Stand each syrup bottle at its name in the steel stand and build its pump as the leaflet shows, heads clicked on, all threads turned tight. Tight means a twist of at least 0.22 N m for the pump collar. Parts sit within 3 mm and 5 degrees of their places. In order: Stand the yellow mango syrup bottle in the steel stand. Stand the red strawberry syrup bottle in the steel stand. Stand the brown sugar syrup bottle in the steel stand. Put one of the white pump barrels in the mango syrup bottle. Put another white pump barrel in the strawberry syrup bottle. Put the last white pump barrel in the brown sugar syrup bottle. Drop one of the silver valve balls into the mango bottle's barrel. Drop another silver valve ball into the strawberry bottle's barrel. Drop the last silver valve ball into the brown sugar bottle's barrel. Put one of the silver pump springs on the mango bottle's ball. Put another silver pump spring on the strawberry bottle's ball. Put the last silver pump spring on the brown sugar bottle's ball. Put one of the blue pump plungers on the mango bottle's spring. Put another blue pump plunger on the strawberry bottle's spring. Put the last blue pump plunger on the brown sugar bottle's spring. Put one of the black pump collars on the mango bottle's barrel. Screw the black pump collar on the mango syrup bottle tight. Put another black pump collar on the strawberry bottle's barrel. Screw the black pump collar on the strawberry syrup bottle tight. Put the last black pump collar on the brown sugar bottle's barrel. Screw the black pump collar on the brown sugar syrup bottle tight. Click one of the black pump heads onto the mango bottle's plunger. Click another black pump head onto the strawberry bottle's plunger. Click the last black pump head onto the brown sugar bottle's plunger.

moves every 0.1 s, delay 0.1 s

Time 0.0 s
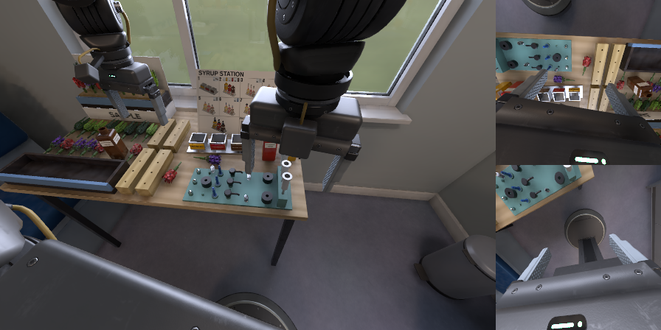C547 R514555294500600500595500470110e574475269 L433565351500600500405500530110e390488305

hold
R506500500500501500500
R515501500500503500500
R530502499500507500500
R544502499500511500500
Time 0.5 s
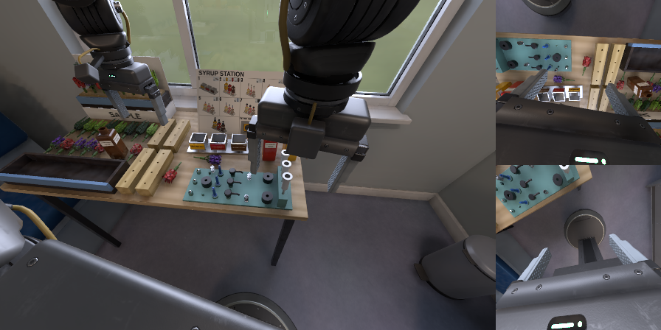C547 R518556294500600500595500467110e576476269 L433565351500600500405500530110e390488305

R556502499500516500500
R563503499500520500500
R566504499500523500500
R567504499500525500500e551510475
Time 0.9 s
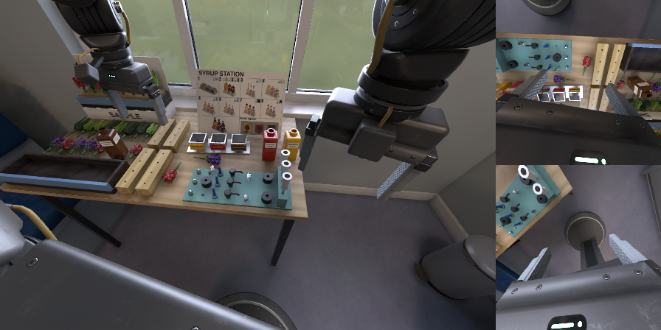C547 R539557294500600500585501447110e593478265 L433565351500600500405500530110e390488305

R567503499500526499500e547510471
R567503499500526499500e539505464
R566503499500525499500e535506464
R564503499500523500500e529503463
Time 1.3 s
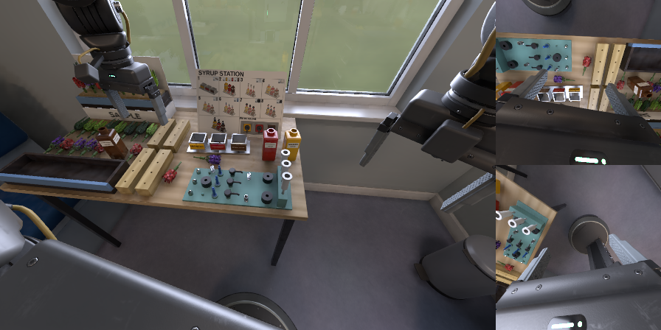C547 R564558293500600500562500422110e612482254 L433565351500600500405500530110e390488305

R555502499500517500500e521503470
R545501500500512499500e515503477
R532501500500508499500e510504487
R520500500
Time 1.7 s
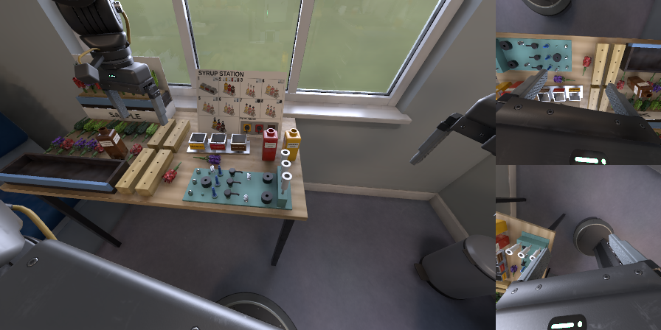C547 R585559292499600500544500410110e622484242 L433565351500600500405500530110e390488305

R510500500500502499500
R505500500
R502500500
hold
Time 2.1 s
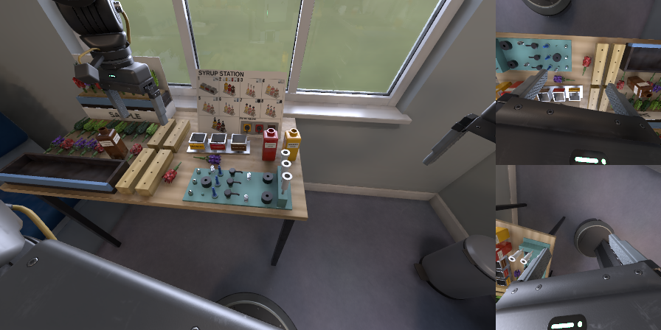C547 R589560292500600500541500409110e624485239 L433565351500600500405500530110e390488305

hold
R500499500 L500499500
R500496500e500496500 L500496500e500497500
R500492500e500491500 L500491500e500492500
R500486500e500485500 L500486500e500485500
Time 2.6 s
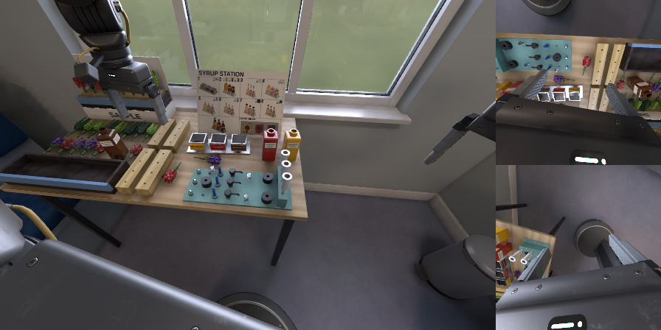C547 R589559292500600500541500409110e624485239 L433565351500600500405500530110e390488305

R500480500e500480500 L500481499e500480500
R500474500e500476499 L500475499e501476499
R500470500e498474498 L500470499e502474498
R500472500e499475499 L500472500e502475498
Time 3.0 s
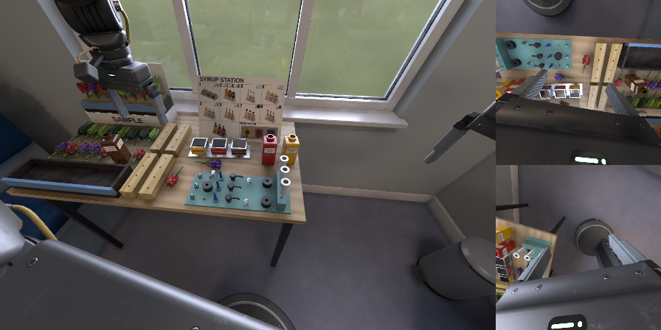C547 R589559292500600500541500409110e624486239 L433564351500600500405500530110e390489305

R500475500e500477500 L500475500e501476500
R500478500e501478500 L500478500e500477501
R500477500e500476500 L500476500e500476500
R500476500e500476500 L500476500e500476500
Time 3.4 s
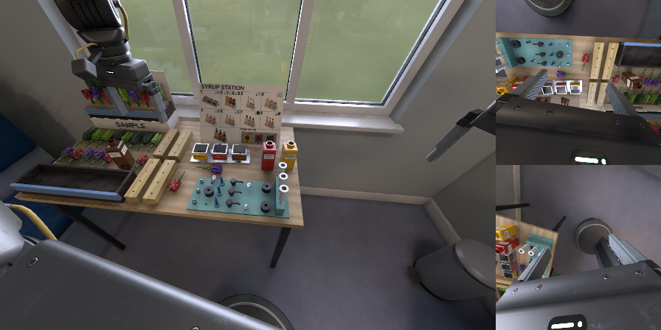C547 R589558292500600500541500409110e623485239 L433563351500600500405500530110e391488304

R500477499e500477500 L500477500e500477500
R500479500e501478500 L500478500e500478501
R500478500e500477500 L500477500e500477500
R500477500e500477500 L500477500e500477500
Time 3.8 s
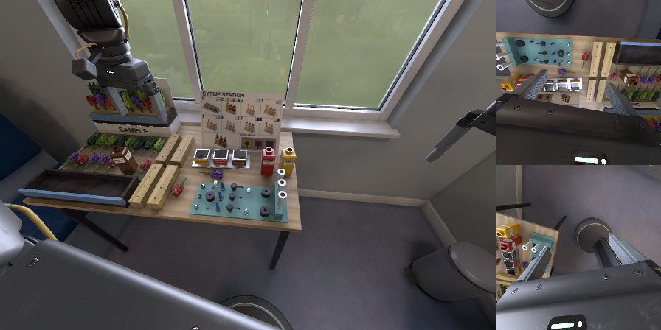C547 R589558292500600500541500409110e623485239 L433563351500600500405500530110e391488305

R500477500e500477500 L500477500e500477500
R500477500e500477500 L500478500e500477500
R500478500e501477500 L500478500e500477500
R500476500e500477500 L500477500e500477500
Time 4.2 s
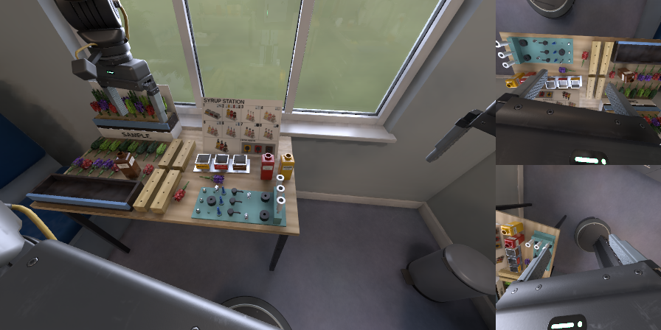C547 R589558292500600500541500409110e623485239 L433563351500600500405500530110e391488305

R500477500e500477500 L500476500e500477500
R500477500e500478500 L500477499e500478500
R500478500e501478500 L500478499e500478500
R500479499e501478500 L500479499e499478501
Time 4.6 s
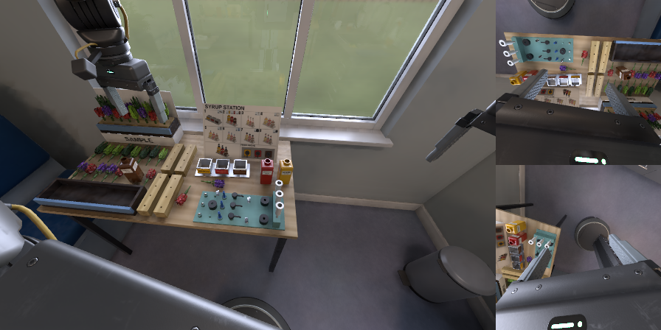C547 R589558292500600500541500409110e623485239 L433563351500600500405500530110e391488304

R500481499e502478501 L500481500e499479502
R500486500e502482501 L500486500e498483503
R500492500e501489501 L500492500e499490502
hold
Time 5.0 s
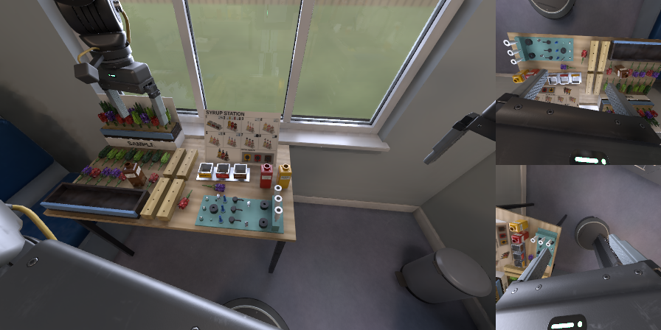C547 R589560292500600500541500409110e624485239 L433565351500600500405500530110e390488305

hold
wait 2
R500499500 L500499500
B501500500
B509500500
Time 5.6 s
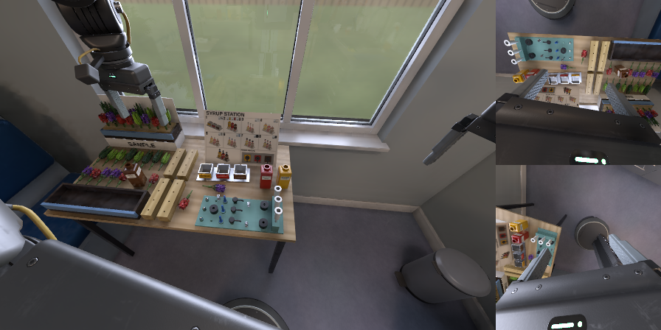C547 R589560292500600500541500409110e624485239 L433565351500600500405500530110e390488305

B524500500
B540500500
B550500500
B552500500
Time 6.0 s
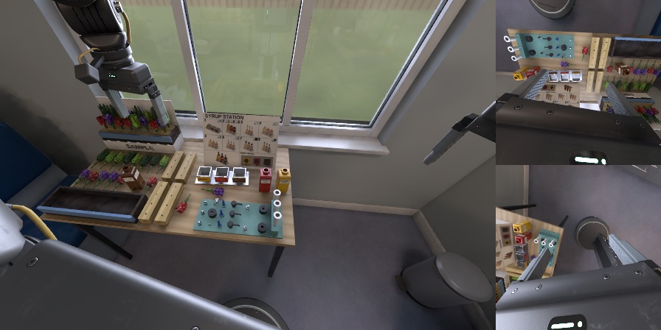C547 R589559293500600501541501409110e625485242 L433564352500600501405500530110e391488308

B547500500
B536500500
B518500500
hold
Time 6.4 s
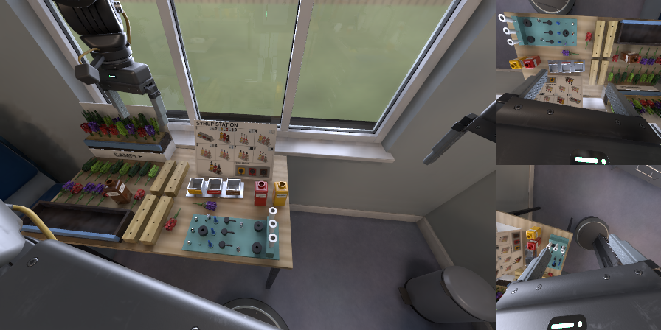C548 R589560292500600499541499409110e623484237 L433566351500600499405500530110e389488302

hold
hold
hold
hold
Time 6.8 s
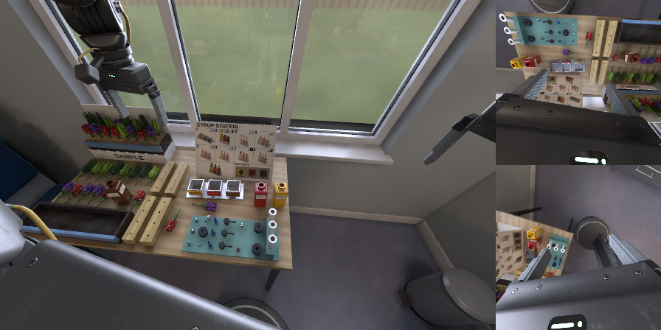C547 R589559293500600500541500409110e624485241 L433565352500600500405500530110e391488307

hold
hold
hold
hold
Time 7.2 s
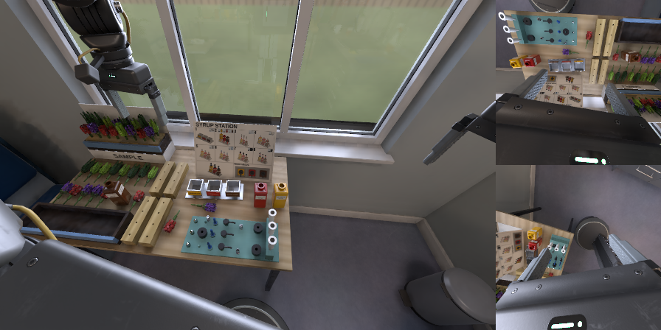C547 R589560292500600500541500409110e623485239 L433565351500600500405500530110e390488304

hold
hold
hold
L498499500
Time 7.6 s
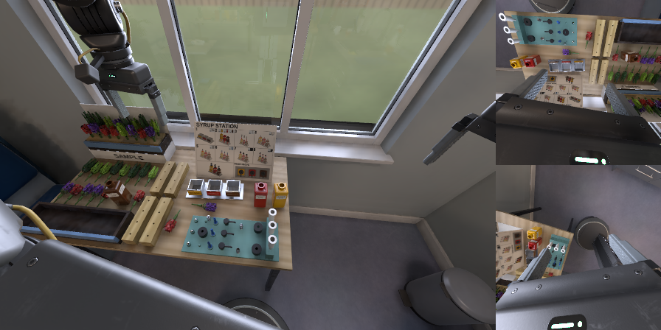C547 R589560292500600500541500409110e624485239 L433565351500600500405500530110e390488305

L495497499501500499500
L492496499502500499500
L490495499502500498500
L487495499503500498500e487500487
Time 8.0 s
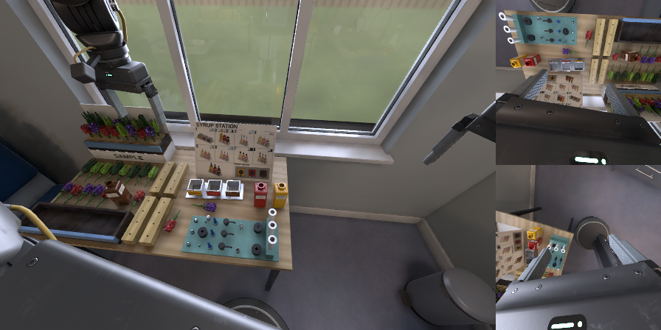C547 R589560292500600500541500409110e624485239 L431564351501600501405501530110e388488304

L485494499503500497500e485501484
L483493499504500496500e482502482
L482493498504500496500e480505481
L480493497505501495500e478507479
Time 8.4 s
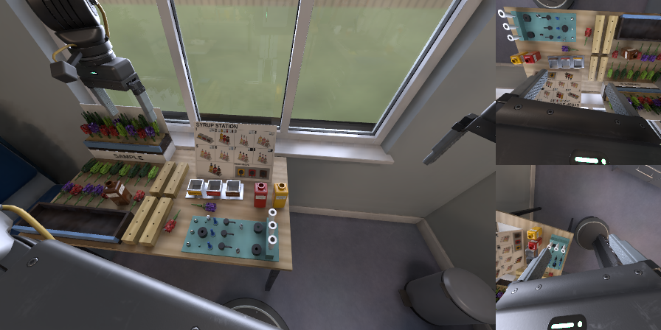C547 R589560292500600500541500409110e624485239 L426562351505600505405503530110e383489299

L479495496505501495500e476510477
L478495497506501494500e474512476
L479496496506502494500e473515476
L480498495507503493500e473518476
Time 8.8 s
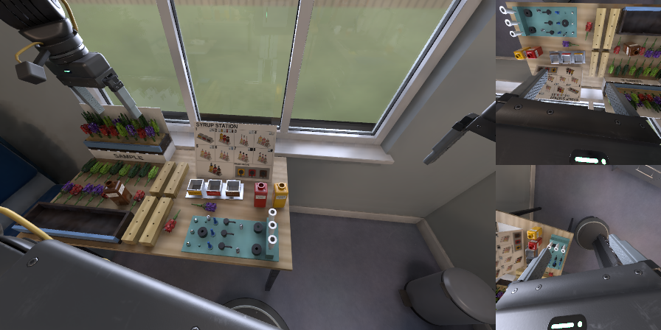C547 R589559292500600500541500409110e624485239 L418560350512599512406508532110e373492290

L481500495507504493500e472523476
L483502495507504492500e472526477
L487504496507505492500e474530480
L491506497508507491500e475533482
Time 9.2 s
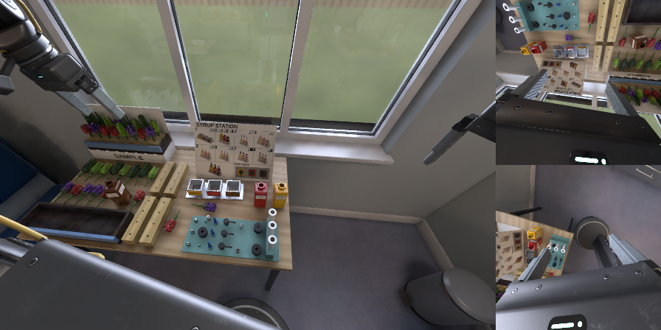C547 R589560292500600500541500409110e624485239 L411560349523595520408514537110e362501281

L495508498509508491500e476537484
L500509499509510491500e478539488
L505510500509511491500e481541494
L511509502510512491500e484543499
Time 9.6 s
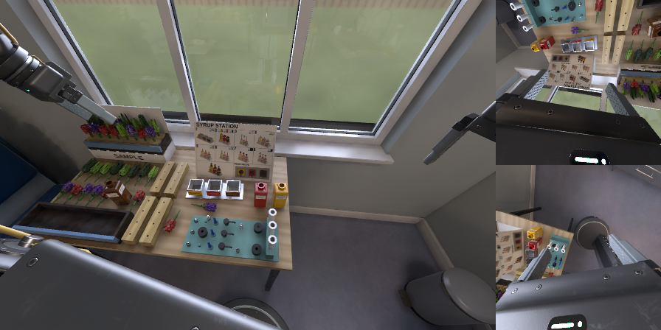C547 R589559292500600500541500409110e624485239 L408562348537589527415520549110e353515275

L517508505511513491500e487543504
L523507506512515491500e492544511
L528505507512517492500e495541516
L534503507513518493500e500539522
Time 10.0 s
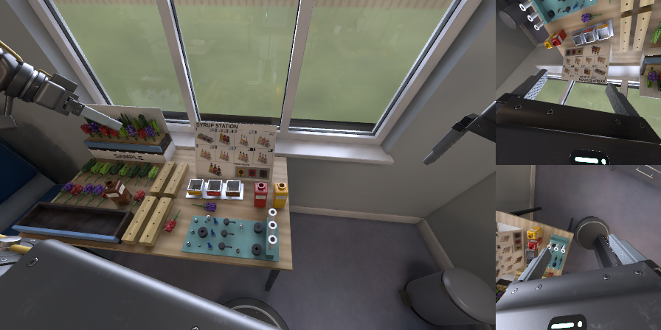C547 R589560292500600500541500409110e624485239 L414566349553579531428522566110e348532276

L539502508512519493500e503536528
L542503507511520494500
L546505507509522495500e512529538
L548508507508523496500e517524543
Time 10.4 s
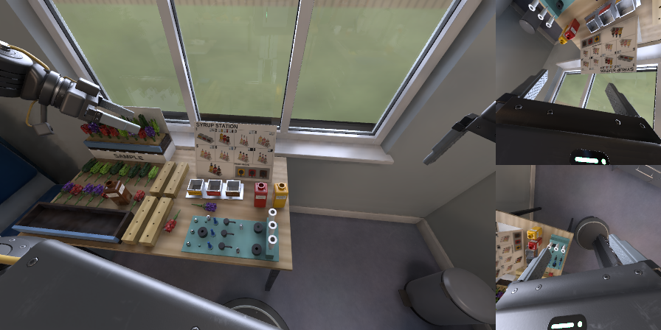C547 R589559292500600500541500409110e624485239 L428567352567569528449516584110e349546286

Re501500501 L551509506506524497500e523516547
L551512504504524500500e527508548
L552511501504524502500e531500548
L550510499504524504500e533491547
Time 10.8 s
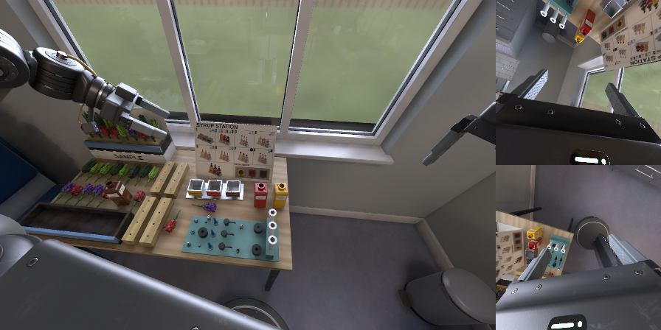C547 R589560292500600500541500409110e624485239 L447571353576564510478510597110e357553304

L546509498505523506500e536484543
L541508497506523508500e537475539
L536507497507522510500e538470535
L530505498508520511500e538464529
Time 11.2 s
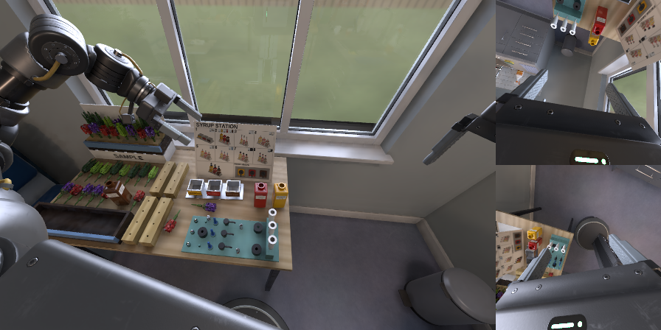C547 R589560292500600500541500409110e624485239 L465574353571570491510503599110e371547321

L524503499508519513500e537460524
L517502501509517514500e537457518
L511500503509515514500e536455512
L506498505510513515500e533455507
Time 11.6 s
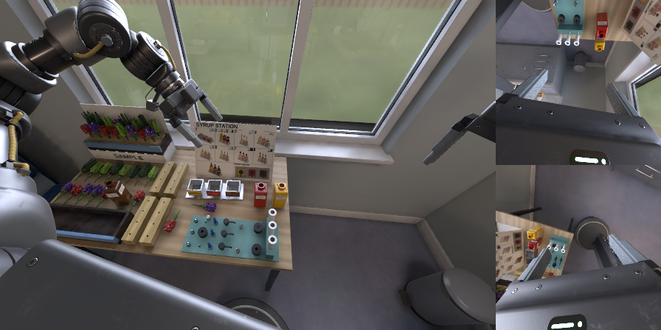C547 R589559292500600500541500409110e624485239 L475576352555581482536496593110e385533331

L500496507510512515500e532454502
L496494509509510515500e530456498
L492492510508508514500e528458494
L489490511508507514500e526460491
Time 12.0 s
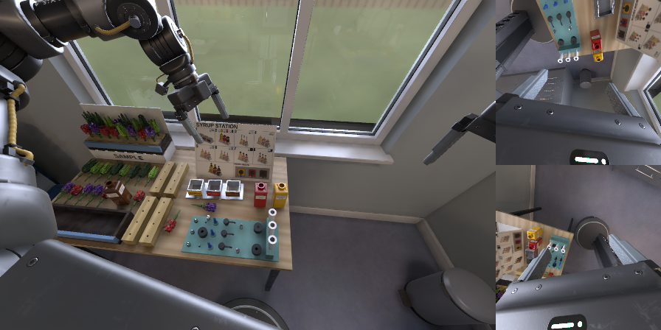C547 R589560292500600500541500409110e624485239 L476575355536592486552493585110e398516332

L486490511508505513500e524463489
L485489510506504512500e521467488
L484489509505503511500e519472489
L484490509504502511500e518475489
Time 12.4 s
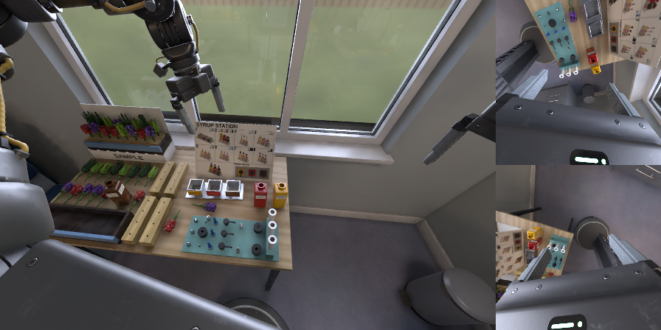C547 R589559292500600500541500409110e624485239 L471571359519598493559495581110e406501328

L485491508504501509500e515479490
L486491506503500508500e513482490
L488492505502500506500e510485491
L489493504502500506500e510488493
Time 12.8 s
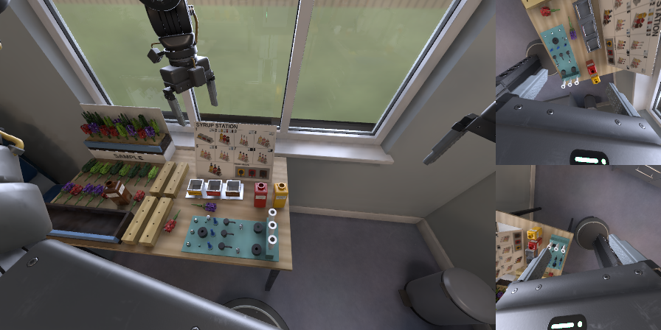C547 R589560292500600500541500409110e624485239 L466567362507600498561498579110e412493324

L492494503502500504500e507491495
L494496502501500503500e505494496
hold
hold
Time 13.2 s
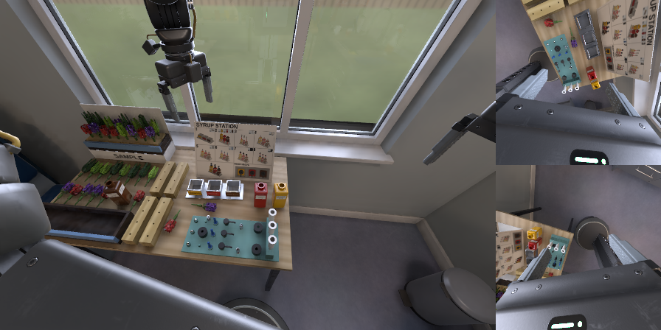C547 R589560292500600500541500409110e624485240 L462565364501600500561500579110e415489322

hold
L501494500
L504491500501502501500
L511498500501503501500
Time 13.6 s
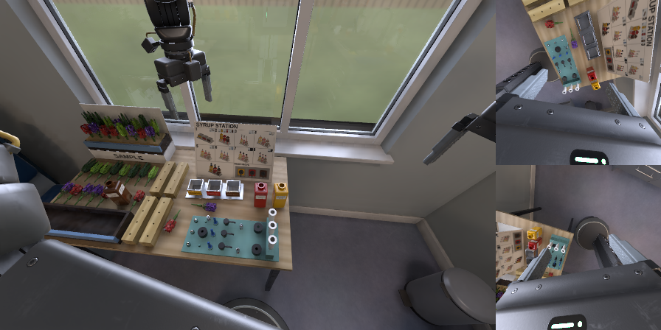C547 R589559292500600500541500409110e624485239 L462564364500600500561500579110e416489321

L519513500501505502500
L529529501502506502500
L537540502503509503464
L542547503503512503500
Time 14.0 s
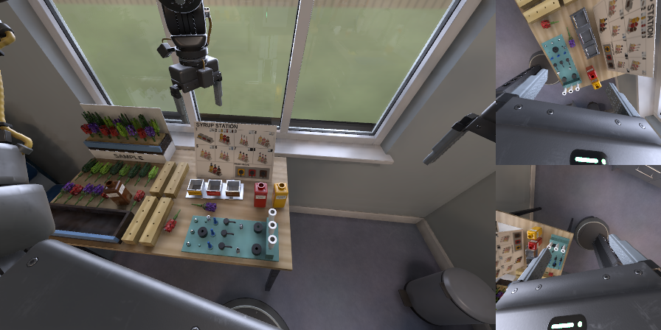C547 R589559292500600500541500409110e624485240 L470570364498600502567500575110e421490324

L544549502504514504500
L546549502505515504500e546520518
L546549502505515504500e550521515
L546549502505516503500
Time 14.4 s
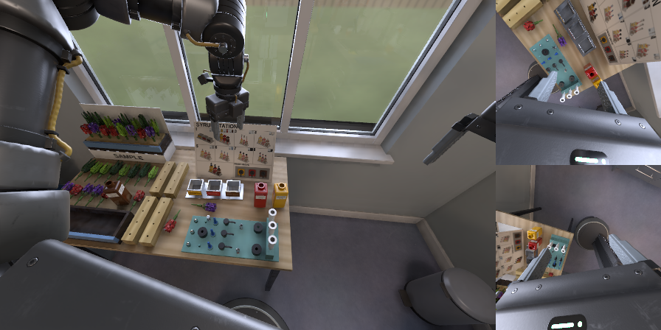C547 R589560292500600500541500409110e624485239 L487588364493599508579500561074e436498331

L547550503506517503500
L547550504507518503500
L546549504507517503500e547539509
L547550503507517502500
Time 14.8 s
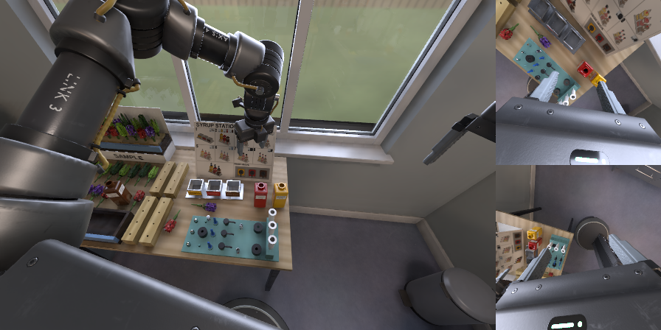C547 R589560292500600500541500409110e624485239 L505608365491598517591501542074e456508336

L547550503507517502500
L547549503507516501500
L547549503506515501500e545547495
L544549503506513501500e536555496
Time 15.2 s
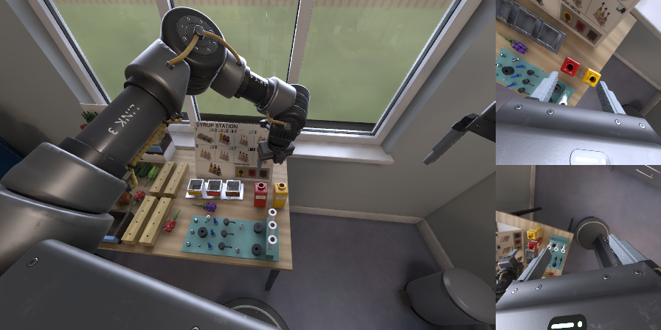C547 R589560292500600500541500409110e624485239 L523627366494596526598500522074e475524337

L539550503506512501500e529560496
L526546503505510500500e517556498
L515539502503507500500e508547500
L505527502502504499500e500532502
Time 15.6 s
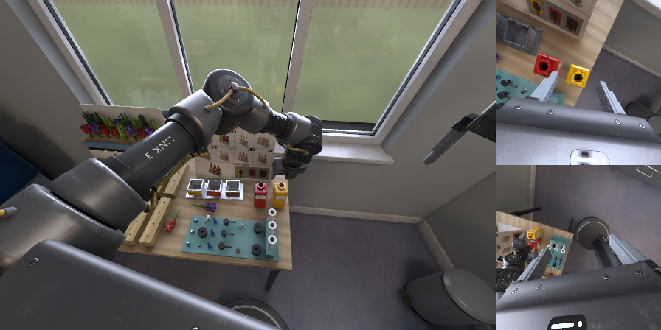C547 R589560292500600500541500409110e623485239 L536645366497595532600501507074e487545335

L501516501502502500500e498519500
L499508502e497512501
Le497510501
L500501501
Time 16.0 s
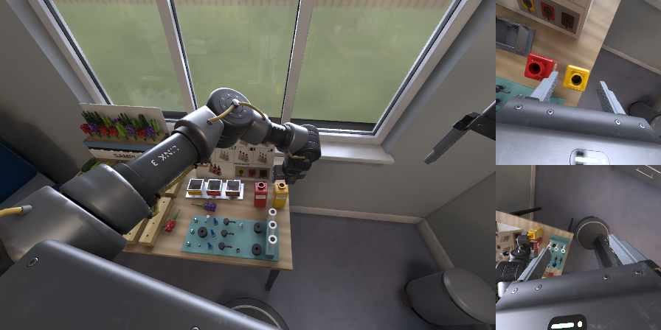C547 R589559292500600500541500409110e624484239 L537651367498594534600501505074e487554335

hold
hold
hold
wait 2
L499507498500502499500
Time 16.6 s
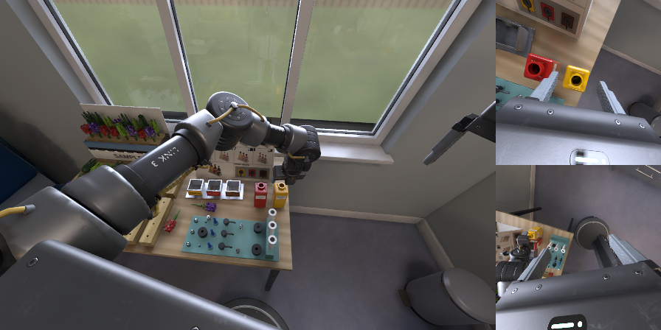C547 R589560292500600500541500409110e624485239 L537652367498594534600501505074e486557335

L499516497500504499500
L498526497
L500530498500503500500
L500530499500501500500e500528496
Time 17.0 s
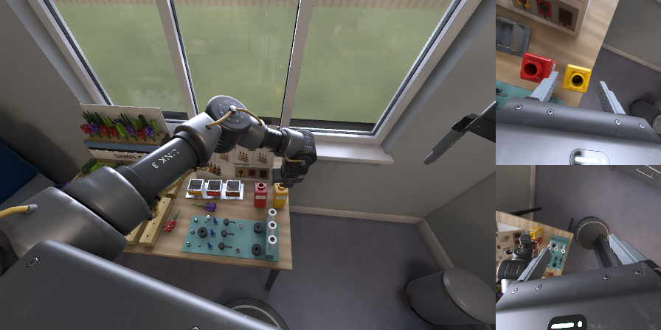C547 R589560292500600500541500409110e624485239 L537657366500594534600500501074e486560335

L500528499
L499520500
L500512500
L500505500
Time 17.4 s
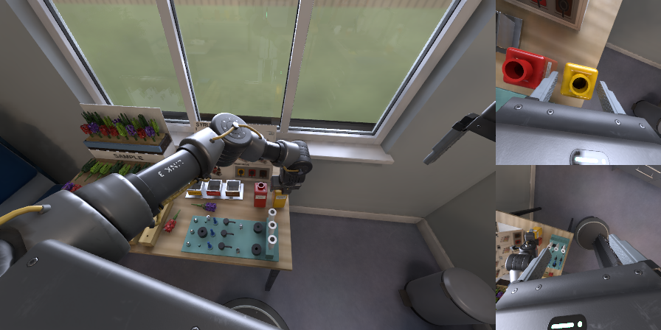C547 R589559292500600500541500409110e624485239 L537667366500594534600500500074e486569334

L500503499
hold
L500501500500500500470
hold
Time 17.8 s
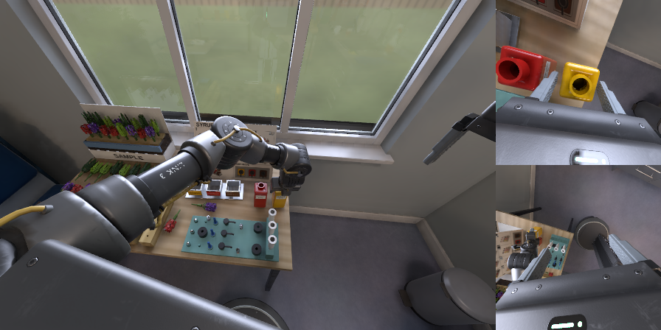C547 R589559292500600500541500409110e624485239 L537669366500594534600500500074e486570333

hold
hold
hold
hold
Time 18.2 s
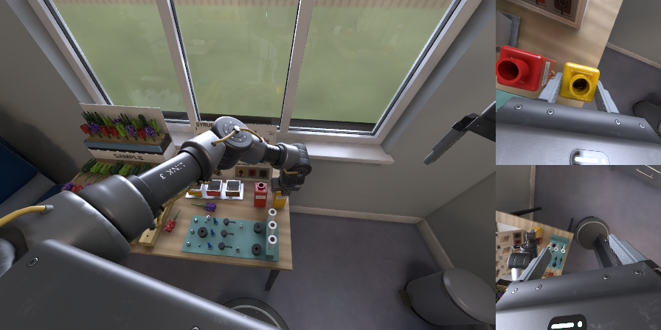C547 R589559292500600500541500409110e624485239 L537669366500594534600500500058e486570333

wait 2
L500490500
L500478500
L500459500
L500445499
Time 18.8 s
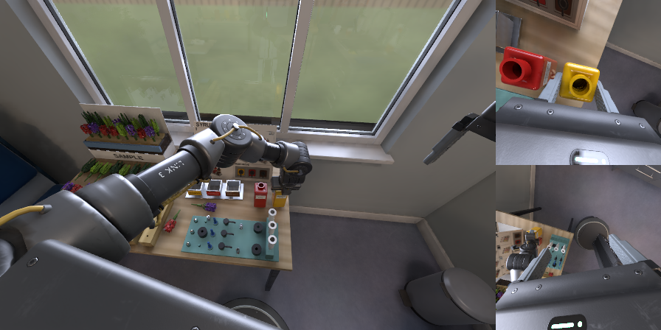C547 R589559292500600500541500409110e624485239 L537666366500594534600500500058e486568334

L500434499
L498431500500501500500
L493433501e485451507
L484440503e480448506
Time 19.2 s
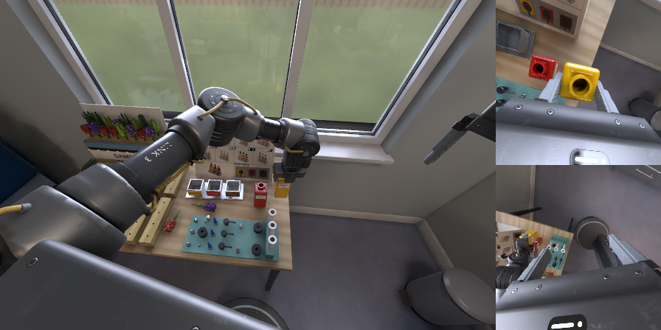C547 R589559292500600500541500409110e624485239 L537644366500594534600500500058e482553338

L468456506e469456509
L452474508500501500500e454470514
L439491510e443485517
L432500512e437493516
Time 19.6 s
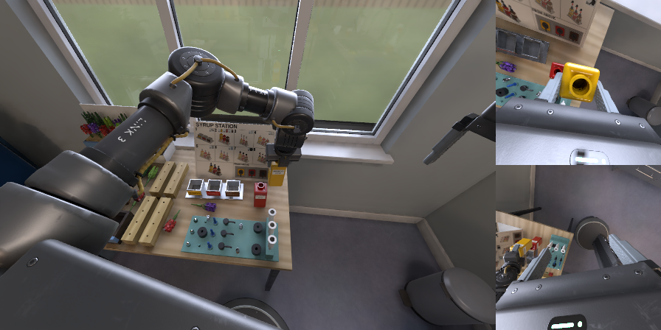C547 R589560292500600500541500409110e623485240 L526626368501594534600500499058e470537342

L430506512e434500513
L432506512500501500500e436499508
L433506511
L433505510
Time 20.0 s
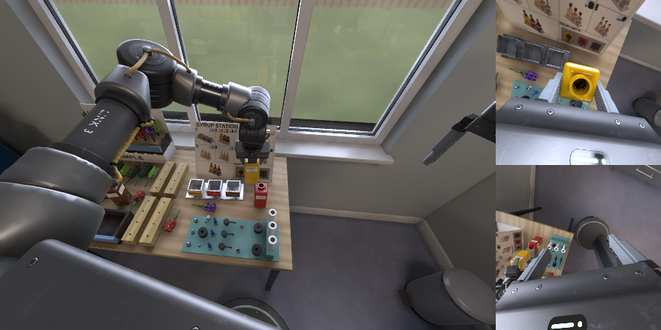C547 R589560292500600500541500409110e624485239 L501628373501594534600499498058e446536347

L432505511e432508496
L432505511
L431506511500501501500
L433506511
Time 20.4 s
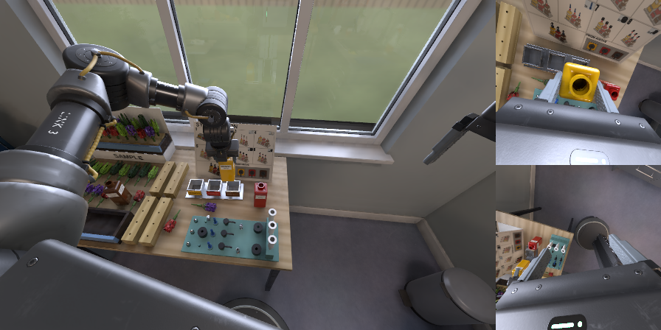C547 R589559292500600500541500409110e624485239 L475630378501594534600500497058e420538346

L433506511
L435508511
L441518509e454514479
L450529507500501500500e466516483
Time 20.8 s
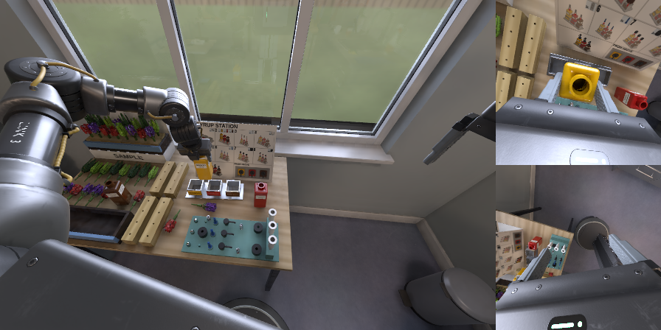C547 R589559292500600500541500409110e624485239 L450633383501594534600500496058e398541339

L467535505
L482534503
L495525501
L500515500
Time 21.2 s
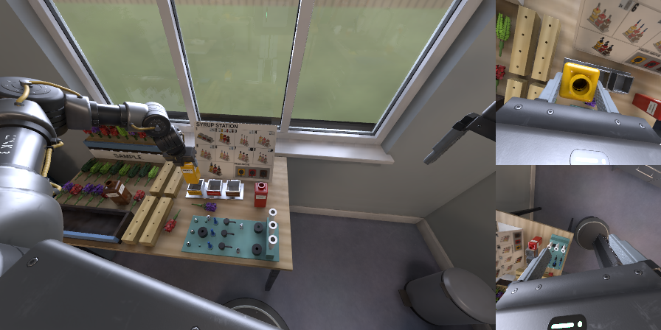C547 R589559292500600500541500409110e624485239 L435646385502594534600500495058e389548335

L501506499
L501502498
hold
hold
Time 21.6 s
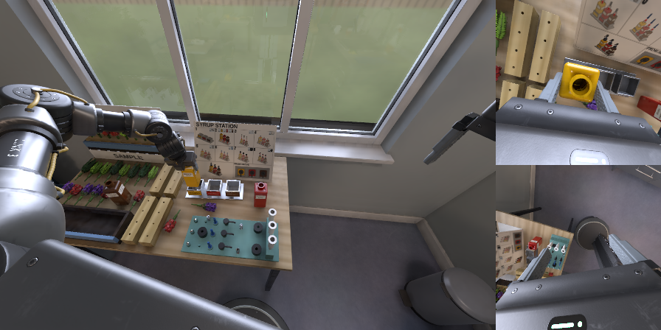C547 R589559292500600500541500409110e624485239 L434651385501594534600500495058e389551335

hold
hold
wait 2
L500497499
hold
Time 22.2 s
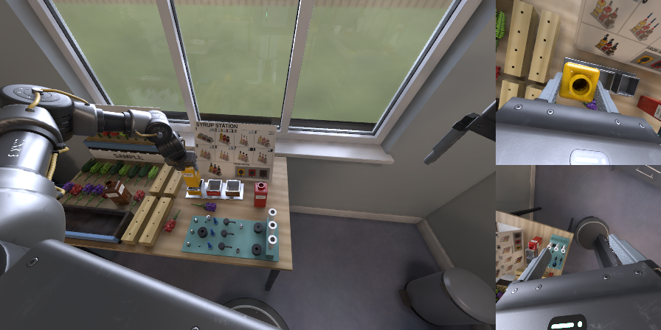C547 R589559292500600500541500409110e624485239 L435651385501594534600500495058e389551335

hold
hold
L502505501
L502512502
L502516501
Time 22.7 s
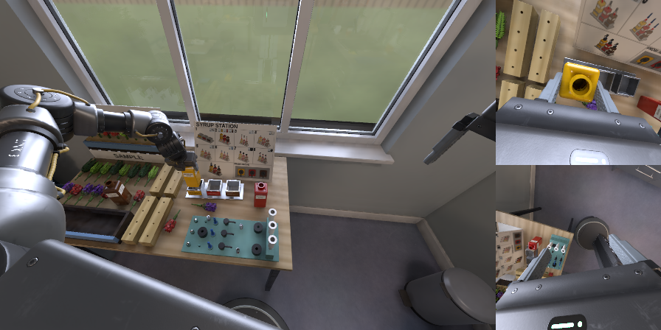C547 R589559292500600500541500409110e624485239 L435652386501594534600500495058e389551335

L501516500
L500520499
L500524499
L500522500
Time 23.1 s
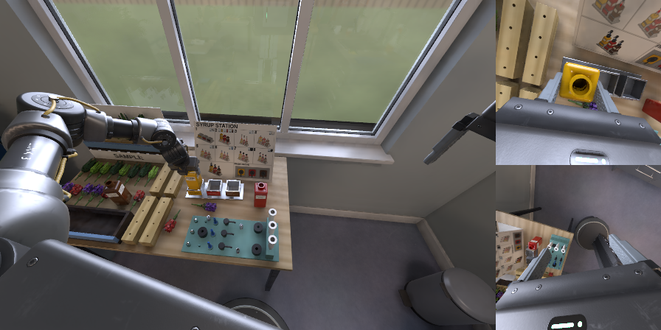C547 R589559292500600500541500409110e624485239 L435660386501594534600500495058e391556337

L501515500
L500507500
L500503499
L500500499500500499500
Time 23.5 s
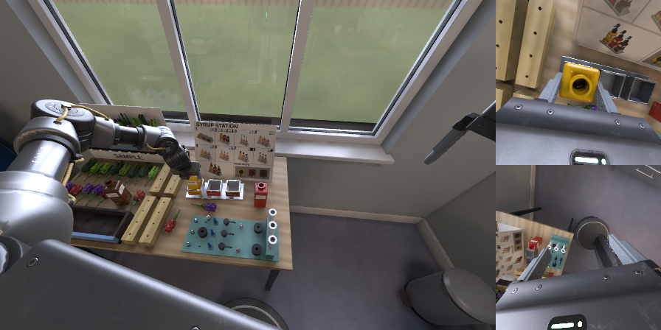C547 R589559292500600500541500409110e624485239 L435666386501594534600500495058e393561337

hold
hold
hold
L501501500499500500511
hold
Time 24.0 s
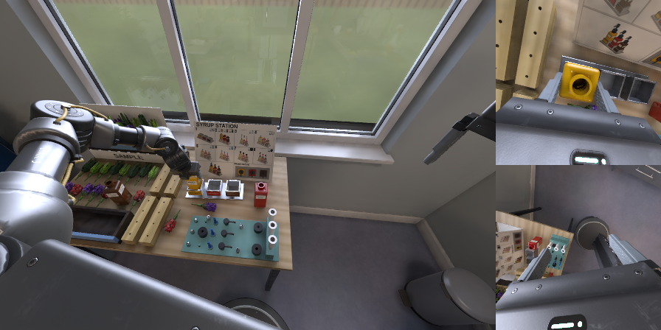C547 R589559292500600500541500409110e624485239 L435666386502594534600500495058e393561337

hold
hold
hold
hold
hold
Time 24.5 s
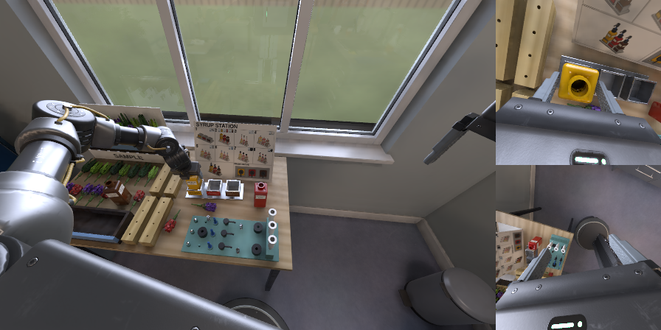C547 R589559292500600500541500409110e624485239 L436666386502594533600500495069e393561337

hold
L499500500
Le501496501
hold
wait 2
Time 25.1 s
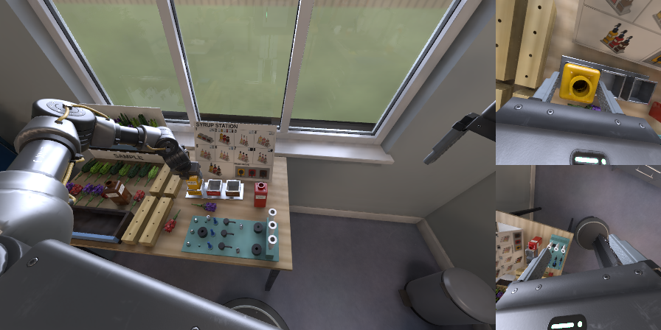C547 R589559292500600500541500409110e624485239 L435666386502594533600500495069e394560338

hold
L500491500
L500479499
L501461499498500500500
L505450498496500500500
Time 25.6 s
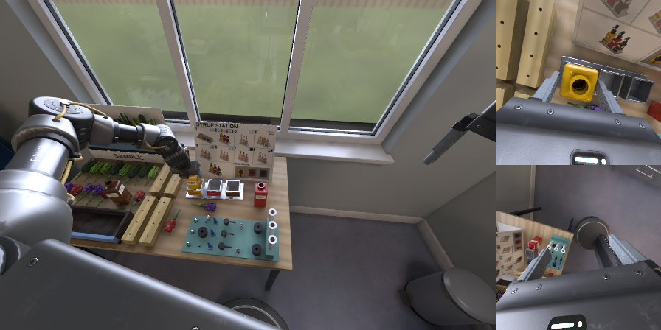C547 R589559292500600500541500409110e624485239 L435663386502594533600500495069e393558337

L516448496494501500500
L529457493493501500500
L546476489492501501500e535483517
L559492487492501501505e549491522
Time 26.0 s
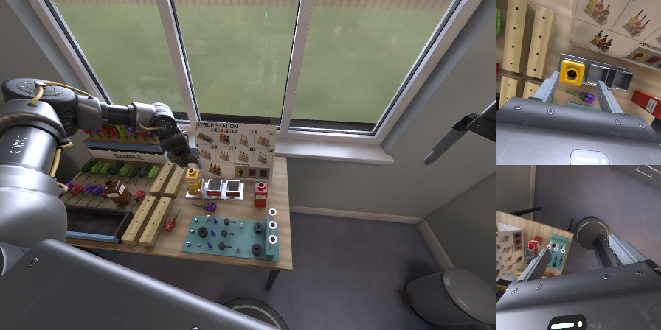C547 R589559292500600500541500409110e624485240 L440645384502596527600499494069e393548338

L567503485492501501500e558498523
L568507485492500501500e560504520
L567508485492500501500e561506516
L568509484492501500500e564509513
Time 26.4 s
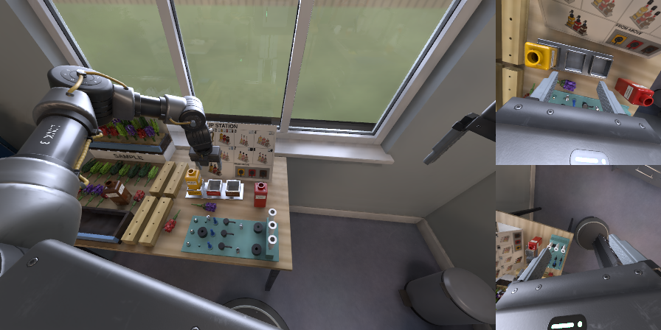C547 R589559292500600500541500409110e623485239 L463644379501598517600500493074e413546345

Re500499500 L567509484493501500500e563510508
L567508485493501500500
L566510485494501501500
L565506486495500500500
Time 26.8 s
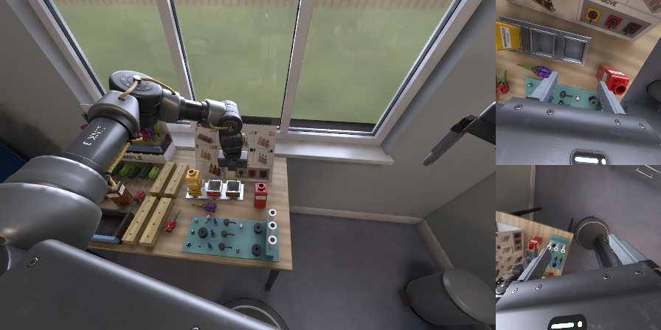C547 R589560292500600500541500409110e624485240 L489648372501600507600500492074e438551349

L556506487496500500500
L543506490497500500500
L526506494
L514507497
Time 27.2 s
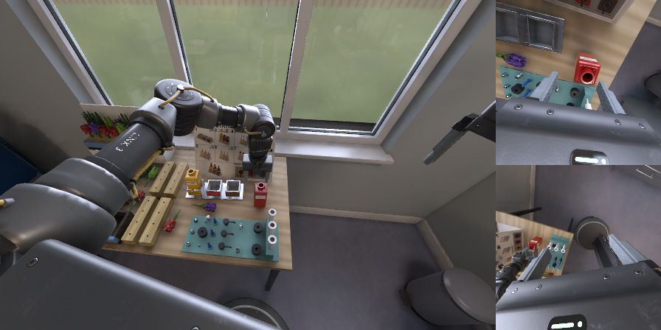C547 R589560292500600500541500409110e623485239 L511651367500600501600500492074e459555346

L504506500
L501504500
hold
hold
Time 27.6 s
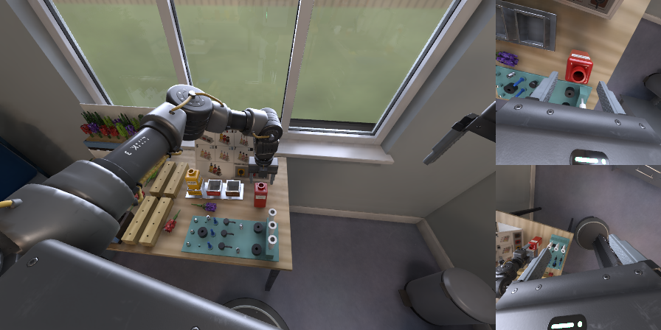C547 R589559292500600500541500409110e624485239 L515653366500600501600500492074e464557345

hold
L500500500499500500500
hold
hold
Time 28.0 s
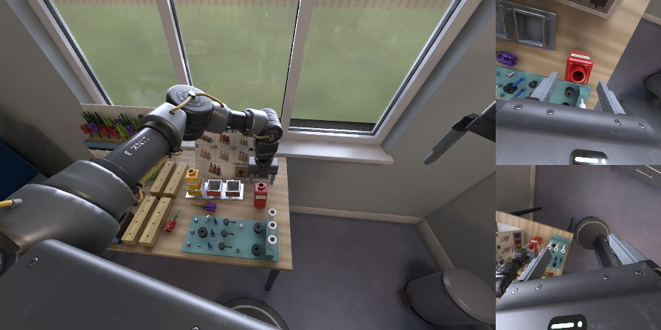C547 R589560292500600500541500409110e624485239 L515653366500600500600500492074e464557345

hold
L499508500500498500500
L499517500501497500500
L499529500500497500500
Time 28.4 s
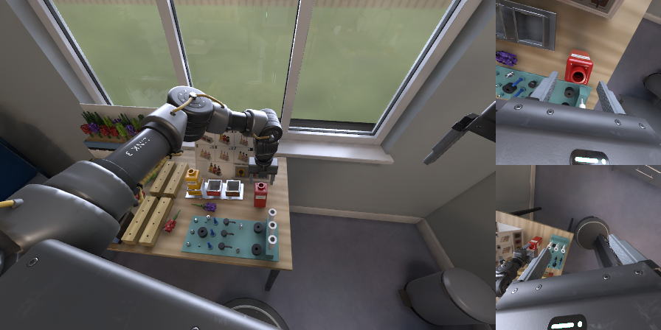C547 R589560292500600500541500409110e624485239 L515655366500600500600500494074e464557345

L500534501
L500536500
L500533500
L500524500
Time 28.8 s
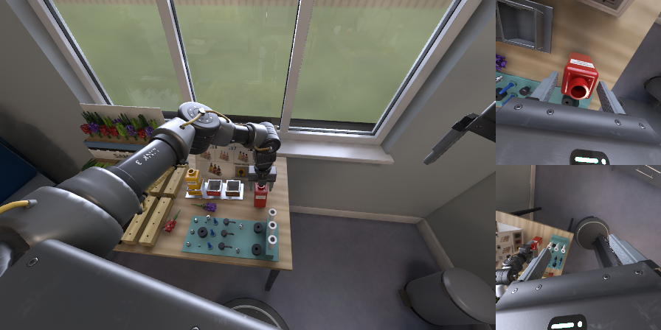C547 R589560292500600500541500409110e624485239 L515668366500600499600500495074e467566343

L500515500
L500507500
L500504500
hold
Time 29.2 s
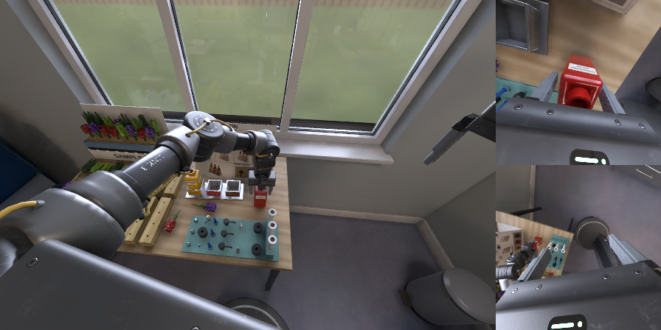C547 R589559292500600500541500409110e624485239 L515673366500600500600500495074e468572342

hold
hold
L500500500501500500470
hold
hold
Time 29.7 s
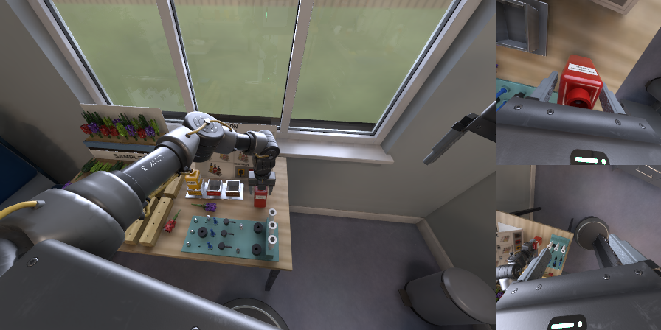C547 R589560292500600500541500409110e624485239 L515674366500600500600500495073e468572341

hold
hold
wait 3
L500490500
L499480500
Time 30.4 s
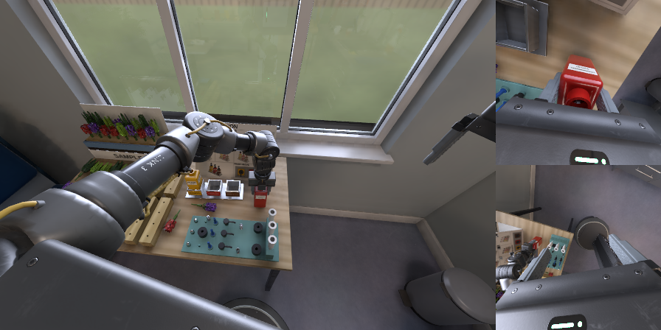C547 R589560292500600500541500409110e624485239 L515674366500600501600500495058e468572341

L494464502e487471510
L485455504
L470457509
L456467513
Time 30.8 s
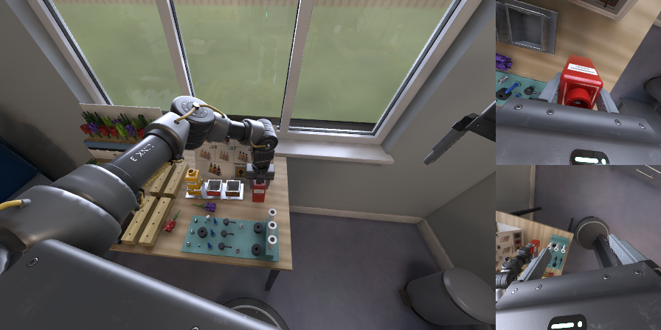C547 R589560292500600500541500409110e623485239 L511661367500600501600500495058e463563344

L443482517499500500500
L439491519
L436497520
L437497520
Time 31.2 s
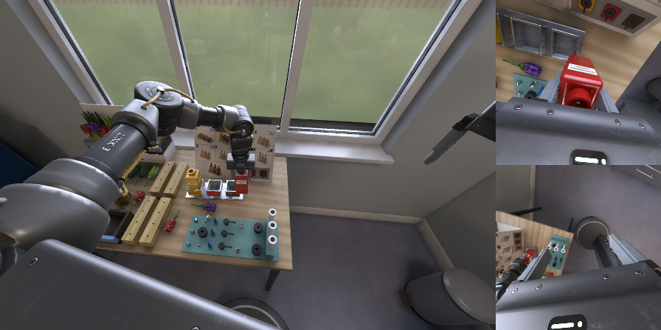C547 R589559292500600500541500409110e624485239 L491654374500600500600500495058e445556348

L438496519
L441496517e460491497
L450497515
L461498512
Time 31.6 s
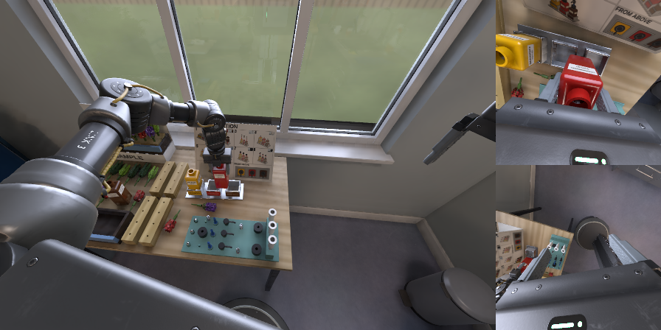C547 R589559292500600500541500409110e624485239 L467654382500600500600500495058e427554348

L477501507
L488503503
L497504500
hold
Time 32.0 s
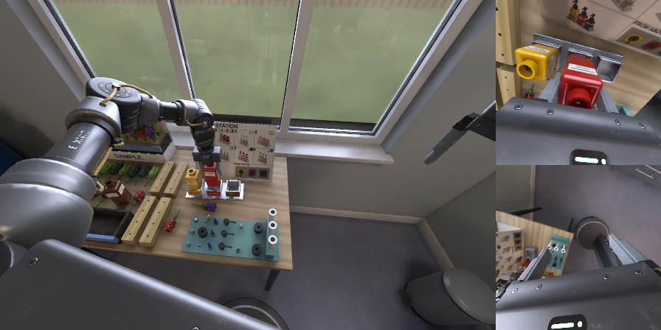C547 R589559292500600500541500409110e624484239 L459655385500600500600500495058e421553347

hold
L500498500
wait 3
L500505499
L500512498
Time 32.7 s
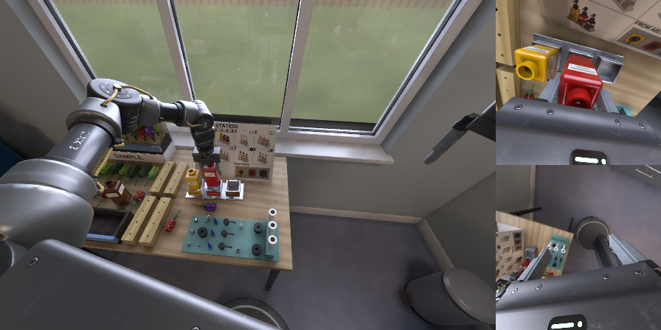C547 R589559292500600500541500409110e624484239 L459655385500600500600500495058e421554347

L500517498
L500517499
L500520500
L500524500
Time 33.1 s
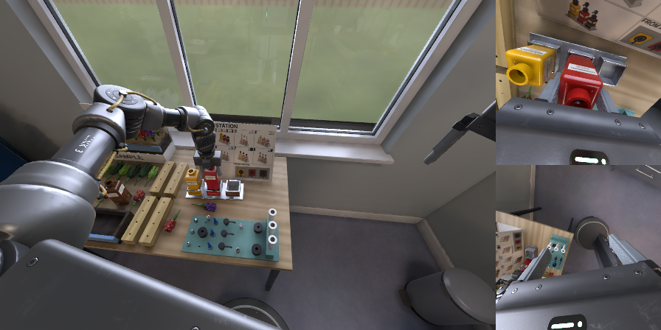C547 R589559292500600500541500409110e624484239 L459661384500600500600500495058e422558347

L501522500
L500515501
L500507501
L500503501501500500500
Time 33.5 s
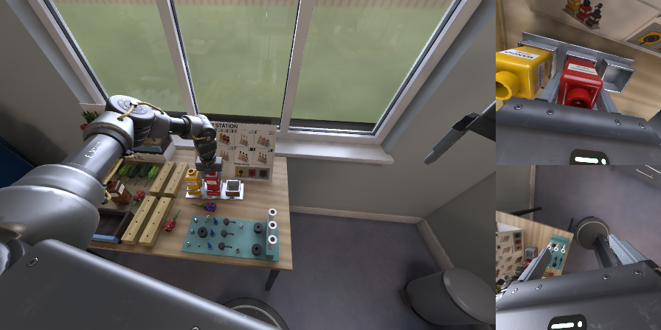C547 R589559292500600500541500409110e624484239 L459670384500600500600500495058e425564347

hold
L500499501
hold
hold
L500499500500500500500
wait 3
L500500500500500500511
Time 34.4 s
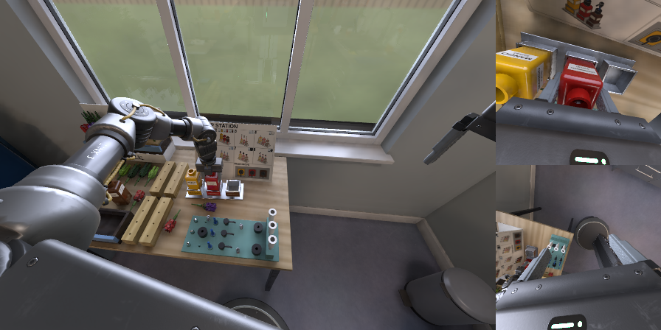C547 R589559292500600500541500409110e624484239 L458671384500600500600500495058e425565347

hold
hold
hold
hold
hold
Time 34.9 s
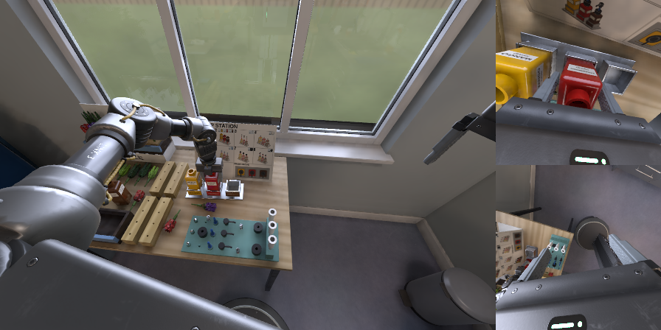C547 R589559292500600500541500409110e624485239 L458671384500600500600500495069e425565347

L500490500
L500478500
L501460501501499500500
L499449499
L496439499500498500500
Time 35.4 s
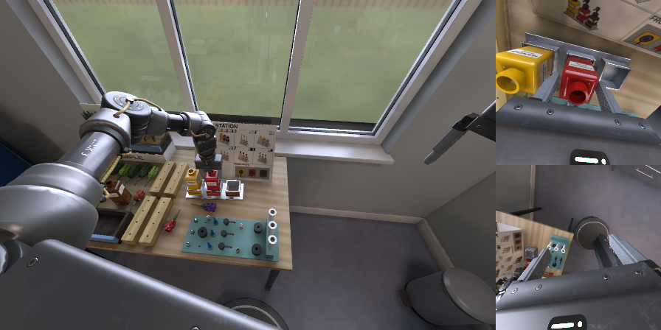C547 R589559292500600500541500409110e624484239 L459664384500600500600500495069e423560347

L489441498499498500500
L475453496499497500500
L459469494499497500505
L443488492499497500500e453488483
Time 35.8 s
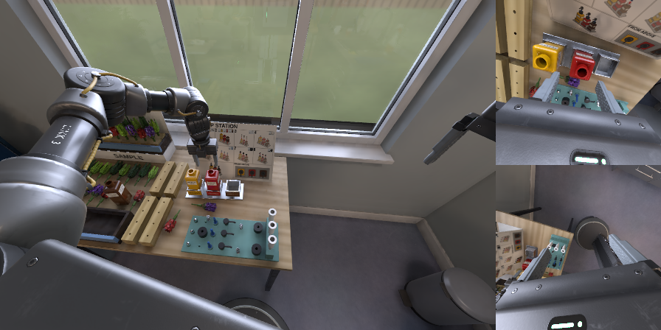C547 R589559292500600500541500409110e623485239 L455642384500600501600500498069e414546346

L434501491500497500500e451495480
L431508490500497500500
L432509491500497500500
L432509490499497500500
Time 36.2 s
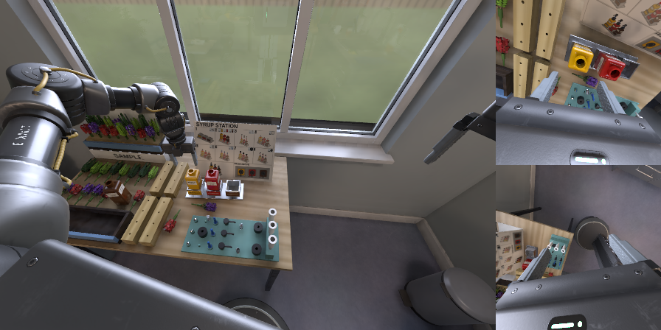C547 R589559292500600500541500409110e624484239 L432640381500600501600500502074e396543339

L432509491500497500500
L431510490500497500500
L431510491500497500500
L432510490
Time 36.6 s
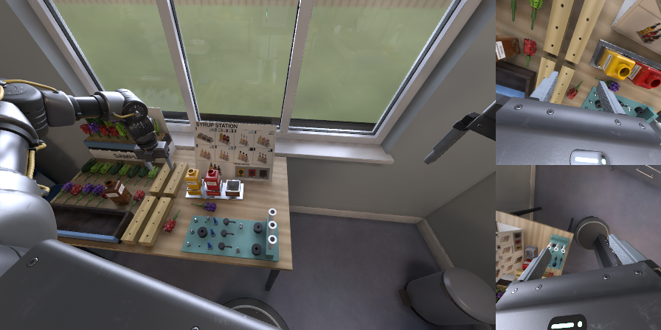C547 R589559292500600500541500409110e623484239 L405643378500600500600499506074e380546329

L432509491500497501500
L431509491e479514480
L433508491500497500500
L433509490500498500500
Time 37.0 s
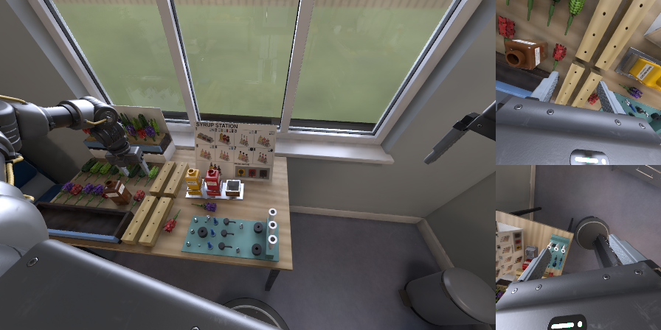C547 R589559292500600500541500409110e624484239 L379647375500600500600500509074e370550321

L435509491
L444508493500499501500
L455506494500498501500
L472506497
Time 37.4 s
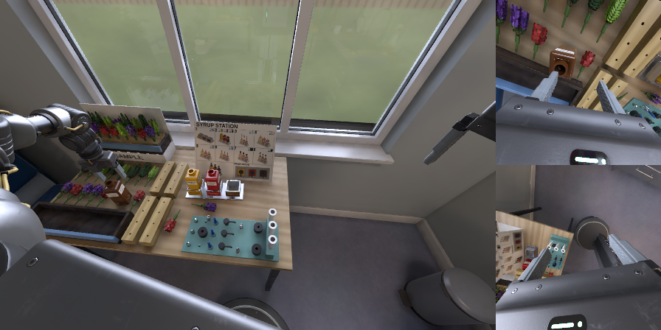C547 R589559292500600500541500409110e624485239 L355651372501600500599499511074e368554318

L485507498
L496506500
L499503500
L500501500
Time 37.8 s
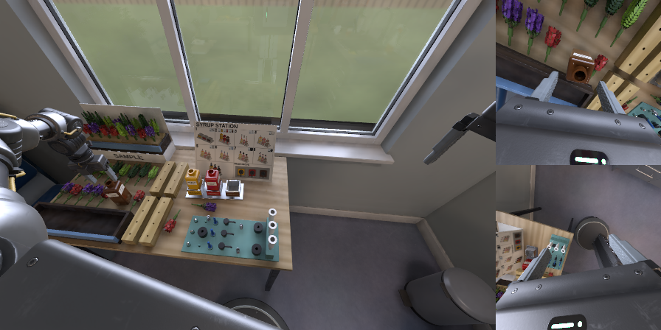C547 R589559292500600500541500409110e624485239 L347653371500600500599500512074e369557319

hold
hold
hold
L502509501500499500500
L502519502
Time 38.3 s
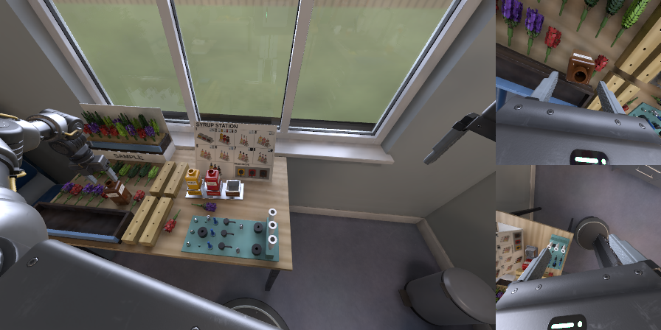C547 R589559292500600500541500409110e624485239 L347654371500600500599500513074e369557319

L502530502500499500500
L500534501
L500529500
L500519500
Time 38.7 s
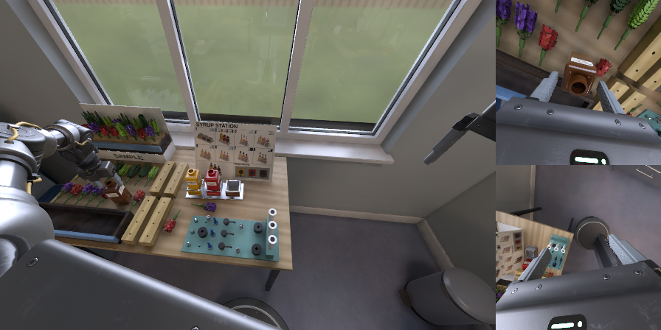C547 R589559292500600500541500409110e624484239 L347665371500600500599500514074e372564321

L500508500
L501504500
hold
hold
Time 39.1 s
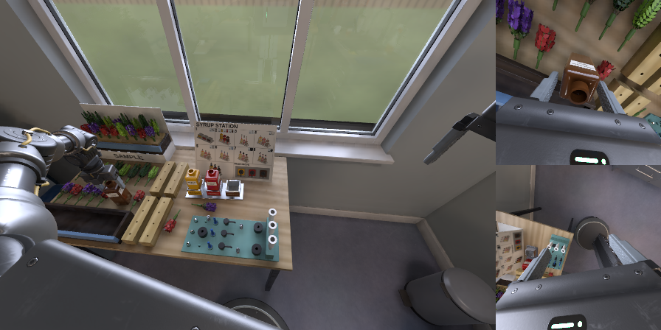C547 R589559292500600500541500409110e624485239 L347669372500600500599500514074e374568323

hold
L499500500500500500470
hold
hold
hold
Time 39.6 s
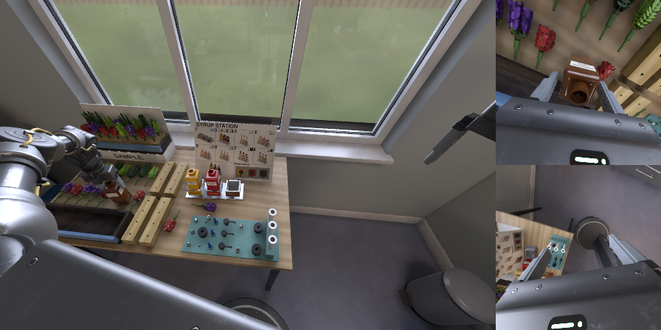C547 R589559292500600500541500409110e624485239 L347669372500600500599500514074e374568323

hold
hold
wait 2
L500490499
L501479499
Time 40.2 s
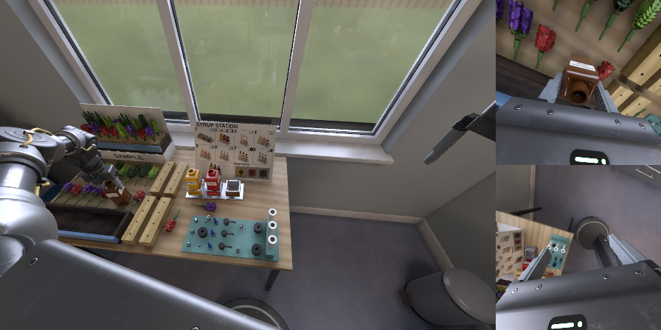C547 R589559292500600500541500409110e624485239 L347669372500600500599500514058e374568323

L500467500
L501460499
L501451499
L503444499
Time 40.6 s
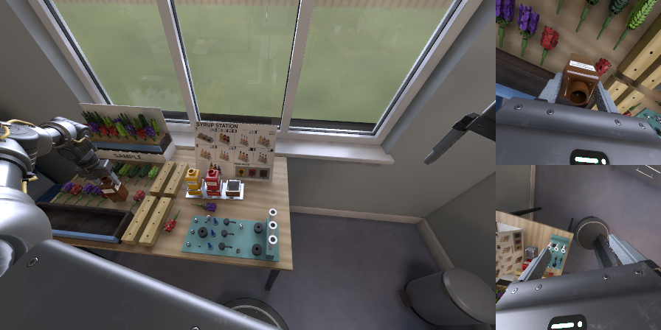C547 R589559292500600500541500409110e624484239 L347659372500600500599500514058e371561320

L510440501500501500500
L521441502500502500500
L540453504500502499500
L556467506500502499500
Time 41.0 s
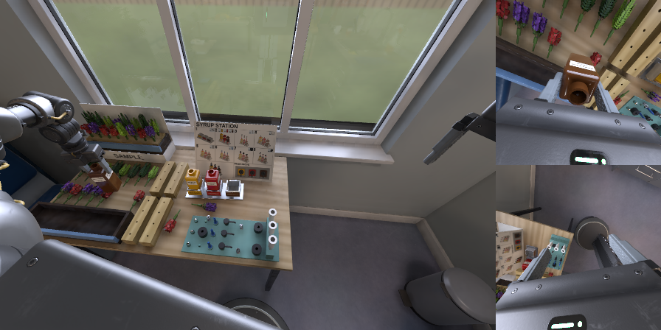C547 R589559292500600500541500409110e624484239 L350638372500600500599500513058e366549315

L568480507500502499500
L571487508500503500500
L572491507e514490515
L573492507500502500500e520487520
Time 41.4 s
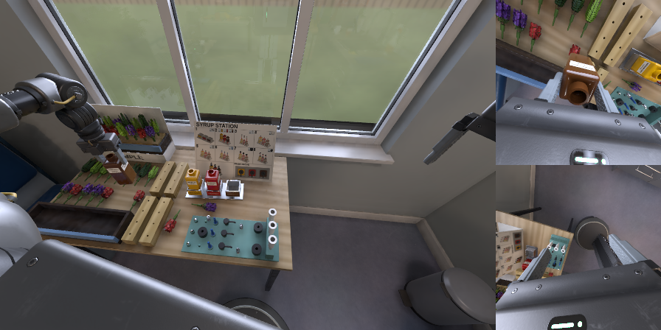C547 R589559292500600500541500409110e624484239 L373629374500600500600500510058e366545316

L572491507500502499500e524485523
L573491507500503499500e530483526
L573491507500503499500
L572492506500503500500
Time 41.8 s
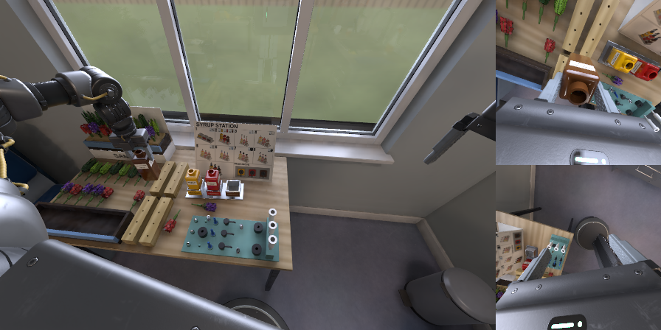C547 R589559292500600500541500409110e624484239 L400626376500600500600500507058e375540324

L573491507500503500500
L572491507e547485528
L571491507500502500500e550484526
L570490507500502500500e553487524
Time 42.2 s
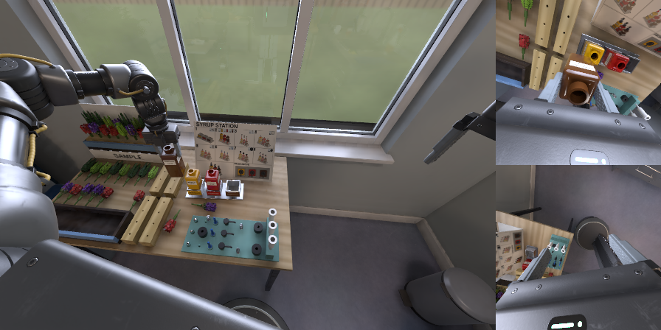C547 R589559292500600500541500409110e624484239 L428624379500600500600500503058e390536334

L571491506500503500500e555493522
L571492507e556495519
L571492507501503500500e558497516
L569496507e560500513
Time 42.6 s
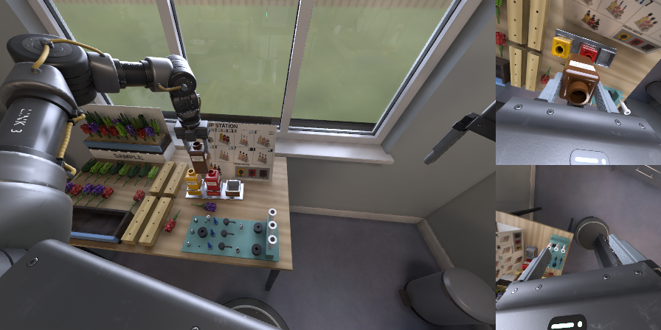C547 R589559292500600500541500409110e624484239 L455621381500600500600500500058e411532343

L560509505500503500500e554508510
L548524504e546517508
L529544502500502500500e531529507
L514557502e518540506
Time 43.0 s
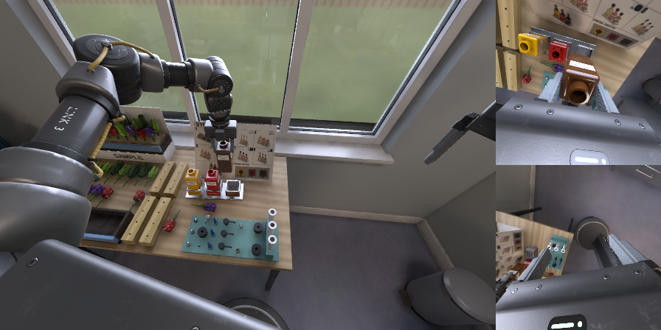C547 R589559292500600500541500409110e623484239 L478624383500600500600500497058e432535347

L502558501500501500500
L498547501500501499500
L498530500
L499518499
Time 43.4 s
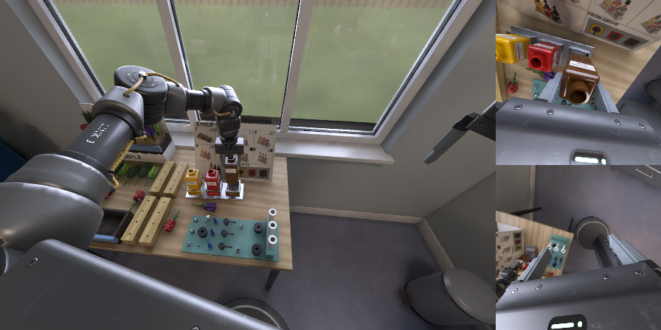C547 R589559292500600500541500409110e624484239 L483645383500600500600500495058e439549348

L500507499
L500503499
hold
hold
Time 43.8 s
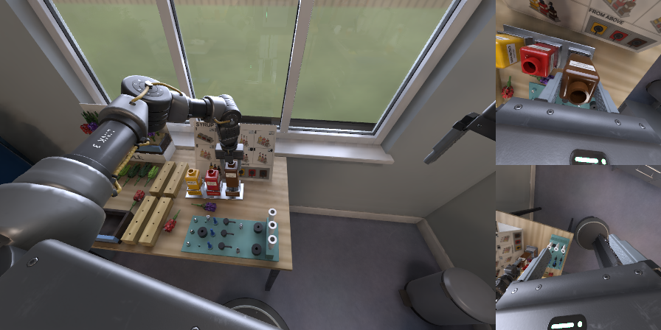C547 R589559292500600500541500409110e623484239 L482650383500600500600500495058e439553349

hold
hold
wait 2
L499505499501500500500
L499512500
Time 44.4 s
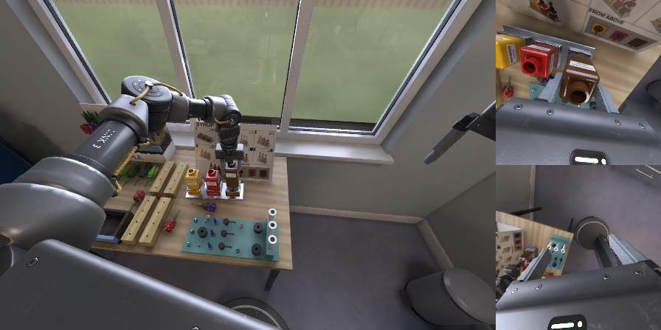C547 R589559292500600500541500409110e623484239 L482650383500600500600500495058e439553349

L499517499
L500517500
L500521499
L500524500
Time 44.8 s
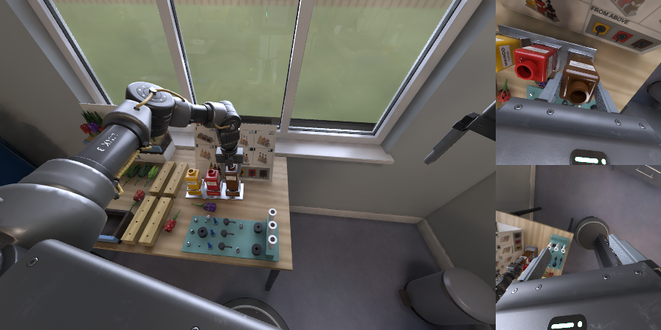C547 R589559292500600500541500409110e624484239 L482656383500600500600500495058e440557348

L500523500
L500515501
L500507501
L500503501
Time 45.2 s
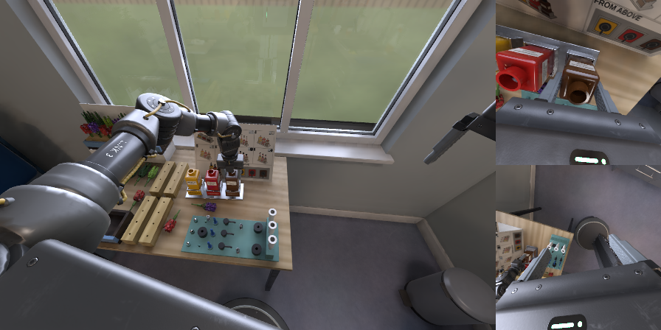C547 R589559292500600500541500409110e624484239 L482665383500600500600500495058e442563348

hold
hold
L500499500501501500500
hold
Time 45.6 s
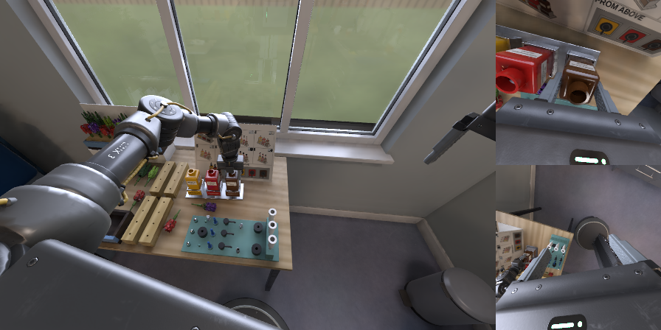C547 R589559292500600500541500409110e623484239 L482666384500600500600500495058e443564348

hold
L500499501
L500501501500500500511
hold
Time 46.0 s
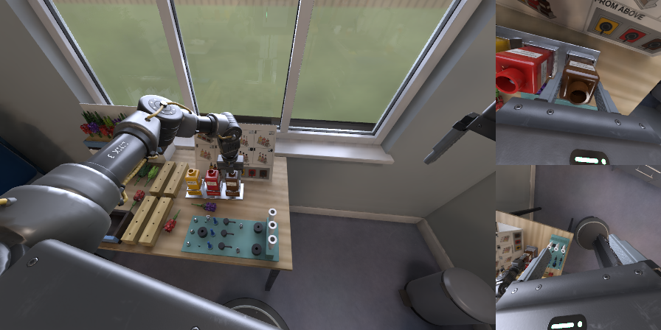C547 R589559292500600500541500409110e624484239 L482666383500600500600500495058e443564348

hold
hold
hold
hold
L500490499
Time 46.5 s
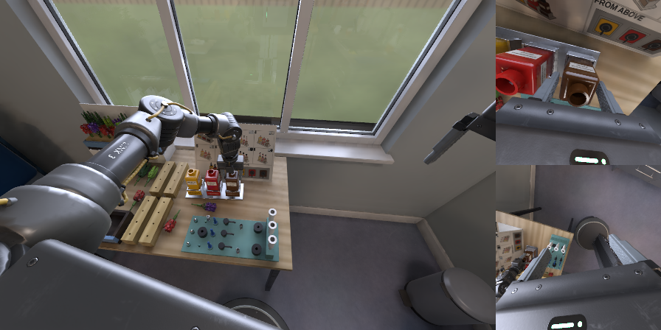C547 R589559292500600500541500409110e624484239 L482666384500600500600500495069e443564348

L500479499
L501462499
L502452497
L509449489
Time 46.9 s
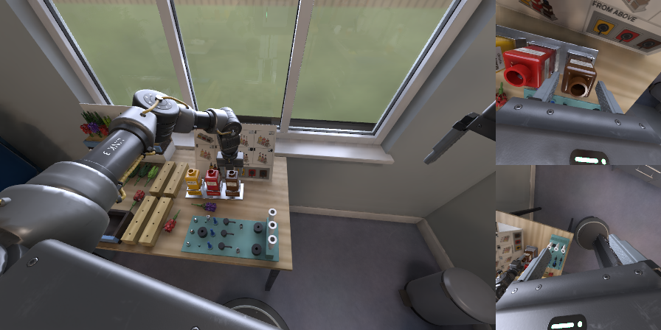C547 R589559292500600500541500409110e623484239 L482659383500600501600500495069e441559348

L517458479e498470500
L528475466e506480500
L537491457499500500475
L542504450
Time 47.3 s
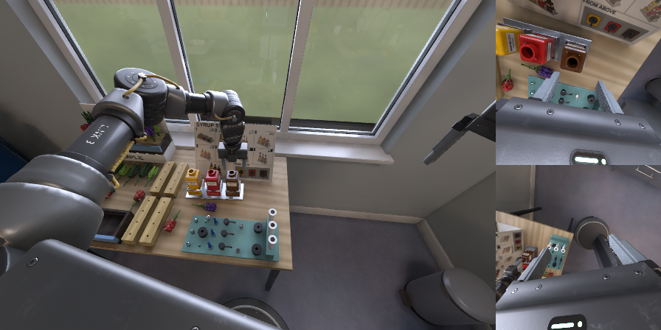C547 R589559292500600500541500409110e624485239 L488643377500600501600500495069e439548349

L543508450
L543510449
L543509449500500500500
L542510449
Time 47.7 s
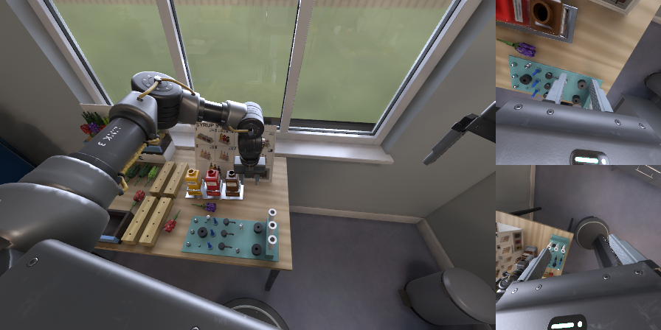C547 R589560292500600500541500409110e624485239 L504646357500600500600500495044e449551348

L541509451
L535508458
L527507468e531506492
L516507481
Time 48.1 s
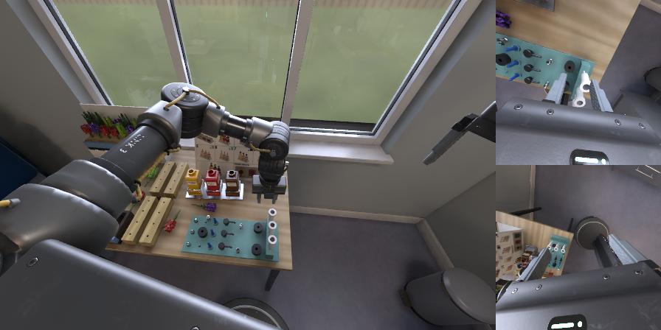C547 R589560292500600500541500409110e624485239 L519649338500600501600500495044e464556345

L508507490
L502505497
L500504499
hold
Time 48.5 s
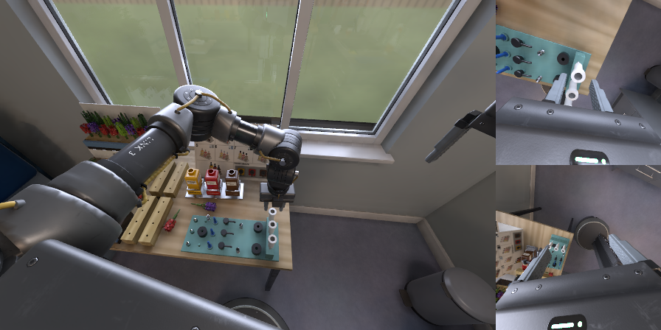C547 R589558292500600500541500409110e623484239 L523650333500600500600500495044e469556343

hold
L500500500
hold
hold
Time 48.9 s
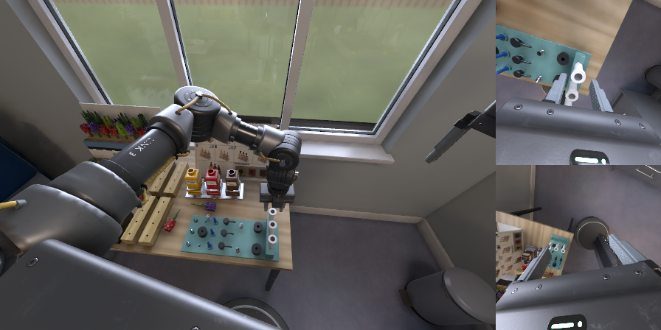C547 R589558292500600500541500409110e623484239 L523651333500600500600500495044e469557343

L500507500
L500514500
L500516500
L500511501
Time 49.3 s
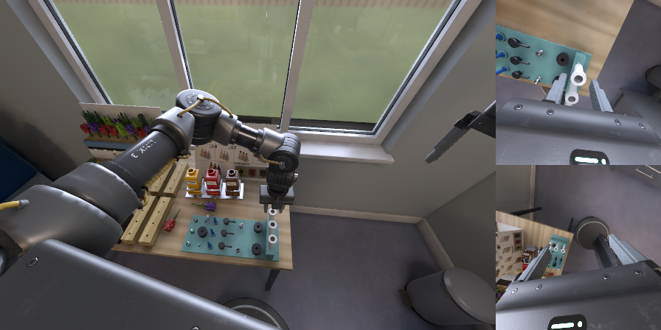C547 R589558292500600500541500409110e623484239 L523654333500600500600500495044e469558343

L500506500
L500504499
hold
hold
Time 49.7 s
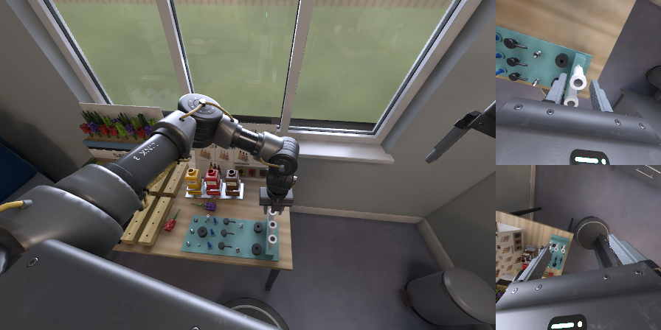C547 R589558292500600500541500409110e623484239 L523657333500600500600500495044e470561343

hold
L500500500500500500471
hold
hold
hold
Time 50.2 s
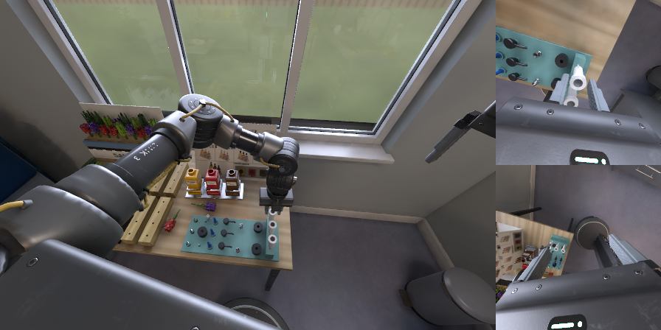C547 R589558292500600500541500409110e623484239 L523657333500600500600500495030e470561343

hold
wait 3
L500489500
L500479500
L500468500
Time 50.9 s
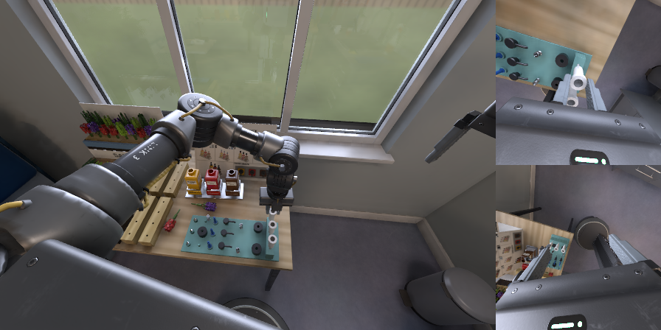C547 R589558292500600500541500409110e623484239 L524655333500600500600500495029e470560343

L499464500e498468502
L496458502e496457501
L491456505e493451500
L478461512e479455502
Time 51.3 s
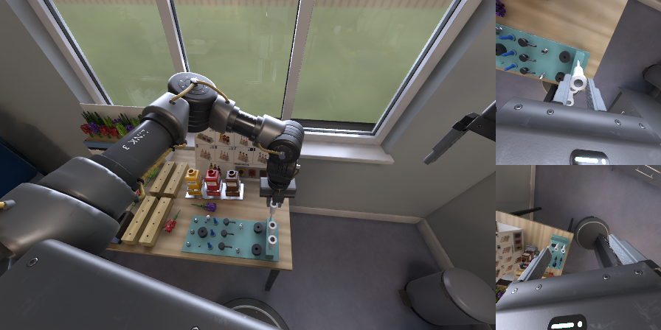C547 R589559292500600500541500409110e623484239 L523641334500600501600500495029e468549344

L463467521e463464505
L449477529e446476508
L441483534e440484507
L438488536e439489504
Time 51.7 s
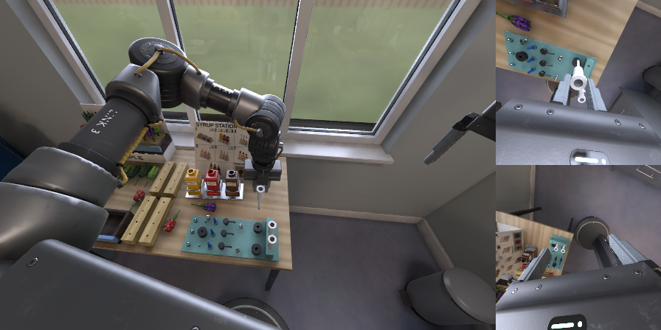C547 R589559292500600500541500409110e623485239 L508629342500600501600500495029e455535346

L438489536e441491500
L439489535e443492497
L440488534e446493494
L439488535e449492491
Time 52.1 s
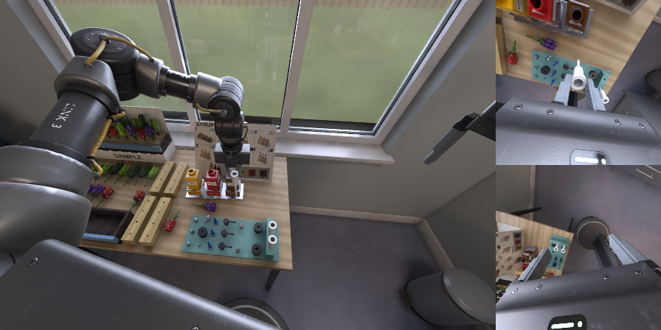C547 R589559292500600500541500409110e624485239 L485625356500600500600500495027e432531346

L439489536e453493489
L439489536e458494488
L439489535e463495488
L440488535e468495488
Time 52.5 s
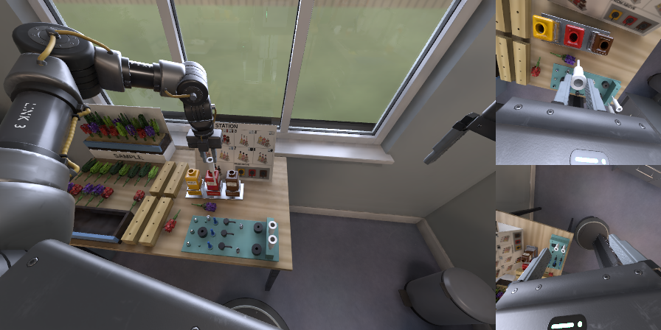C547 R589559292500600500541500409110e624484239 L462621370500600500600500495027e414529343

L441488534
L448490530
L458493524
L474498516
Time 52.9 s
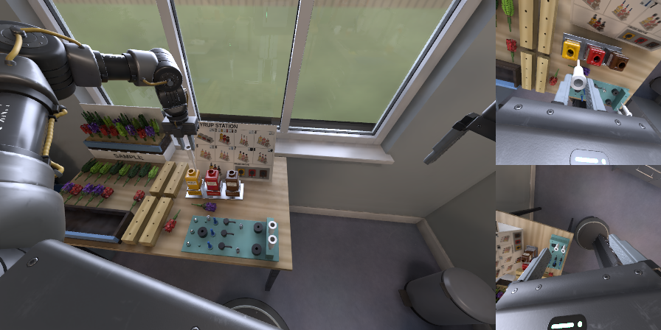C547 R589559292500600500541500409110e624485239 L441617383500600500600500495027e403527339

L485502509
L495504503
L499503501
hold
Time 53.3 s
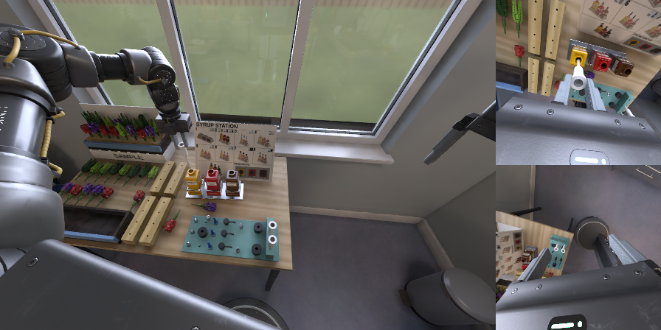C547 R589559292500600500541500409110e624484239 L435617386500600500600500495027e401528338

hold
hold
L500510499
L500521498
L500534498
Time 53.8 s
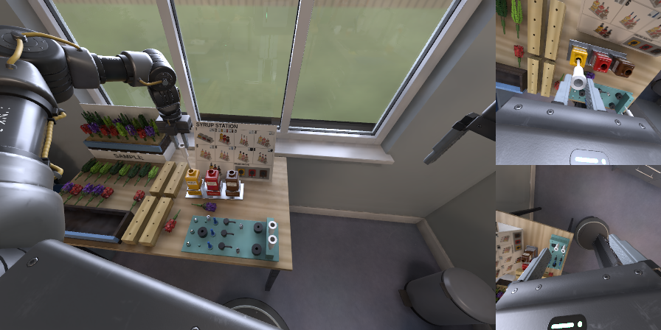C547 R589559292500600500541500409110e624484239 L435620386500600500600500495027e401529339

L500539499
L500543500
L500541500e500533505
L500536500
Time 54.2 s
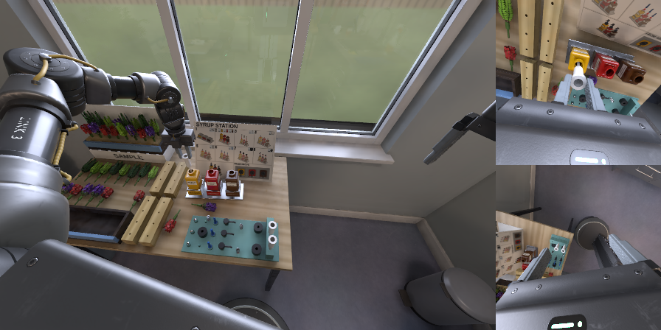C547 R589559292500600500541500409110e624484239 L435635386500600500600500495027e402537340

L500533500
L500532500
L500533500
L500527500
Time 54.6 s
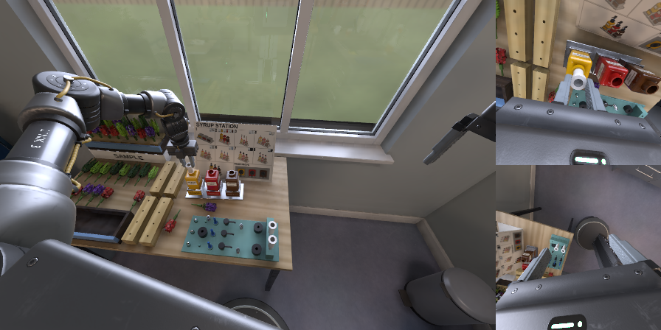C547 R589559292500600500541500409110e624485239 L435648386500600500600500495027e403548342

L500518500
L500509500
L499504500
hold
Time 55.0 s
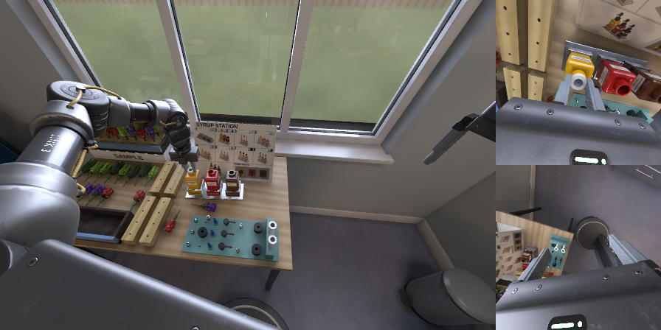C547 R589559292500600500541500409110e624485239 L435655386500600500600500495027e404553343

hold
L500501500
hold
hold
L500501500500500500515
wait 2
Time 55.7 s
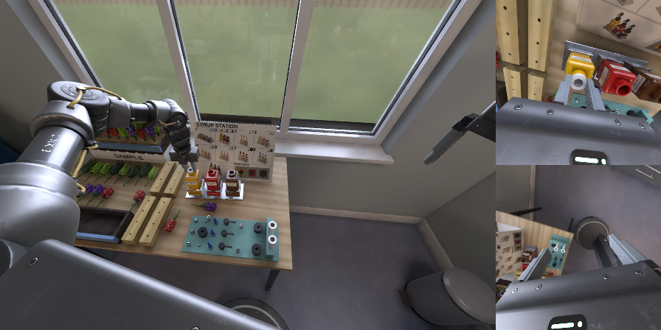C547 R589559292500600500541500409110e624485239 L435655386500600500600500495027e404553343

hold
hold
hold
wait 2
L500490500
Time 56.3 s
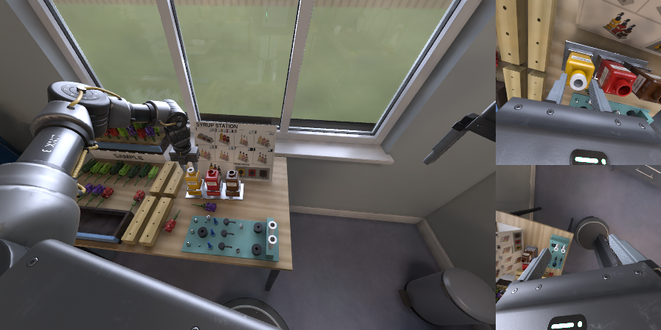C547 R589559292500600500541500409110e624485239 L435655386500600500600500495042e404553343

L503480498
L511471492
L522471483
L536480473
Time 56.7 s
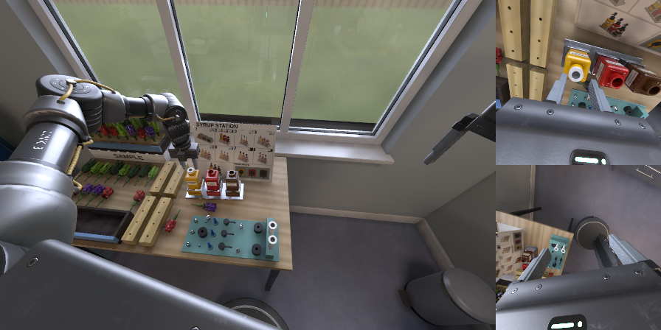C547 R589559292500600500541500409110e624485239 L438648384500600500600500495042e403550342

L548492465499500500503e514494505
L556502460499500500500e522499508
L557504459e530501510
L556504459
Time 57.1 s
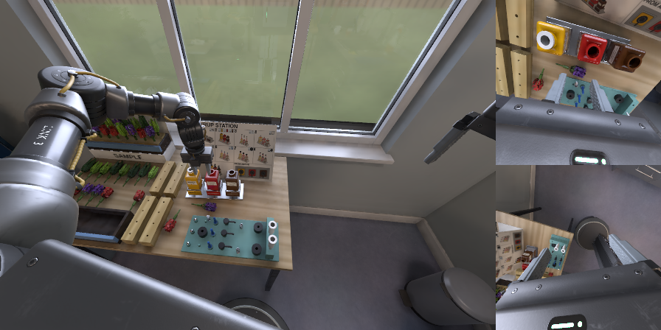C547 R589558292500600500541500409110e623484239 L456644370500600500600500495045e407545344

L557504459
L556505459
L556505459
L556504459
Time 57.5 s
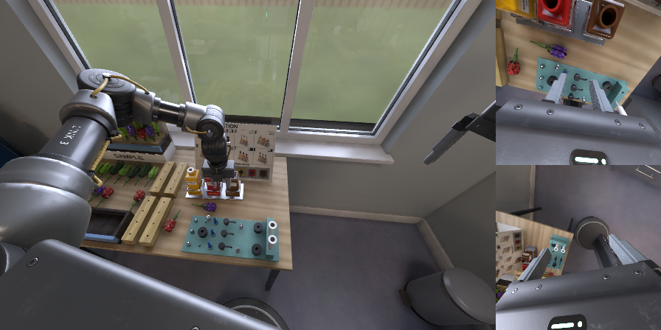C547 R589559292500600500541500409110e624485239 L477646355500600500600500495045e421549347

L556505459e555506504
L556504459
L556504459
L557504458
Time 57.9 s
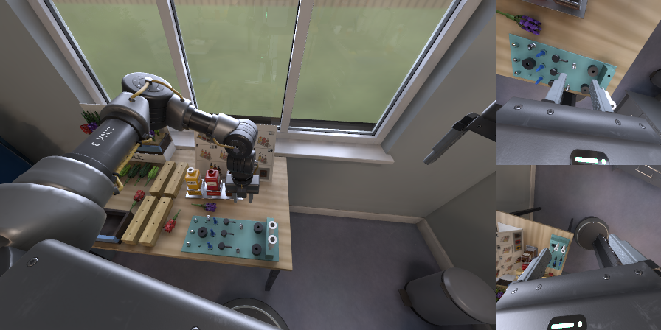C547 R589559292500600500541500409110e623484239 L498648338500600500600500495045e442551349

L554504461
L547504466
L536504474
L522505484
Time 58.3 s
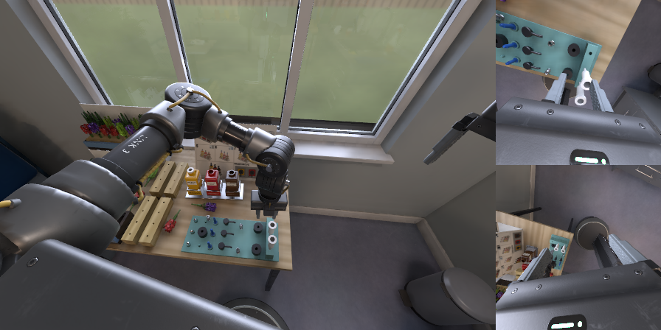C547 R589559292500600500541500409110e623484239 L517649324500600500600500495045e464555345

L512506491
L504505497
L501504499
hold
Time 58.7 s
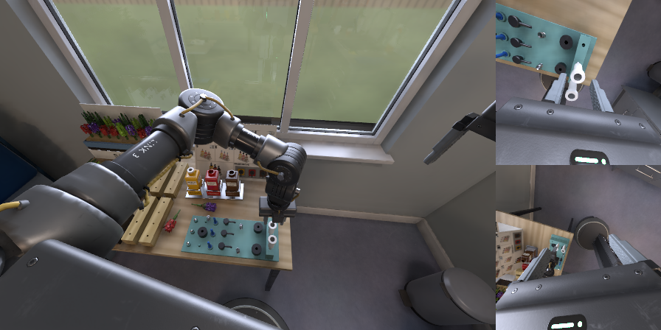C547 R589559292500600500541500409110e624485239 L522651320500600500600500495045e471558342

hold
hold
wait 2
L499507499
L499514499
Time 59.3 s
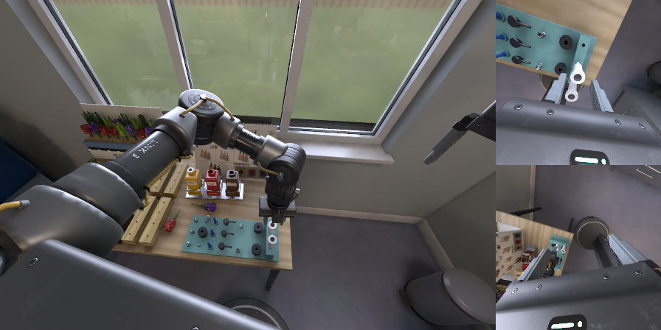C547 R589559292500600500541500409110e624485239 L522652320500600500600500495045e471558342

L499516499e504507498
L500512500e504506498
L500506500
L499503499
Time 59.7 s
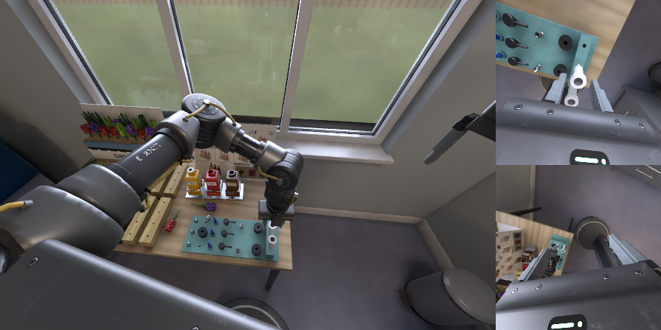C547 R589559292500600500541500409110e624485239 L522657320500600500600500495045e472561342

L499501500
hold
L500500500
L500500500500500500470
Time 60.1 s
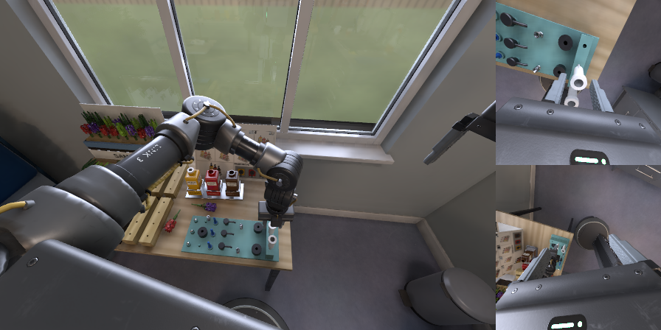C547 R589559292500600500541500409110e624485239 L522658320500600500600500495045e472562342

hold
hold
hold
hold
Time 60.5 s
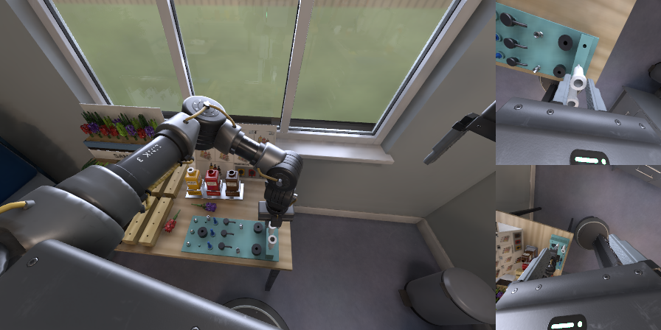C547 R589559292500600500541500409110e624485239 L522658320500600500600500495029e472562342

hold
L500489500
L500479500
L500468500e501471502
Re500500499 L500464500e502462500
L498457502e498456500
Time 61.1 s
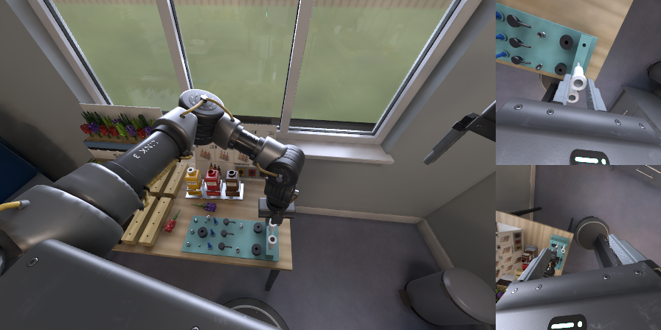C547 R589559292500600500541500409110e624485239 L522651320500600500600500495029e471557342

L493455506
L480458518
L468467531
L457476542
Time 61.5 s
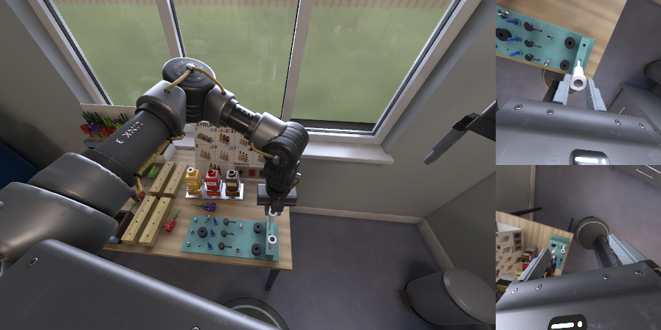C547 R589559292500600500541500409110e623484239 L519635323500600500600500495029e467541344

L452483547
L449486550
L449487549e446488501
L449487550e449488498
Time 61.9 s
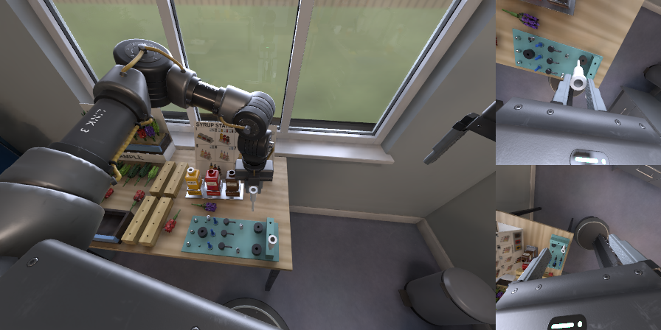C547 R589559292500600500541500409110e624484239 L502627340500600499600500495029e446535347

L450487549e454489496
L450487549e459490494
L450487549
L449487550
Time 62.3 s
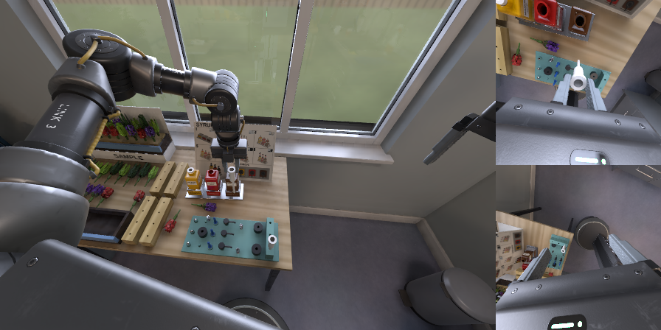C547 R589559292500600500541500409110e624485239 L483622360500600500600500495029e427531346

L451487548
L458488542
L466491534
L478497522
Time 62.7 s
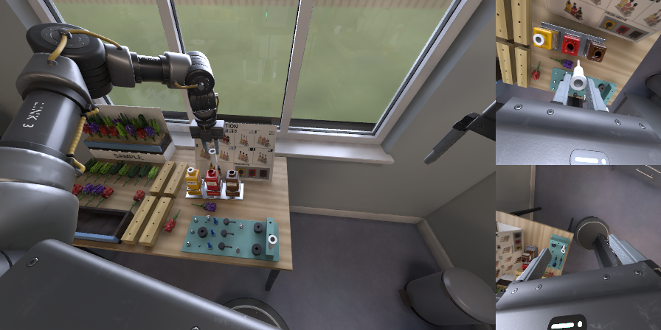C547 R589559292500600500541500409110e624484239 L465617378500600499600500495029e418529344

L487502513
L495504505
L498503502
L500502500
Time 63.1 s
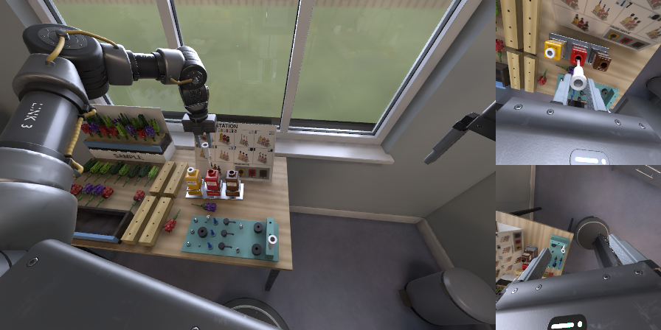C547 R589559292500600500541500409110e623484239 L458617384500600500600500495029e416529344

hold
hold
hold
L500510499
L500521499
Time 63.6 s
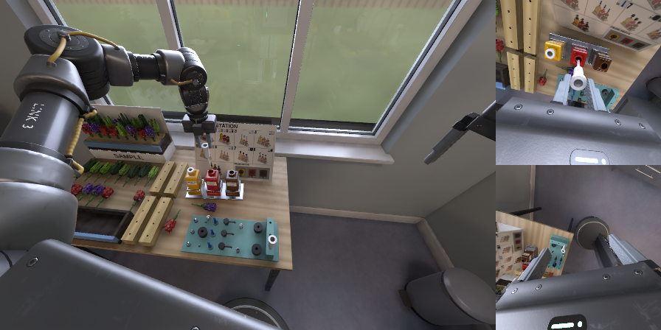C547 R589559292500600500541500409110e623484239 L458618385500600500600500495029e417530344

L500534499
L500539501
L500543500e504523505
L499541501
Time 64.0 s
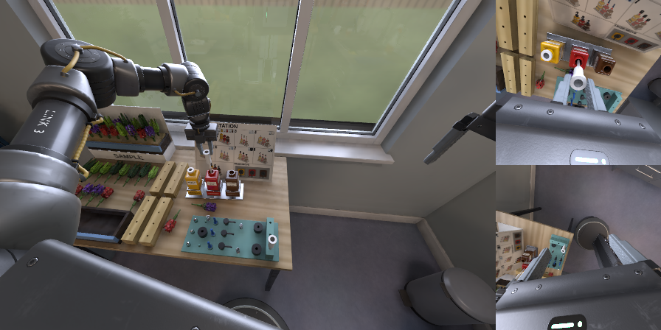C547 R589559292500600500541500409110e623484239 L458628384500600499600500495029e417536345

L500537500
L500534499501500500500
L500532500
L500532500
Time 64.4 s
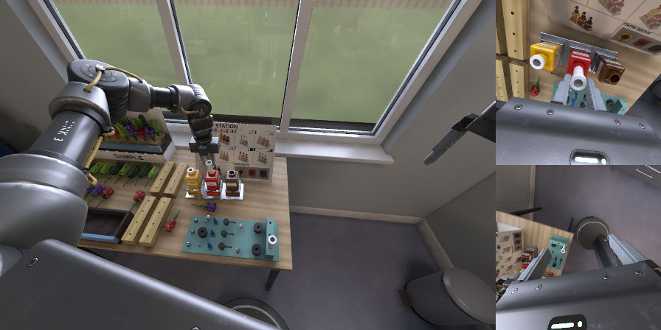C547 R589560292500600500541500409110e624485239 L458644384500600500600500495029e419545347

L500526500
L500519500
L500509500
L500504500
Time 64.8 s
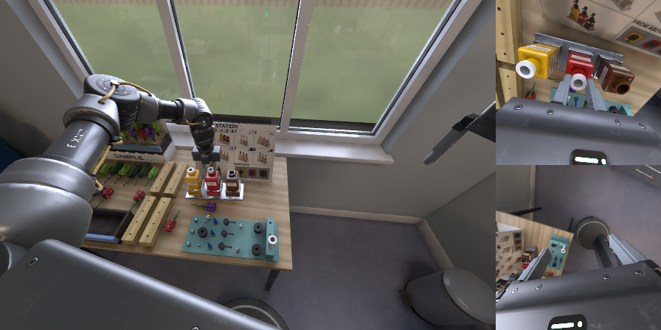C547 R589560292500600500541500409110e624485239 L458654384500600500600500495029e421552347

hold
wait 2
L500500500500500500513
hold
hold
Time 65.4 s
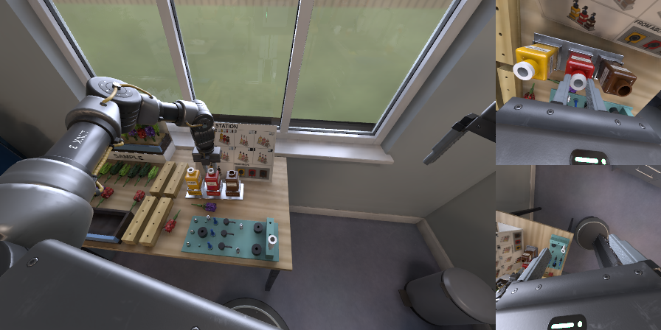C547 R589560292500600500541500409110e624485239 L458655384500600500600500495029e421553347

hold
hold
hold
L500490499
L502479497
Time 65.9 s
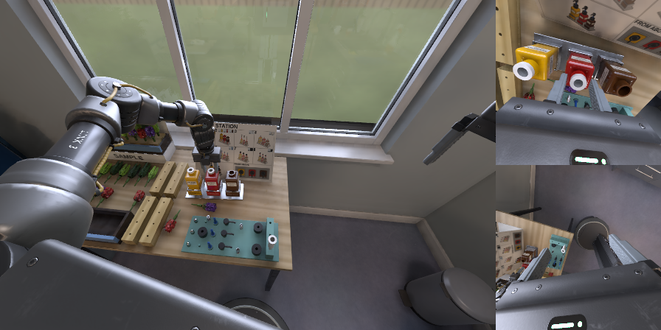C547 R589560292500600500541500409110e624485239 L458655384500600500600500495042e421553347

L510470489
L519471477
L531481463e505485500
L539494453499500500503
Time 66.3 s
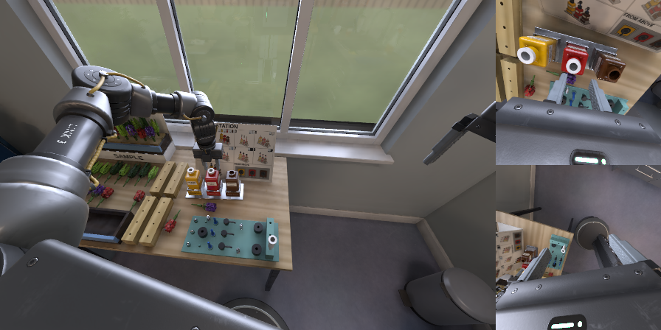C547 R589560292500600500541500409110e624485239 L463645379500600501600500495042e419547347

L544503447
L546505445
L547505445
L546505445e538506504
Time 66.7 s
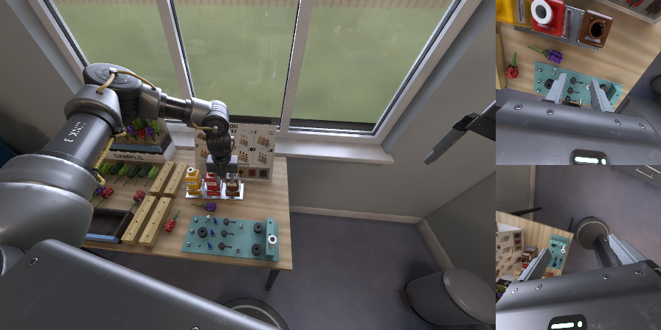C547 R589559292500600500541500409110e623484239 L480645359500600500600500495045e425546348

L545505445e545506502
L546505445500500500500
L546505445
L545506446
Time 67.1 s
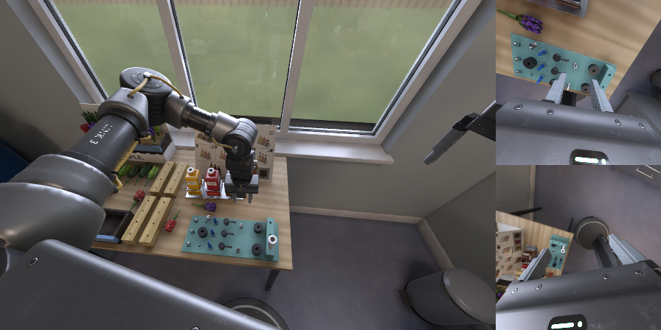C547 R589559292500600500541500409110e623484239 L497647337500600501600500495045e442549349

L546505446
L544505446
L539504453e556508484
L531504462e544504485
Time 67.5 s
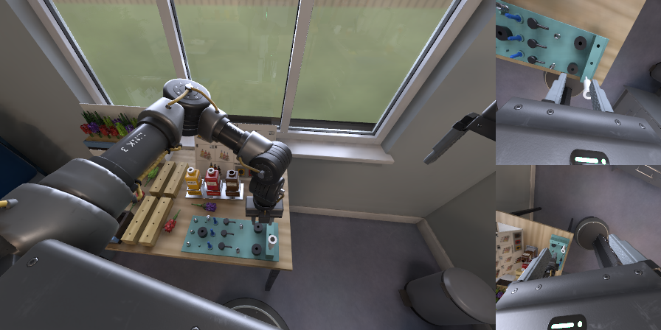C547 R589559292500600500541500409110e623484239 L514649317500600500600500495045e464553345

L520505476e528506489
L510507487e514507494
L503506496
hold
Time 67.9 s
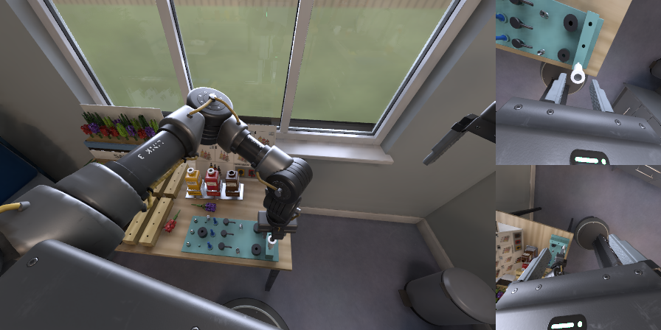C547 R589560292500600500541500409110e623484240 L521651308500600500600500495045e476556341

L500501501
hold
hold
hold
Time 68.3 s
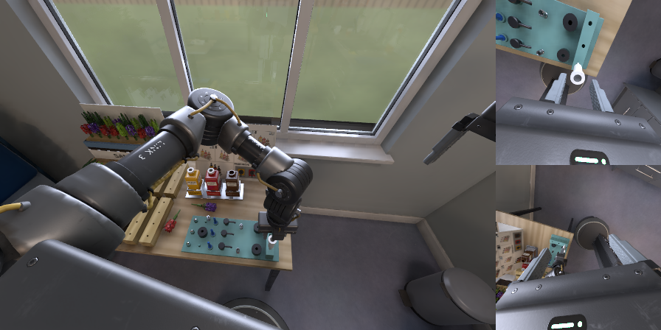C547 R589559292500600500541500409110e623484239 L521652308500600500600500495045e477557340

hold
L499507499
L499514498
L500516497
L500511499
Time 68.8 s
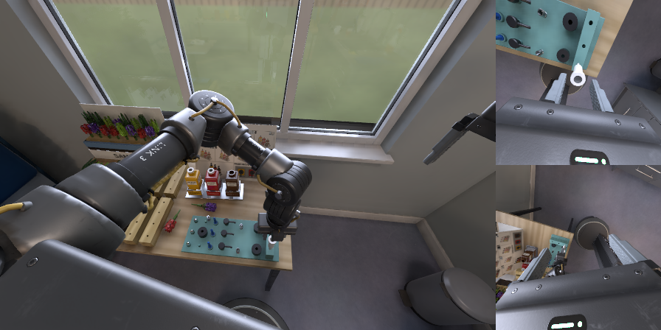C547 R589559292500600500541500409110e624484239 L521654308500600500600500495045e477559340

L500506500
L500504500
hold
hold
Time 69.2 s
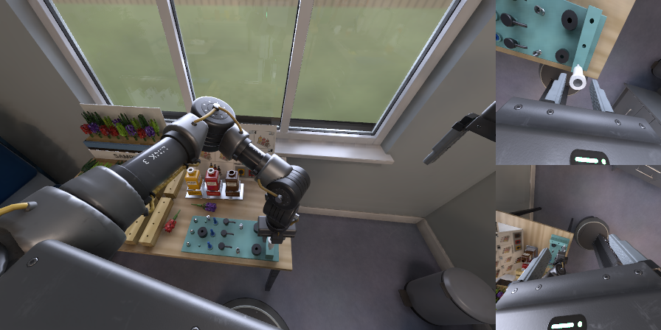C547 R589559292500600500541500409110e623484239 L521658307500600500600500495045e477561340

hold
L500499500500500500470
hold
hold
L499500500
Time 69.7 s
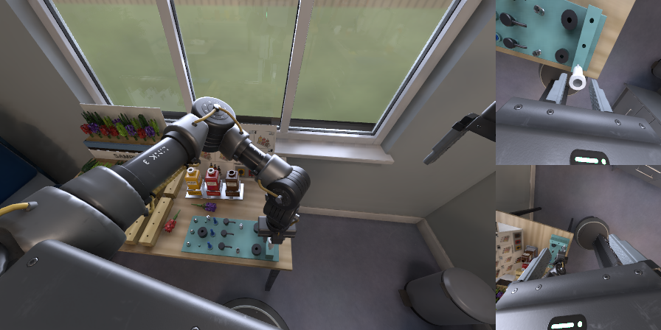C547 R589559292500600500541500409110e623484239 L521658307500600500600500495035e477561340

hold
hold
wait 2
L500490500
L500480500
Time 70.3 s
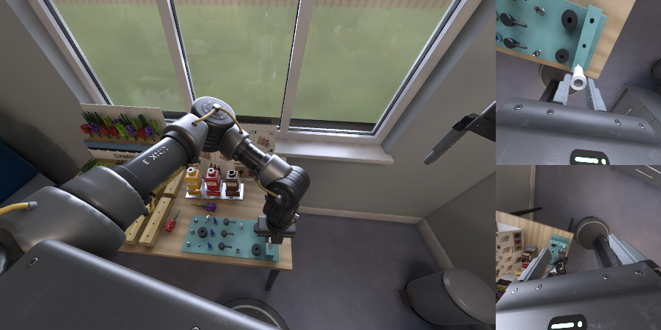C547 R589559292500600500541500409110e623484239 L521658307500600500600500495029e477561340

L500469500
Re500500499 L500464500e501464500
L499457501e500451499
L498452504e495449499
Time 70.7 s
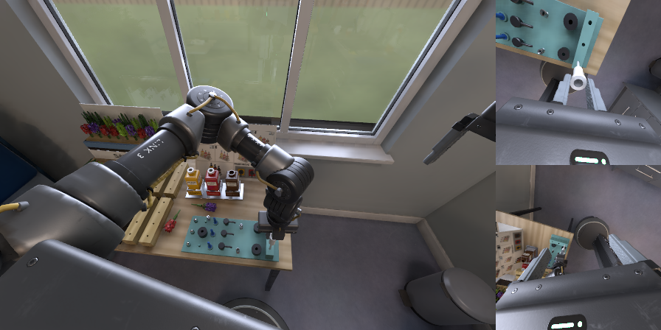C547 R589559292500600500541500409110e624484239 L521648307500600500600500495029e477553340

L492450514e482455502
L485453528e467459506
L476464544e454470510
L470477555e448481511
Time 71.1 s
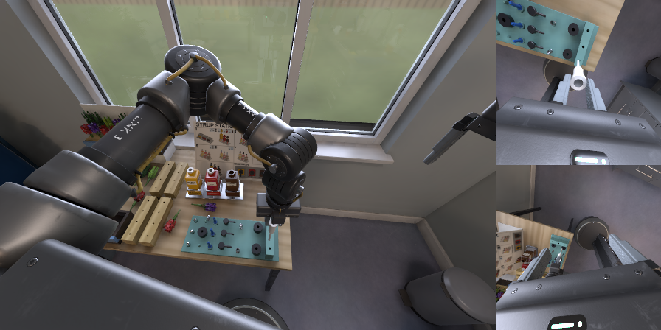C547 R589559293500600500541500409110e623484239 L518629312500600500600500495029e470535341

L467487561
L467491563
L467491562
L467491562
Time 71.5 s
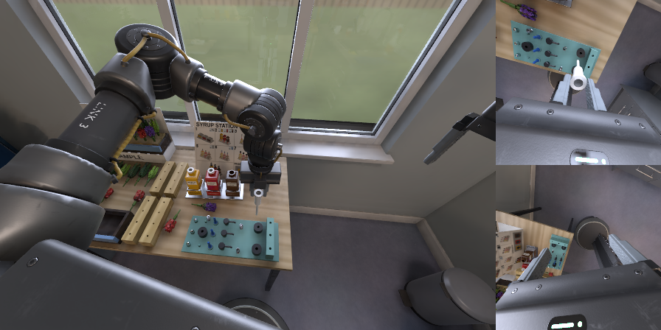C547 R589559292500600500541500409110e624484239 L507622334500600500600500495029e452529345

L467491562
L467492563
L467491563e482493498
L468491561
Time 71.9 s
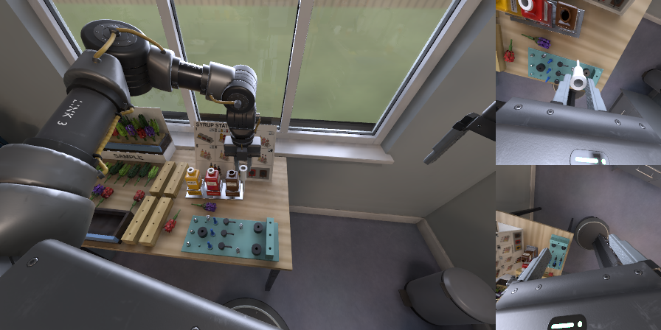C547 R589559292500600500541500409110e623484239 L494619359500600500600500495029e439528346

L472492553
L478495541
L486499526
L493503515
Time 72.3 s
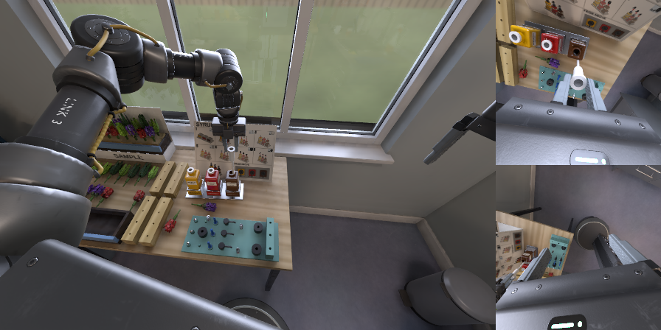C547 R589559292500600500541500409110e623484239 L484616379500600500600500495029e436527345

L498505506
L500504502
hold
hold
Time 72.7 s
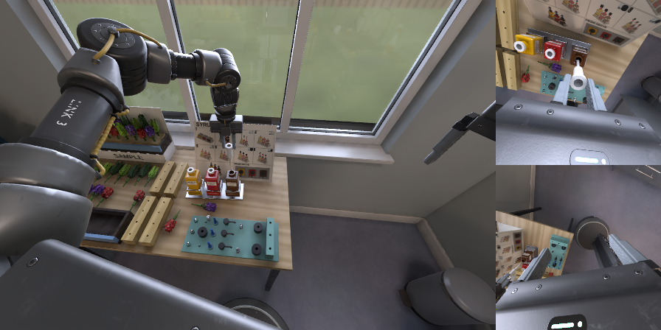C547 R589559292500600500541500409110e623484239 L482618383500600500600500495029e437528346

hold
L500509499
L500521500
L499534500
L500540500
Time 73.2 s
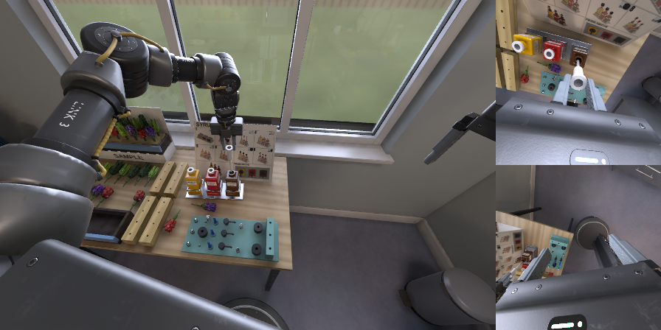C547 R589559292500600500541500409110e623484239 L482621383500600500600500495029e437530347

L500542500
L500540500
L499536500
L500533500
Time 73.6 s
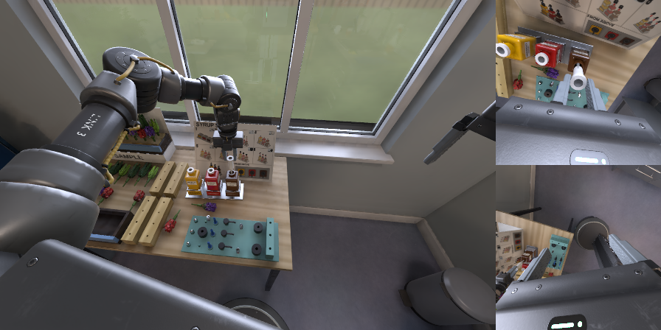C547 R589559292500600500541500409110e623484239 L482637383500600500600500495029e439541348

L500532500
L499534500
L498537500
L499523503
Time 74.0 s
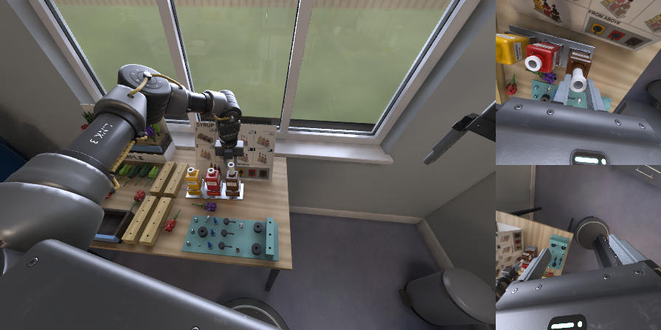C547 R589559293500600500541500409110e623484241 L482648384500600500600500495029e440549350

L500509501
L499503499
hold
L499500500
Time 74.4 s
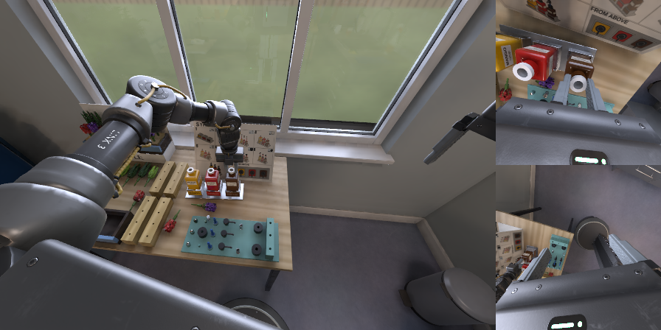C547 R589559292500600500541500409110e623484239 L482655383500600500600500495029e441553348

hold
hold
L500500500
L500499499500500500513
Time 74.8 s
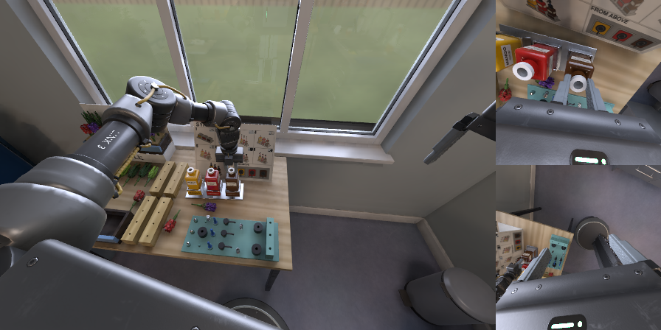C547 R589559292500600500541500409110e623484239 L482655383500600500600500495029e441553349

hold
hold
hold
hold
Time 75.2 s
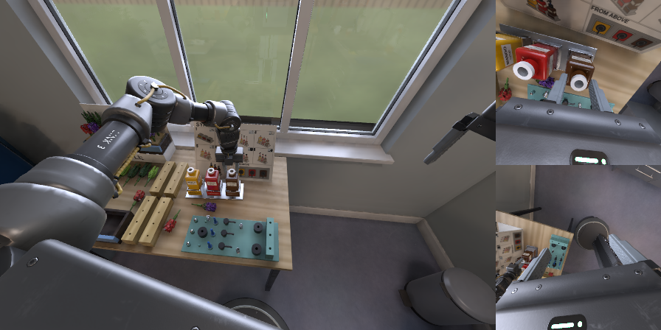C547 R589559292500600500541500409110e623484239 L482655383500600500600500495042e441553349

L500500500
L500500500
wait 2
L499490499
L498481497e493482501
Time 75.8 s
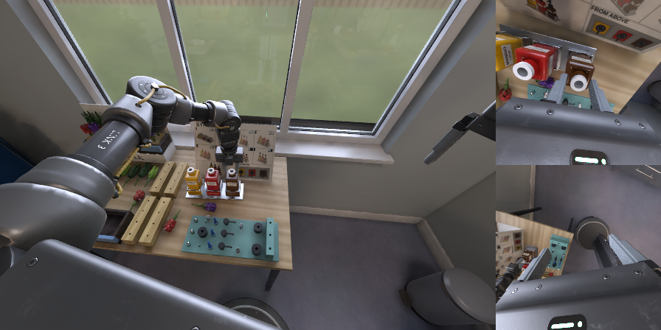C547 R589559292500600500541500409110e623484239 L482655383500600500600500495042e441553349

L492477492
L484484483
L474502473
L467520466500500500482
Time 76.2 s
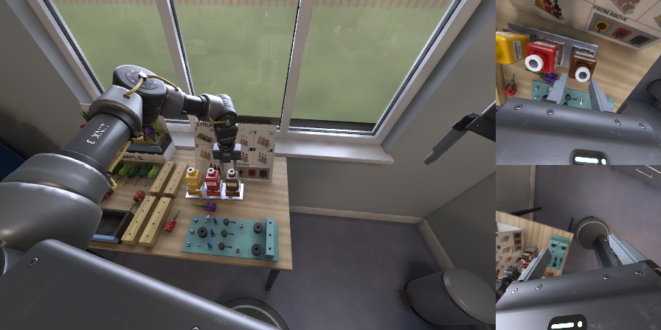C547 R589559292500600500541500409110e623484239 L479648381500600500600500495042e435547349

L461534460
L460538458
L459539457e454530489
L459539457
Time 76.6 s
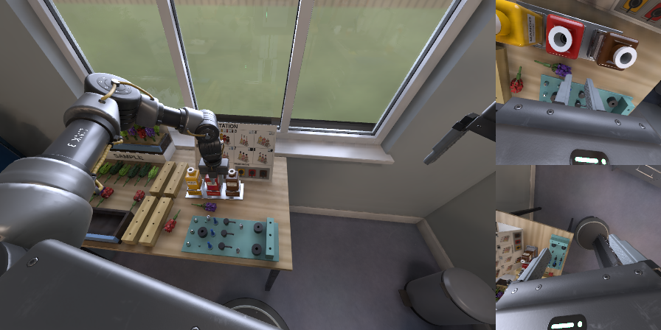C547 R589559292500600500541500409110e624484239 L465658366500600501600500495024e419552347

L458539457
L459538457
L466533463e466527482
L472527470e472524483
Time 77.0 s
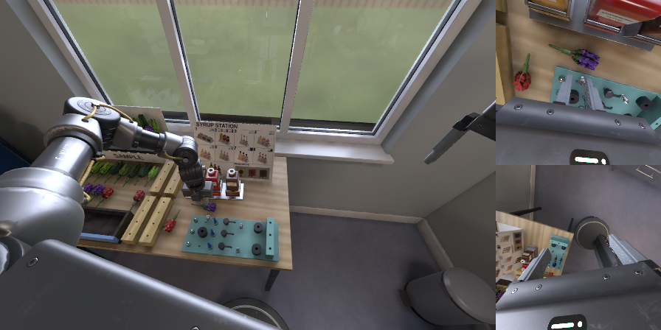C547 R589559292500600500541500409110e623484239 L449673351500600501600500495024e403563342

L483519482e483518488
L491513491
L498508498
hold
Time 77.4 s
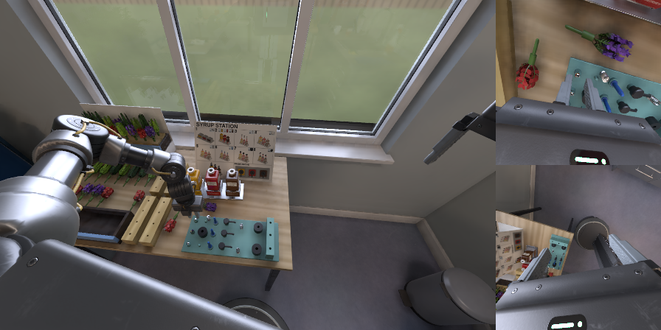C547 R589559292500600500541500409110e624484239 L442681343500600501600500495024e396571337

L500502499
hold
hold
hold
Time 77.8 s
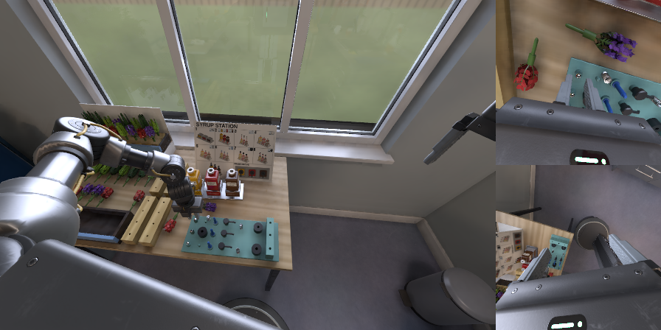C547 R589559292500600500541500409110e623484239 L441682342500600500600500495024e395571337

hold
L500507501
L500514501
L500516500
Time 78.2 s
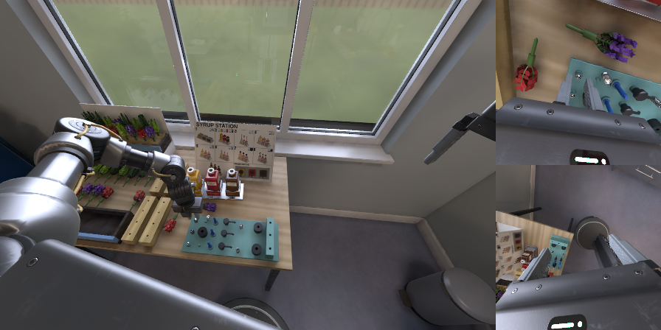C547 R589559292500600500541500409110e623484239 L441684342500600500600500495024e395572337

L500512500
L500507500
hold
L500501499
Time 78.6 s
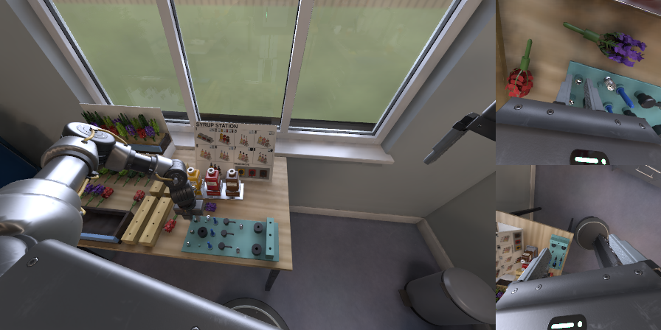C547 R589559292500600500541500409110e623484239 L441688342500600500600500495024e397575336

hold
L500500500500500500476
hold
hold
hold
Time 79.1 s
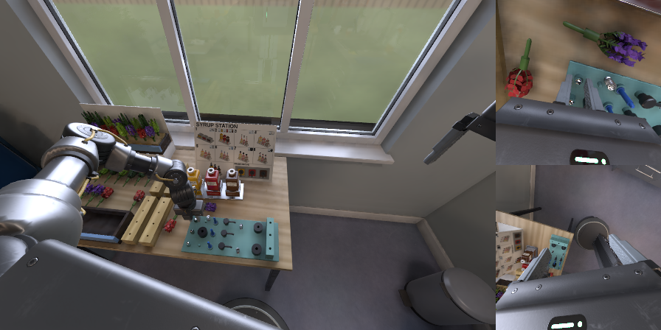C547 R589559292500600500541500409110e623484239 L441688342500600500600500495020e397575336

hold
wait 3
L499491501
L499480504
L498467514
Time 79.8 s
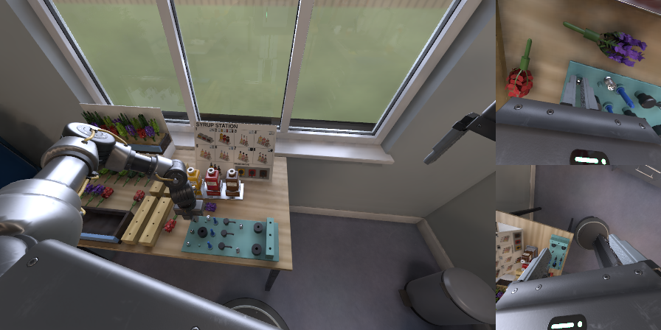C547 R589559292500600500541500409110e623484239 L441688342500600500600500495010e397575336

L497459527
L495455539
L493455547e502466506
L492454551
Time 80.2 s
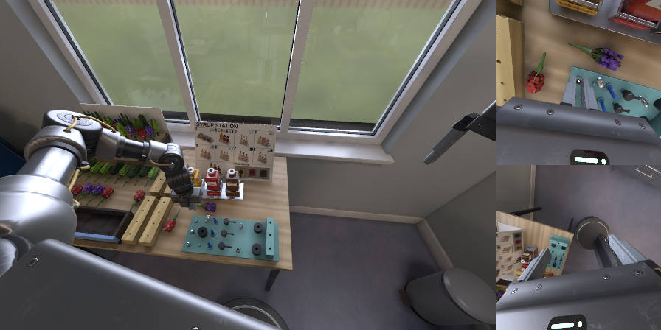C547 R589559292500600500541500409110e623484239 L440673351500600501600500495010e394565337

L492454552
L493455551
L493458548
L494464541
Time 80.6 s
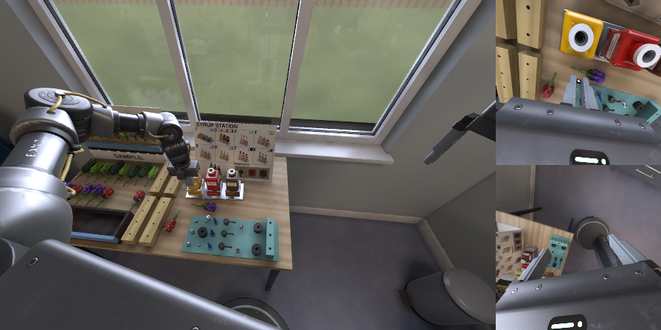C547 R589559292500600500541500409110e623484239 L437656371500600500600500495010e396554339

L495471533
L497484521
L498494513
L499501505
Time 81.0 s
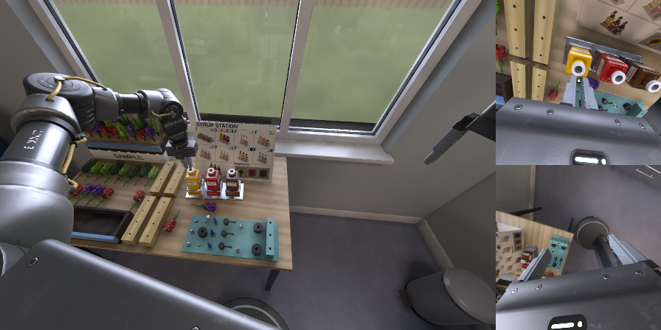C547 R589559292500600500541500409110e623484239 L435644384500600500600500495010e400548341

L499503502
hold
hold
hold
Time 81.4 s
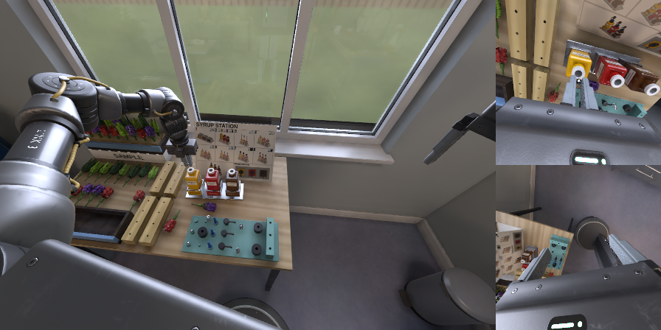C547 R589559292500600500541500409110e623484239 L435645385500600500600500495010e402548342

L500508500
L499516502
L499519502
L500514502
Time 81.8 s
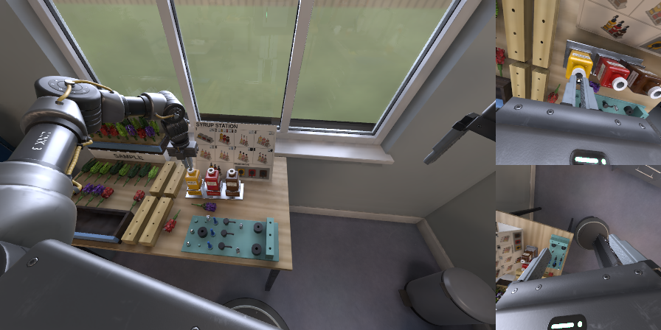C547 R589559292500600500541500409110e623484239 L435649386500600500600500495010e402550342

L500509500
L500504500
hold
hold
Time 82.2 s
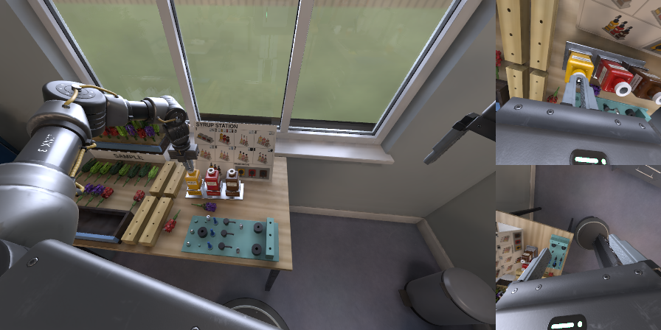C547 R589559292500600500541500409110e623484239 L435652386500600500600500495010e403553342

hold
L500500500500500500512
hold
hold
hold
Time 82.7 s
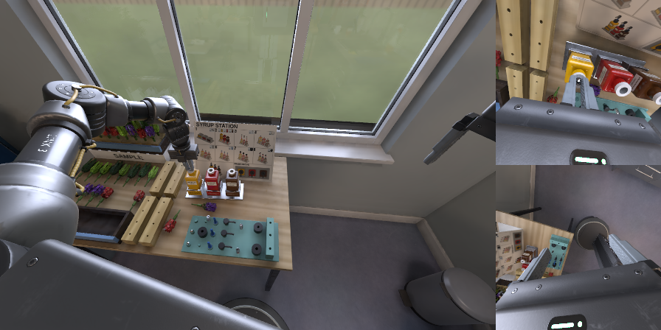C547 R589559292500600500541500409110e623484239 L435652386500600500600500495017e403553342

hold
hold
hold
hold
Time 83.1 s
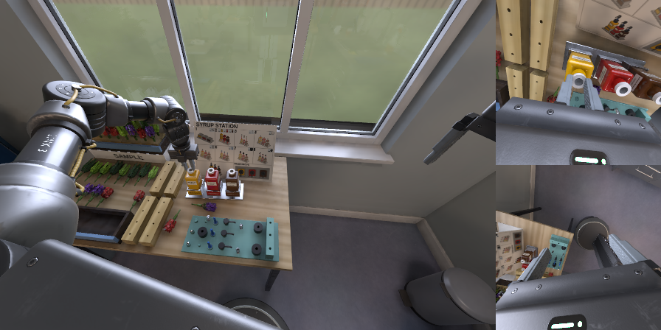C547 R589559292500600500541500409110e623484239 L435652386500600500600500495022e403553342

L500492498500498500500
L501485495500495500500
L502487487500491500500
L503499476500487500500
L503515462499481500500e481508492
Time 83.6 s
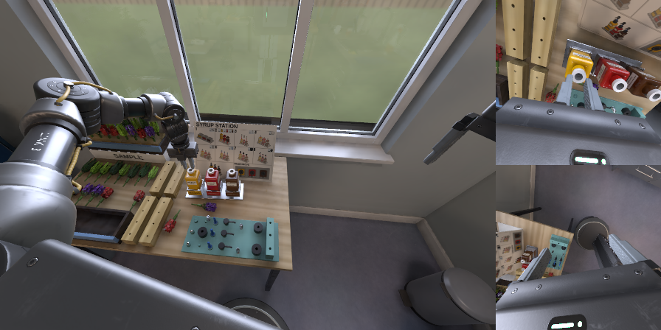C547 R589559292500600500541500409110e623484239 L435648384500600501600500501022e401551341

L504527452500476500503e480516491
L505534445500471500500e480522489
L506536442500468500500e484525490
L506536441499466499500
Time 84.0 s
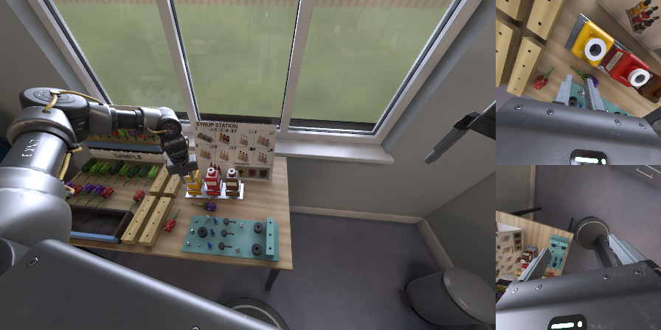C547 R589559292500600500541500409110e623484239 L437656368500600501595500530025e394555338

L506536442500467499500
L506535442500469500500
L506534445500472500500
L505529453499478500500
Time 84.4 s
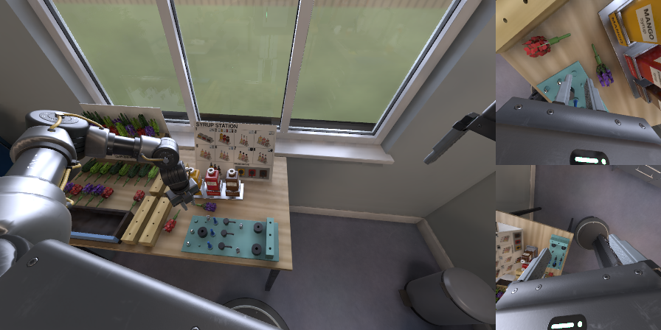C547 R589559292500600500541500409110e623484239 L439670345500600501574500568025e389566334

L504524463499484500500
L503517477500491500500
L501512488500495500500
L500507496
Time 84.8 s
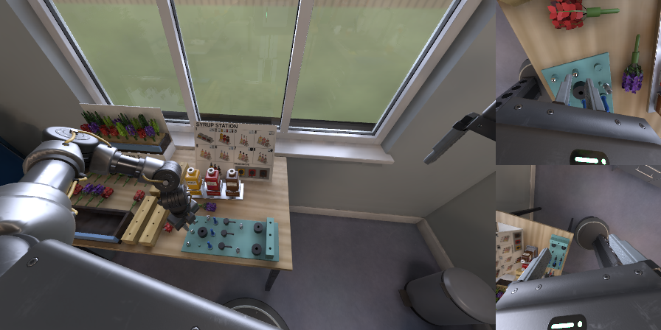C547 R589559292500600500541500409110e623484239 L440680330500600500556500583025e390575332

L500504499
L500502500
hold
hold
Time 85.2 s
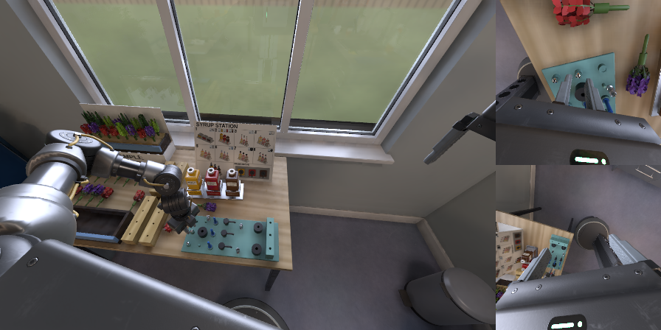C547 R589559292500600500541500409110e623484239 L440682329500600500554500584025e390577332

hold
L499508500e502503500
L499515500e503506500
L499516500e503508499
L500511501e501506499
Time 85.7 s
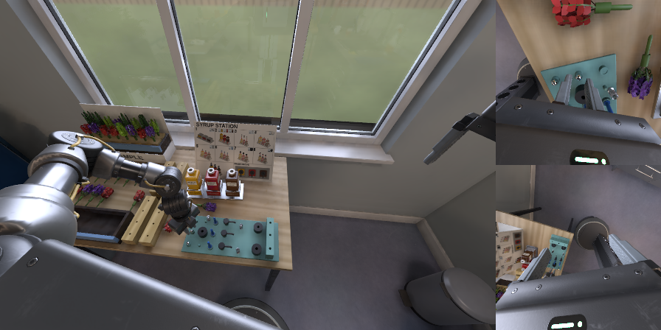C547 R589559292500600500541500409110e623484239 L440685329500600500554500584025e390578332

L500507500e501503500
hold
hold
L500500500
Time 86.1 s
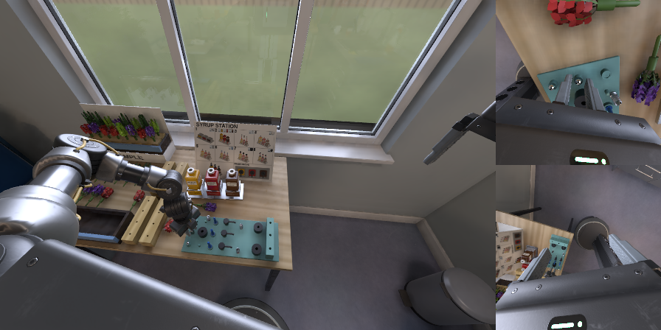C547 R589559292500600500541500409110e624484239 L440689329500600500554500584025e391580332

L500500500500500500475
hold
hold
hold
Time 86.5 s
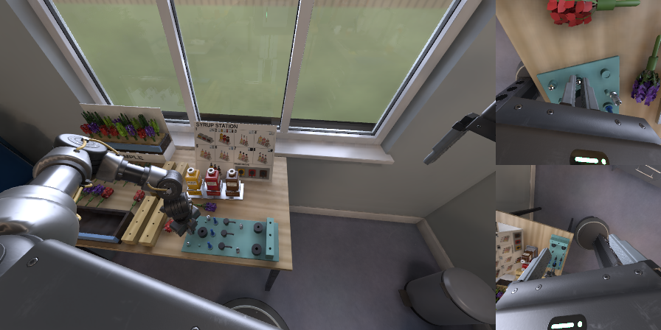C547 R589559292500600500541500409110e623484239 L440689329500600500554500584011e391580332

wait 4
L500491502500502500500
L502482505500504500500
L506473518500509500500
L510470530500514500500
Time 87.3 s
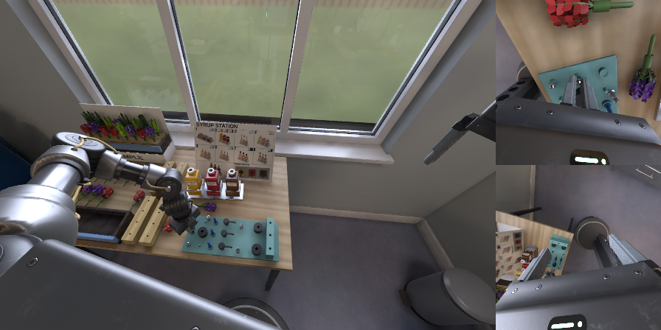C547 R589559292500600500541500409110e624484239 L440686330500600500556500583010e391578332

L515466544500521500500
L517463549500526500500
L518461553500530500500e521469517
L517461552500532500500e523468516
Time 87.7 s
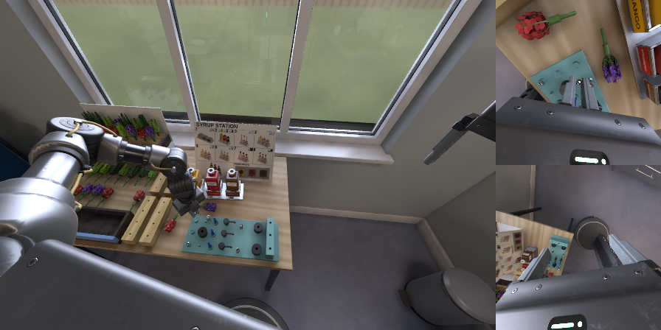C547 R589559292500600500541500409110e624484239 L445673345500600500575500566011e395569337

L517460553500533500500e525468515
L517460553500532500500e528469514
L517462550500529500500
L516463548501526500500
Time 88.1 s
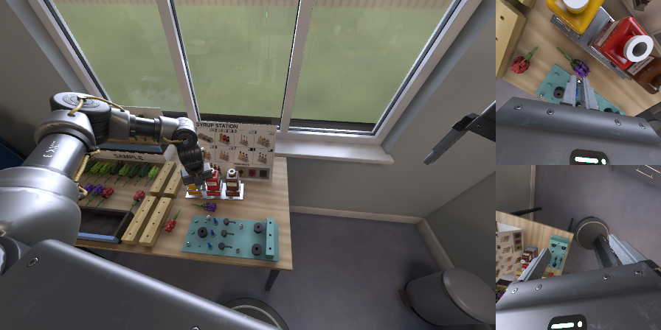C547 R589559292500600500541500409110e624484239 L452658365500600500596500529010e404557343

L513469540501520500500
L510476533501515500500
L506488520500509501500
L504497512500506501500
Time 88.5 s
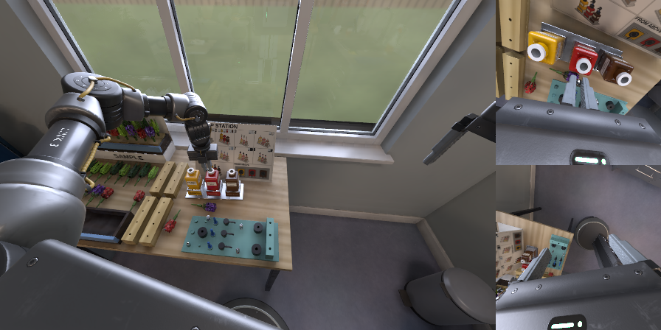C547 R589560292500600500541500409110e623484239 L457646381500600500600500500010e414549346

L502502505
L501503502
hold
hold
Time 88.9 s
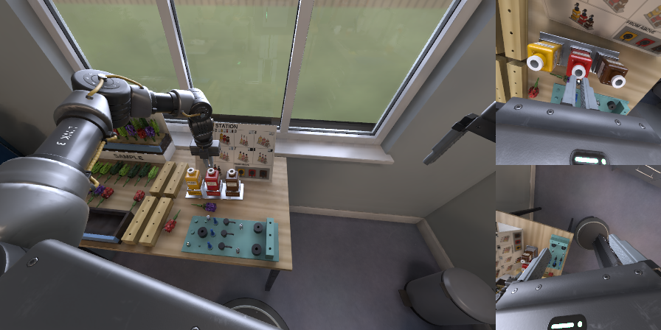C547 R589560292500600500541500409110e623484239 L458645384500600500600500495010e418549347

hold
hold
L500508501
L500516503
L499518503
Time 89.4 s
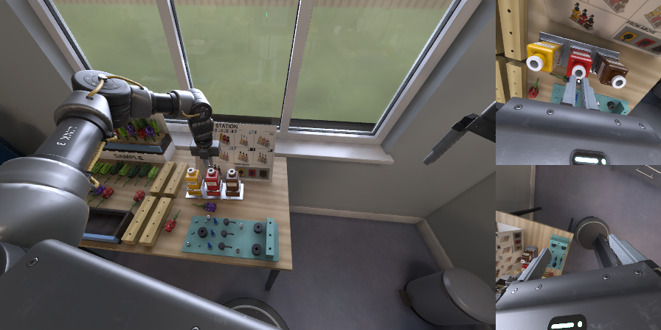C547 R589560292500600500541500409110e624484239 L458646384500600500600500495010e418549347

L500514502
L500508501
L500504499
L500501500
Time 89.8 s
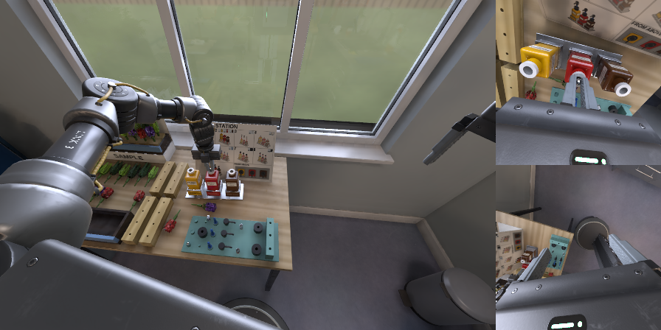C547 R589560292500600500541500409110e624484239 L458652385500600500600500495010e420553347

hold
L500500500
hold
hold
L500500500500500500512
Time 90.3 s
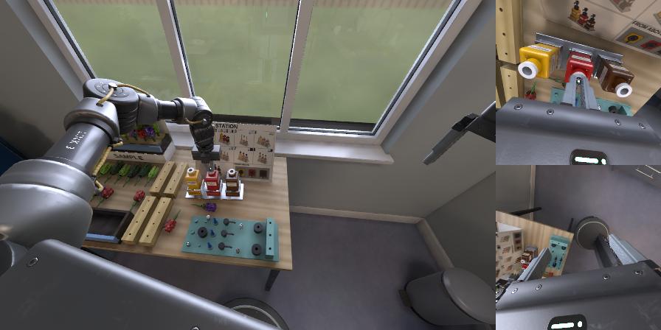C547 R589560292500600500541500409110e623484239 L458653385500600500600500495010e420554347

hold
hold
hold
hold
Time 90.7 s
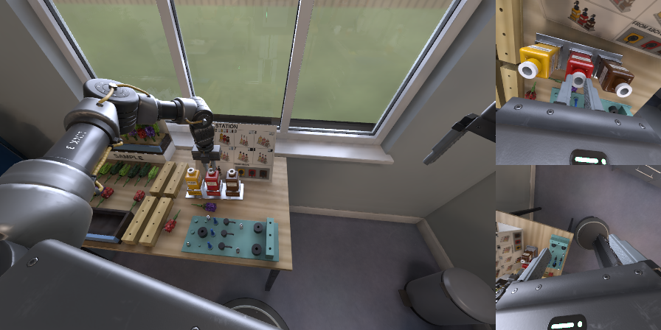C547 R589560292500600500541500409110e624484239 L458653385500600500600500495022e420554347

hold
L499491498
L499484495
L497485486
L494497475
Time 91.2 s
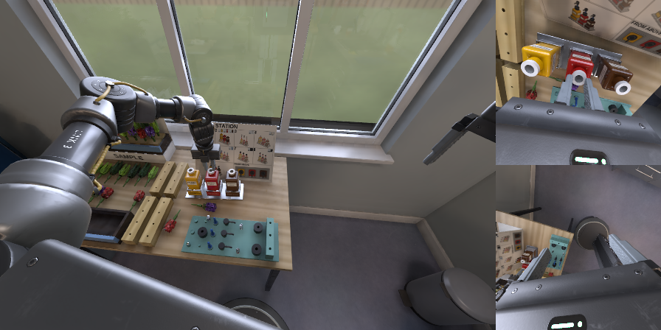C547 R589560292500600500541500409110e623484239 L458650384500600500600500495022e419552347

L489511462
L486522452500500499503e468509491
L484528445
L484530441
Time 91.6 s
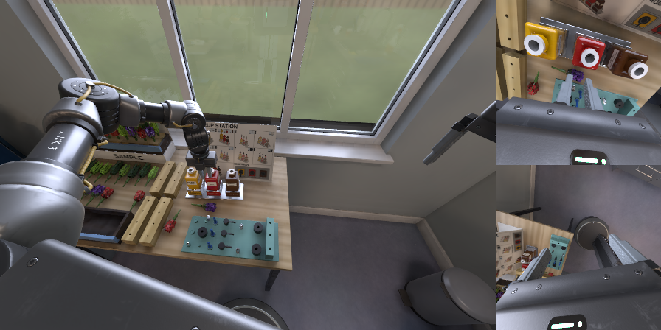C547 R589560292500600500541500409110e623484239 L455652372500600501600500495023e409552344

L484530441
L484530440
L484531440
L484530441e485522489
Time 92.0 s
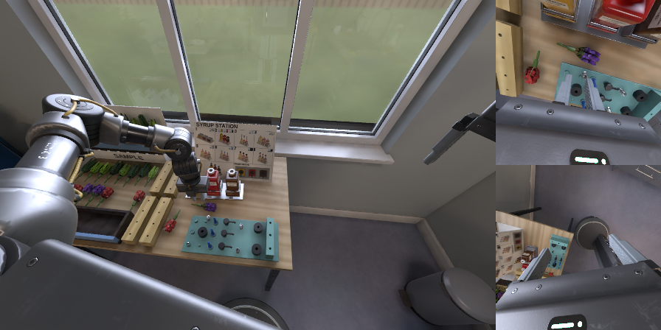C547 R589559292500600500541500409110e623484239 L448664349500600501600500495025e398560340

L484530442
L485528444
L487524452
L490520462
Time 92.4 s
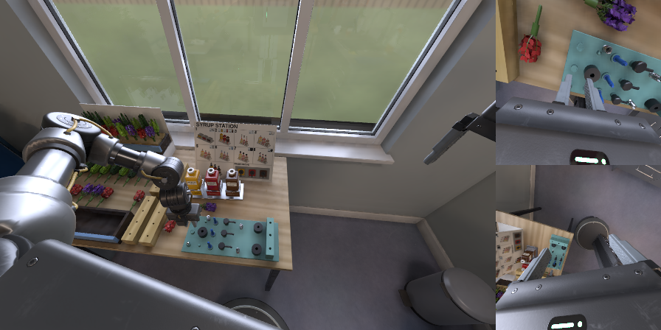C547 R589559292500600500541500409110e624484239 L442675327500600501600500495025e392569335

L494515478
L496512488
L499507497
L500504499
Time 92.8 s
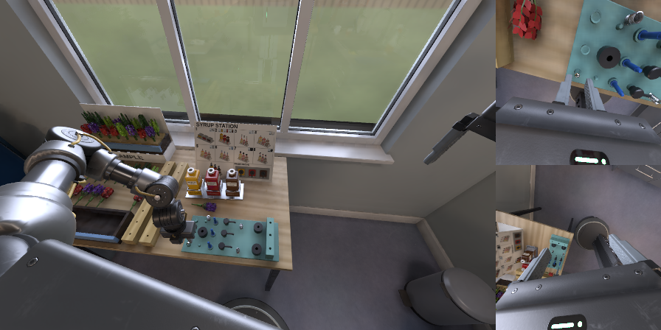C547 R589559292500600500541500409110e624484239 L439681316501600500600499495025e390576332

hold
hold
hold
L499507501
L499514502
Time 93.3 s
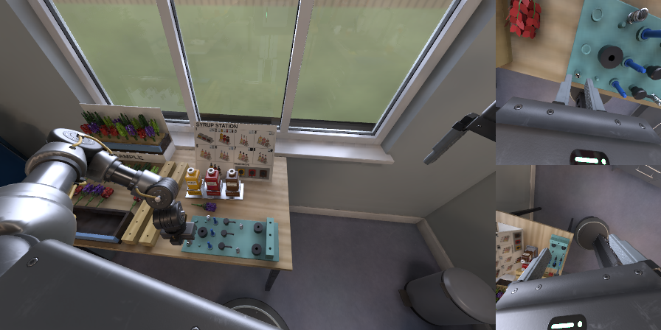C547 R589559292500600500541500409110e623484239 L439682316500600500600500495025e390576332

L499516502
L499512501
L500507501
L500504500
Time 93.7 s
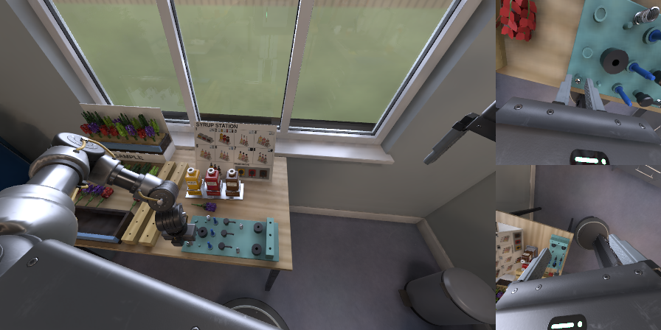C547 R589559292500600500541500409110e623484239 L438687317500600500600500495025e390579331

hold
hold
hold
L500500500500500501475
hold
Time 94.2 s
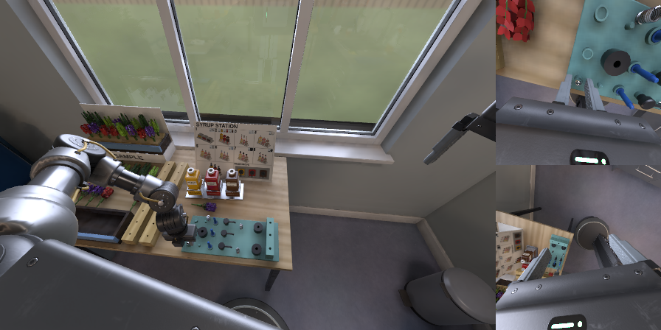C547 R589559292500600500541500409110e623484239 L438689317501600500600500495025e390580331

hold
hold
hold
hold
L501491501
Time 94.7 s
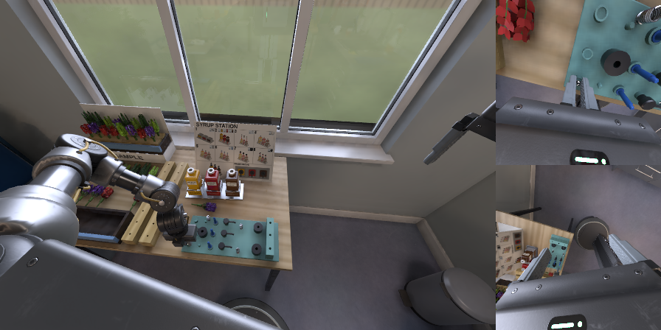C547 R589559292500600500541500409110e623484239 L439689317500600500600500495010e391580332

L504482506e501486506
L512475518e509480512
L521473532e518478517
L529471544e525476520
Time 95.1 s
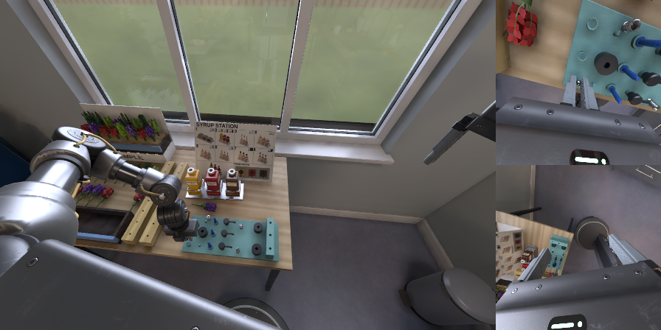C547 R589559292500600500541500409110e624484239 L441682321500600501600500495010e392576334

L533469551e528475520
L533468552e530473519
L534467553e530474517
L534467552e531476515
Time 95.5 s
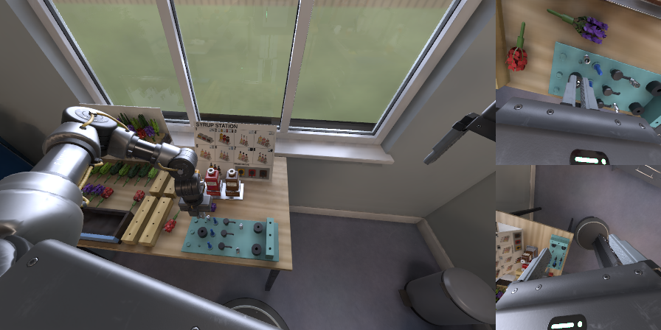C547 R589559292500600500541500409110e623484239 L453670340500600500600500495010e402567340

L534467553e532476513
L534467553e536475512
L534468553
L534468553
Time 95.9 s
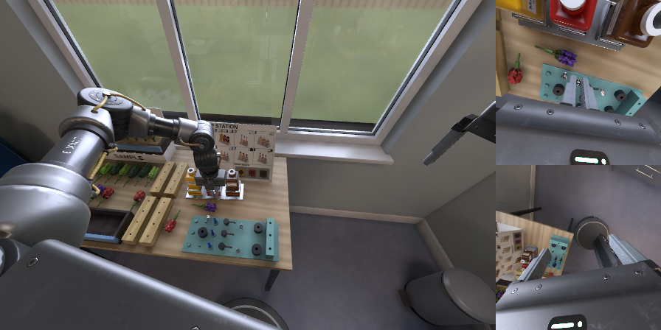C547 R589560292500600500541500409110e624485239 L467658360500600500600500495010e415558346

L533469551
L528473543
L522478535
L514488523
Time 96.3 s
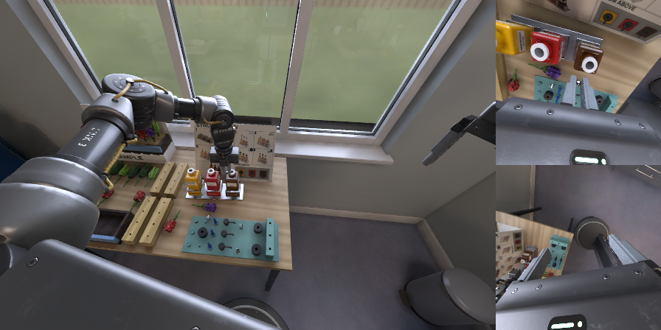C547 R589560292500600500541500409110e624485239 L479647378500600500600500495010e431552348

L508497514
L503503506
hold
hold
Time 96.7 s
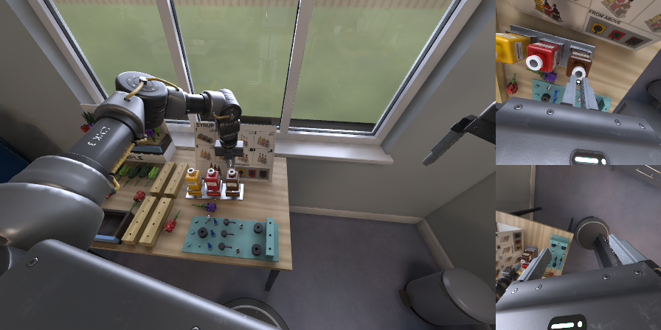C547 R589560292500600500541500409110e624485239 L482646383499600500600501495010e438551349

hold
L500509501
L501517502
L501520502
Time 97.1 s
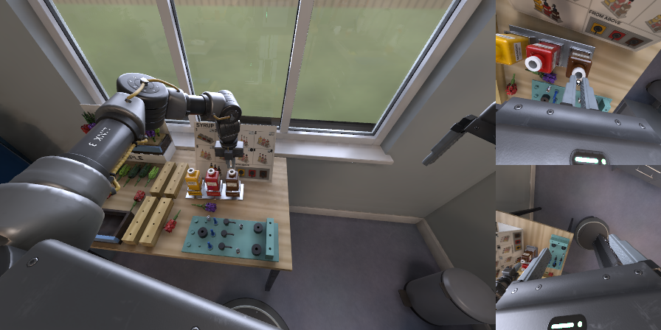C547 R589560292500600500541500409110e624485240 L482648383500600500600500495010e438552349

L501514502
L500508501
L500504499
hold
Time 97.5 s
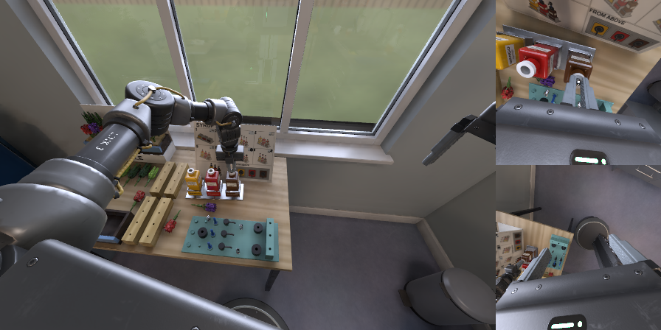C547 R589560292500600500541500409110e624485239 L482653384500600500600500495010e440556349

hold
L500500500
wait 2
L499500500500500499512
hold
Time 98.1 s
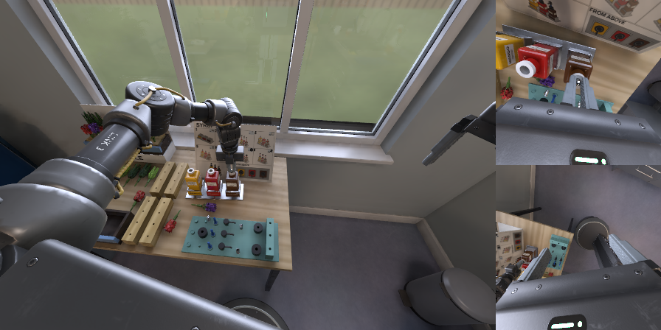C547 R589560292500600500541500409110e624485239 L482653383500600500600500495010e440556349

hold
hold
hold
hold
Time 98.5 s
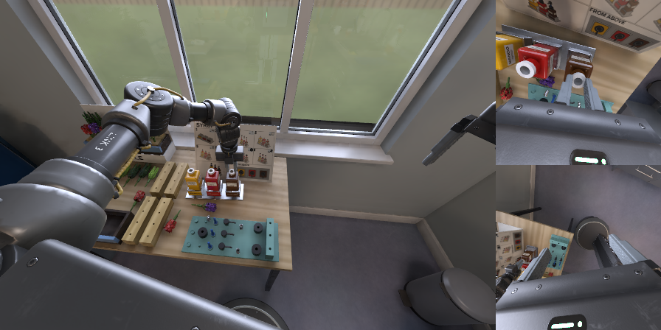C547 R589560292500600500541500409110e624485239 L482653384500600500600500495022e439556349

hold
hold
L499490498
L497483495500498500500
L490486485500496500500
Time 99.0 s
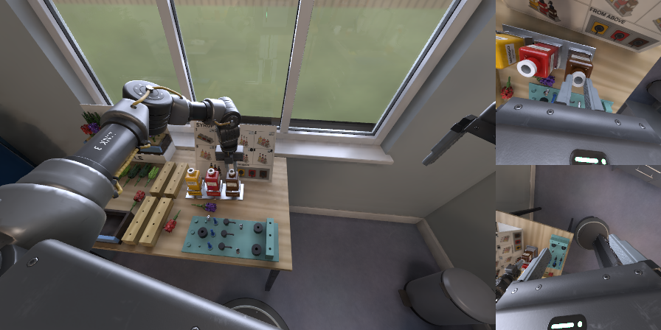C547 R589560292500600500541500409110e624485239 L482651383500600500600500495022e439556349

L482499472500494501500
L472512458500492500500e457504497
Re499502499 L466521449500490500508e452510493
L462527443499489500500e449516490
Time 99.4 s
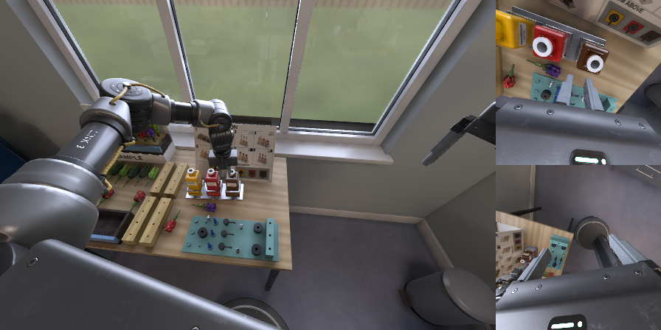C547 R589561292500600500541500409110e624485239 L474652372500600501600500504022e428554348

L463530443499488500500e456521489
L466535447499488500500
L469543452499488500500
L479547466500490500500
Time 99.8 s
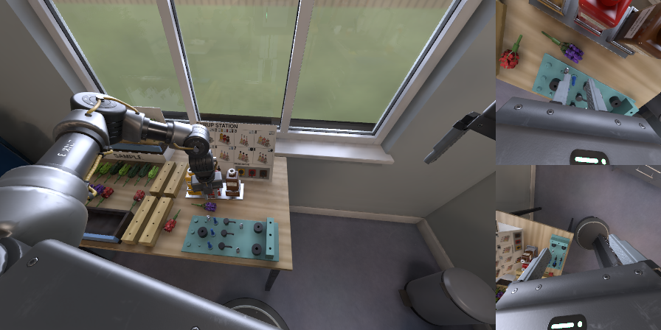C547 R589559293500600500541500409110e623484239 L461663351500600500598500520030e411560345

L487545481500492500500
L495535492500495500500
L498522498
L500510500
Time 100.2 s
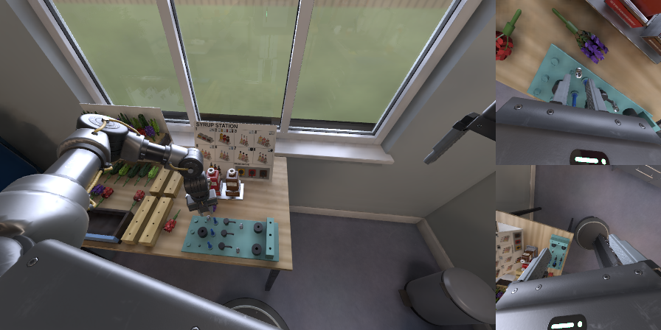C547 R589559292500600500541500409110e624484239 L456678344500600500596500529030e406572341

L500505500
hold
hold
hold
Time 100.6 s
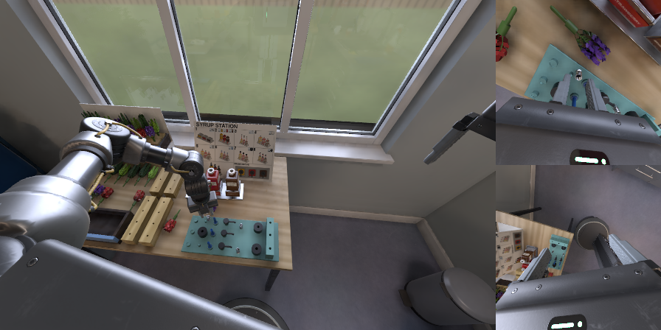C547 R589559292500600500541500409110e623484239 L456680344500600500596500529030e406574341

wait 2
L501508499
L501515499
L500517499
L500512501
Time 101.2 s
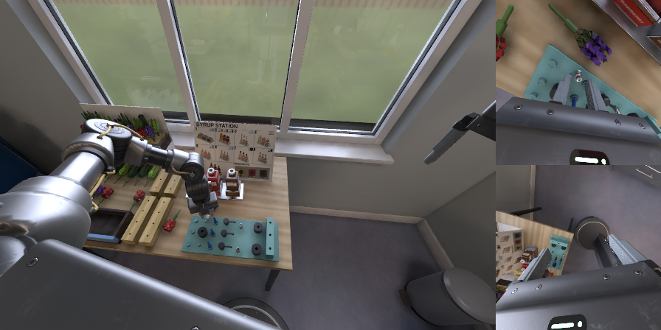C547 R589559292500600500541500409110e623484239 L456683344500600500596500529030e407576341

L500508500e503503500
Le503500501
hold
hold
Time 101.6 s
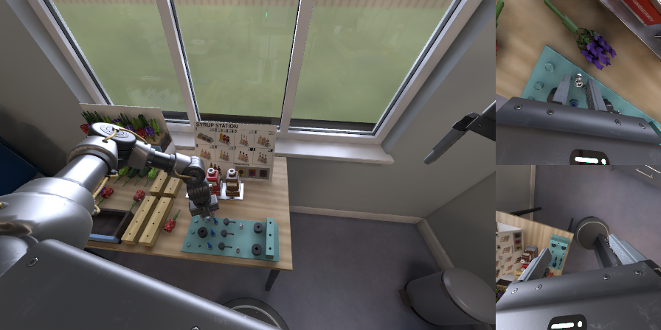C547 R589559292500600500541500409110e624484239 L456687344500600500596500529030e408578340

L500500500
L500500500500499500470
hold
L500500500
hold
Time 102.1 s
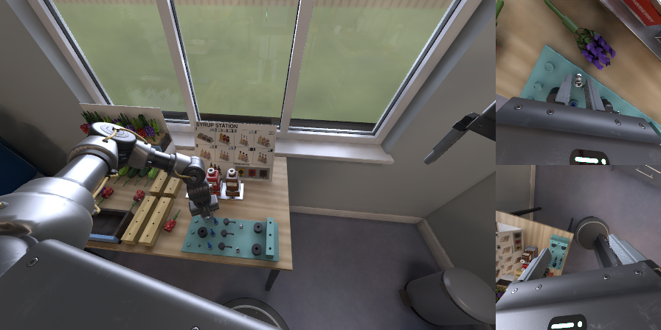C547 R589559292500600500541500409110e623484239 L456687344500600500595500530018e408578340

hold
hold
L500489501501501500500
L498477503502502500500
L494461511504505501500
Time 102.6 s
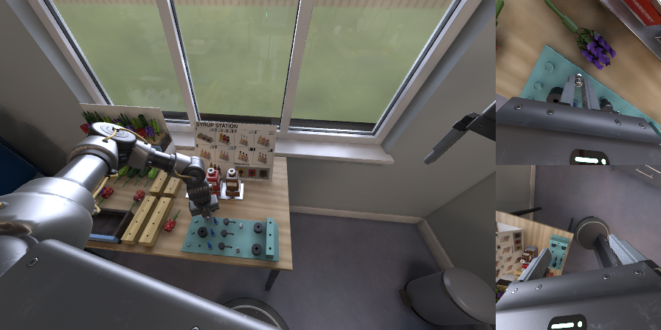C547 R589559292500600500541500409110e623484239 L456686344500600500596500529015e408577340

L488452519505507502500
L482447533508510502500
L476450542509511502500e479461496
L472452550511512502500
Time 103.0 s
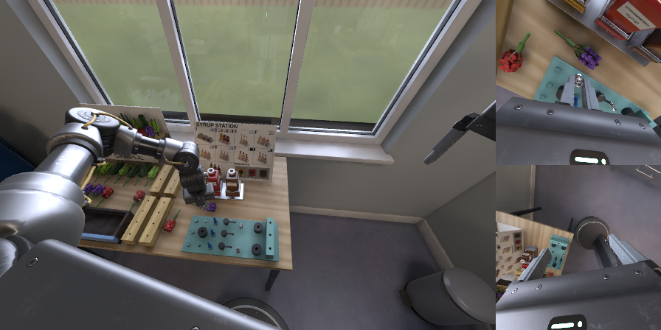C547 R589559292500600500541500409110e623484239 L452669351499600508598499521015e402566341

L471454550511512502500
L472456549511512501500
L475459546510510501500
L479468539508508501500
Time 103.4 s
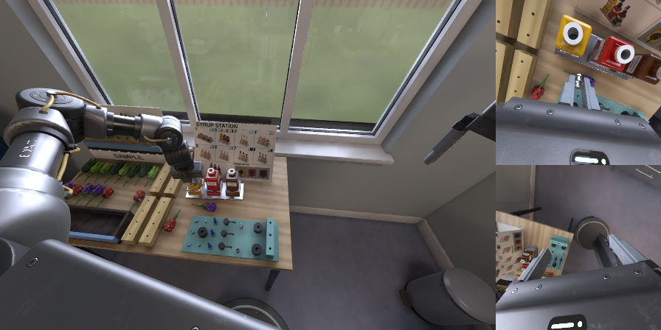C547 R589559292500600500541500409110e624484239 L442651370499598522600500505015e392553337

L484479529506506501500
L491495517504504500500
L495504509
L499508503501501500500
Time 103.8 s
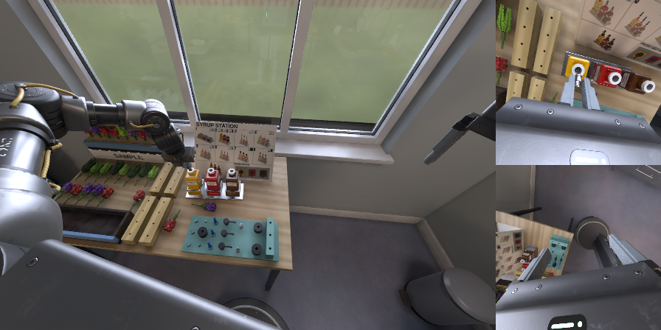C547 R589559292500600500541500409110e623484239 L435642382501595530600500496015e387549334

hold
hold
L500500500
hold
hold
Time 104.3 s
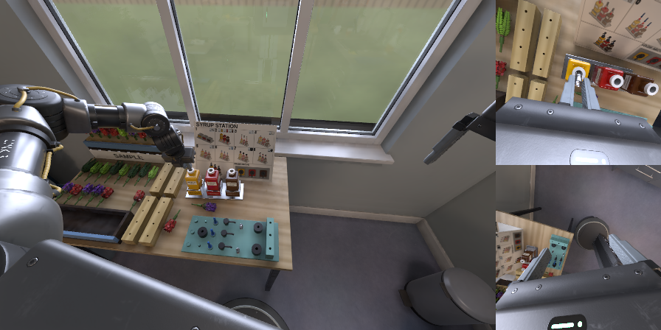C547 R589559292500600500541500409110e623484239 L435644383501595531600500495015e387550334

hold
L500501500
L501503501
L502505502
L502505504
L501505504
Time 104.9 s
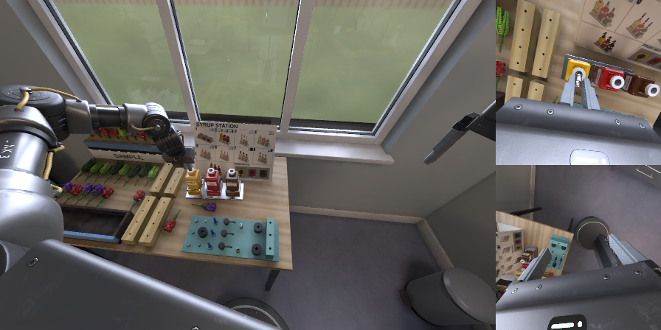C547 R589559292500600500541500409110e624484239 L435646383501595531600500495015e387551334

L500505503
L499504501
L500503500
L500502498
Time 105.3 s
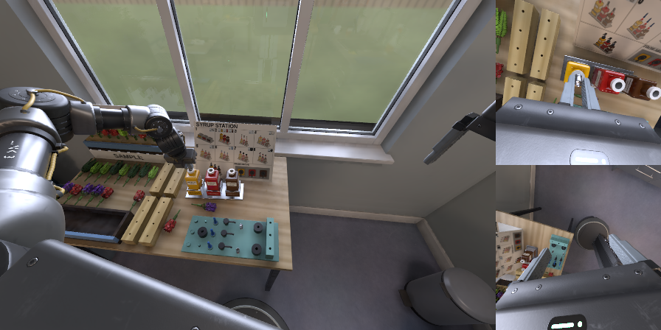C547 R589559292500600500541500409110e623484239 L435647385501595531600500495015e388552335

L500501497
L500501497499500500500
L500500498495500500500e506496503
L500500500491500500500e512495508
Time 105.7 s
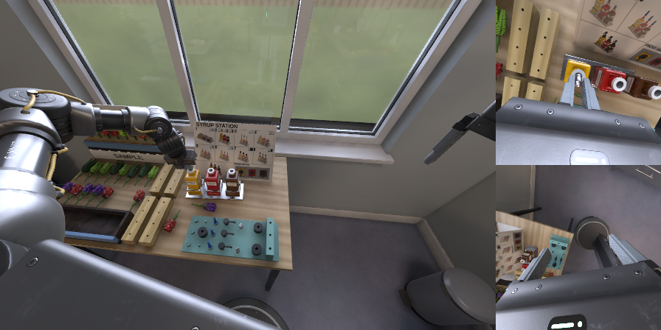C547 R589559292500600500541500409110e623484239 L435648384501595531600500495015e388552335

L500501502488500500500
L500502503487500501500
L500502503487500501500
L500501503488500501500
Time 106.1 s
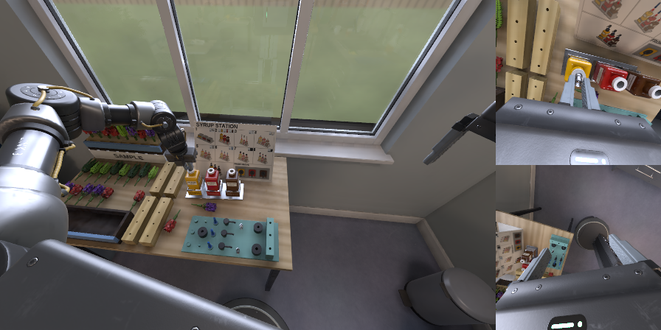C547 R589559292500600500541500409110e624484239 L435649384501599517600500495015e393551338

L500502503489500500500
L500502502491500500500
L500503501494500500500
L500504501
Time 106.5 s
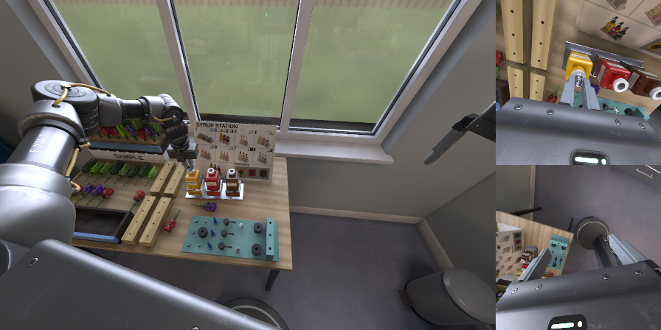C547 R589559292500600500541500409110e624484239 L435650385501600502600500495015e401552341

L500505500
L500505500
L500505500
L500505500
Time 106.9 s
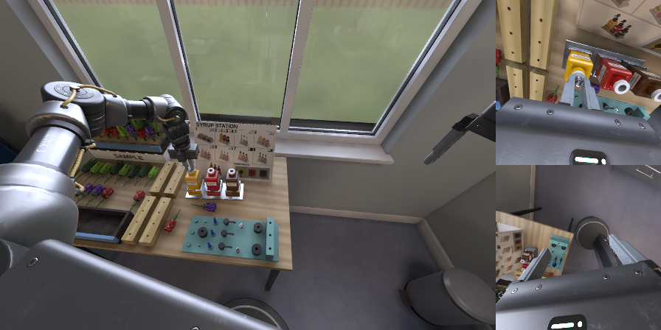C547 R589559292500600500541500409110e624484239 L435651386500600500600500495015e403553342

hold
hold
hold
L500499500500500500513
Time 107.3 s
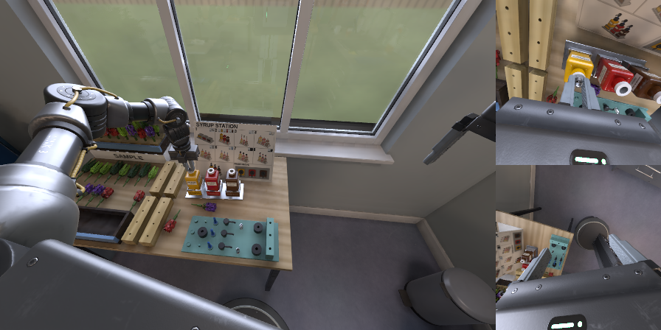C547 R589559292500600500541500409110e624484239 L435653386500600500600500495015e403554342

hold
hold
hold
hold
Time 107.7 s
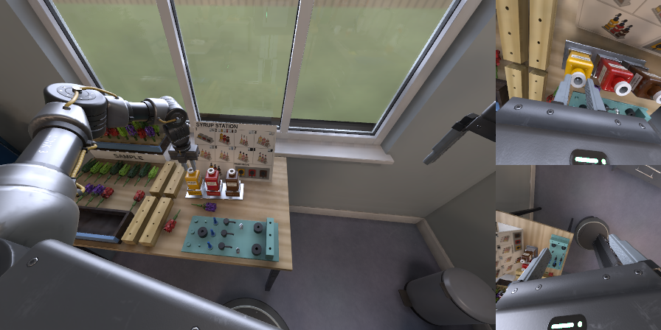C547 R589559292500600500541500409110e624484239 L435653386500600500600500495028e403554342

hold
L501491498500499500500
L504484496500498500500
L512485489500496500500
L521497481500495500500
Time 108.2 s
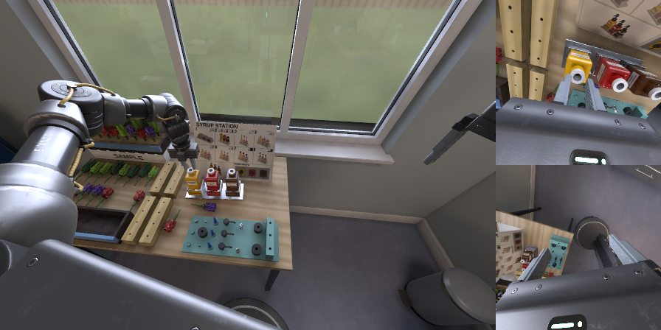C547 R589559292500600500541500409110e624484239 L436649385500600500600500497028e402552342

L533511471500492500500
L541521464500490500503e512512505
L547526459500488500500
L548527458500487500500
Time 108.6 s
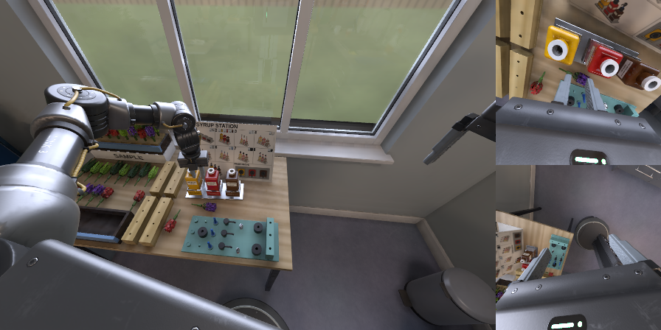C547 R589559292500600500541500409110e624484239 L449653373500600500600500508028e404554343

L549528457500487500500
L549528457500486500500
L549528457500486500500
L549528457499486499500
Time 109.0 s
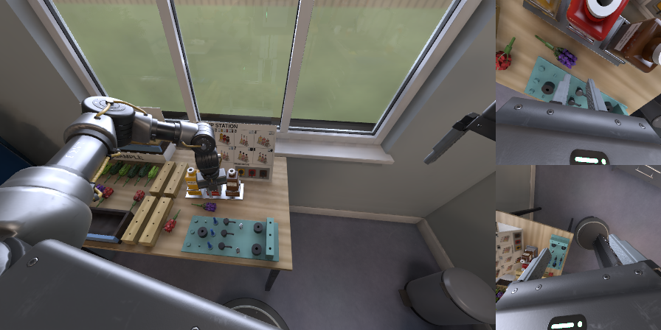C547 R589559292500600500541500409110e623484239 L467664357500600501597500526031e414563345

L549527457499488499500e544528502
L547526458500489500500e546527500
L541522464500492500500e542523498
L532519471500494500500
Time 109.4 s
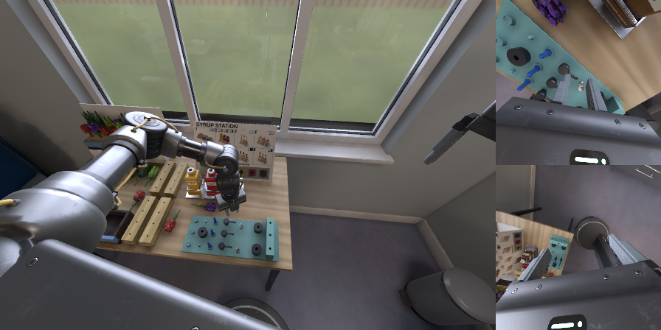C547 R589559292500600500541500409110e623484239 L486674340500600500591500541031e431573346

L520514483500496500500
L510512491
L503508497
L500505499
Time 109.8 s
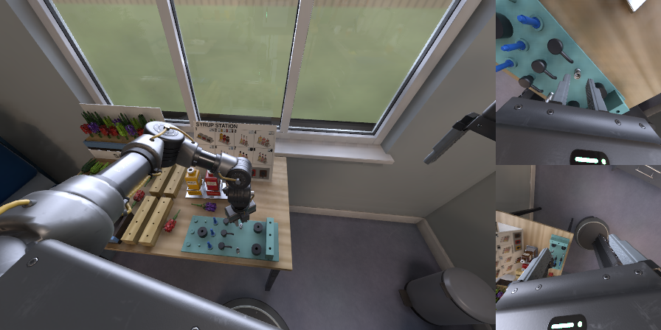C547 R589559292500600500541500409110e623484239 L493680334500600500589500545031e441580345

hold
hold
L500500500500499500500
hold
hold
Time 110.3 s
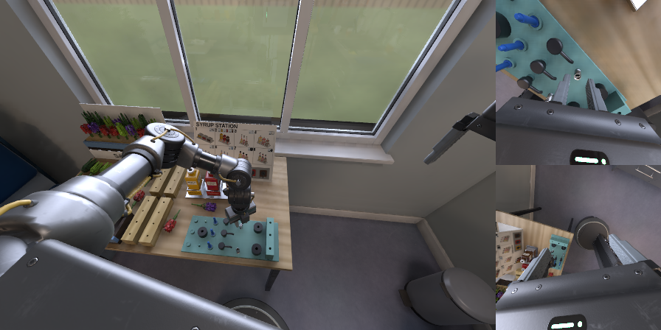C547 R589559292500600500541500409110e623484239 L493680334500600500589500545031e441581344

hold
L499507500
L498515499
L498517499
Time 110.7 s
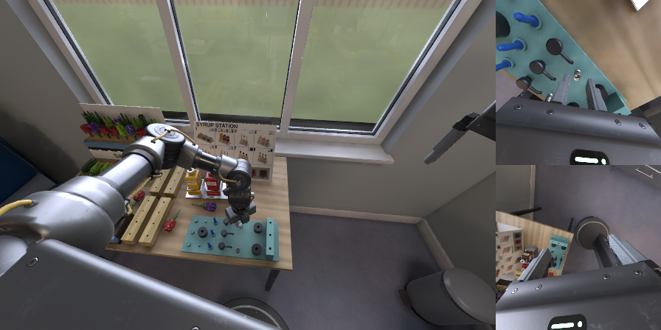C547 R589559292500600500541500409110e623484239 L493682334500600500589500546031e441581344

L499513499
L500507500
L500504500
hold
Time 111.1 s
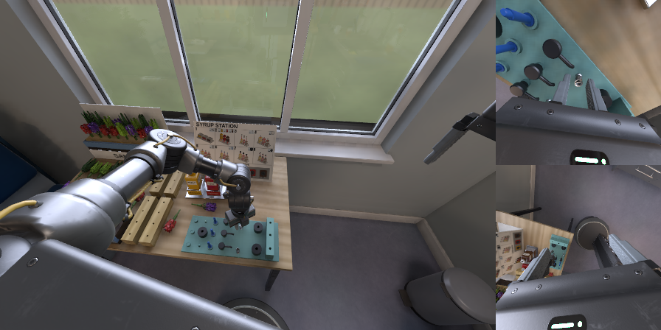C547 R589559292500600500541500409110e623484239 L492687334500600500589500546031e441585343

hold
hold
L500500500500500500470
hold
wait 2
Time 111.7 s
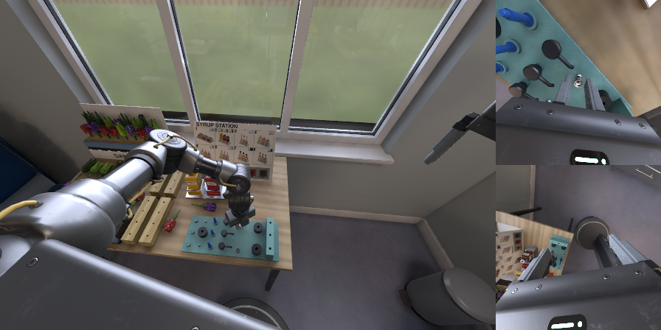C547 R589559292500600500541500409110e623484239 L492687334500600500589500546018e441585343

hold
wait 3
L500490500501501500500
L498480502501503500500
L493465509503505501500
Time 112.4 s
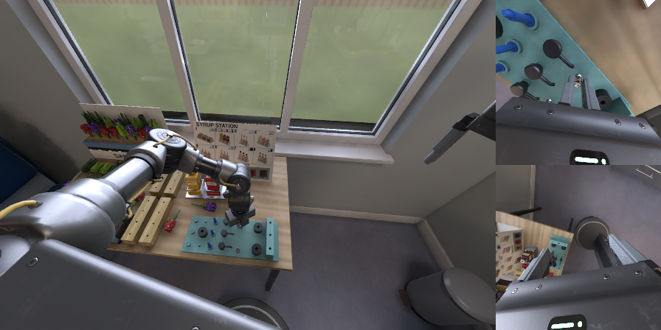C547 R589559292500600500541500409110e623484239 L492685334500600501589500545015e441585343

L486457518504508502500
L477456531506512503500e482460510
L470461541507514503500e474459508
L465465547509515503500
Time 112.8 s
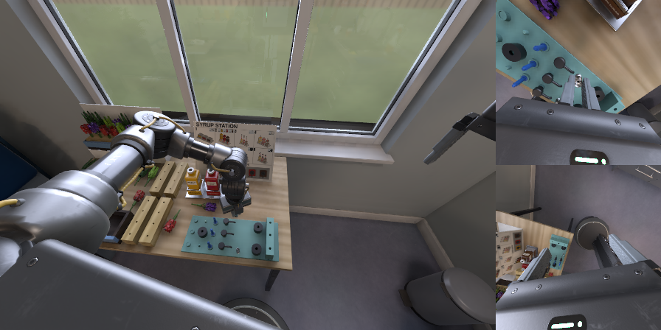C547 R589559292500600500541500409110e623484239 L486669342498600507594500534015e436573346

L464466549509515503500
L463466549510516503500
L464466550509515502500
L465468548509514501500
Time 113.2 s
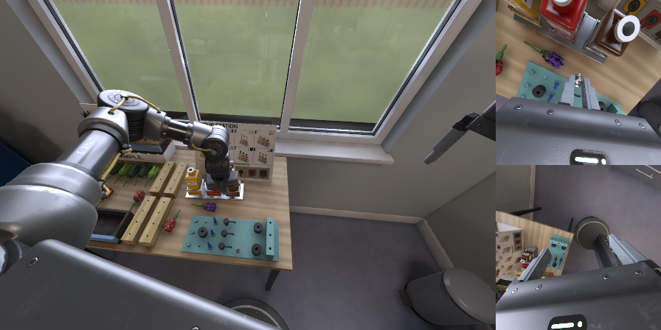C547 R589559292500600500541500409110e623484239 L473656361497598520599500514015e423560347

L466468547508512500500
L472473538506510500500
L478480529504507500500
L487490519503504500500
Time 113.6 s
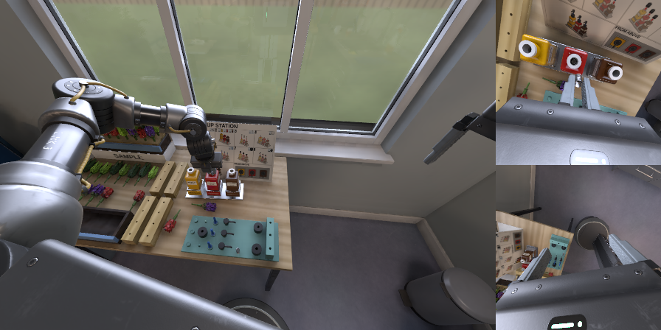C547 R589559292500600500541500409110e624484239 L461645378501596529600500498015e409552344

L492498511502502500500
L497502505
L499503501501501500500
hold
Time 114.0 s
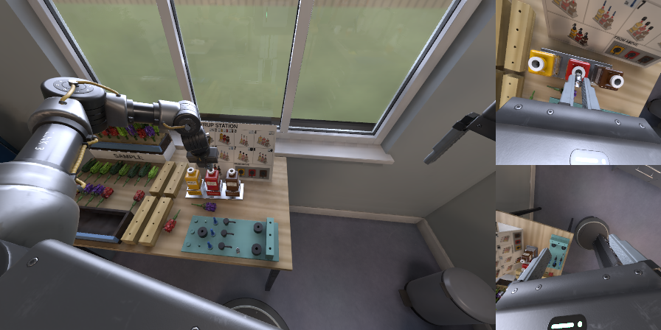C547 R589559292500600500541500409110e623484239 L458644382502595531600500495015e405551343

hold
hold
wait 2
L500501501
L500503502
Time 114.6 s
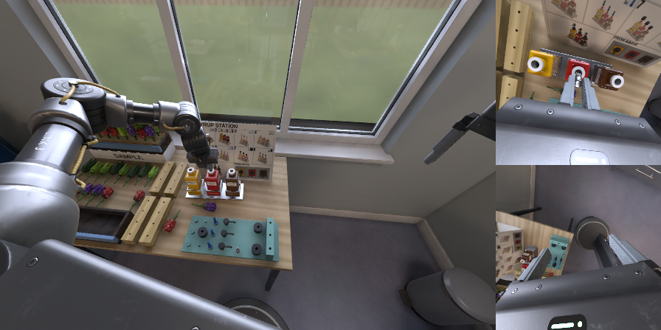C547 R589559292500600500541500409110e623484239 L458644382502595531600500495015e405551343

L500504503
L500505504
L500505504
L500505504
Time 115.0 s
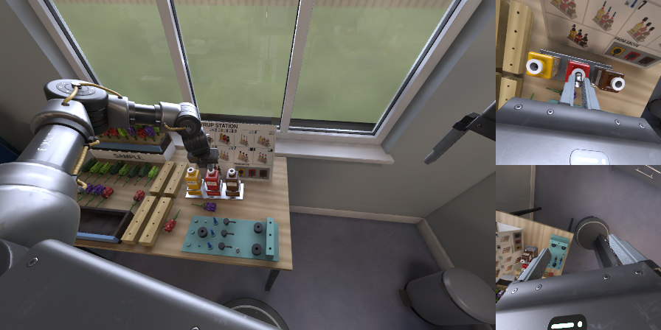C547 R589559292500600500541500409110e623484239 L458646383502595531600500495015e405552343

L501504502
L500503501e502499501
L500502499
L500501498
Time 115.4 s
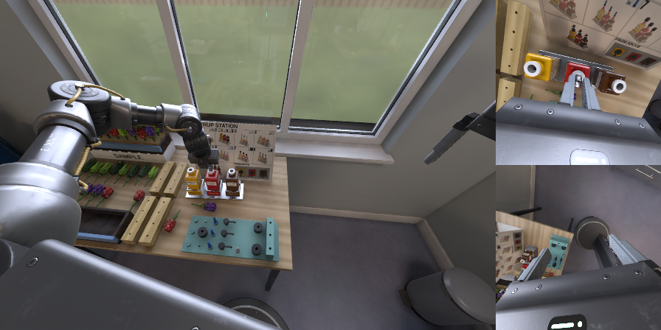C547 R589559292500600500541500409110e623484239 L458647384502595531600500495015e406552343

L500501497498500500500
L500501497497500500500
L500501499493500500500
L500501501490500501500
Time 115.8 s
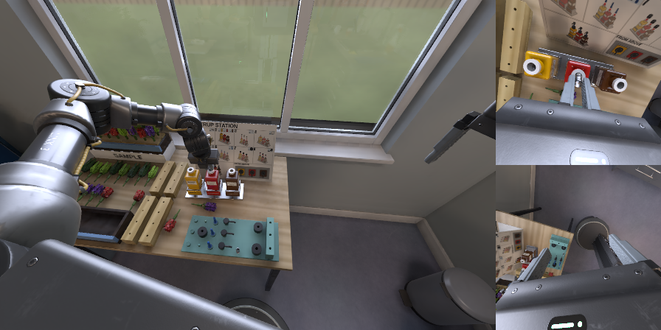C547 R589559292500600500541500409110e623484239 L458647383502596529600500495015e406552344

L500502502487500501500
L500502503486500501500
L500502503486500501500
L500501503488500500500
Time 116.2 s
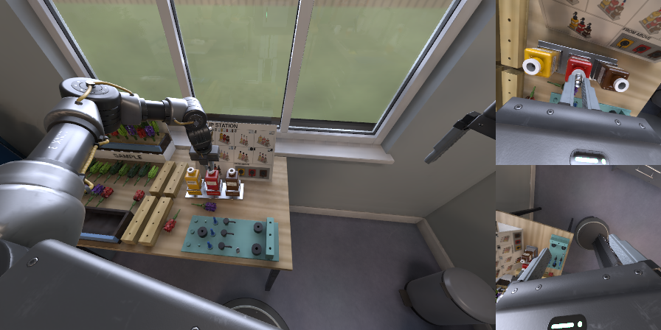C547 R589559292500600500541500409110e623484239 L458648384501599512600500495015e411552345

L500502502490500500500
L500503502493500500500
L500504501
L500505500
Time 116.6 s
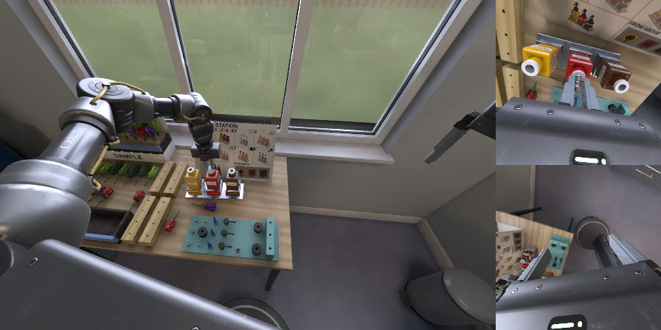C547 R589559292500600500541500409110e623484239 L458649385500600500600500495015e418553347

L500505500
L500505500
L500504500
L500503500
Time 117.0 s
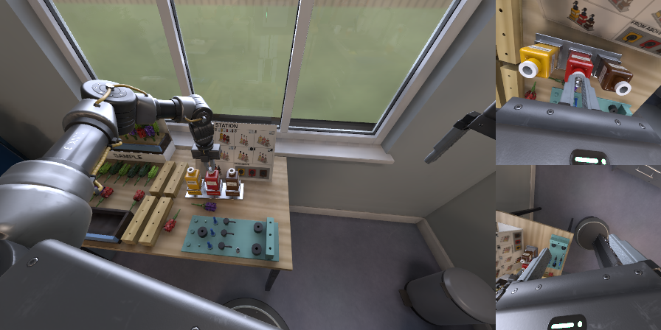C547 R589559292500600500541500409110e623484239 L458651385500600500600500495015e419554347

hold
hold
hold
L500500499500500500513
hold
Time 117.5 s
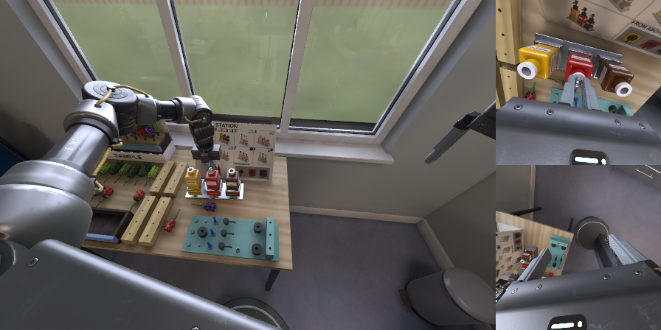C547 R589559292500600500541500409110e623484239 L458652385500600500600500495015e419555347

hold
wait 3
L500490498500498500500
L502483494500497500500
L507486484500495500500
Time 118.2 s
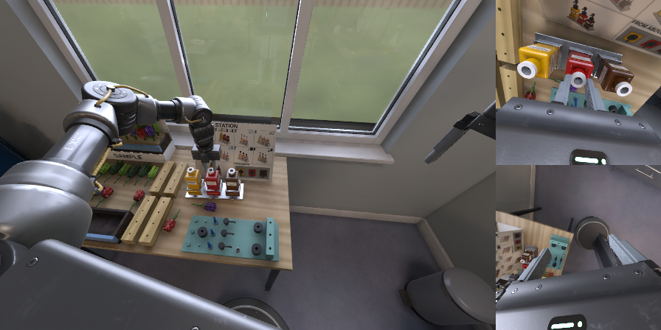C547 R589559292500600500541500409110e623484239 L458651384500600500600500495028e419554347

L512498472500493500500
L519511457500489500500
L523520447500487500503e499514500
L525526440500484500500
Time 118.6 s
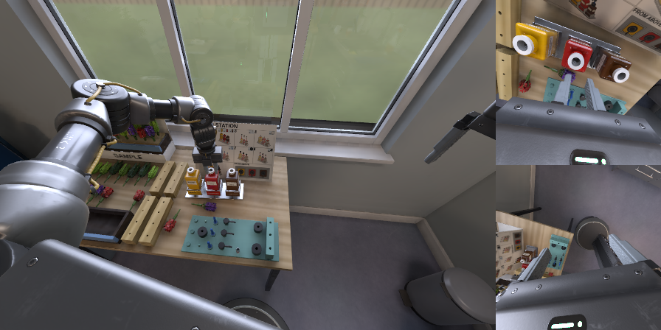C547 R589559292500600500541500409110e623484239 L462649375500600500600500505028e415554346

L526528437500483500500
L526528437500482500500
L527527438499482500500
L527527438499481500500
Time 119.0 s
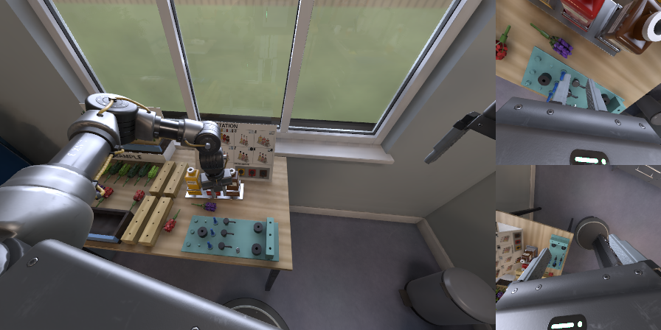C547 R589559292500600500541500409110e623484239 L472659351500600501597500526031e418562346

L527527438499482500500
L526527437500483500500e538532497
L525527439500485500500
L522523447500488500500
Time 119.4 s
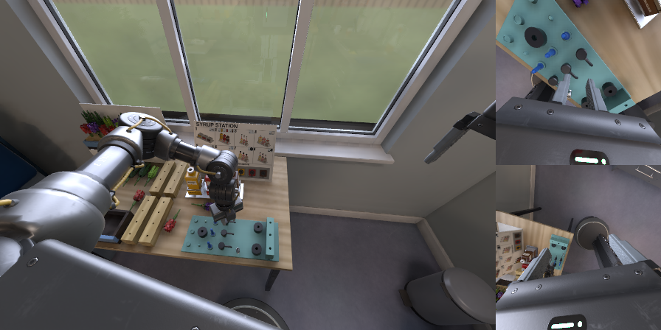C547 R589559292500600500541500409110e623484239 L482670327500600500588500548031e430575346

L518520456500491500500
L512514472500495500500
L506512485500497500500
L502508495
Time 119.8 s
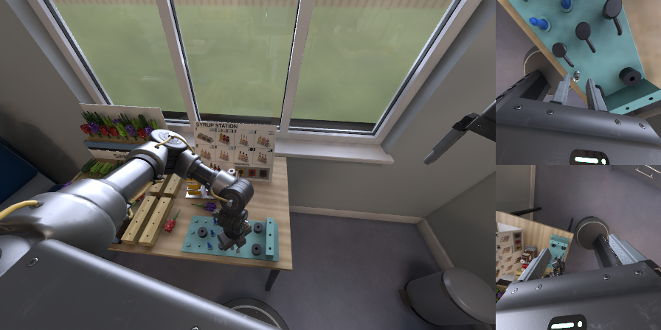C547 R589559292500600500541500409110e623484239 L489678310500600500581500559031e443586342

L500505499
hold
hold
hold
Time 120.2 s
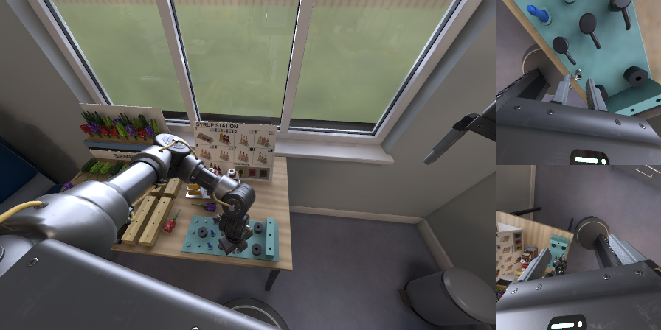C547 R589559292500600500541500409110e623484239 L489680309500600500580500560031e444588341

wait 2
L500508500
L501515500
L500517499
L501512500
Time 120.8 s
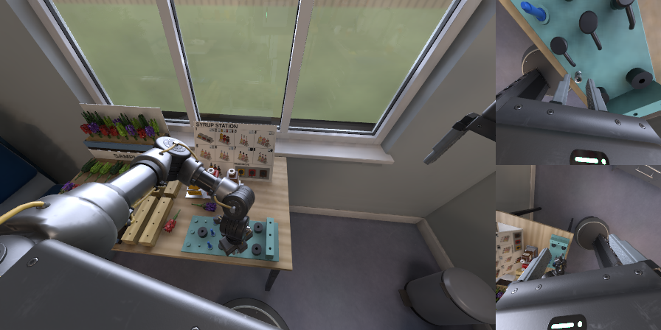C547 R589559292500600500541500409110e623484239 L490684309500600500580500560031e443590341

L500508499
L500504500
hold
L500500500
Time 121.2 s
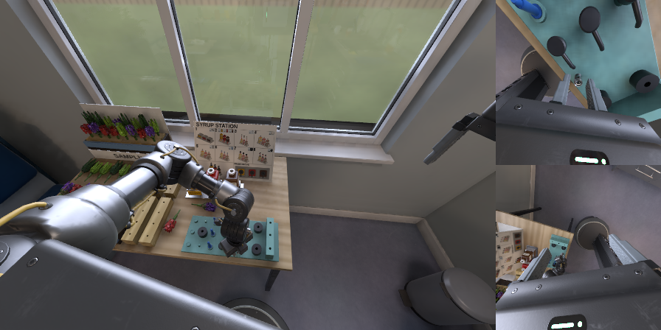C547 R589559292500600500541500409110e623484239 L490687309500600500580500560031e443593340

L500500500500500500470
hold
hold
hold
L500500500
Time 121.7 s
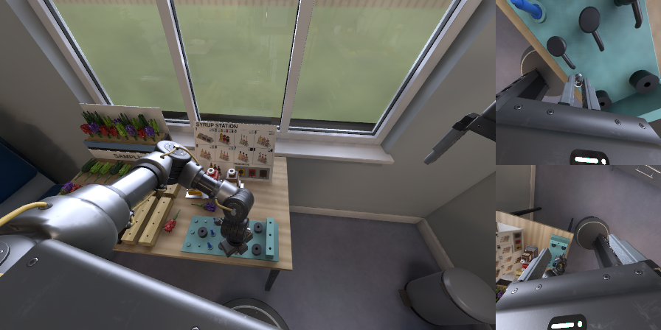C547 R589559292500600500541500409110e623484239 L490687309500600500580500560015e443593339

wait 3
L499491503500501500500
L498481509501503500500
L497472526502506501500
L494470541503510503500e496465513
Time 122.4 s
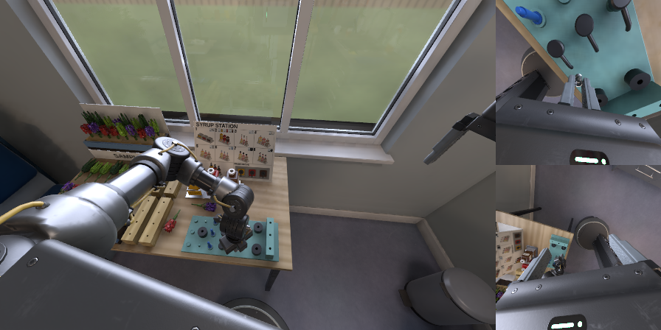C547 R589559292500600500541500409110e623484239 L489682311500600501581499558015e443590341

L493467556505514504500e495453516
L492465562507517504500e497446515
L492463566508519504500e493449512
L492463566509520504500e489453509
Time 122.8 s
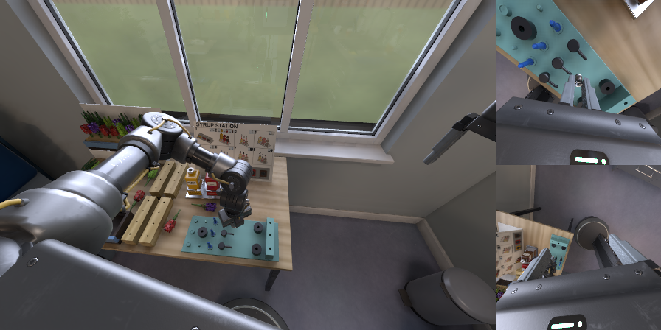C547 R589559292500600500541500409110e623484239 L487670332496600509591500542015e441574346

L492463565509520503500
L492462566510521502500
L493463565509519501500
L493464564509518501500
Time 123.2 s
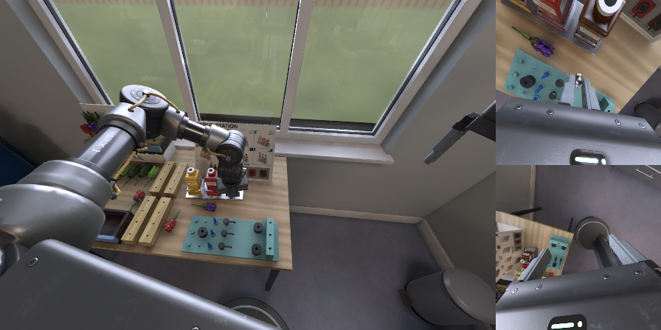C547 R589559292500600500541500409110e623484239 L484656357497598521599500515015e436558349

L494468556507514501500
L495474545505511500500
L497485531503507500500
L498495518502504500500
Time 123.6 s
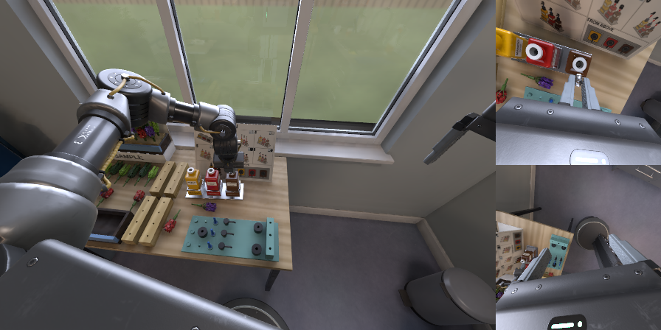C547 R589559292500600500541500409110e623484239 L482644377501596529600500498015e430549348

L500501507502502500500
L500502502
L500502500
hold
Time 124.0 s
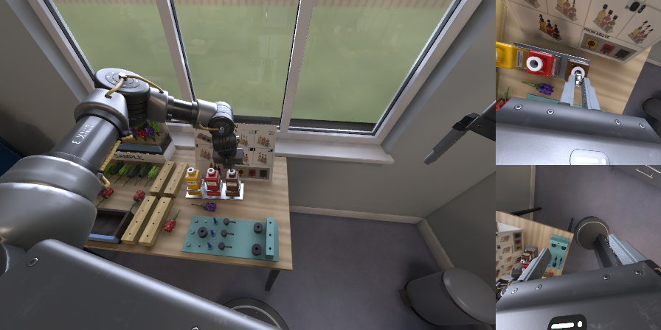C547 R589559292500600500541500409110e623484239 L482644380501595531600500495015e429549348

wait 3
L500501500
L500503501
L499504503
L499505504
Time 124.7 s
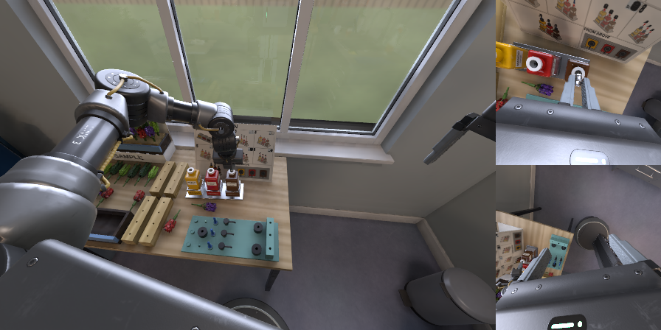C547 R589559292500600500541500409110e623484239 L482645381502595531600500495015e429549348

L500505504
L500505503
L500504502
L500503501
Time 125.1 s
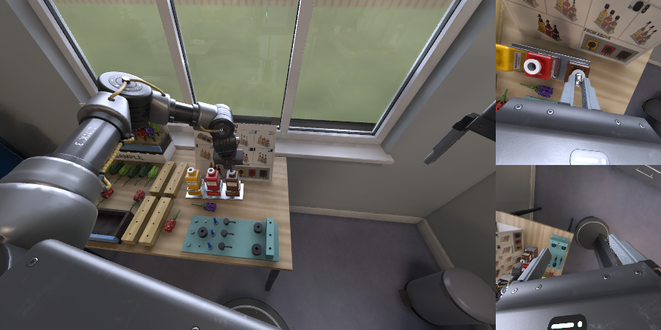C547 R589559292500600500541500409110e623484239 L482647382502595531600500495015e429551348

L500502499
L500501498499500500500
L500501497498500500500
L500501498496500500500
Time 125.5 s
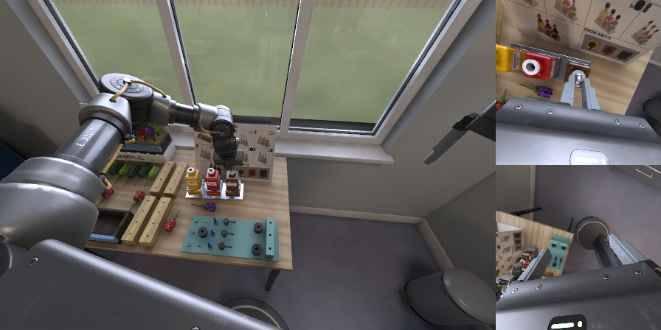C547 R589559292500600500541500409110e623484239 L482648382501595531600500495015e429552348

L500501499493500500500
L500501501489500500500
L500501502487500501500
L500501503486500501500
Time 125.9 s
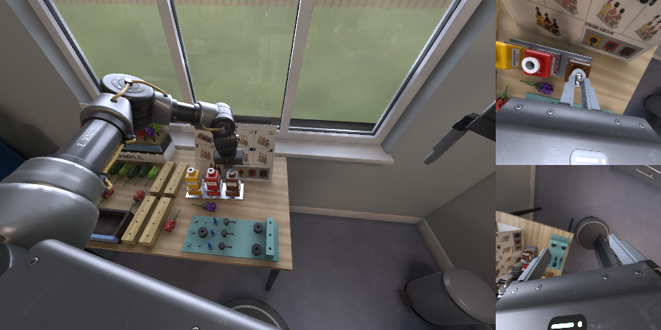C547 R589559292500600500541500409110e623484239 L482648382501597523600500495015e430552349

L500502503487500501500
L500502503488500500500
L500502502490500500500
L500503502
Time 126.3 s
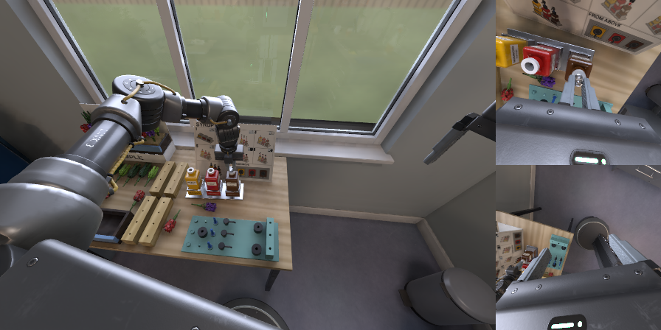C547 R589559292500600500541500409110e623484239 L482649383500600505600500495015e436553349

L499504501
L499505500
L499505500
L499507500
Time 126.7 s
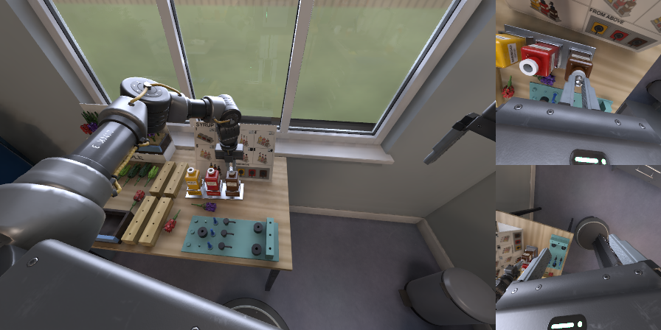C547 R589559292500600500541500409110e623484239 L482650383500600500600500495015e439554349

L500500501
L500500500
hold
hold
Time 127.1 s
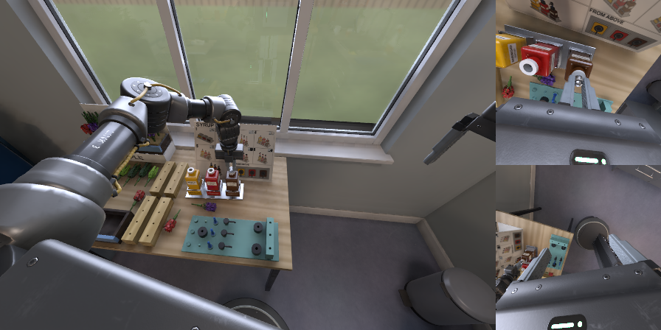C547 R589559292500600500541500409110e623484239 L482650383500600500600500495015e439554349

hold
hold
L499499500
L499497500
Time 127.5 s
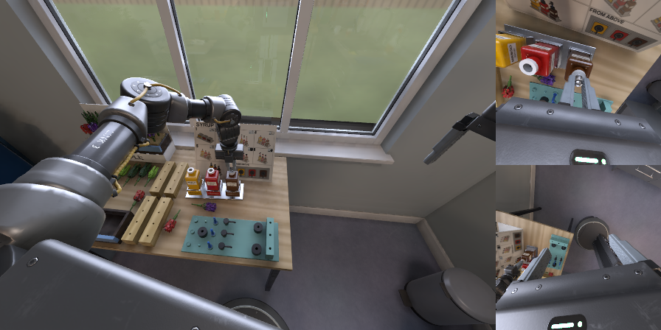C547 R589559292500600500541500409110e623484239 L482650383500600500600500495015e439554349

L500497500500501500500
L500498500
hold
hold
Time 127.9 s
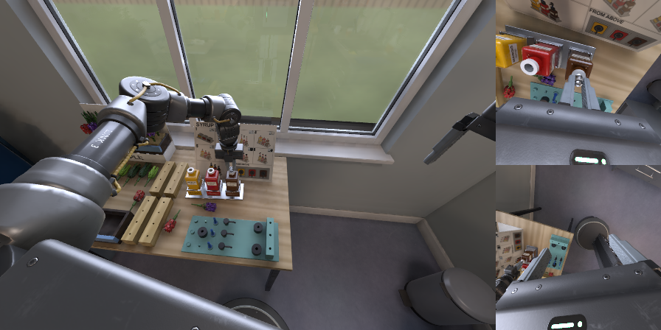C547 R589559292500600500541500409110e624484239 L482649383500600500600500494015e438553349

hold
hold
L498501500
L498502500499500500500
L498503499
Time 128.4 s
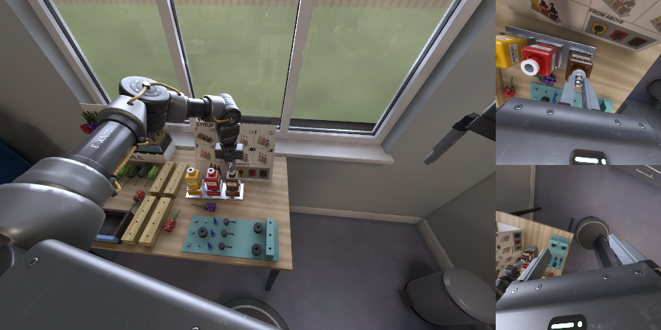C547 R589559292500600500541500409110e623484239 L482649383500600500600500494015e438553349

L499504500
L499505500
L499506500
L500500501
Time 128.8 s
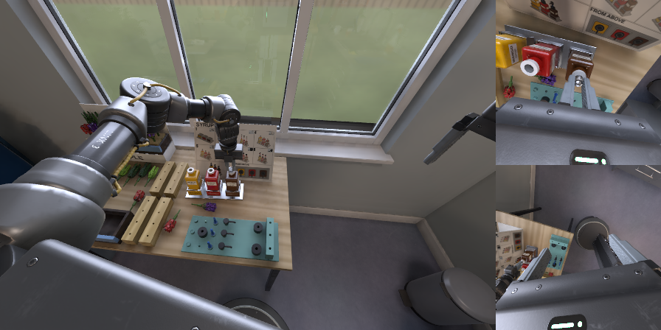C547 R589559293500600500541500409110e623484239 L481650383500600499600500494015e438554349

L499500500
hold
hold
hold
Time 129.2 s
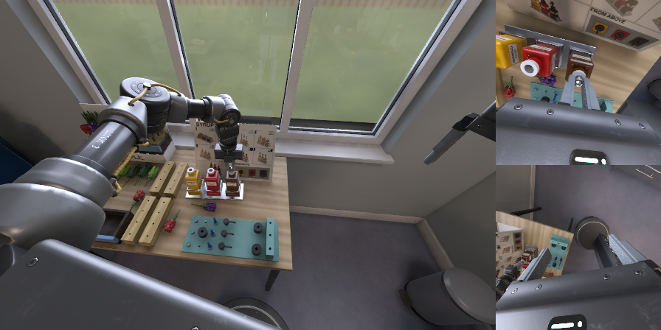C547 R589559292500600500541500409110e623484239 L481650383500600499600500494015e438554348

hold
L500498500
L500498500500499501500
hold
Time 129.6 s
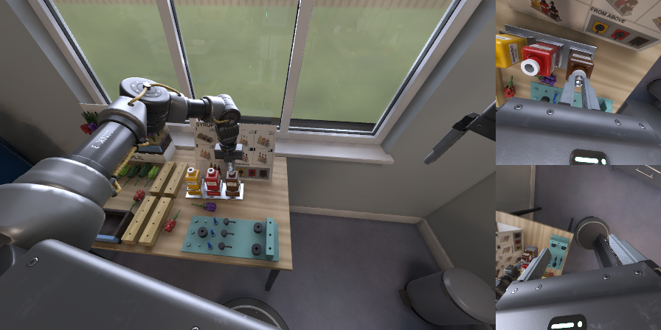C547 R589559292500600500541500409110e623484239 L481650383500600499600500494015e438554349

L500498500
hold
hold
hold
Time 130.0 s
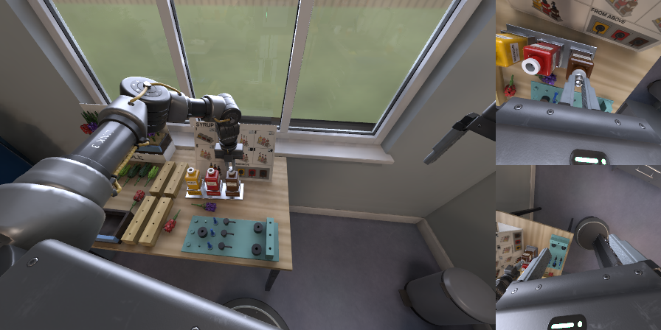C547 R589559292500600500541500409110e623484239 L481649383499600499600501495015e439553349

hold
L500501500501500500500
L500501499
L500502499
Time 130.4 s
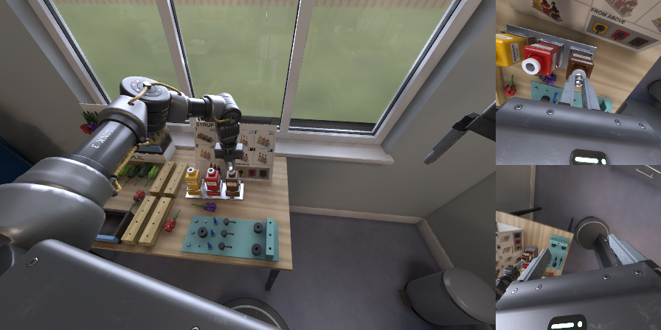C547 R589559292500600500541500409110e623484239 L481649383499600500600501495015e439553349

L500503499
L500505500
L500505500
L500507500
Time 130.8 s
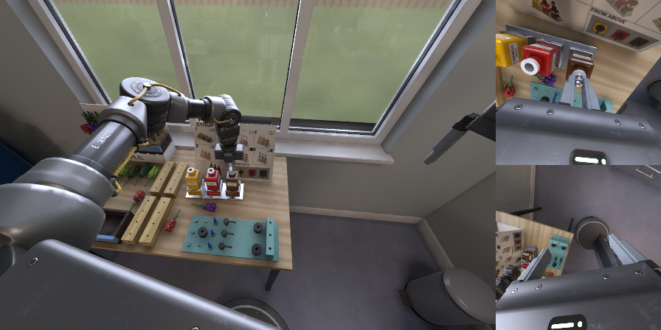C547 R589559292500600500541500409110e623484239 L482650383499600500600501495015e439554349

L500508500
L500500500
hold
hold
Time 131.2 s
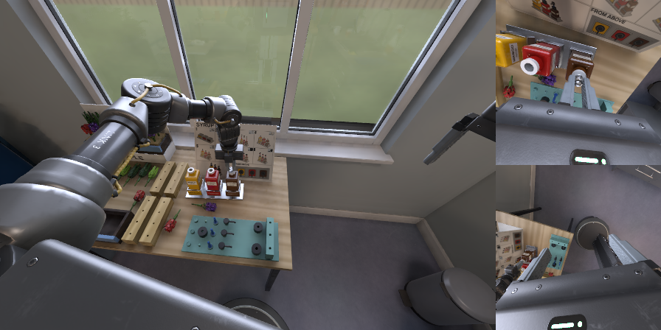C547 R589559293500600500541500409110e623484240 L482650383499600501600501495015e439554349

hold
hold
hold
L500498499
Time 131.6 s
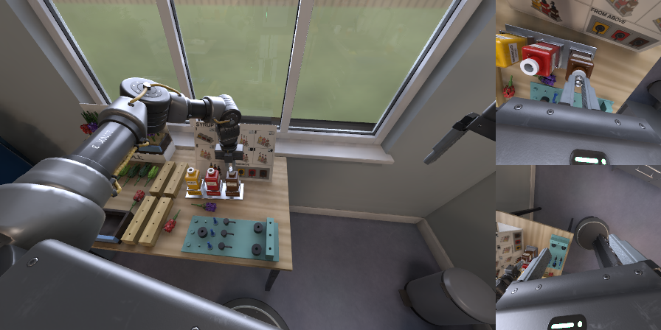C547 R589559292500600500541500409110e623484239 L482650383499600500600501495015e438554349

L500498500
hold
L500499500
hold
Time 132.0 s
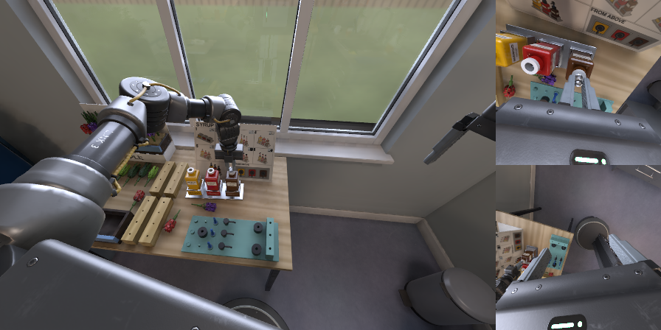C547 R589559292500600500541500409110e623484239 L482650383499600500600501495015e438554349

hold
hold
L499500500500500499500
hold
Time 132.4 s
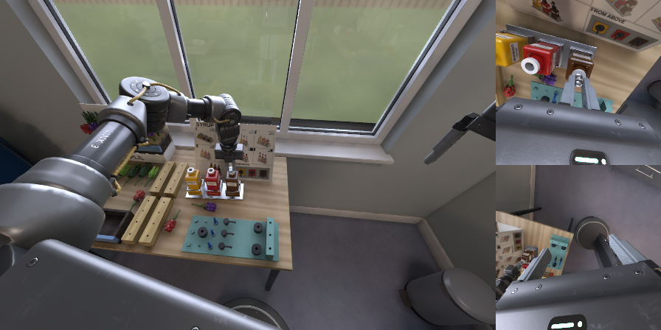C547 R589559292500600500541500409110e623484239 L482650383499600500600501495015e438554349

L499502500
L500504500
L500505500
L500505500
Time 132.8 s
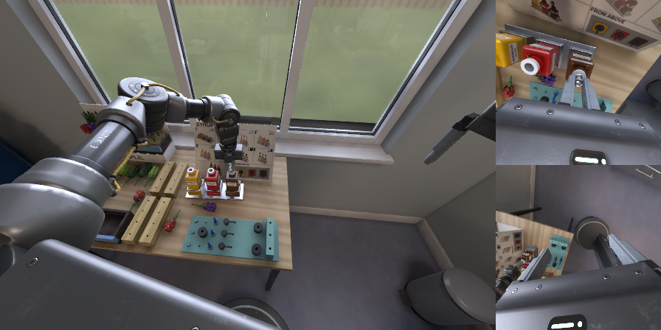C547 R589559292500600500541500409110e624484239 L482650383501600500600499495015e438554349

L499507500
L500500501
L500500500
hold
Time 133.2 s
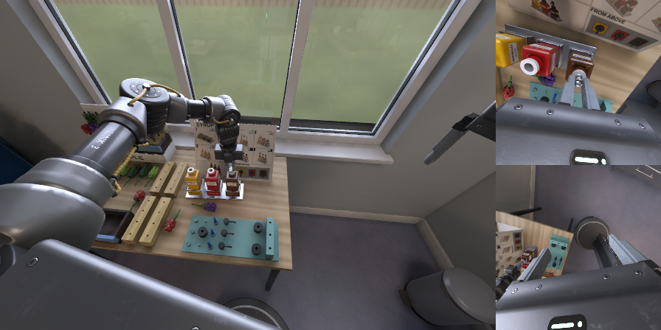C547 R589559293500600500541500409110e623484240 L481650383500600500600500495015e438554349

L499501500
hold
hold
hold
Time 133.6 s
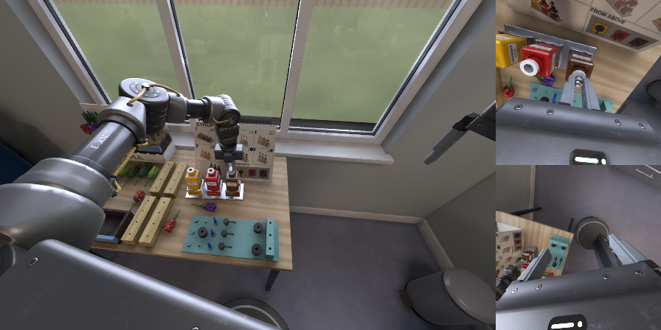C547 R589559292500600500541500409110e623484239 L481650383500600500600500495015e438554349

L500490501504500500500
L500481501510500500500
L500478496517500500500
L500484490521501500500
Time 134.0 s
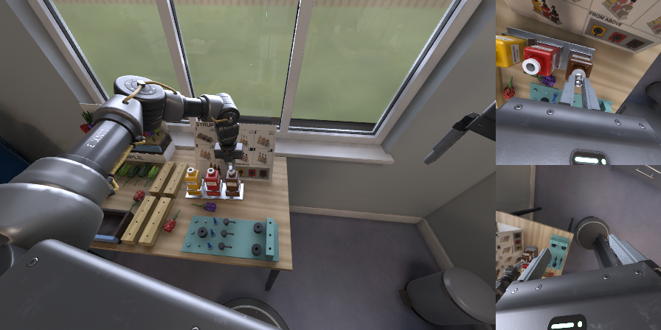C547 R589559292500600500541500409110e623484239 L481647383500600506600500495015e435552348

L500493489518501500500
L501500493513500499500
L501505497
L501504499503500500500
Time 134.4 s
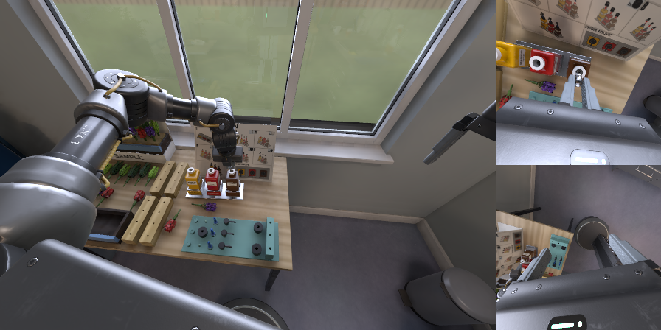C547 R589559293500600500541500409110e624484240 L482643380501596528600500495015e428549349

L500502500
hold
hold
hold
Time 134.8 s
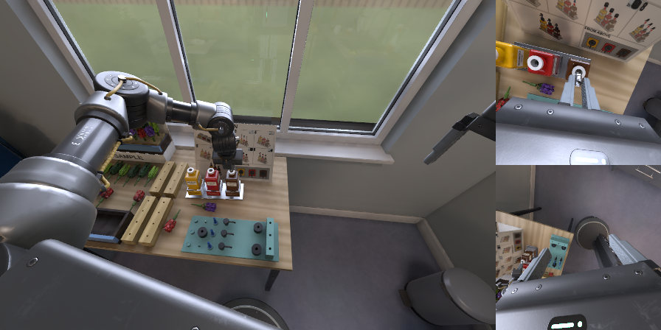C547 R589559292500600500541500409110e623484239 L482644380501595531600501495015e428550348

hold
hold
L500501501
L500502502
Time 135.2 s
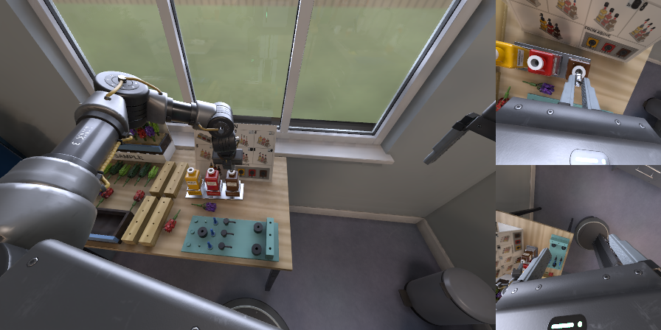C547 R589559292500600500541500409110e623484239 L482644380501595531600501495015e428550348

L500504503500500499500
L500505504
L500505505
L500505505
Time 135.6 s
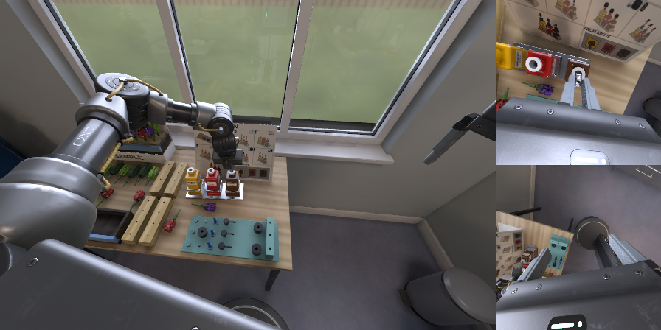C547 R589559292500600500541500409110e623484239 L482646381502595531600500495015e428551348

L500504503
L500504501
L500503499
L500502498
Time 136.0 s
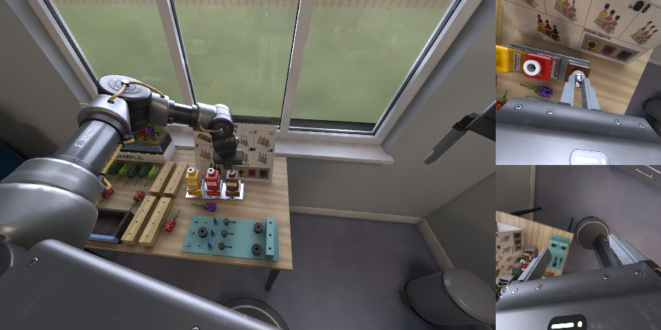C547 R589559292500600500541500409110e623484239 L482647382502595531600500495015e428552348

L500501497499500500500
L500500497498500500500
L500501498495500500500
L500501500491500500500
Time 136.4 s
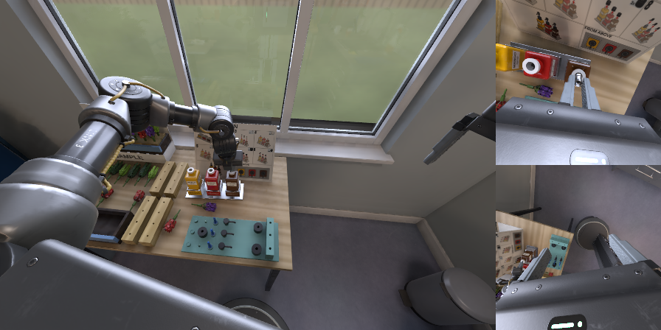C547 R589559292500600500541500409110e623484239 L482648381502595530600500495015e428553348

L500501502488500501500
L500501503486500501500
L500501503487500501500
L500502503488500500500
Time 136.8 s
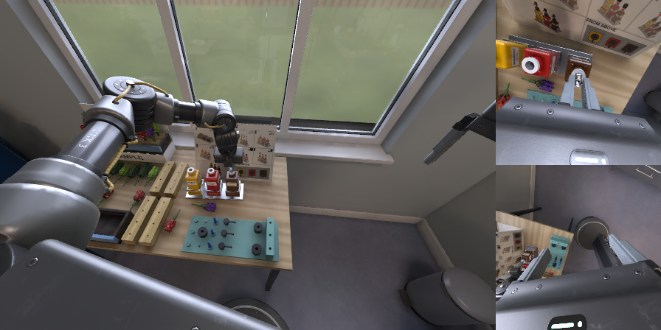C547 R589559292500600500541500409110e624484239 L482649382501599516600500495015e431553349

L500502503489500500500
L499503502491500500500
L500503501
L500505500
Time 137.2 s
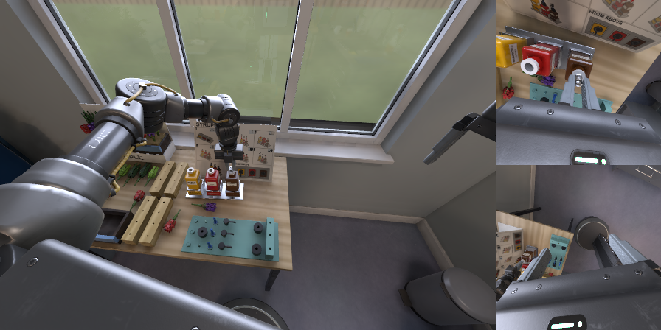C547 R589559292500600500541500409110e623484239 L482649383501600501600499495015e437554349

L500505500
L500506500
L500508500
L500501501
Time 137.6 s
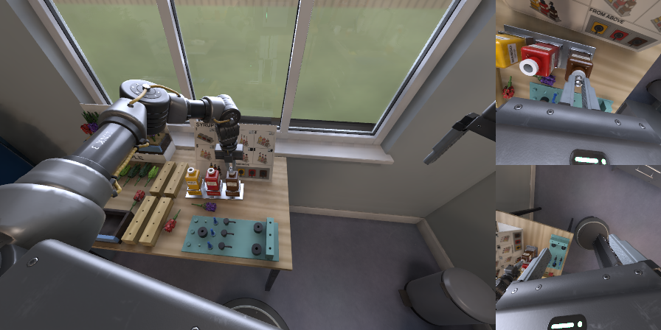C547 R589559293500600500541500409110e623484240 L482650384501600500600499495015e438555349

L500500501
hold
hold
hold
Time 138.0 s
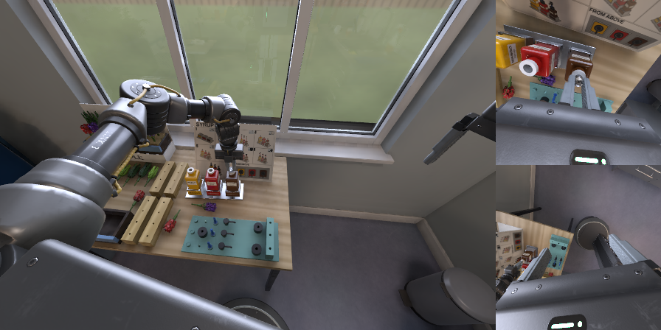C547 R589559292500600500541500409110e623484239 L482650383500600500600499495015e438555348

hold
L500499500500499500500
L500497500
hold
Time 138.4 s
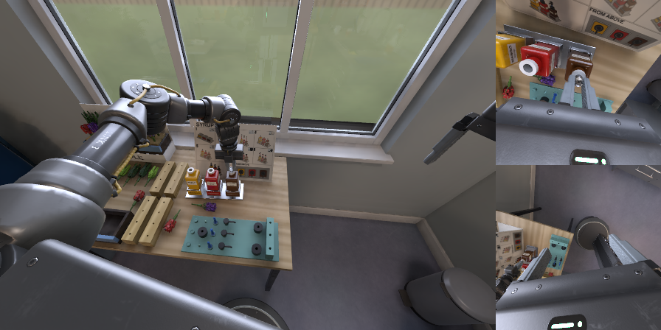C547 R589559292500600500541500409110e623484239 L482650383501600500600499495015e438555349

hold
hold
hold
hold
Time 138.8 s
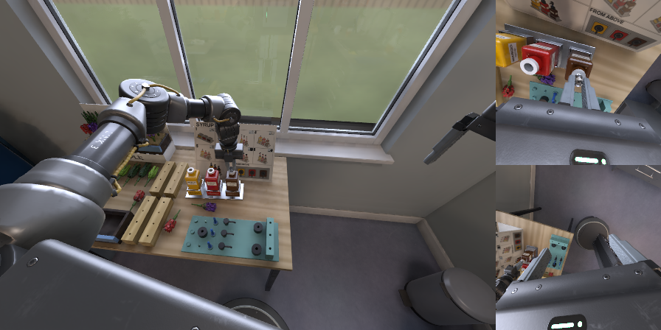C547 R589559292500600500541500409110e623484239 L482649383501600500600499495015e438555349

hold
L500500500500500501500
L500501500
L501502500
L500503500
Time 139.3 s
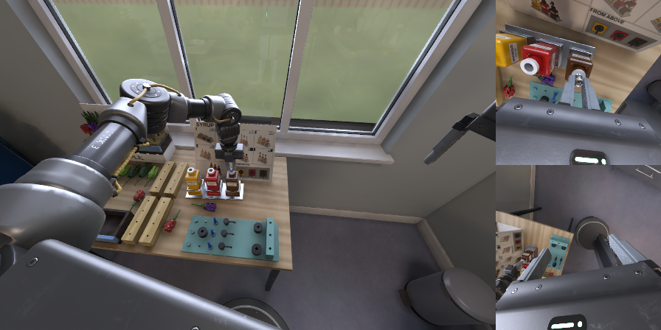C547 R589559292500600500541500409110e624484239 L482650383500600500600500495015e439555349

L500504500
L499505501
L500506500
L500505500
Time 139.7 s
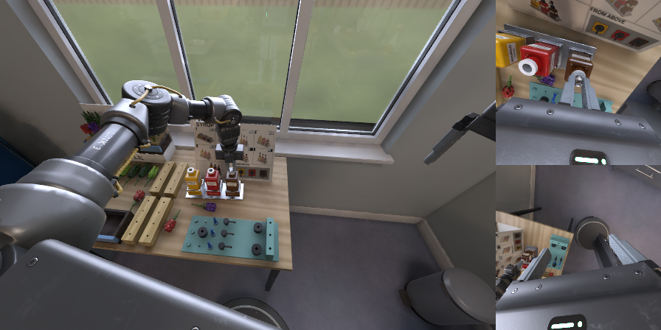C547 R589559292500600500541500409110e623484239 L482651383500600500600500495015e439556349

hold
hold
hold
L500500500500500500513
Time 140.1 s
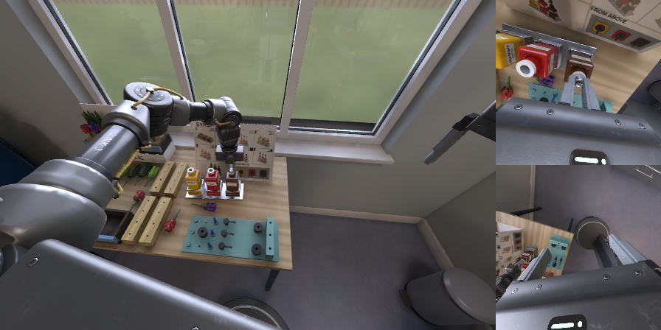C547 R589559292500600500541500409110e623484239 L482652383500600500600500495015e439557349

hold
hold
hold
hold
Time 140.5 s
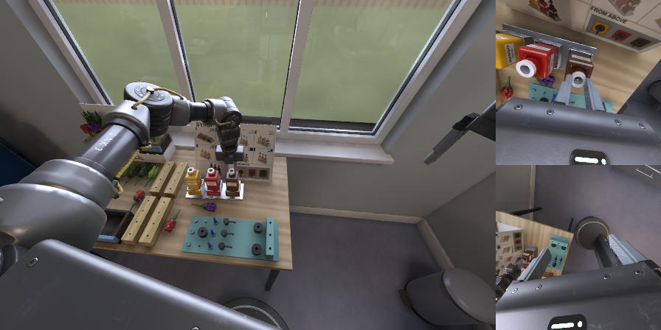C547 R589559292500600500541500409110e623484239 L482652383500600500600500495028e439557349

hold
L499491498
L498484496
L495486488
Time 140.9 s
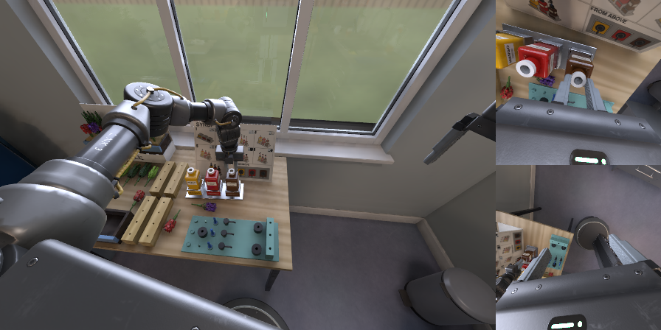C547 R589559292500600500541500409110e623484239 L482652383500600500600500495028e439556349

L491499477
L485515463
L481525454500500500497
L478532447
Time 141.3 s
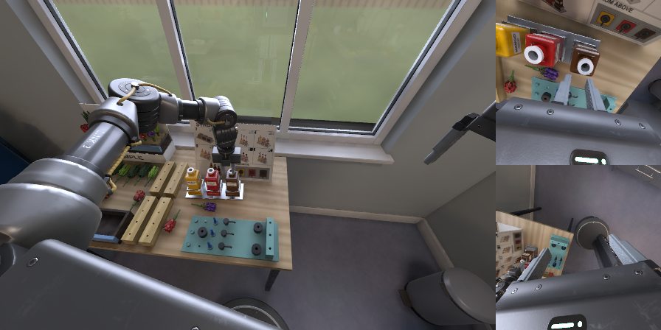C547 R589559292500600500541500409110e623484239 L479650376500600500600500495028e431555349

L478533446
L478535444e472523492
L479533446e477521492
L482528454
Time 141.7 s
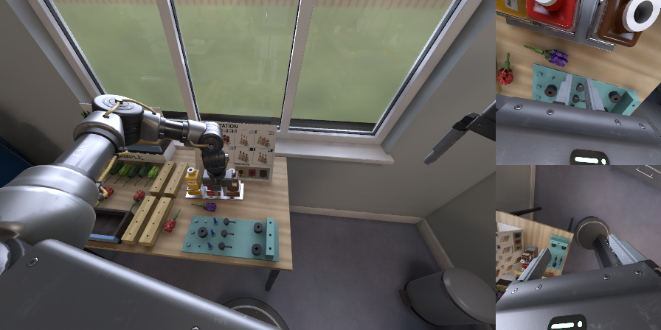C547 R589559292500600500541500409110e624484239 L470663355500600500600500495025e419563346

L485523464
L491517479
L495512489
L499507496
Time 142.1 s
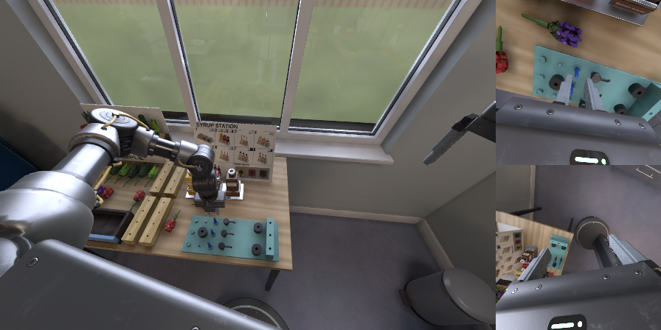C547 R589560292500600500541500409110e624485239 L464672341500600500600500496025e413570344

L500504499
hold
hold
hold
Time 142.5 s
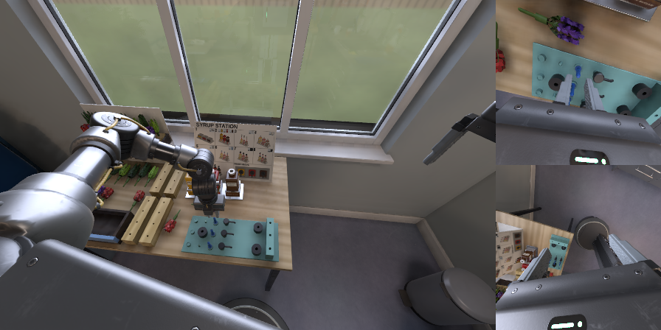C547 R589560292500600500541500409110e624485239 L464675340500600500600500495025e413572343

L500508500
L500517501
L500524500
L500525501
L500521500
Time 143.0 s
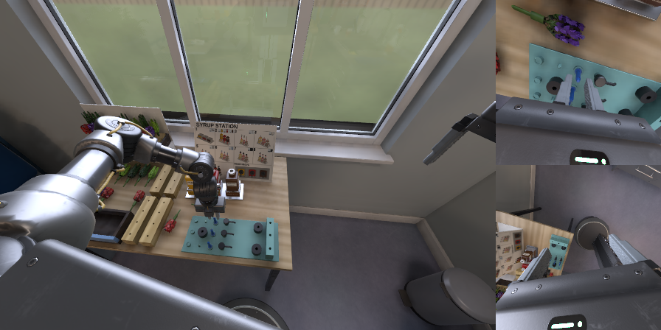C547 R589560292500600500541500409110e624485239 L464680340500600500600500495025e414575343

L499513500
L500506500
L500503500
hold
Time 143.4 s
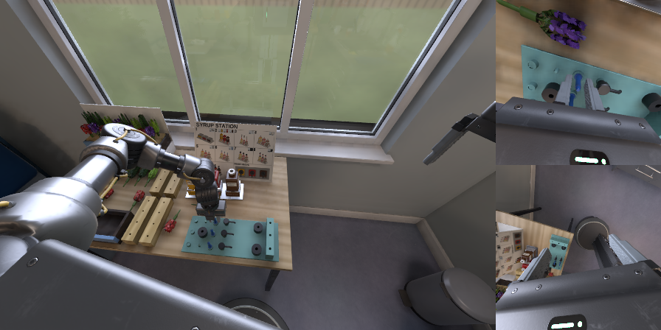C547 R589560292500600500541500409110e624485239 L464686340500600500600500495025e415580342

hold
hold
L500500500500500500476
hold
hold
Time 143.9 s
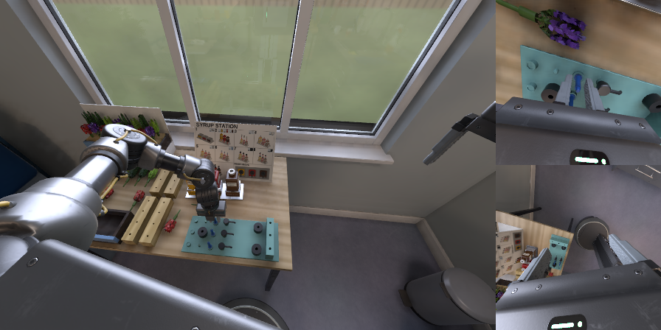C547 R589560292500600500541500409110e624485239 L464686340500600500600500495025e415580342

hold
hold
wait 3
L499490500
L498478503501500500500
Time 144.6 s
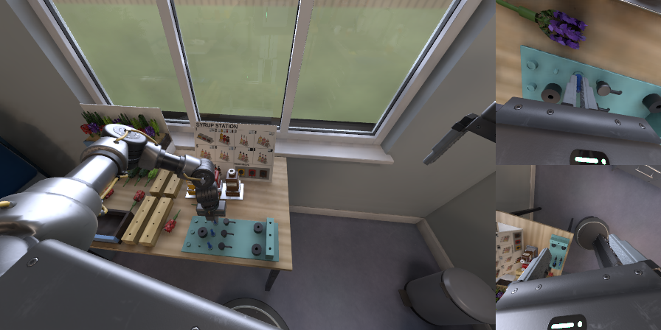C547 R589560292500600500541500409110e624485239 L464686340500600500600500495009e415580342

L491465513504500499500e485473503
L483459524506500499500
L473456536508500500500
L468456544509500500500
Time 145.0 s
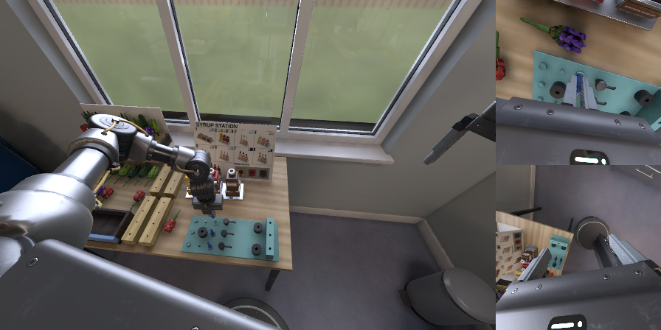C547 R589559292500600500541500409110e623484239 L461675344500600504600500495009e409571342

L465457547511500500500
L465457548511500500500
L466458547511500500500
L467458547510500500500e473474486
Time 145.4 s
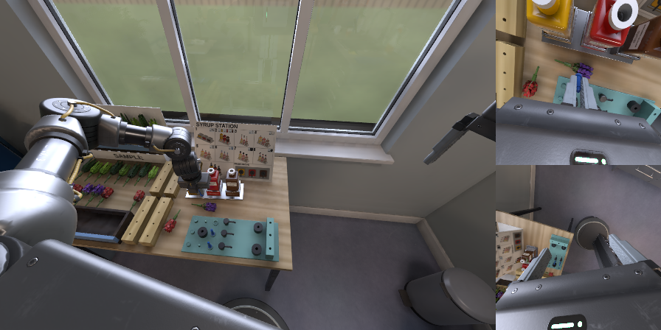C547 R589559292500600500541500409110e624484239 L449658362501598518600500495009e396559339

L471464540509500500500
L476471533507500500500
L484484520504500500500
L491494512502500500500
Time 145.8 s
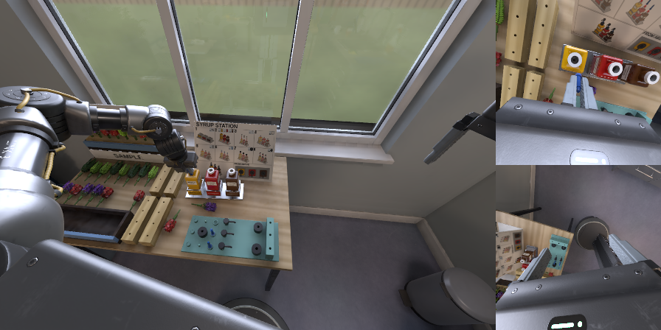C547 R589559292500600500541500409110e623484239 L437644378501596529600500495009e387551334

L496501506
hold
hold
hold
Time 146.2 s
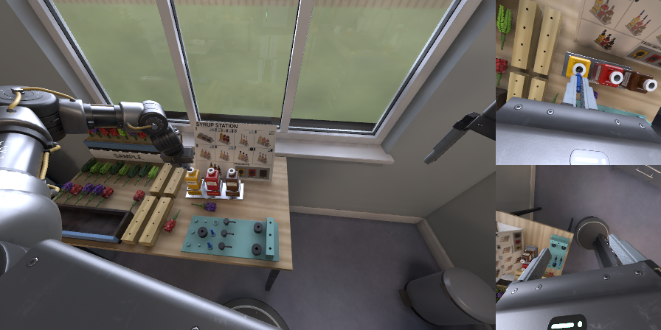C547 R589559292500600500541500409110e623484239 L435643381501595530600500495009e385550333

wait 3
L500501501
L501503503
L501504504
L500504505
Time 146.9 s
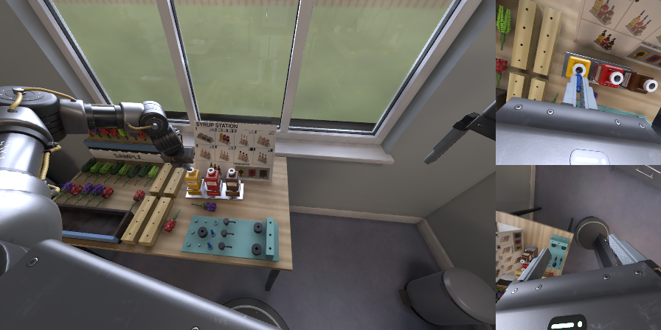C547 R589559292500600500541500409110e623484239 L435643381501595530600500495009e386551333

L500503505501500500500
L500503505
L500504505
L500504504
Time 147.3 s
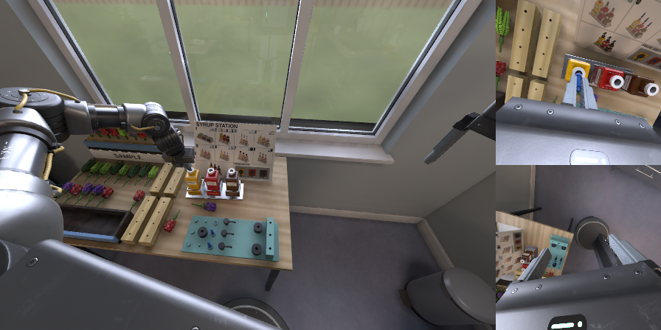C547 R589559292500600500541500409110e623484239 L435645383501595531600500495009e387552334

L500504503
L500504501
L500503499
L500502498
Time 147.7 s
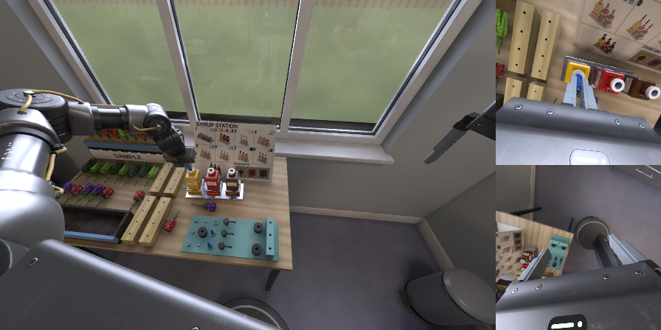C547 R589559292500600500541500409110e623484239 L435646385501595531600500495009e387553334

L500501497499500500500
L500501497497500500500
L500501499494500500500
L500501501490500500500
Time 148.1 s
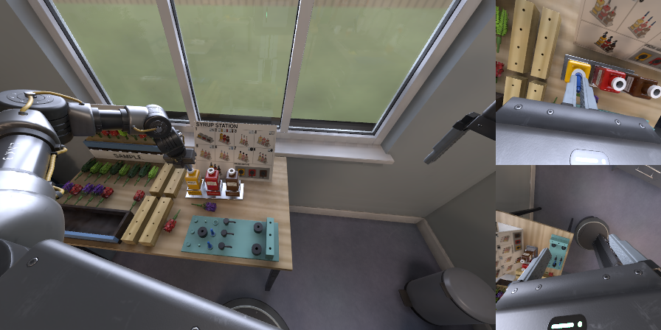C547 R589559292500600500541500409110e623484239 L435647384501595530600500495009e387553334

L500501502488500500500
L500501503487500501500
L500501503488500501500
L500501503489500501500
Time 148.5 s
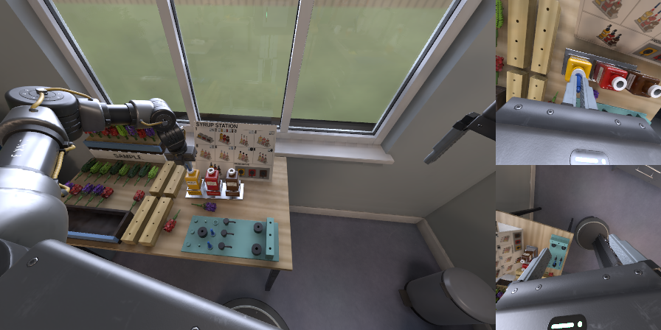C547 R589559292500600500541500409110e623484239 L435648384501599516600500495009e393552337

L500502503490500501500
L500502503491500500500
L500503502
L500504501498500500500
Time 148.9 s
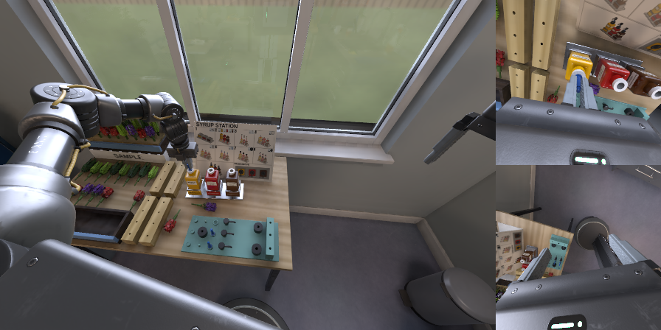C547 R589559292500600500541500409110e623484239 L435648386500600502600500495009e401553341

L500505500
L500505500
hold
L500501500
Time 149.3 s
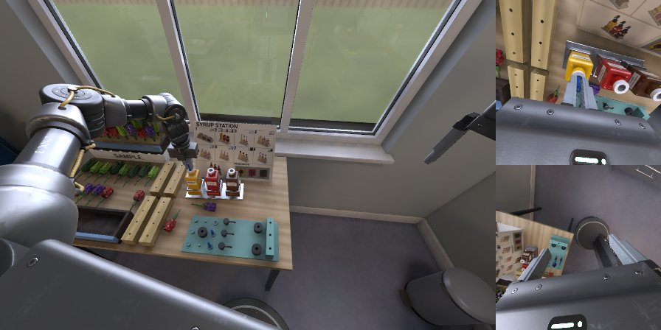C547 R589559292500600500541500409110e623484239 L435650386500600500600500495009e402554342

hold
hold
L500500500500500500513
hold
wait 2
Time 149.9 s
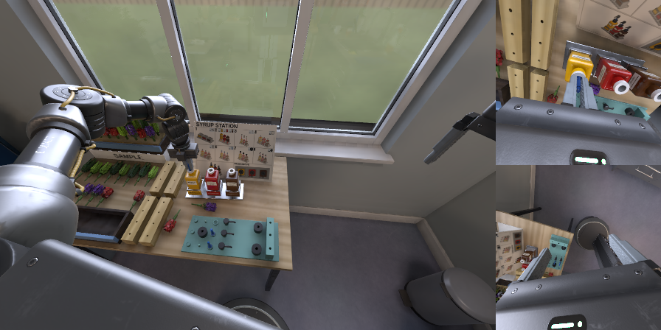C547 R589559292500600500541500409110e623484239 L435650386500600500600500495009e402554342

hold
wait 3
L500490499500499500500
L500478499500497500500
L501461499500493500500e493477497
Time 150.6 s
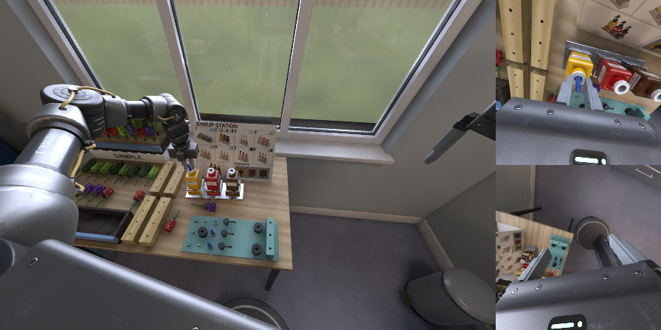C547 R589559292500600500541500409110e623484239 L435650386500600500600500495022e402554342

L502453497500489500500e493472496
L505457490500485500500e493471495
L509472481499482500500e491478494
L514496468499479500500e491494495
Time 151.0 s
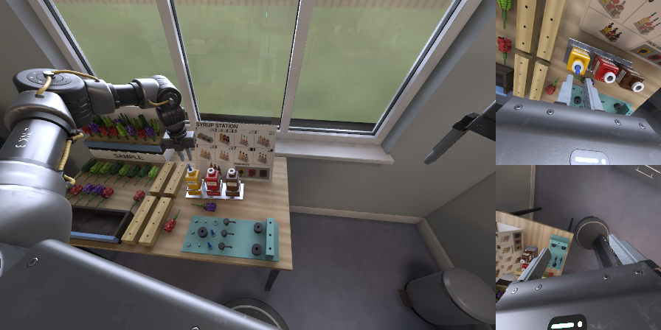C547 R589559292500600500541500409110e624484239 L436634385500600501600500508022e399544340

L519516460499477500503e490508496
L523532453499476500500
L524538450500475500500
L525541449500475500500
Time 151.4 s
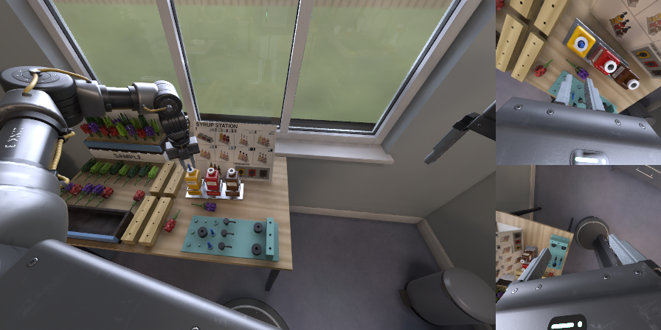C547 R589559292500600500541500409110e623484239 L442637371500600500593500537025e396545339

L525541449500476500500
L526542448499477499500
L525541449500478499500
L524541450500480500500
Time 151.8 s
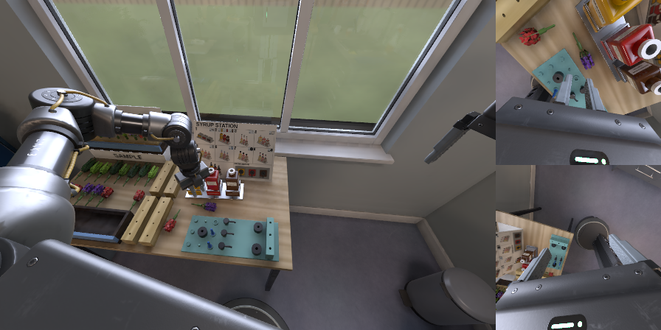C547 R589559292500600500541500409110e623484239 L452653351500600500577500564025e399556340

L523539451500482500500e526532506
L520534458499486500500
L516527467500490500500
L510520480500494500500
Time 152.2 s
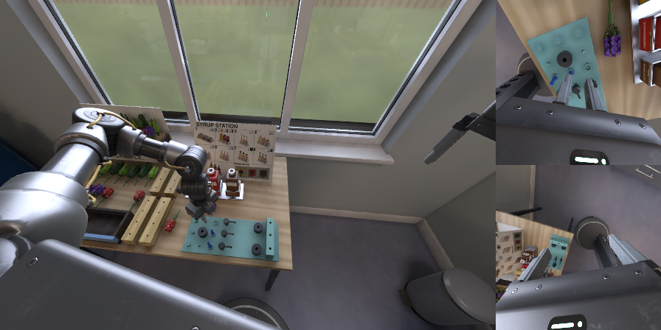C547 R589559292500600500541500409110e624484239 L460668332500600500559500581025e408569342

L505513489
L501508497
hold
L500502500500499500500
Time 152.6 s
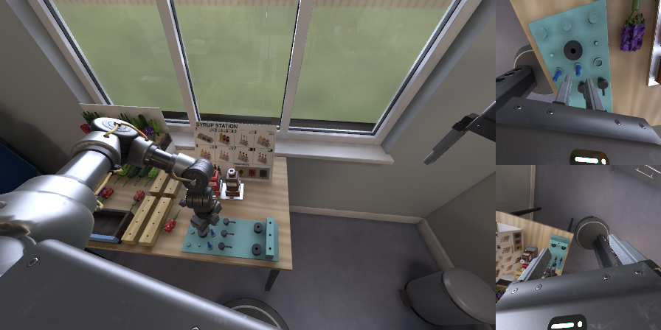C547 R589559292500600500541500409110e623484239 L463674327500600500555500584025e411575342

L500500500
hold
hold
hold
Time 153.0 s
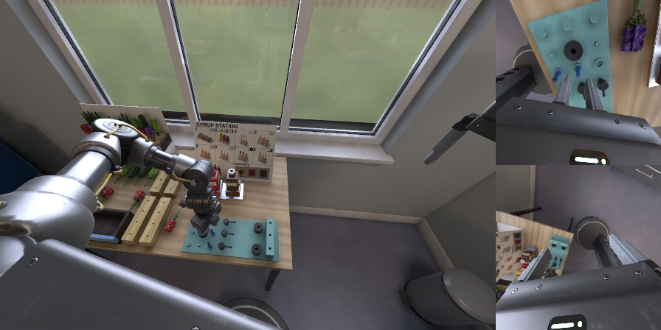C547 R589559292500600500541500409110e623484239 L463675327500600500554500584025e411576342

L499508500
L499516500
L498524500
L499525500
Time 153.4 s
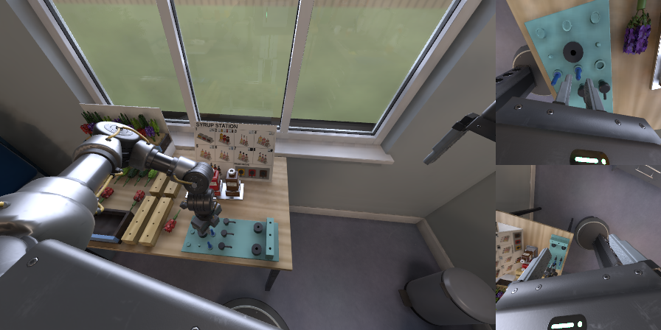C547 R589559292500600500541500409110e624484239 L463678327500600500554500584025e411578341

L499520500
L500513500
L500506500
L501503499
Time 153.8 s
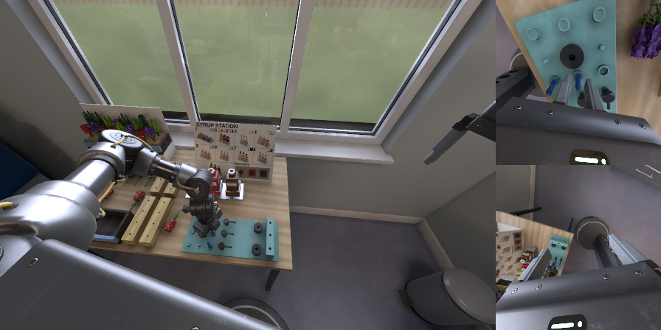C547 R589559292500600500541500409110e624484239 L462685327500600500554500584025e412583340

L501501500
L500501500
hold
L500500499500500499475
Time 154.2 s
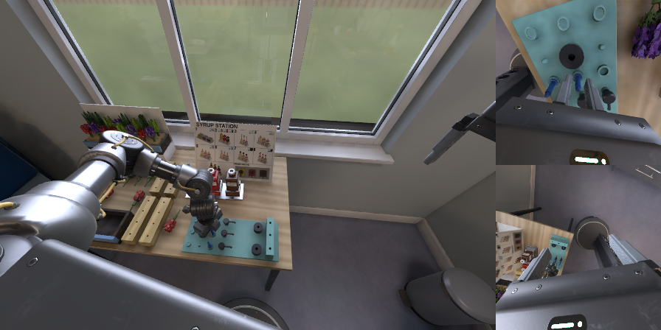C547 R589559292500600500541500409110e623484239 L462686327500600500554500584025e412584340

hold
hold
hold
hold
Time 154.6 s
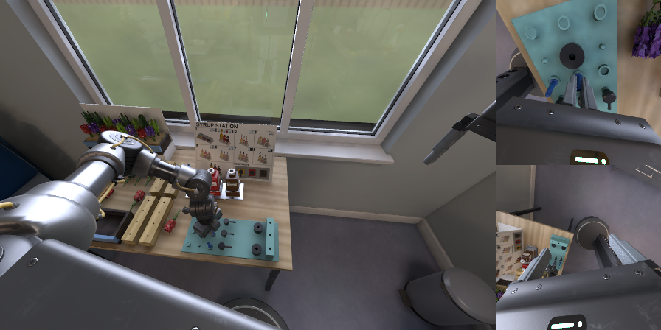C547 R589559292500600500541500409110e624484239 L463686327501600500554500584009e411584339

hold
L499490502500502501500
L499479506501505502500
L498468520502511503500
L496465534503517504500e504466511
L494461548505525506500e505459512
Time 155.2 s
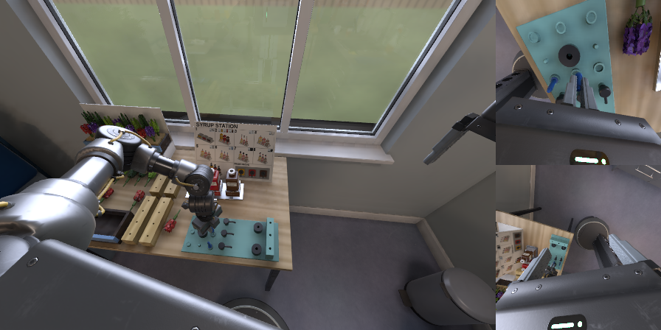C547 R589559292500600500541500409110e624484239 L462680330499600502560500580009e412579341

L493458556507532507500
L493455560509536507500
L494455560510538506500
L495455560511537504500
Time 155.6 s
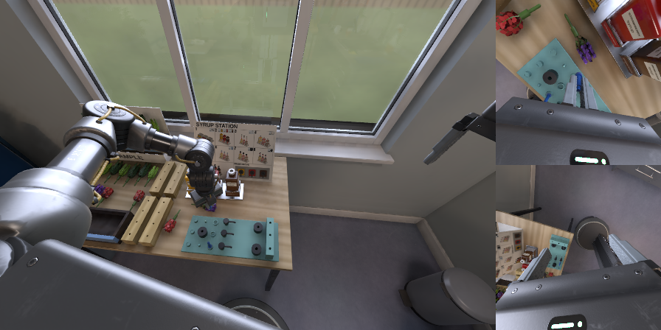C547 R589559292500600500541500409110e623484239 L460664350493599511586500552009e412563345

L495456558510535503500
L496461551509528502500e485471495
L497470541507521501500
L498482528504513500500
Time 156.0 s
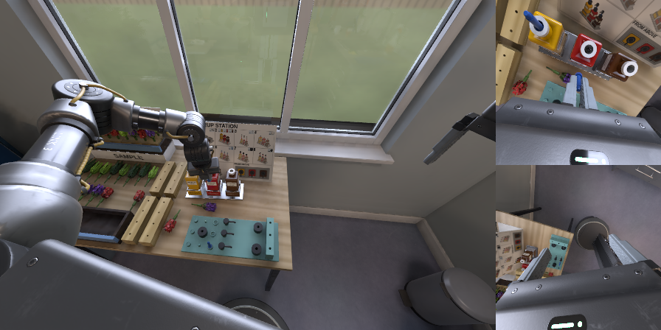C547 R589559292500600500541500409110e624484239 L458647372498596526600500509009e407551344

L499493516502508500500
L500500507501504500500
L500502502
L500502500
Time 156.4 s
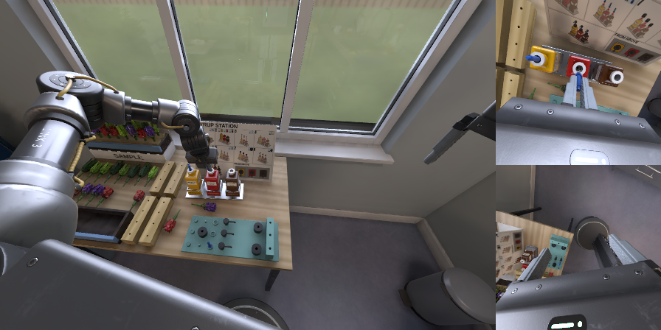C547 R589559292500600500541500409110e623484239 L458643380501595530600500495009e405548343

hold
hold
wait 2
L500500501
L500502503
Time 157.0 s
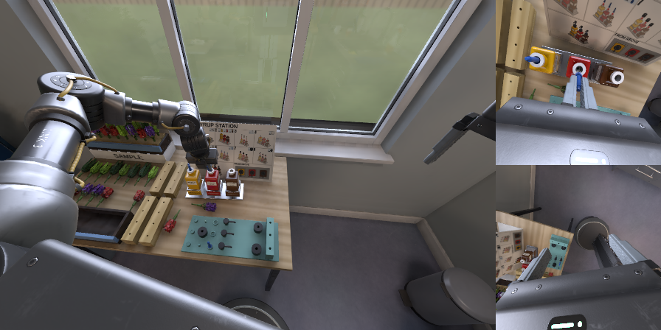C547 R589559292500600500541500409110e623484239 L458643380501595531600500495009e405548343

L500503505
L500504505
L500503506501500500500
L500503505
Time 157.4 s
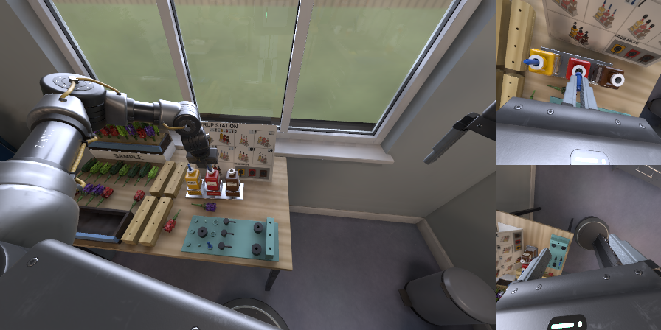C547 R589559292500600500541500409110e623484239 L458644381501595530600500495009e406549343

L500504505
L500505504
L500505502
L500504501
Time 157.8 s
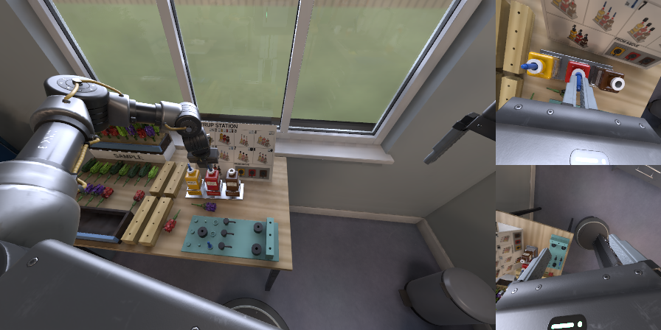C547 R589559292500600500541500409110e623484239 L458646383501595531600500495009e407550344

L500502499
L500501498
L500501497499500499500
L500501497497500500500
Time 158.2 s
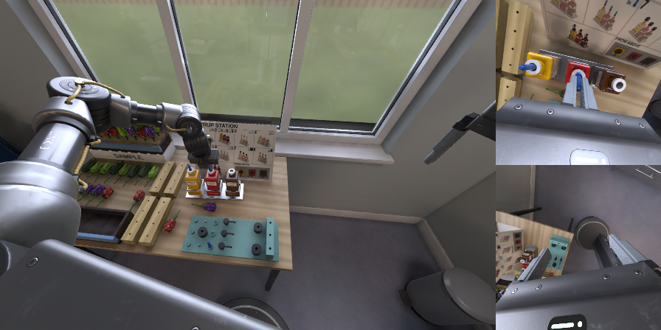C547 R589559292500600500541500409110e623484239 L458647383501595531600500495009e407551344

L500501499493500500500
L501500501489500500500
L500501503488500500500
L500501503487500501500
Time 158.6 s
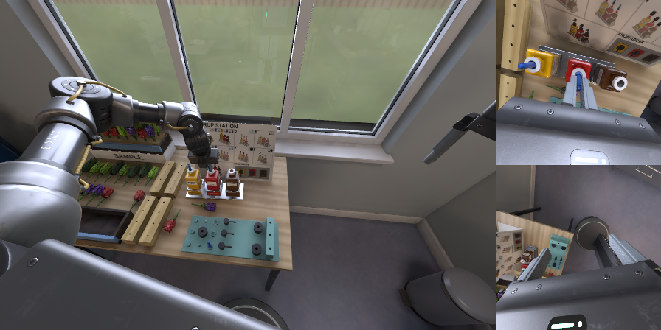C547 R589559292500600500541500409110e624484239 L458647383502597524600500495009e408551344

L500501503488500501500
L500501503489500501500
L501502503490500501500
L500503503492500500500
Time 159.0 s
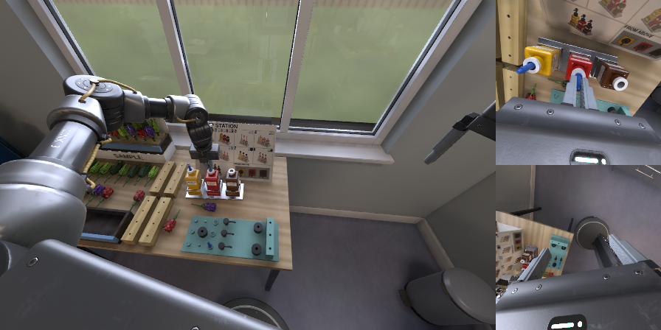C547 R589559292500600500541500409110e623484239 L458648384501600507600500495009e414551346

L500503502
L500504500
L500505500
L500504500
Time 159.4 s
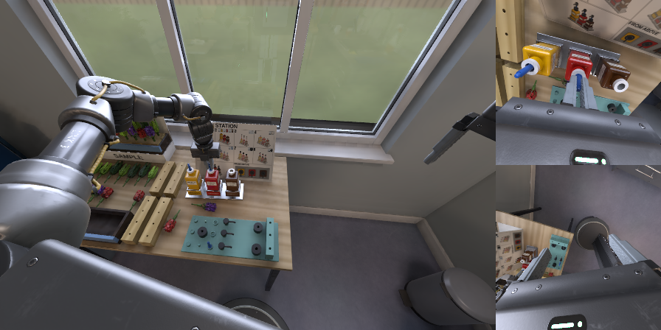C547 R589559292500600500541500409110e623484239 L458649384500600500600500495009e418552347

hold
L500501500
hold
hold
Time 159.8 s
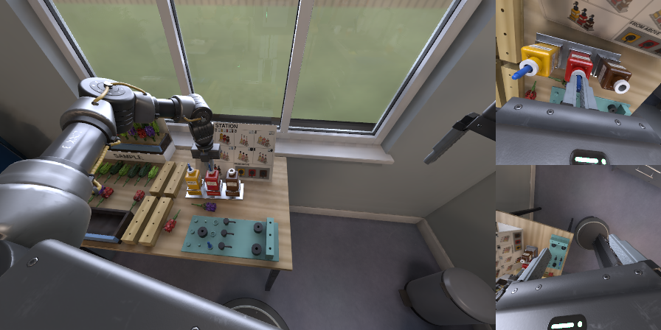C547 R589559292500600500541500409110e623484239 L458650384500600500600500495009e418553347

L500499500500500500513
hold
hold
L500500500
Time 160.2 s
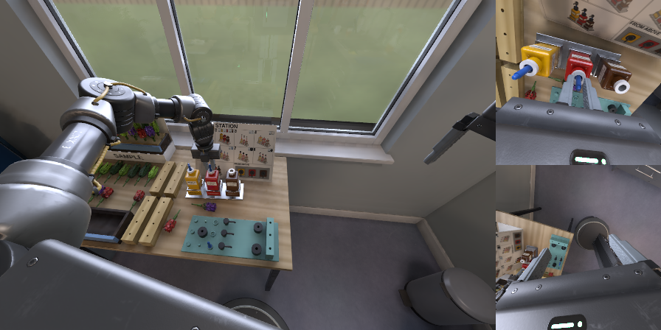C547 R589559292500600500541500409110e623484239 L458650385500600500600500495022e418553347

hold
hold
L499490499
L500478498
L500466493
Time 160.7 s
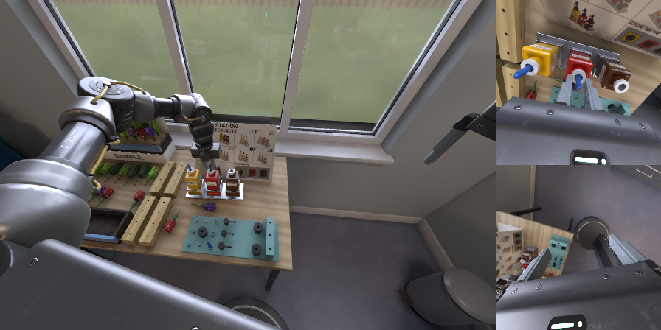C547 R589559292500600500541500409110e623484239 L458648384500600500600500495022e418552347

L502465483
L502480469e482484494
L502500456499500500503
L502520445
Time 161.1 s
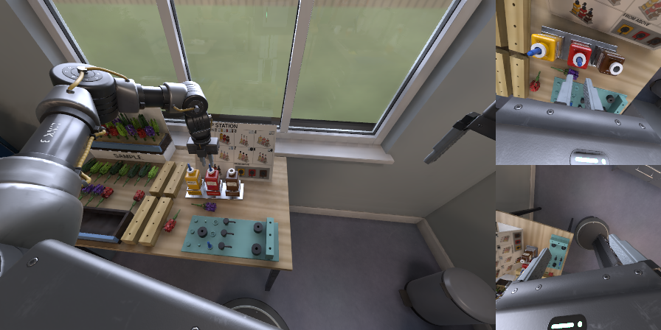C547 R589559292500600500541500409110e623484239 L459638377500600501600500495022e413544345

L503531440
L503537437
L504537436
L504536437e501525500
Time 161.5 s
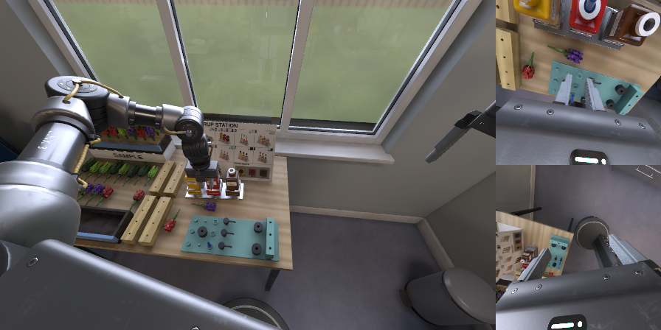C547 R589558292500600500541500409110e623484239 L460649354500600500600500495025e407550343

L504536436e507529500
L503536437e513532500
L503535439
L503531447
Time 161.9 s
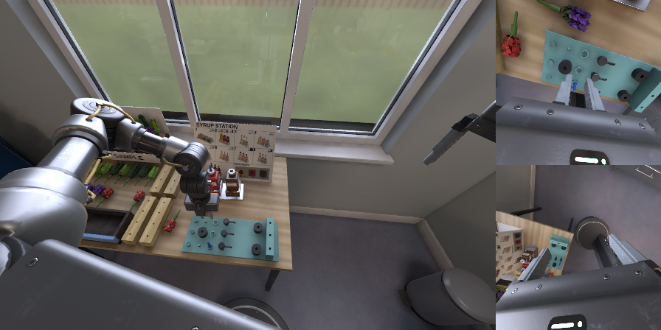C547 R589560292500600500541500409110e624484239 L461664330500600500600500495025e408563344

L502525456
L501518472
L500513485
L501508495
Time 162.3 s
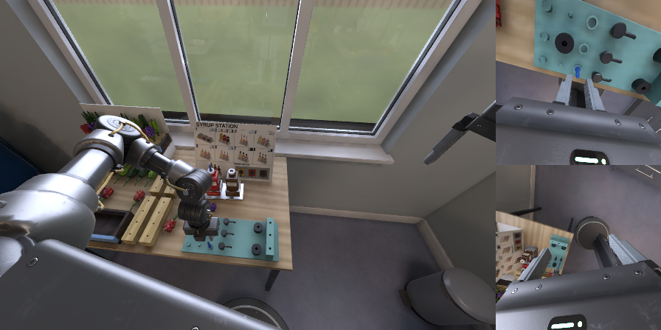C547 R589559292500600500541500409110e623484239 L461673315501600500600499495025e413574343

L500505499
hold
hold
hold
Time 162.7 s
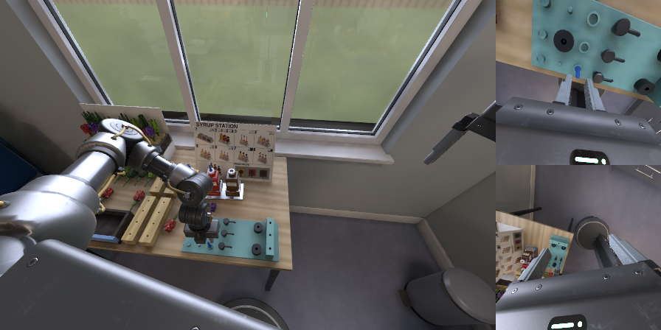C547 R589559292500600500541500409110e624484239 L461675314501600500600499495025e414577342

L499508501
L499516501
L499524501500500501500
L499525500
L500520500
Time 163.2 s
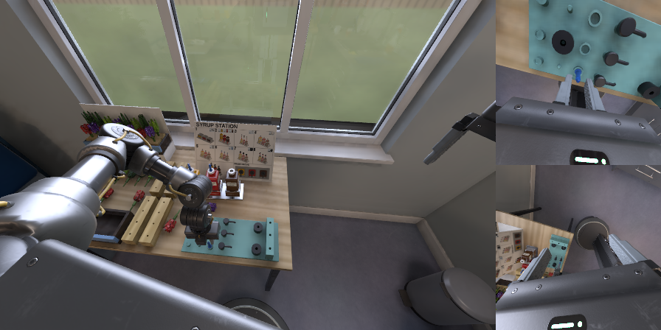C547 R589559292500600500541500409110e624484239 L461680315500600500600500495025e413580341

L500513500
L500506500
L500503500
hold
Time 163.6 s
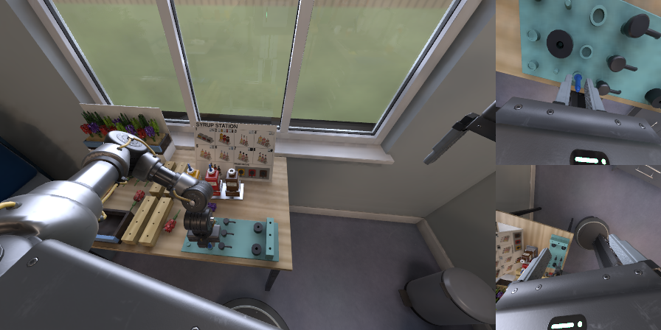C547 R589559292500600500541500409110e623484239 L461686314500600500600500495025e414585340

L500501500
hold
L500500500500500500475
hold
hold
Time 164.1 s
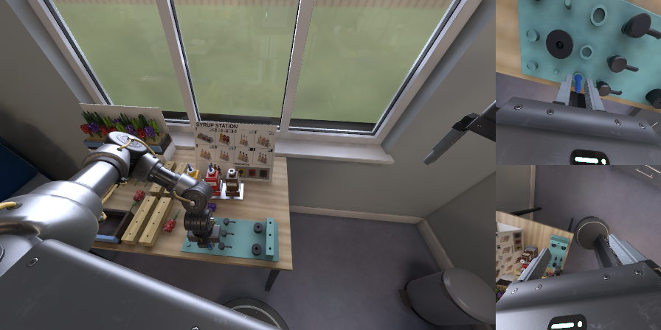C547 R589559292500600500541500409110e623484239 L461686315500600500600500495025e414585340

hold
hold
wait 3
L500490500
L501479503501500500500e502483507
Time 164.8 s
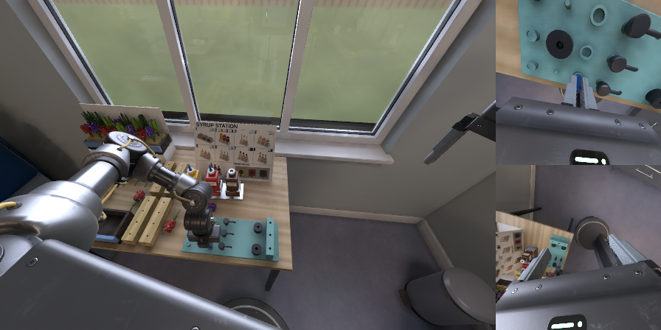C547 R589559292500600500541500409110e623484239 L461686315500600500600500495009e414585340

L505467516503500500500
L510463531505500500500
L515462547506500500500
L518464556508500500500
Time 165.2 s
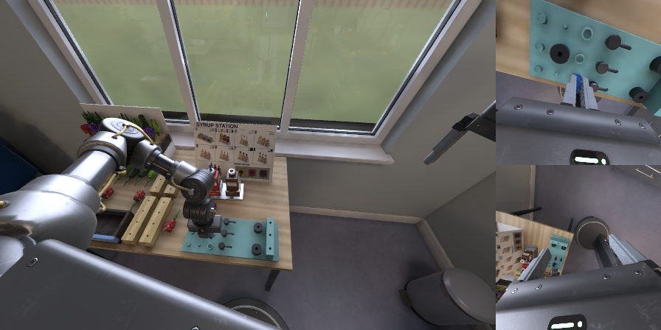C547 R589559292500600500541500409110e624484239 L463674322500600505600500495010e415576343

L519465562509500500500e509466509
L519465563509500500500e510466508
L519465563510500500500e511468507
L520464563510500499500
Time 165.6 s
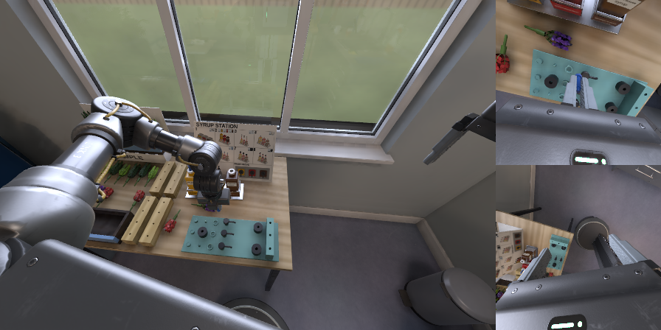C547 R589559292500600500541500409110e624484239 L471660345501599515600500495009e418563346

L520465561510500499500
L519466559508500500500
L517470553507500500500
L513476543505500500500
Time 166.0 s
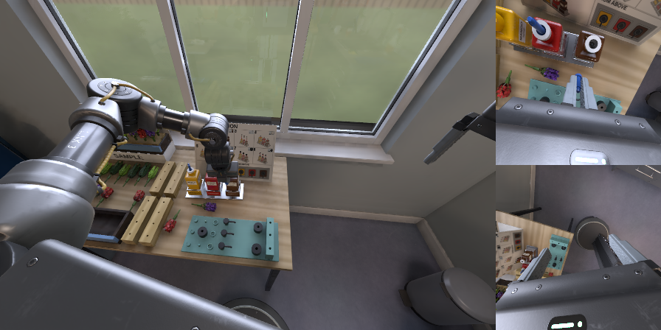C547 R589559292500600500541500409110e623484239 L479647368501596526600500495009e423553348

L508486528504500500500
L504495516
L502501506
L501503502
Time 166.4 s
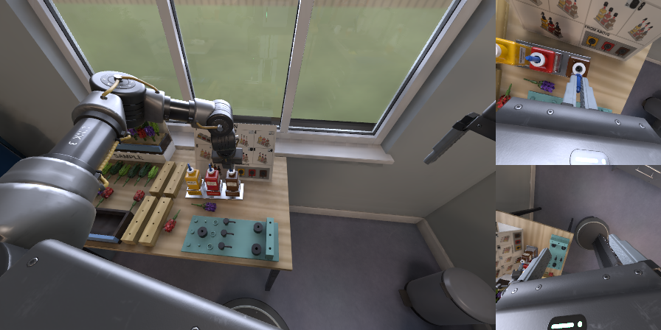C547 R589559292500600500541500409110e623484239 L482642379501595531600500495009e426550348

hold
hold
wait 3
L499501501
L499502503
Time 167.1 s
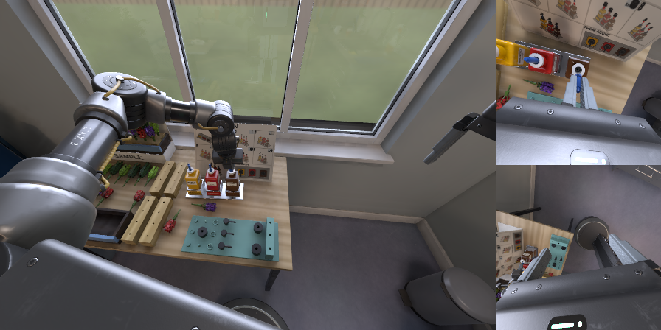C547 R589559292500600500541500409110e623484239 L482643379501595531600500495009e427551348

L499504504
L500504505
L500504505
L500504505501500500500
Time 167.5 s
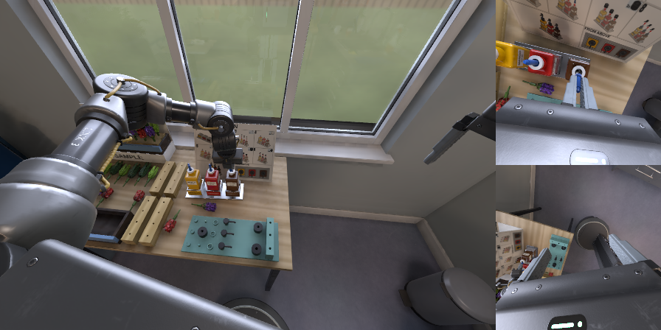C547 R589559292500600500541500409110e623484239 L482644380501595531600500495009e427551348

L499504504
L500505503
L500504503e502499501
L500504501
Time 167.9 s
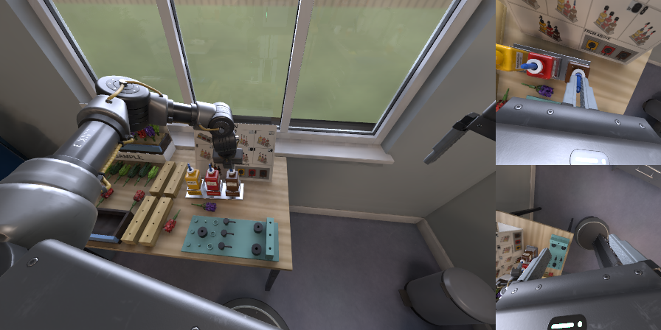C547 R589559292500600500541500409110e623484239 L482646382501595531600500495009e427553348

L500502500
L500502497
L500501497499500500500
L500500497497500500500
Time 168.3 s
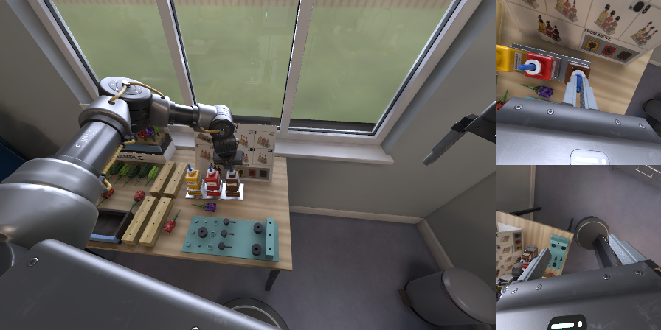C547 R589560292500600500541500409110e624485239 L482647382501595531600500495009e428553348

L500500499493500500500
L500501501489500500500
L500502502487500500500
L500502503487500500500
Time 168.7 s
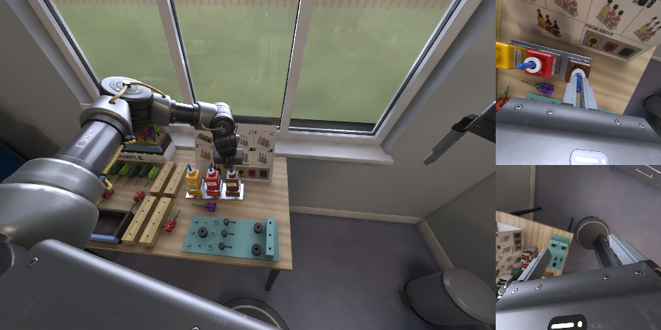C547 R589560292500600500541500409110e624485239 L482648382501597524600500495009e429553348

L500501503488500501500
L500501503489500501500
L500501503490500501500
L500502503492500500500
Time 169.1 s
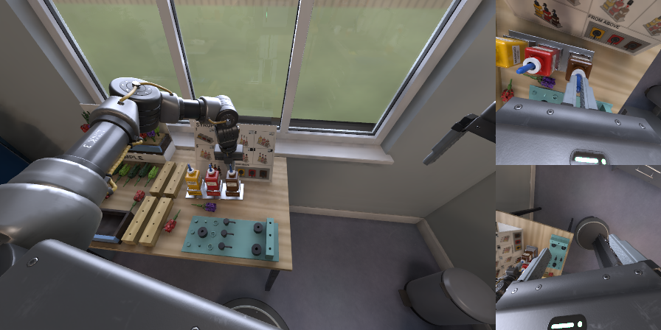C547 R589560292500600500541500409110e624485239 L482648383500600507600500495009e434554349

L500504502
L500505500
L500505499
L500504500
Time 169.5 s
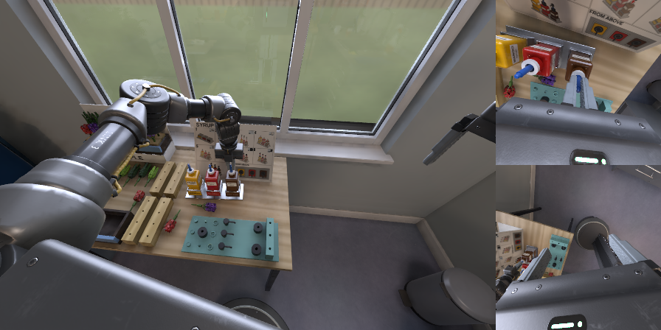C547 R589560292500600500541500409110e624485239 L482650384500600500600500495009e438555349

hold
hold
hold
L500500500500500500513
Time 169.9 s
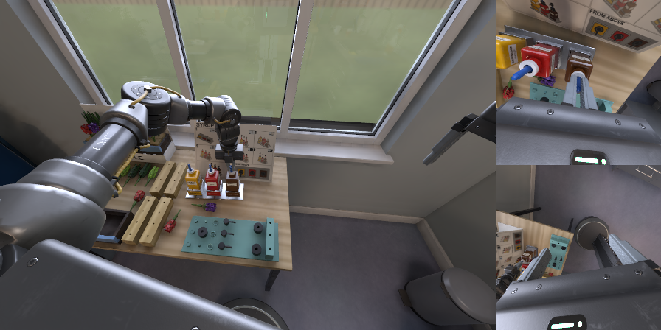C547 R589560292500600500541500409110e624485239 L482651384500600500600500495009e438556349

hold
hold
hold
hold
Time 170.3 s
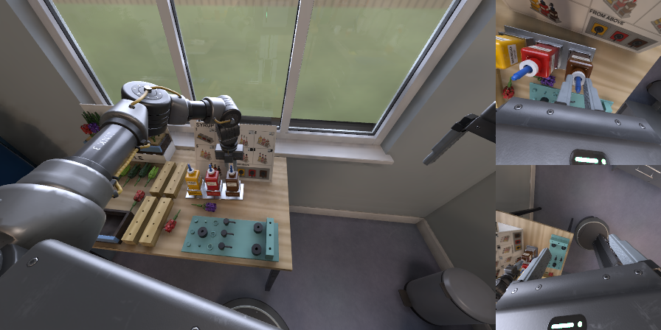C547 R589560292500600500541500409110e624485239 L482651384500600500600500495022e438556349

hold
L500489499500499500500
L499477499500497500500
L499460499500494500500
L498453496500491500500e492463498
L495457490500488500500e485464497
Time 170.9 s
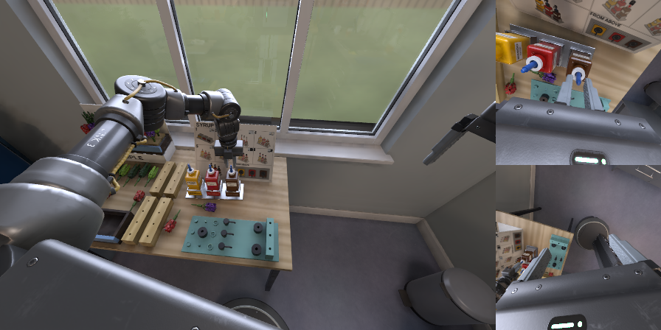C547 R589560292500600500541500409110e624485239 L482644383500600500600500499022e437551349

L490473481500485500500e479472496
L484500471499483500500e472491497
L479523463499481500531
L475540456499480500500
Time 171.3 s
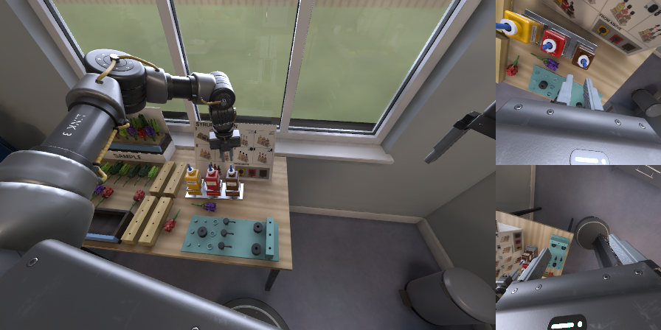C547 R589559293500600500541500409110e623484239 L478632378500600501599500517022e429540348

L475545453499480500500
L474547452499480500500
L475547452500480500500
L475547452500481500500e475532492
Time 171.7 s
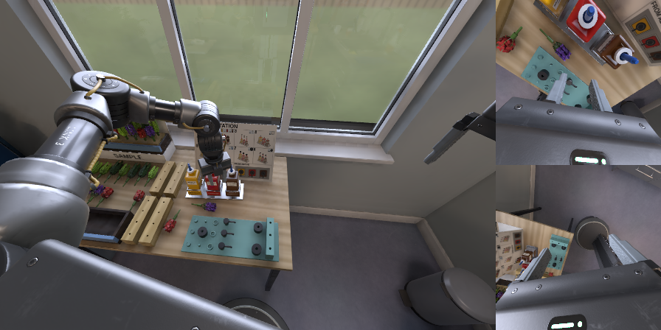C547 R589559292500600500541500409110e624484239 L469648360500600500591500542050e417551346

L475547452500482500500
L474547453500484500500
L475546454500485500500
L478540460500488499500
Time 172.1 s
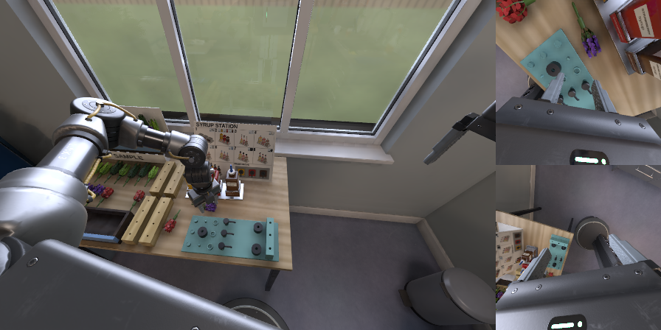C547 R589559292500600500541500409110e623484239 L459666342500600500578500563053e407564343

L482532467500491499500
L489522480500495500500
L495515489
L499509497500499500500
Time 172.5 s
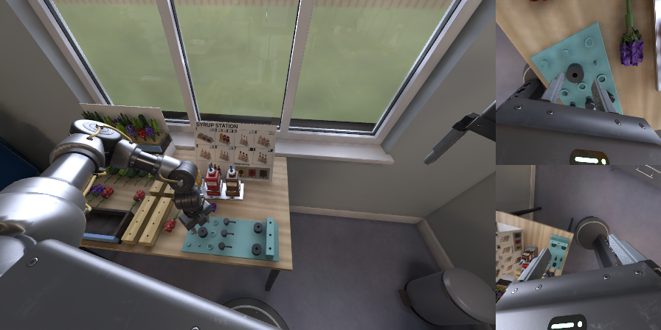C547 R589559292500600500541500409110e624484239 L452679329500600500569500573053e401575338

L500505499
hold
hold
hold
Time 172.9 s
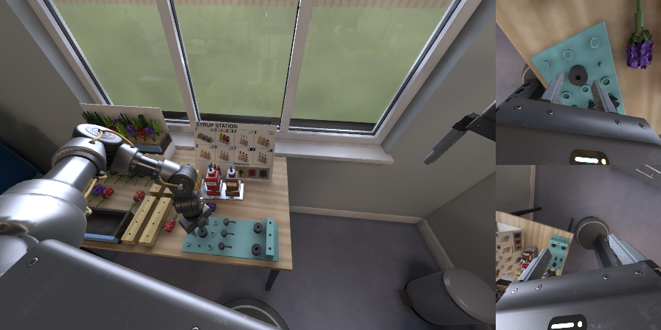C547 R589559292500600500541500409110e623484239 L451682328500600500568500573053e401577338

hold
hold
L500507500
L500515499
L500520499e506511499
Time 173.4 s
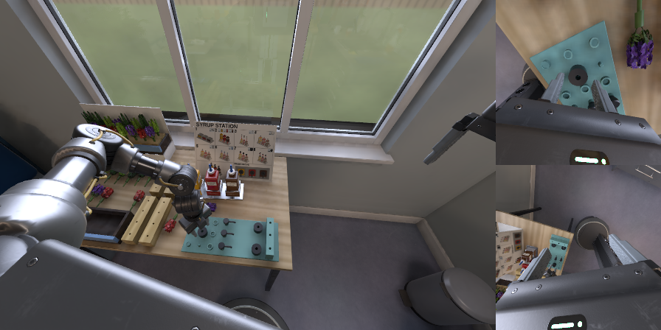C547 R589559292500600500541500409110e623484239 L451683329500600501568500573053e401577338

L500519500
L500515500
L500510500
L500505500
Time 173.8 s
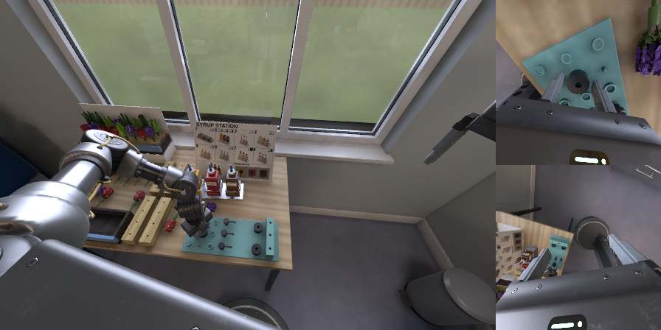C547 R589559292500600500541500409110e623484239 L451690328500600500568500573053e403582337

L500502500
hold
hold
L500500500500500500472
hold
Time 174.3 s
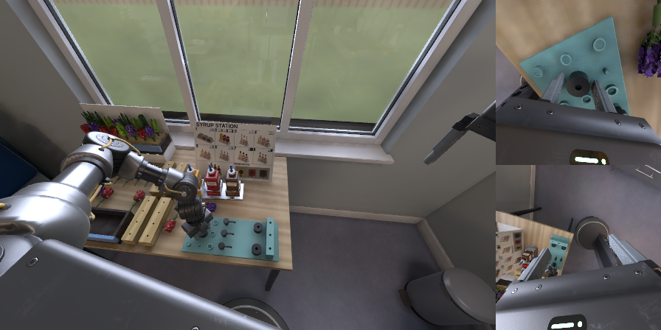C547 R589559292500600500541500409110e624484239 L451691328500600500568500573053e403583337

hold
hold
hold
hold
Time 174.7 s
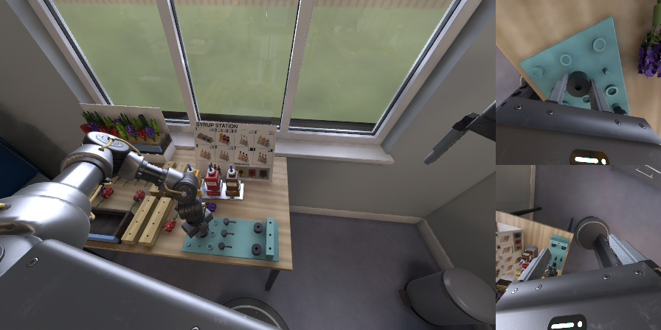C547 R589559292500600500541500409110e623484239 L451691328500600500568500573039e403583337

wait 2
L500490500
L500478501
L499462507
L496452515
L493449530e488458505
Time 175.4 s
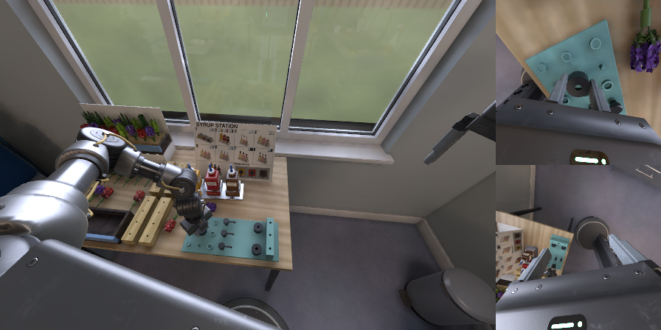C547 R589559292500600500541500409110e624484239 L451684329500600501568499573039e401578338

L489452543499501500500
L487457553
L486459556
L486460557
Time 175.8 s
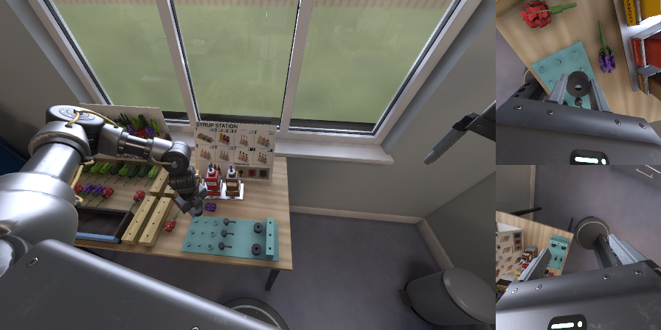C547 R589559292500600500541500409110e623484239 L448666344500600500569500573039e396563339

L486460557
L486460557501501501500
L487462555e510475505
L489466548e514479506
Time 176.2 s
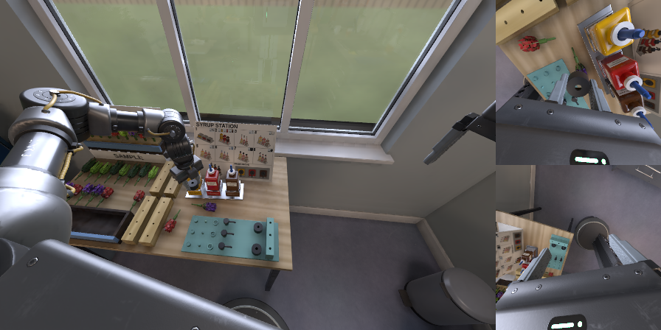C547 R589559292500600500541500409110e624484239 L443650365500600500569500572039e395553339

L491474538500500500500e511484505
L495485524e509492504
L496497514e507497503
L498501506e505499502
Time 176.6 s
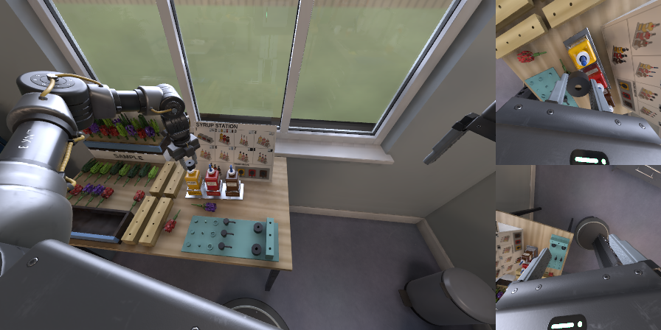C547 R589559292500600500541500409110e623484239 L439640381500600500569500572039e400547341

L499502502e503500501
Le500501500
hold
hold
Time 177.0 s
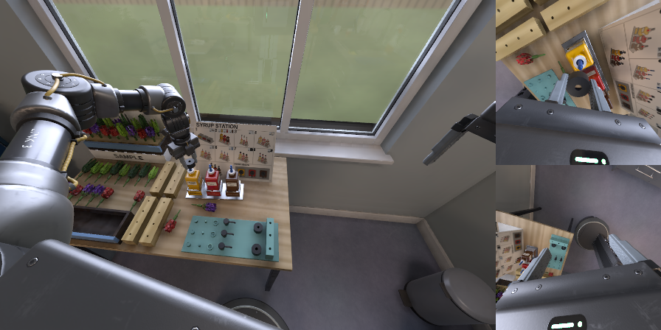C547 R589560292500600500541500409110e624485239 L439641382500600500570500572039e401547341

L500500500
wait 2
L494501506
L488504511
L488511511
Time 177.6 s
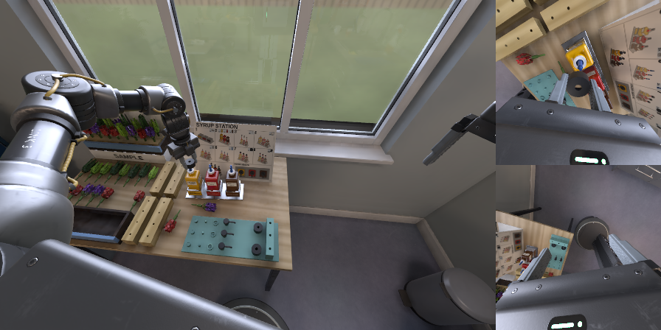C547 R589560292500600500541500409110e624485239 L438641383500600500569500572039e401547341

L492518506
L497520502
L499515501
L501509500
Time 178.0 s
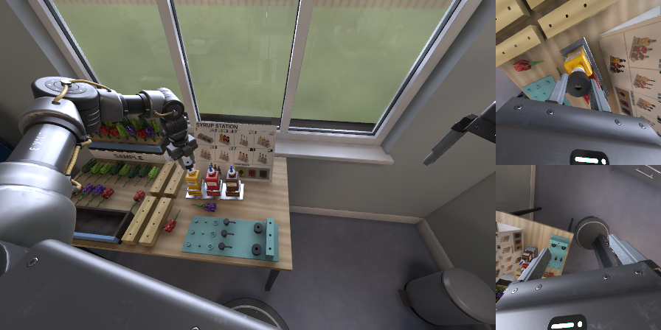C547 R589560292500600500541500409110e624485239 L435647386500600500569500572039e402551342

L500504500
hold
hold
L500500499
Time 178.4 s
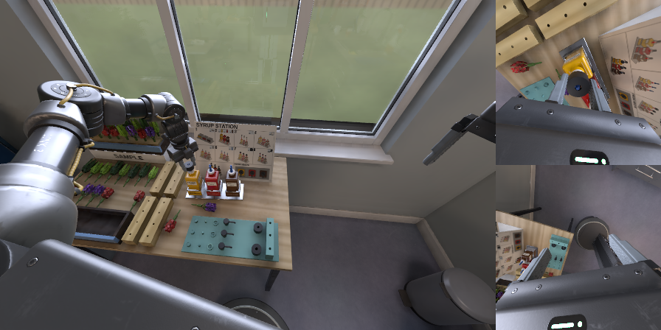C547 R589560292500600500541500409110e624485239 L435649386500600500569500572039e402552342

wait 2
L500501500
L500503500
L500506500
L500507499
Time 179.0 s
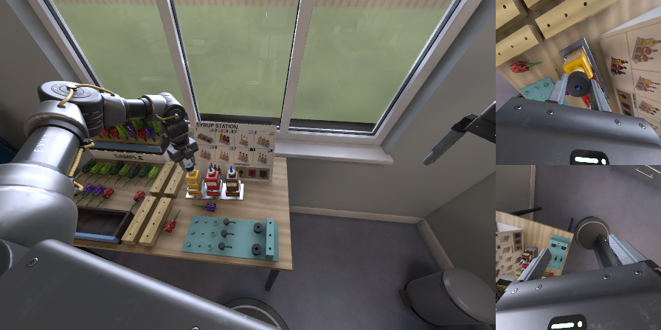C547 R589560292500600500541500409110e624485239 L435650386500600500569500572039e402553342

L500506499
L500505500
L500505500
L501506500
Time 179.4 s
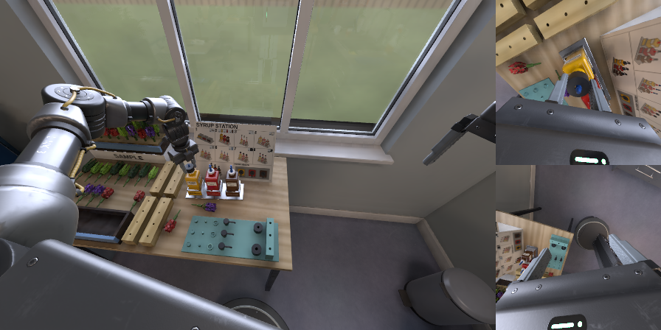C547 R589560292500600500541500409110e624485239 L435652386500600500569500572039e402554342

L501506500
L501506500
L500505500
L500504500
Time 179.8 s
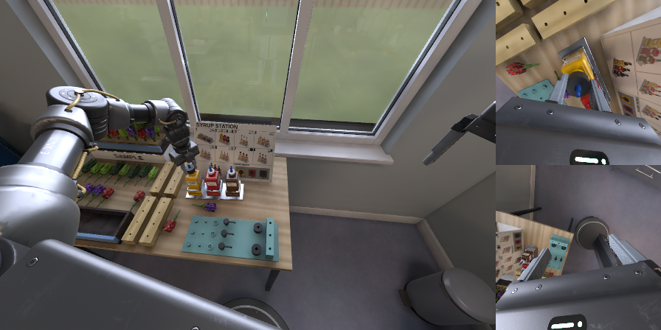C547 R589560292500600500541500409110e624485239 L435655386500600500569500572039e403556342

L500503500
L500500500
hold
hold
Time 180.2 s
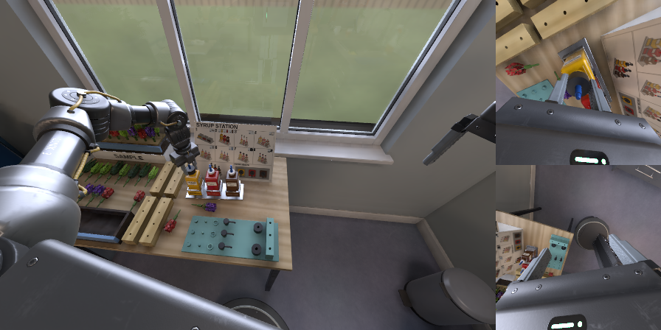C547 R589560292500600500541500409110e624485240 L435656386500600500569500572039e403556343

hold
hold
hold
L500500500500514500500
L500500500500529500500
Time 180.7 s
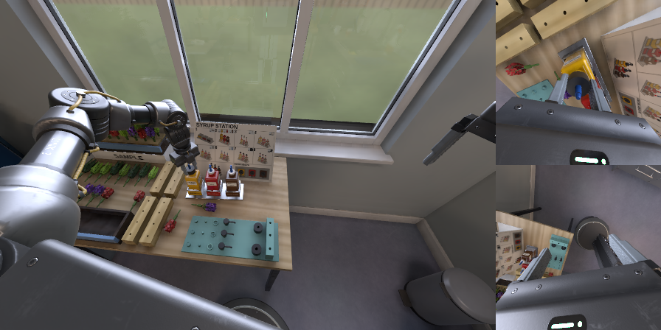C547 R589560292500600500541500409110e624485239 L435656386500600500569500572039e403556342

L501500500500546500500
L501500500500554500500
L501500500500560500500
L501500500500562500500
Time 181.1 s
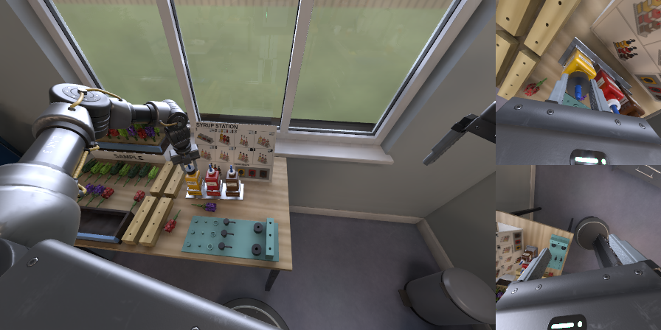C547 R589560292500600500541500409110e624485239 L435656386500600500596500529039e405554343

L501500500500561500500e501499501
L501500500500562500500
L500500500500562500500e498504499
L500500500500561500500
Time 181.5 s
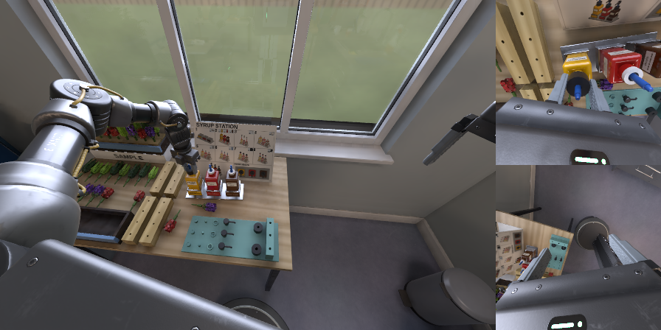C547 R589560292500600500541500409110e624485239 L435656386500600500586500450039e405552343

L500500500500562500500e500500500
L500500500500562500500e500500501
L500500500500562500500
L500500500500559500500
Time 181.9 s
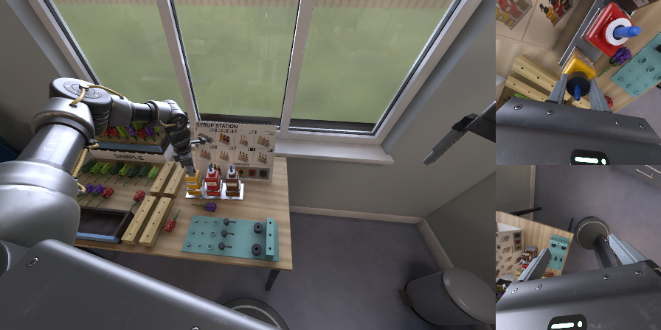C547 R589559292500600500541500409110e624484239 L435655386500600500522500402039e405552343

L500500500500551500500
L500500500500540500500
L500500500500523500500
L500500500500510500510
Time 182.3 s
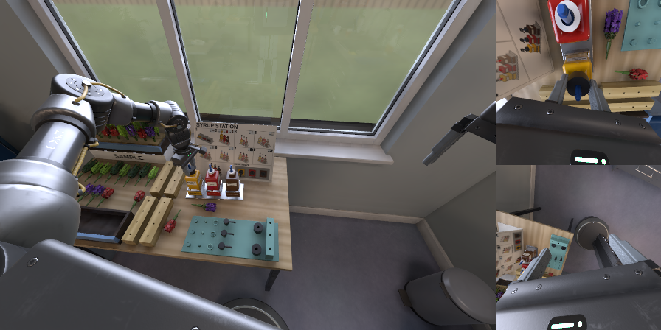C547 R589560292500600500541500409110e624485239 L435656386500600500455500411039e407550344

L500500500501502500508
hold
hold
L500500500500497500500
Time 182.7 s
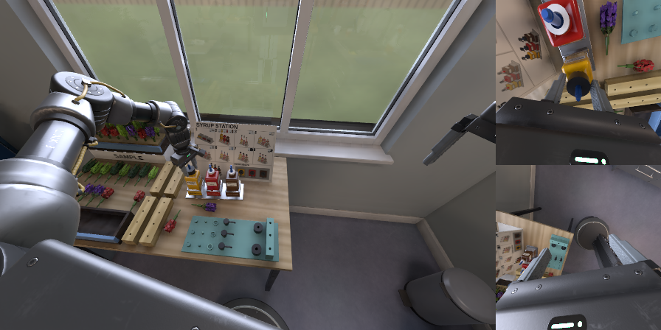C547 R589560292500600500541500409110e624485239 L435656385500600500447500415047e407549344

L500500500500485500500
L499500500500471500500
L499500500500454500500
L499500500500443500500
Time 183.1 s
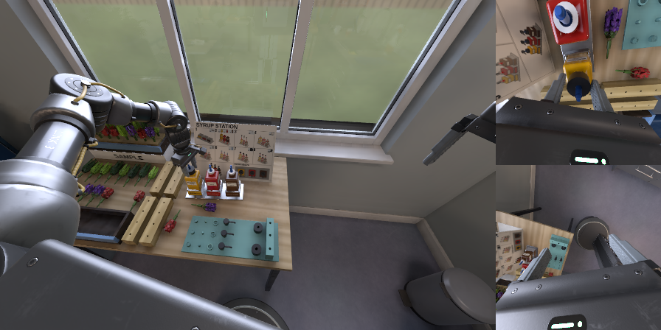C547 R589560292500600500541500409110e624485239 L435656385500600500463500407047e406550343

L500500500500437500500
L500500500500436500500
L501500500500436500500
L500500500500435500500
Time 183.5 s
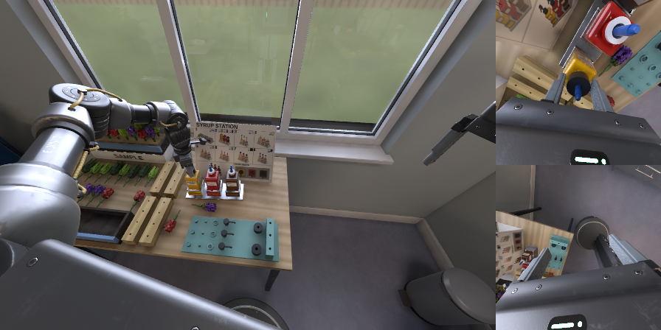C547 R589560292500600500541500409110e624485239 L435656386500600500540500408047e404555343

L500500500500435500500
L500500500500435500500
L500500500500436500500
L500500499500436500500
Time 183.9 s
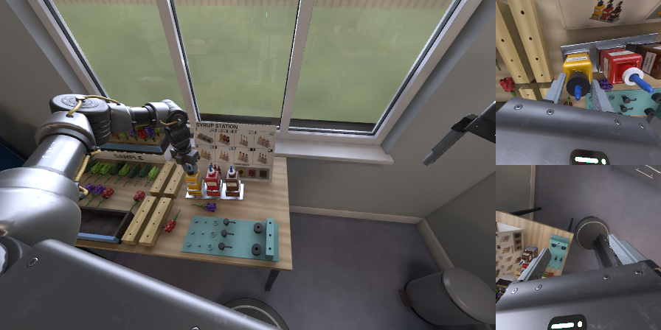C547 R589560292500600500541500409110e624485239 L435656386500600500595500470047e403560342

L500500500500437500500
L501500500500436500500e498507497
L500500500500435500500
L500500499500435500500e498503498
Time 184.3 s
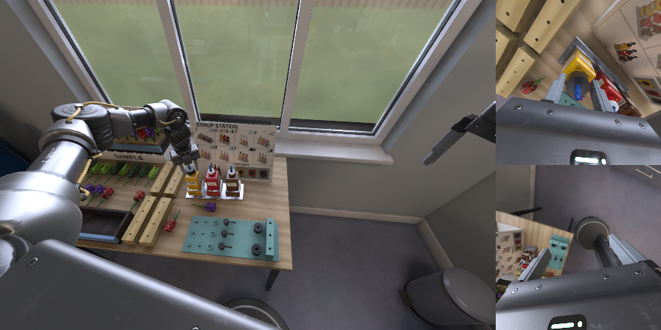C547 R589560292500600500541500409110e624485239 L435656386500600500585500552047e402564341

L500500500500435500500
L500499500500435500500e500501500
L500500500500436500500e501500501
L500500500500435500500
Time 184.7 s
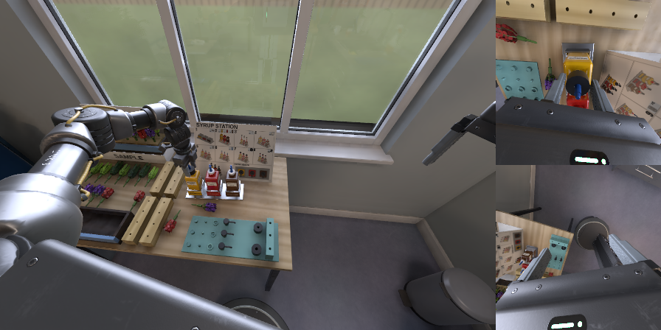C547 R589560292500600500541500409110e624485239 L435656386500600500517500599047e401566340

L500500500500435500500e500499500
L500500500500435500500
L500499500500436500500e501497501
L500500499500436500500e500499500
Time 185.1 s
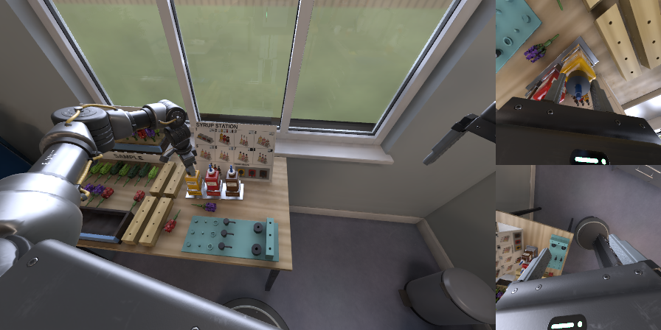C547 R589560292500600500541500409110e624485239 L435656386500600500436500577047e401565340

L500499500500435500500e500496500
L500500499500438500500
L501499500500446499500
L500500500500459499500
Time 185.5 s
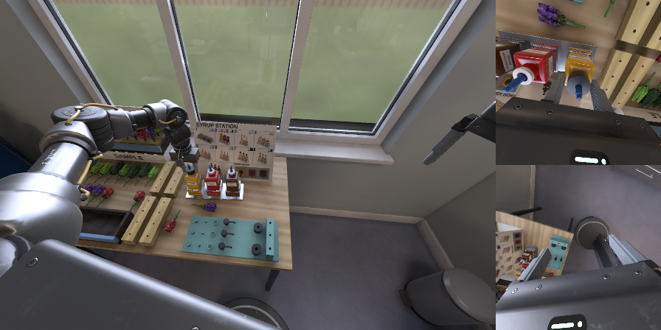C547 R589560292500600500541500409110e624485239 L435656386500600500400500503047e401565341

L499500500500476500500
L500500500
hold
hold
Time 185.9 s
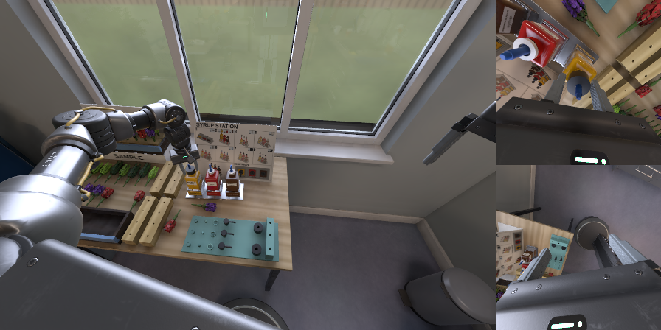C547 R589560292500600500541500409110e624485239 L435656386500600500406500465047e401567340

hold
L500500500500500500477
hold
hold
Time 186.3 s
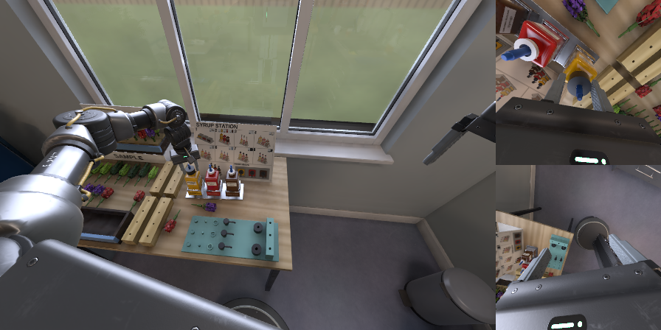C547 R589560292500600500541500409110e624485239 L435656386500600500406500465045e401567340

L500500500
hold
hold
L500500500500507500500
L500500500500521500500
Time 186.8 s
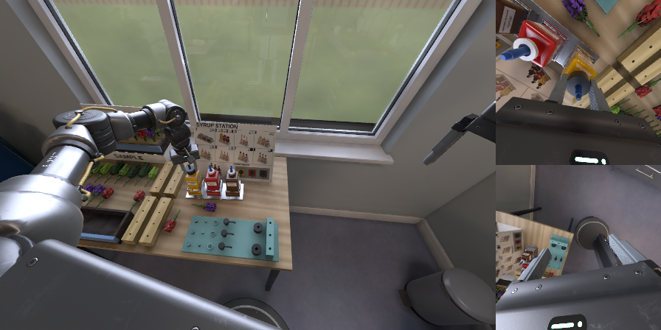C547 R589560292500600500541500409110e624485239 L435656386500600500406500465039e401567340

L500500500500537500500e501492502
L500500500500551500500
L501500500500559500500
L501500500500563500500
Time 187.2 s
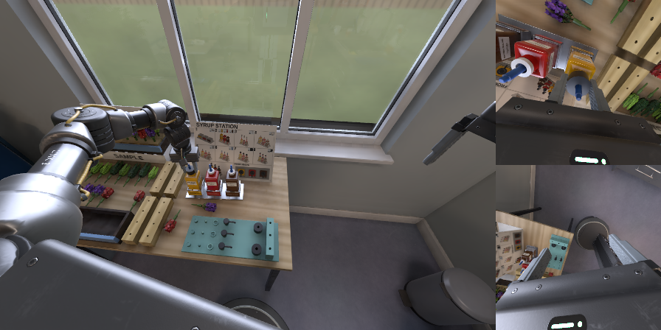C547 R589560292500600500541500409110e624485239 L435656386500600500400500506039e401565341

L500500500500563500500e502489502
L500500500500563500500
L500500500500563500500
L500500500500563500500
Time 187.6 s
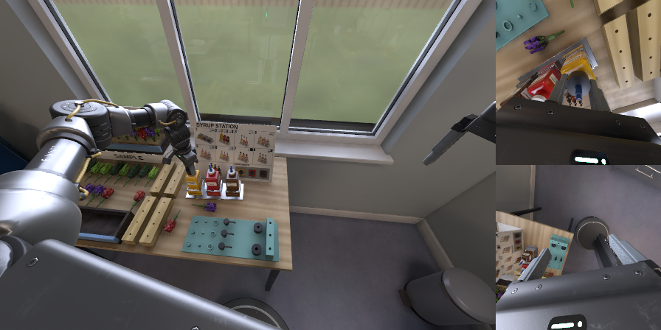C547 R589560292500600500541500409110e624485239 L435656386500600500437500578039e402562341

L500500500500563500500e504488503
L500500500500563500500
L500500500500563500500
L500500501501562500500
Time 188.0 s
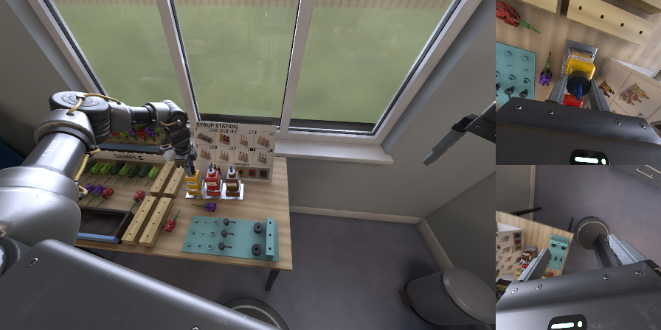C547 R589560292500600500541500409110e624485239 L435656386500600500516500599039e403557342

L500500501501563500500e505486502
L500500501500564500500
L500500501500564500500e504493502
Re500500500 L500500501501563500500e498501499
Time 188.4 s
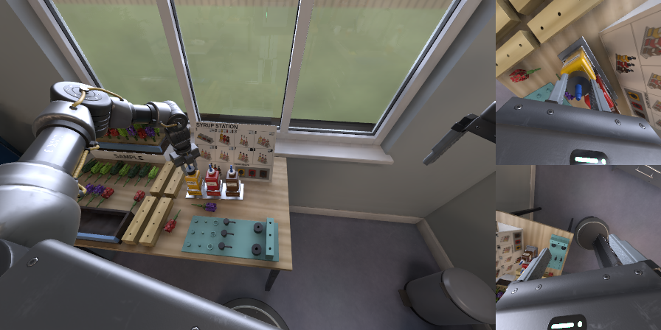C547 R589560292500600500541500409110e624485240 L435656386500600500584500555039e406553343

L500500500501562500500
L500500500501563500500e498500500
L500500501500563500500e500501501
Re500501500 L500500501500563500500
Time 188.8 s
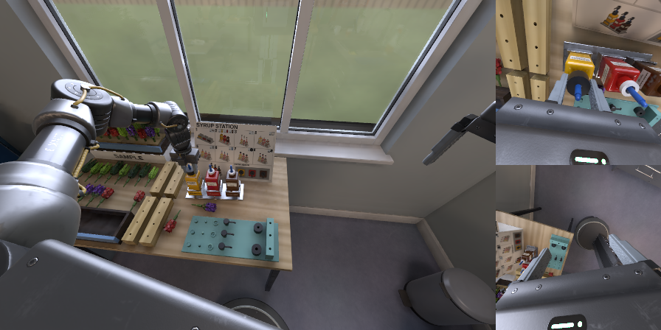C547 R589560292500600500541500409110e624485239 L435657385500600500597500475039e406553343

Re501499500 L501500501500563500500e499501500
L501500500500563500500
L500500500500563499500e496504500
L500500500500563499500e498500500
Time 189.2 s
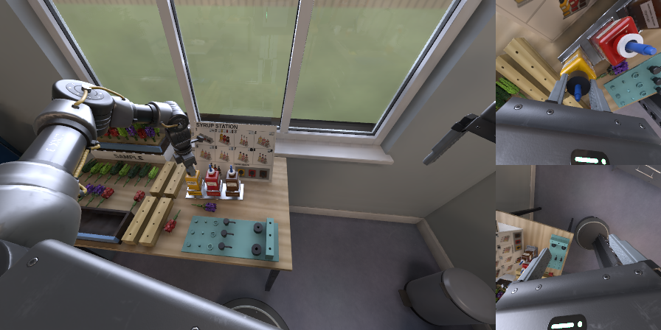C547 R589560292500600500541500409110e624485239 L435657386499600500547500412039e406553343

L500500500500558499500e497503498
L501500500500548500500
L501500500500532500500
L501500500500516500500
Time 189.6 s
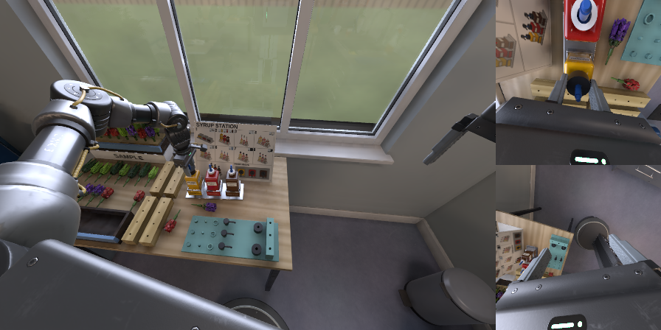C547 R589560292500600500541500409110e624485239 L435656386500600500473500404039e405553343

L500500500500505500510
L500500500500500500508
hold
L500500500
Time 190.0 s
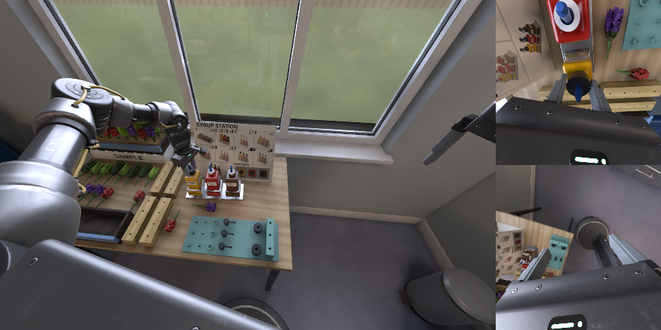C547 R589560292500600500541500409110e624485239 L435656386500600500460500408048e406552343

L500500500500492499500
L500500500500479499500
L499500500500462500500
L500500500500448500500
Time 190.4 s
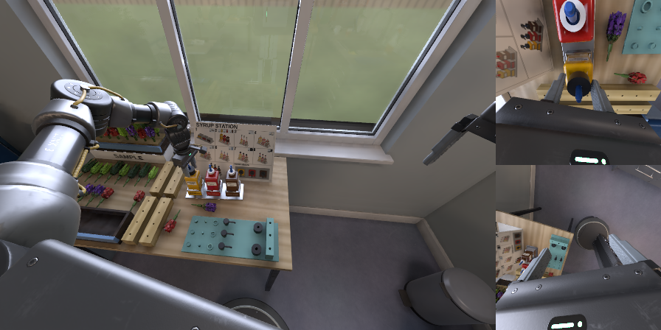C547 R589560292500600500541500409110e624485239 L435657386500600500470500404047e405553343

L500500499500439500500
L500500499500436500500
L500500500500436500500
L500500500500435500500
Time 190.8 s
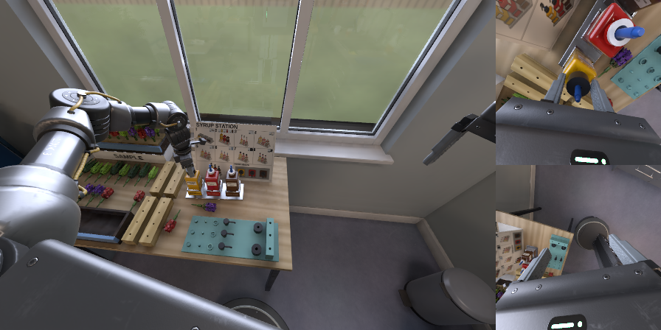C547 R589560292500600500541500409110e624485239 L435656385500600500543500410047e403557342

L500500500500436500500
L500500500500436500500
L500500500500436500500
L500500500500435500500e500507500
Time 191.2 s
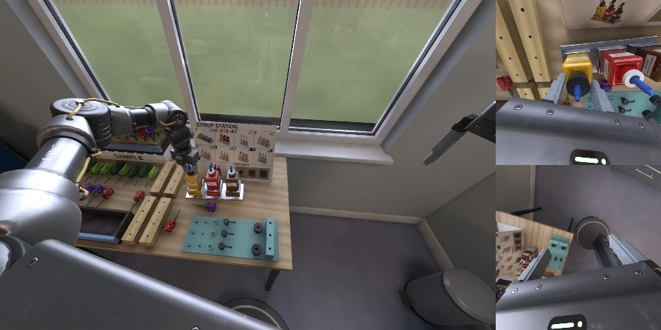C547 R589560292500600500541500409110e624485239 L435657386500600500596500473047e402562341

L500500499500436500500
L501499500500436500500
L500500500500436500500e499508498
L500500500500435500500e500504499
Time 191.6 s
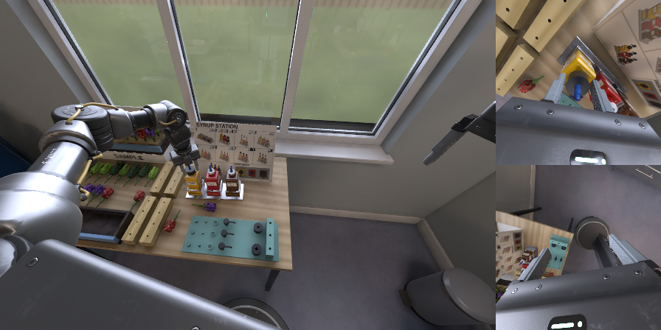C547 R589560292500600500541500409110e624485239 L435656386500600500583500555047e401565341

L500500500500435500500e501499501
L500500500500435500500
L500500500500436500500e500499500
L500500499500436500500e500499500
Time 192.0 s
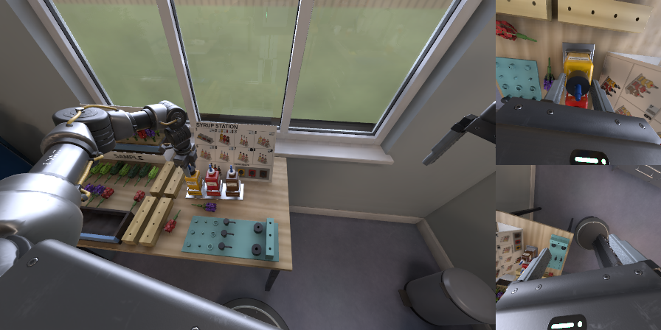C547 R589560292500600500541500409110e624485239 L435656386500600500513500599047e401566341

L500499500500436500500
L500500499500436500500e501500501
L500500500500435500500
L500500500500435500500e500497500
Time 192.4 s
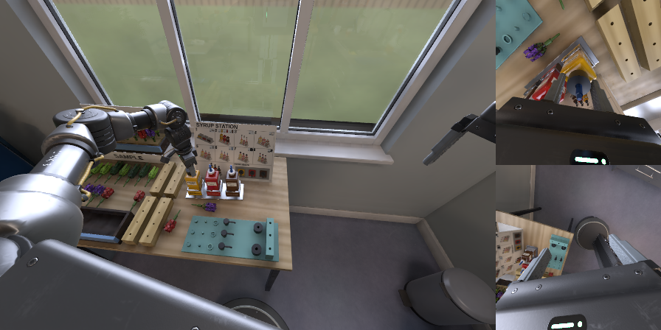C547 R589560292500600500541500409110e624485239 L435657386500600500434500575047e401566340

L500500500500435499500
L500500500500436500500
L499500499500441500500
L500500500500451500500
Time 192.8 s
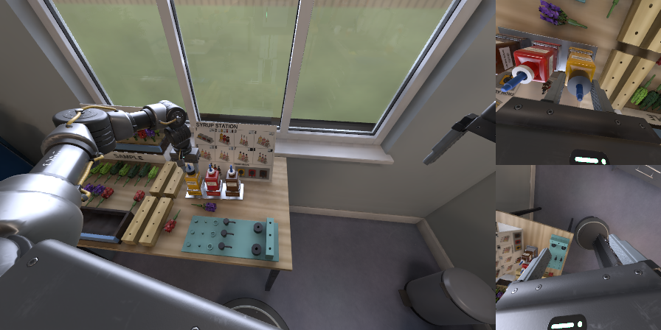C547 R589560292500600500541500409110e624485239 L435656386500600500400500499047e401567340

L500500500500467500500
L501499500500484500500
hold
hold
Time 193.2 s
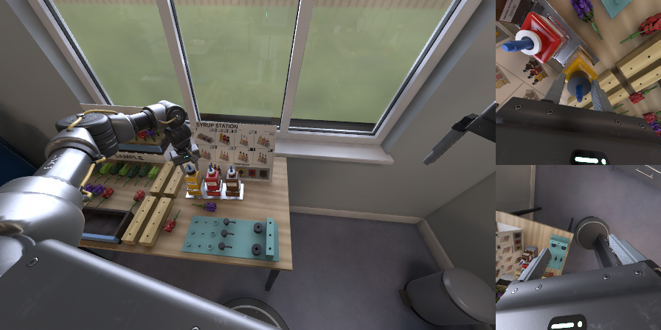C547 R589560292500600500541500409110e624485239 L435656386500600500412500452047e401569340

hold
L499500500500500500477
hold
L500500500
hold
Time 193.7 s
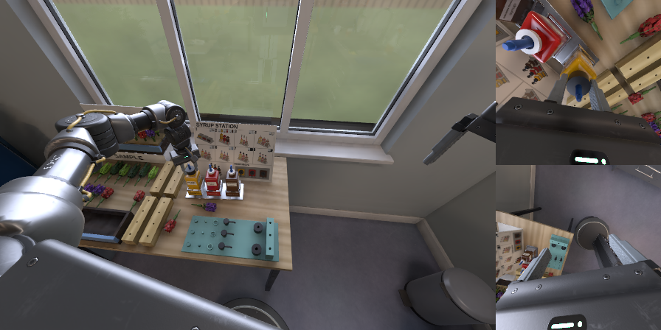C547 R589560292500600500541500409110e624485239 L435656386500600500412500452039e401569340

L501500500500508500500e500496500
L500500500500521500500
L500500500500538500500
L501500500500551500500e502485504
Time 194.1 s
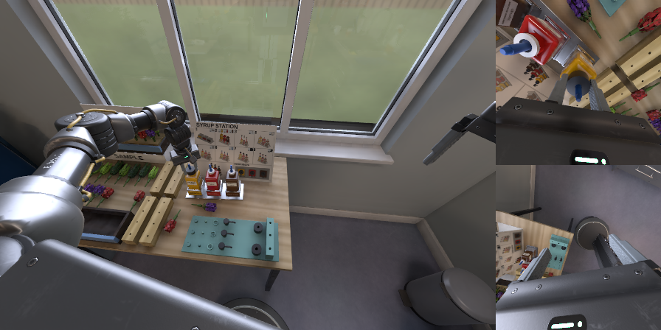C547 R589560292500600500541500409110e624485239 L435656386500600500407500462039e401569340

L501500500500560500500
L500500500500564500500
L500500500500565500500e502490503
L500500500500565500500
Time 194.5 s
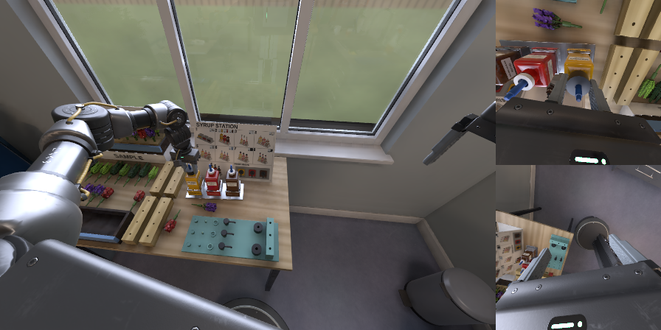C547 R589560292500600500541500409110e624485239 L435656386500600500406500534039e402564341

L500500500500564500500
L500500500500564500500
L500500500500564500500
L500500500500564500500
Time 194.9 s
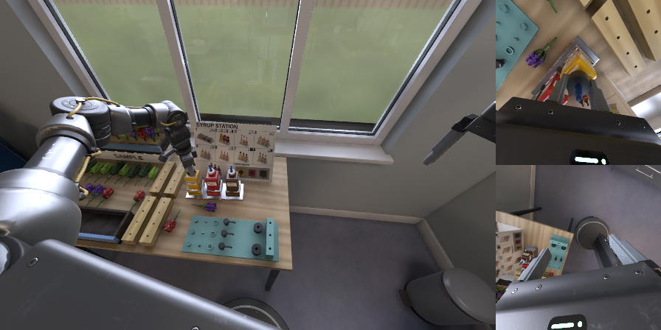C547 R589560292500600500541500409110e624485239 L435657386500600500465500594039e402560342

L500500500500564500500
L500500500500565500500e505487502
L500500500500565500500
L500500501500564500500
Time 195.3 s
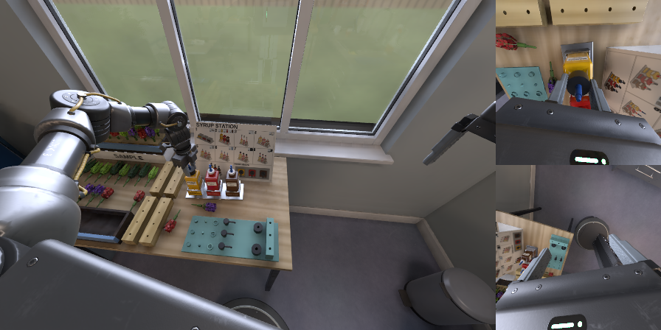C547 R589560292500600500541500409110e624485239 L435657385500600500546500589039e404557342

L500500501500564500500
L500500501500564500500e503496502
L500500500501565500500e499499500
L500500500501565500500e498500500
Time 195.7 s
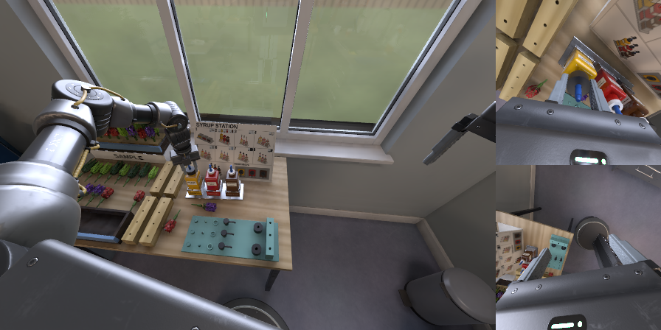C547 R589560292500600500541500409110e624485239 L435657386500600500597500524039e406553343

L500500500501565500500e498500500
L500500501500564500500e500503501
L500500501500565500500
L500500501500565500500e500502501
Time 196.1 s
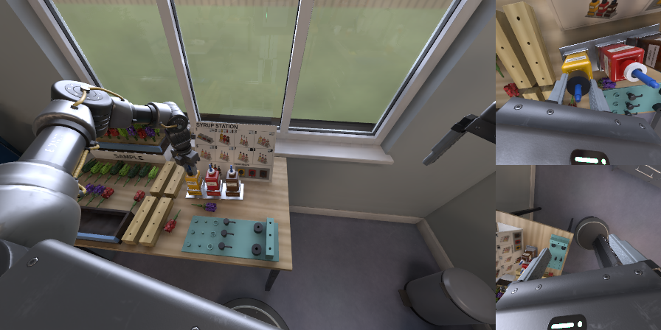C547 R589560292500600500541500409110e624485239 L435657385500600500582500443039e405553343

L501500500501564500500
L500500500501565500500e498500499
L501500500500559500500
L500500501500548500500
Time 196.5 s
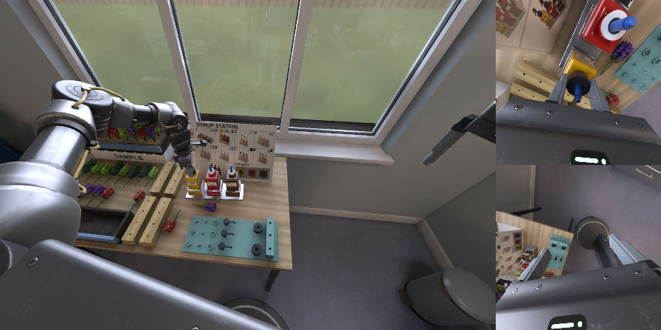C547 R589560292500600500541500409110e624485239 L435657385500600500510500401039e406553343

L500500500500532500500
L500500500500516500500
L501500500500505500510
L500500500500501500508
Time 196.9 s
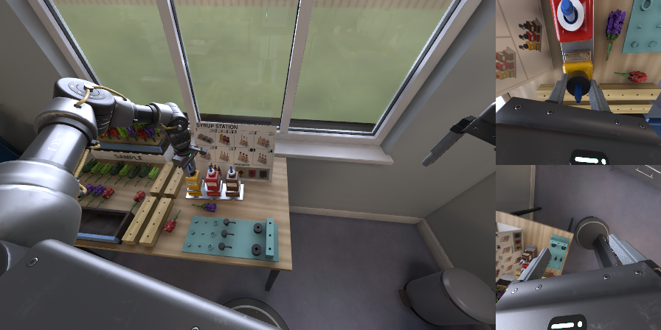C547 R589560292500600500541500409110e624485240 L435658386500600500463500407039e407552344

hold
L500500500
L500500500500492500500
L500500500500479500500
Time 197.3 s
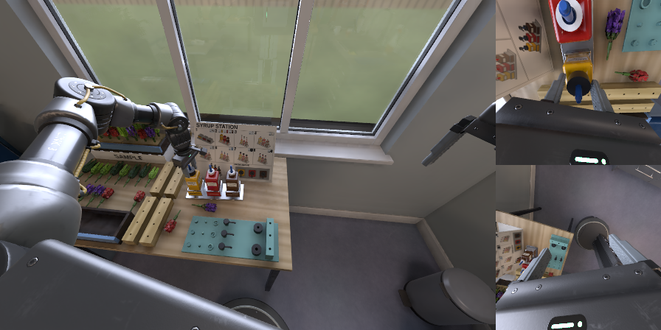C547 R589560292500600500541500409110e624485240 L435658386500600500462500407047e407552344

L499500500500463500500
L500500500501449500500
L500500499500441500500
L500500500500438500500
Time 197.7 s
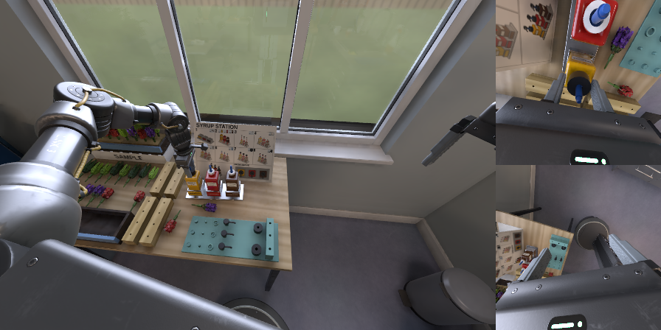C547 R589560292500600500541500409110e624485239 L435658386500600500504500400047e405554343

L500500500500437500500
L500500500501437500500
L500500499500437500500
L500500500500437500500
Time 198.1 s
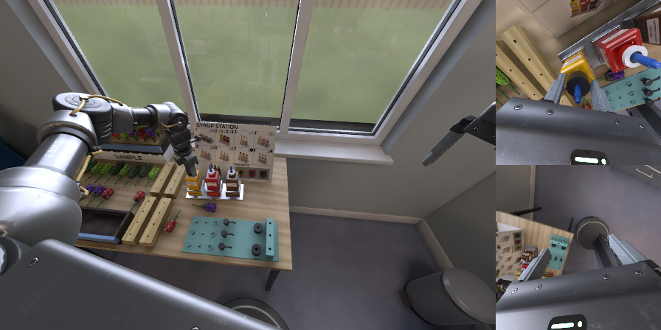C547 R589560292500600500541500409110e624485239 L435658386500600500576500436047e403559342

L500500500500437500500
L500500500500437500500
L501500500500437500500
L500500500500437500500e499507499
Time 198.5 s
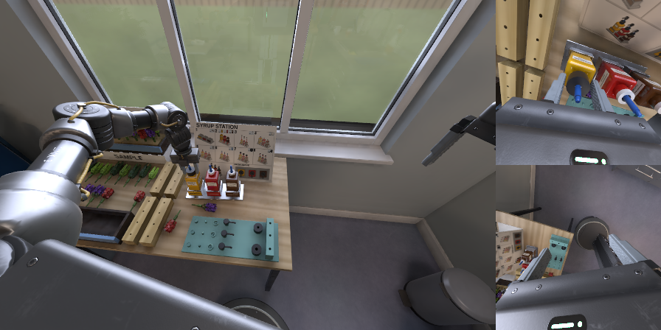C547 R589560292500600500541500409110e624485239 L435658386500600500599500513047e402564341

L500500499500437500500
L500499500500437500500
L500500500500437500500e500502500
L500501500500437500500
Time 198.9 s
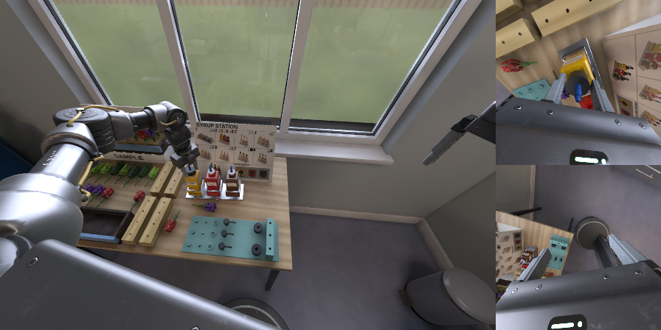C547 R589560292500600500541500409110e624485239 L435657386500600500556500583047e401567340

L500500500500438500500e500498500
L500500499500437500500
L500499500500437500500e500498500
L500500500500437500500
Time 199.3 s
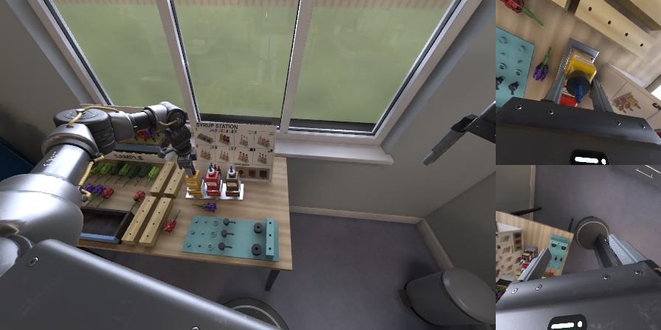C547 R589560292500600500541500409110e624485239 L435657386500600500477500597047e401567340

L500499500500437500500e500497500
L500500500500437500500
L500500500500437500500e501497501
L500501499500437500500
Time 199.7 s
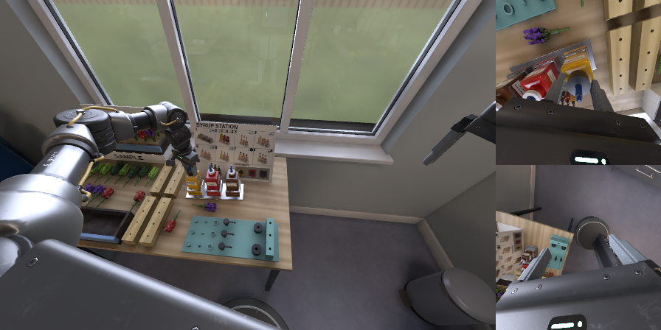C547 R589560292500600500541500409110e624485239 L435657386500600500412500548047e401567340

L500499500500443499500e499501500
L500499500500453499500
L500499500500468500500
L500501499500484500500
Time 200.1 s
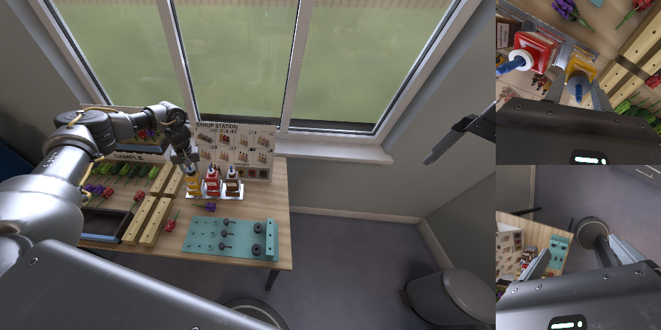C547 R589560292500600500541500409110e624485239 L435657386500600500403500475047e401568340

L500500500500495500500
L500500500
hold
L500500500500500500477
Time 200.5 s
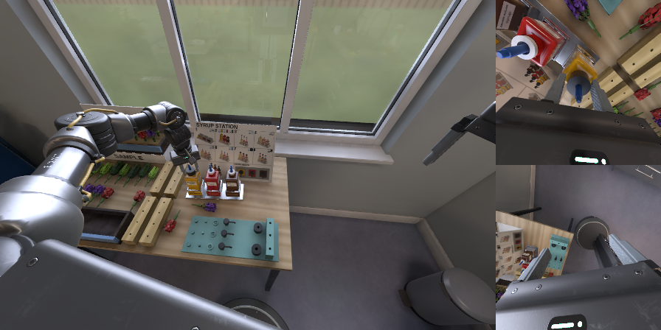C547 R589560292500600500541500409110e624485239 L435657386500600500408500461047e401568340

L500500500
hold
hold
L500500500500503500500
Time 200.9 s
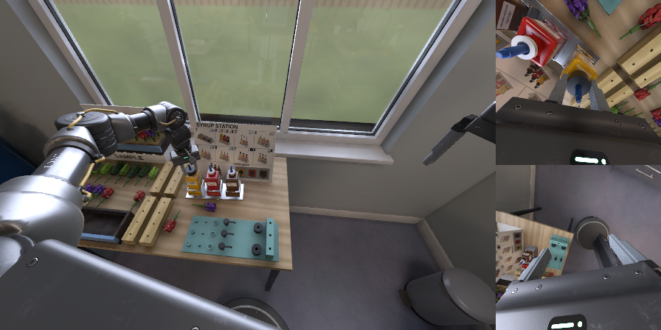C547 R589560292500600500541500409110e624485239 L435657386500600500408500461039e401568340

L500500500500515500500
L500500500500530500500
L501500500500546500500
L501500500500558500500e502489503
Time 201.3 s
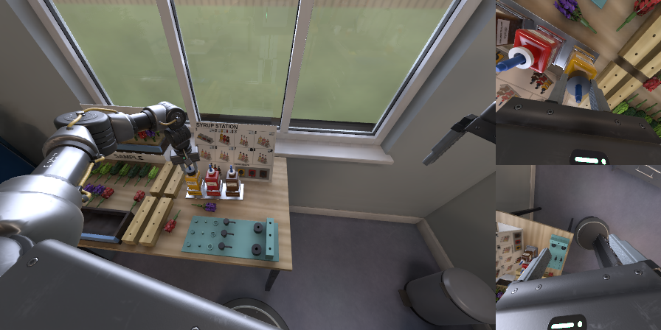C547 R589560292500600500541500409110e624485239 L435657386500600500401500485039e401568340

L500500500500564500500
L500500500500565500500
L500500500500566500500
L500500500500566500500
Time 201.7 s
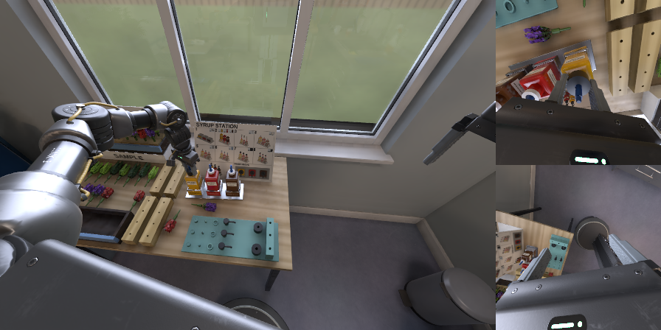C547 R589560292500600500541500409110e624485239 L435657386500600500423500564039e402564341

L500500500500565500500e504487503
L500500500500566500500
L500500500500566500500
L500500501501565500500
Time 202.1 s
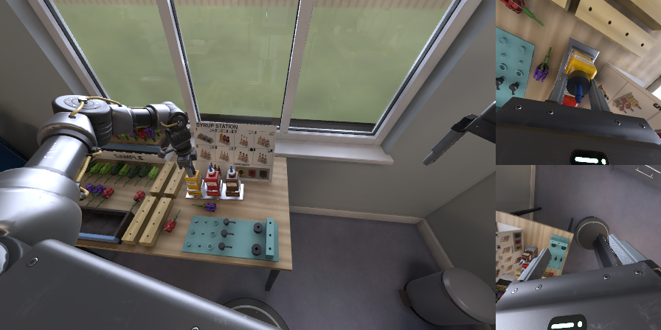C547 R589560292500600500541500409110e624485240 L435658386500600500499500600039e403560342

L500500501501565500500
L500500501501566500500e505486503
L500500501501566500500
L500500501501566500500e503491502
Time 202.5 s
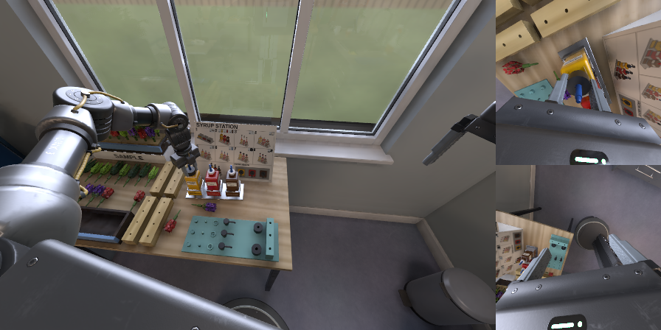C547 R589560292500600500541500409110e624485240 L435658386500600499575500566039e405556343

L500500501501566500500e500497501
L500500501501566500500e499499501
L500500501501566500500e498501499
L501500501501566500500
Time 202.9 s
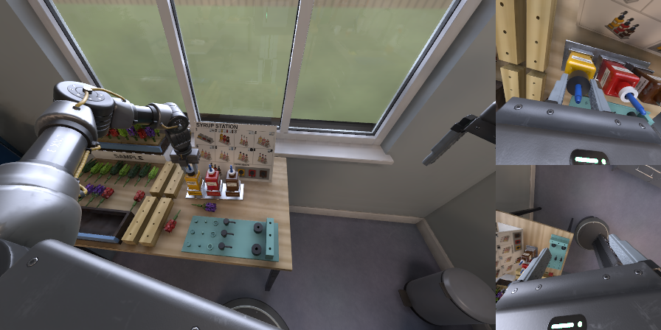C547 R589560292500600500541500409110e624485239 L435658385500600500599500485039e406554343

L501500501500565500500e500502500
L501500501500564500500e499503499
Re500500500 L501500501500556499500
L500500500500546499500e500497500
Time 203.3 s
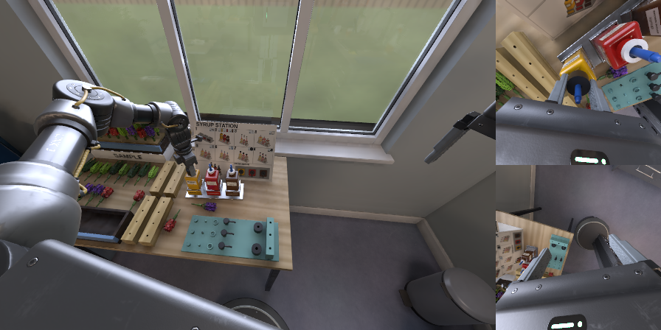C547 R589558292500600500541500409110e623483239 L435656386499600500555500416039e406552343

L501500500500534499500
L501500500501525500500e496505499
L501500500501517500500
L501500500500511499500
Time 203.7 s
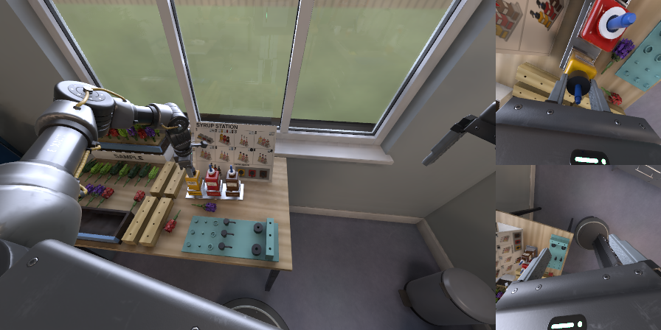C547 R589560292500600500541500409110e624485240 L435658386499600500514500401039e406553343

L501500501500506499500
hold
hold
L501500501500501500511
hold
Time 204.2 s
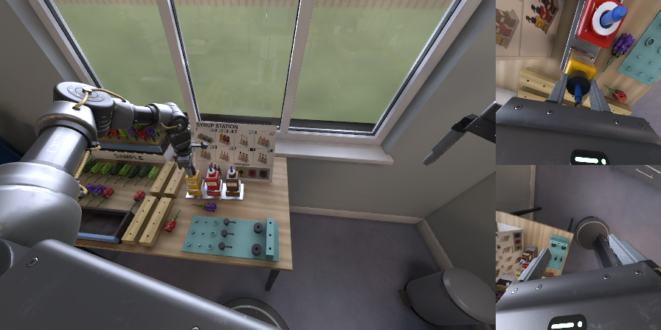C547 R589560292500600500541500409110e624485240 L435658386500600500508500400039e406554343

hold
L501500500
hold
hold
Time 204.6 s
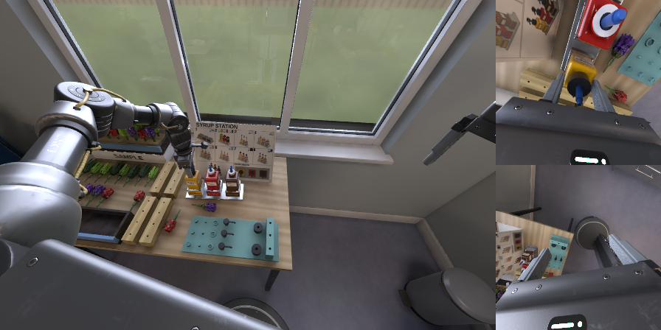C547 R589560292500600500541500409110e624485239 L435658386500600500507500400050e406554343

hold
hold
L500490500500498500500
L500479500500494500500
L501463500500487500500
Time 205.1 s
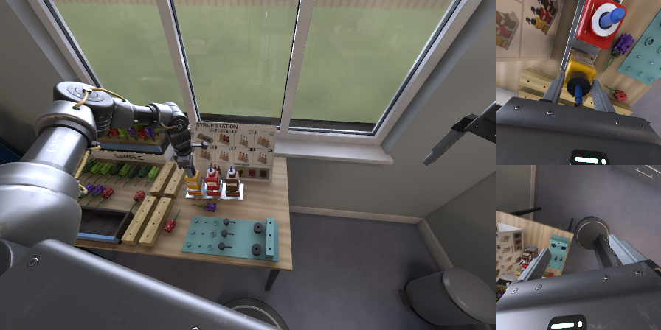C547 R589560292500600500541500409110e624485239 L435657385500600500507500400050e406553343

L503454498500479500500
L509455493500471500500
L518467487500464500500
L530488479500458500500
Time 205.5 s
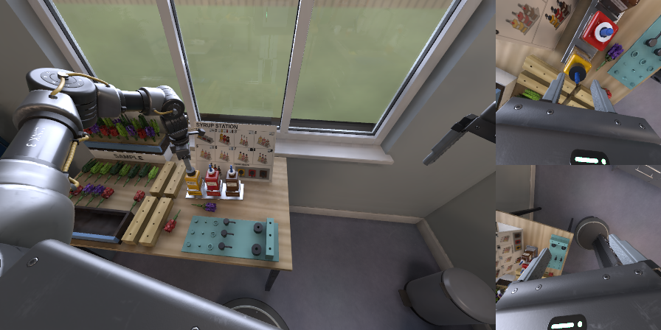C547 R589560292500600500541500409110e624485239 L437642385500600500532500405050e402545342

L540507473499455500503
L547523468499453500500
L550529467500451500500e524524511
L550532466500450500500e529525510
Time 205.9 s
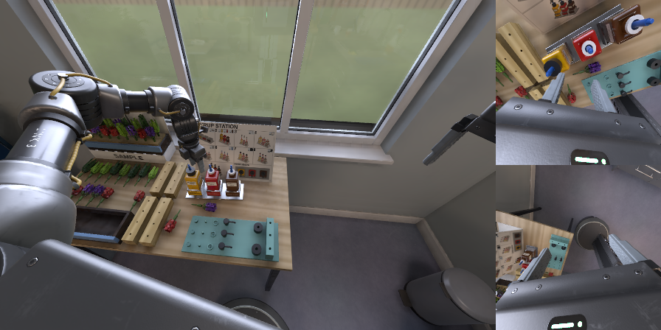C547 R589560292500600500541500409110e624485239 L450641375500600500578500438053e405548343

L550531466500450500500
L550531465500450499500
L550533465500450499500
L550533466500451500500
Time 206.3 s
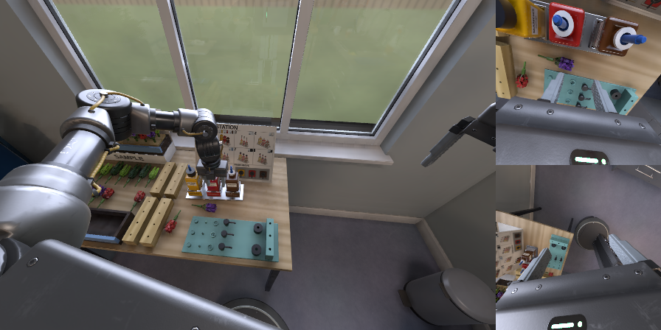C547 R589561292500600500541500409110e624485240 L469654362500600500600500498053e417560346

L550532466500453500500
L551531465500455500500e548527500
L549531466500458500500e549522498
L548530467500463500500
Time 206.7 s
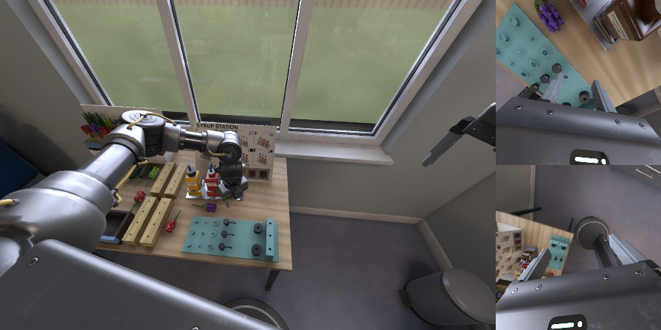C547 R589561292500600500541500409110e624485239 L488667348500600500582500558053e433573346

L546529468500468500500
L539525473501475499500
L530520480501482499500
L518515488500489500500
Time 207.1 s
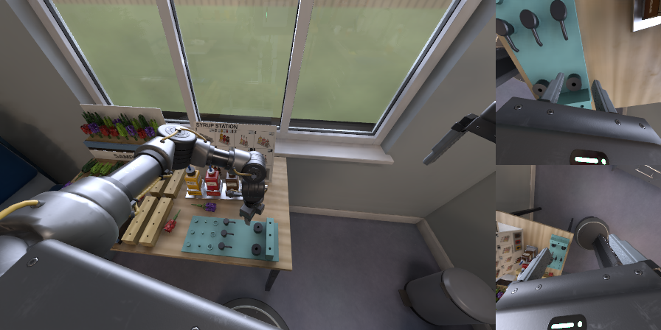C547 R589560292500600500541500409110e623485239 L505677336500600500549500587053e451582343

L509511494500494500500
L502507498500497500500
L500503500
L500501500
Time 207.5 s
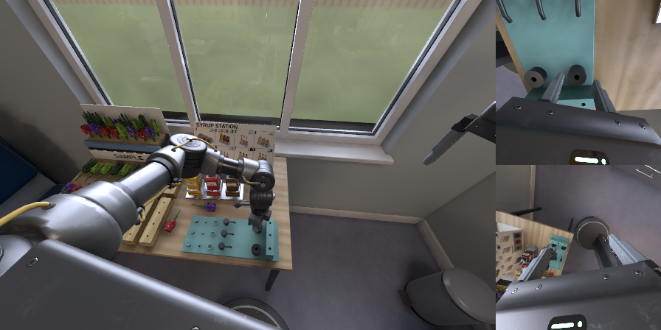C547 R589560292500600500541500409110e624485239 L510682333500600500539500592053e456587340

hold
hold
L500507499
L500515497
L500521497
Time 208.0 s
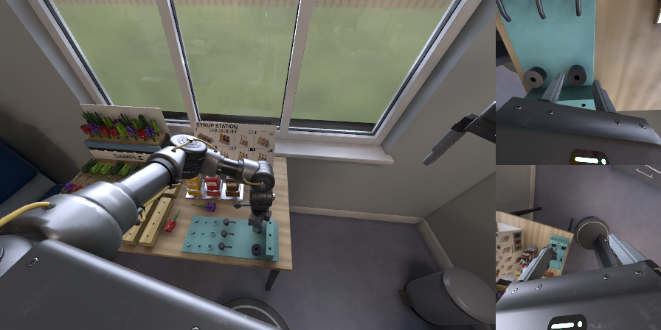C547 R589560292500600500541500409110e624485239 L510683333500600500539500592053e456588340

L500520498
L500516500
L500510500
L500505500
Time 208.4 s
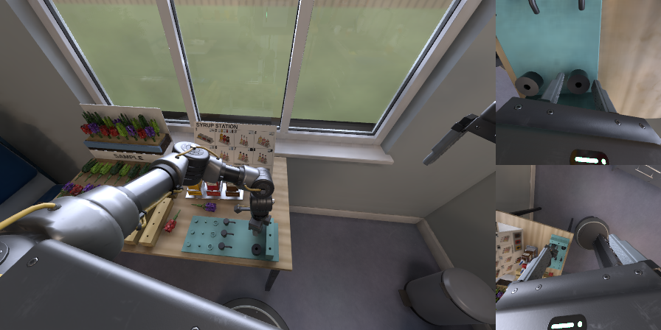C547 R589560292500600500541500409110e624485239 L510690332500600500539500592053e457592337

L500503500
hold
hold
hold
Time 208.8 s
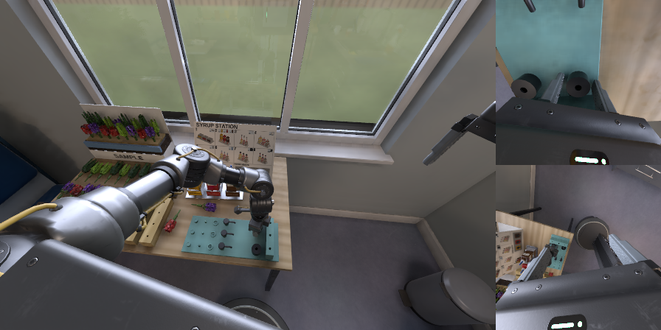C547 R589560292500600500541500409110e624485239 L511692332500600500539500592053e457593337

L500499500500500500471
hold
hold
hold
hold
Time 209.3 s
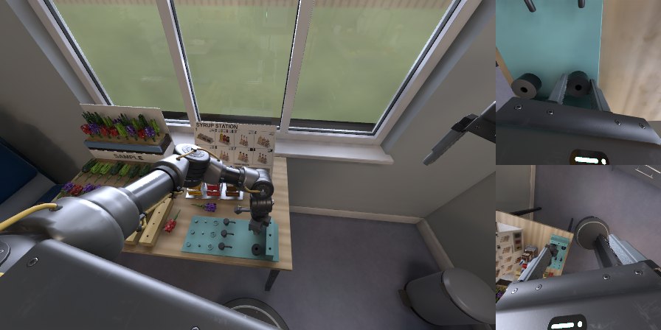C547 R589560292500600500541500409110e624485239 L511692332500600500539500592039e457593337

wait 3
L498492501
L495482504500502500500
L485473514500504500500e483478513
L476469523500507500500e474472516
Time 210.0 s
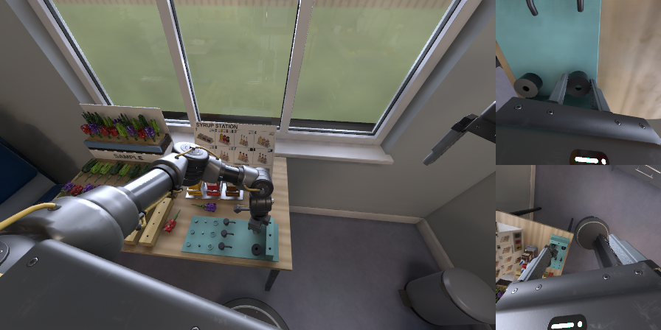C547 R589560292500600500541500409110e624485239 L510689333500600500540500592038e456591338

L466465532500509500500e465467517
L462463536499511500500
L460461538499513500500
L460462538500514500500
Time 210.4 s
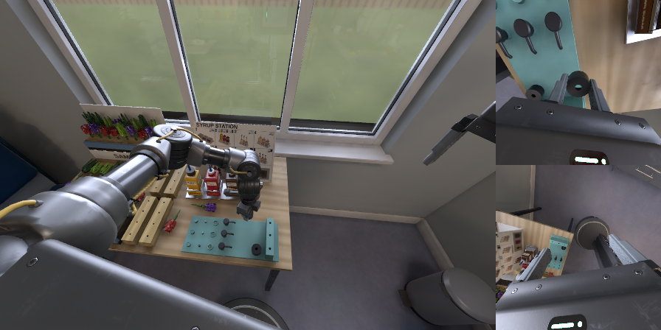C547 R589560292500600500541500409110e624485239 L499676344500600500550500587038e444580344

L460461538500515500500
L460461538500515500500
L460460538500515500500
L460461538500514500500
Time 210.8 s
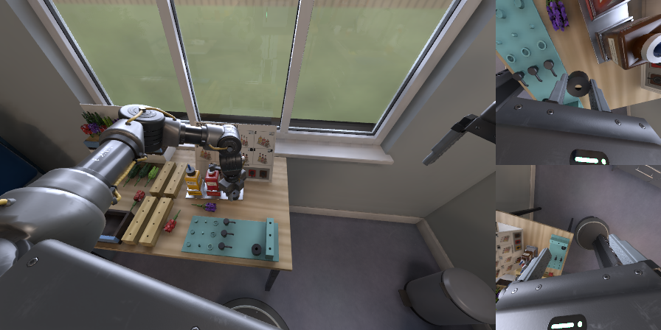C547 R589560292500600500541500409110e624485239 L484661358500600500566500575038e429567347

L461462537500513501500e477463499
L462463536500511500500e482459498
Re500499500 L468468531500509500500
L475475524500506500500
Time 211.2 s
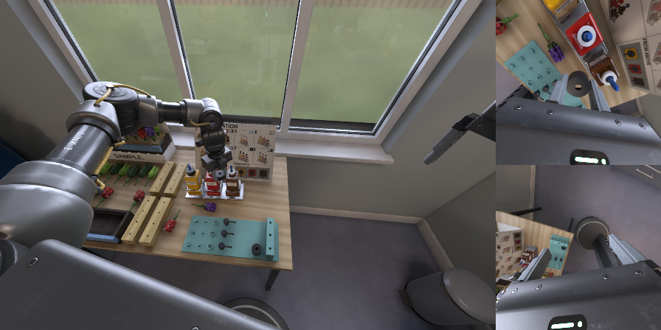C547 R589560292500600500541500409110e624485239 L469646373500600500578500563038e420553347

L484489515
L491495509501502501500
L496503503
L499503501
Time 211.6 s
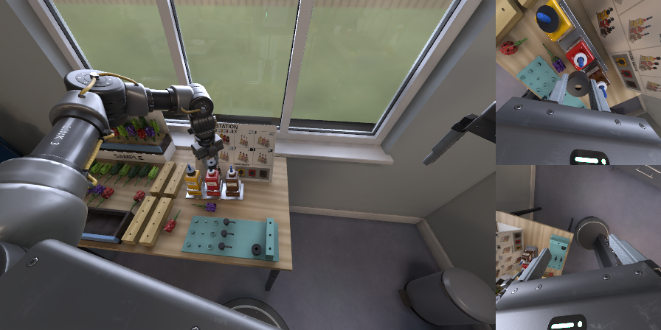C547 R589560292500600500541500409110e624485239 L462640380500600500582500558038e416548346

L500502500500500500500
hold
hold
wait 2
L495501507
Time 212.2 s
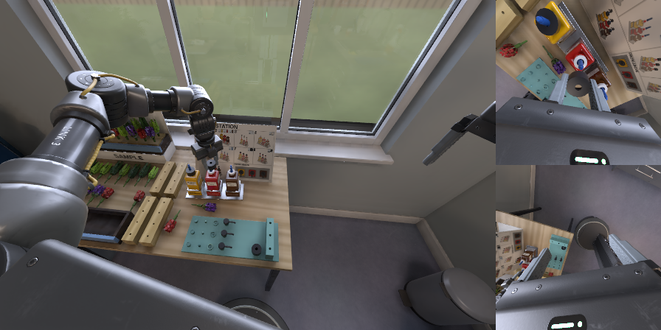C547 R589560292500600500541500409110e624485239 L461641380500600500582500557038e416549346

L490503514
L490511514
L494518508
L498519503
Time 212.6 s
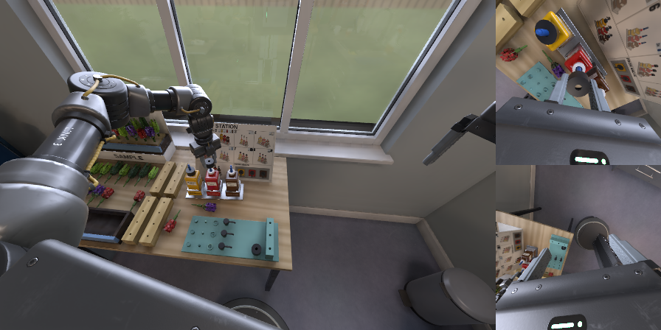C547 R589560292500600500541500409110e624485239 L459643384500600500582500557038e417550347

L499514501
L500509500
L500505499
hold
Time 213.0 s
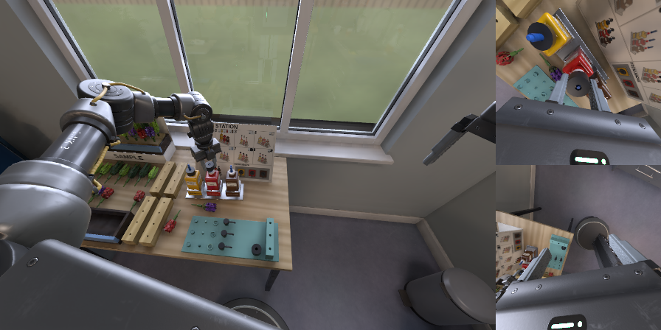C547 R589560292500600500541500409110e624485239 L458649385500600500582500557038e418554347

hold
hold
L500500500
L500502500
L500504500
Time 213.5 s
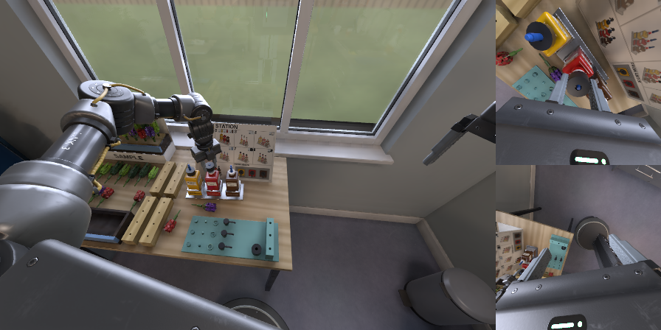C547 R589560292500600500541500409110e624485239 L458649385500600500582500557038e418554347

L500506500
L500506500
L500506500
L500506500
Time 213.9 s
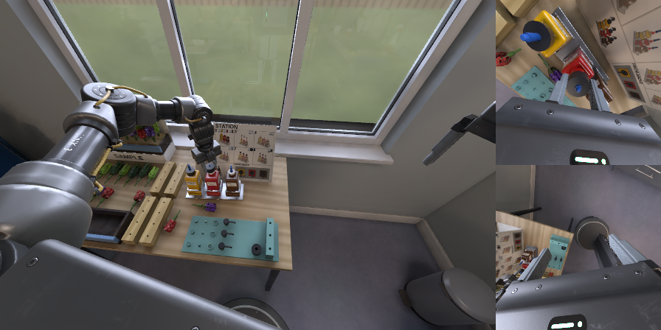C547 R589560292500600500541500409110e624485239 L458652385500600500582500557038e418555347

L500506500
L500506499
L500505499
L500505500
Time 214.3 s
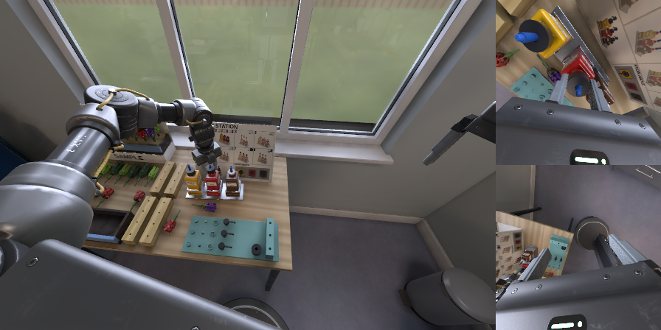C547 R589560292500600500541500409110e624485239 L458654385500600500582500557038e419557347

L500505500e502500500
L500504500
L500500500
hold
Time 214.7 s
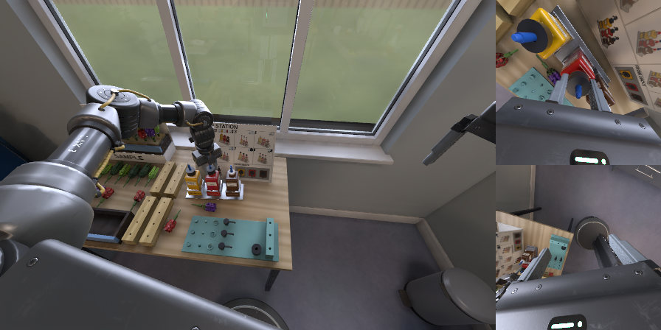C547 R589560293500600500541500409110e624485240 L458655385500600500582500557038e419557347

L500500500
hold
hold
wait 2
L500498500
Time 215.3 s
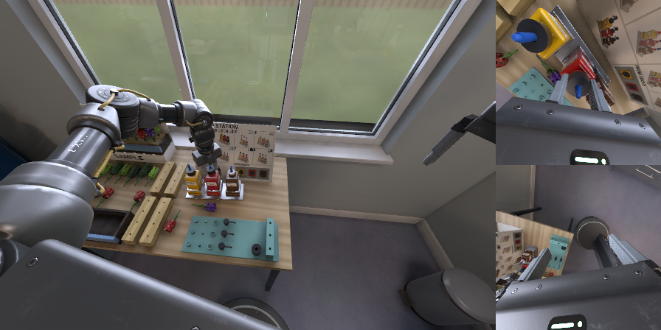C547 R589560292500600500541500409110e624485239 L458655385500600500582500557038e419557347

hold
L500498500
hold
L500501500
L500503500
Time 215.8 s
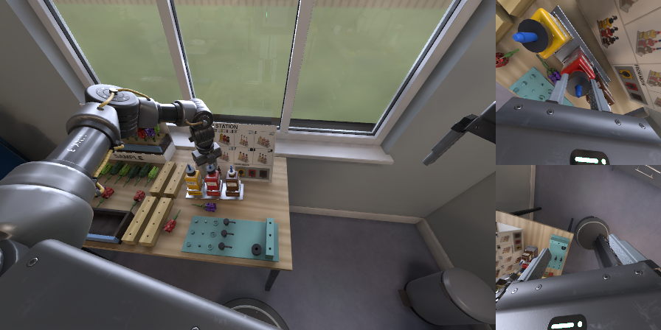C547 R589560292500600500541500409110e624485239 L458654385500600500582500557038e419557347

L500505500
L500504500
L500500500
hold
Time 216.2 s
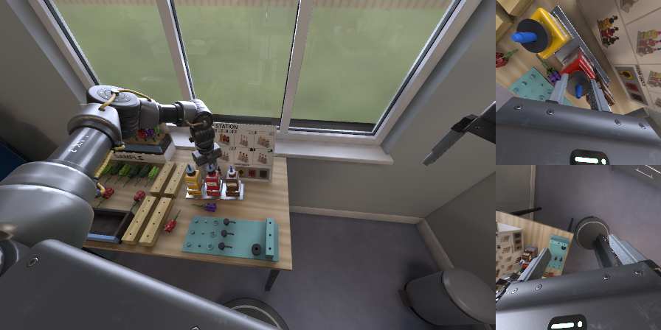C547 R589560293500600500541500409110e624485240 L458655385500600500582500557038e420557347

hold
hold
hold
hold
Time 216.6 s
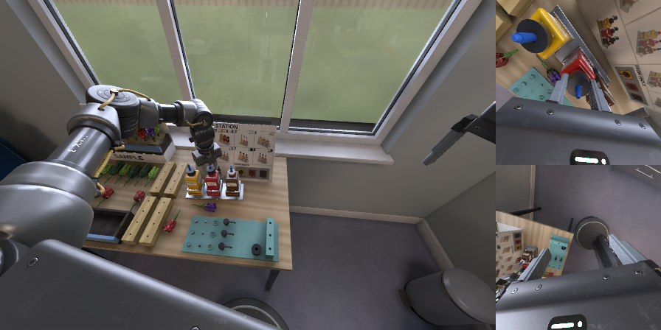C547 R589560292500600500541500409110e624485239 L458655385500600500582500557038e419557347

L500499500
L500498500
hold
L500498499
L501500499
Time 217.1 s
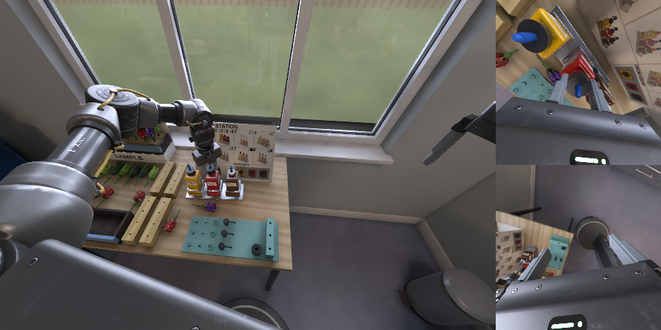C547 R589560292500600500541500409110e624485239 L458655385500600500582500557038e419557347

L501502499
L500504500
L500504500
L500504500
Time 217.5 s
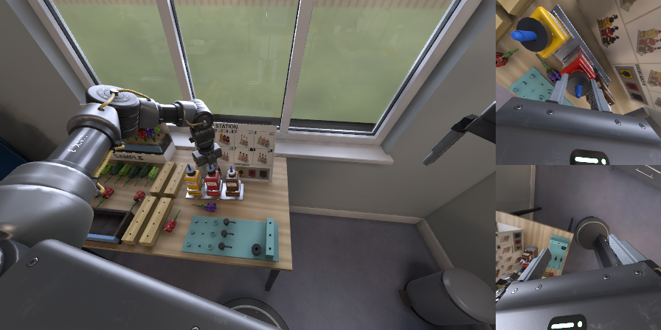C547 R589560292500600500541500409110e624485239 L458655384500600500582500557038e419557347

hold
L500500500
hold
hold
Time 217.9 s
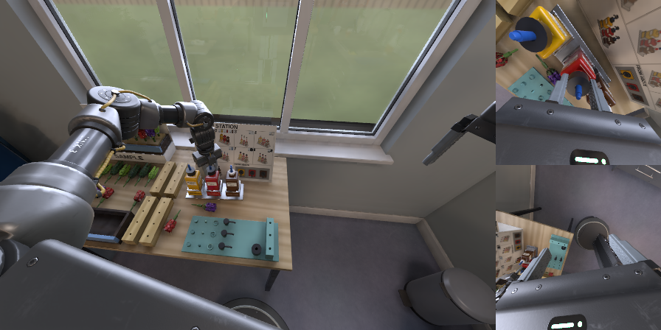C547 R589560292500600500541500409110e624485240 L458656385500600500582500557038e420558347

hold
hold
hold
L500500500500514500500
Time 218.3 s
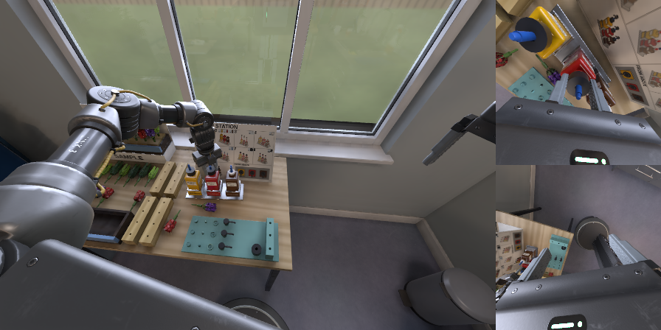C547 R589560292500600500541500409110e624485239 L458656385500600500582500557038e420557347

L500500500500529500500
L500500500500544500500
L500500500500553500500
L500500500500560500500
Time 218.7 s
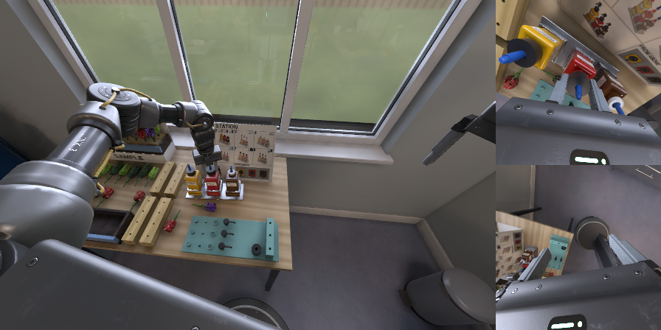C547 R589560292500600500541500409110e624485239 L458656384500600500598500520038e420556347

L500500500500561500500
L500500500500561500500
L500500500500561501500e503497502
L500500500500561501500e501502500
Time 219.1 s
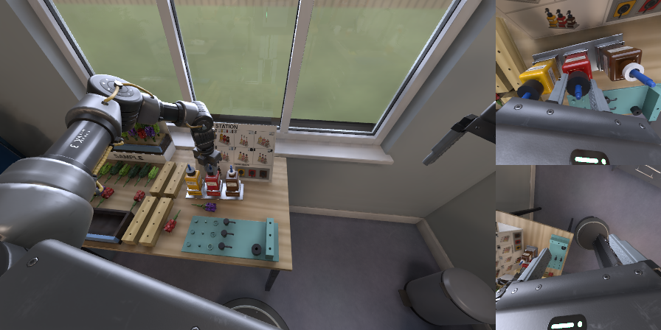C547 R589560292500600500541500409110e624485239 L459656384501600500582500443038e422552348

L500500500500560501500
L499500500500560500500e500499500
L500500500500561500500e501499501
L500500500500561501500e501502501
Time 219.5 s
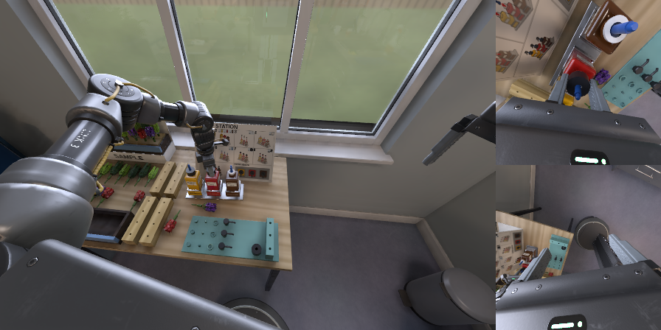C547 R589560292500600500541500409110e624485239 L459656384501600500517500401038e422552348

L500500500500560501500
L500500501500551500500
L500500501500539500500
L500500500501523500500
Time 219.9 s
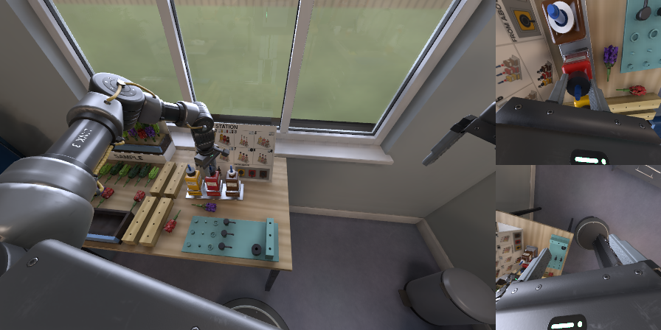C547 R589560292500600500541500409110e624485240 L459656384500600499447500415038e423551348

L500500500501510500510
L500500501501502500509
L500500501500500500500
hold
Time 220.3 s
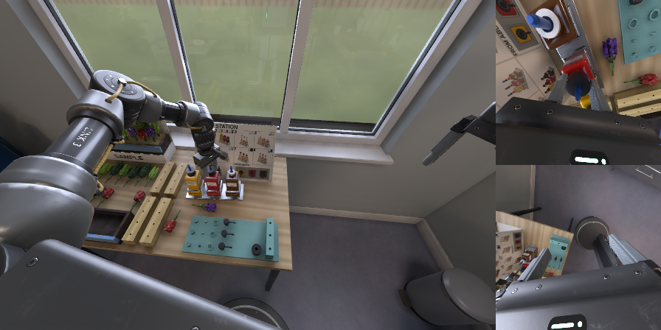C547 R589560292500600500541500409110e624485239 L459656384500600500435500424047e424550348

L500500499500498500500
L499500500500486500500
L499500500500471500500
L499500500500454500500
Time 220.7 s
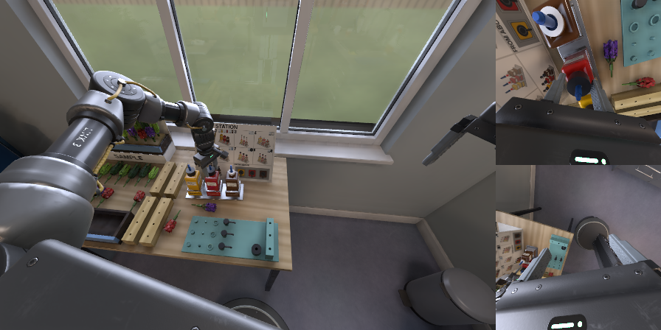C547 R589560292500600500541500409110e624485239 L458656384500600500444500417047e423550348

L500500500500443500500
L500500500500437500500
L500500499500435500500
L500500500500436500500
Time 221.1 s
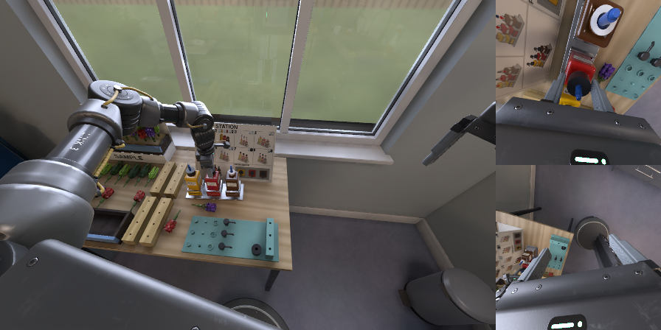C547 R589560292500600500541500409110e624485239 L458656384500600500515500401047e421555347

L500500500500436500500
L500500500500435500500
L500500500500435500500
L500500500500436500500
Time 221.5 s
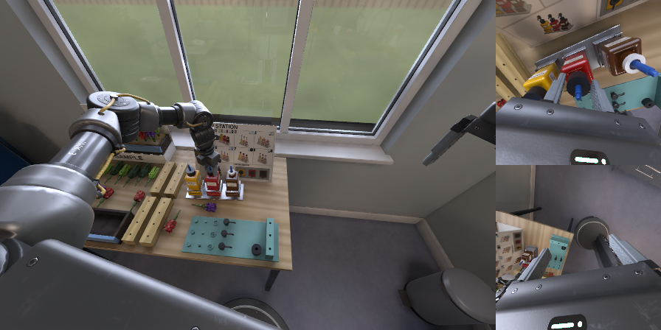C547 R589560292500600500541500409110e624485239 L458656384500600500584500446047e419560346

L500500500500436500500
L500500499500435500500
L500500499500436500500e501503501
L500500500500435500500
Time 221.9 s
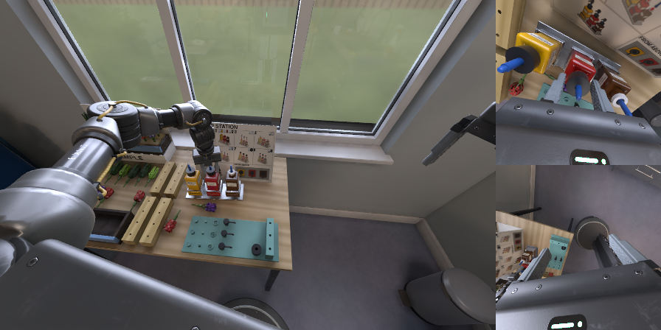C547 R589560292500600500541500409110e624485239 L458656384500600500596500529047e417565346

L501500500500436500500e503497502
L500500500500435500500
L500500500500435500500e501497501
L499500500500435500500
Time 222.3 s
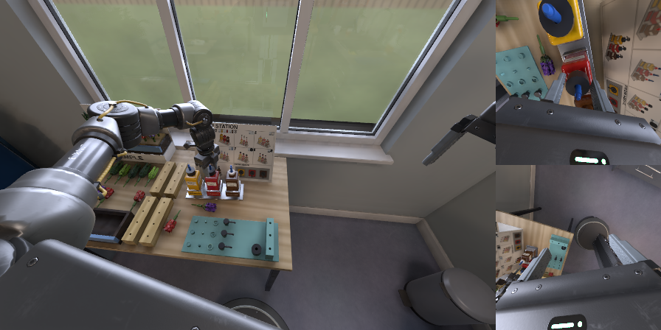C547 R589560292500600500541500409110e624485239 L458656385500600501542499591047e417565346

L500500500500436500500e502498501
L500499500500436500500e501499500
L501500500500435499500e501498501
L500500499500435499500e500501501
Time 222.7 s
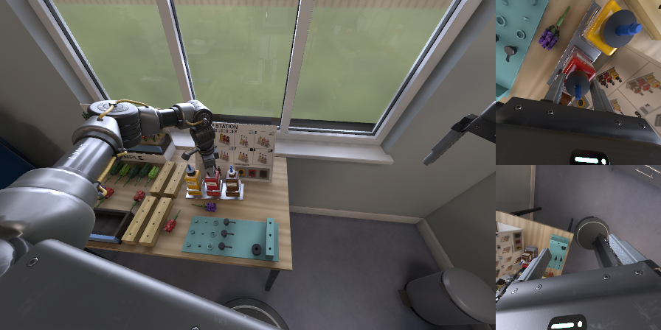C547 R589560292500600500541500409110e624485239 L458656385500600500459500591047e418565346

L500500499500435500500e500501500
L499499500500436500500e501499501
L500500500500437500500
L500500500500447499500e499502500
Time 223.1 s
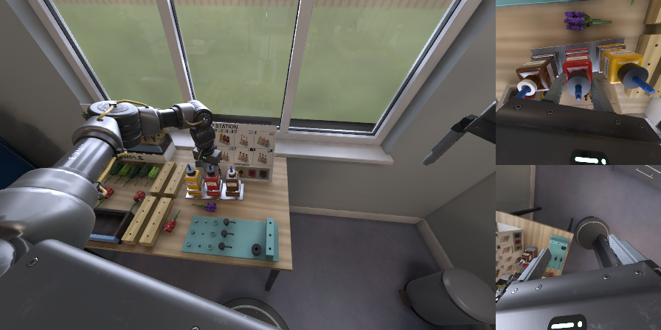C547 R589560292500600500541500409110e624485239 L458656384500600500404500528047e418565346

L500501499500459499500
L500500500500476500500
hold
L500499500
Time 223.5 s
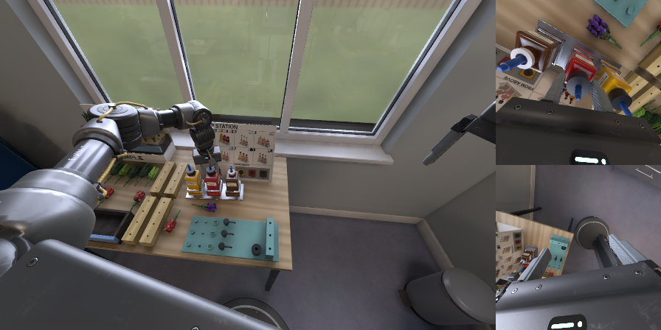C547 R589560292500600500541500409110e624485239 L458656384500600500402500480047e417566345

hold
hold
L500500500500500500477
hold
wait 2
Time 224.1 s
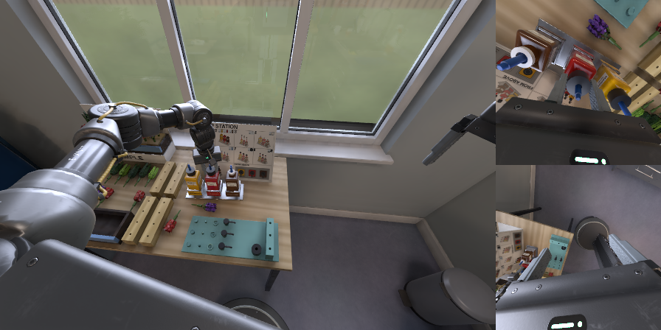C547 R589560292500600500541500409110e624485239 L458656384500600500402500480040e417566346

L500500500500508500500
L500500500500521500500
L500500500500537500500
L500500500500551500500
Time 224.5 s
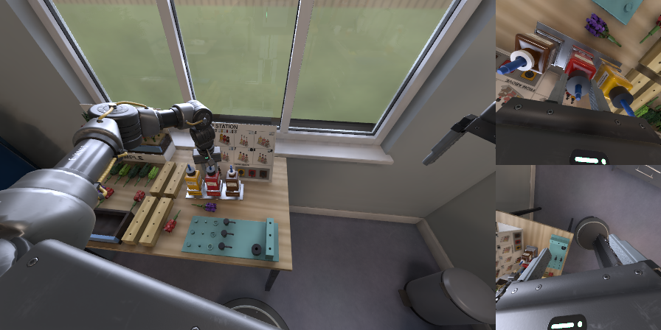C547 R589560292500600500541500409110e624485239 L458656384500600500400500491039e417566346

L500500500500559500500e502489502
L500500500500562500500
L500500500500564500500
L500500500500563500500e504486502
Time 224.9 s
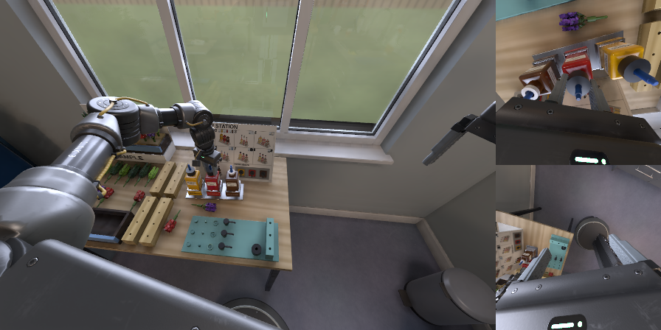C547 R589560292500600500541500409110e624485239 L458656384500600500419500559039e418562346

L500500500500564500500
L499500500500563500500
L499500500500563500500
L500500501500563500500
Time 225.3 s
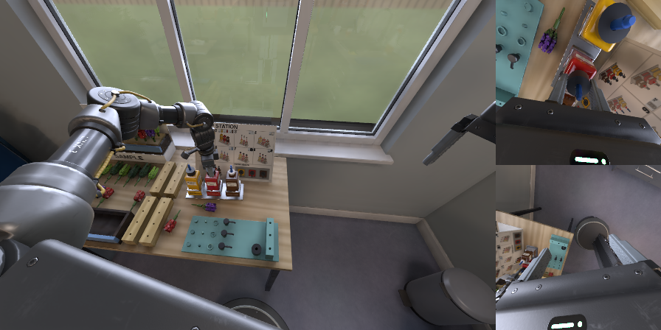C547 R589560292500600500541500409110e624485239 L459656384500600500491500600039e419557347

L500500501500563500500e508487502
L500500501501563500500
L499500501501563500500e503491502
L499500501501564500500e499499501
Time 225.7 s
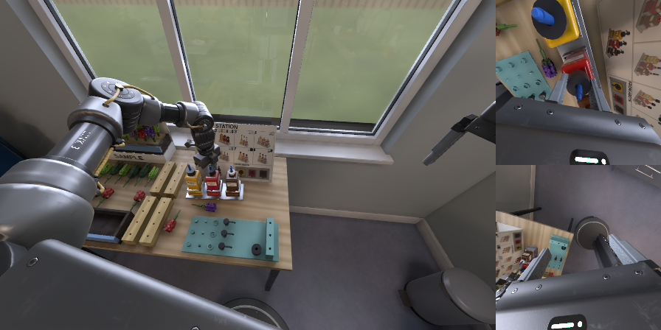C547 R589560292500600500541500409110e624485239 L459656384500600500567500574039e422553348

L500500501501563500500
L500500501501564500500e500500500
L500500501501563500500e499502501
L500500501501563500500e498502501
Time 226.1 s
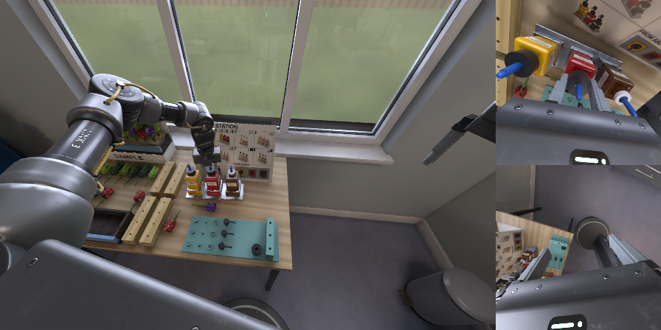C547 R589560292500600500541500409110e624485239 L459656384500600499600500499039e423552348

L500500501501564500500e499500501
L500500501501564500500e499501501
L500500501501564500500
L500500501501563500500e499499501
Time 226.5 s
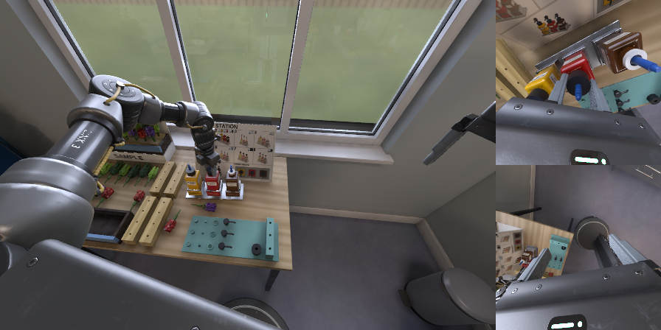C547 R589560292500600500541500409110e624485239 L458656384500600499566500425039e422553348

L500500501501563500500e498502499
L500500501500563500500
L500500501500558500500e500501500
L501500500500548500500
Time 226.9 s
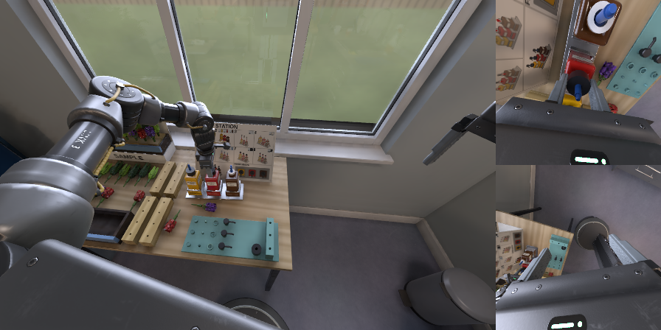C547 R589560292500600500541500409110e624485239 L458657384500600500489500401039e422553348

L500500500500533499500
L500500500500517499500
L500500500500505500510
L501500500500500500508
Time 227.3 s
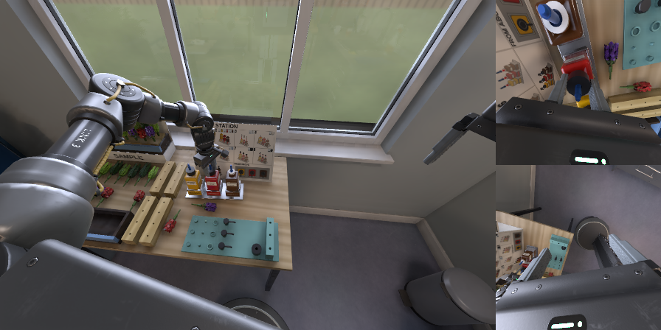C547 R589559292500600500541500409110e624484239 L458656384500600500444500417039e423551348

hold
hold
hold
hold
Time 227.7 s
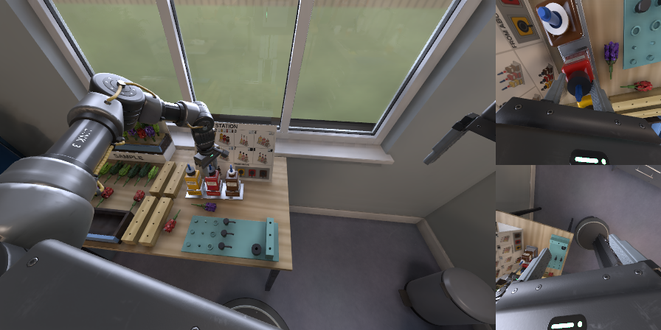C547 R589559292500600500541500409110e623484239 L459656384500600500444500417047e423551348

L499500499500493500500
L500500499500479500500
L500500500500462500500
L500500500500448500500
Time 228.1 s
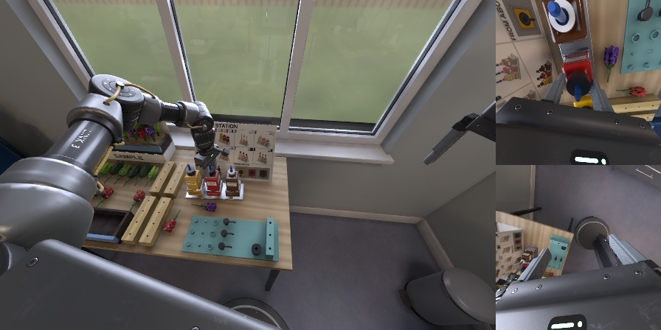C547 R589559292500600500541500409110e623484239 L458656384500600500459500409047e422552348

L500500500500439500500
L500500500500436500500
L500500500500435500500
L500500500500436500500
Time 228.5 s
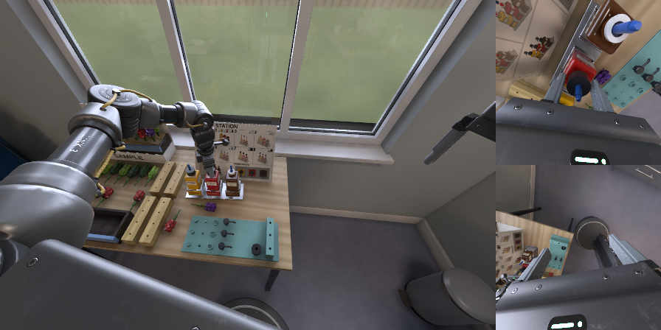C547 R589559292500600500541500409110e624484239 L459656384500600500536500407047e420557347

L500500500500435500500
L500500500500436500500
L500500500500436500500
L500500499500436501500
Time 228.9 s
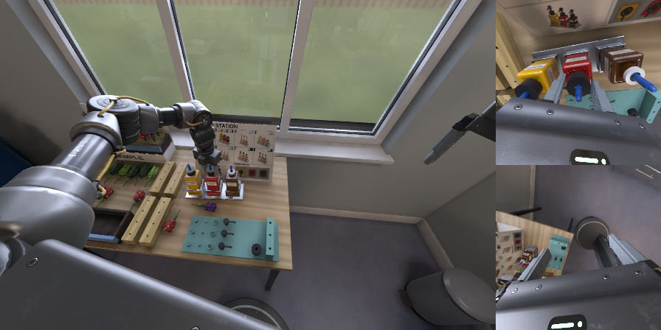C547 R589559292500600500541500409110e623484239 L458656384501600500594499466047e418562346

L500500500500436501500e501506499
L500500500500436500500e502501501
L500500500500435500500
L500500499500435500500e500501500
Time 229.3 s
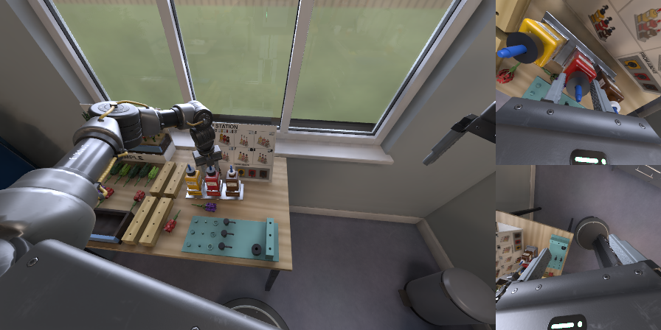C547 R589560292500600500541500409110e624485239 L458657385500600500587500548047e418566346

L500500499500436500500e499499500
L500499500500436500500e501498501
L500500500500435500500e500500500
L500500500500435500500e500500500
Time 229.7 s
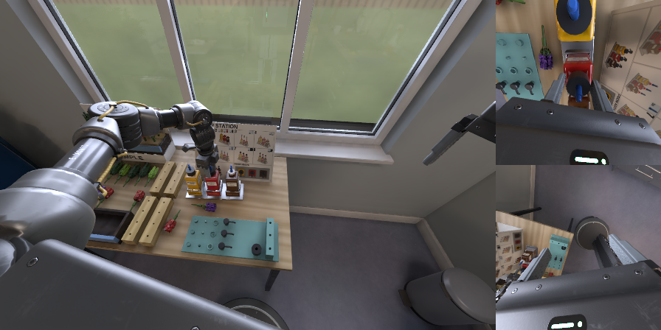C547 R589560292500600500541500409110e624485239 L458657384500600500521500598047e417566346

L501500500500435500500e502498501
L500499500500436500500
L500499500500435500500e500499500
L499501499500436500500
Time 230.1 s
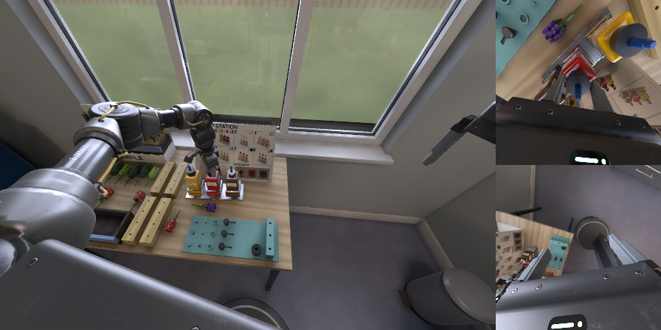C547 R589560292500600500541500409110e624485239 L458657384500600500440500580047e418566346

L500500500500435500500e500497500
L500500500500436500500
L500499500500442500500
L500500499500452500500
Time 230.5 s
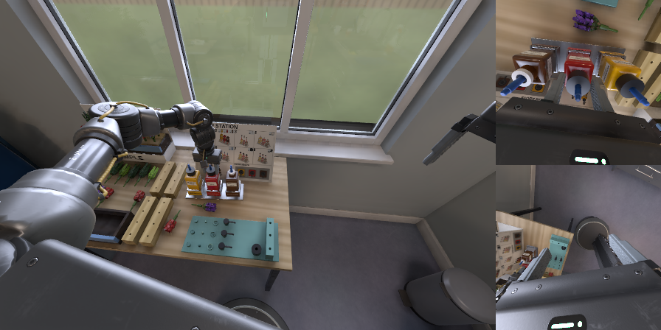C547 R589560292500600500541500409110e624485239 L459657385500600500400500507047e418566346

L500500500500467500500
hold
L500500500500495500500
hold
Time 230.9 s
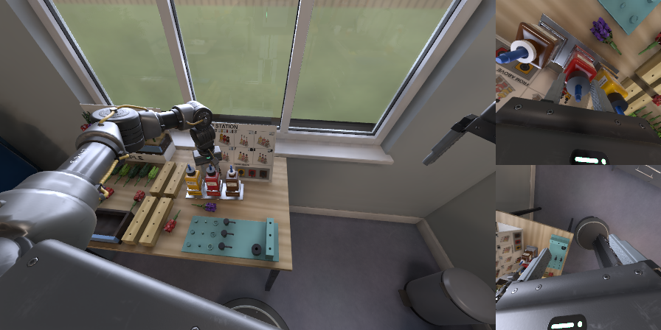C547 R589560292500600500541500409110e624485239 L459657384500600500405500469047e418569345

hold
L500500500500500500477
Le500496500
hold
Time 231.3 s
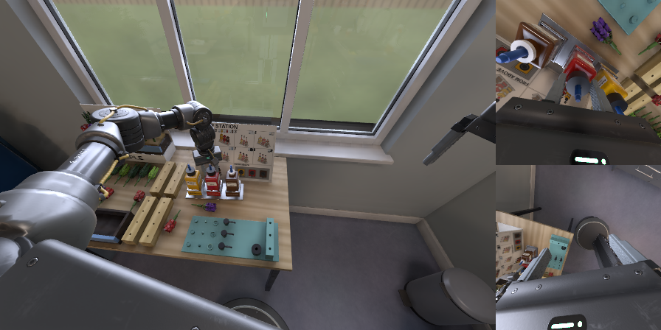C547 R589560292500600500541500409110e624485239 L458657384500600500405500469040e417569345

hold
L500500500500503500500
L500500500500515500500
L500500500500529500500
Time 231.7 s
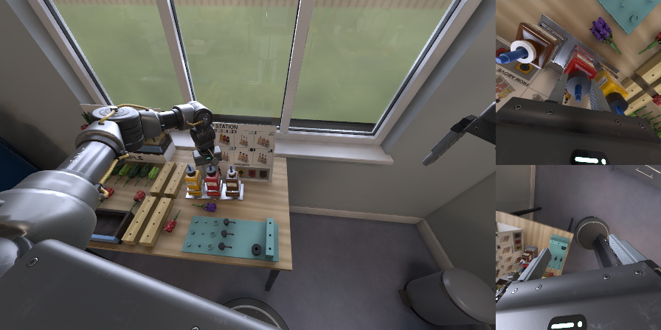C547 R589560292500600500541500409110e624485239 L458657384500600500404500471039e418568345

L500500500500545500500
L500500500500557500500
L500500500500563500500e500487501
L500500500500564500500
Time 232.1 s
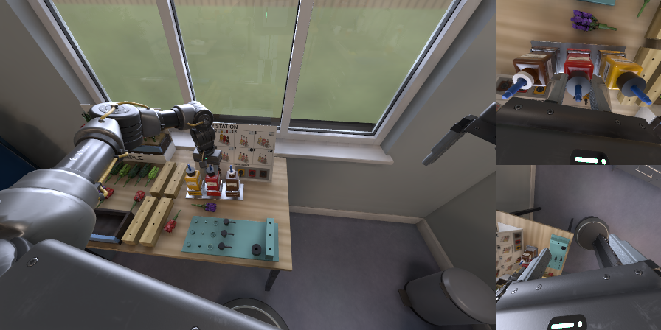C547 R589560292500600500541500409110e624485239 L458657384500600500405500532039e418566346

L500500500500563500500
L500500500500564500500
L500500500500564500500e504486502
L500500500500564500500
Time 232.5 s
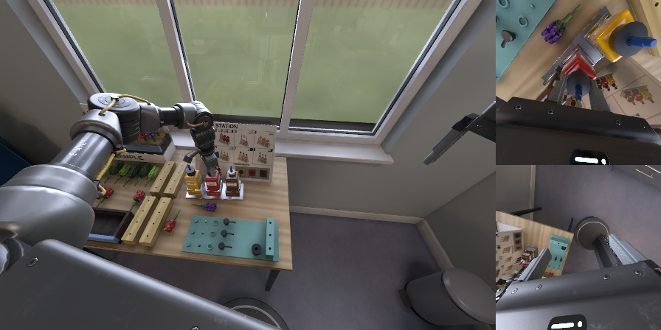C547 R589559292500600500541500409110e624484239 L459657384500600500461500592039e419561346

L500500500500564500500
L500500500500564500500
L500500501500564500500e507486502
L500500501500564500500
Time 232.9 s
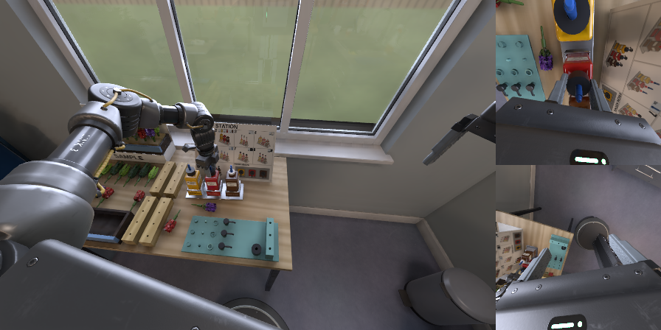C547 R589560292500600500541500409110e624485239 L459657384500600500544500590039e420556347

L499500500500565500500e504492502
L500500500500564500500e500500499
L500500500500563500500
L500500500500565500500e502499500
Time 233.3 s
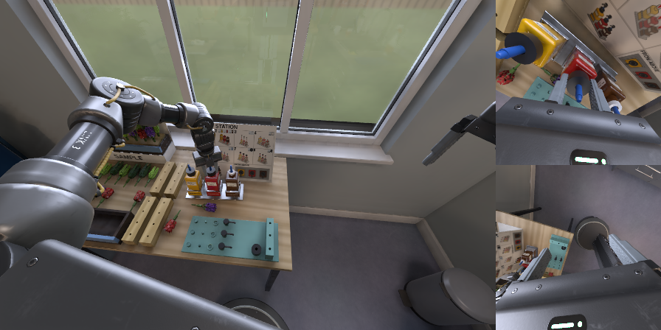C547 R589560292500600500541500409110e624484239 L458657384500600500596500527039e422553347

L500500500501565500500e500499500
L500500501501565500500e499501500
L500500501500565500500e501501501
L500500501500564500500e500503500
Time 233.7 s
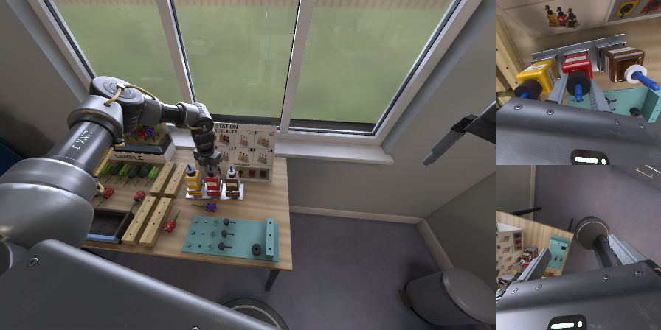C547 R589560292500600500541500409110e624485239 L458657384500600500584499445039e422553348

L500500501501564500500e499501501
L500500500501565500500e500498500
L500500500501565500500e500498501
L500500501501563500500
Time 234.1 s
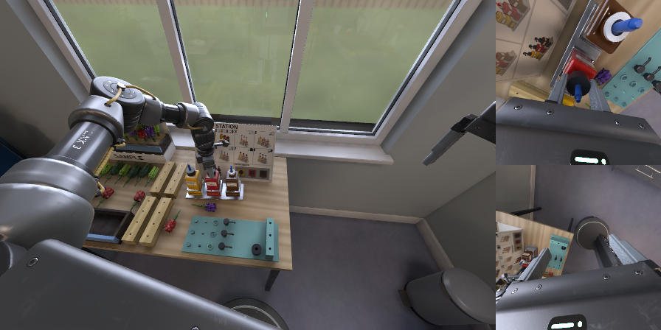C547 R589560292500600500541500409110e624485239 L458657384500600500514500401039e423553348

L500500501500554500500
L500500501500542500500
L500500500501524500500
L500500500501510500510
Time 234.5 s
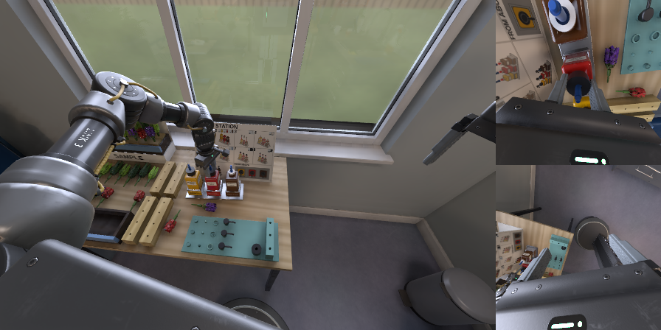C547 R589560292500600500541500409110e624485239 L458657384500600499450499413039e424551348

L500499501500502500508
L500500501500500500500
hold
L500500499501497500500
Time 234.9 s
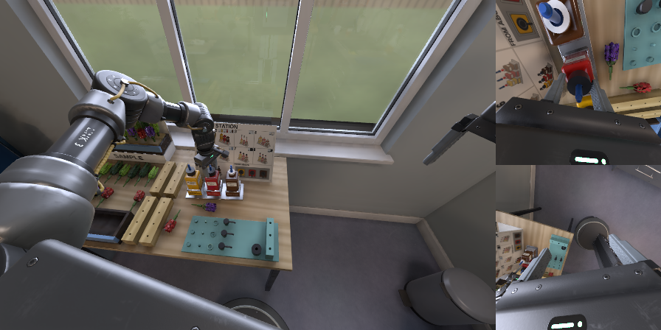C547 R589560292500600500541500409110e624485239 L458657384500600500446500416047e425550348

L500499500500486500500
L500500500500471500500
L500500500500455500500
L500501499500444500500
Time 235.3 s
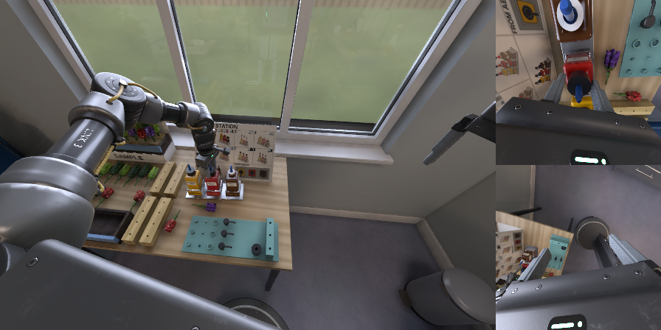C547 R589560292500600500541500409110e624485239 L459657385500600500468500405047e424551348

L500500500500439500500
L500500499500437500500
L500499500500437500500
L499500500500436500500
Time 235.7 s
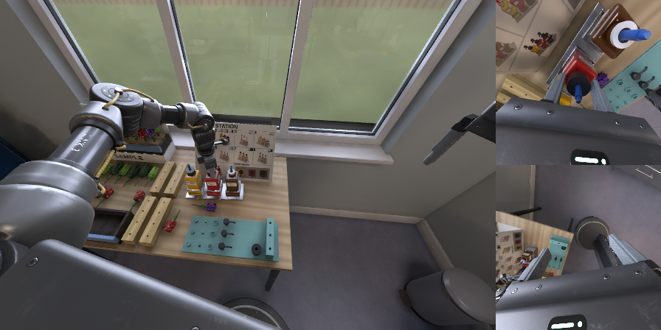C547 R589560292500600500541500409110e624485239 L459657384500600500546500411047e421556347

L500500500500437500500
L500500500501438500500
L500500500500438500500
L500500500500437500500
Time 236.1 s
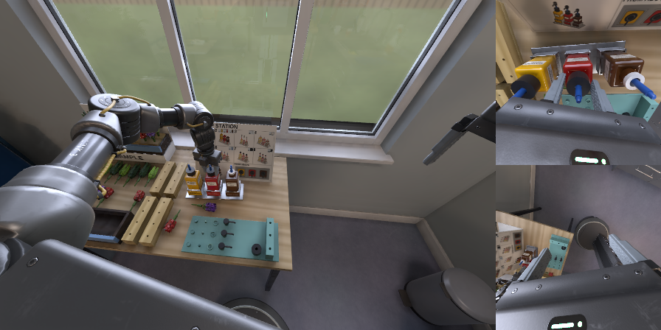C547 R589560292500600500541500409110e624485239 L458657384500600500597500475047e419561346

L500500500500437500500
L500501499500437500500e499509499
L500500500500438500500e499502499
L501500500500437500500
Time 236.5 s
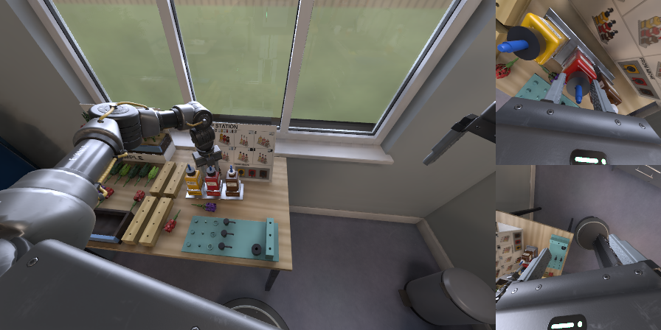C547 R589560292500600500541500409110e624485239 L458657384500600500583500555047e417566346

L501499500500437500500e502500501
L501500499500436500500e502498501
L500499500500437500500
L500500499500437500500e500500500
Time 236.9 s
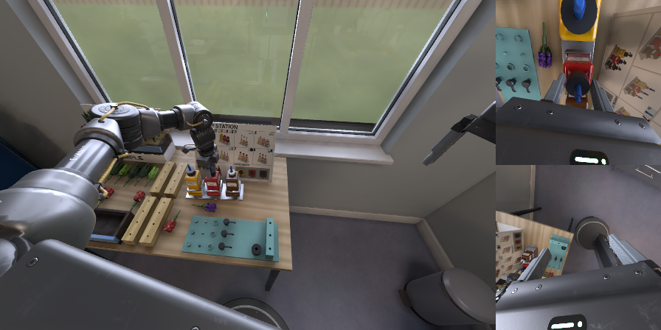C547 R589560292500600500541500409110e624485239 L459657384500600500515500599047e418566346

L499500500500436500500e500500500
L500500500500437500500e500497500
L500500500500437499500
L500500500500437499500e500500501
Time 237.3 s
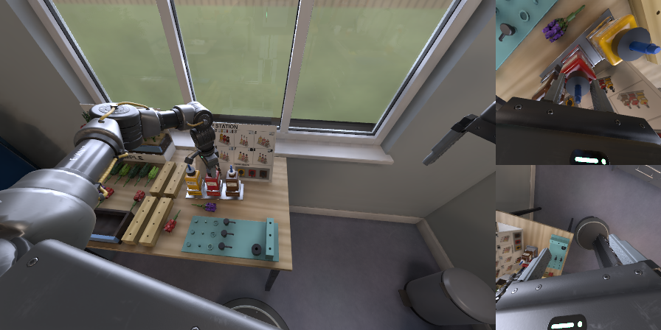C547 R589560292500600500541500409110e624485239 L458657384500600500437500577047e418566346

L499500500500437500500
L500499500500439500500e502502501
L501500499500447500500
L500500500500460500500
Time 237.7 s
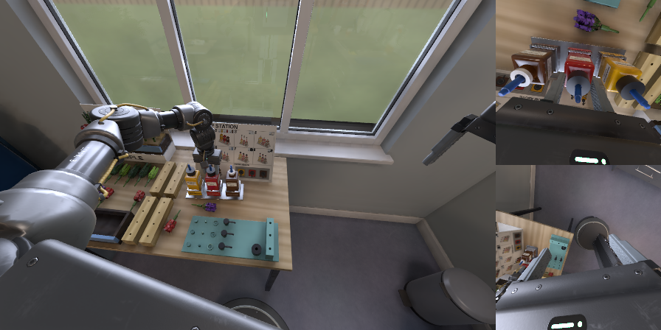C547 R589560292500600500541500409110e624485239 L458657384500600500400500506047e418567345

L500501499500476500500
hold
hold
hold
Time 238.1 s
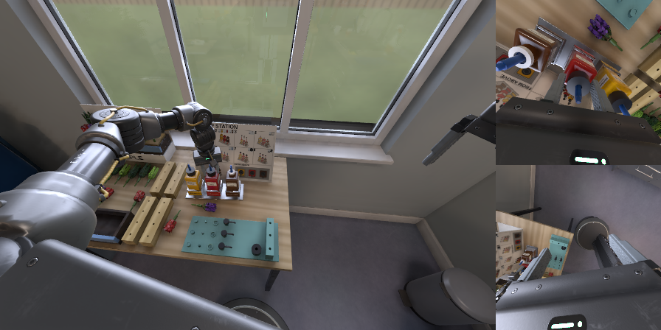C547 R589560292500600500541500409110e624485239 L458658384500600500403500478047e417569345

L500499500500500500477
hold
hold
L500500500
L500500500500508500500
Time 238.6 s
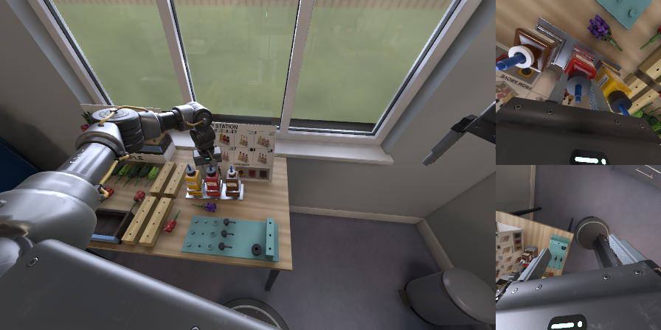C547 R589560292500600500541500409110e624485239 L458657384500600500403500478039e417569345

L500500500500522500500
L500500500500539500500
L500500500500553500500e502489503
L500500500500562500500
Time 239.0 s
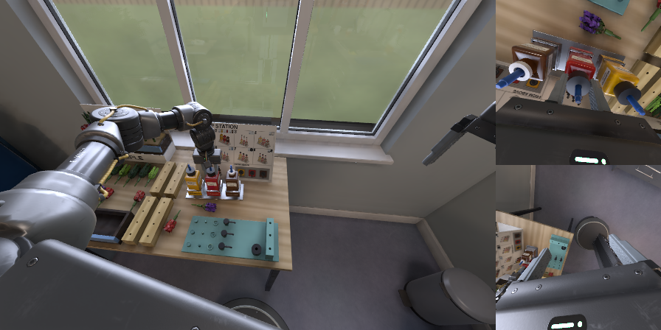C547 R589560292500600500541500409110e624485239 L458657384500600500401500511039e417568345

L500500500500566500500
L500500500500565500500
L500500500500565500500e504488503
L500500500500565500500
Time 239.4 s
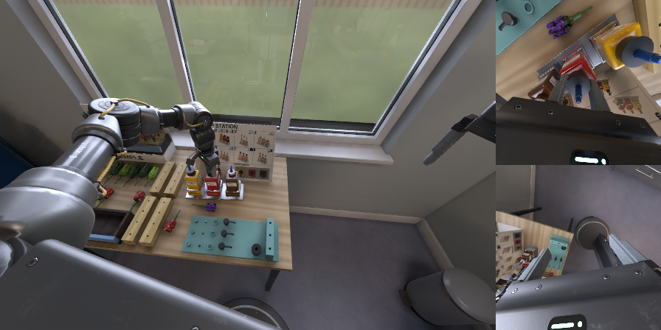C547 R589560292500600500541500409110e624485239 L458657384500600500444500583039e418564346

L500500500500566500500
L500500500500565500500e506487503
L500500501500566500500
L500500501500566500500
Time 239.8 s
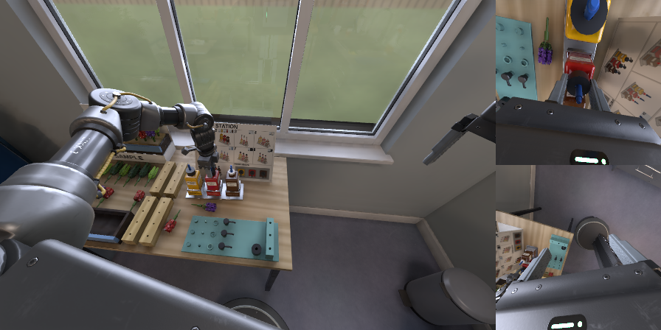C547 R589560292500600500541500409110e624485239 L459658384501600500526500597039e420559347

L499500501501566500500e506485503
L499500501501565500500e504489502
L499500501501566500500
L500500501501565500500e501498501
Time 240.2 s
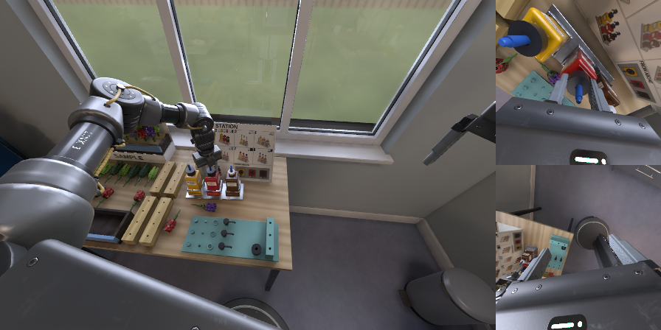C547 R589560292500600500541500409110e624485239 L458657384500600499591500542039e422554348

L500500501501566500500e500500501
L500500501501565500500e499501500
L500500501501566500500e499501501
L500500500501565500500e498501501
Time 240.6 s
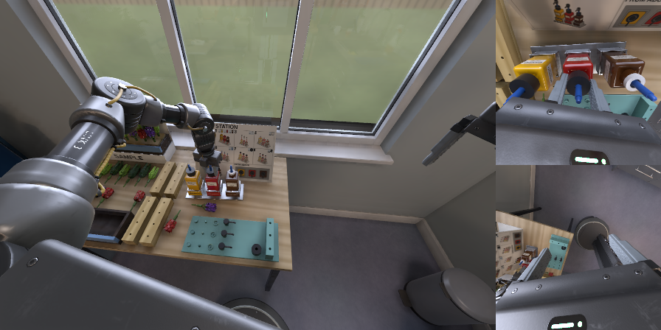C547 R589560292500600500541500409110e624485239 L459658384500600500591500458039e423553348

L500500500500566500500e500501501
L500500500500561500500e500500501
L500500501500551500500
L500500500500540500500e500501501
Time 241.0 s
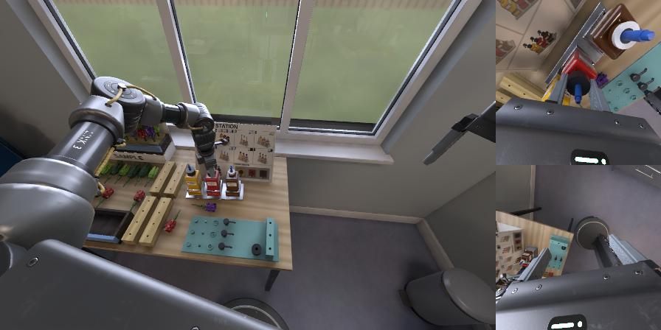C547 R589559292500600500541500409110e624484239 L459657384500600500531500405039e423553348

L500500500500530500500
L500500500500520500500
L500500500500514500500
L500500501501508500500
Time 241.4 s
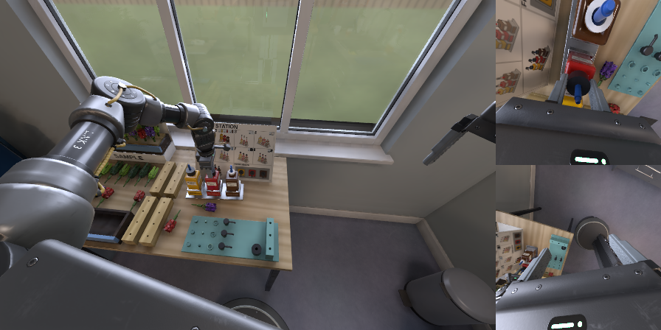C547 R589560292500600500541500409110e624485239 L458658384500600500495500400039e423553348

hold
L500500501500502500500
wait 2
L500500501501501500511
hold
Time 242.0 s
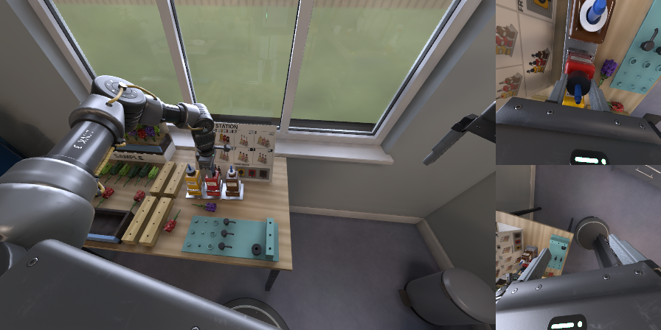C547 R589560292500600500541500409110e624485239 L458658384500600500490500401039e423553348

hold
L500500501500501500500
hold
hold
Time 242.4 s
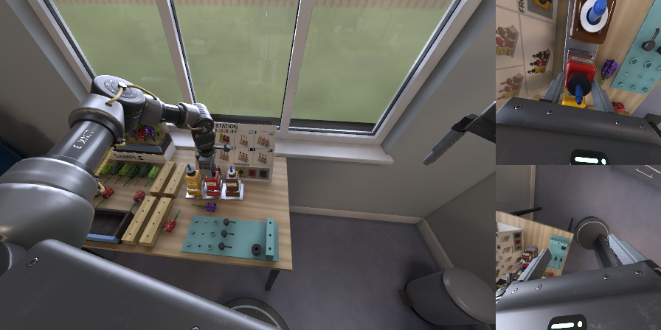C547 R589560292500600500541500409110e624485239 L459658384500600500489500401050e423553348

L500489500500497500500
L500477500500493500500
L501459499500483500500
L503451495500474500500
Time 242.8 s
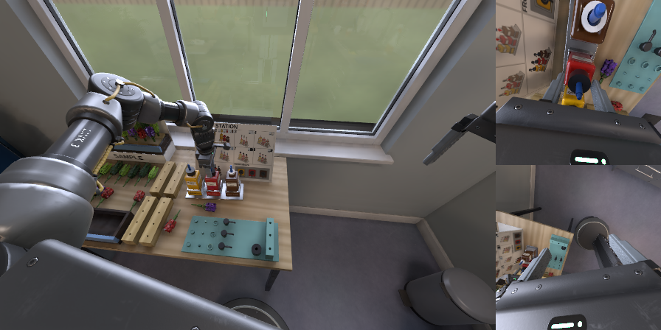C547 R589560292500600500541500409110e624485239 L459654384500600500493500400050e422550347

L509455487500463500500
L516471476500456500500
L524496463500449500500
L531517455499446500503
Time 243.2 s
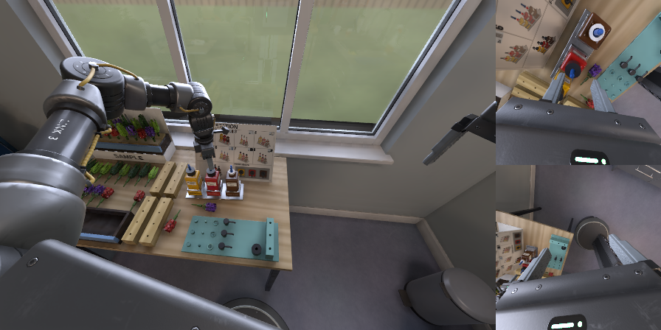C547 R589560292500600500541500409110e624485240 L462638380500600500536500407050e417543346

L535530449499444500500
L536533448499443500500
L535534448500443500500
L535534448500443500500e528534503
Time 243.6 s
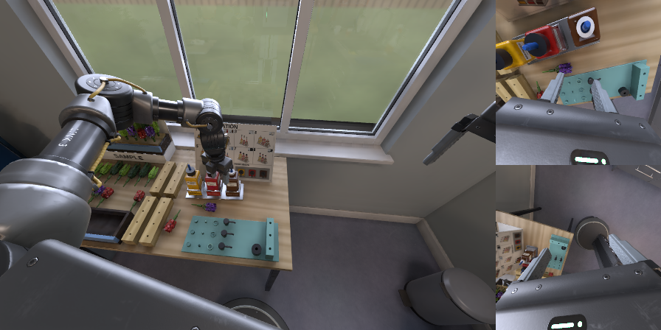C547 R589560292500600500541500409110e624485239 L474647362500600500589500454053e420552347

L536534447500443500500e533534501
L537535447500443500500e542529500
L536535447500446500500e544531497
L536536447500448500500e544536494
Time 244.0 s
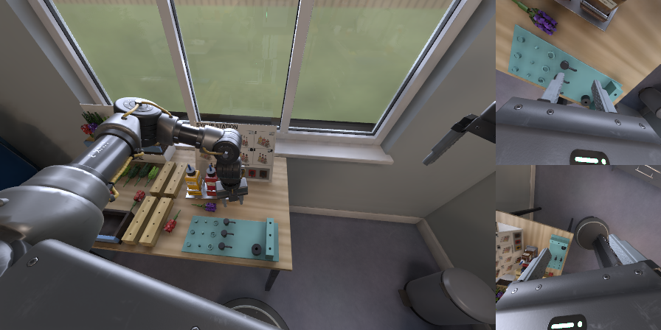C547 R589560292500600500541500409110e624485239 L487660342500600500596500527053e433566348

L536535446500452499500e546537490
L535533448500457499500e549531487
L529529455500467500500e543526486
L525524463500475500500
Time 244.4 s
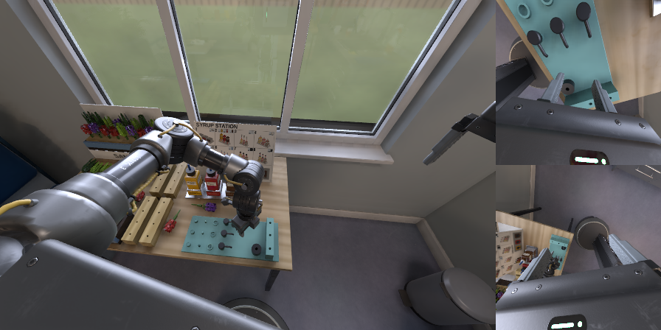C547 R589560292500600500541500409110e624485239 L500673321500600500562500579053e450578344

L515518477500485500500
L508513488500491500500
L502508497500496500500
L501504499
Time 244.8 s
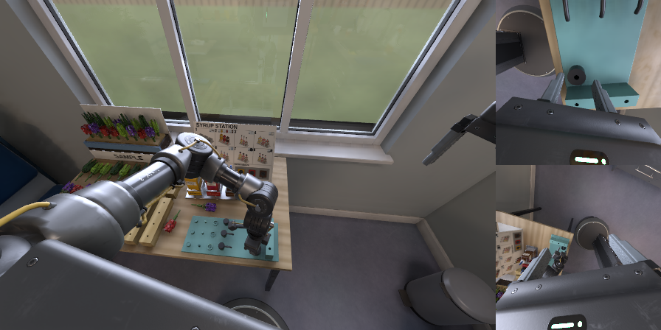C547 R589560292500600500541500409110e623485240 L507681311500600500540500592053e460587339

L500501500
hold
hold
L501507499
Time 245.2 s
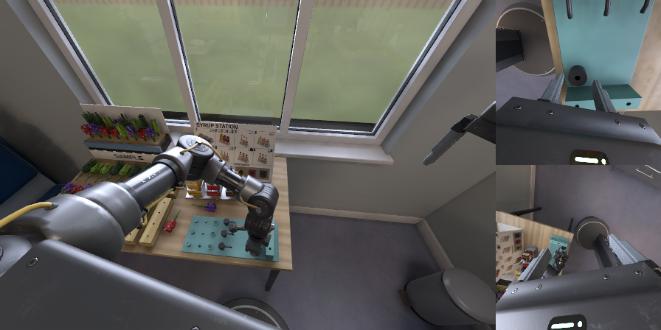C547 R589560292500600500541500409110e624485239 L508682310500600500539500592053e460588339

L501515498
L501521498
L500520499
L500516500
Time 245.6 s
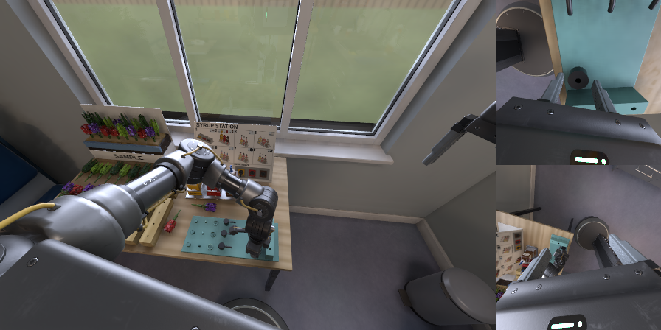C547 R589560292500600500541500409110e624485239 L508687310500600500539500592053e461591337

L500510500
L500505500
L500502500
hold
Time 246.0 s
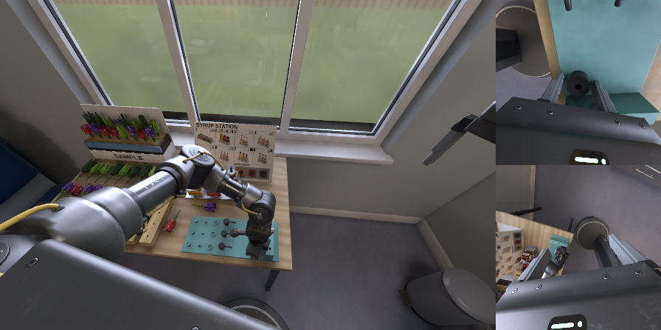C547 R589560292500600500541500409110e624485239 L508692310500600500539500592053e461594336

hold
L500500500500500500471
hold
hold
hold
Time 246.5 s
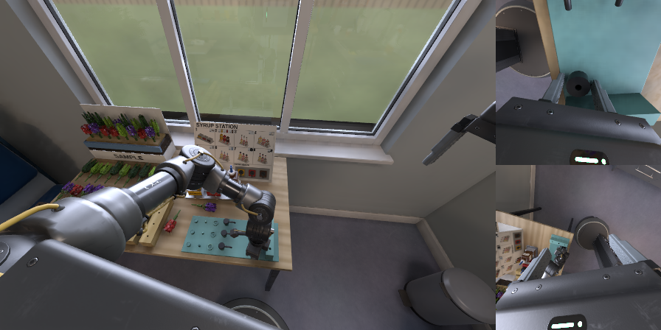C547 R589560292500600500541500409110e624485239 L508692310500600500539500592043e461594336

hold
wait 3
L499491502
L497482507500502500500
L493473521500505500500
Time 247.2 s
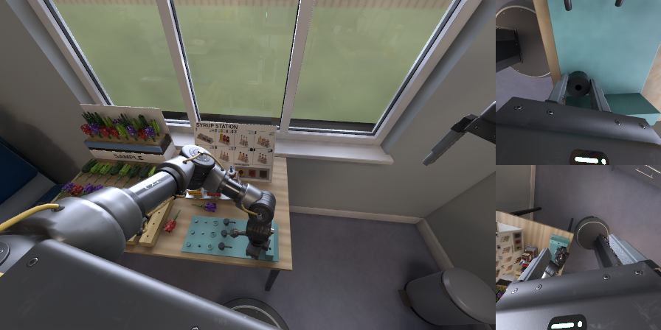C547 R589560292500600500541500409110e624485239 L508691310500600500539500592039e460594336

L488470534500508500500e481468518
L483465546500510500500e475461520
L481463552500512500500e471457519
L481462554499515500500
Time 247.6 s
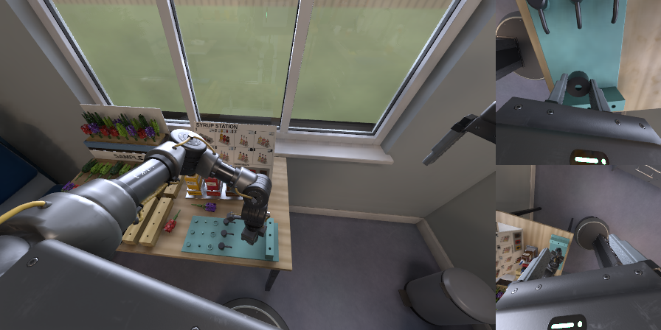C547 R589560292500600500541500409110e624485239 L504680321500600501547500588039e454582342

L481462554500516500500
L481461555500517500500
L481461554500516500500
L481461554500516500500
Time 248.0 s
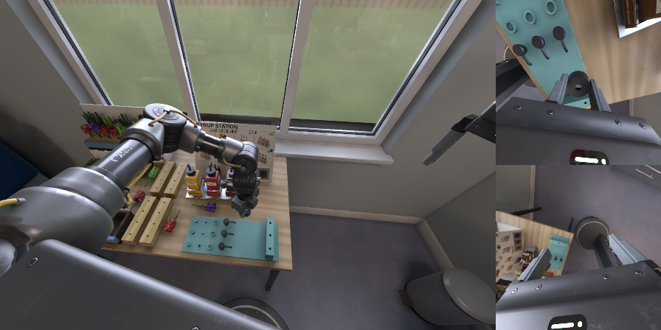C547 R589560292500600500541500409110e624485239 L497665342500600500564500576039e444567347

L480462555500516500500
L480462554500515500500
L481463553500514500500
L485469544501510500500
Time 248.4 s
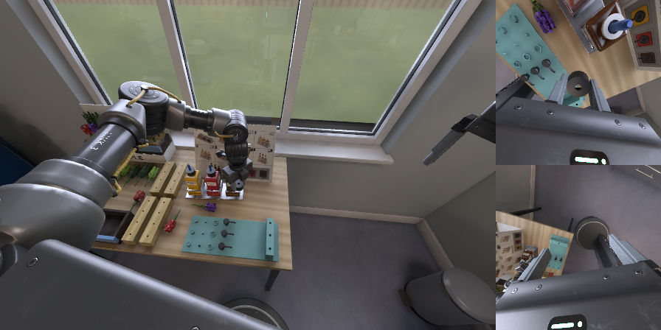C547 R589560292500600500541500409110e624485239 L490650363500600500579500561039e437554349

L488475536501507500500
L492487523501505501500
L495496513
L498502505
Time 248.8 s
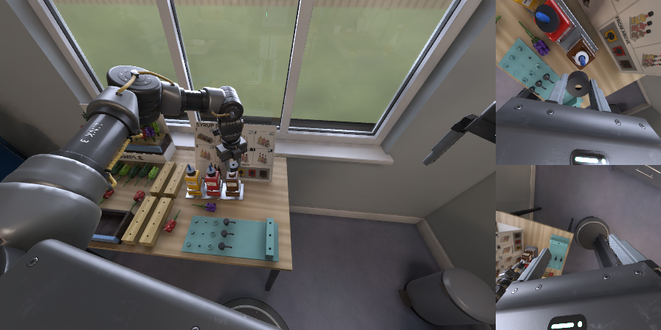C547 R589560292500600500541500409110e624485239 L485641378500600500585500552039e436547349

hold
L500501500
hold
hold
L500500500
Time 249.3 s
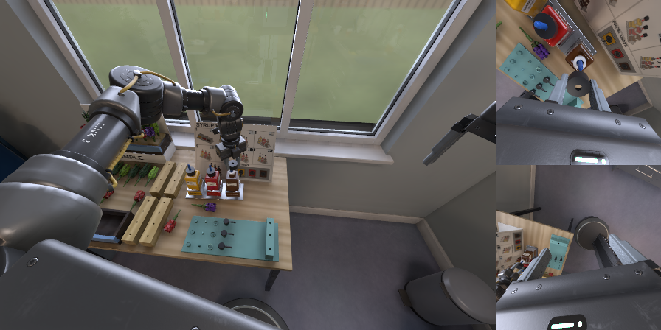C547 R589560292500600500541500409110e624485239 L484641379500600500586500551039e437548349

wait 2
L495502507500501500500e501498500
L492504513
L492511513
L496518507
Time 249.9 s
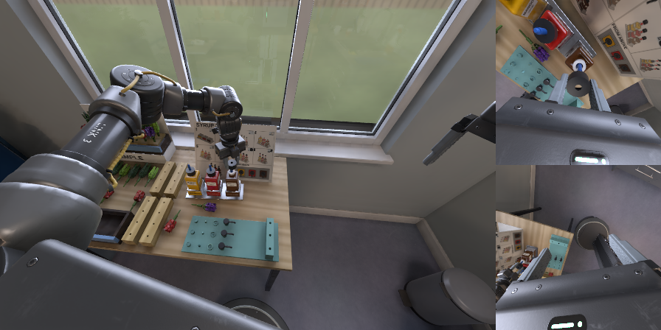C547 R589560292500600500541500409110e624485239 L483642381500600500586500550039e438547349

L498520502
L499515501
L500508500
L500504500
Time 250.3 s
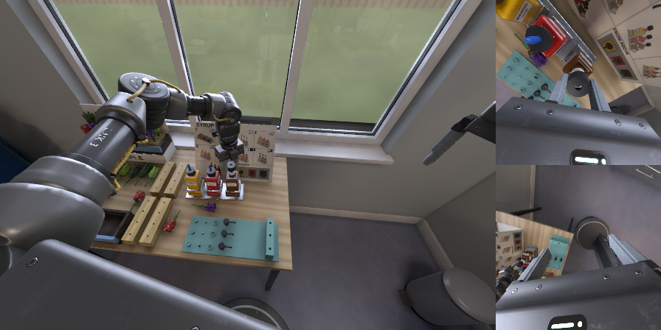C547 R589560292500600500541500409110e624485239 L482648383500600500586500550039e439552349

L500502499
hold
hold
hold
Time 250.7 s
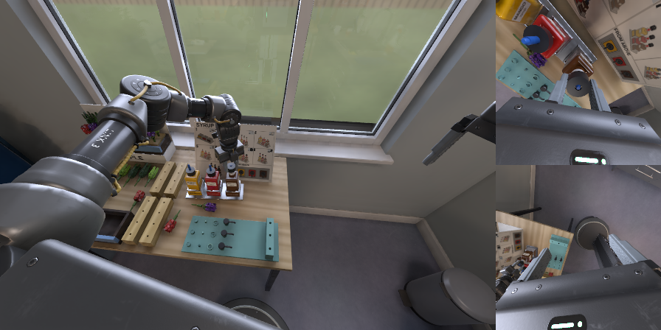C547 R589560292500600500541500409110e624485239 L482650383500600500586500550039e439553349

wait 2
L499501500
L499503500
L499505500
L500506500
L500506500
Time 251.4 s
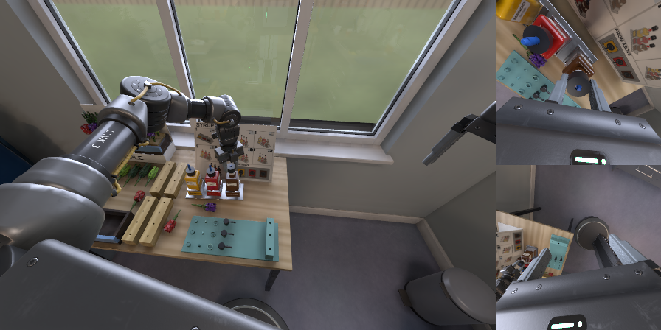C547 R589560292500600500541500409110e624485239 L482651383500600500586500550039e439553349

L500506500
L500506500
L500506500
L500506500
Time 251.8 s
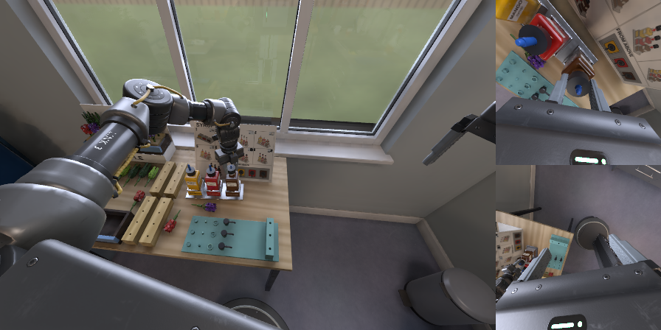C547 R589560292500600500541500409110e624485239 L482653383500600500586500550039e439555349

L500505500
L500505500
L501504500
L500500500
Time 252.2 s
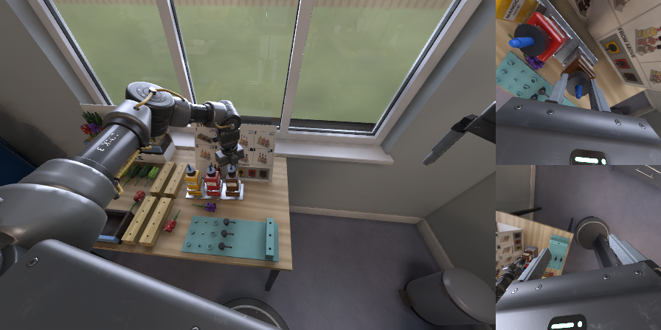C547 R589560292500600500541500409110e624485239 L482655383500600500586500550039e440556349

hold
L500500500
hold
hold
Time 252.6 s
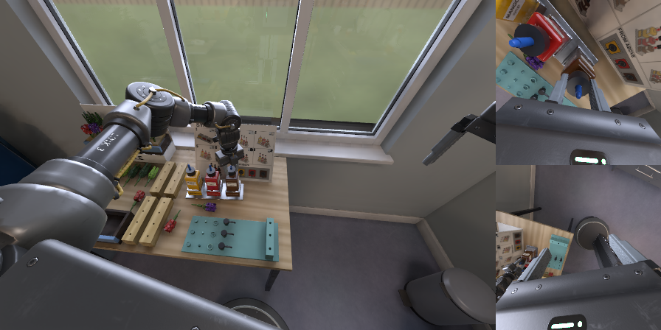C547 R589560292500600500541500409110e624485239 L482655383500600500586500550039e440556349

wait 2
L500499500
L500497500
hold
L500499500
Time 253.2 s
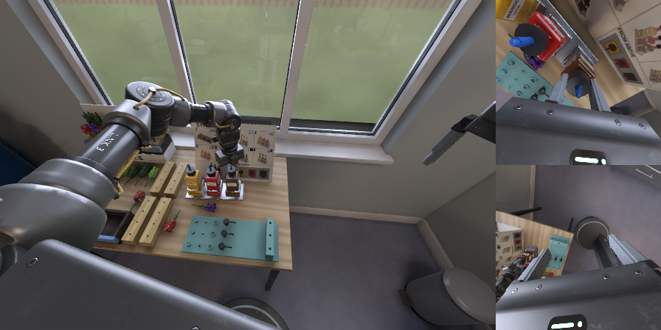C547 R589560292500600500541500409110e624485239 L482654383500600500586500550039e440556349

L500502500
L500503500
L500504500
L500504500
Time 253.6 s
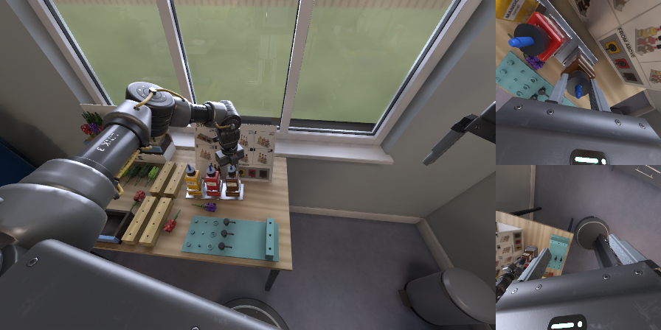C547 R589560292500600500541500409110e624485239 L482655383500600500586500550039e440557349

L500500500
hold
hold
hold
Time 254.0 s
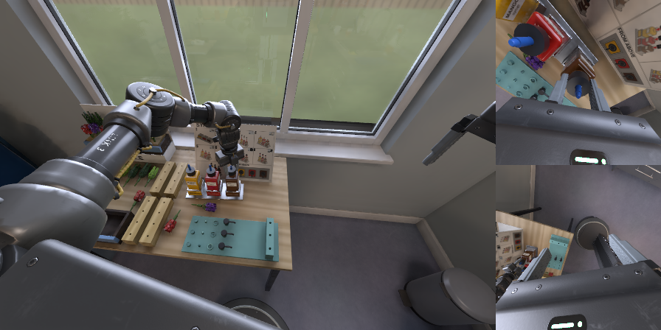C547 R589560292500600500541500409110e624485239 L482655383500600500586500550039e440557349

hold
hold
hold
L500498500
hold
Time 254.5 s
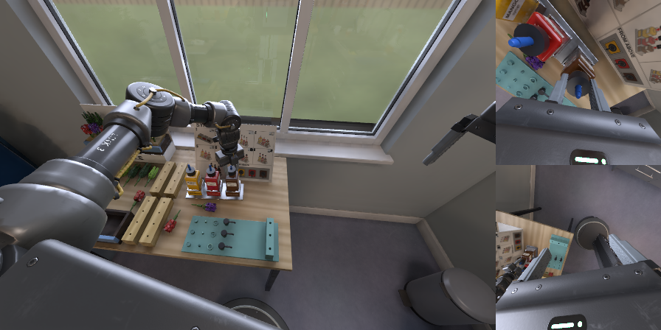C547 R589560292500600500541500409110e624485239 L482655383500600500586500550039e440557349

L500498500
L500500499
L500501499
L500503499
L500504500
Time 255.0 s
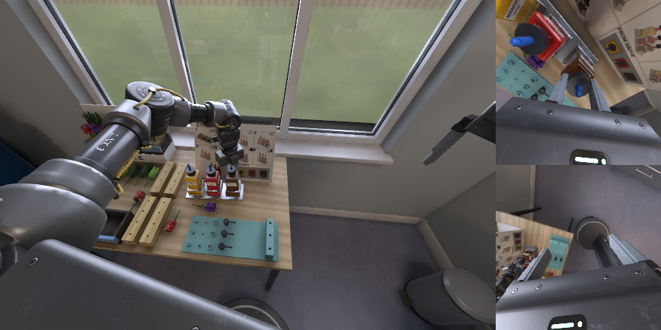C547 R589560292500600500541500409110e624485239 L482655383500600500586500550039e440556349

L500504500
hold
L500500500
hold
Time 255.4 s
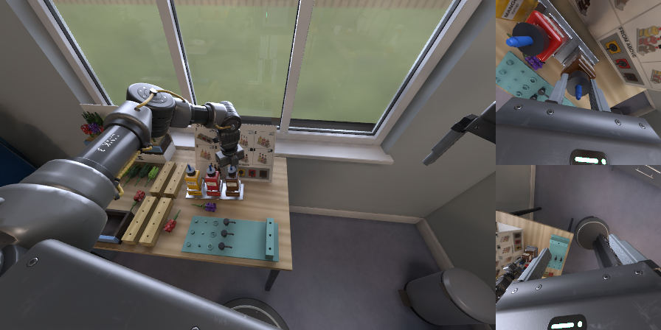C547 R589560292500600500541500409110e624485239 L482656383500600500586500550039e440557349

hold
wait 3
L500500500500513500500
L500500500500529500500
L500500500500546500500
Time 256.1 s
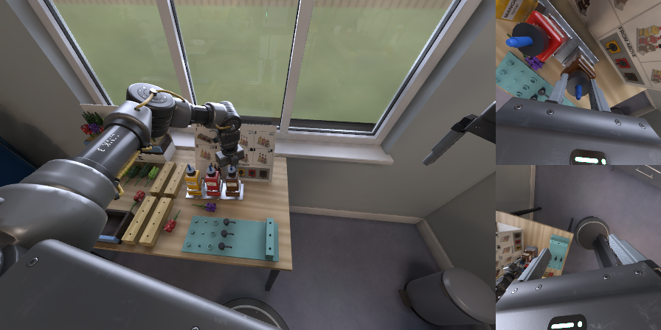C547 R589560292500600500541500409110e624485239 L482656383500600500588500547039e440557349

L500500500500555500500
L500500500500560500500e503493500
L500500500500562500500e501498501
L500500500500562500500
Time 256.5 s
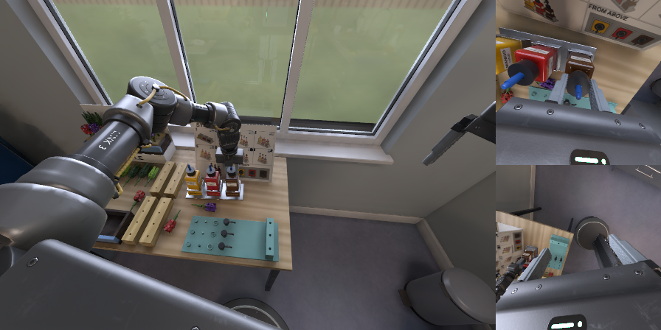C547 R589560292500600500541500409110e624485239 L482656383500600500598500481039e441554349

L500500500500562500500e501498499
L500500500500562500500e500501500
L500500500500561500500e499503501
L500500500500562500500e500501501
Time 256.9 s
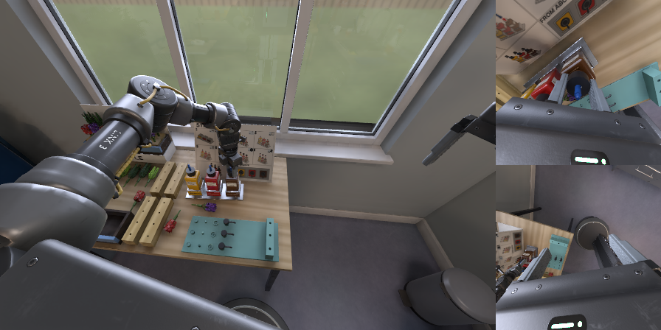C547 R589560292500600500541500409110e624485239 L482656383500600500553500415039e442554349

L500500500500562500500e501500500
L500500500500562501500e502502500
L500500500500560500500
L499500500500552500500
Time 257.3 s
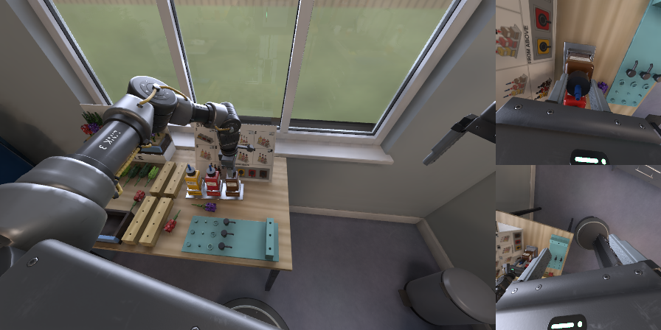C547 R589560292500600500541500409110e624485239 L482656383500600500475500403039e442554349

L499500500500540500500
L500500500501523500500
L500500500501510500510
L500500500500502500508
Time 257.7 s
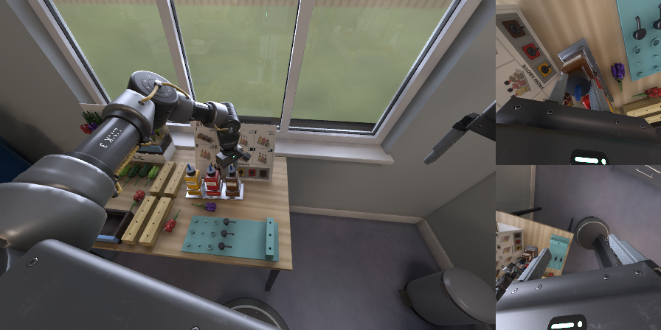C547 R589559292500600500541500409110e623484239 L482656383500600500427500432039e443551349

hold
hold
L500500500501498500500
L500500500501486500500
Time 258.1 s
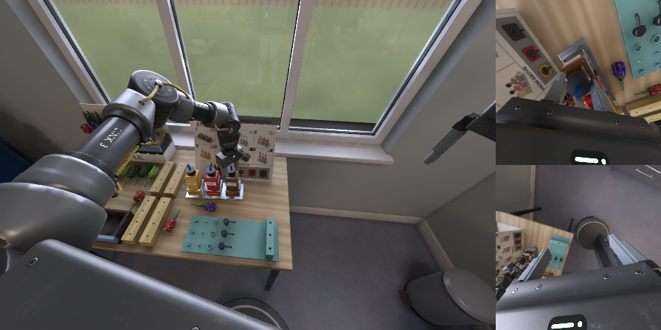C547 R589559292500600500541500409110e624484239 L482656383500600499426500433047e443551349

L499500500500471500500
L499500500500454500500
L500500501500443500500
L500500500500437500500
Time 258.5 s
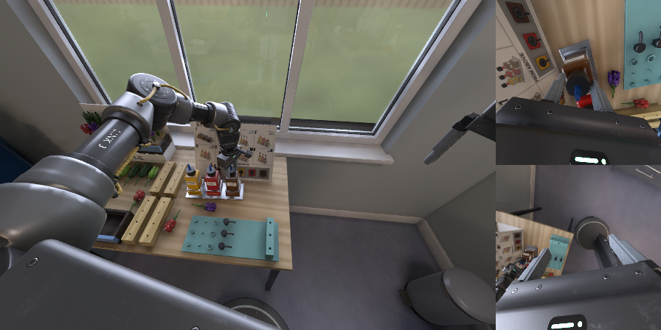C547 R589559292500600500541500409110e623484239 L482656383500600500452500413047e441553349

L500500500500436500500
L500500500500435500500
L500500500500435500500
L500500499500436500500
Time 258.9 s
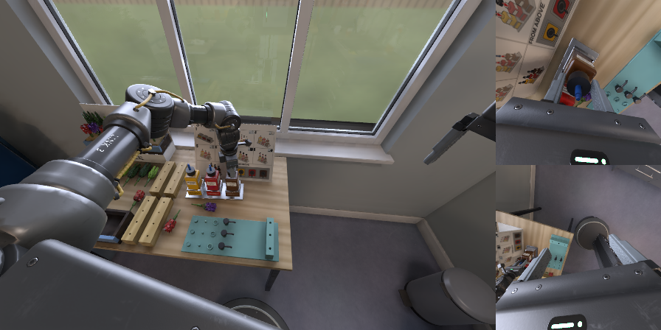C547 R589559292500600500541500409110e623484239 L482655383500600500533500406047e439558349

L500500500500435500500
L500500500500436500500e501506500
L500500500500435500500e500500499
L501499500500435500500
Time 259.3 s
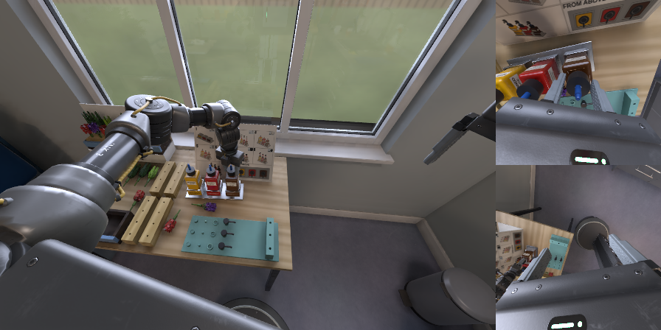C547 R589559292500600500541500409110e624484239 L482656383500600500593500463047e438563348

L500500499500435500500e500500500
L500500500500436500500e501497500
L500500500500436500500
L500500500500436500500e499501499
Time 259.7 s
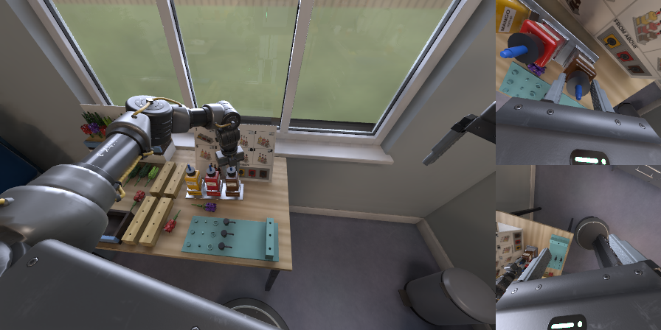C547 R589560292500600500541500409110e624485239 L482656383500600500589500546047e438563348

L499500500500435500500e498500499
L500500500500435500500e501498500
L500500500500435500500e501500500
L500500499500436500500e500500500
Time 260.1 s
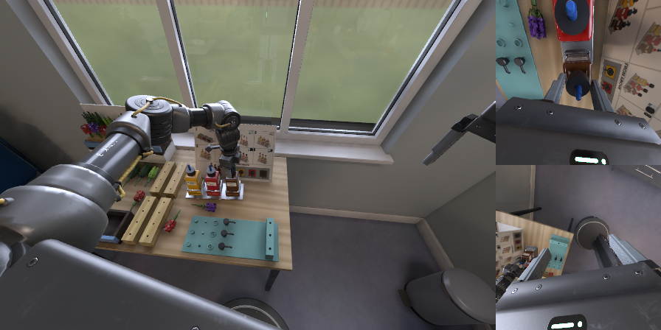C547 R589560292500600500541500409110e624485239 L482656383500600500523500597047e438563348

L500500499500435500500e500499500
L500499500500435500500e499499499
L500499500500436500500e501501500
L500500500500435500500e501500500
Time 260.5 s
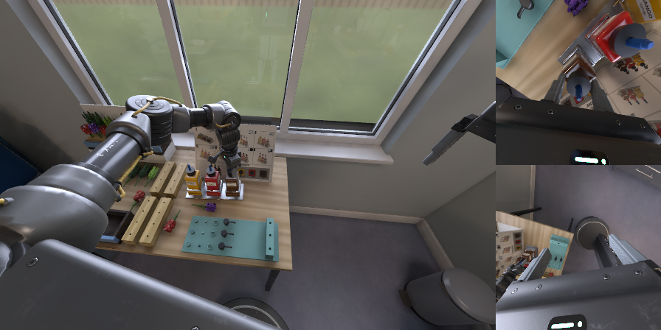C547 R589560292500600500541500409110e624485239 L482656383500600500442500582047e438563348

L500500500500437499500
L500500500500446499500
L499500500500459500500
L500500500500476500500
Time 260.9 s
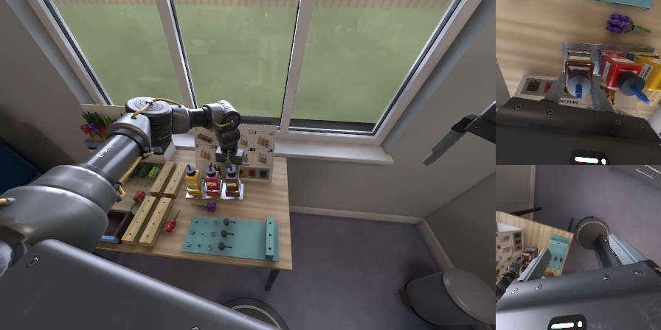C547 R589560292500600500541500409110e624485239 L482656383500600500401500514047e437565348

L500500500500490500500
hold
hold
hold
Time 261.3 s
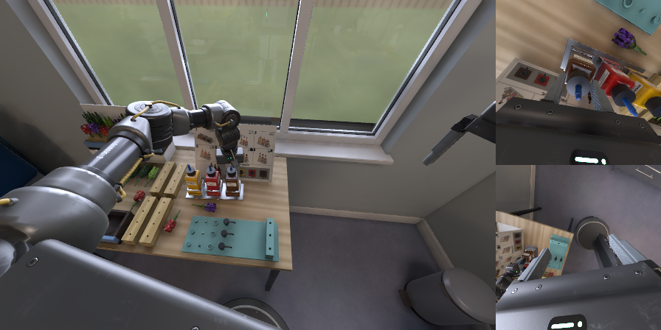C547 R589560292500600500541500409110e624485239 L482656383500600500400500493047e437566348

L500500500500500500477
hold
hold
hold
hold
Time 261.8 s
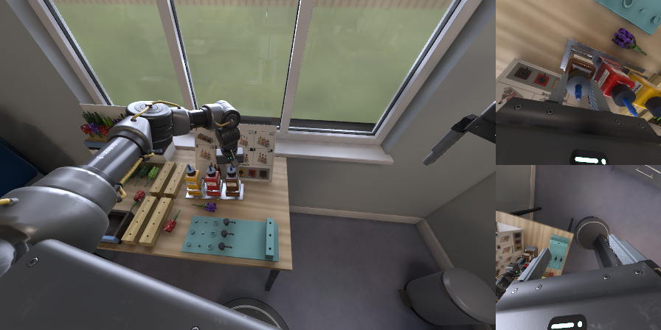C547 R589560292500600500541500409110e624485239 L482656383500600500400500492038e437566348

hold
L500500499500508500500e501495501
L500500499500521500500
L500500499500537500500
L500500500500551500500
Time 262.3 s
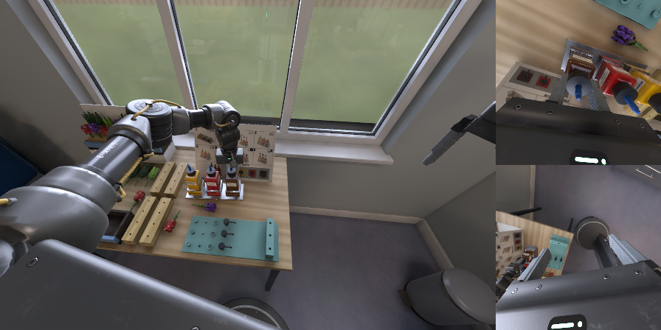C547 R589560292500600500541500409110e624485239 L482656383500600500400500504038e438565348

L500500500500560500500
L500500500500563500500e505485502
L500500500500562500500
L499500500500562500500
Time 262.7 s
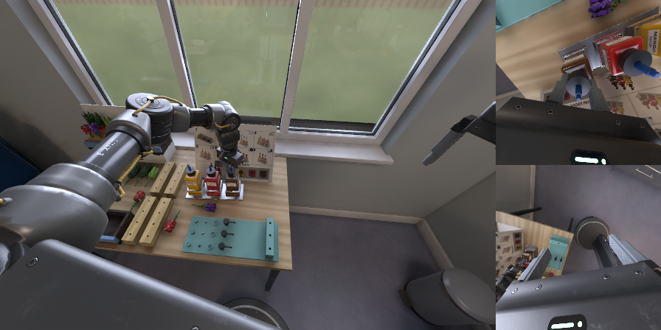C547 R589560292500600500541500409110e624485239 L482656383500600500428500569038e439561348

L499500500500563500500
L499500500500563500500
L499500500500564500500
L500500500500563500500
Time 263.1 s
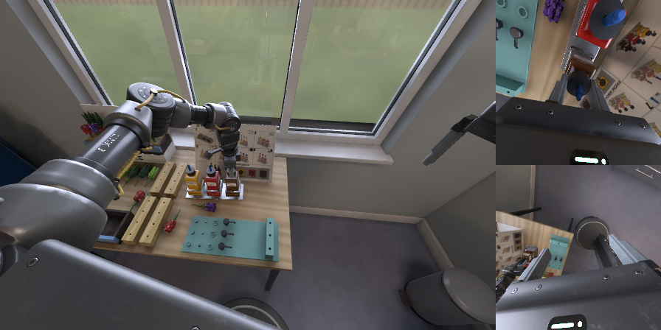C547 R589560292500600500541500409110e624485239 L482656383501600500502500600038e440556349

L500500501501563500500e503494501
L500500501501562500500e501498501
L499500501500563500500e501500501
L499500501500564500500e501500500
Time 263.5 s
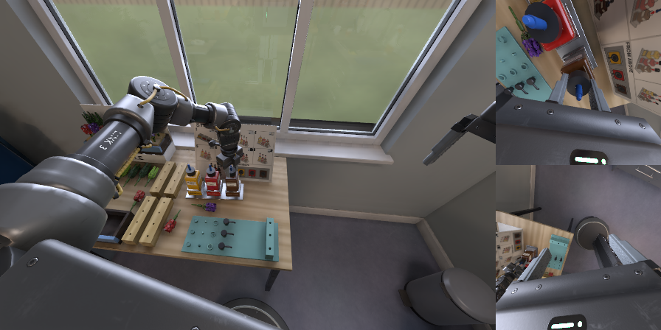C547 R589560292500600500541500409110e624485239 L482656383500600500575500566038e442554349

L499500501501563500500e499500501
L500500501501563500500e500501501
L500500501501563500500e500500501
L500500501501563500500e499501500
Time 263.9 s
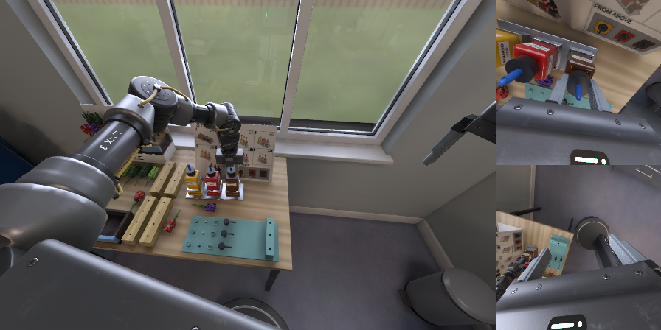C547 R589560292500600500541500409110e624485239 L482656383500600499599500488038e442554349

L500500501501563500500e499501501
L500500501501563500500e499501501
L500500501500563500500e501500500
L500500501500563500500e500501500
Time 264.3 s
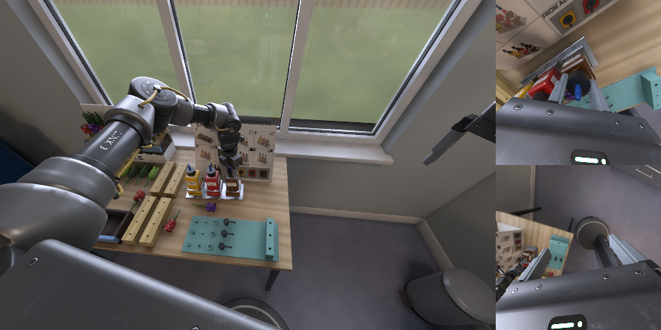C547 R589560292500600500541500409110e624485239 L482657383500600500558500419038e442554349

Re500499500 L500500500500563500500e499500500
L500500500501564499500
L500500500500558499500e500498500
L501500500500548500500
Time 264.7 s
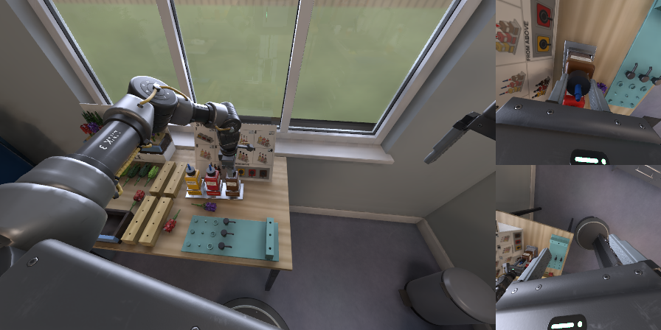C547 R589559292500600500541500409110e623484239 L482657383500600500479500402038e442554349

L501500500500532500500
L501500500500517500500
L500500500500505500510
L500500500500501500509
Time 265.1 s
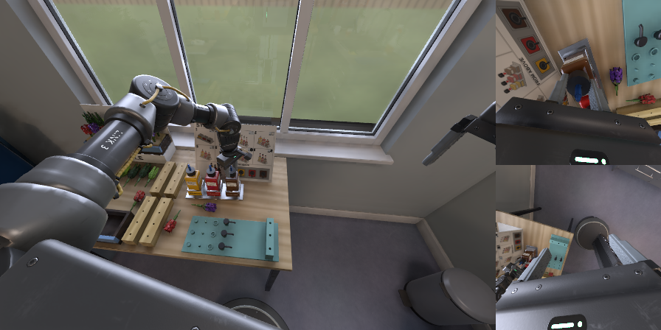C547 R589560292500600500541500409110e624485239 L482657383500600500436500423038e443553349

hold
hold
L500500500500492500500
L500500499500478500500
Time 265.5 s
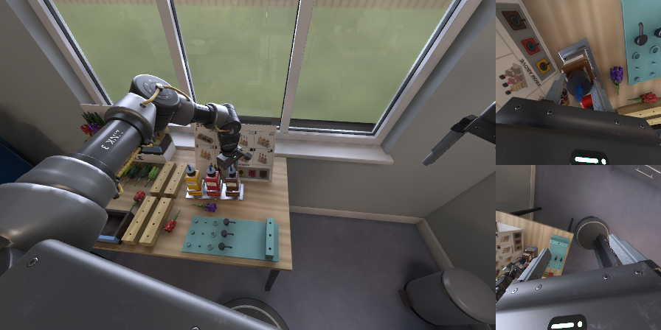C547 R589560292500600500541500409110e624485239 L482657383500600500436500424047e443553349

L500500499500462500500
L500500500500447500500
L500500501500439500500
L500500500500436500500
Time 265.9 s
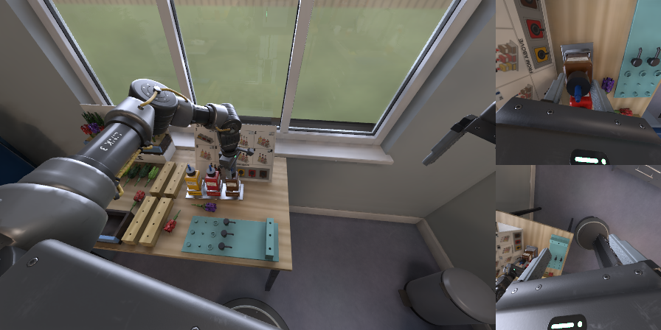C547 R589560292500600500541500409110e624485239 L482657383500600500474500403047e441556349

L500500500500436500500
L500500500501436500500
L499500500500436500500
L499500500500436500500
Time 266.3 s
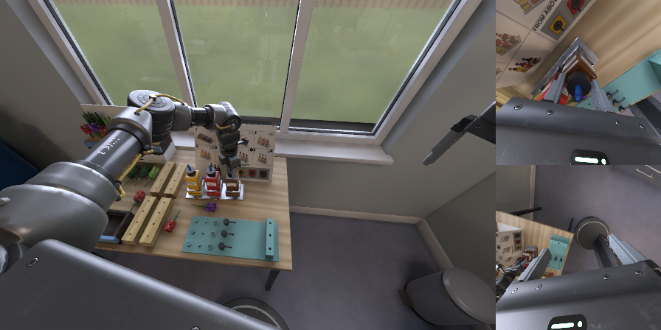C547 R589560292500600500541500409110e624485239 L482657383500600500556500417047e439561348

L500500499500436500500e499506500
L501500499500435500500e501500501
L501500500500435500500
L500499500500435500500e500500500
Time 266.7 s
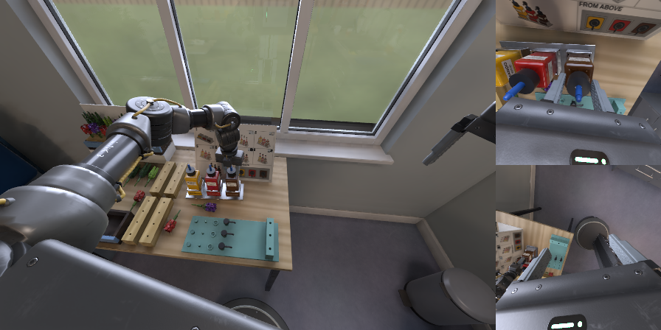C547 R589560292500600500541500409110e624485239 L482657383500600500599500487047e438564348

L499500500500435500500e500497500
L500500500500435500500
L500500499500436500500e500501500
L500500499500436500500e500499500
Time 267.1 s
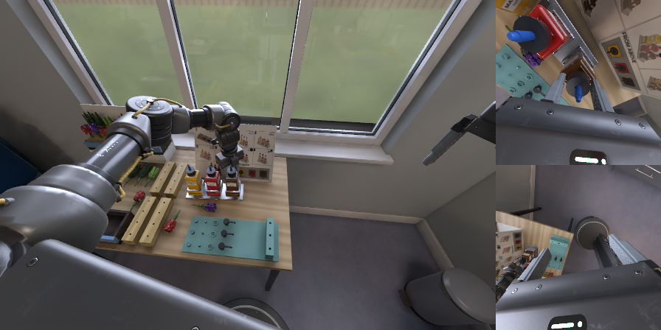C547 R589560292500600500541500409110e624485239 L482657383500600500575500567047e438564348

L500500500500435500500e502497501
L500500500499435500500e501499499
L500499500500436500500e501500500
L500499500500435500500e499500499
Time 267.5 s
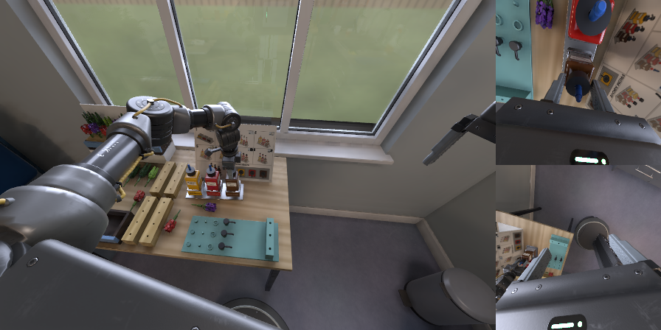C547 R589560292500600500541500409110e624485239 L482657383500600500499500600047e438564348

L500500500500435500500e501500500
L500500500500435500500e501501500
L500500500500435500500e499501499
L500500500500436500500
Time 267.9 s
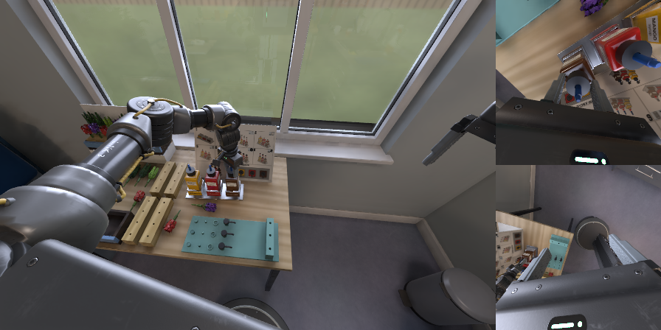C547 R589560292500600500541500409110e624485239 L482657383500600500423500564047e439564348

L500500499500442499500
L500500499500452500500
L499500500500467500500
L500500500500483500500
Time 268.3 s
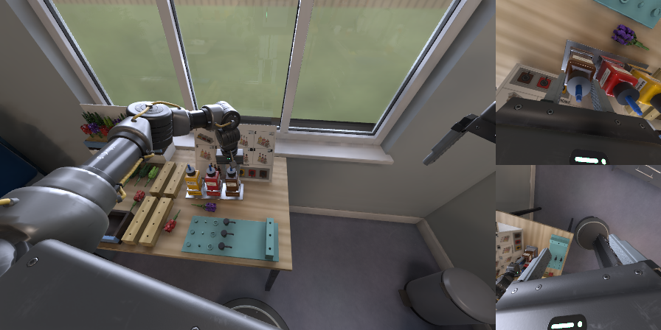C547 R589560292500600500541500409110e624485239 L482657383500600500400500494047e437567348

L500500500
hold
hold
L500500500500500500477
hold
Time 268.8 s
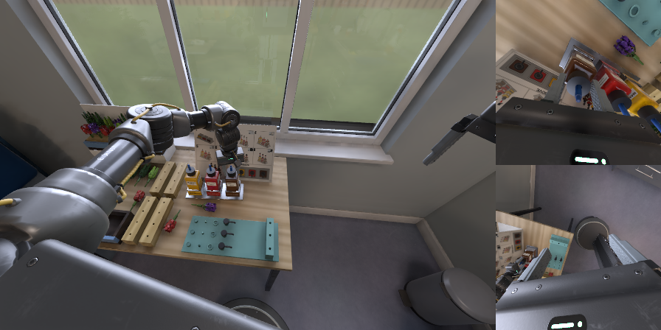C547 R589560292500600500541500409110e624485239 L482657383500600500402500478047e437568347

hold
hold
hold
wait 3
L500500500500503500500
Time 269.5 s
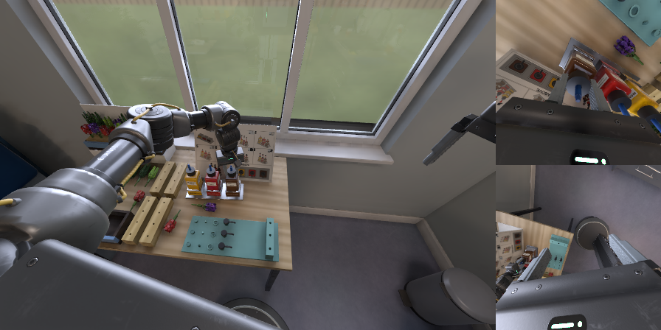C547 R589560292500600500541500409110e624485239 L482657383500600500402500478039e438568347

L500500500500515500500e501493501
L500500500500529500500
L500500500500545500500
L500500500500556500500
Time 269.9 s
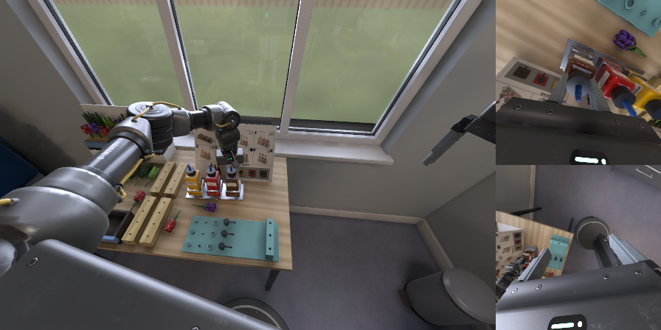C547 R589560292500600500541500409110e624485239 L482657383500600500400500496039e438567348

L500500500500563500500
L500500500500565500500e503485501
L500500500500564500500
L500500500500564500500
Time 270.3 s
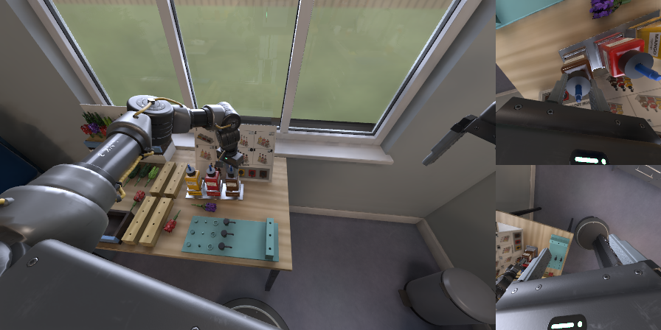C547 R589560292500600500541500409110e624485239 L482657383500600500426500568039e439563348

L500500500500564500500
L499500500501565500500e505484502
L499500500500564500500
L499500501500564500500e505490500
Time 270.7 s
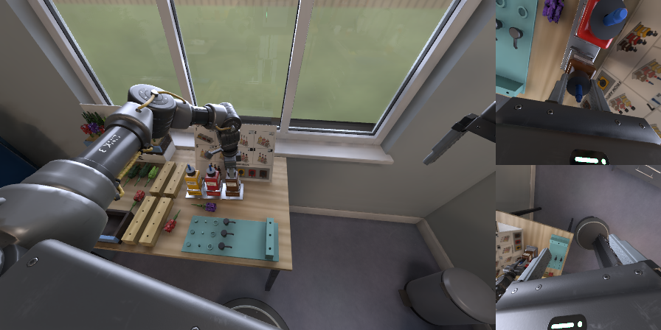C547 R589560292500600500541500409110e624484239 L482657383500600500502500600039e440557349

L500500501500564500500e502498500
Re501500500 L500500501501564500500
L499500501501564500500e500498500
L499500501501564500500e499500501
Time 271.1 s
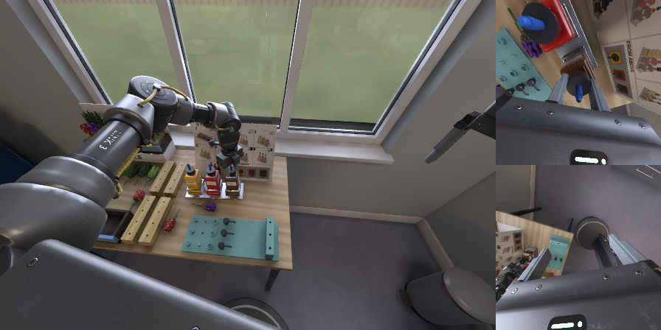C547 R589559292500600500541500409110e623484239 L482656383500600500577500564039e442553349

L500500501501565500500e496506500
L500500501500564500500
L500500501500564500500e501500500
L500500501501564500500e500499501
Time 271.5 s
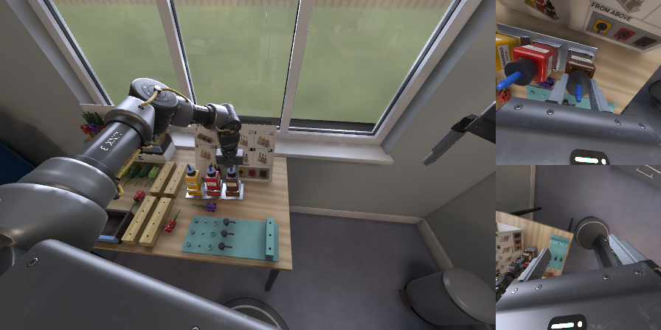C547 R589560292500600500541500409110e624485239 L482657383500600500599500484039e442554349

L500500500501565500500e497502500
L500500500500565500500e500501500
L500500500500565500500e499501499
L500500501500564500500e500501500
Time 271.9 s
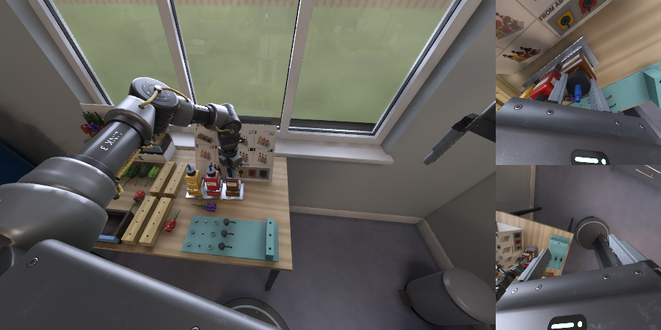C547 R589560292500600500541500409110e624485239 L482657383500600500553500415039e442555349

L500500500500564500500e500500500
L500500500500563500500
L500500500500554500500
L500499500500541500500
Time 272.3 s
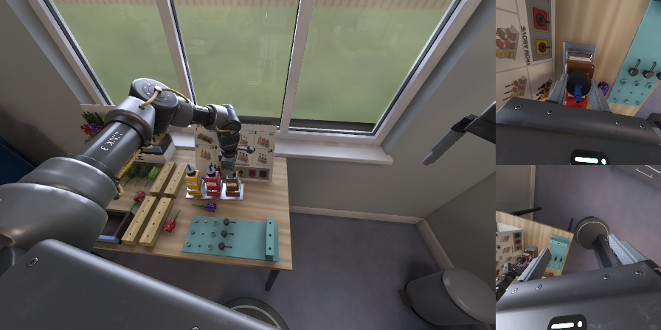C547 R589560292500600500541500409110e624485239 L482658383500600500472500404039e442554349

L500499500500524500500
L500499500500510500510
L500499500500502500508
hold
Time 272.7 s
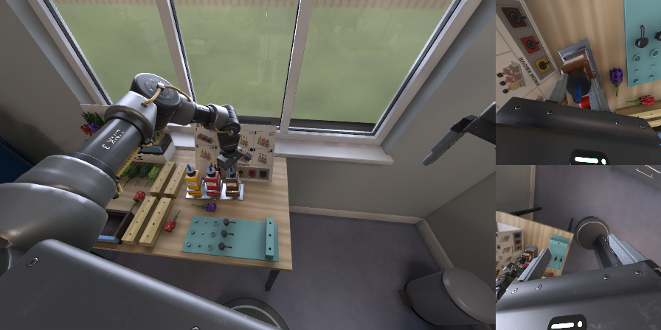C547 R589560292500600500541500409110e624485239 L482658383500600500438500422041e443552349

hold
L500500500500498500500
L500500500500486500500
L500500500500471500500
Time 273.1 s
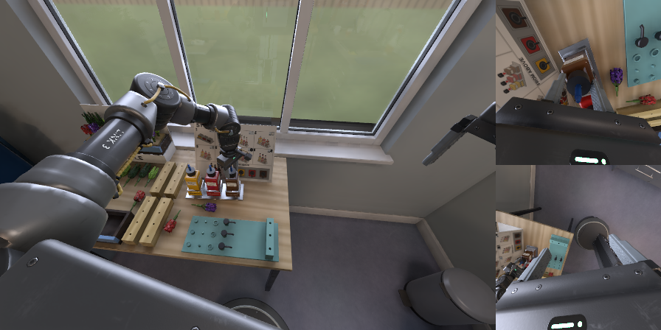C547 R589560292500600500541500409110e624485239 L482658383500600500438500421047e444552349

L500500500500455500500
L500501499500445500500
L500501499500439500500
L500500500500438500500
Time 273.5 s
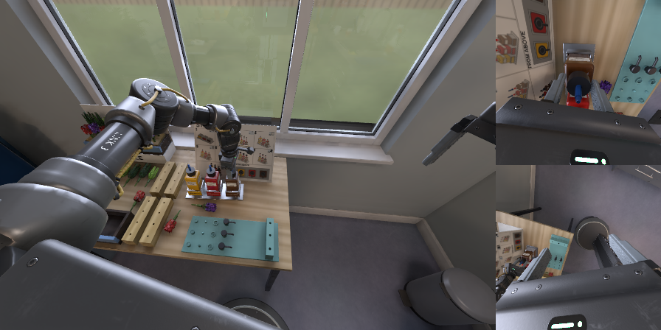C547 R589560292500600500541500409110e624485239 L482658383500600500485500401047e442555349

L500500500500437500500
L500500500500437500500
L500500500500437500500
L500500500500438500500
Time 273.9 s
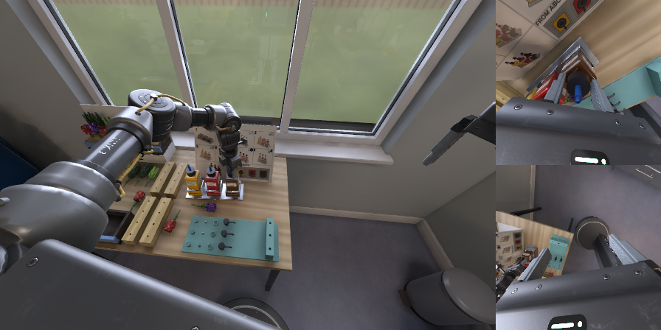C547 R589560292500600500541500409110e624485239 L482658383500600500563500423047e439561348

L499500500500437500500e497509499
L500500499500438500500
L500500499500437500500e499501500
L500500499500437500500e501498501
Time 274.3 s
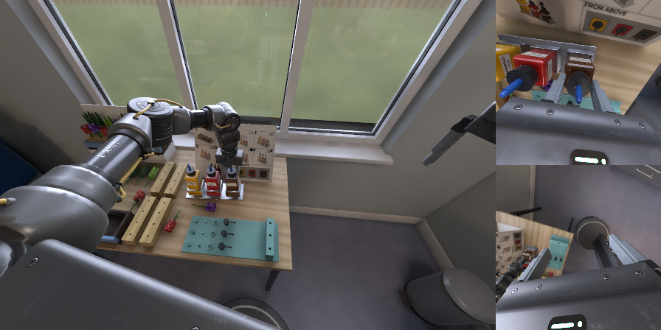C547 R589560292500600500541500409110e624485239 L482657383500600500600500494047e438565348

L500499501500437500500
L500500500500437500500e502499501
L500500500500437500500
L500500500500438500500e502498501
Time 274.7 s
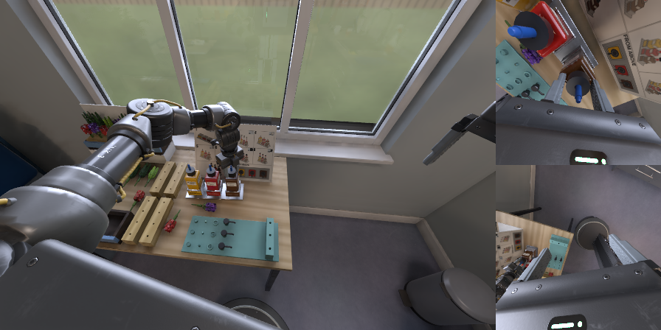C547 R589560292500600500541500409110e624485239 L482657383500600500571500570047e438565348

L500500499500437500500e500500500
L500499500500438500500e500499500
L500500499500437500500e500500500
L500500500500437500500e500499499
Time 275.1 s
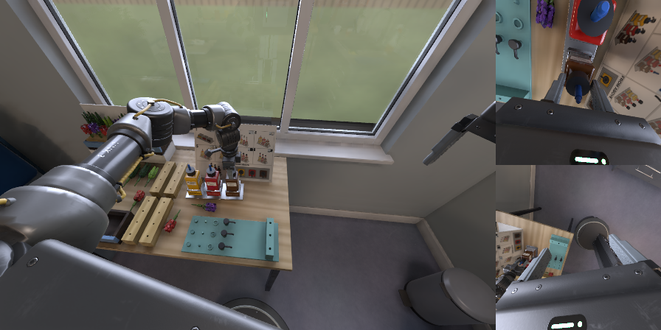C547 R589560292500600500541500409110e624485239 L482657383500600500497500600047e438565348

L500500500500437500500e501500500
L500500500500437500500e501499500
L500500499500437500500e500501500
L500500500500439499500e498500500
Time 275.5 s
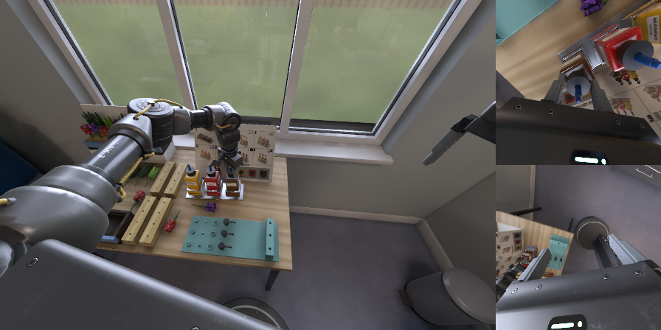C547 R589560292500600500541500409110e624485239 L482658383500600500424500565047e438565348

L500500500500447499500
L499500500500459500500
L500500500500476500500
hold
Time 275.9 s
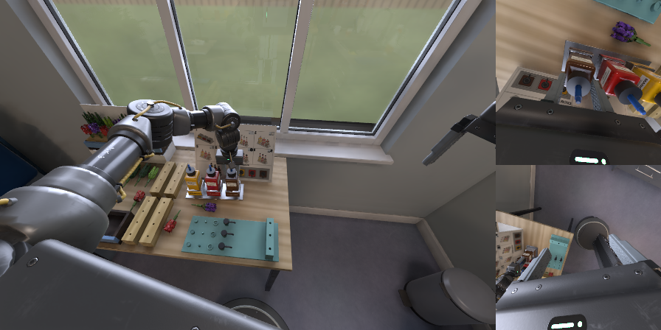C547 R589560292500600500541500409110e624485239 L482658383500600500400500500047e438566348

hold
hold
L500500499500500500478
hold
hold
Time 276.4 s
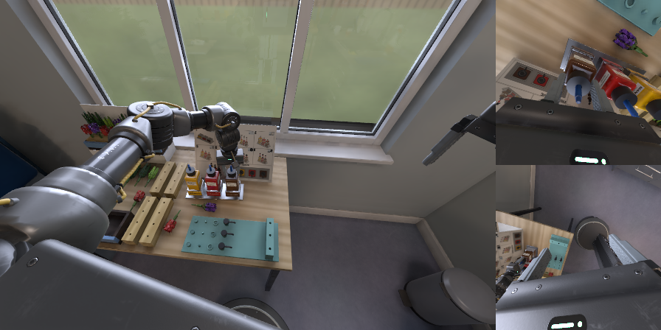C547 R589560292500600500541500409110e624485239 L482658383500600500400500491047e438567348

hold
hold
hold
L500500500500508500500
L500500500500522500500
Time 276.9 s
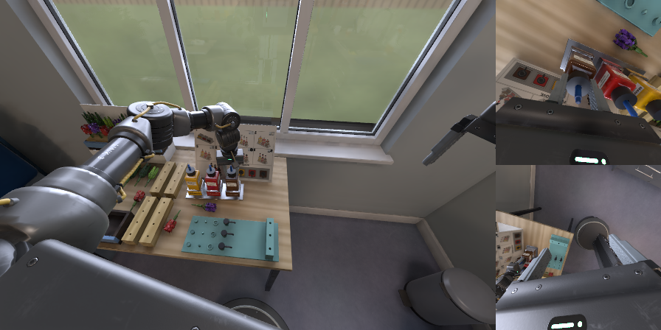C547 R589560292500600500541500409110e624485239 L482658383500600500400500491039e438567348

L500500500500539500500e503490502
L500500500500553500500
L500500500500561500500
L500500500500565500500
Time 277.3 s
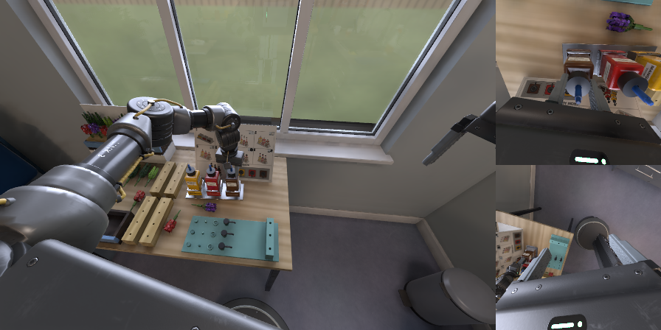C547 R589560292500600500541500409110e624485240 L482658383500600500406500534039e438564348

L500500500500565500500e505485501
L500500500500566500500
L500500500500566500500
L500500500500565500500
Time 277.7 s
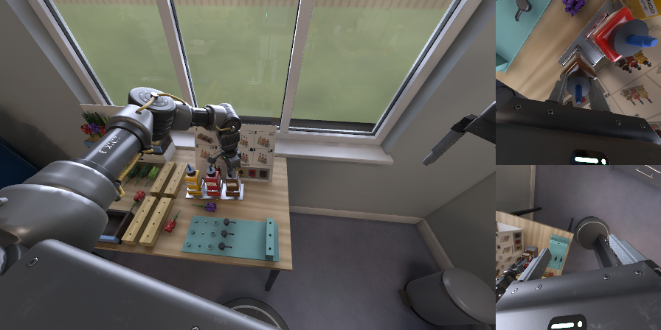C547 R589560292500600500541500409110e624485240 L482658383500600500465500594039e440559349

L500500500500565500500
L500500500500565500500e503495500
L500500500500565500500e500500499
L500500500500565500500e499501499
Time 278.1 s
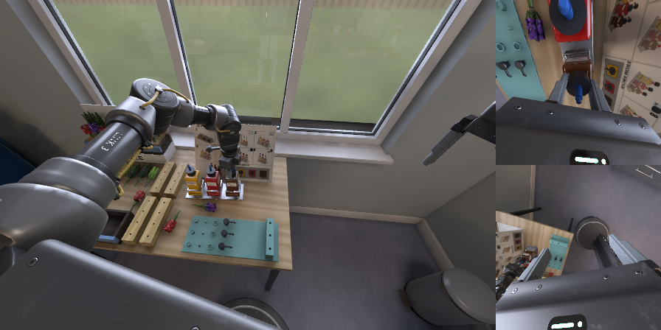C547 R589560292500600500541500409110e624485240 L482658383500600500548500588039e442555349

L500500500500566500500e500500500
Re500500500 L500500500500565500500e499500500
L500500501500565500500e499499500
Re501497502 L500500501500565500500e499499500
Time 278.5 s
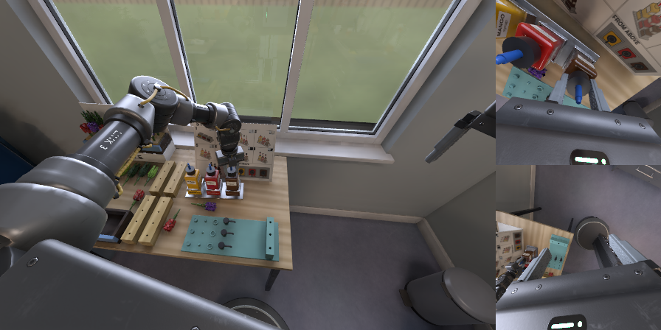C547 R589558292500600500541500409110e623484239 L482656383500600500598500520039e442554349

L500500501501566500500e500498499
L499500500500566500500e499500499
L500500501500565500500e500501499
L500500501500565500500e498500500
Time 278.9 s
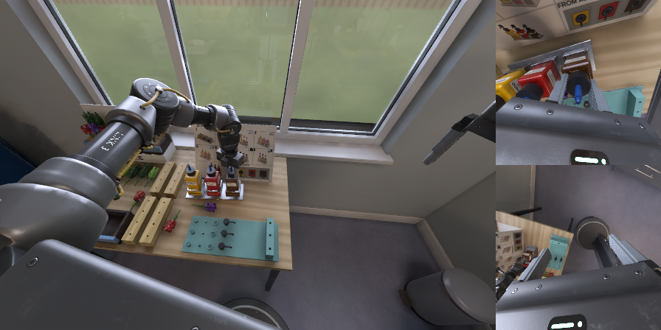C547 R589560292500600500541500409110e624485239 L482658383500600500579500439039e442555349

Re499500500 L500500500500560500500e500499500
L500500500500551500500e500500499
L500500500500539500500
L500500501500529500500e500501499
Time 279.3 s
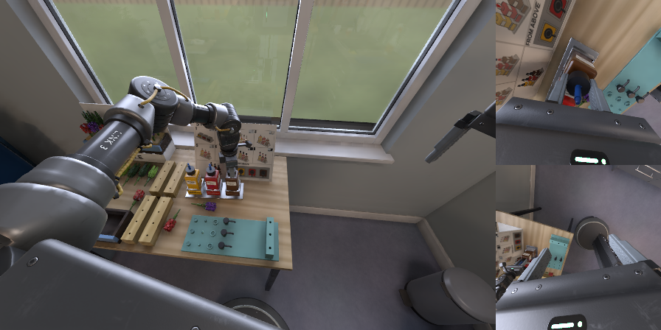C547 R589559293500600500541500409110e623484239 L482657383500600500512500401039e442554349

L500500500500521500500
L500499500500514500500
L500499500500508500500
hold
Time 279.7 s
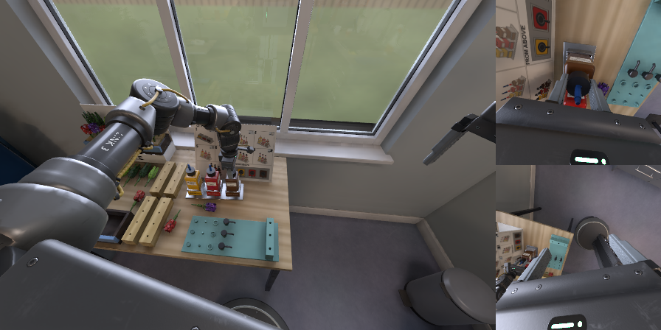C547 R589560292500600500541500409110e624485239 L482658383500600500482500402039e442555349

hold
L500499500500504500500
L500499500500506500500
hold
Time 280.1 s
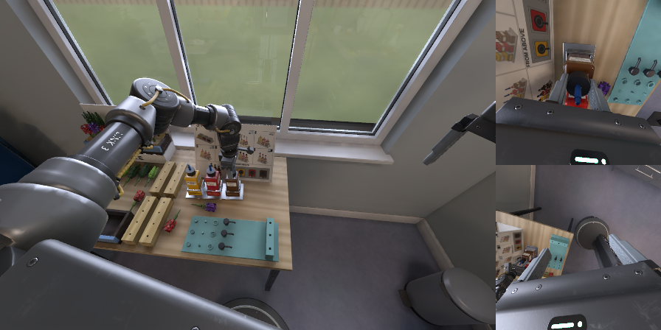C547 R589560292500600500541500409110e624485239 L482658383500600500478500402038e442555349

L500499500500503500500
hold
hold
L500499501500502500512
hold
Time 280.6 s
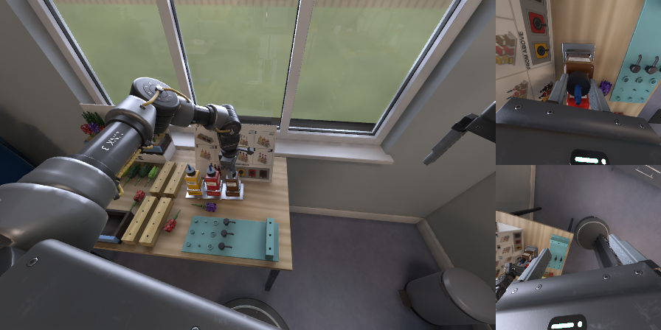C547 R589560292500600500541500409110e624485239 L482658383500600500475500403038e443554349

hold
hold
L500501499500500500500
hold
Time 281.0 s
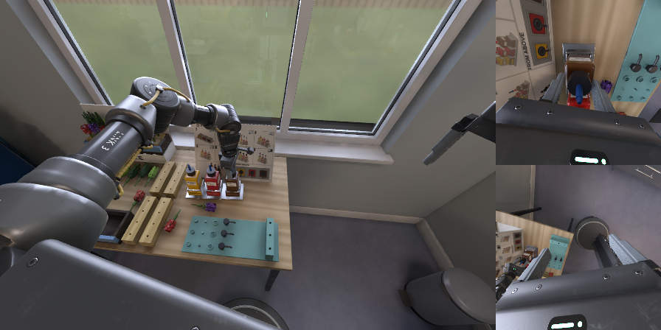C547 R589560292500600500541500409110e624485239 L482658383500600500473500404050e443554349

hold
hold
L499490500500495500500
L499478500500488500500
L500462500500475500500
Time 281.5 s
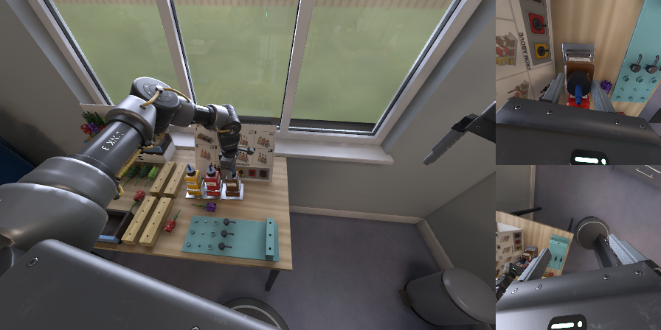C547 R589560292500600500541500409110e624485239 L482657383500600500475500403050e442554349

L500456497500463500500
L500459493500452500500
L498471489500446500500
L497487484500444500500
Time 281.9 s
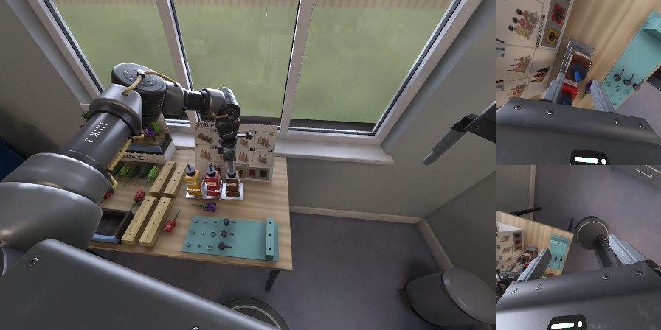C547 R589560292500600500541500409110e624485239 L482642382500600500519500402050e437546349

L497500480500443500500e486505499
L497513475499443500500e486510500
L497522472499442500488
L496527470499443500500e488520500
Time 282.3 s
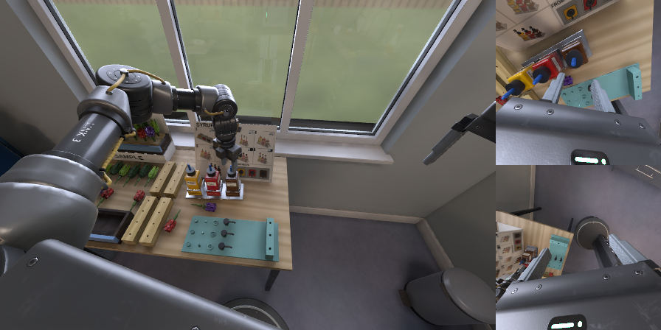C547 R589560292500600500541500409110e624485239 L481640375500600501580500441050e431548348

L496530468500443500500e491521500
L496530468500444500500e489524498
L496531468500443500500e490529497
L495533467500443500500e491532496
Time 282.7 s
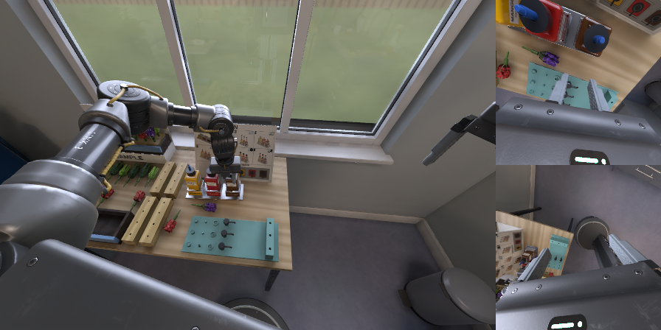C547 R589560292500600500541500409110e624485239 L479651363500600500599500512038e426556348

L496533466500443500500
L495536463500444500500
L495538461499445500500
L496537467500453500500
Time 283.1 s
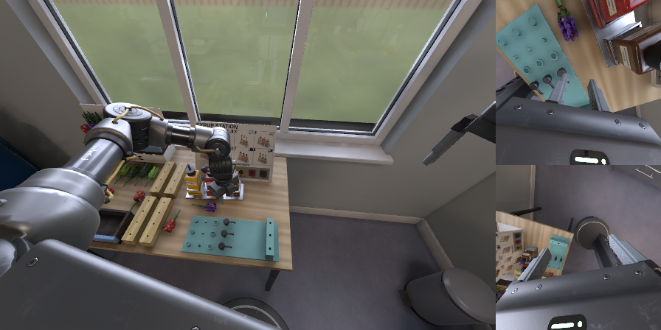C547 R589560292500600500541500409110e624485239 L477664350500600500564500577038e423569346

L497534474500462500500
L499525485500475500500
L499518492500485500500
L500510498500493500500
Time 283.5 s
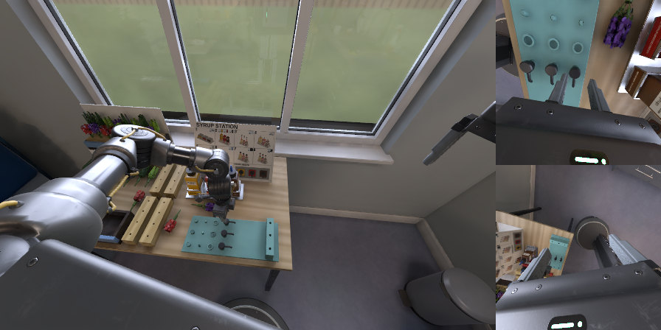C547 R589560292500600500541500409110e624485239 L476677340500600500517500599038e422582343

hold
L500501500
L500500500
hold
hold
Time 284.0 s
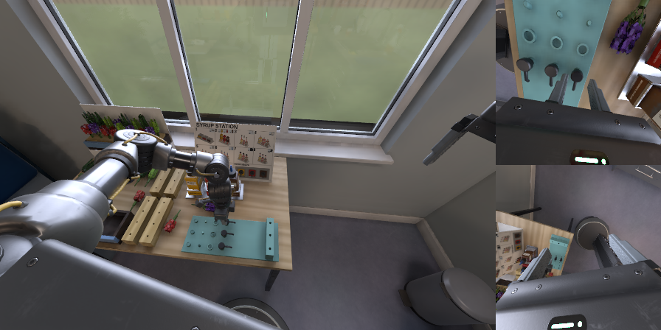C547 R589560292500600500541500409110e624485239 L476680339500600500511500599038e422584342

L501509498
L501518497e503509497
L500522497e503511496
L499517499e502508497
L500510500
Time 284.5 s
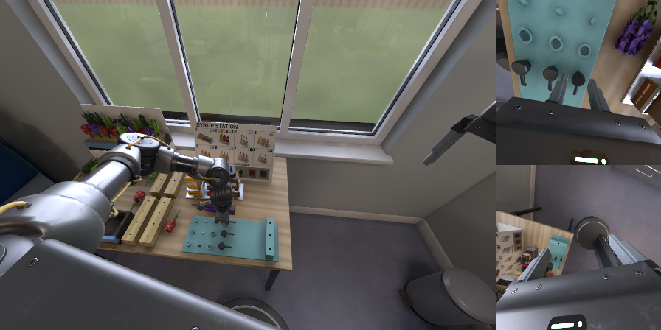C547 R589560292500600500541500409110e624485239 L476685338500600500511500599038e423587341

L500505500
L500502500
hold
hold
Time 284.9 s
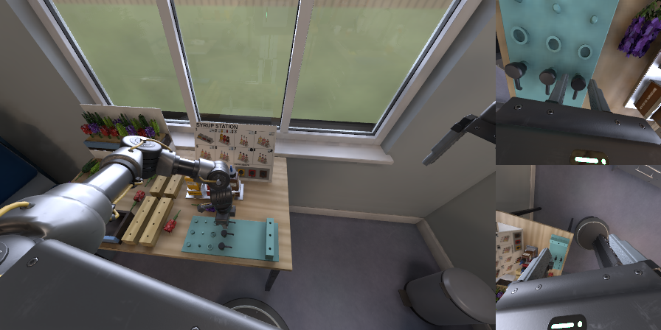C547 R589560292500600500541500409110e624485239 L476688338500600500511500599038e423588340

L500500500500500499462
hold
hold
hold
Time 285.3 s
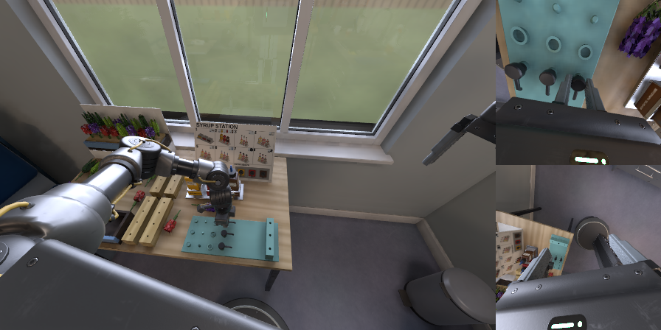C547 R589560292500600500541500409110e624485239 L476688338501600500511500599025e423588340

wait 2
L499489501500501500500
L497479503500504500500
L489469511500511500500
L479467520500518501500
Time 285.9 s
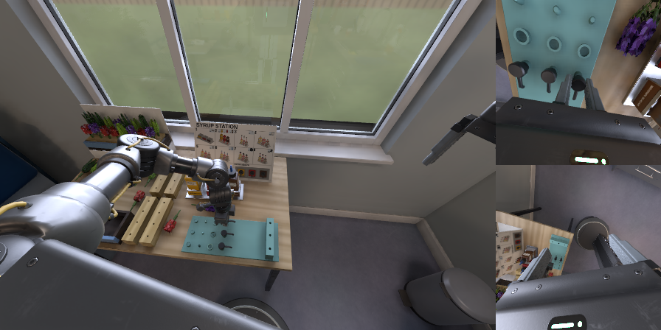C547 R589560292500600500541500409110e624485239 L476685339501600500513500599025e422586341

L469463531500528501500
L463461537500536500500
L460459541500542500500e468457500
L459457542500546500500
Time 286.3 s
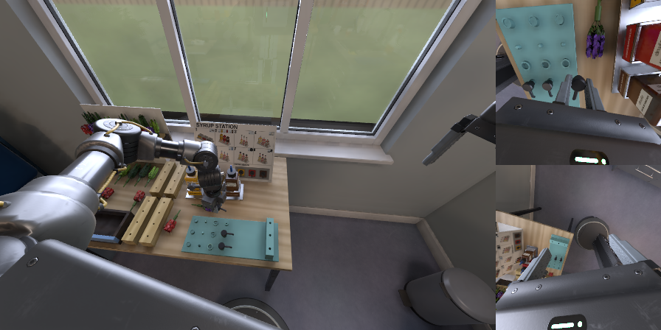C547 R589560292500600500541500409110e624485239 L466671349500600500545500589025e412574343

L460457541500548500500
L459457541500548500500
L460458540500545500500
L461459540500541500500
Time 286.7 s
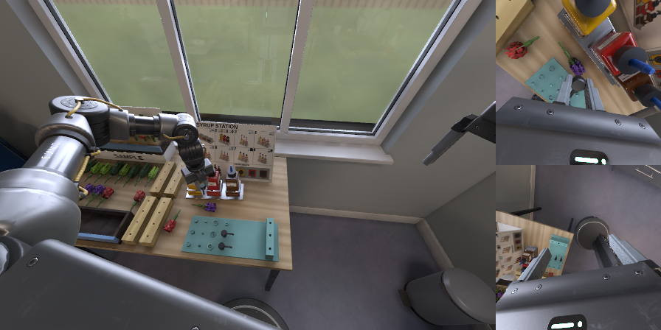C547 R589560292500600500541500409110e624485239 L450655365501600500588500547024e401558341

L467466533500532501500
L473473528501523501500
L483485518500514501500
L490494511500509500500e500492500
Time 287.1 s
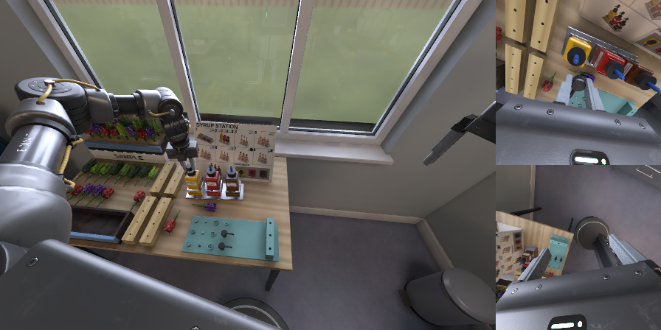C547 R589560292500600500541500409110e624485239 L437641379500600500600500504024e397549340

L496501504500505500500
hold
L500502500
hold
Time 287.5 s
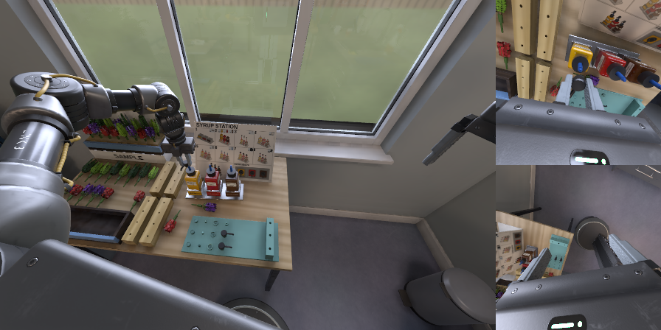C547 R589560292500600500541500409110e624485239 L435640382500600500600500495024e397547340

hold
hold
hold
L501500504500490500500
L501500508500481500500
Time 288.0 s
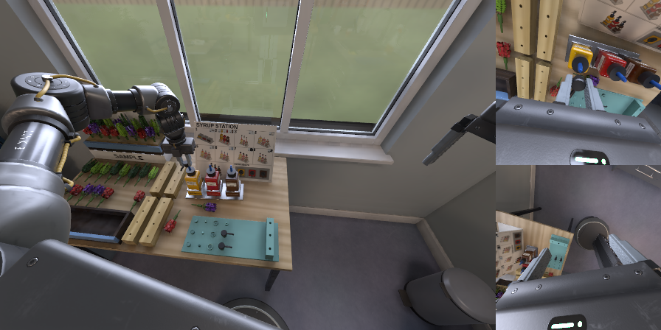C547 R589560292500600500541500409110e624485239 L435640382500600500600500496024e397547340

L501502510500478500500
L500505509500483500500
L500507505500490500500
L500507502
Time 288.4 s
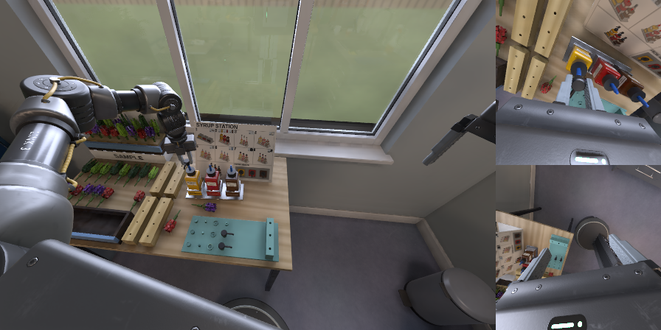C547 R589560292500600500541500409110e624485239 L435641385500600500598500519024e400549341

L500507500
L499509500
L499511500
L499513500
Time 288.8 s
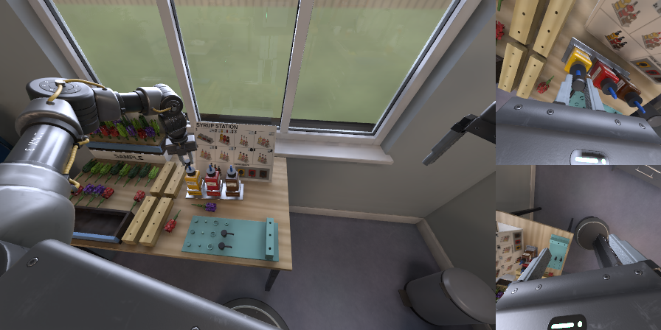C547 R589560293500600500541500409110e624485240 L435643386501600500597499523024e400550342

hold
hold
L499504500
L499500500
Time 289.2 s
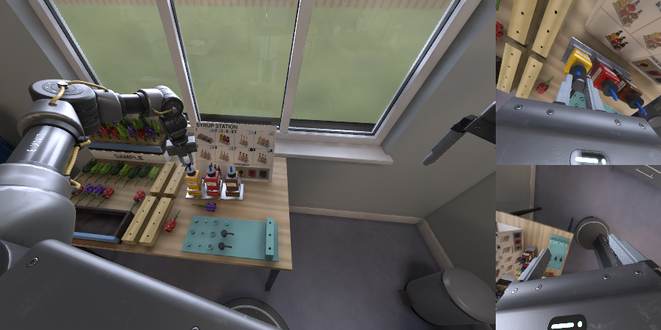C547 R589560293500600500541500409110e624485240 L435644386500600500597499523024e400551342

L499497500
L500494500
L500493500
hold
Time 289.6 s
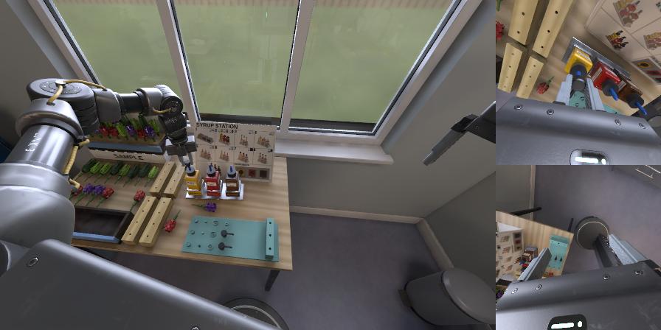C547 R589560292500600500541500409110e624485239 L435643385500600500597500523024e400550341

hold
hold
hold
L500500499
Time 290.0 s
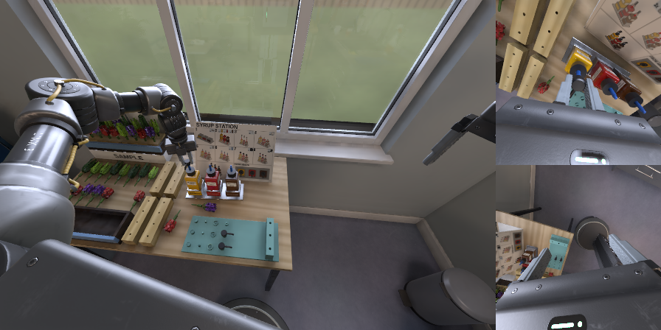C547 R589560292500600500541500409110e624485239 L435642385500600500597500523024e400550341

L500501499
L500502499
L500503500500500500514
hold
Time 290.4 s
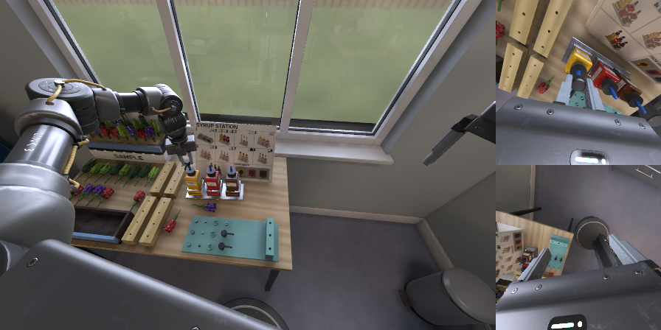C547 R589560292500600500541500409110e624485240 L435643386500600500597500523024e400550341

hold
hold
hold
hold
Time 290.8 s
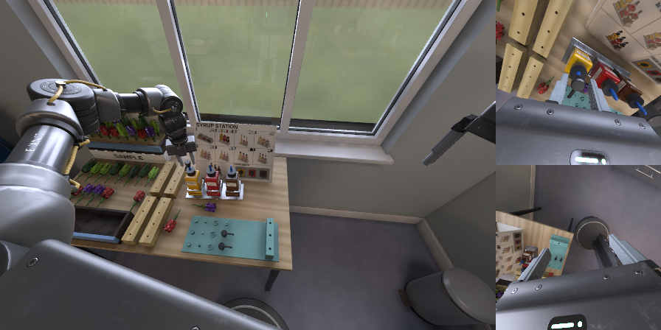C547 R589560292500600500541500409110e624485239 L435643386500600500597500523038e400551341

hold
hold
L500490500500498500500
L501479499500496500500
L504468495500491500500e496477497
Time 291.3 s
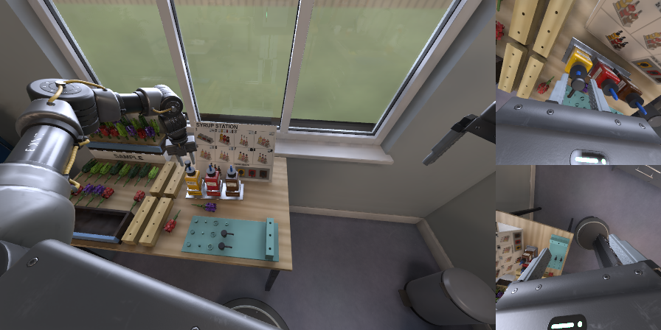C547 R589560292500600500541500409110e624485239 L435643385500600500597500523038e400550341

L508467489500486500500e497469496
L514480479500481500500e497474496
L520500469499478500500
L526522461499475501500
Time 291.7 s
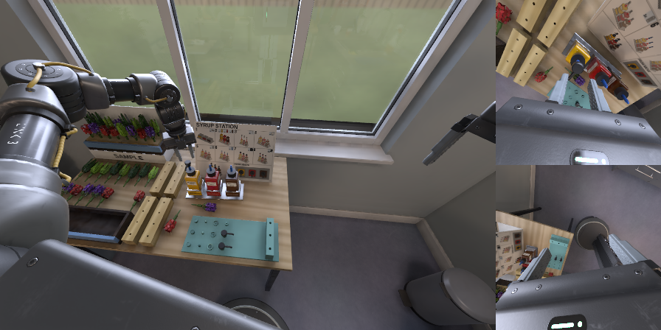C547 R589560292500600500541500409110e624485239 L438631382501600501592499539038e399541340

L529534457499474500500
L531541455500473500500
L532542454500472500500
L533542453500471500500
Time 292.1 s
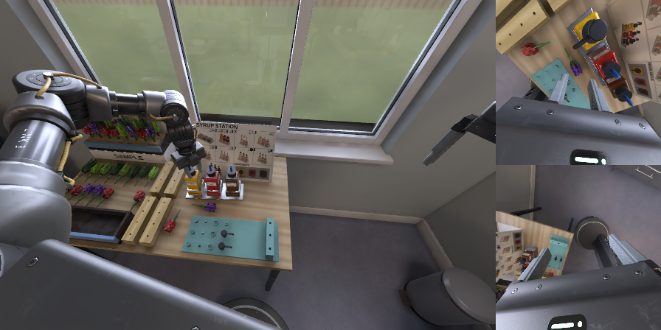C547 R589560292500600500541500409110e624485239 L448642366500600500574500567038e399547340

L533542452500472500500
L532541453500473499500e525533507
L532542454500474499500
L531541455500476499500
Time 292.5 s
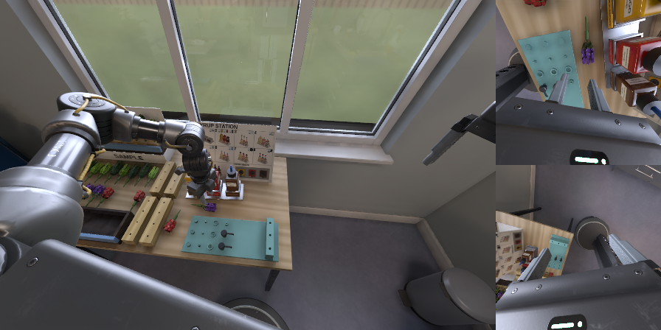C547 R589560292500600500541500409110e624485239 L460658348500600501544500590038e407560343

L530540455499479500500
L526534461499484500500
L520527471500489500500
L512519482501493500500
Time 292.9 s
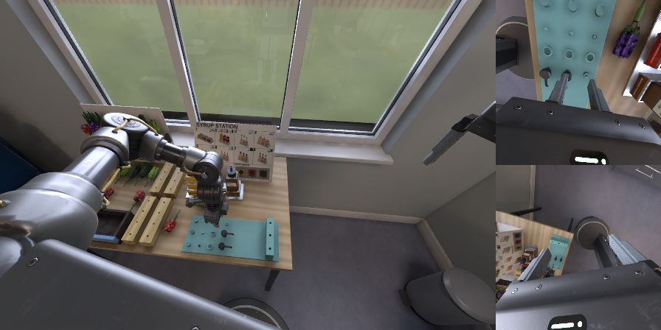C547 R589560292500600500541500409110e624485239 L471673331500600500518500598038e419575344

L506513491
L502507497500498500500
L500504500
hold
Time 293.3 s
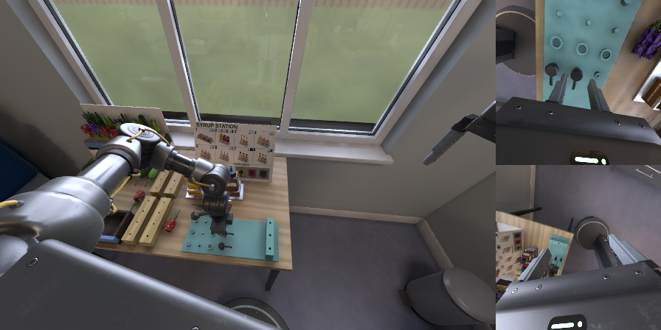C547 R589560292500600500541500409110e624485239 L475679326500600500511500599038e424581343

hold
hold
L500509498
L499518496500499500500
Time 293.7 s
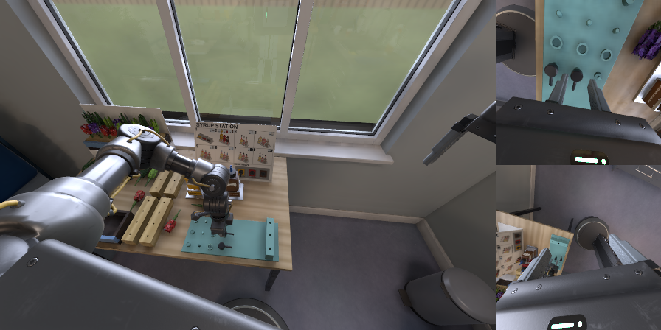C547 R589560292500600500541500409110e624485239 L475680326500600500510500599038e424581343

L499522496
L499517499
L500510500
L500505500
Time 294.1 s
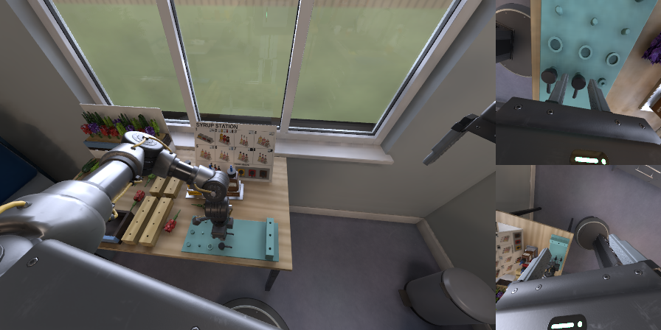C547 R589560292500600500541500409110e624485239 L474687325500600500510500600038e424586341

L501502500
hold
hold
L500500500500500500462
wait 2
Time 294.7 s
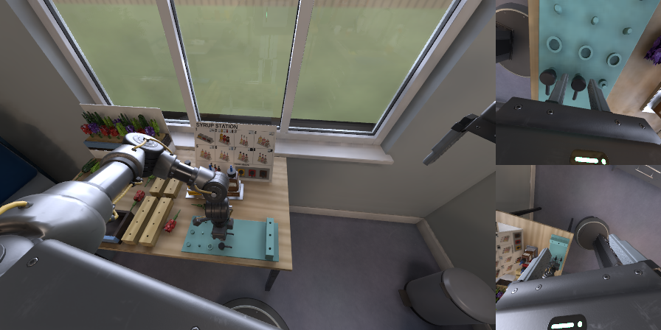C547 R589560292500600500541500409110e624485239 L475688325500600500510500600038e424587341

hold
hold
hold
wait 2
L499490500500501499500
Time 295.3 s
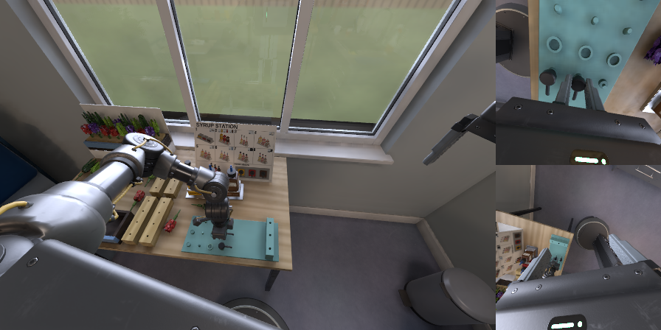C547 R589560292500600500541500409110e624485239 L475688325500600500510500600025e424587341

L499479503500504499500
L496470514500511500500
L491467527500518501500
L487462541500528501500
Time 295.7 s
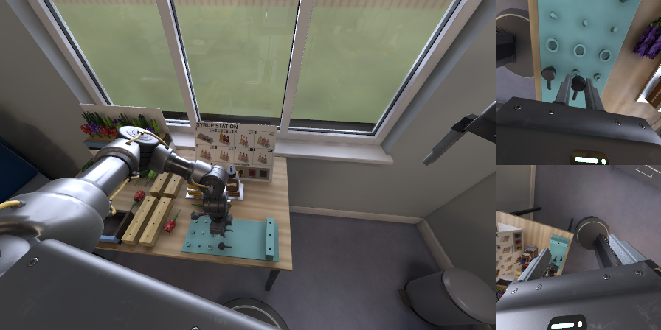C547 R589560292500600500541500409110e624485239 L474680329500600500519500598025e422582343

L485459549499537500500
L484458553499544500500
L483457555500547500500
L483457553501548500500e490457502
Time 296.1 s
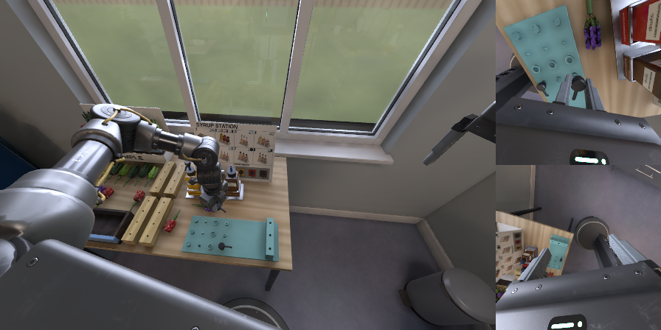C547 R589560292500600500541500409110e624485239 L468665347500600499563500577025e416567345

L483457553501548500500e494457502
L484458552500545500500
L484459551500541500500
L486464544500532500500
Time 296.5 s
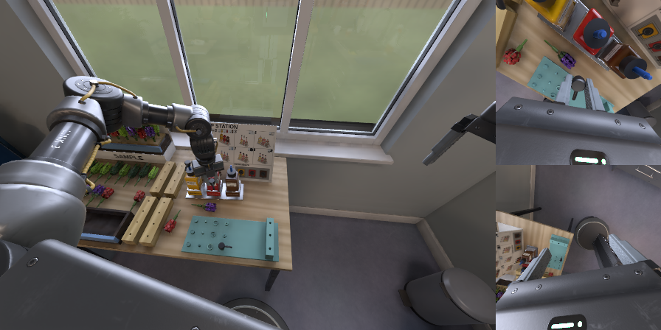C547 R589560292500600500541500409110e624485239 L462648367500600500596500527025e413552346

L489473535501524500500
L493485523500515500500
L496495513500509500500
L498501506500504501500
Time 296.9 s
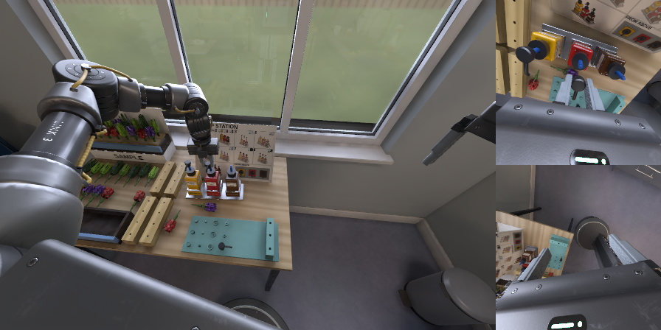C547 R589560292500600500541500409110e624485239 L458639380501600499600499498025e414544346

L500502502501502500500
hold
hold
hold
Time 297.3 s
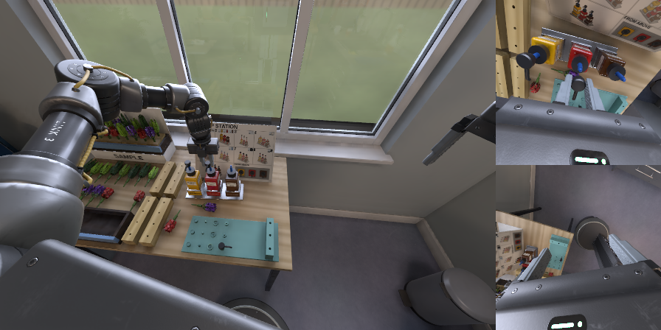C547 R589560292500600500541500409110e624485239 L458640381500600500600500495025e415544346

hold
hold
L500502507
L501504513
L501506512
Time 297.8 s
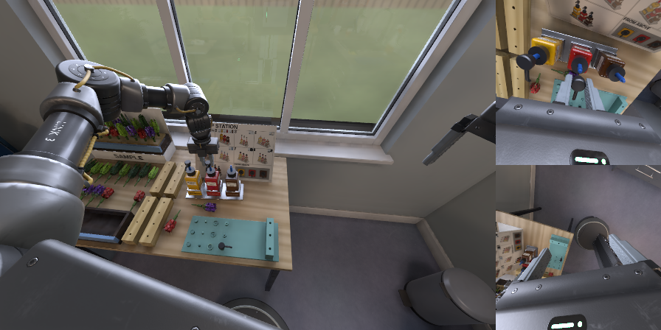C547 R589560292500600500541500409110e624485239 L458640382501600500600499495025e415544346

L501508506
L500509501
L499509500
L499511499
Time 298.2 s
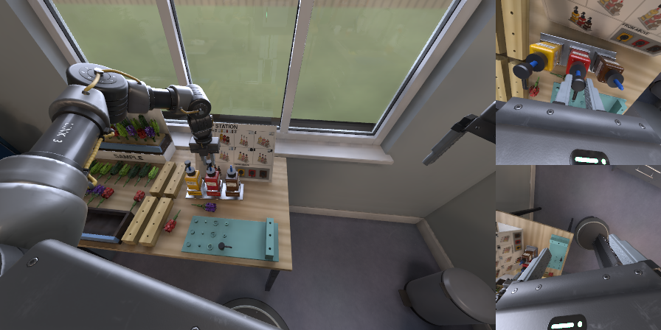C547 R589560292500600500541500409110e624485240 L459642385501600500600499495025e418546347

L499513500
hold
hold
L499504500
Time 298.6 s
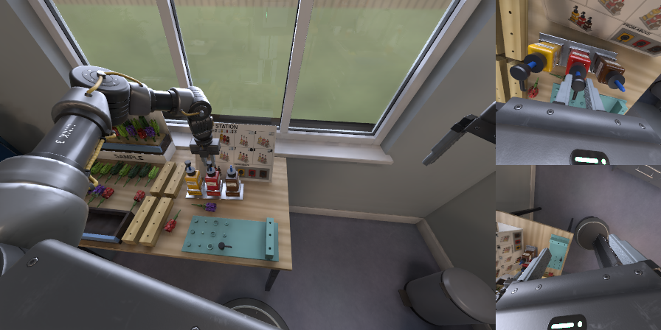C547 R589560293500600500541500409110e624485240 L459644385501600500600499495025e418547347

L499500499
L499497500
L500494500
L500493500
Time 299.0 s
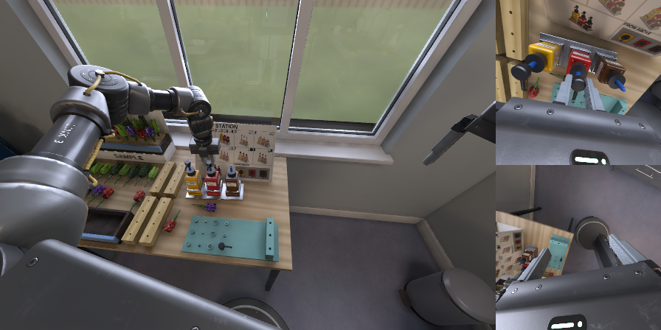C547 R589560292500600500541500409110e624485239 L458643384500600500600500495025e418547346

hold
hold
hold
hold
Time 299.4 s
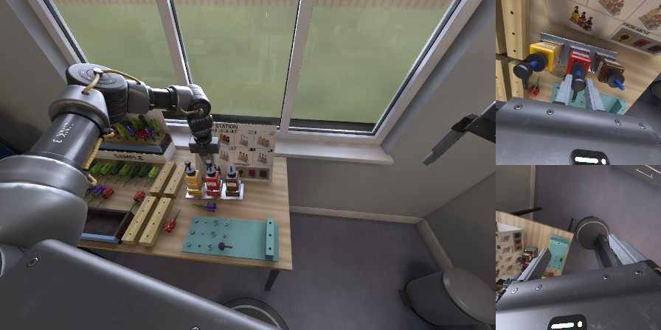C547 R589560292500600500541500409110e624485239 L458642384501600500600499495025e418546346

L500500500
L500501499
L500502499
L500503499500500501513
L500502500
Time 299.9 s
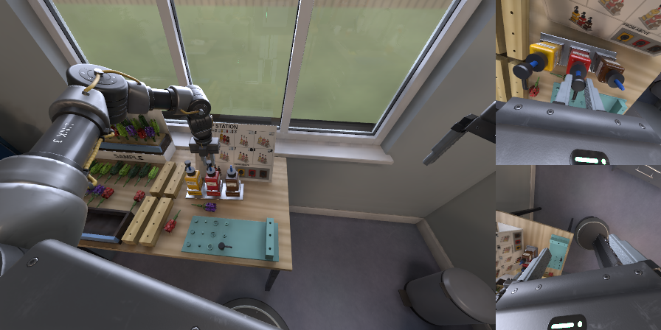C547 R589560292500600500541500409110e624485239 L458643384501600500600499495025e418546347

hold
hold
hold
hold
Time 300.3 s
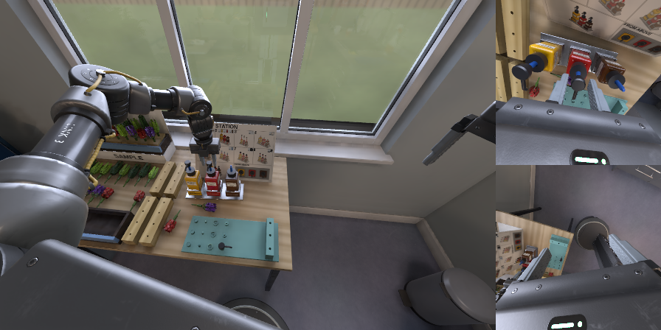C547 R589560292500600500541500409110e624485239 L458643384500600500600500495038e418546347

L500491499500498500500
L501482497500495500500
L503476489500490499500
L505480478500484499500
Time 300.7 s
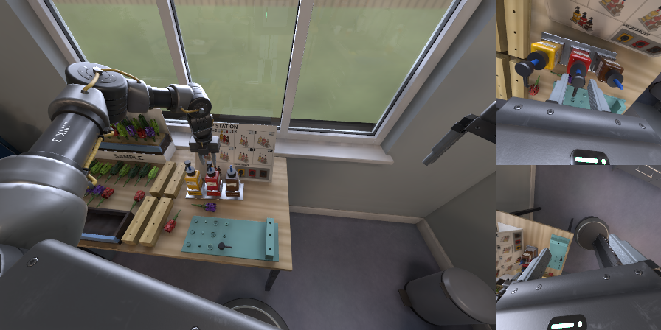C547 R589560292500600500541500409110e624485239 L459640384500600500600500498038e418545346

L507494463500478500500e486498496
L510510452499475500500e488507497
L512523443499472500500e489517498
L513527440499469500500e494523499
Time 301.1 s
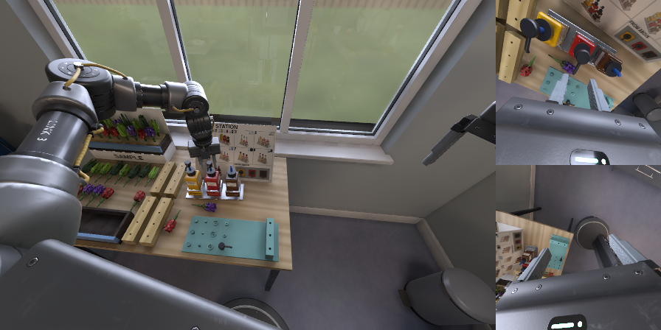C547 R589560292500600500541500409110e624485240 L461637372500600500597500524038e412543345

L514528438500466500500e499525501
L514528438500465500500e507525503
L514528439500466500500e512524504
L513530439499466500500
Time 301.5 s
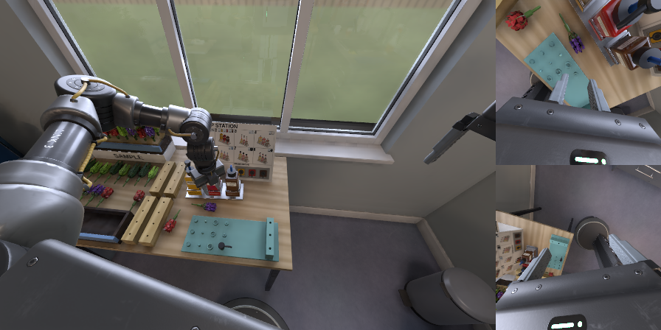C547 R589559292500600500541500409110e624484239 L466647349500600501579499562038e411552345

L513529440499466500500
L513531442499467500500
L511539448500469500500
L509545458500472500500
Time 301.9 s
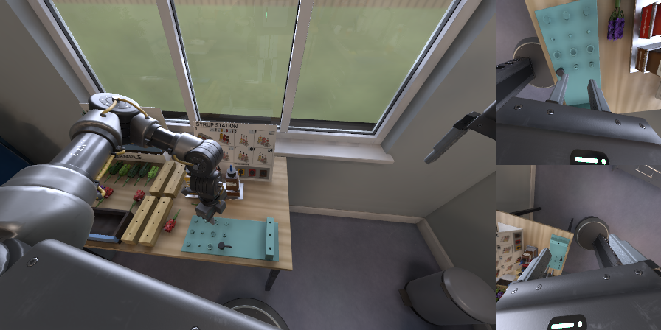C547 R589559292500600500541500409110e623484239 L471658326500600500545500590038e420563346

L505544473500478500500
L503539485500484500500
L500528495500491500500
L500517499500496499500
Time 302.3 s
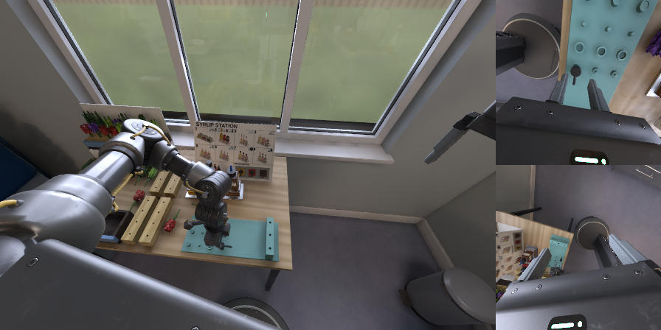C547 R589559292500600500541500409110e623484239 L473674314500600500515500599038e427580344

L500508500500498499500
L500504500
hold
hold
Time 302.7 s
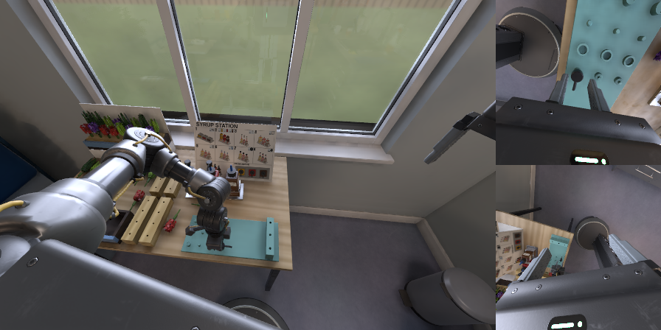C547 R589559292500600500541500409110e623484239 L473679313500600500511500599038e426584343

hold
L500509499e501503498
L500518498500501500500
L500521498
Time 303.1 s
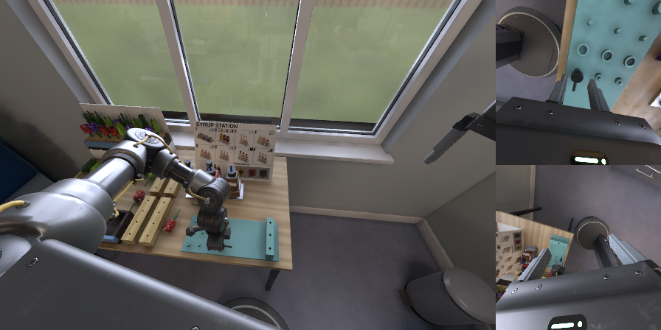C547 R589559292500600500541500409110e623485239 L473682313500600500511500599038e426584342

L500517499
L500510499
hold
hold
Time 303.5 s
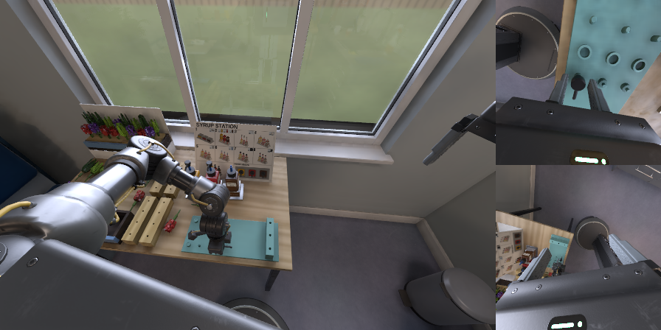C547 R589560292500600500541500409110e624485239 L473688313500600500511500599038e426589340

L500500500
L500500500500500500462
hold
hold
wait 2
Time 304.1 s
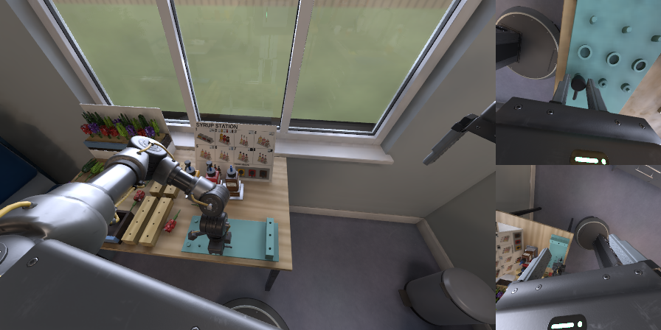C547 R589560292500600500541500409110e624485239 L473688313500600500511500599026e426589340

hold
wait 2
L500491501500501500500
L500481503500503500500
L501473513500508500500
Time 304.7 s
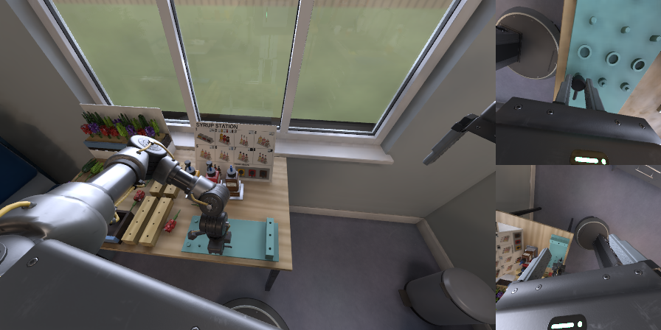C547 R589560292500600500541500409110e624485239 L473686313500600500512500599025e426589341

L503471526500514500500
L505468541500522500500
L506465551500529500500e497457511
L506463556500535500500
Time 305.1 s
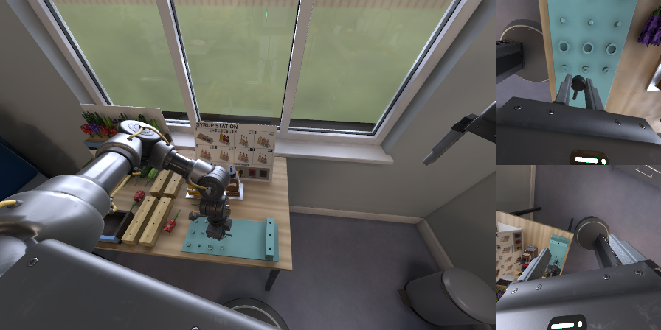C547 R589560292500600500541500409110e624485239 L475674324500600500533500594025e424579344

L506463556500538500500
L507462556500541500500
L507462557500543500500
L507462557500543500500
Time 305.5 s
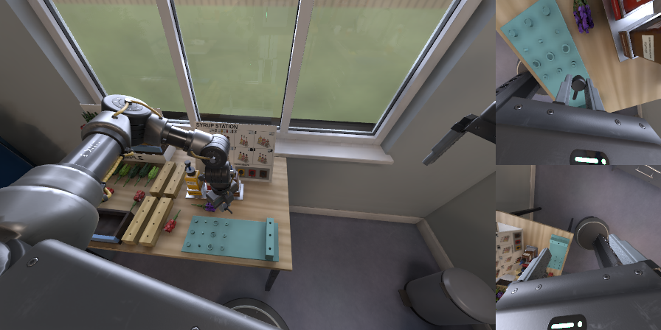C547 R589560292500600500541500409110e624485239 L477660345500600500575500566025e424563347

L506463556501541500500e512463503
L506463554501537500500
L506465552501532500500
L506471544500524500500
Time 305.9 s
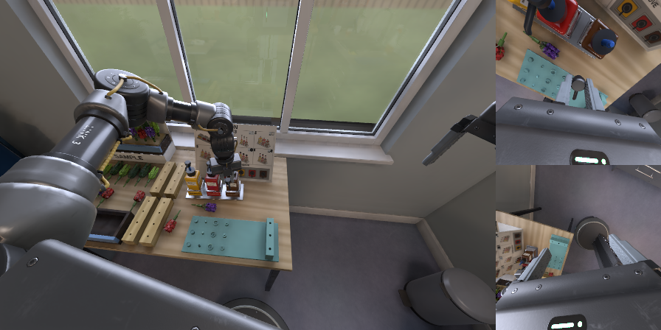C547 R589560292500600500541500409110e624485239 L480646366500600500598500520025e428549348

L504478535501518500500
L503488522501511500500
L500497512501507500500
L500502505
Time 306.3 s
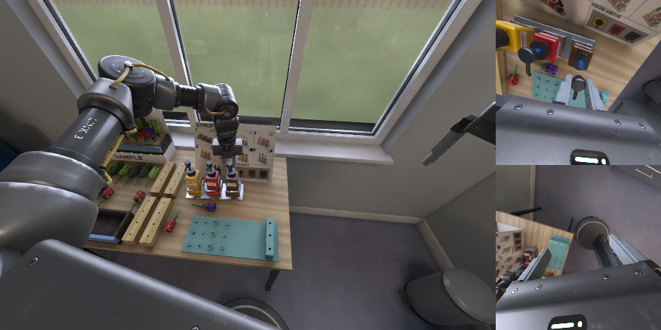C547 R589560292500600500541500409110e624485239 L482639378500600500600500498025e434543348

L500503502500502500500
hold
hold
L500500499
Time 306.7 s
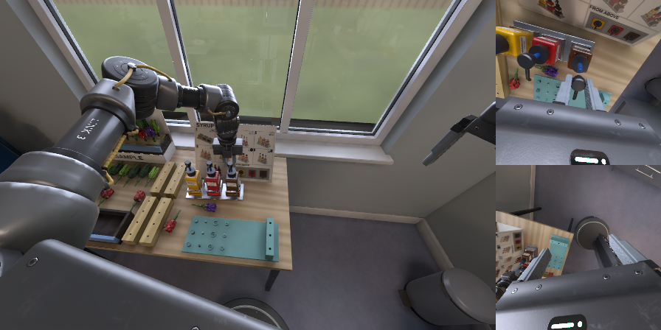C547 R589560292500600500541500409110e624485239 L482640379500600500600500495025e435544348

hold
hold
hold
L500501507500501500500
L501503513
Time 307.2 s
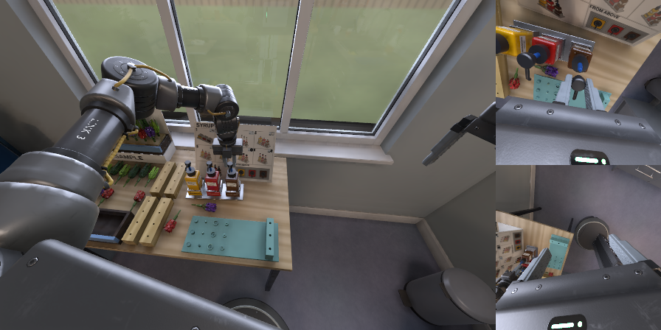C547 R589560292500600500541500409110e624485239 L482640379500600500600500495025e435544348

L501506512
L501509506500501500500
L500509501
L499509499
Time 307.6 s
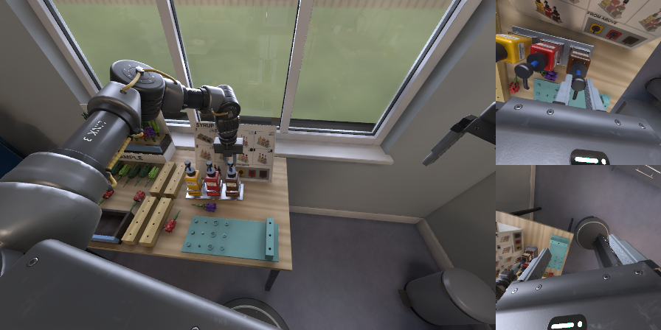C547 R589560292500600500541500409110e624485239 L482642383500600500600500494025e438545348

L499510499
L499512500
L499512500
L499510500
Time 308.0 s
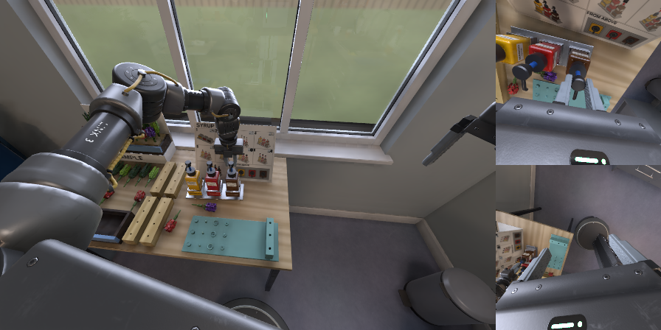C547 R589560293500600500541500409110e624485240 L482644384501600501600499494025e438547349

L499503500
L499500500
L499496500
L500493500
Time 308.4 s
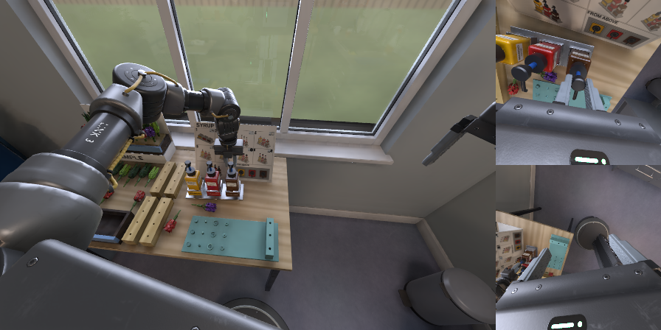C547 R589560292500600500541500409110e624485240 L482644383501600500600499494025e438547349

L500493499
hold
hold
hold
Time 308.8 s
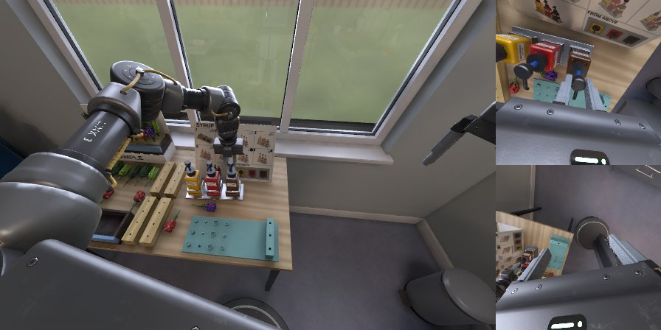C547 R589560292500600500541500409110e624485239 L482642383500600500600500494025e438546348

hold
L500500500
L500501500
L500502499
L500502499500500501513
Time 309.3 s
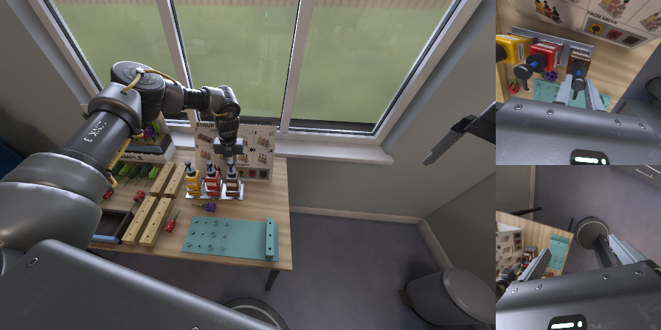C547 R589560292500600500541500409110e624485239 L482643383501600500600499494025e438546349

hold
L500501500
hold
hold
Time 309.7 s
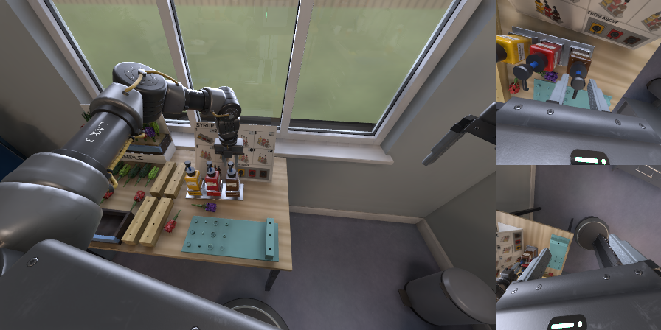C547 R589560292500600500541500409110e624485239 L482643383500600500600500494038e439546349

hold
L500491499
L500483496
L499477485
L498479471
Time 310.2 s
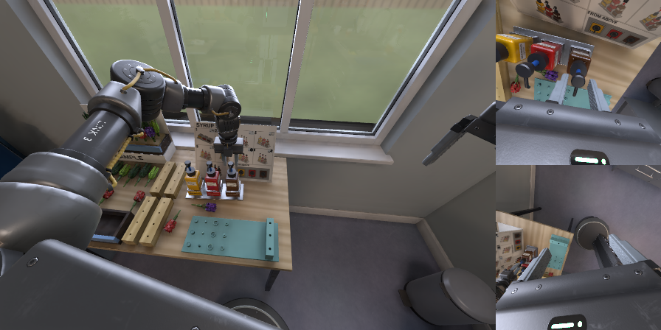C547 R589560292500600500541500409110e624485239 L482640382500600500600500494038e438544348

L498483455e474482496
L498487444
L498490439
L498490441
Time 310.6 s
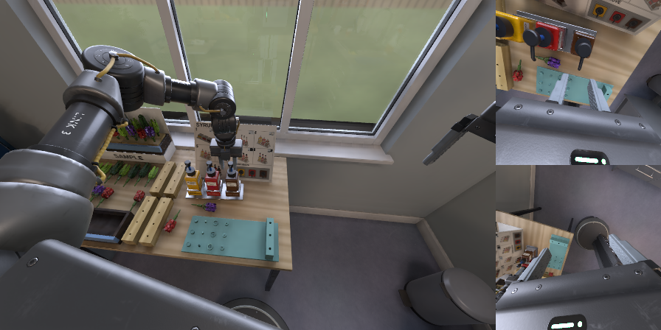C547 R589560292500600500541500409110e624485239 L481633368500600501600500494038e430538347

L498492451
L499495463
L500501477
L500504488
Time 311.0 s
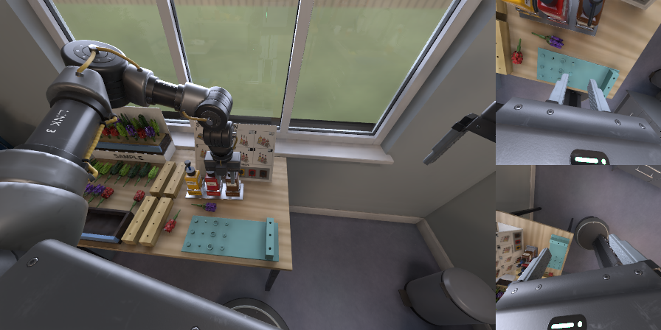C547 R589560292500600500541500409110e624485239 L480630349500600501600500494038e425536347

L500505495
L500503499
hold
hold
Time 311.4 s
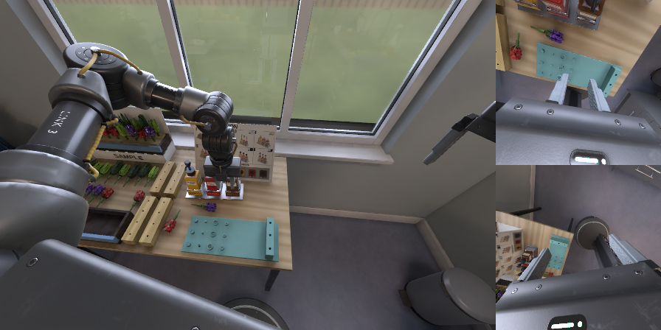C547 R589560292500600500541500409110e624484239 L480631345500600500600500494038e425537347

hold
L500500500
hold
hold
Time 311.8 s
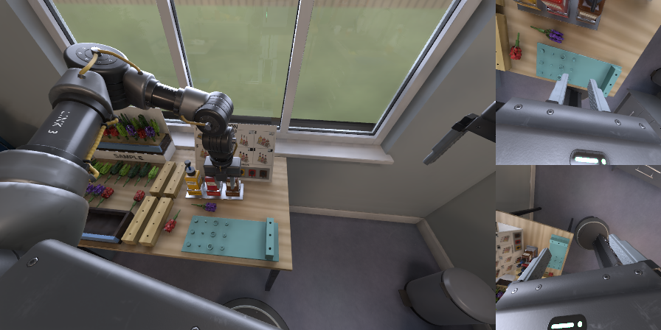C547 R589560292500600500541500409110e624485239 L480631345500600500600500494038e425537347

hold
hold
hold
hold
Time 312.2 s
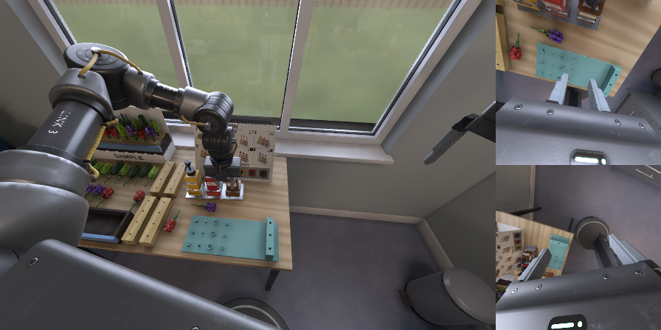C547 R589560292500600500541500409110e624484239 L480631345500600500600500494038e425537347

done
